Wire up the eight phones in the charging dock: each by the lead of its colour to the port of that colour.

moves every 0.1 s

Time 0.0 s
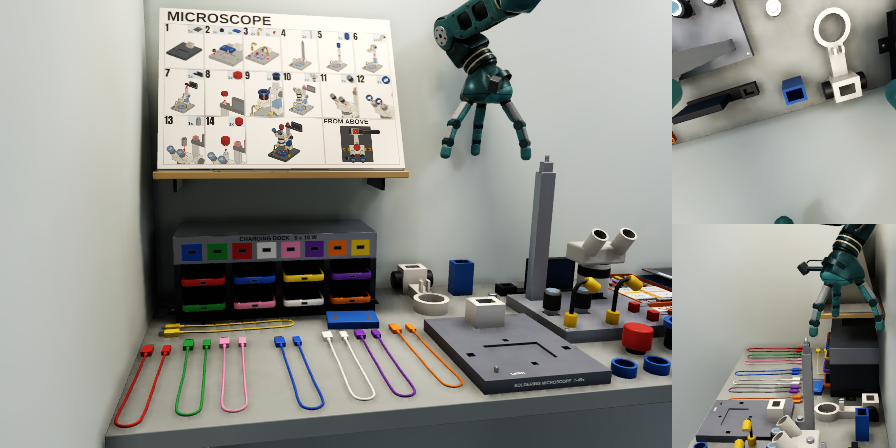C510 R567512513500600500419500559148t500416653i573542653m427542653e575434465

hold
R497506500501500501500t500506500i495497500m505497500
R493517501502501502500t500512500i490494500m510494500
R490524501503502503500t500511500i490494500m510494500
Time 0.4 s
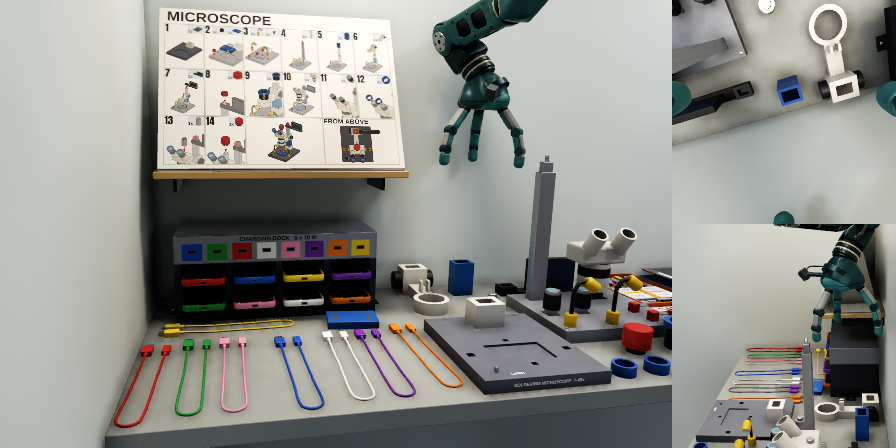C510 R565517513498600502420497560135t500424653i565538653m435538653e574438464

R489526500504503504500t500509500i491495500m509495500
R489525500504504505500t500506500i491495500m509495500e500522496
R490525499503505505500t500505500i491495500m509495500e503527492
R490525498503506506500t500505500i491495500m509495500e502521494
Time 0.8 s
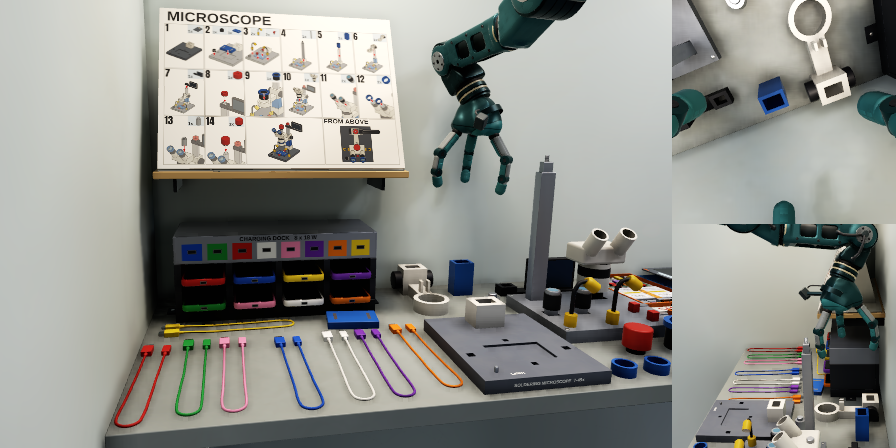C510 R560528513491599507424489564113t500433653i555532653m445532653e575449461

R490525497503508506500t500507500i491495500m509495500
R490524497503509506500t500508500i491495500m510495500e504522492
R490523496503509507500t500508500i490494500m510494500
R490522494502510507500t500508500i490494500m510494500
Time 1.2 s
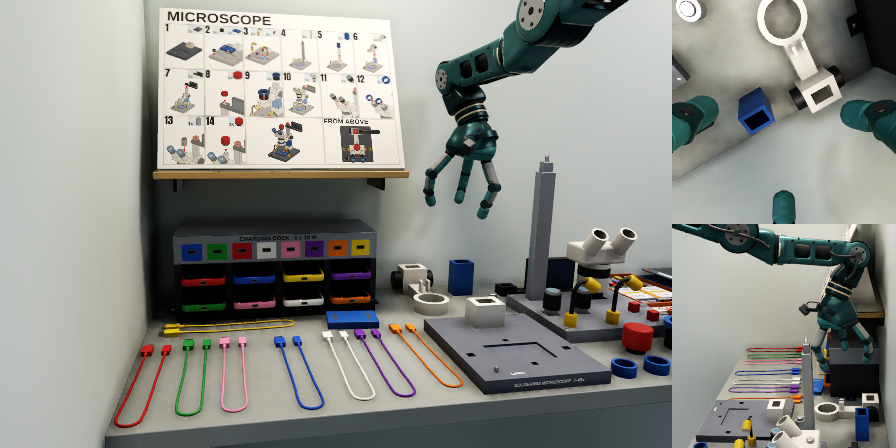C510 R556538512483598513435479573090t500442653i544526653m456525653e576459458

R491521493502511507500t500508500i490494500m510494500
R491519493502511507500t500508500i490494500m510494500
R491519491501511507500t500508500i489494500m511494500
R492517491501512507500t500511500i489494500m511494500
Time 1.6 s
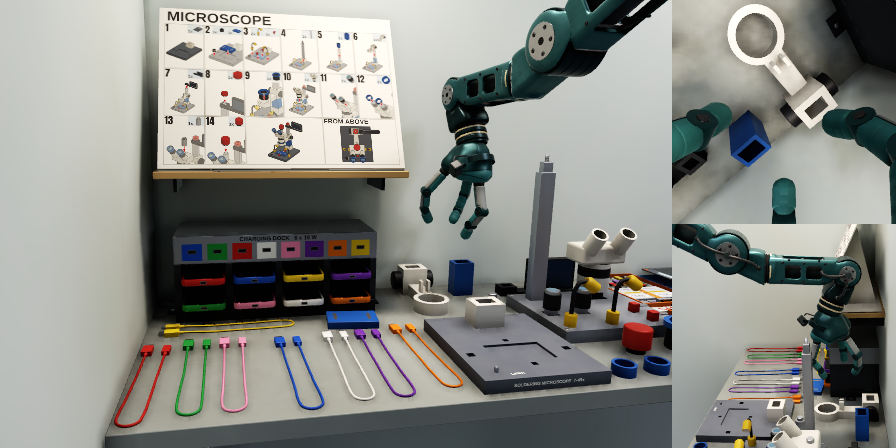C510 R551547508476595519451472583065t500452653i532519653m468519653e579470453

R492515490501512507500t500512500i489493500m511493500
R492514488501511506500t500512500i489493500m511493500
R492513487500511506500t500513499i488493499m512493499
R493511486500511506500t500513499i488493499m512493499
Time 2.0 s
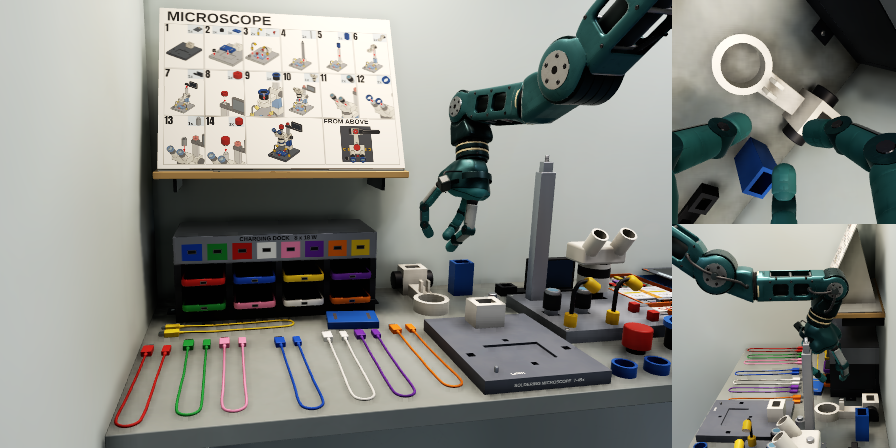C510 R548553503471593524470467589034t500467653i519511653m481511653e581481445

R494509486500511505500t500513500i495497500m505497500
R493508485500511505500t500512500i496497500m505497500
R493507484500510504500t500512500
R493506483499510504500t500504498i491495496m509495496
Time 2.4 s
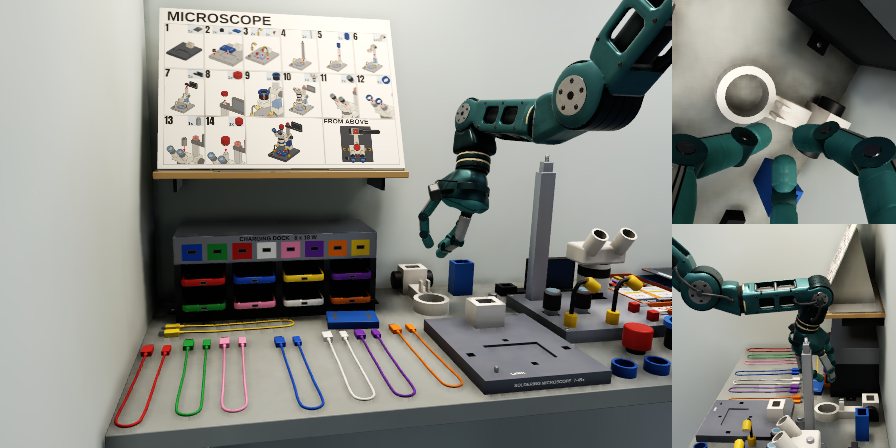C510 R545556497470591529487466593015t500483652i514508653m487507653e584490436

R493504482499510504500t500514492i478487486m521488486
R493503482500509503500t500501500i499500500m501500500
R493503481500509503500t500509498i493496496m508496496
R493502481500509502500t500513494i483490487m518490487
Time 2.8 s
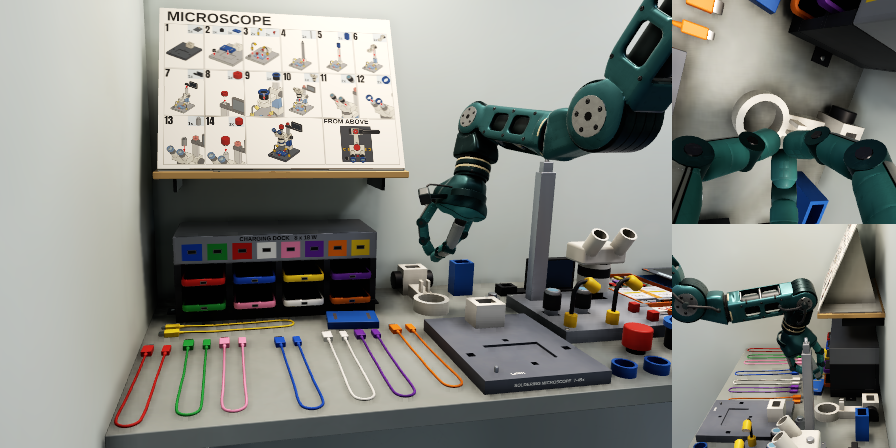C510 R542557488470590533502466594000t500490650i507504649m494503649e586497427

R492501481500509502500t500497503i505503503m494503503
R491500481500509502500t500494503
R490500481500508502500i507504503
R490500481500508502500t500498501
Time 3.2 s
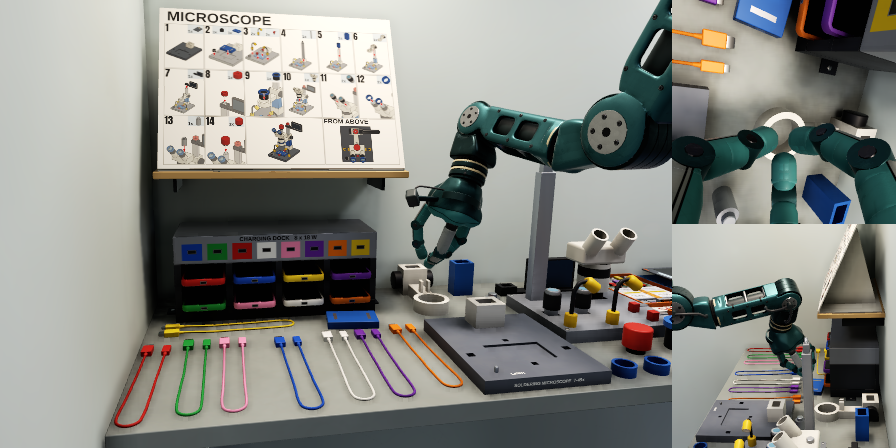C510 R538557480473589537515466593011t500486652i512507652m488507652e587502418

R489500481500508502500
R488499481501509501500i500500501
R486499481501509501500
R485499482501508502500i499500500
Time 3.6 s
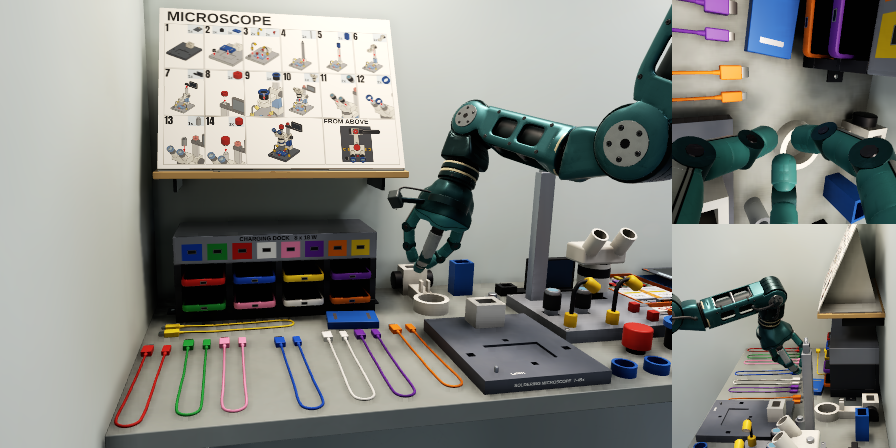C510 R532557472476588541528466590012t500486652i513507653m488507653e588505410

R483499483501508502500
R482500482501508502500
R480499482502508503500
R479500482502509503500
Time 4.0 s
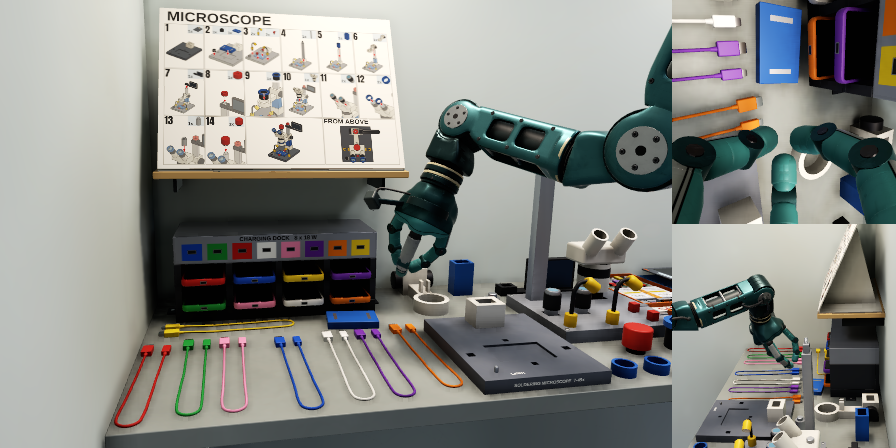C510 R524557464479586546541465584012t500486652i512507652m488507653e587506404

R478500482502509503500
R478500482502508503500
R478500482502508503500
R478500482502508504500
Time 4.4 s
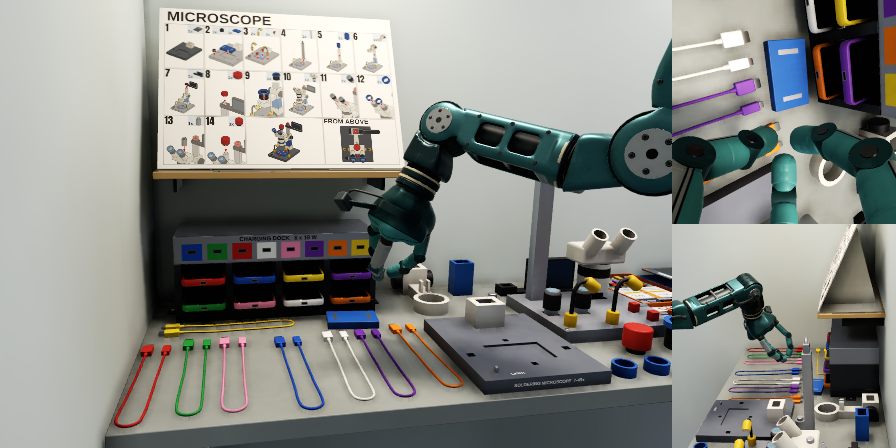C510 R514557456482584551553464577012t500486652i512507652m488507653e586507400

R477500481501508504500
R478499481501509504500
R478499482502509504500
R480500483502508504500
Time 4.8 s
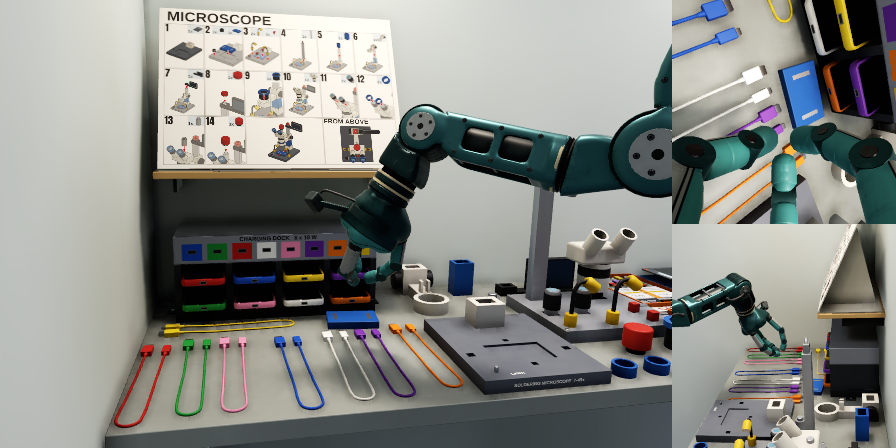C510 R505556448484582556565466568012t500486652i512507652m488507653e583507397

R481500483501508504500
R482500484501509504500
R484500485501509503500
R486499488501509503500
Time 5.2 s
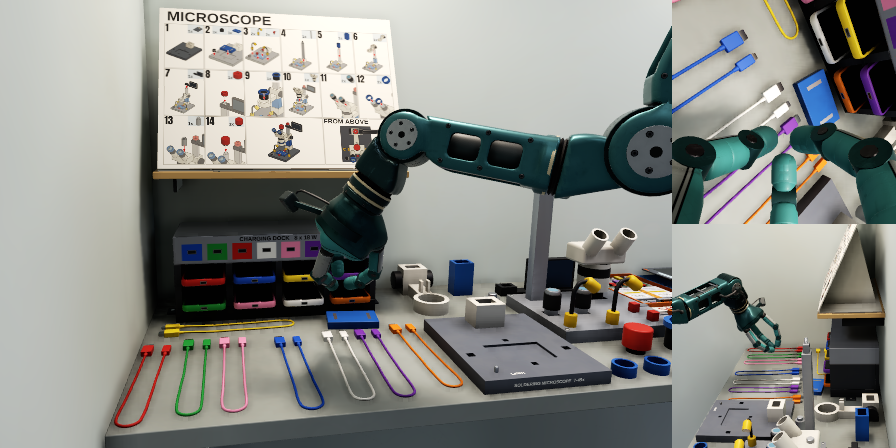C510 R498556442488580559575468558012t500486652i512507652m488507653e580506394

R488499490502509503500
R492500493502507502500
R497500497
hold
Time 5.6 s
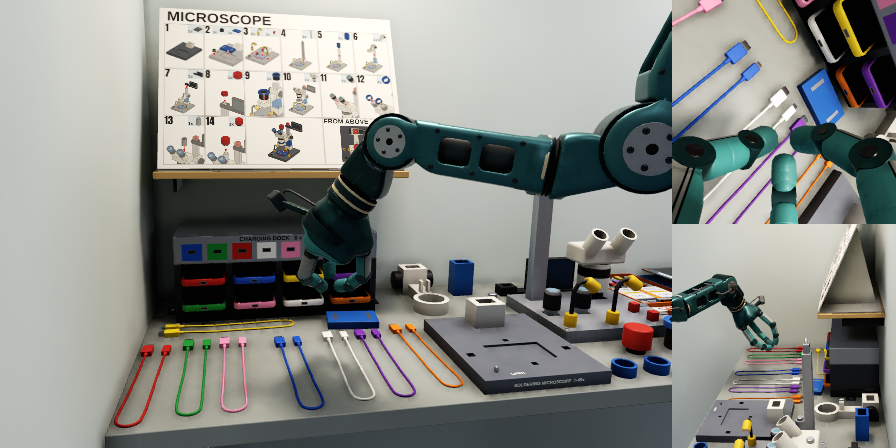C510 R495556439491579561580469551012t500486652i512507652m488507653e577505393

hold
hold
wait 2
R500500501
B500500502
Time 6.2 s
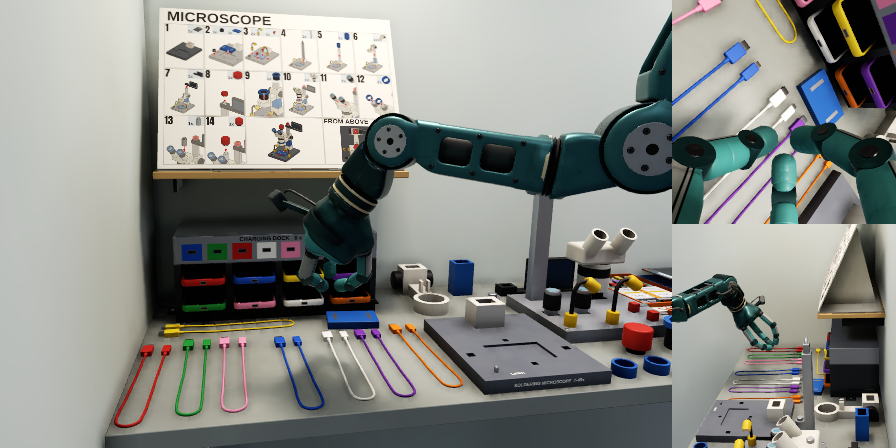C510 R495556440491579561580469551012t500486652i512507652m488507653e577505393

R501500502500501500500 B500500504
R501500502 B500500505
R501500502 B500500506
R502500503500501500500 B500500507
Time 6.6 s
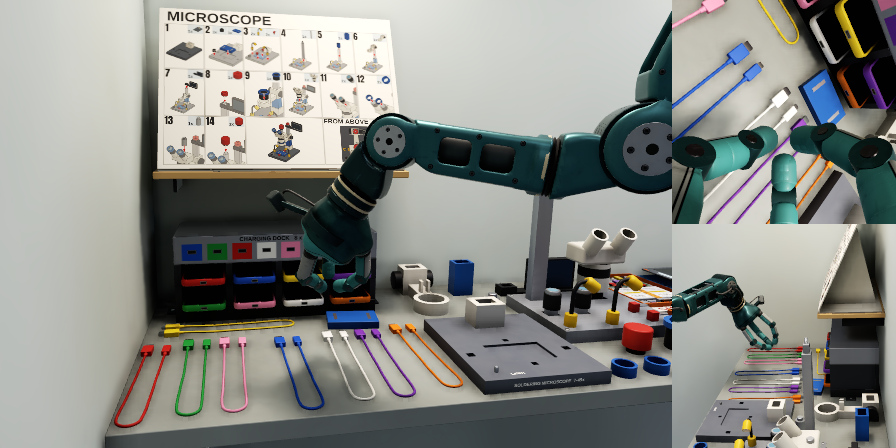C510 R494556439491579561580469552012t500486652i512507652m488507653e577505393

R503500505 B500500508
R503500506500501500500 B500500509
R504500507500502500500 B500500511
R504500508 B500500512
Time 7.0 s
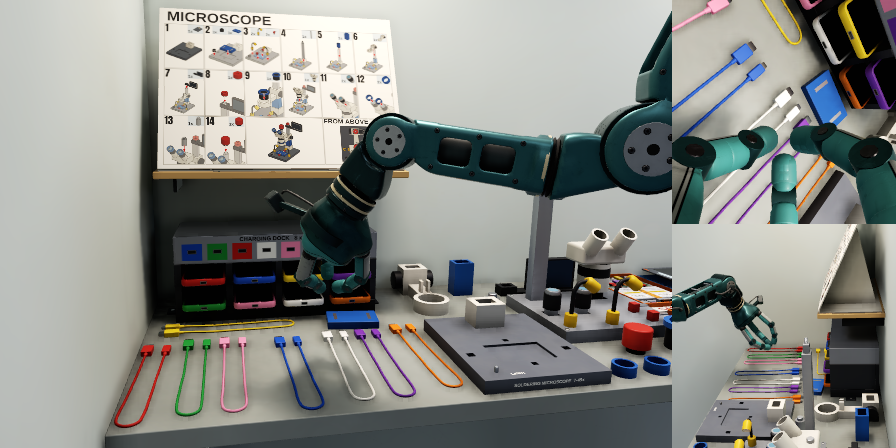C510 R494556438490579561580469552012t500486652i512507652m488507653e577505392

R505500509500502500500 B500500513
R505500510500502500500 B500500513
R506499511500503500500 B500500515
R506499512500503500500 B500500516
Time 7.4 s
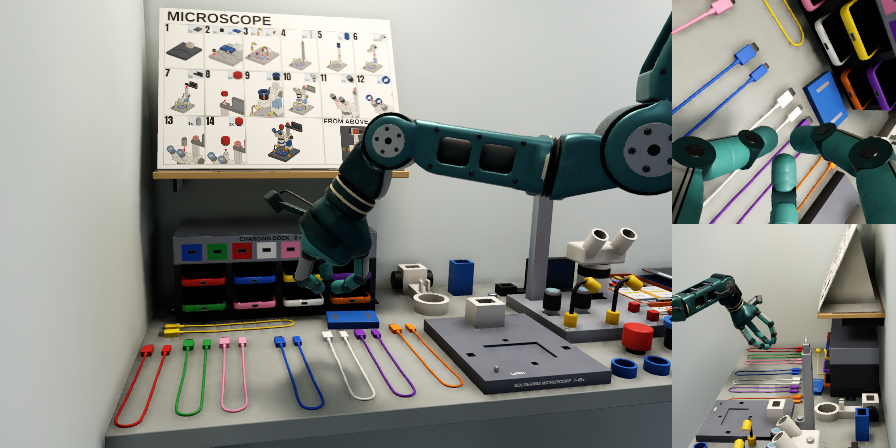C510 R494556437490579561579469553012t500486652i512507652m488507653e576505392

R507500513500503500500 B500500517
R507500514500503500500 B500500517
R507500515500503500500 B500500518
R508500515500504500500 B500500519
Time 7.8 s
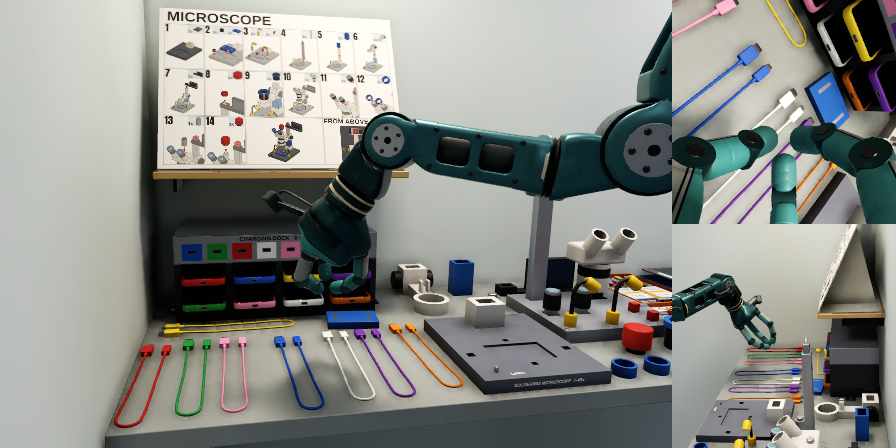C510 R493556436490579561579469553012t500486652i512507652m488507653e576505391

R508500516500504500500 B500500520
R509500517500504500500 B500500521
R509500517500504500500 B500500522
R509500518500504500500 B500500522
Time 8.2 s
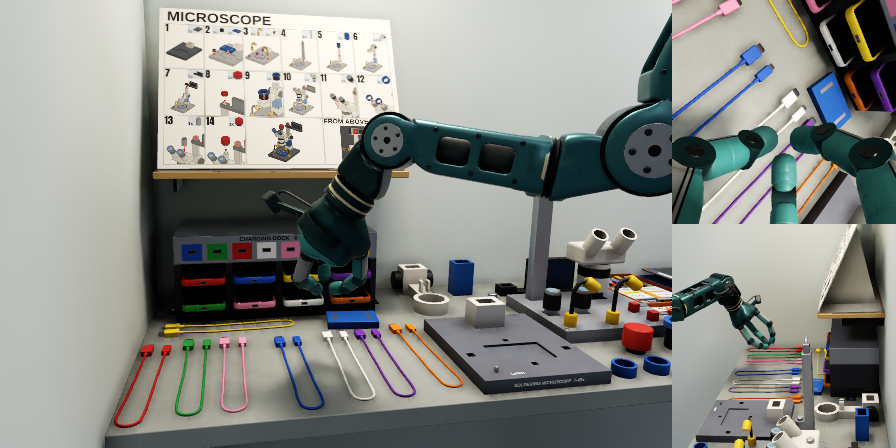C510 R493556436489579560579470554012t500486652i512507652m488507653e576506390

R509500519500504500500 B500500522
R510500520500505500500 B500500523
R511500520500505500500 B500500524
R510500520501505500500 B500500524
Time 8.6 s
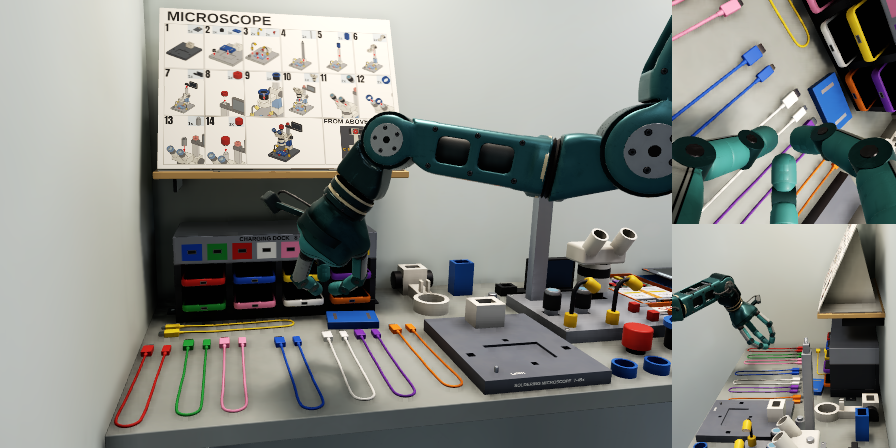C510 R493556436489579560579470554012t500486652i512507652m488507653e575506389

R510500520501505500500 B500500524
R511499521500505500500 B500500524
R511499521500504500500 B500500524
R511500522500505499500 B500500525
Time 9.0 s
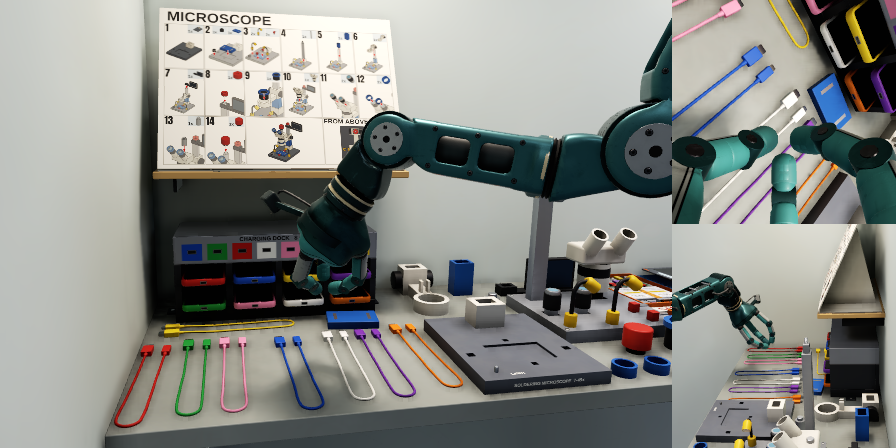C510 R493556435489579561578469554012t500486652i512507652m488507653e575506388

R511500522500505499500 B500500525
R511500521500505500500 B500500525
R511500521500505500500 B500500524
R511500522500505500500 B500500525
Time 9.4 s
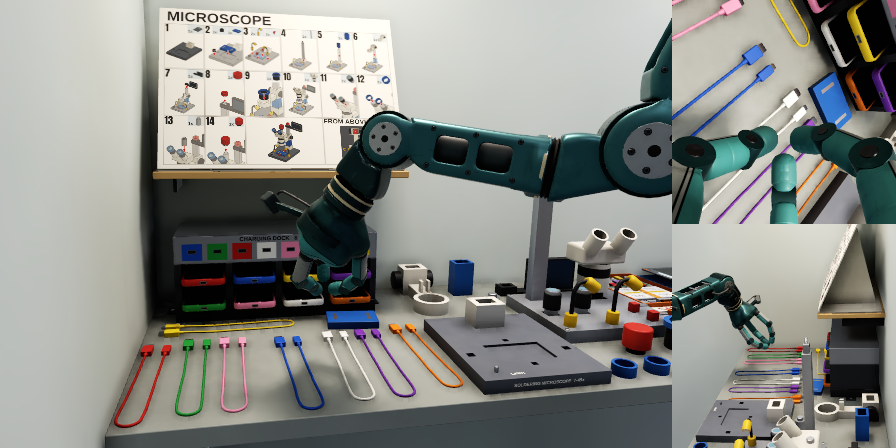C510 R493556435490579560578469554012t500486652i512507652m488507653e575505387

R511500522501505500500 B500500524
R511500522501505500500 B500500524
R511500522500505500500 B500500524
R511499521500505500500 B500500524
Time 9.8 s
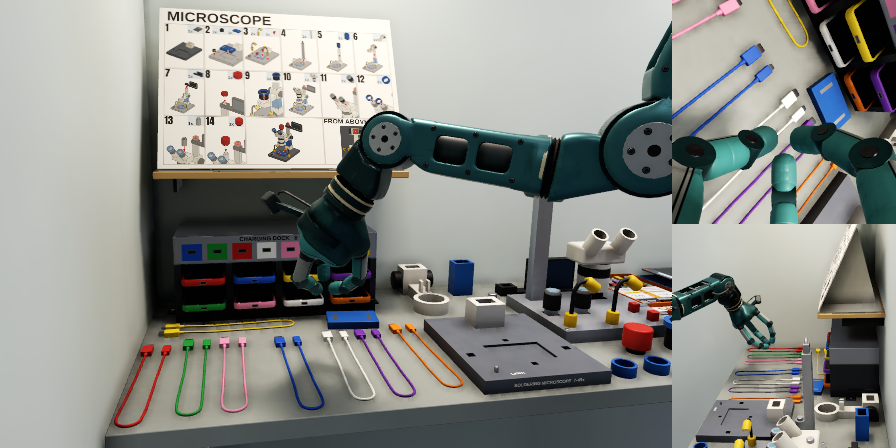C510 R493556436490579561579469554012t500486652i512507652m488507653e574505386

R511500520500505500500 B500500523
R511500521500505500500 B500500522
R510500521500505500500 B500500522
R510500520500505500500 B500500522
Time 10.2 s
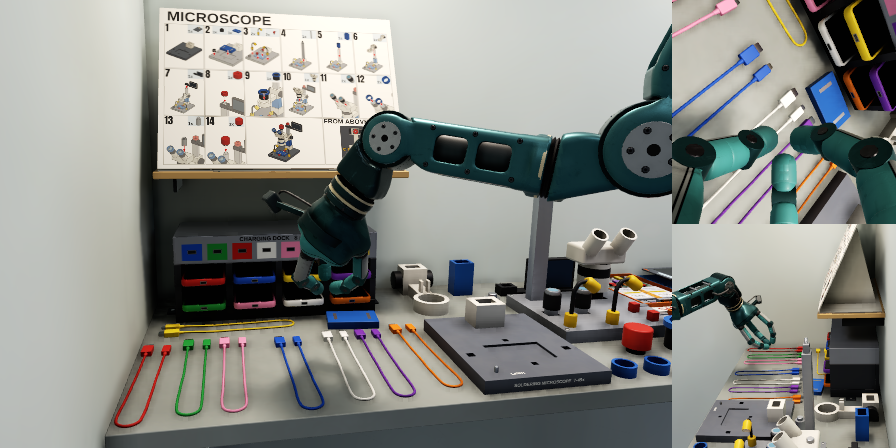C510 R493556436490579560579469553012t500486652i512507652m488507653e574505385

R510500519500504500500 B500500521
R510500518501504500500 B500500520
R510500519501504500500 B500500519
R509500518500504500500 B500500518
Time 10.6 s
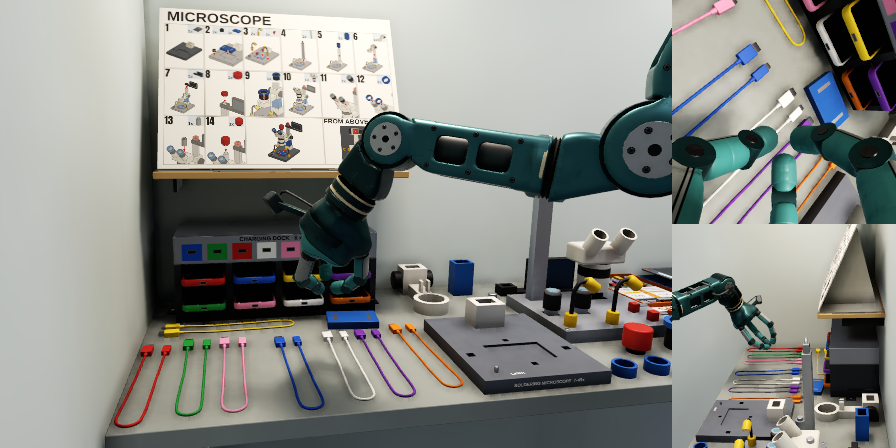C510 R494556437490579561579469553012t500486652i512507652m488507653e574505385

R509499517500504500500 B500500517
R509500516500504500500 B500500517
R508500515500504500500 B500500516
R507500514500504500500 B500500515
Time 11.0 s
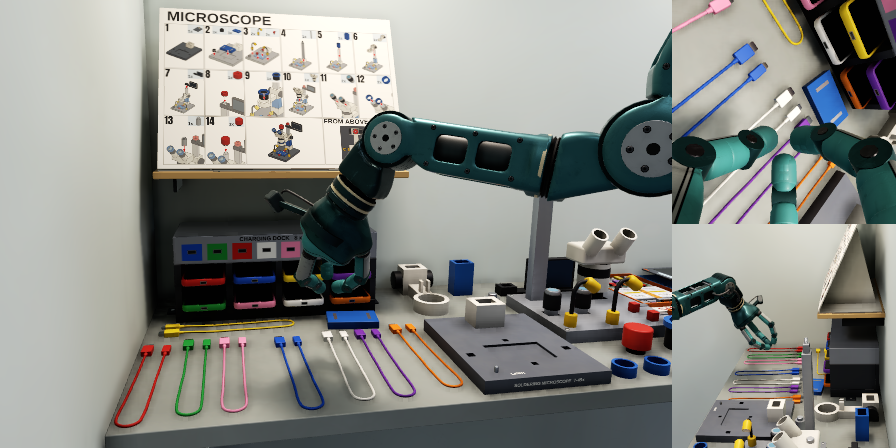C510 R494556438490579561580470552012t500486652i512507652m488507653e574505384

R507500514500503500500 B500500514
R507500514500503500500 B500500513
R506500512500503500500 B500500511
R506500511500503500500 B500500510
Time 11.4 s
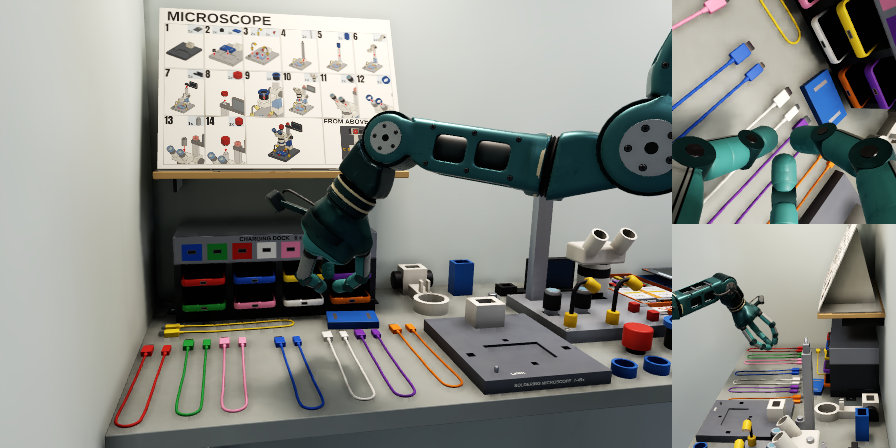C510 R494556439491579561580470552012t500486652i512507652m488507653e573505384

R506500510 B500500509
R505500509500502500500 B500500508
R504500508 B500500507
R503500507501502500500 B500500506
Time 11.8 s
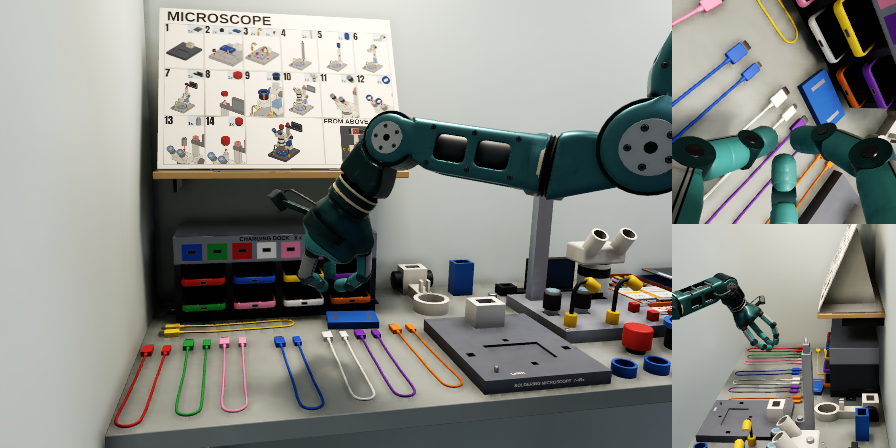C510 R495556440491579561580470552012t500486652i512507652m488507653e573505384

R503500506 B500500505
R503500505500501500500 B500500503
R503500504 B500500502
R501499501
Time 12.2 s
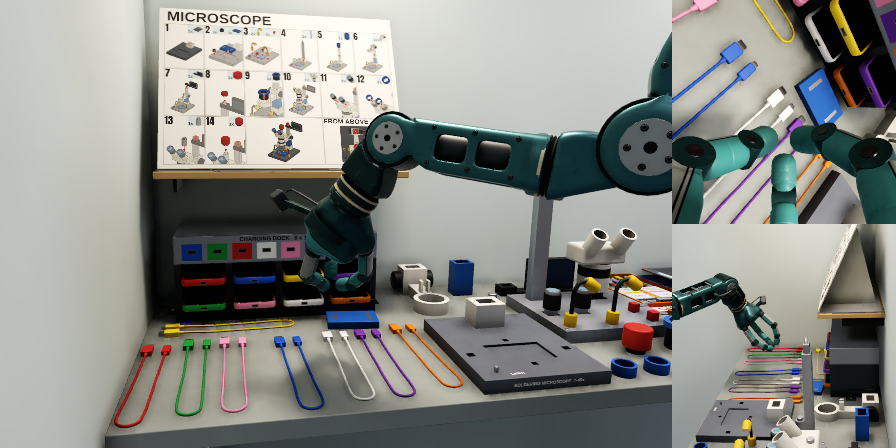C510 R495556441491579561580470551012t500486652i512507652m488507653e573505384

R499500496
R499500495 B501500499
R502500498 B503500498
R503500500 B504500497
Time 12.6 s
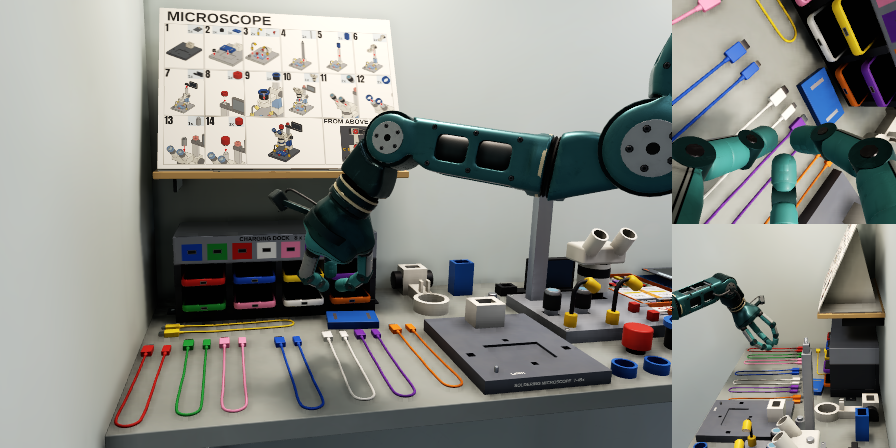C510 R495556439491579561581469551012t500486652i512507652m488507653e573505384

R504500500 B505500496
R505500500500499500500 B506500496
R505500499 B507500496
R505500497 B508500496
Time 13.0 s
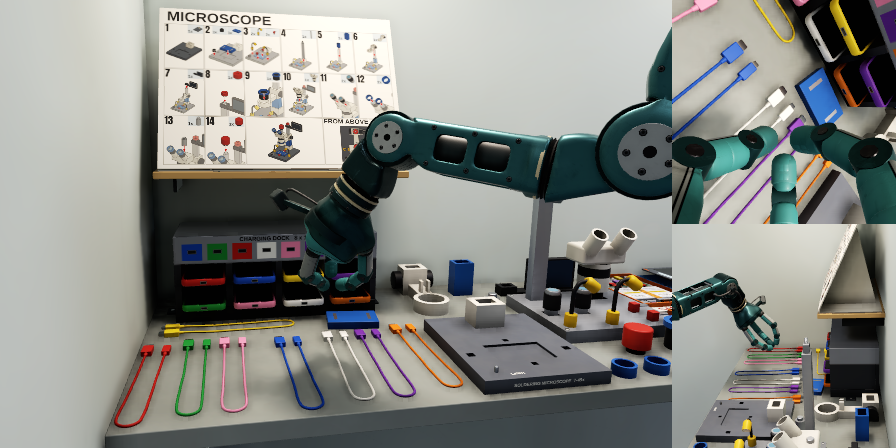C510 R495556440491579561581470551012t500486652i512507652m488507653e573506383

R506500497500499499500 B508500495
R507501497 B509500494
R508500497500499500500 B510500494
R509500497 B512500494
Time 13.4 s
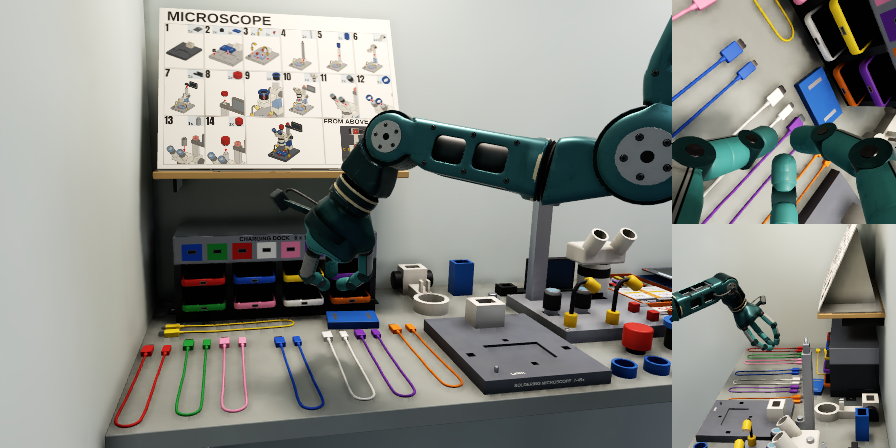C510 R496556440492579561581469551012t500486652i512507652m488507653e572507382

R509500496500499500500 B512500493
R509500496 B513500492
R510500495500498500500 B513500492
R511500495 B514500492
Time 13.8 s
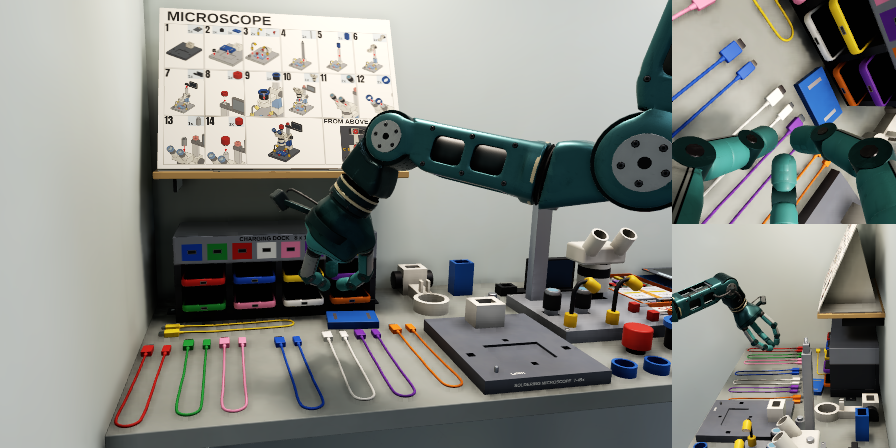C510 R496556441492579561581469551012t500486652i512507652m488507653e571508380

R511500495500499500500 B515500492
R511500495500498500500 B516500491
R511501494 B516500491
R511500494500499500500 B516500491
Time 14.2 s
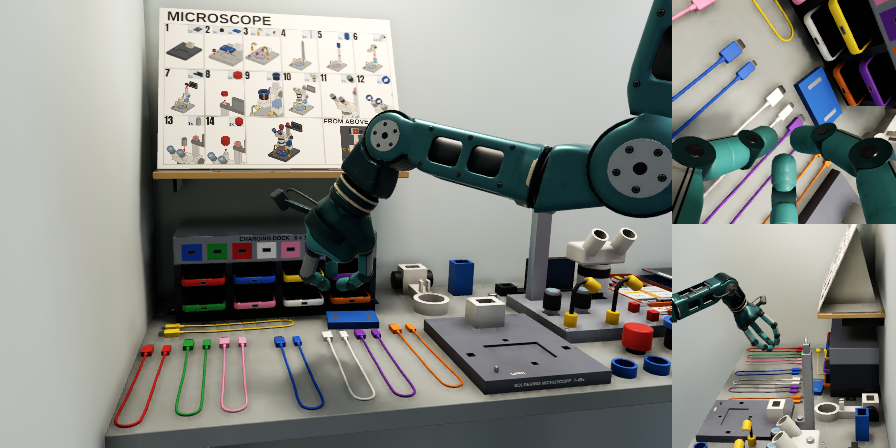C510 R496556441492579561581470550012t500486652i512507652m488507653e570509378

R512500494500498500500 B516500490
R512500494500498500500 B516500490
R513500494500498500500 B517500490
R512500494 B517500490
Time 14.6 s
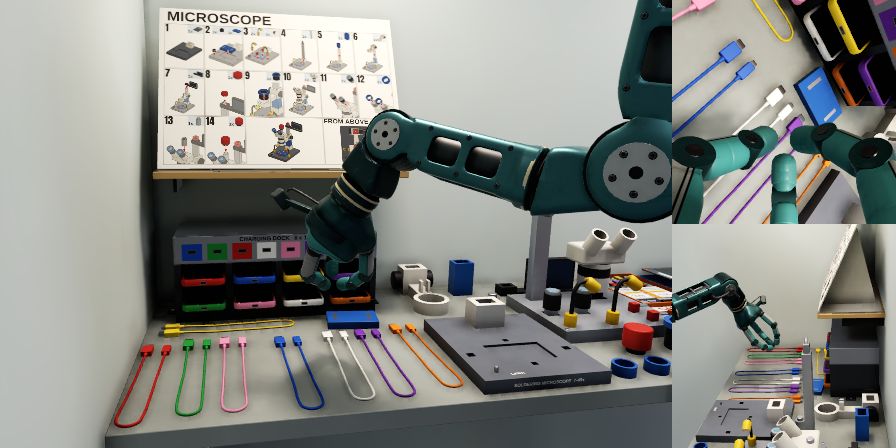C510 R496556441492579561581470550012t500486652i512507652m488507653e568510375

R512501493500498499500 B517500490
R511500493 B517500490
R512500494500498500500 B517500490
R512500494500498500500 B517500490
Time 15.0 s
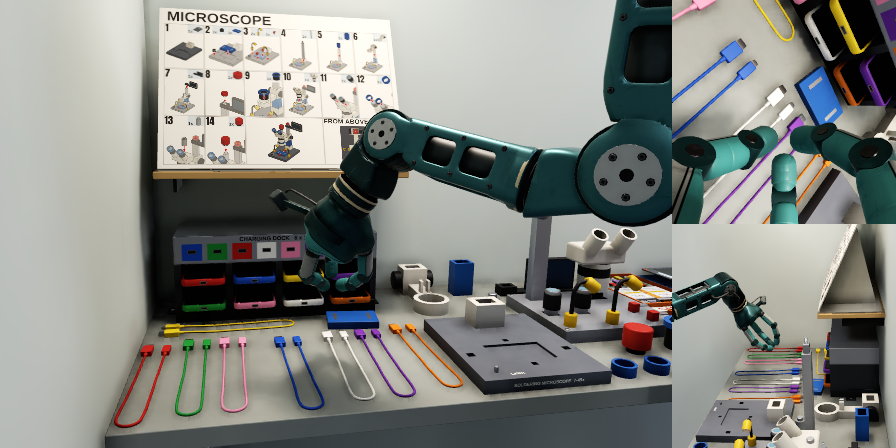C510 R495556441492579561581469550012t500486652i512507652m488507653e565510372

R512500494500498500500 B517500490
R511500493500498500500 B516500491
R511500493500498500500 B516500491
R511500493500498500500 B516500491
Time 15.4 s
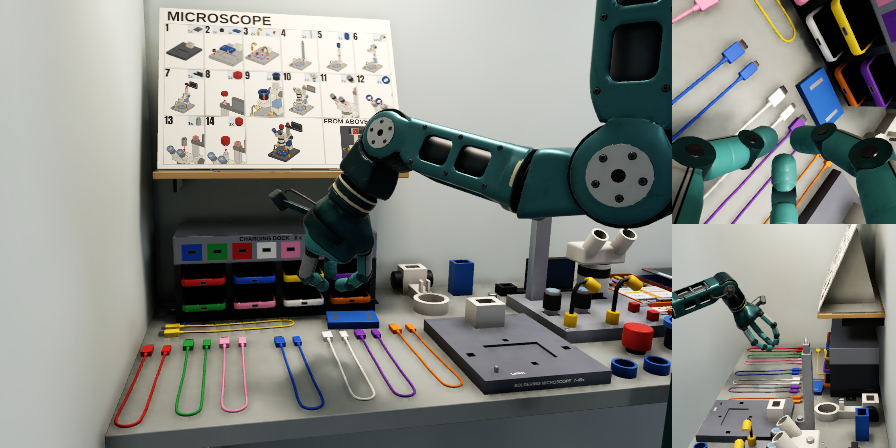C510 R495556440492579561581469551012t500486652i512507652m488507653e562510369

R511500494 B515500491
R510500495500499500500 B514500491
R510500495500498500500 B514500492
R510500494500498500500 B514500492
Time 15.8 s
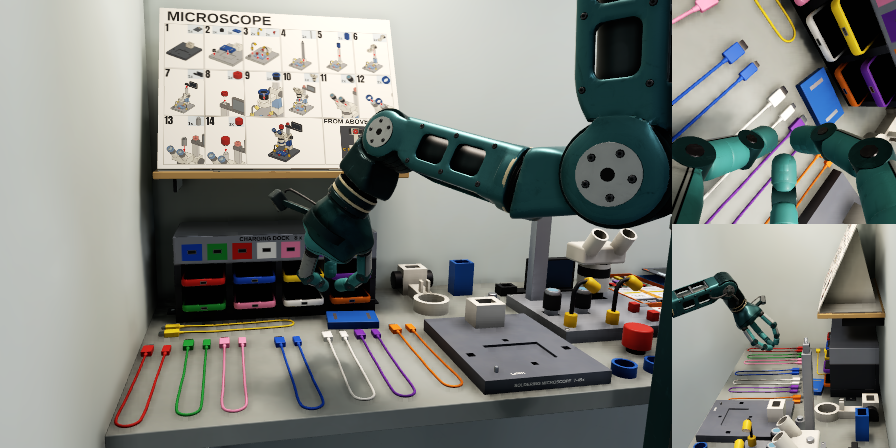C510 R495556440492579561581470551012t500486652i512507652m488507653e559510366

R508500494500498500500 B513500493
R507500495 B512500493
R508500496500499500500 B511500494
R508500496500499500500 B510500494
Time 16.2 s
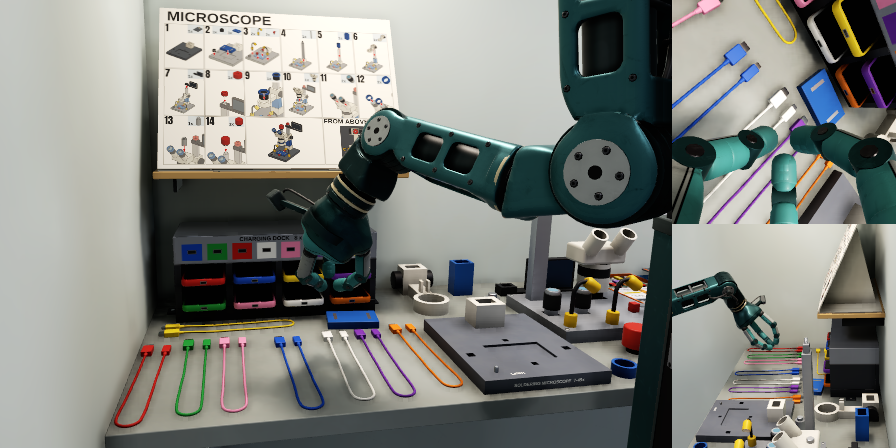C510 R495556440491579561581470551012t500486652i512507652m488507653e556509363

R507500496500498500500 B510500495
R506500496 B509500495
R505500496 B508500495
R504500497500499499500 B507500496
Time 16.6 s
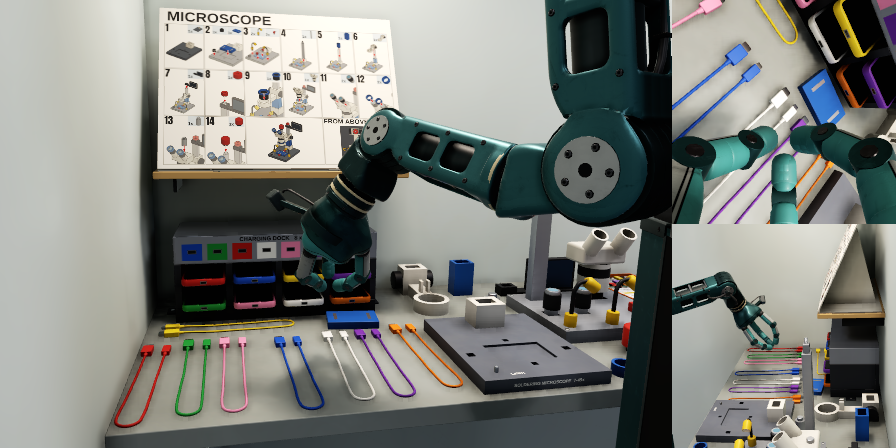C510 R494556439492579561581469551012t500486652i512507652m488507653e554508361

R503500497 B506500497
R502500497500499500500 B504500498
R502500498 B503500498
R502500499 B503500499
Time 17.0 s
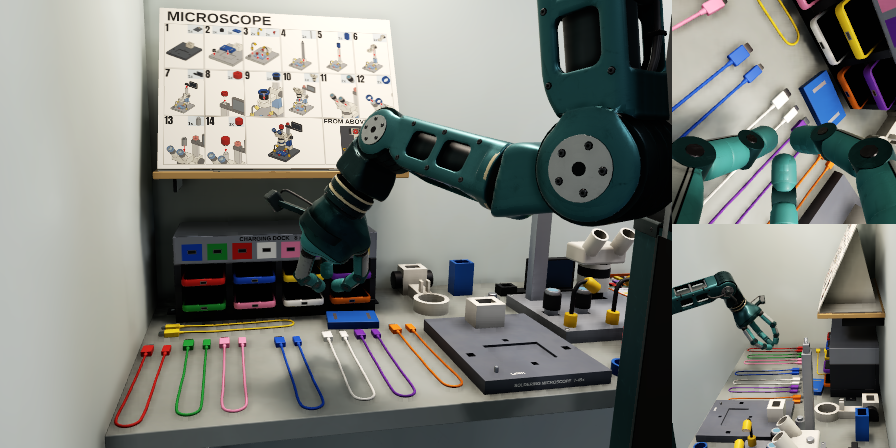C510 R494556439491579561580469551012t500486652i512507652m488507653e552508360

R501500499
R500500499
R499500499500499500500
hold
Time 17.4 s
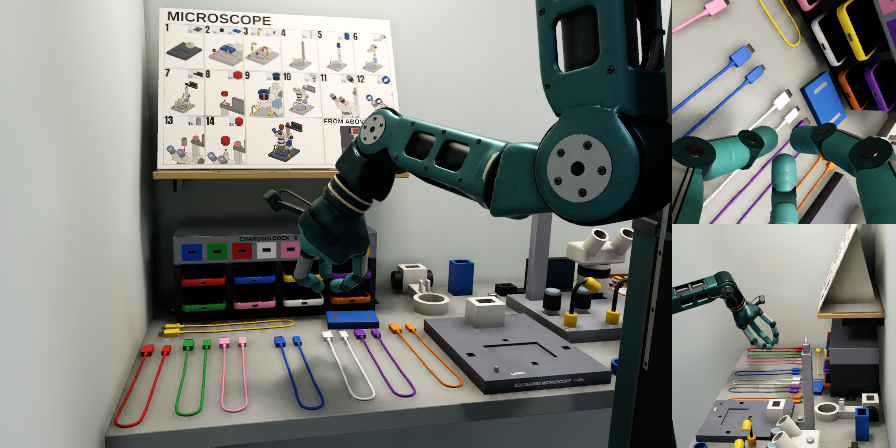C510 R493556439491579561580469552012t500486652i512507652m488507653e552508360

hold
hold
hold
R500499500e500504500
Re500509500
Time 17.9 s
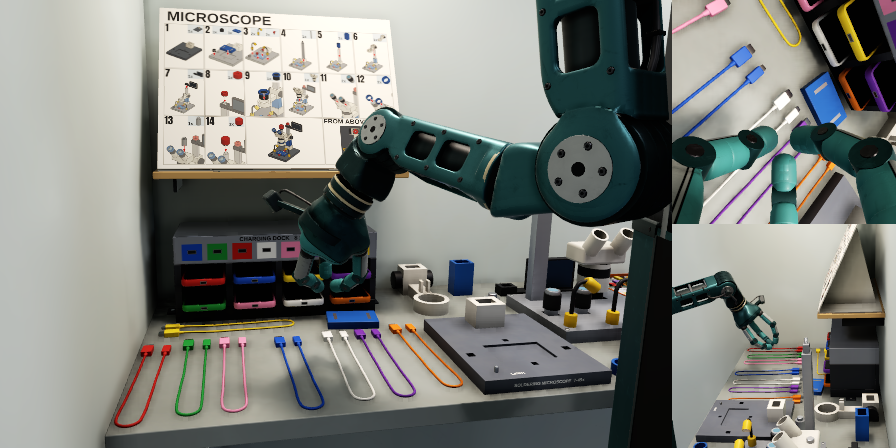C510 R493556439491579561580469552012t500486652i512507652m488507653e552509360

Re499513501
Re499515502
Re498517502
Re498519503
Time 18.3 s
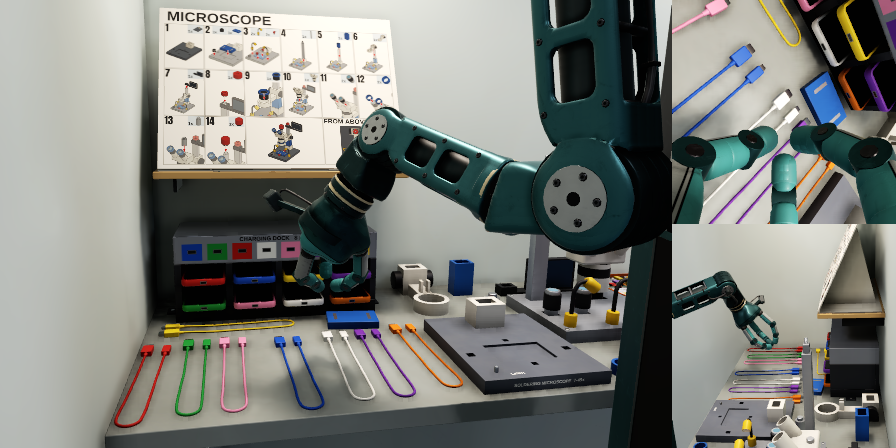C510 R493556439491579561580469552012t500486652i512507652m488507653e551515360

Re497521504
Re497521505
Re497520505
Re496518505
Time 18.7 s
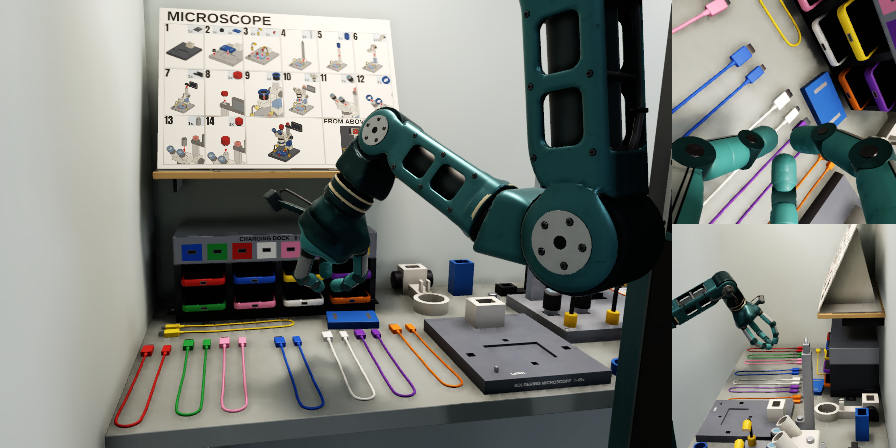C510 R493556439491579561580469552012t500486652i512507652m488507653e550524362

Re497516505
R500501500e497513504
Re498509503
hold
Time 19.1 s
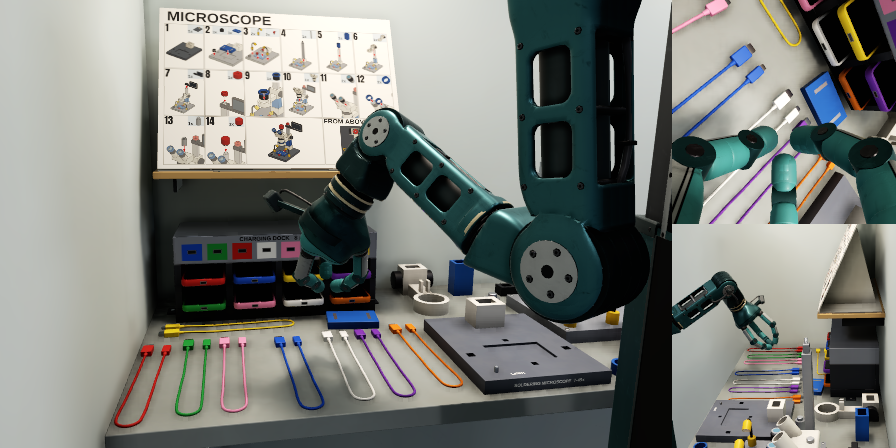C510 R493556439491579561580469552012t500486652i512507652m488507653e549530364

hold
hold
hold
R495504506500496500500t500498500i502501500m499501500
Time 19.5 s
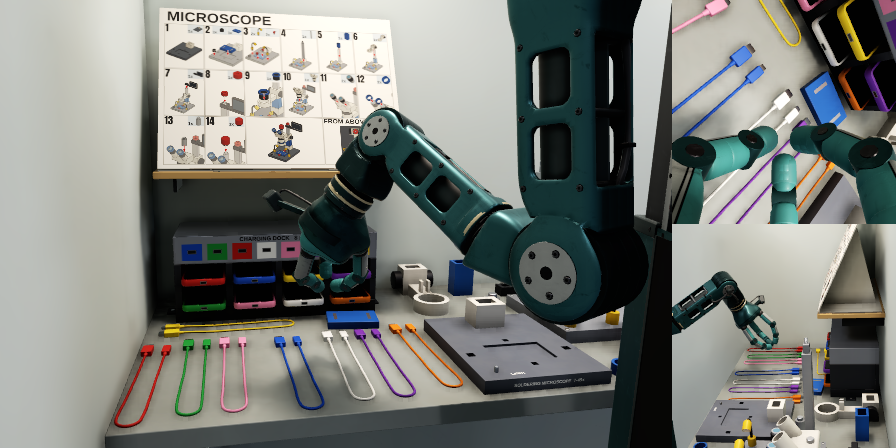C510 R493556439490579561579469553012t500486652i512507652m488507653e549530364

R491507512501491501500
R489509516502487501500
R488509517502484502500
R489509517502482502500
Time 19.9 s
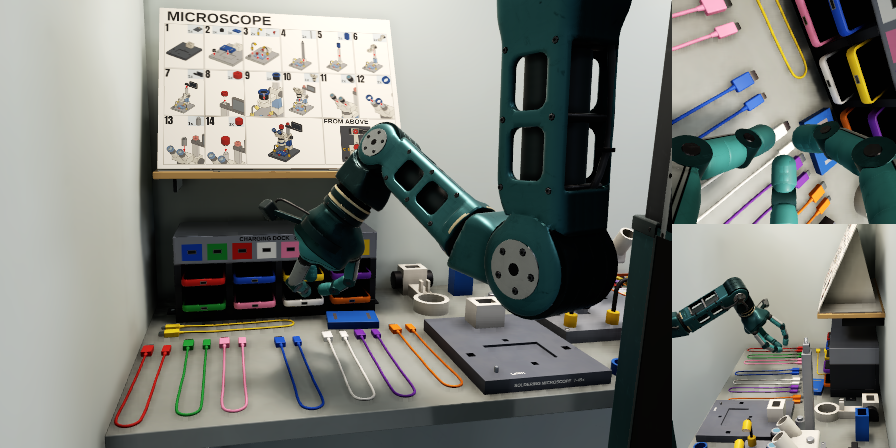C510 R488560446476577559567469567015t500484652i514508652m487508653e545531368

R490509516502482501500
R490509515502482501500
R490509514502482502500
R491509514502482502500
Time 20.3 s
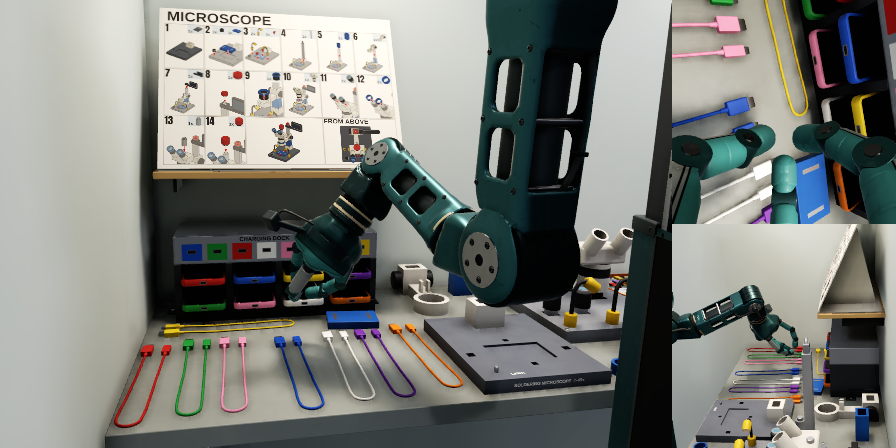C510 R483564452459574552547468582015t500484652i514508652m486508653e540531376

R491509515502482501500
R490509515502482501500
R490509516502482501500
R489511517502482501500
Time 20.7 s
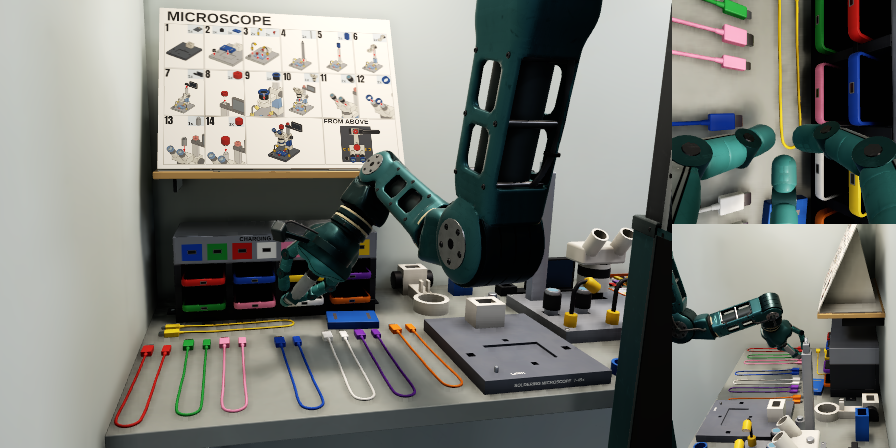C510 R478568459444572541524466591016t500484652i514508652m486508653e536530387

R489512518502483502500
R489512516502486501500
R490511515502490501500
R492509512501495500500
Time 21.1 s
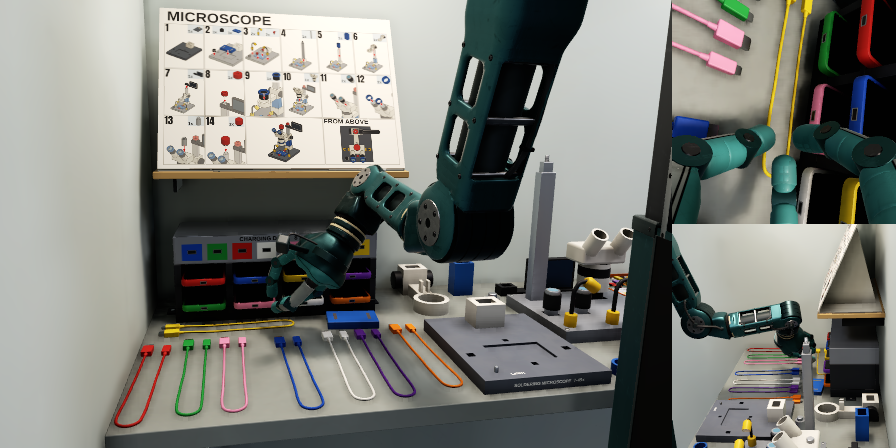C510 R473573466435569532507464593016t500484652i514508652m486508653e533527400

R494508509
R496505505
hold
hold
hold
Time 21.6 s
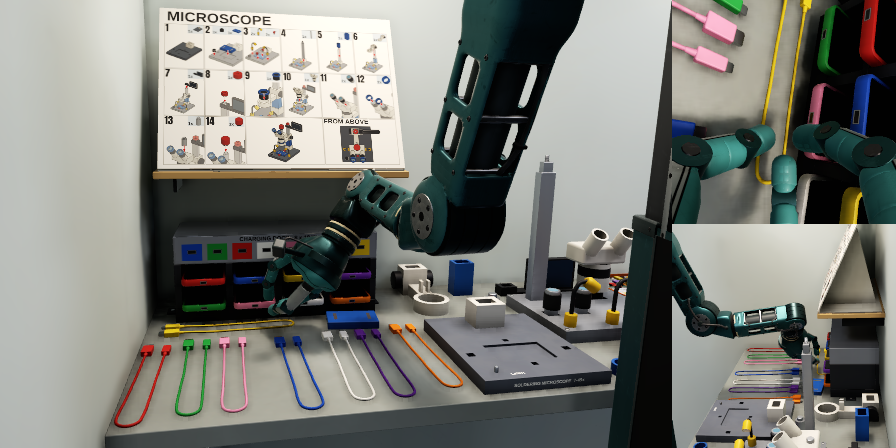C510 R472575467436570532507464593016t500484652i514508652m486508653e531526403

R500505502
R500510505499499499500
R499511506
R499511505499499499500
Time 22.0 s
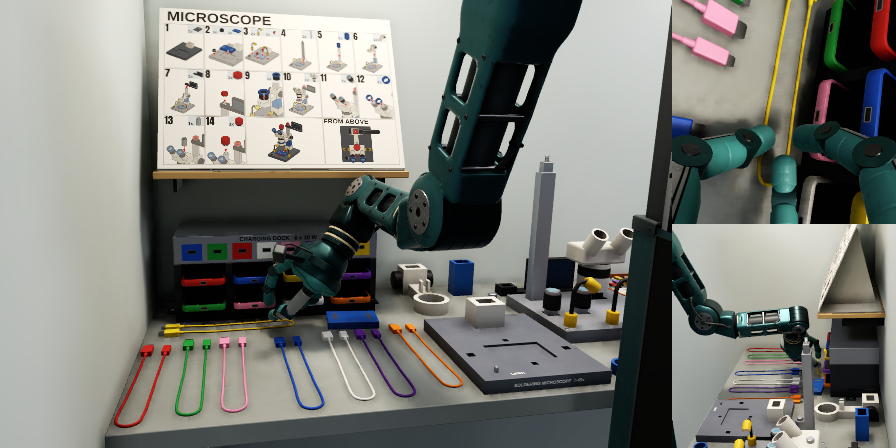C510 R472578469436571531506465593016t500484652i514508652m486508653e531525406

R500510503
R500508503500499499500
R500507501
R500506499500500499500
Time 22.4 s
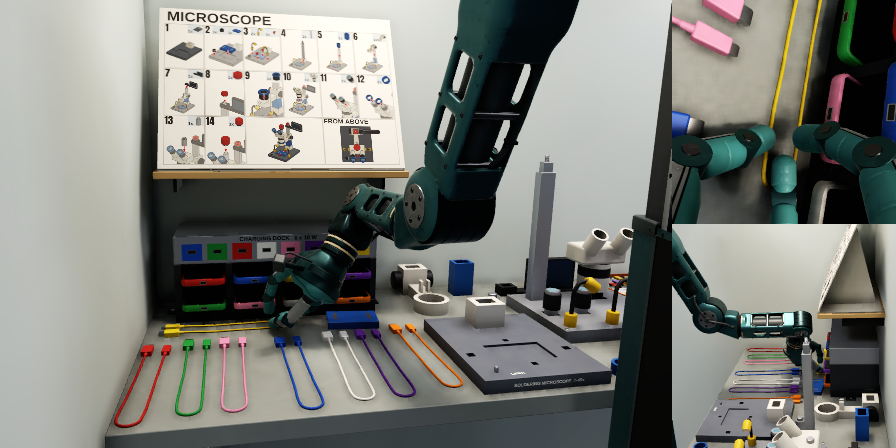C510 R472582470437572529504465594016t500484652i514508652m486508653e530524408

R502504496499500498500
R504501493499500498500
R505500491499500497500
R506500490498500497500t500499501
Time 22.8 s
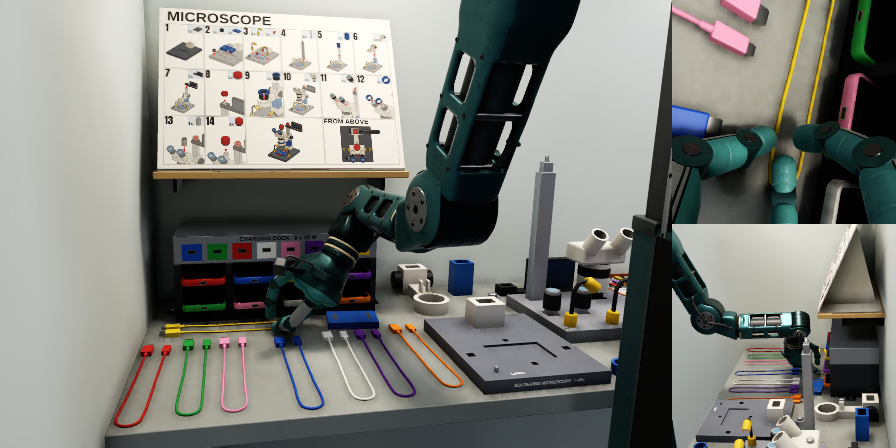C510 R473583468439574528503466594015t500485652i514508652m486508653e530524406

R505500491498500497500
R505500492
R502496496
R499491502501500502500
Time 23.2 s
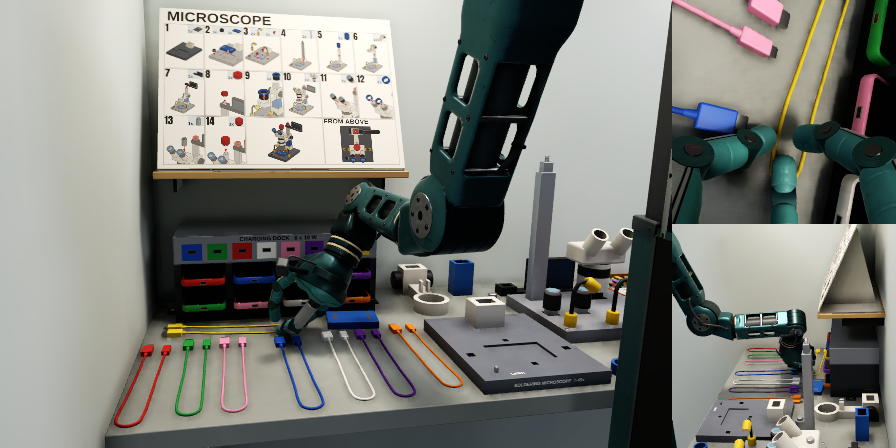C510 R475582464441576527502468595015t500484653i514508652m487508653e531526403

R494491508502499505500
R491494511503499506500
R491496512503499505500
R492499510502499503500
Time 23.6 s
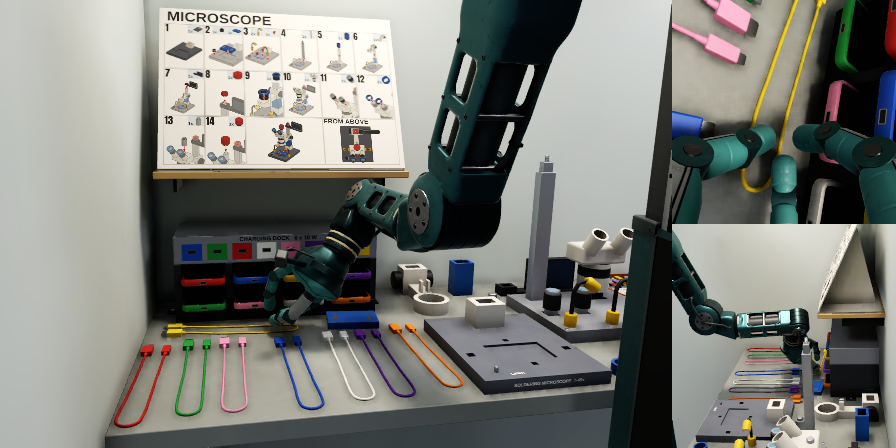C510 R472579469435570529503465593015t500484653i514508652m487508653e530524406

R496500506
hold
hold
hold
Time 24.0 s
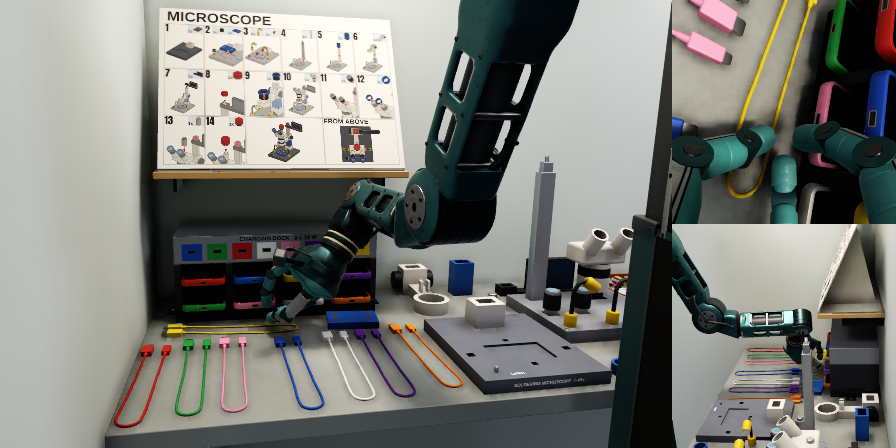C510 R471579470434570529503464593015t500484653i514508652m486508653e530524408

R494502500500501501500
R489504501500502502500
R489505502501502502500
R492506502501502502500
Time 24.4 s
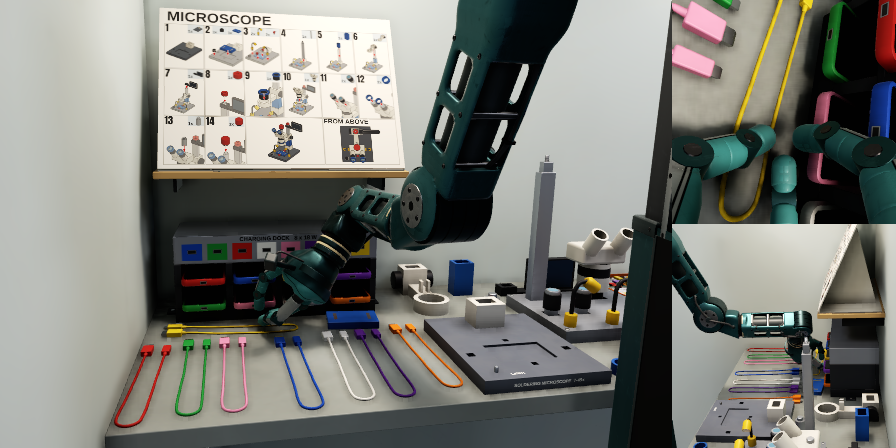C510 R467581471433568531506463593015t500484653i514508652m486508653e529523408

R495507501
R497506500
R494503498
R488501496
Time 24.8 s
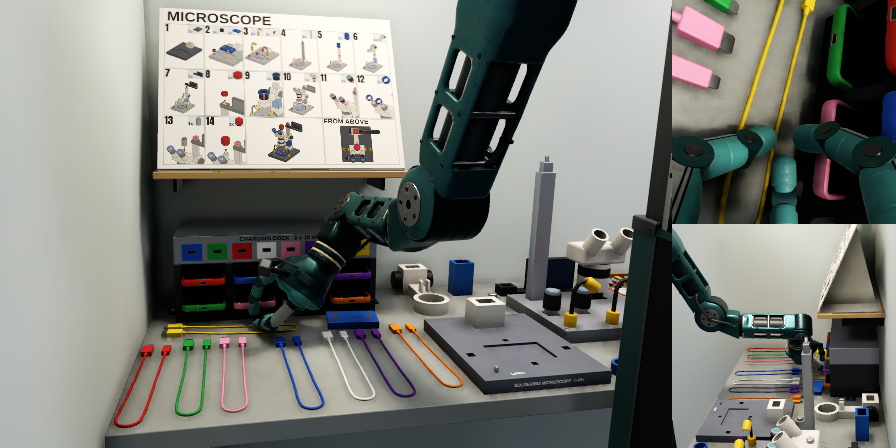C510 R464583470433567532507463593015t500485652i514508652m486508653e528523409

R483501495500500499500
R480501494t500499500
R477500493499499498500
R475500492
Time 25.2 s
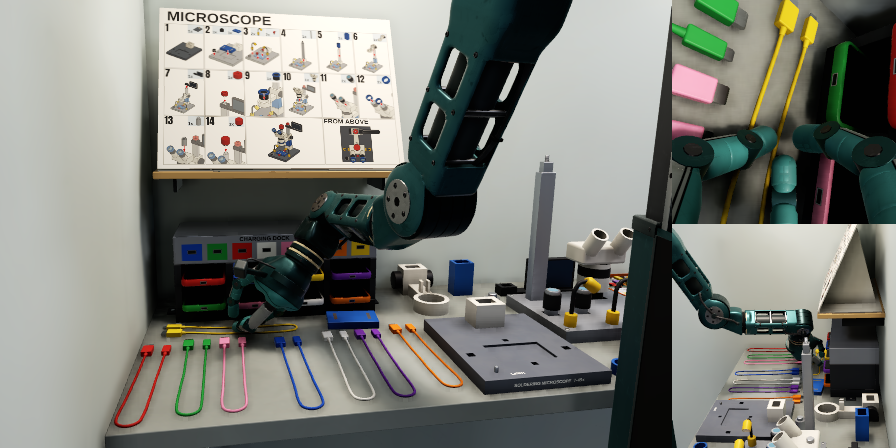C510 R455583467434569531506464593015t500485652i514508652m486508653e524522409

R474500493t500498501
R475500493499500499500
R477500494t500498501
R479500495
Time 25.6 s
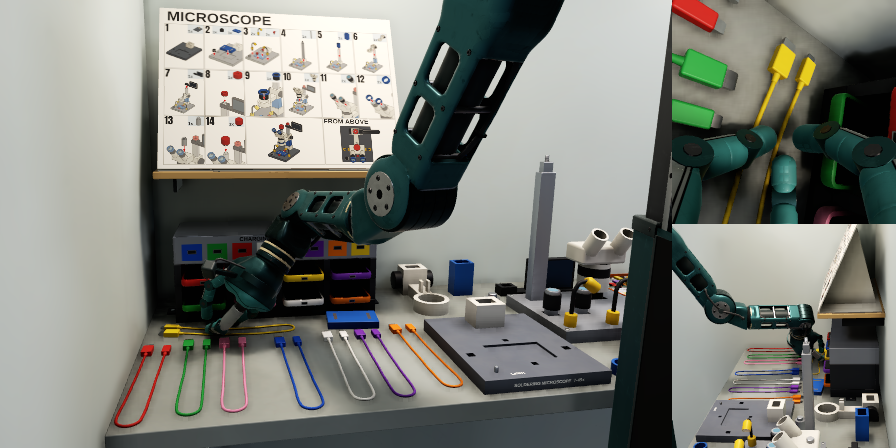C510 R445583465435570530505465593015t500485652i514508652m486508653e518520410

R482501496t500498501
R484501496500499499500
R487500497t500497501
R490499497
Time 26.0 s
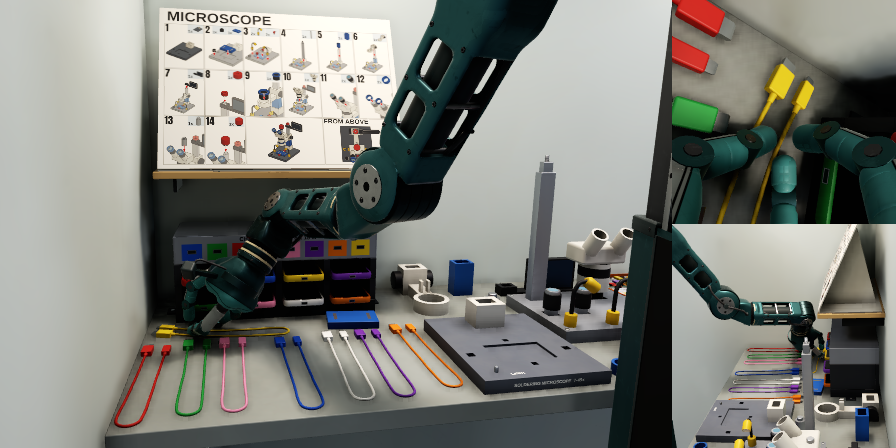C510 R438583463436571530504465593015t500485652i514508652m486508653e514518411

R496494497500501500500
R500488497500502500500
R503485497500503500500t500501500
R504486497
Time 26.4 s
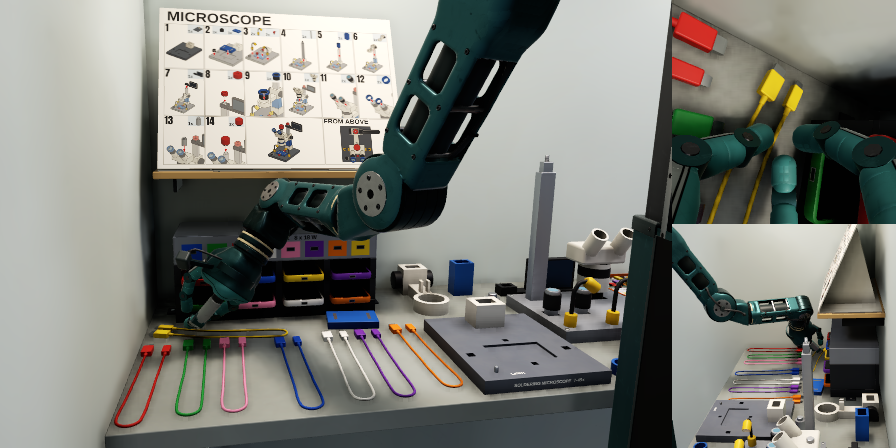C510 R438578462437571532507465593016t500483653i514508652m486508653e515520409

R502491498
hold
hold
hold
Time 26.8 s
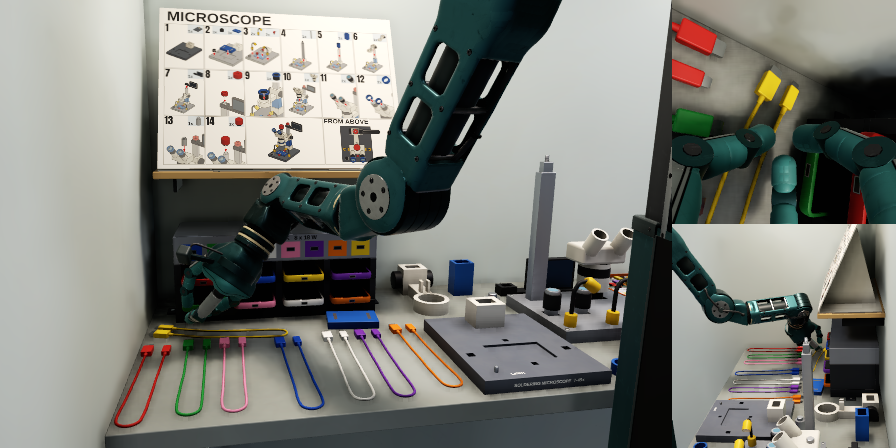C510 R439577462437571532507465593015t500484653i514508652m486508653e516521408

hold
R508499498t500502499i498499499m503499499
R515498497500501500500t500506498i494496497m507496497
R520498495500502500500t500502499i498499499m502499499
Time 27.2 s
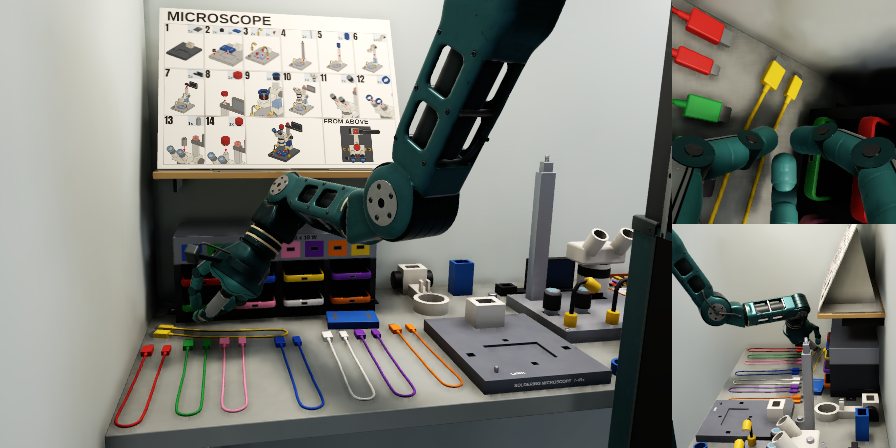C510 R443576461437571532508465593008t500487652i511506651m490506651e518522406

R524497493499504500500t500505498i494497497m506497497
R528497492499509500500t500498501i502501502m497502502
R530497492499513499500
R530496492498516499500
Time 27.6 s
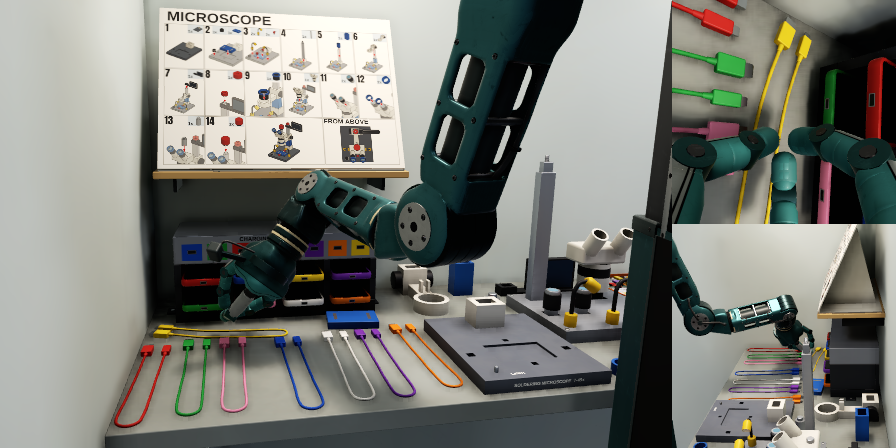C510 R456575458443572540522466592010t500486652i511507652m489506652e527527397

R528496492498517499500
R526497493498517498500
R525497493498517498500
R524497494499517499500
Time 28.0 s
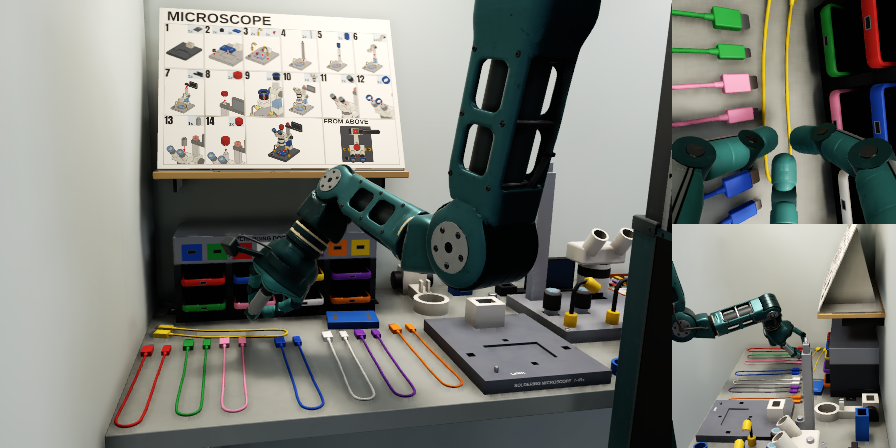C510 R467573455457575551544468584011t500486652i512507652m488507653e534530386

R524498494499517499500
R524498493498517498500
R524497493498517498500
R525498493498517499500
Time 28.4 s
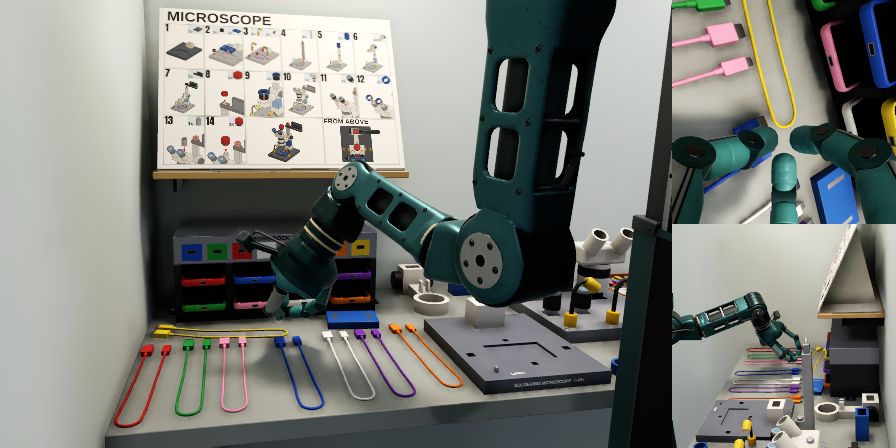C510 R479572452473577558563469571011t500486652i512507652m488507653e540531377

R527498493499517499500
R529498493499516498500
R529499493499513499500
R528500493499509499500
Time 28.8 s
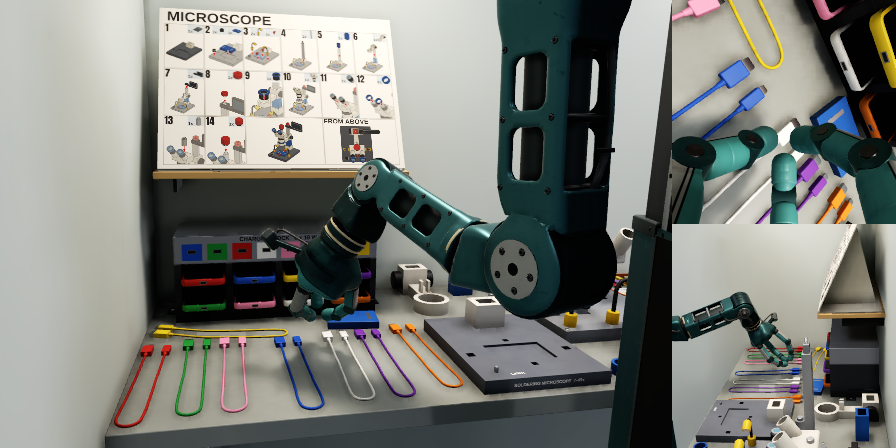C510 R492571449487578561577470556012t500486652i512507652m488507653e545531368

R525501494499506499500
R522502495
R519504495
R514506496
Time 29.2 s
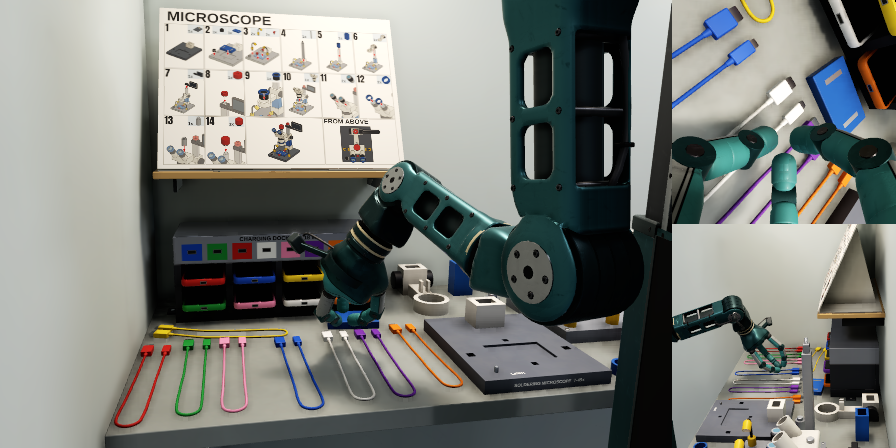C510 R501573447489579560579470554012t500486652i512507652m488507653e547530362

R509507498
R504505499
hold
hold
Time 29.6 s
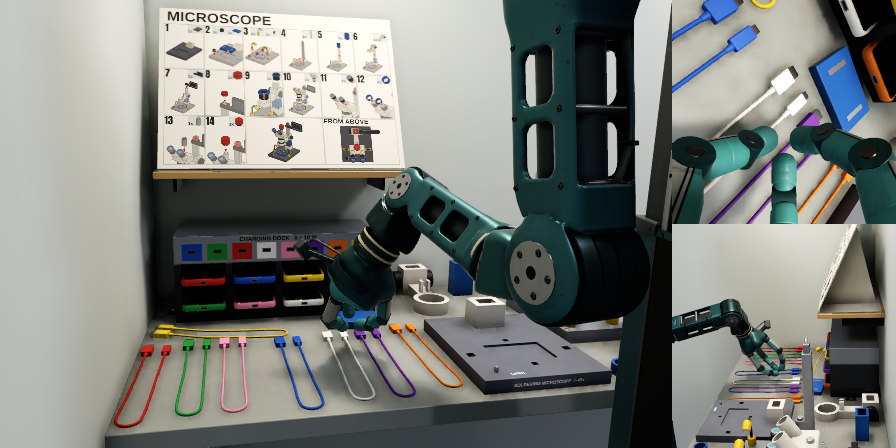C510 R503574446489579561579469554012t500486652i512507652m488507653e547530360

R499504505
R498508510
R498509513500499500500
R498509513
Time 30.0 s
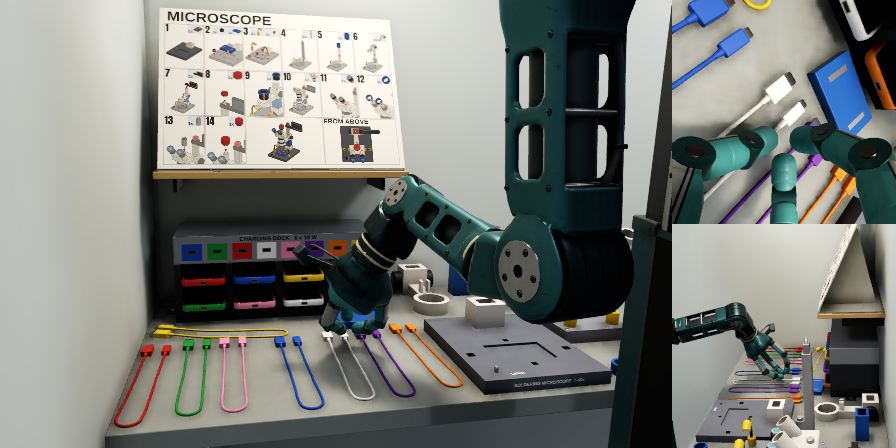C510 R502578451489579561578469554012t500486652i512507652m488507653e545530363

R498509511500499500500
R499509509
R499509507
R499508506
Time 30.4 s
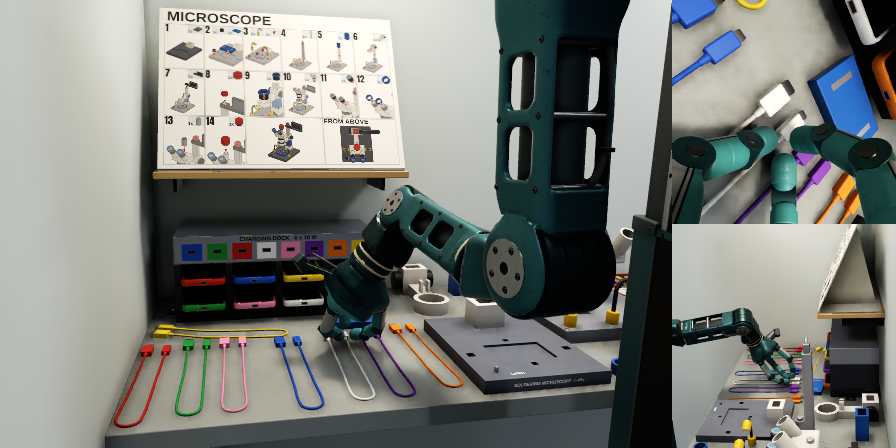C510 R501582455489579560578469555012t500486652i512507652m488507653e544531367

R499507506
R499507504
R500506503
R500506501
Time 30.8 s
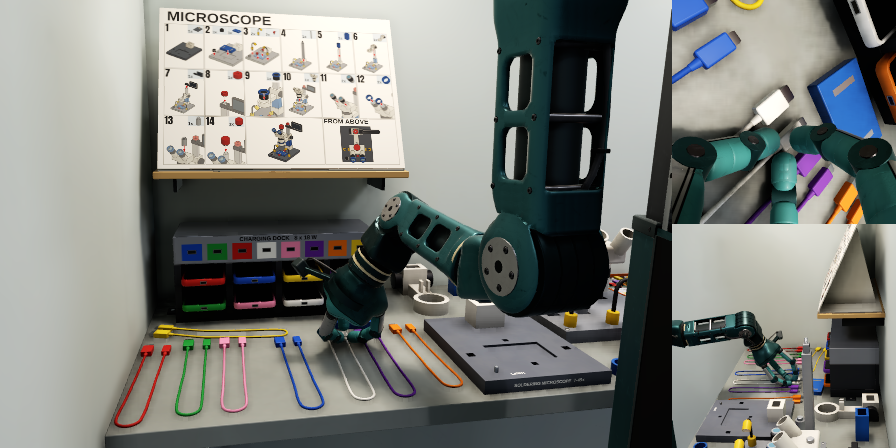C510 R501583456488578561578469555009t500488651i512507652m489506652e543531369

R500506501
Rt500497502m498501501
Rt500496502m497502501
Rt500495503
Rt500509498i490494496m510494495
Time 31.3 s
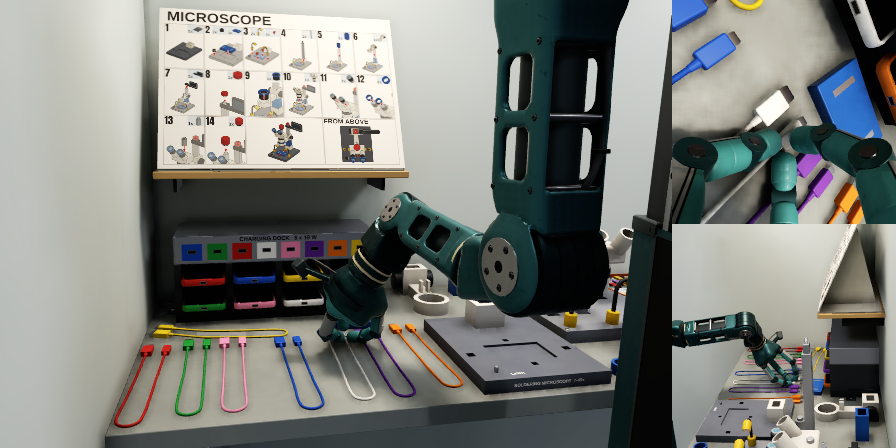C510 R501584456488578561578469555008t500489651i512507652m489506651e543531369

Rt500520491i483490489m520489486
Rt500518491i484491489
hold
hold
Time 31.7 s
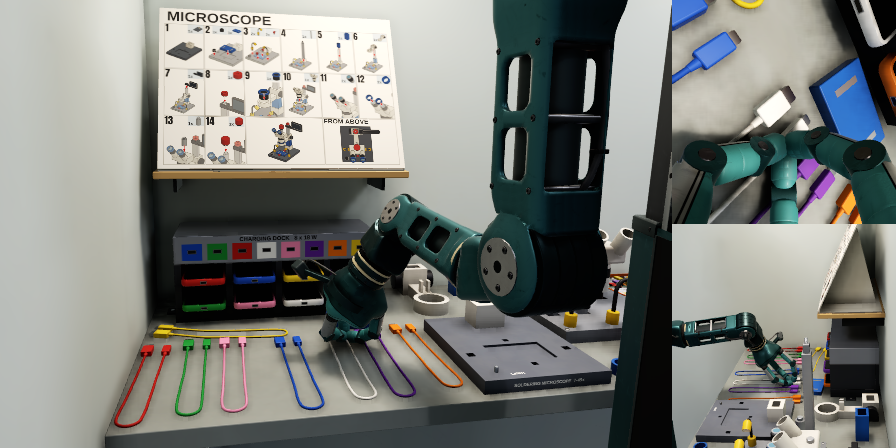C510 R501584456488579561578469555000t500495650i507504650m493504650e543531369

Rt500514492
hold
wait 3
R500496500
R498490501500500500500
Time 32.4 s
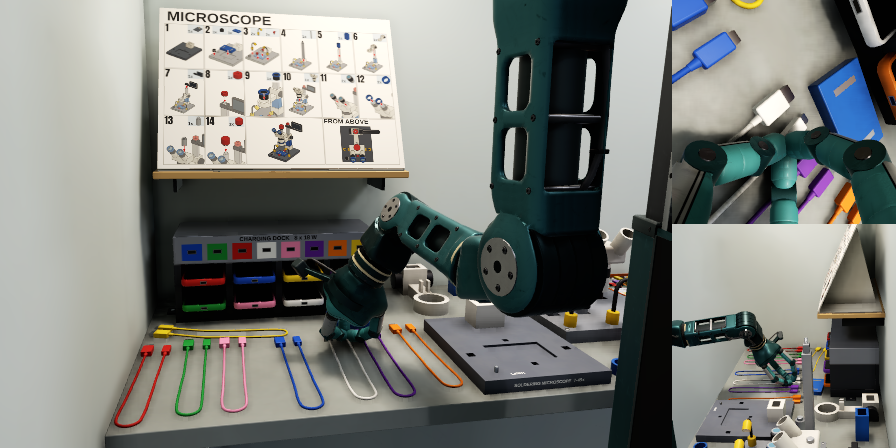C510 R501583456488579561578469555000t500495650i507504650m493504650e543531369

R493486504501500500500
R488486507502501500500
R482490509503501501500
R479494511503501501500
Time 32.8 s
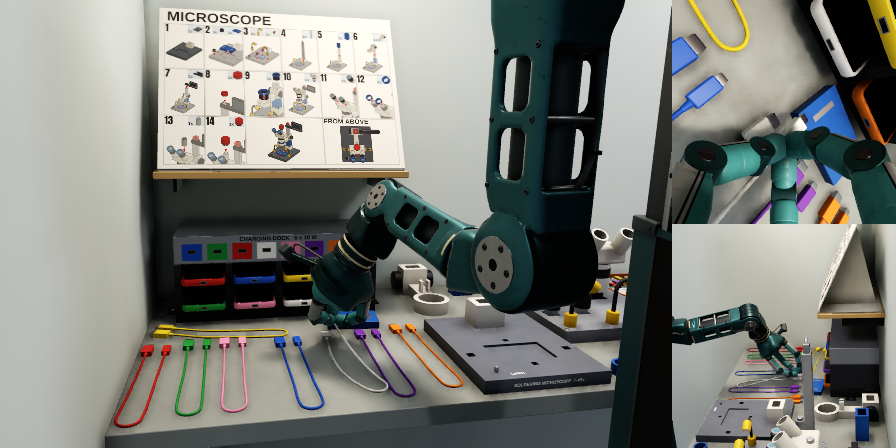C510 R495578460489577563579468553000t500495650i507504650m493504650e542531372

R479497513503501501500
R481499512503501501500
R485499511
R488499510
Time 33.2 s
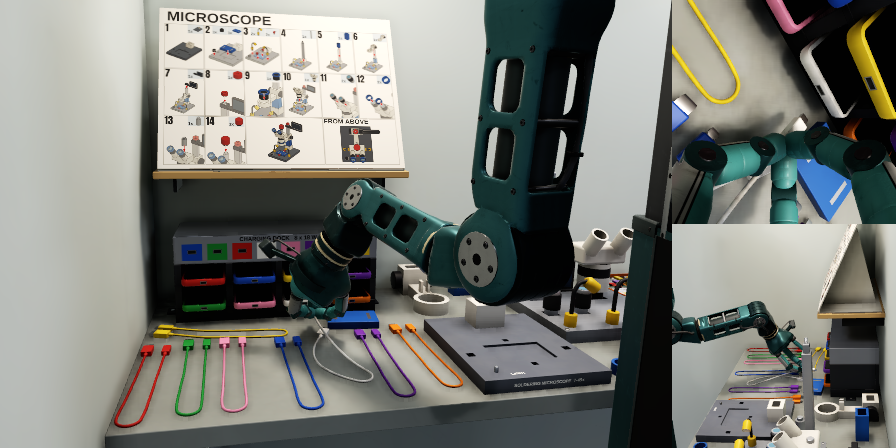C510 R487577465489574566580467551000t500495650i507504650m493504650e540531377

R491499510
R494500509
R497500505
hold
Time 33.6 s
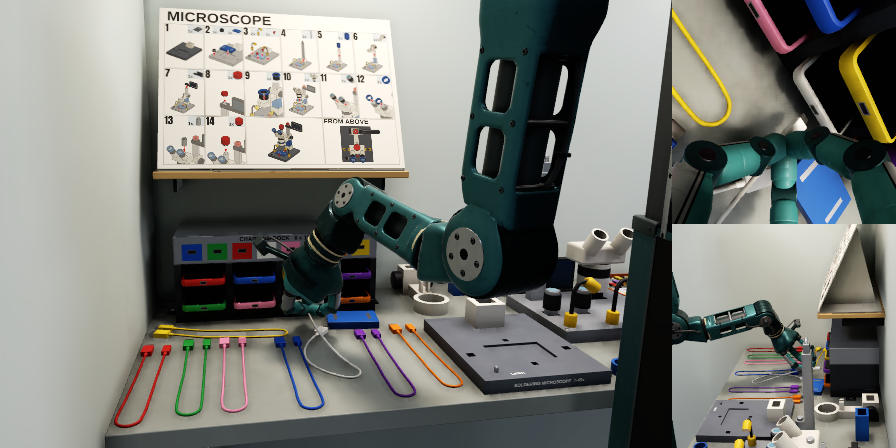C510 R485577468489574566580467551000t500495650i507504650m493504650e537531381

hold
hold
hold
R499501504501501498500
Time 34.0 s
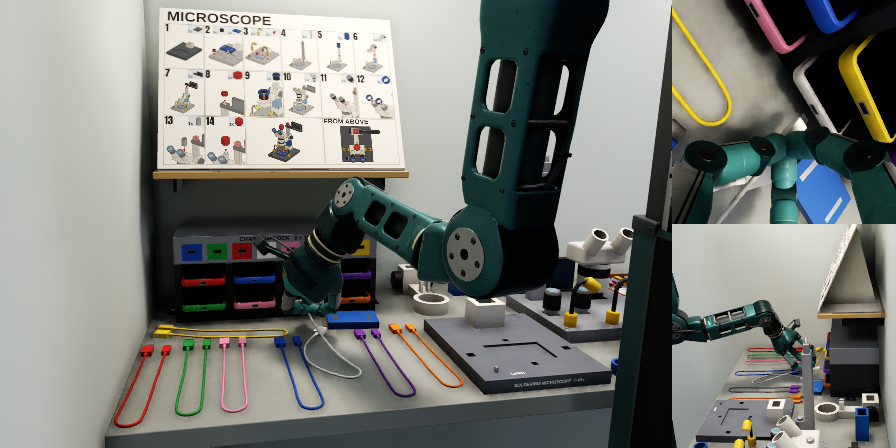C510 R485577468489574566580467551000t500495650i507504650m493504650e537531381

R498501506502502496500
R498500505502501497500
R500500503
hold
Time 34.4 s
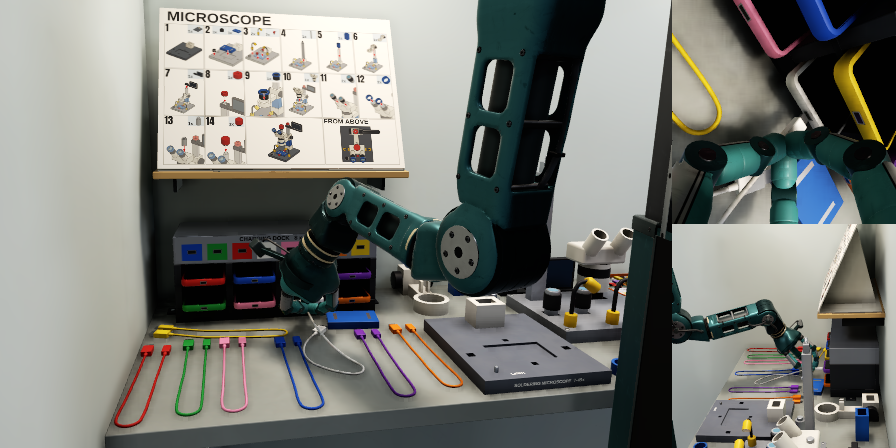C510 R484577470492573568579463549000t500495650i507504650m493504650e536531383

hold
hold
hold
hold
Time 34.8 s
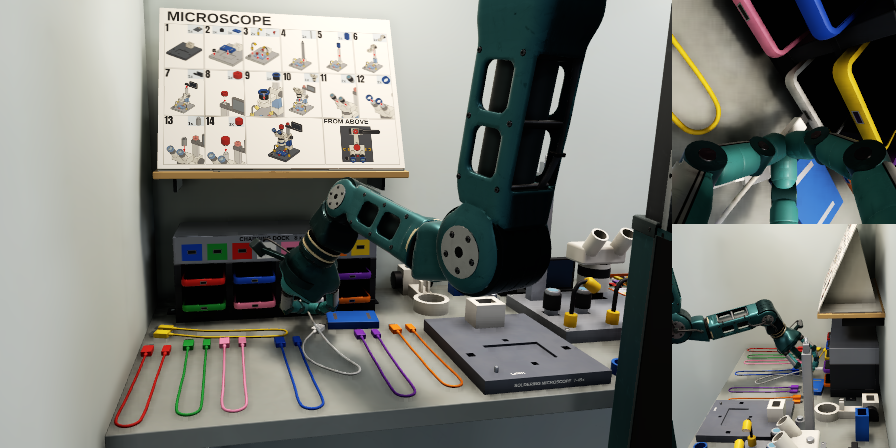C510 R484577470492573568579463549000t500495650i507504650m493504650e536531383

hold
hold
hold
R500500501
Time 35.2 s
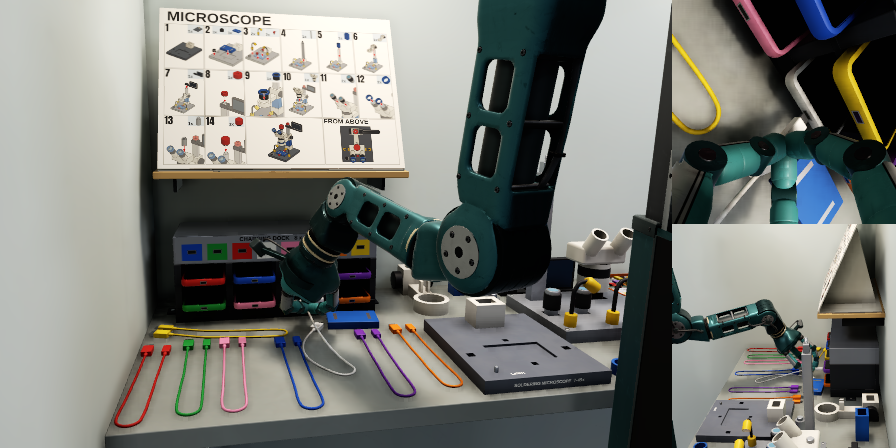C510 R484577470492573568579463549000t500495650i507504650m493504650e536531383

R499500503
R499500503
R499500503
R499499503
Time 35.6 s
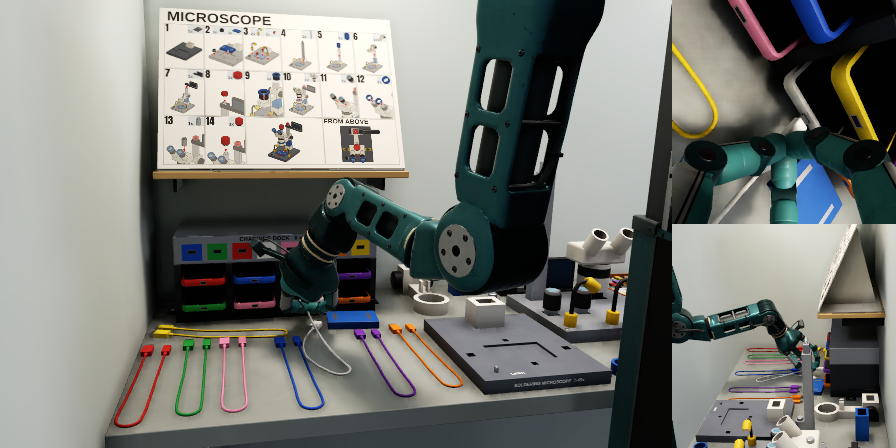C510 R484577471492573568579463549000t500495650i507504650m493504650e536530384

R499499504
hold
hold
hold
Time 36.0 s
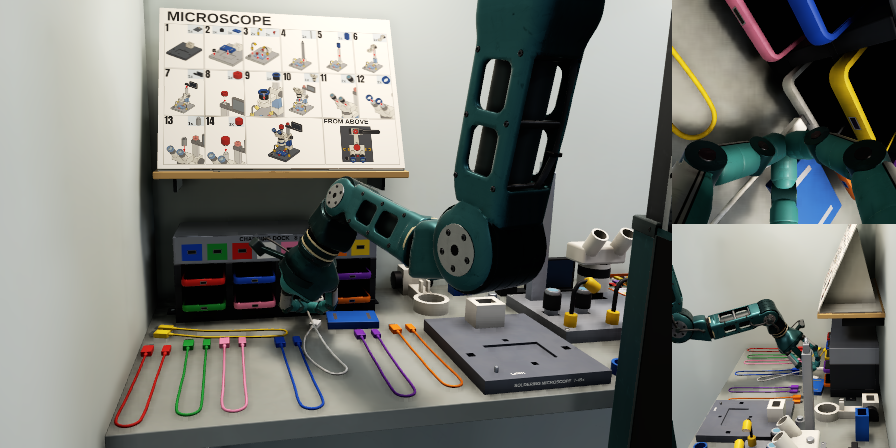C510 R484577471492573567579463549000t500495650i507504650m493504650e535530384

hold
hold
hold
R498499510
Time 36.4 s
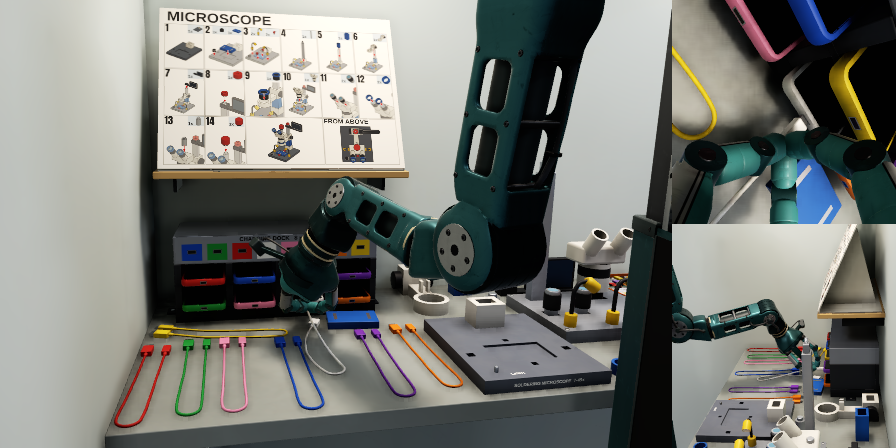C510 R484577472493574567579463549000t500495650i507504650m493504650e535530384

R497499516
R496498520
R496497522
R496497523502501500500
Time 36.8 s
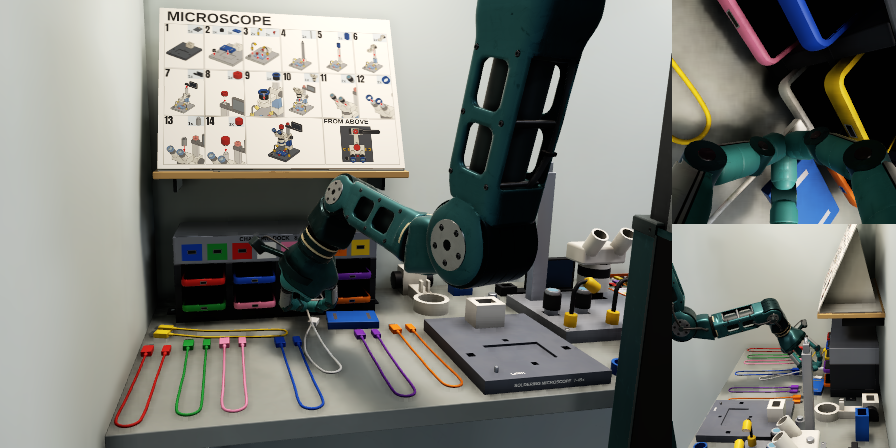C510 R484577473493575565579464550000t500494650i507504650m492504649e534530388

hold
R497498516
R499499509
R500500505
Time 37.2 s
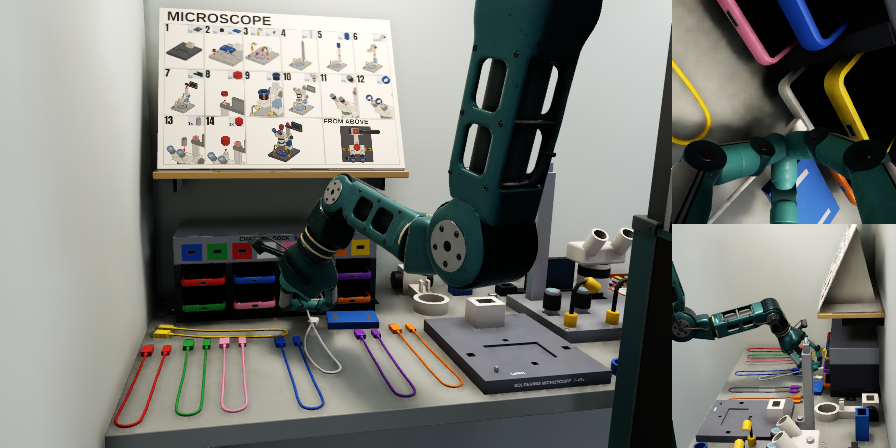C510 R484577473493575566579464549000t500494650i507504650m493504649e534530387

R500500501
R500500500502500500500
hold
hold
R500500501t500489503i506503503m493504504
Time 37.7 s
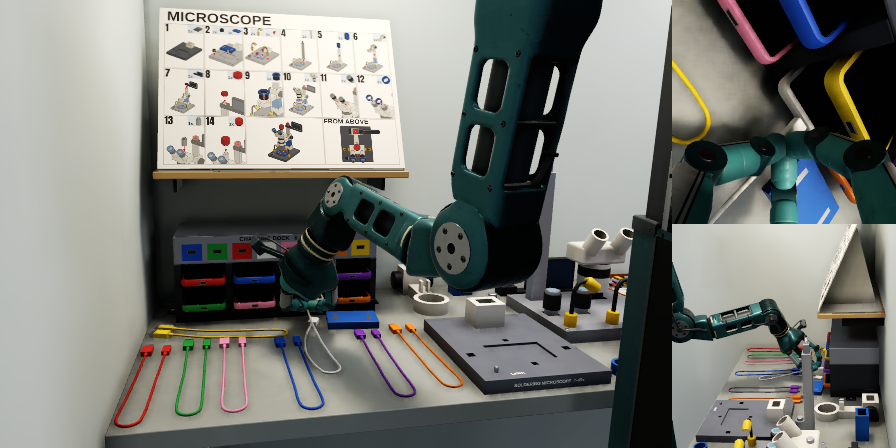C510 R484577473493574567579463548000t500495650i507504650m493504649e535530385

R500499500t500487503m492505505
R500495496t500486503m491505505
R501490490t500490503m496502502
R503485486t500500501m500500499
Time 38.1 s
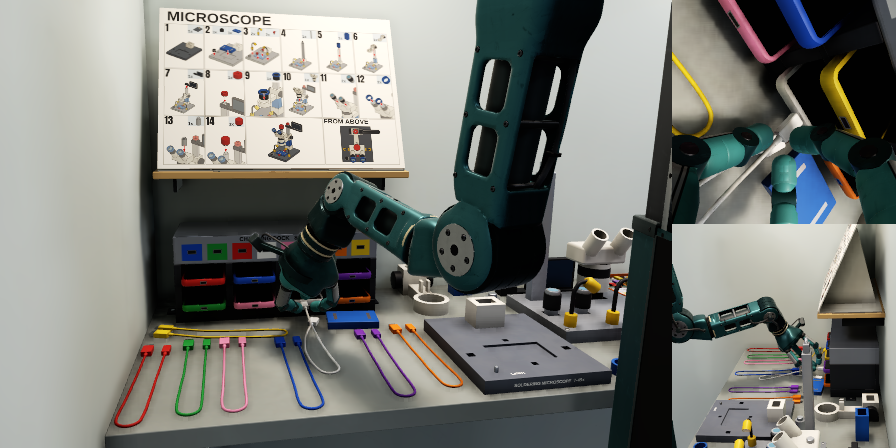C510 R484575471493573568579463548016t500481653i512507652m486508654e536530384

R506481485t500504499
R513478486499499500500t500505499m501499499
R520479488498498500500
R530486489498498501500
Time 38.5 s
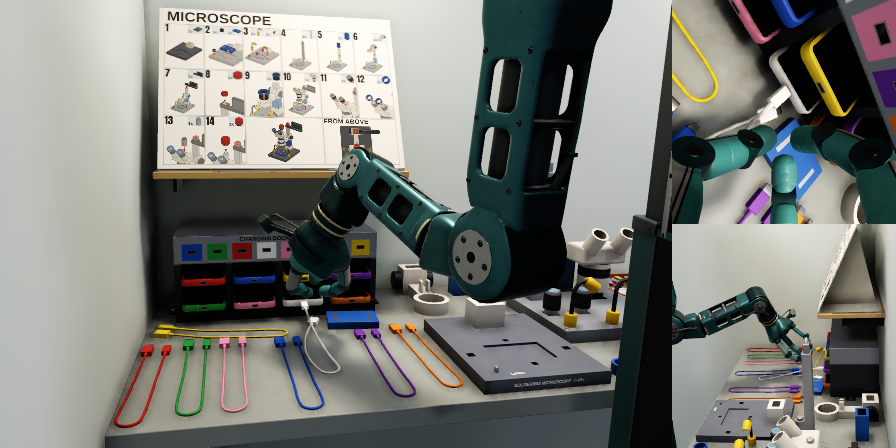C510 R490566464492574566578464550013t500485653i512507652m487507652e539531379

R538494490498498501500
R543501490497498500500
R543504490497498500500
R541505491498498500500
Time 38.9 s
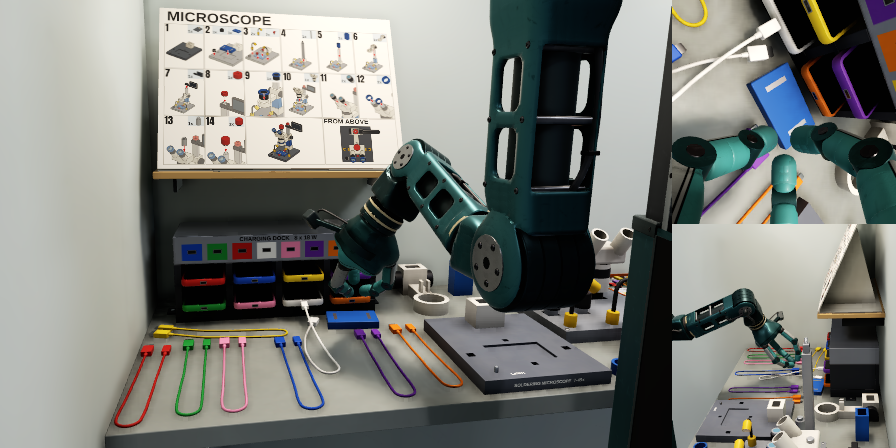C510 R507565460488577563577467555013t500486653i512507652m487507652e542531371

R538506492498498500500
R535506493498499500500
R532505494498499500500
R528505495
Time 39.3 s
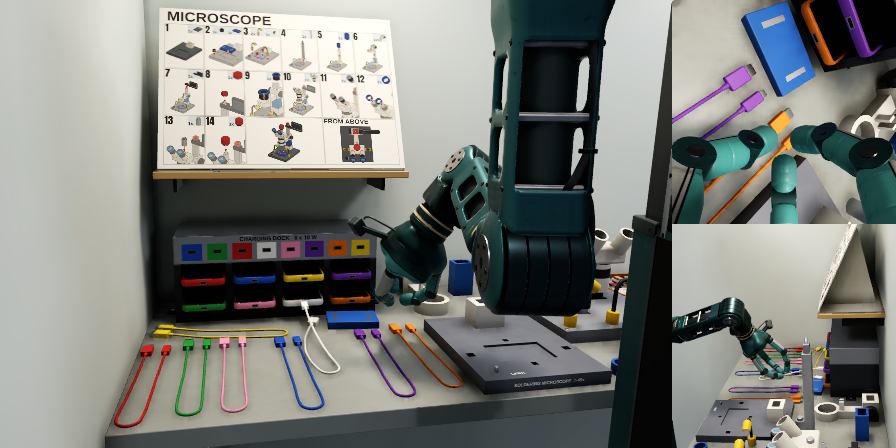C510 R523568457486578561576469558013t500486653i512507652m487507652e540531367

R525505497
R520508499
R514511501
R507513501
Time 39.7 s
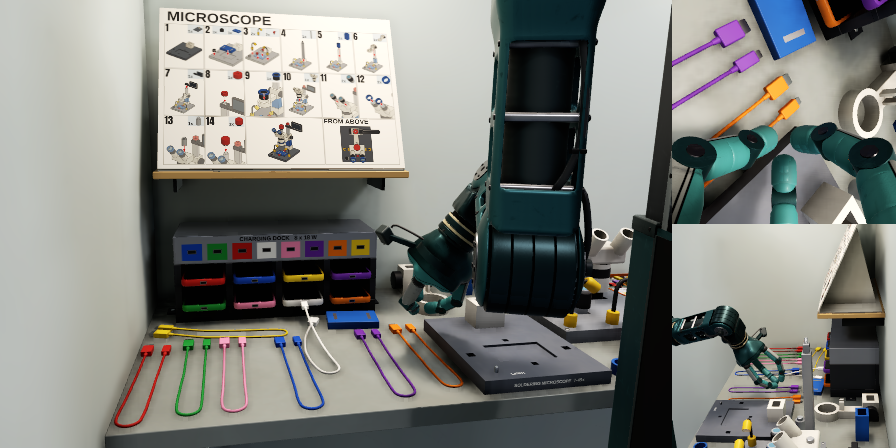C510 R532571456486578560576469558013t500486653i512507652m487507652e539531368

R503512501
R501507500
hold
hold
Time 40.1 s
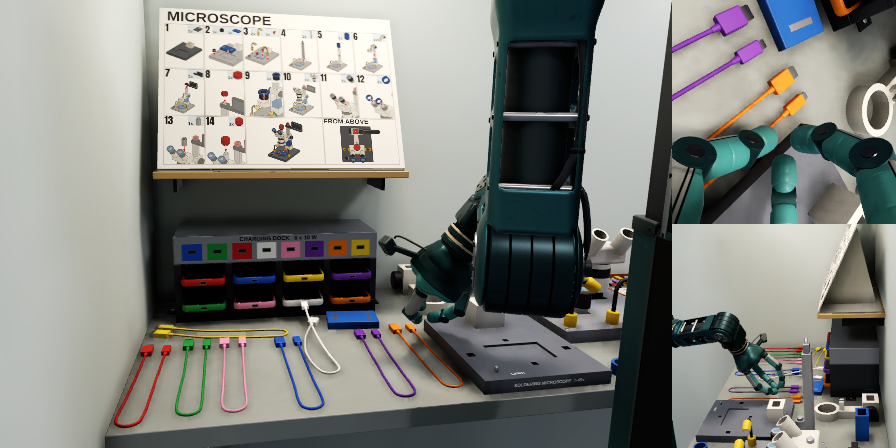C510 R533574456486579560576469558013t500486653i512507652m487507652e539531368

R500500500
R499500500t500499500i501501500m499501500
R493501501
R486501501
R482502500t500499500
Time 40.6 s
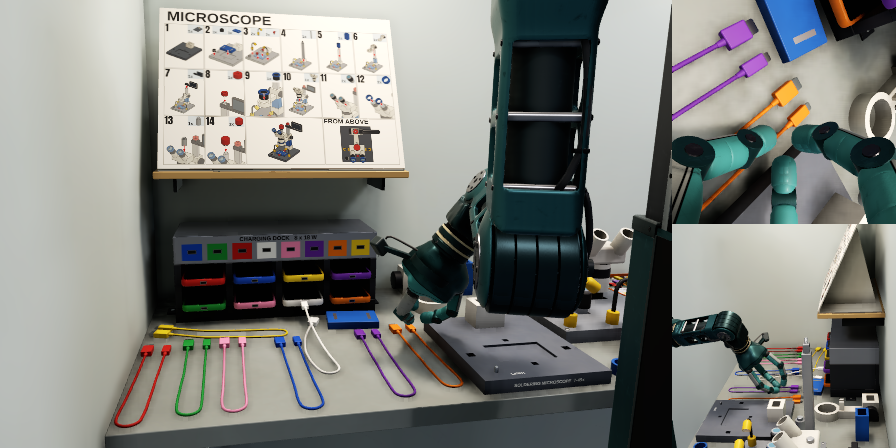C510 R529575456486579560576469558015t500485653i513508652m486508652e540531367

R480502500500501500500
R480503500
R482503501500501500500
R484505501500501501500
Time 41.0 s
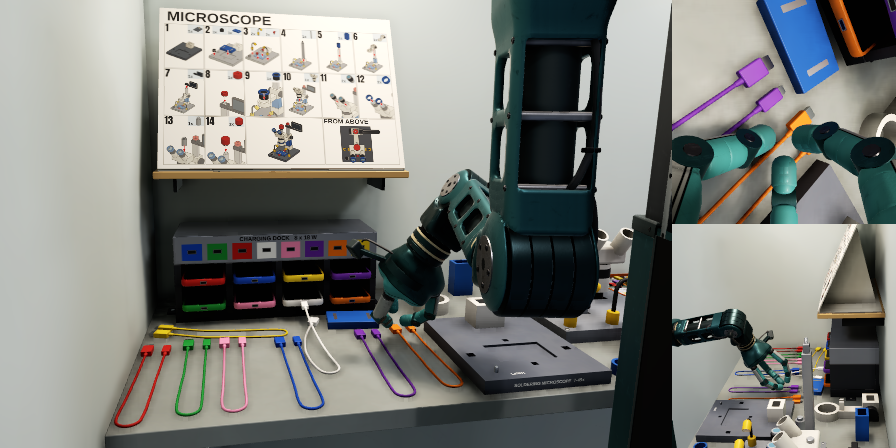C510 R520576457488579560577469556015t500484653i514508652m486508652e541531366

R486506501500501501500
R489508500500501500500
R492509500
R495509500
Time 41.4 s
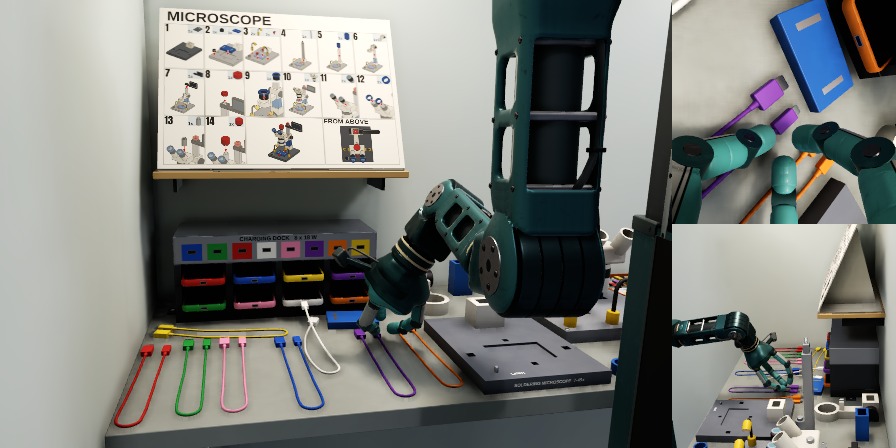C510 R516580457488579560577469555015t500484653i514508652m486508652e542531366

R497509500
R499508500
R499506500
R495503499500501500500
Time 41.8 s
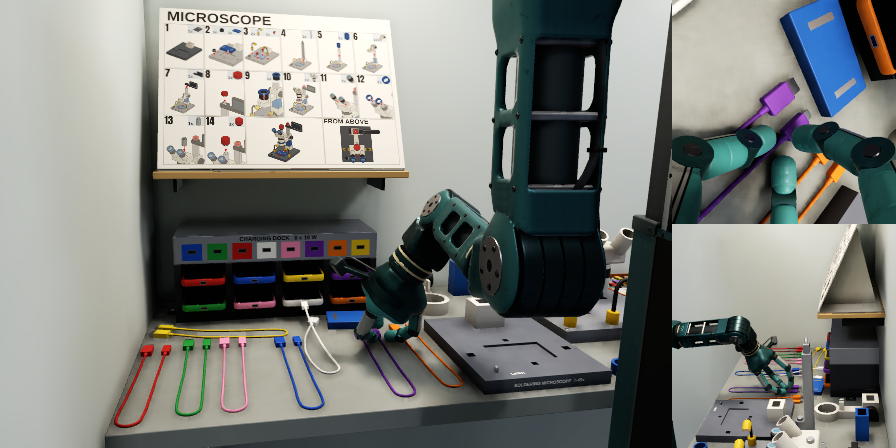C510 R515583457488579560577469555015t500485652i514508652m486508652e542531366

R490501497
R486501496500502500500
R484500496
R483500495500502501500
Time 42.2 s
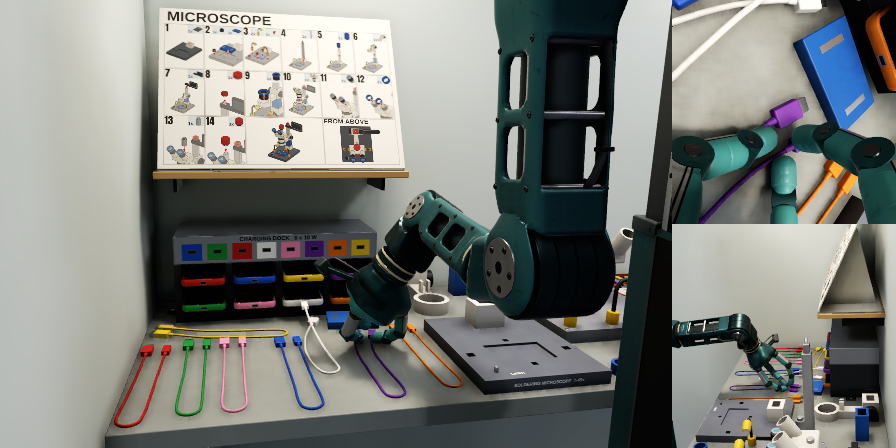C510 R509583455490579561579469553015t500485652i514508652m486508652e543531365

R484500495500502501500t500498501
R486500495500502500500
R489499496
R495495499500501500500
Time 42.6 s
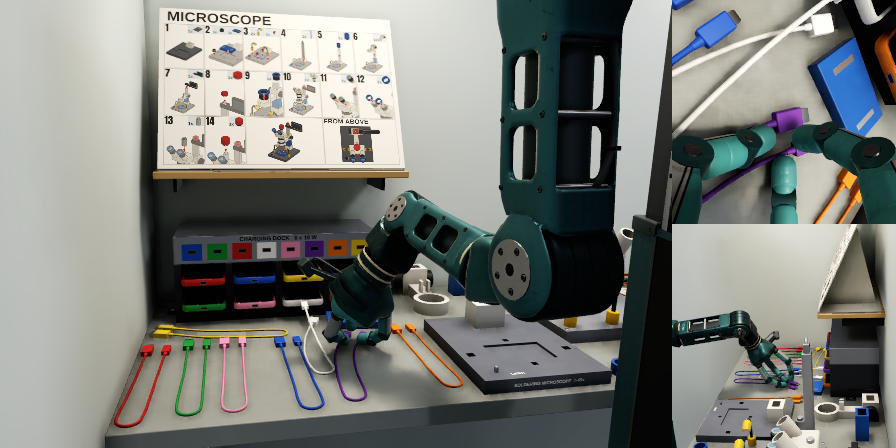C510 R504582453492579561580469551015t500484653i514508652m486508652e544530365

R502489501500502500500
R508486502501507500500
R513487502502513500500t500500499
R514490502502517500500
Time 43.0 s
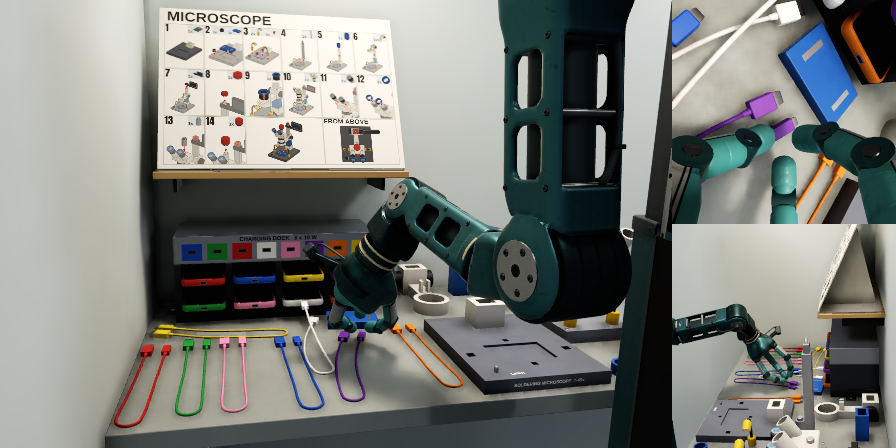C510 R508577454500578563587468539016t500484653i514508652m486508652e545530363

R514493502502518500500
R514495503502518500500
R515496503502518499500
R516497503502518499500
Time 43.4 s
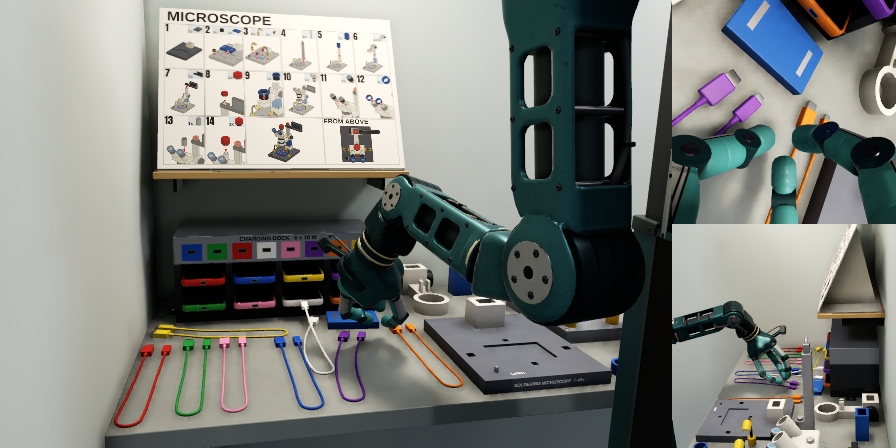C510 R515575455518576562594467513016t500484652i514508652m486508652e547530361

R517498503502518500500
R518499503502515500500
R518499503502511499500
R517499503501506499500
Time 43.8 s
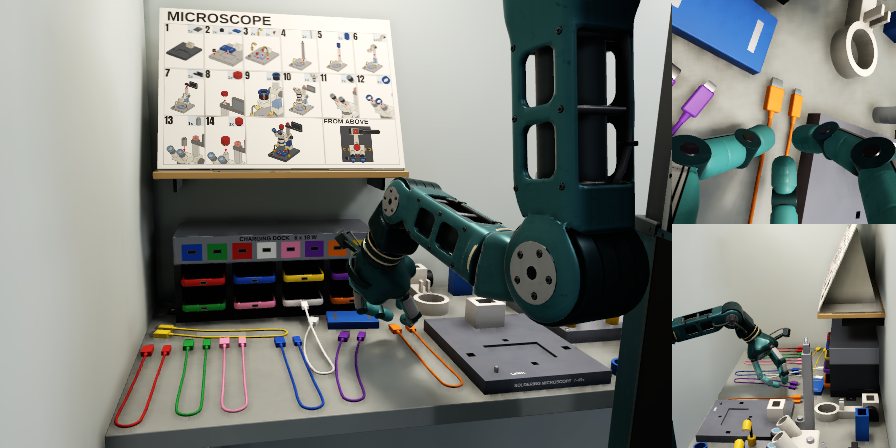C510 R523574457531574559594467493016t500484652i514508652m486508652e547530360

R514500502
R508500501
R502500500500500500500
R500500500
hold
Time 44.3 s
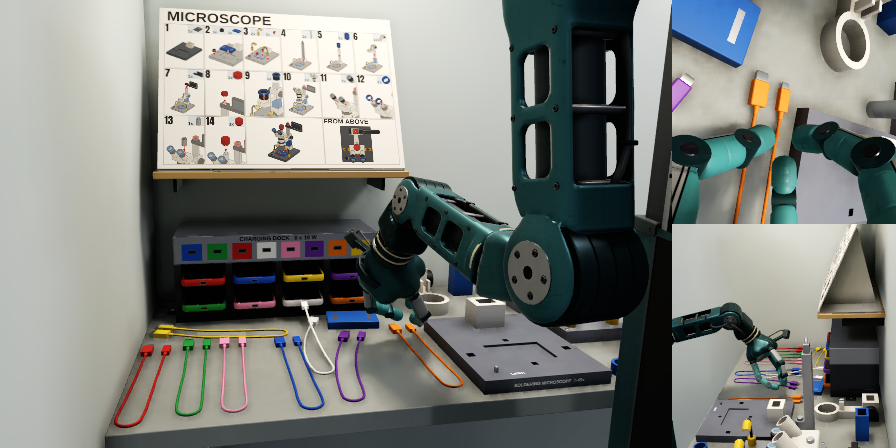C510 R526574457531574559594467492016t500484652i514508652m486508652e546530359

R499500501
R493501502
R487502503500498500500
R482502503499494500500
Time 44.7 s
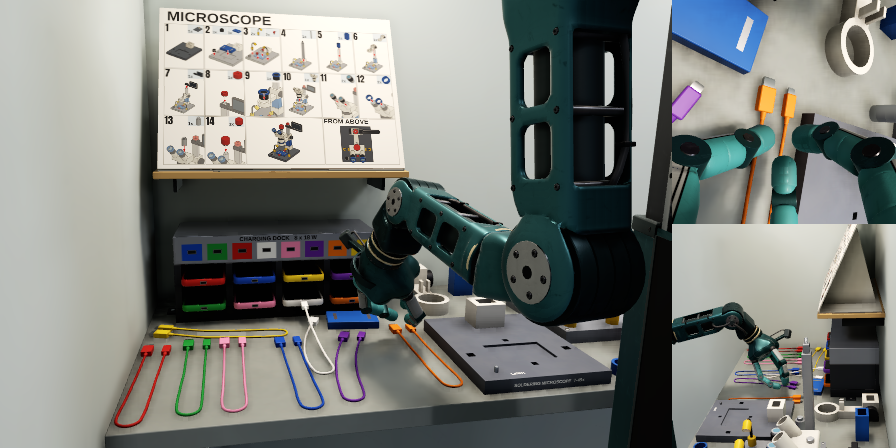C510 R523575458531574560594467493016t500484652i514508652m486508652e546530361

R480503504498492501500
R481503504497490501500
R482503504497489501500
R483504504497490501500
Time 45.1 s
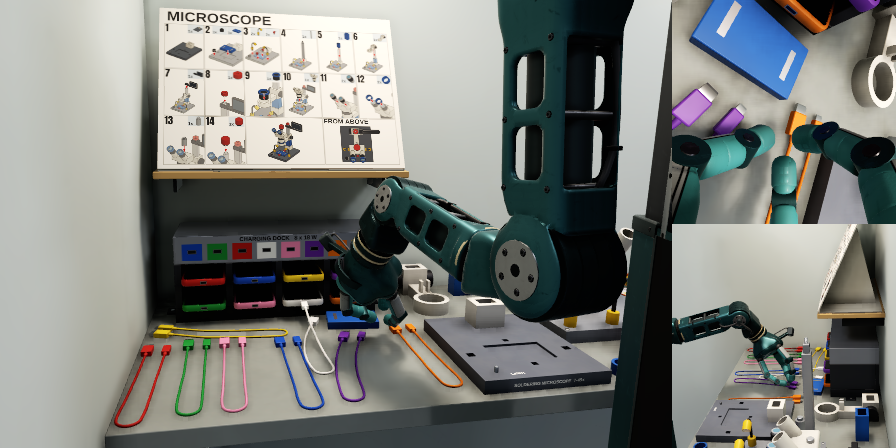C510 R514576460521577560594467508016t500484652i514508652m486508652e545531366

R485505503498492501500
R488506502498494501500
R492508501499495501500
R495509501
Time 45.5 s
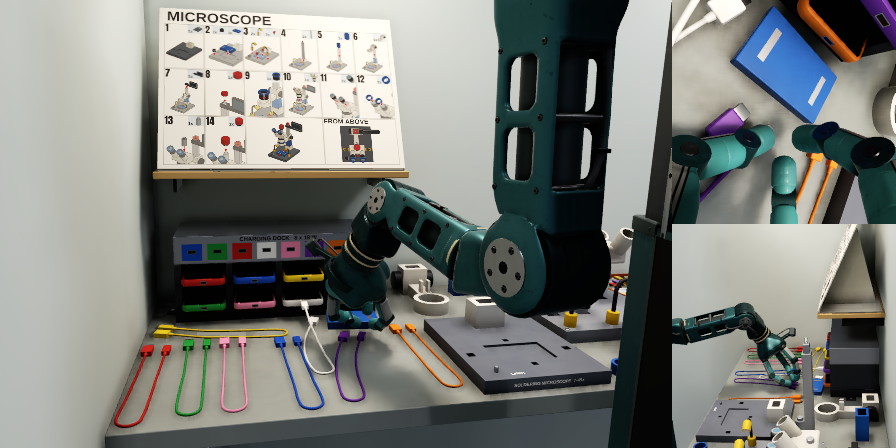C510 R509579461514579560593469518016t500484652i514508652m486508652e544531369

R497509501
R498508500
R498506500
R494504499499497500500
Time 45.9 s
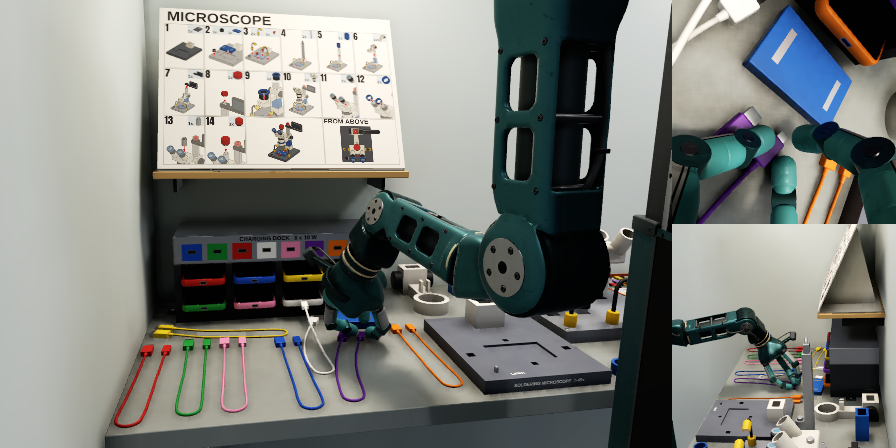C510 R508582461514578560593469519015t500484652i514508652m486508652e543531369

R489501498499494500500t500500501
R487500497500493500500t500500501
R487499498500494500500
R493495499500496500500
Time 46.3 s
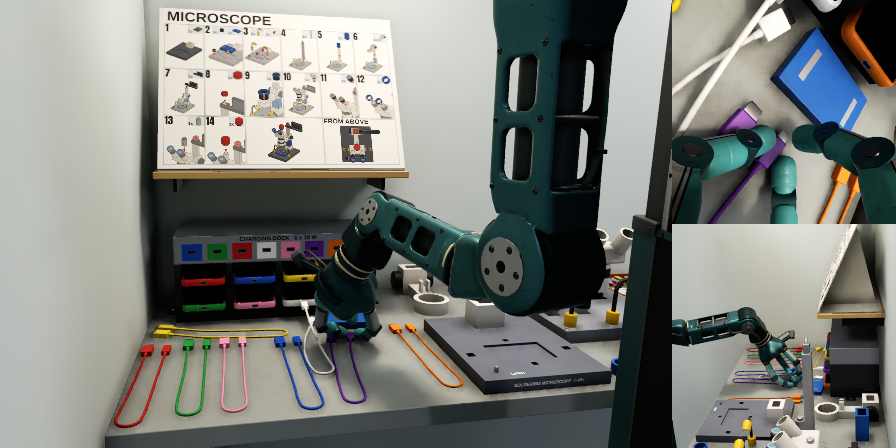C510 R502583460509579561591469527015t500484653i514508652m486508652e543531370

R501490499
R508488499500503500500
R513489499501506500500
R517491499502510500500
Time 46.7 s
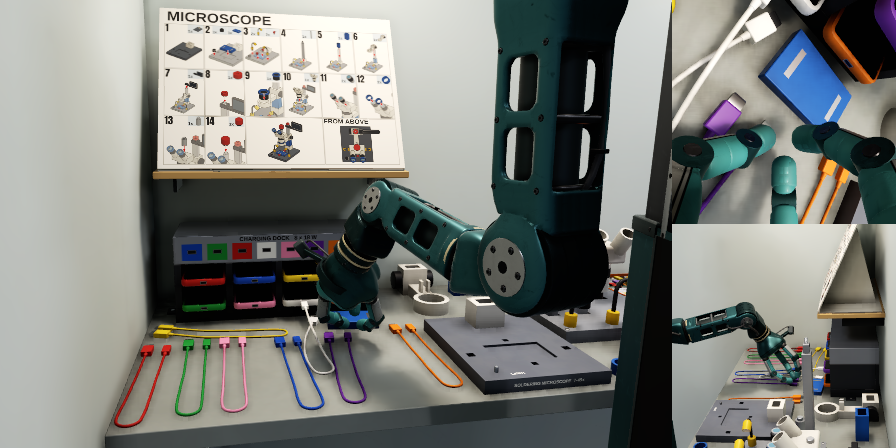C510 R505578459510578561592469525015t500484653i514508652m486508652e544531369

R520492499503513499500
R523495499503514499500
R524497500503515499500
R523498500502514499500
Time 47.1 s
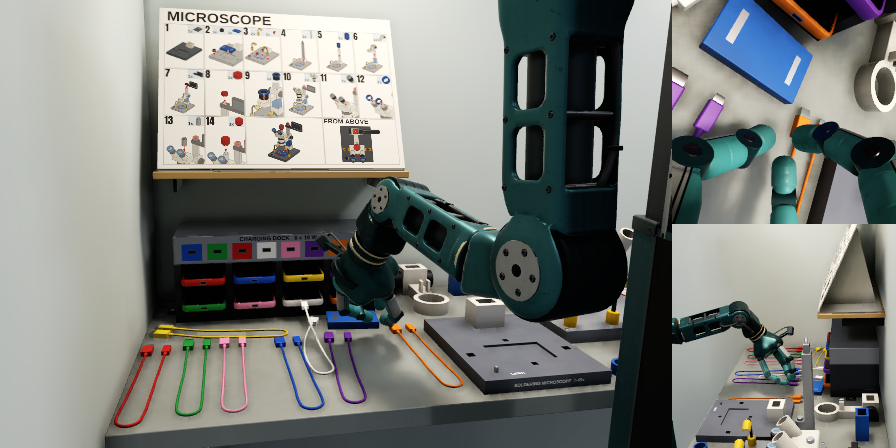C510 R515576459524576561594467504015t500484653i514508652m486508652e545530365

R522499499502512499500
R520500499502508499500
R517501499501504499500
R514500499
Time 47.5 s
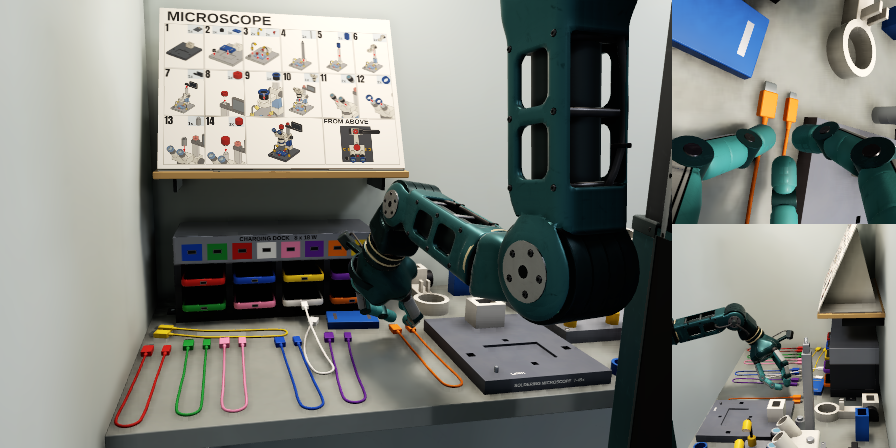C510 R524576459532574559594467491015t500484653i514508652m486508652e546530362

R512500499
hold
R502500500
hold
hold
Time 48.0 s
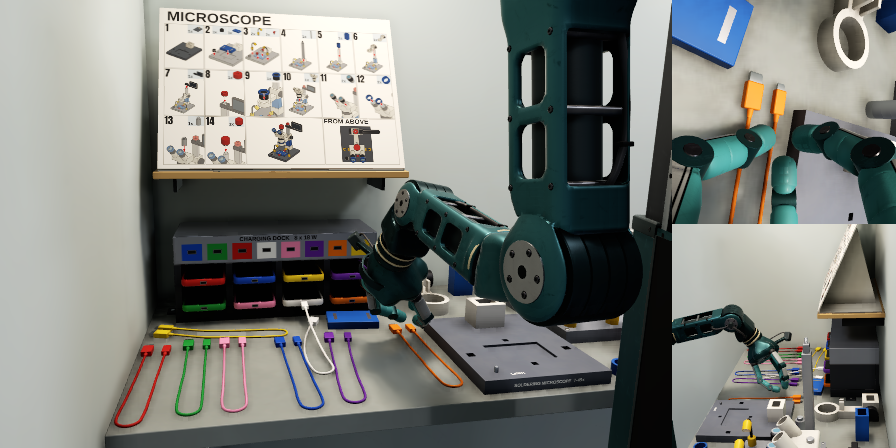C510 R527575459532574559594466491015t500484653i514508652m486508652e546530360

R501503506500502500500t500497500i503501500m498501500
R503505511
R504506513500502500500m498501500
R503507512500503500500
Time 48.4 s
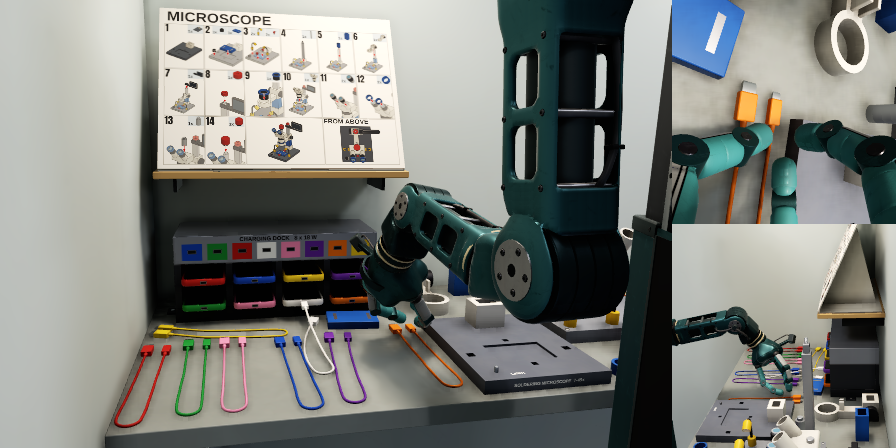C510 R528577462534574558594466489020t500481653i516509652m485509652e544530364

R503507509
R503507507500501500500
R502507505
R501507504
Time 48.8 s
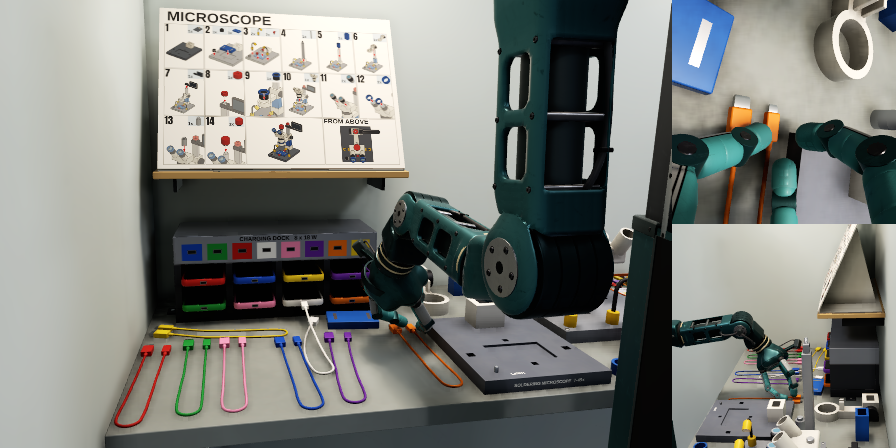C510 R530580466535574557593466486021t500481653i516509652m484509652e543531367

R501506502
R501506501500499500500
R499505499500493500500
R497505497499488500500t500497501
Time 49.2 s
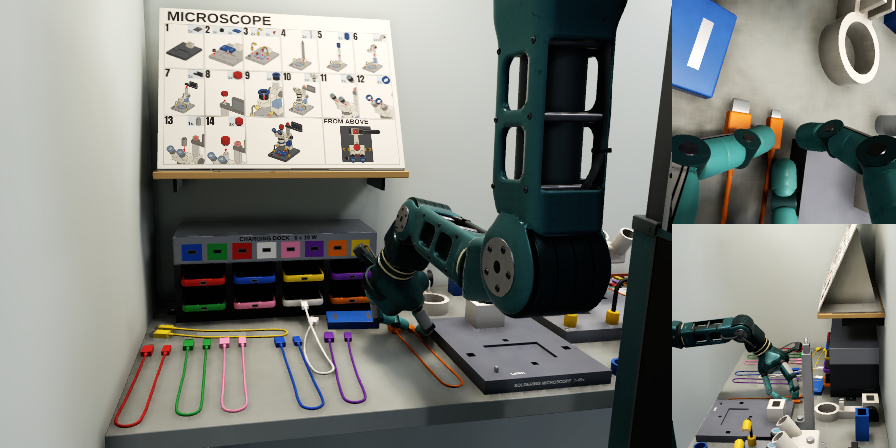C510 R530582467533574559594467490019t500484652i516509652m484509652e543531367

R497506498499491500500t500496501
R499507499
R499507499t500495502m499501501
Rt500494502
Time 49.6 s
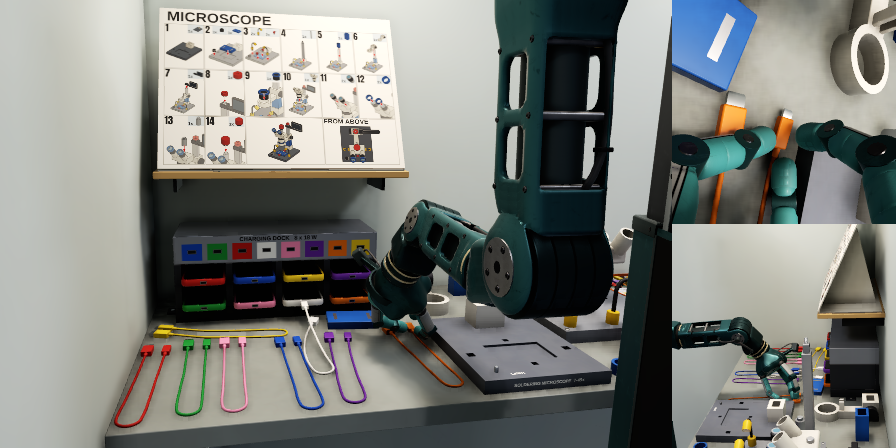C510 R529583466528574562594467497017t500485651i516509652m485508651e543531366

Rt500493503
Rt500492503m497502502
Rt500491504
Rt500506502i491495500m510494499
Rt500523492i480489489m519489489
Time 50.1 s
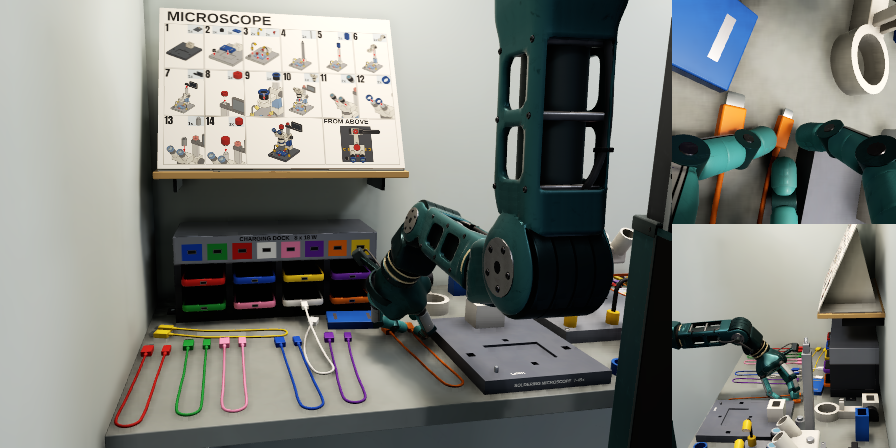C510 R529583466528574562594467497015t500485651i515509653m487508652e543531366

Ri480488488
hold
Rt500513493
hold
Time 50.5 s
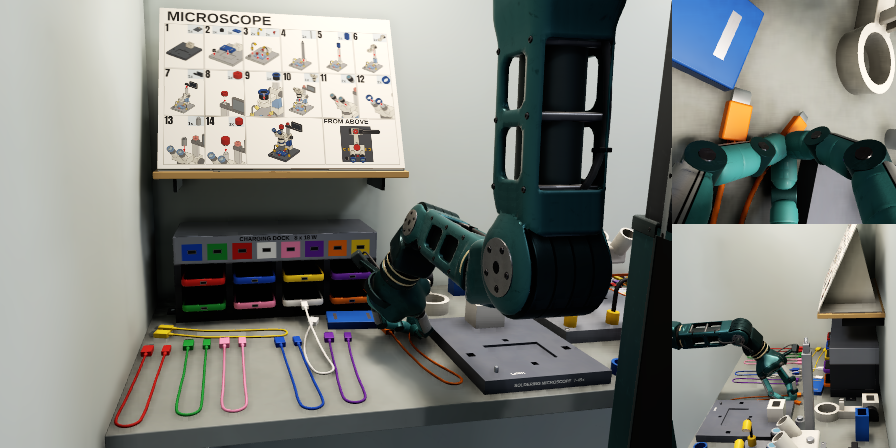C510 R529584466528574561594467498000t500495650i507504650m493504649e543531366

hold
hold
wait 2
R500496498500499500500
R498490495500498500500
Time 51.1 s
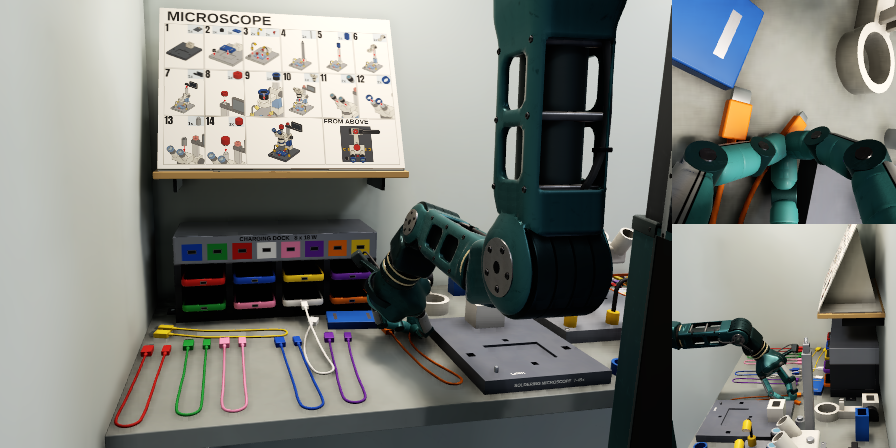C510 R529584466527574561594467498000t500495650i507504650m493504649e543531366

R494485492500497500500
R490485489500497500500
R484489486500496500500
R477493485500495500500
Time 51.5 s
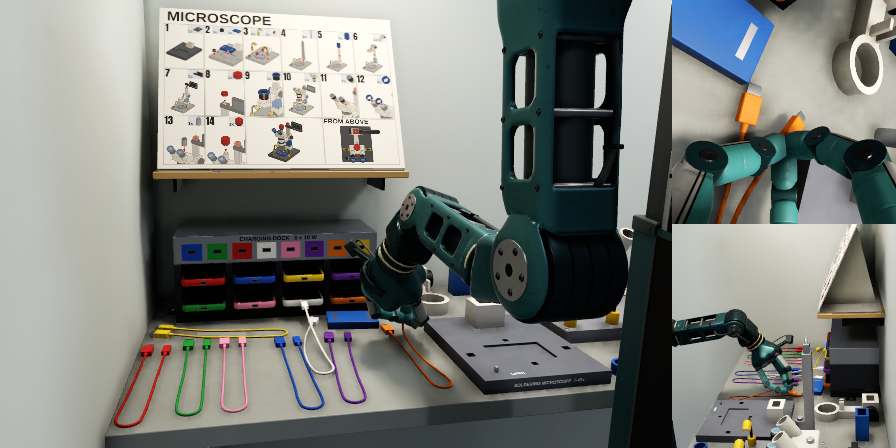C510 R524578461524574563594467503000t500495650i507504650m493504649e544530362

R472496489500494500500
R470497497500493500500
R473498507500491500500
R479499515500488500500
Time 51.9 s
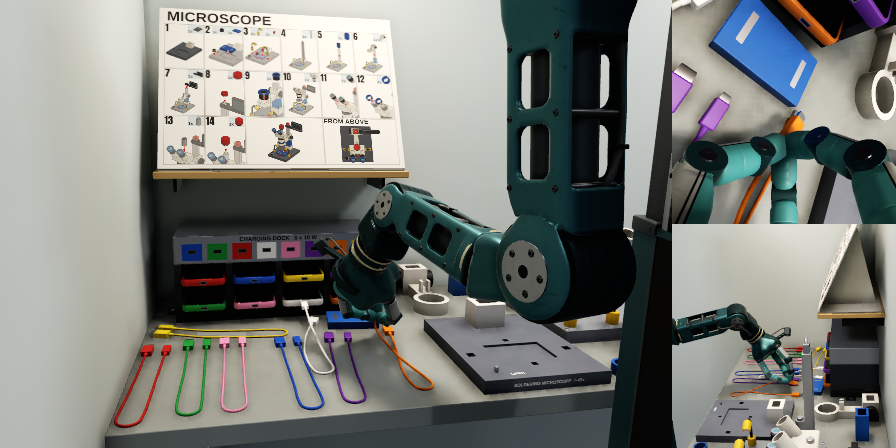C510 R512576459518574565593466513000t500495650i507504650m493504649e546530364

R487500519500486500500
R494502520500485500500
R497502518503484501500
R497502515505484502500
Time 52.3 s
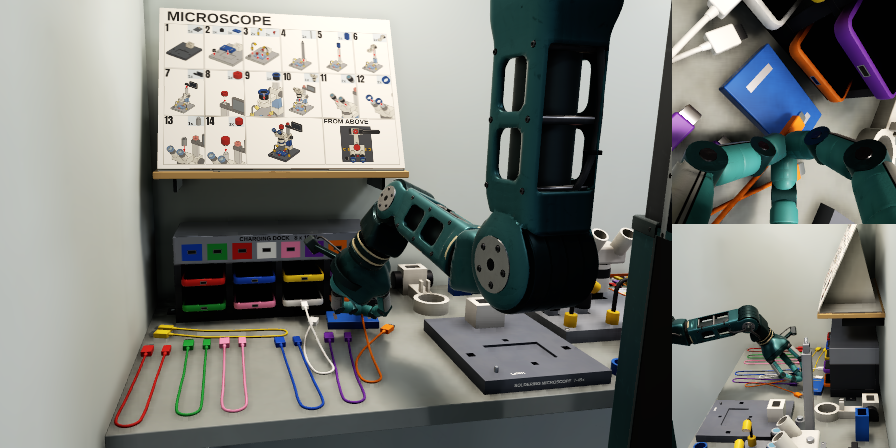C510 R507577468502573569588466533000t500495650i507504650m493504649e542531371

R498502512504488501500
R498501510503493500500
R499501506
hold
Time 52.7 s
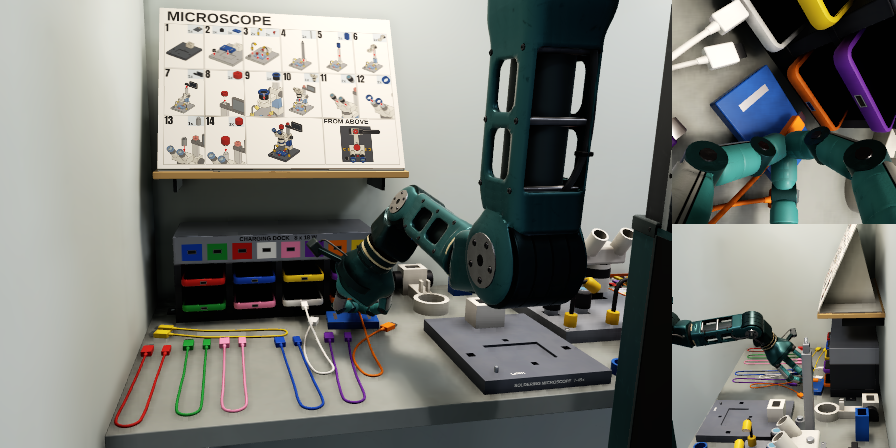C510 R506577472493569572584465542000t500495650i507504650m493504649e541531374

R500500500500500500500
hold
hold
hold
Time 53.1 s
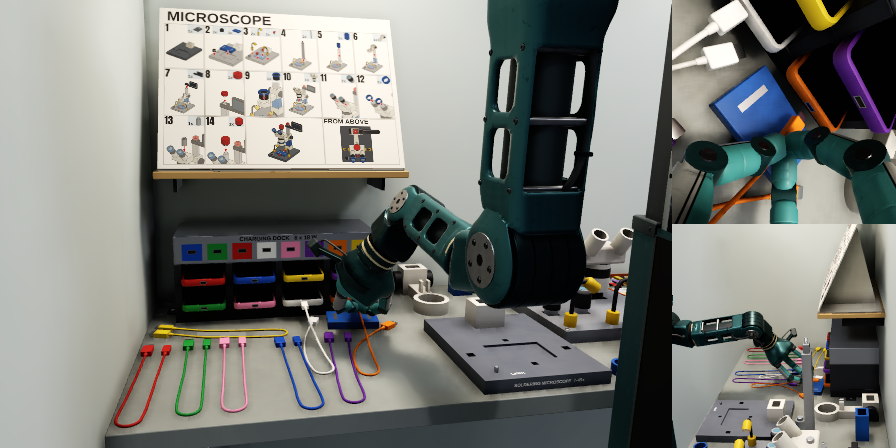C510 R506577472493569572584465542000t500495650i507504650m493504649e541531374

hold
R500500501
R499500503502500496500
R498500505503501492500
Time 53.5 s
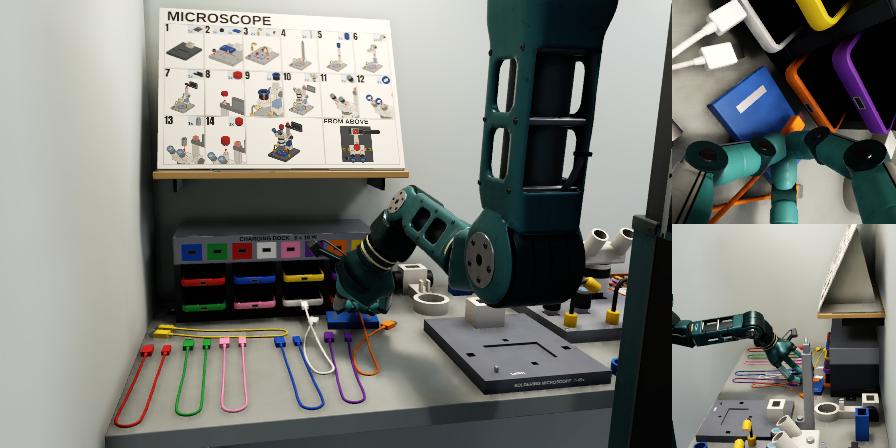C510 R506577473495569572583463542000t500495650i507504650m493504649e541531375

R498500504502501494500
R499500503501500498500
hold
hold
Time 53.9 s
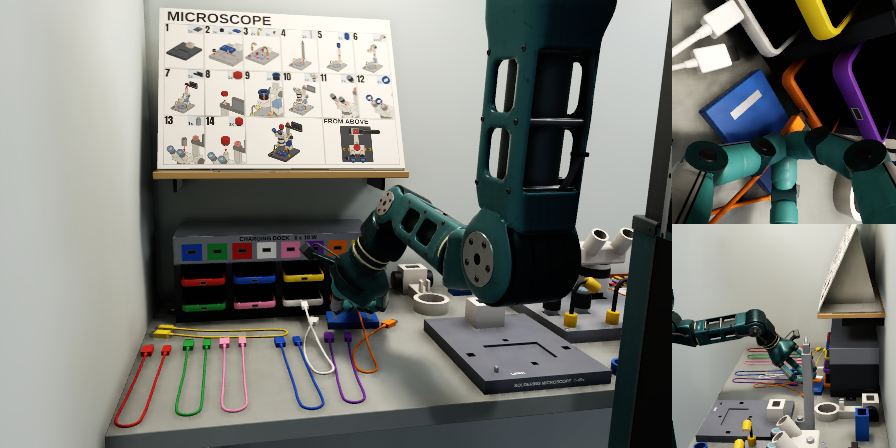C510 R506578474499567574581457540000t500495650i507504650m493504649e541531376

hold
hold
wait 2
R500500501501500500500
R500500502
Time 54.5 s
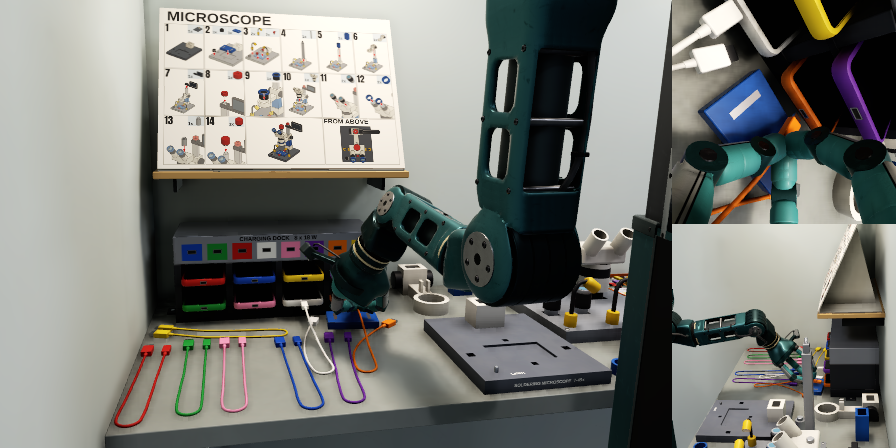C510 R506577475499567574581457540000t500495650i507504650m493504649e541531376

R500500502
R499500503
R499500503
R499500504
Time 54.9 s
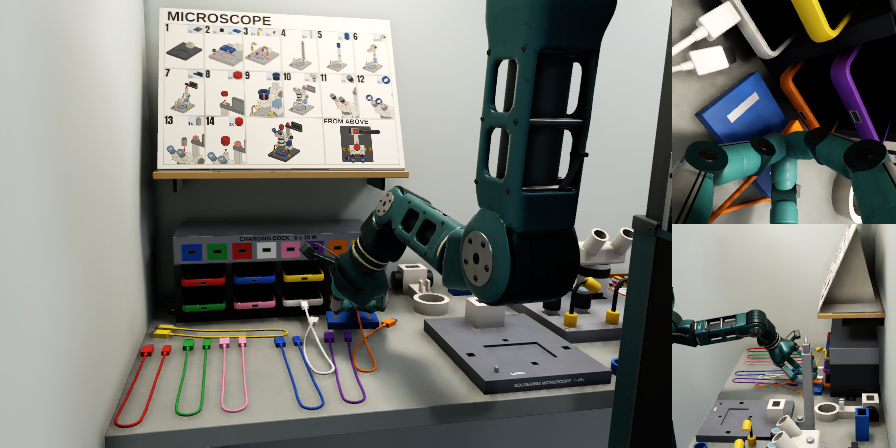C510 R506578475499567574581457540000t500495650i507504650m494504648e540531376

hold
hold
hold
R498498510500500500500
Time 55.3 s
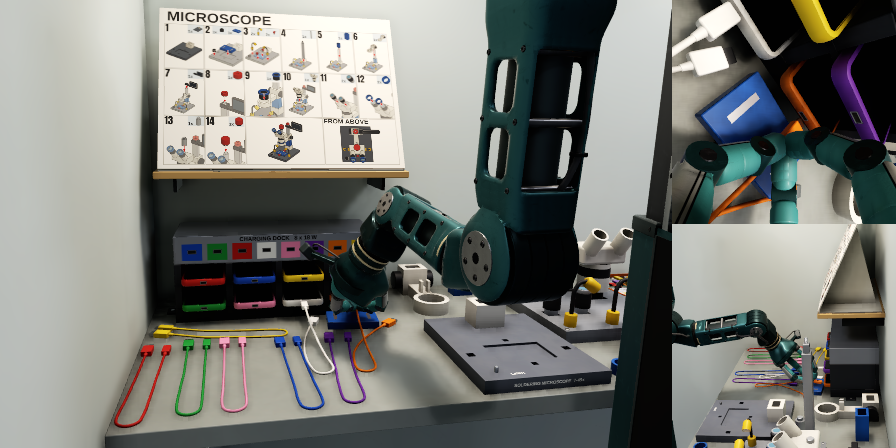C510 R506578475499567574581457540000t500495650i507504649m493504648e540531377

R497498517
R497498519
R498499514
R498498509i483490486
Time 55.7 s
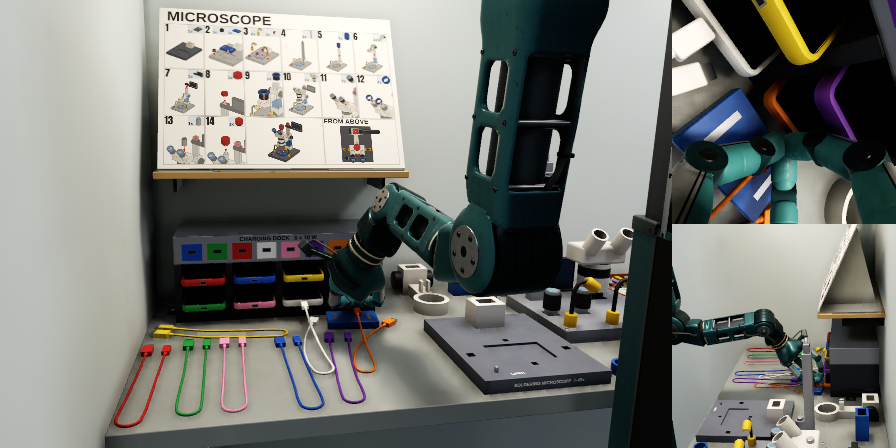C510 R505578480499568574581457541000t500494651i506503649m493504648e539531382

Ri481489484
R500499502
R501500495
R502501491
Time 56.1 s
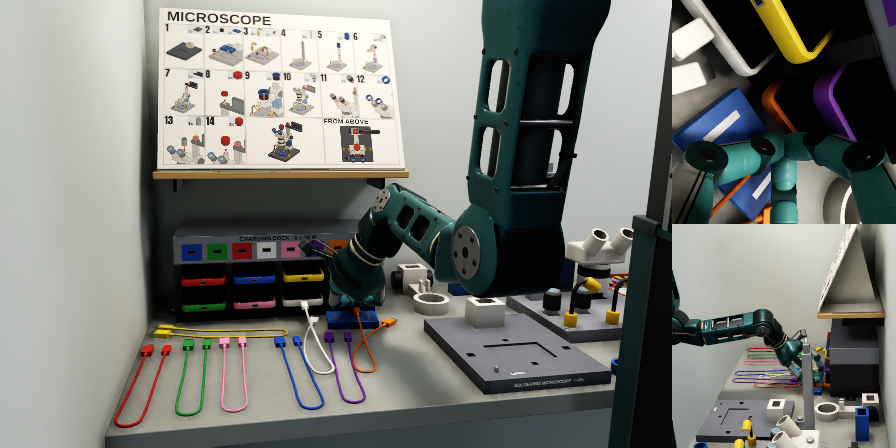C510 R505577480499567574581457540000t500494651i506503649m493504648e539531381

R502501488
R501500491
hold
hold
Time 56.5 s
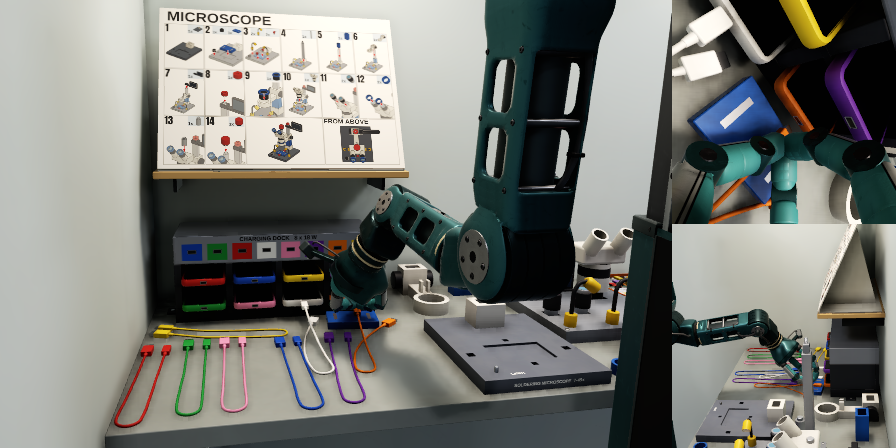C510 R505577476499567574581457540000t500494651i506503649m493504648e540531378

hold
hold
R501498495497501501500t500496500i502501501m494504504
R501496490495503502500t500489502i509505504m492505505
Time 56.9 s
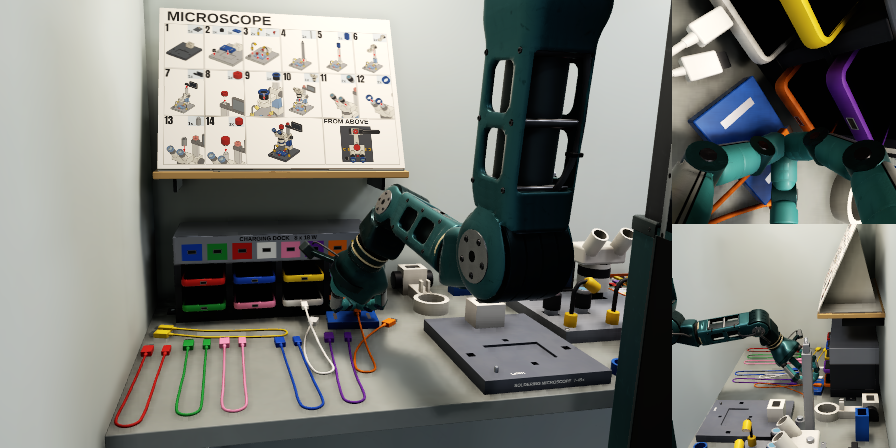C510 R505577476499568573581458541000t500494651i506504649m493504649e540531378

R501495488494503503500m493504504
R501496489494503503500
R501496489494503503500
R500496490495503502500i501500500
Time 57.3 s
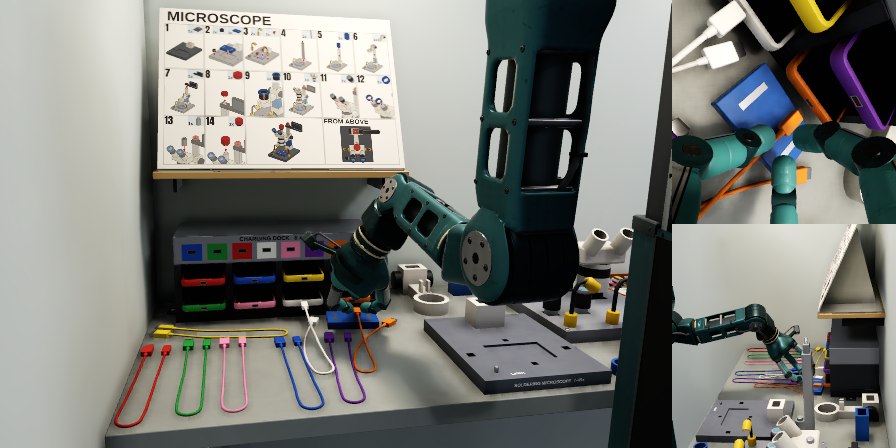C510 R506576471499575566585466540016t500484653i514508653m486508652e540531376

R500498494497502501500i499500500
Rt500501500
hold
R500500500
R500500501
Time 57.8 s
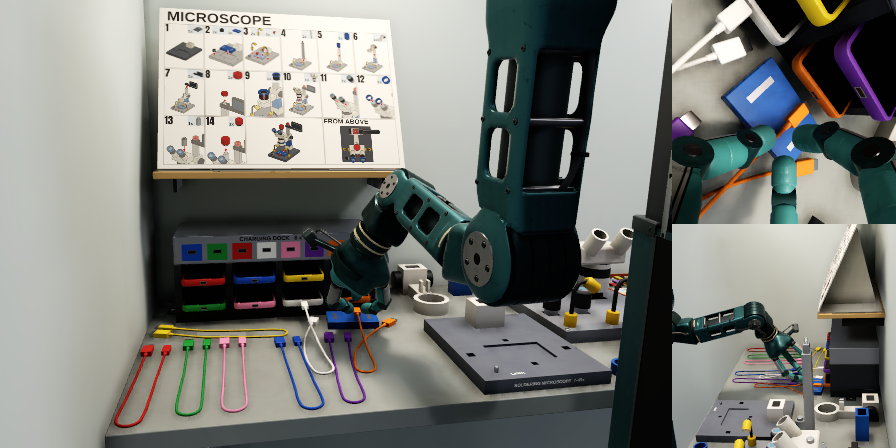C510 R506575469499576564586467539015t500484653i514508653m486508653e541531376

R501501505500499500500
R502503509500498501500
R501505511500497501500
R501506510
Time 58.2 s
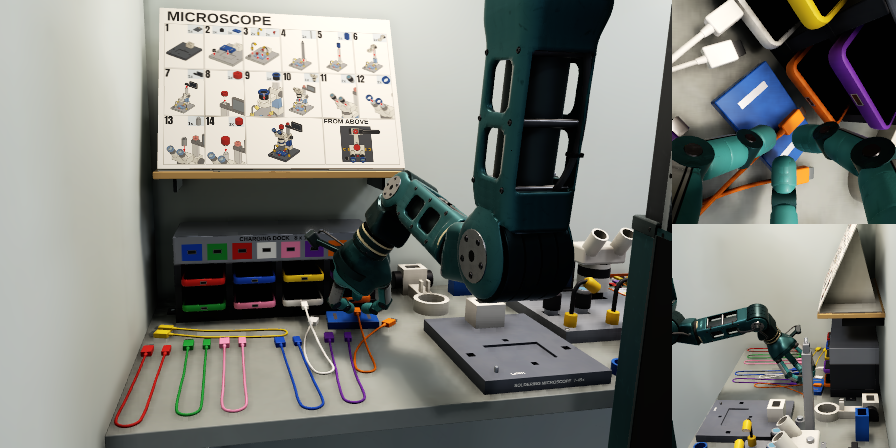C510 R506576472497576564585468542015t500484653i514508653m486508653e540531379

R501506509500498500500
R501506507
R501507505
R500507504
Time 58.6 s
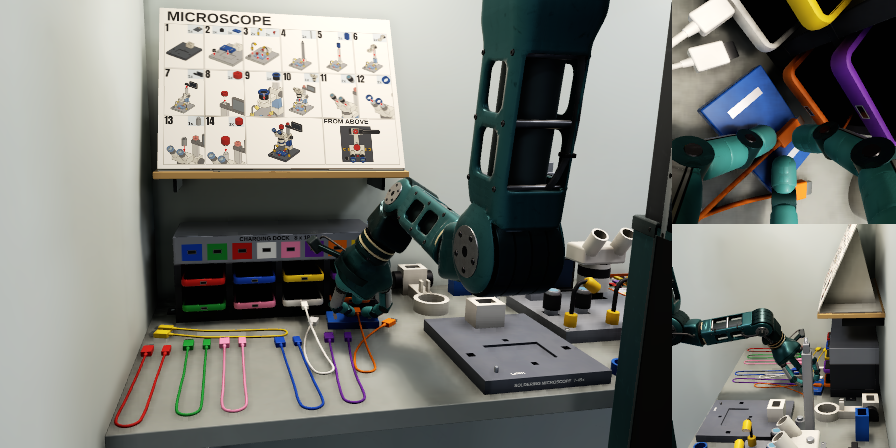C510 R507579475496576564584468543015t500485653i514508653m486508653e539531382

R500506503
R500506501499500499500t500498501
R500506501t500497501
Rt500496502
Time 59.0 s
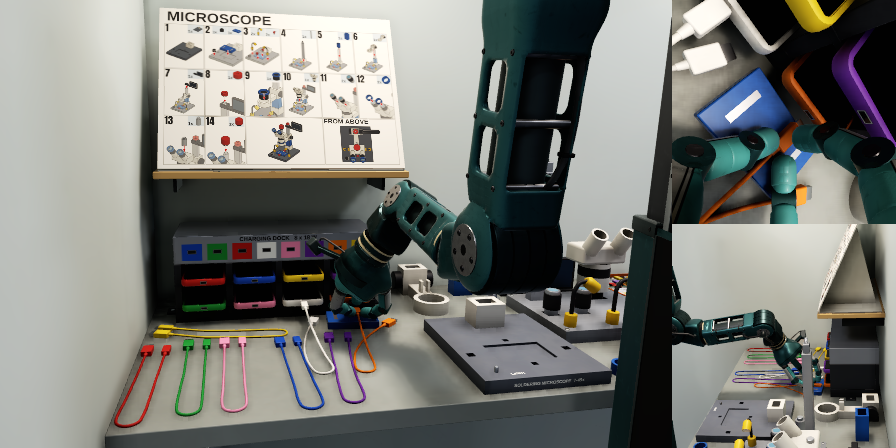C510 R506580476496576565584468543012t500487651i514508653m487507652e539531383

Rt500495502
hold
Rt500508499i490494497m510494497
Rt500522490i481489488m520488486
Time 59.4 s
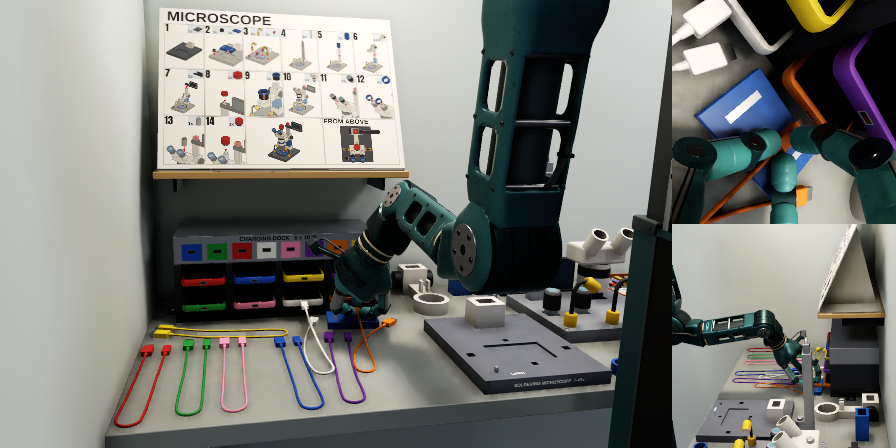C510 R506580476496577564584468543003t500491650i510506651m491505651e539531383

Rm519489487
hold
Ri488493491
hold
hold
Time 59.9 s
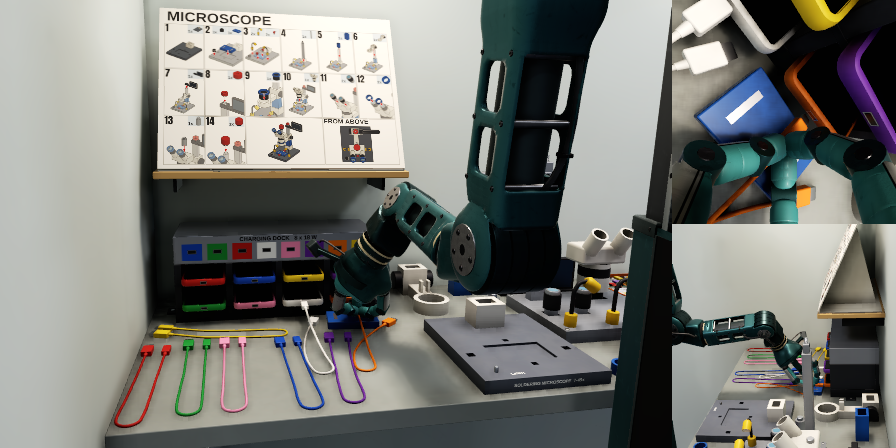C510 R506581477496577564584468543000t500495649i507504650m493504649e539531383

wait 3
R501500499
R501497499500500500500
R501496495501499500500
R501496491502498500500
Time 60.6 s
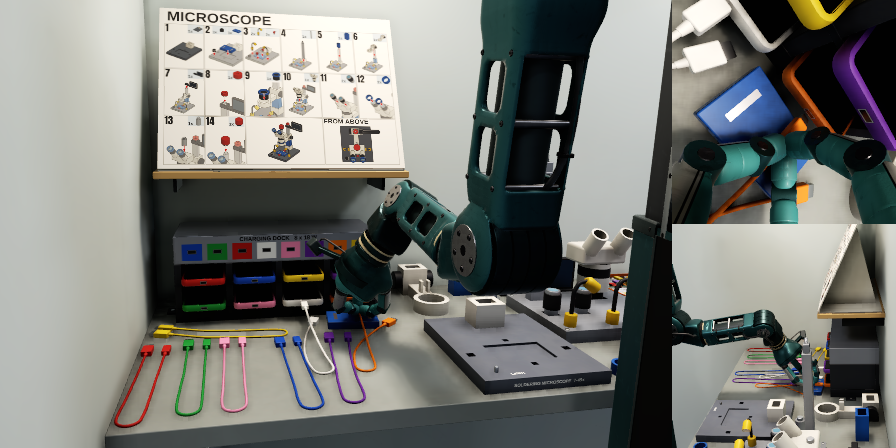C510 R507580476496576564584468544000t500495650i507504649m493504649e539531382

R500494491504495501500
R499493492505494501500
R499495496504496501500
hold
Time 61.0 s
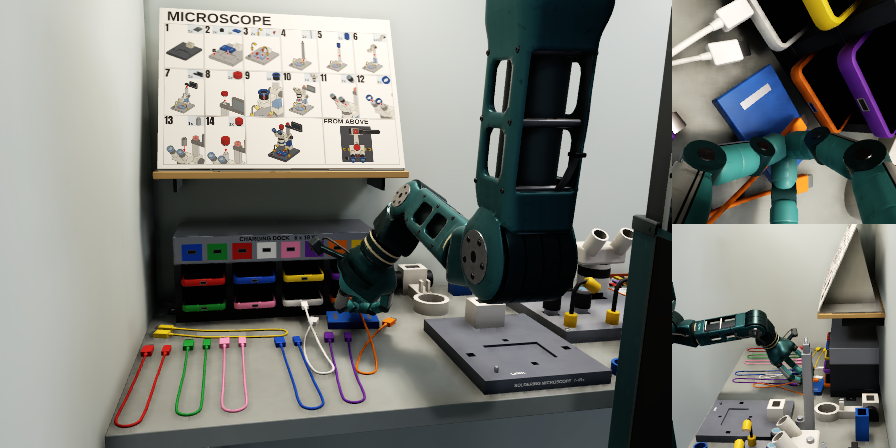C510 R506577472490572568581466547000t500495650i507504649m493504649e540531377

hold
hold
hold
R499499503499499499500
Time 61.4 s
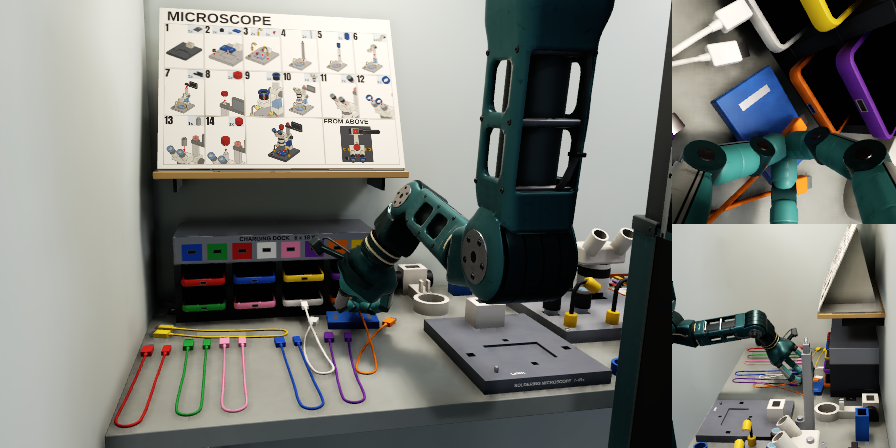C510 R506577473490572569581466547000t500495650i507504649m493504649e540531377

R499499506
R499500506
hold
R500500501
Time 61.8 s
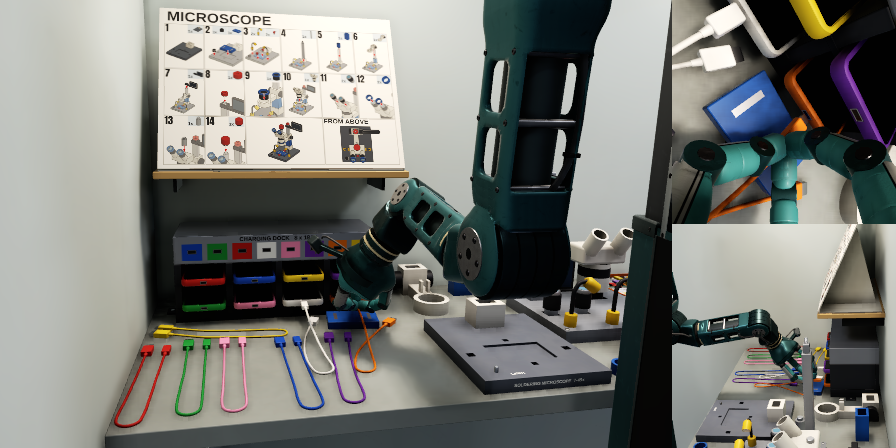C510 R506577475490573568581466548000t500495650i507504649m493504649e540531379

hold
R500500500
hold
hold
hold
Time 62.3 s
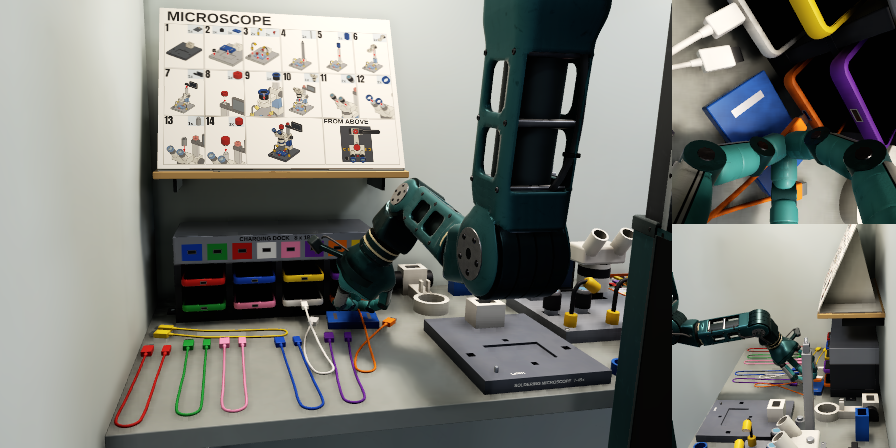C510 R506577475490573568581466548000t500495650i507504649m493504649e540531380

hold
R500501501
R499501502
R499500502
R499499503
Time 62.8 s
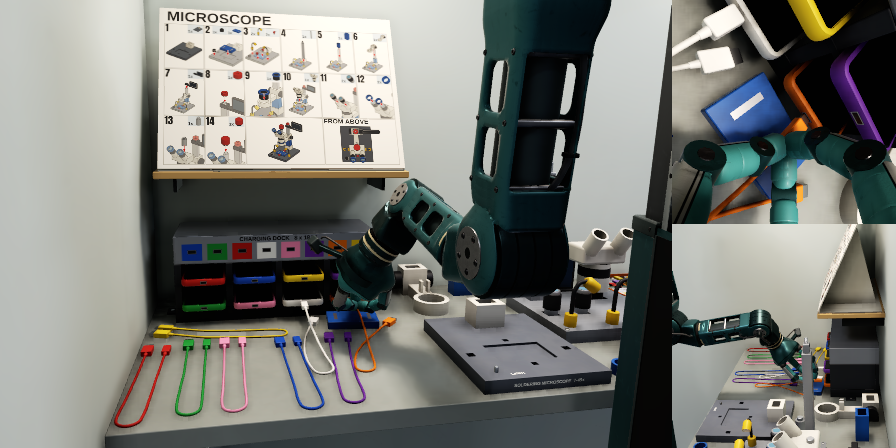C510 R506578475490573568581466548000t500495650i507504649m493504649e540531380

R499500504
R499500504501500500500
hold
hold
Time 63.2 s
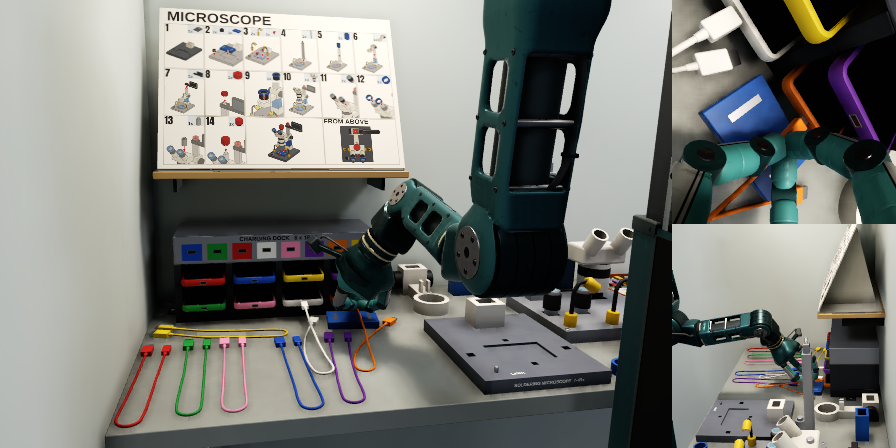C510 R506578476490573568581466548000t500495650i507504649m493504649e540531381

R499499510500500500500
R497498517499500499500
R496497520
R496496522
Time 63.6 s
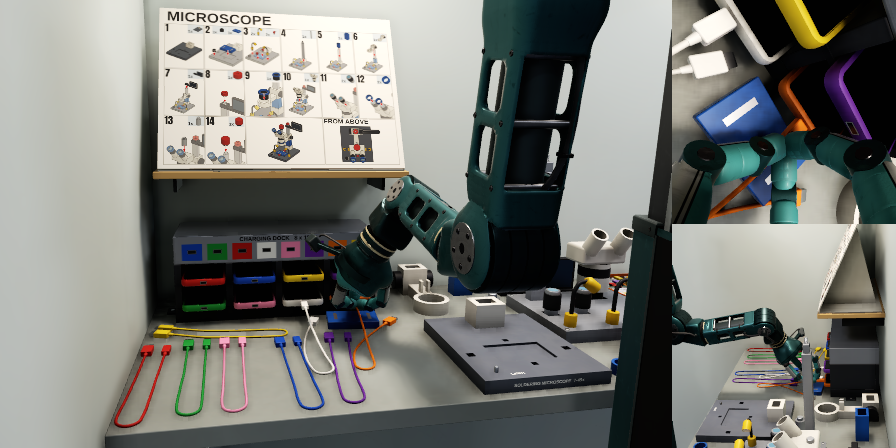C510 R505578477491575566580466549000t500495650i507504649m493504649e539530385

R496497523
hold
R498498516
R499499510
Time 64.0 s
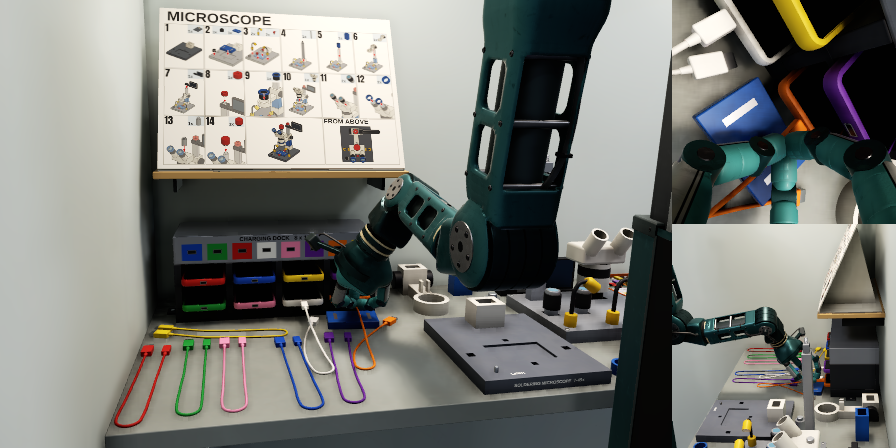C510 R505577477491575565580466550000t500495649i507504649m492504649e539530385

R500500505
R501500501
R501500500
R500500500
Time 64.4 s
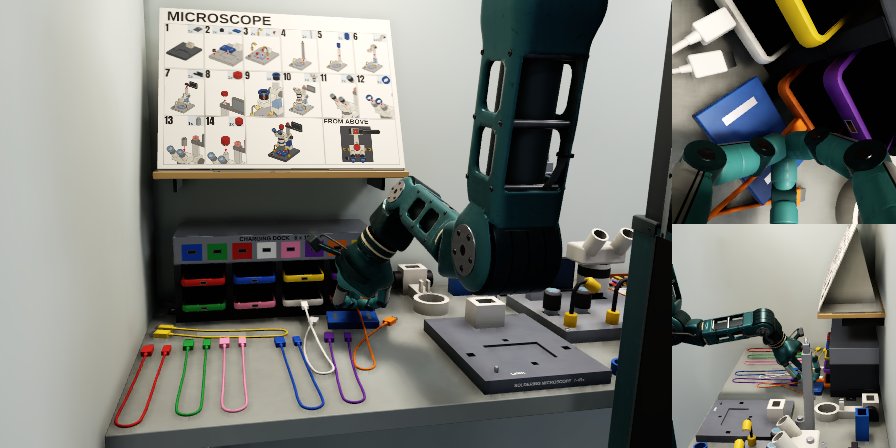C510 R506577477491574567580466549000t500495650i507504649m493504649e539531382

hold
hold
Rt500487503i507504503m492505504
R500499500t500485504m491505505
R500495495t500483504m489506505
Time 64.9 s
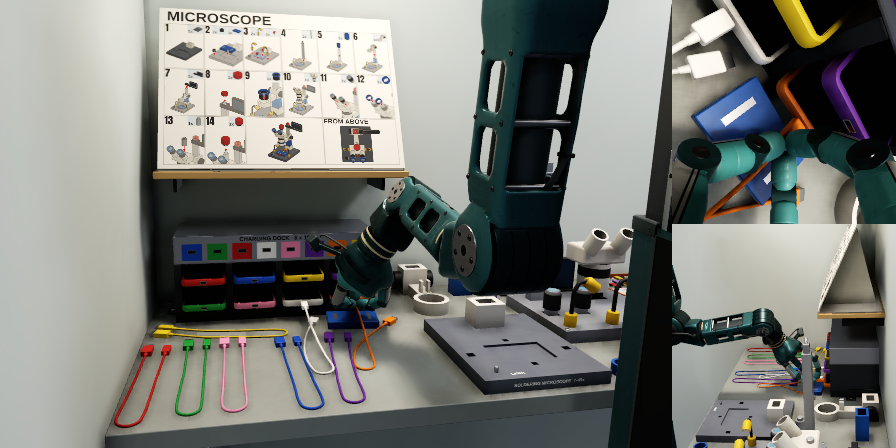C510 R506577477491573567580465548008t500487651i510506651m489506651e539531382

R501491489t500493502m495503502
R501488483499500500500t500501500m500500499
R500487478498501500500t500505499m502499499
R499487474498502500500
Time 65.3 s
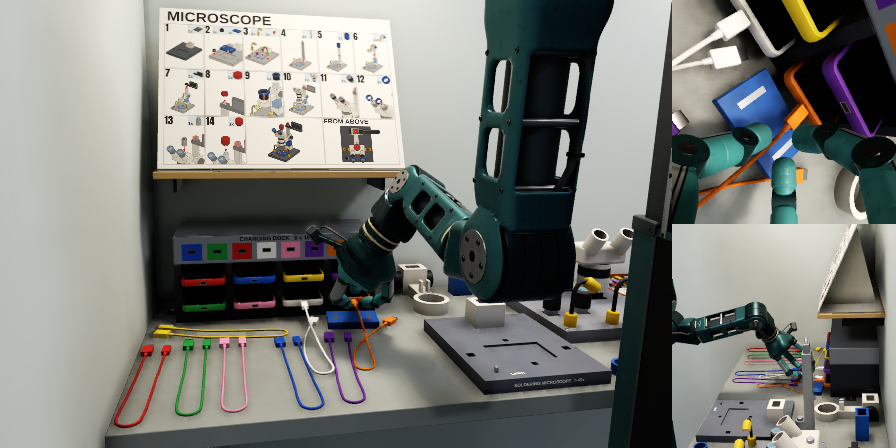C510 R506572470491574566581466549018t500482653i514508652m485509653e540531377

R498490470497502500500m501499500
R498494469496502500500
R497497469497502500500
R496500471497502500500
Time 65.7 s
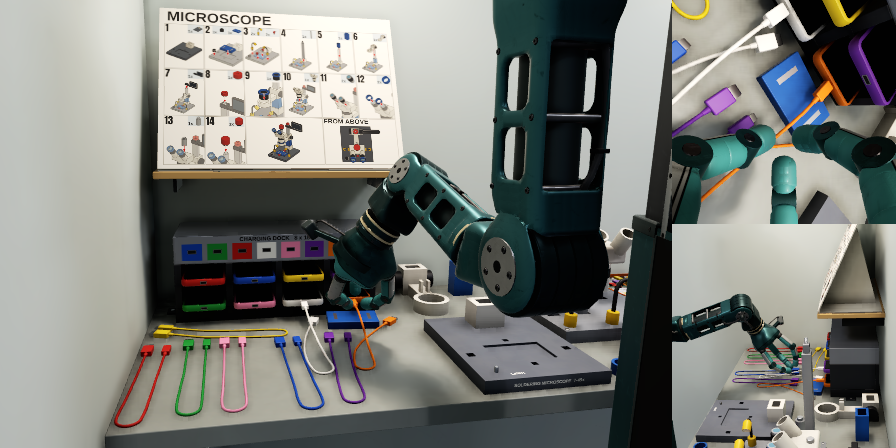C510 R505569457493577563582468548016t500484652i514508652m486508653e543531367

R497503474
R497506479499501500500
R497508483499500500500
R498509488
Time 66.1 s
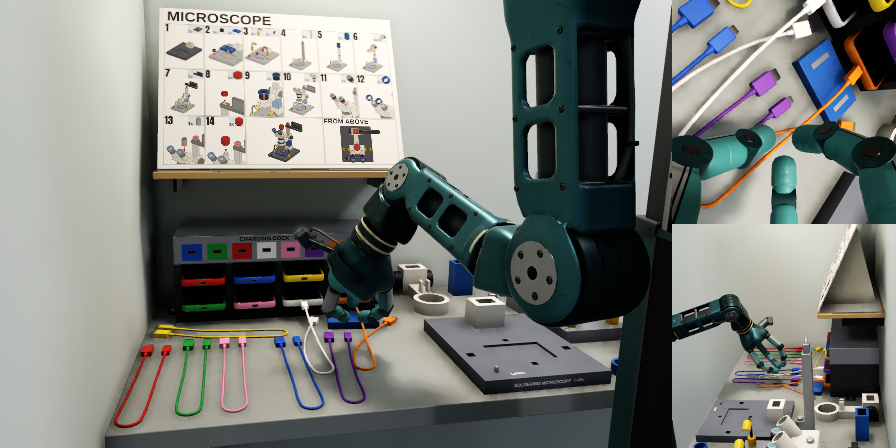C510 R504571447494579561583469547015t500484652i514508652m486508653e547530360

R500510493
R500507497
hold
hold
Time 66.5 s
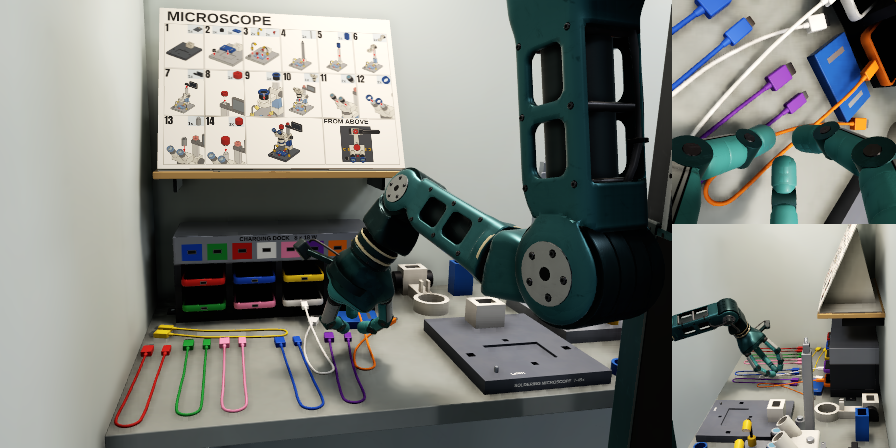C510 R504574445494579561583469547015t500484652i514508652m486508653e548529358

hold
R499504506501499500500t500502499i498499499m503498499
R499508511501497500500t500506497i493496496m508496496
R499509512501495500500t500502499i498499499m503498499
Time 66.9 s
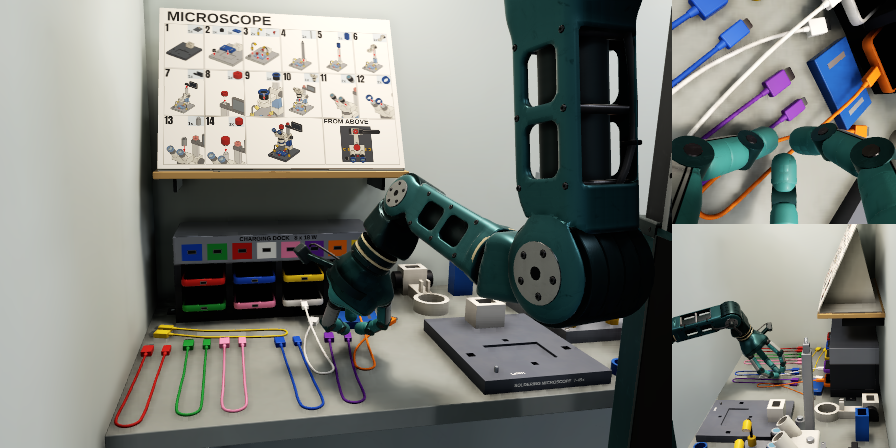C510 R503576448492578562581469550007t500487651i510506650m490506651e547529359

R499509512502494500500t500504498i494497497m506497497
R499510511502495500500t500507497i491495496m509495495
R499509510501497501500i491495495
R499508508t500495503i505503503m494503503
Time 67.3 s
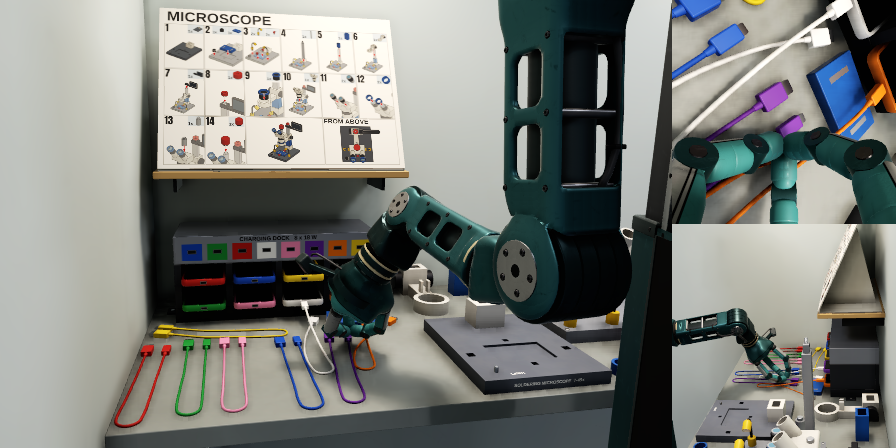C510 R503581453488577563578468554000t500491649i507504649m494504649e545530363

R499508507500499500500
R499507505
R499507504t500498501i503502502
R499506503
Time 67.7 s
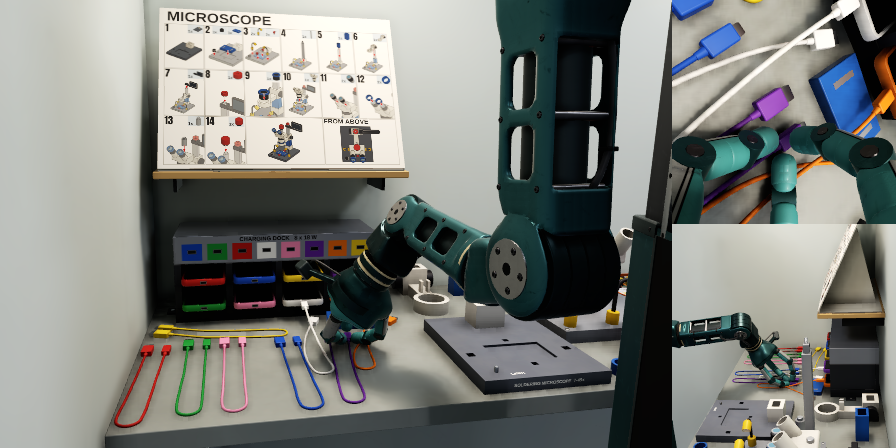C510 R502583455487577563578468554011t500487651i512507652m488507652e544530365

R500506501
R501506501
Rt500496502
Rm498501501
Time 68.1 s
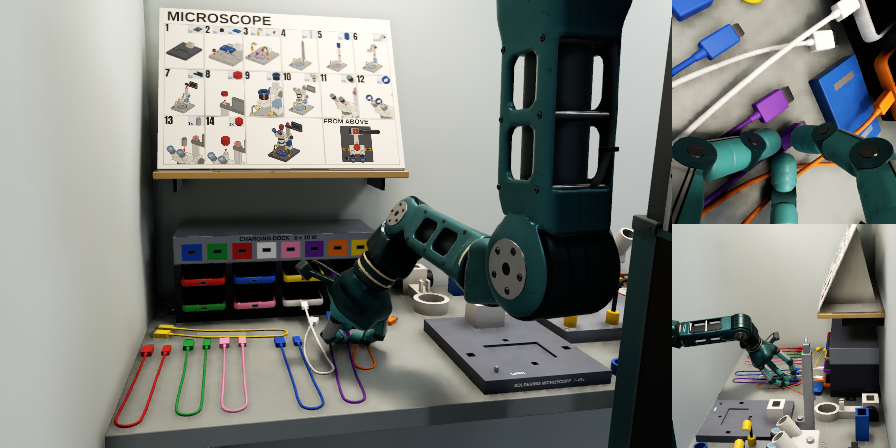C510 R502583455487576563578468554010t500488651i513507653m489507651e544531366

Rt500495503m498501502
Rt500509498i491495497m509495497
Rt500521490i482490488m520488486
Rm518489486
Rm516491487
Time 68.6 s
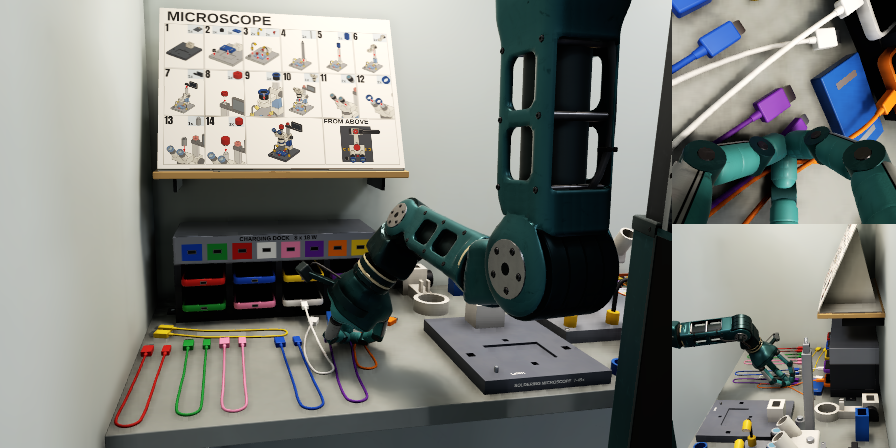C510 R502584455487577563578468555000t500495650i507504650m493504650e544531366

R500502500
hold
hold
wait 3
R500496500500501500500
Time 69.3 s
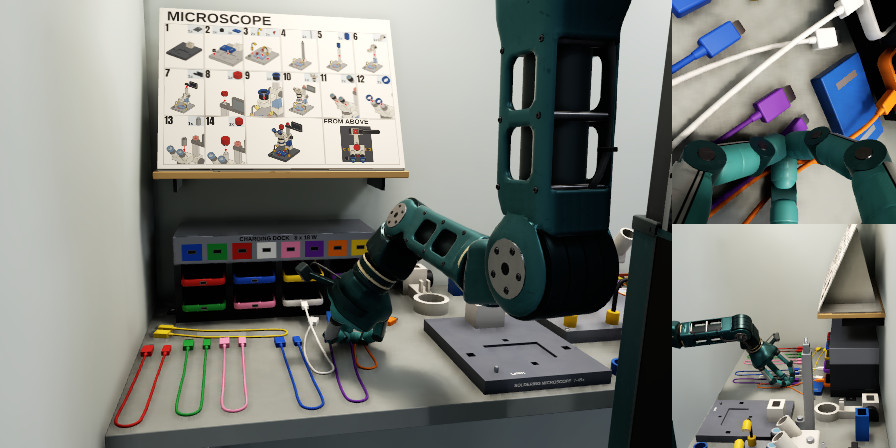C510 R502584455487577563578468554000t500495650i507504649m493504649e544531366

R500489501500502500500
R500482503
R501479504500501500500
R502476507500500500500
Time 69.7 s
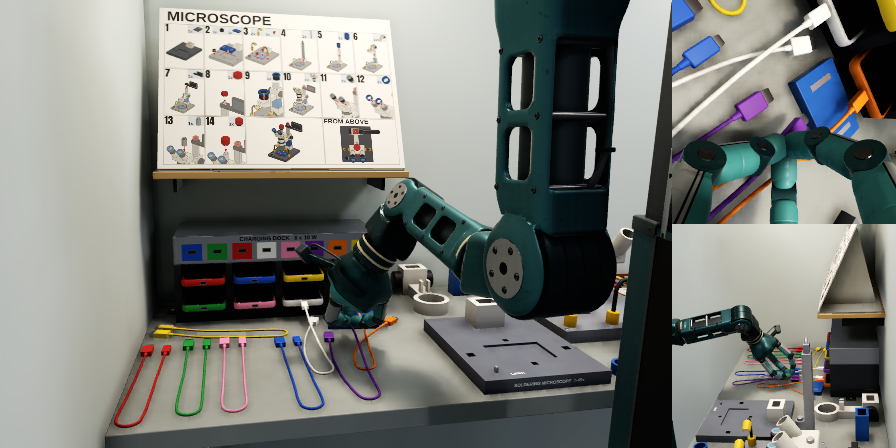C510 R502576456488577563579468553000t500495650i507504649m493504649e544531366

R504474511500498500500
R506476515500497500500
R507480517500496500500
R506485518502498500500
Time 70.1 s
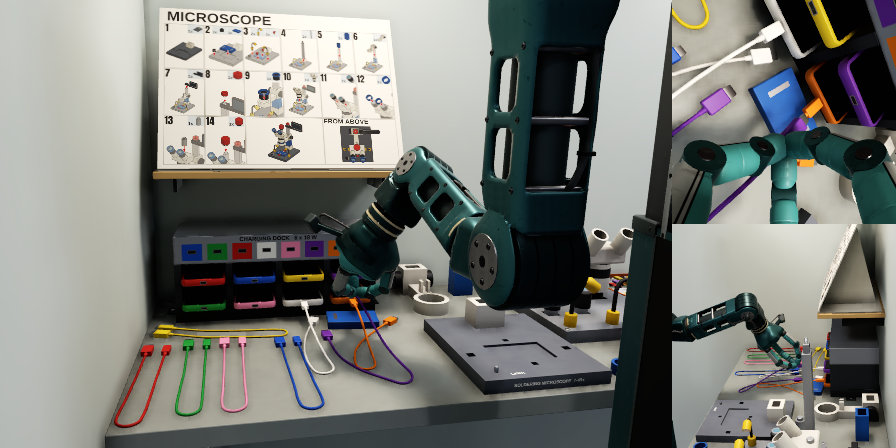C510 R505566463485576563576468556000t500495650i507504649m493504649e541531373

R506490519503501500500
R504497517503504500500
R502503515503507500500
R500503513503506500500
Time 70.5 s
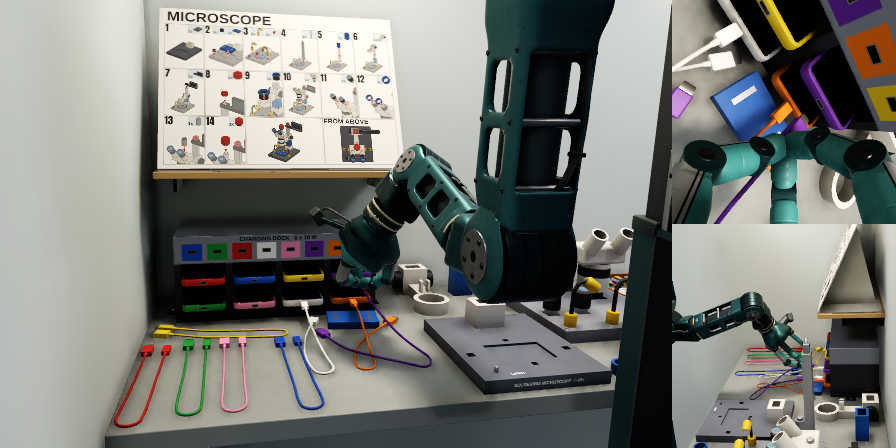C510 R506566470490573567580466550000t500495650i507504649m493504649e540531377

R500502510502503500500
R500501506
hold
hold
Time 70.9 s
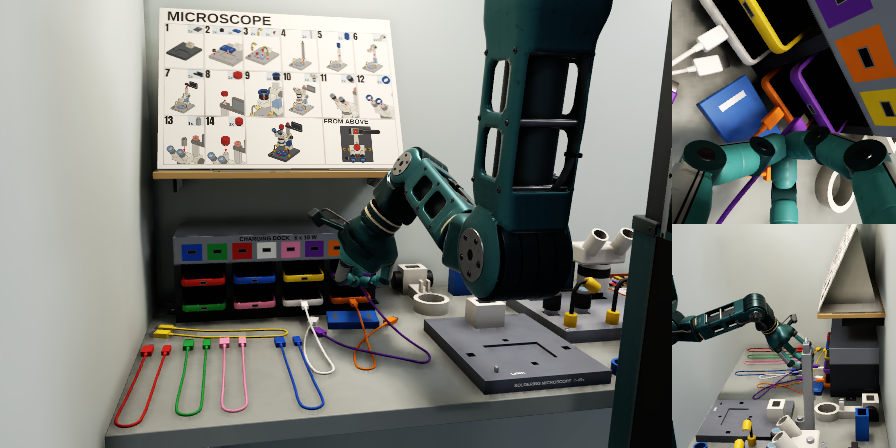C510 R506566473491573568581465548000t500495650i507504649m493504649e540531379

hold
R498500503499501496500
R497500506498501493500
R498499505498500494500
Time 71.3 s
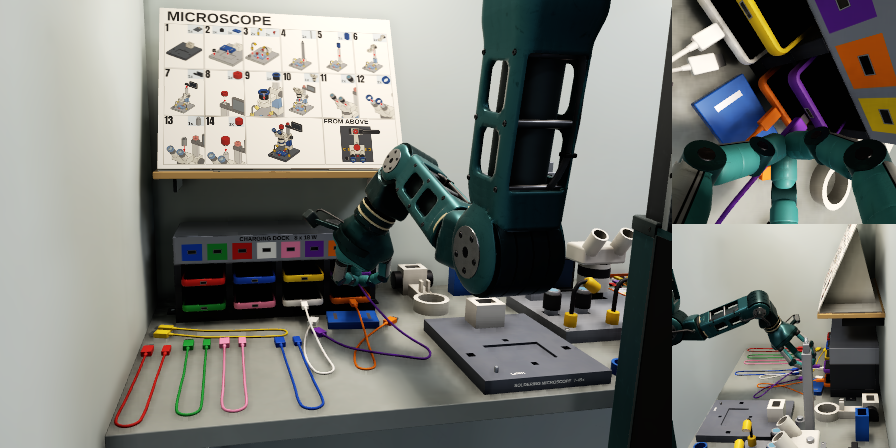C510 R506566474496574567579461548000t500495650i507504649m493504649e539531381

R499500503
hold
hold
hold
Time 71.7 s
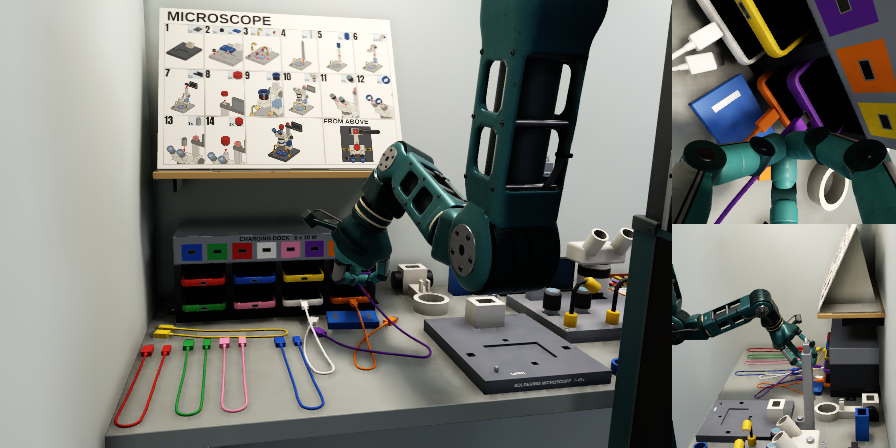C510 R506566475497574567578460548000t500495650i507504649m493504649e539531383

hold
hold
hold
R500500501
R500500502
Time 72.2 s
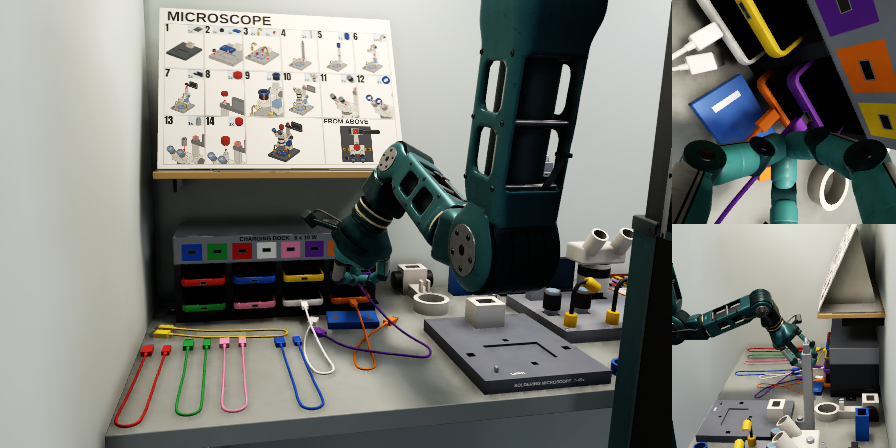C510 R506566475497575567578460548000t500495650i507504649m493504649e539531383

R500499503
R499499503
R499500503
R499500504
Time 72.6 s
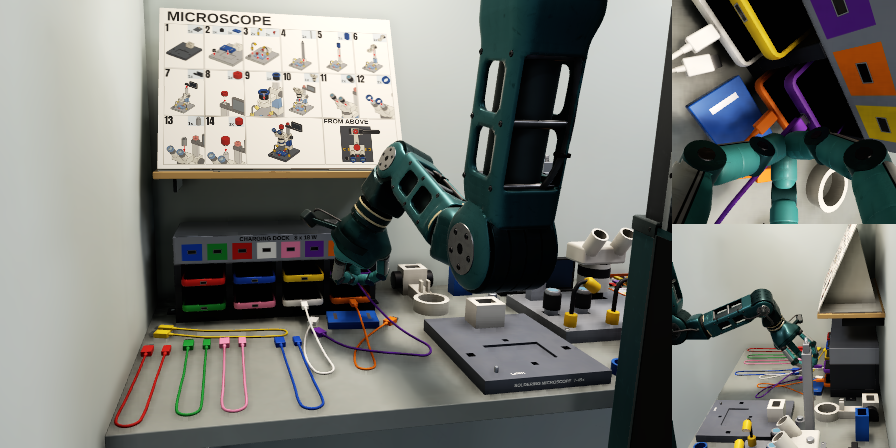C510 R506566476497575566578460548000t500495650i507504649m493504649e538531384

R499500504500500500500
hold
hold
hold
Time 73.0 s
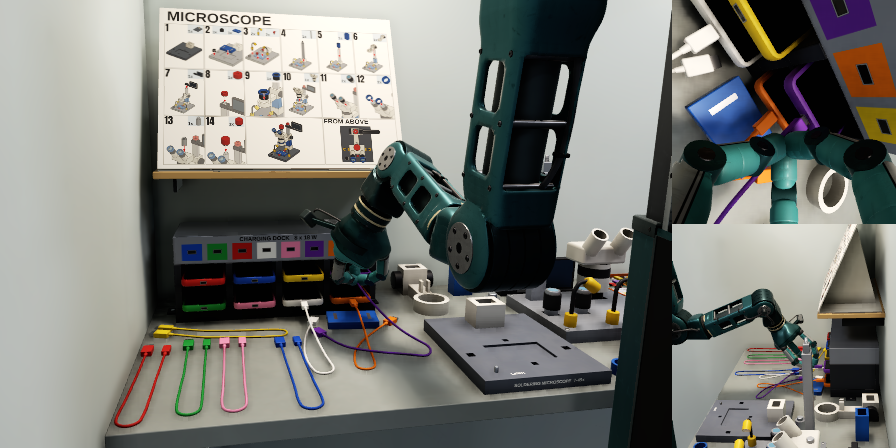C510 R506566476497575566578461548000t500495650i507504649m493504649e538530384

hold
R500499502
hold
hold
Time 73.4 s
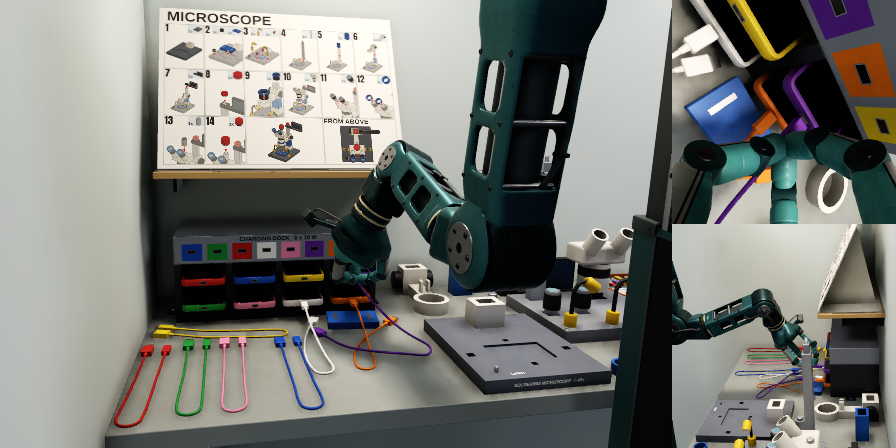C510 R506566476497575566578461548000t500495650i507504649m493504649e538530384

hold
hold
hold
R498499509
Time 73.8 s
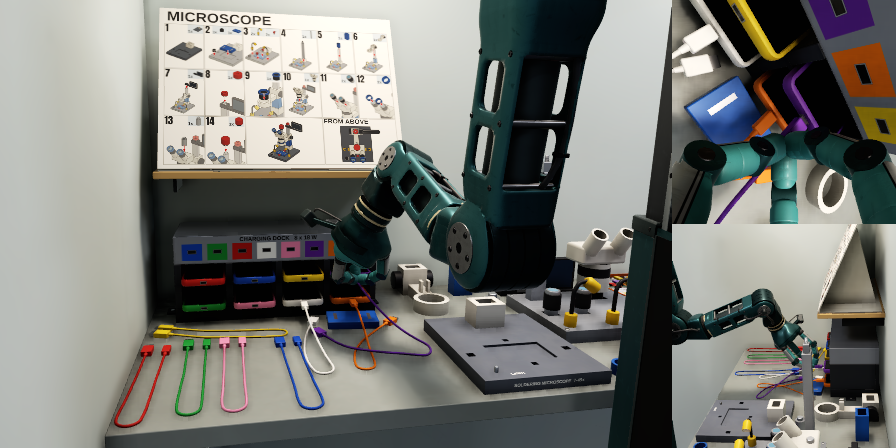C510 R506566476497575566578461548000t500495650i507504649m493504649e538530384

R496499516501500500500
R496498520
R496497522
R495498523
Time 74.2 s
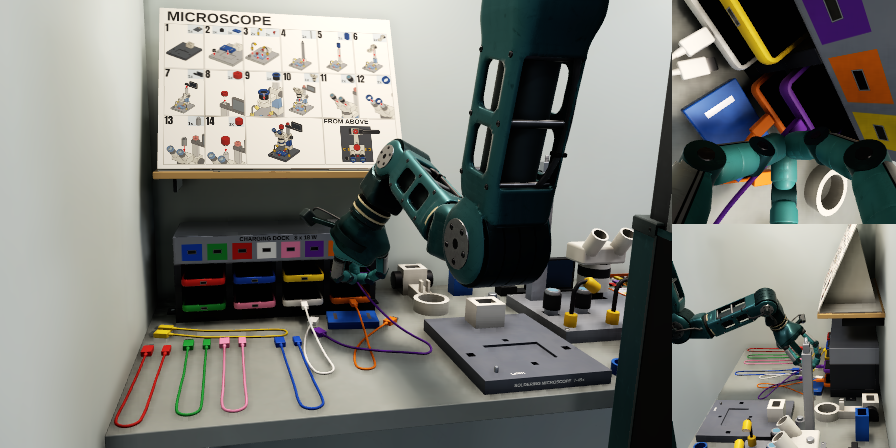C510 R505566477497576565578461549000t500495650i507504649m492504649e537530388

R496498522
R497499516
R499499510
R500500505
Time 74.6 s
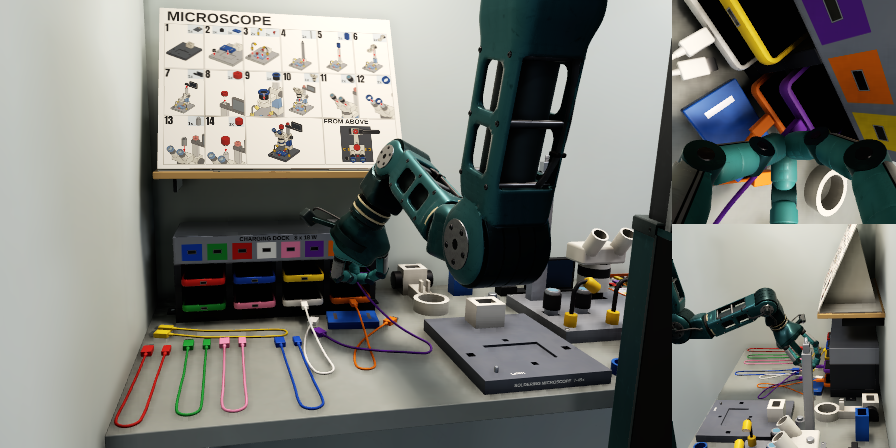C510 R505566477497576565578461549000t500495649i507504649m493504649e538530387

R500500501
R500500500
hold
hold
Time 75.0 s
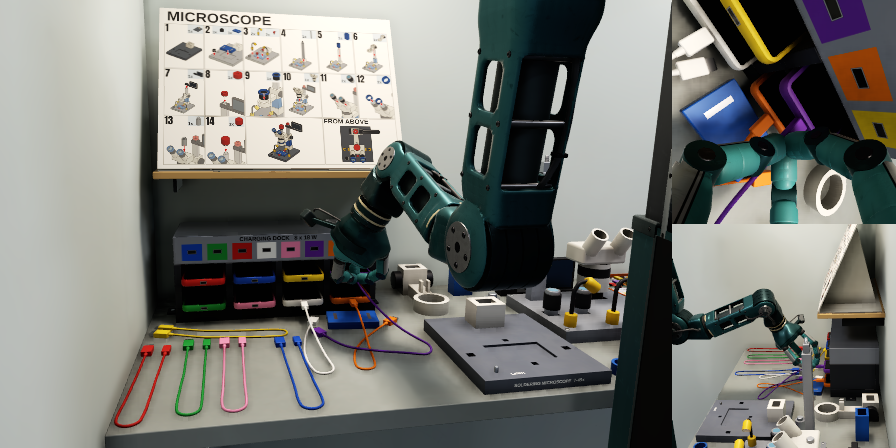C510 R505566477497574567578460548000t500495650i507504649m493504649e538530385

Rt500487503i507504503m492505504
Rt500485504m490506505
Rt500484504m489506505
Rt500492502m494503503
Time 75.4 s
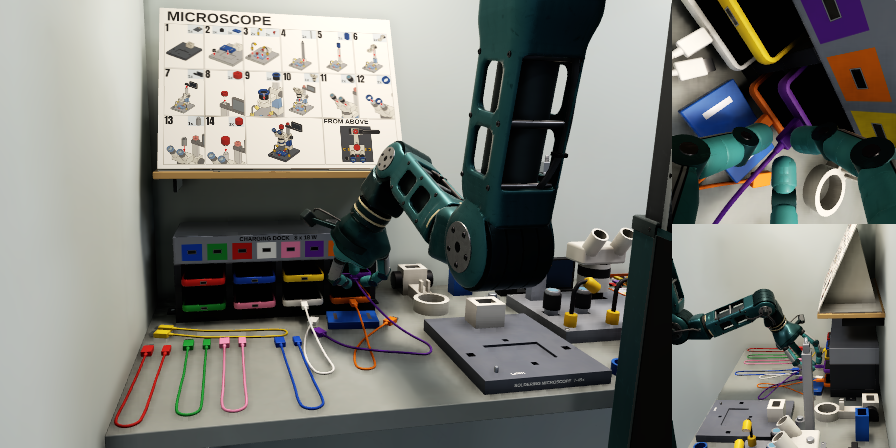C510 R505566477497574567578460548019t500480653i513507652m484509653e538530385

R500497497t500501500m500500499
R500492491t500504499m502499499
R499488486500497500500t500504499
R498486482500491501500m501499500
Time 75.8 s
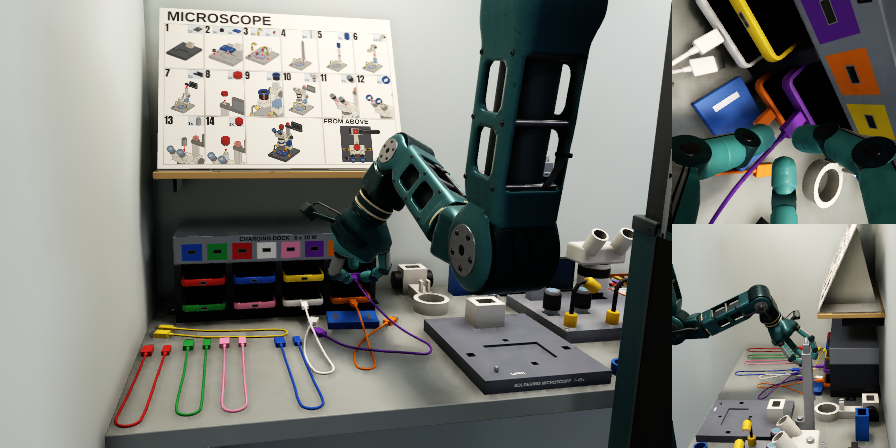C510 R505562473494574567576460551016t500483653i514508652m485509653e539531383

R496487481499486501500t500501500
R493491481498484501500
R490496482498483502500
R489502484499483502500
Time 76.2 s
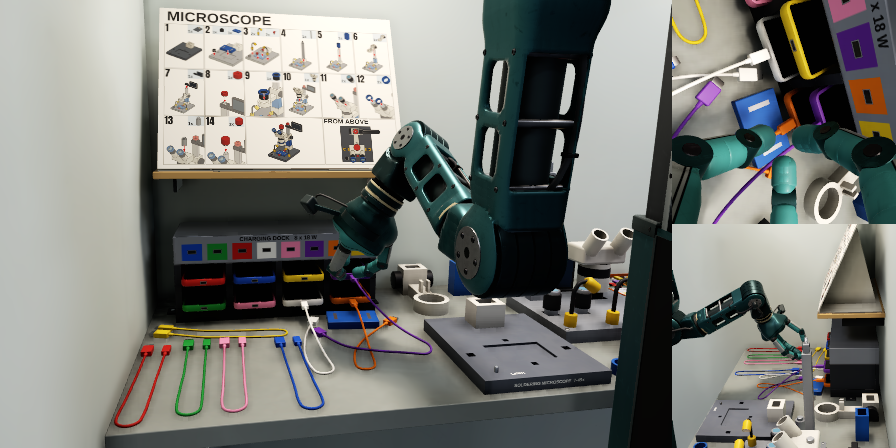C510 R501559464476575562563463569016t500484653i514508652m486508653e540531380

R489507486499483502500
R490511486498483502500
R492515488498483502500
R495519490499484501500
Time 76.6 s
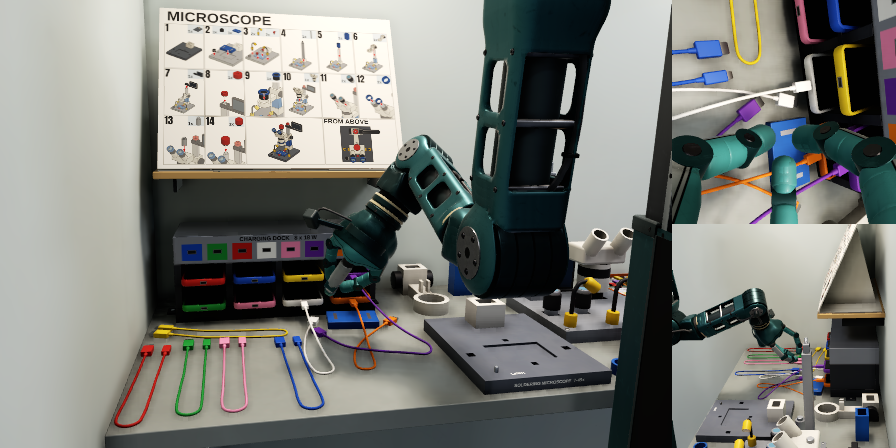C510 R497564458459575552544466583016t500484653i514508652m486508653e540531380

R497521493499487501500
R498521495499493501500
R499518497499497500500
R500515498
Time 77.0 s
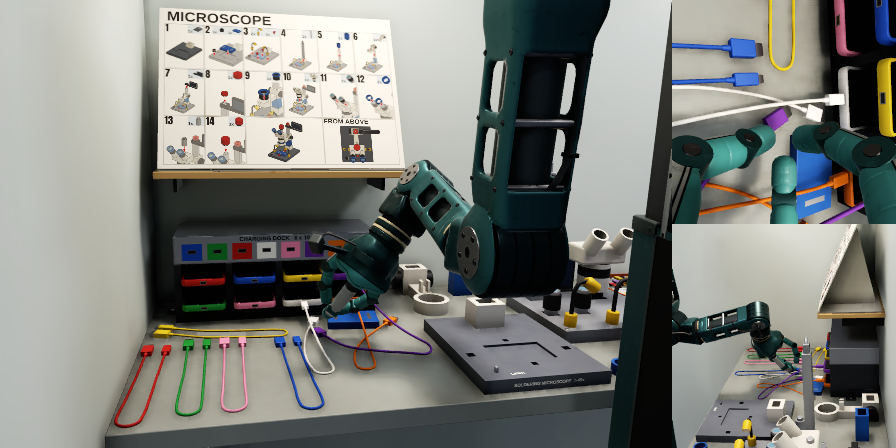C510 R496573456454576547535467588016t500484653i514508652m486508653e540531380

R500511499
hold
hold
hold
hold
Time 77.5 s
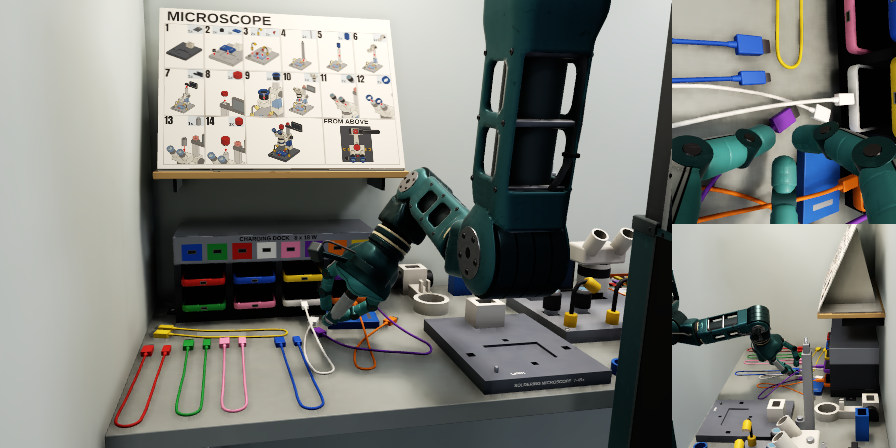C510 R496575456454576547535467588016t500484653i514508652m486508653e540531380

R498505501500501500500
R497510503
R497512504500502500500
R497511503
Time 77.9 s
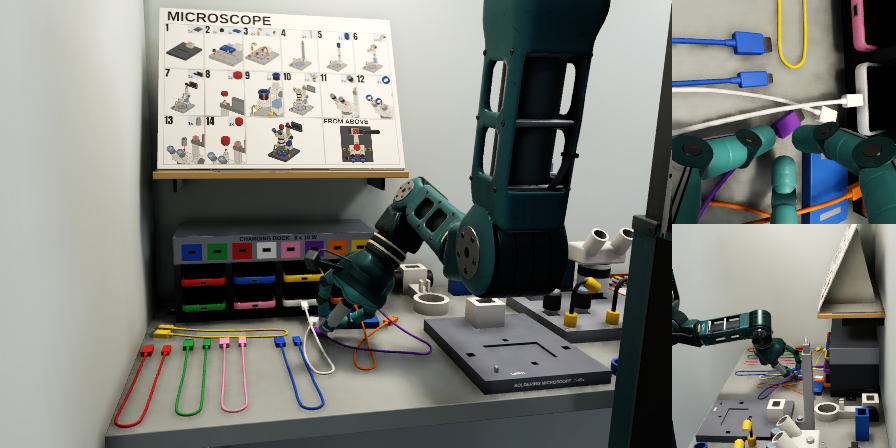C510 R495579457455576548537468587016t500484653i514508652m486508653e540531380

R498509501
R498508501
R499507500
R499505501
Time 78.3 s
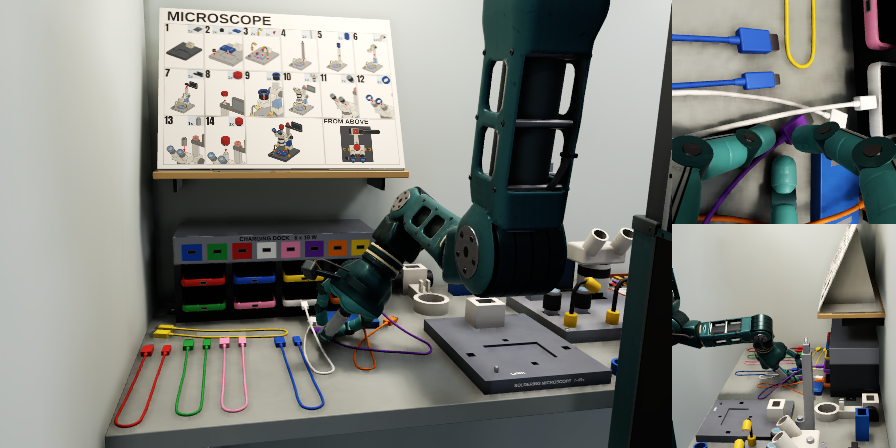C510 R494582458455576548537468587016t500484653i514508652m486508653e540531381

R497503504
R494501507
R496504506
R499507503
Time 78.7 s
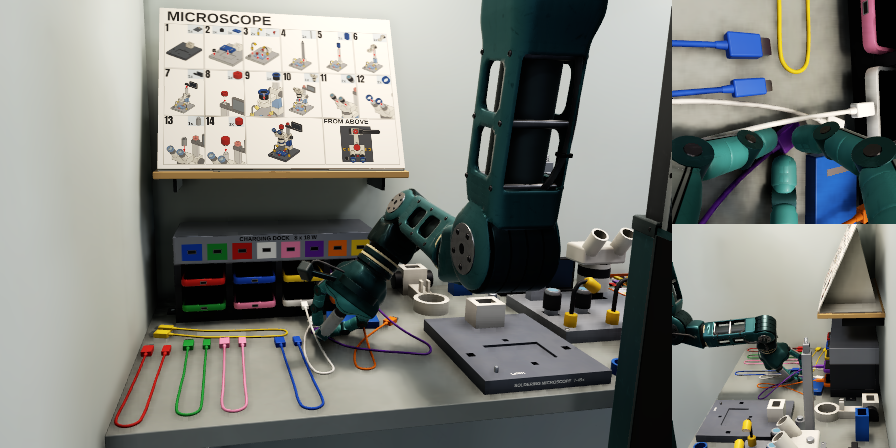C510 R492583460455575548537467587013t500486652i514508652m487508652e539531383

R501507500
hold
Rt500496502
Rm498501501
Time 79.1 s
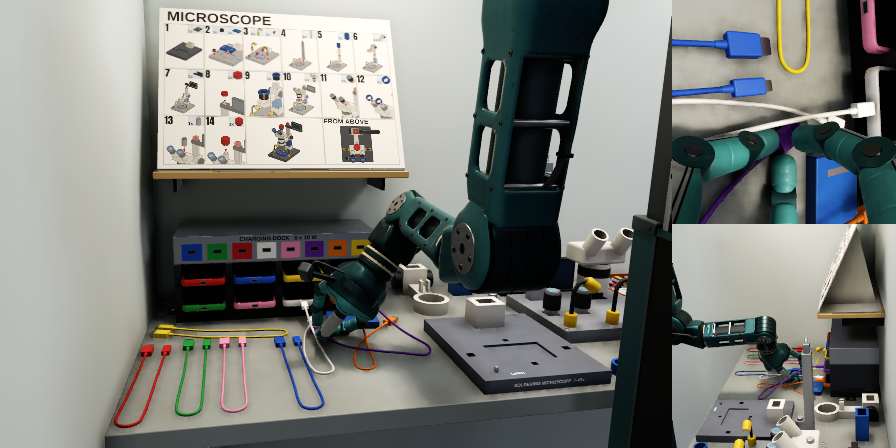C510 R492583460454575548538467587012t500487651i514508652m488507652e539531384

Rt500495502
R500502499500502499500
R500498499499504499500t500494503m497502501
R499493499499509500500
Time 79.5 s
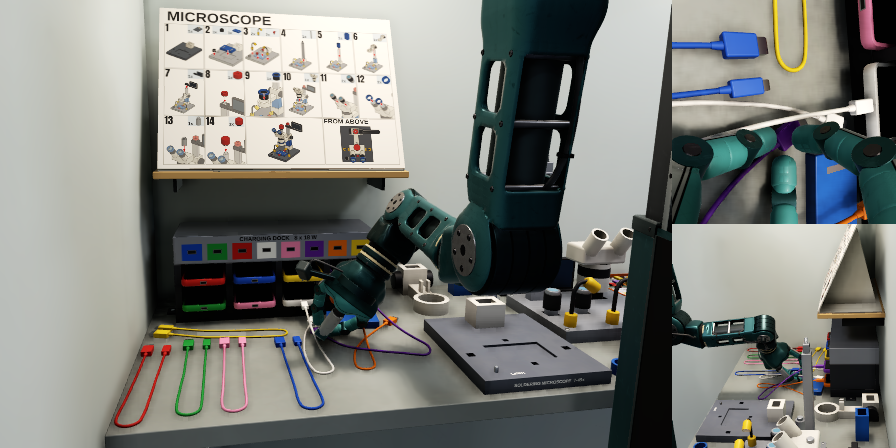C510 R492583460457576549541468585016t500483653i514508652m486508653e539531383

R498490499500513500500t500495502m499501500
R497492499501515500500t500501500m501500500
R496496499500516500500t500503499
R496502499500515500500
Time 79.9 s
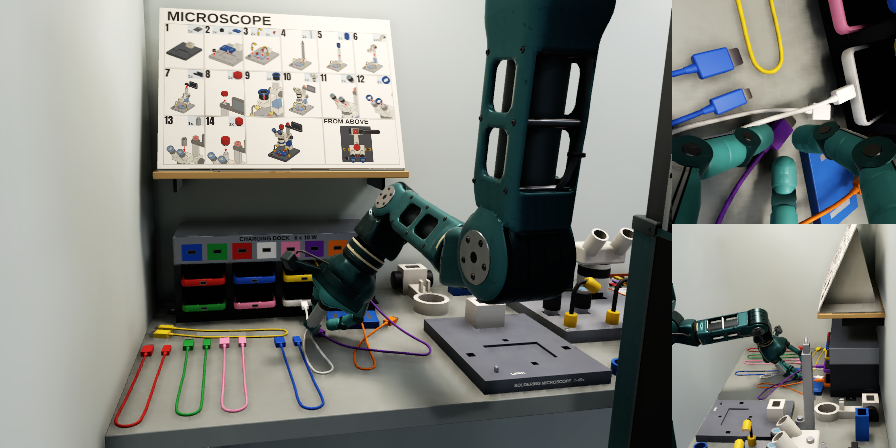C510 R491580460470576558560467573016t500483653i514508652m486508653e540531378

R497508500500514500500t500502499
R498509500500510500500
R499508499500506500500
R500507499
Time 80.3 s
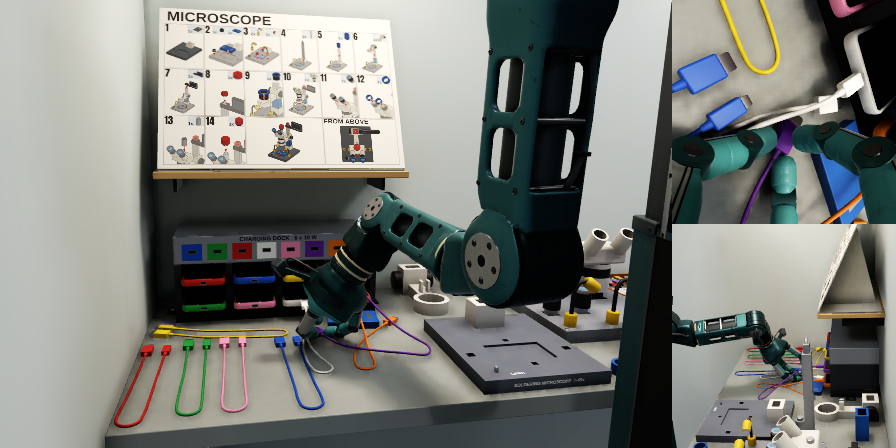C510 R490583460478575562569467565014t500485652i514508652m486508652e541531375

R500507499500501500500
Rt500498501
R501506500
Rt500496502
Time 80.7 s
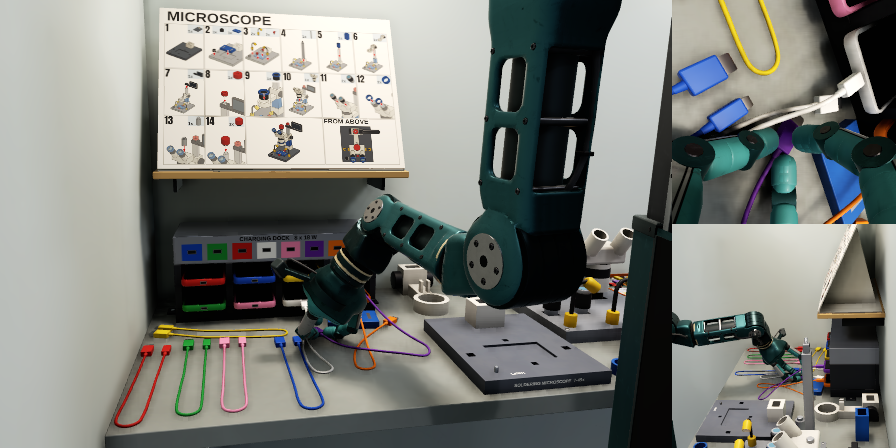C510 R490583460478575562569467564013t500487651i514508652m487507652e541531375

hold
Rt500509499i490494498m509495498
Rt500523490i482489489m520488487
Rt500521490
Rt500513493m513492490
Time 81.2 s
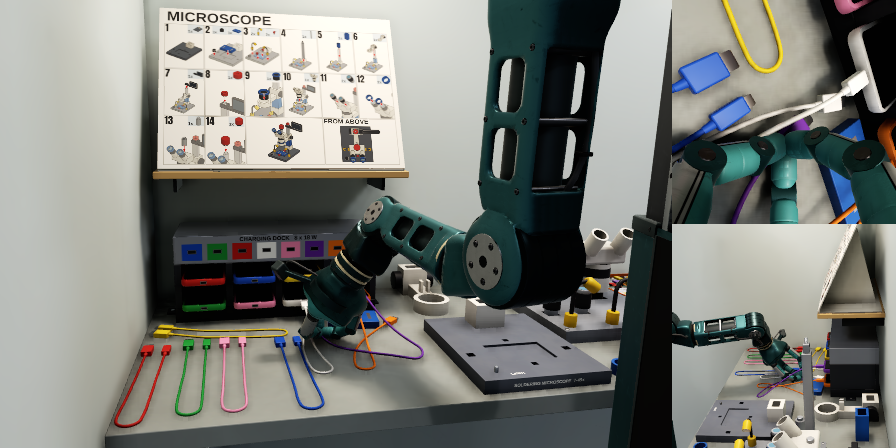C510 R491584460478575562569467564000t500495650i507504650m493504650e541531375

Rt500515491m515491488
hold
hold
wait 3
R503497500500502500500
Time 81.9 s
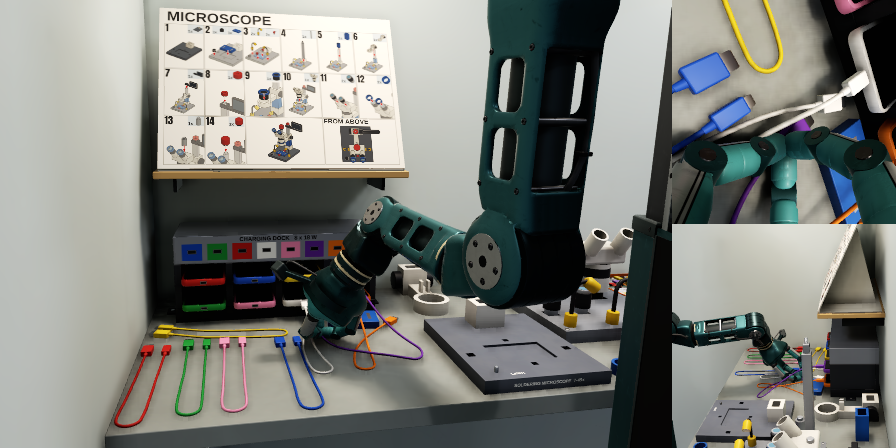C510 R491584460478575562569467564000t500495650i507504649m493504650e541531375

R505491500500504500500
R505484501500506500500
R505479501500506500500
R503475502500505500500
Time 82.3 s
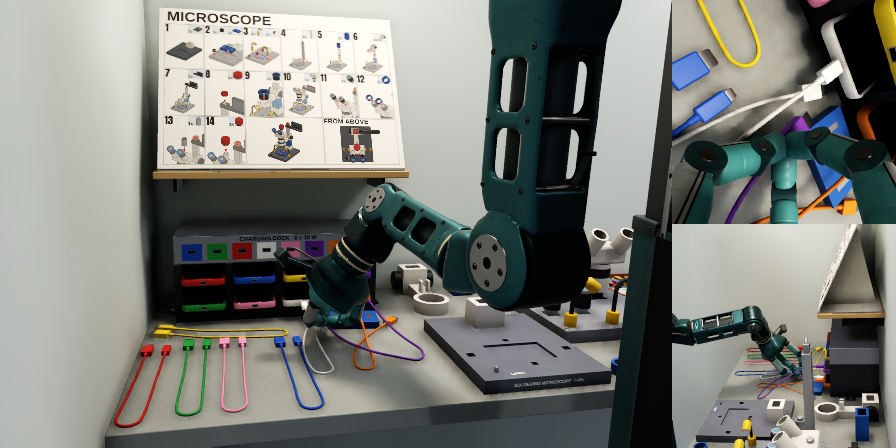C510 R493578460483575563574468559000t500495650i507504649m493504649e542531373

R501472504500505499500
R499470506500504500500
R498470507500502500500
R498471507500501500500
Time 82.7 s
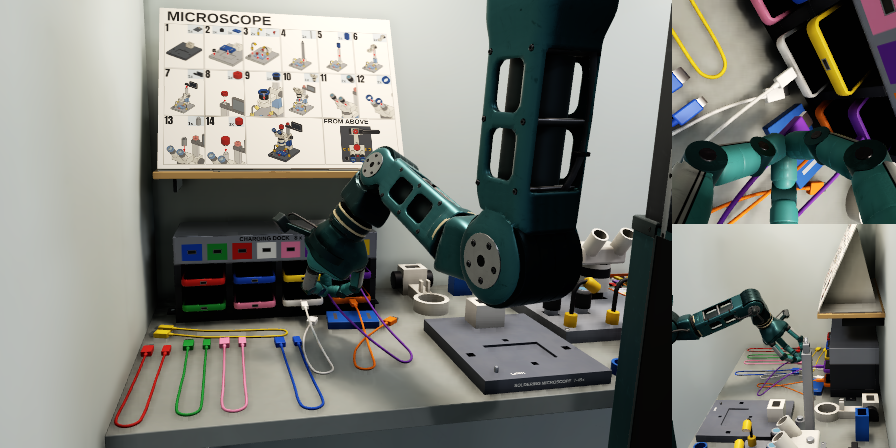C510 R493565462487576564577467554000t500495650i507504649m493504649e540531376

R497474508
R496478509501501500500
R495482510503501500500
R494488512504500500500
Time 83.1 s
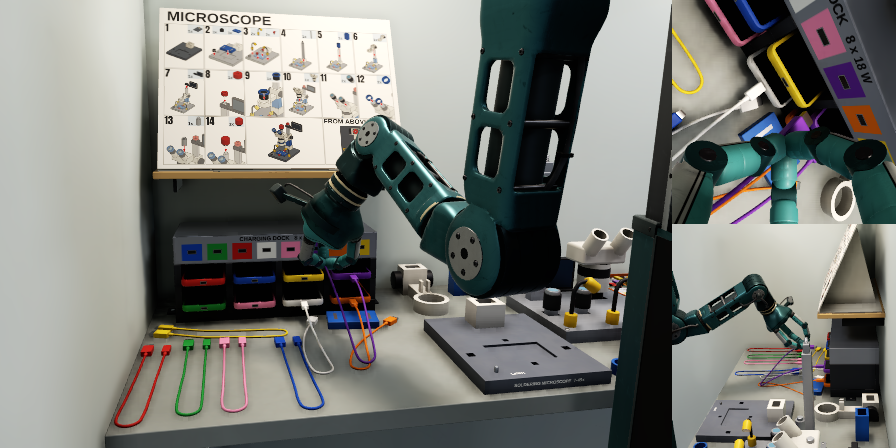C510 R491555466487574566578466553000t500495650i507504649m493504649e538531382

R494494513504500501500
R496498512503501501500
R498499510502501500500
R499500506
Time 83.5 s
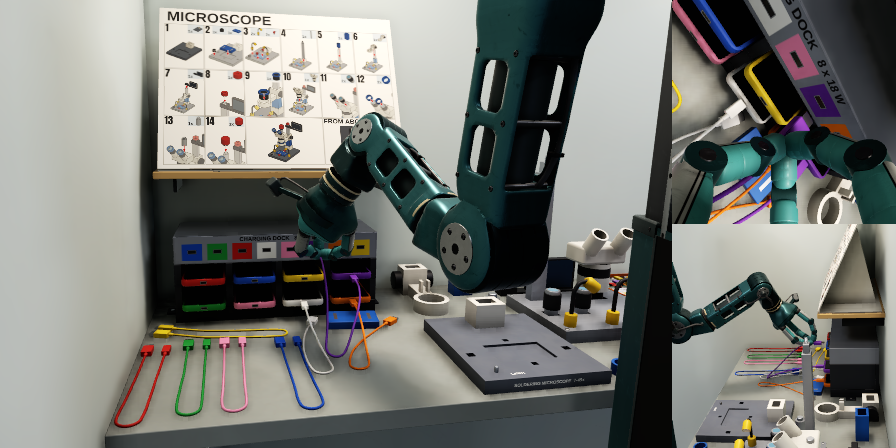C510 R489553472487571569579465551000t500495650i507504649m493504649e536530385

R499500502
hold
hold
hold
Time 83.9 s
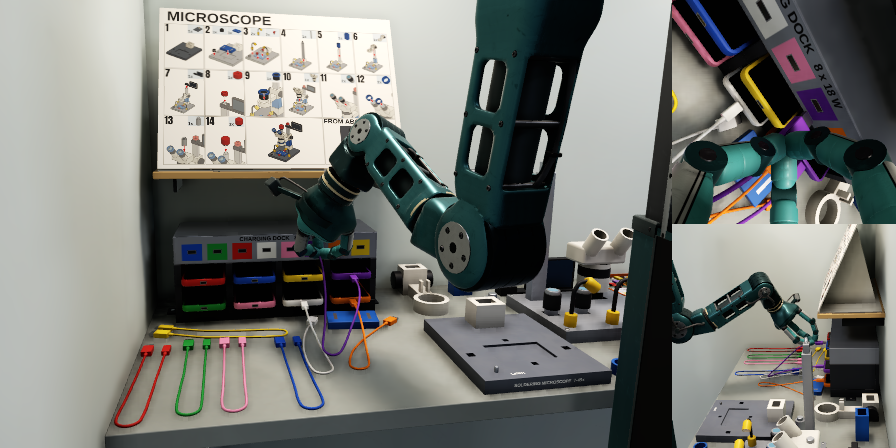C510 R489553472488571569579464551000t500495650i507504649m493504649e536530385

R500501504500499502500
R499501509500498503500
R499500508
R500499504
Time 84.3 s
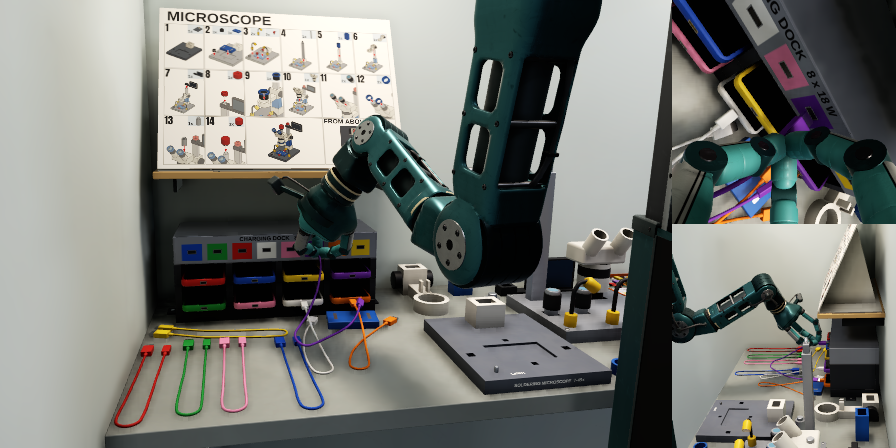C510 R489553475484571569579467552000t500495650i507504649m493504649e536530387

hold
R500500500
hold
hold
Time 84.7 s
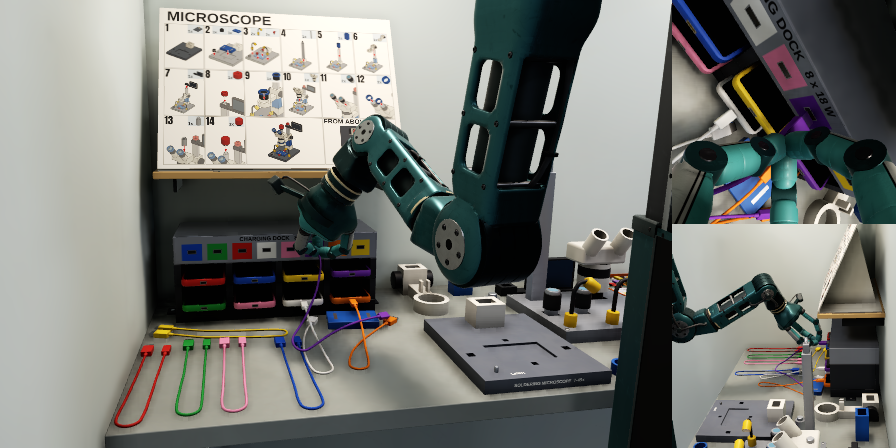C510 R489553475484571569579467552000t500495650i507504649m493504649e536530387

hold
hold
hold
hold
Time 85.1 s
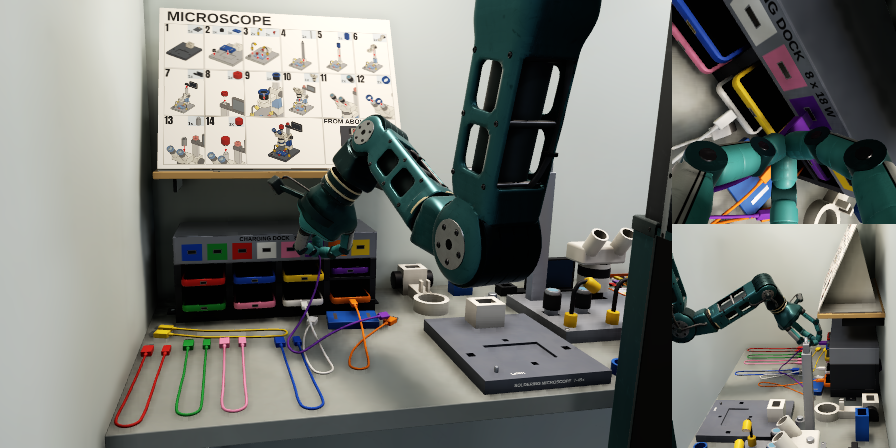C510 R489553475484571569579466552000t500495650i507504649m493504649e536530387

R499500500
R499500501
R500500502
R500500502
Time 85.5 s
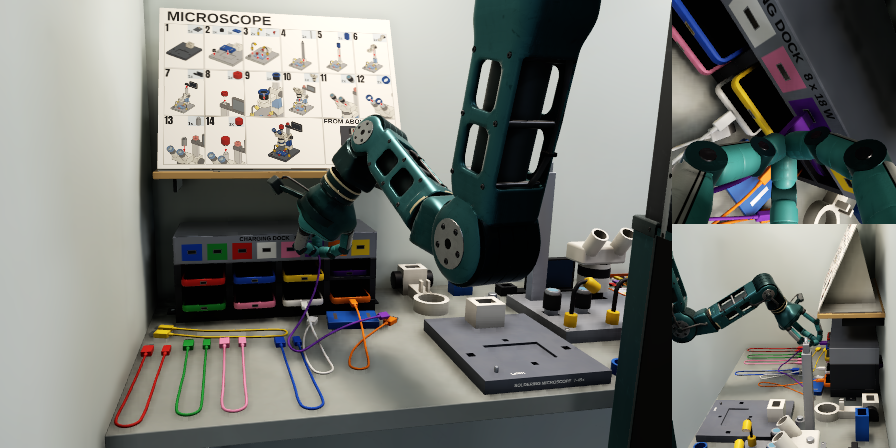C510 R489553476484571569579466552000t500495650i507504649m493504649e535530388

R500500503
R499500503
R499499504
hold
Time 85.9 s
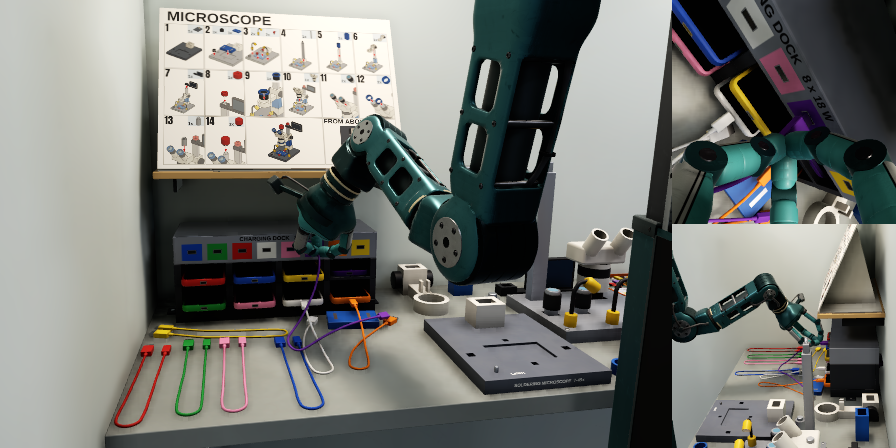C510 R488553476484571569578467552000t500495650i507504649m493504649e535530389

hold
hold
R498499510
R497499516501500500500
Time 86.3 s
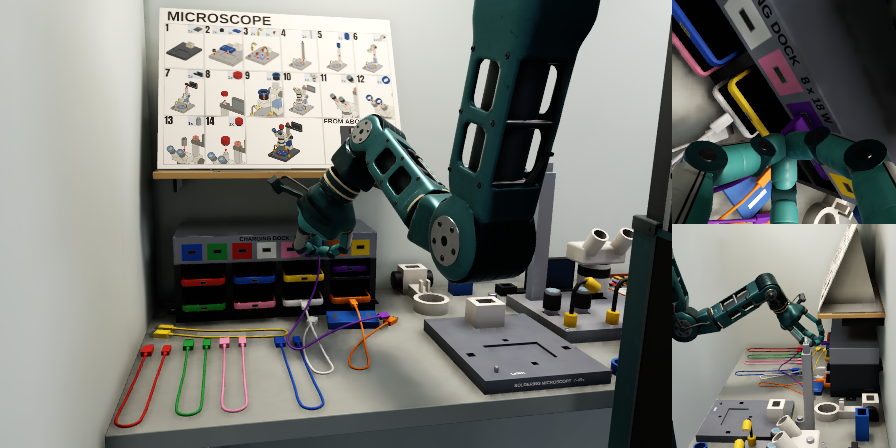C510 R488554477485572568578467553000t500495650i507504649m493504649e535530390

R496498521
R495497525
R496498523502500500500
R497498522
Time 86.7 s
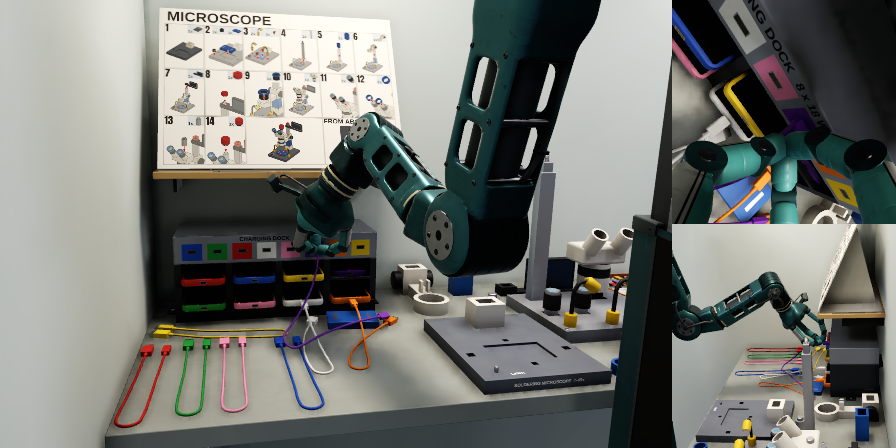C510 R488553478485573567578467553000t500495650i507504649m493504648e533529393

R498499516
R499499510
R500500505
R501500501
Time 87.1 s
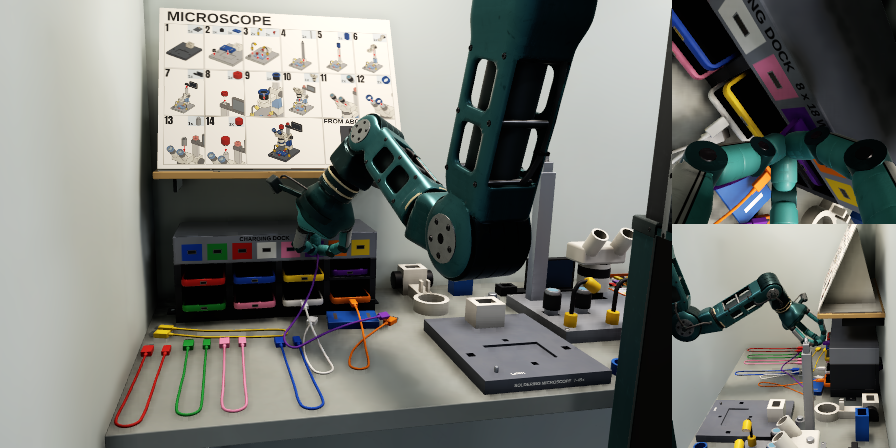C510 R488553478485571569578466553000t500495650i507504649m493504648e534529391

R501500500
hold
hold
Rt500485502i509505503m489506505
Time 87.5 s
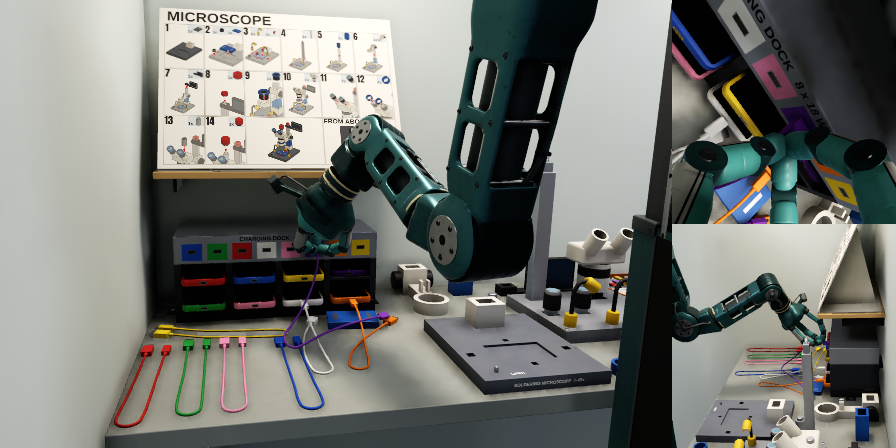C510 R488553478484570569578466552000t500495650i507504649m493504648e535529390

Rt500482503m486508506
Rt500480503i509505503m484509506
Rt500492502m491505504
R500497497t500501500m499500500
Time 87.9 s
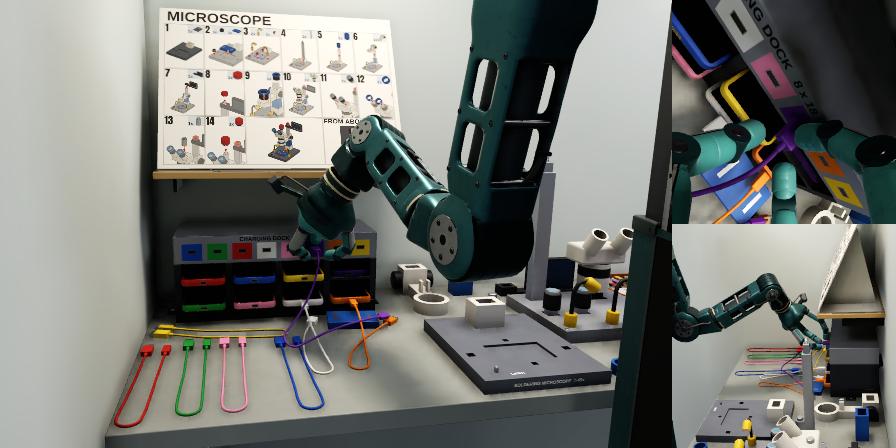C510 R488553478485570569578466552027t500476653i516509652m479512654e535529390

R502492491t500505500m503498499
R506488485t500504499m504498498
R511485483500502500500
R518489483499504499500
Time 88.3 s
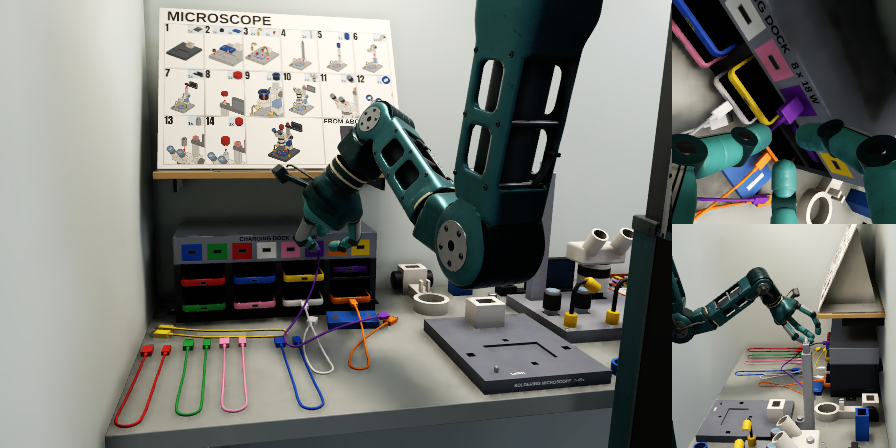C510 R492548472486571569579466551022t500481652i516509652m483510652e536530387

R527496486498505499500
R532505490497506499500
R531513494498506499500
R526519497498505499500
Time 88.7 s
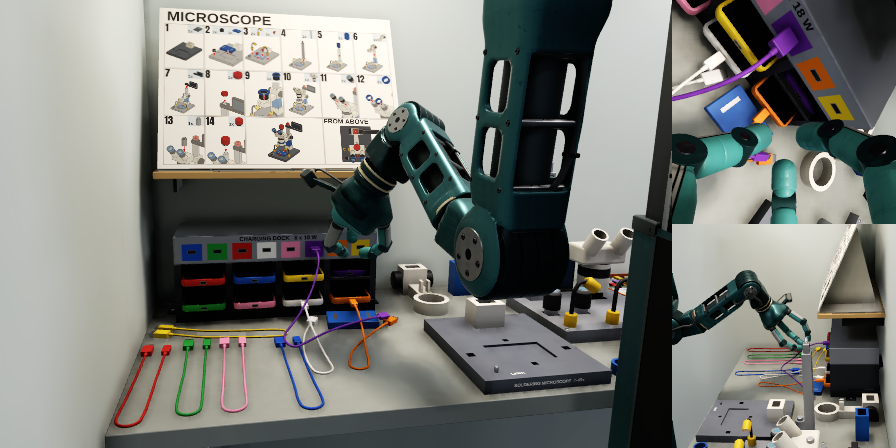C510 R505551468493573568583466545022t500481652i516509652m483510652e539531380

R520523498498505499500
R514523499
R509521500500502500500
R506518500500501500500
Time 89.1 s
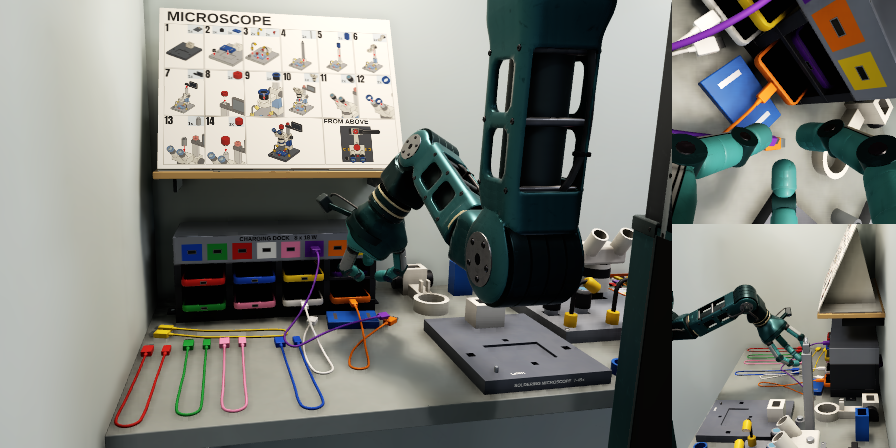C510 R511561468496574567584467542022t500481652i516509652m483510652e541531375

R503516499
R501511499
R501505500
hold
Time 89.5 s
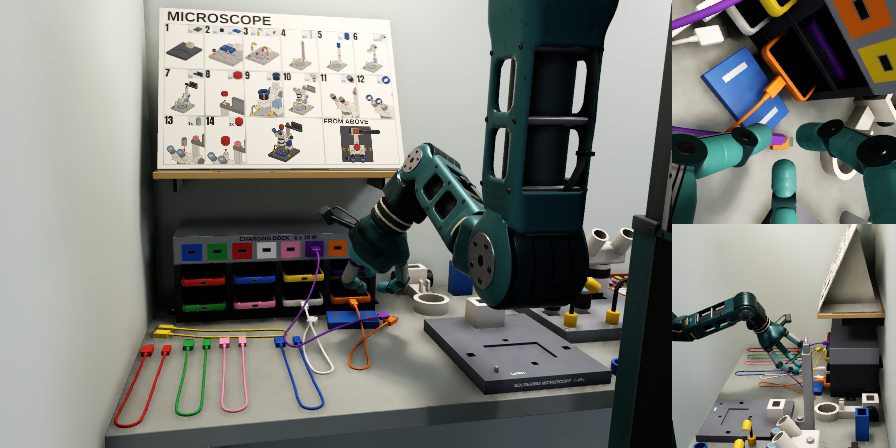C510 R512565467496574567584467542022t500481652i516509652m483510652e541531373

hold
hold
hold
hold
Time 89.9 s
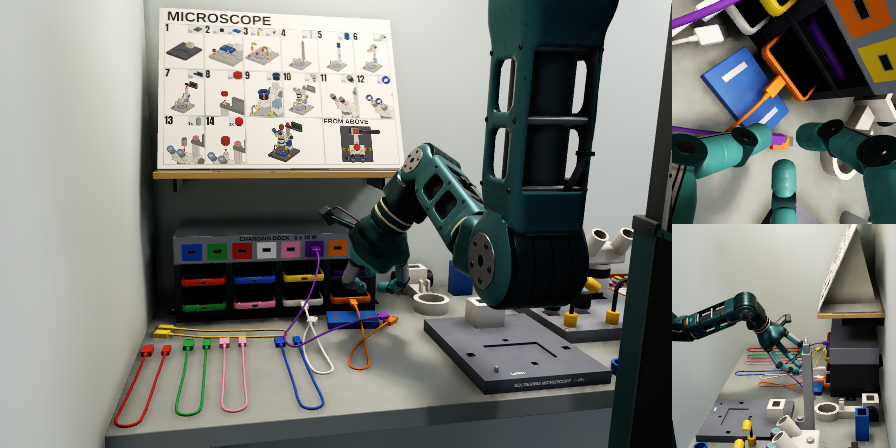C510 R512565467496574567584467542022t500481652i516509652m483510652e541531373

hold
hold
hold
hold
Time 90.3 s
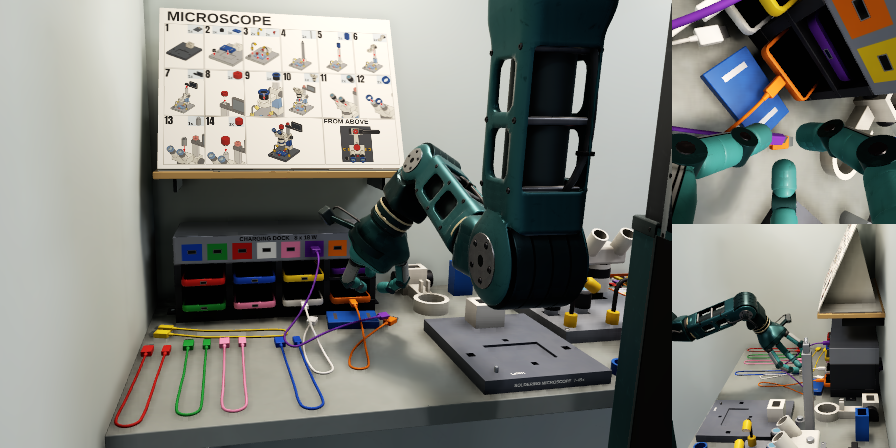C510 R512565468496574567584467542022t500481652i516509652m483510652e541531373

hold
hold
hold
hold
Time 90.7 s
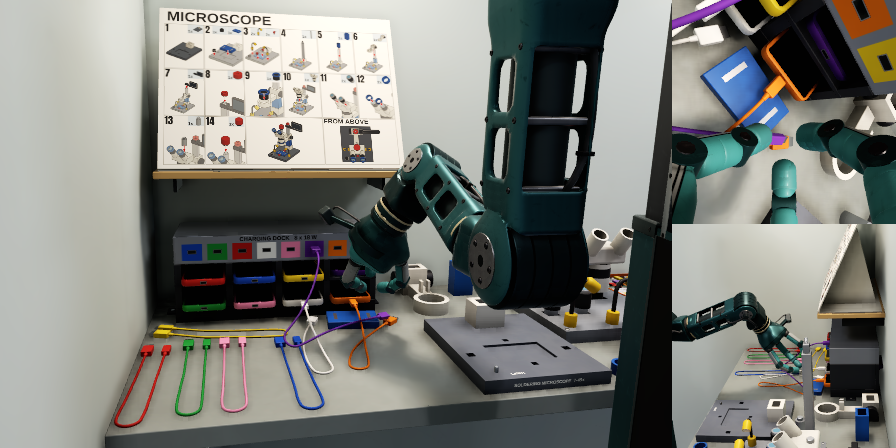C510 R512565468496574567584467542022t500481652i516509652m483510652e541531373

R502504500500504502500
R504509500500509505500
R504510500500513508500
R503507500501514509500
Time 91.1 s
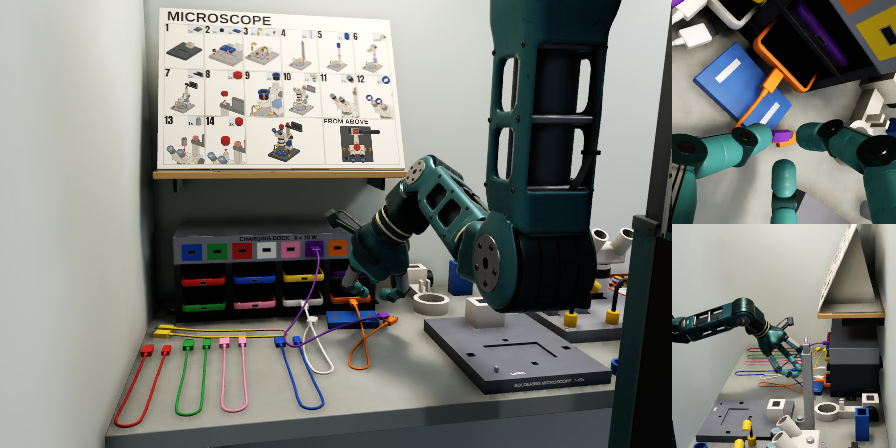C510 R513568468499574567592474529022t500481652i516509652m483510652e542531370

R502506500501515509500
R502506500500515510500
R502506500500515510500
R503506500501515509500
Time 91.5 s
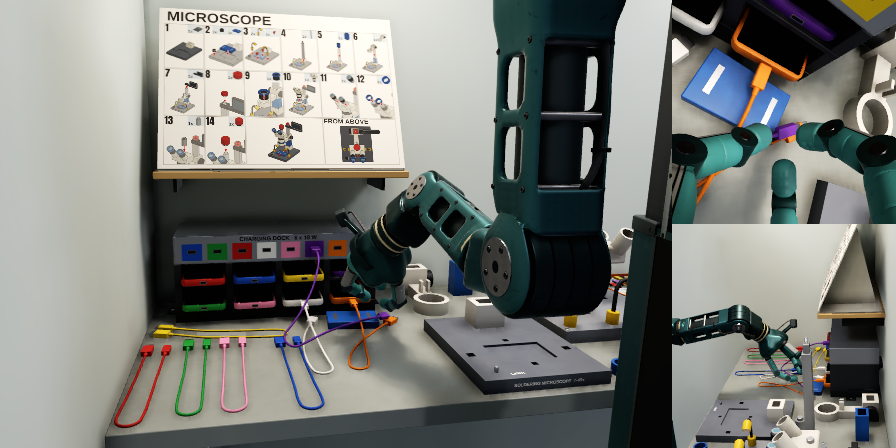C510 R514571468504574567599488507022t500481652i516509652m483510652e543531366

R503506500501515509500
R503507500501515509500
R504509500501511507500
R504509500501507504500
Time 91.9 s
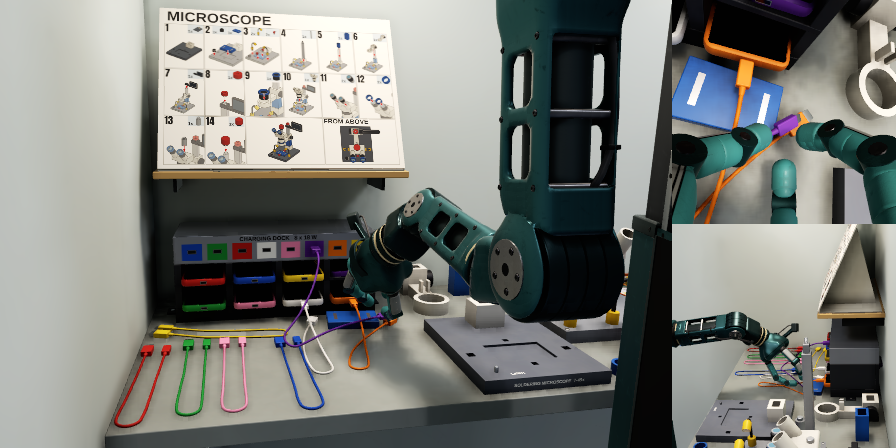C510 R516574468508574567599500488022t500481652i516509652m483510652e544530363

R503506500
R501502500500501500500
hold
hold
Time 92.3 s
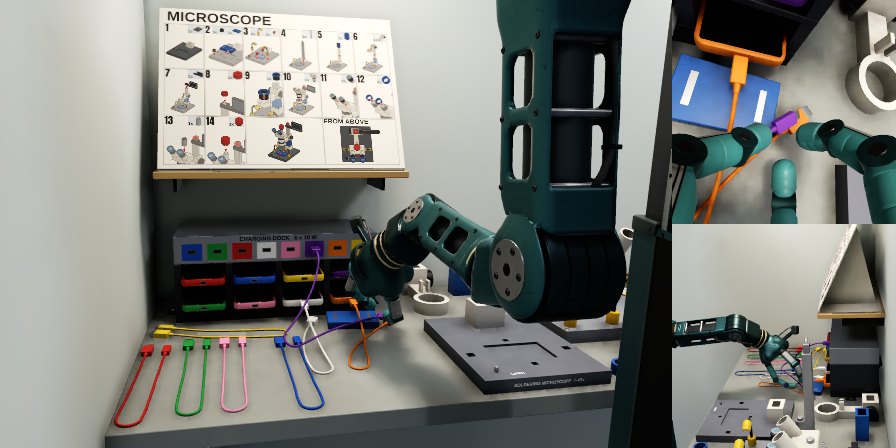C510 R517575468509574567599501486022t500481652i516509652m483510652e544530363

hold
hold
R500502503
R499505506
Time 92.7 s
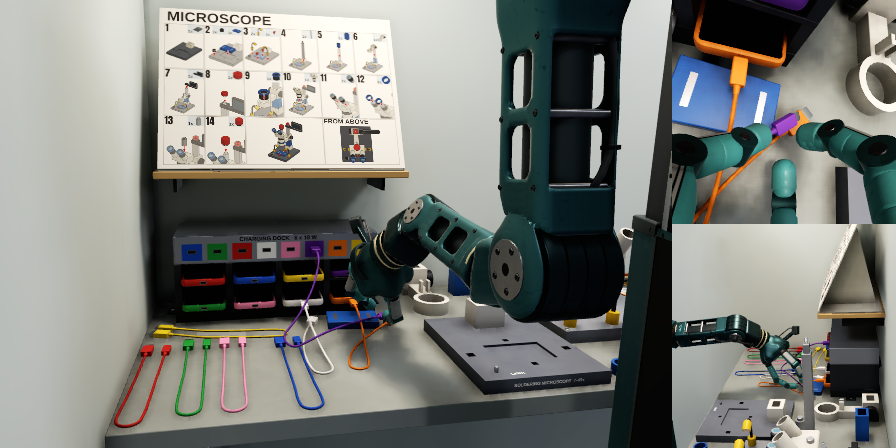C510 R517576469509574567599500486022t500481652i516509652m483510652e544530363

R499507507
R499507507500499501500
R499507506
R499506505
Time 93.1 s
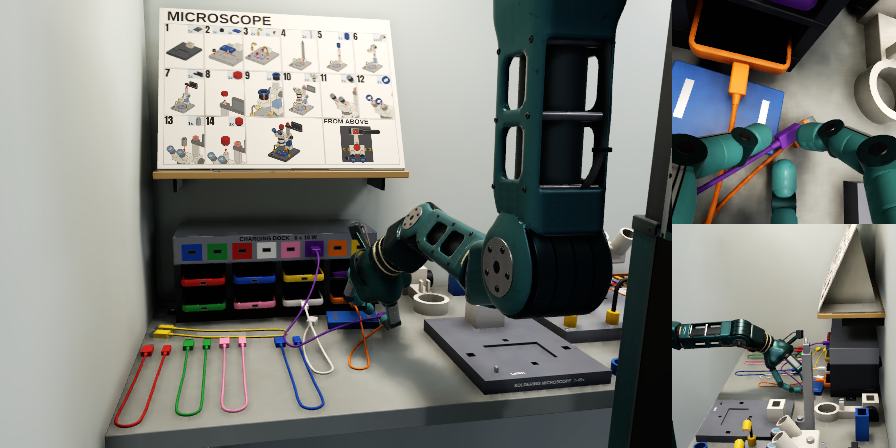C510 R516579472508574567599501486022t500481652i516509652m483510652e543531366

R499505503
R499505502
hold
hold
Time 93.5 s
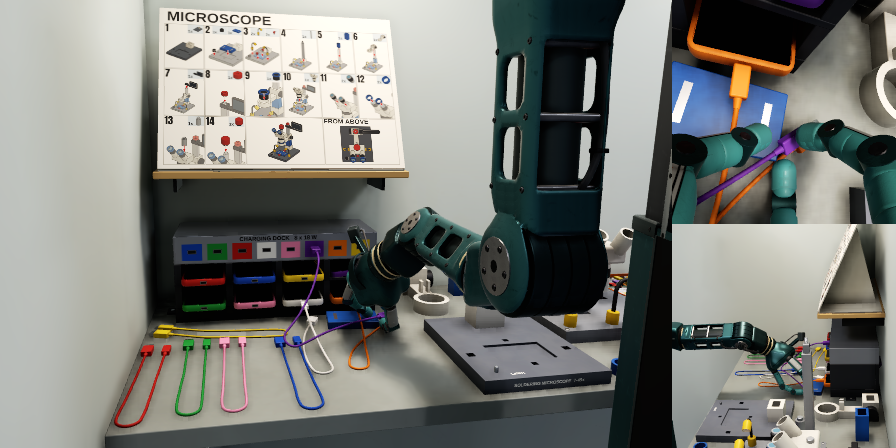C510 R516581472508574567599501486022t500481652i516509652m483510652e543531367

hold
Rt500522493i482490492m518490492
Rt500525491i480489490m519489490
Ri481489489m520489488
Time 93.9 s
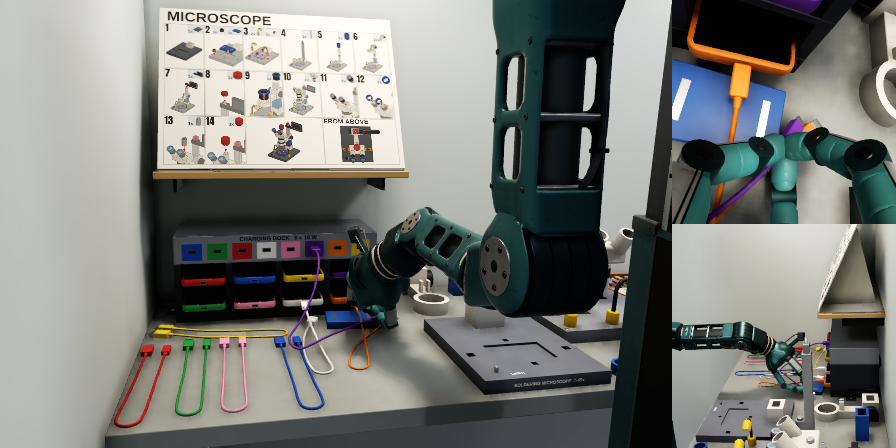C510 R516581472508574567599501486000t500495649i506504648m492504649e543531367

Rm519489486
Rm519489485
Rm519489486
Rm515492489
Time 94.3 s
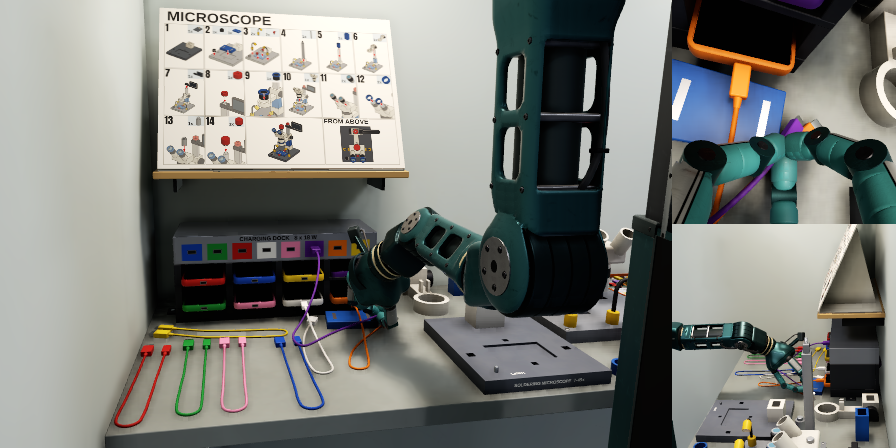C510 R516581472508574567599501486000t500495650i507504648m493504649e543531367

Rm513493491
Rm512493492
hold
hold
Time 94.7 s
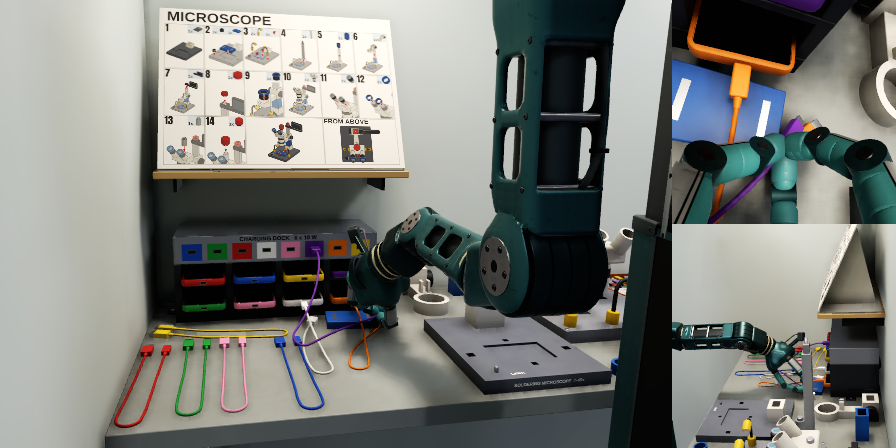C510 R516581472508574567599501486000t500495650i507504648m493504649e543531367

hold
R501495498500500499500
R502491496500499498500
R504492492498496494500
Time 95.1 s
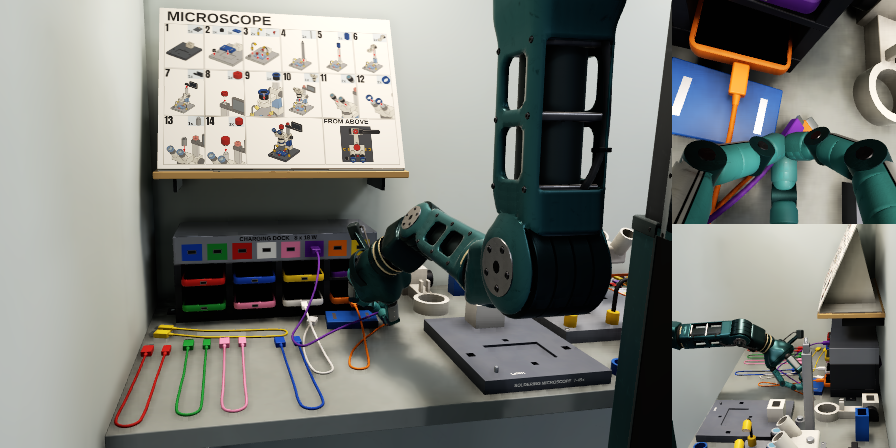C510 R516578471509574567599499488000t500495650i507504648m493504649e543531366

R506495489497492490500
R506498488497490487500
R505501489497490486500
R505503490497490487500
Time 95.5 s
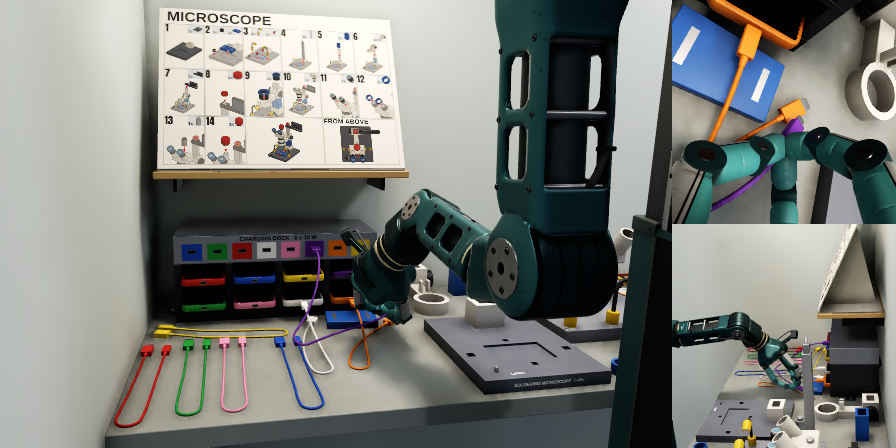C510 R519578466514575565598479503000t500495650i507504648m493504649e543530365

R505505490497491487500
R504507492497493490500
R502508494498495494500
R502508496499498497500
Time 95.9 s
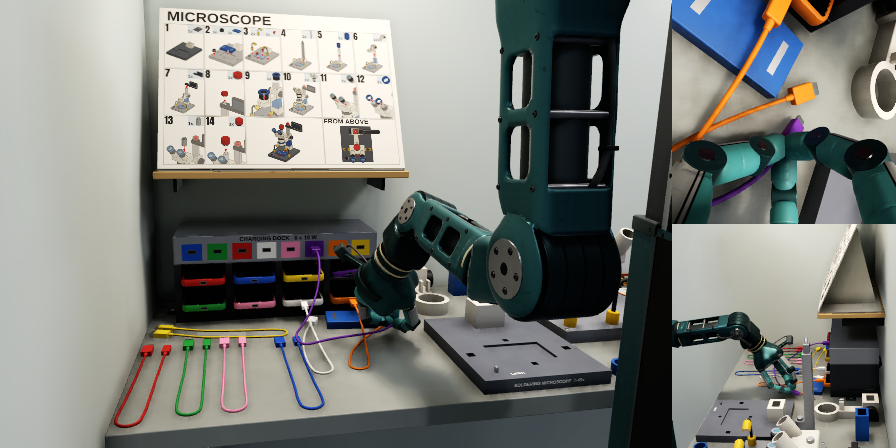C510 R521581463517575564594467513000t500495650i507504648m493504649e544530364

R501508498
R500507499
R500505499
R500503500
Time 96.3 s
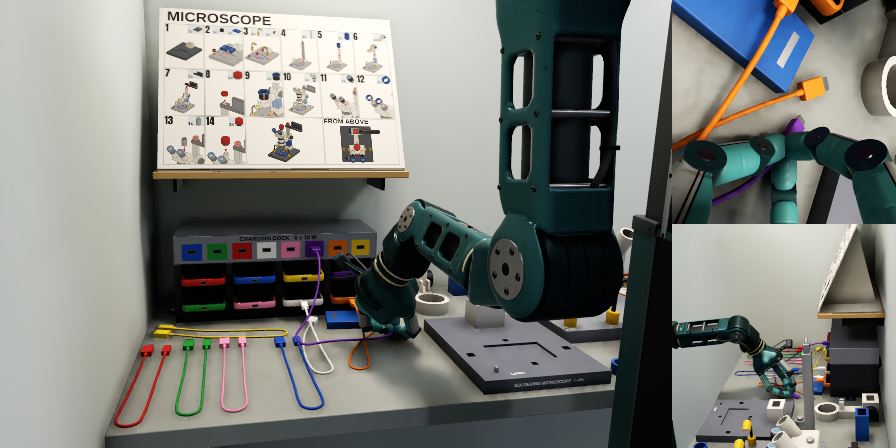C510 R521584462518575564593467513000t500495650i507504649m493504649e544530364

hold
hold
hold
hold
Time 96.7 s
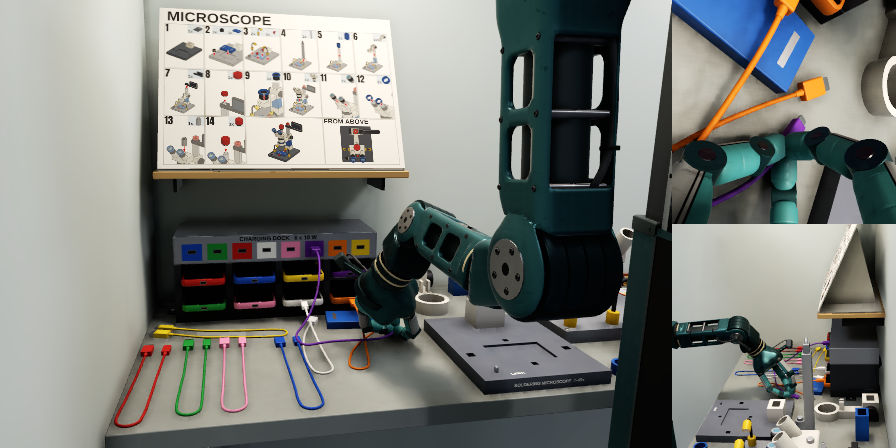C510 R521584462518575564593467513000t500495650i507504649m493504649e544530364

hold
hold
hold
hold
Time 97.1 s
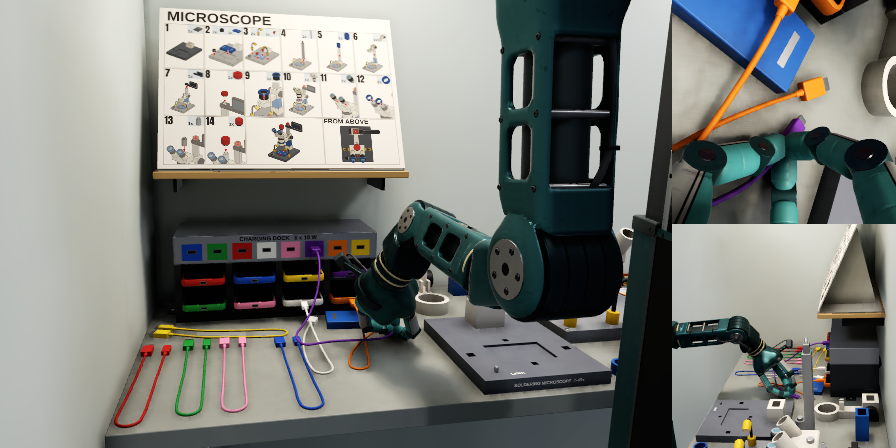C510 R521584462518575564593467513000t500495650i507504649m493504649e544530364

R500495500
R500488500500499500500
R498484501501497499500
R496482502502495499500
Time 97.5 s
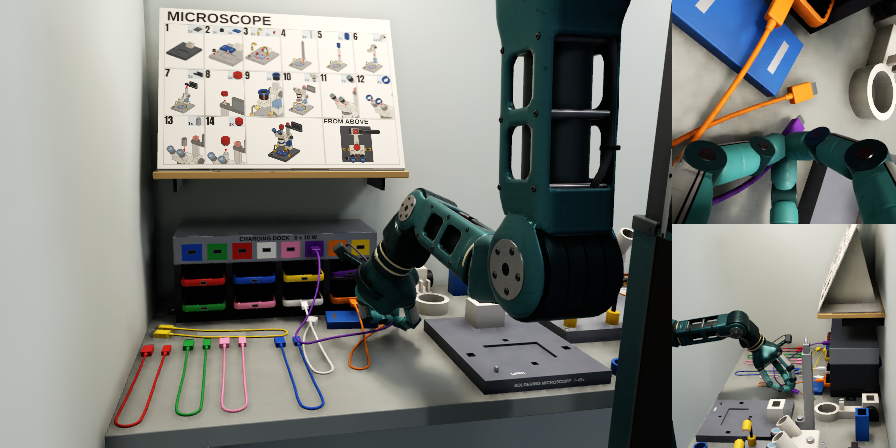C510 R520579463516574565593466515000t500495650i507504649m493504649e544530364

R493480503503491499500
R490479505505488499500
R486482507506487499500
R482486509506486499500
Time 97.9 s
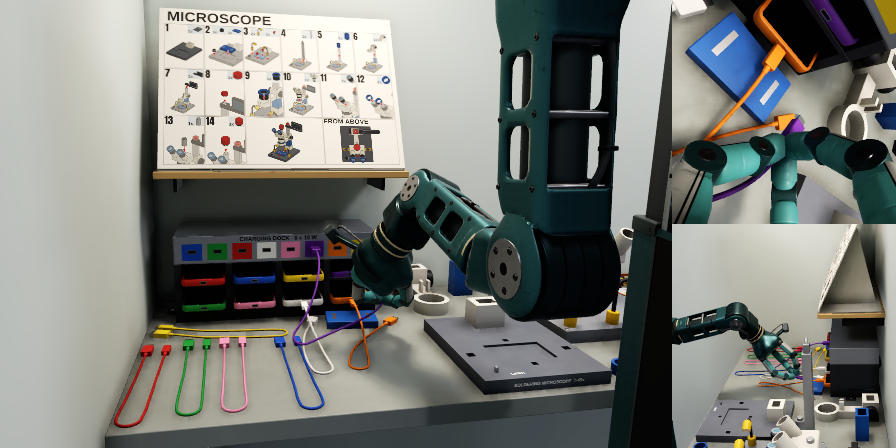C510 R515570465505569572588463529000t500495650i507504649m493504649e543530364

R481489511505486499500
R483493513505487499500
R486495515504490499500
R489496515503493499500
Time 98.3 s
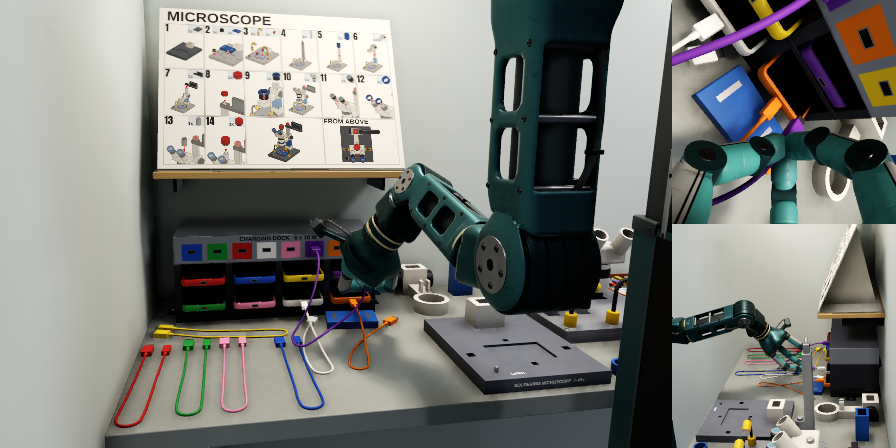C510 R508567471493564577582459541000t500495650i507504649m493504649e542531370

R492497514502496500500
R494499513
R496499511
R497499509
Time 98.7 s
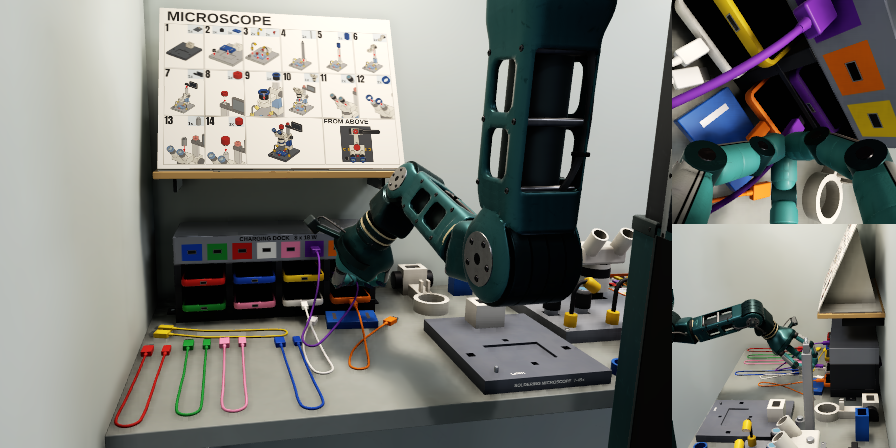C510 R505566477491563577581459542000t500495650i507504649m493504649e541531375

R499500505
hold
hold
hold
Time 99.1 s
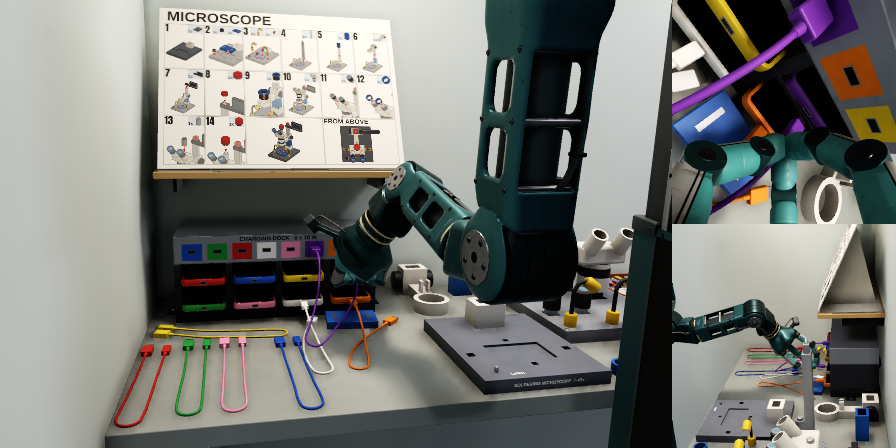C510 R505566477491563577581459542000t500495650i507504649m493504649e540531377

R500500502499500500500
R500500505498500500500
R500500505
R500500503
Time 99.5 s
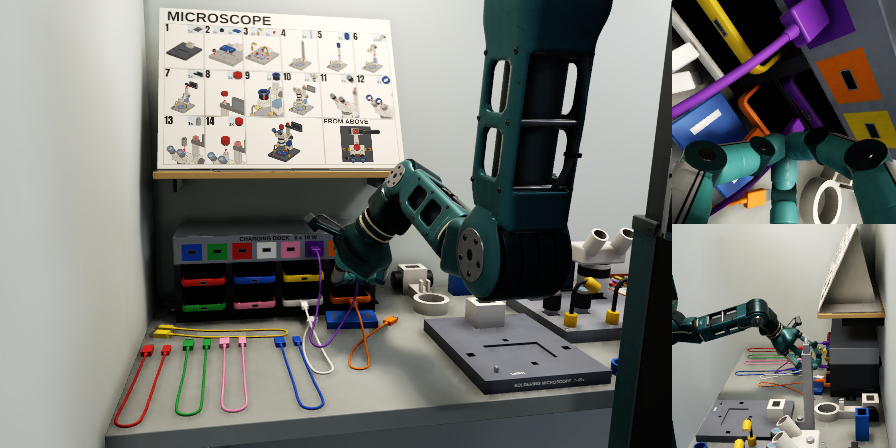C510 R505566479491564576581460543000t500495650i507504649m493504649e540531379

hold
hold
hold
hold
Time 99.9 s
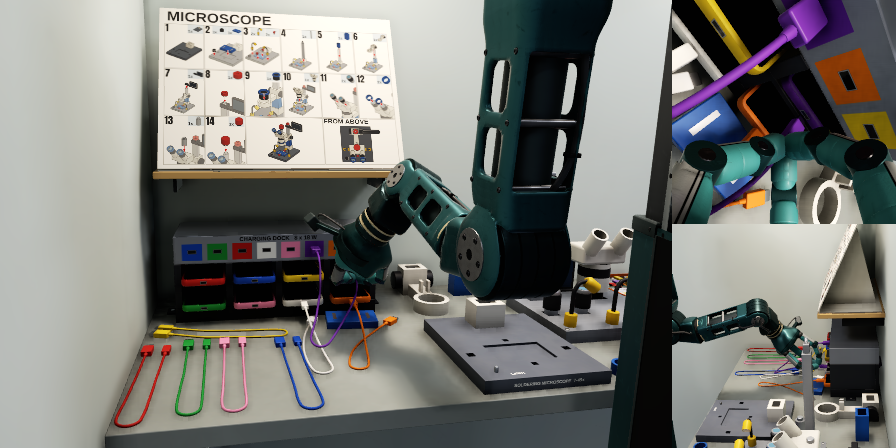C510 R505566479491564576581460543000t500495650i507504649m493504649e540531379

hold
hold
hold
hold
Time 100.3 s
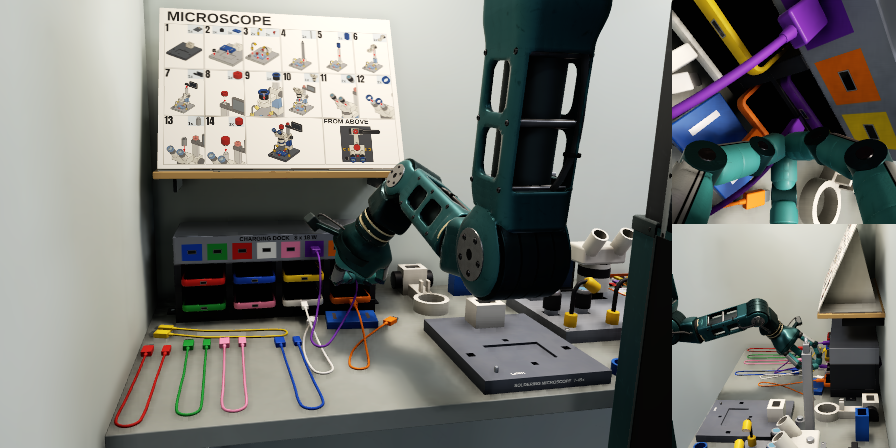C510 R505566479491564576581460543000t500495650i507504649m493504649e540531379

hold
hold
hold
hold
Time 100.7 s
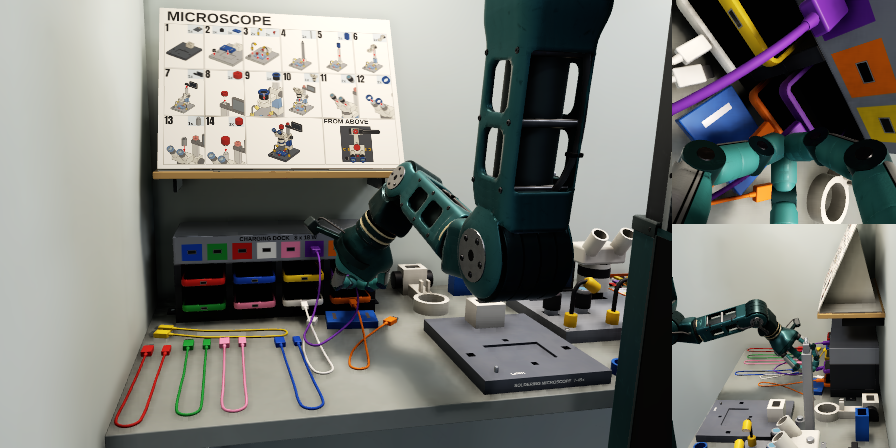C510 R505567477491565576581460544000t500494650i506503648m491505650e540531378

R500500500499500500500t500514492i488493492m516491489
Rm516491489
R499504502499500500500
Ri488493492
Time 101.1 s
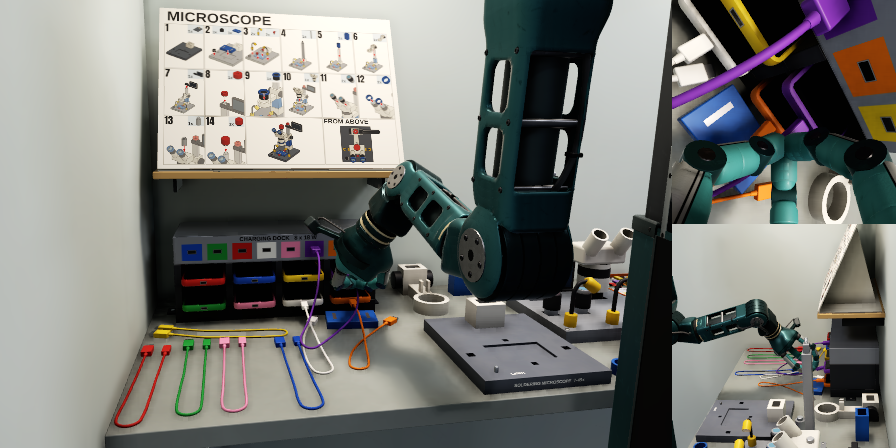C510 R505568477491567574580461545000t500494650i506504648m493504648e540531378

hold
hold
R500500502
hold
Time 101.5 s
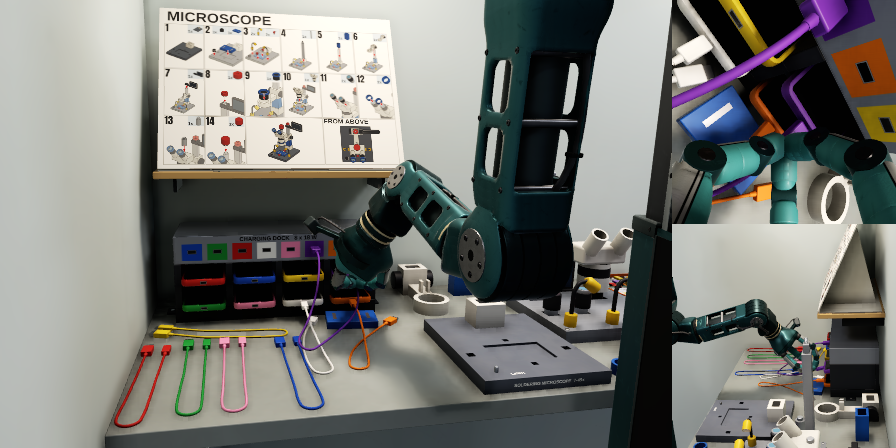C510 R505568477491566574580461545000t500494650i506504648m493504648e540531379

hold
hold
R500500499
R500500497
R501501495
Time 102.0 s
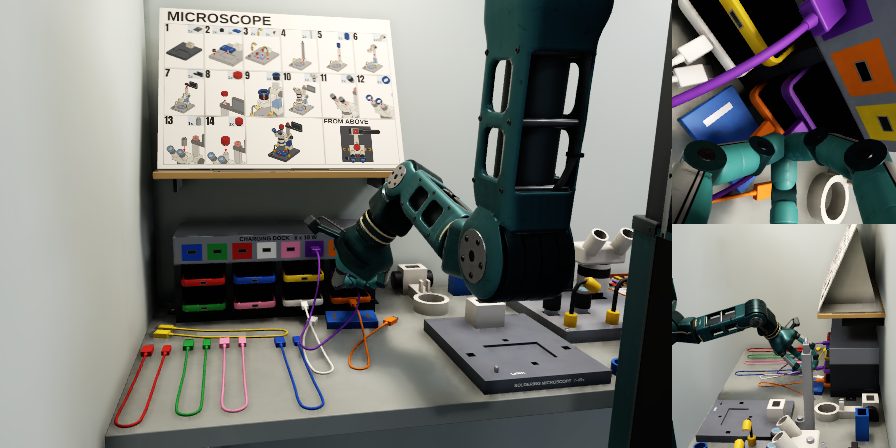C510 R505567476491566575580461544000t500494650i506504648m493504648e540531378

R502501493
hold
R500501498
hold
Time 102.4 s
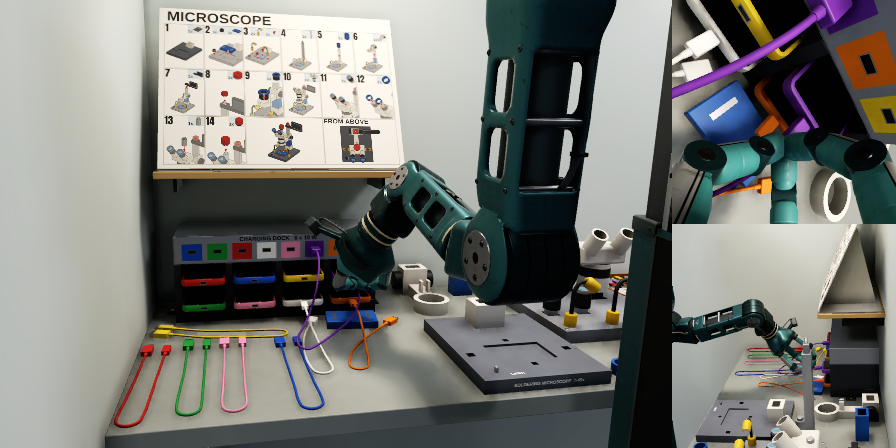C510 R506568475491566574580461544000t500494650i506504648m493504648e541531376

hold
hold
hold
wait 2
R500497500501500500500
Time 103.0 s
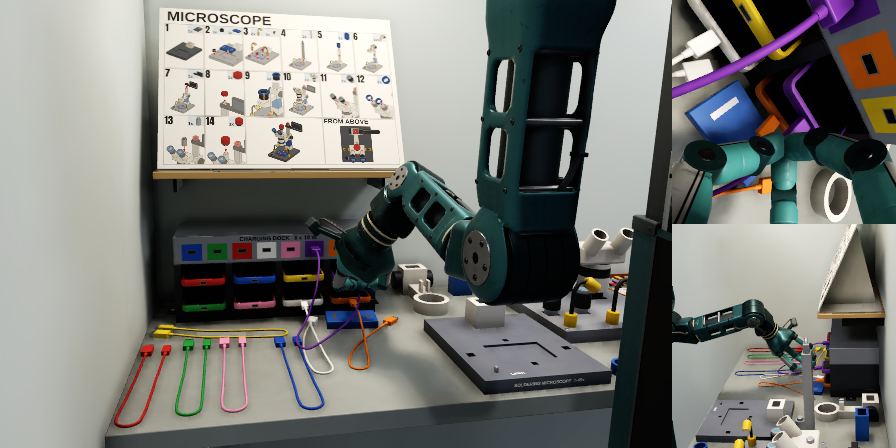C510 R506568475491566574580461544000t500494650i506504648m493504648e541531376

R501494500503500501500
R500496502
R499499504
R499499504
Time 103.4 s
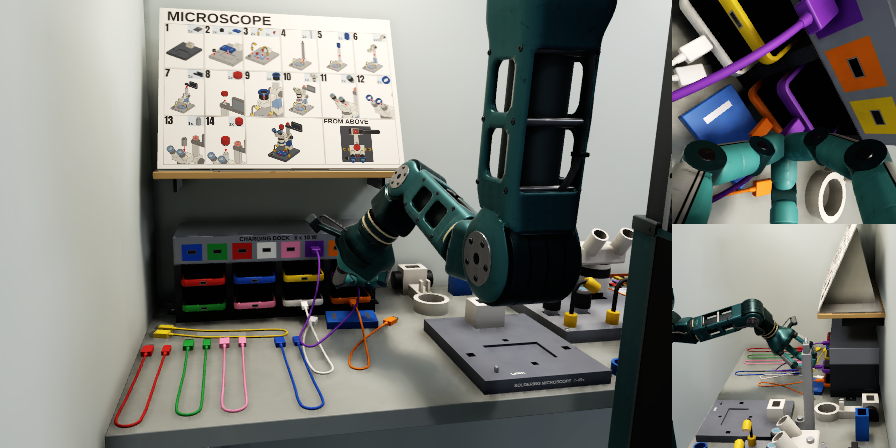C510 R505566476491564576581460543000t500494650i506504648m494504648e541531376

hold
R500500501m514492490
hold
R500500501
R499499507
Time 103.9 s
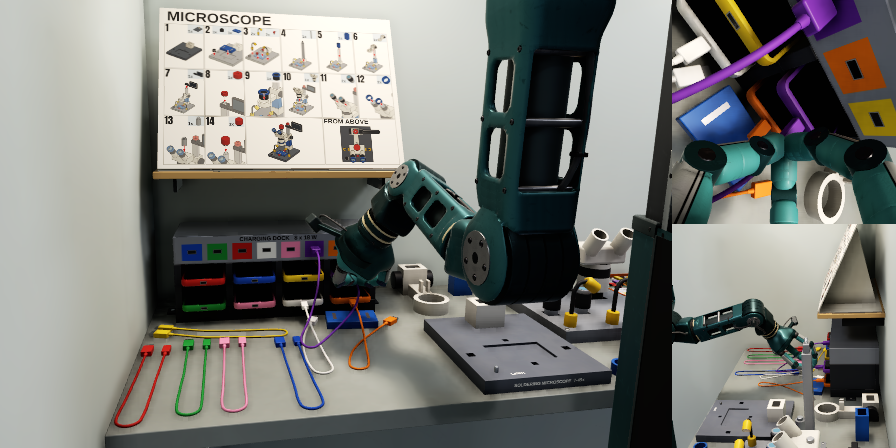C510 R505566476491564576581460543000t500494650i506504648m494504648e540531376

R497499514
R497498518
R496498522
R496499523
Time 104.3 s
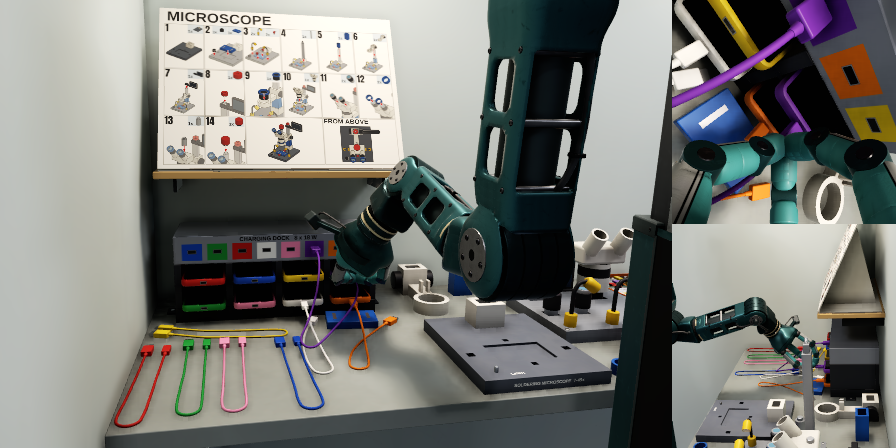C510 R505565479490564576581460544000t500494650i506504648m494504648e540531381

R497504515
R501504497
R503504489
R503504486
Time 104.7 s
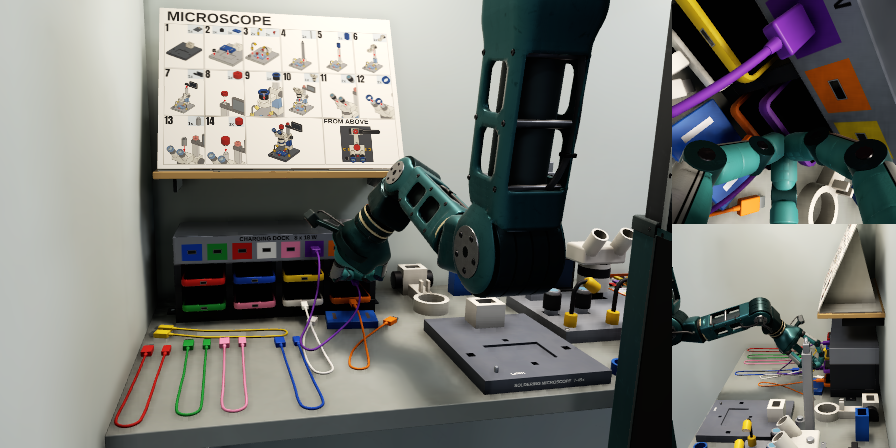C510 R505565480491564576581460543000t500494650i506504648m494504648e540531380

R503503487
hold
R501502497
hold
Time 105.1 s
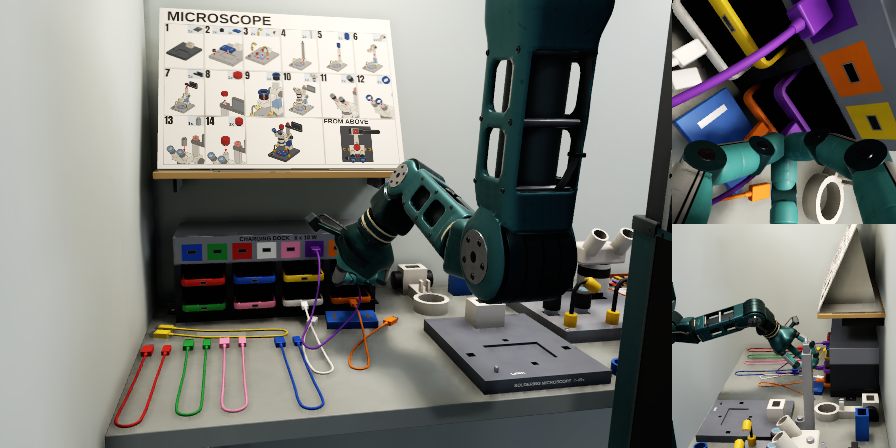C510 R505566477491564576581460543000t500494650i506504648m494504648e540531377

hold
hold
hold
hold
hold
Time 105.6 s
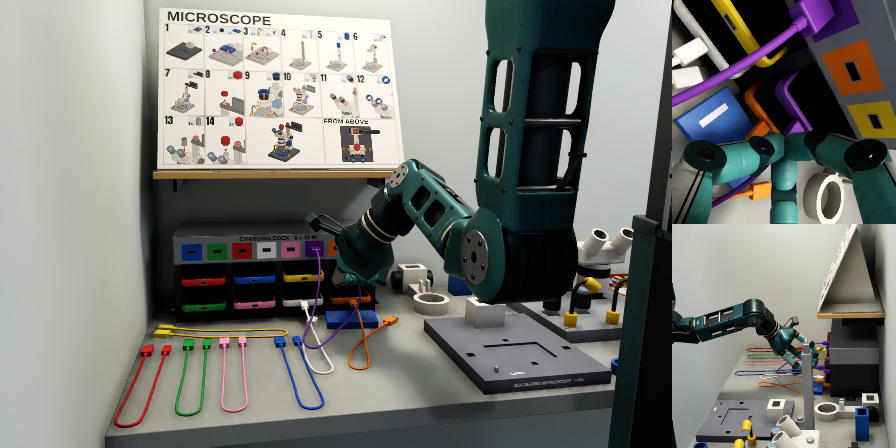C510 R505566477491564576581460543000t500494650i506504648m494504648e540531377

R500500499
R500500498
R500500498
R500500497
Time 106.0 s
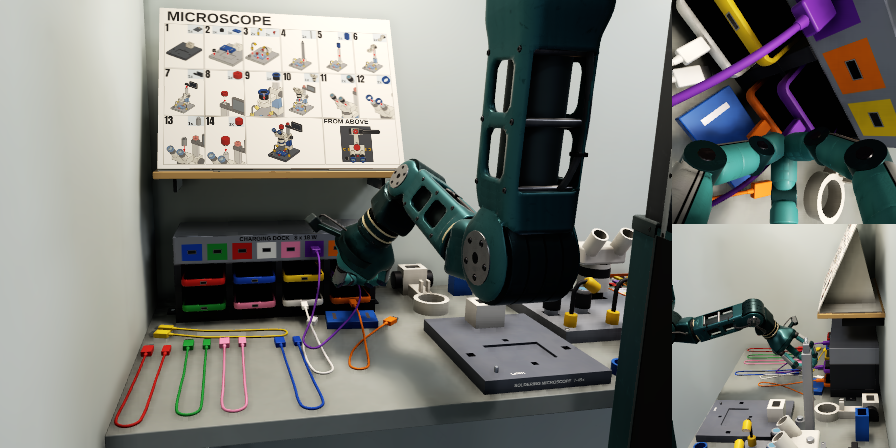C510 R505566476491564576581460543000t500494650i506504648m494504648e541531376

hold
hold
hold
R501501502
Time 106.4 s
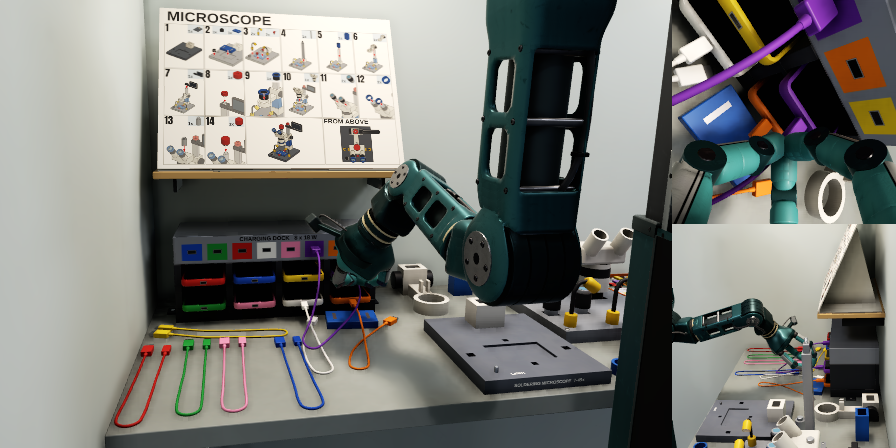C510 R505566476491564576581460543000t500494650i506504648m494504648e541531376

R501500504
R500500506
R500500508
R499499509
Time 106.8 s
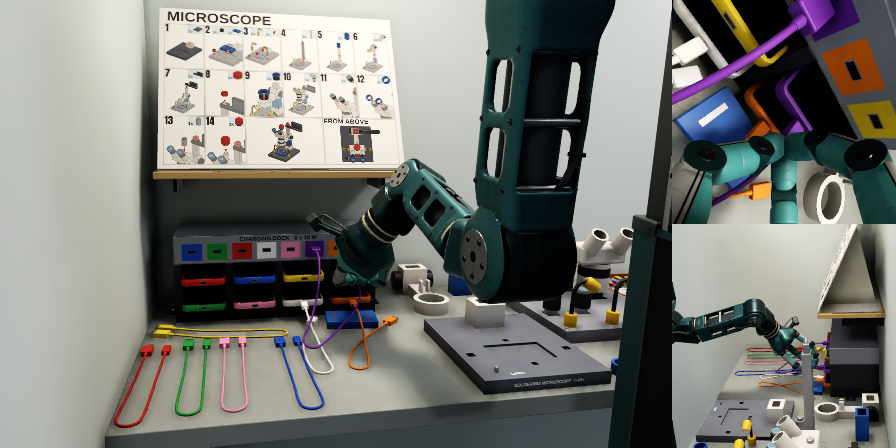C510 R505566477491565576581461544000t500494650i506504648m494504648e540531377

R499499510
R499500510
hold
hold
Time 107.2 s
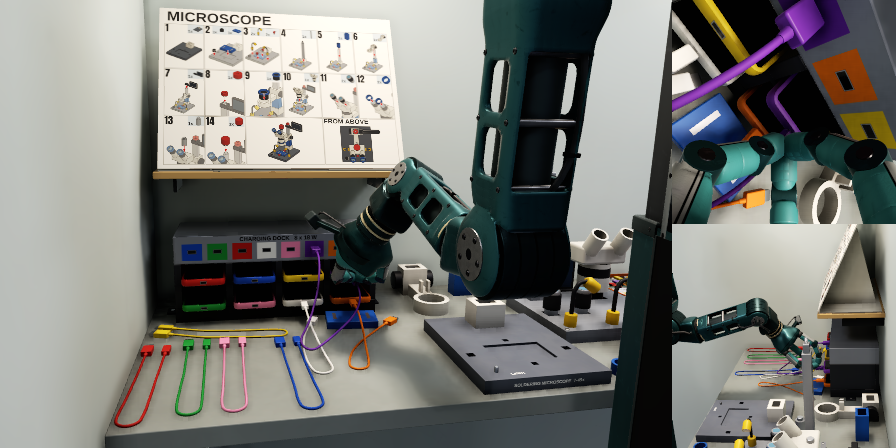C510 R505566479490564576581460544000t500494650i506504648m494504648e540531379

R501501502
hold
hold
hold
Rt500511494i493496496m510494495
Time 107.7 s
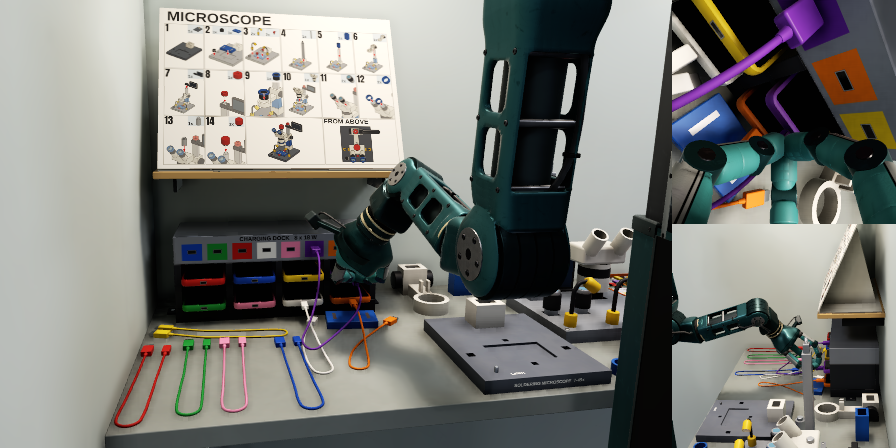C510 R505566479490564576581460544000t500494650i506504648m494504648e540531380

R502499499t500488502i509505504m490506504
R502496495i510506504m490506504
R501495492497500498500t500489502i509505504
R500494489495500497500m493504504
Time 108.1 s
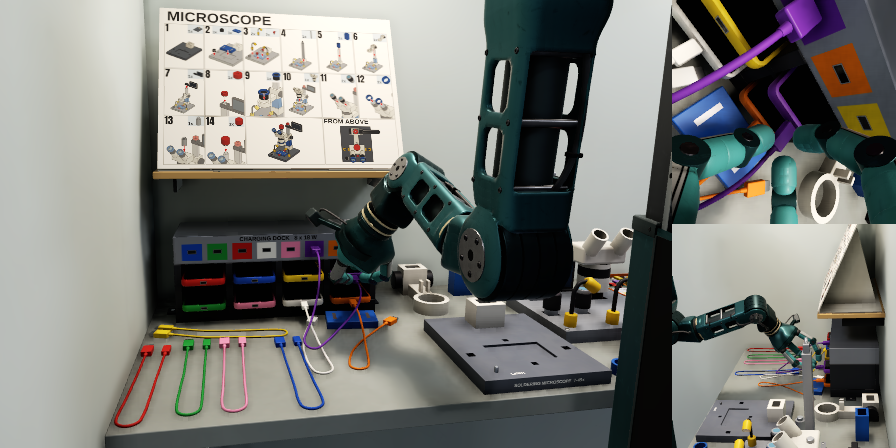C510 R506564477492566574580460545018t500483652i515509652m486508651e540531379

R500494490494501496500i501501501m496502502
R500495491493501495500m499500501
R499495492493500496500t500501500m501499500
R500496493495500498500
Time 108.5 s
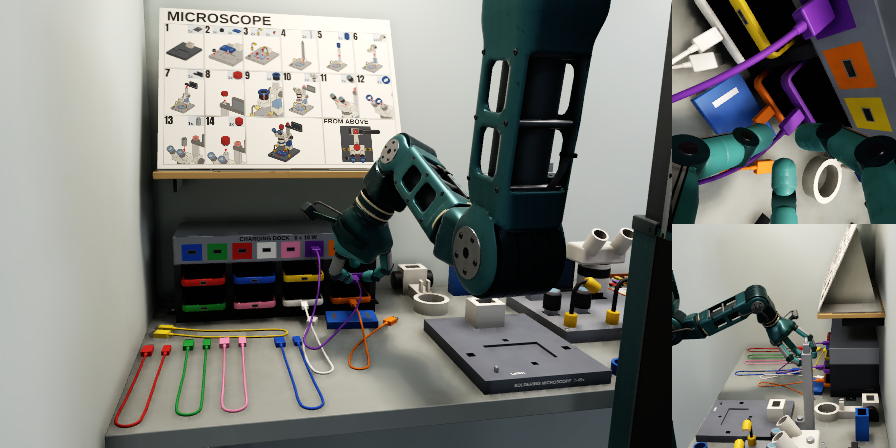C510 R506562472496574568578460548020t500482653i516509653m484509653e539531381

hold
hold
hold
hold
R499503503
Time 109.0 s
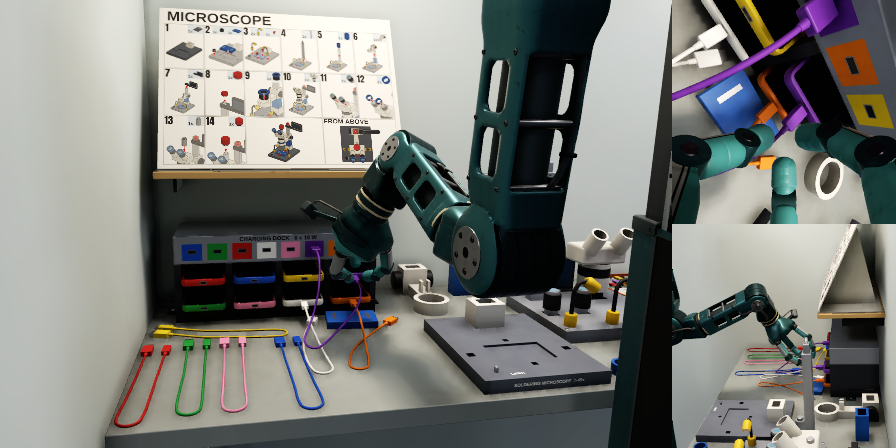C510 R506562472497574567578460548019t500483653i516509653m485509653e539531381

R499506505500500499500
R500507506
R500507507
R500506507
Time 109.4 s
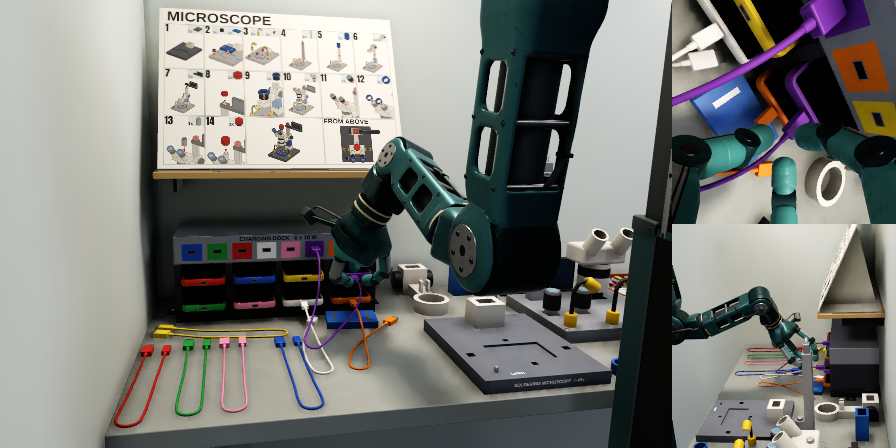C510 R506565474497574567578459548019t500483653i516509653m485509653e539531383

R500506506
R500504504
hold
hold
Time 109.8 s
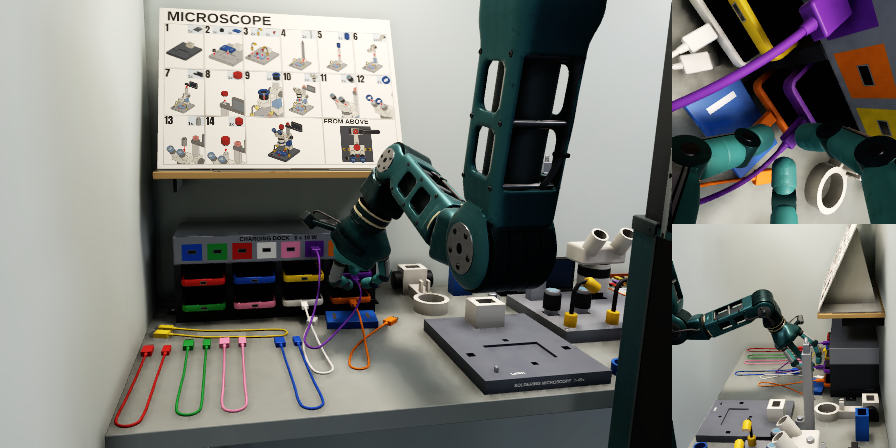C510 R506566476497574567578459548019t500483653i516509653m485509653e538531384

hold
Rt500521492i482490491m517490491
Rt500523491i480488488m520488488
hold
Ri482489486
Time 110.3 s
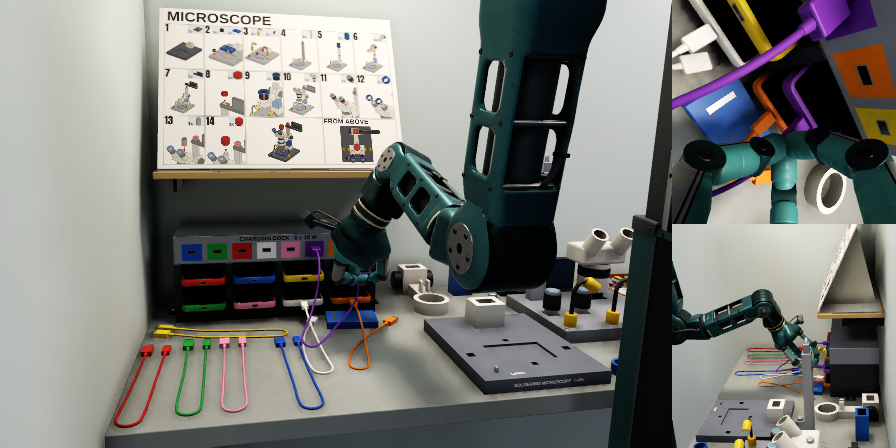C510 R506566476497574567578459548000t500495650i507504649m493504649e538531384

Ri486492490
Ri487493491
Ri488493492
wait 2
R498499507
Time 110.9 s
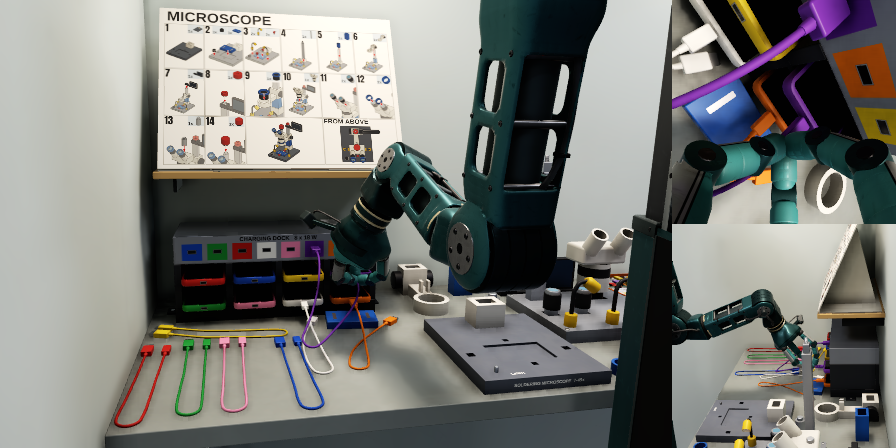C510 R506566476497574567578459548000t500495650i507504649m493504649e538531384

R496498513
R496497518
R496497521m520489484
R496497521502500501500t500519487
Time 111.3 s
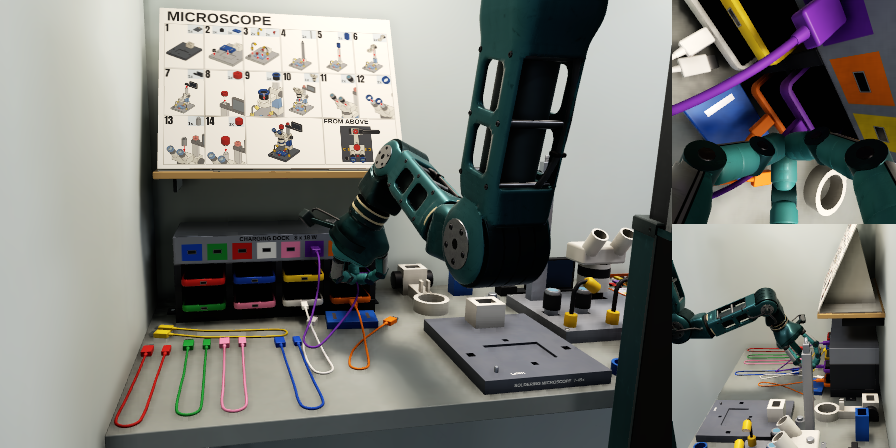C510 R505566477498576565578460549000t500494650i507504648m492504649e537530388

R496498520
R497499514
R498499508
R499500503
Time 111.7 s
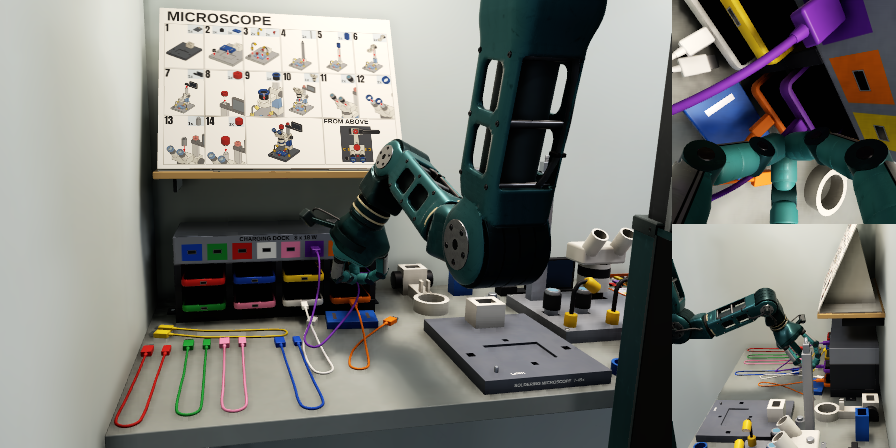C510 R505566477497576565578461549000t500495649i507504648m493504649e538530387

R500500499
R500500499
hold
hold
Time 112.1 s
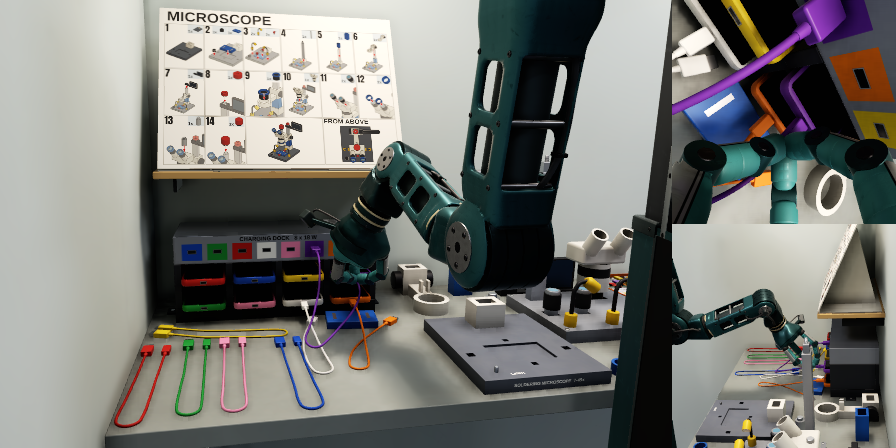C510 R505566477497574567578460548000t500495649i507504648m493504649e538530385

R500500498
hold
R501500497
R501500497
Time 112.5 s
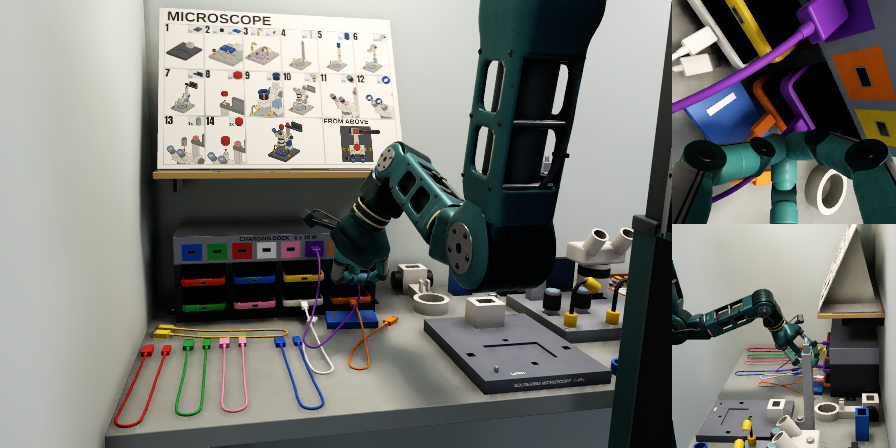C510 R505566476497574567578460548000t500495649i507504648m493504649e538531384

hold
R500500499
hold
hold
R500500501
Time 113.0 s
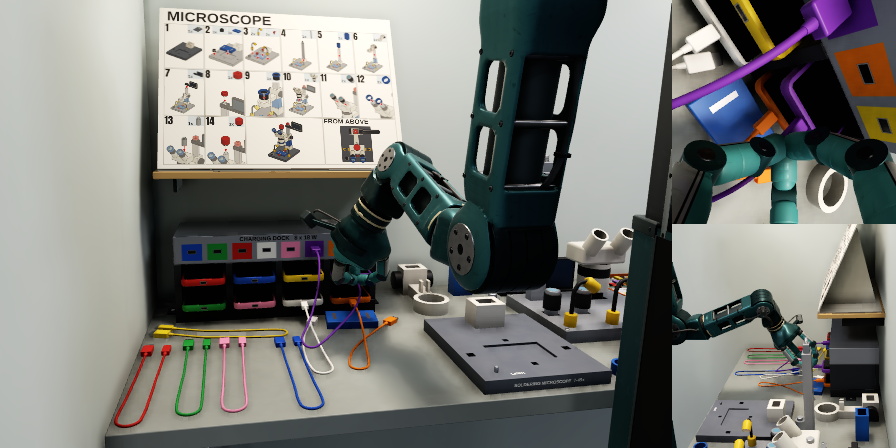C510 R505566476497574567578460548000t500495649i507504648m493504649e538531384

R499500503
R499500505
R499500505
hold
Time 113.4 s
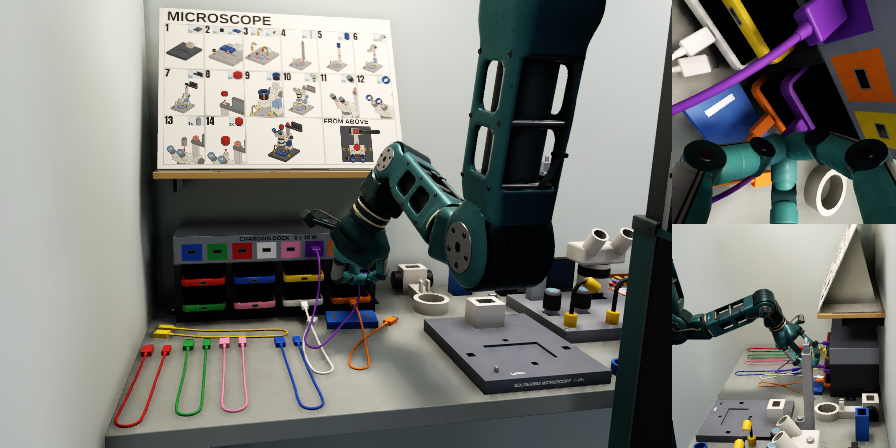C510 R505566477497575567578460548000t500495649i507504648m493504649e538530385

hold
hold
Rt500499500i507504504m498501502
Rt500480504i512507504m486508505
Rt500477504m484509505
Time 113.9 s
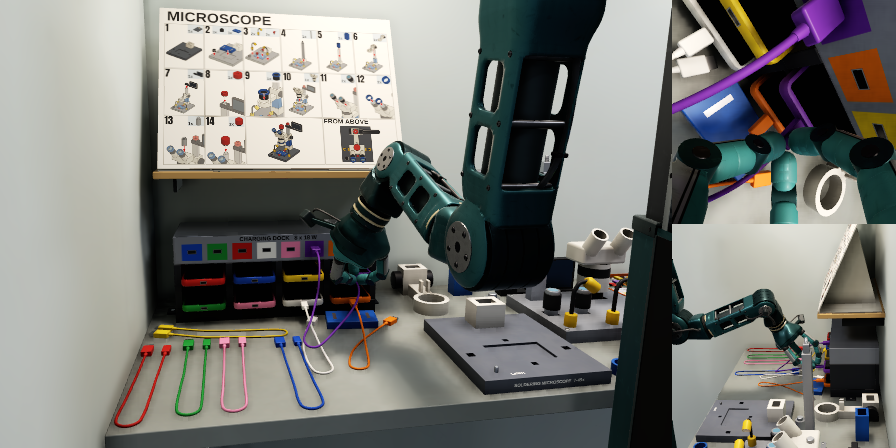C510 R505566477497574567578460548013t500486651i514508652m488507651e538530385

Rt500476503m483510504
Rt500495501m496503501
Rt500504499m502499499
Rt500507499
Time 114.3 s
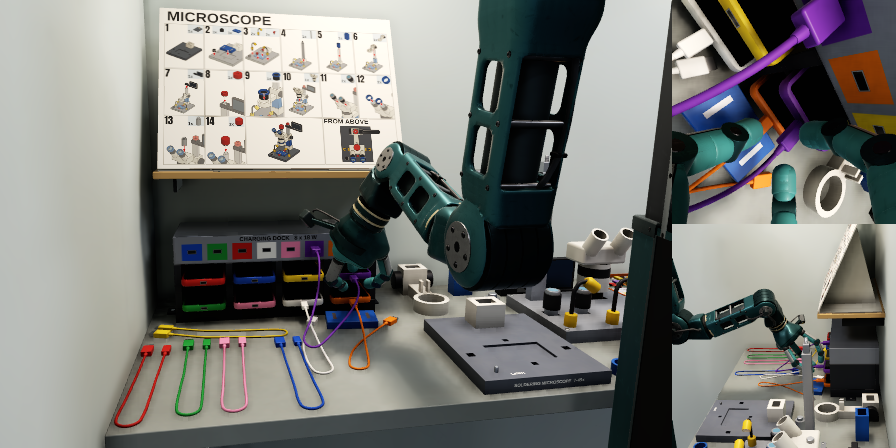C510 R505566477497574567578460548030t500475653i519511652m479512653e538530385

Rt500505499m503498499
R500499499
R501495496
R503491492
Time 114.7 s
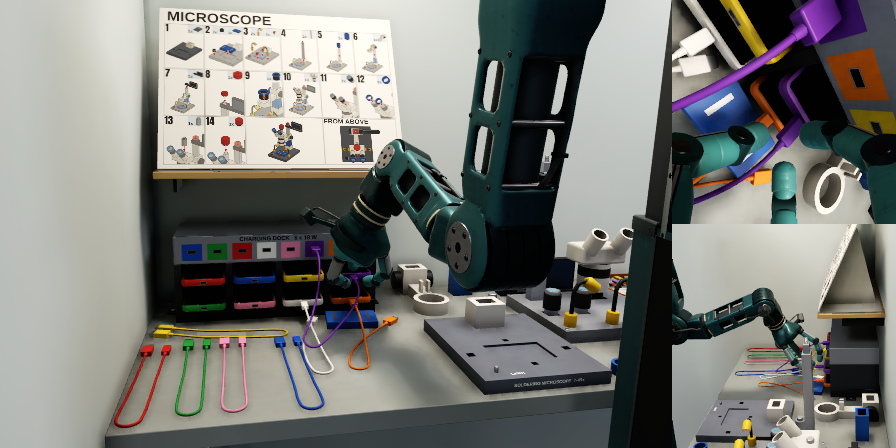C510 R505565476497574567578460548026t500479652i519511652m481511652e538530385

R507487490499499500500
R513486491498498501500
R521489495497497502500
R528495501495497503500
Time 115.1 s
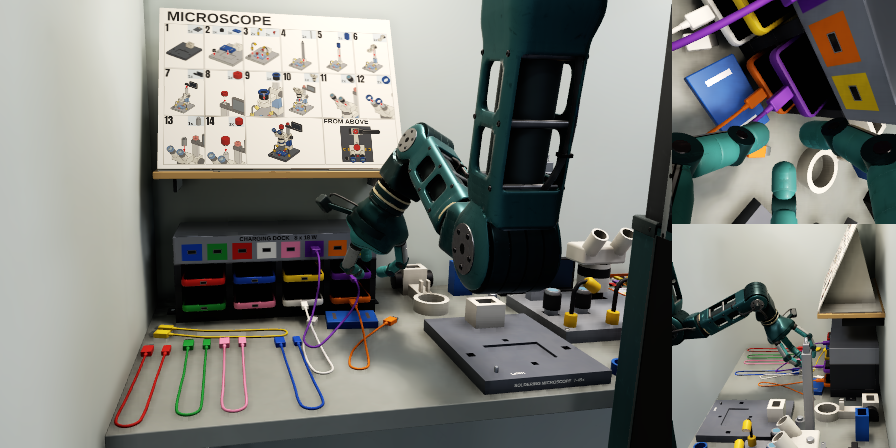C510 R512560473493577564577463552026t500479652i519511652m481511652e539531383

R530503507494496503500
R528512511494495502500
R521519513494496501500
R512523512494497500500
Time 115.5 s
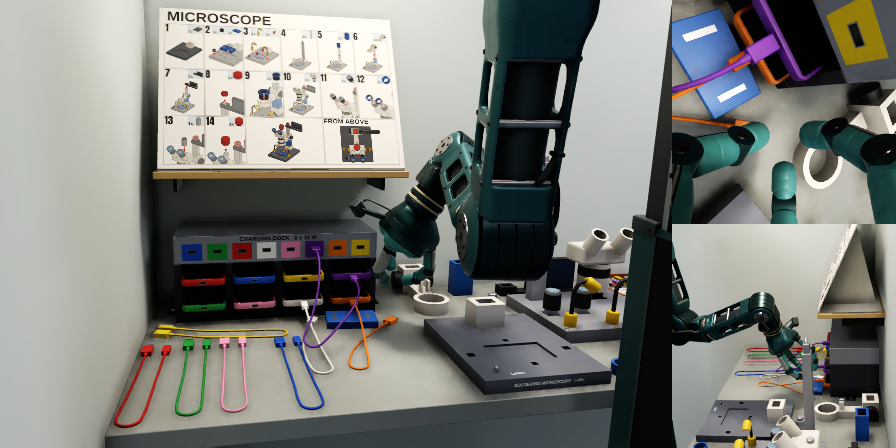C510 R523566478486582556574471560026t500479652i519511652m481511652e541530391

R506522510495498499500
R503519508497498499500
R501516506498499499500
R500513505498500499500
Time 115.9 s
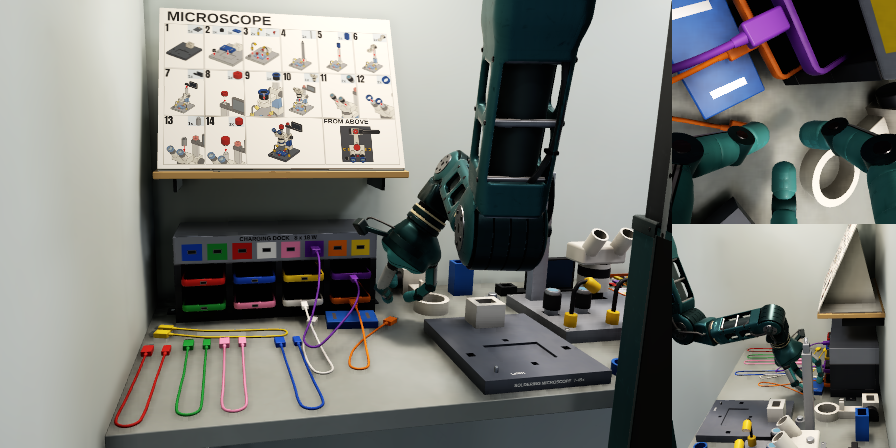C510 R524574481486585552573473563026t500479652i519511652m481511652e542528396

R500507503
hold
hold
hold
R498504503499499500500
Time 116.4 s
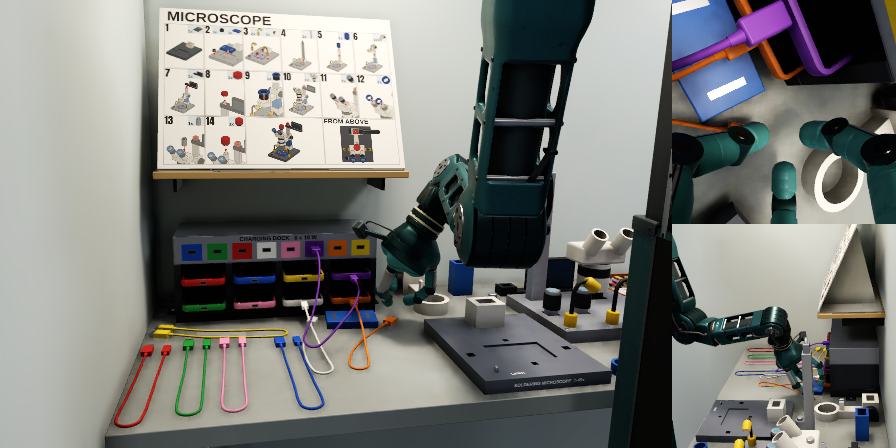C510 R524575481487585551573474563026t500479652i519511652m481511652e542528397

R496508506498498500500
R496510508498499499500
R497510506498499499500
R498509504
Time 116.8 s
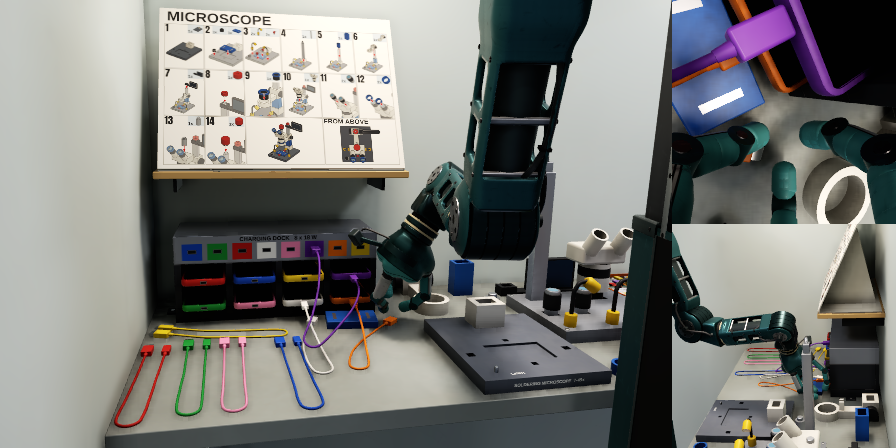C510 R522580484486587548571475566026t500479652i519511652m481511652e542527402

R499508502
R499507501
R500506500
R502504497
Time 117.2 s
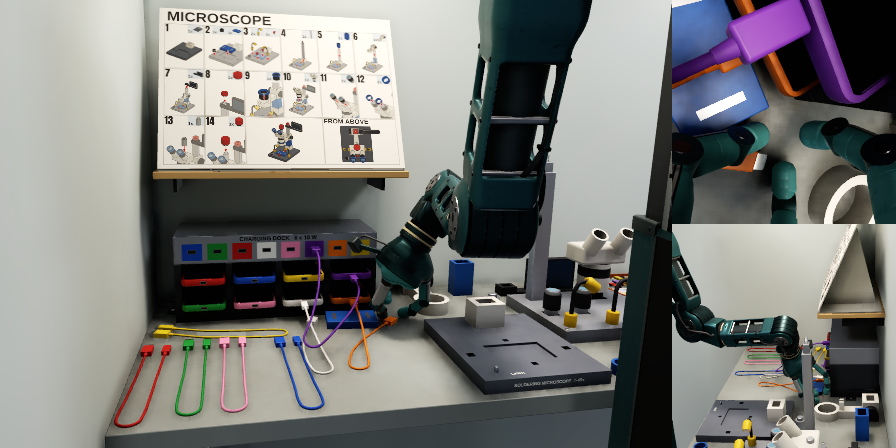C510 R522583484486587548571475566026t500479652i519511652m481511652e541526403

R505501493
R508500490
R511500490
R512500491t500499501
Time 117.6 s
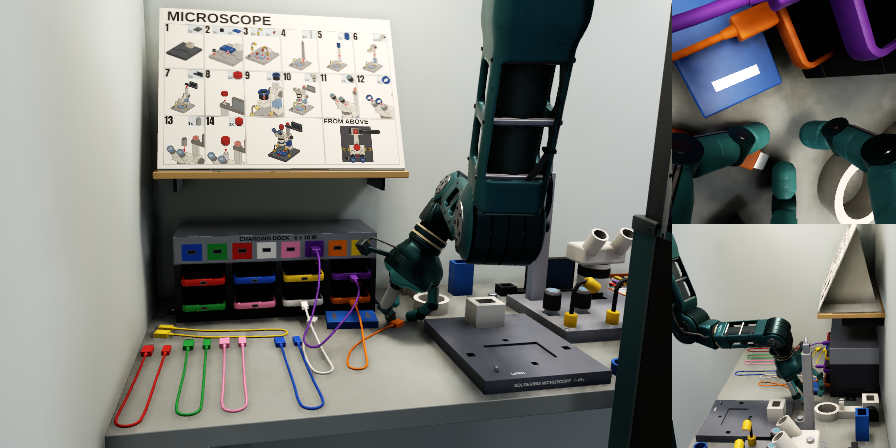C510 R526583481486587548571475566026t500479652i519511652m481511652e542528399

R512500491
R511500492
R508500494
R504496495
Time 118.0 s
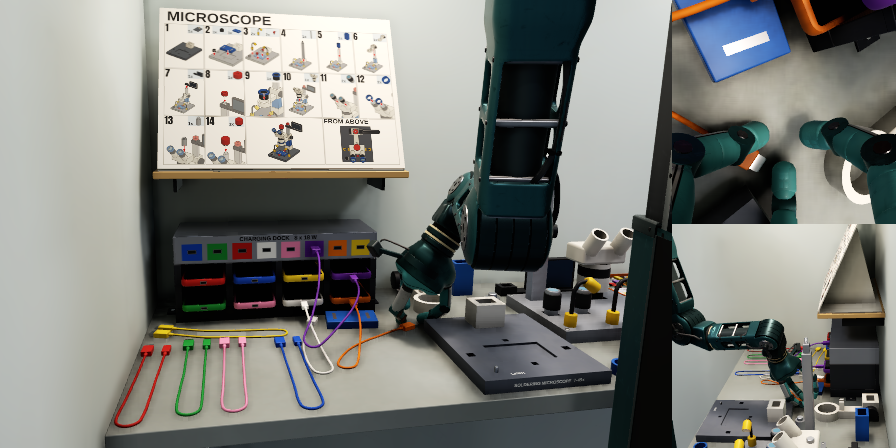C510 R530582478486587548571475566026t500479653i519511652m481511652e543528396

R501491495500501500500
R498489493501506500500
R497491492502512500500
R496494491503515500500
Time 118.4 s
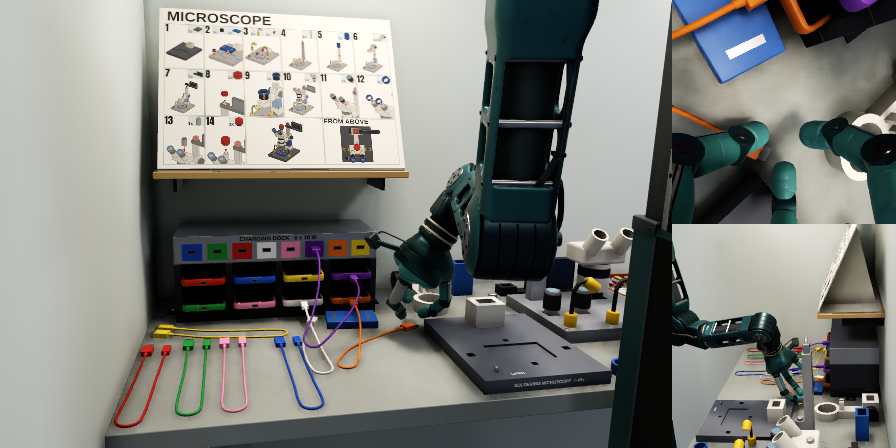C510 R530578475492586551578474556027t500479653i519511652m481511652e542530391

R496496492503517499500
R497497492503518499500
R497498493504518500500
R497498494504518500500
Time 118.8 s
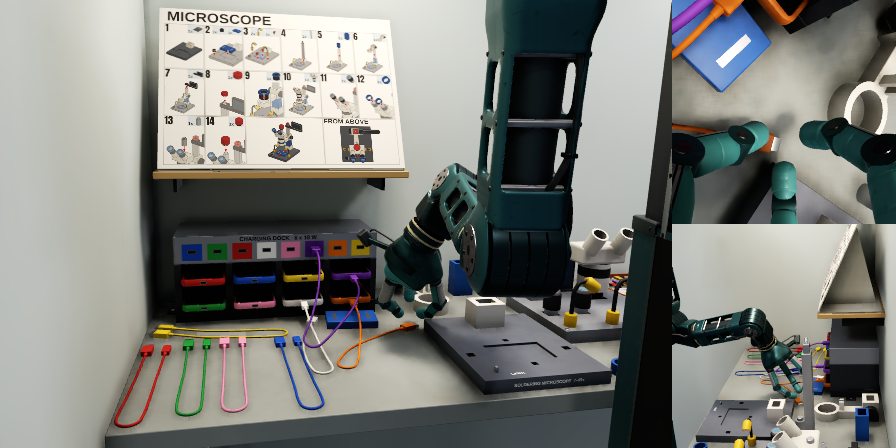C510 R529577471507583555590471532027t500479653i519511652m481511652e541531381

R497498494503518500500
R497498493503518500500
R497499492504518500500
R496499491504517499500
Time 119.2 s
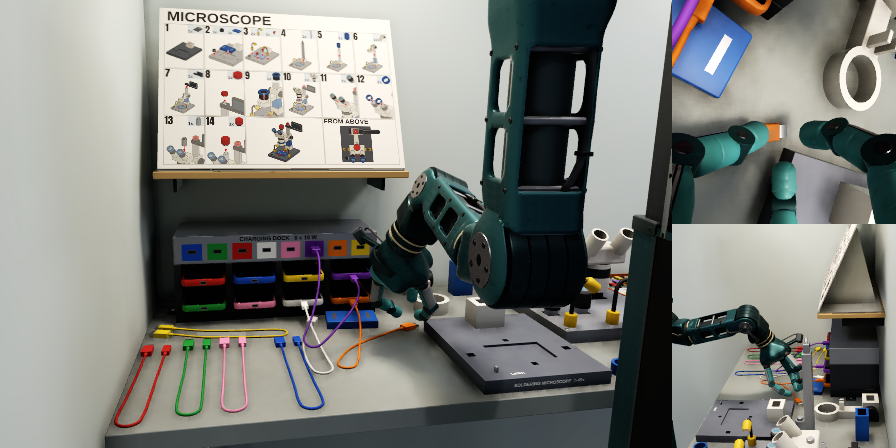C510 R528576468523580555595470505027t500479653i519511652m481511652e541531373

R496498492503515499500
R498499494502509500500
hold
hold
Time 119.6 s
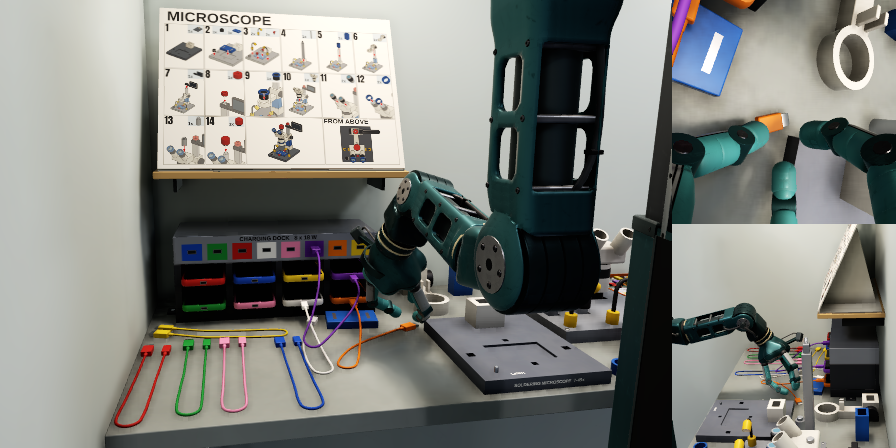C510 R527576466530579554595469493027t500479653i519511652m481511652e542531370

hold
R497506502500499500500
R495511504501498500500
R495513505501498499500
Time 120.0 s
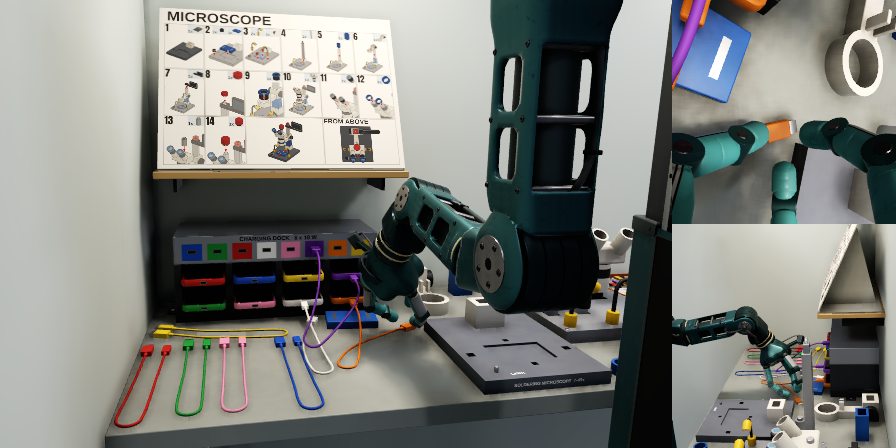C510 R526579467529578555595469495027t500479653i519511653m481511652e542531370

R497512504501498499500
R498511503
R499510503
R499508502
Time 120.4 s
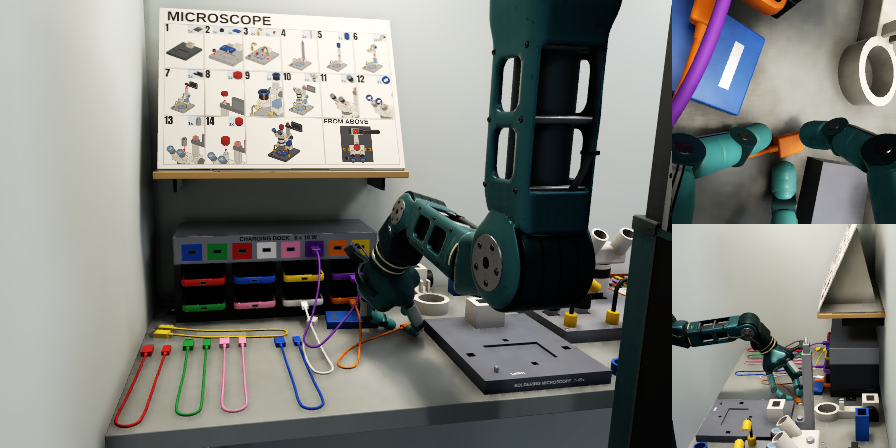C510 R525583469528577557595469496024t500481652i519511652m482510652e542531372

R500508501
hold
Rt500495502
hold
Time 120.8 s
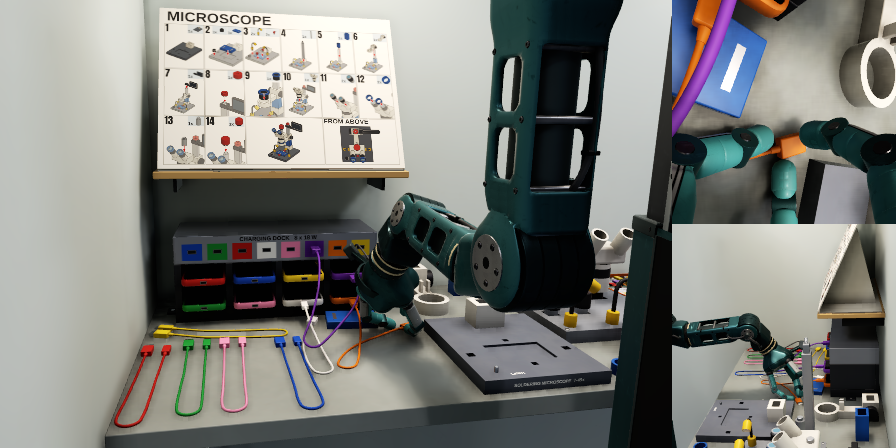C510 R525583469528577557595469496022t500483651i519511652m483510651e542531372

Rt500493502m497501502
Rt500506502i492495500m510494501
Rt500522494i481489491m517490493
Ri480489490m515491493
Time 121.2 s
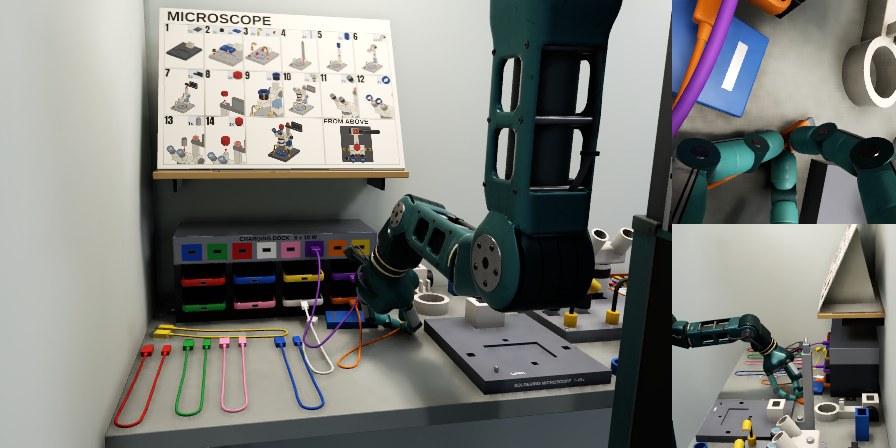C510 R525584469528578556595469496000t500494650i508505650m493504650e542531372

R501504500499500500500t500511496i483490489m507497496
Rt500511495m510494494
hold
hold
hold
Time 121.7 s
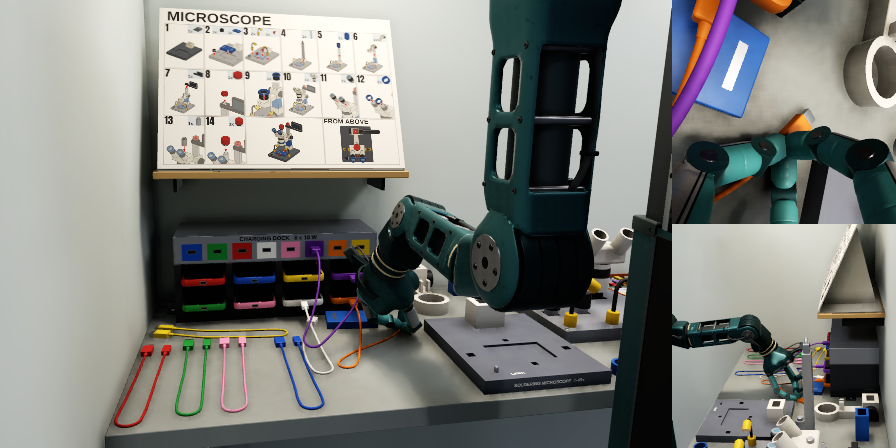C510 R525584469528578556595469496000t500495650i507504649m493504650e542531372

hold
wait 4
R502497500499496500500
R502490499499493500500
R501483500500491500500
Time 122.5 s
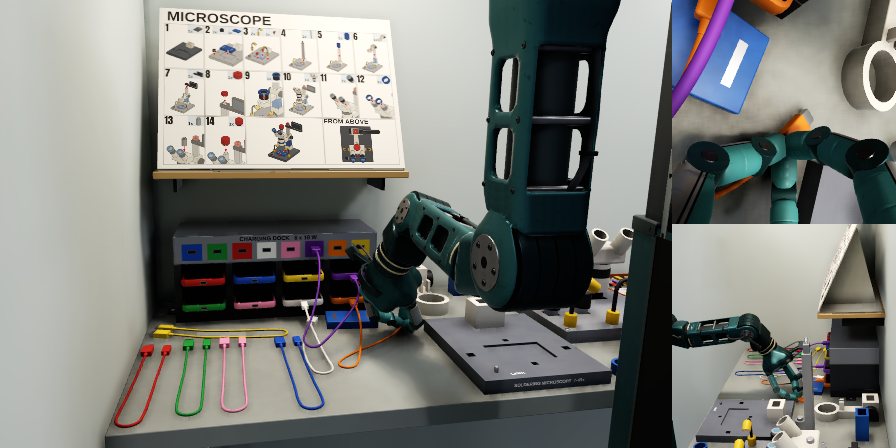C510 R525582469525578557595469501000t500495650i507504649m493504650e542531372

R501479500500489500500
R500476501500489500500
R500473502500489500500
R499470503500489500500
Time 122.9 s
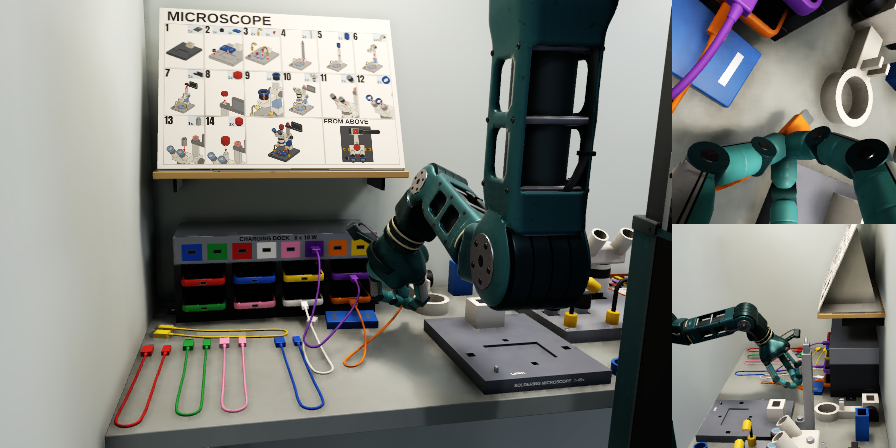C510 R525572469515578561594469517000t500495651i507504649m493504650e541531373

R497467504500489500500
R491468505500488500500
R484470505500488500500
R479475505500488499500
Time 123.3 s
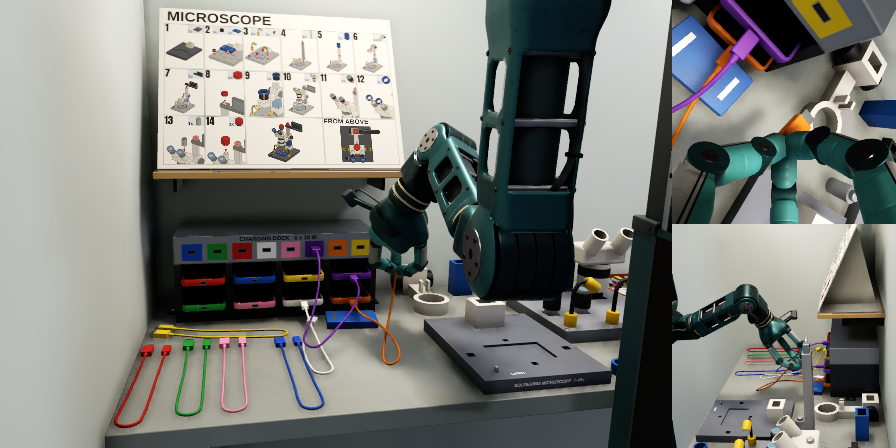C510 R521558471504578563589469533000t500495651i507504649m493504650e540531379

R476482504500488500500
R475489503501490500500
R476493501502492500500
R478498500502494500500
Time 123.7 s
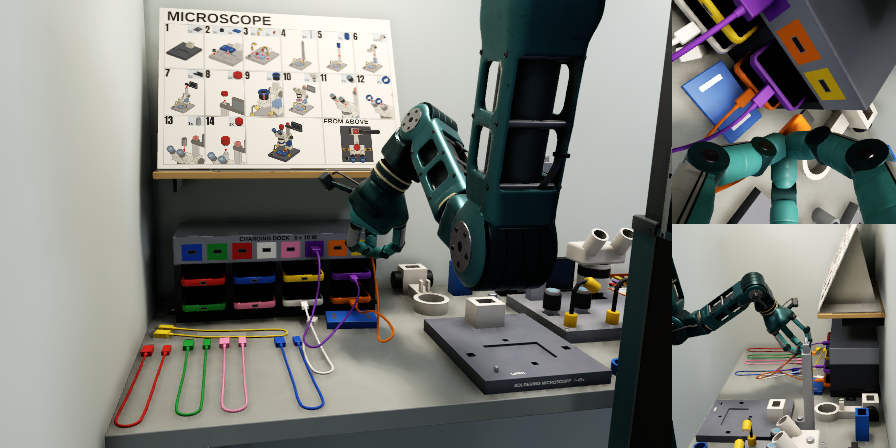C510 R510552473495577564583468546000t500495651i507504649m493504650e539530385

R480501500503495501500
R482503500503496501500
R485503501502497500500
R489502503502498500500
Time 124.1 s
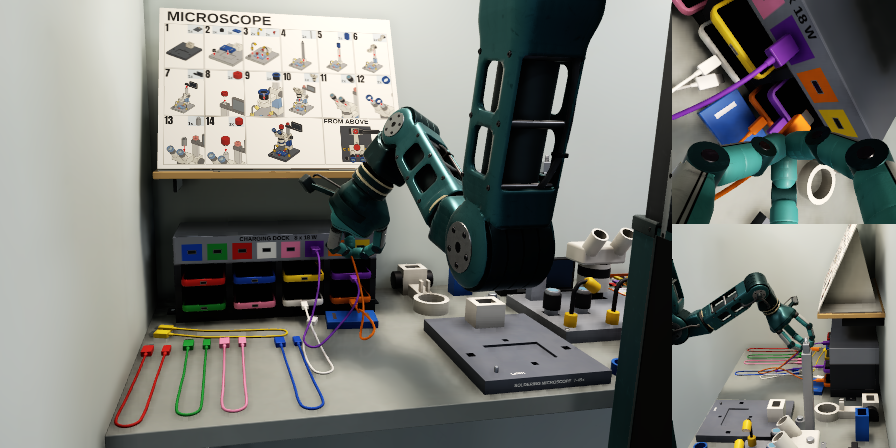C510 R502553473490574566580466550000t500495651i507504649m493504650e538530385

R492501504
R496501503
hold
hold
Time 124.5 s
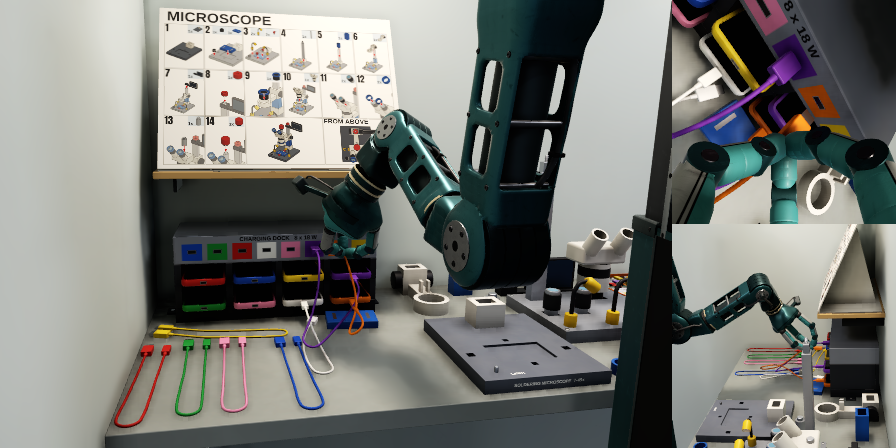C510 R500553474490574567580466550000t500495651i507504649m493504650e538530386

hold
hold
R500500502500500504500
R500500505499499508500
R501500506498499509500
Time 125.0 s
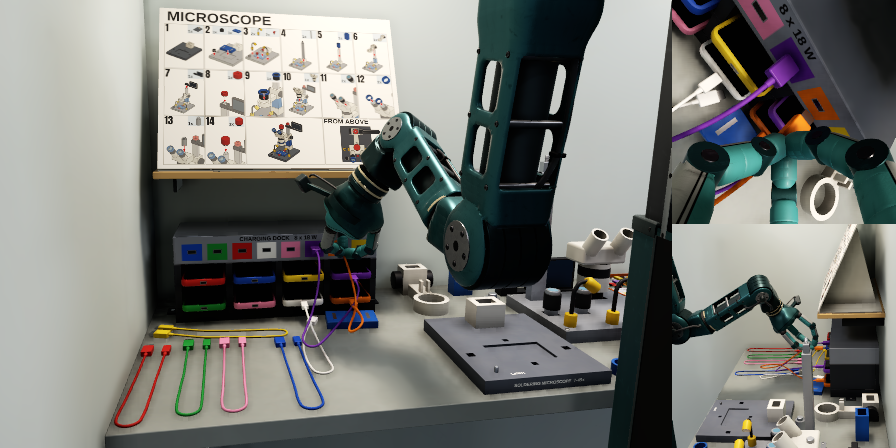C510 R500553475485573566581471551000t500495651i507504649m493504650e538530386

R501499506499500509500
R500500505
R500500503500500502500
R499500501
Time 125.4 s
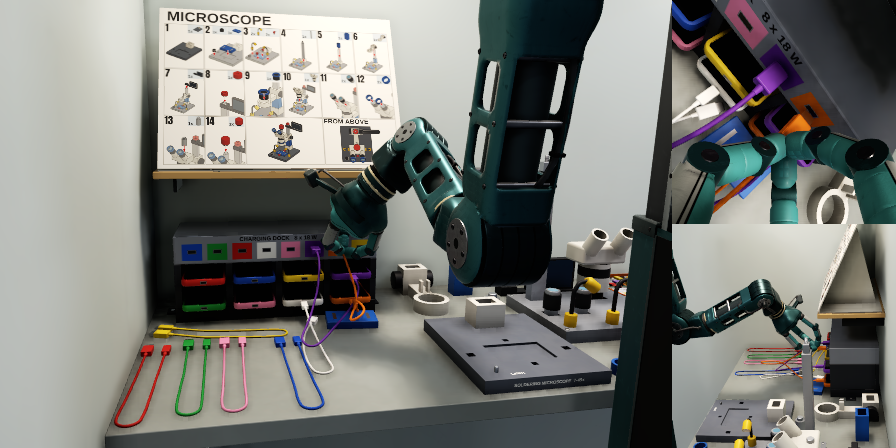C510 R500553477479573565583478551000t500495651i507504649m493504650e538530387

hold
hold
hold
R500499500
R500499500499500500500
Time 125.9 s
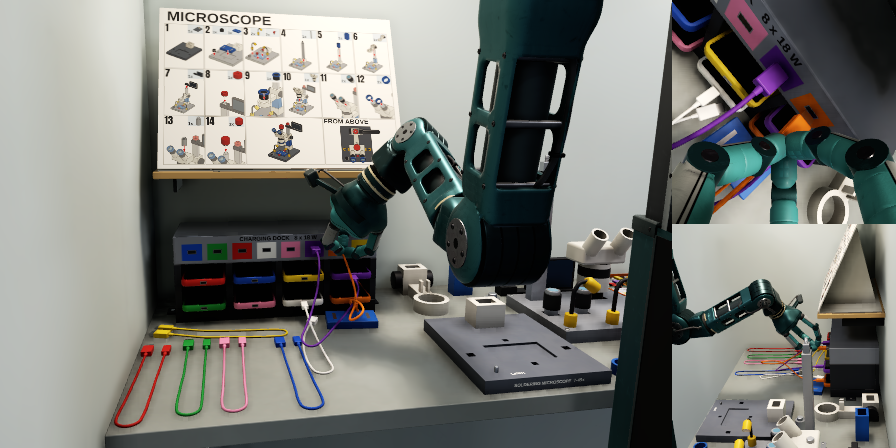C510 R500553477479573565583479551000t500495651i507504649m493504650e538530387

R500499501
R500500502
R500500503
R500500503
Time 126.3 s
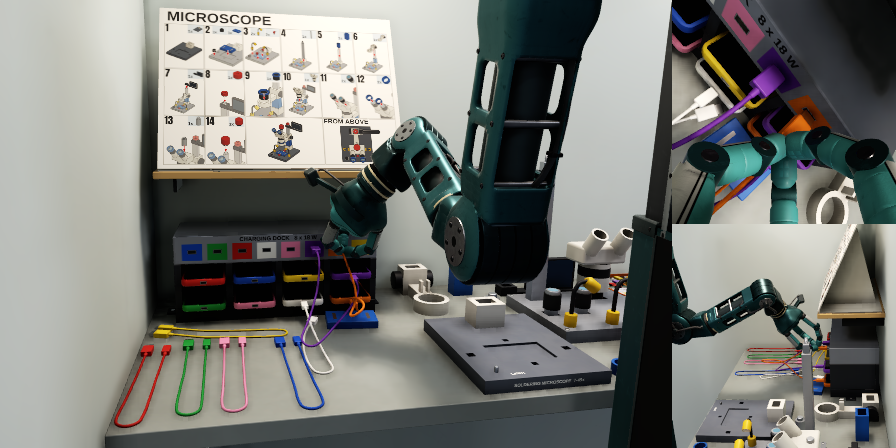C510 R500553478479573565583479551000t500495651i507504649m493504650e538530388

R499500503
R499500503
hold
hold
R500500505501500500500
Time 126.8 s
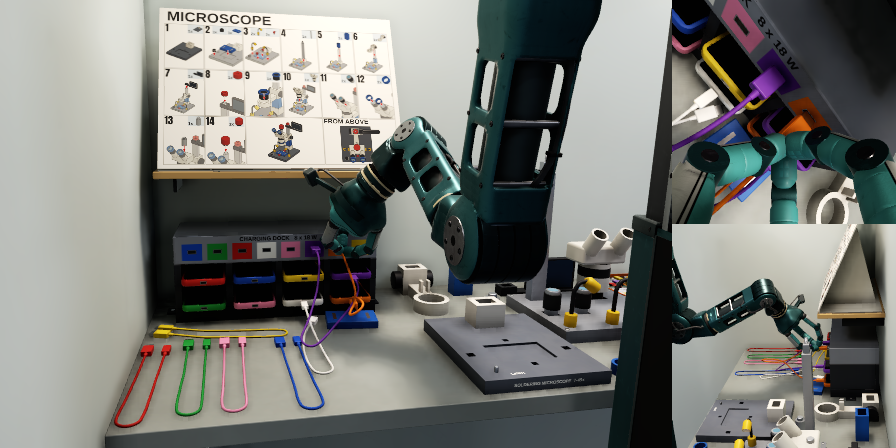C510 R499553478479573565583479551000t500495651i507504649m493504650e538530389

R499500507502499500500
hold
R500500506
hold
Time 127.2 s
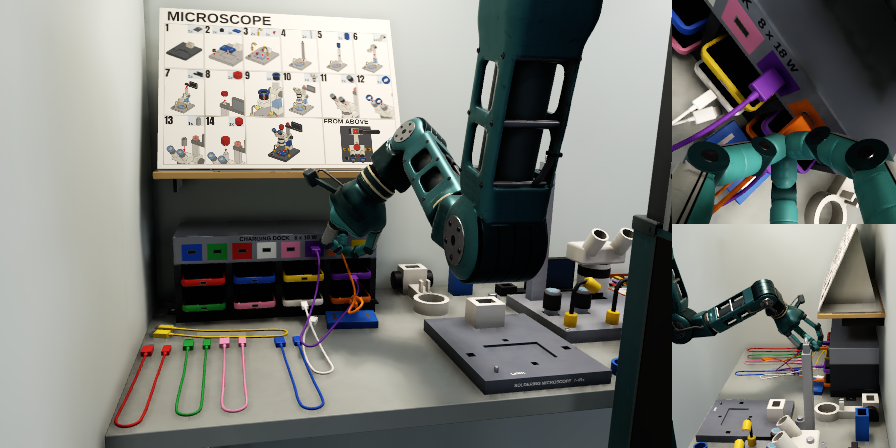C510 R499553478478573565583478552000t500495651i507504649m493504650e538530389

hold
R499499510
R499498516
R498498521
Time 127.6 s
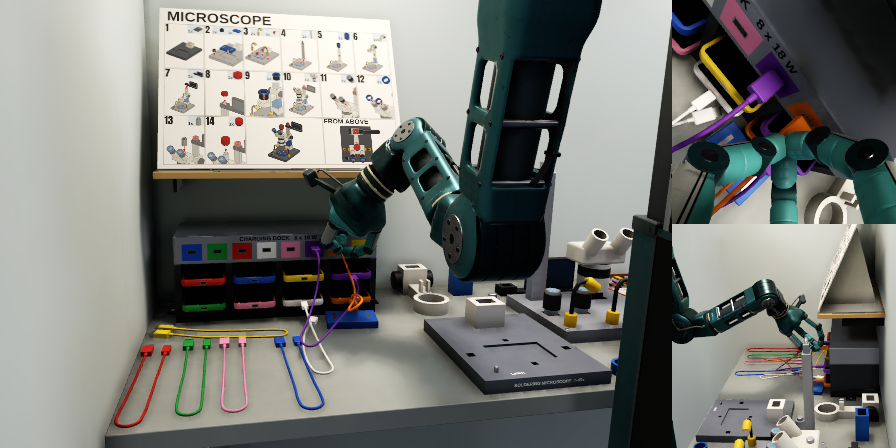C510 R499553480478573565582479552000t500495651i507504649m493504650e538529391

R497498524
R497498524
R497498522
R497499517
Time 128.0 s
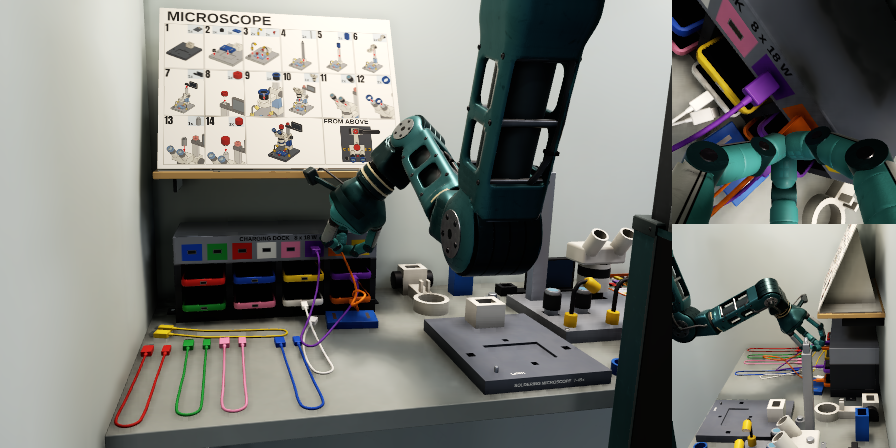C510 R499553480478574563582479554000t500495650i507504649m493504650e537529394

R499500510
R500500505
R501500501
R501500501
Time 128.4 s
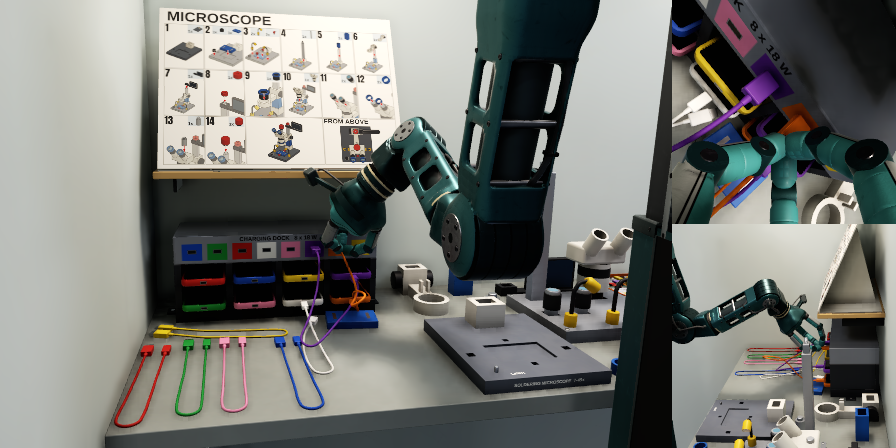C510 R499553480478573565582478552000t500495651i507504649m493504650e538530391

R500501501501501500500
R500500501
hold
hold
hold
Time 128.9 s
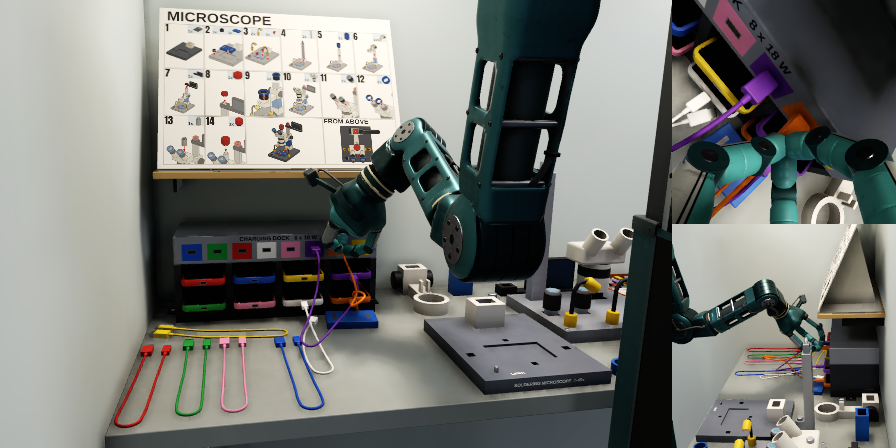C510 R499553480478572566583478552000t500495651i507504649m493504650e538530390

Rt500486502i508504504m491505503
Rt500481502i509505504m488507503
Rt500480502m486508504
Rt500493500m494503501
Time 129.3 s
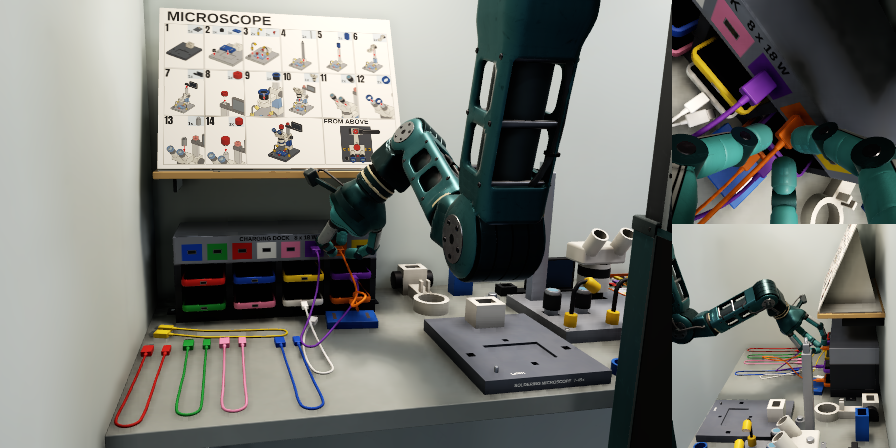C510 R499553480478572566583478551021t500478653i514508652m483510653e538530390

Rt500502500m499500500
Rt500505500m502499499
hold
hold
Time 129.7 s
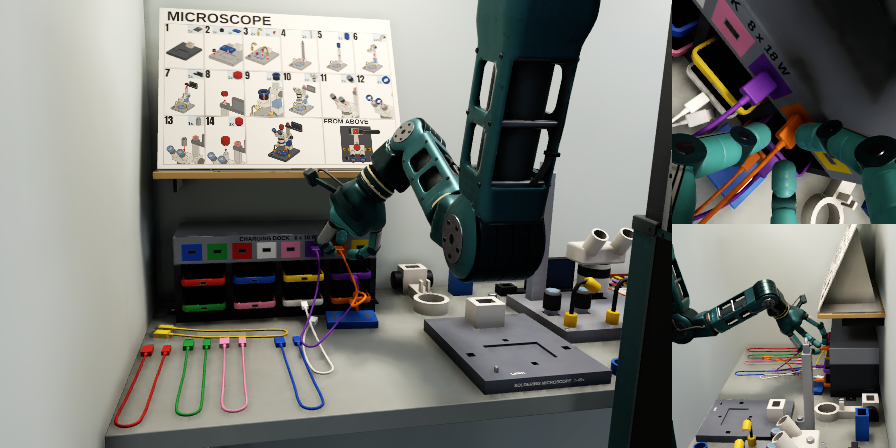C510 R499553480478572566583478551022t500481653i516509653m483510653e538530390

R501498498
R501493493
R500489488500499499500
R498486485501498499500
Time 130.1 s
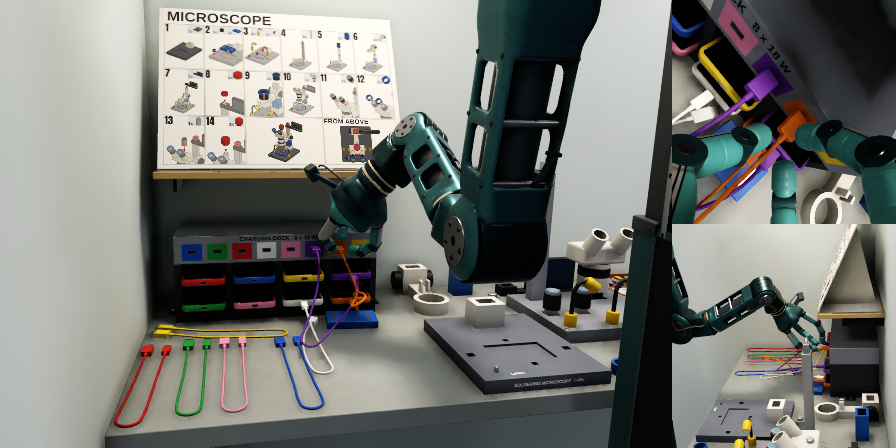C510 R499551477478572566582478552021t500481653i516509653m483510652e538530389

R493487483501497498500
R484489482501495496500
R475494484502492495500
R468499486503490495500
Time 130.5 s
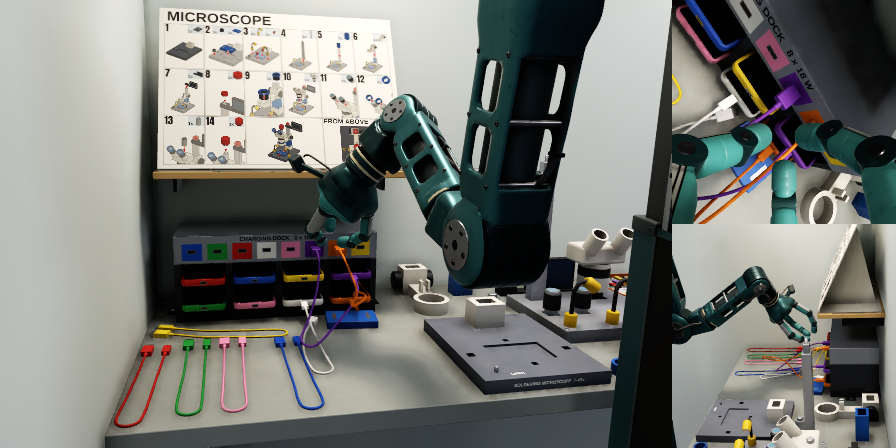C510 R493546470477572566577472557021t500481653i516509653m483510652e537530386

R463504489503488496500
R459508490502487497500
R457512491502486497500
R455514492501485499500
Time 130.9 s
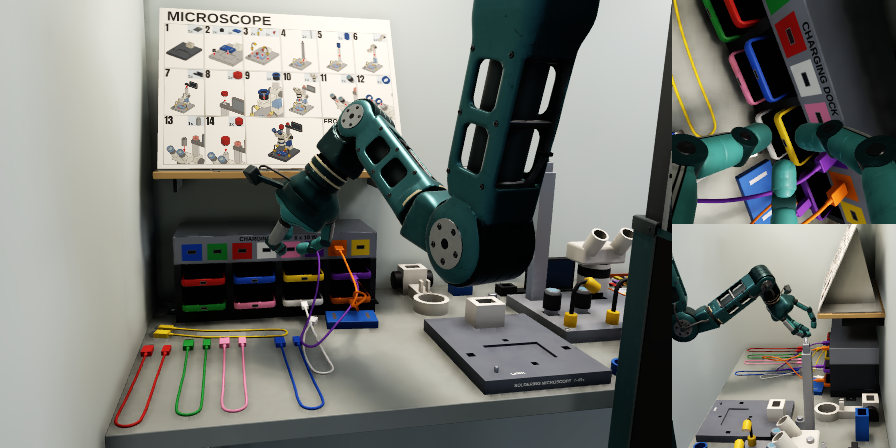C510 R475549465469571563563465570021t500481653i516509653m483510652e533530388

R456515493501485500500
R458516494501485500500
R462516495500486500500
R465517496500488501500
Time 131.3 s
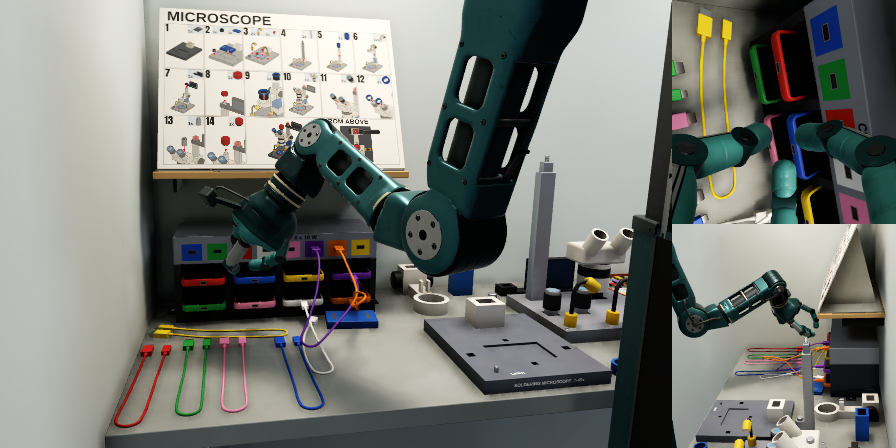C510 R456556462456570556546464581021t500481653i516509653m483510652e527528393

R469517497501489501500
R473518497501490501500
R477518497500492501500
R481519498500494501500
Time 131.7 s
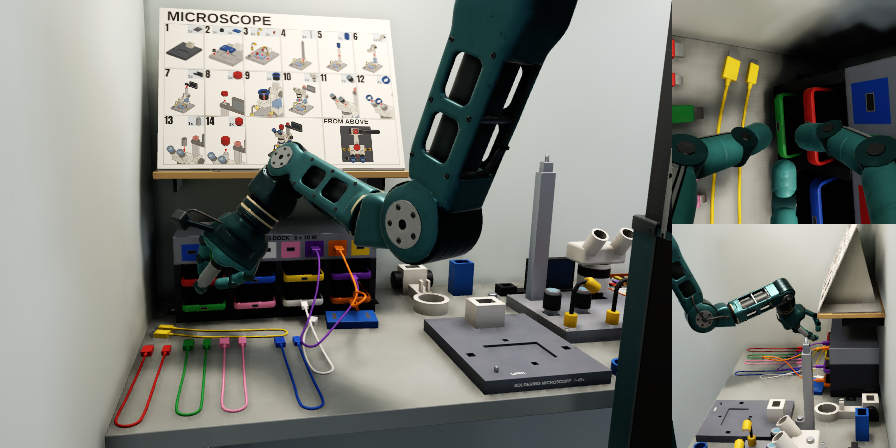C510 R444564461448569550534464587021t500481653i516509653m483510652e522526397

R485518500501495501500
R490517500501496501500
R493515500501497501500
R496514500
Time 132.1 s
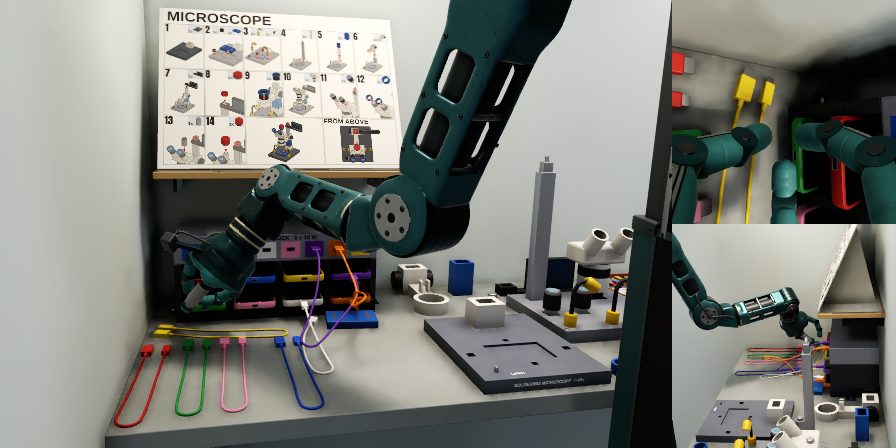C510 R438572461444568547529463588021t500481653i516509653m483510652e520525399

R498509500
R499504500500500501500
hold
R501500500
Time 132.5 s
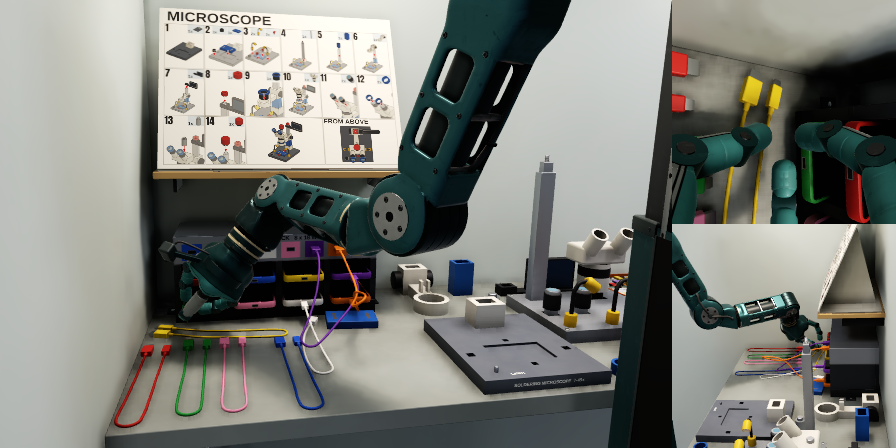C510 R438574461443567547529463588021t500481653i516509653m483510652e519525399

hold
R498502501500500499500t500505500i495497500m504498500
R494505502498499497500
R492507503497499496500t500505500m504498500
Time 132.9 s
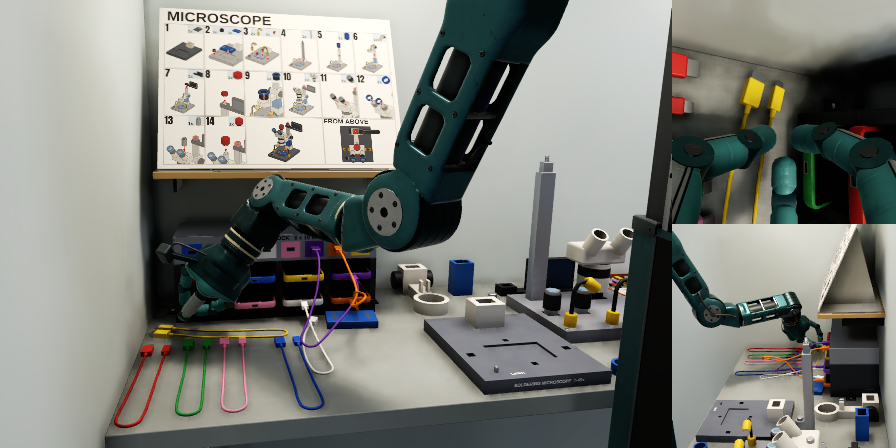C510 R436576461444569546528464589014t500485653i512507653m486508652e518524401

R491509504496499495500t500505500i496497500m504497500
R492510503496499496500t500504500m504498500
R495509502497500497500t500503500m504497500
R497508501t500505498i492496496m507496497
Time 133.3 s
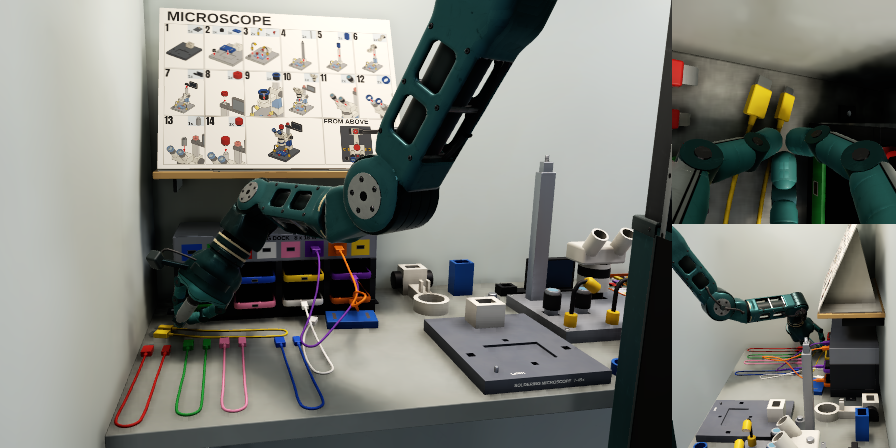C510 R434580462448574542525467591005t500490653i509505653m490506653e512520406

R498508501t500501500i499500500m502499500
R498507500
R499506500
R499504499
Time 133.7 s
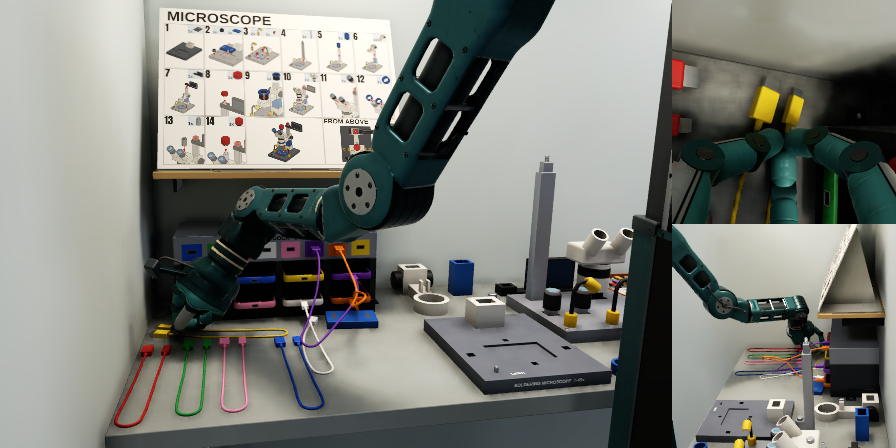C510 R433583463448574542525467591003t500490653i508505653m492505652e511519407

R499502496
R498501492
R498501491
R498501491
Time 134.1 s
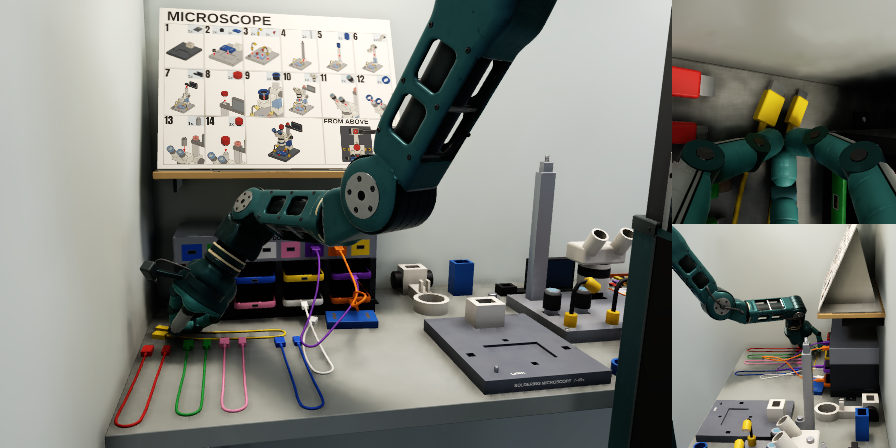C510 R432583460448574542526466591003t500490653i508505653m492505652e511520405

R498501491
R498499494500499500500
R499495499501499501500
R500491504502499502500
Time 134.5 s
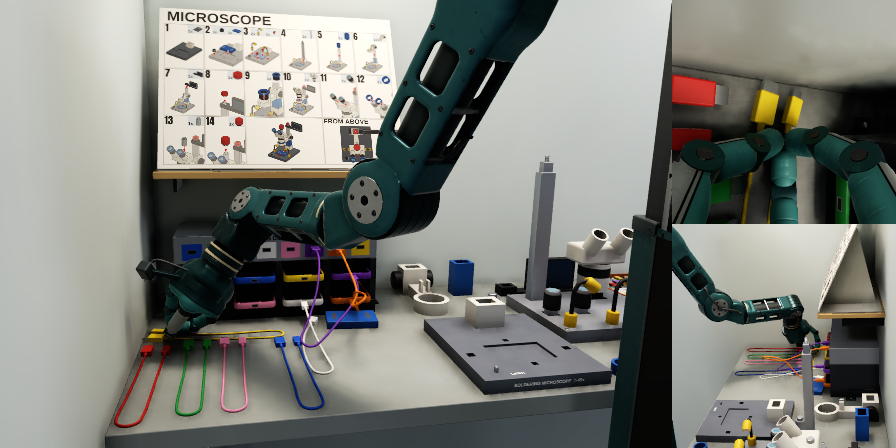C510 R432582458447573542525466591003t500490653i508505653m492505652e512521404

R501489507503498504500
R501490509502498504500
R500493509501499502500
R499495507501499501500
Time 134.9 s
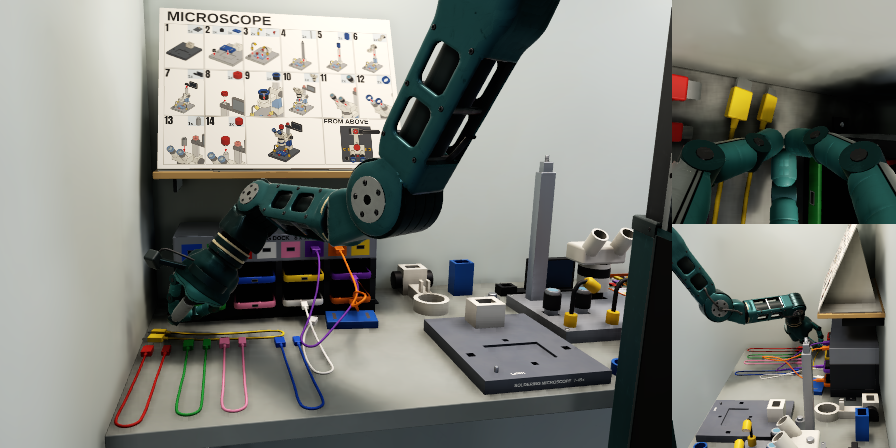C510 R432578461443570543524464590003t500490653i508505653m492505652e513521405

hold
R500500501
hold
hold
R501503500499495498500t500495500i505503500m495503500
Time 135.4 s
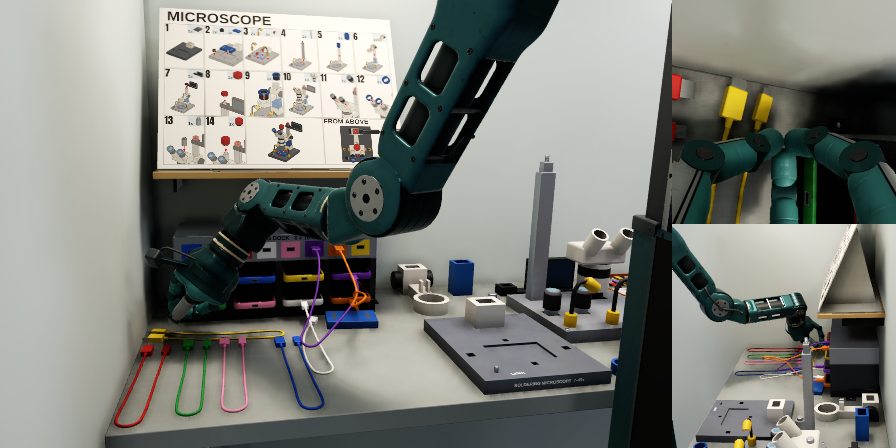C510 R432578462443570543524464590003t500490653i508505653m492505652e513521405

R502507500498489497500t500494500i506503500
R502509500498489497500
R501508500499492498500
R501507500499495499500
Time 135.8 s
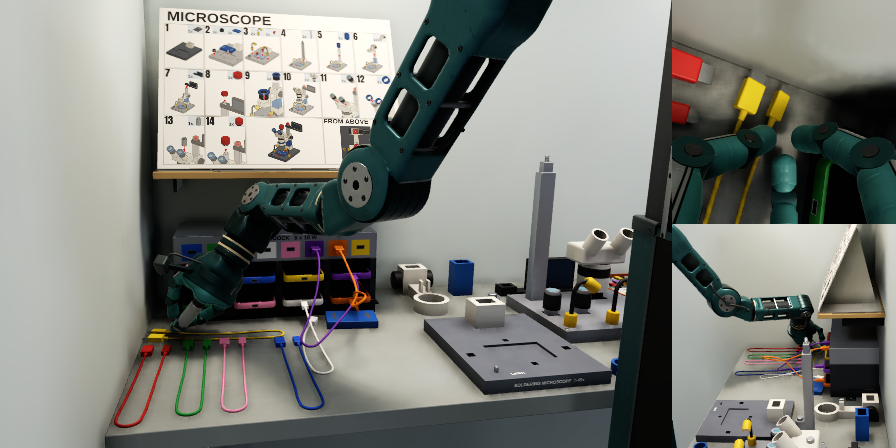C510 R432581462440573533510465593014t500485653i513508653m487508652e510517410

R500506499
R497503502
R494501505
R492500505
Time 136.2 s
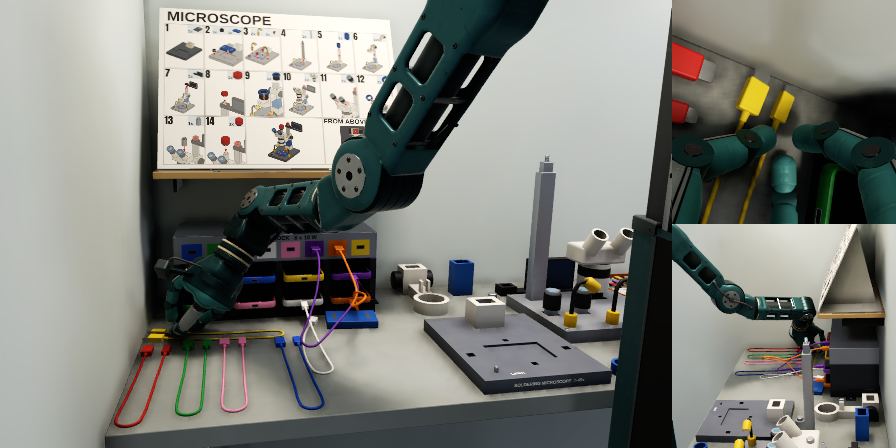C510 R431583463439573531508466594015t500485652i514508653m487508652e508515413

R492501503
R496504501
R499506500
R501506499t500498501
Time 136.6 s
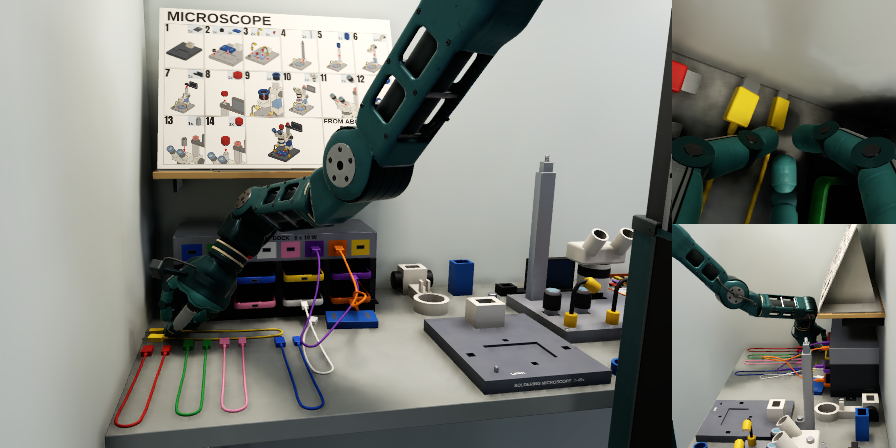C510 R429583463439573531508466594013t500486651i514508653m487507652e506512415

Rt500497501
Rt500496502m498501501
Rt500495502
hold
R501502500t500494502
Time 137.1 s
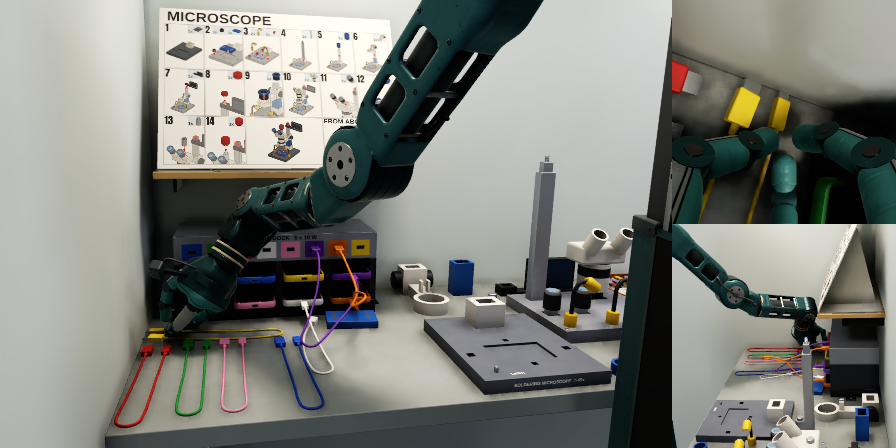C510 R429583463439573531508466594012t500487651i514508653m488507652e506512415

R501499500t500494503m497502502
R499499500500498500500t500494503m497502501
R497501500501495501500t500495502m499500500
R497504500
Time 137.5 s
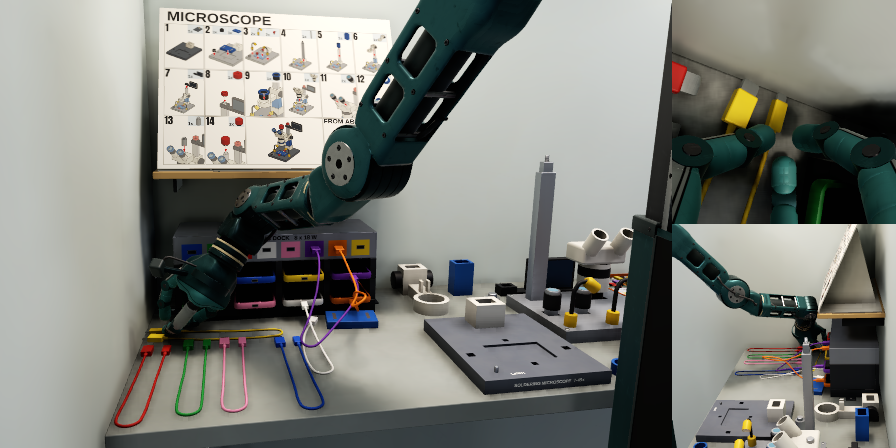C510 R428583464437572530505465594017t500484653i514508653m485509653e505511416

R499507500
R500507499t500496502m501499500
R500507500500500499500
hold
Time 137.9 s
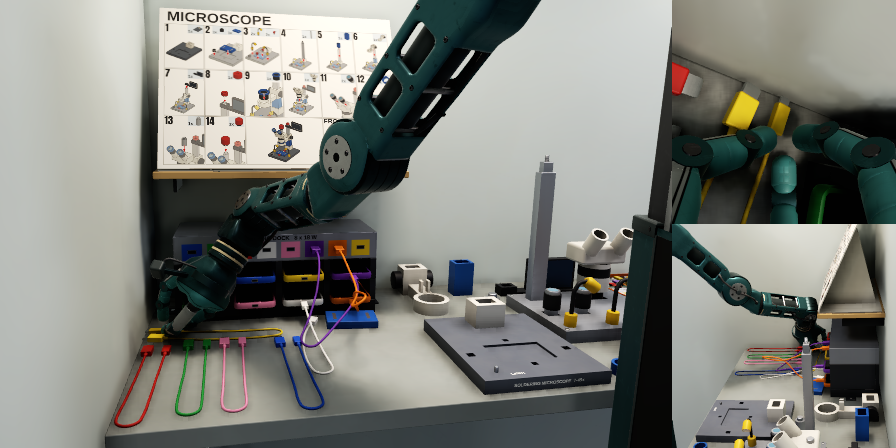C510 R428583463437572529504465594014t500485652i514508653m487508652e504510417

Rt500494503
Rt500510499i492495499m509495498
Rt500524489i481489488m520488486
Rt500522490m519489487
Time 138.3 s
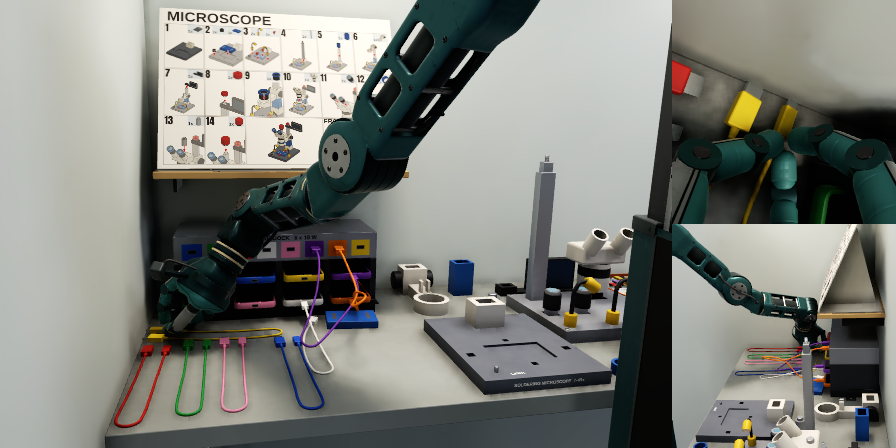C510 R428584463437572529504465594000t500494650i508505651m493504650e504510418

Rt500513494i488493490m511495492
Rt500515491i488493490m514492489
Ri488493491
hold
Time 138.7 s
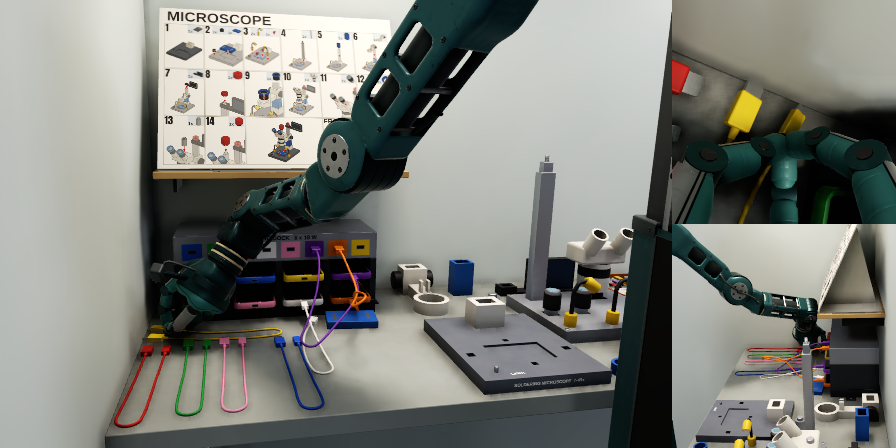C510 R428584464437572529504465594000t500495650i507504650m493504650e504510418

hold
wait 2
R504500500
R508498500
R509496500500503500500
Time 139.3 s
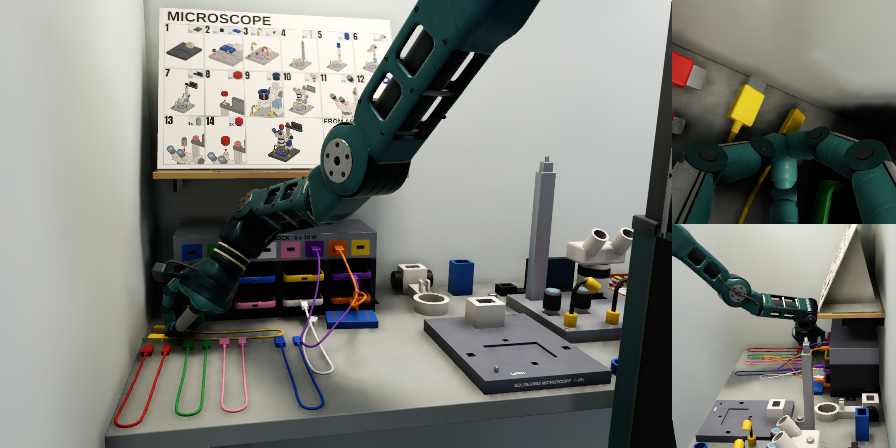C510 R429584464437572529504465594000t500495650i507504650m493504650e506512416

R508496499500505500500
hold
hold
R500500500500501500500
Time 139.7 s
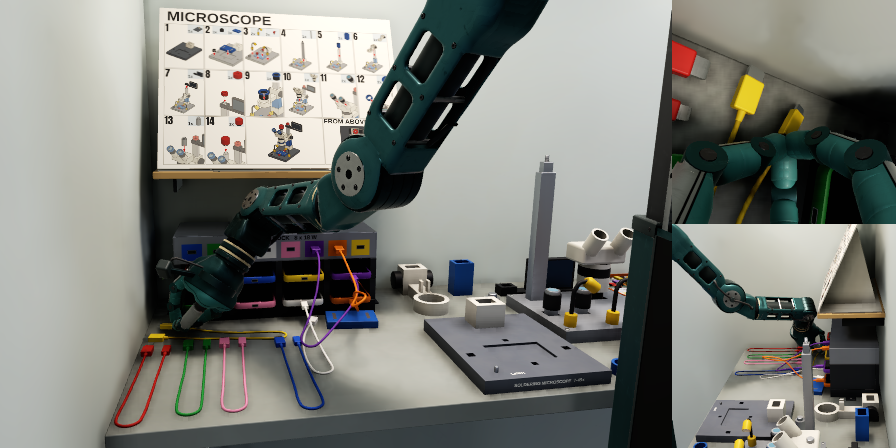C510 R431583463439572532508465593000t500495650i507504650m493504650e508515413

hold
hold
hold
Rt500496501i505503503m493504503
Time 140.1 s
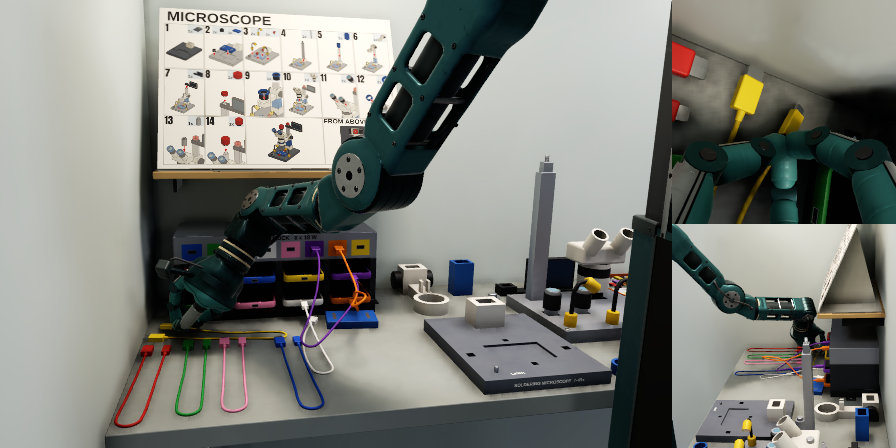C510 R431583463439572532509465593000t500495650i507504650m493504650e509515413

R499500500t500486503i506504503m491505504
R496500501500498500500t500484503m490506504
R494500502500496500500t500490502m495503502
R496503501t500498501m499500500
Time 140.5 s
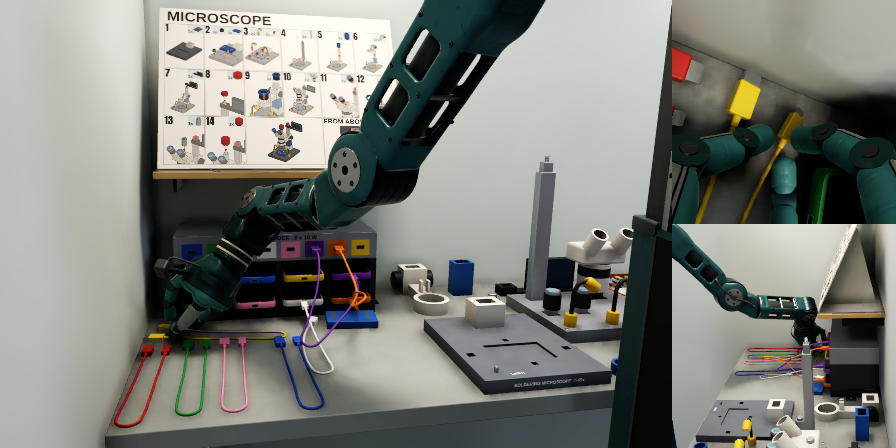C510 R430583464438572531506465594017t500482652i513507652m485509653e507513415

R499507500500499500500m501499499
Rt500501500i496498499m505497498
R501507500t500503498i492495496m508495496
Rt500503498i491495495m509495496
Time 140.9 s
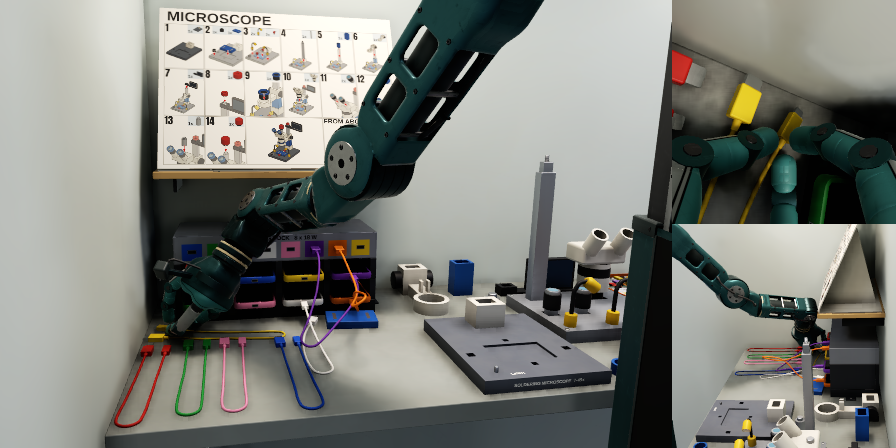C510 R429584464437572530505465594008t500487650i510506651m489506651e506512416

Rt500496502i503502501m497502501
Rt500493505
Rt500492505
Rt500491505m495503503
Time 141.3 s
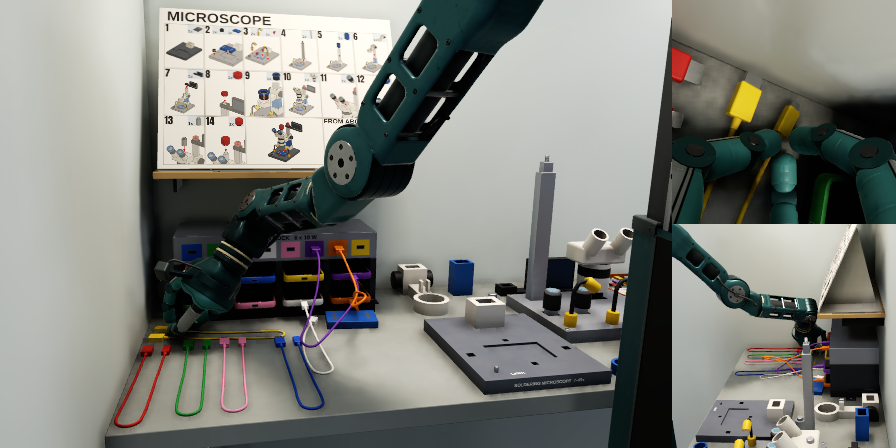C510 R430584464437572530505465594009t500489650i512507652m489507651e506512416

R500503499t500491504
R500499499t500490504m496502502
R499498499500502499500t500490504m496502502
R498499498500505500500m498501501
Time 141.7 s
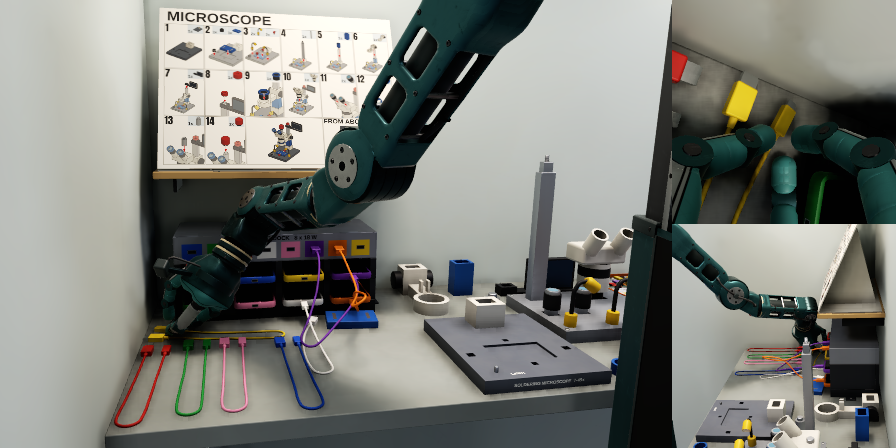C510 R429583464438572531506465593016t500483653i513508652m485509653e507513415

R497501498500505500500m501500500
R495502499
R494503500t500496502
R496507500t500497501
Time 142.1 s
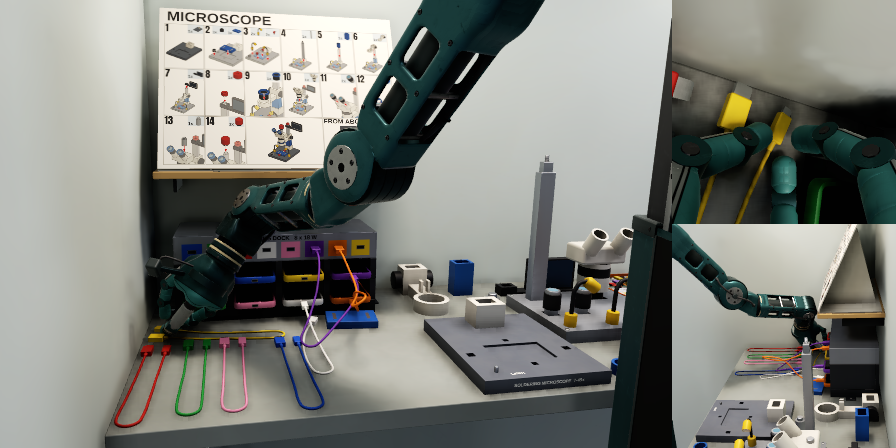C510 R428582464439572534510465593017t500482654i513508652m485508653e506513415

R499509499
Rt500496501
hold
Rt500495502
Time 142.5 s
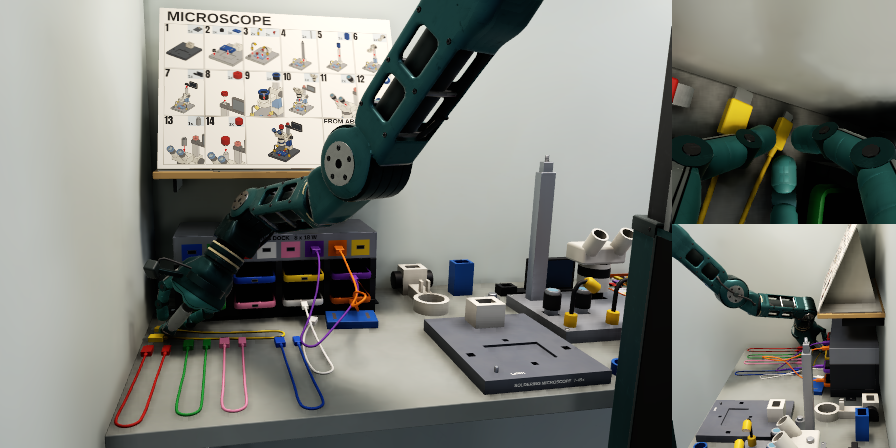C510 R427583464438571534510465593015t500484652i513508652m486508653e505512415

hold
R501507500500501499500t500495503
Rt500518494i483490490m516491491
Rt500525489i482490488m520488487
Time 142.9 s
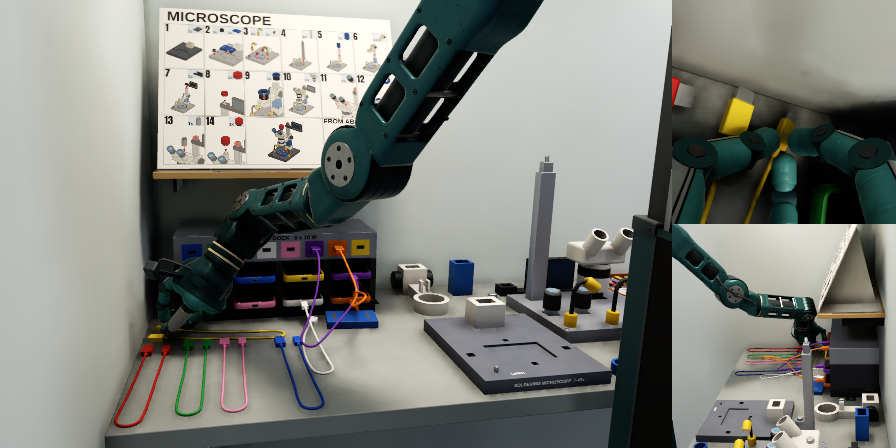C510 R427584463439572534511465593000t500492650i507504649m492505650e505512415

hold
hold
R501502500
hold
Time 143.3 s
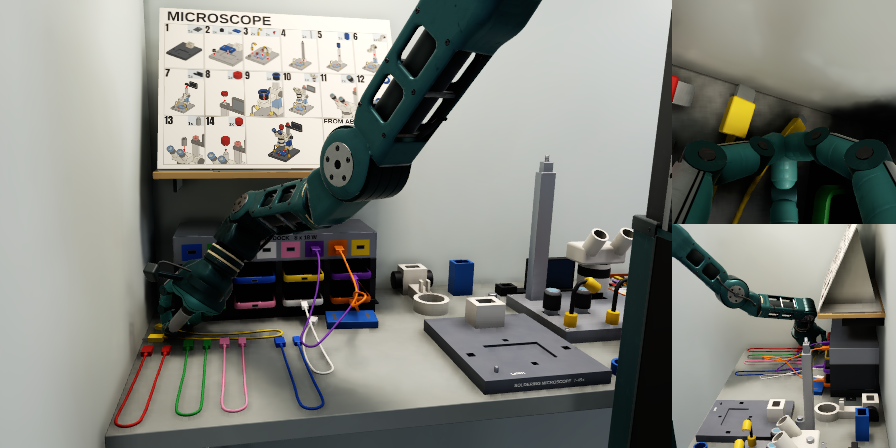C510 R427584464439571534511465593000t500494650i506504648m493504649e505512415

hold
hold
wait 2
R503498499500501500500
R505492497500503501500
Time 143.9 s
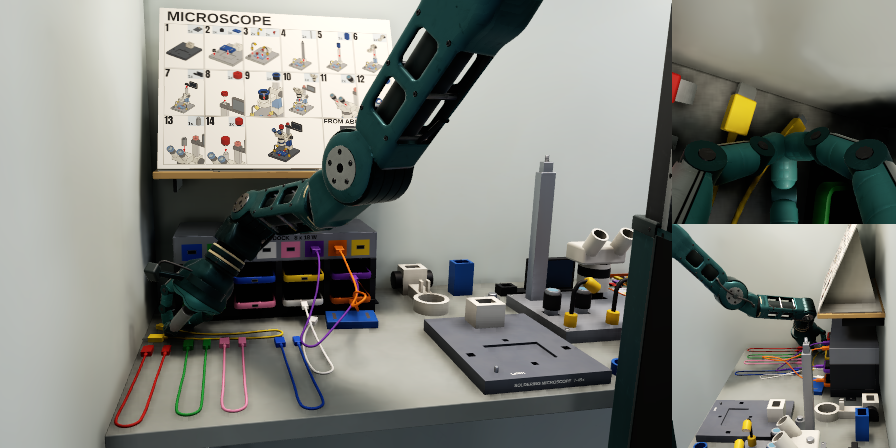C510 R428583463439572535512465593000t500494650i506504648m493504649e506513414

R506486497501505501500
R507482496501506501500
R507478496500508501500
R507476497499510500500
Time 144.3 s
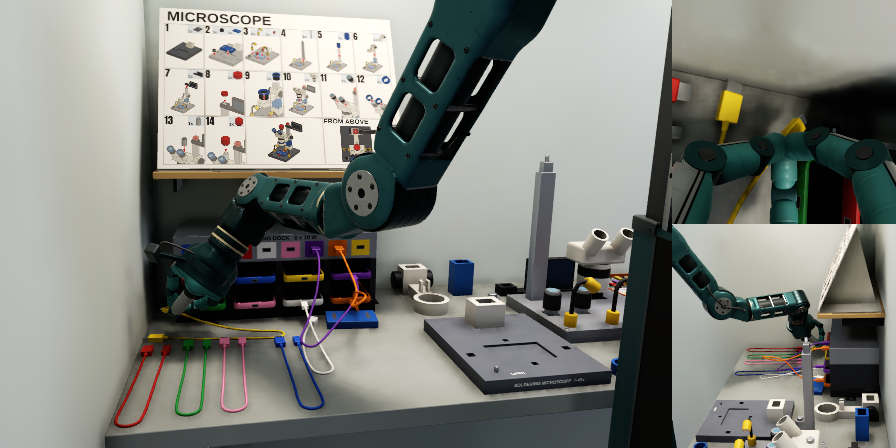C510 R431575462443571541522465591000t500494650i506504648m493504649e512519407

R508473497498512499500
R509470498498514498500
R510467499498516498500
R510467499497517498500
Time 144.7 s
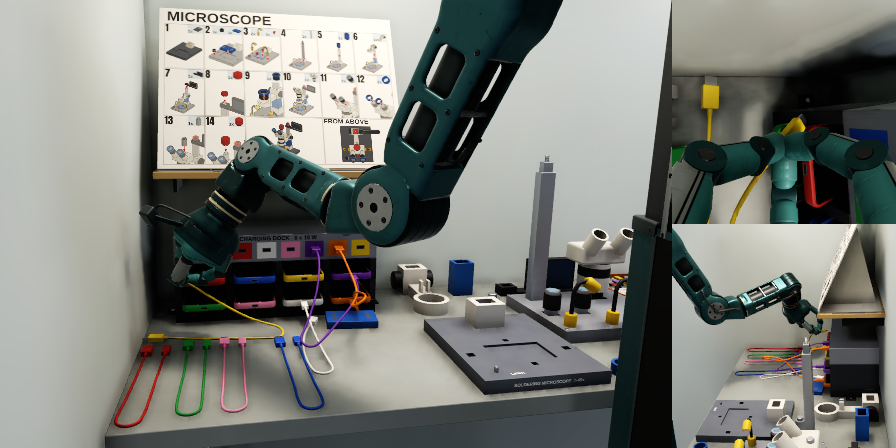C510 R436561462455574550541467585000t500494650i506504648m493504649e515522402

R510470499497517498500
R509473499497518498500
R509476500497518498500
R509479501498518498500
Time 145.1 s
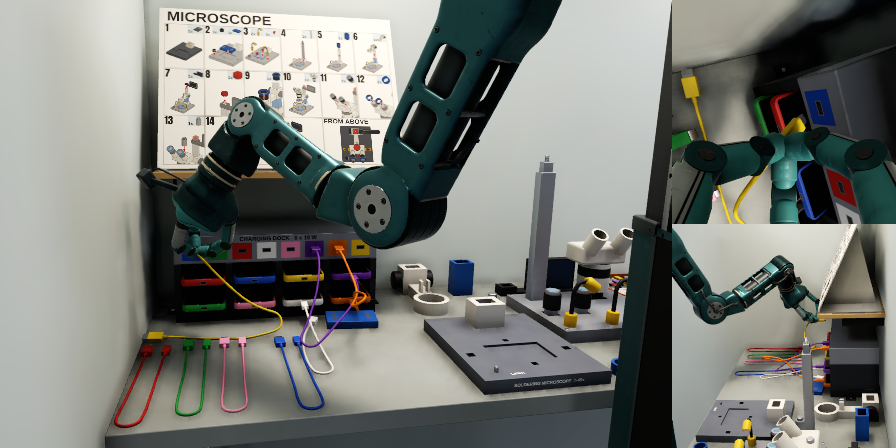C510 R440550462471577557561469573000t500494650i506504648m493504649e514523400

R510481500498518499500
R510483500498518499500
R509485501498518499500
R509486501499518499500
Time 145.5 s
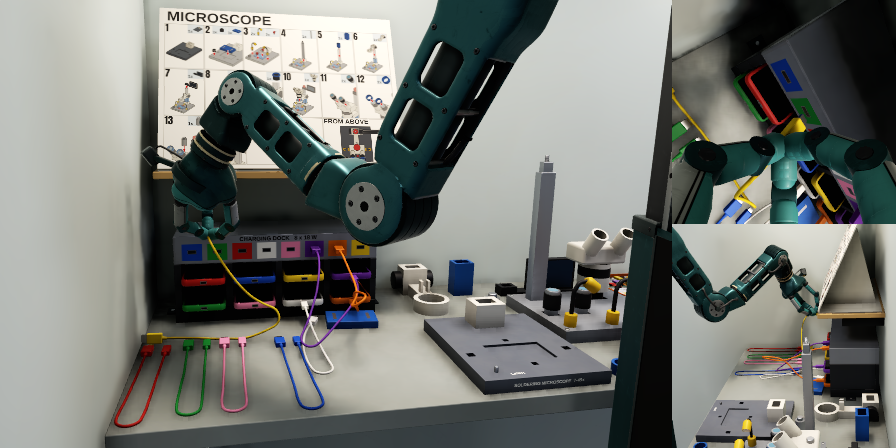C510 R445543462489579560578470555000t500494650i506504648m493504649e511522400

R509488501499516499500
R507491501499514500500
R504495501500508500500
R501498500500503500500
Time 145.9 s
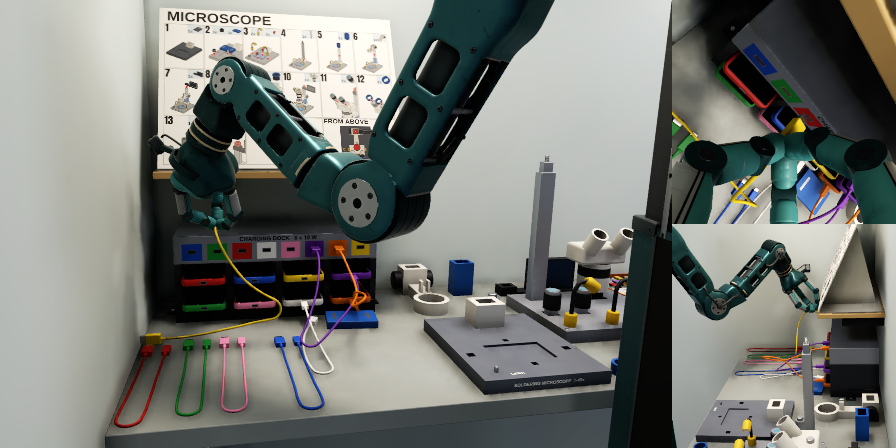C510 R448539462499580560586470541000t500494650i506504648m493504649e509521400

hold
hold
hold
hold
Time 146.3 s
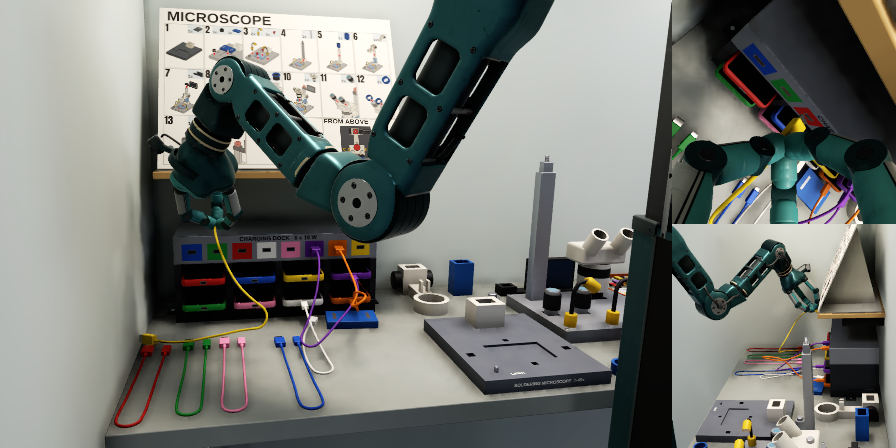C510 R448539462499580560586470541000t500494650i506504648m493504649e509521400

hold
hold
hold
hold
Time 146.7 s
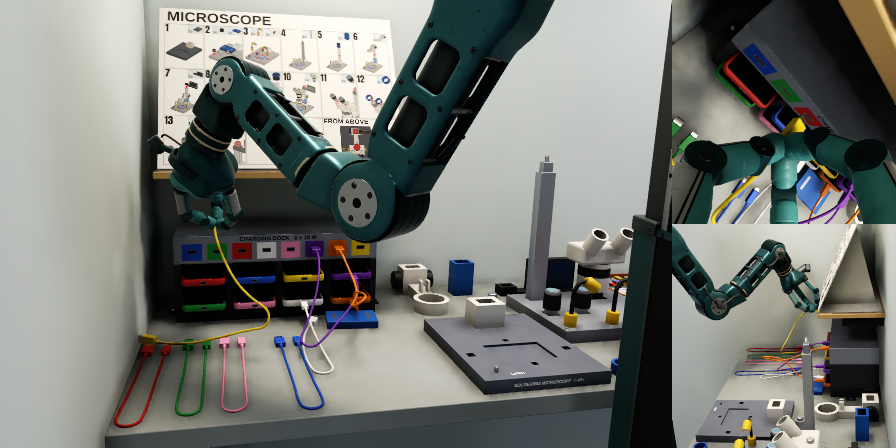C510 R448539462499580560586470541000t500494650i506504648m493504649e509521400

hold
hold
hold
hold
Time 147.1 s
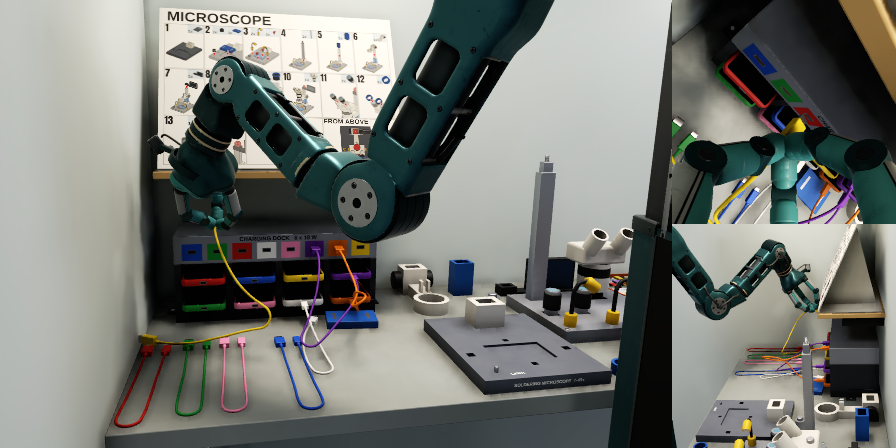C510 R448539462499580560586470541000t500494650i506504648m493504649e509521400

R507501502501494500500
R514502503503489500500
R520503505503486501500
R522503506503484501500
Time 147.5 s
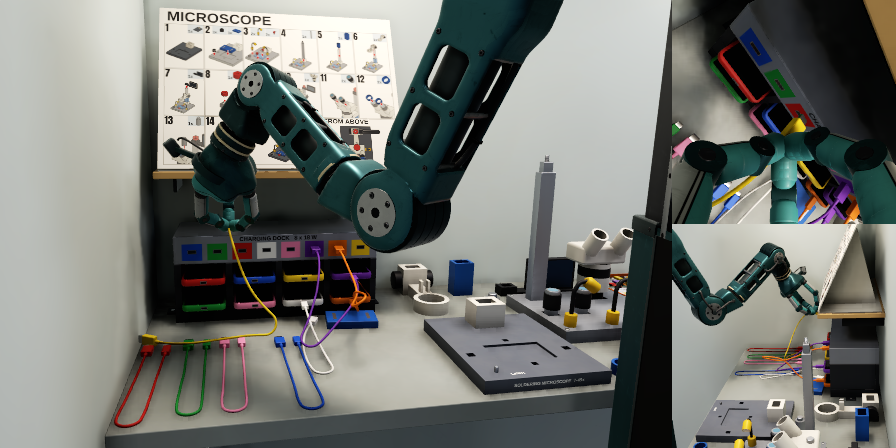C510 R454540464488578562578469554000t500494650i506504648m493504649e515523399

R522504506504484501500
R521505505504484501500
R522506505504484501500
R523507505504484501500
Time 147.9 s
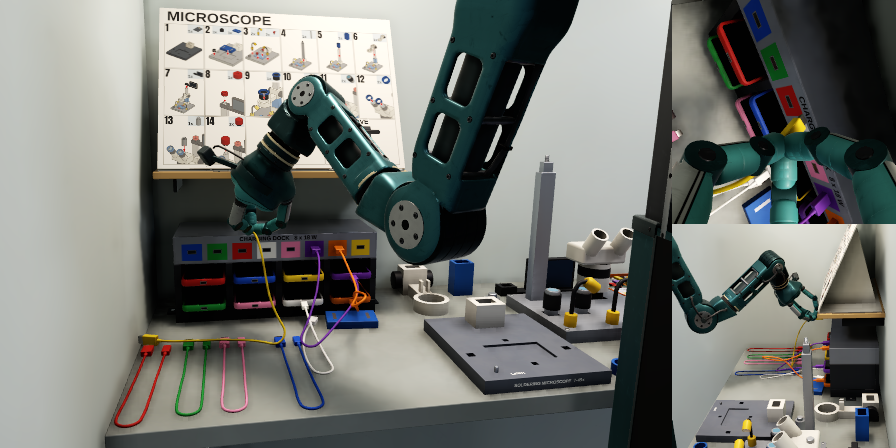C510 R463542466471573562564467570000t500494650i506504648m493504649e524526397

R524510505504485501500
R524515504503488501500
R519524501501496500500
R510531498500505499500
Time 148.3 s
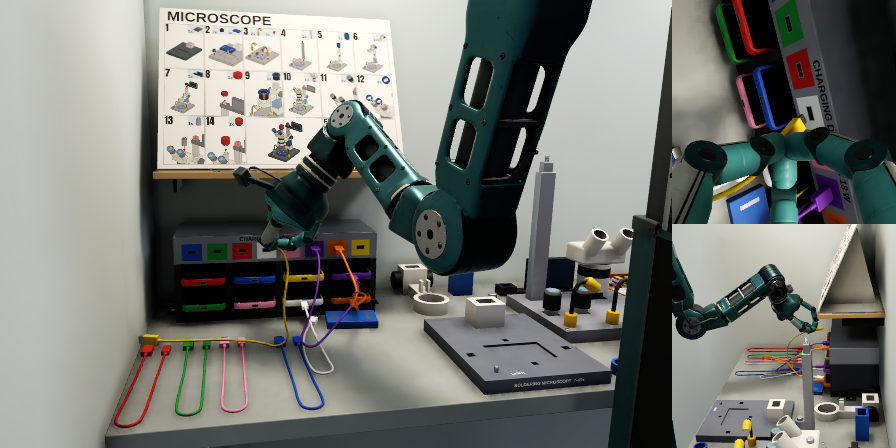C510 R472551467463571560555465576000t500494650i506504648m493504649e531528393

R504532495500511499500
R502530494501513500500
R506525495501514500500
R512519497501514499500
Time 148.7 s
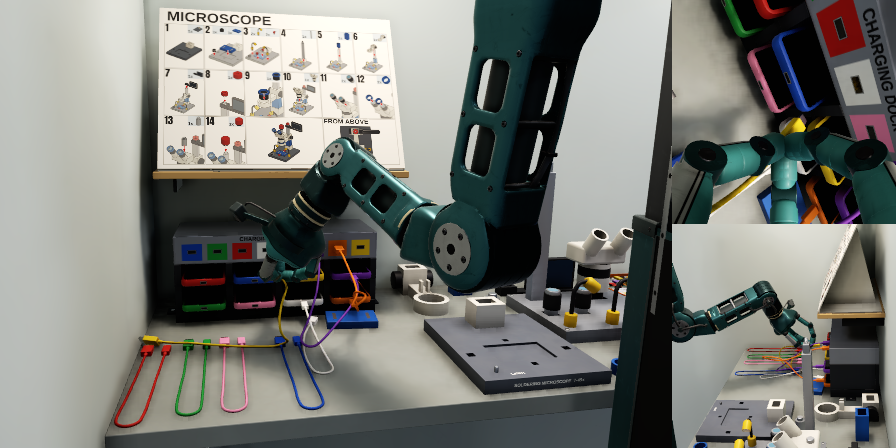C510 R474563466476571567569464563000t500494650i506504648m493504649e535530385

R516512500501513499500
R518507501501511499500
R517503502501509499500
R514502503500507499500
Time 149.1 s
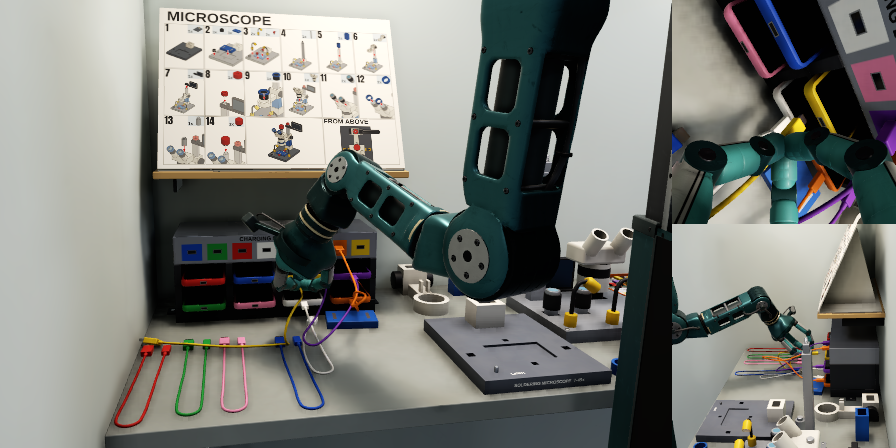C510 R482566466488570570577462551000t500494650i506504648m493504649e537531380

R510501505500505499500
R507500505501504499500
R504500504
R501500501500501500500
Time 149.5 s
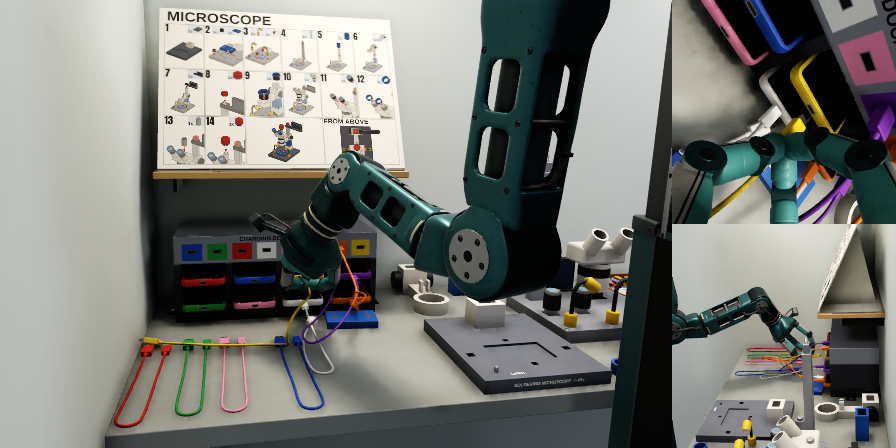C510 R485566468492570571579461547000t500494650i506504648m493504649e538531380

hold
hold
R500500500
hold
R500500503500499500500
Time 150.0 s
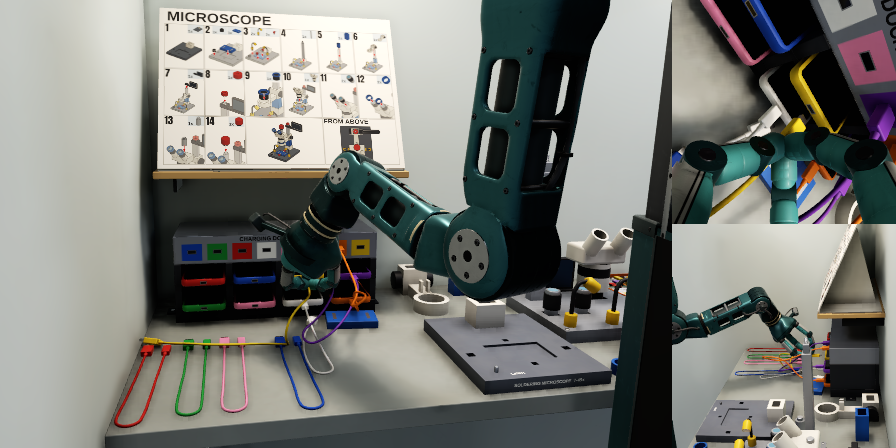C510 R485566468492570571579461547000t500494650i506504648m493504649e538531380

R499500506500499499500
R499500505
R499500503
hold
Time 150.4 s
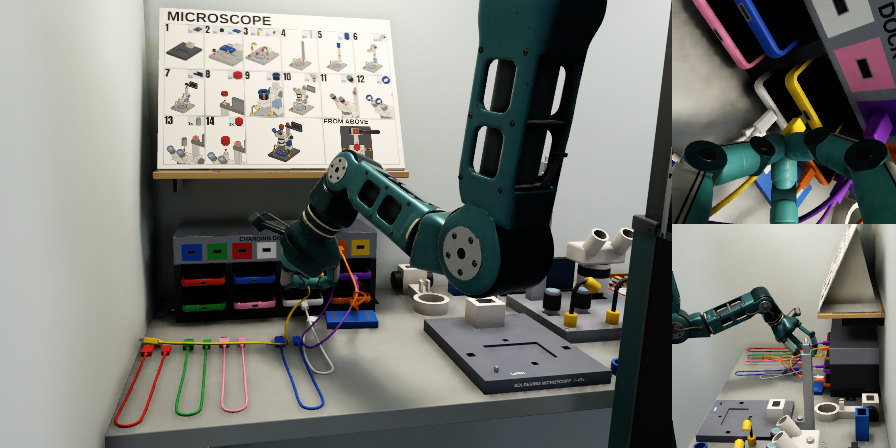C510 R484566470492570571579461548000t500494650i506504648m493504649e537531382

hold
hold
hold
hold
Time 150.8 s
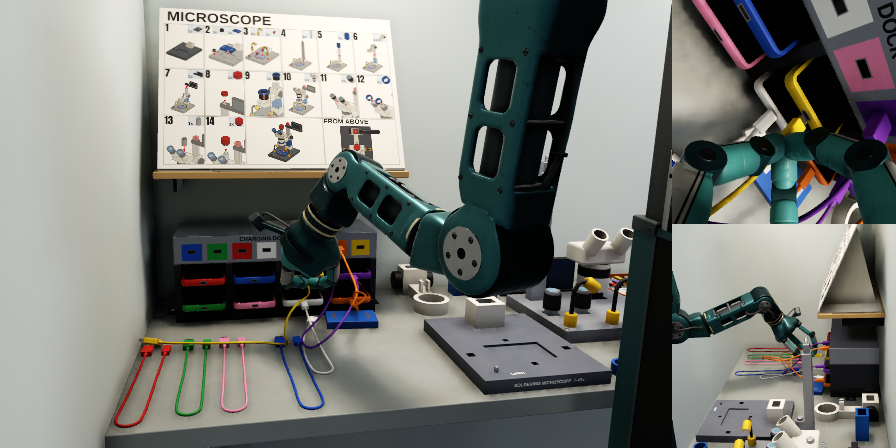C510 R484566470492570571579461548000t500494650i506504648m493504649e537531382

R499500502
R499500503
R500500503501500500500
R500500502
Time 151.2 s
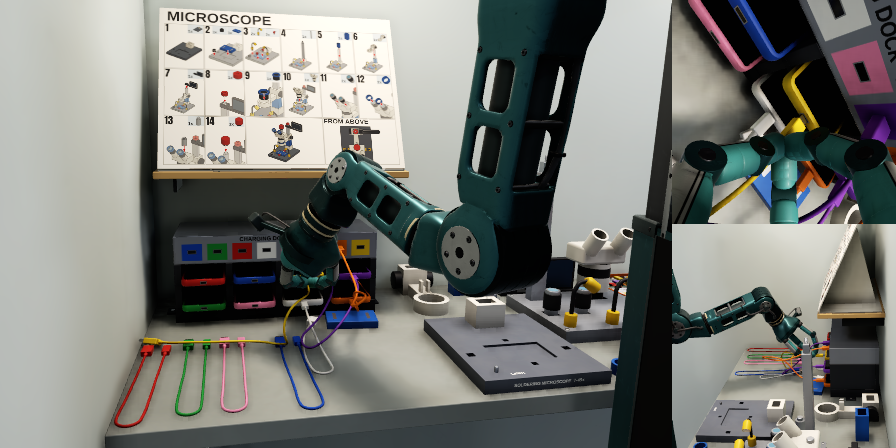C510 R484566471492570571579460547000t500494650i506504648m493504649e536531383

R500500502
R499500504
hold
hold
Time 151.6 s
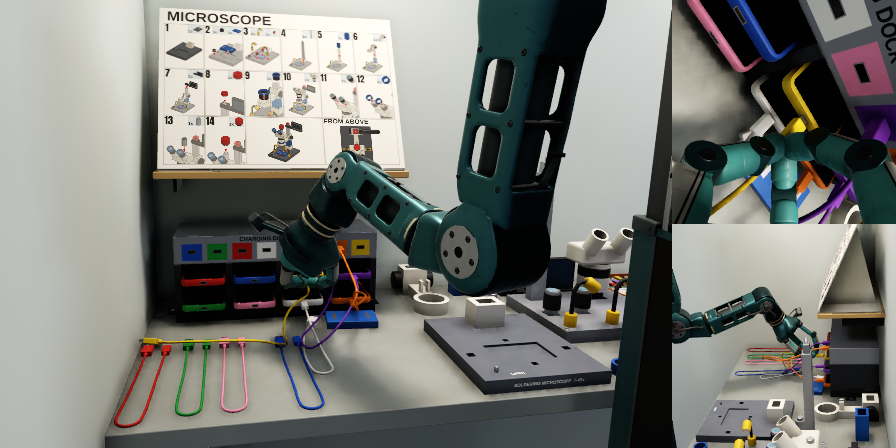C510 R484566471492570571579460547000t500494650i506504648m493504649e536531383

hold
R498498510500500500500
R497498516499500500500
R496497520
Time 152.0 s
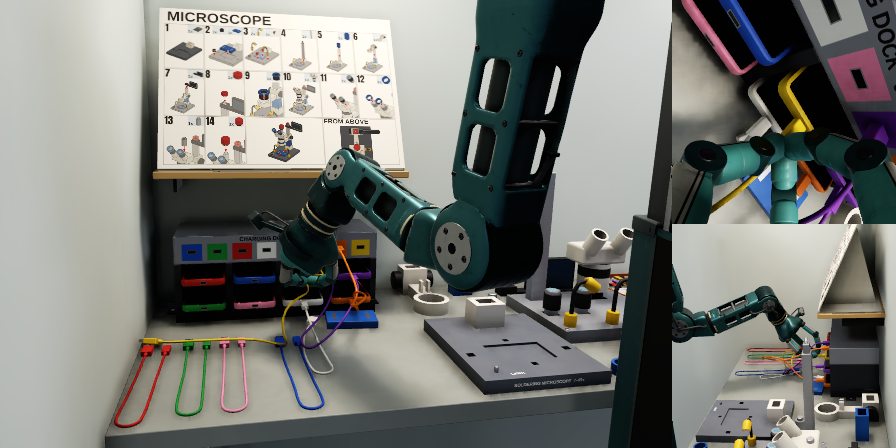C510 R484566473492571570578461549000t500494650i506504648m493504649e535530385

R496497522
R496497522
R496498521
R497498515
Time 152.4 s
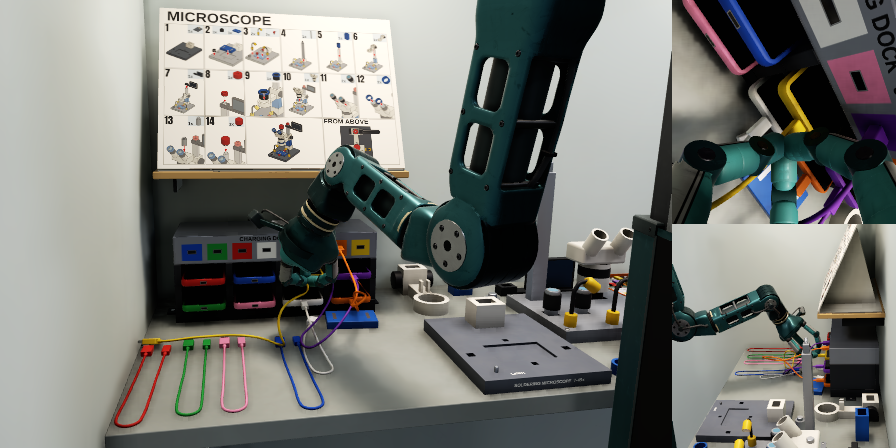C510 R484566473492572569578462549000t500494650i506504648m492505649e534530387

R499499509
R500500504
R500500500
R500500500
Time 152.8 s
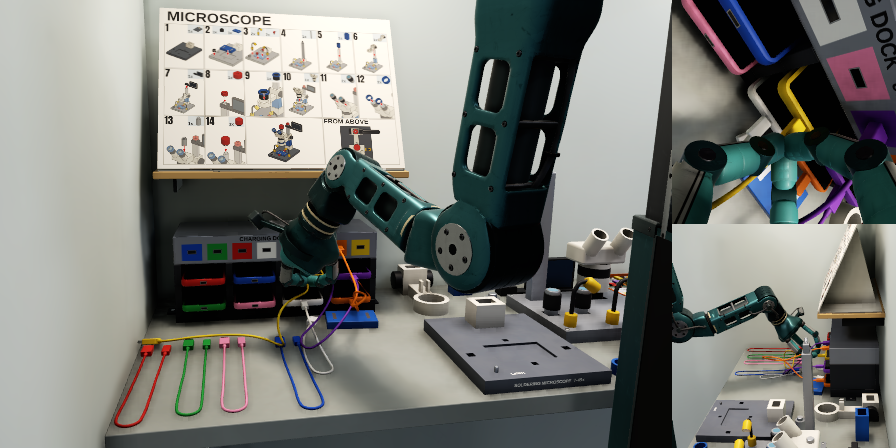C510 R484566473492571570579461548000t500494650i506504648m493504649e535530385

hold
hold
R500500500
Rt500486502i509505504m490506504
Rt500484503m488507505
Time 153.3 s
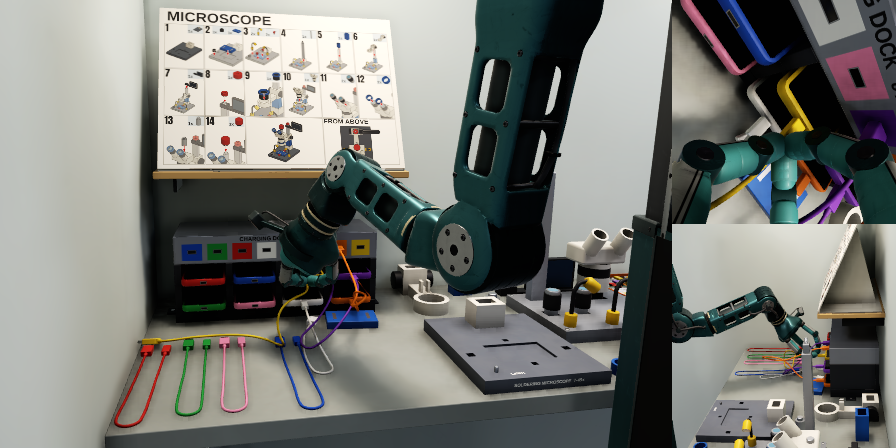C510 R484566473492570571579461548003t500490650i509505649m491505650e535530384

R500500500t500482503m487508505
Rt500493501m490506503
R500497497t500502500
R501493493m497502501
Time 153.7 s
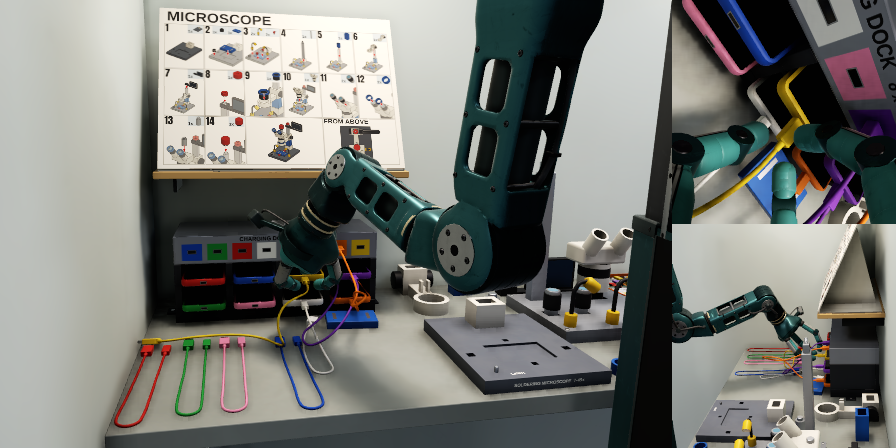C510 R484565472492570571579461548024t500480653i515509652m480512654e535530384

R501489487t500504500m500500501
R500485483499498500500m502499500
R497484480497496501500
R493484477496493501500m503498499
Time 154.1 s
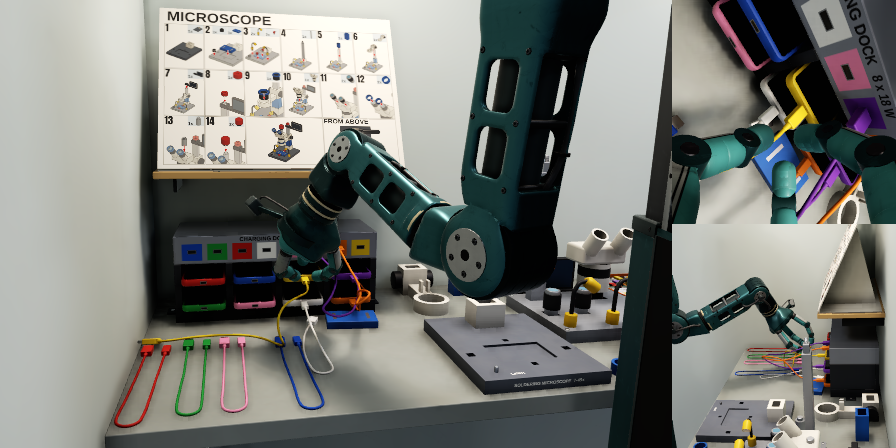C510 R483559464488572568577463552021t500483653i515509652m481511654e537531381

R488487477495489501500m504498499
R482493479495485501500
R477499483497483501500m503499499
R475503485498482501500
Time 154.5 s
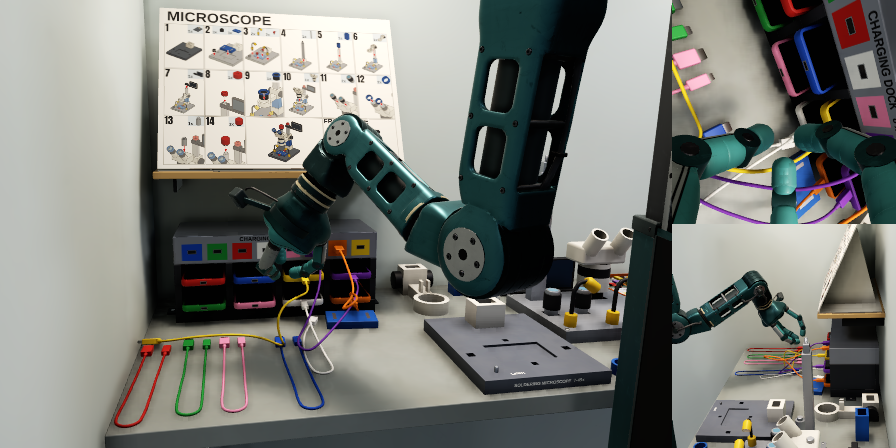C510 R474556455473575560563467570019t500483653i515509652m484509653e536531382

R475505486499482500500
R474506487500482500500
R473508488500482501500
R473510488500482501500
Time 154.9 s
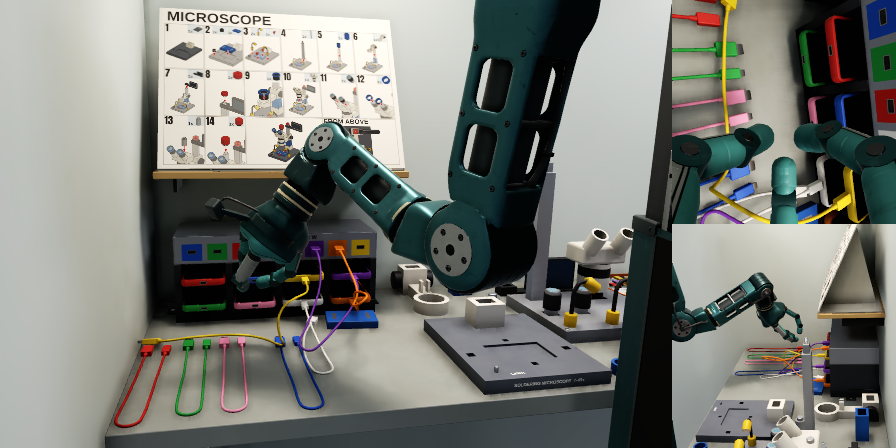C510 R462560449457575550542467585018t500483653i515509652m485509653e533530385

R473511489501482501500
R473512490501482501500
R474513491500483500500
R476513492500485500500
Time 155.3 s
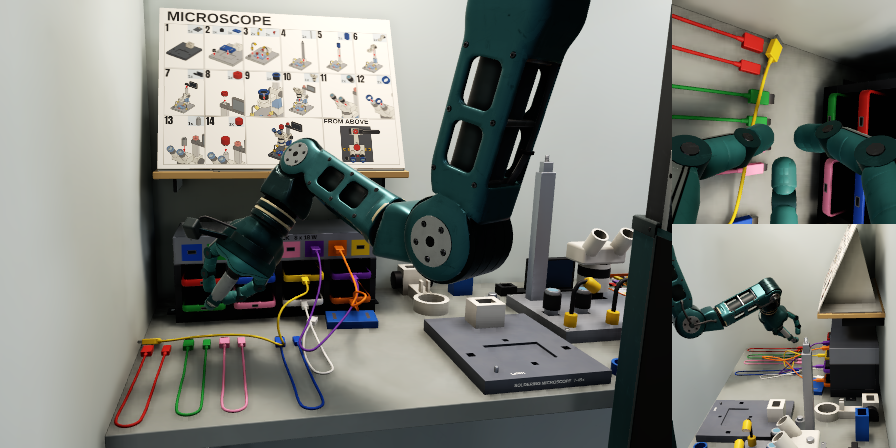C510 R450565444445575538519466592018t500483653i515509652m485509653e529529389

R479512494500487500500
R482510495500489500500
R485509496500491500500
R488508497500492500500
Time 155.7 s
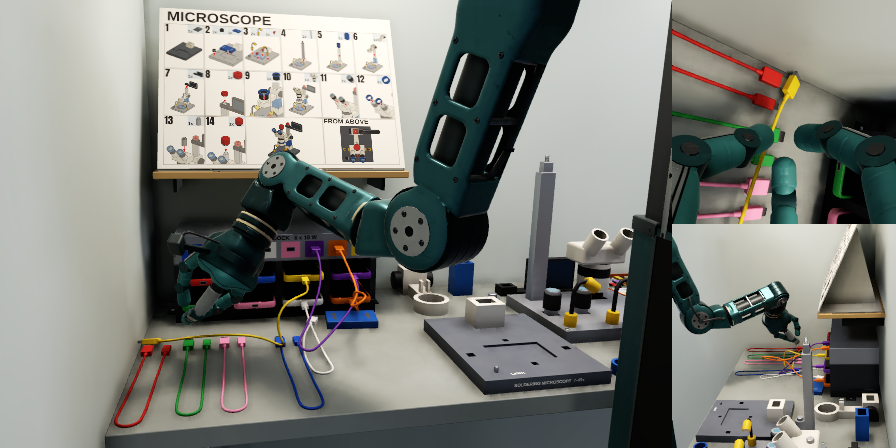C510 R443570442440574529504466594018t500483653i515509652m485509653e524527393

R492505498499495500500
hold
R500500499500499500500
hold
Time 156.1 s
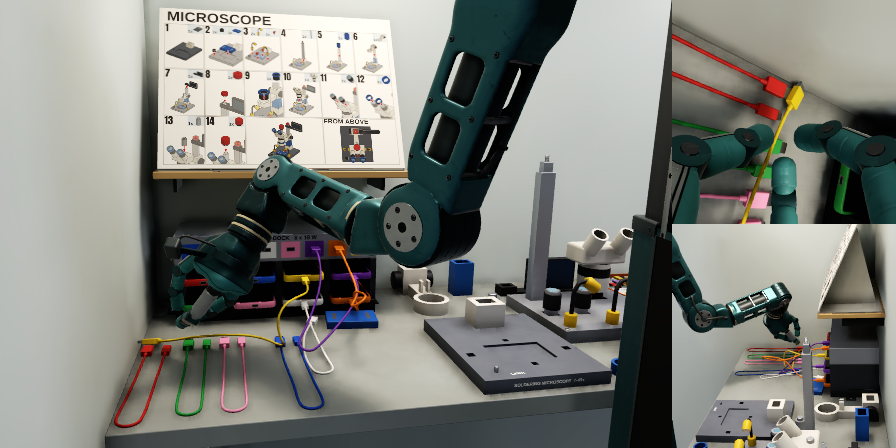C510 R441570441439574527500467594018t500483653i515509652m485509653e522527395

hold
R494503504498499499500
R488505508496498497500
R485506511495496496500
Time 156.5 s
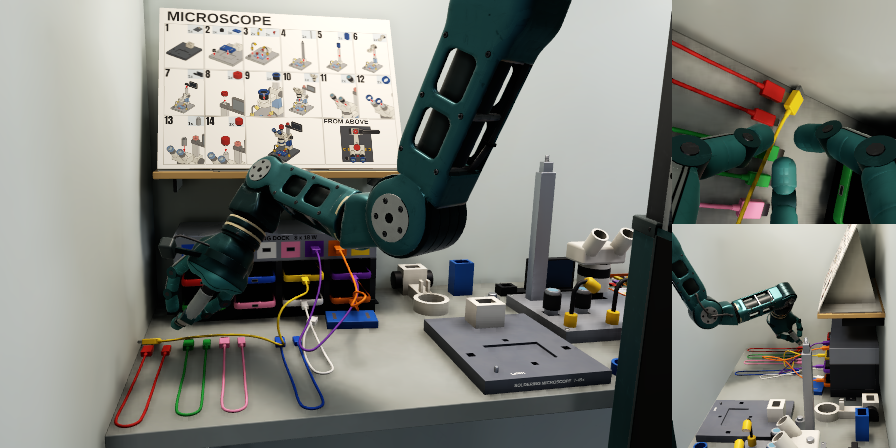C510 R438572443440577522497470595018t500483653i515509652m485509653e519525398

R484507511493495495500
R485506510493495495500
R487506509495496496500
R489508507497498498500
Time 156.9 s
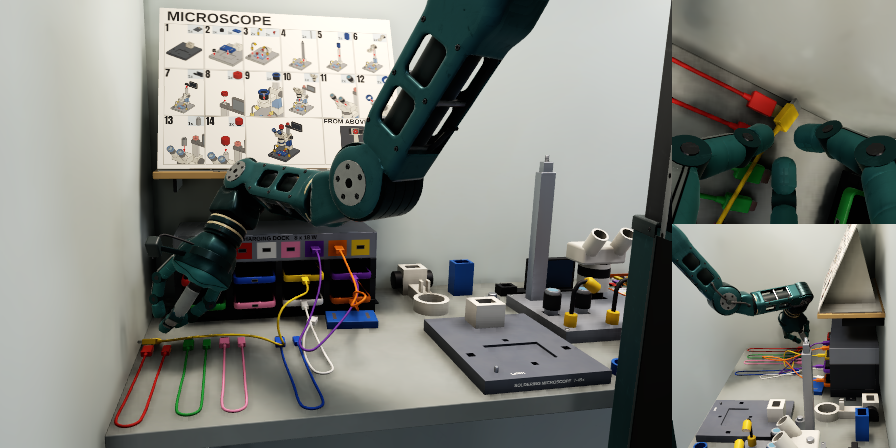C510 R432575447444582512489479597018t500483653i515509652m485509653e508517409

R491509504499499499500
R494509501
R496510500
R497510500
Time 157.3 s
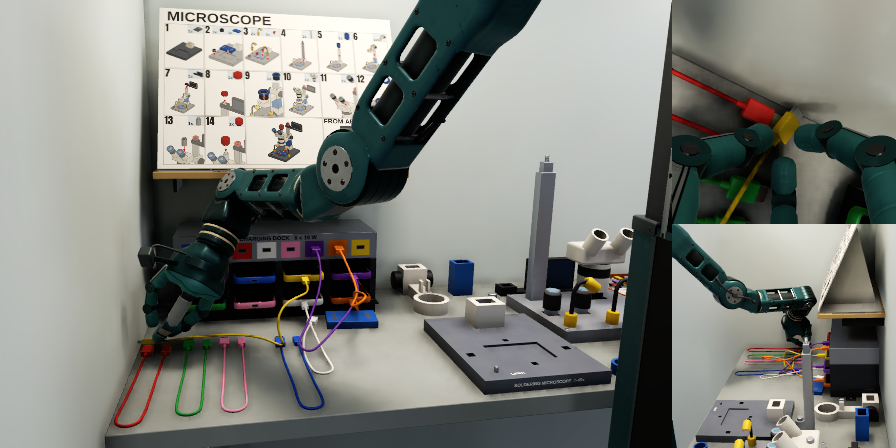C510 R429580448445583511488480597018t500483653i515509652m485509653e504513413

R498508500
R499507500
R499505500
R500503500
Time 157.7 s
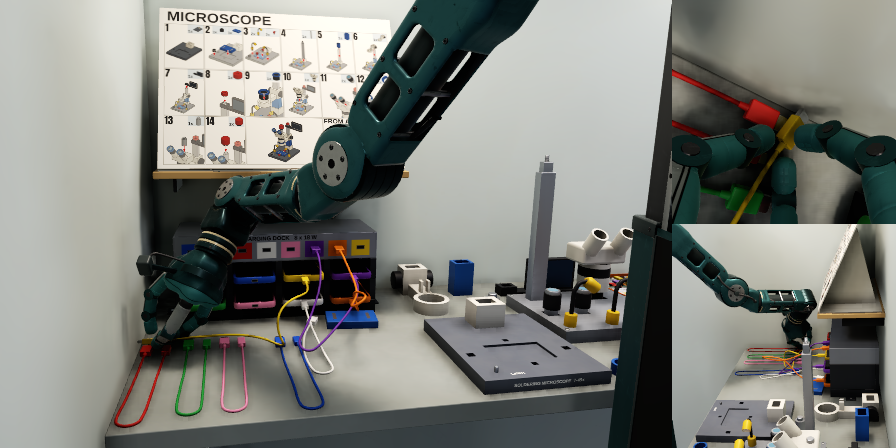C510 R429582448444582511489479597018t500484652i515509652m485509653e503512414

hold
hold
hold
hold
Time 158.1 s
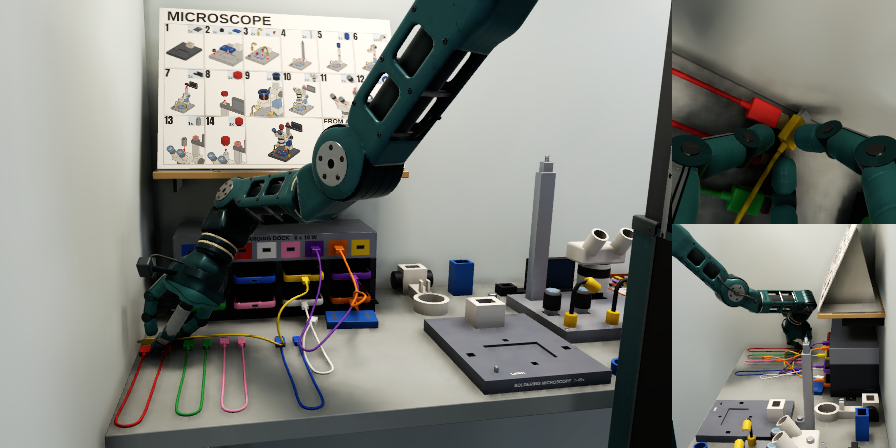C510 R429583448445583511489480597018t500483653i515509652m485509653e503512414

R500501502
R500502503
R500501503
hold
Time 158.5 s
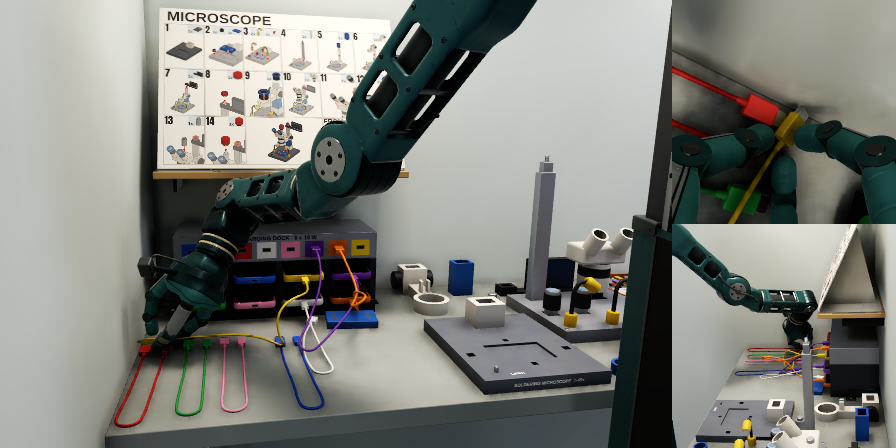C510 R429583449445582511489479597017t500483653i515509652m486508652e502511415

hold
Rm498501501
R500501499
R499502499
R499503500m497501501
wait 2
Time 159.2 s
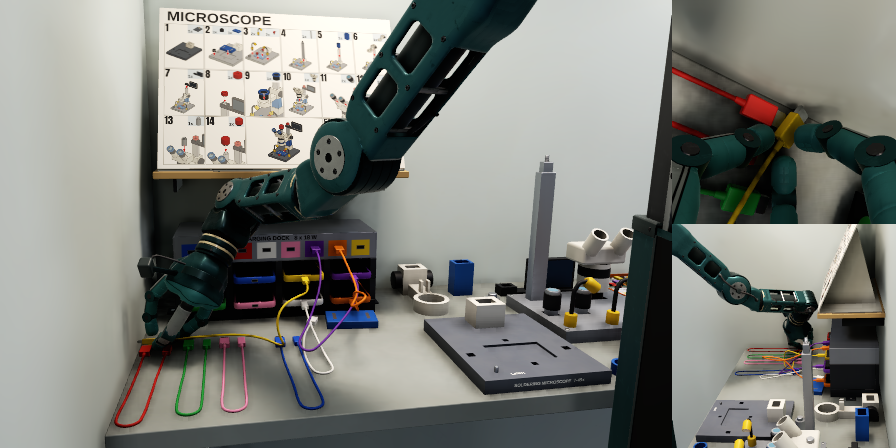C510 R429583449444582511489479597017t500483652i515509652m486508652e502510415

Rt500510499i491495499m510494498
Rt500525490i481489489m520488488
Rt500522491i481489489
Rt500517491i479488485
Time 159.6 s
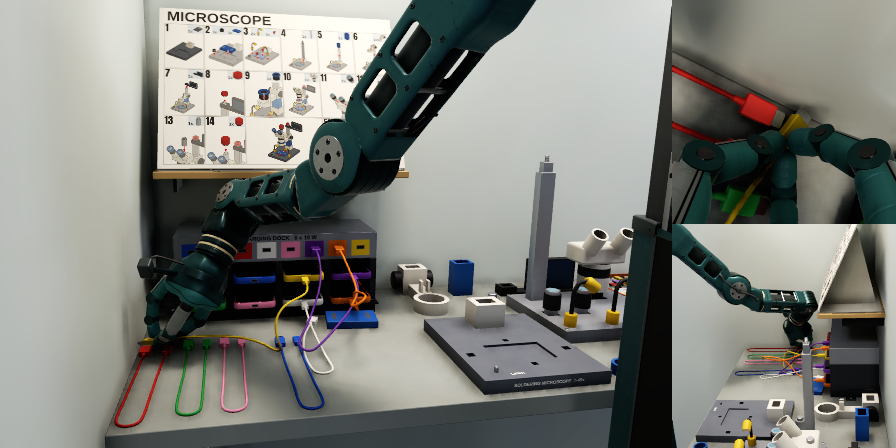C510 R428583449444582511489479597002t500492651i510506650m493504650e502510415

Ri480488485m514492489
Ri480489484
Ri480489484m515492489
hold
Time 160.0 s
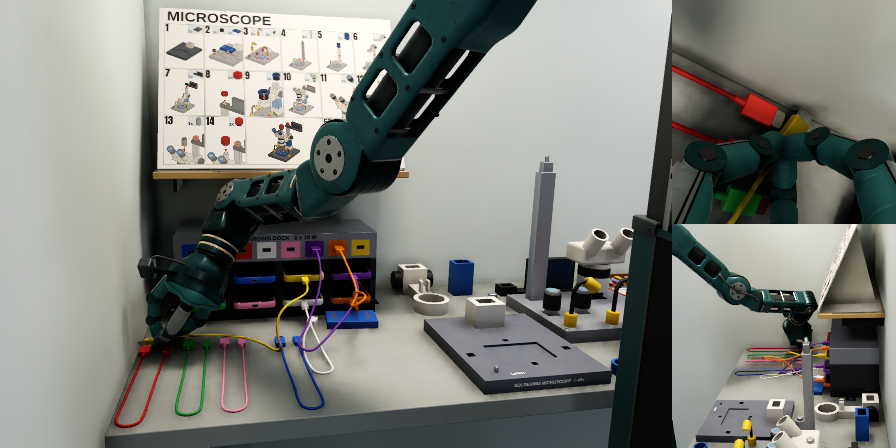C510 R429583449444582511488479597000t500493651i506504647m493504650e502510415

R499502500i485491490
Ri483490488
hold
hold
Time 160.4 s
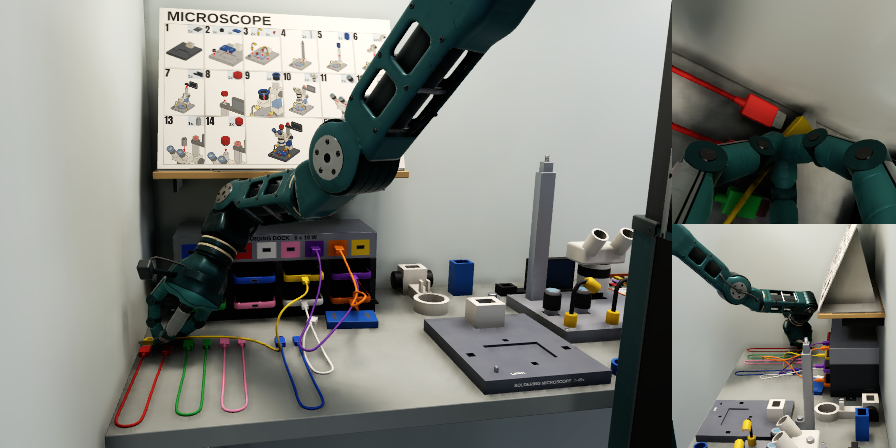C510 R428584449444582511489479597000t500494651i505503646m494504649e502510415

R502495500503501502500
R505490500505503504500
R509486500506505505500
R510482502506507505500
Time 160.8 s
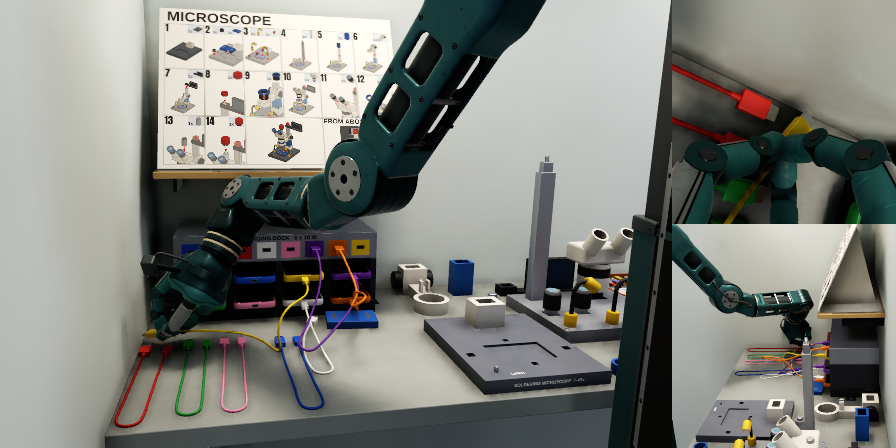C510 R430580449441579518494473596000t500494651i505503647m494504649e508517409

R513480502505510504500
R515480503504512503500
R516480505503514501500
R514482505502513501500
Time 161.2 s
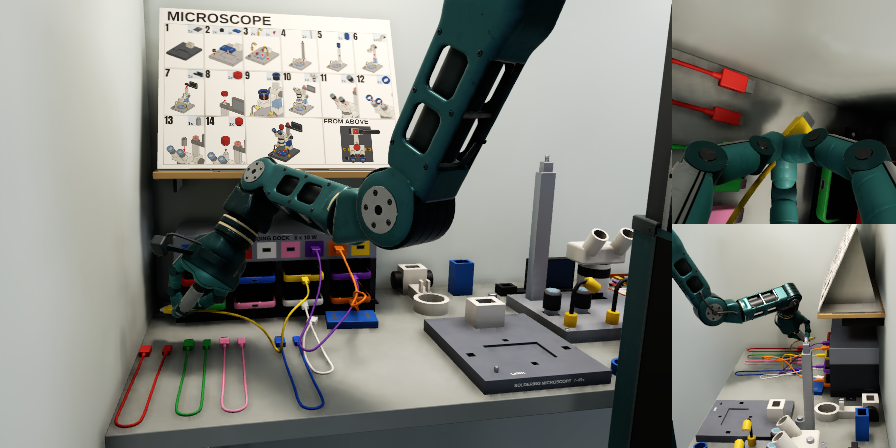C510 R437571451443575533512467594000t500494651i505503647m493504649e517524400

R509489503501508501500
hold
hold
hold
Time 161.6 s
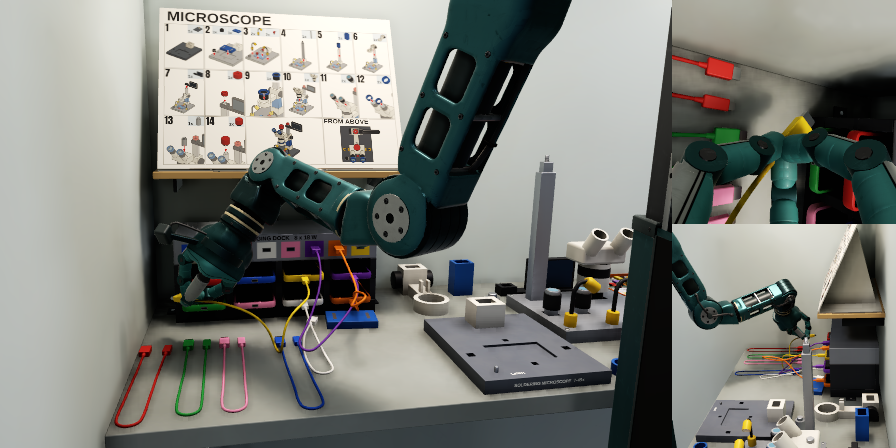C510 R439568452445574538519467592000t500494651i505503647m493504649e519525398

hold
hold
R504495501500504500500
R509491503500507500500
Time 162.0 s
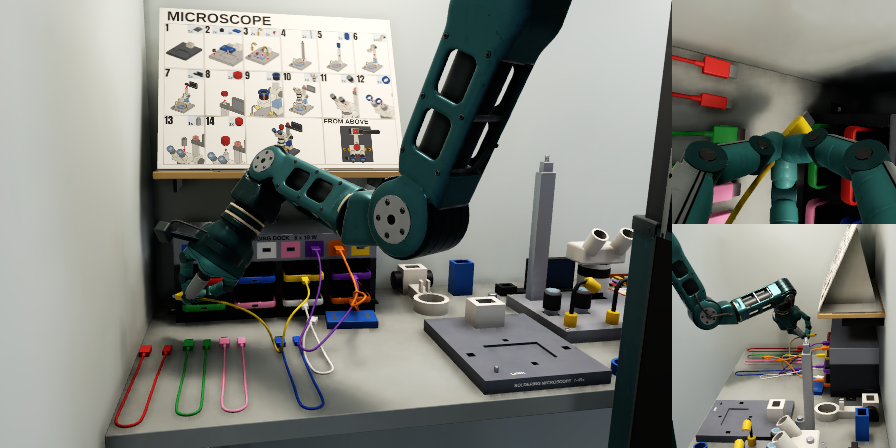C510 R440567453446574540522467592000t500494651i505503647m493504649e519525398

R513488504501510501500
R516486505501512501500
R519484506501513501500
R521483508501515501500
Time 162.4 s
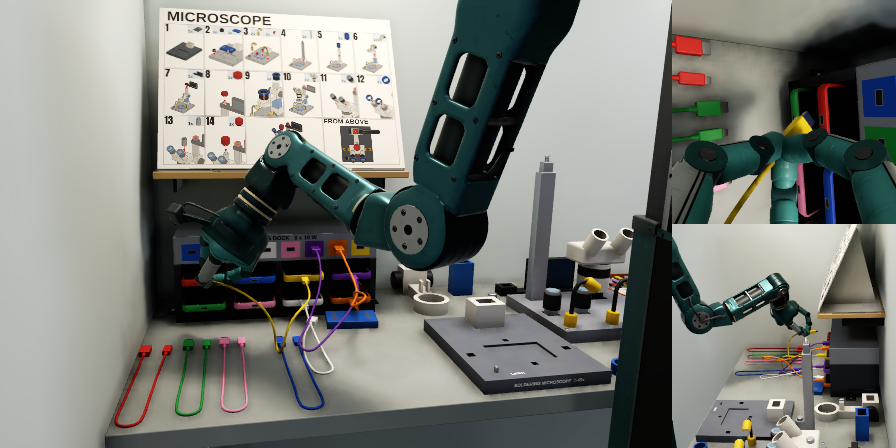C510 R448560455454573550539466586000t500494651i505503647m493504649e524527394

R524482509502516501500
R528481509502517501500
R531481511502518501500
R534482512501518501500
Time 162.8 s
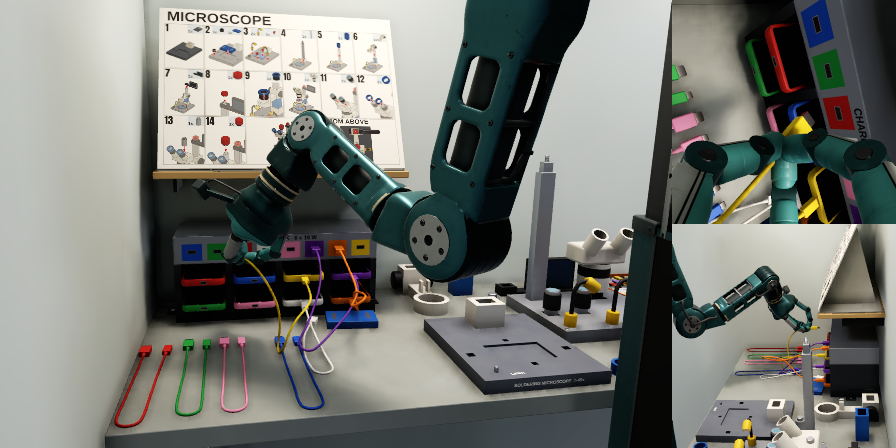C510 R461552460467571562560465572000t500494651i505503647m493504649e529529390

R538484513501517501500
R542486513502515500500
R543490513502512500500
R541493512502510500500
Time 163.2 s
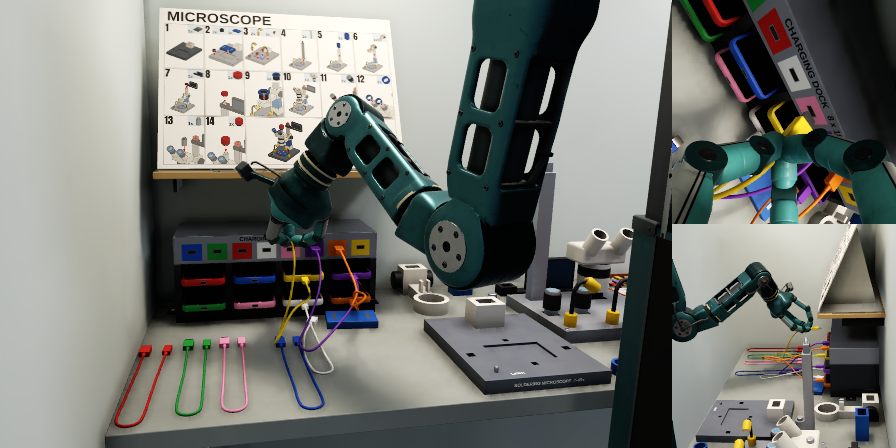C510 R480546466480569569574464557000t500494651i505503647m493504649e534530386

R539497511501507500500
R538499510501504500500
R535501509501503500500
R532502508
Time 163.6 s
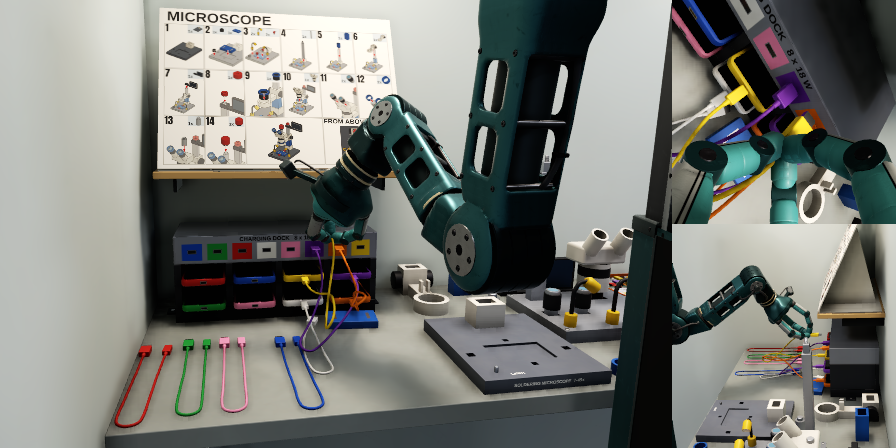C510 R496546471484568571578464552000t500494651i505503647m493504649e538531383

R529504508501502500500
R526507507
R523509506500501500500
R520510505499501502500
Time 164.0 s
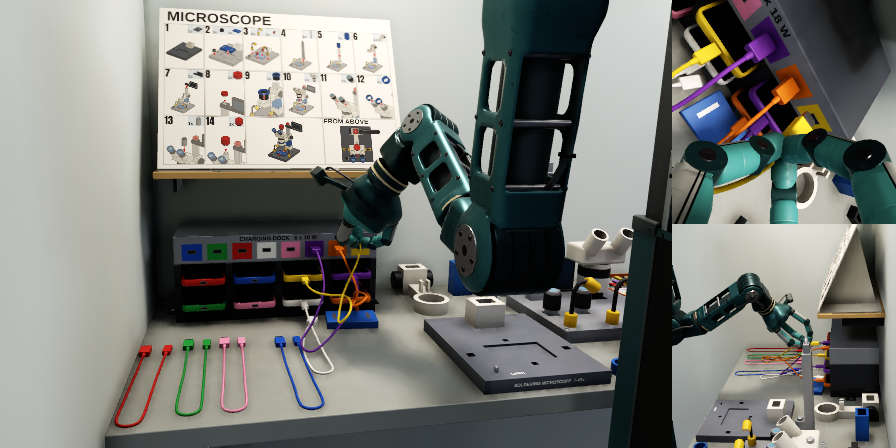C510 R507549474485568572579465551000t500494651i505503647m493504649e540531382

R515511504499501505500
R510512503499500508500
R505510505498500507500
R502507506499500505500
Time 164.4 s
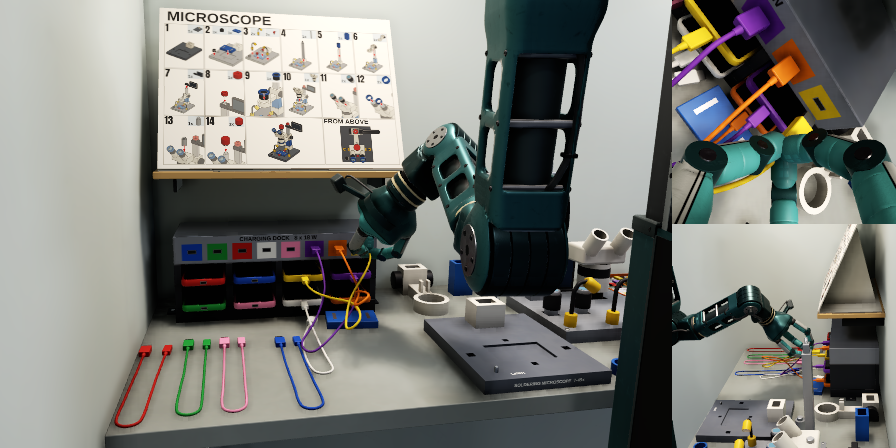C510 R511554476478568570582474551000t500494651i505503647m493504649e541531381

R500503505500500503500
hold
hold
hold
R499500505498501499500
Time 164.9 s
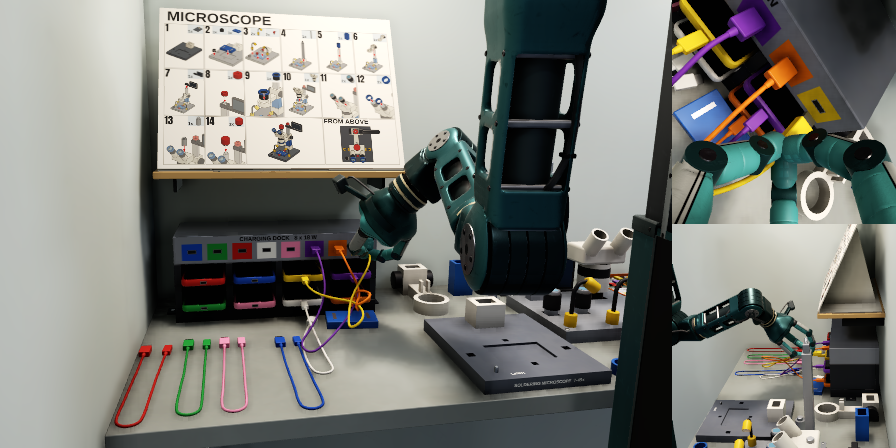C510 R510554476477567570582475551000t500494651i505503647m493504649e541531382

R498500509497501498500
R498500508
R499501504
R500500501
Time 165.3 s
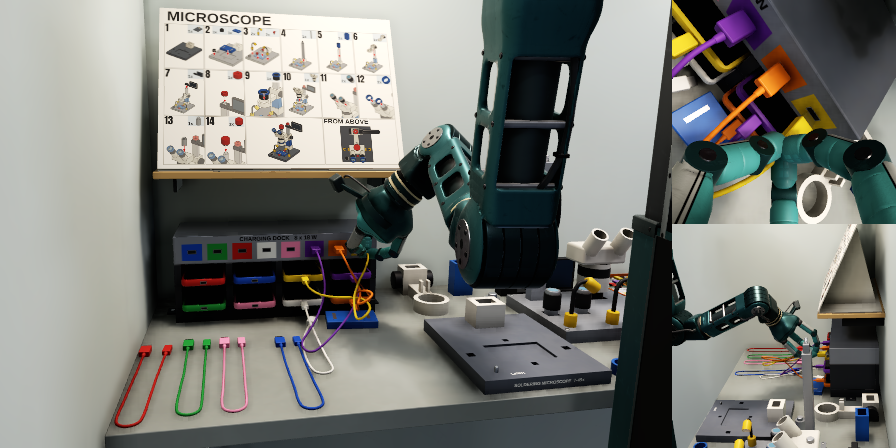C510 R510555479479570569582475551000t500494651i505503647m493504649e540530386

hold
hold
hold
hold
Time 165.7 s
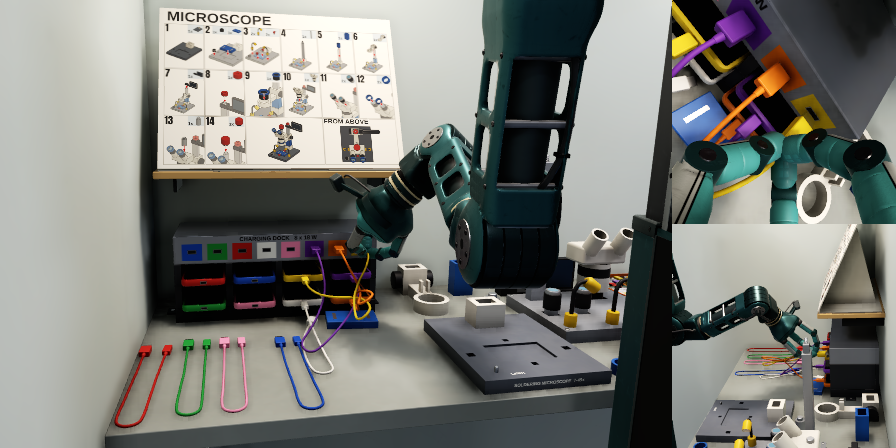C510 R510554479479570569582475551000t500494651i505503647m493504649e540530386

R500500501
R500500501
R500500502
R499500503
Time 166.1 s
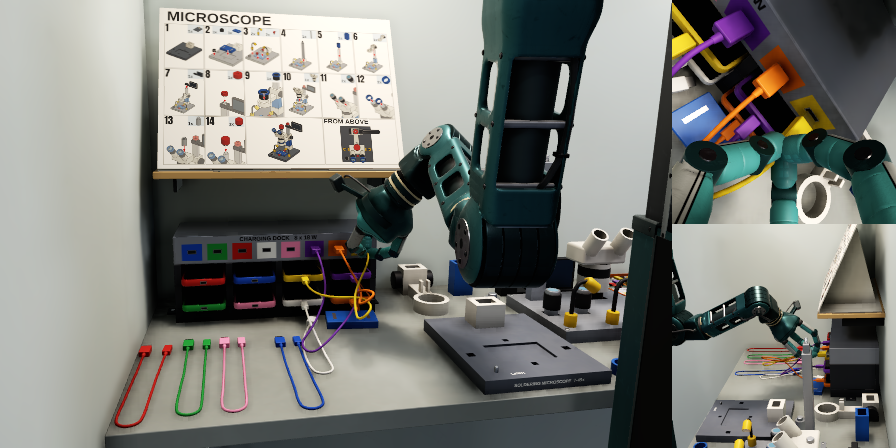C510 R510554480479570569582475551000t500494651i505503647m493504649e540530387

R499500503
R499500503
R499499504
hold
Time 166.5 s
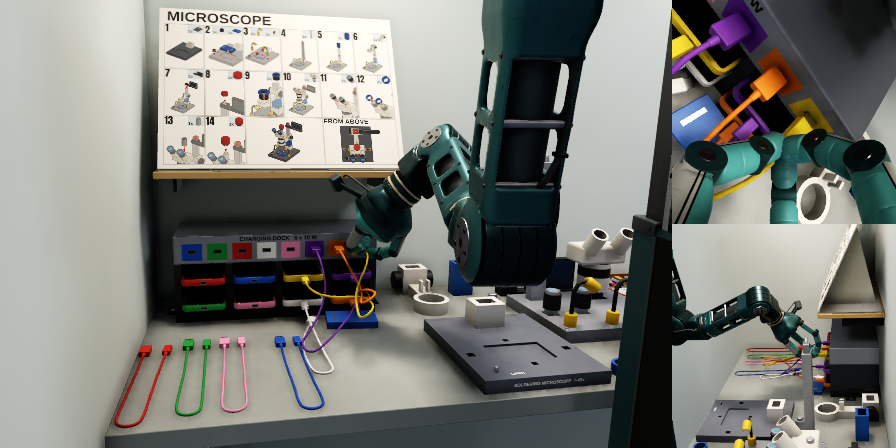C510 R510554480479570568582475551000t500494651i504503646m493504649e540530387

R500500503
hold
hold
R498500510501500499500
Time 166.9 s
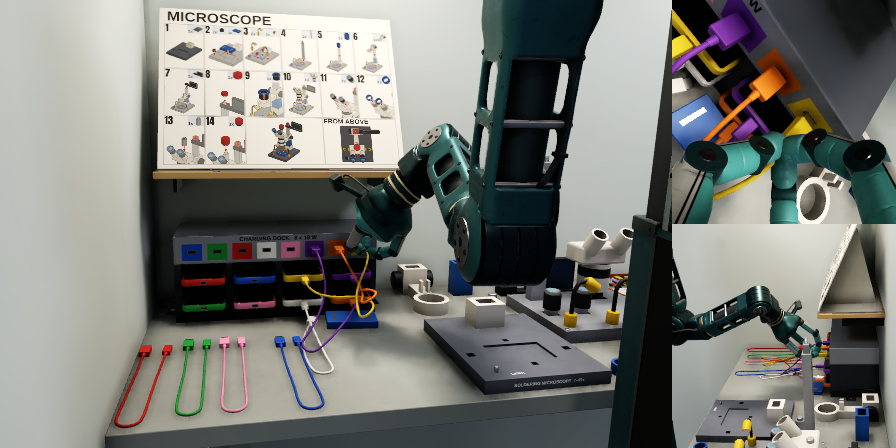C510 R510554481479570568582475551000t500494651i504503646m493504649e540530388

R497499516
R496498521
R495498523
R496498524
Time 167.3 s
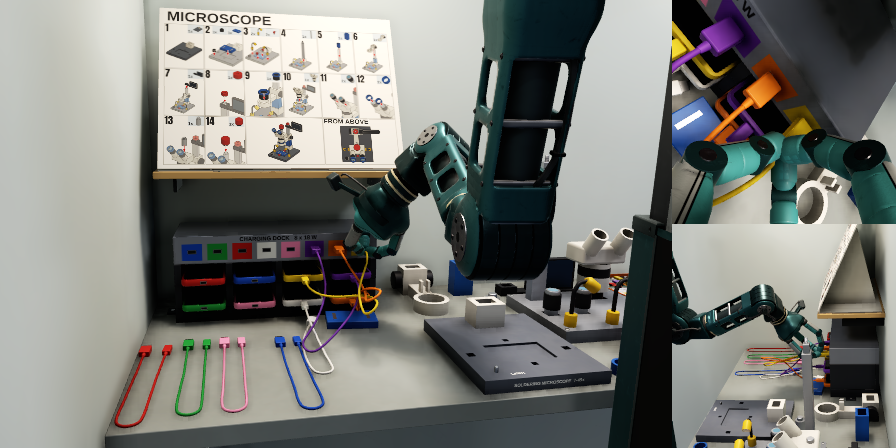C510 R509554482479571567582475551000t500494651i504502646m493504648e540529392

R496498522
R498499517
R499500510
R500500505
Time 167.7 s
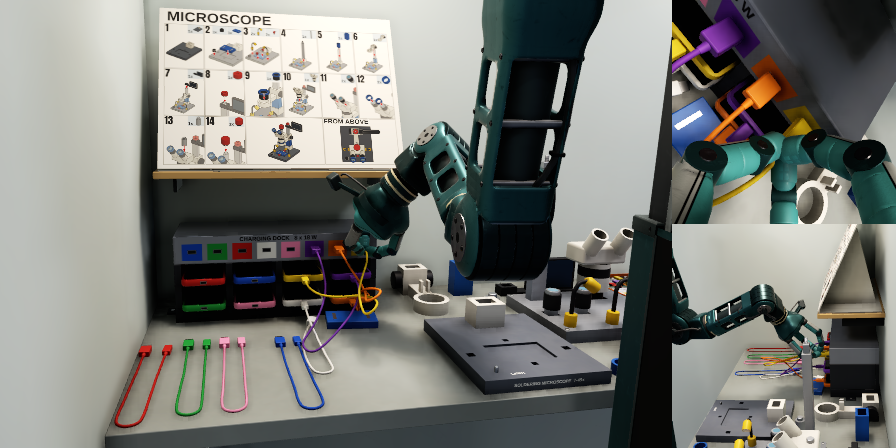C510 R509554482479571568582475551000t500494651i504502646m493504648e540530390

R501500501
R501500501
hold
hold
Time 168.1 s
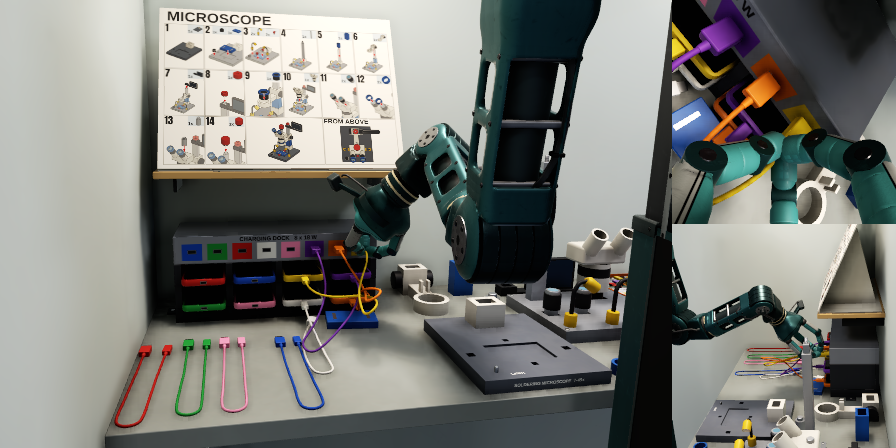C510 R509554482479569569582474551000t500493651i504503646m493504649e540530389

R501501499
R501501497
R501501497500500500500
hold
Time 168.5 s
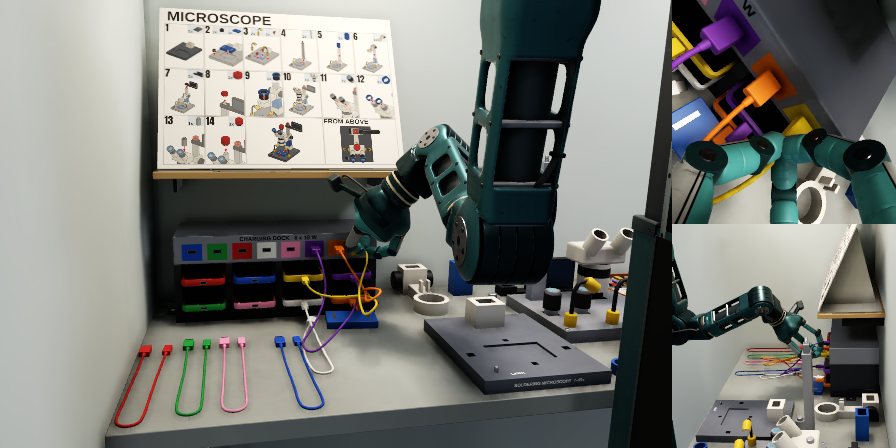C510 R509554482479569569582474551000t500493651i504503646m493504649e540530388

hold
Rt500489501i511506507m492505504
Rt500487502i513508508m490506505
Rt500487501i512507507m489506505
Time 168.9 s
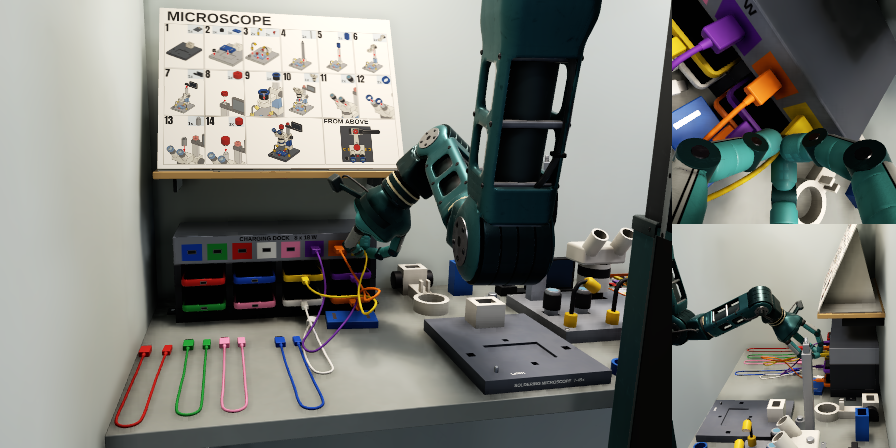C510 R510554481479569569582474551006t500486652i506504649m489506651e540530388

Rt500495501i511506506
R500497500t500501500i510506505m499500500
R501492495t500503500i511506505m503499499
R501488490499500499500t500503500i510506504
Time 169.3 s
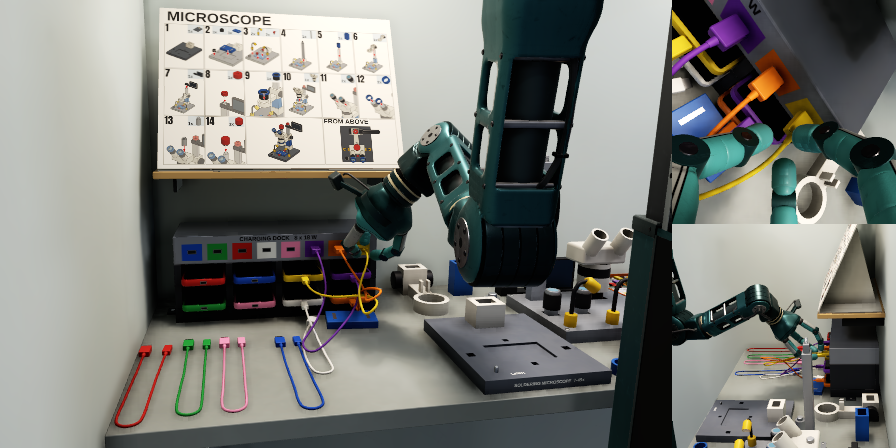C510 R510553480479569569582474551020t500482653i516509654m484509653e540530387

R500484484i500500499
R493482481497499496500i496498498
R483482482494499493500i495497498
R472486485493499492500
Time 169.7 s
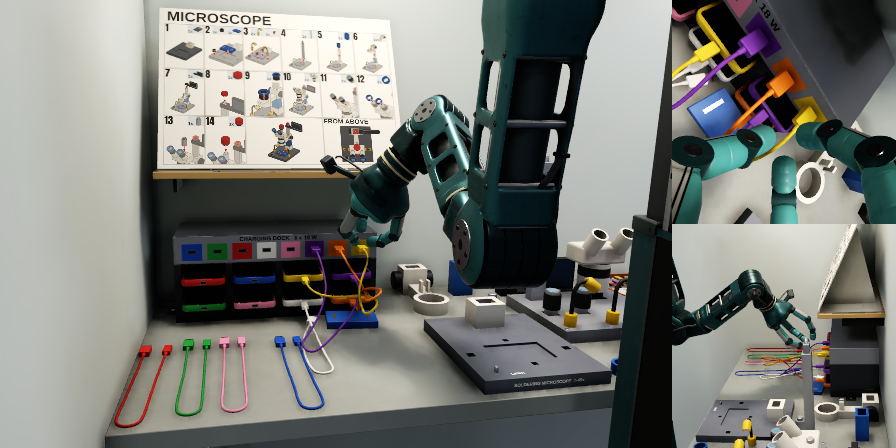C510 R507545472483574566580472553017t500484653i516509653m486508653e539530387

R463494486494500493500
R456499484496501496500
R452502482498502498500
R454508478499502499500
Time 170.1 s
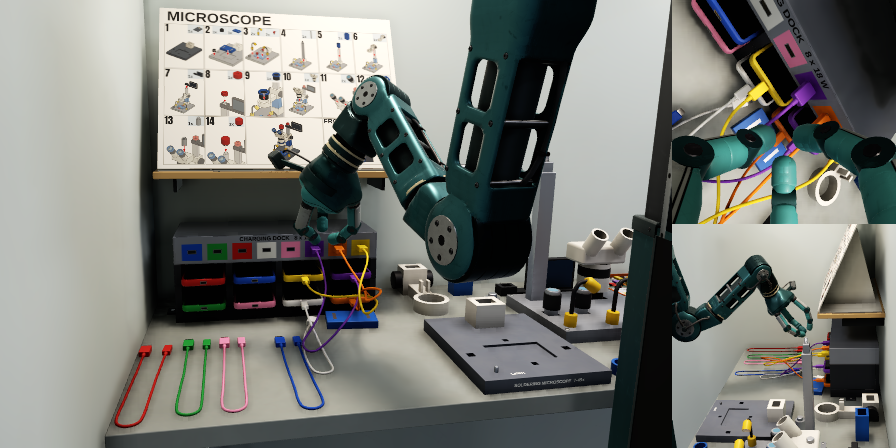C510 R489545465490579561579469553016t500484653i514508653m486508653e533529390

R458515475500503500500
R468523475500503501500
R481530475500503501500
R493533475500503501500
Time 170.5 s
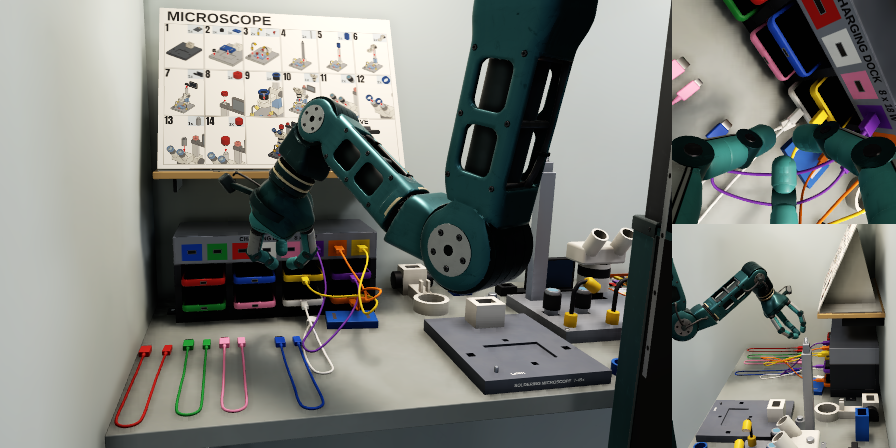C510 R475554454494579561581469549016t500484653i514508653m486508653e533530383

R499531477500503501500
R501527479500502501500
R502524480500502500500
R502522482500503500500
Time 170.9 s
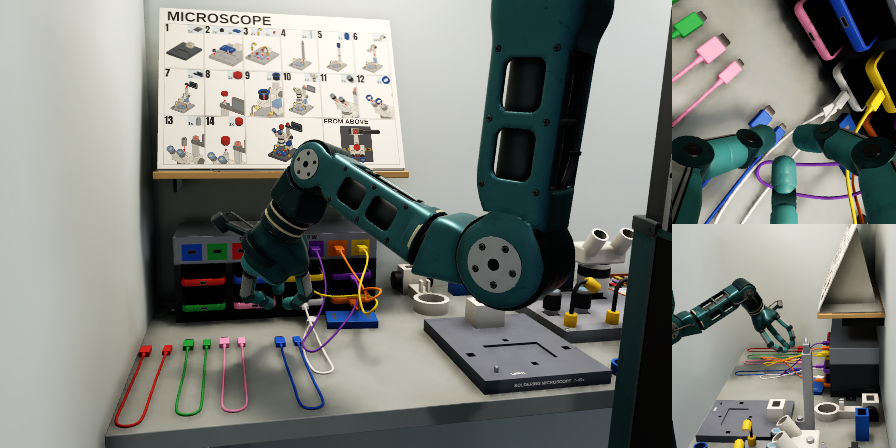C510 R475566445496579562583469545016t500484653i514508653m486508653e540531375

R501518485500503500500
R502515487
R502512489500501500500
R501508493
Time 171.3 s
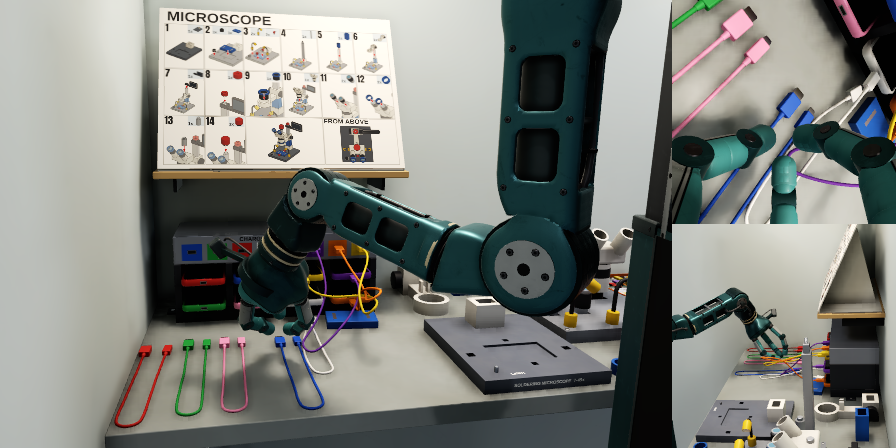C510 R476573439498579562585469543016t500484653i514508653m486508653e545531372

R501503497
hold
hold
hold
R499503506
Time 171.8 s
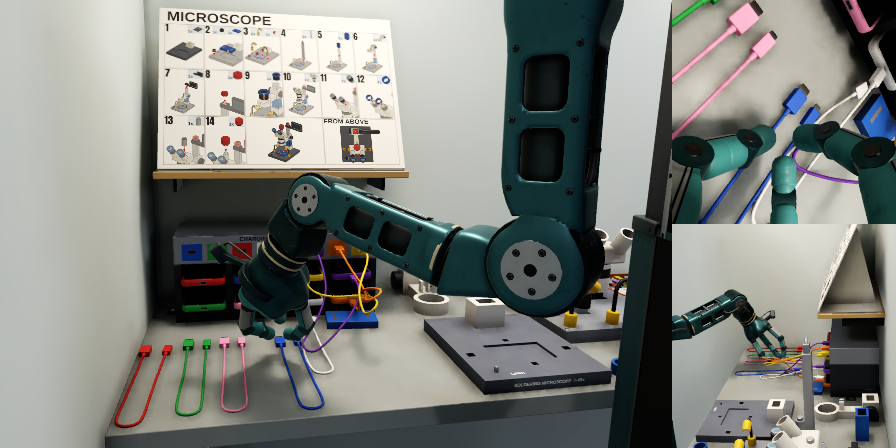C510 R476574438498579562585469542016t500484653i514508653m486508653e545531372

R499507511
R499510513
R499510512499499500500
R500509511
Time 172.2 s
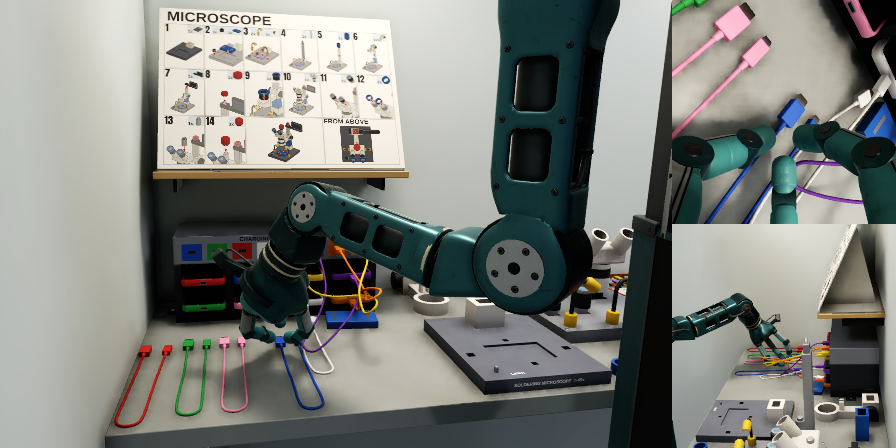C510 R475578443498579561585469543016t500484653i514508653m486508653e542531373

R500509510500499501500
R500508509
R500508507
R500507506
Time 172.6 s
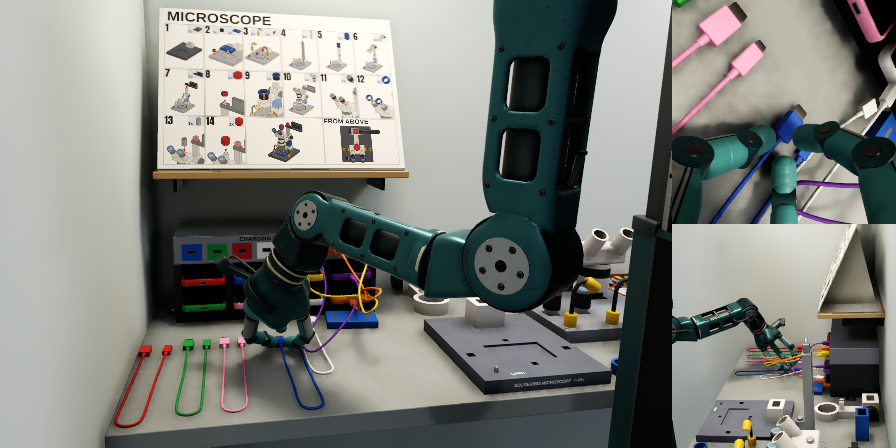C510 R475582447497579561585470544016t500484653i514508653m486508653e541531375

R500507504
R499506502
R500507501
hold
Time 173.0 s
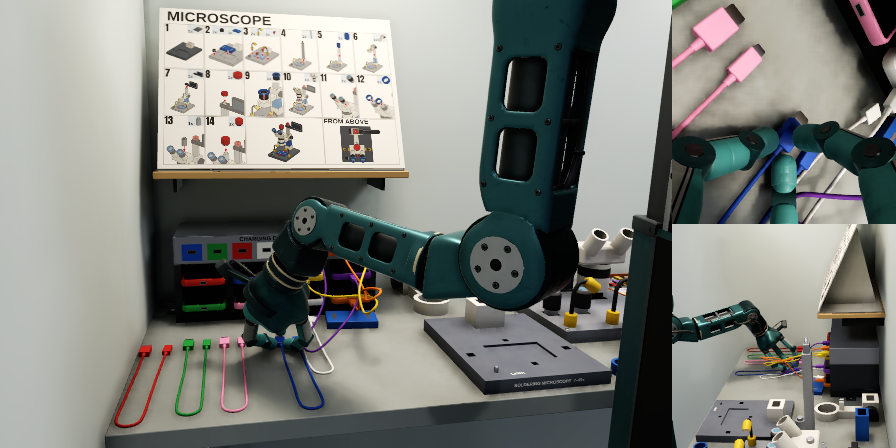C510 R475583448496579562585470544013t500487651i514508653m487507652e540531375

Rt500496502
hold
Rt500495502m498501501
Rt500508499i491495498m510494497
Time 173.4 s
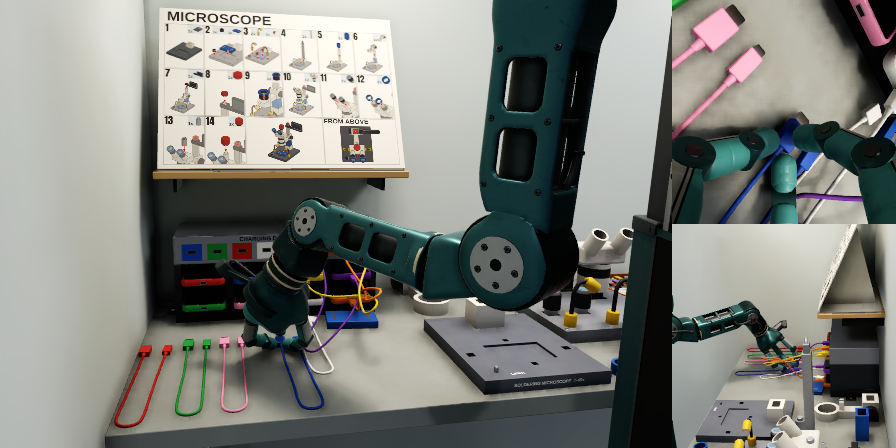C510 R475583448496579562585470544012t500487651i514508653m488507652e540531375

Rt500522490i481489488m521488486
Rm519489486
R501503501500500499500i484491487m516491487
Ri480489484
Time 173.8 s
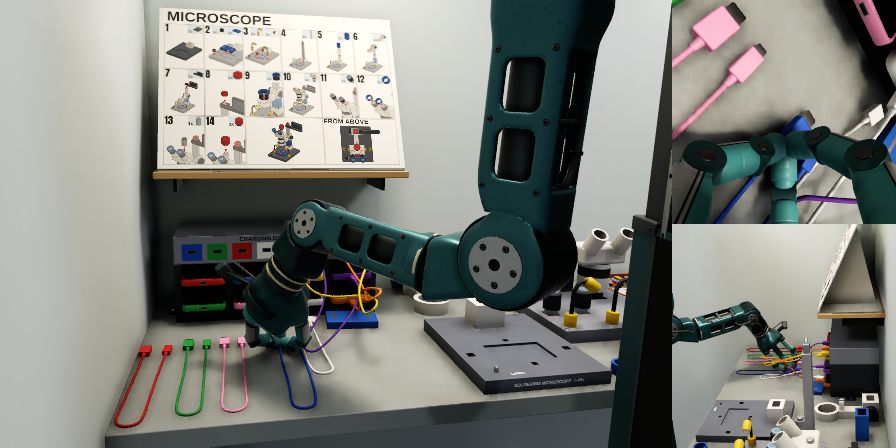C510 R475584449496579562585470544000t500495650i507504649m494504649e540531376

Ri483490486
Ri486492490
Ri488493491
Ri488493492
hold
Ri488493492
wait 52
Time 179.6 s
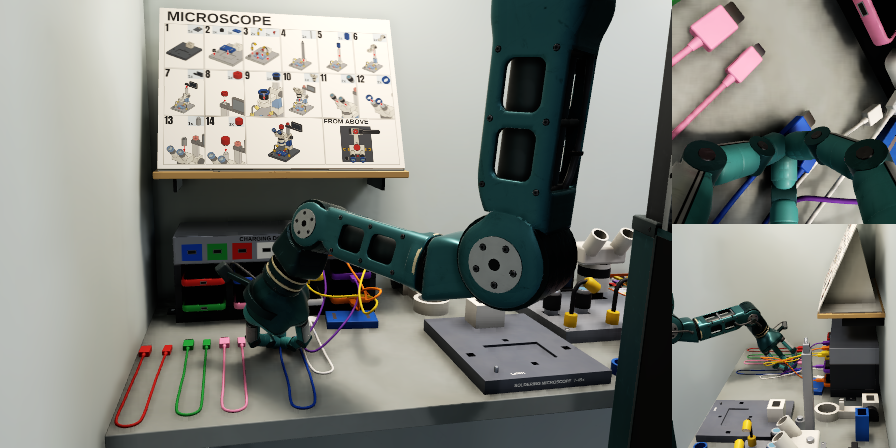C510 R475584449496578562585469544000t500494650i507504649m494504649e540531376

R500496497499497499500
R499490494499493499500
R497484493500489500500
R496483490500486501500
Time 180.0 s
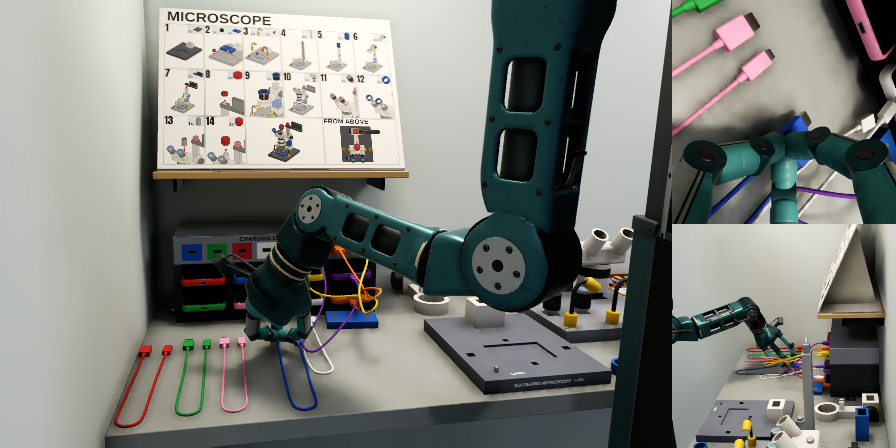C510 R474579446489579560578469554000t500494650i507504649m494504649e541531375

R493484487501484501500
R491486486501483500500
R489489485500482500500
R488492485500482500500
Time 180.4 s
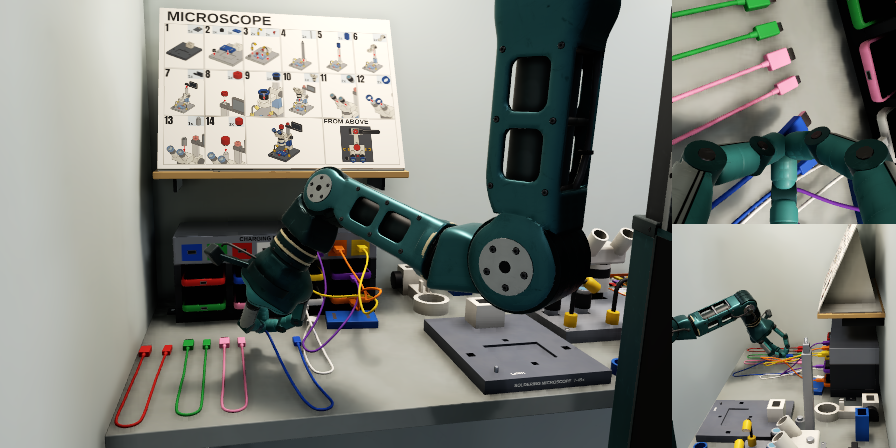C510 R469574440473578556562469572000t500494650i507504649m494504649e542531374

R488495484501482500500
R487497484501482501500
R488499483500482501500
R490499482500482500500
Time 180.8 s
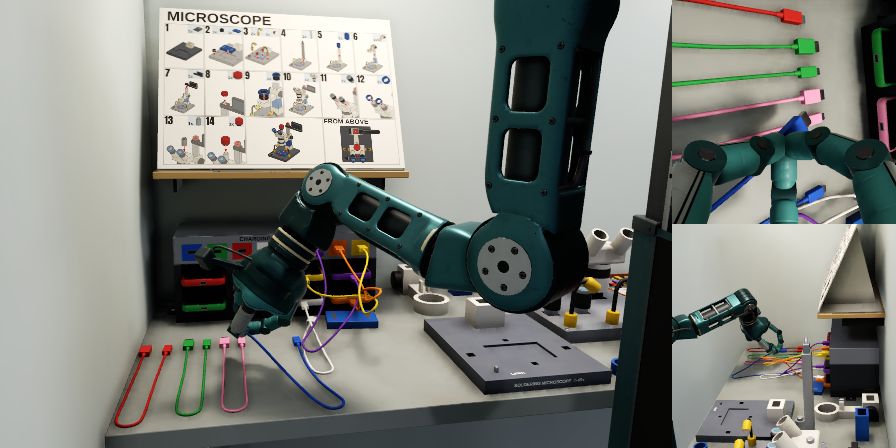C510 R464572432458577548540469586000t500494650i507504649m494504649e542531374

R491500482501482500500
R492500481501482501500
R494501480500482501500
R496502480500482501500
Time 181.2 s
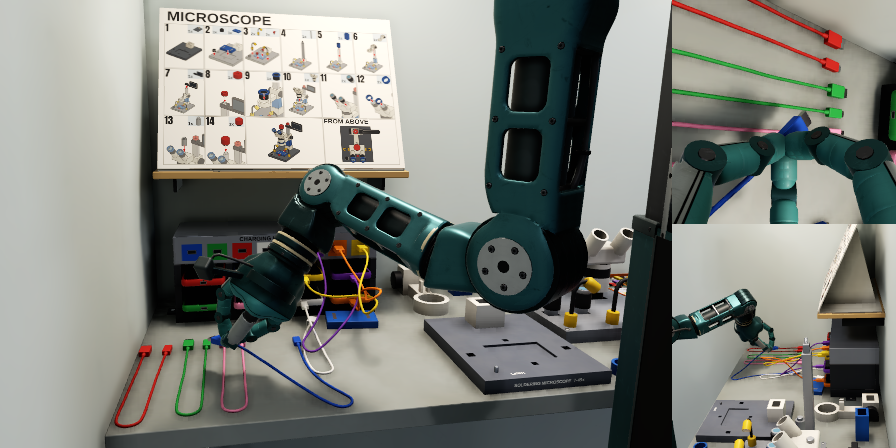C510 R460573423446576535515468593000t500494650i507504649m494504649e542531374

R497503479500482501500
R498504478500482500500
R500505478500482500500
R501505478500482501500
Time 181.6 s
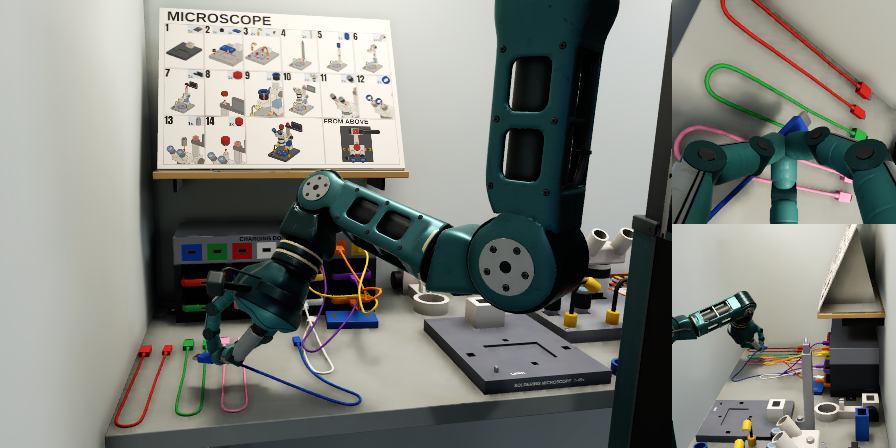C510 R460574413437576519490467594000t500494650i507504649m494504649e542531374

R501505478500483501500
R501506479500484501500
R501508482500485500500
R501509484500486500500
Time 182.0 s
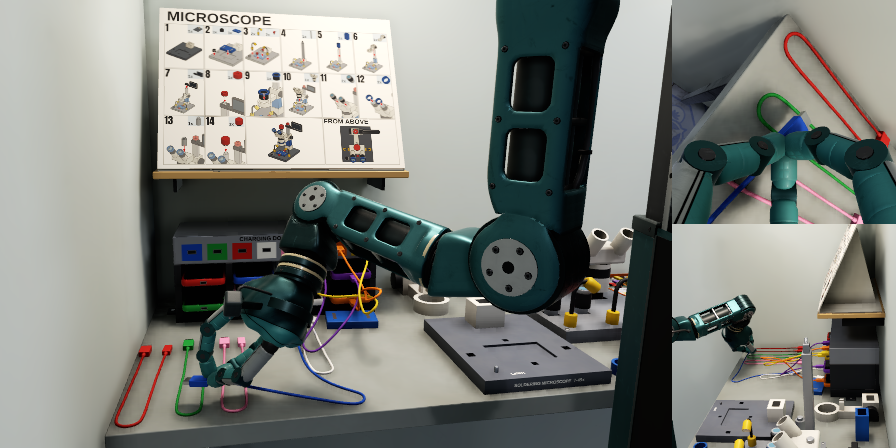C510 R460577404434575504468467589000t500494650i507504649m494504649e542531374

R500509487500488500500
R501509489500491500500
R501509492500493500500
R501509494500494500500
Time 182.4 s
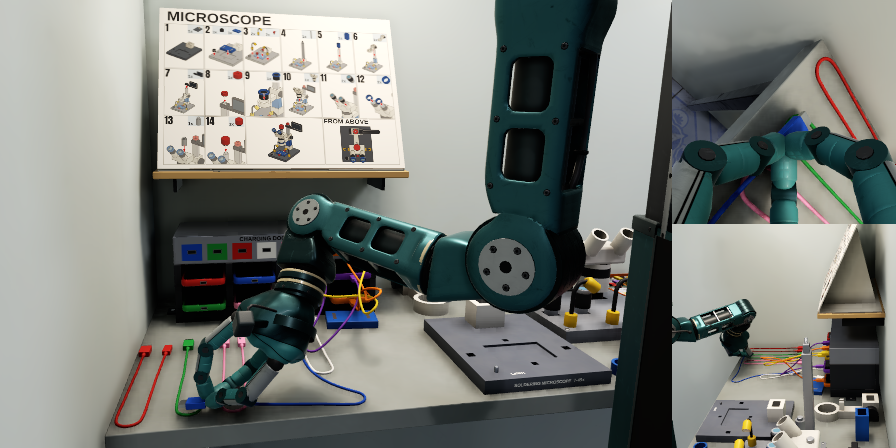C510 R460581399434575495456467584000t500494650i507504649m494504649e542531374

R501508496500496500500
R500507498500498500500
R500504500500499500500
hold
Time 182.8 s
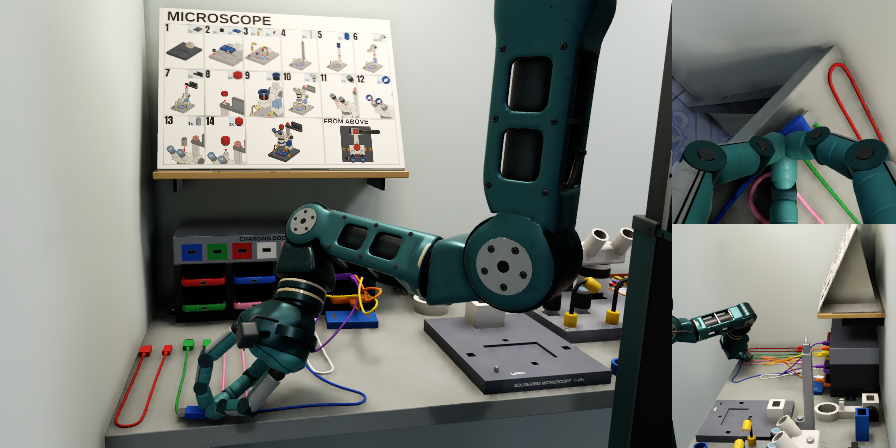C510 R460584398434574493454467582000t500494650i507504649m494504649e541531375

hold
hold
Rt500486503i508505504m489506505
Rt500484503m488507505
Rt500482503m486508505
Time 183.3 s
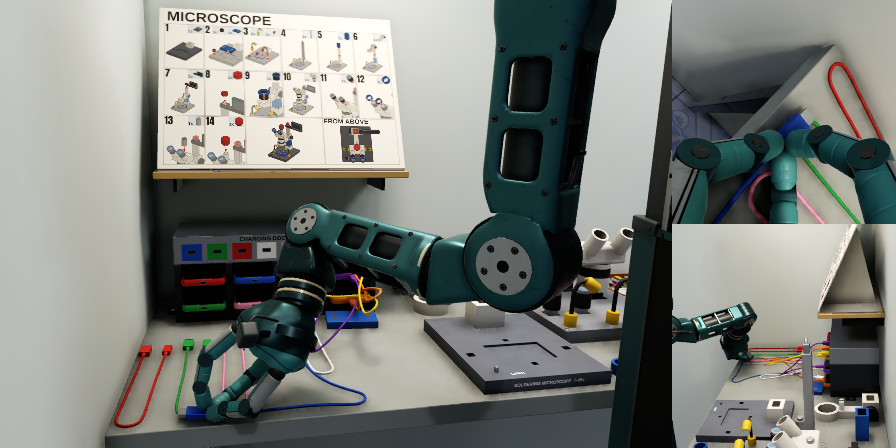C510 R460584398434574493454467582008t500488651i511506651m489506651e541531375

Rm493504502
R501499499500501500500
R501494500t500494502i498499499m499501500
R502488503500504501500t500504499i492495496m508496497
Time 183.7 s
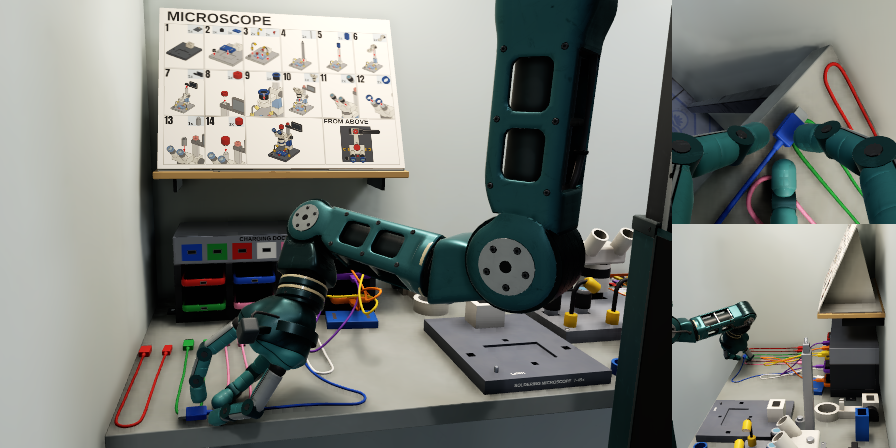C510 R461582398433574493454466582023t500478652i515508653m483510653e542531374

R502483508500507502500t500514494i484491491m517490491
R503482511500511501500t500521490i478487485m524486485
R503483515499514501500t500499502i507504503m495503502
R503485518499517501500
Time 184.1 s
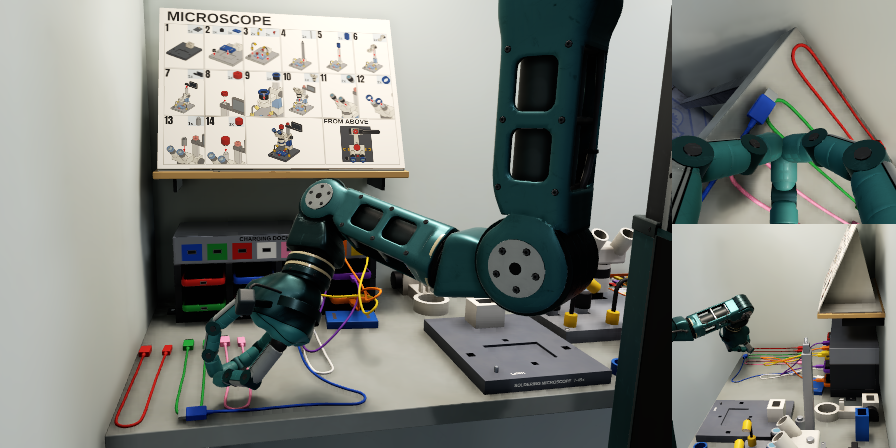C510 R462575403432573503468466589000t500490648i505503648m493504648e544531372

R502487520500518500500
R502489520500518499500
R503491519500518499500m498501501
R503493519500517500500
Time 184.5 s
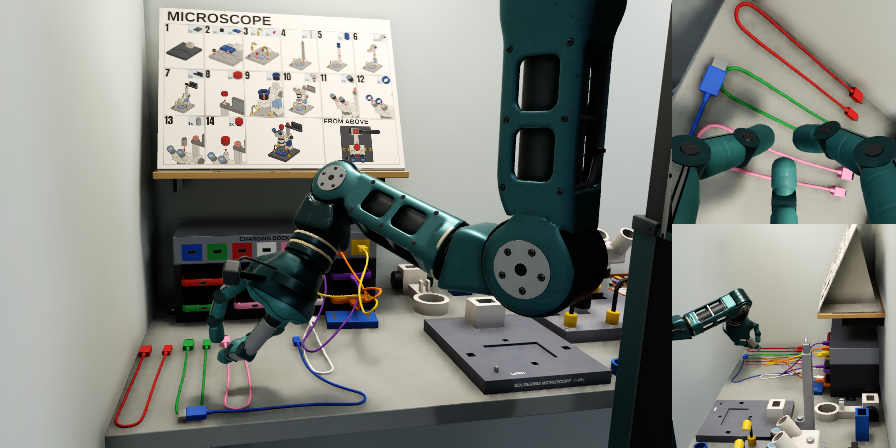C510 R463570413436574521493467594017t500483652i514508652m485509652e545531371

R502494519500517500500
R502495519500518500500
R502495519500518500500
R503497518500518499500
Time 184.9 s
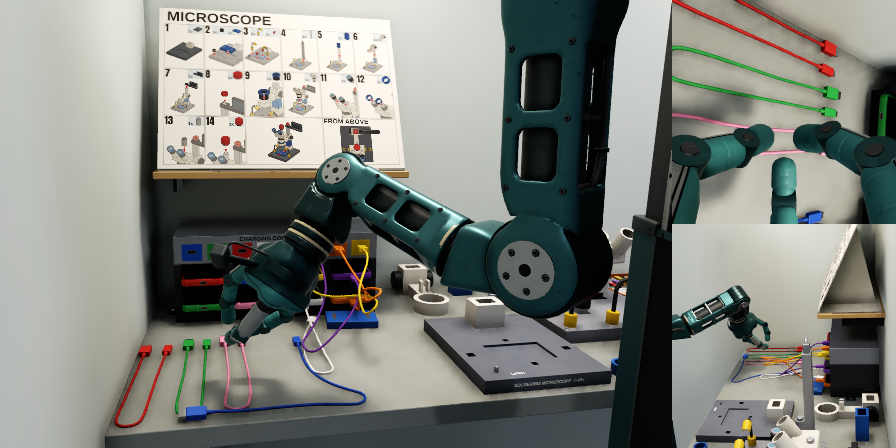C510 R464567421444574537518467593018t500483652i514508652m485509652e545531370

R502498518500518499500
R502498518501517500500
R502499518501517500500
R503501517500518500500
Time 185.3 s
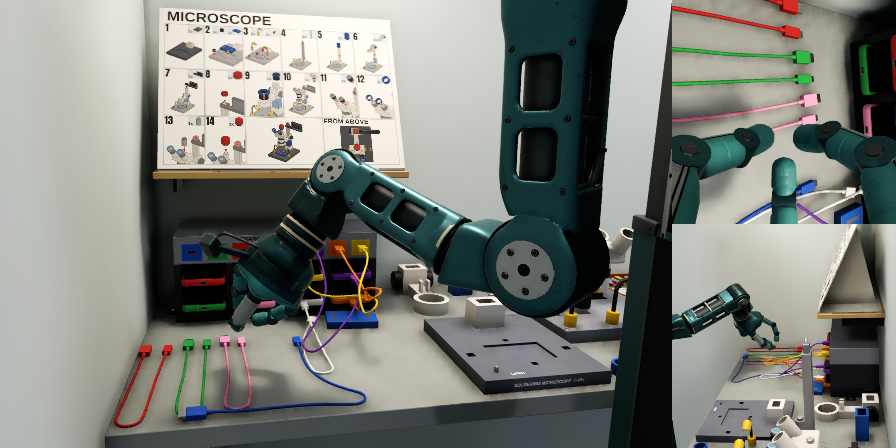C510 R466567430457574551542467584018t500483652i514508652m485509652e545531371

R503502517500518500500
R503503516500517500500
R503504516500517500500
R503504517500518500500
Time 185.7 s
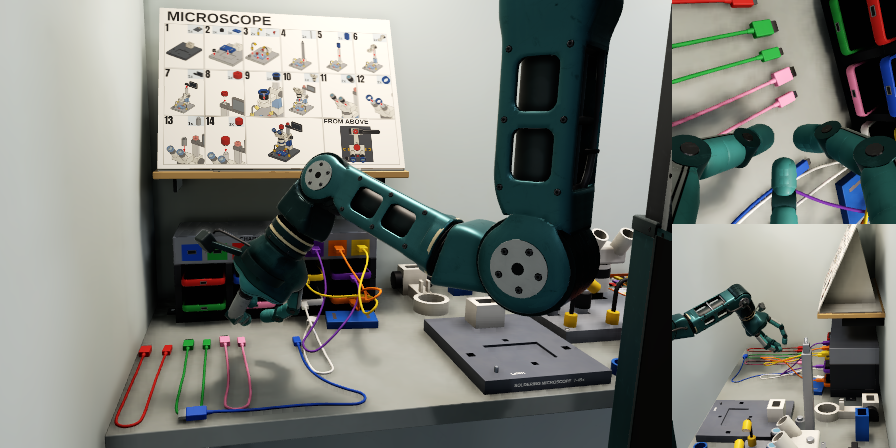C510 R467568438472575560563467570018t500483652i514508652m485509652e544531372

R502505518500518500500
R502505518501517500500
R503506518501517500500
R503506519500517500500
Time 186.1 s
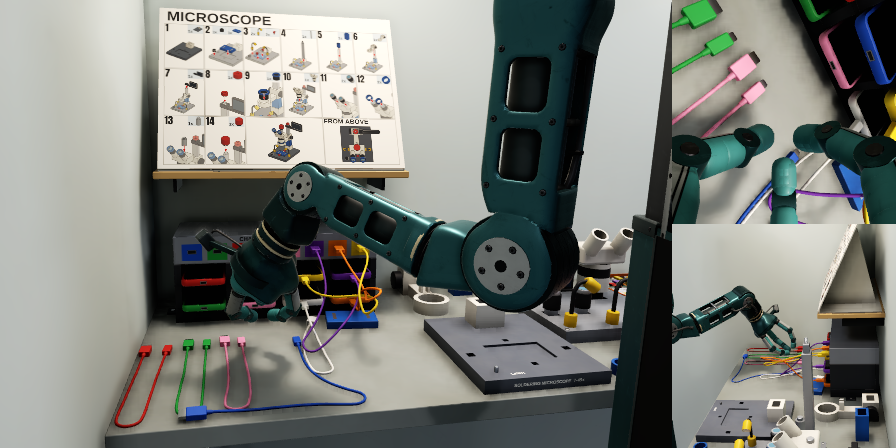C510 R469570446489574566579467551018t500483652i514508652m485509652e540531375

R502507519500516500500
R502506517500513500500
R502506513500510500500
R501504509500506500500
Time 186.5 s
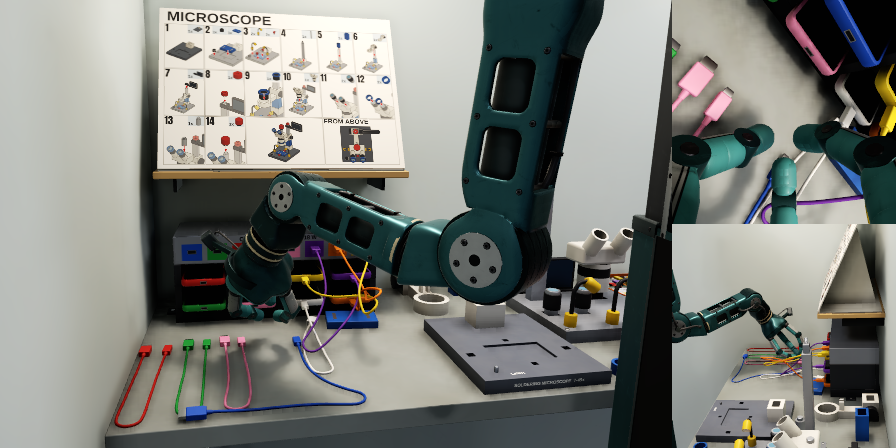C510 R470573453503575567588467534018t500483652i514508652m485509652e535531379

hold
R500500501500501500500
hold
hold
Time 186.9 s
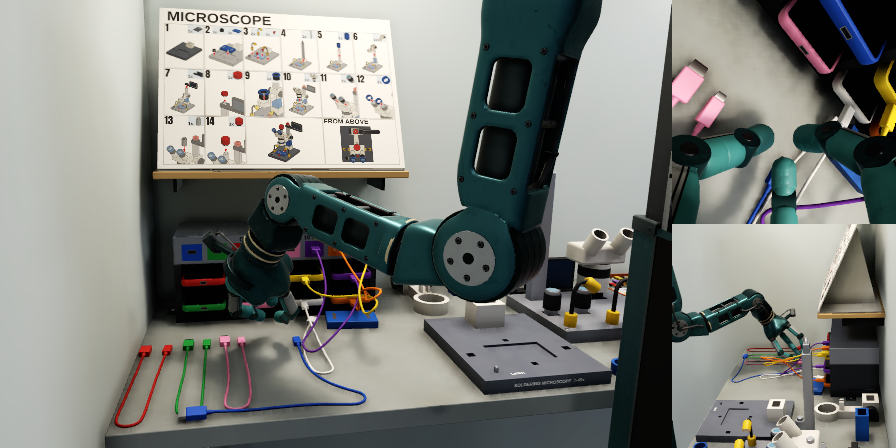C510 R470574454505575566589467531018t500483652i514508652m485509652e534531380

R501503503501498500500t500494500i506503500m495503500
R503507508502496500500t500492500i507504500m494504500
R506510511502494500500
R507511512502494500500
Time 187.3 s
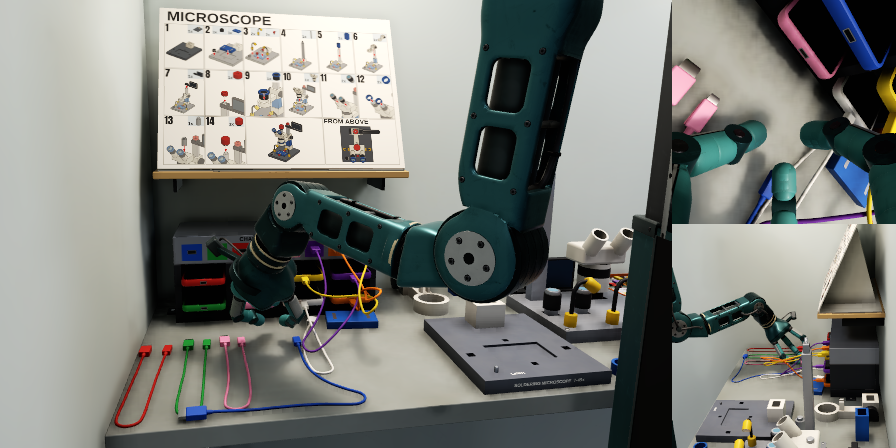C510 R472576457501573568587466535030t500476652i520512652m480512652e535531380

R510510511502495500500
R513509509501497500500
R514506506
R514504504500499500500
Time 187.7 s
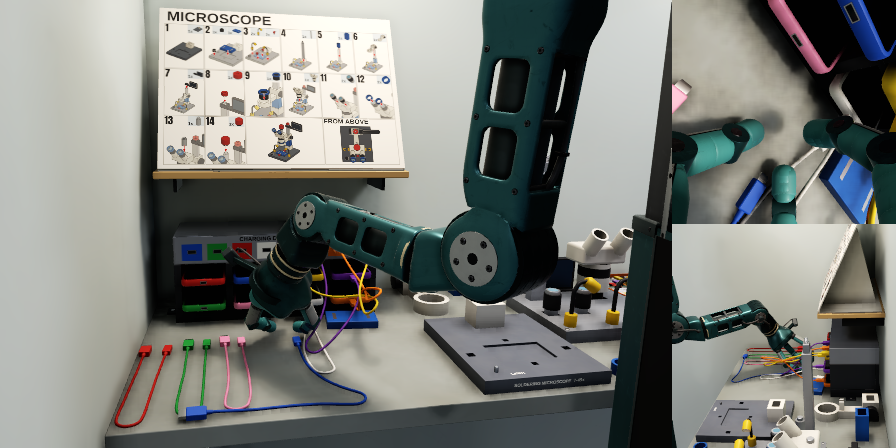C510 R476580461497572569585465539033t500475652i521512652m479512652e537531379

R513502503
R512501503
R510501502
R507501501
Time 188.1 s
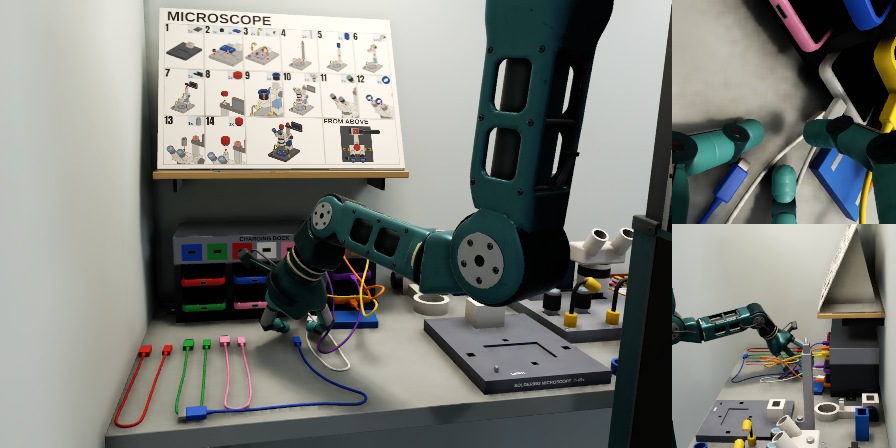C510 R482581463497572569585466540033t500475652i521512652m479512652e539531377

R504501501
hold
hold
Rm499500501
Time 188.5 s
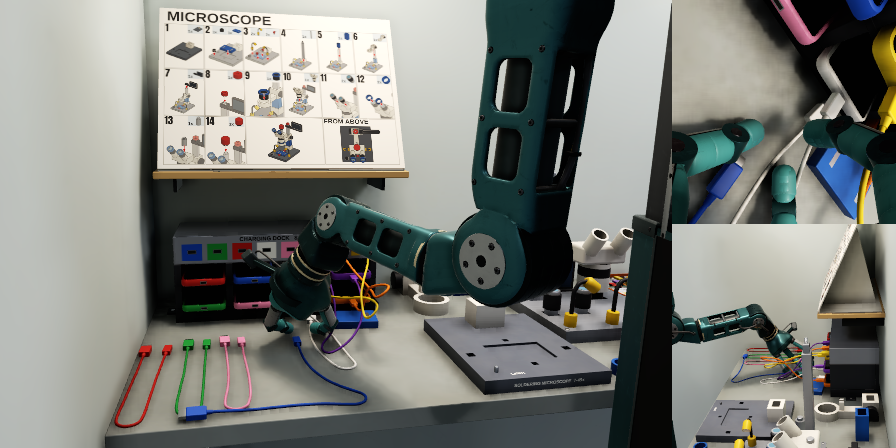C510 R483581463497572569585465540033t500475652i521512652m478512653e539531377

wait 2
R500503500
R500505500
R497504500
R494502499
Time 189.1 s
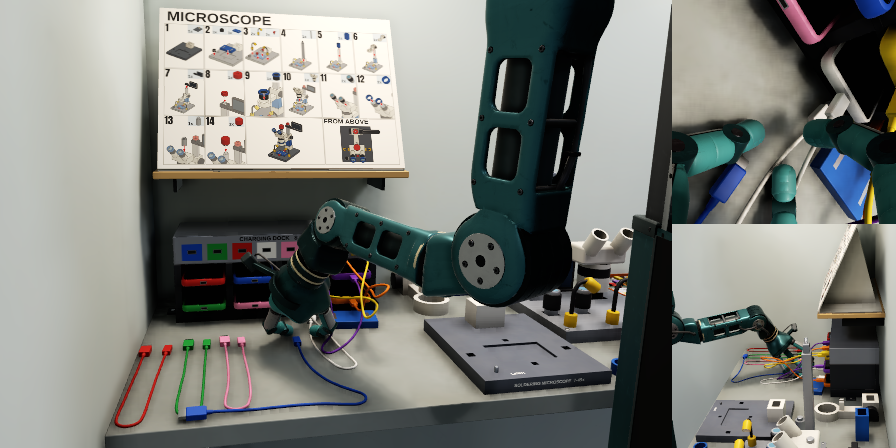C510 R482582463497572569585465540033t500476652i521512652m478512653e539531377

R491501498m499500500
R488501498500499500500
R486501498500498500500
R485501498500498500500t500498501m499500500
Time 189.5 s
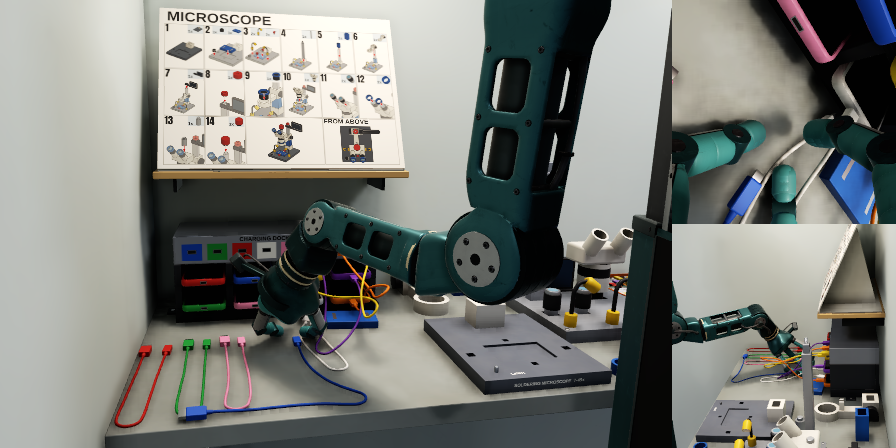C510 R478582462496572570585465541032t500476652i521512652m478513653e537531379

R484501498500497500500
R484501498499497500500
R485501497499497500500t500497501
R488501498500497500500
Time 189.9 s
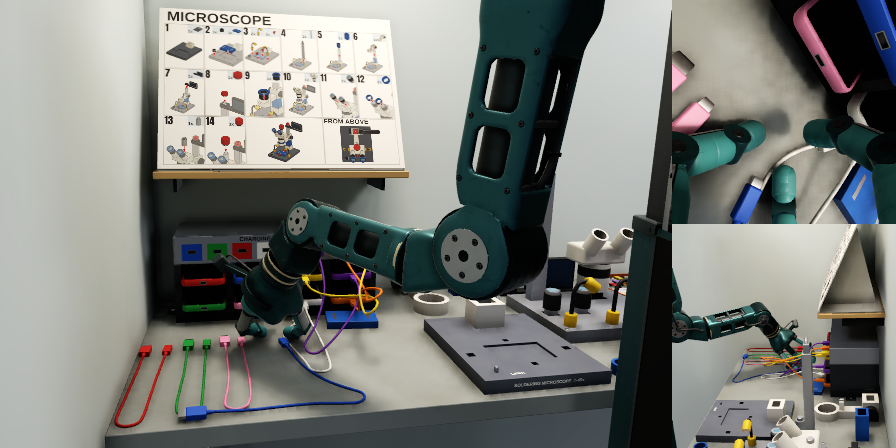C510 R471582461494572569583465544033t500476652i521512652m478513653e535531381

R493501499
Rt500496501
hold
R500501500m500500499
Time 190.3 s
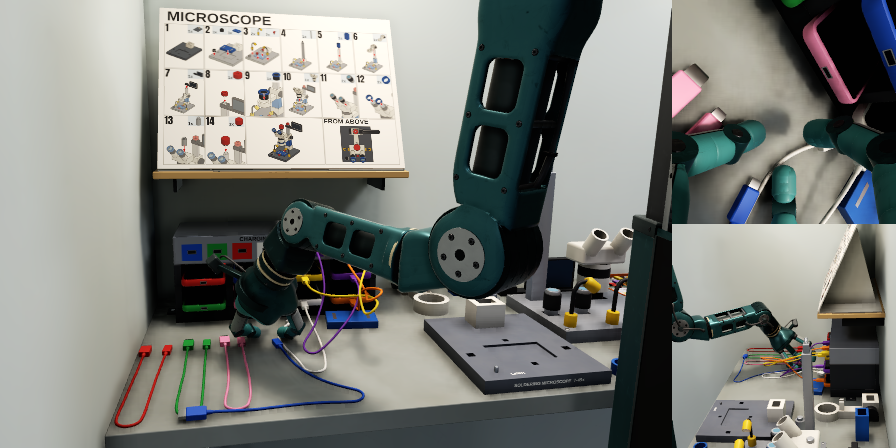C510 R469582461492572569582465545033t500476652i521512652m478513653e534531382

Rt500496501
hold
Rt500496502m500500501
Rm500500501
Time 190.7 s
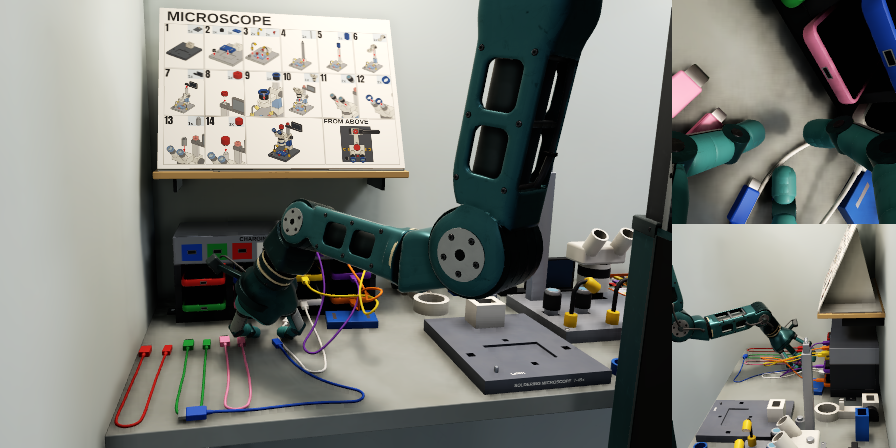C510 R469582461492572569582465545033t500476652i521512652m478513652e534531382

Rt500495502
hold
hold
hold
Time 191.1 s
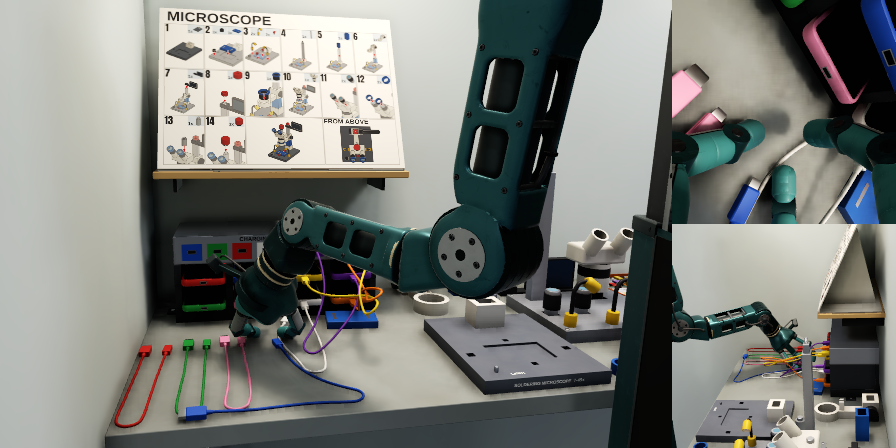C510 R469582461492572569582465545033t500476652i521512652m478513653e534531382

R503502502500503500500t500502501i497499501m504498500
R507502504501507500500t500505500i497498500m505497500
R510502506502510500500i496498500
R510502508502511500500t500504498i495497498m505497498
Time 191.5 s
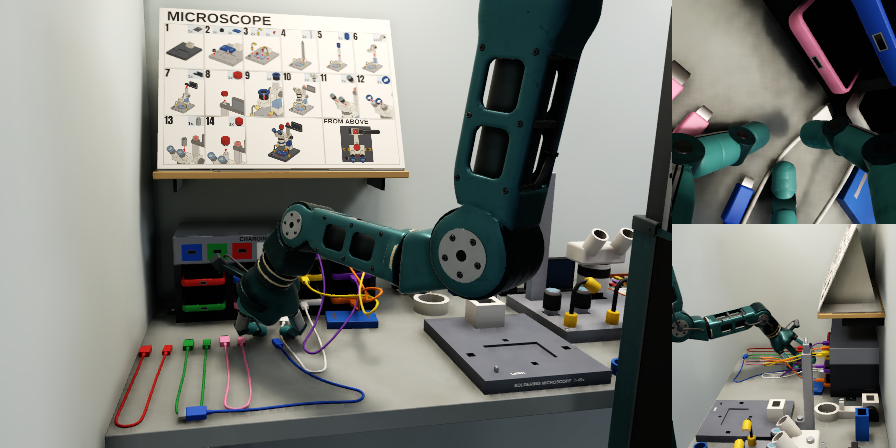C510 R471582462498571570586465538025t500480652i519511652m482510653e534531381

R507501510502512499500t500510496i487492494m513493494
R505500510502512499500t500515493i480489489m520489489
R502500510502510500500
R501500508502508500500t500492504i508505505m491505505
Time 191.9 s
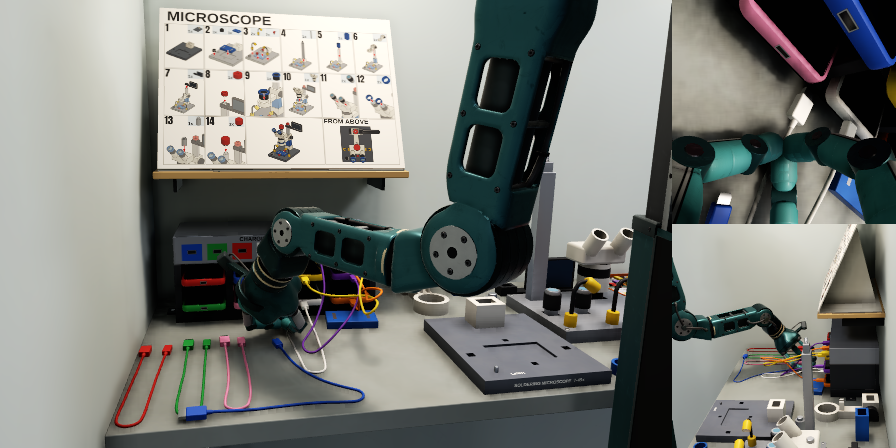C510 R474583466511569572591464522000t500491648i506504647m494503647e532530383

Rt500490505
R500500501
R501500500500500500500
hold
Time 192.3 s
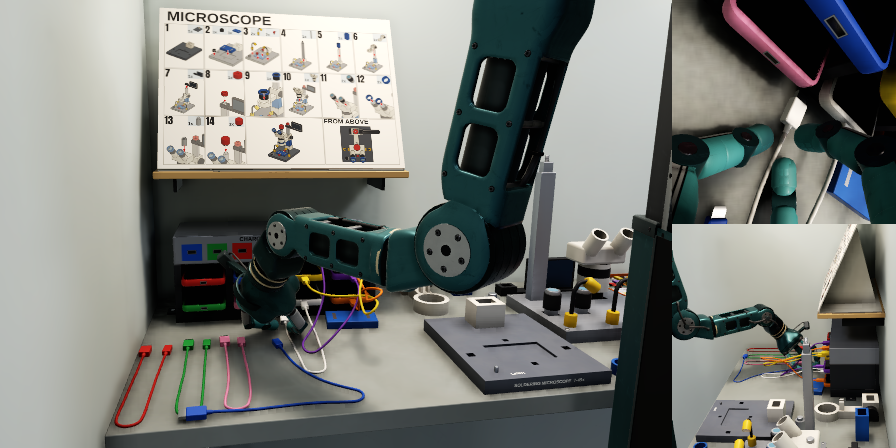C510 R474583467513568572591464518020t500482652i516509652m484509653e531530384

R500500501m501500500
R500501505502497500500
R501501509504494499500
R502501510504493499500
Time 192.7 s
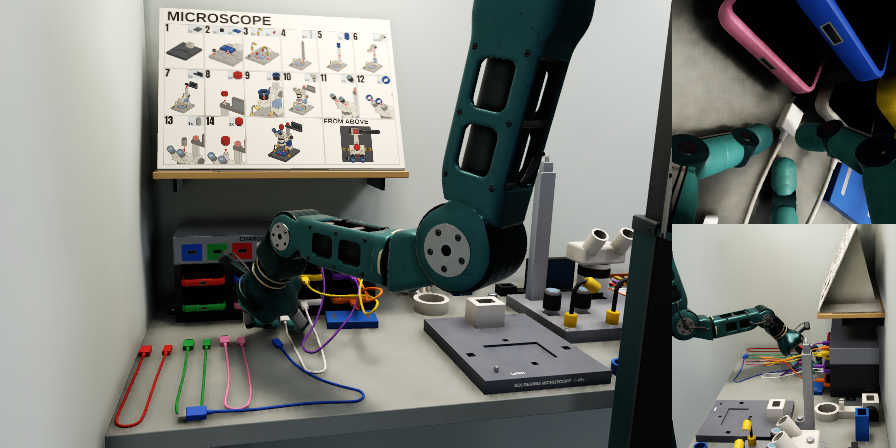C510 R474583470510566574590463521020t500482652i516509652m485509653e531530384

R501501510504493499500
R501504507503496500500
R500508502m499500500
hold
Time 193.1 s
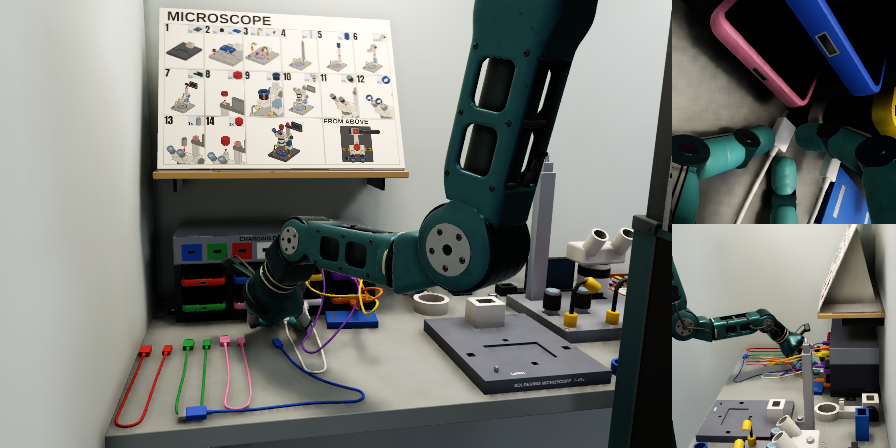C510 R474583473505562578589462524017t500484651i516509652m486508652e532530385

R501507499499500499500
Rt500497502
Rt500496502m497502501
Rt500509500i491495500m510494498
Rt500525489i480488487m520489488
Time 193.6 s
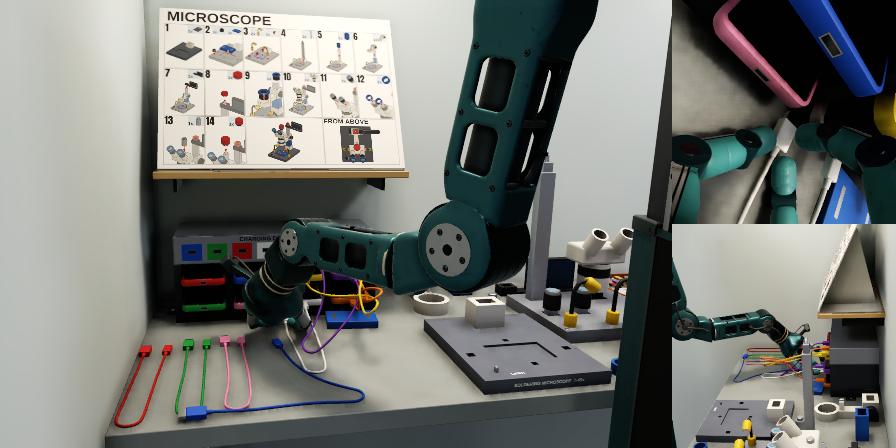C510 R474583472505562578589461525014t500486651i515509653m487507651e532530385

Ri479488487m518490489
Rt500515493m509495494
Rt500517490i488493491m513493490
hold
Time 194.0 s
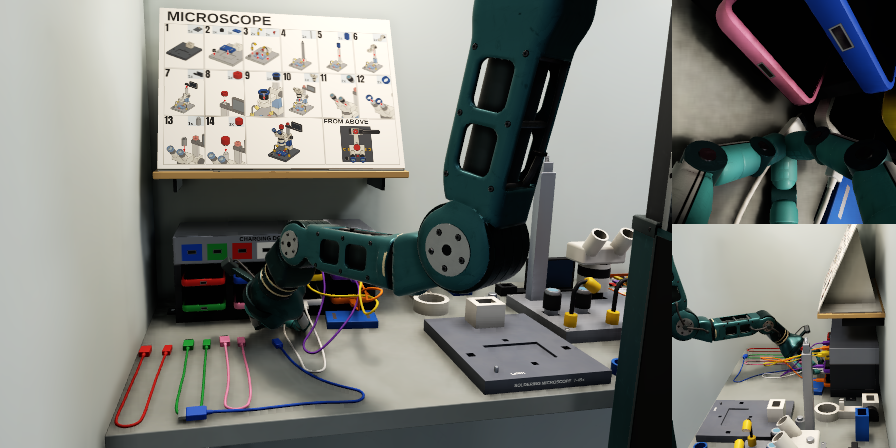C510 R475584472506563578589461525000t500495650i507504649m493504649e532530385

Ri488493492
hold
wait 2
R500501495499499500500
R501499489499498500500
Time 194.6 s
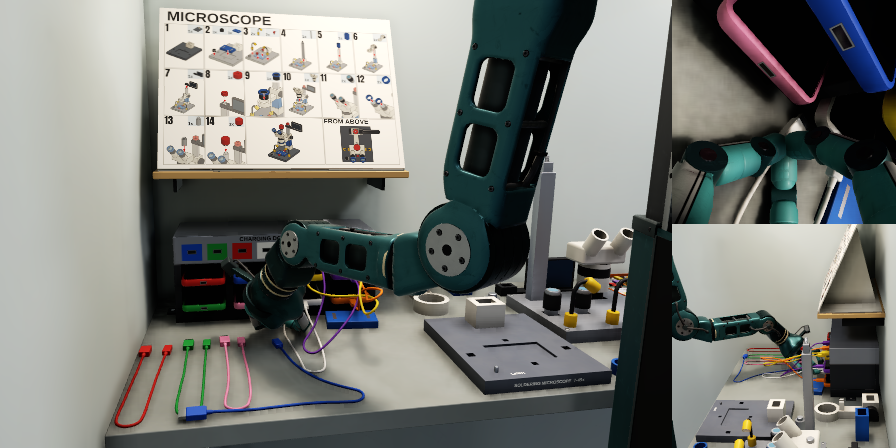C510 R475584472505563578588461526000t500495650i507504649m493504649e532530384

R501498483500497500500
R500495482500495500500
R500489485500489500500
R500484489499484500500
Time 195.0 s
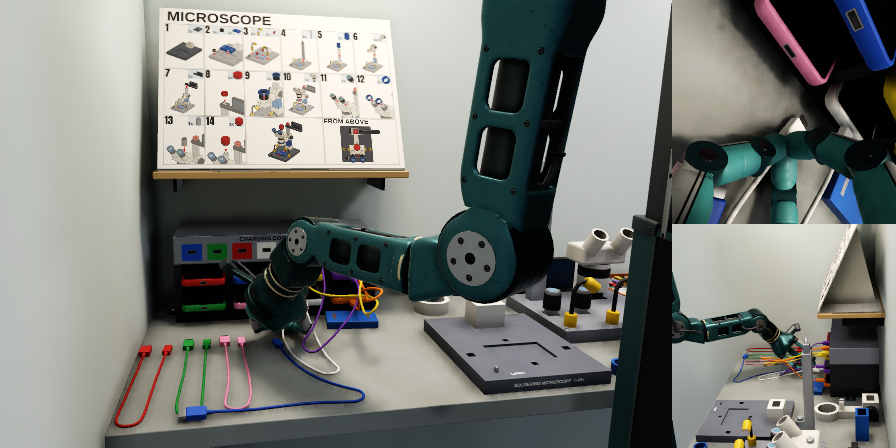C510 R475582465498563578586461534000t500495650i507504649m493504649e537531379

R499481492499483500500
R498481494499482500500
R496484493499482500500
R493488491499482499500
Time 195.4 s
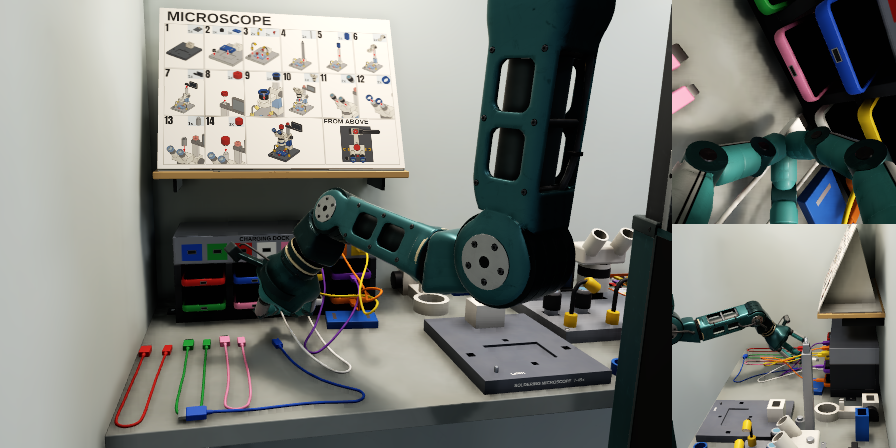C510 R473574461477564573573462556000t500495650i507504649m493504649e540531376

R491491489499482499500
R490493488499482500500
R489495487499482500500
R488497485499482499500t500516490
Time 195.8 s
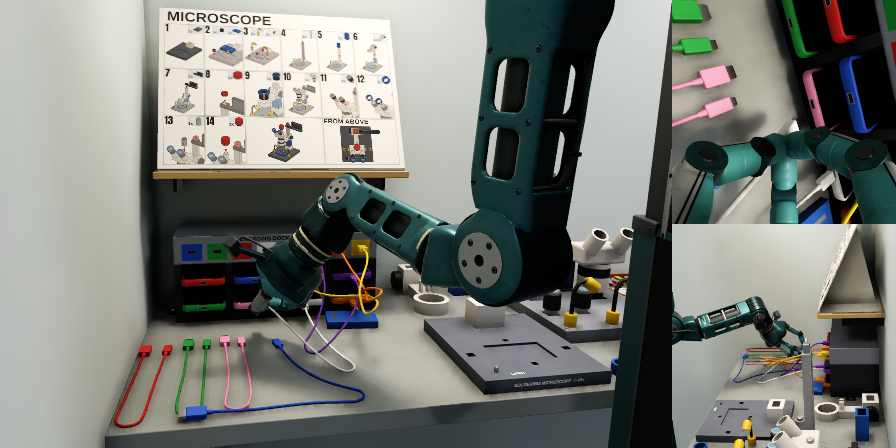C510 R468571455458565563555462575000t500495650i507504649m493504649e539531378

R488498485499483499500
R489499485499483499500
R489500484499482499500
R489501484499482500500
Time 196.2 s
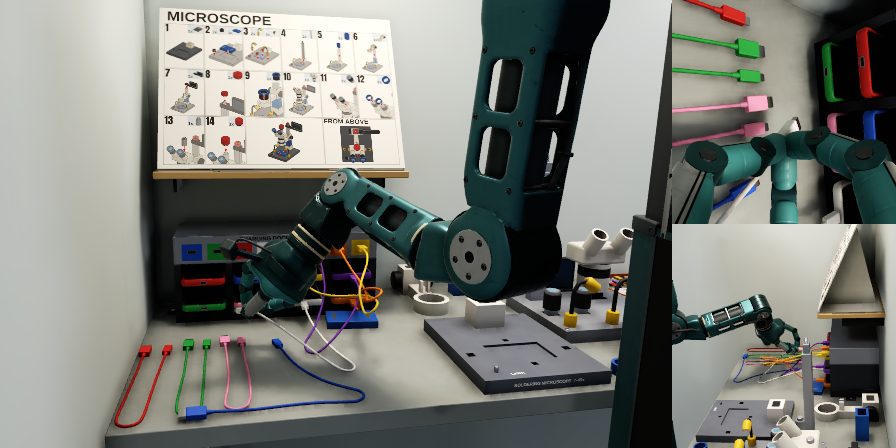C510 R463570448444567549532462587000t500495650i507504649m493504649e537531380

R490502483499482499500
R491503482499482499500
R491504482500482499500
R492506481500482499500
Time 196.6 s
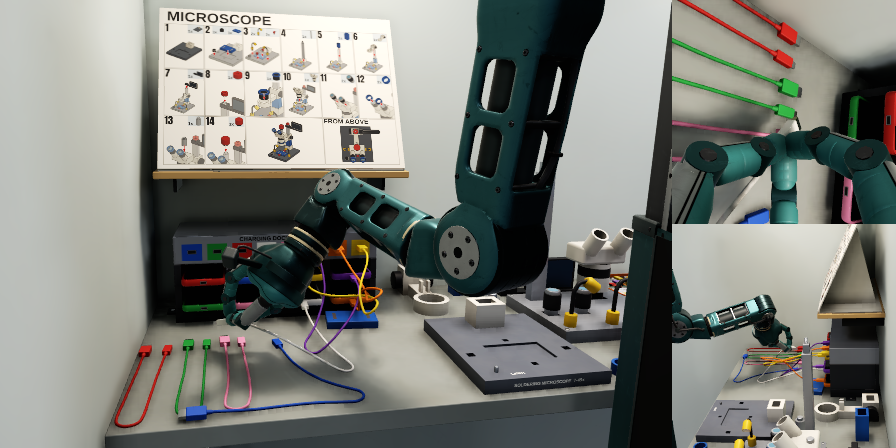C510 R458572440434568532507463593000t500495650i507504649m493504649e535530383

R493507481499483499500
R494508481499483499500
R494509483499485499500
R495509487500487499500
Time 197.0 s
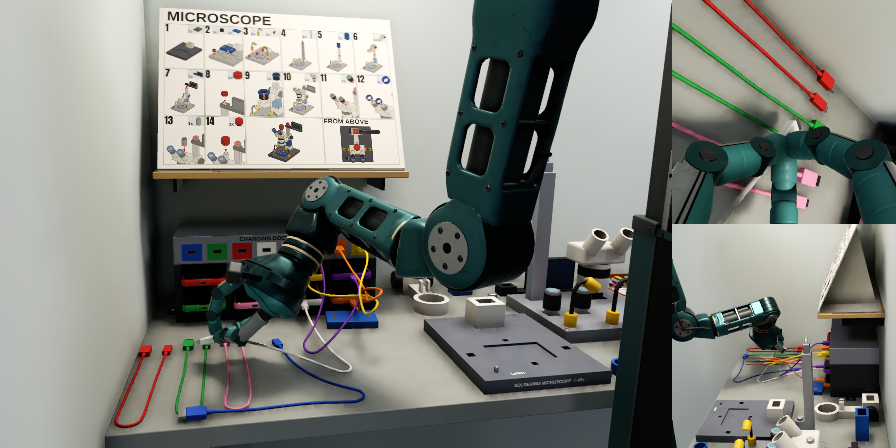C510 R455575431429569514483464592000t500495650i507504649m493504649e533530386

R497510489500489499500
R498511491500491499500
R498511494500493499500
R499510496499495500500
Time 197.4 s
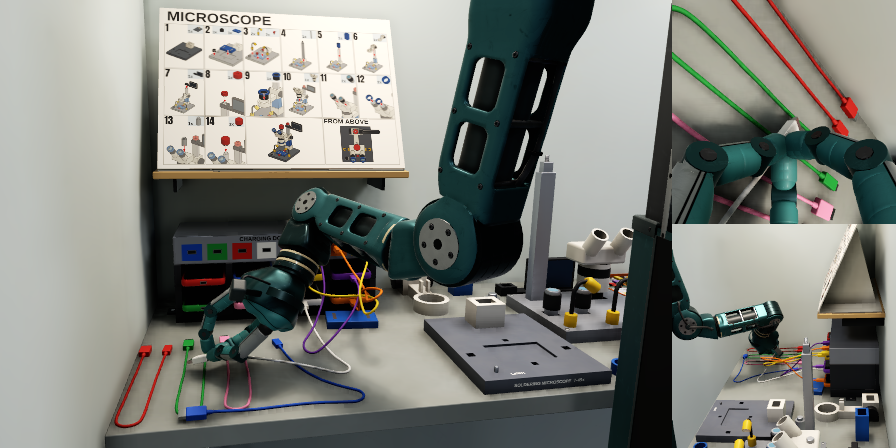C510 R454580427428570504470464588000t500495650i507504649m493504649e531529388

R500508497499497500500
R500507498500498500500
hold
Rm513492491
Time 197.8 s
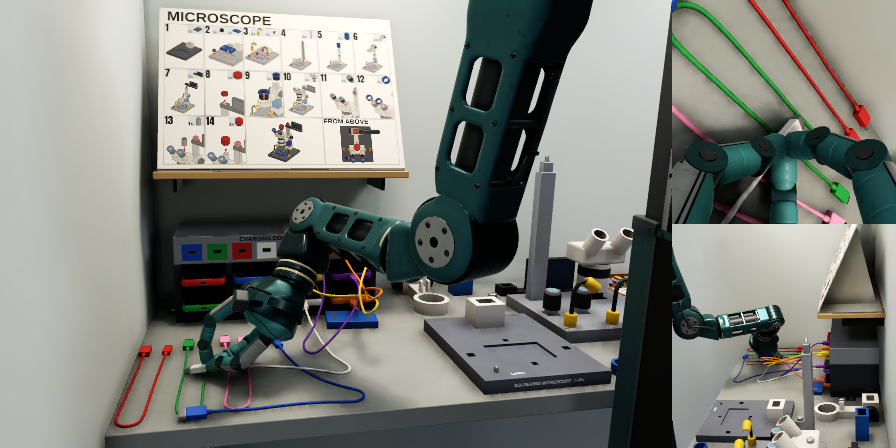C510 R454583426428569501467464587000t500495650i507504649m493504649e530529389

hold
hold
hold
hold
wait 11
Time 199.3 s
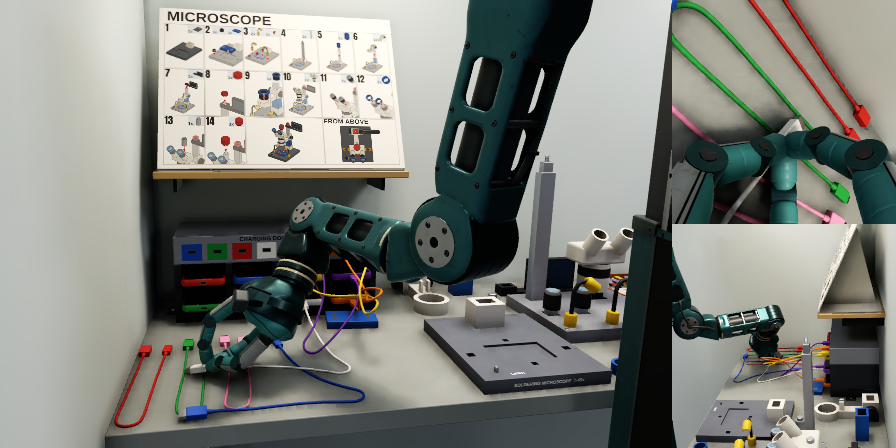C510 R454583426428569501467464587000t500495650i507504649m493504649e530529389

hold
hold
hold
hold
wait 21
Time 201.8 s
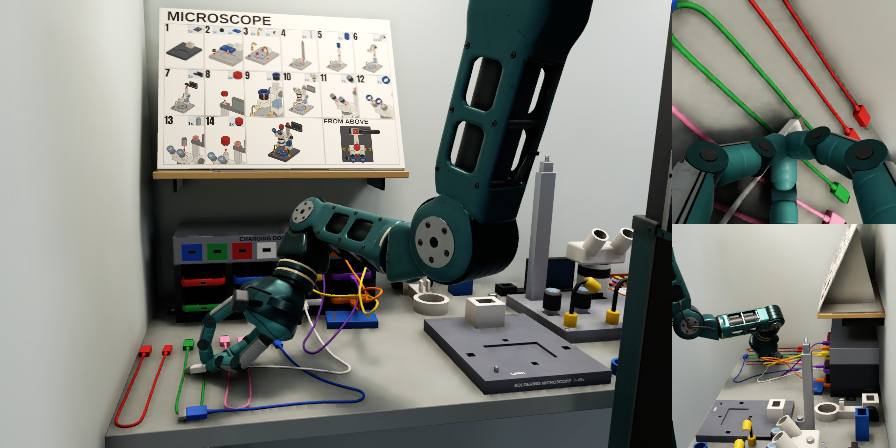C510 R454583426428569501467464587000t500495650i507504649m493504649e530529389

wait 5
Rt500487503i507504503m492505504
Rt500485503m491505505
Rt500484503m489506505
Rt500494501m494503503
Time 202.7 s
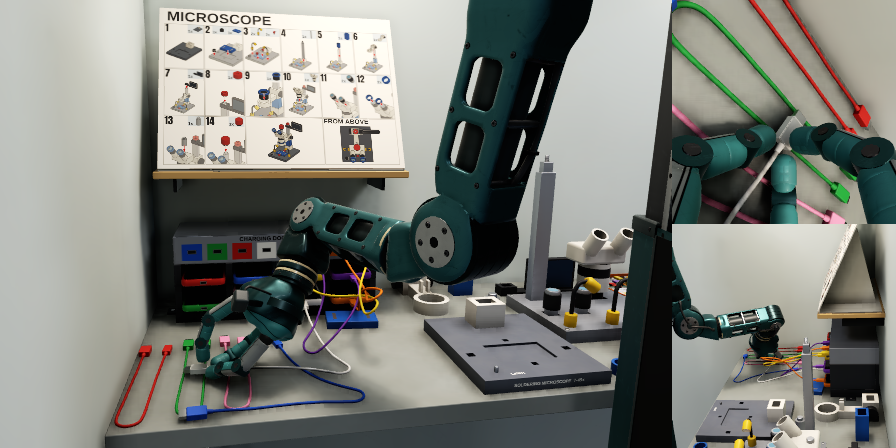C510 R454583426428569501467464587016t500482653i513507652m486508653e530529389

R500498500t500501500m499500500
R500492500m502499499
R500484501500502499500t500503500
R501479501500507499500
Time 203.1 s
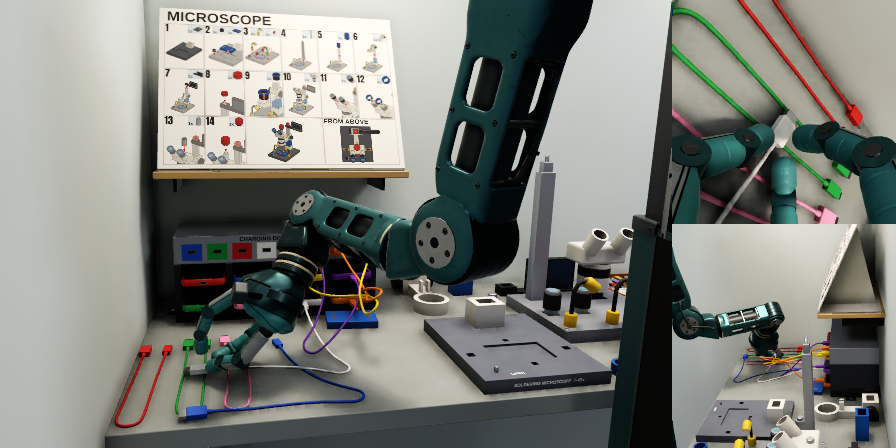C510 R454579426428570502468464588017t500483653i514508652m485509653e530529388

R502480502500511499500t500501500
R503485502499514498500
R503490503499517498500
R503495504499518499500
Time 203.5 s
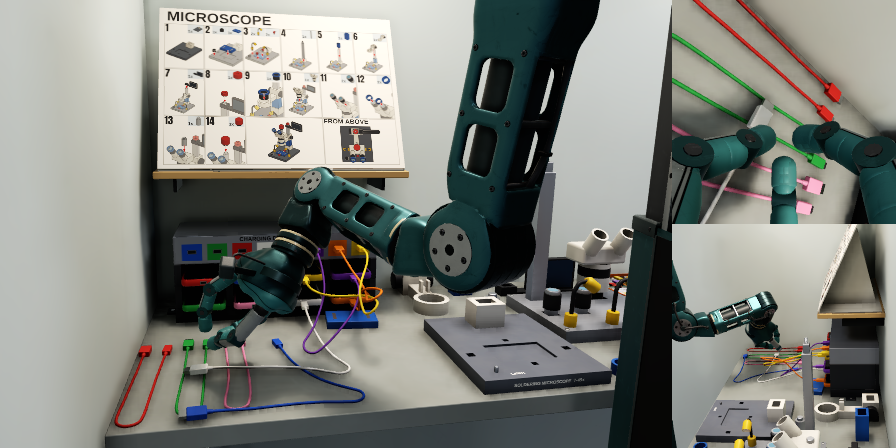C510 R455572427432572516485466593016t500484653i514508652m486508653e534530384

R503498505499518499500
R504499505499517498500
R504500505499517498500
R503501505499518499500
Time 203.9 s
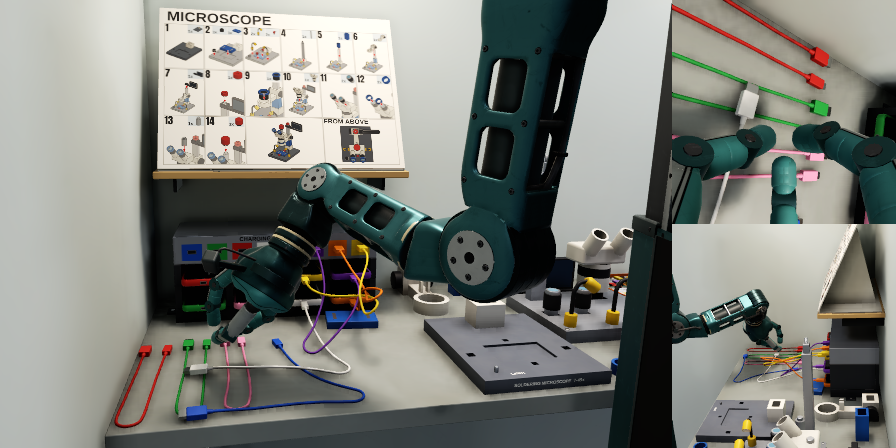C510 R457572430441574532510467594016t500484653i514508652m486508653e537531379

R503501505499518499500
R503501505499517499500
R503501506499517499500
R503502506499517499500
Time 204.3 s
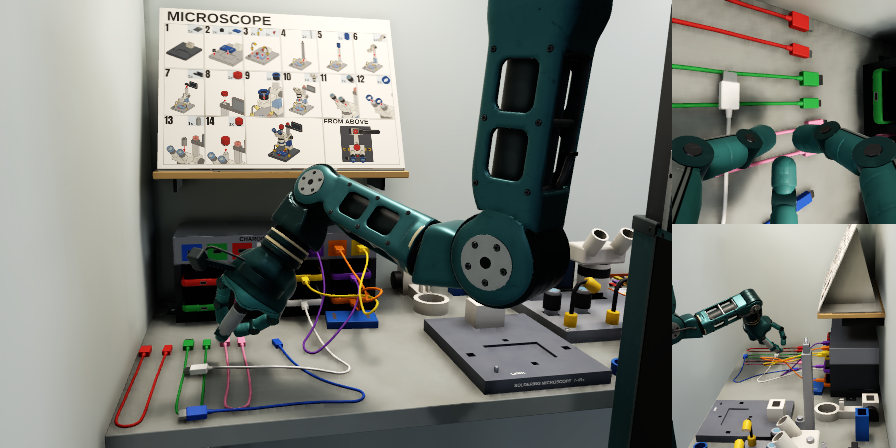C510 R459572433453576545534469589016t500484653i514508652m486508653e539531377

R503502506499518499500
R503502506499518499500
R503501505499517499500
R504502506499517499500
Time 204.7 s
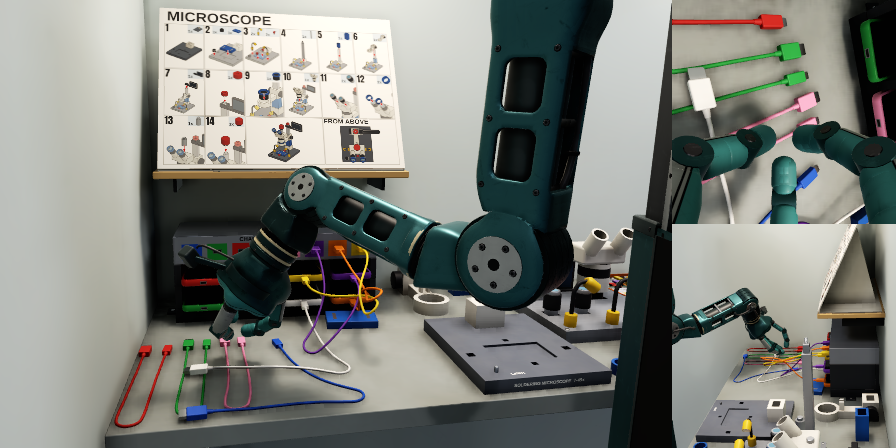C510 R461573436467577554556469577016t500484653i514508652m486508653e540531376

R504502506499518499500
R503502506499518499500
R502502505499515499500
hold
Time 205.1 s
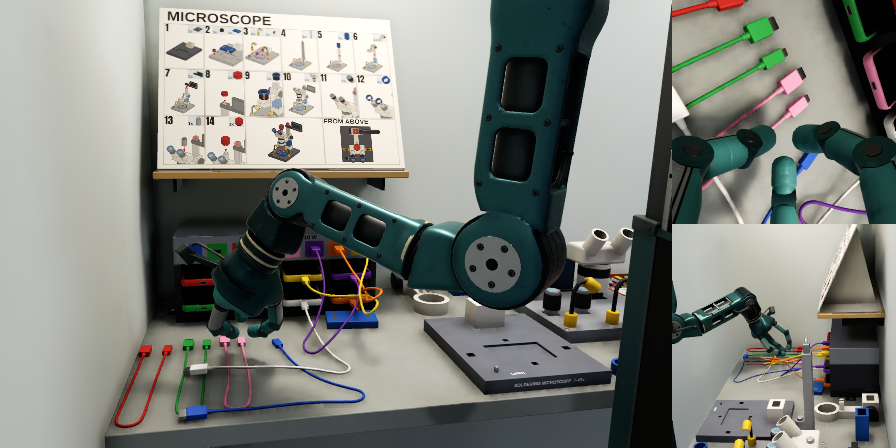C510 R462574439483579560573469561016t500484653i514508652m486508653e538531377

R500500501500502500500
R501500500
hold
hold
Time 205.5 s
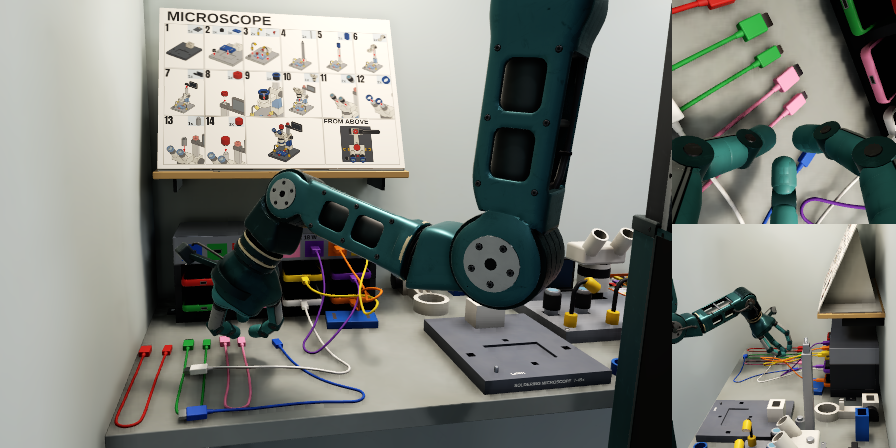C510 R463574439485579560574469559016t500484653i514508652m486508653e538531377

R499504505500499500500
R497508510500498499500
R497510513500498500500
R497509513500498500500
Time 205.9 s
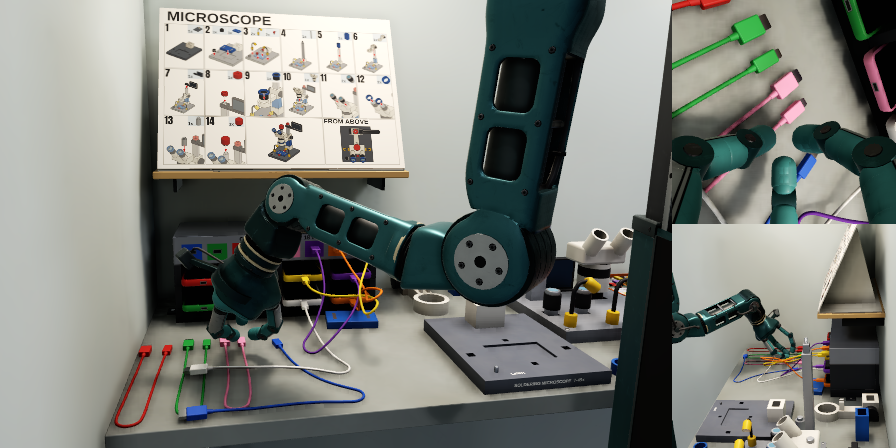C510 R462577442484579560573469561016t500484653i514508652m486508653e536531378

R497509511500498500500
R497509509500498500500
R498508508
R499508507
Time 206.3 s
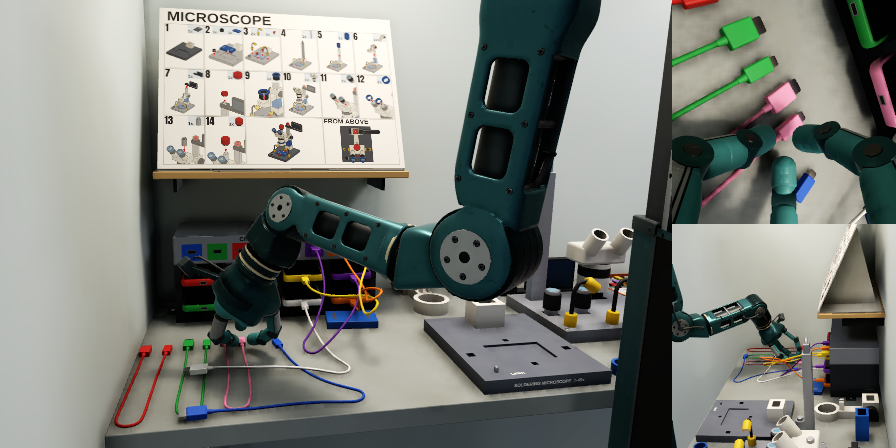C510 R461581447482579559571469563016t500484653i514508652m486508653e534531381

R499507505
R499507504
R499506503
R500506501
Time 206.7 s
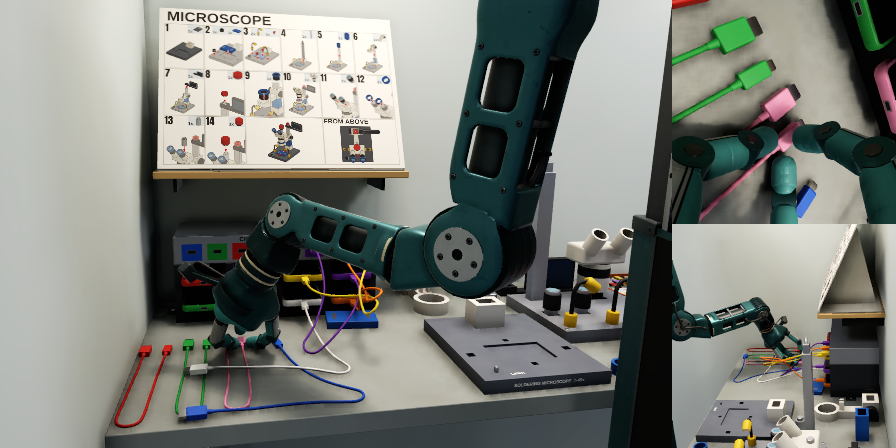C510 R460583449482578559571469563014t500486651i514508652m487508652e533530382

R500506501t500497501
hold
Rt500496502
Rt500495503m498501502
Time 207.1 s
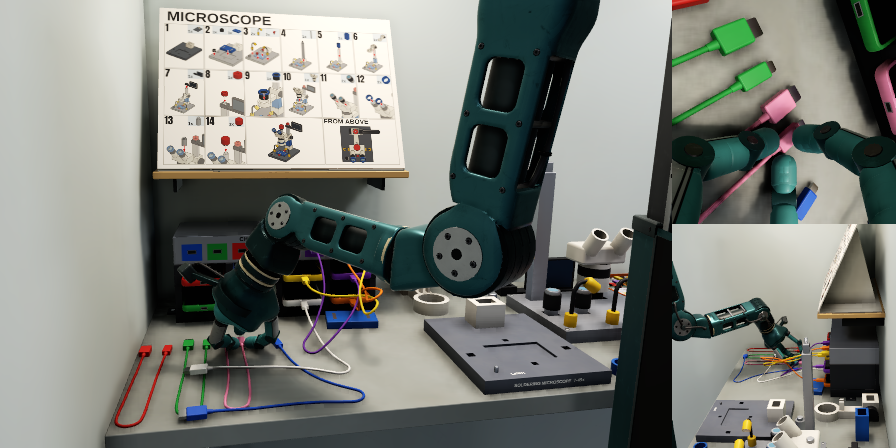C510 R460583449482578559572469563012t500487651i514508652m488507651e532530382

Rt500494503
Rt500508500i490494498m510494497
Rt500526487i481489489m521488486
hold
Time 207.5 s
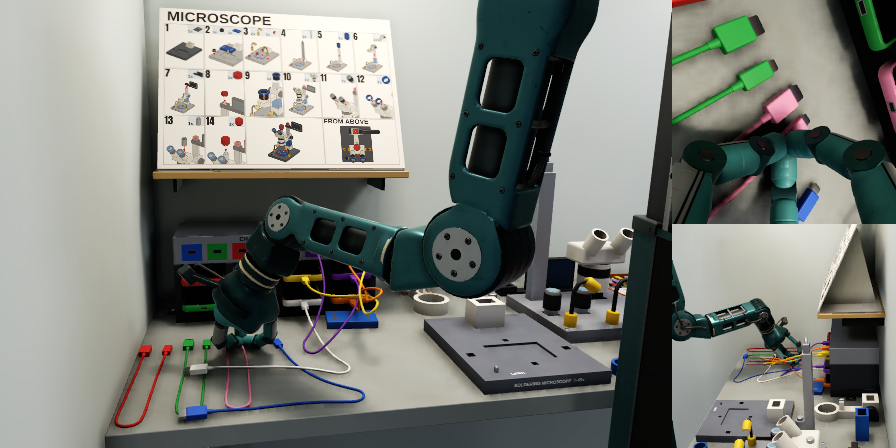C510 R460584449482579559571469563000t500495650i508504650m493504650e532530382

Rt500520487
hold
hold
hold
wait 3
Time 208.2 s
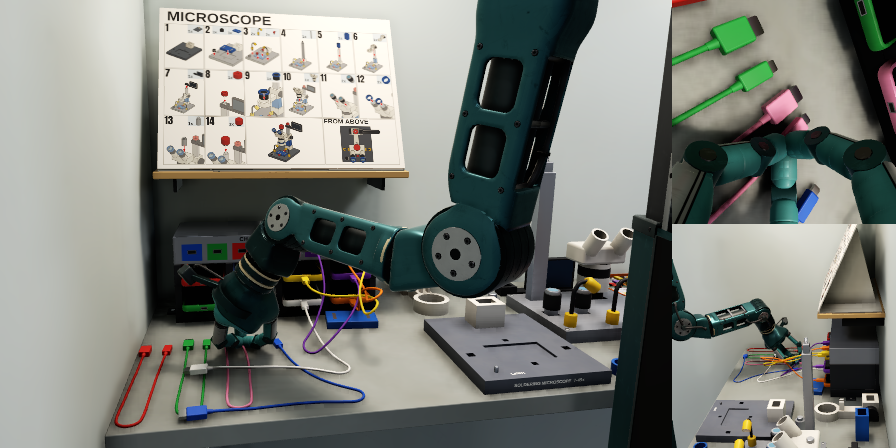C510 R460584449482578559571469563000t500495650i507504650m493504650e532530382

R500497501499506500500
R498491502499511500500
R496487505500514500500
R496486508500516500500
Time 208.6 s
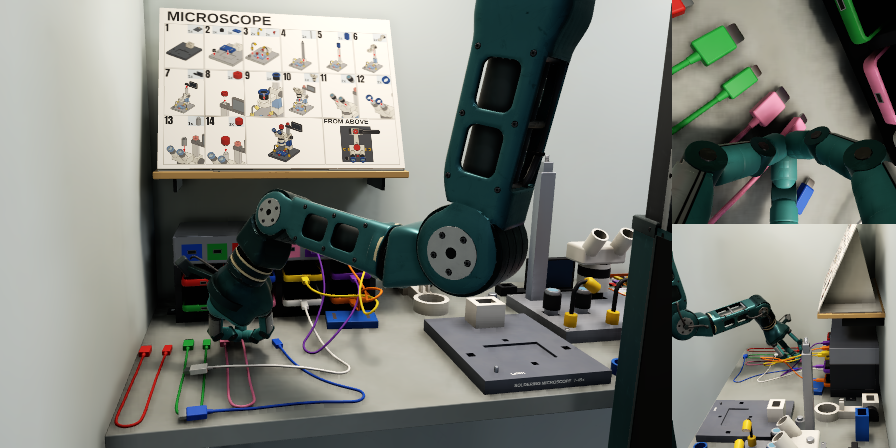C510 R459581450490579561579469553000t500495650i507504650m493504650e531530383

R496488512500517500500
R497492516500516500500
R498495519500513500500
R500497521500510500500
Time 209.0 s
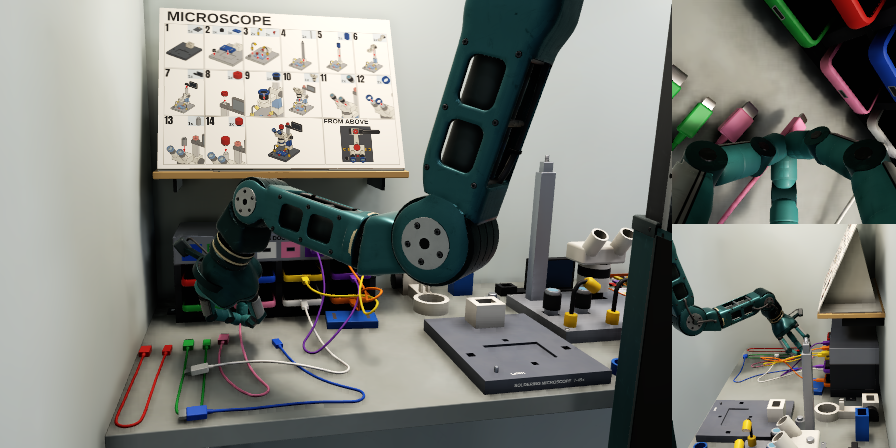C510 R458577457504579561589470533000t500495650i507504650m493504650e524528387

R504498519501501500500
R507500514501492500500
R510501507502487500500
R511501503504486500500
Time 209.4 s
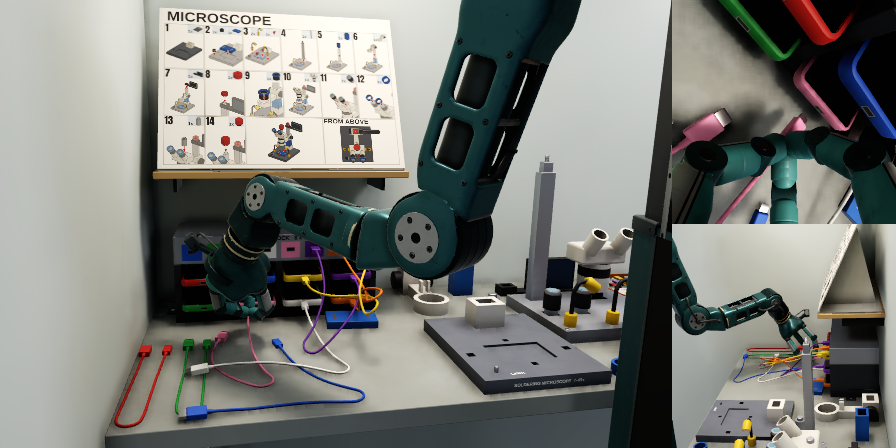C510 R461577463500578562587469539000t500495650i507504650m493504650e525528389

R509501501505488499500
R505501501504492499500
R502500501502496500500
hold
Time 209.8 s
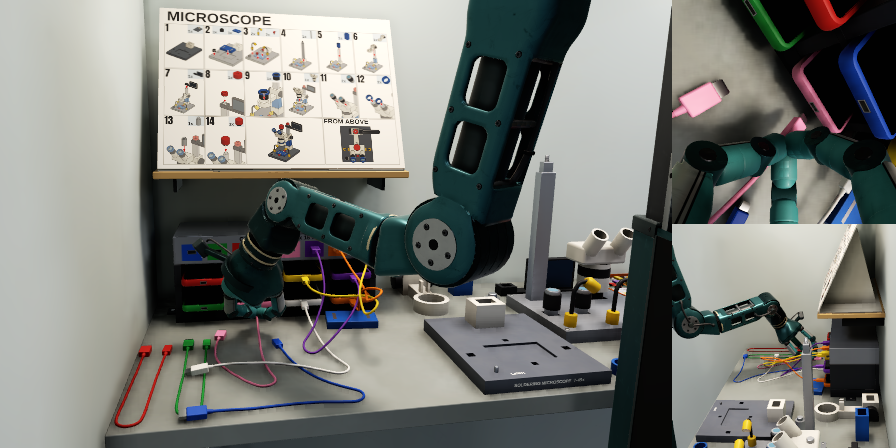C510 R463577464492575566581466548000t500495650i507504650m493504650e529529387

hold
R500501500500500500500
hold
hold
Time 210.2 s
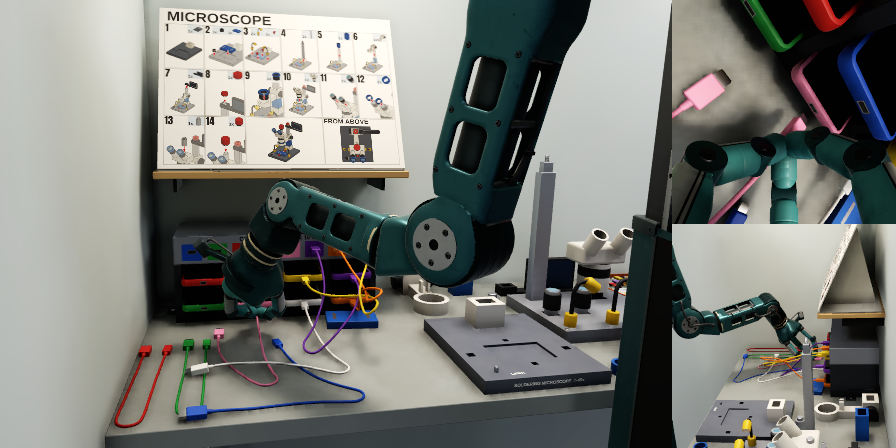C510 R463577464492574566581466548000t500495650i507504650m493504650e529529387

hold
hold
hold
hold
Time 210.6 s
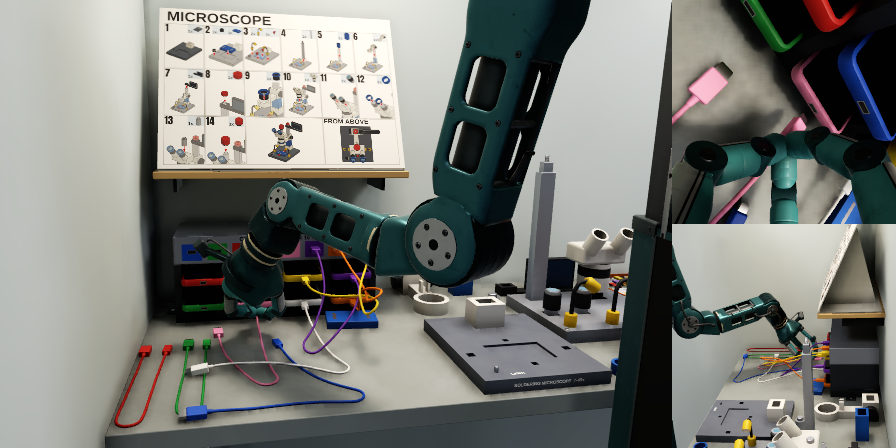C510 R463577464492574566581466548000t500495650i507504650m493504650e529529387

hold
R499500501502499497500
R499500502503499495500
R498500503503500494500
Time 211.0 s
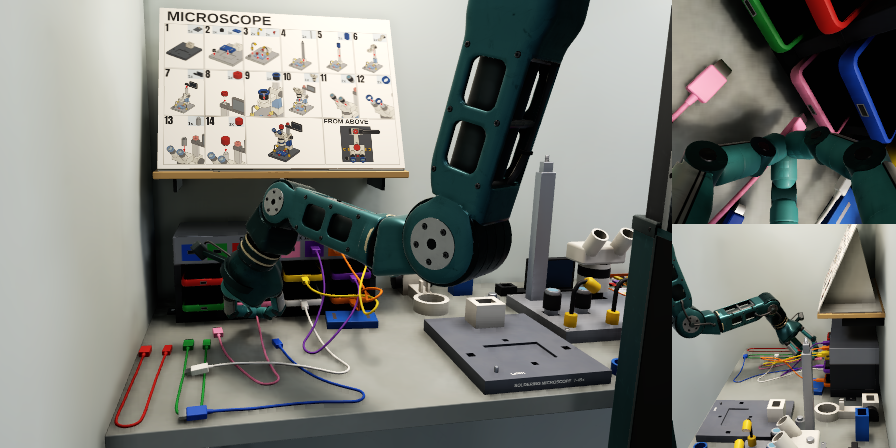C510 R463577464494573568579462548000t500495650i507504650m493504650e528529388

R498500503503500494500
R499500503502500496500
R500500502
hold
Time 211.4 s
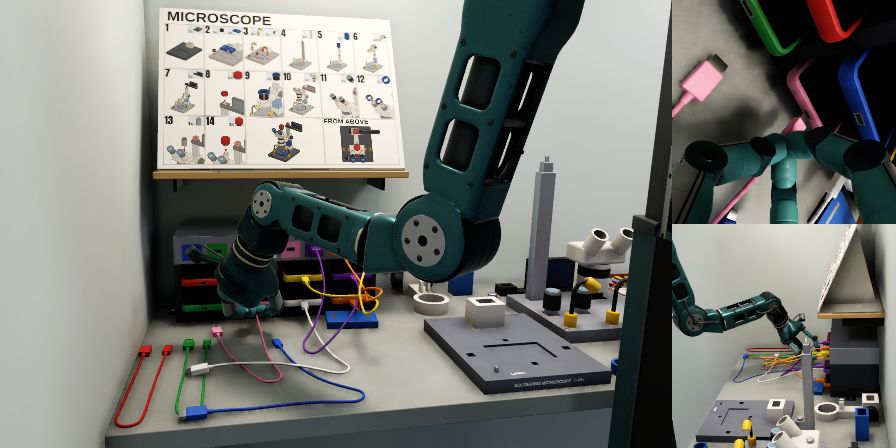C510 R463577466499571570577456546000t500495650i507504650m493504650e526529389

hold
hold
R499500501501499500500
hold
R500500501
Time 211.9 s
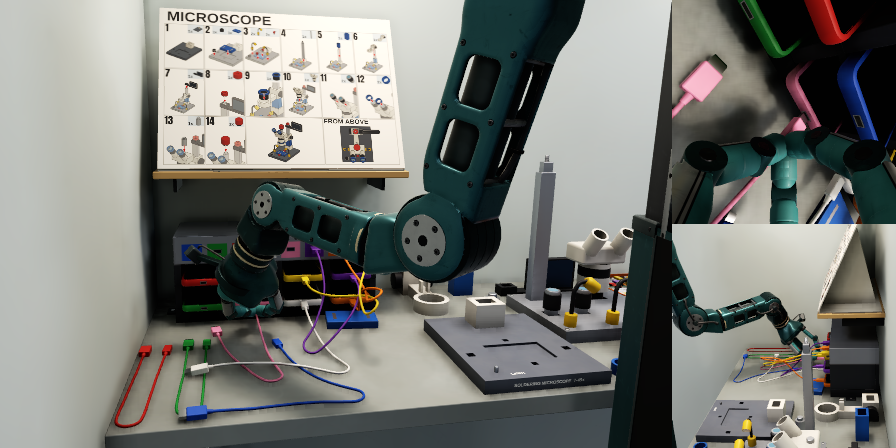C510 R462577466498571571577456547000t500495650i507504650m493504650e526529389

R501500502
R500500503
R499500503
R499500503
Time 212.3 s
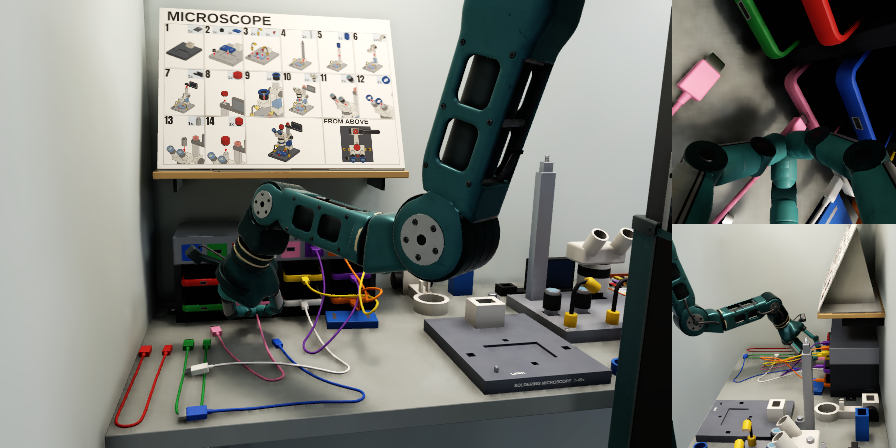C510 R462577467498571571576456547000t500495650i507504650m493504650e525528389

R499500503
hold
hold
hold
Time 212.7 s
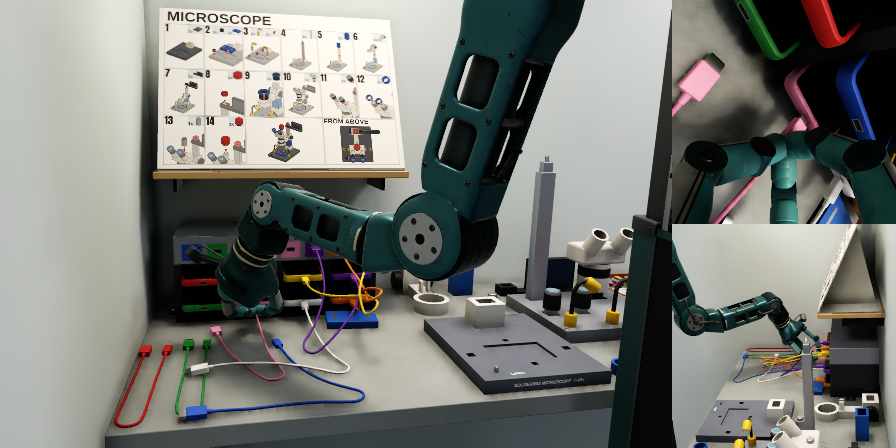C510 R462578467498571570576456547000t500495650i507504650m493504650e525528389

R498499510500501499500
R496498517500501498500
R495496521501501498500
R496497522
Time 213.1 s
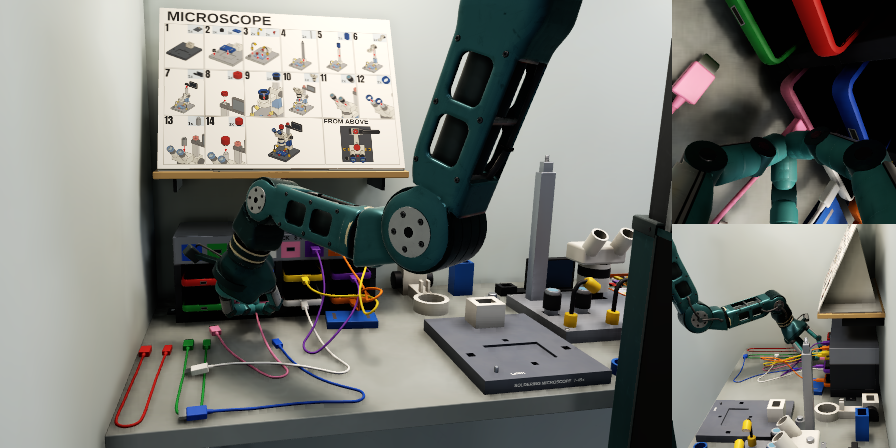C510 R462577468501573569576454547000t500495650i507504650m492504650e522527392

R496497522
hold
R498498516
R499499509
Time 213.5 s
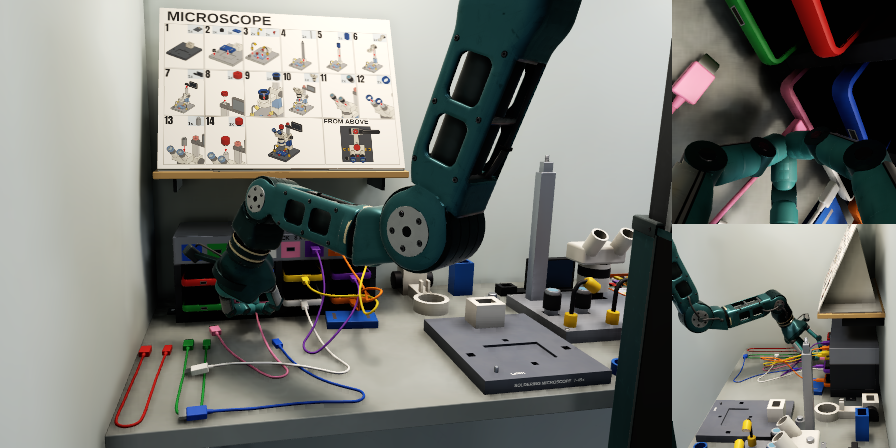C510 R462577468501573569576454547000t500495650i507504650m492505650e522527393

R500499504
R501500501
R501500500
hold
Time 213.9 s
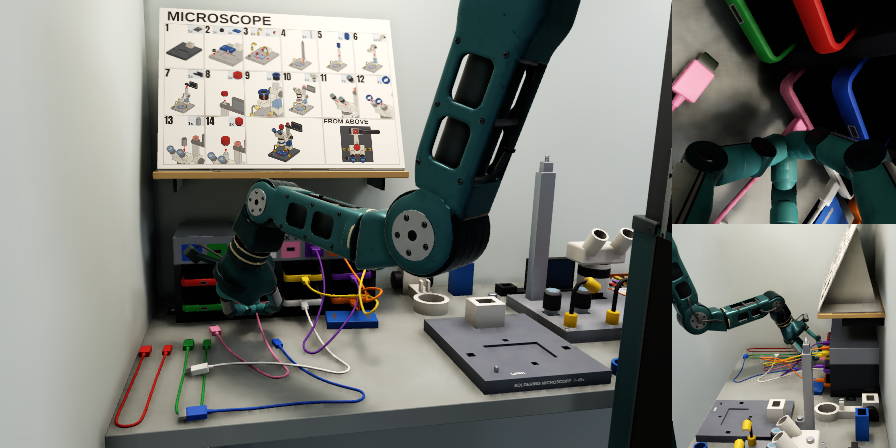C510 R462577468501571570576454546000t500496649i507504650m492504649e524528391

hold
R499500500
hold
R500500500
Rt500515490i493496495m512493492
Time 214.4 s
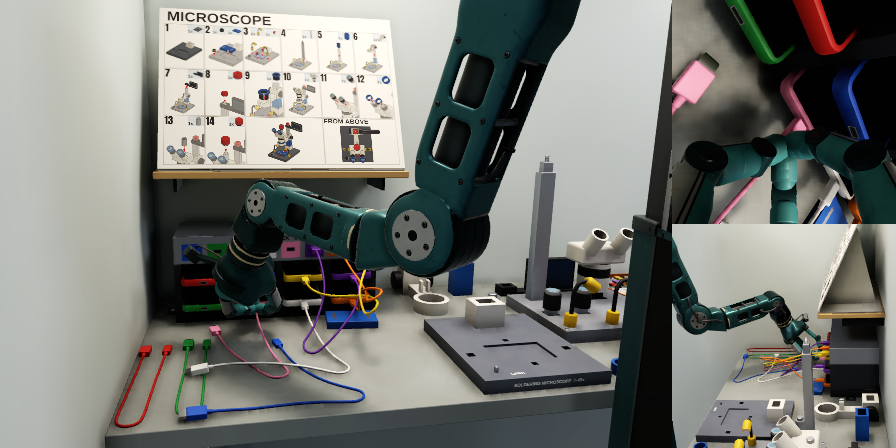C510 R462577468501571570576454546000t500496649i507504650m492504649e523528391

Rt500487504i506503503m493504504
R501500501t500485504m492505504
Rt500483504m491505504
R500500500t500492502m496503502
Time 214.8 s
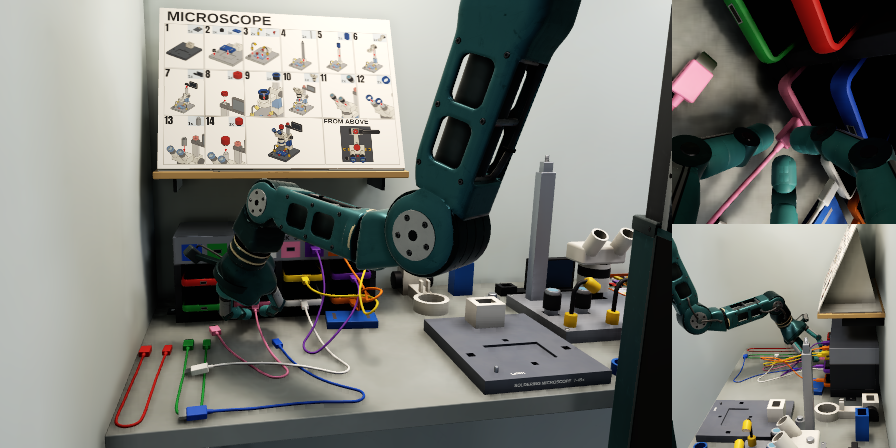C510 R462577468501571570576454546017t500481653i512507652m485509653e524528391

R500497497t500501500m501500500
R500492492t500505499
R501489486500499501500
R502487483499499501500
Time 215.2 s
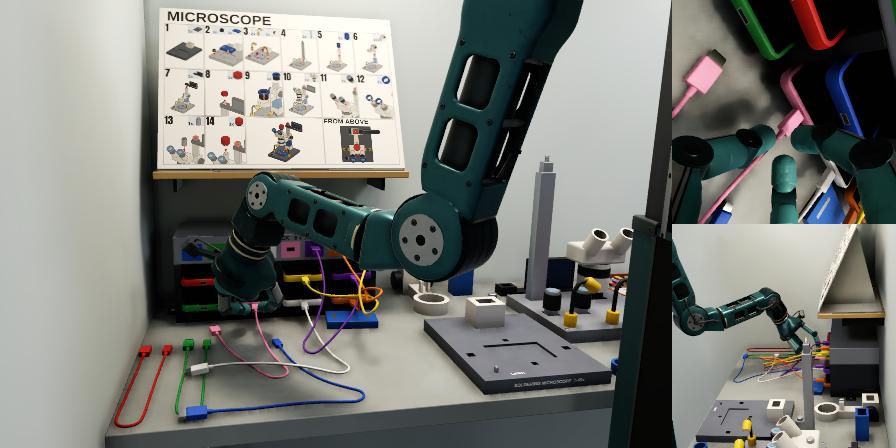C510 R462574464500571570576455547014t500484653i513507653m487508653e525528389

R506487479497498502500
R509488475496497503500
R513493474495496504500
R517499474493494505500
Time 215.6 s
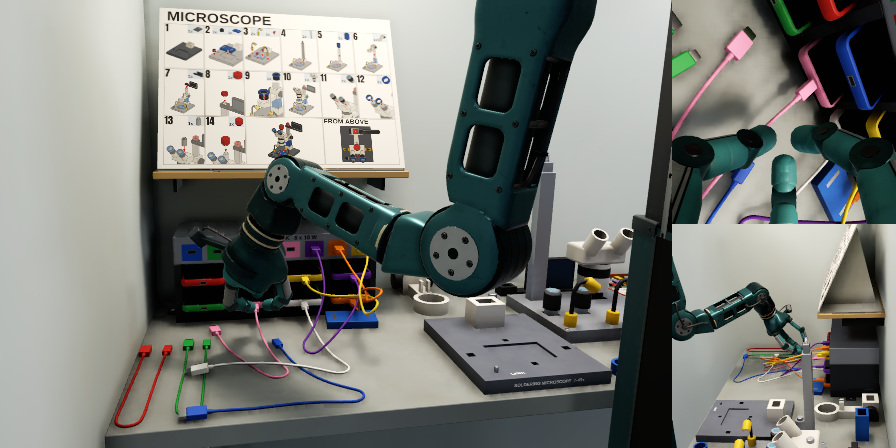C510 R467570453492576565575462554014t500485652i513507653m487508653e532530383

R518504476494494505500
R517508478496495504500
R515509482498495502500
R513509485499495500500
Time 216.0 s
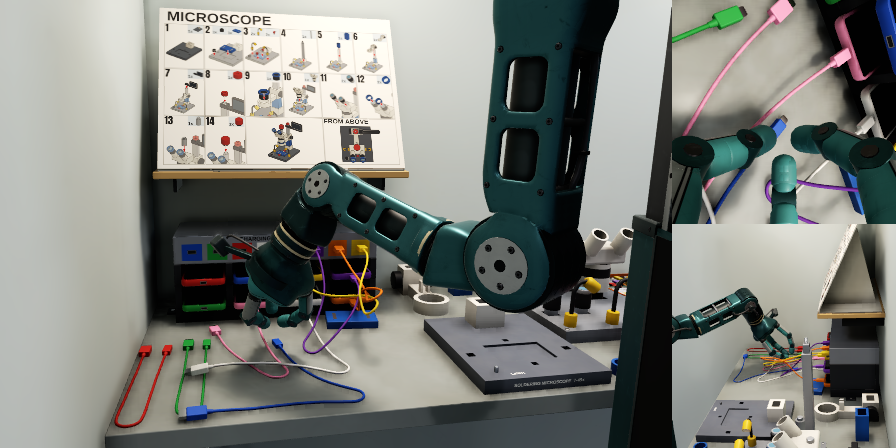C510 R474573444483578560572469562014t500485652i513507653m487508653e541531374

R511508488499496500500
R509507490499497500500
R506505494
hold
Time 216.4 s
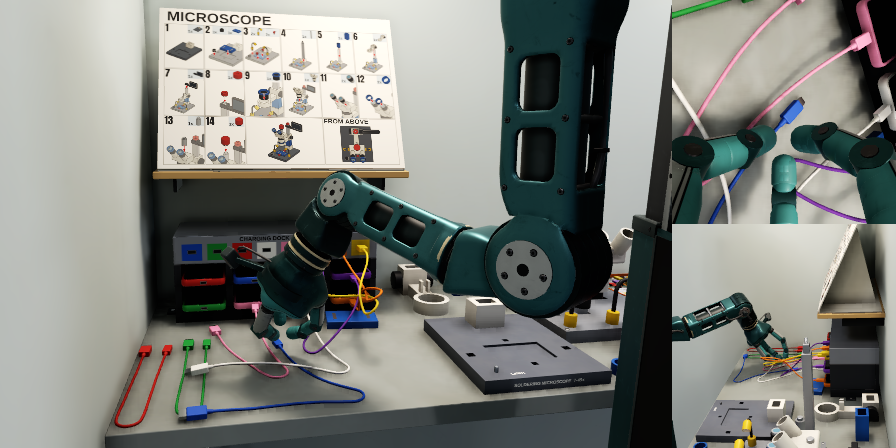C510 R477576440481579558570469565014t500485652i513507653m487508653e545531370

hold
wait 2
R499504506
R499508512500499500500
R499509513
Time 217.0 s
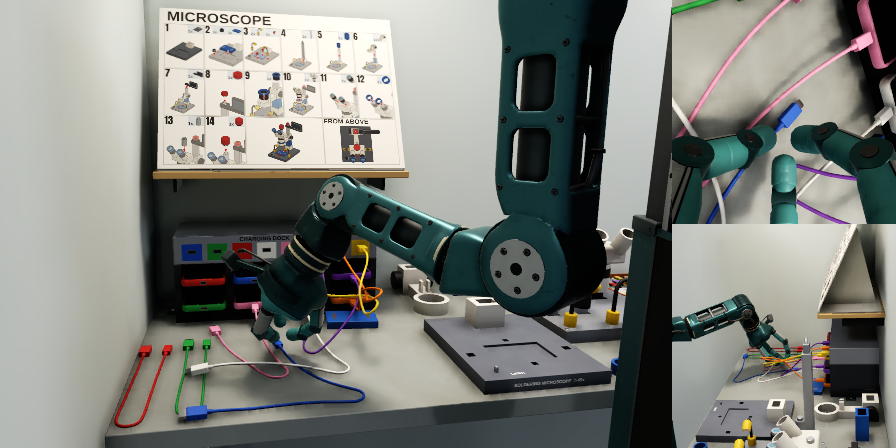C510 R477577443480579558570469565014t500485652i513507653m487508653e544531371

R500509510
R500509508
R500508506
R500507503
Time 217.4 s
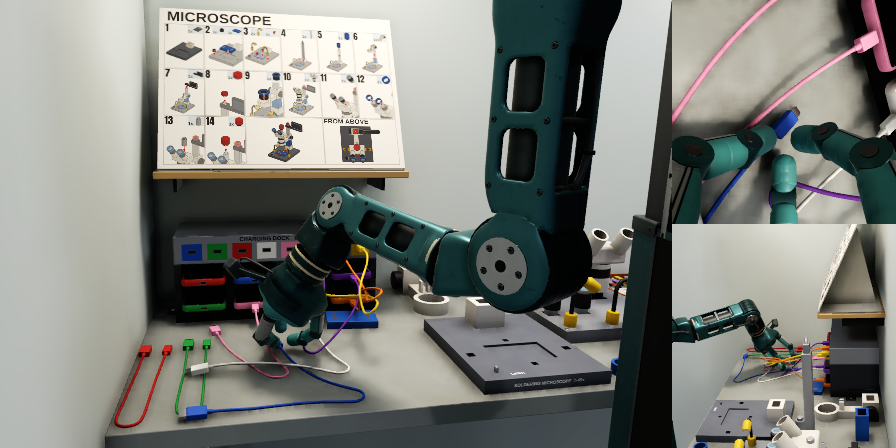C510 R476581447480579558569469565014t500485652i513507653m487508653e542531373

R499506502
R497504502
R495502502
R496504502
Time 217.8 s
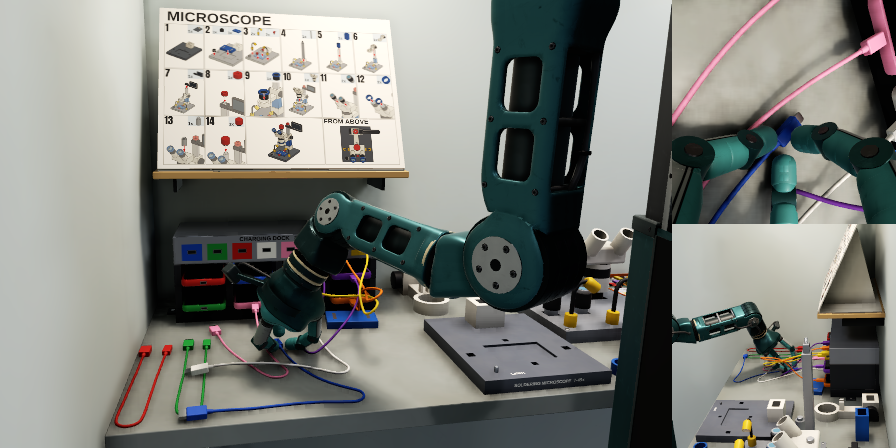C510 R475583447480579558569469565013t500485652i513507653m487508653e541531375

R499506501
R501506499
R501506499
Rt500497502
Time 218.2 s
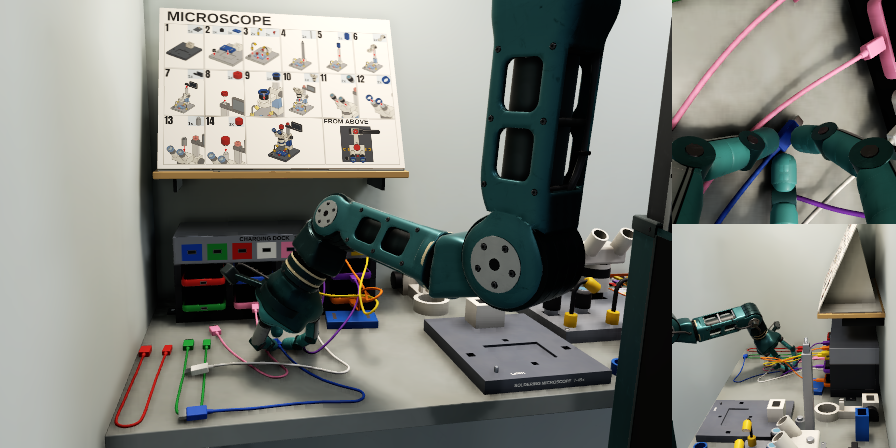C510 R475583448480578559570469565011t500487651i513507653m488507652e541531375

Rm498501501
Rt500496502
Rt500508499i491495497m509495496
Rt500526487i482490488m520488486
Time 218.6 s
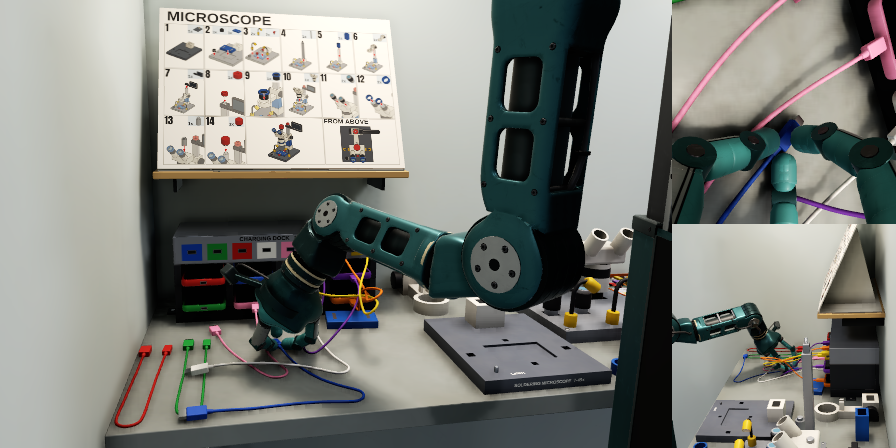C510 R475583448480578559569469565008t500489651i512507652m489506652e541531375

Rm519489487
hold
Rm515491488
hold
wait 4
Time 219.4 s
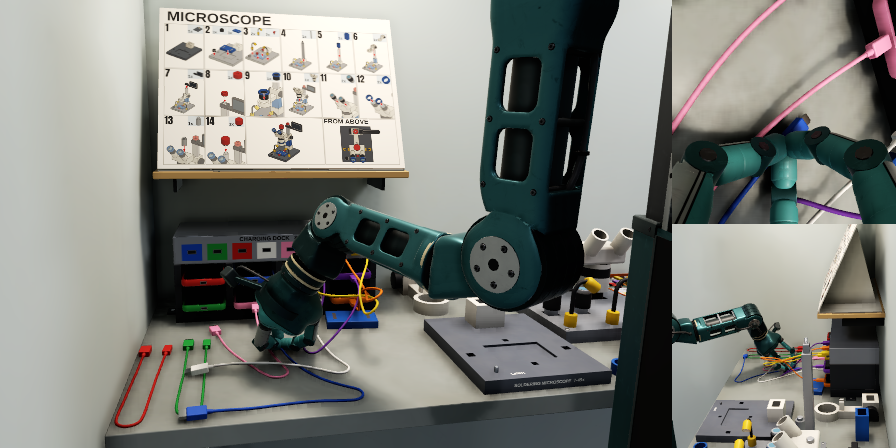C510 R475584448480579558569469565000t500495650i507504649m493504650e541531375

R500496501
R499490502500501500500
R497483504500502500500
R495480504500503500500
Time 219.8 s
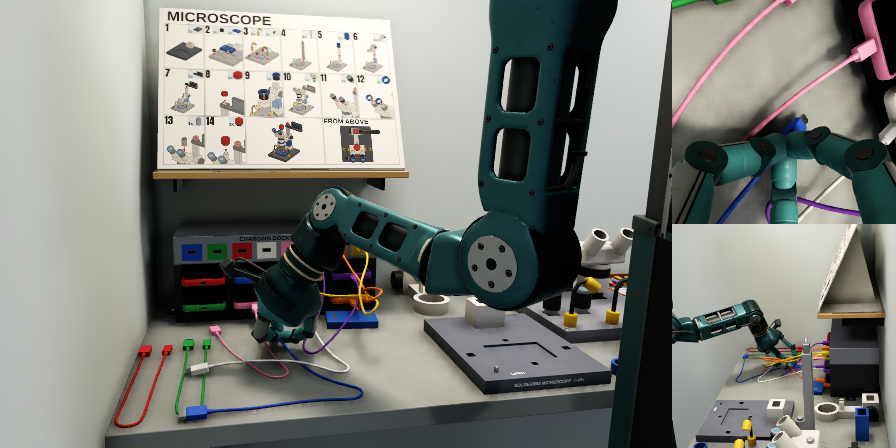C510 R474580449481579559570469564000t500495650i507504649m493504650e540531376

R492478507500504500500
R490477511500504500500
R487478514500505500500
R486482515501506500500
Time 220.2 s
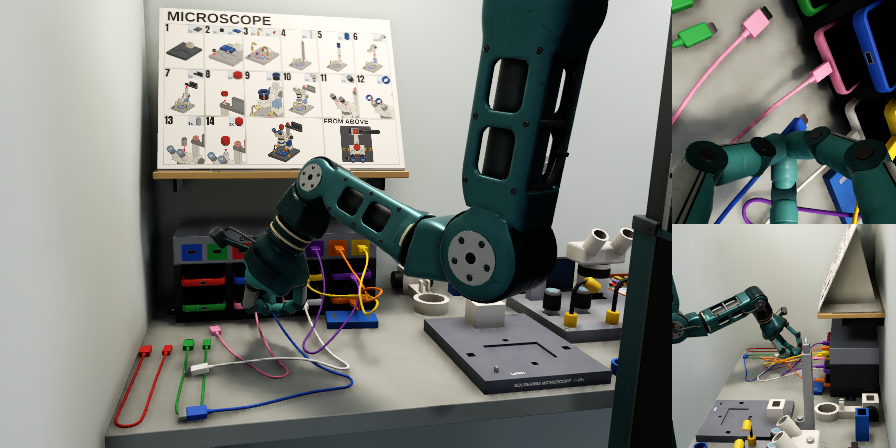C510 R470570453485579560574469559000t500495650i507504649m493504650e536531381

R486487515501506500500
R488490515502505500500
R490494515504504500500
R492498514504504500500
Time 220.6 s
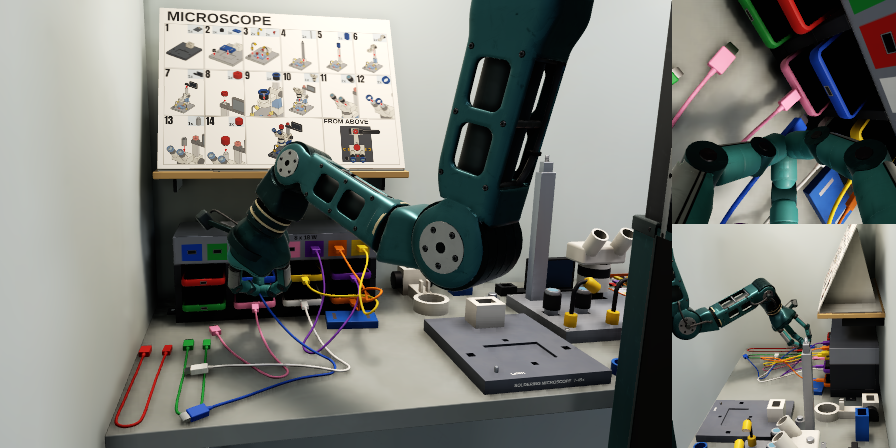C510 R465566460490577563579467552000t500495650i507504649m493504650e530530386

R495499512503503501500
R497500510
R499500506501500500500
hold
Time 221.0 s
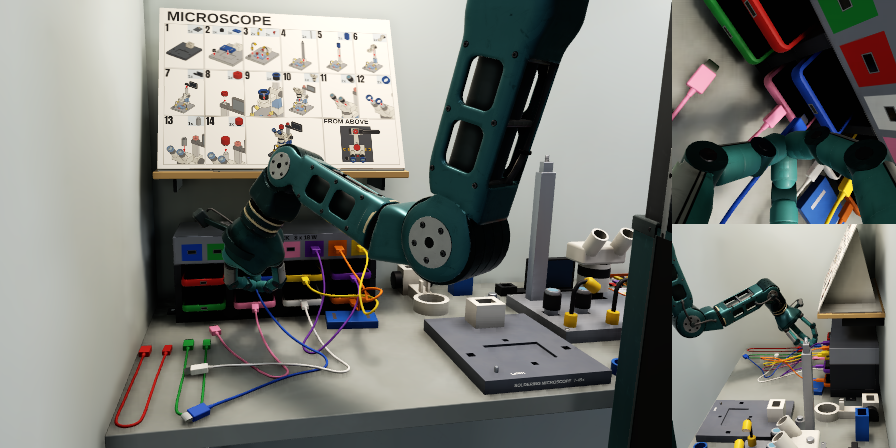C510 R463566464491575566580466549000t500495650i507504649m493504650e528529388

hold
hold
hold
R499500503502499497500
R498500505503499495500
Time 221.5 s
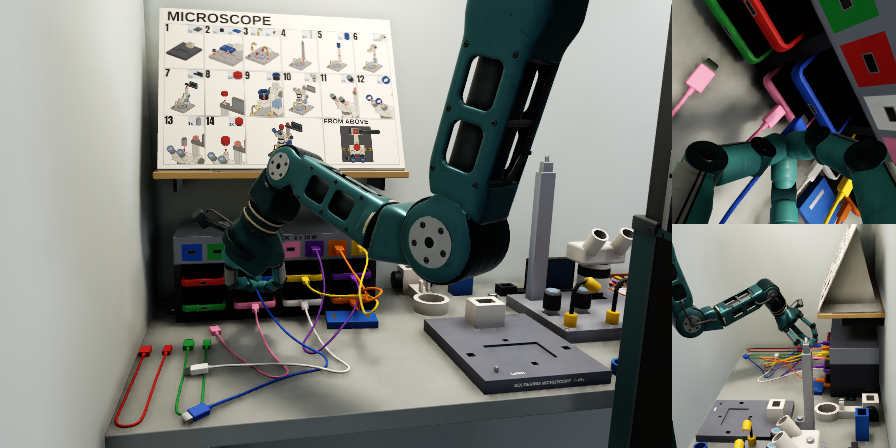C510 R463566464492574567579464549000t500495650i507504649m493504650e527529388

R498500504502499497500
R499500503
hold
hold
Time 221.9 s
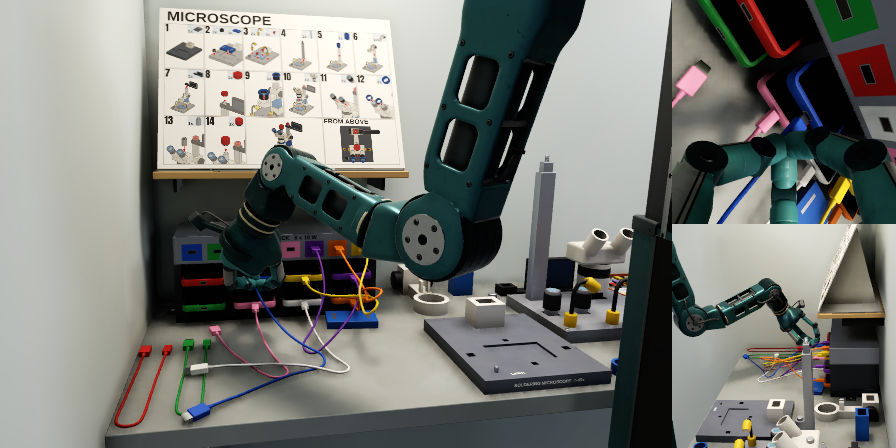C510 R463566466493573568578461549000t500495650i507504649m493504650e526529389

hold
hold
R500500501500499500500
hold
R500500502
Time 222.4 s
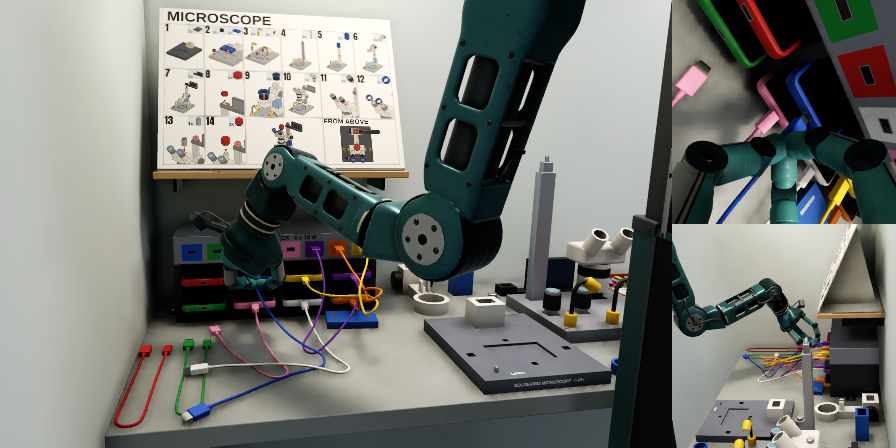C510 R463566466493573568577461550000t500495650i507504649m493504650e526529390

R500500503
R500500503
R499500503
R499500503
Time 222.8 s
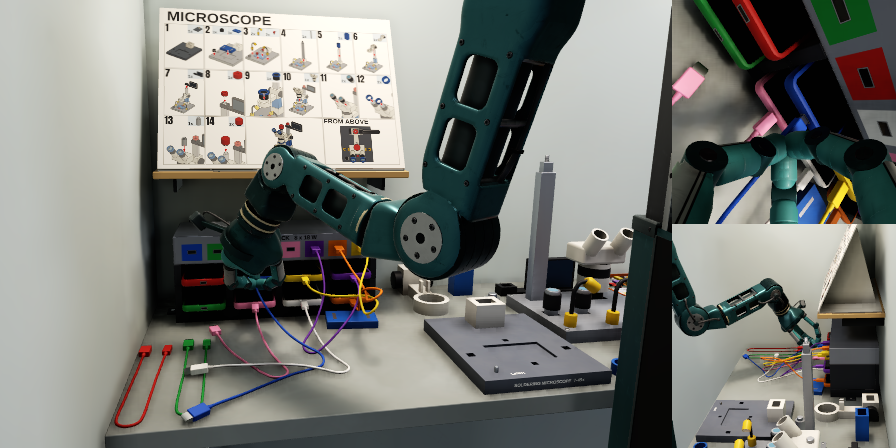C510 R463566467493573568577461550000t500495650i507504649m493504650e526528390

hold
hold
hold
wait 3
R498499509500501500500
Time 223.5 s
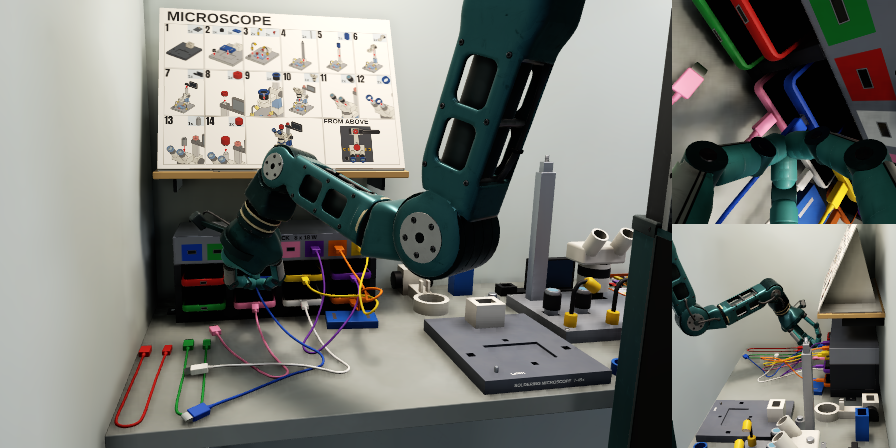C510 R463566467493573568577461550000t500495650i507504649m493504650e526528390

R496499516501502499500
R495498519
R496497522
R496497522
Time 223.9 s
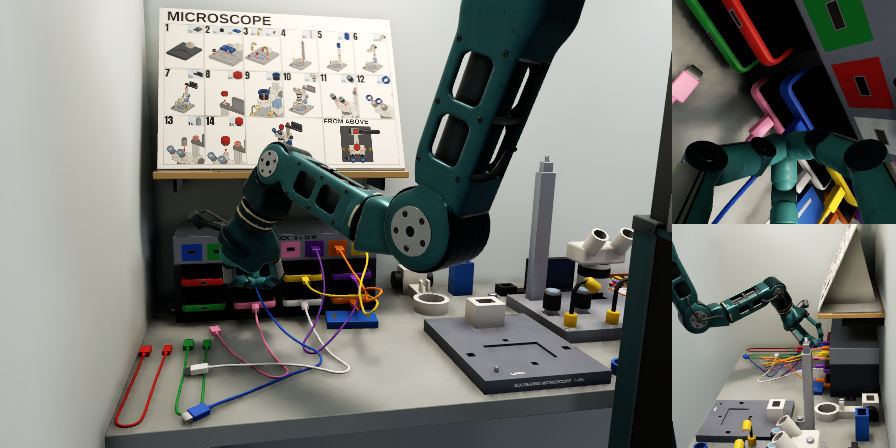C510 R462566468495575566577461550000t500495650i507504649m492505649e523527393

R496498521
R497499516
R499499509
R500500504
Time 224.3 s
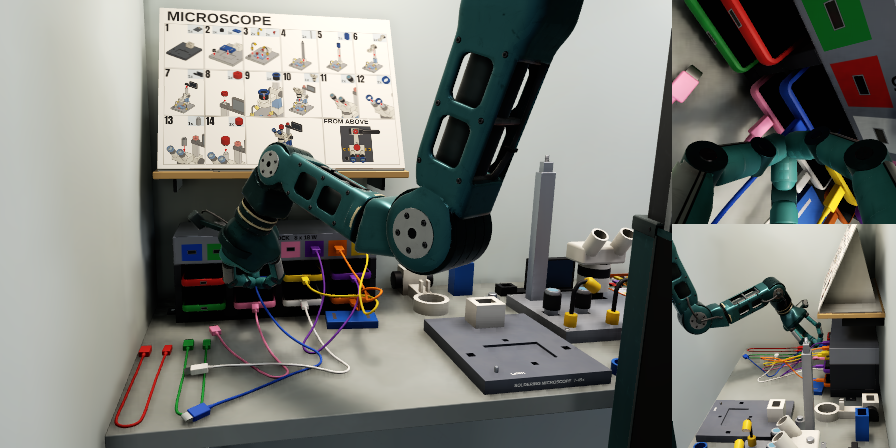C510 R462566468495574567578461549000t500495650i507504649m492504649e524527392

R500500501
R500500500
hold
R500500500
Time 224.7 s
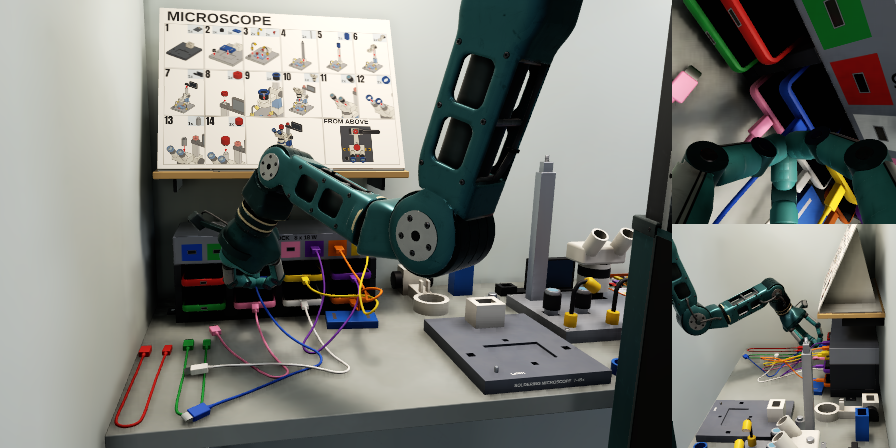C510 R462566468495573568578460548000t500496650i507504649m493504649e525528391

R500500500500500500500
hold
Rt500499499i506503503m494504503
Rt500485503i506504503m492505504
R500500500t500483504m491505505
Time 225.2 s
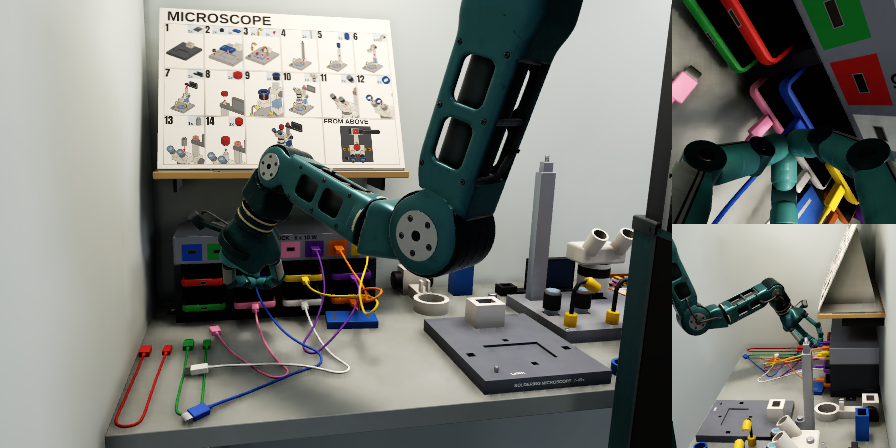C510 R462566468495573568578460548004t500493650i511506651m490506651e525528391

Rt500486503m492504503
R500499500t500498501m499501501
R500495495t500503499m502499499
R500490490
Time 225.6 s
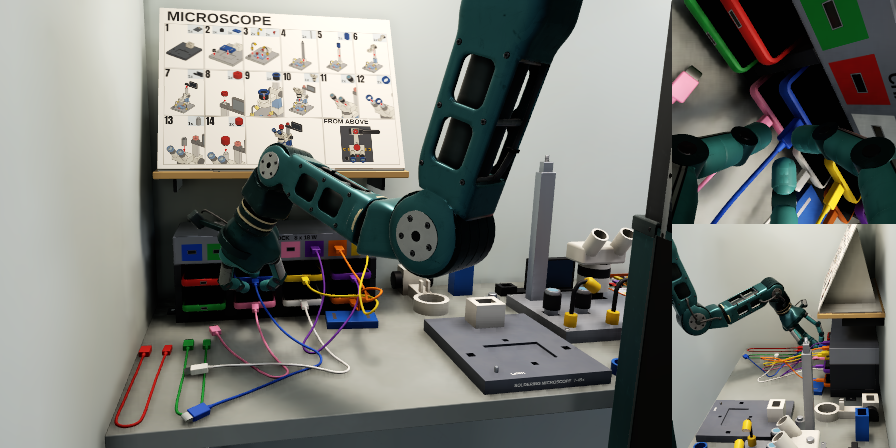C510 R462565467495573568578460549018t500482653i513508652m484509653e525528391

R498487484499499500500t500502500
R494486481498498501500
R487490479497495502500t500501500
R480497479495493502500
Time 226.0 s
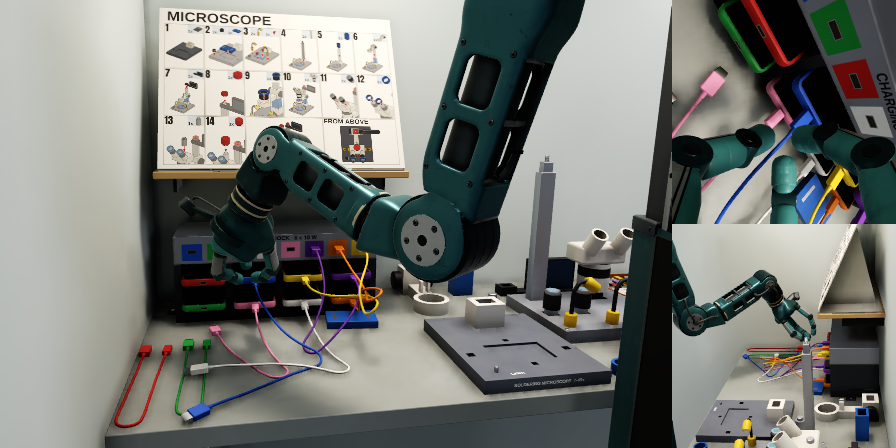C510 R459560459491575566577463553015t500484653i513508652m486508653e525529389

R480511483495493502500
R484523489496494502500
R491529494497495501500
R496529497498496501500
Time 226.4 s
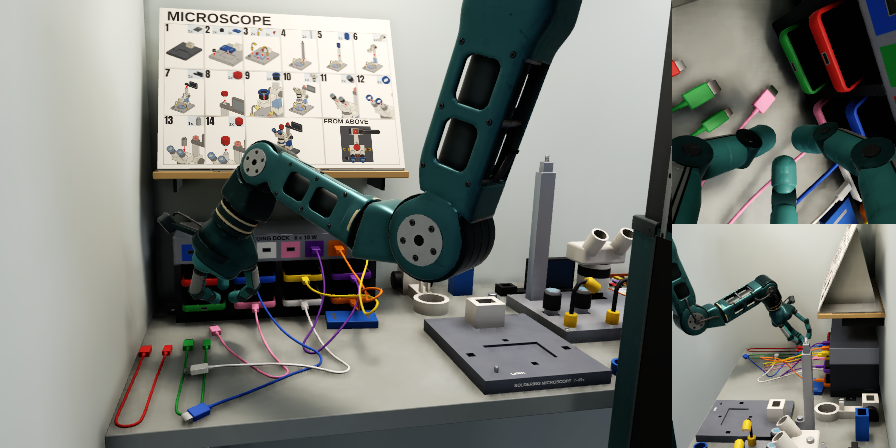C510 R452568454483578560572468562015t500484652i513508652m486508653e524528388

R500526499
R501522500499499500500
R501517500500499500500
R501513500
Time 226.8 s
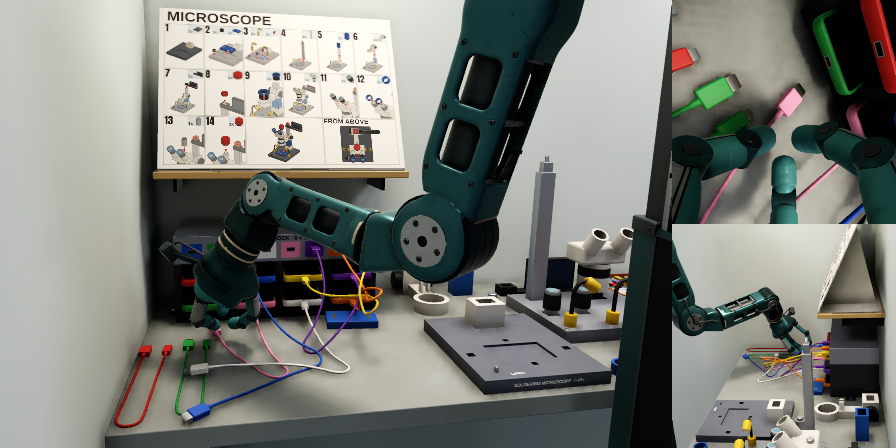C510 R452578454482579559571469564015t500484652i513508652m486508653e525529388

R501508500
hold
hold
hold
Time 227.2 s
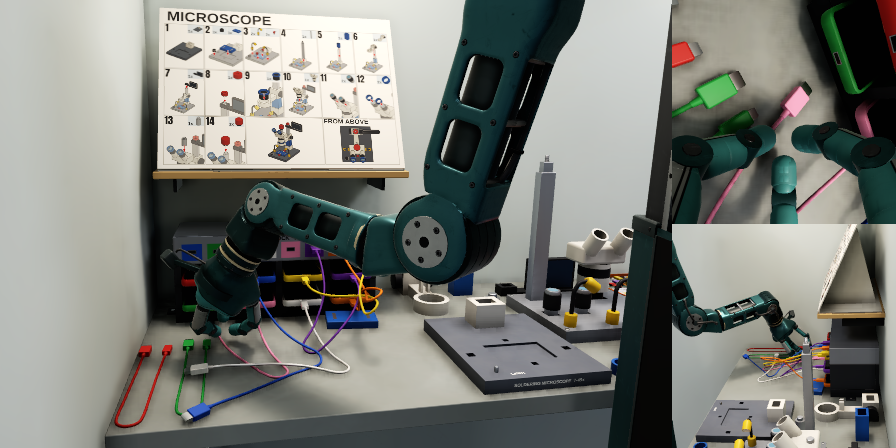C510 R452580454481579559571469564015t500484652i513508652m486508653e526529388

R496501505
R492503510
R491505511
R493506510499500500500
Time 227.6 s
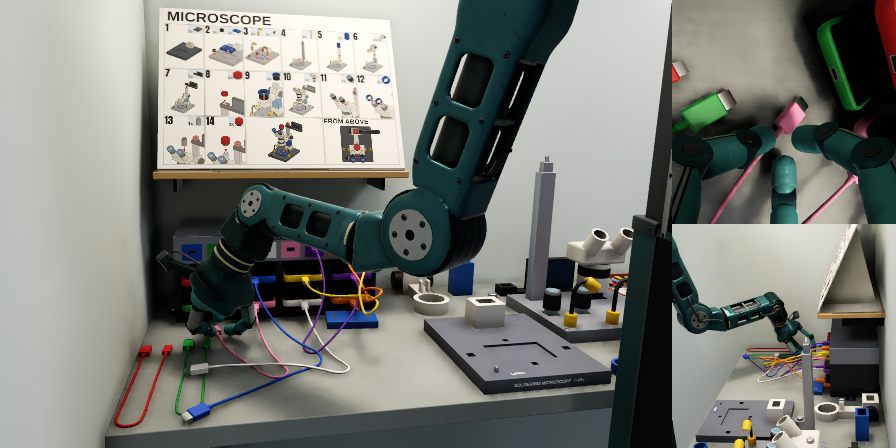C510 R449581457482579559571469564015t500484652i513508652m486508653e523528391

R495506508
R496506505
R498506503
R499506502
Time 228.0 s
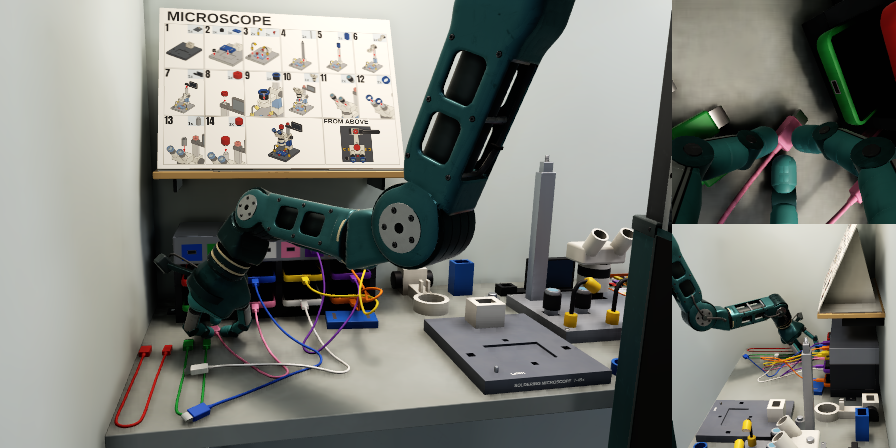C510 R448583459481579559571470564013t500486651i513508652m487507652e520526393

R500506501t500498501
Rt500497502
Rt500496502m498501501
hold
Rt500495502
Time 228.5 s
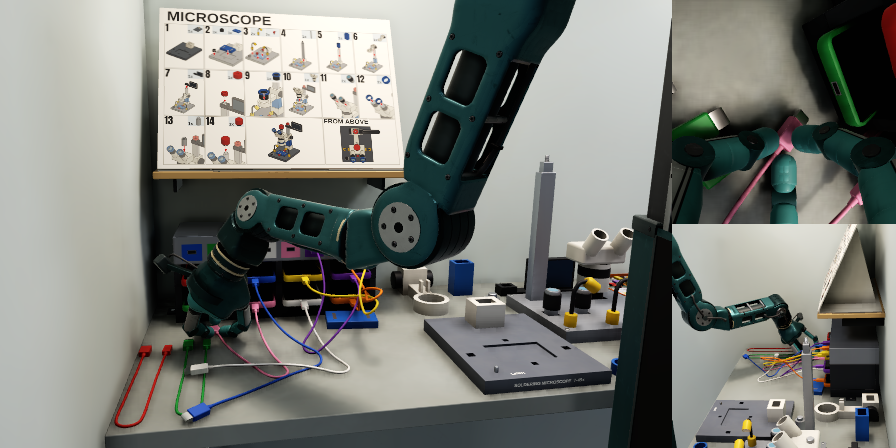C510 R447583460481579559571470564012t500487651i513508652m488507652e520526394

Rt500509500i491495498m510494497
Rt500522490i482490488m520488486
R501505501
Rt500515491i485492488
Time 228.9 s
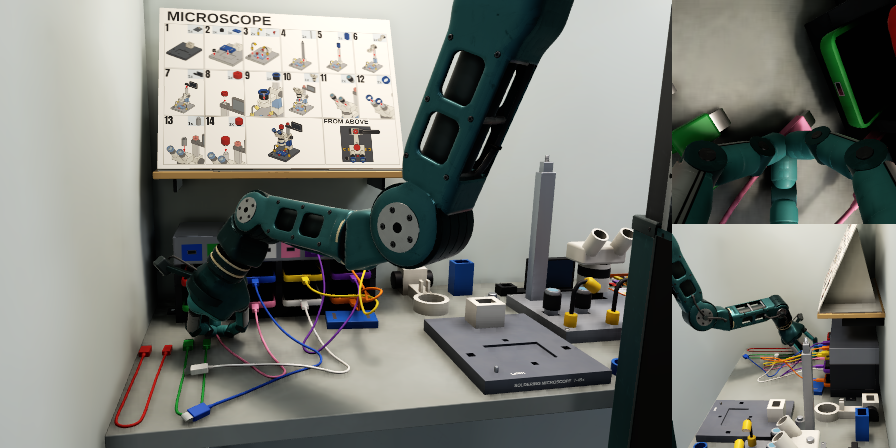C510 R447584460481579559571470564000t500495650i507504649m493504649e520526394

Rt500515491i487493491m515491488
hold
Ri488493492
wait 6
R501496499
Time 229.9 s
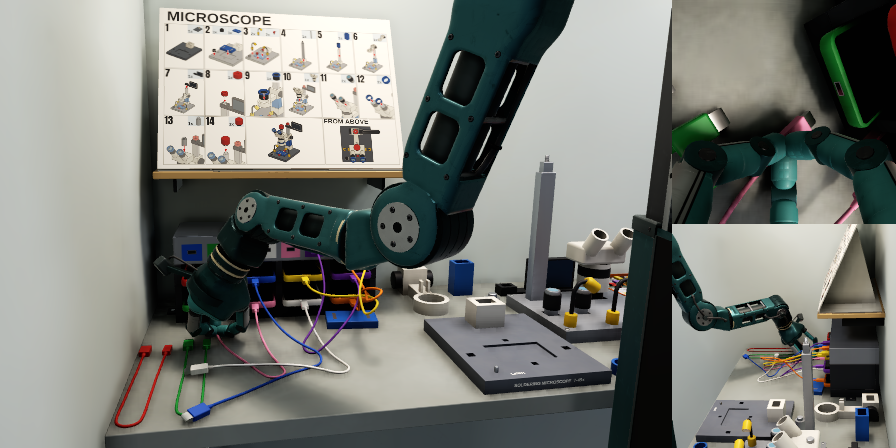C510 R447584460481579559571469564000t500495650i507504649m493504649e520526394

R502490499
R501483499500501500500
R501479498
R501476497500501500500
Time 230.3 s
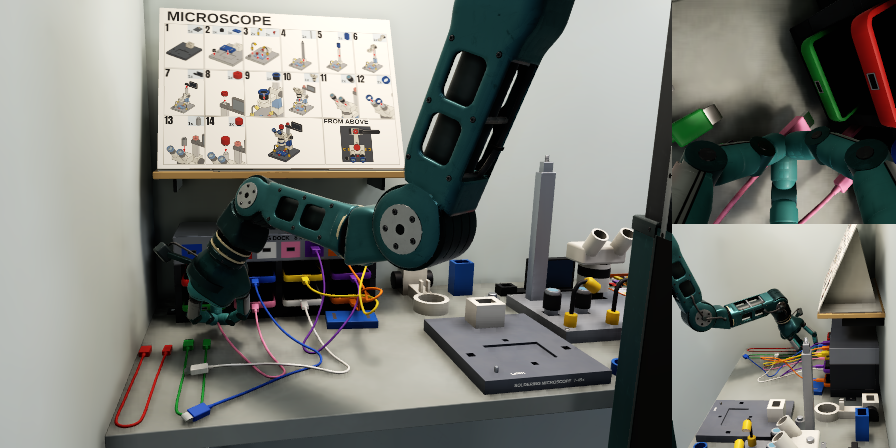C510 R448578459482579559571470563000t500495650i507504649m493504649e520527393

R502473498500502500500
R502470500
R501466501500502500500
R502462502500502500500
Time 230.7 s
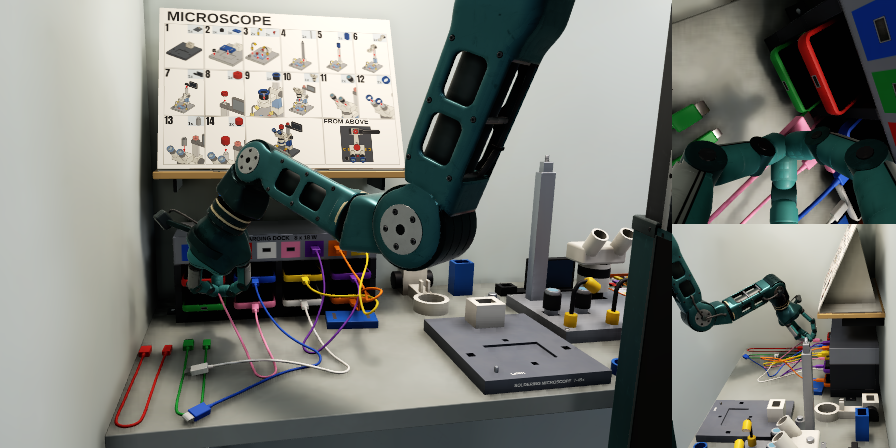C510 R449564459483579559573470561000t500495650i507504649m493504649e520526393

R504461503500502500500
R511463506500503499500
R519468508500503499500
R527478510500503500500
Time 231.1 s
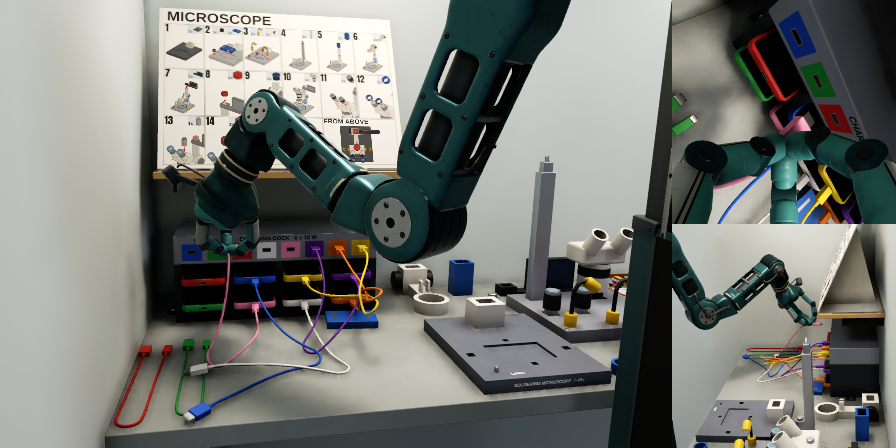C510 R454548461485579560575469559000t500495650i507504649m493504649e519525396

R531488511
R531496510500502500500
R530501508
R527504507501501500500
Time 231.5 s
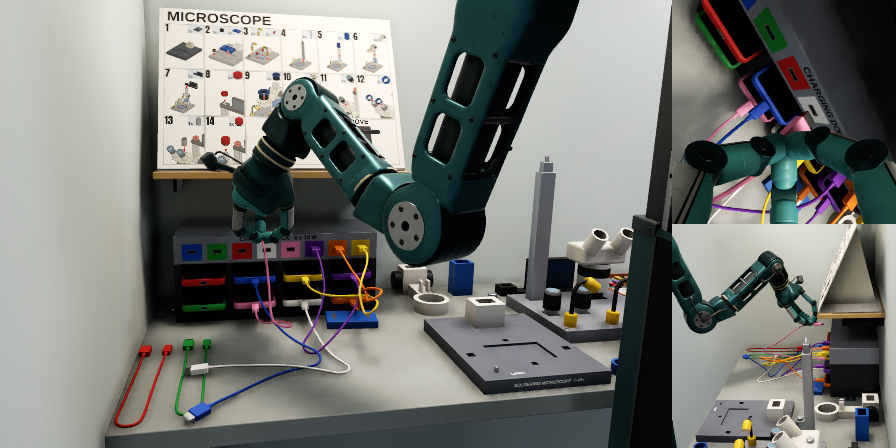C510 R467545465487579560577470557000t500495650i507504649m493504649e524527396

R524505507
R521507506502501500500
R518509504503502500500
R512512503503502500500
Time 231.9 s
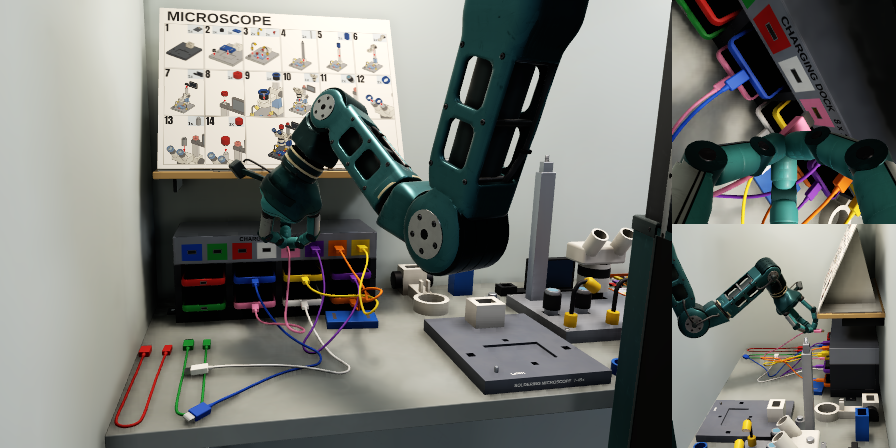C510 R477548468487577562578469555000t500495650i507504649m493504649e530528392

R507513502503501500500
R504511503503500500500
R502508505502500500500
hold
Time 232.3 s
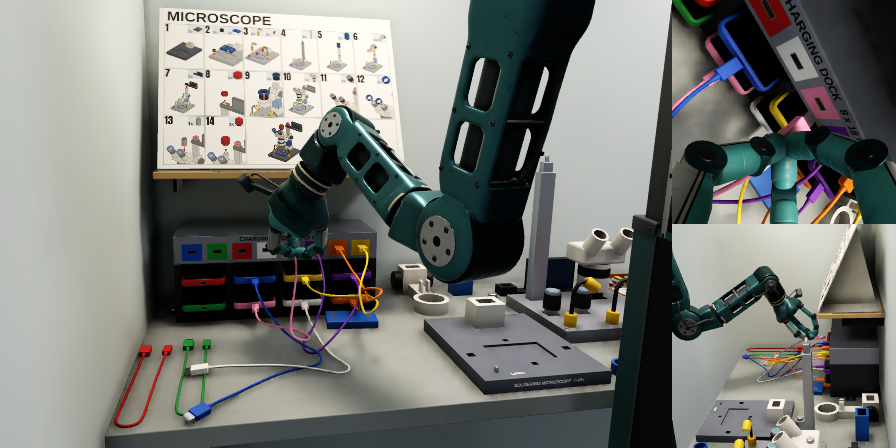C510 R479553470488575565578467553000t500495650i507504649m493504649e532529389

hold
hold
hold
hold
R499500505
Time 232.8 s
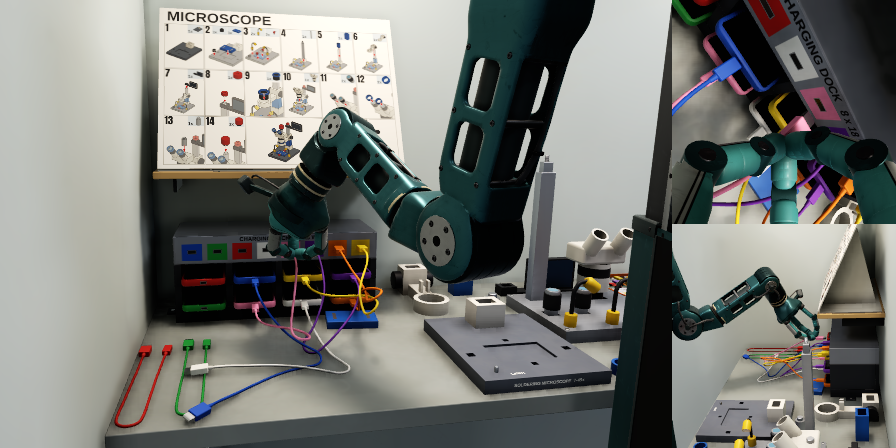C510 R479553470488575565578467553000t500495650i507504649m493504649e532529390

R498500509500499500500
R498500508
R499500504
hold
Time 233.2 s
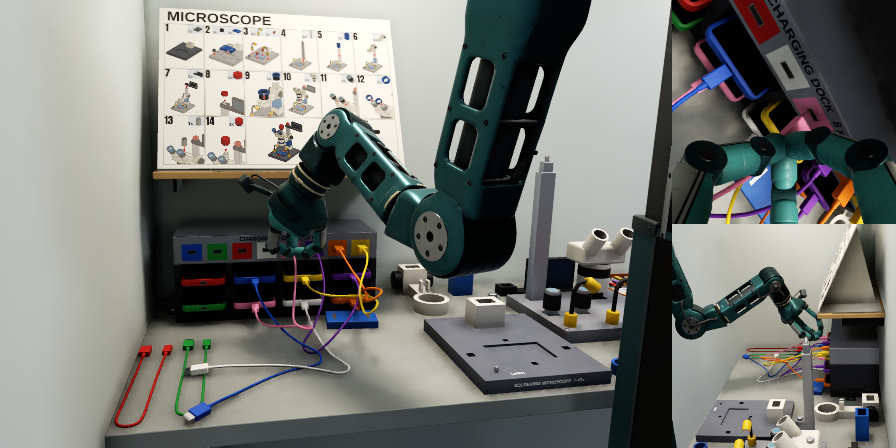C510 R478553473487575565578467554000t500495650i507504649m493504649e531529392

hold
R500500500
hold
hold
hold
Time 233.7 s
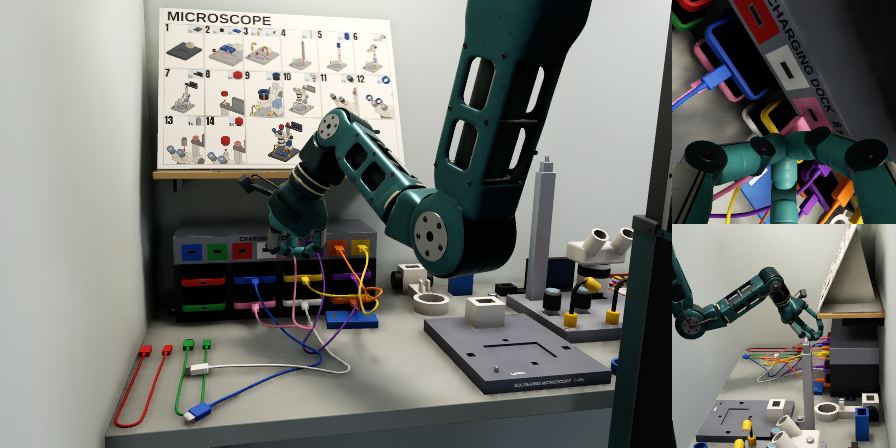C510 R478553473487575565578467554000t500495650i507504649m493504649e531529392

R501500500499500500500
R500499501
R499499502
R499500503
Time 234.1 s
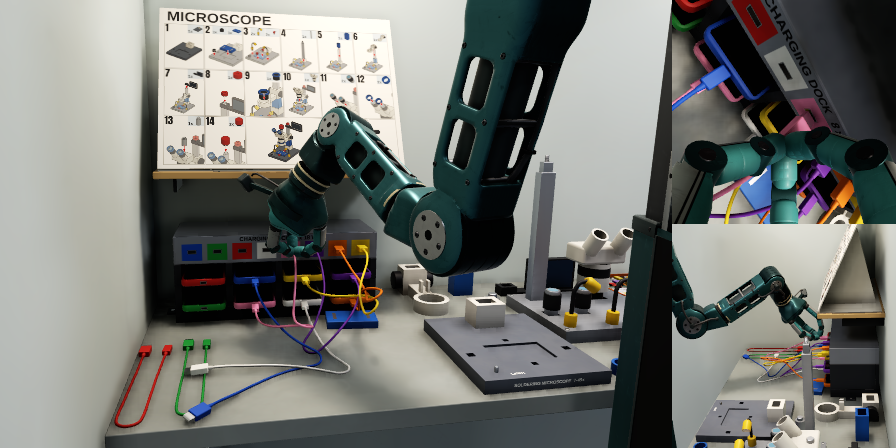C510 R478553473487575565578467554000t500495650i507504649m493504649e530528393

R500501503
R500500503
R500499504
hold
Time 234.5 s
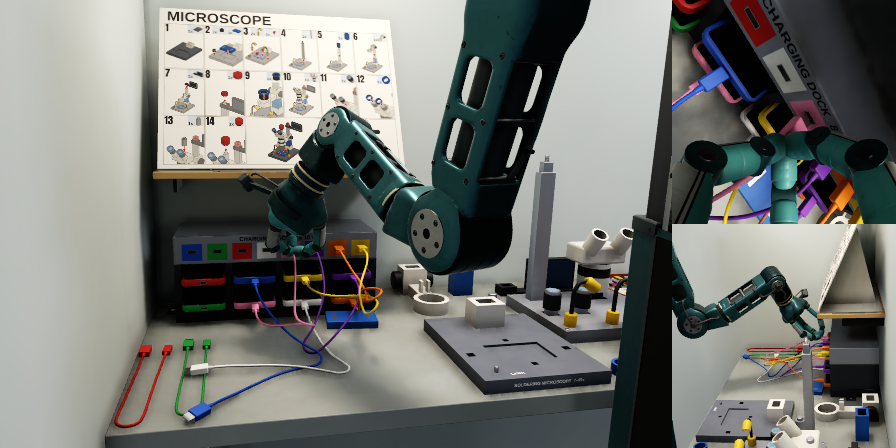C510 R478553474487575564577467554000t500495650i507504649m493504649e530528394

R500501503
hold
hold
hold
hold
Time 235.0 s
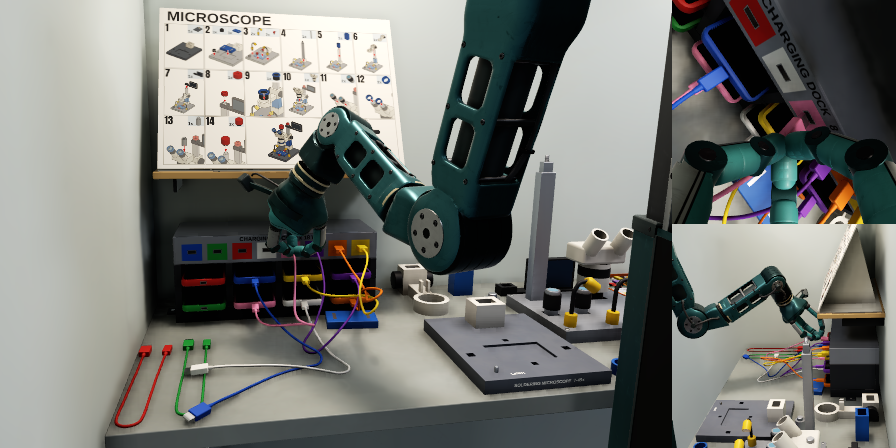C510 R478553474487575564577467554000t500495650i507504649m494504649e530528394

R501500498
R502500493501500500500
R501502492505499497500
R500501493510498495500
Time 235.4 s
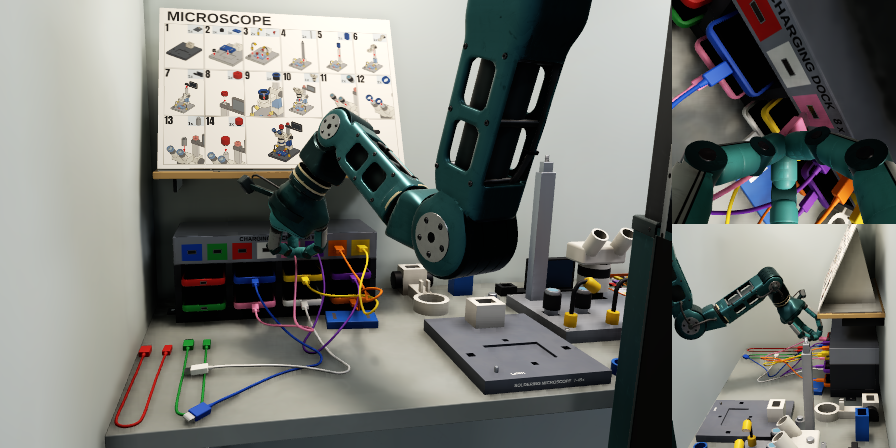C510 R478553472488574567577464553000t500495650i507504649m494504649e531529391

R499501493511497494500
R500500495510497494500
R500500498507498496500
hold
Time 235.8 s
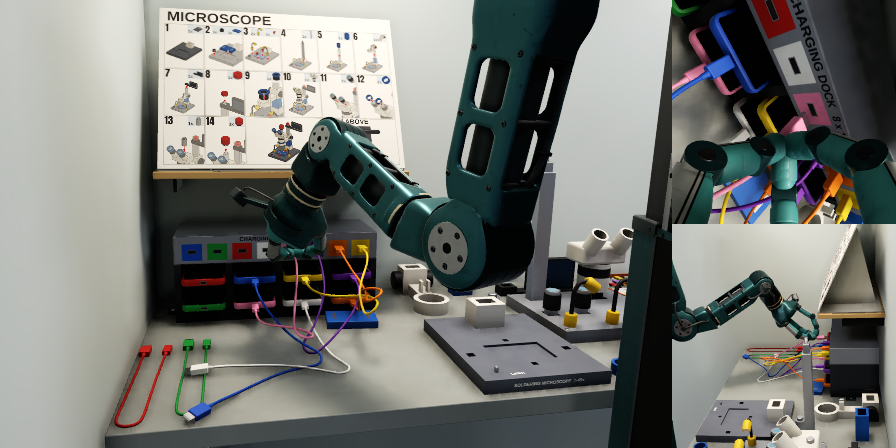C510 R478553470491564576571451550000t500495650i507504649m494504649e533530385

hold
hold
hold
hold
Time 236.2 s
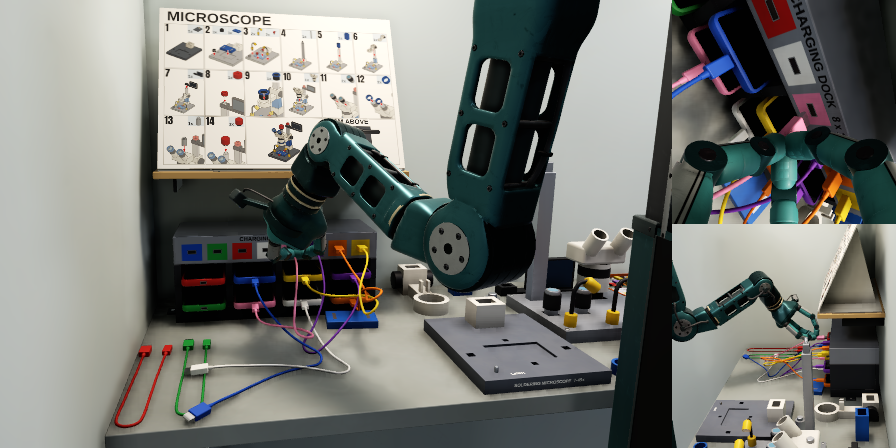C510 R478553470491564576571451550000t500495650i507504649m494504649e533530385

hold
hold
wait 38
R499500503499501498500
R498500506498502496500
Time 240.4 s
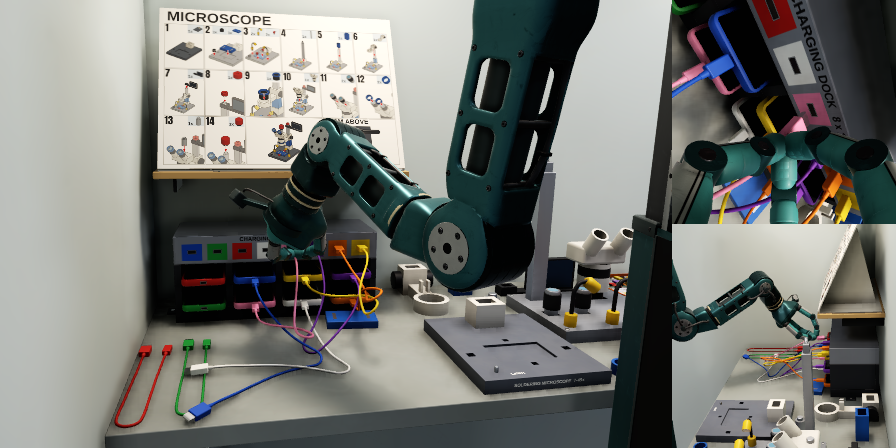C510 R478553471492564576571450550000t500495650i507504649m494504649e533530386

R498500506
hold
R500500501500500499500
hold
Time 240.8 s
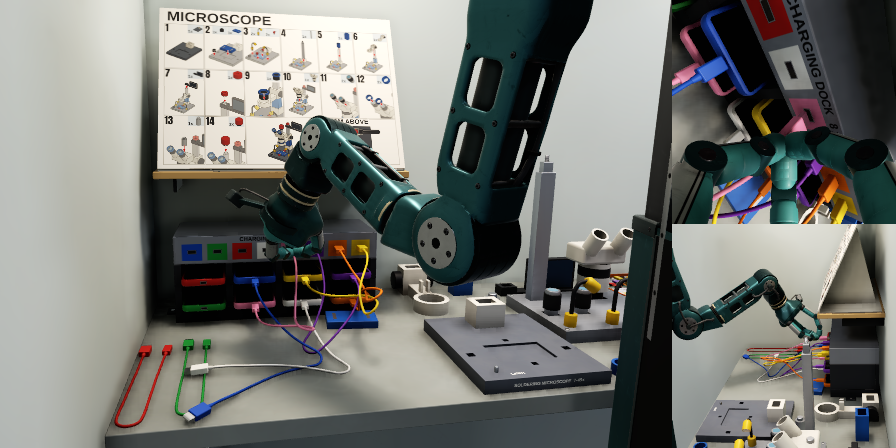C510 R478554473495566575570449550000t500495650i507504649m494504649e531529388

hold
hold
hold
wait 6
R500500501
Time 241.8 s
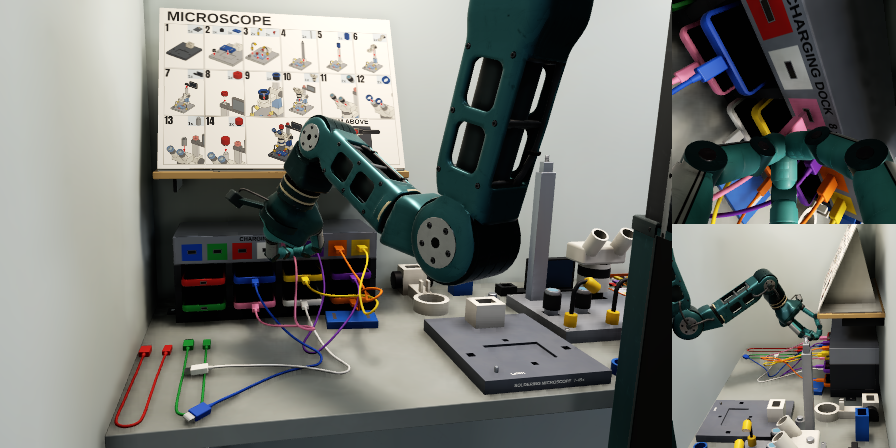C510 R478553473495566575570448550000t500495650i507504649m494504649e531529388

R499500502501500500500
R499500502
hold
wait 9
R500500501
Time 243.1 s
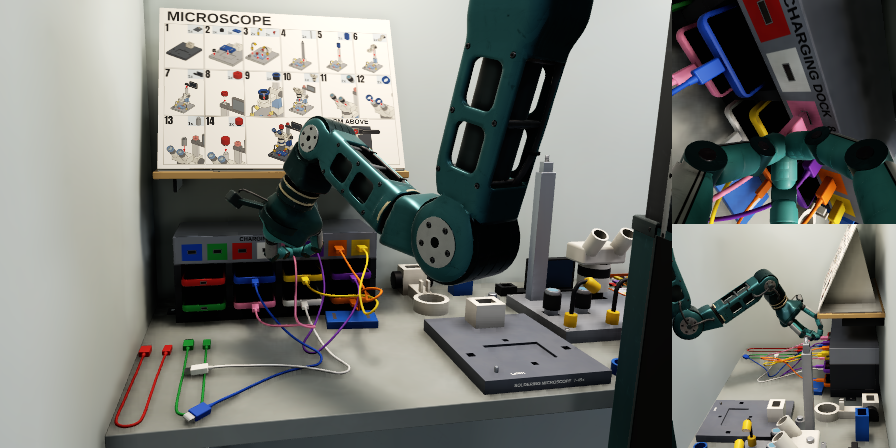C510 R478554473495565576570448549000t500495650i507504649m494504649e530529389

R500500502
R500500503
R500500503
hold
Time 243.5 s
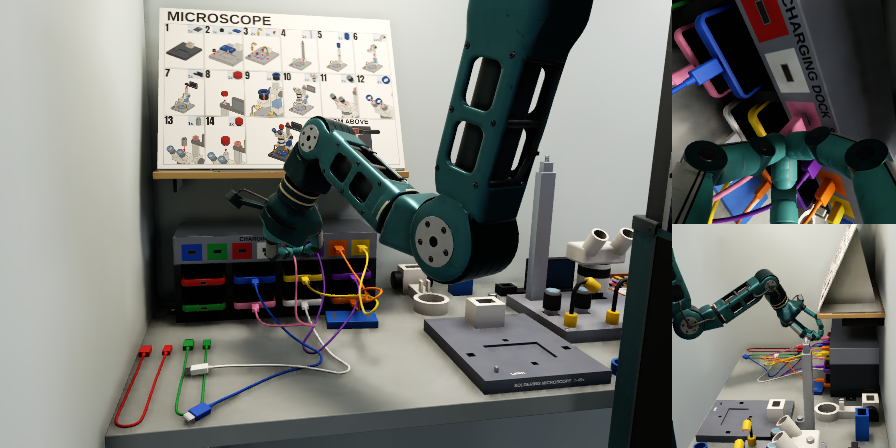C510 R478554474495565576570448549000t500495650i507504649m494504649e530529389

hold
R498499509
R497498516
R496498521500500501500
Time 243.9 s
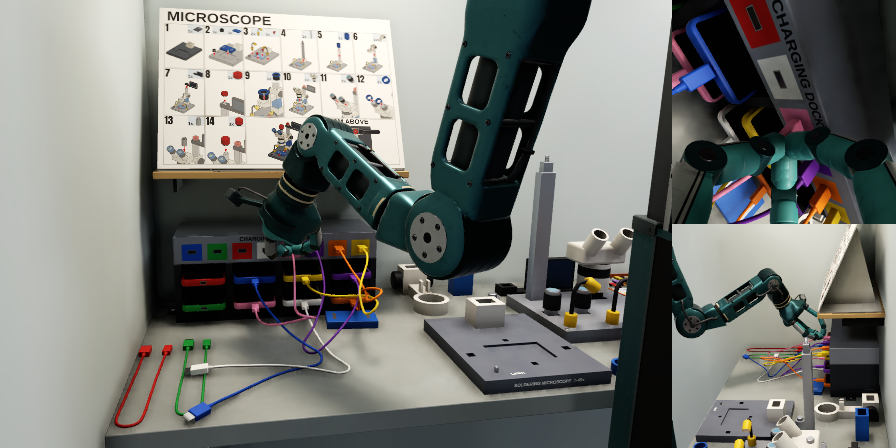C510 R477553476495566575570448550000t500494650i507504649m494504648e529529391

R496499522
R497499521
hold
R499500514
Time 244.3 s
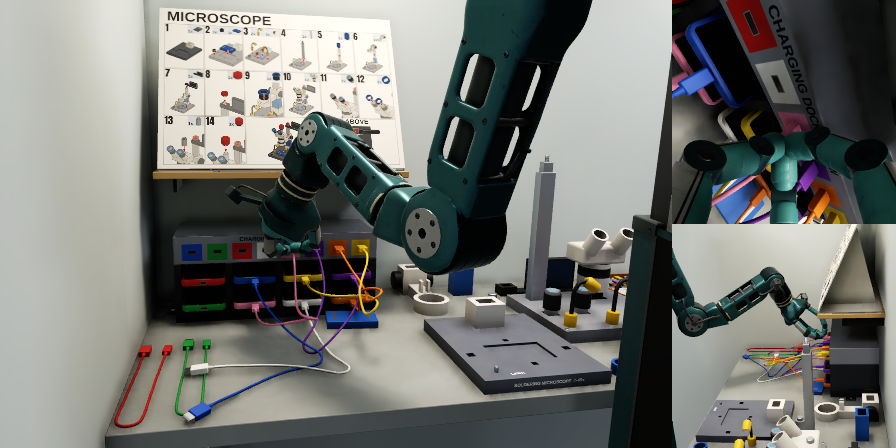C510 R476553477494567574569450551000t500494650i507504649m494503647e528528394

R501501507
R503502502
R503502498
R503502498
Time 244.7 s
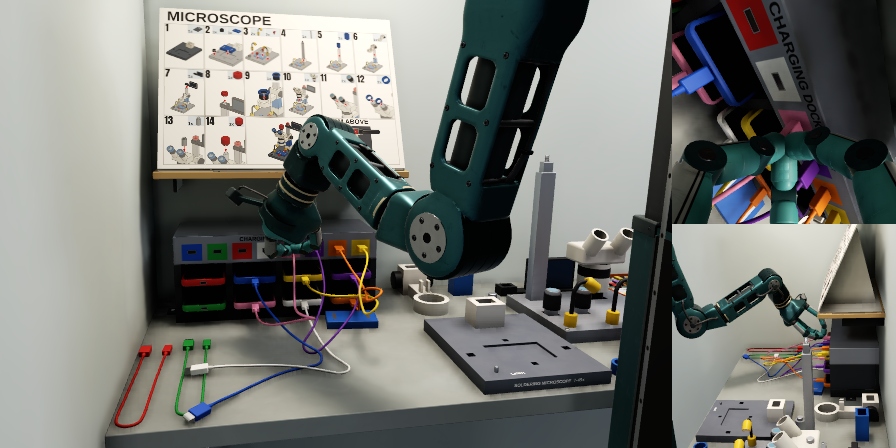C510 R477553476494565575570449550000t500494650i507504649m494503647e529529391

hold
hold
R500501500
R500501499
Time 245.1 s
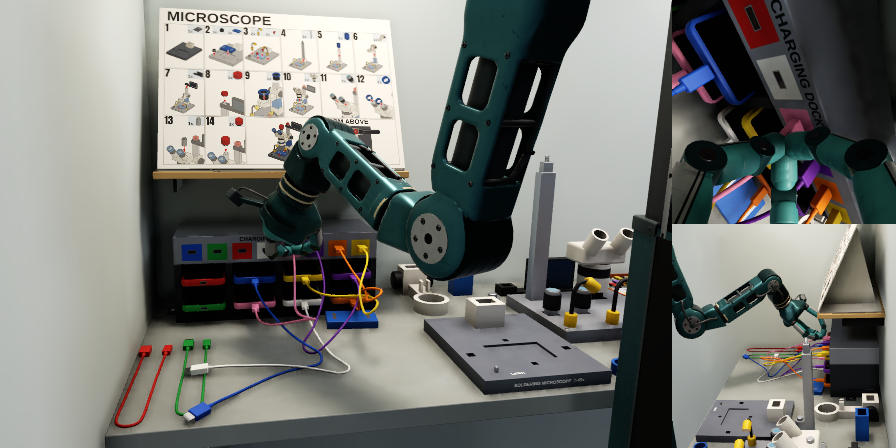C510 R477553476494565576570449550000t500494650i507504649m494503647e529529391

R501500498
R501500497
R501500497
hold
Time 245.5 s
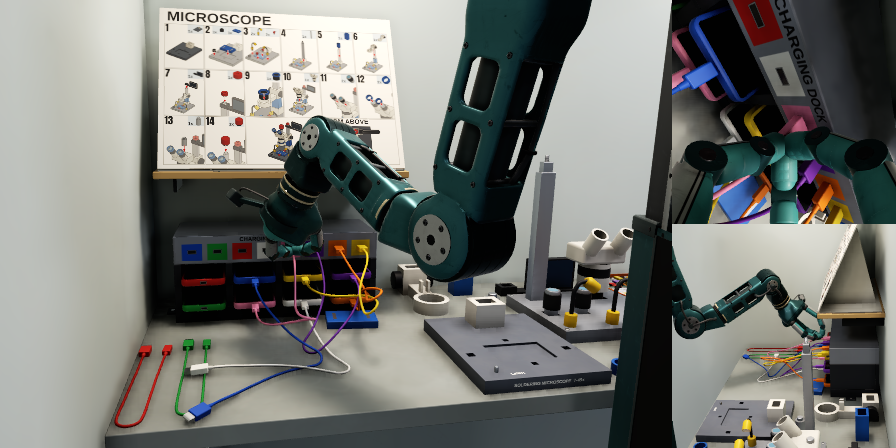C510 R477553475494565576570449550000t500494650i507504649m494503647e530529390

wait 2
Rt500486502i508505503m491505505
Rt500484503i508505504
Rt500483503m491505505
Rt500495501
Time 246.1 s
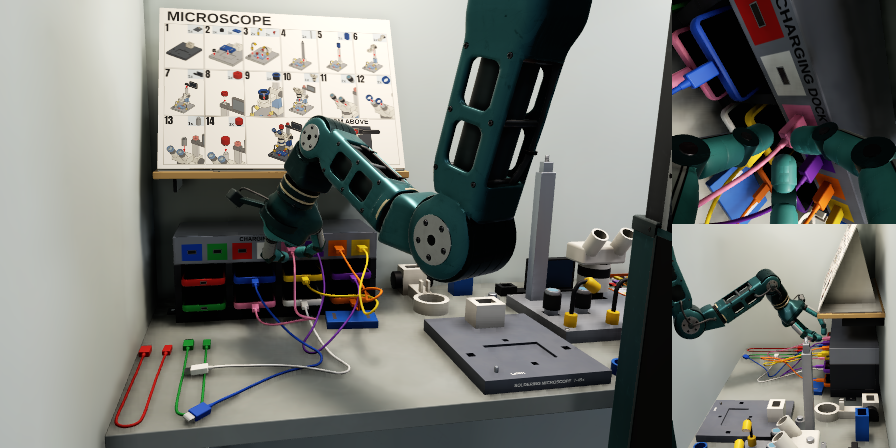C510 R477553475494565575570449550017t500480653i514508652m487507652e530529390

R500498497t500502500
R500493492
R498490486500498500500
R495488482499496501500
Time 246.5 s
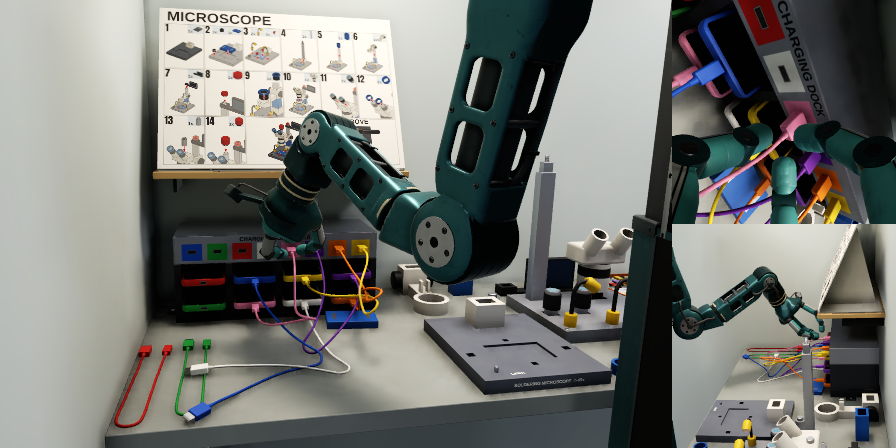C510 R477551471493565575569449551018t500482653i515509653m485508652e530529388

R491488479498494502500
R485490476497491503500
R479494476496488505500
R475499478496486506500
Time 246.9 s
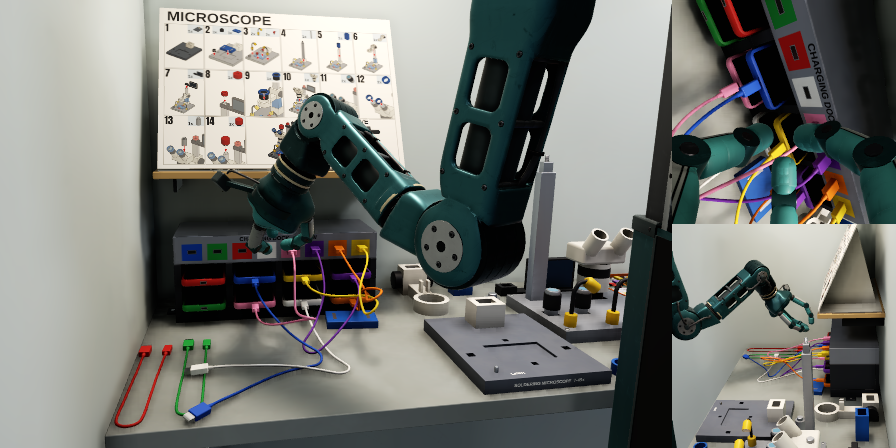C510 R470547461480568571565455561018t500482653i515509653m485509652e531530386

R475504479496484505500
R479508479496482504500
R484512479496482503500
R488514480497482502500
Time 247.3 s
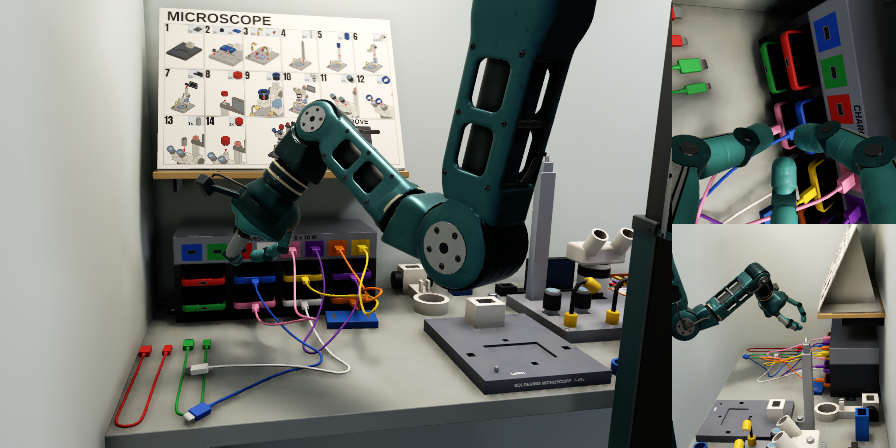C510 R461550452459570559549462579018t500482653i515509653m485509652e532530385

R491516480498482501500
R494518481499482500500
R496520481499482499500
R498520481499482499500
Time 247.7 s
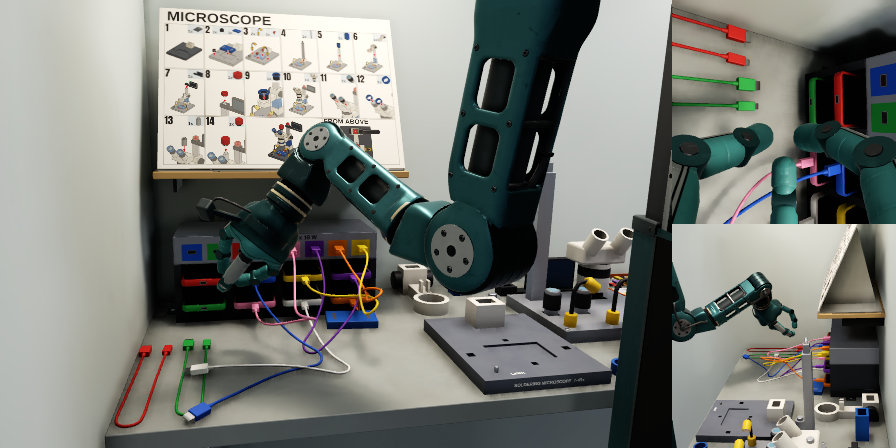C510 R457558442445571544526464590018t500482653i515509653m485509652e533530384

R500520482499482499500
R501520483498482498500
R501519483498482498500
R502519483499482498500
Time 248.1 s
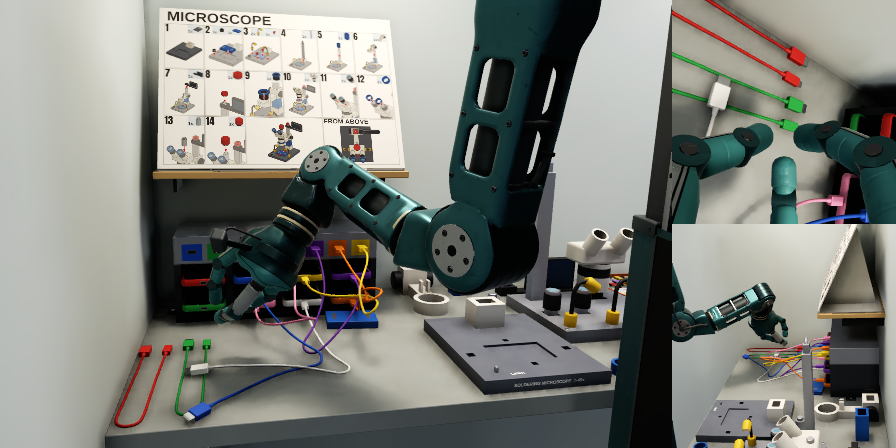C510 R457567434436573526500466594018t500482653i515509653m485509652e534530384

R503518485499483497500
R504516487499484497500
R504513489499486497500
R505511490499489497500
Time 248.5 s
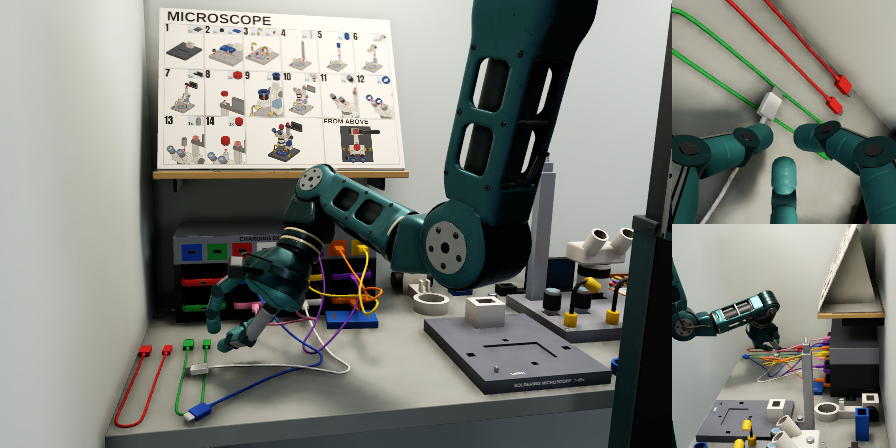C510 R459574428435575510476467591018t500482653i515509653m485509652e532530386

R504508493500492498500
hold
hold
hold
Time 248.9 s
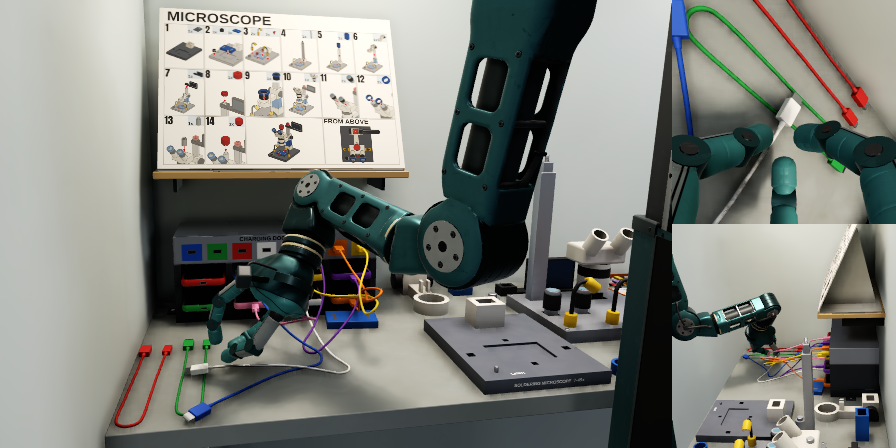C510 R460576426436576505469468589018t500482653i515509653m485509652e532530386

R494504501500496498500t500501500
R489508502500492497500
R488510503500491498500
R490510503500493498500
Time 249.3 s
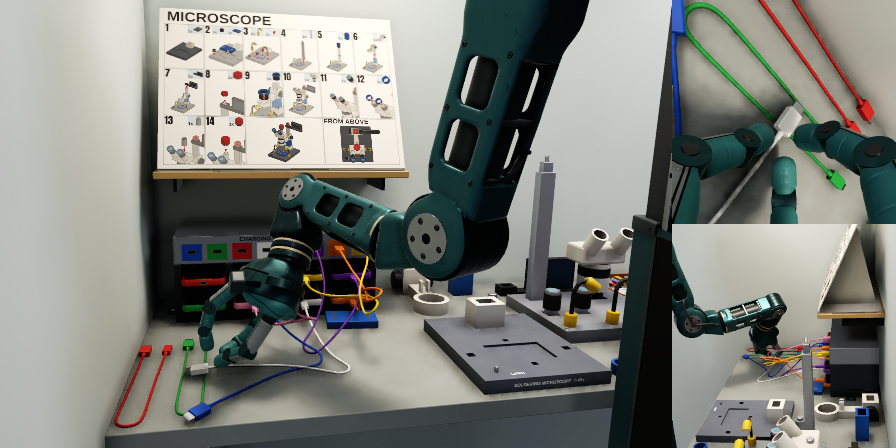C510 R456579426437578499460469586018t500483653i515509653m485509652e527528391

R493509502500496499500
R495508500
R497507500
R498506500
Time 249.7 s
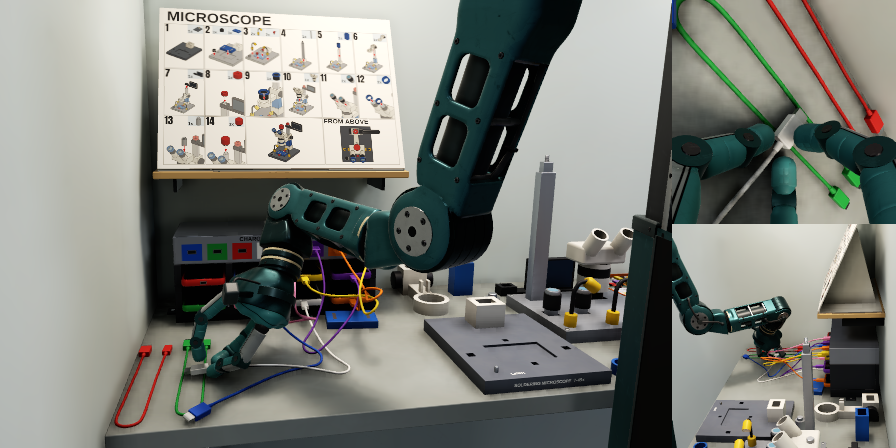C510 R454583426438579497456469584017t500483653i515509653m485509652e525527394

R499504500500500499500
hold
hold
Rt500522490i482489490m518490490
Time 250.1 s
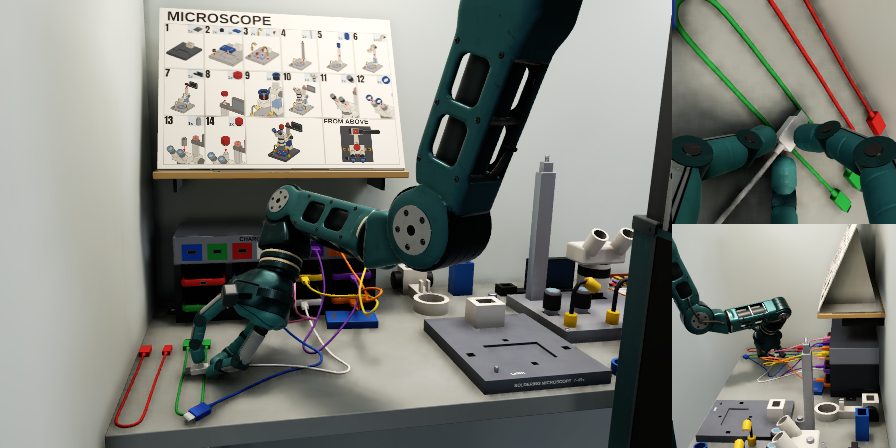C510 R453583426439579496456469584016t500485652i515509653m485508652e524527394

Rt500525489i480489488m520488487
Rt500521490m518490489
Rt500516491i480489484
Rt500514492i481489484m514493491
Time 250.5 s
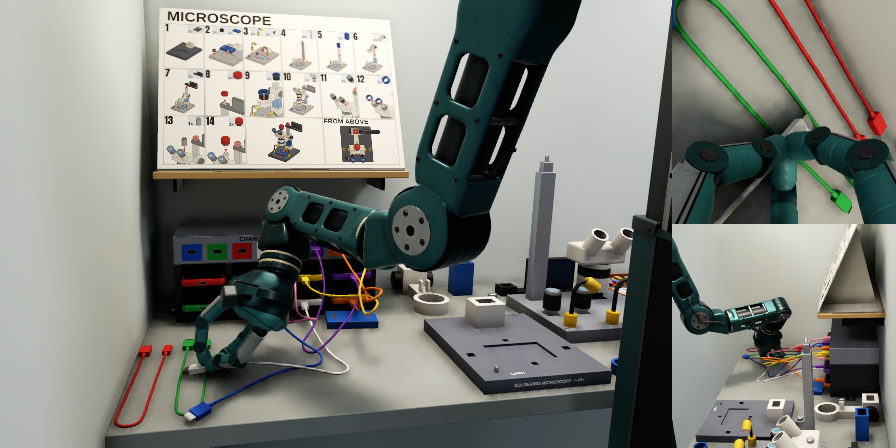C510 R453583426439579497456469584000t500496649i507504648m492505649e524527394

Rt500515491i481489484
Ri482490487
Ri486492491
Ri488493493
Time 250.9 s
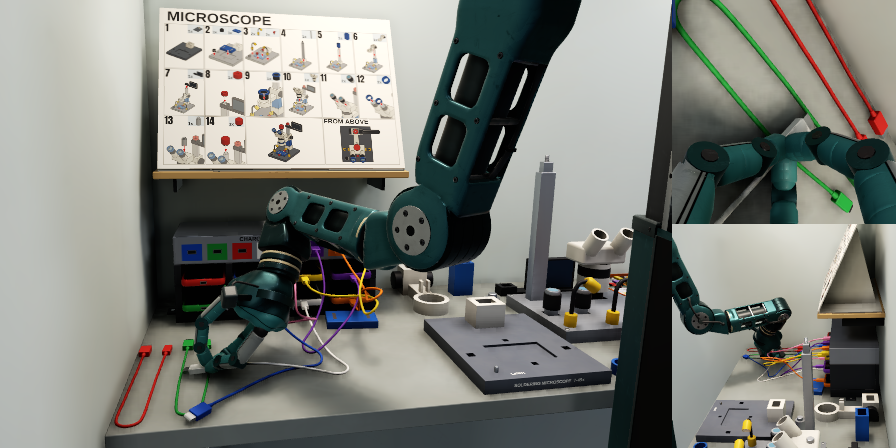C510 R453584426439579497456469584000t500496650i507504648m492505649e524527394

hold
hold
hold
Ri488493492
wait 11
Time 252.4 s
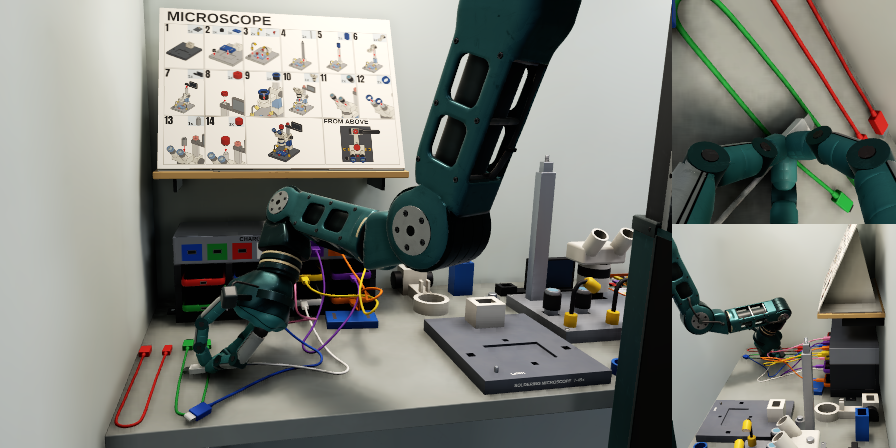C510 R453584426439579497456469584000t500496650i508504648m492505649e524527394

hold
hold
hold
hold
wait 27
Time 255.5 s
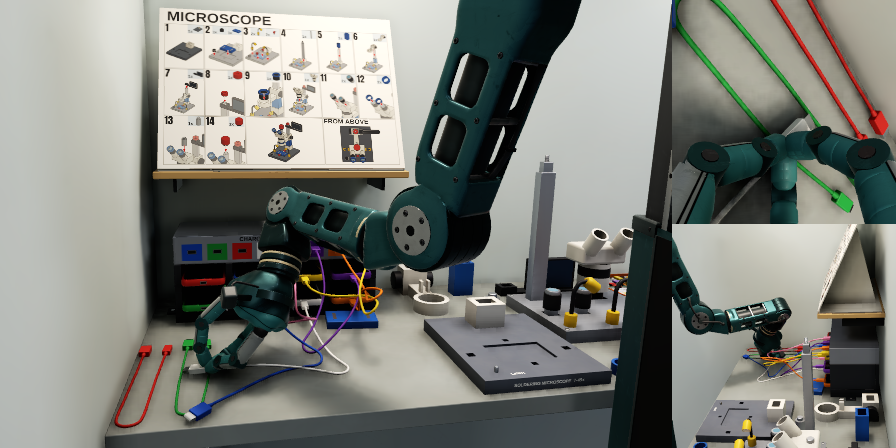C510 R453584426439579497456469584000t500496650i507504648m492504649e524527394

hold
hold
hold
hold
hold
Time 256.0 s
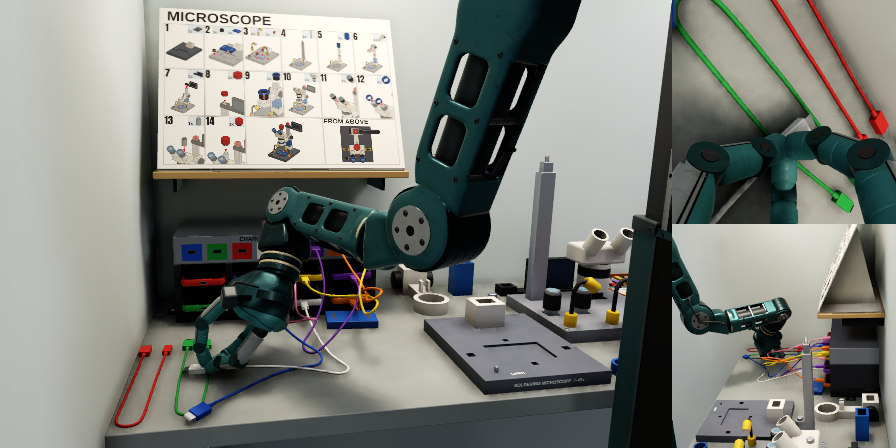C510 R453584426439579497456470584000t500496650i507504648m492504649e524527394

R500494501500502501500
R500487502500505503500
R501483504500508503500
R501480505500511503500
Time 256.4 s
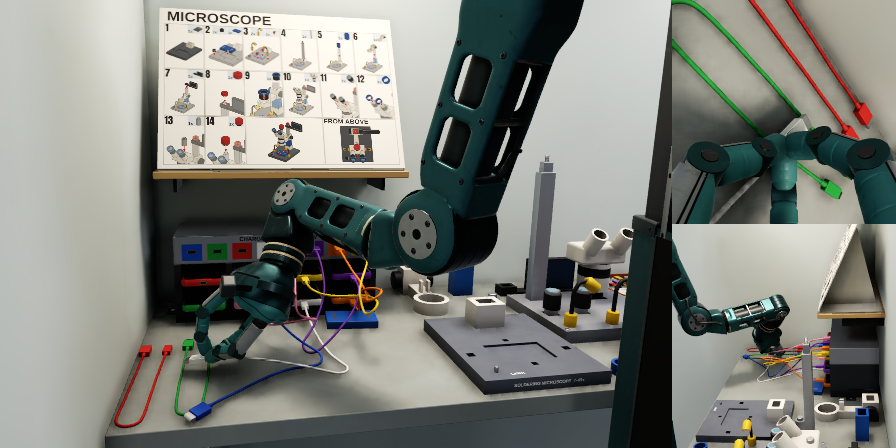C510 R453579428437577501463468587000t500496650i507504648m492504649e526528392

R501478508500514504500
R501477511501515504500
R501477513501517503500
R501479513500517502500
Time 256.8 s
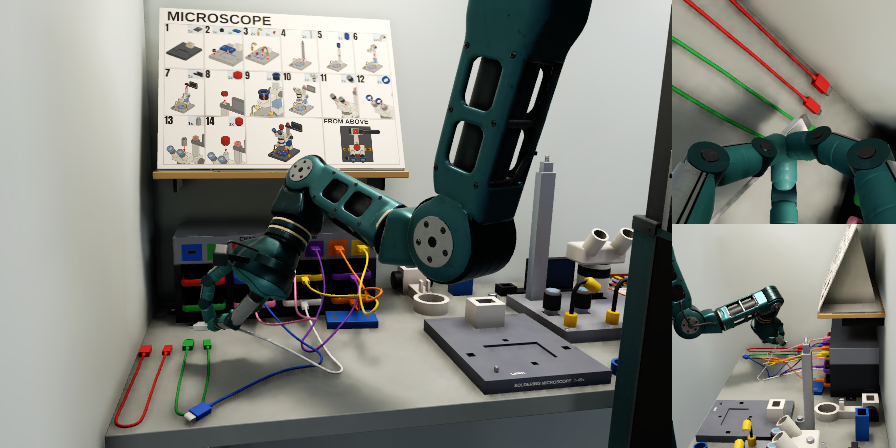C510 R454569433435574517485466593000t500496650i507504648m492504649e530529388

R501481514500517502500
R501483515500518501500
R502484516500518501500
R503485516501517501500
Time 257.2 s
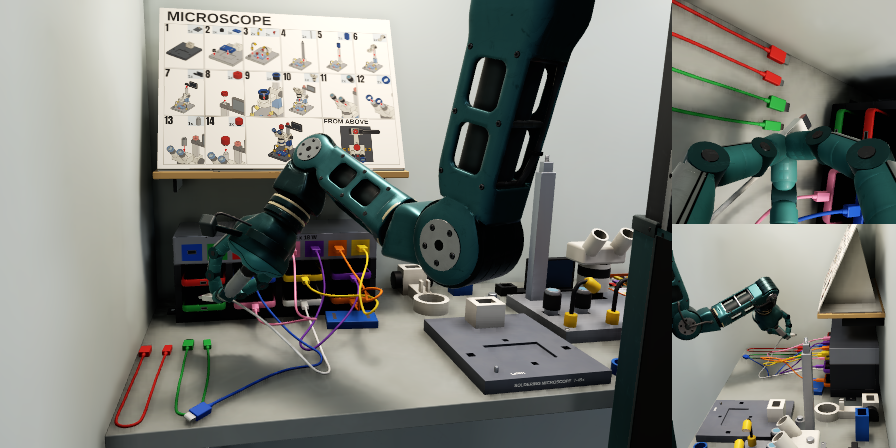C510 R455561440440573533511466594000t500496650i507504648m492504649e531530387

R505487517500517500500
R505488517500518500500
R506489518500518500500
R508491517500517500500
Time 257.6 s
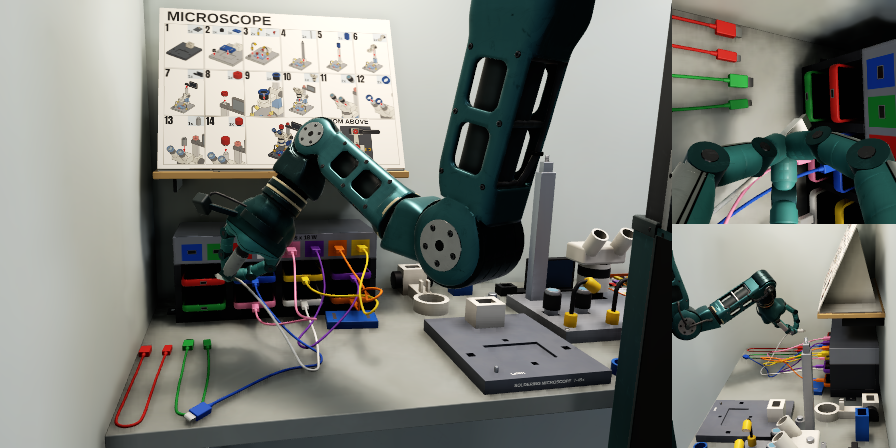C510 R457556448451573548535467587000t500496650i507504648m492504649e531530387

R509492518500517500500
R510494518499518499500
R510495519499518499500
R510496519499517499500
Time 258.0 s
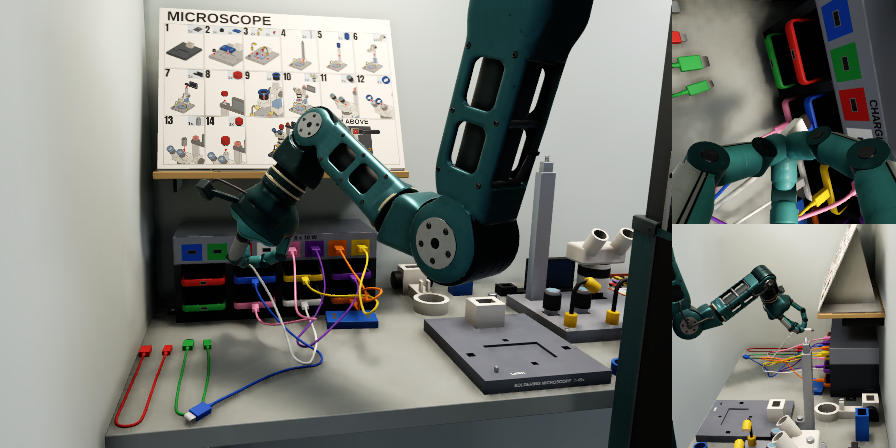C510 R462553456467574558557467575000t500496650i507504648m492504649e530529388

R510497518500517500500
R510498518501516500500
R509501515503514500500
R507504512505512500500
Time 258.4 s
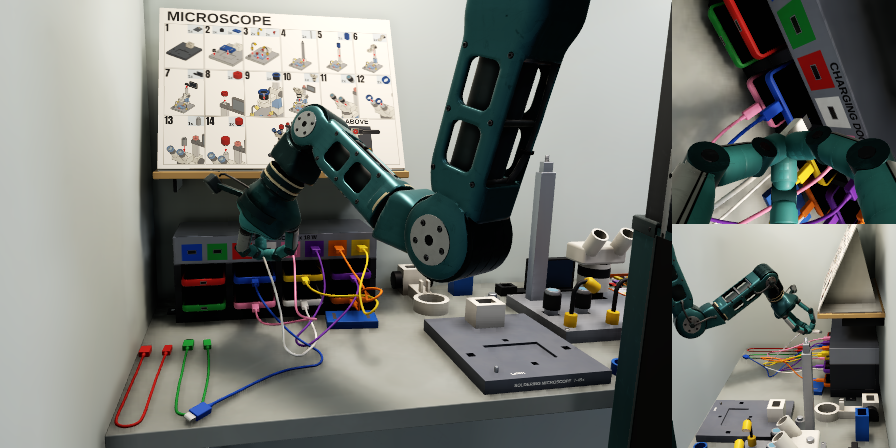C510 R467552464481573565573466559000t500496650i507504648m492504649e529529389

R504505510505508500500
R501503509504504500500
R500501505
hold
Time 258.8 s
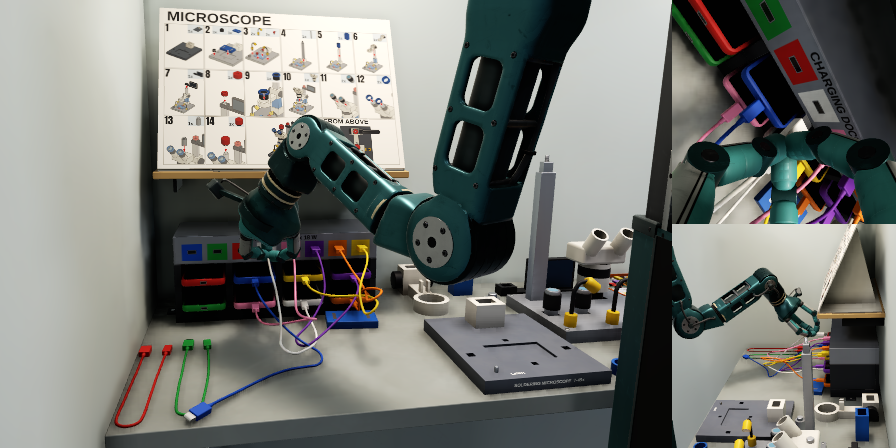C510 R468554468487570570578463551000t500496650i507504648m492504649e529529389

R500500500
hold
R500500500
R500500502502498501500
R500499504504496501500
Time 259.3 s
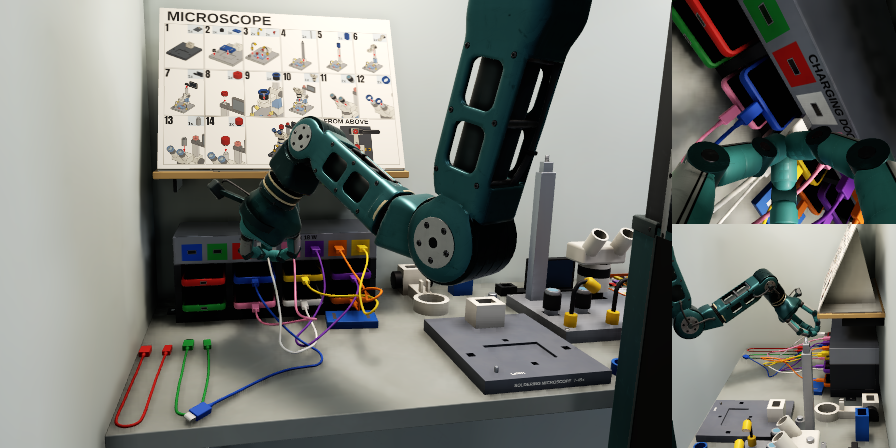C510 R468554468485568572577463552000t500496650i507504648m492504649e530529388

R500499504505495501500
R500499504505495501500
R500500504503497501500
R499500503
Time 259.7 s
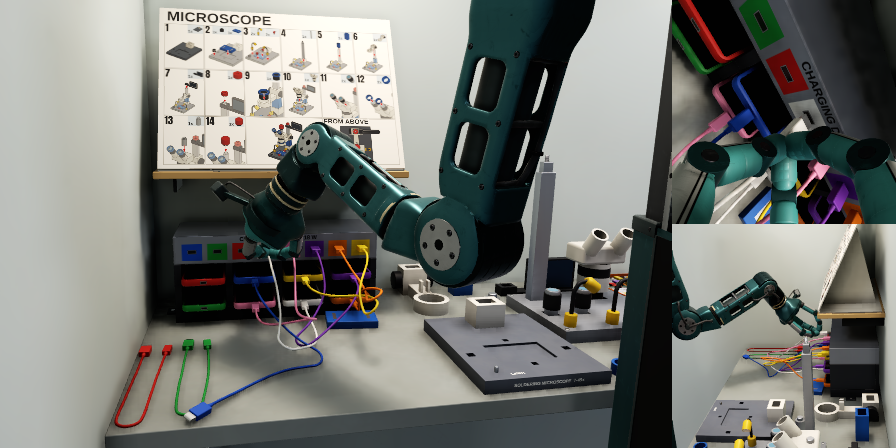C510 R467553470480564574575461554000t500496650i507504648m492504649e531530387

hold
hold
hold
R500500501
hold
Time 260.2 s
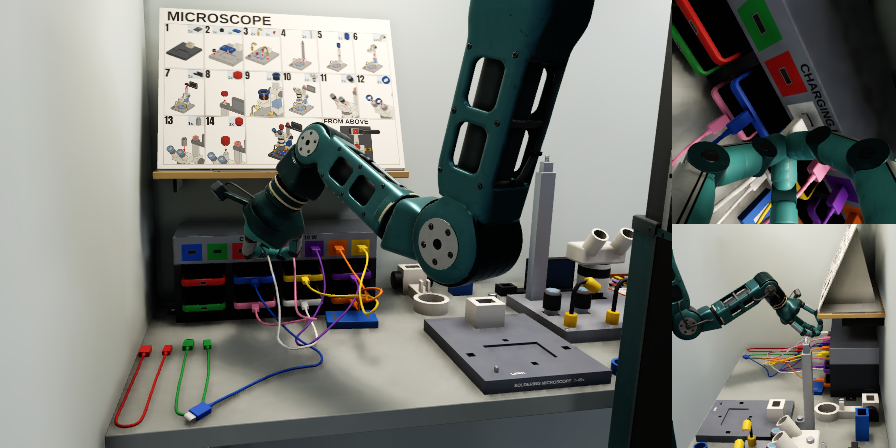C510 R467553471480564574575461554000t500496650i507504648m492504649e531529388

R501501501
R501501502
R500501502
R500500502
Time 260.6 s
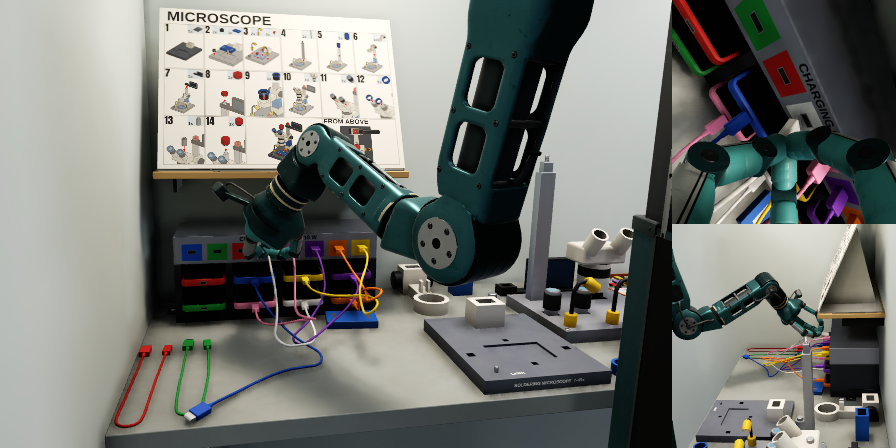C510 R467554471480564574575461554000t500496650i507504648m492504649e531529388

R500500502
R499500503
hold
hold
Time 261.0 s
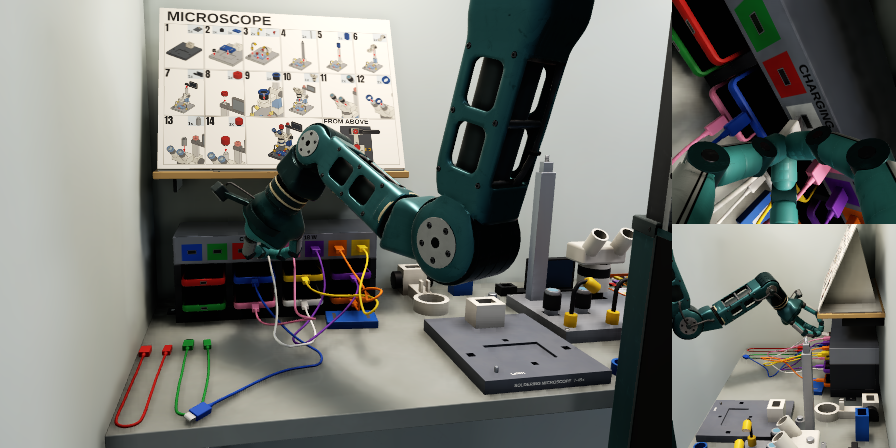C510 R467554472480564574574461554000t500496650i507504648m492504649e530529389

hold
R500500502
R500500501
R500500500
hold
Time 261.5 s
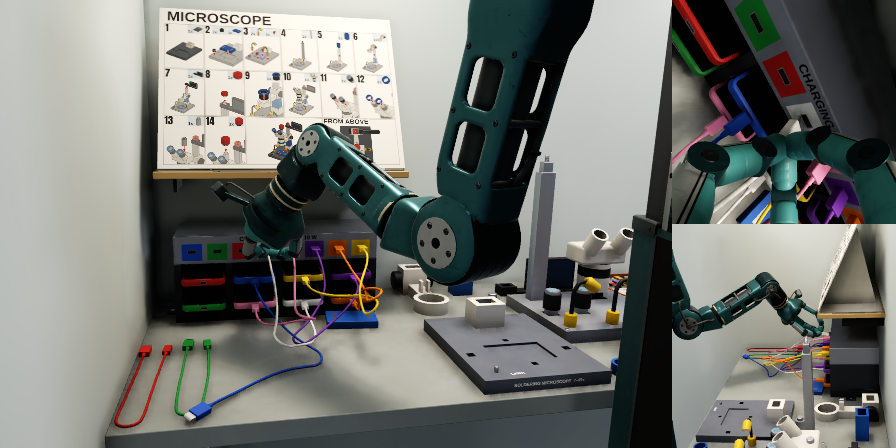C510 R467553472480564574575461554000t500496650i507504648m492504649e530529388

hold
hold
R501500498
R501500496501500499500
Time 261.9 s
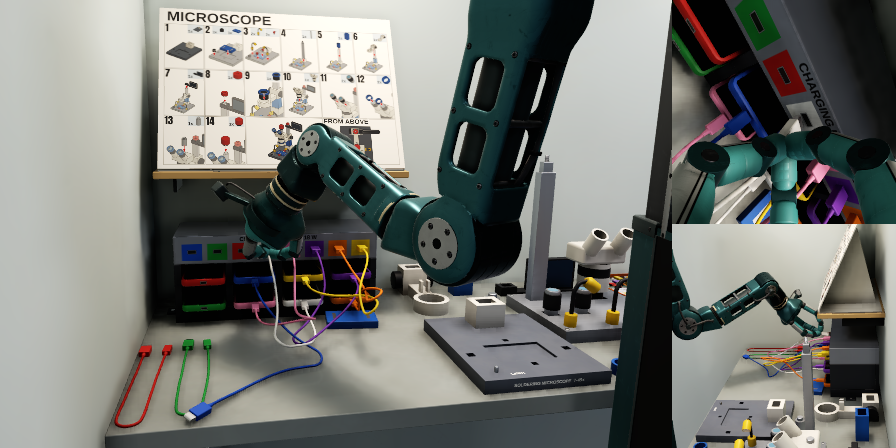C510 R468554471480564574575461554000t500496650i507504648m492504649e531529388

R500501495504499496500
R499501496508499493500
R499500497509499491500
R499500497509499491500
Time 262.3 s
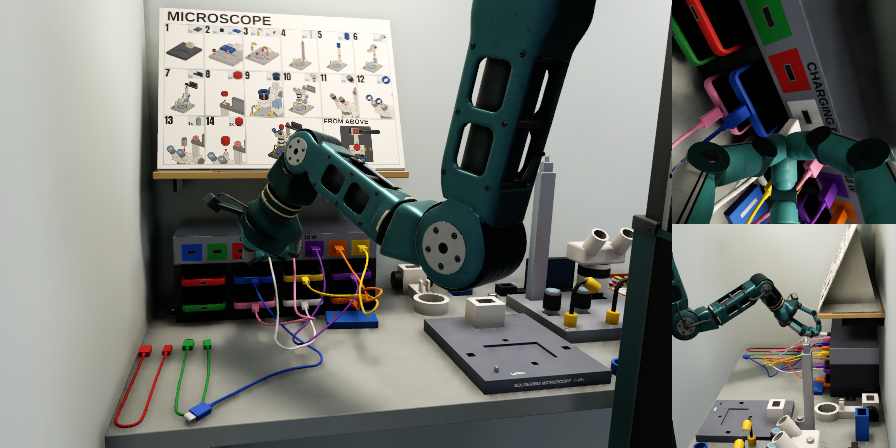C510 R467553470485557581569447550000t500496650i507504648m492504649e531530386

R499501496510499491500
R499501497509500491500
R500501500506500495500
R500500503
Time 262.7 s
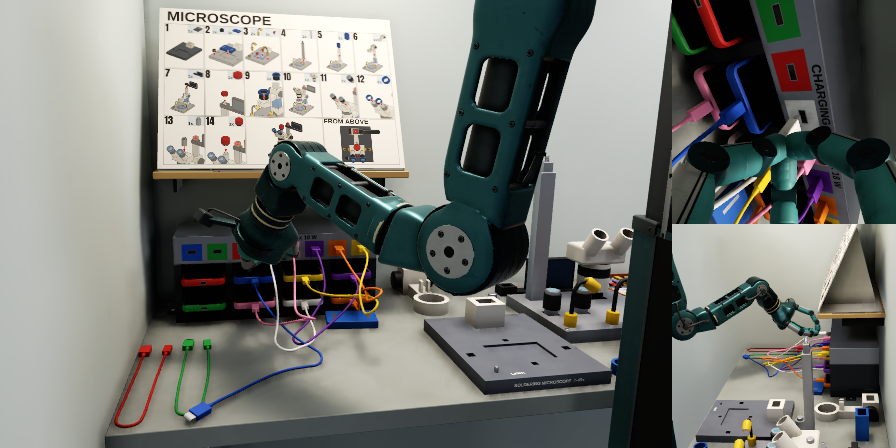C510 R467554469490549587563436544000t500496650i507504648m492504649e531530384

R500500503500500500500
R499500503
hold
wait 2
R501499501
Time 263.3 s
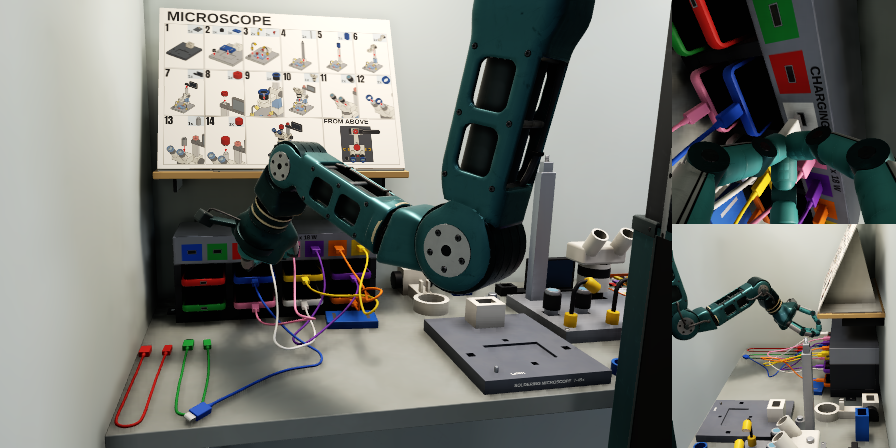C510 R467554470490549587563436544000t500496650i507504648m492504649e531530384

hold
R500499502
hold
R500500501
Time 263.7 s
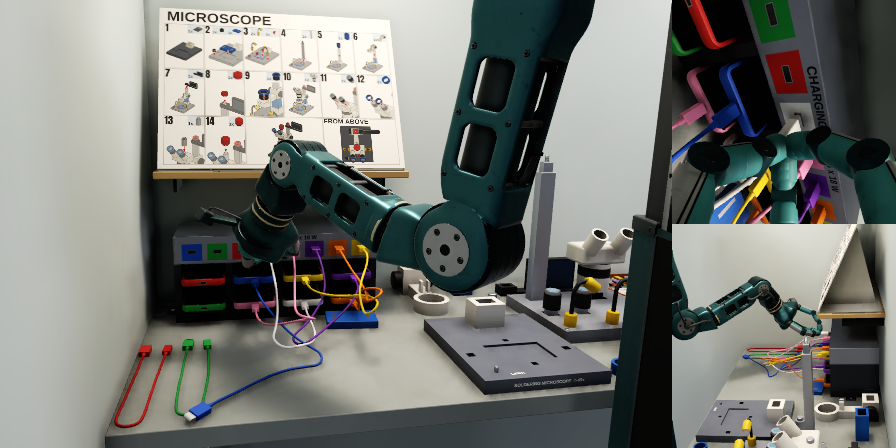C510 R467554471490549587563436544000t500496650i507504648m492504649e531530384

hold
hold
hold
hold
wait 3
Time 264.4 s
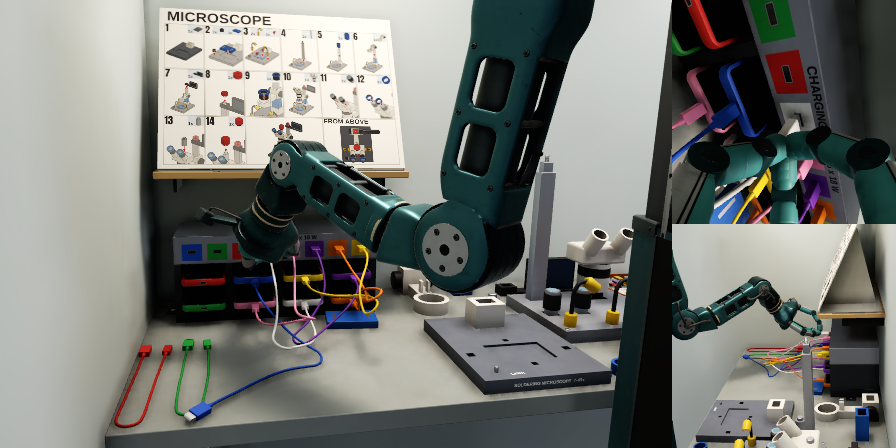C510 R467554471490549587563436544000t500496650i507504648m492504649e531530385

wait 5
R501500499
hold
hold
hold
R499500501
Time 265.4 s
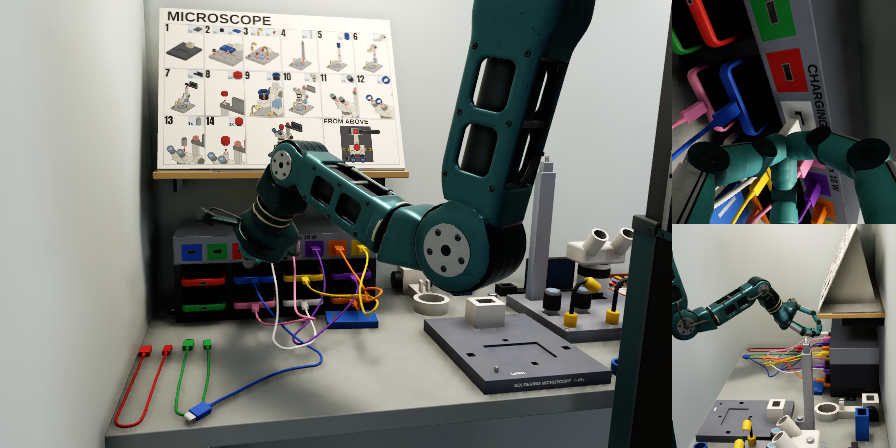C510 R468554471490549587563436544000t500496650i507504648m492504649e531530384

hold
R500500501
hold
hold
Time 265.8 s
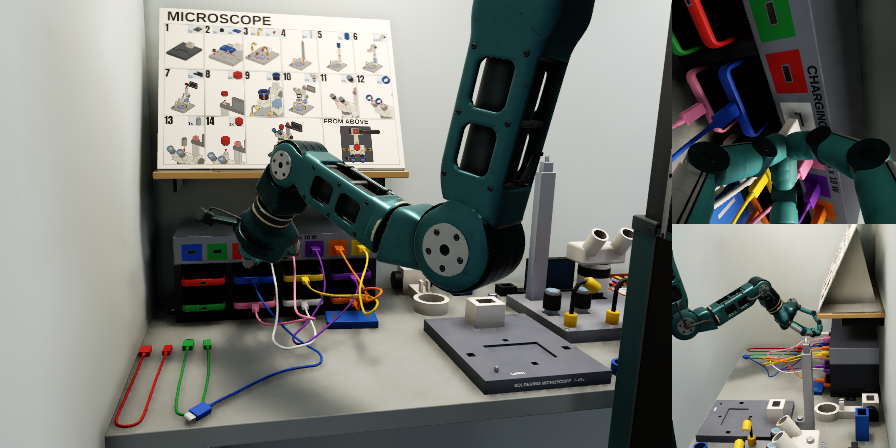C510 R467554471490549587563436544000t500496650i507504648m492504649e531530385

R500500501
hold
hold
R499500502
R499500504
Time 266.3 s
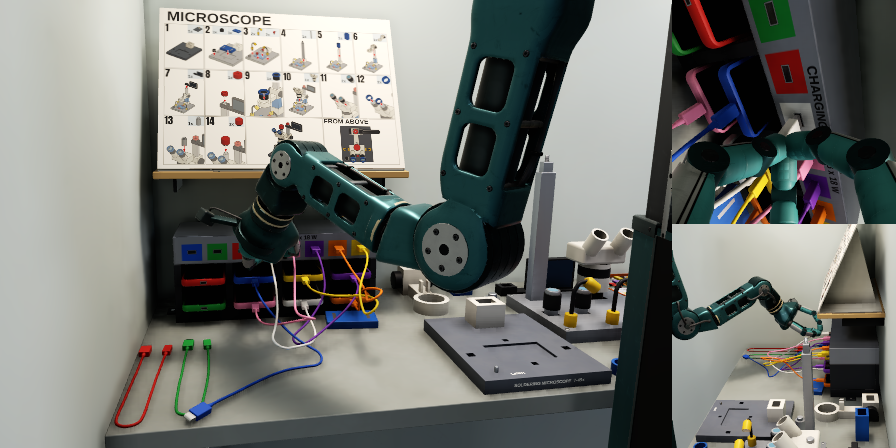C510 R467554471490549587563436544000t500496650i507504648m492504649e530530385

hold
hold
R498500509501500500500
R496500516
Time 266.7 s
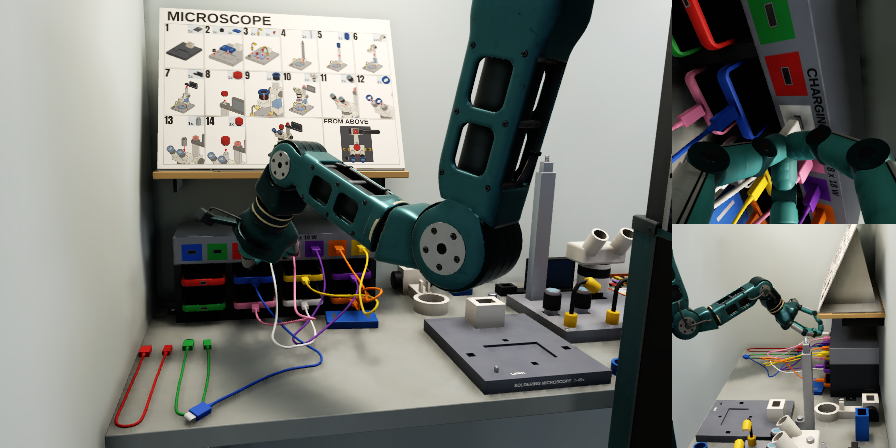C510 R467554472490549586563436544000t500496650i507504648m492504649e530530386

R496498520502500501500
R497498522
R497499523
R497499522
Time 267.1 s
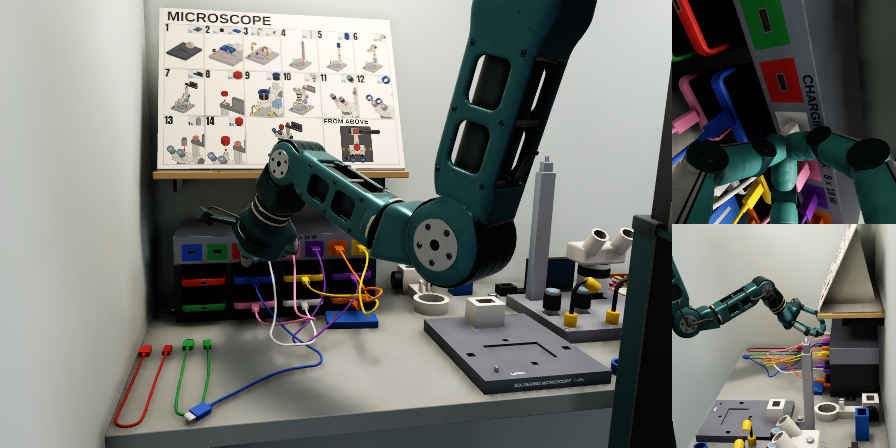C510 R466554474489549586562436544000t500496650i507504648m493504648e528529388

R498499516
R500500510
R501500505
R502501501
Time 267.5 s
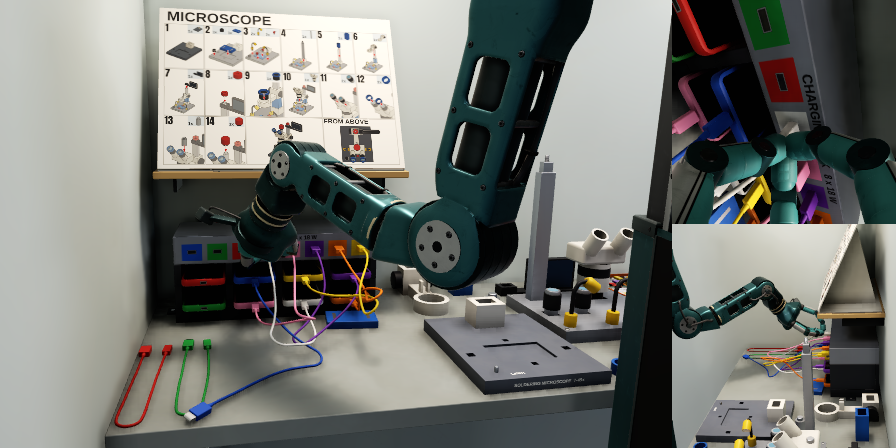C510 R466554473489548587563436544000t500496650i507504648m493504649e529530386

R501501500
hold
hold
R500500499
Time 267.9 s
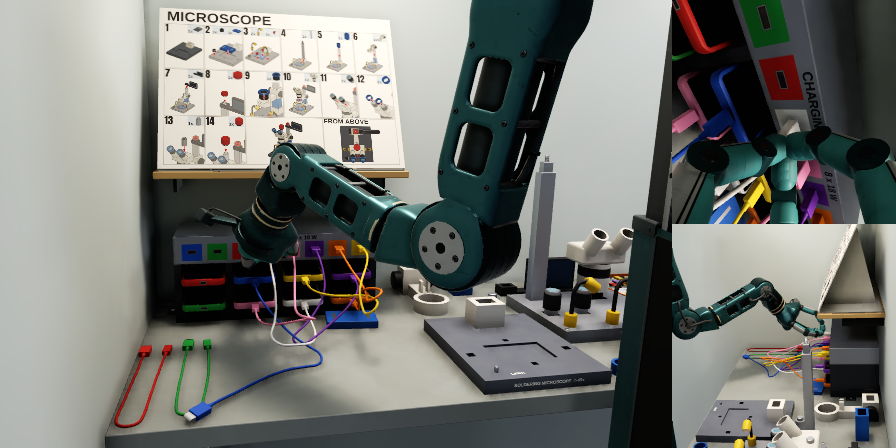C510 R467554473489548587563435543000t500496650i507504648m493504649e530530386

R500500498
hold
hold
Rt500486502i506504504m492504504
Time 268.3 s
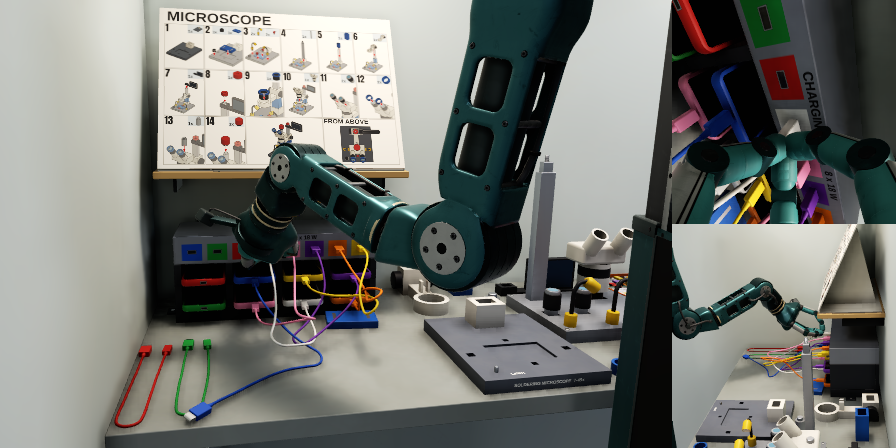C510 R467554473490547587563435543000t500496650i507504648m493504649e530530385

Rt500484503m491505505
R501501499t500483503m490506505
Rt500493502
R501498497t500502500m499500500
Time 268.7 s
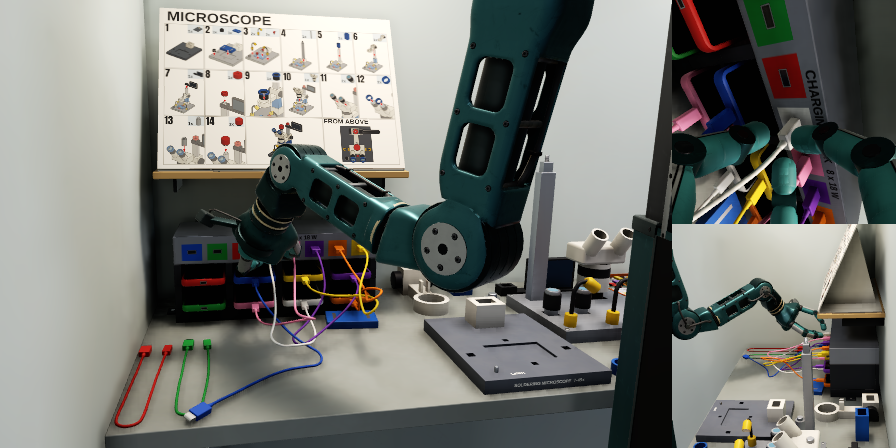C510 R467554472489548587563435543020t500480653i513508652m483510654e530530385

R500495491499500500500m502499499
R499493485
R498493481498499501500t500502500
R494493477495499502500t500501500
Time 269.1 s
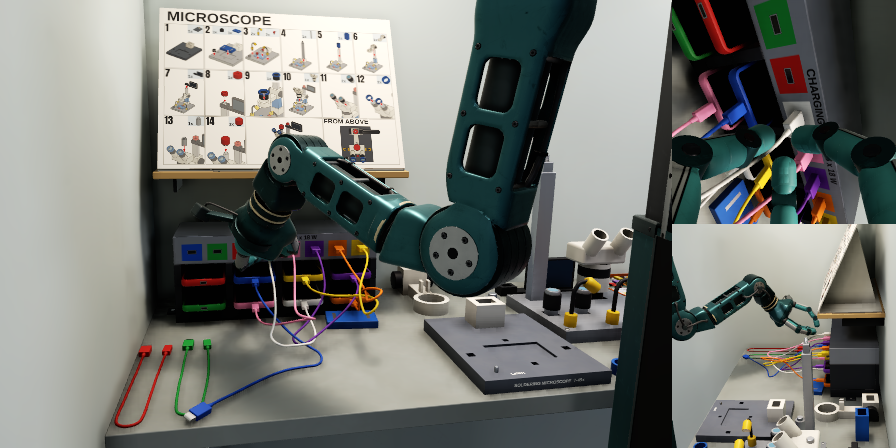C510 R466551465488550586563437545016t500484653i513508652m485508653e532530383

R489495474492499504500
R484499473489498505500
R479504474486497506500
R477510475485498506500
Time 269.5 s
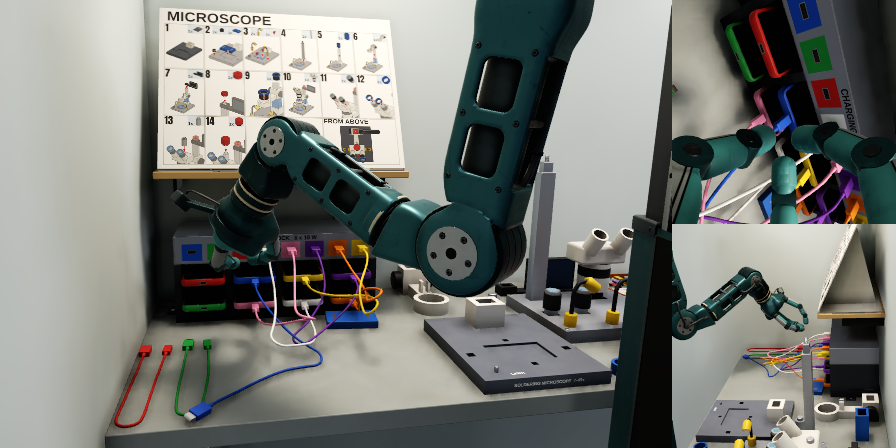C510 R458552453481563575566452557015t500484653i513508652m485508653e531530383

R480518476486498505500
R484523477488498504500
R489525479490499502500
R493525482492499501500
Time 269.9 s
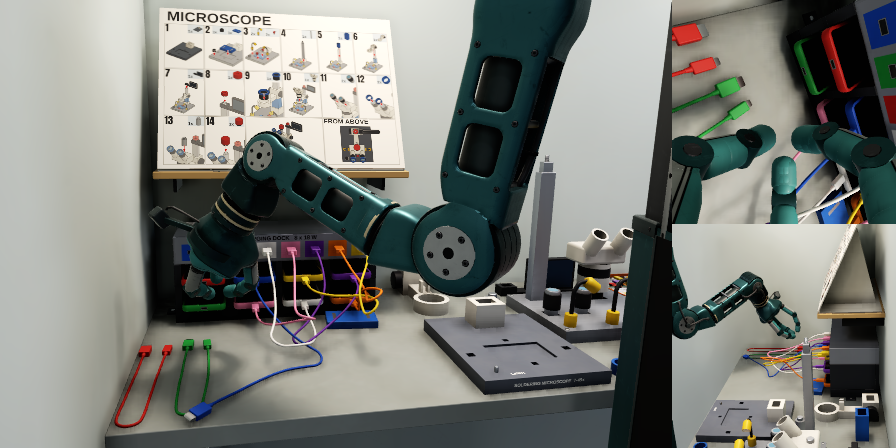C510 R452562443477574563567465565015t500484653i513508652m485508653e530530383

R495523485494499500500
R496521487496499500500
R497518489497499500500
R499515491497500500500
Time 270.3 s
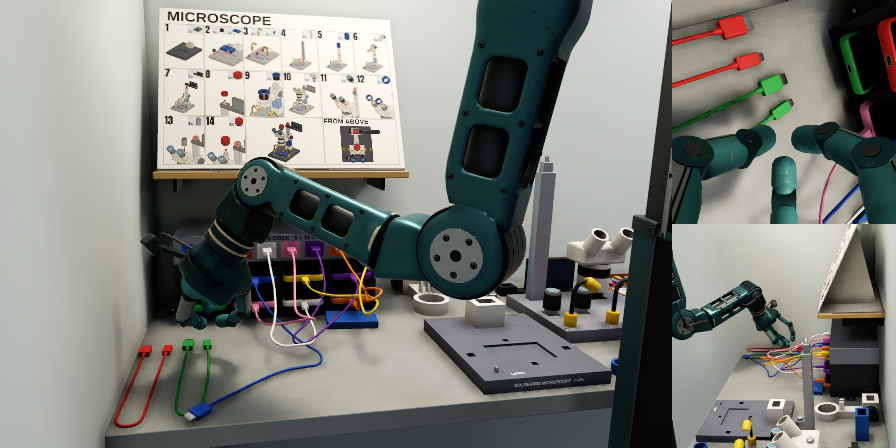C510 R450571438477578558566469568015t500484653i513508652m485508653e531530381

R499513493498500499500
R500509496
R500503498
hold
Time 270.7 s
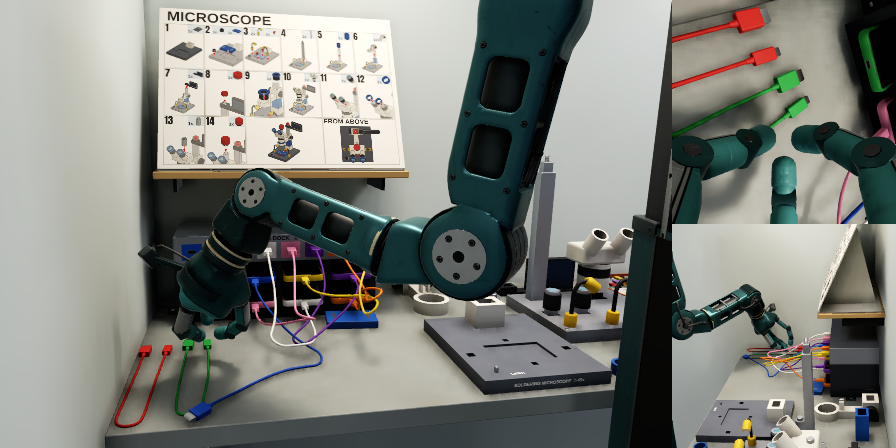C510 R450574436478579557566469568015t500484653i513508652m485508653e531530381

R500500500
hold
R499502503
R497505508
R496508511499499500500
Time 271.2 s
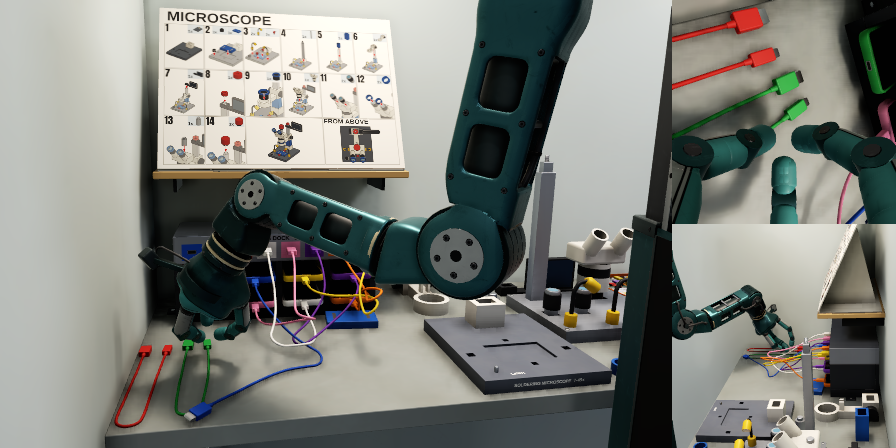C510 R450575438477579557566469568015t500484653i513508652m485508653e530530382

R496510512499498500500
R497510512
R497509510
R498508508
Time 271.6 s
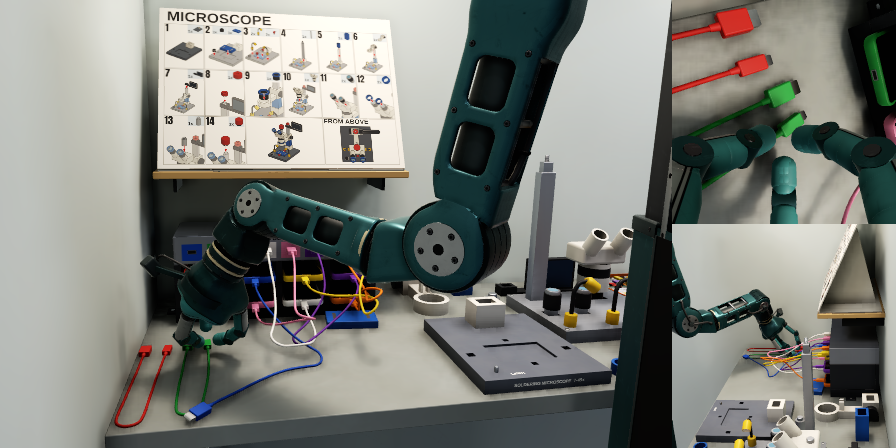C510 R448580443476579556565470570015t500484653i513508652m485508653e527529384

R498508507500499500500
R498507506
R498507505
R499507503
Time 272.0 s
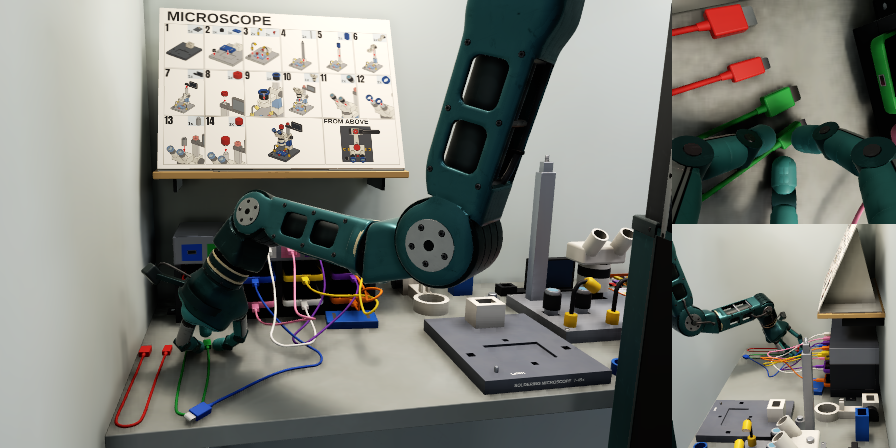C510 R447583445476579556564470570015t500485652i513508652m486508653e525529386

R500506502
R501507501t500498501
hold
Rt500496502
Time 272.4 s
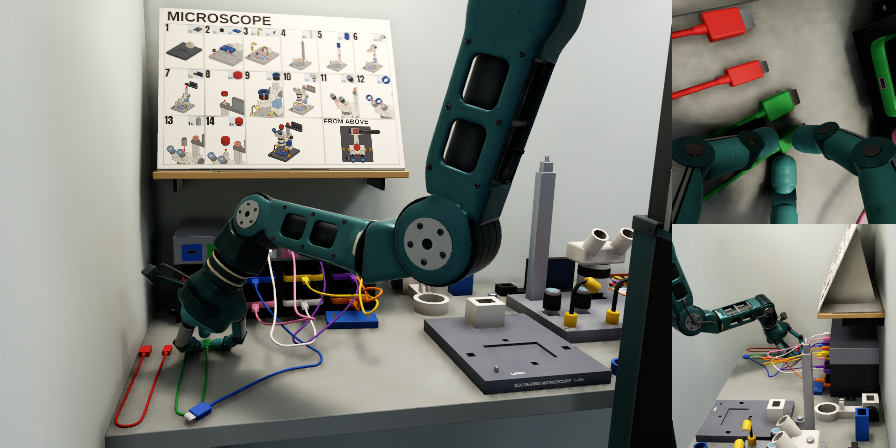C510 R447583446475579557564470570013t500487651i513508652m487507652e525529386

hold
Rt500495502
Rt500521491i482490489m519489488
Rt500523490m520488487
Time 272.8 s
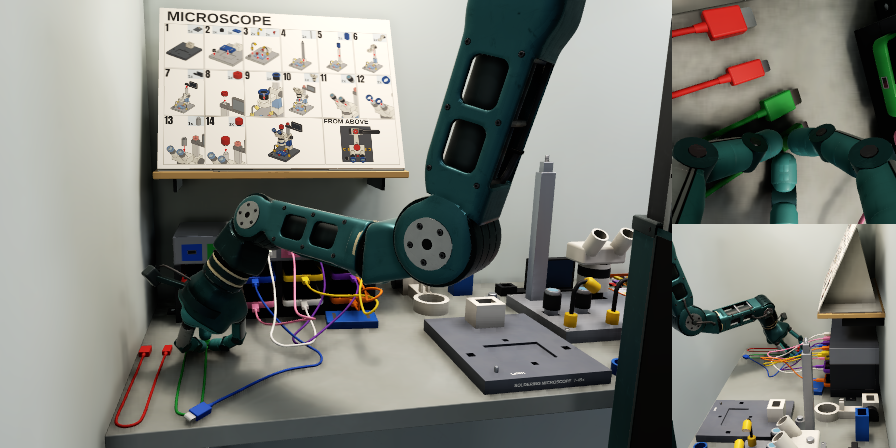C510 R447584446476579556564470570000t500494649i507504649m493504649e525529386

hold
hold
hold
R500502500
hold
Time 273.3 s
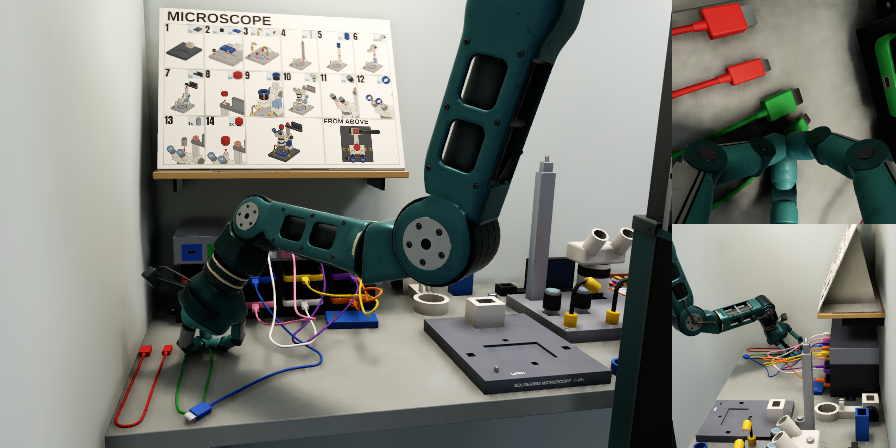C510 R447584446476579556564470570000t500495650i507504649m493504649e525529387

hold
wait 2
R501500503500493500500
R502498506500485500500
R500498508500482500500
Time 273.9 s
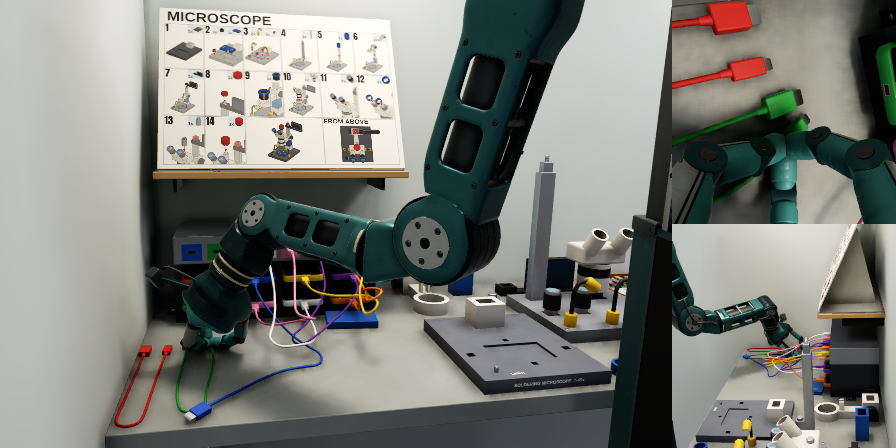C510 R447584447470579553556470577000t500495650i507504649m493504649e525529388

R498499508500482500500
R495499508500483500500
R492499509500483500500
R487500510500483500500
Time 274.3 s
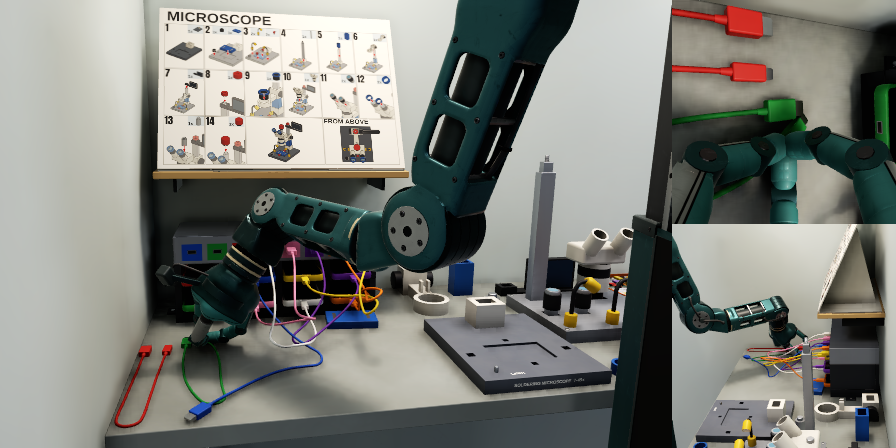C510 R445583450457579544534470589000t500495650i507504649m493504649e522527394

R482500511500483500500
R477499512500486499500
R476498512500490499500
R483495509500500500500
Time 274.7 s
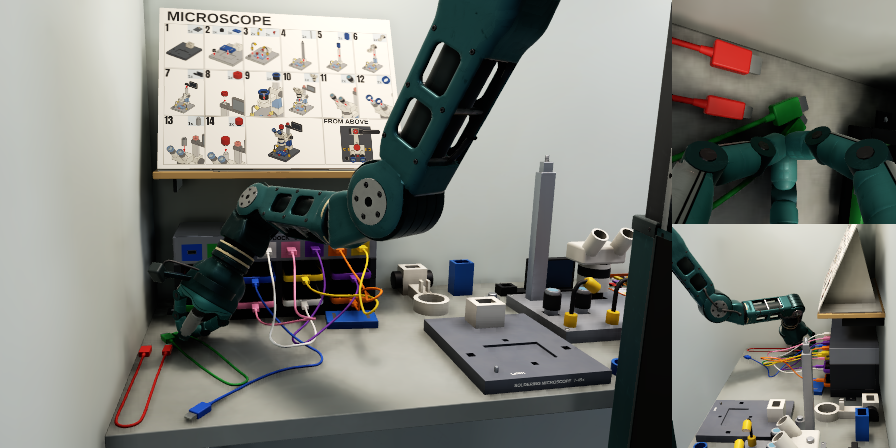C510 R435583455449579534515469594000t500495650i507504649m493504649e512520405

R493493507500510500500
R503493504500516500500
R509493502500517501500
R511494500500518501500
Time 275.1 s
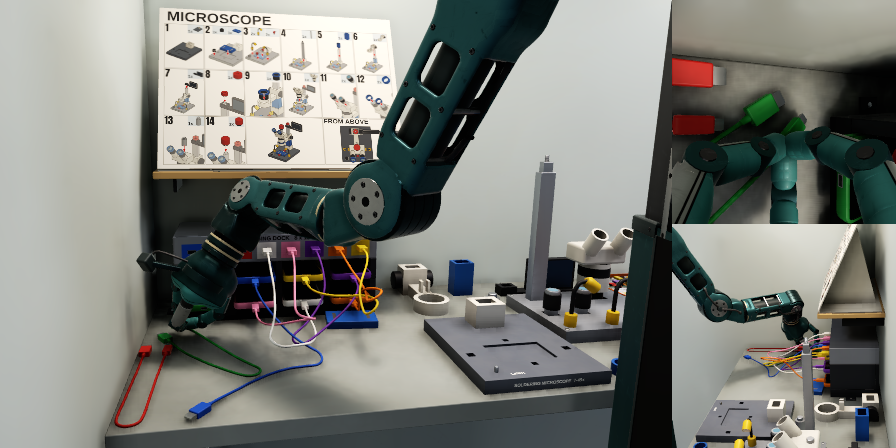C510 R435580457456579543533470589000t500495650i507504649m493504649e513522402

R510494500501518500500
R508495500501518500500
R507497500501517501500
R505498499502517501500
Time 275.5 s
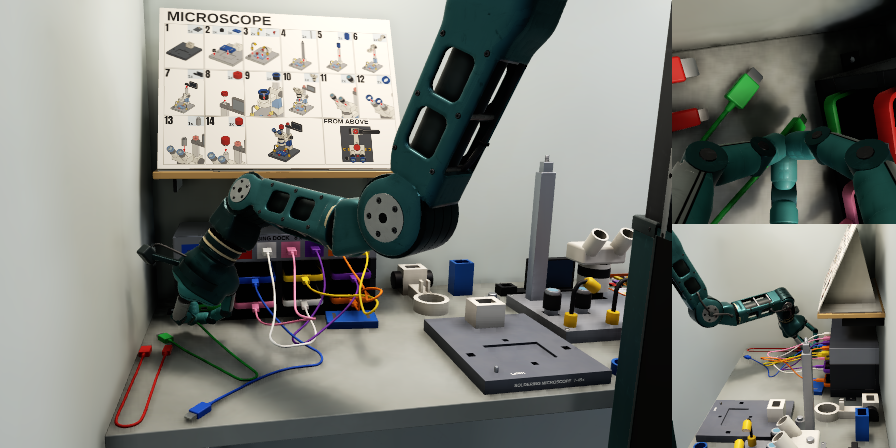C510 R440578458469578554556469577000t500495650i507504649m493504649e517525396

R504497500502517501500
R503498500502518501500
R502499501502518501500
R500499502502515501500
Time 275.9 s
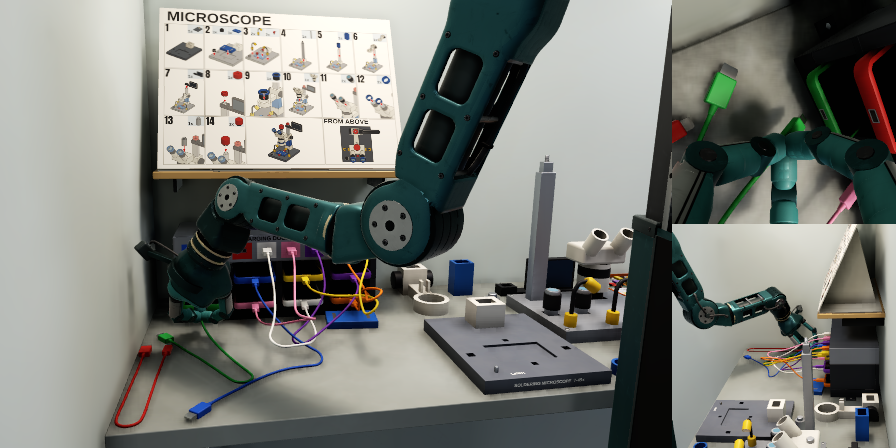C510 R441577458484576563575468558000t500495650i507504649m493504649e517526393

R500500504502512501500
R500500504501507501500
hold
hold
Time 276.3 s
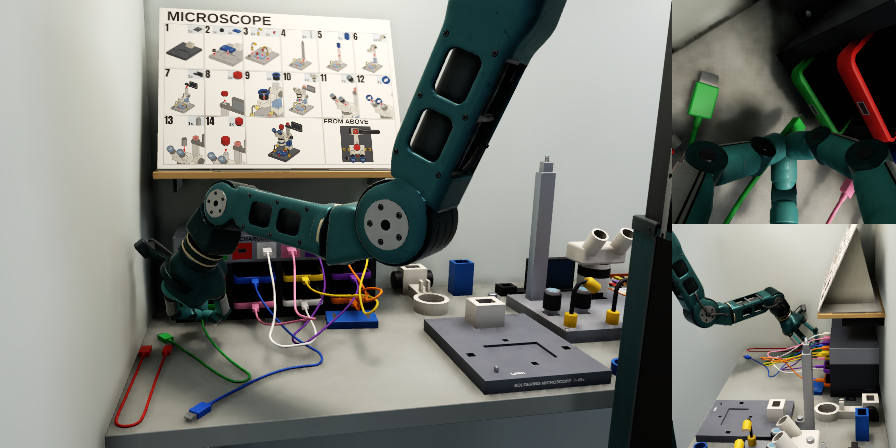C510 R442577460490575565581468549000t500495650i507504649m493504649e516525393

hold
R500500501502499500500
R500500502504498499500
R500500502505498499500
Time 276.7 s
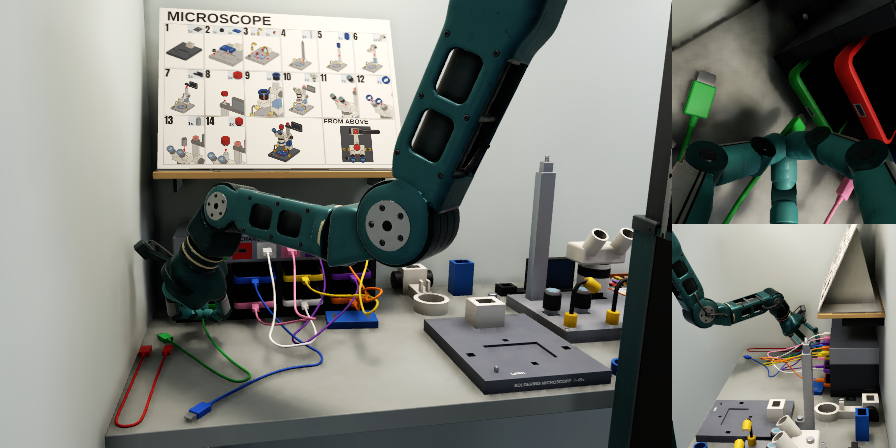C510 R441577460489573568580466549000t500495650i507504649m493504649e516525392

R500500502505498500500
R500501502503499500500
R500501502
hold
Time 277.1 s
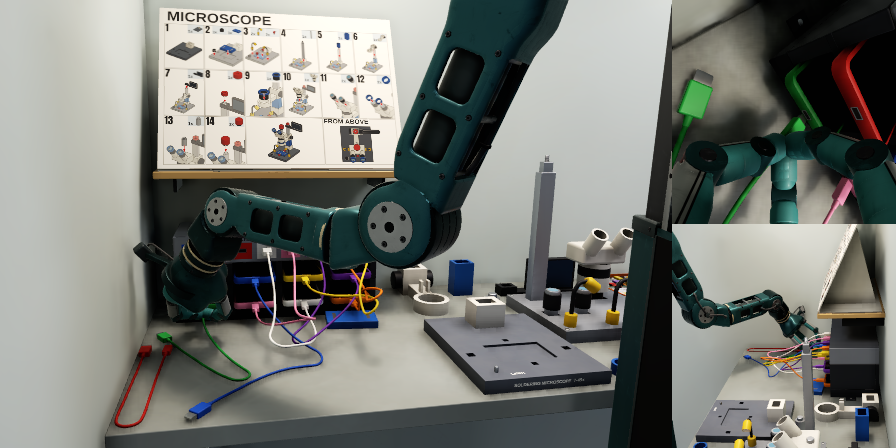C510 R441577461488570570579464549000t500495650i507504649m493504649e516526392

R500500501
hold
hold
hold
R500500501501500500500
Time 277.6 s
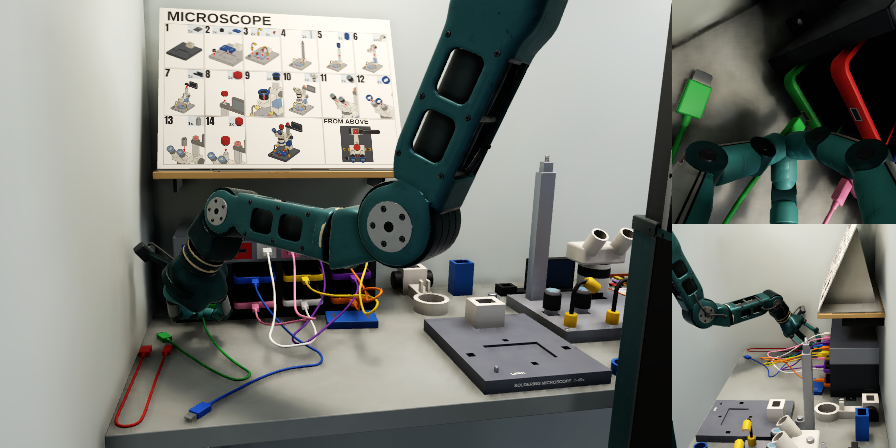C510 R441577462488570570580464549000t500495650i507504649m493504649e516526392

hold
R500500501
R500500502
R500500504
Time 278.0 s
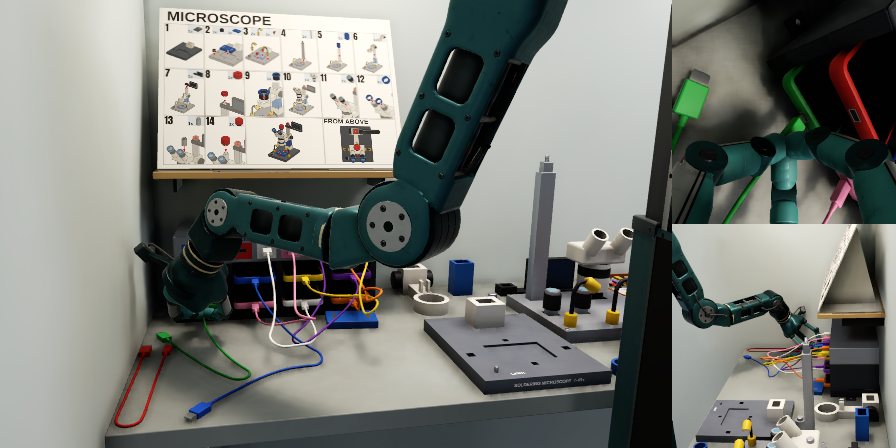C510 R441577462488570571579464549000t500495650i507504649m493504649e516526392

R499500504
hold
R499499503
hold
hold
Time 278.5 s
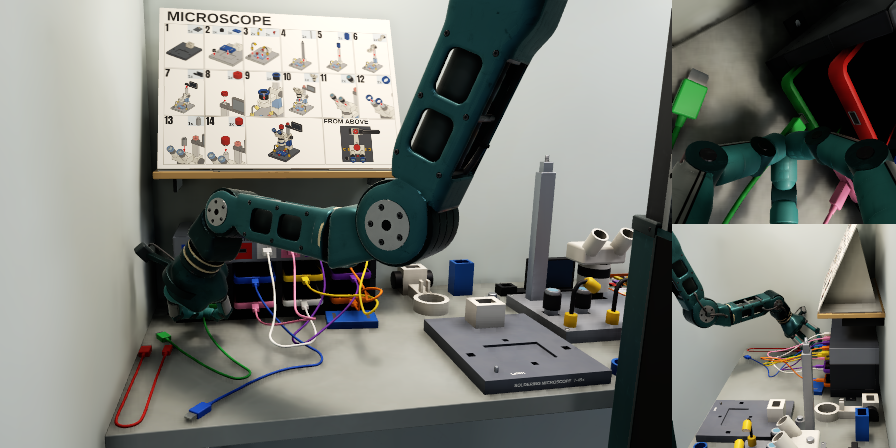C510 R441578463489570571579464549000t500495650i507504649m493504649e516525393

R498498507
R497498511500501499500
R497498512
R497499511
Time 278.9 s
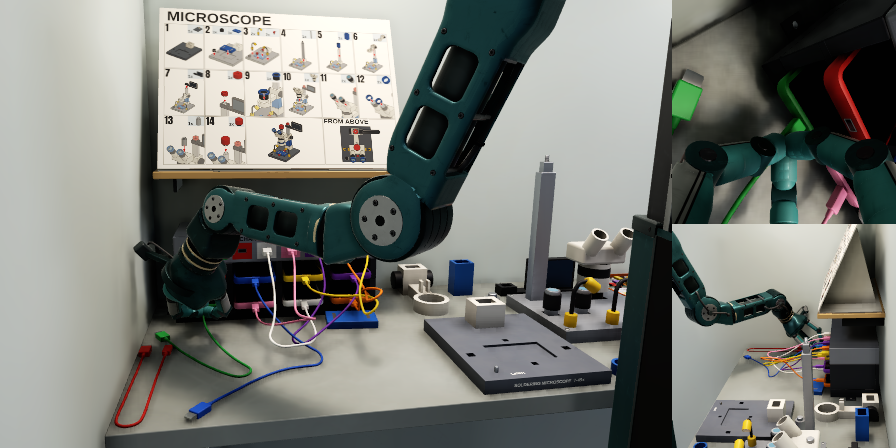C510 R441577464490571570579463549000t500495650i507504649m493504649e514524394

R497498513501501501500
R497498515
R496498517501502502500
R496498520
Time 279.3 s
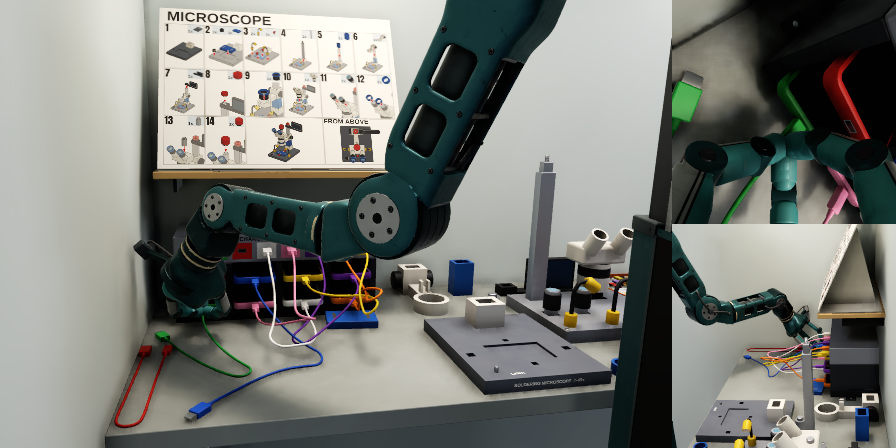C510 R441577464490572569580464548000t500495650i507504649m493504648e513524395

R496497521
R495497522503502501500
hold
R496498521
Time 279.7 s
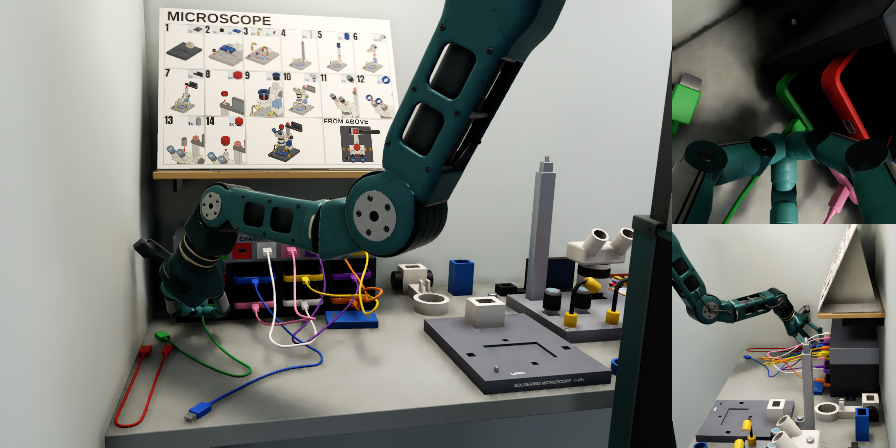C510 R441577464492572569581465547000t500495650i507504649m493504648e512523395

R497498516
R498499509
R499499504
R500500500502500501500
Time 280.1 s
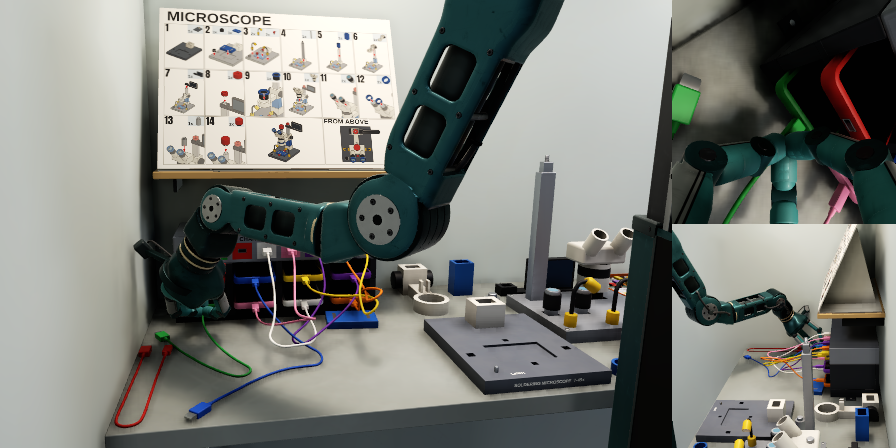C510 R441577464491571570582465546000t500495650i507504649m493504648e514524394

hold
R500500501
R500500500
hold
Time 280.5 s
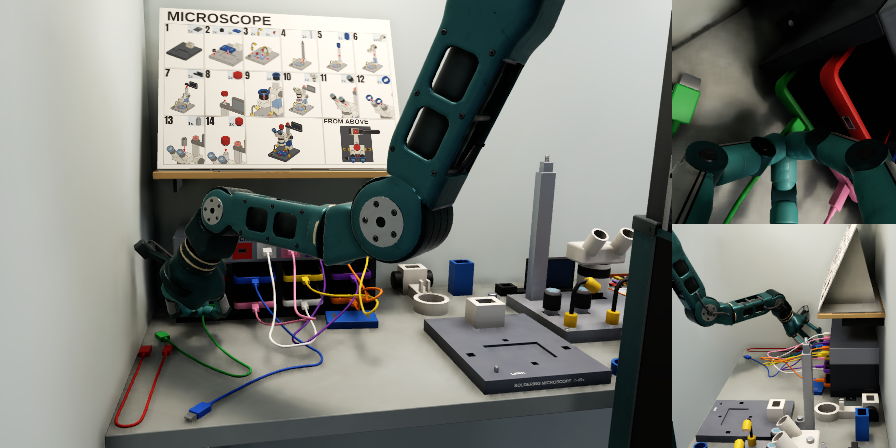C510 R441577464491570571582465545000t500495650i507504649m493504648e514525393

Rt500496501i506504504m492504505
Rt500483503i509505504m488507506
Rt500481503m487508505
Rt500488501m489507503
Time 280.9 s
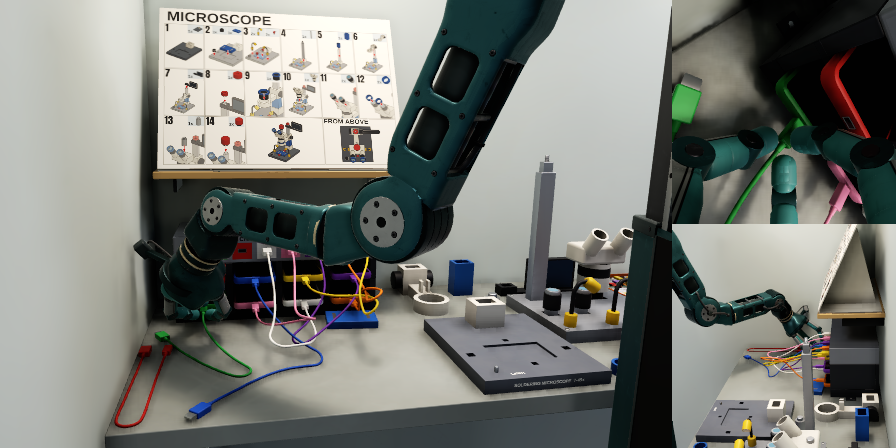C510 R441577464491570571582465546018t500482653i514508652m484509653e514525393

R500500501t500499500m498501500
Rm502499499
R501499500t500503500m504498499
R501495496500498500500
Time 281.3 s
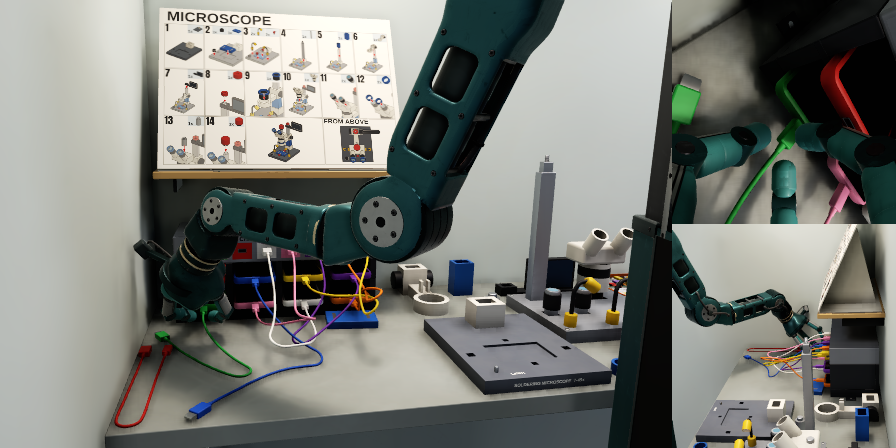C510 R441577464491570571582465546022t500481653i516509653m483510653e514525393

R501491491500495500500
R501488486500492500500
R501487485500489500500
R502490486500487500500
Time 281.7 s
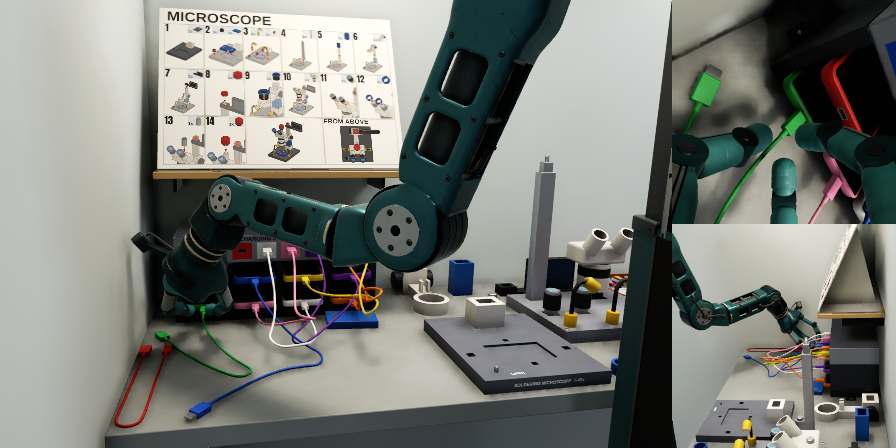C510 R441572458483570569576465555020t500481652i516509653m484509653e518527390

R501493489499485500500
R499497492499484499500
R498499495499483499500
R497502496499483500500
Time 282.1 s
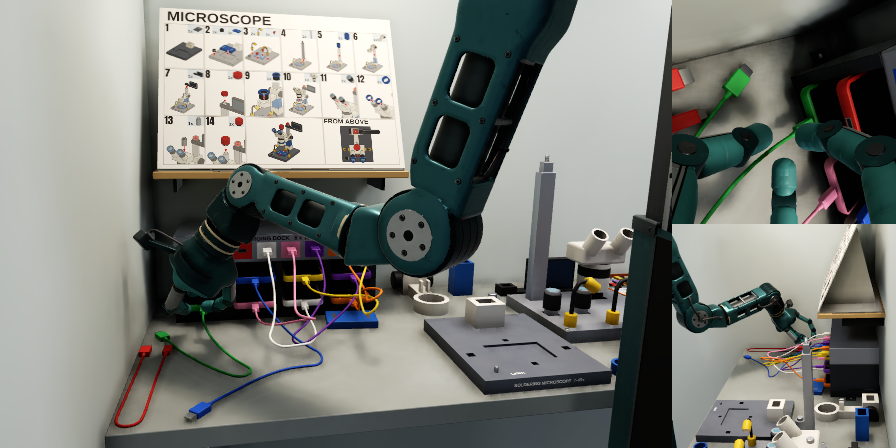C510 R440571454467571562560465572020t500481652i516509653m484509653e522527390

R497503497499484500500
R497504497500484499500
R496505497500483499500
R495506496499483500500
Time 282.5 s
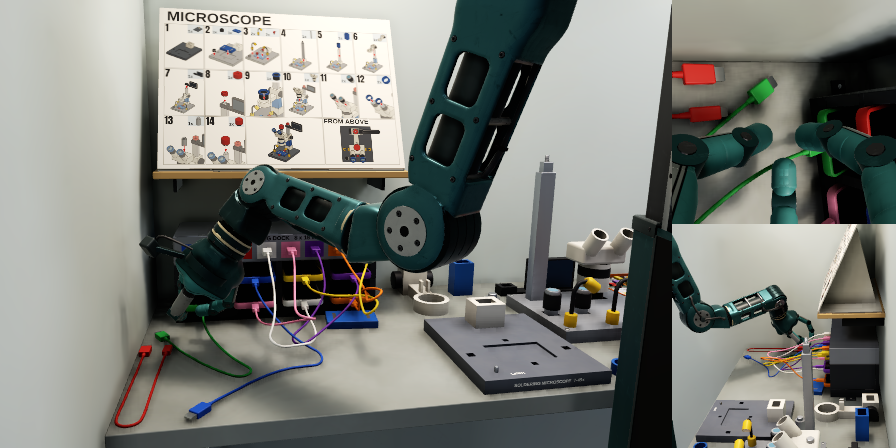C510 R439572453453572552540465585020t500482652i516509653m484509653e521527393

R495506496499484500500
R495507496500485500500
R494506496500486500500
R497504497500491499500
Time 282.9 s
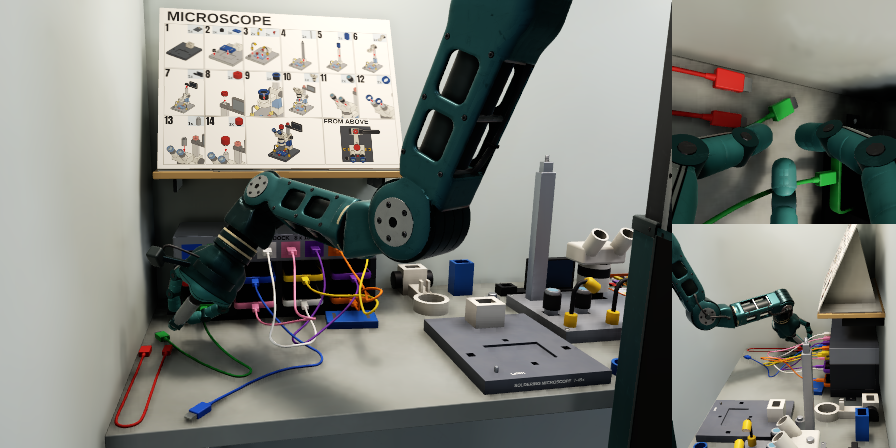C510 R436575450442572539519465592020t500482652i516509653m484509653e519525397

R499501499
hold
hold
R494503503
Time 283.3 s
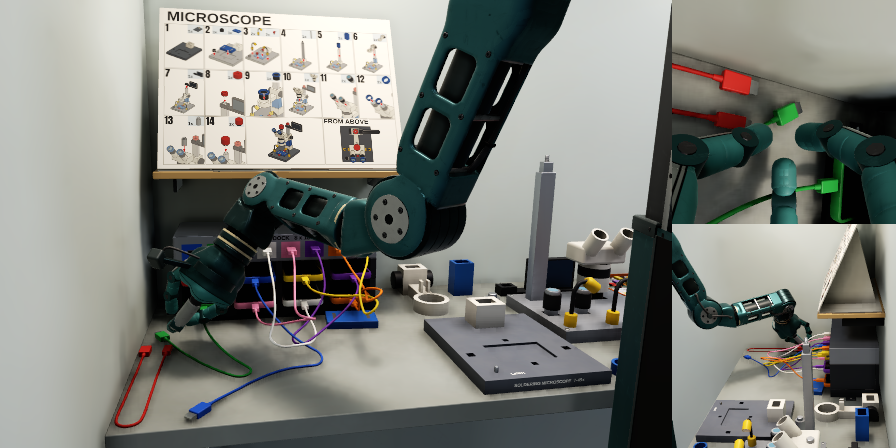C510 R435576450442572538517465592020t500482652i516509653m484509653e518525398

R489507506
R488509507500499500500
R489509506
R491509504
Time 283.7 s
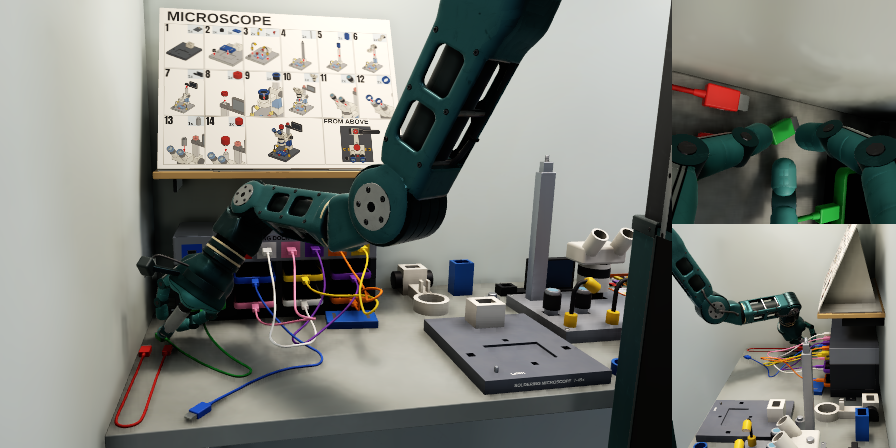C510 R430580453441572537516465592020t500482652i516509653m484509653e514522401

R494510502
R496509502
R498509501
R498508501
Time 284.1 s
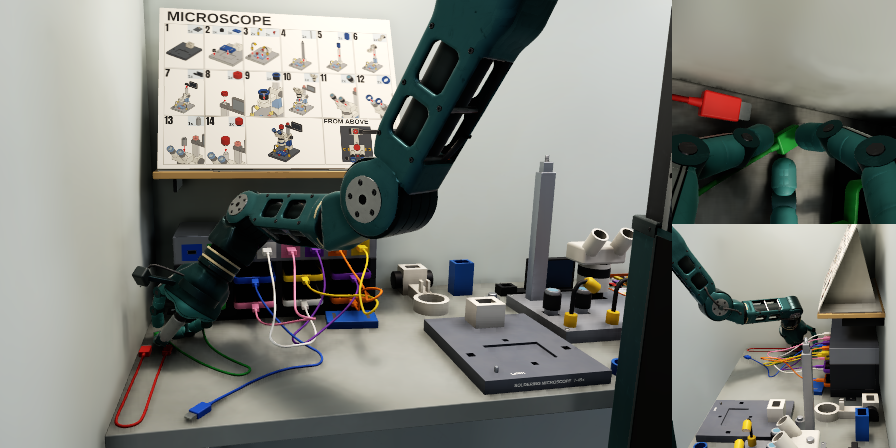C510 R428583454441572537516465592019t500483652i516509653m484509652e511521403

R499507501
R500507500
hold
Rt500496502
hold
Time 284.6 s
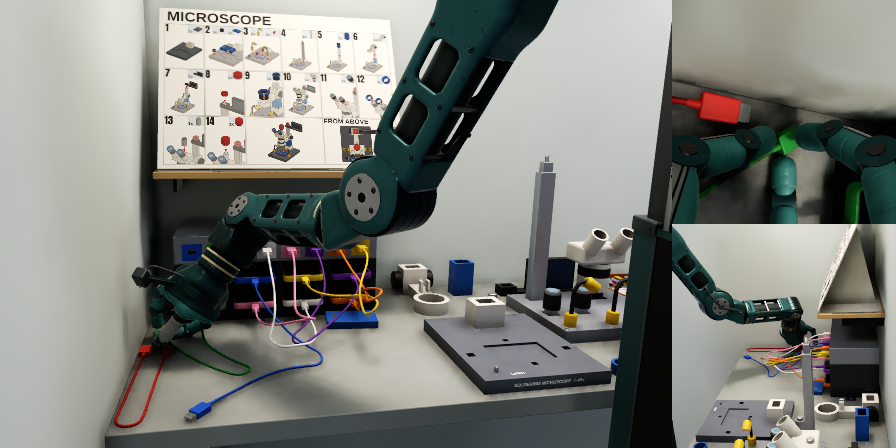C510 R428583454441571537516465592017t500484651i516509653m486508652e511520404

Rt500508501i491495500m509495500
Rt500523491i480488488m520489488
Rt500521491m518490489
Rt500511495m509496494
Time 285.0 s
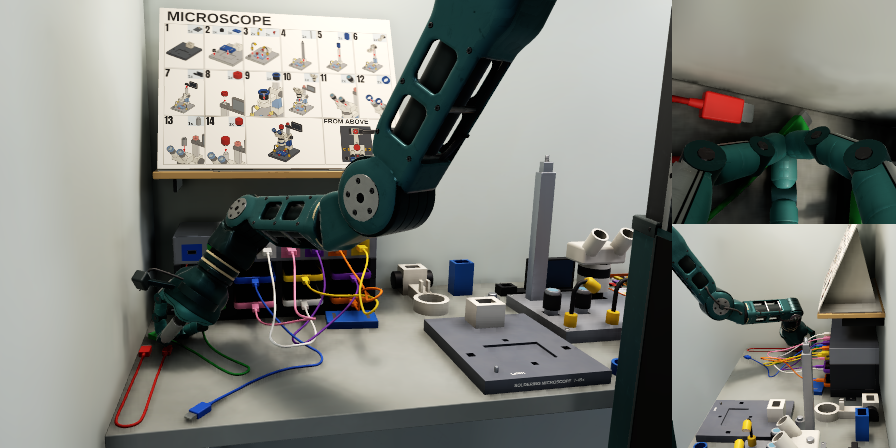C510 R428584454441572537516465592000t500495650i507504649m493504650e511520404

Rt500514493i488493491m513493491
hold
hold
hold
hold
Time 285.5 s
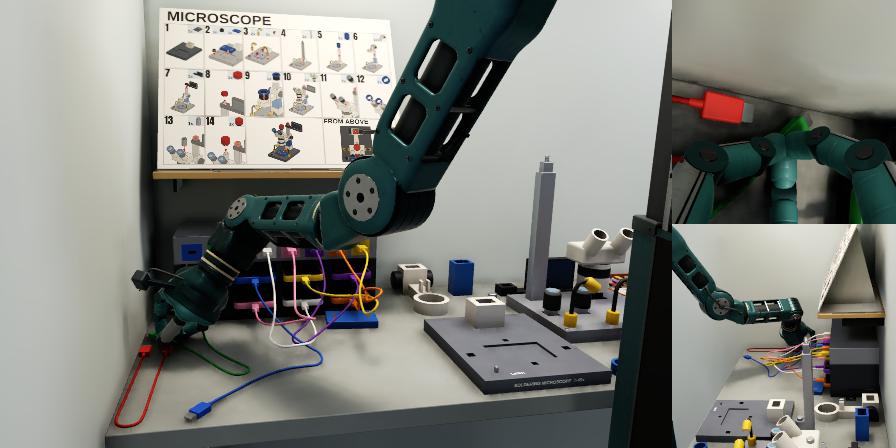C510 R428584454441572537516465592000t500495650i507504649m493504650e511520404

hold
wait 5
R502496500499501500500
R503490500499503500500
R503484499500504500500
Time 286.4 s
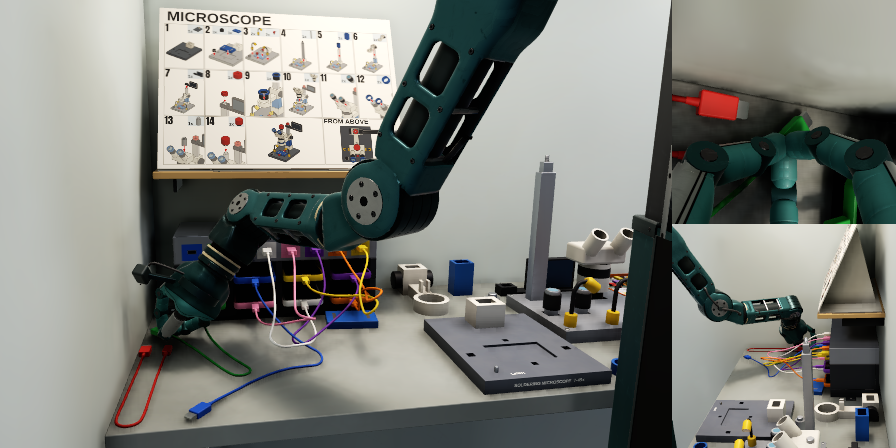C510 R429581454442572538518466592000t500495650i507504649m493504650e512521403

R504480498501506500500
R506477499500508500500
R508474500500510500500
R511472500500512500500
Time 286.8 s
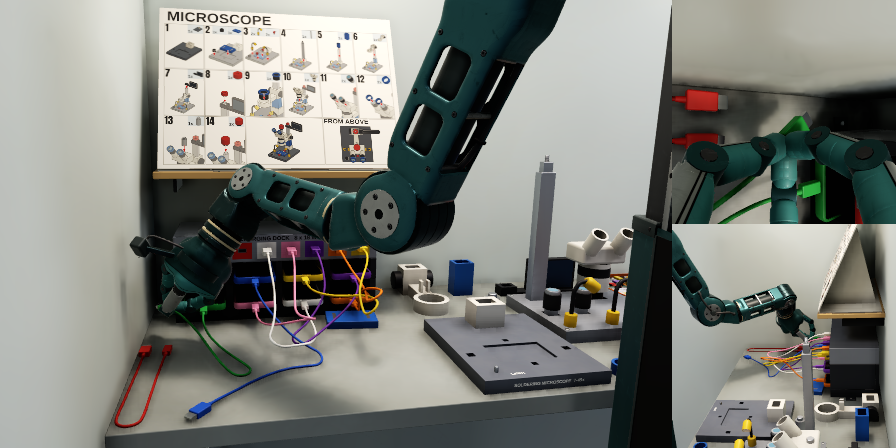C510 R432571453448572546530465589000t500495650i507504649m493504650e515524399

R512470501500514500500
R513471502500516500500
R513474503501517500500
R513478505501517500500
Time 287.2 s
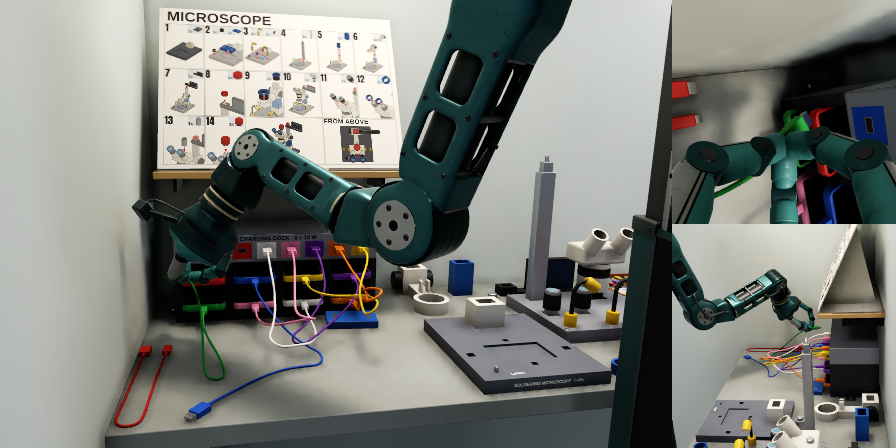C510 R438559455460572557551465579000t500495650i507504649m493504650e519526394

R513482506501517501500
R513487508503517501500
R512492509504517500500
R511496510503516500500
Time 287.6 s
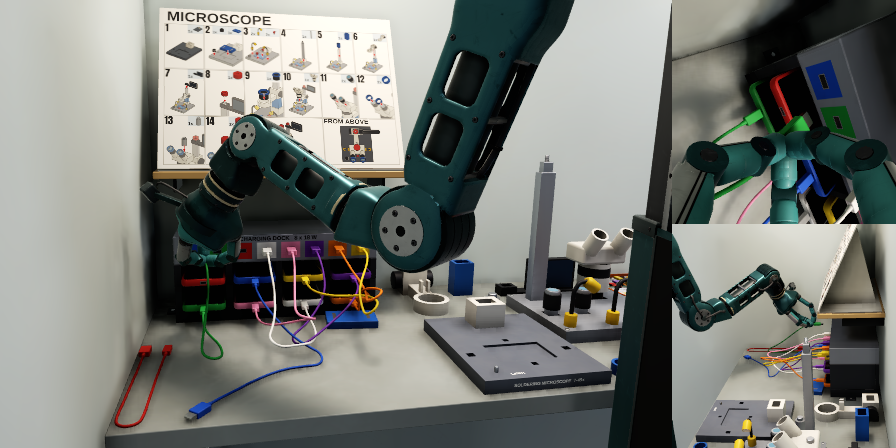C510 R444553459476569568569463562000t500495650i507504649m493504650e520527392

R509499511503513500500
R506501511503510500500
R503501509502506500500
R502500505501503500500
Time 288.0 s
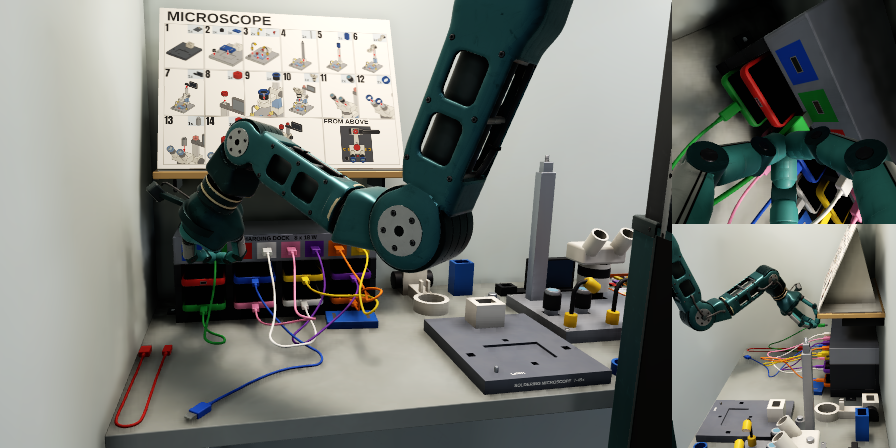C510 R447554463485567573577461551000t500495650i507504649m493504650e519527391

hold
hold
hold
hold
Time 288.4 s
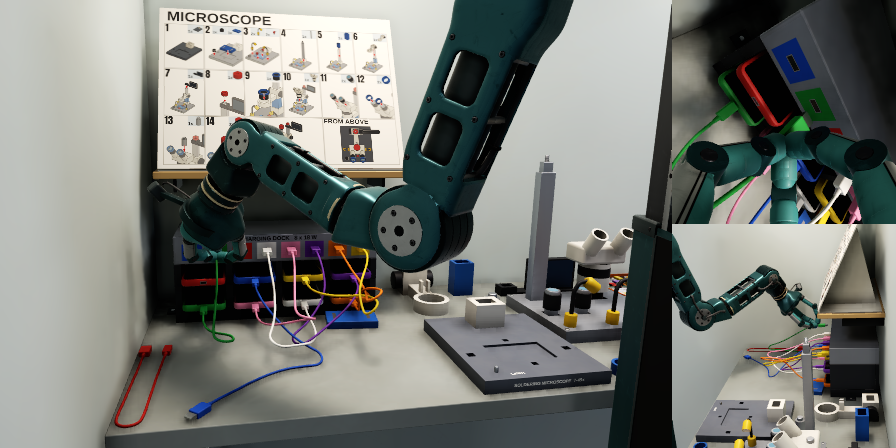C510 R447553463486567573577461551000t500495650i507504649m493504650e519527391

R499500503498499501500
R499500506496499501500
R500499507496499501500
R500499506496499502500
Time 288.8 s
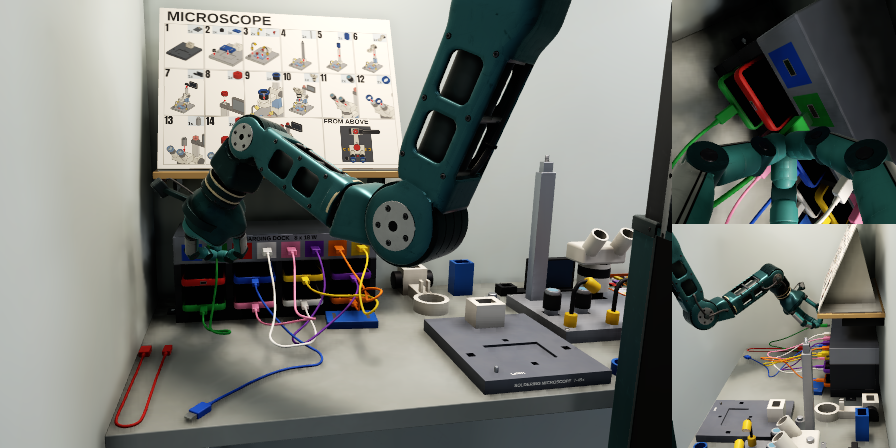C510 R447553466483570569577465554000t500495650i507504649m493504650e518526394

R500500505497500501500
hold
R499500501
hold
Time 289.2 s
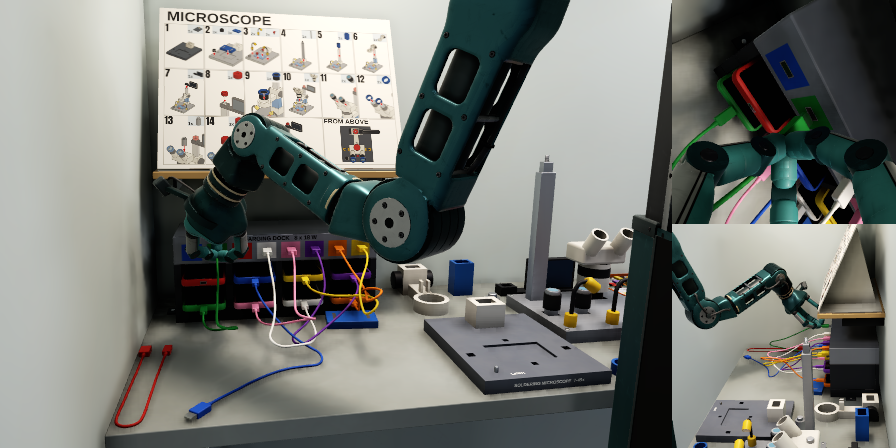C510 R447554467483571568577466554000t500495650i507504649m493504650e518525395

hold
hold
hold
hold
hold
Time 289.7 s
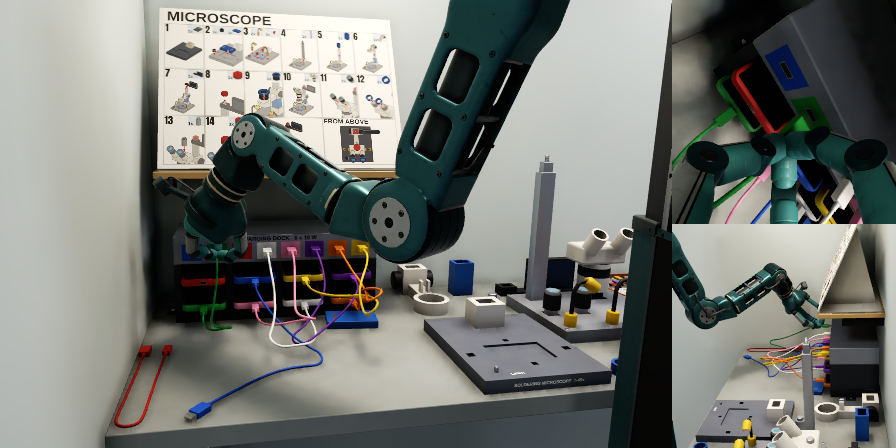C510 R447554467483571568577466554000t500495650i507504649m493504650e518525395

hold
hold
hold
hold
R500499500499500500500
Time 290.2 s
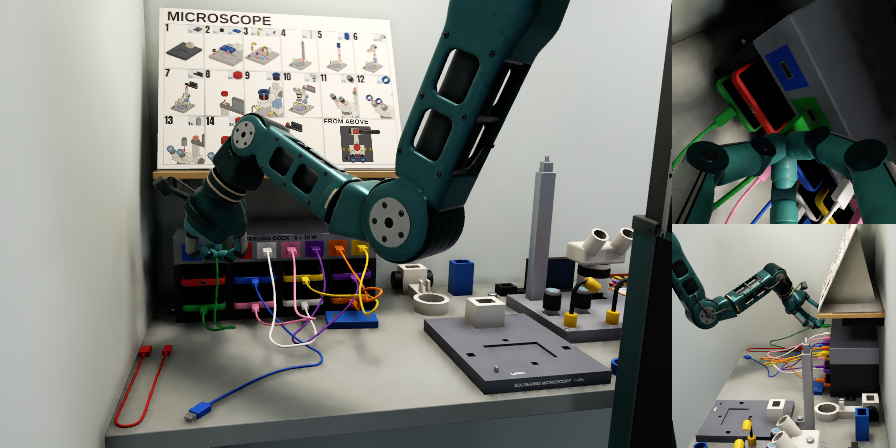C510 R447554467483571568577466554000t500495650i507504649m493504650e518525395

R500499501
R500499503
R500500503
R500500502
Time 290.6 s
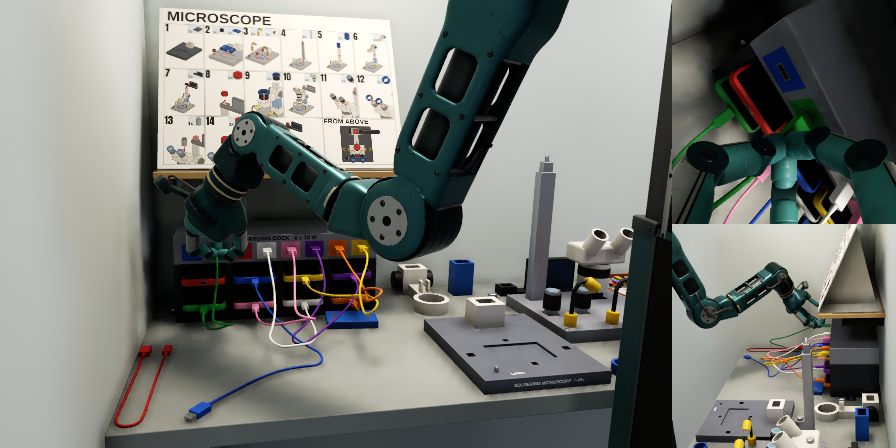C510 R447553467483572567577467554000t500495650i507504649m493504650e517525396

R499500503
R499500504
hold
hold
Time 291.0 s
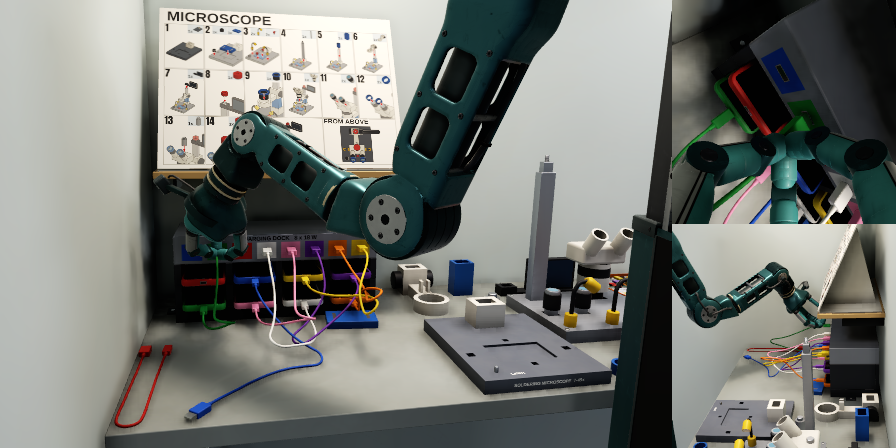C510 R446553468483572567577467555000t500495650i507504649m493504650e517525396

hold
R498500509
R497500516501500500500
R496499521
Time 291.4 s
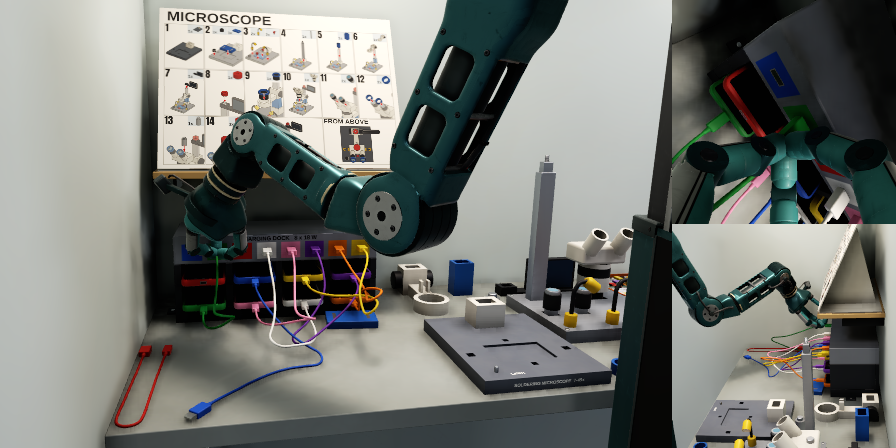C510 R446554469484573567577467555000t500495650i507504649m493504650e516524398

R496499523
R495498524
R496498523
R497499517
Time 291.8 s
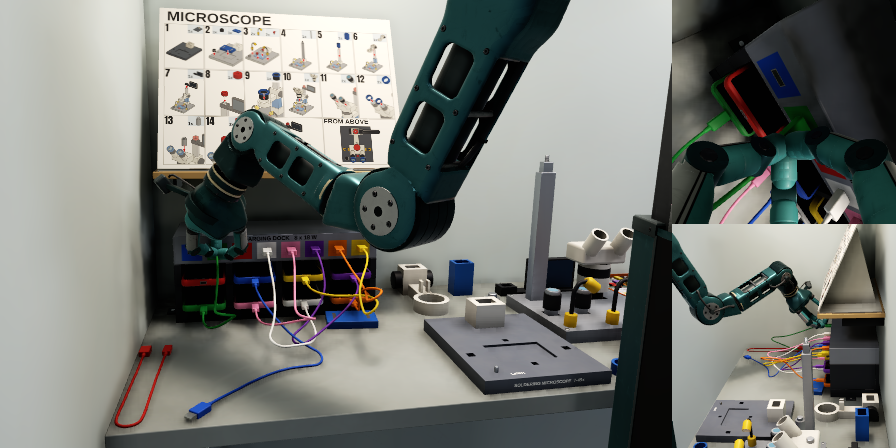C510 R446553470483573566576467556000t500495650i507504649m493504650e515523400

R498499511
R500500506
R500500502
R500500501
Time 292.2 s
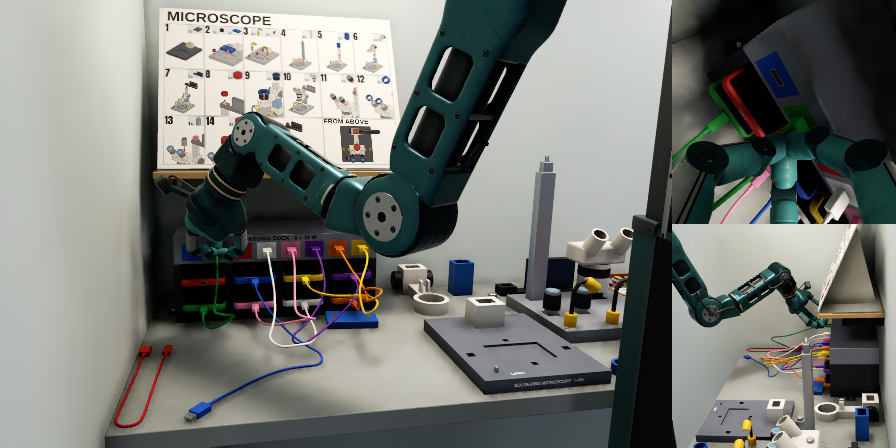C510 R446553469483572567577467555000t500495650i507504649m493504650e516524398

hold
hold
R500500501501500500500t500486502i508505503m491505503
Rt500482502m488507503
R500496496t500480503m487508504
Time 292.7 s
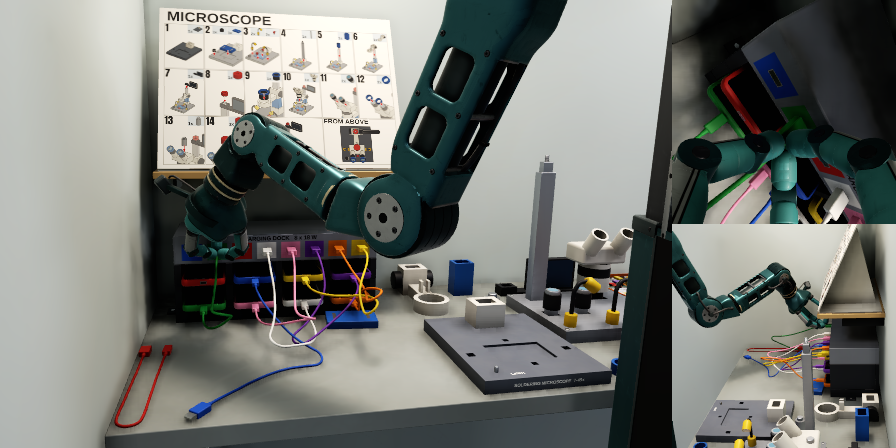C510 R446553470483571568577466554010t500486651i511506651m489507651e516524397

R501491490500499500500t500490502m494504502
R501488484500496500500t500501500i502501501m500500501
R499488480500494500500t500505500m502499500
R496488477500490500500t500505499m502499499
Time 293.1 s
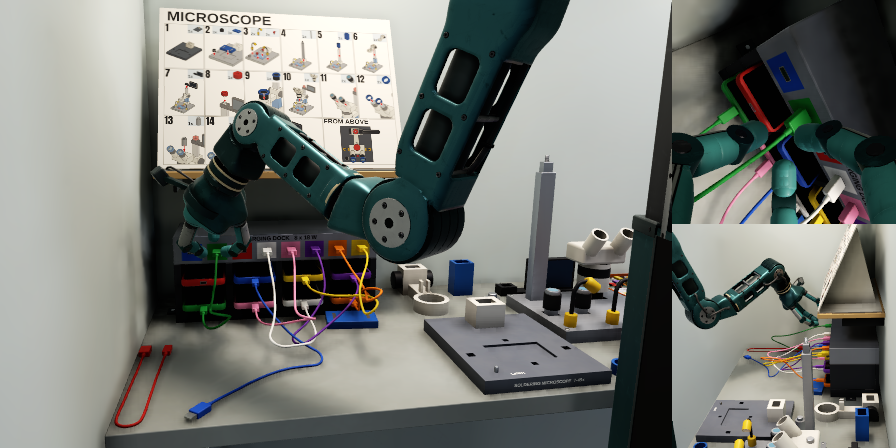C510 R446549463480571567574466558022t500479653i515509652m483510653e518525395

R493489475500486499500
R491493476500484499500
R489496478500483500500
R488498479500483500500
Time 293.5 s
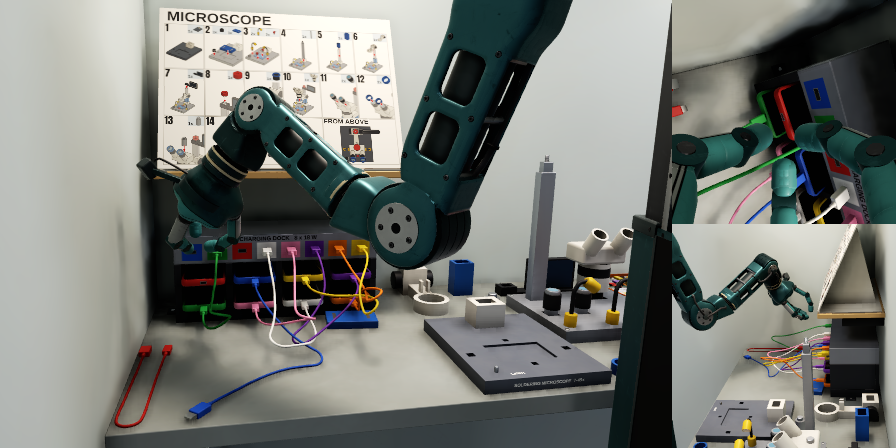C510 R442545453465571561558466574020t500482652i515509653m484509652e519526393

R488501480499482499500
R488504481499482499500
R489508481500483500500
R490515481501483500500
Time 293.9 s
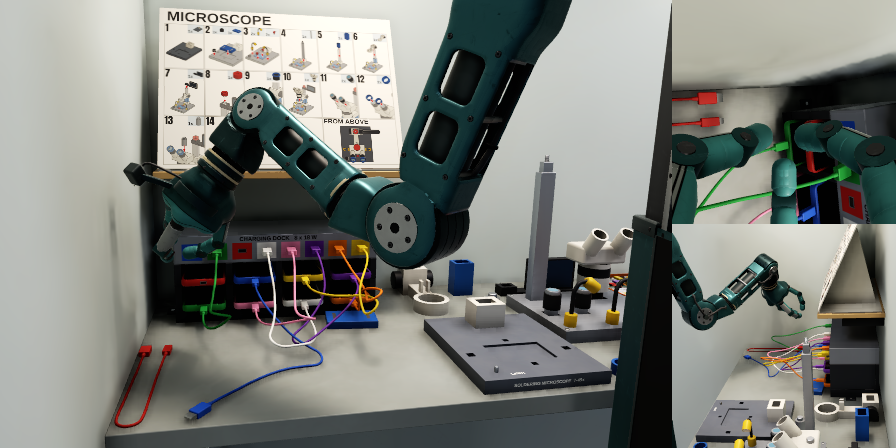C510 R436547444451571550537465586020t500482652i515509653m484509652e519526392

R492522483501484500500
R495527487500488501500
R498530491500493501500
R499530495500496501500
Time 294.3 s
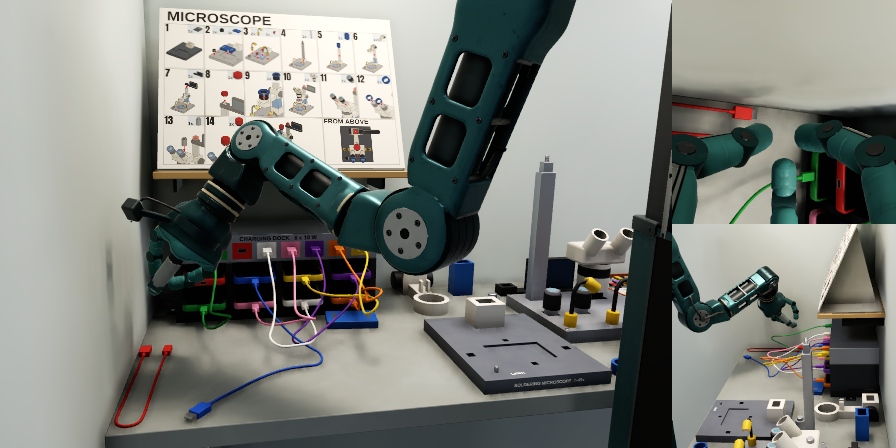C510 R434558437442571540521465591020t500482652i515509653m484509652e521527390

R500528496501496501500
R501526497
R500524498500498500500
R499522498
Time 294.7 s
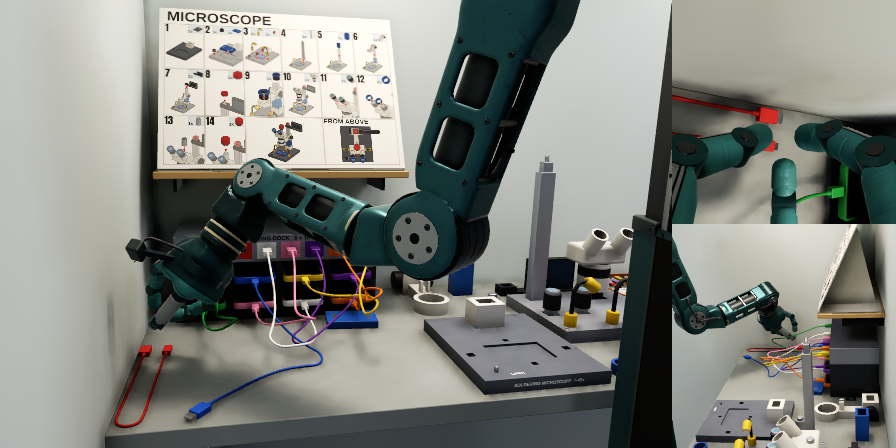C510 R434570436439570538517464592020t500482652i515509653m484509652e523528389

R500520499500499500500
R500518499
R500516500
R500513500
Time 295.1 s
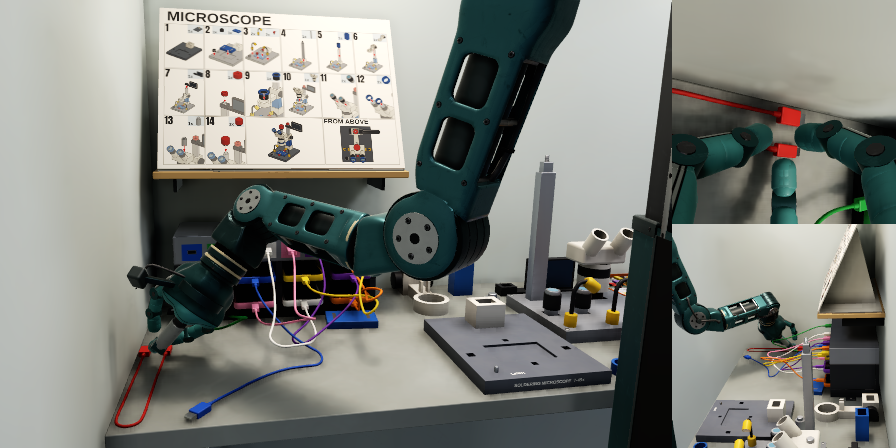C510 R433578435439570538516464592020t500482652i515509653m484509652e523528389

R500511500
R500510500
R500507500
R503504501499502500500
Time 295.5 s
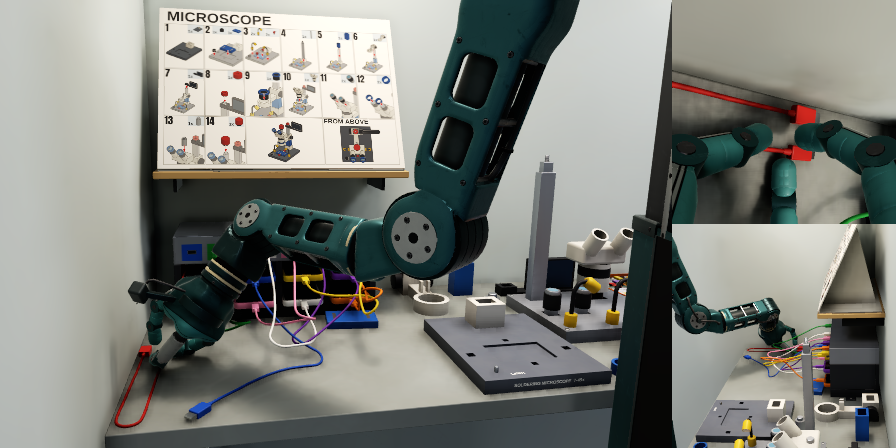C510 R433582435439570538516464592020t500482652i515509653m484509652e523528389

R507501503499505499500
R510500503499508498500
R511500503498509498500
R510500504498509498500
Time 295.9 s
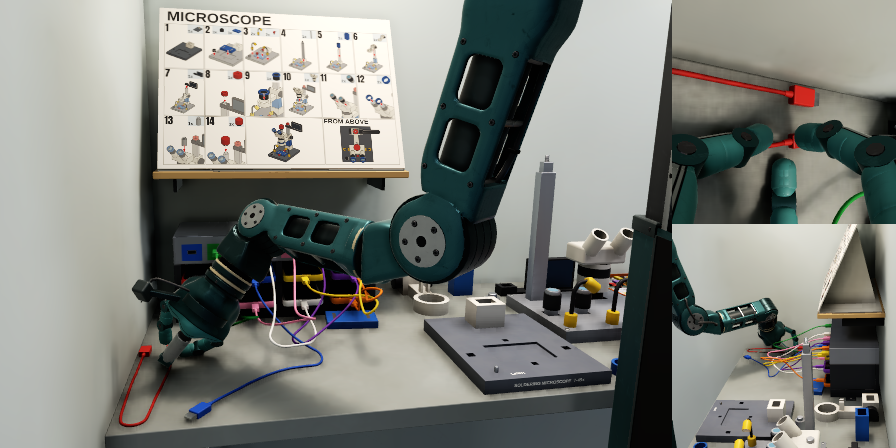C510 R437583437445572542525466591020t500482652i515509653m484509652e525529388

R509500504499509498500t500500501
R508500503499507498500
R507500502499505498500
R504501502499503499500
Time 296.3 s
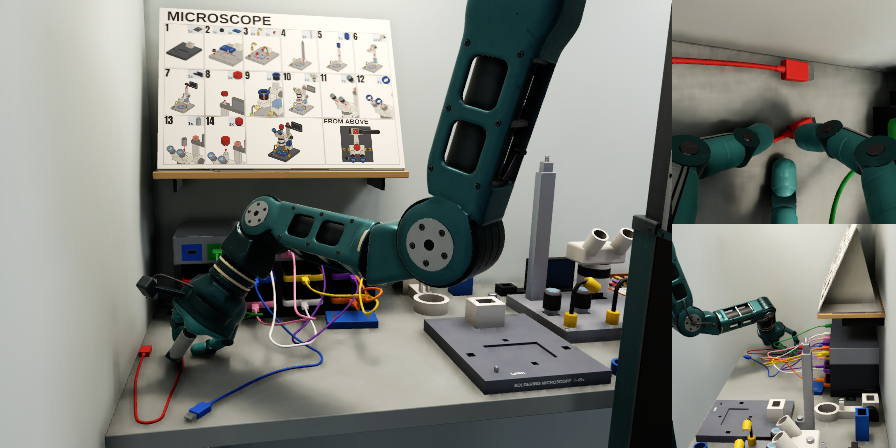C510 R441583438452574546534467588019t500482653i515509653m484509652e526529386

hold
Rt500499500
hold
R500501501500501500500
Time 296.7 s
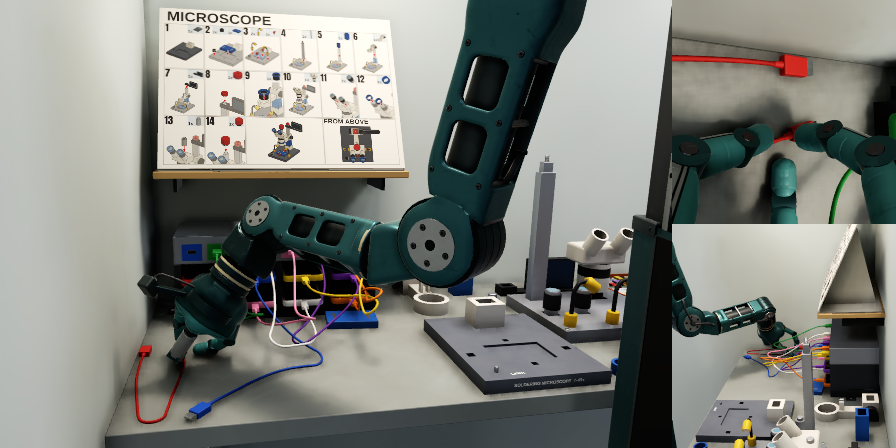C510 R441583439452574546534467588019t500483652i515509653m484509652e526529386

R497500503499505500500t500498500
R494500506498509501500
R492500509497511502500
R493501508497510502500
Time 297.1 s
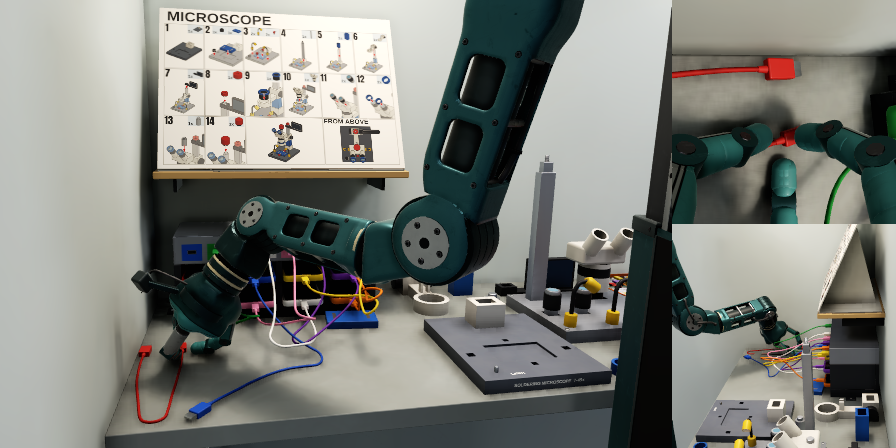C510 R439583441457575550545470584020t500481652i515509653m484509652e525529387

R496504505499506501500t500500501
R499507501
R501507499m499500501
hold
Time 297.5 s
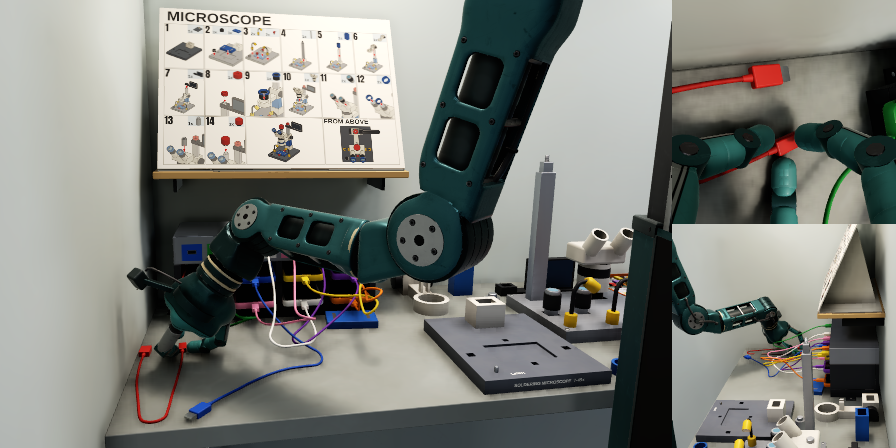C510 R438583442458575552550472582018t500483652i515509653m485508651e523528388

R501507500499500499500t500497501
Rm498501502
Rt500496502
Rt500502501i497498500m503498501
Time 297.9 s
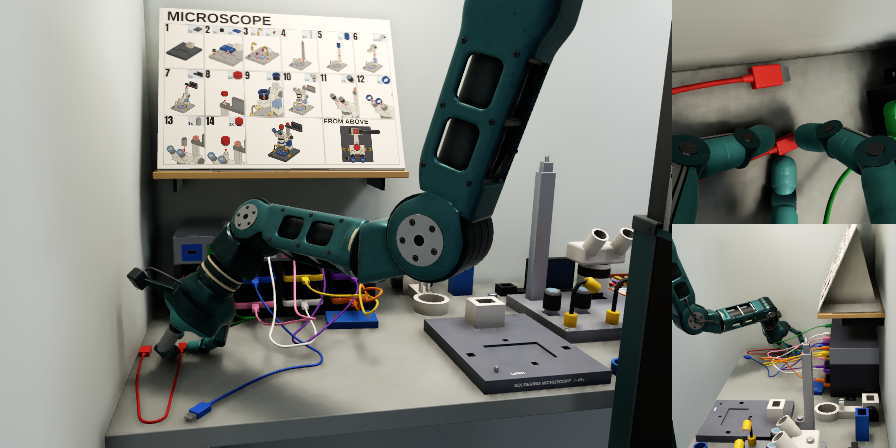C510 R438583442458575551550472582017t500484652i515509653m486508652e523528388

Rt500524490i480488488m520489487
Rt500524490m520488486
Rt500516494m514492490
Rt500514493m514492489
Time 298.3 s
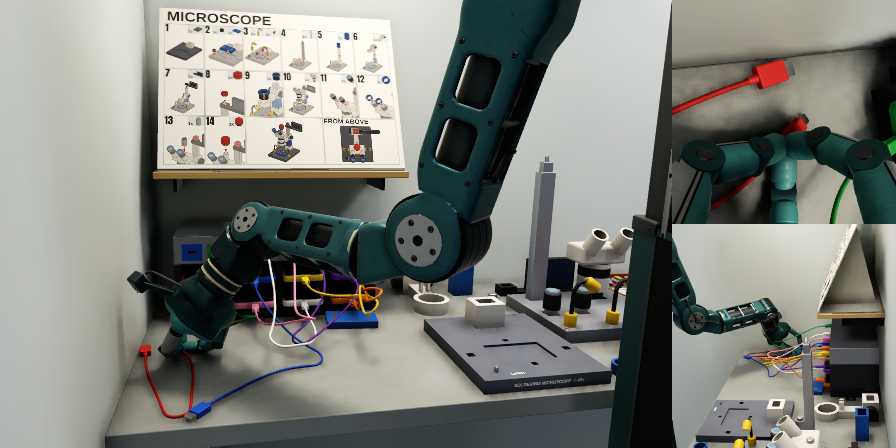C510 R438584443459575551550472582000t500495649i507504649m494504648e523528388

hold
hold
hold
hold
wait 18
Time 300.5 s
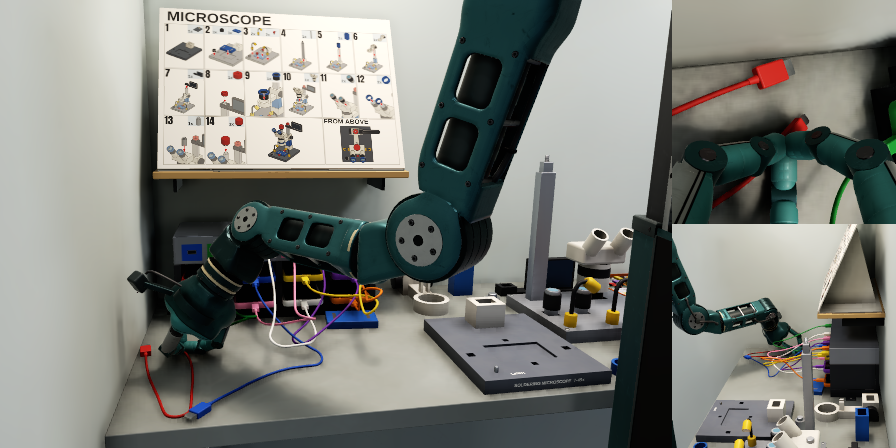C510 R438584442458575551550472582000t500495650i507504649m494504648e523528388

hold
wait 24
R498497500501494499500
R496491500501488498500
R495484503501486498500
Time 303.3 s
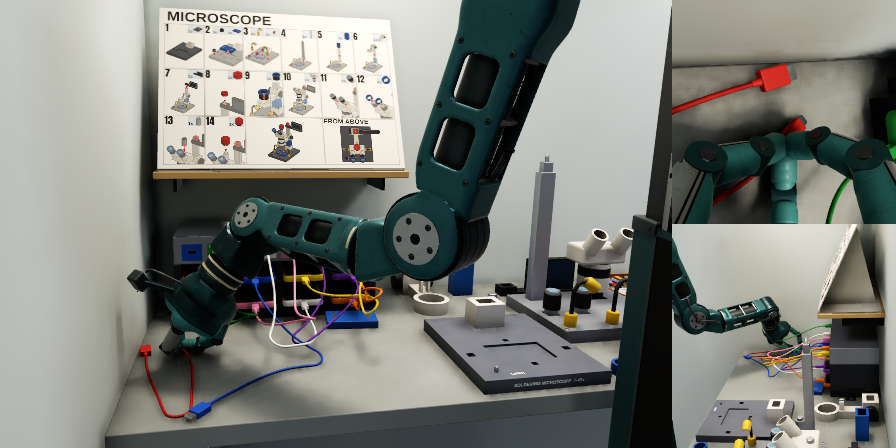C510 R438583442455575548542471586000t500495650i507504649m494504648e523528389

R496480505502488498500
R498477507502491499500
R500474510501495499500
R501472513500499499500
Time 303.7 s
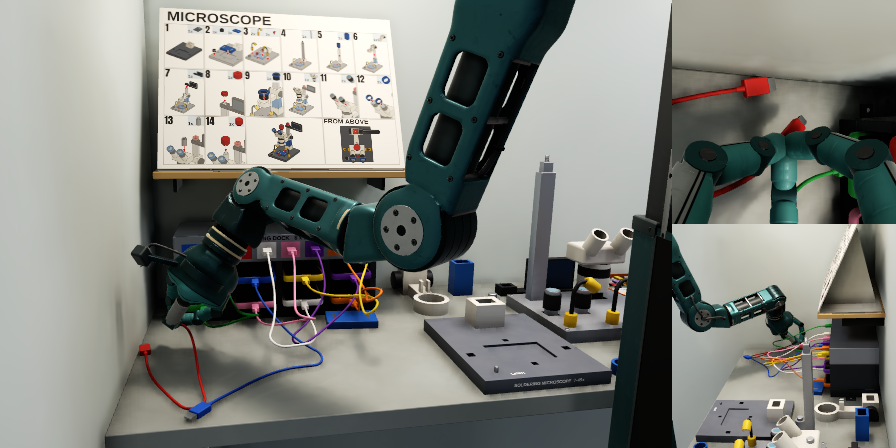C510 R437573445450575543530468590000t500495650i507504649m494504648e520527393

R502472515500503499500
R503473516501507500500
R505476515501509500500
R505481514501513500500
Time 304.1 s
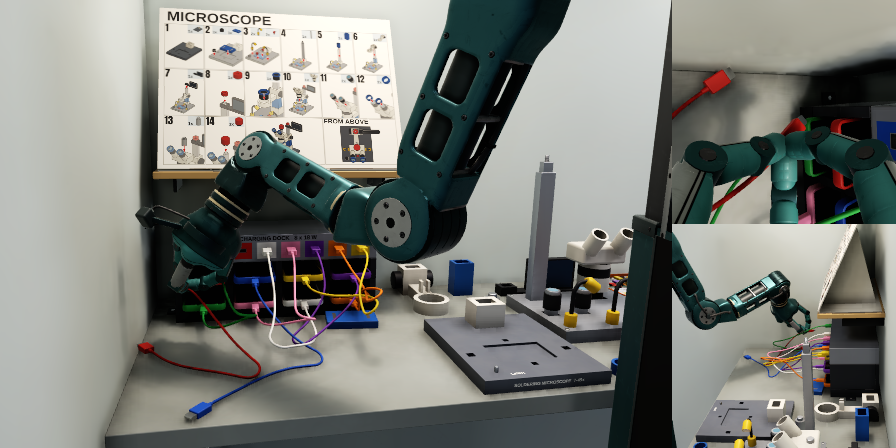C510 R438561452455575548537467587000t500495650i507504649m494504648e518525396

R504487512501516501500
R504495509501517501500
R503503506502517501500
R503509503502517501500
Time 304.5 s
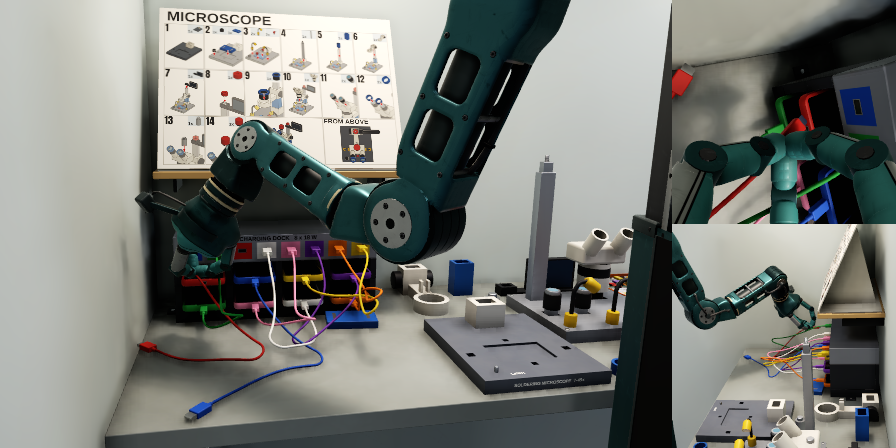C510 R440558457467574559558466574000t500495650i507504649m494504648e518526394

R503512501502517501500
R502513501502517501500
R501513503502516501500
R501511505502513501500
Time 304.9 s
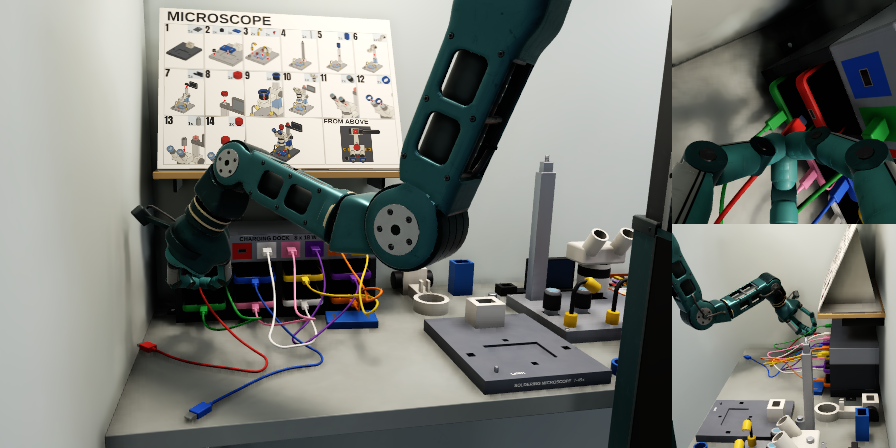C510 R442564458482572567575465557000t500495650i507504649m494504648e518526391

R500507506502510501500
R500504503
hold
hold
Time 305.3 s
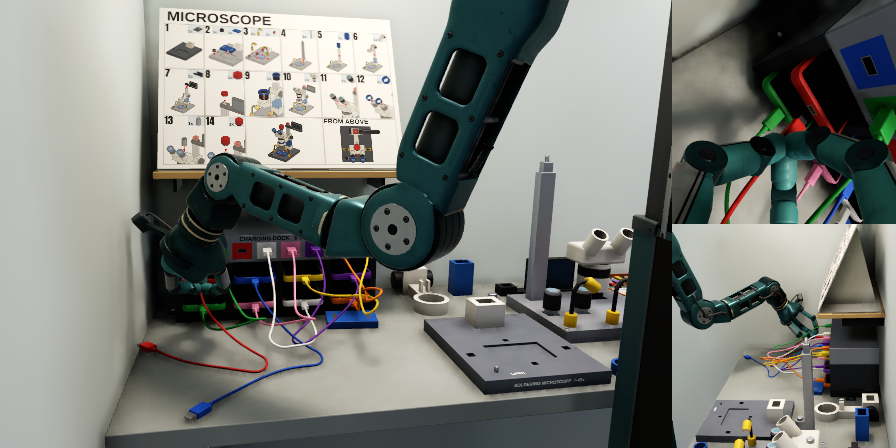C510 R442566459488571570580465549000t500495650i507504649m494504648e517526391

hold
hold
R500500502500500505500
R501500503500499510500
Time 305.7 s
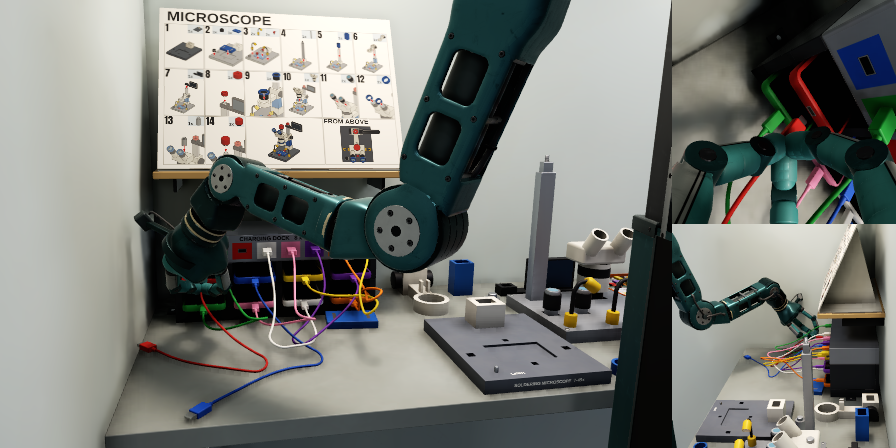C510 R442566460484570570581469549000t500495650i507504649m494504648e518526391

R502500503500498512500
R502500503500498511500
R501500503501499507500
R499500503
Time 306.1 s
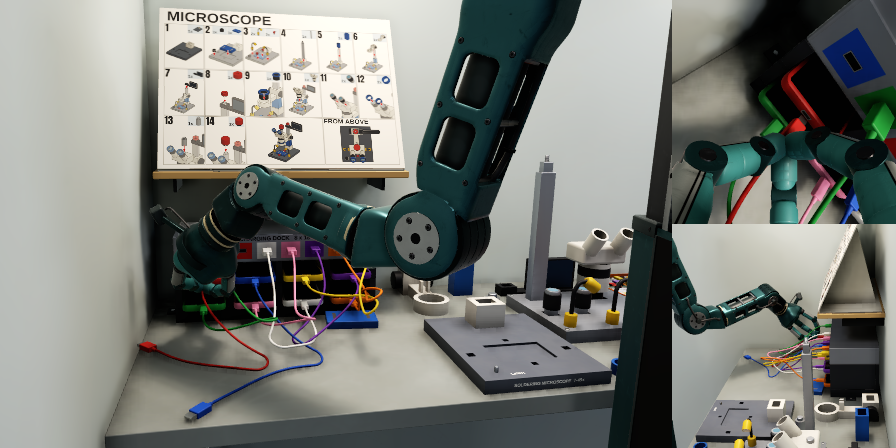C510 R442566461474567570584480551000t500495650i507504649m494504648e523528389

hold
hold
hold
hold
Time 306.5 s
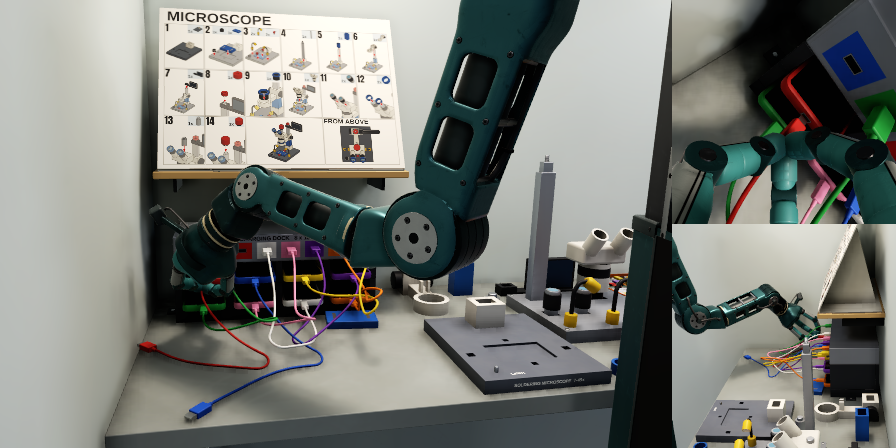C510 R442566462474567570584480551000t500495650i507504649m494504648e523528389

R501500500
hold
R500500501
R500499502
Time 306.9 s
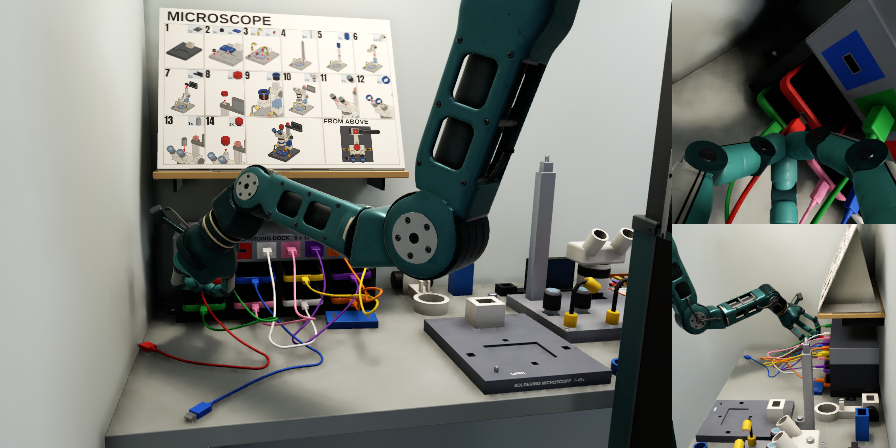C510 R442566462474567570584480551000t500495650i507504649m494504648e523528389

R500499502
R499500503
R499500504
R499500504
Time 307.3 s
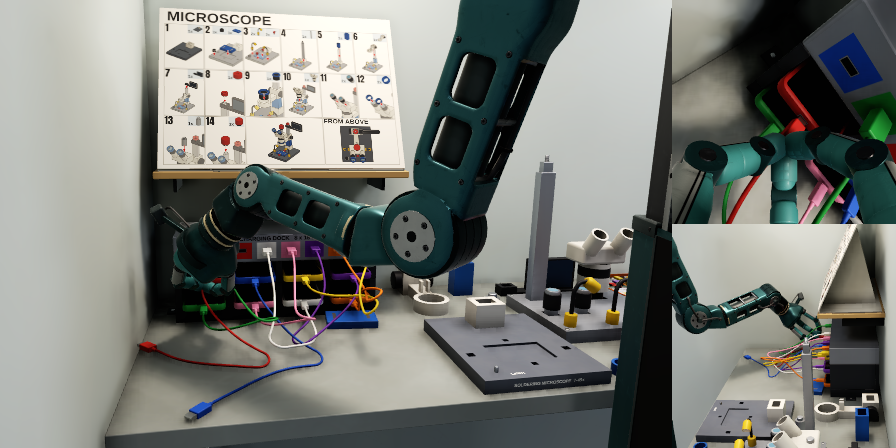C510 R442566463474567570584480551000t500495650i507504649m494504648e522528390

hold
hold
hold
R499500507
R498499510
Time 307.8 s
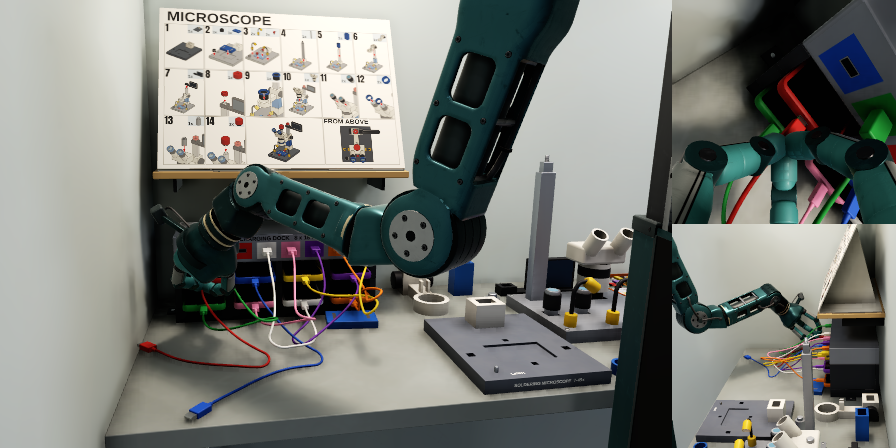C510 R442566463474567569583480551000t500495650i507504649m494504648e522528390

R497498512500501499500
R497499512
R497499513501500498500
R497498515502500498500
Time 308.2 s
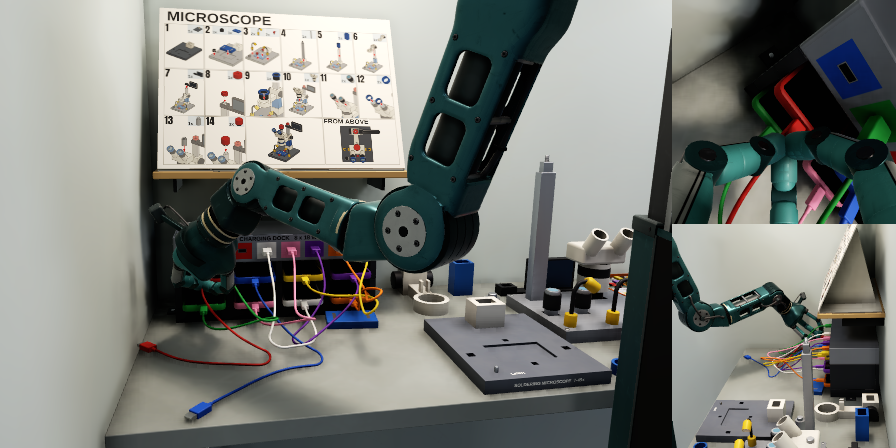C510 R441566464476569568583478551000t500495650i507504649m493504648e520527392

R496498517503500498500
R496498519503501498500
R496498521503501498500
R496498522
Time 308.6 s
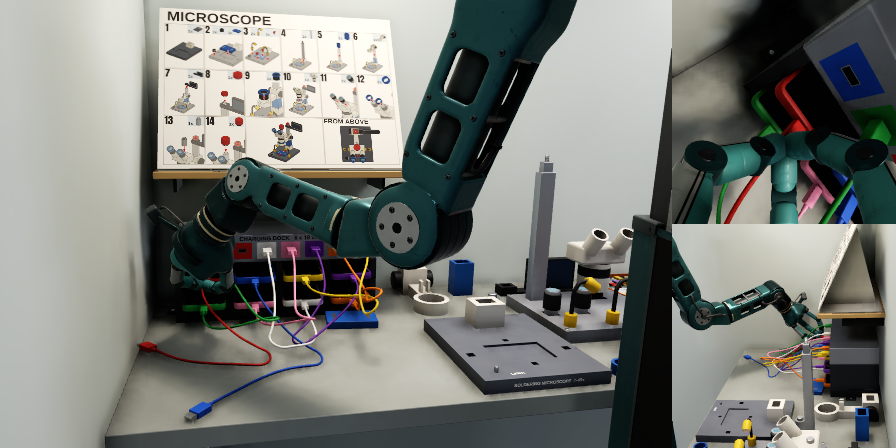C510 R441566464478569569582475551000t500495650i507504649m493504647e518526393

R496498522
R496498521503501500500
R497499515t500514492
R498500509
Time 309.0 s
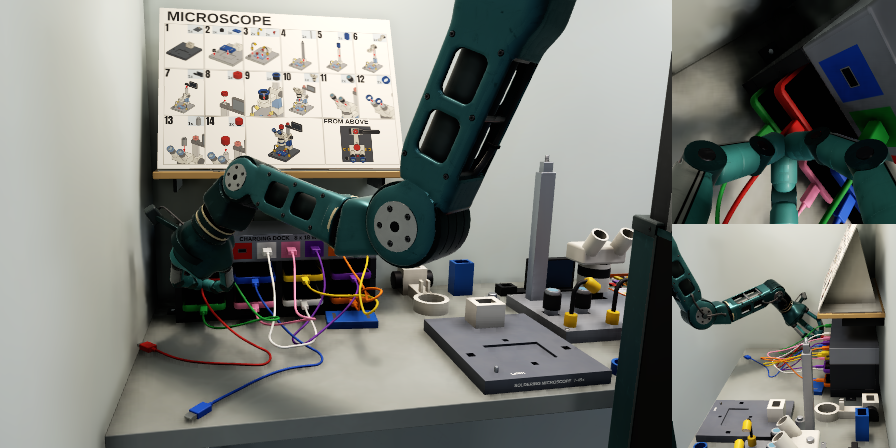C510 R441565464479569569582474551000t500494650i507504649m493504647e518526393

R500501504
R500501500
R501501500501500500500
R501501500
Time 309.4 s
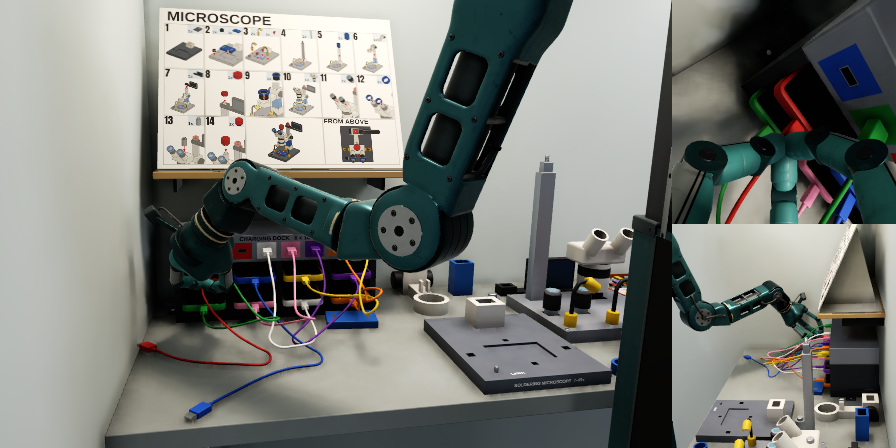C510 R441566464479568570582473550000t500495650i507504649m494503647e520527392

R500501500
hold
R500501500
hold
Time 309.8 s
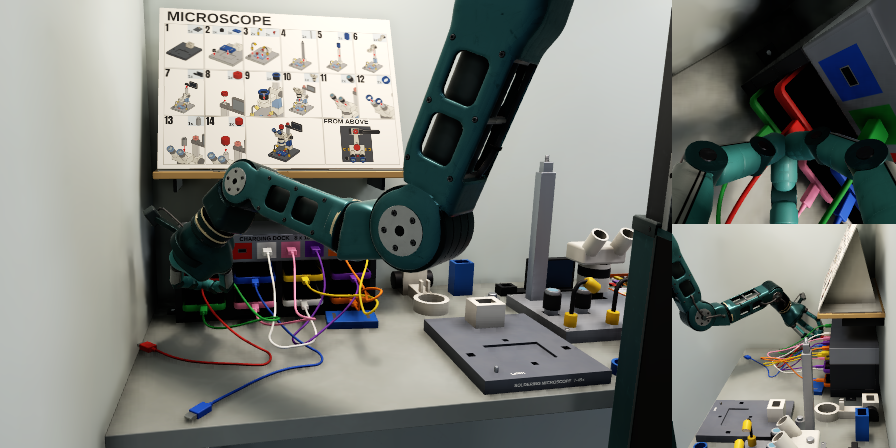C510 R441566464479568570582473550000t500495650i507504649m494503647e519527392

Rt500486503i508505504m489506507
Rt500483503m487507508
Rt500482503m486508508
R501501502t500495501m487508506
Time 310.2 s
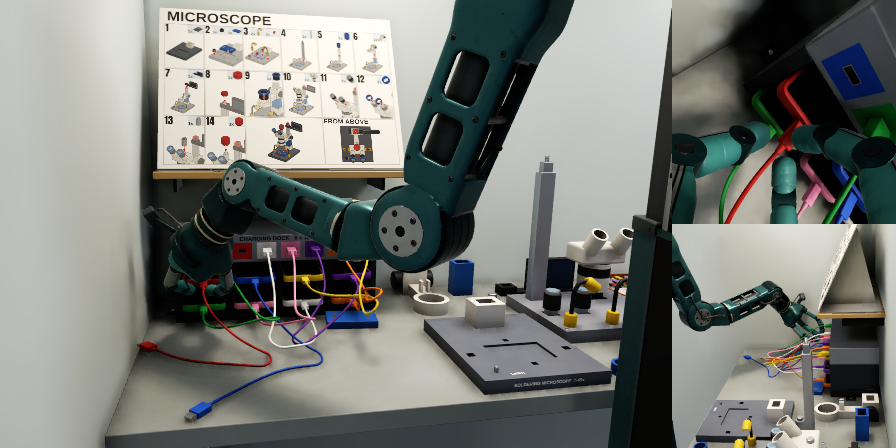C510 R441566464479568570582473550022t500478653i514508652m483510654e520527391

R501498499t500502499m497502500
R502493494500499500500t500505499m503498498
R503489488500497500500
R502485484500494499500
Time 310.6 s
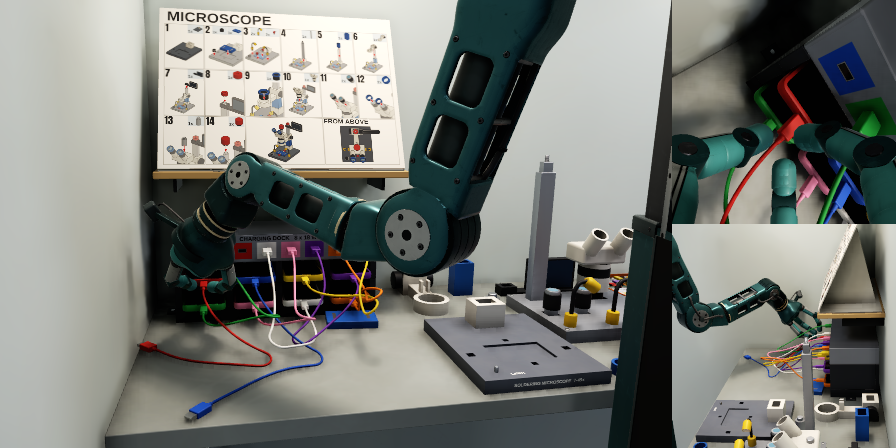C510 R442562460477568570580473553019t500482652i515509652m484510653e521527390

R500485483500491498500m502499499
R497488485500487497500
R495491489500484497500
R494494492500483497500
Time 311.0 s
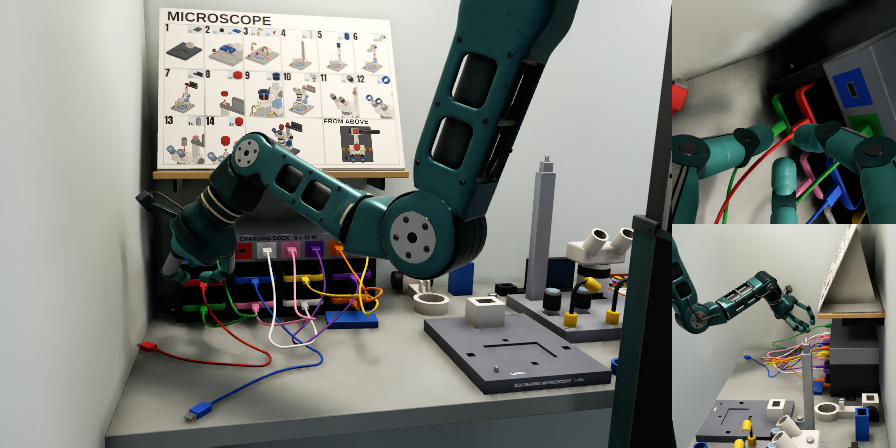C510 R440558454466569564567470568018t500482652i515509653m485509653e522528389

R494497494500483497500
R494500494500483497500
R493505493500483497500
R493510493501483498500
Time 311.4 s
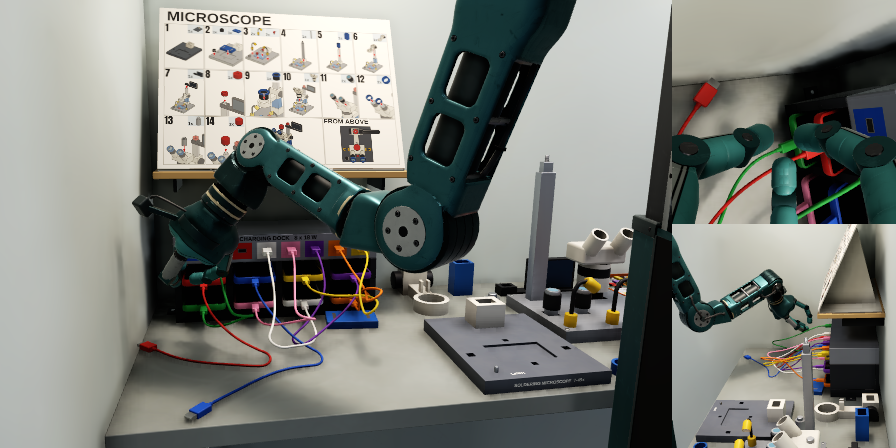C510 R437559451453570554545467583018t500482652i515509653m485509653e521527392

R493514491501483498500
R493520489501483499500
R494523488501484499500
R495523489500487500500
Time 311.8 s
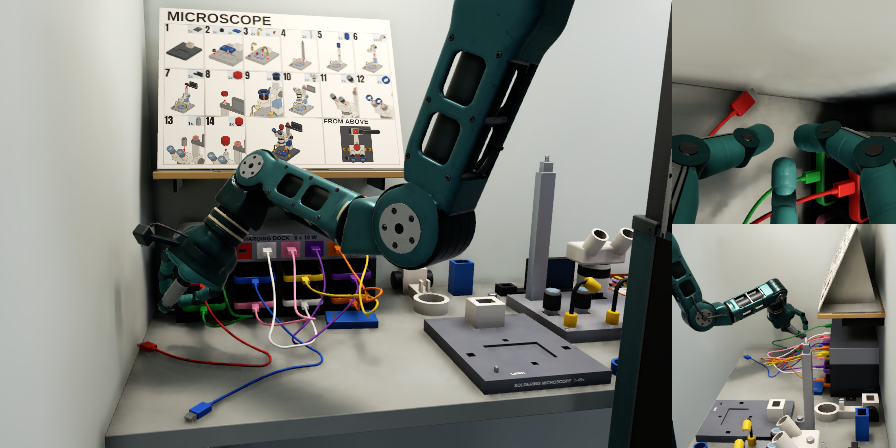C510 R434567446443570542523465591018t500482652i515509653m485509653e520526393

R495521491500490500500
R496519492501492500500
R497516493501494500500
R498513494500495501500
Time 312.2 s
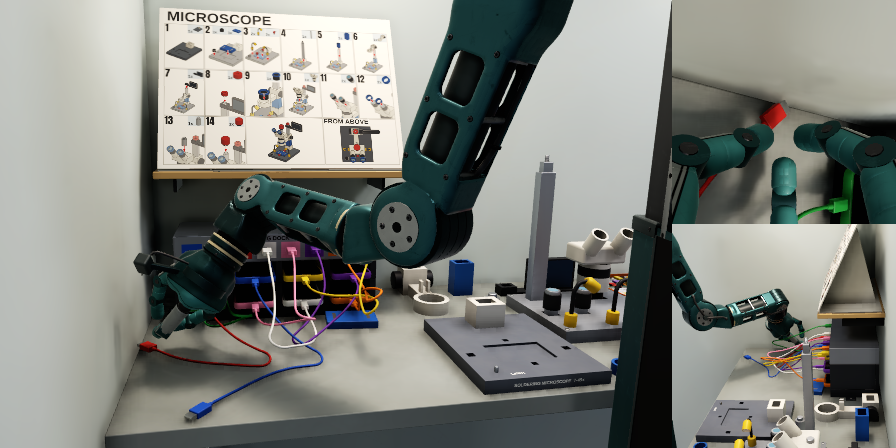C510 R432575442438570536513464592018t500482652i515509653m485509653e520526394

R499509496
R500504499500499500500
hold
hold
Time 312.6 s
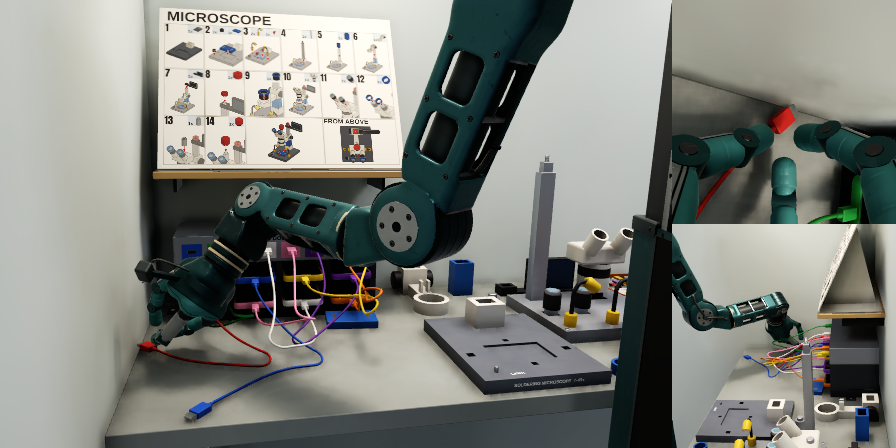C510 R432577441437569535511464593018t500482652i515509653m485509653e520526394

R497504502
R494509505
R493511505
R494510504
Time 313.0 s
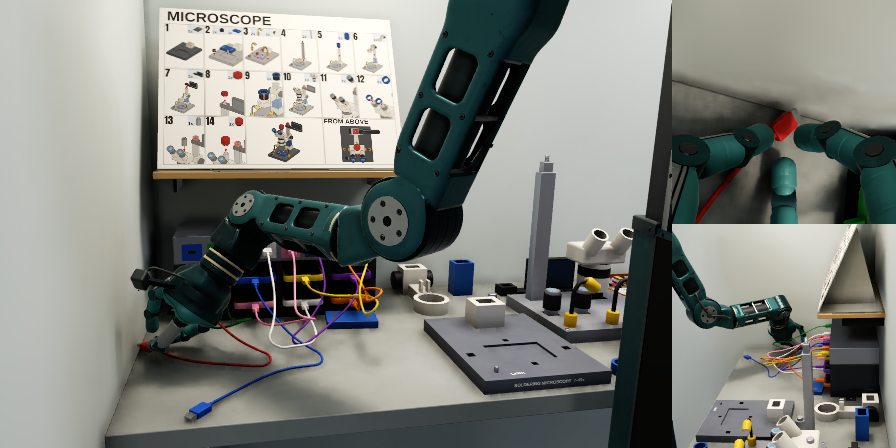C510 R430581443437569535511464593018t500482652i515509653m485509653e517525396

R496509503
R497508502
R498507501
R499507501
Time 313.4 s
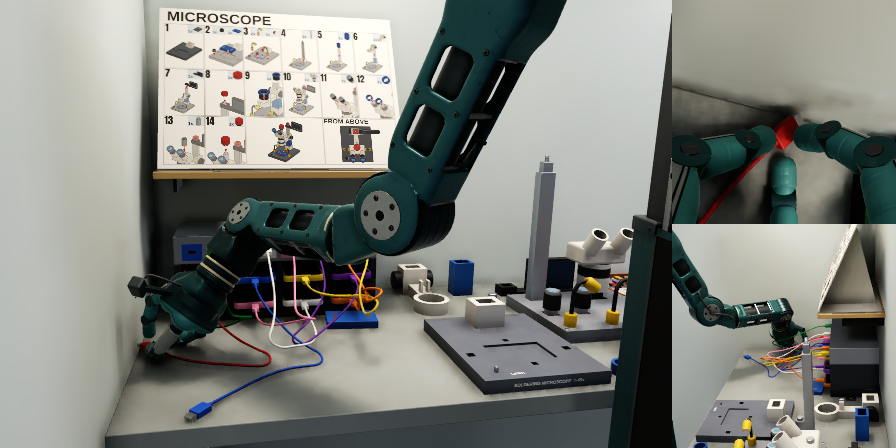C510 R428583444436569535512464593016t500485651i515509653m486508652e515524397

hold
R500506500t500497502
Rt500496502m498501501
hold
Rt500507501i491495499m510494499
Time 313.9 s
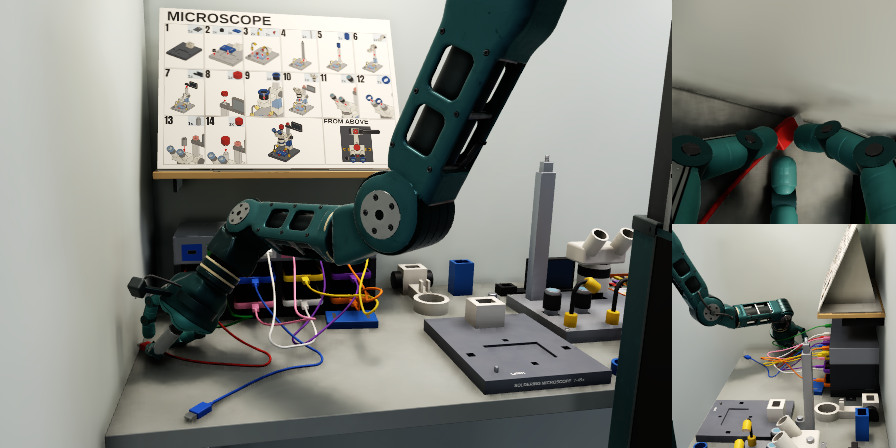C510 R428583444436569535512464593015t500486651i515509653m486508652e515524398

Rt500522491i480489488m520489488
hold
Rt500512495m512493491
Rt500514492m514492489
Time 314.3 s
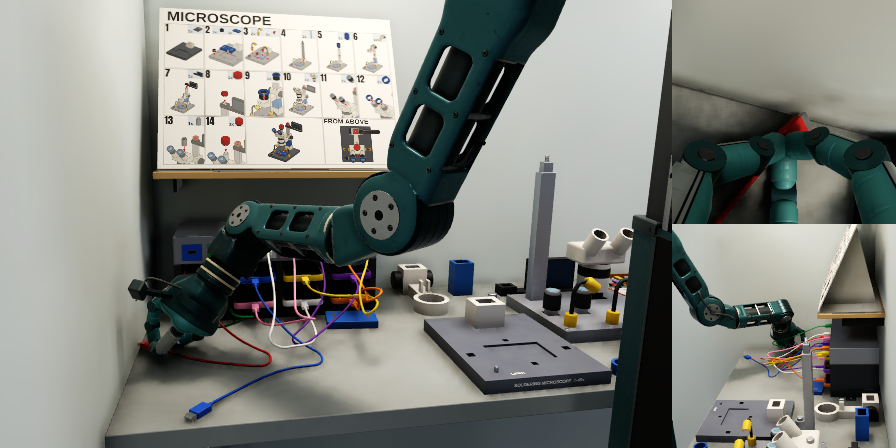C510 R428584444437569535512464593000t500494650i507504649m493504649e515524398

Rm514492490
hold
hold
hold
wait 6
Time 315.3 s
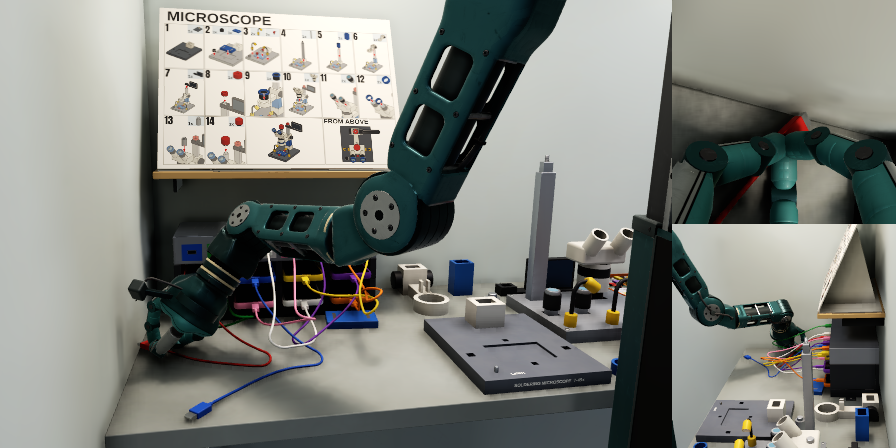C510 R428584444437569535512464593000t500495650i507504649m493504649e515524398

R500496499
R501489499
R503483499500501500500
R505479499500503500500
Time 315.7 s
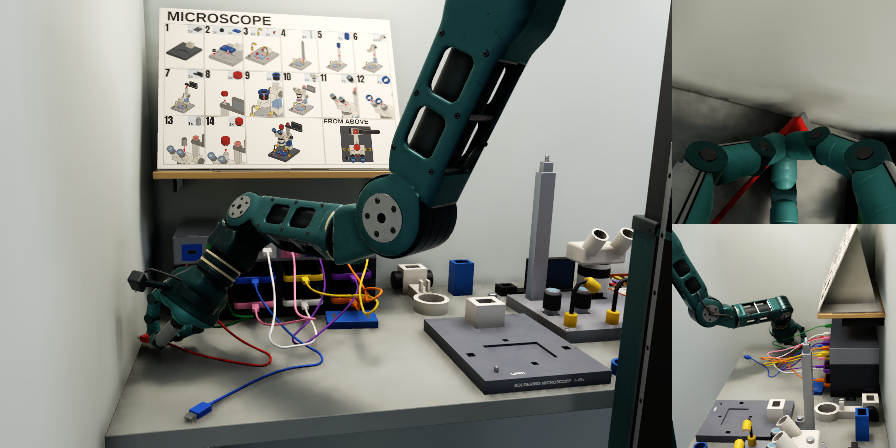C510 R429580444437570535512464593000t500495650i507504649m493504649e516525396

R506475499500504500500
R506472500500505500500
R506468502500507500500
R507466503500509500500
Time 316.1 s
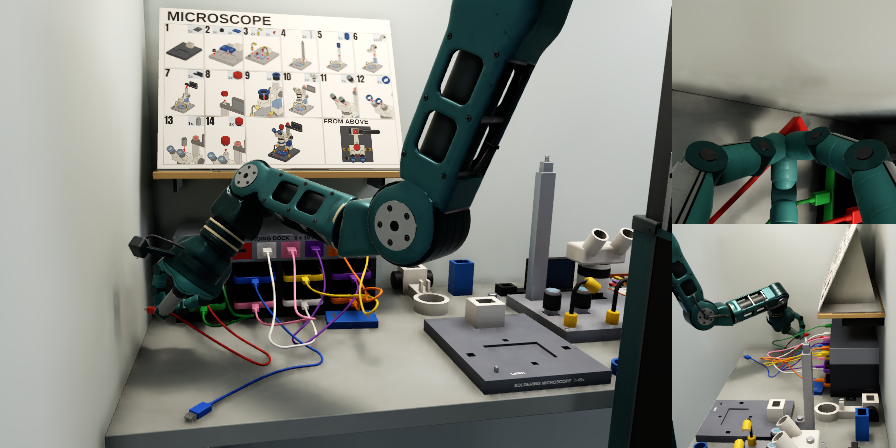C510 R432568444440570540520464591000t500495650i507504649m493504649e519526394

R509464505500513500500
R510463508500516500500
R512466510500517500500
R514472512500517500500
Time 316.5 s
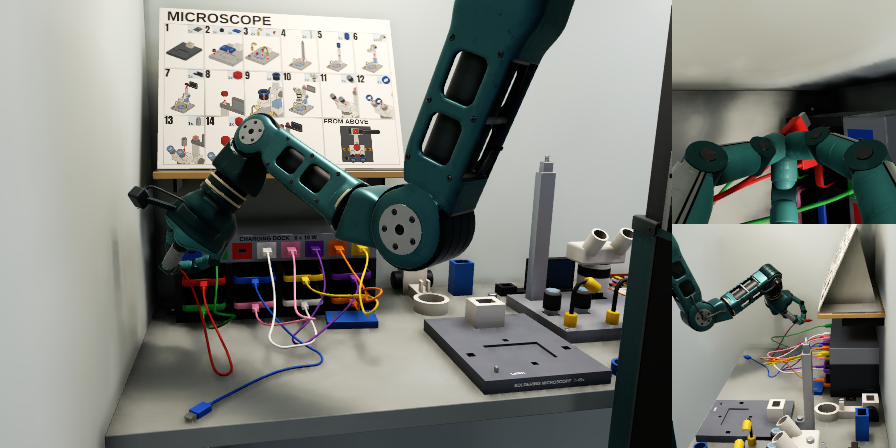C510 R437552448451570552539464585000t500495650i507504649m493504649e520527392

R517479513500517500500
R519485515501518500500
R521492516501518500500
R523497516500517500500
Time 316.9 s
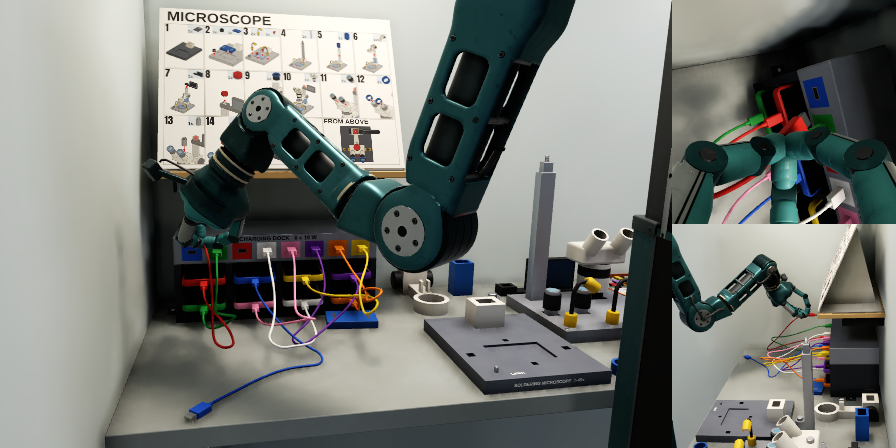C510 R445545454466570563560464571000t500495650i507504649m493504649e521527392

R523502516501515500500
R520505515502514500500
R517509513503511499500
R513512510503507499500
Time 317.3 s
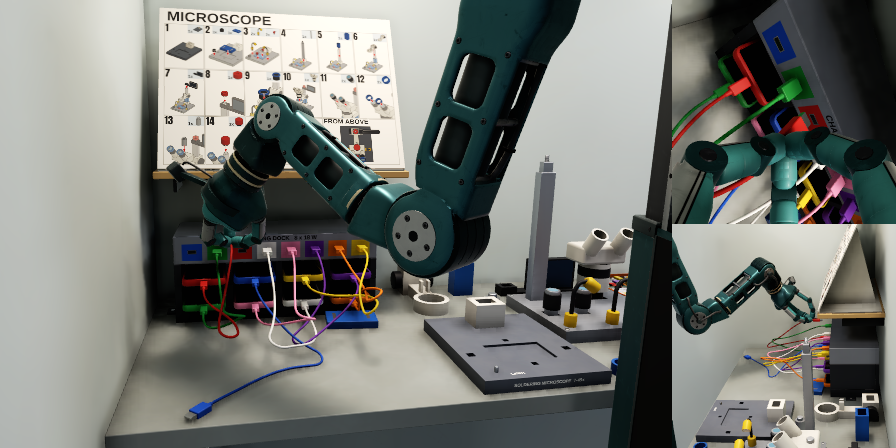C510 R455547461480568570573463557000t500495650i507504649m493504649e524528390

R509514507504504499500
R506514506504502499500
R503511506503501500500
R501507507
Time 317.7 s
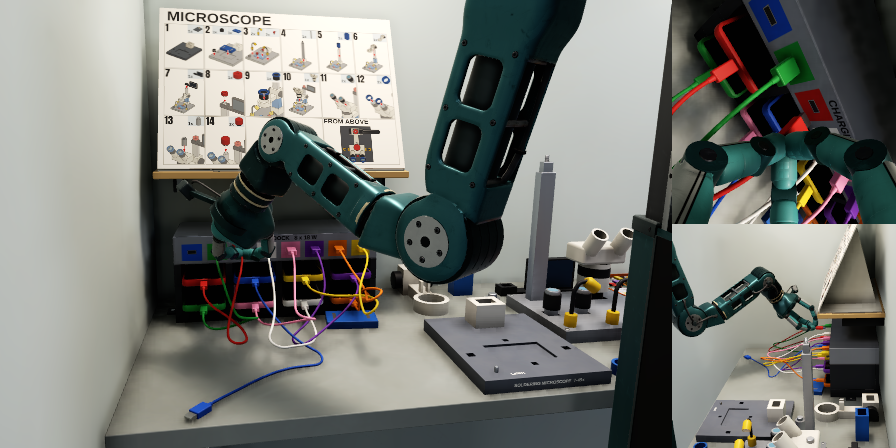C510 R458553464484565574575459552000t500495650i507504649m493504649e526529388

hold
hold
R500500500
hold
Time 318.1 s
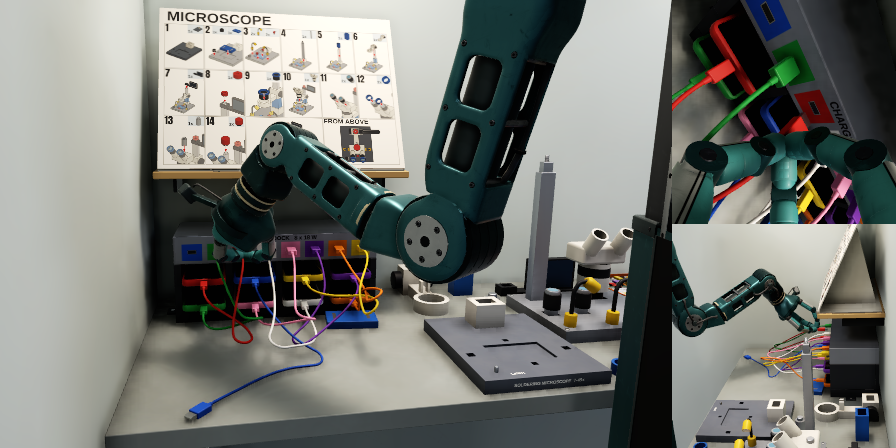C510 R458553466484565575575459552000t500495650i507504649m493504649e526529388

hold
R499500505498501500500
R498500510497502501500
R498500508498501501500
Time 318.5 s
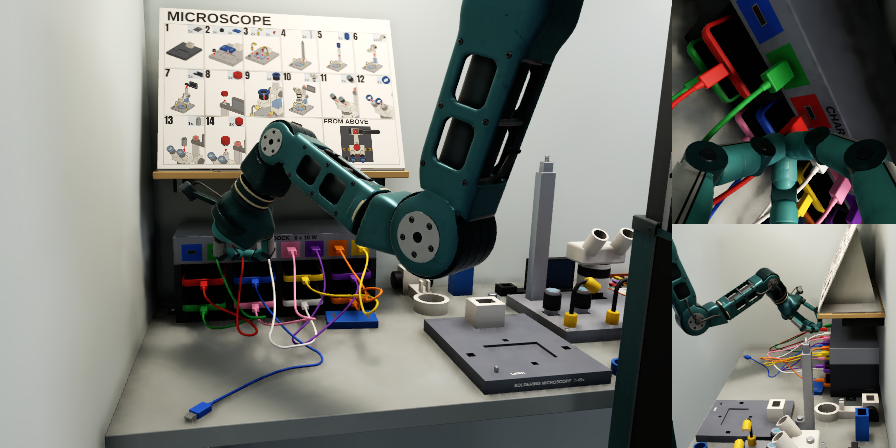C510 R457554468484566573577461551000t500495650i507504649m493504649e525528390

R499500504
hold
hold
hold
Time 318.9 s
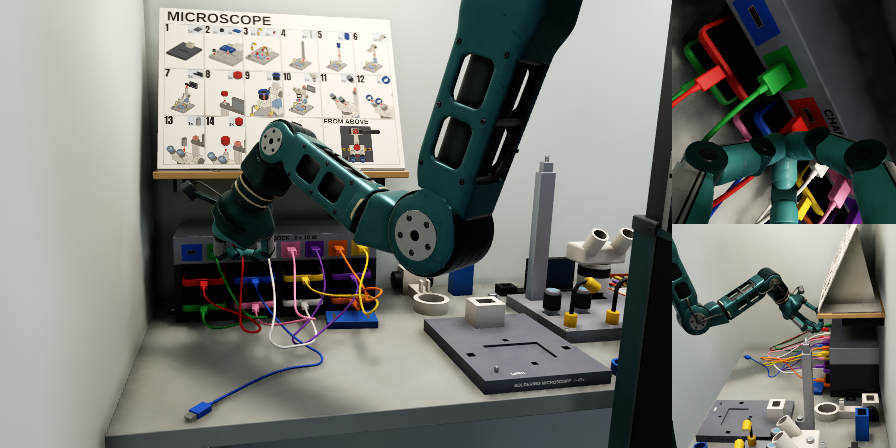C510 R457554469484567573577461552000t500495650i507504649m493504649e524528391

R500500500
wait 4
R500500501
R500500502
R500500503
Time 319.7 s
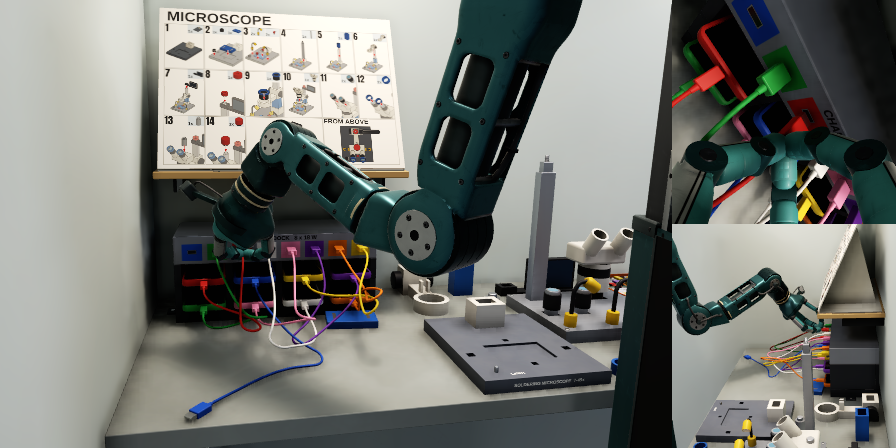C510 R457554469484567573576461552000t500495650i507504649m493504649e524528391

R499500503
R499499503
R499500504
hold
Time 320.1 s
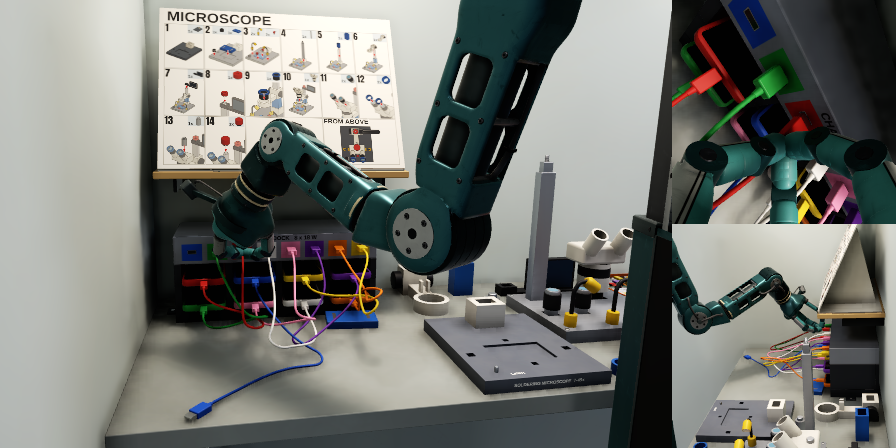C510 R457553470484567573576462552000t500495650i507504649m493504649e524528392

R500500503
hold
hold
R498500509
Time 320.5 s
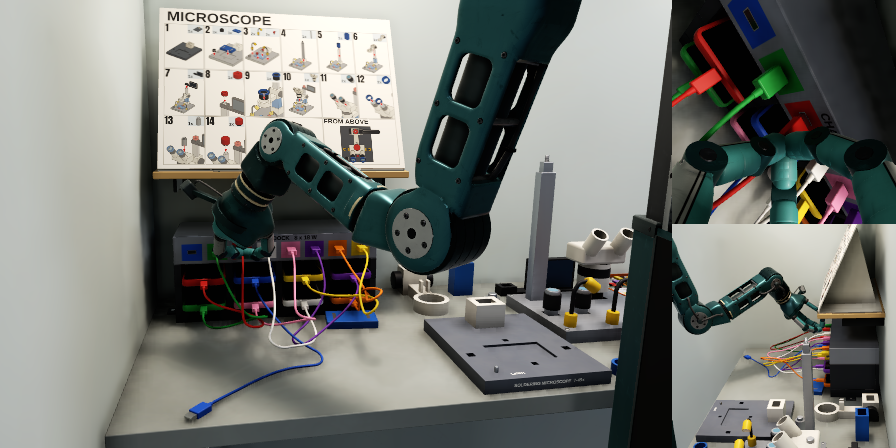C510 R457553470484567573576462552000t500495650i507504649m493504649e524528392

R497500516
R496498521
R496498523
R496497523
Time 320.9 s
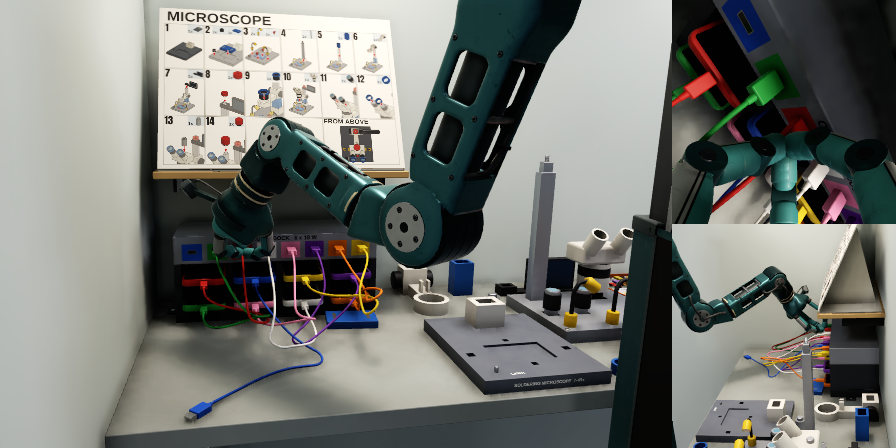C510 R456554472484568571576462553000t500495650i507504649m492505649e522526395

hold
R498498517
R499499511
R500499506
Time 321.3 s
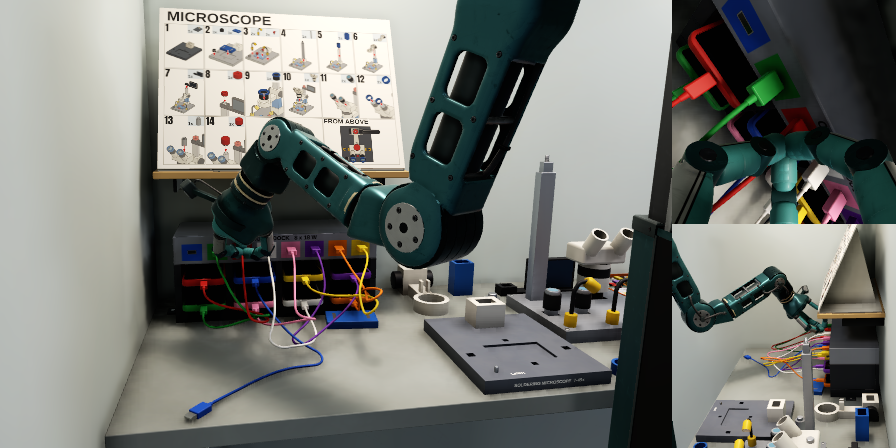C510 R456554472484568572576462553000t500495650i507504649m492505649e522527395

R501500502
R501500501
hold
hold
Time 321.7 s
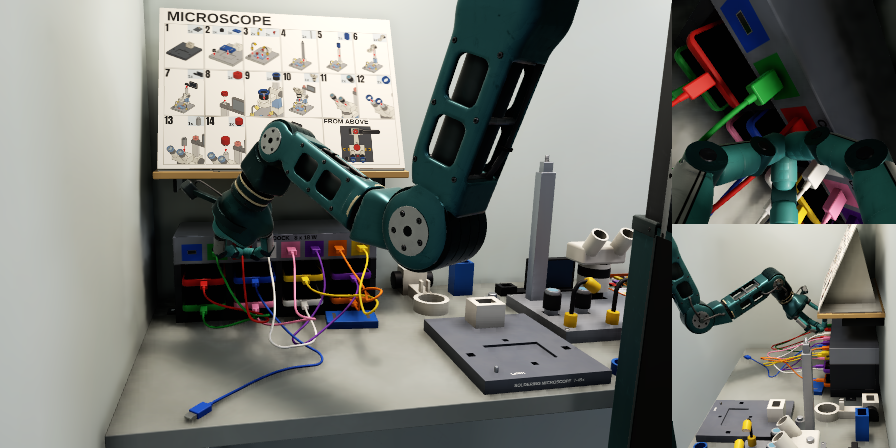C510 R457554472484567573577462552000t500495650i507504649m493504649e523527393

R500500501500500500500t500485503i509505504m490506505
Rt500480503i511506504m486508505
Rt500477502m484509505
Rt500489501m489506503
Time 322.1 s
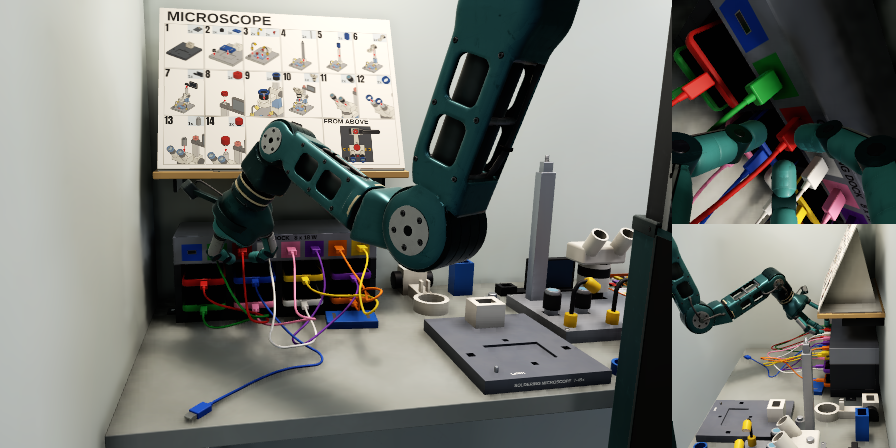C510 R457554472484567573577462552028t500475653i516509652m480511653e523527393

R500500500t500501500m499501500
Rt500506500m503498499
R501500500
hold
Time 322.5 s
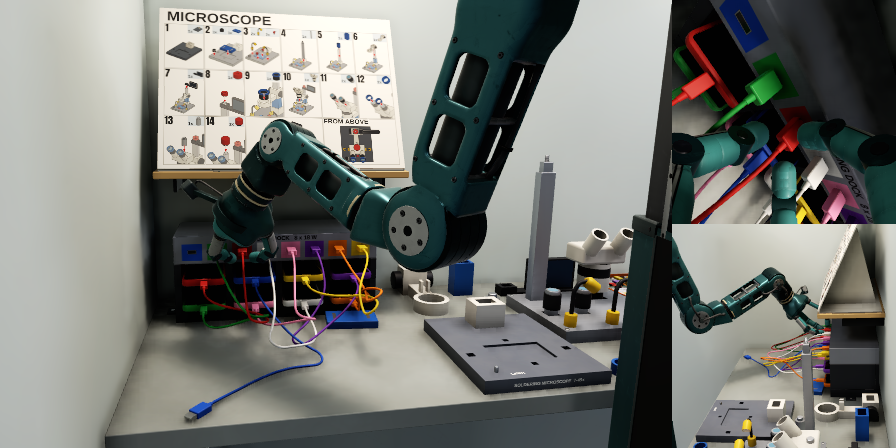C510 R457554472484567573577462552025t500479653i517510653m482511653e523527393

R501497497
R501493492
R502490486500498500500
R503489480500496500500
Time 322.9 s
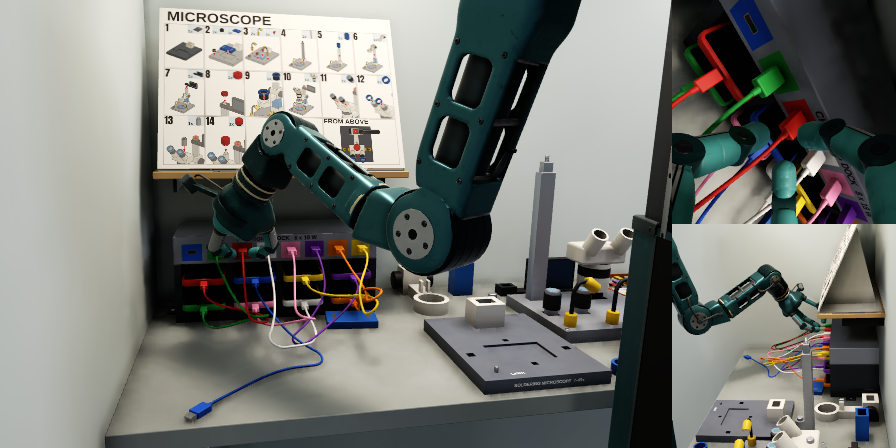C510 R457550467482567572575462554024t500479652i517510653m482510653e524528392

R504489476500494500500
R503490471500490501500
R502492468499487501500
R502495466499484500500
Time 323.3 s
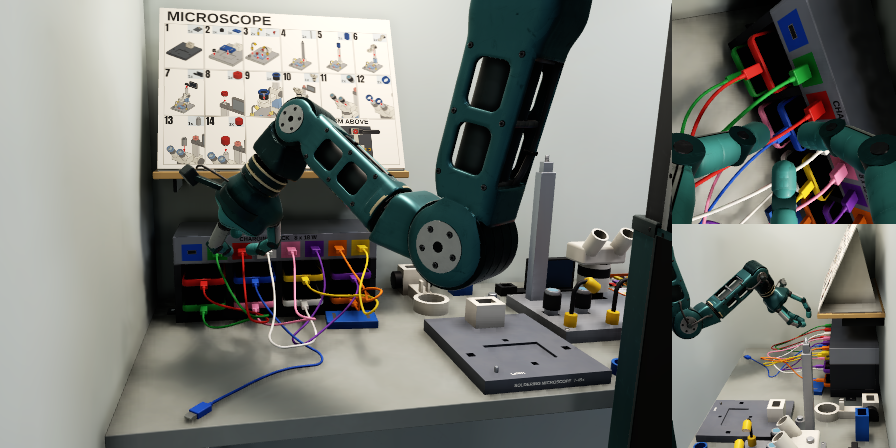C510 R458546454470567568566463565024t500479652i517510653m482510653e529530386

R502498467500482500500
R502501468499482501500
R502503469499482501500
R502505469499482501500
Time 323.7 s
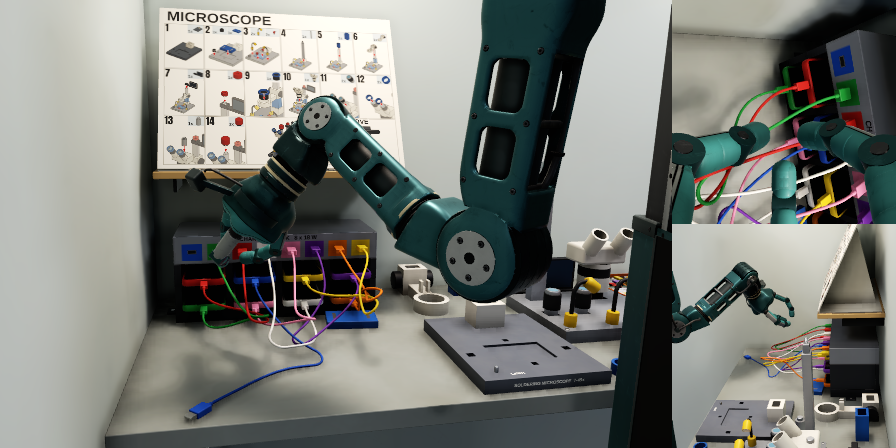C510 R459547439452567557546464581024t500479652i517510653m482510653e536531380

R503508468499482501500
R504512468499482500500
R504515468499482500500
R504518469499482501500
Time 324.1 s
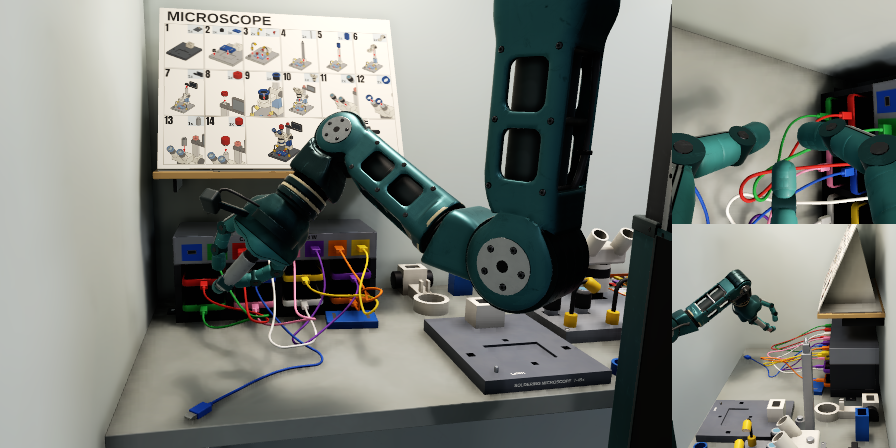C510 R460552425438567541522465591024t500479652i517510653m482510653e542531374

R505521471498482501500
R505523473498482500500
R504524477499482500500
R504525481499482500500
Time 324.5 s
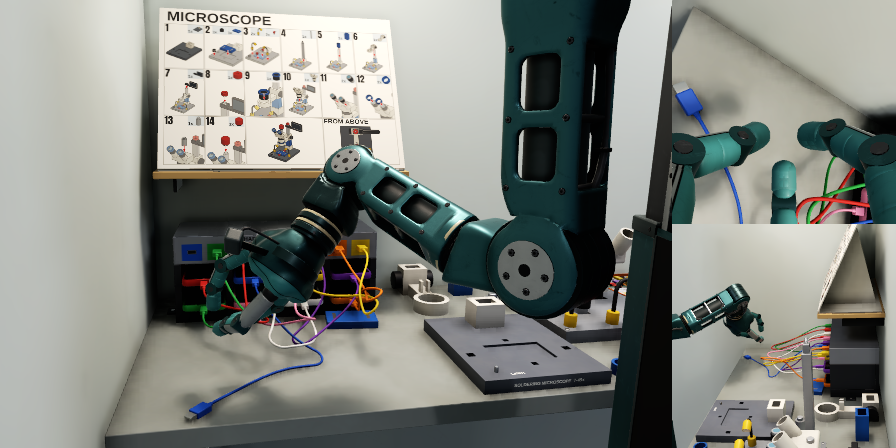C510 R462563413429567521497467594024t500479652i517510653m482510653e546531370

R504525485499482500500
R503524487499483500500
R502522490499484500500
R502520492499485500500
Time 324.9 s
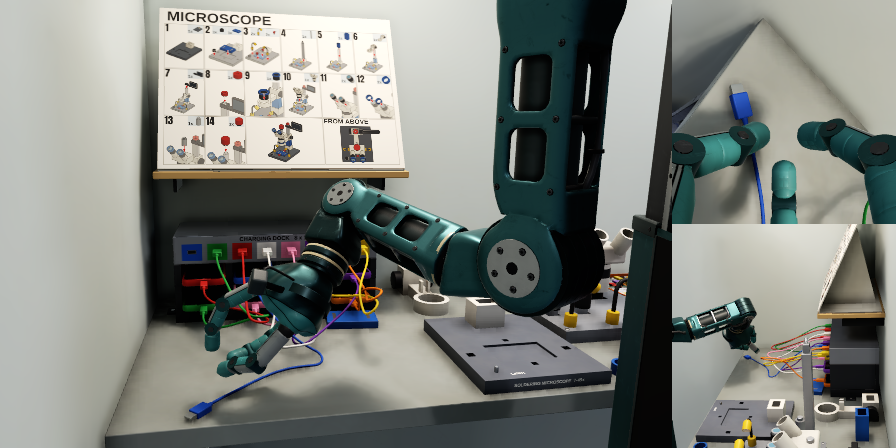C510 R463573407425567501473468591024t500479652i517510653m482510653e544531371

R501518494499488500500
R501515496500490500500
R501510498500493499500
hold
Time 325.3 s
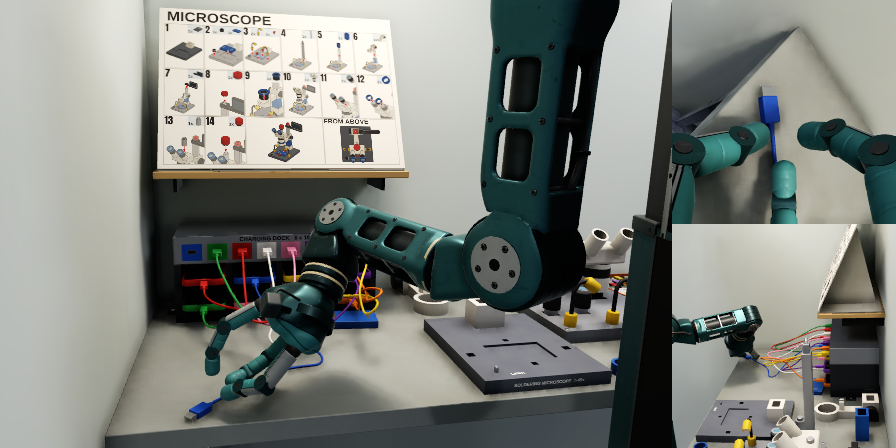C510 R463578405426567491461469587024t500479652i517510653m482510653e541531374

hold
R500500499
hold
R500501500
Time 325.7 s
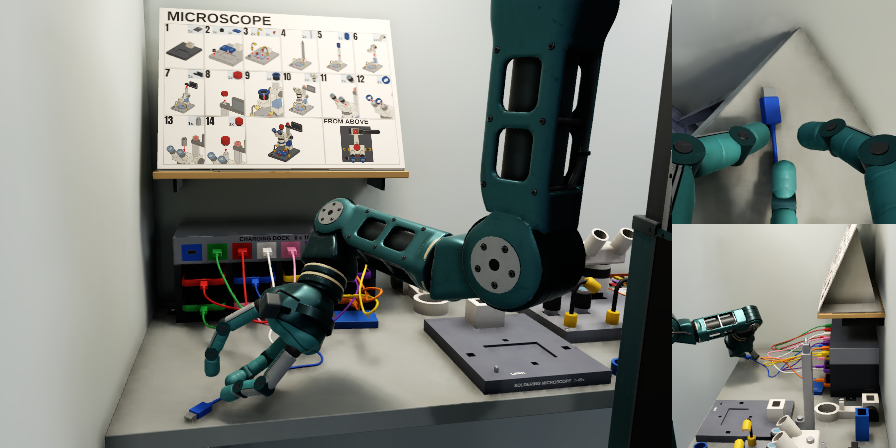C510 R463579405426567491461469587024t500479652i517510653m482510653e541531375

Re499496501
Re499490501
Re499486501
Re499484502
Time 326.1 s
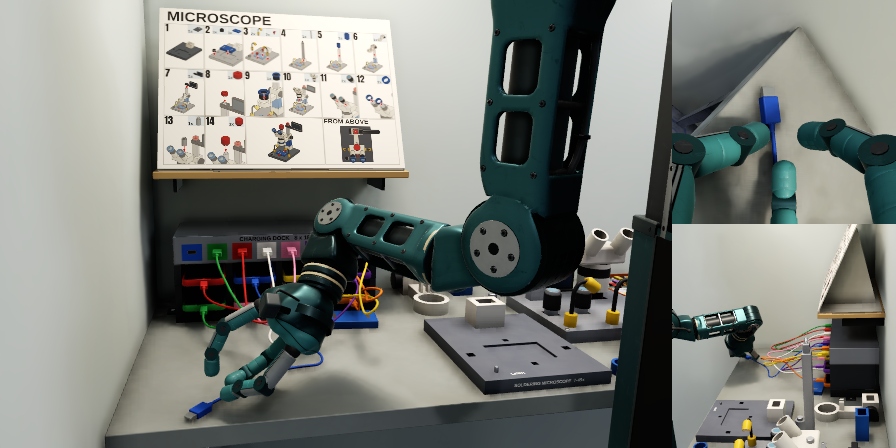C510 R463579405426567491461469587024t500479652i517510653m482510653e541527375

Re498483502
Re498482502
Re498483503
Re498485503
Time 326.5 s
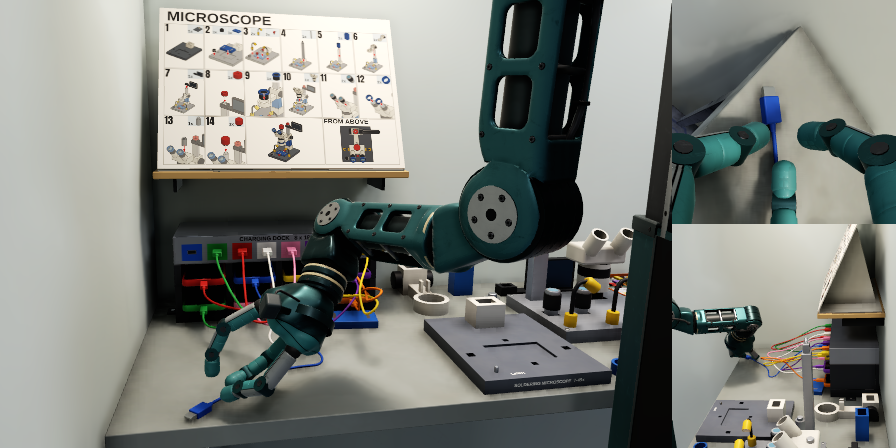C510 R463579405426567491461469587024t500479652i517510653m482510653e540520376

R500499500e498489502
Re499493501
hold
hold
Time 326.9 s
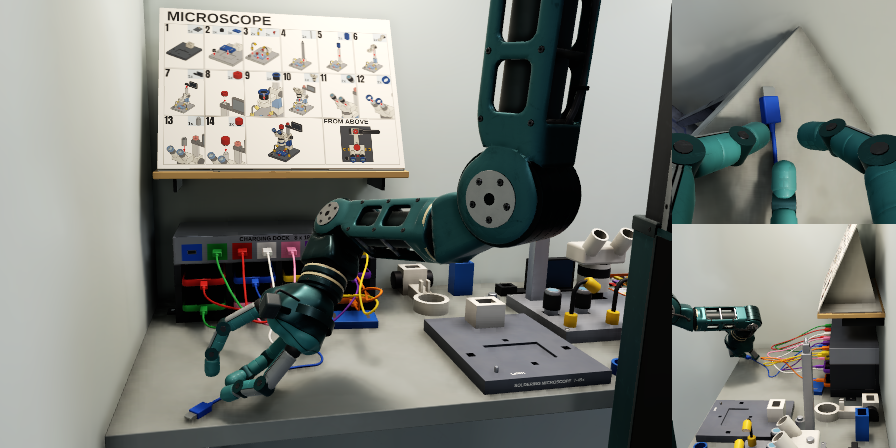C510 R463579405426567491462469587024t500479652i517510653m482510653e539516376

R498500501499493499500t500501500i499499500m501499500
R496501501499486499500t500503499i496498498m504498498
R495501502498483499500t500508497i490494495m511494495
R495501501498483498500t500502499i497498499m503498499
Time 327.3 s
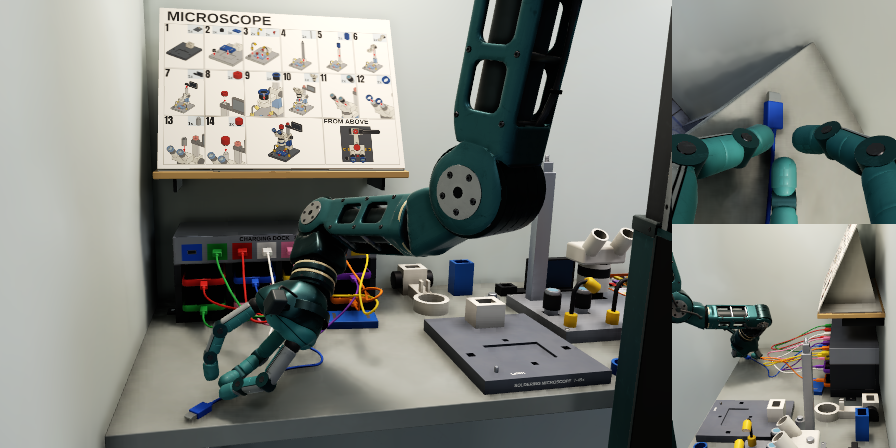C510 R462579405430567475445471578012t500484651i512507650m488507650e534516383

R495501501498483498500t500506498i493496497m507496497
R496501500498483498500t500497502i505503503m495503503
R496501500499483498500
R495501501499483498500
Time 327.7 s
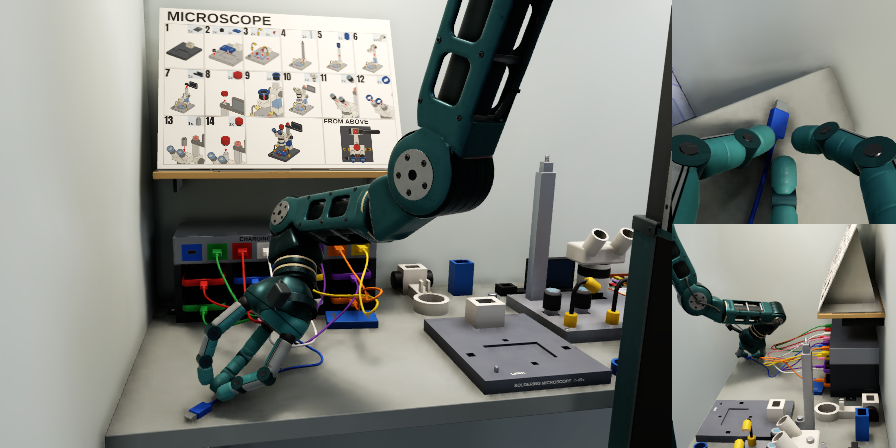C510 R460580405441568457426475562017t500483652i514508652m486508652e524513394

R494501501498483498500
R495502501498484498500
R496504500499488498500
R497506499500491499500
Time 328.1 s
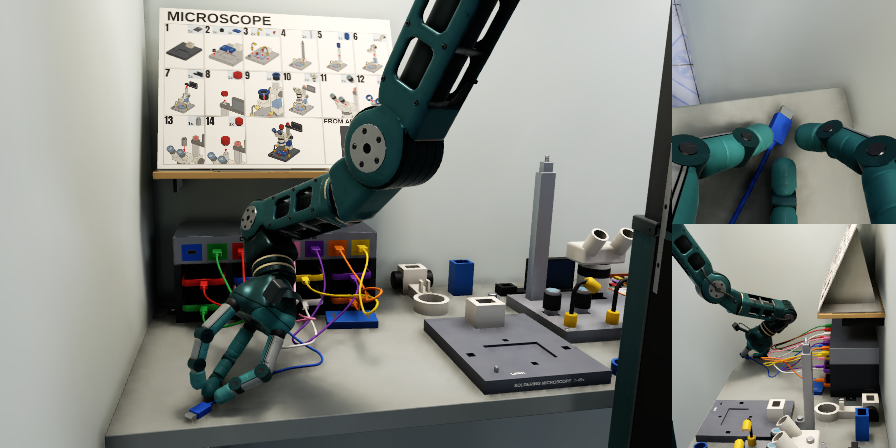C510 R459581404453568444414478545020t500482653i516509652m484509653e513507403

R498507498
R498507498
R499507499
R500508499500500499500
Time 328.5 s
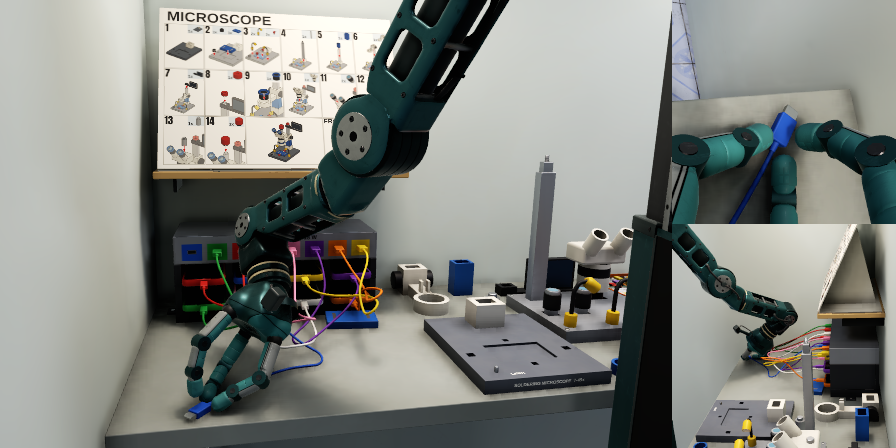C510 R458583404454568443413477543016t500482652i516509652m489507650e508504406

hold
Rm494504503
Rm492504504
Rm491505504
Rt500510499i492495500m510494497
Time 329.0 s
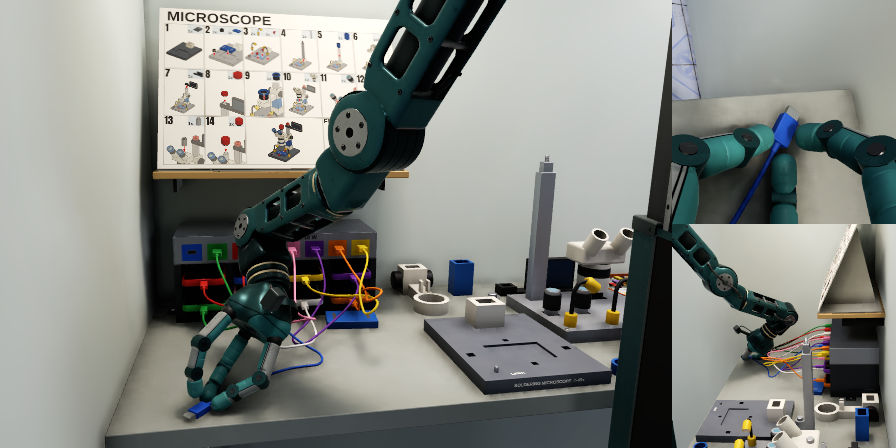C510 R458583404455568443412478543015t500483652i516509652m489506650e507503407

Rt500525490i480489489m518489489
Rt500522491i480489488
Rt500515492
Ri486492488m515492489
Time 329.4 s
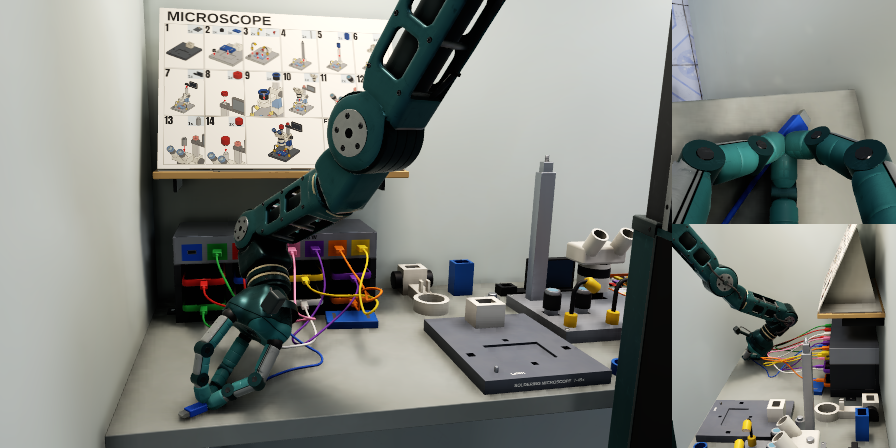C510 R458584404455569443412478543000t500493650i507504650m495503648e507503407

Ri487493491m516492489
Rt500515492i488493491
Rm516491488
Rm517490488
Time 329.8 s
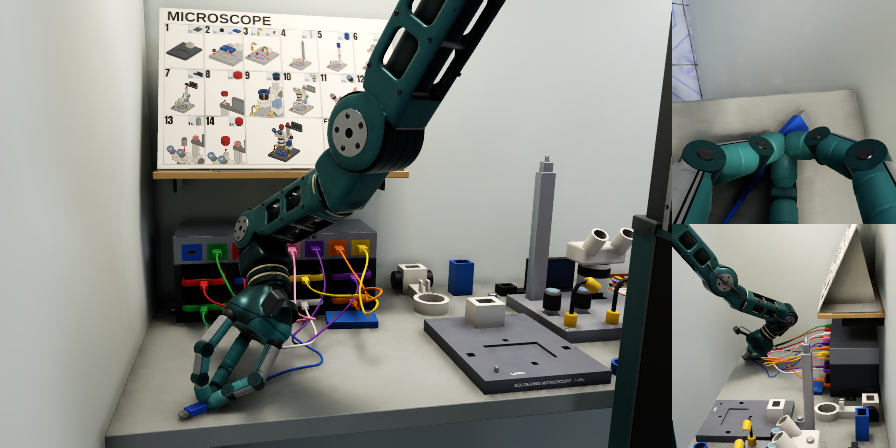C510 R458584404455569443412478543000t500493651i507504649m495503648e507503407

hold
hold
R500502499
hold
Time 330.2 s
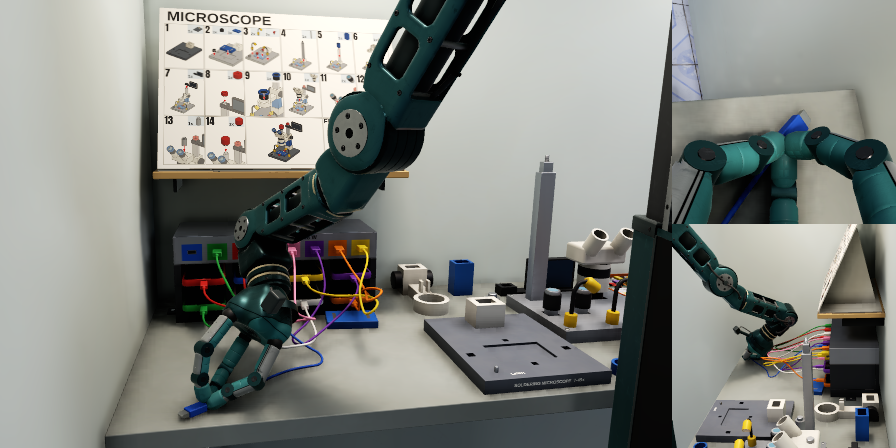C510 R458584404455569443412478543000t500493651i507504649m495503648e507503407

hold
hold
hold
hold
hold
hold
Rm518490487
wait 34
R500497501500507500500
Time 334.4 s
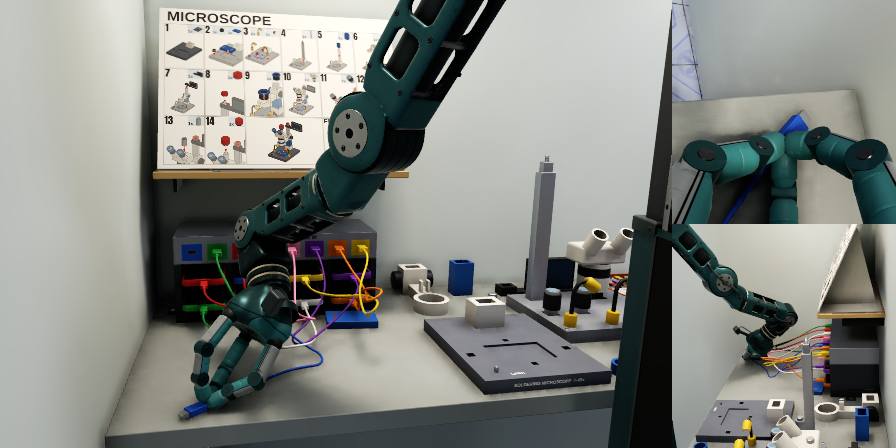C510 R458584404455569443412478543000t500493651i507504649m495503648e507503407

R500491502500513500500
R500487503500516500500
R500486504500518500500
R499486504500518500500
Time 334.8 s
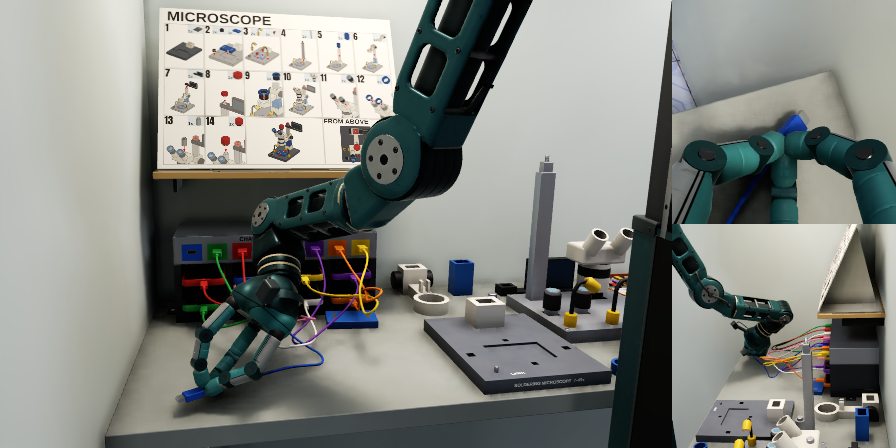C510 R458579406444569455424478561000t500493651i507504649m495503649e518510399

R498487504500518501500
R497489505500518501500
R497490506499518500500
R497490506499518500500
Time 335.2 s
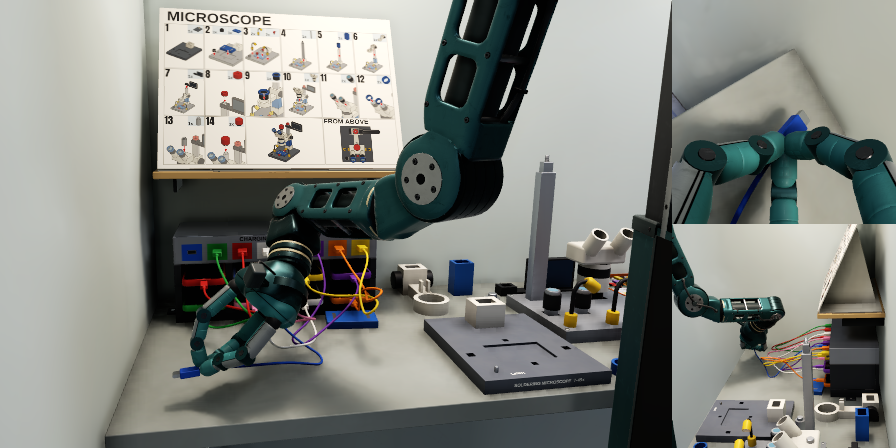C510 R456574409434569472444478580000t500493651i507504649m495503649e527514391

R497490506500518501500
R496490507500517501500
R495491509500517500500
R495491510500518500500
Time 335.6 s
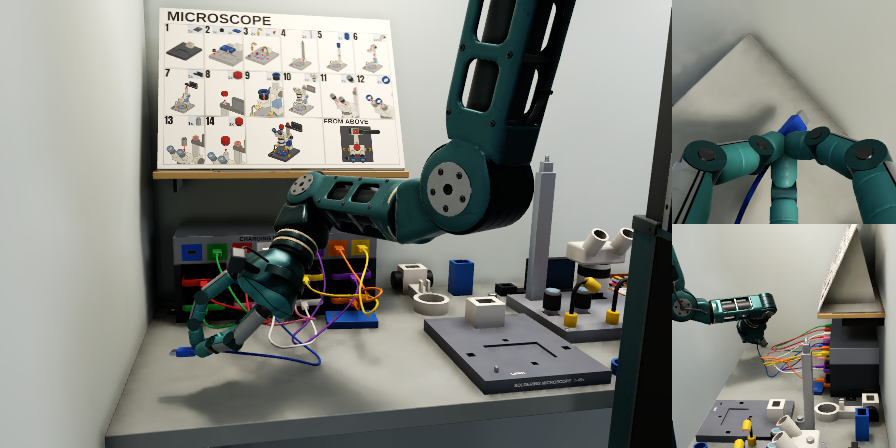C510 R454570412428569490467478592000t500493651i507504649m495503649e532516385

R494491510500518501500
R494492512501518501500
R494492513501518500500
R493492513500517500500
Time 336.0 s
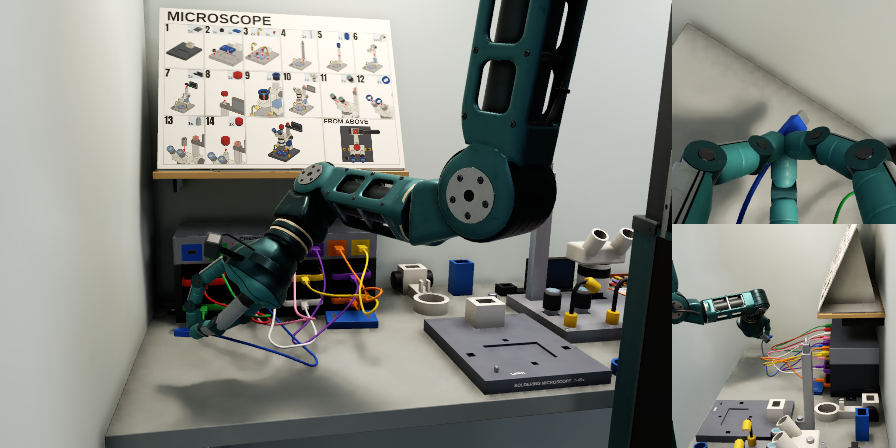C510 R452566418428569511493478597000t500493651i507504649m495503649e536516380

R492492514500517500500
R493492515501518500500
R493492516501518500500
R492492517500518500500
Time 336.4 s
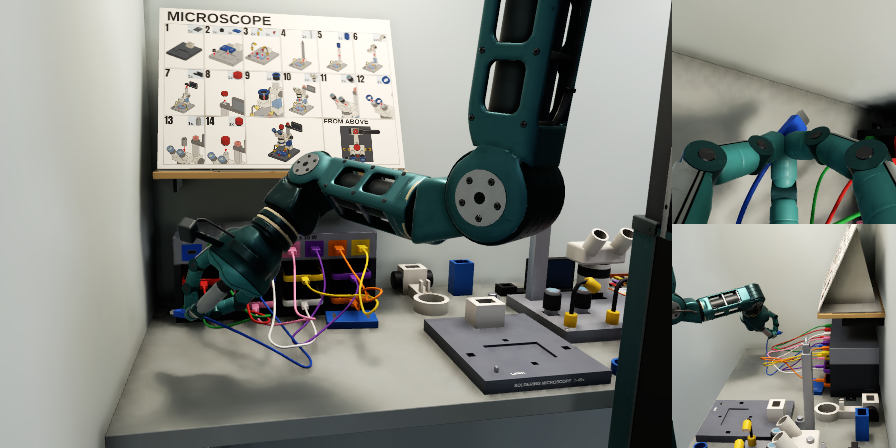C510 R449563425434569530519477595000t500493651i507504649m495503649e537516379

R492492518501518500500
R492493518501517500500
R492492519501517500500
R492492521501518500500
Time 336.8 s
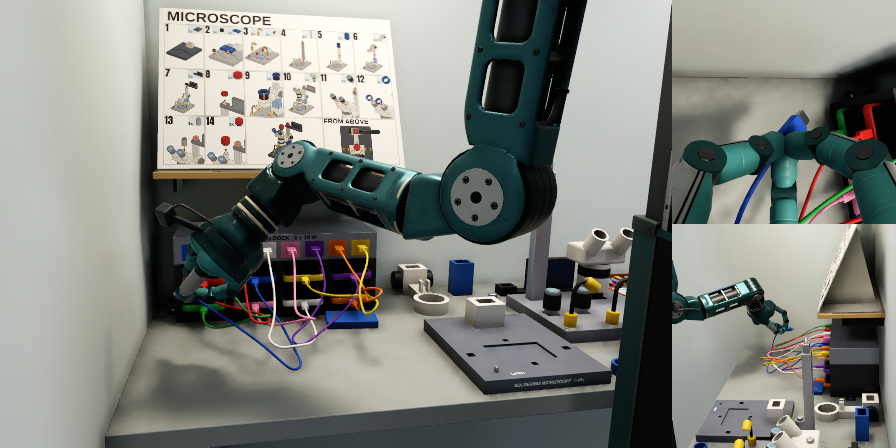C510 R445559434445569547544476587000t500493651i507504649m495503649e535516380

R492492521501518500500
R492492523501518500500
R492492525501517500500
R492493526501516500500
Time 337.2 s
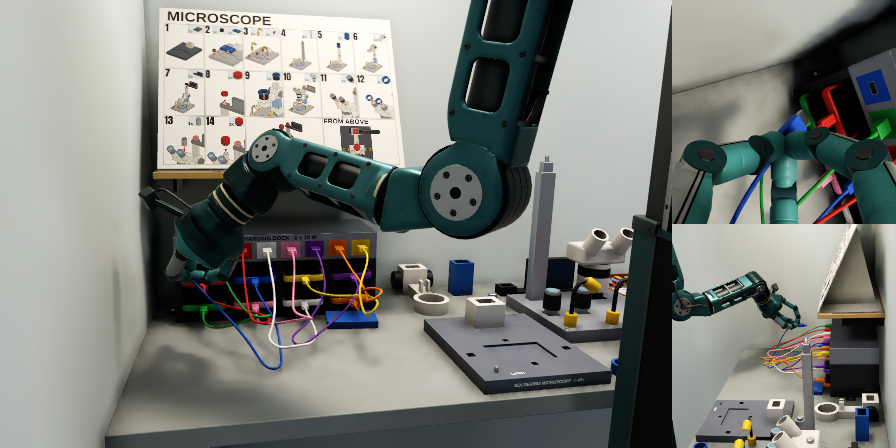C510 R442556445459568561565475572000t500493651i507504649m495503649e530515383

R493494525501515500500
R493496523501513500500
R494497520502510500500
R494498517502507500500
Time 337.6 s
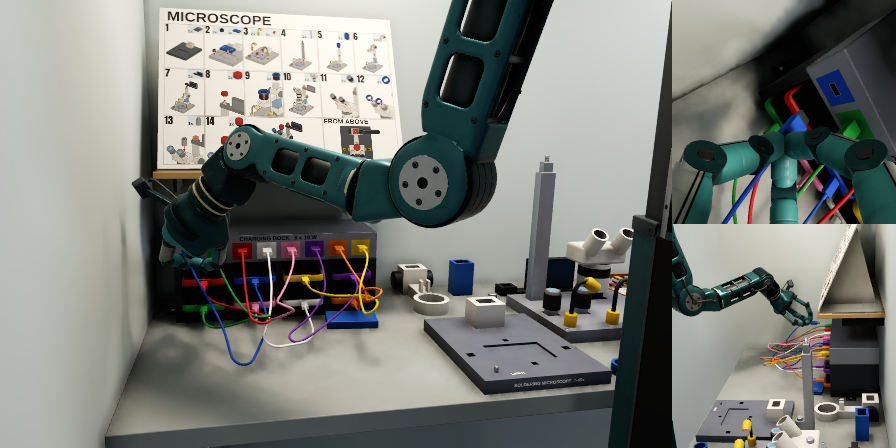C510 R439554455472567569578474557000t500493651i507504649m495503649e523514387

R495499515502504500500
R496499513502502500500
R498500511501501500500
R499500506
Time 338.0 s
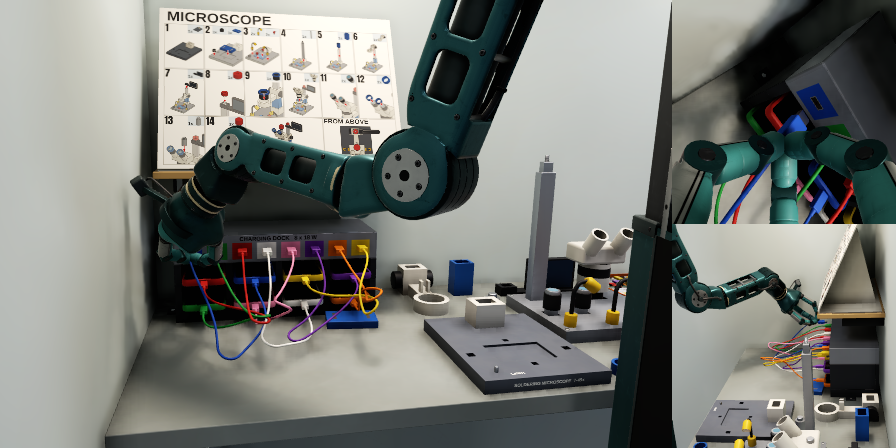C510 R438554461475566571580473553000t500493651i507504649m495503649e519512390

hold
R500500500
hold
R500500501
R499501504502501499500
R498501508505501498500
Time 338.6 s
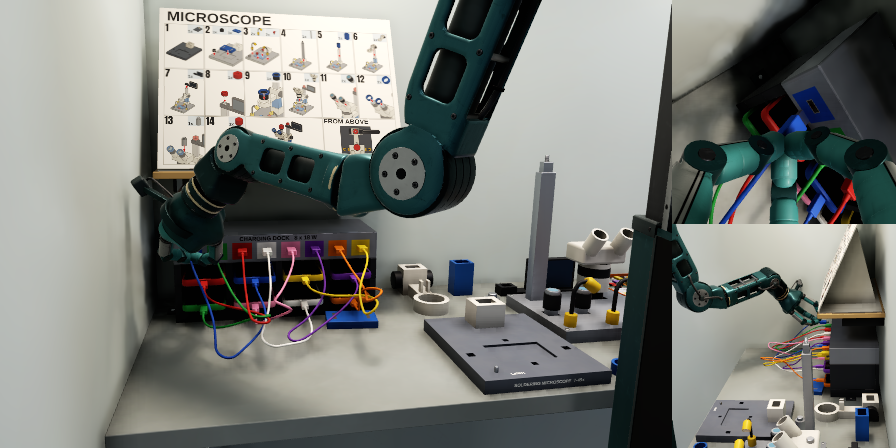C510 R437554462476565572581472552000t500493651i507504649m495503649e519512391

R498500506
R499500503
hold
hold
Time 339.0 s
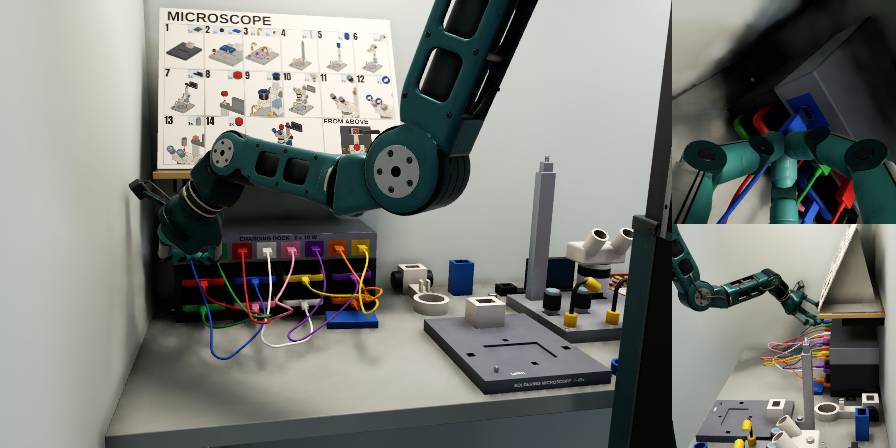C510 R437554464477563574580469551000t500493651i507504649m495503649e518512392

R500499500
hold
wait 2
R500500501
R500500502
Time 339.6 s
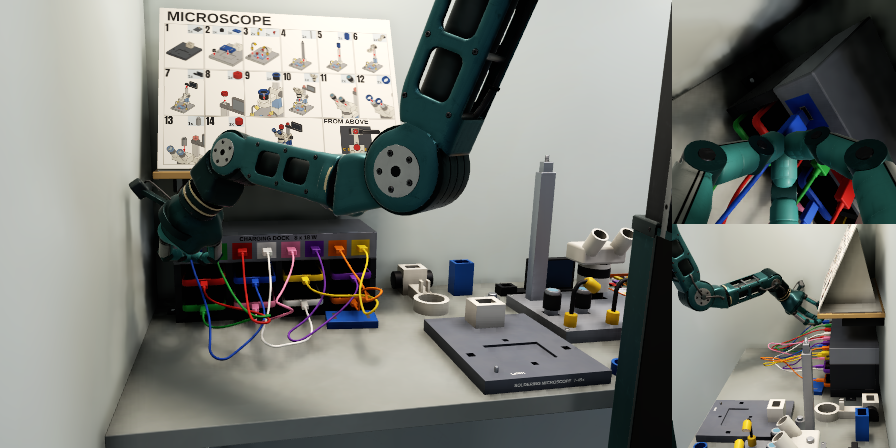C510 R437554465477563574580469551000t500493651i507504649m495503649e518512392

R500500503
R499500503
R499500503
R499499503
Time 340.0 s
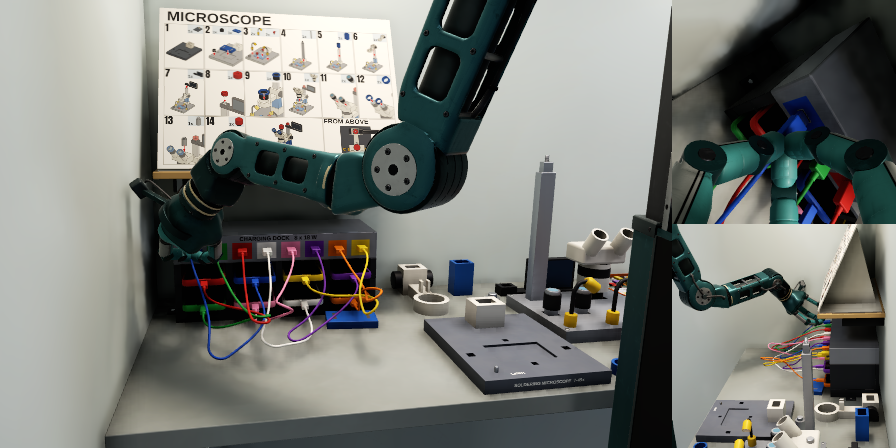C510 R437554465477563574580469551000t500493651i507504649m495503649e517511392

hold
R500500503
hold
hold
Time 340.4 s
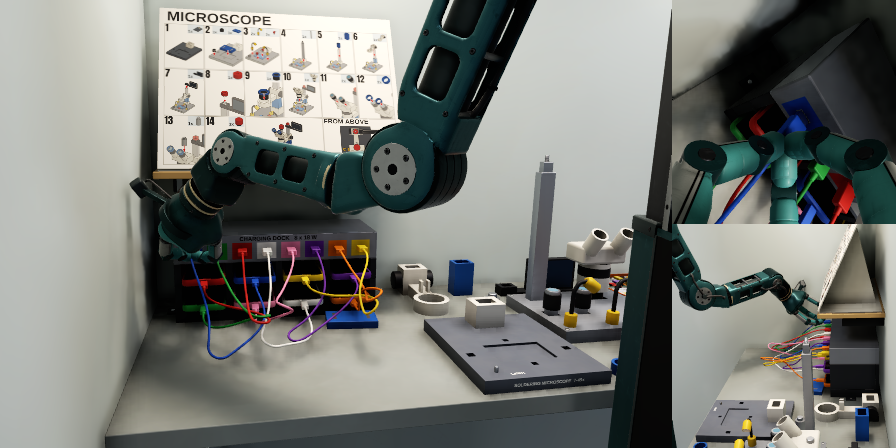C510 R437554466477563574580469551000t500493651i507504649m495503649e517511393

R499500507
R498500510
R497499512501501501500
R496498513
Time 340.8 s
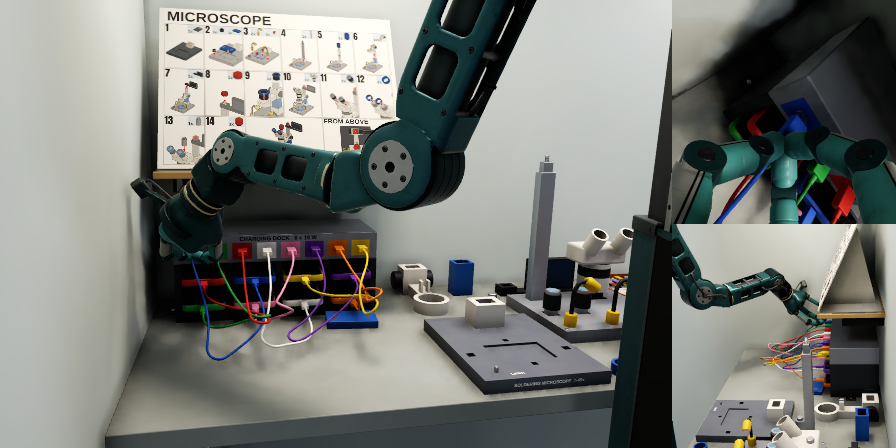C510 R437554466477563574581470551000t500493651i507504649m495503649e516511393

R496498514501501502500
R496498516500502503500
R497500515
R496499517501502502500
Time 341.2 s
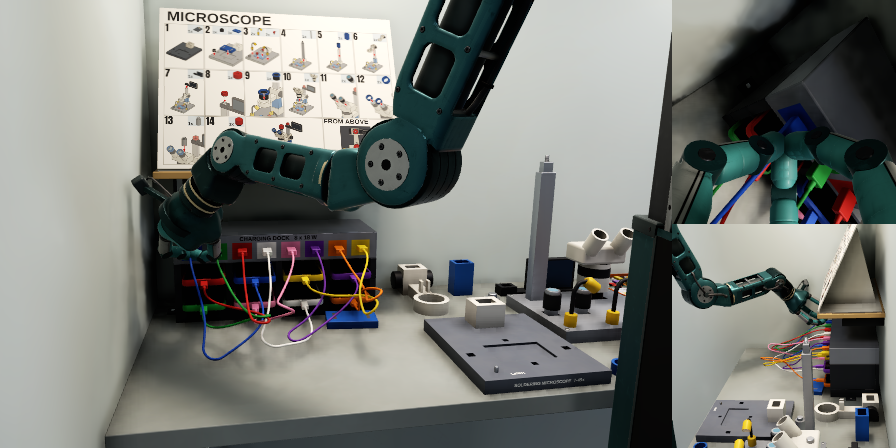C510 R436554467477564573582472550000t500493651i507504649m495503648e515510394

R496498520502502503500
R496498523
R496498523502501502500
R496498522
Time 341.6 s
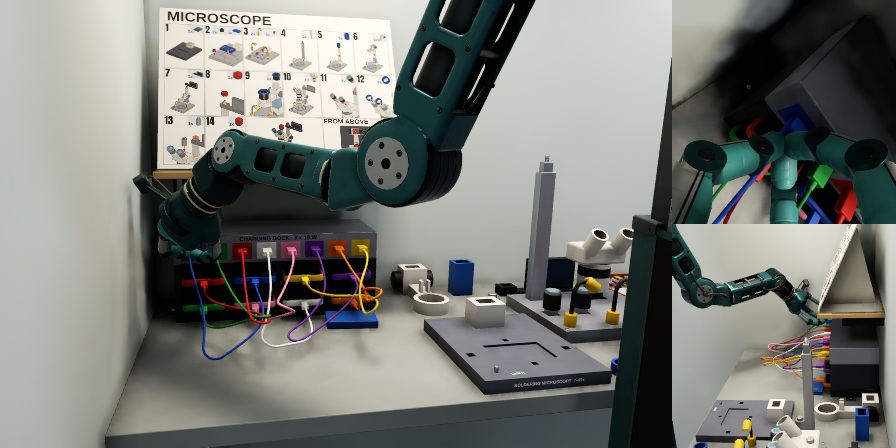C510 R436554468477564573583474549000t500493651i507504649m495503648e515510395

R497499517
R499499510
R500500505
R500500501
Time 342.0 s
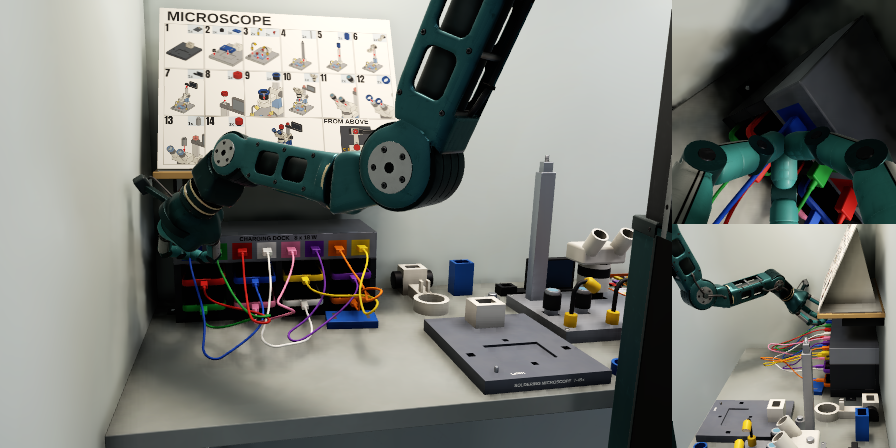C510 R436554467477563574584474548000t500493651i507504649m495503648e517511394

R501500501
hold
R500500501
hold
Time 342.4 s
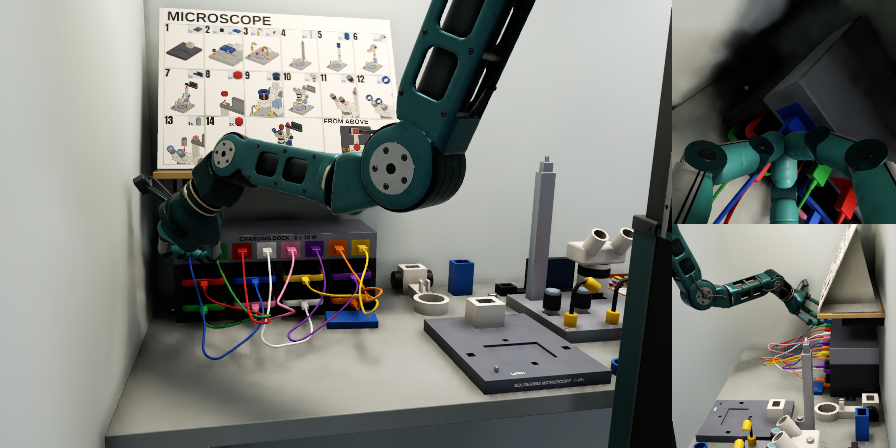C510 R436554467477562575584474548000t500493651i507504649m495503648e517511393

Rt500496500i506503504m497502503
Rt500483501i511506503m484509505
Rt500475501i515509503m476514505
Rt500474500i516509501m470518503
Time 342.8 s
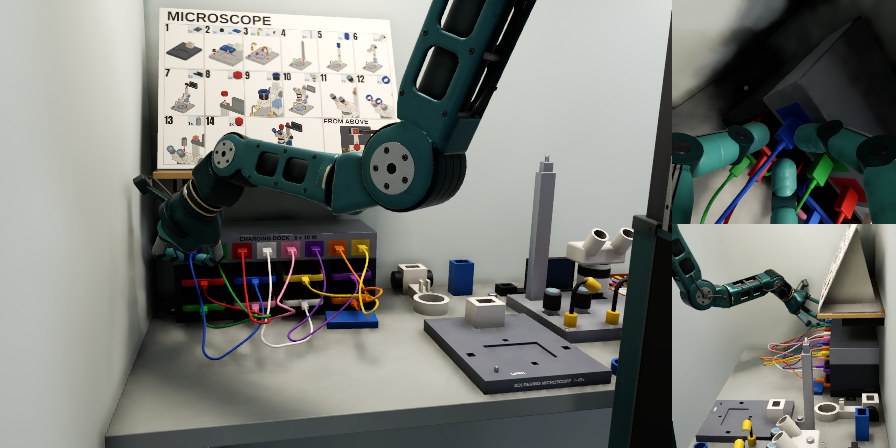C510 R436554467477562575584474548030t500474652i518510652m480512653e517511393

Rt500488500m484509501
R501500500t500498501m495503500
Rt500503501
R503496495m502499500
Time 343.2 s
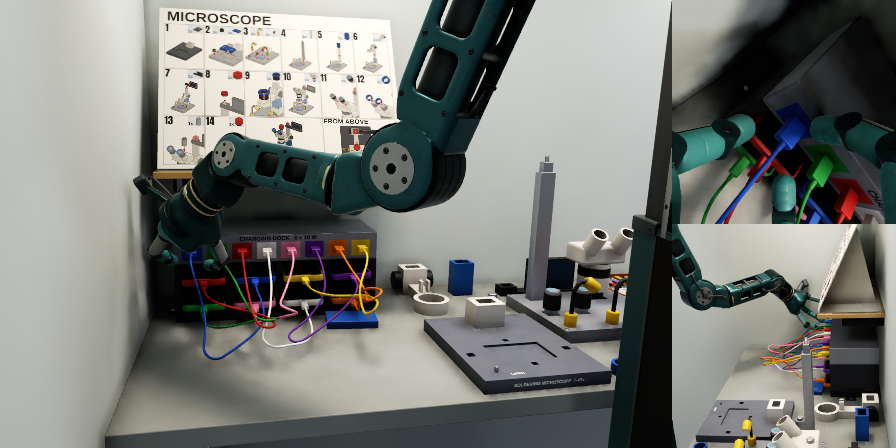C510 R436553467477562575584474548048t500468653i526515652m470517653e517511393

R505492490m502499500
R507489486501499499500m502499500
R510487483501498499500
R513485481501497498500
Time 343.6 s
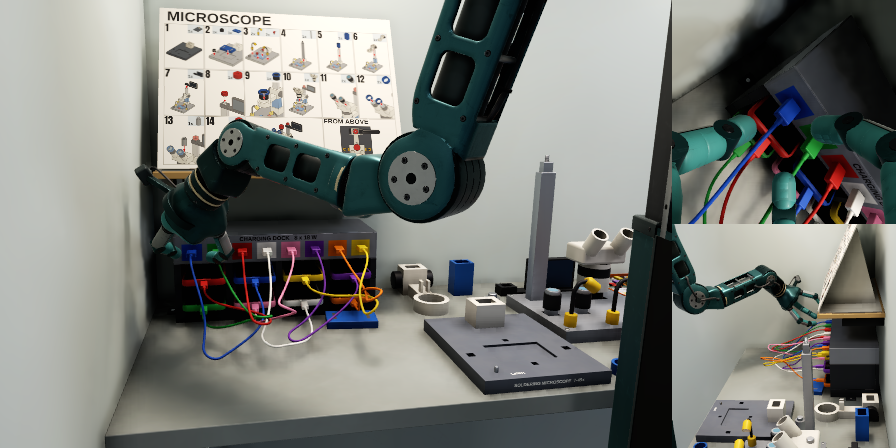C510 R440548461476562575583473549046t500469653i527515652m472516653e521513389

R515482479502497498500
R518480476503497498500
R521479474503496497500
R522478473504495496500
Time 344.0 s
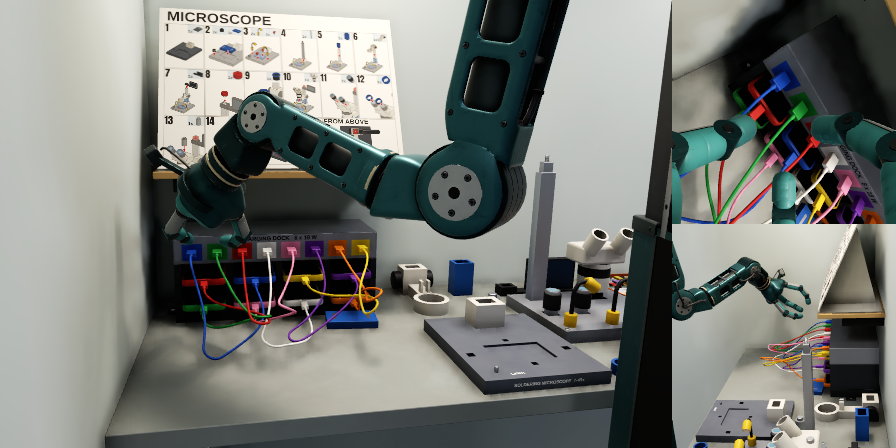C510 R448539450474560576578467553046t500469653i527515652m472516653e530516382

R523478473504495496500
R522481475504495497500
R519483479503495497500
R516486483503496497500
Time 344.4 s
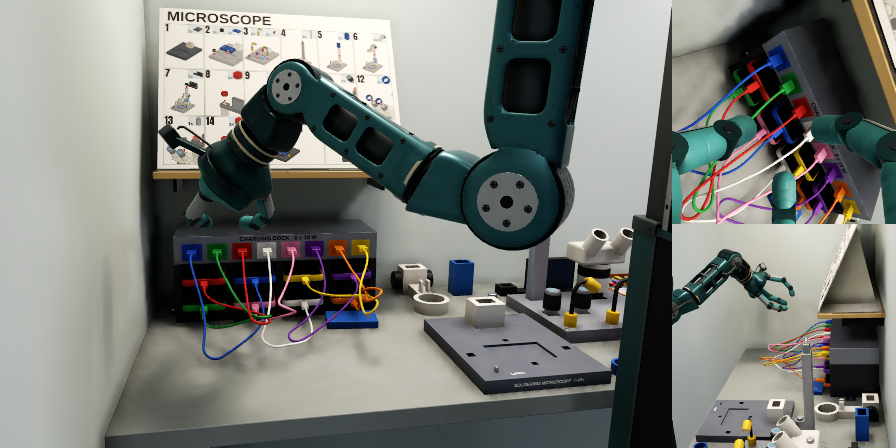C510 R457531440470557577572461557046t500469653i527515652m472516653e539517376

R512489486502497498500
R507494492
hold
hold
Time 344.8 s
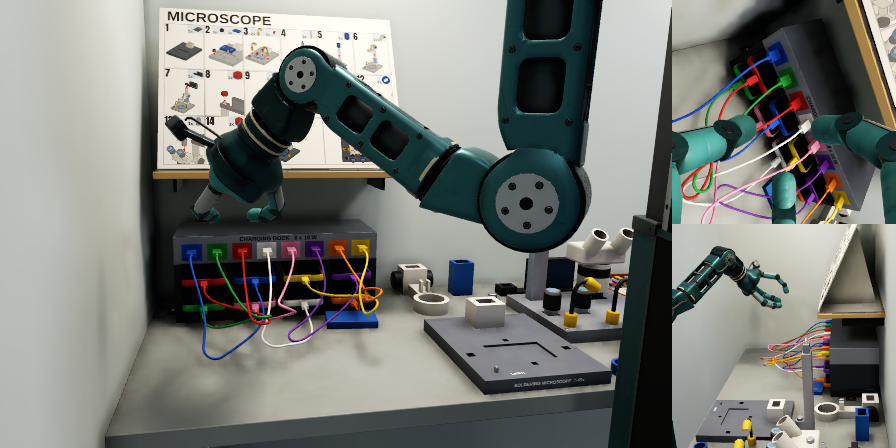C510 R460528437469556577571459558046t500469653i527515652m472516653e543517374

hold
hold
hold
hold
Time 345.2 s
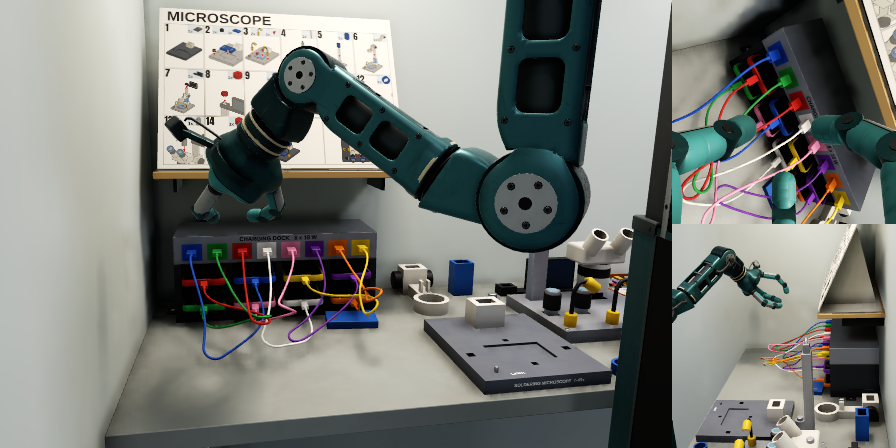C510 R460528437470556577571459558046t500469653i527515652m472516653e542517374

hold
hold
hold
hold
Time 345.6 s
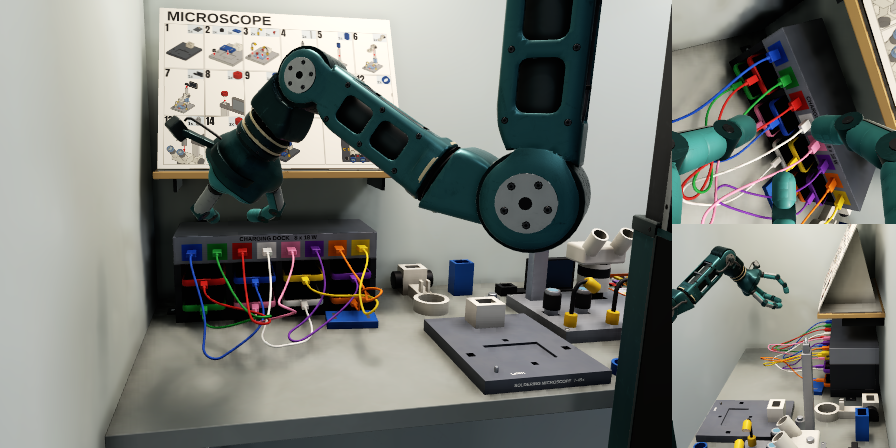C510 R460528437470556577571459558046t500469653i527515652m472516653e542517374

done
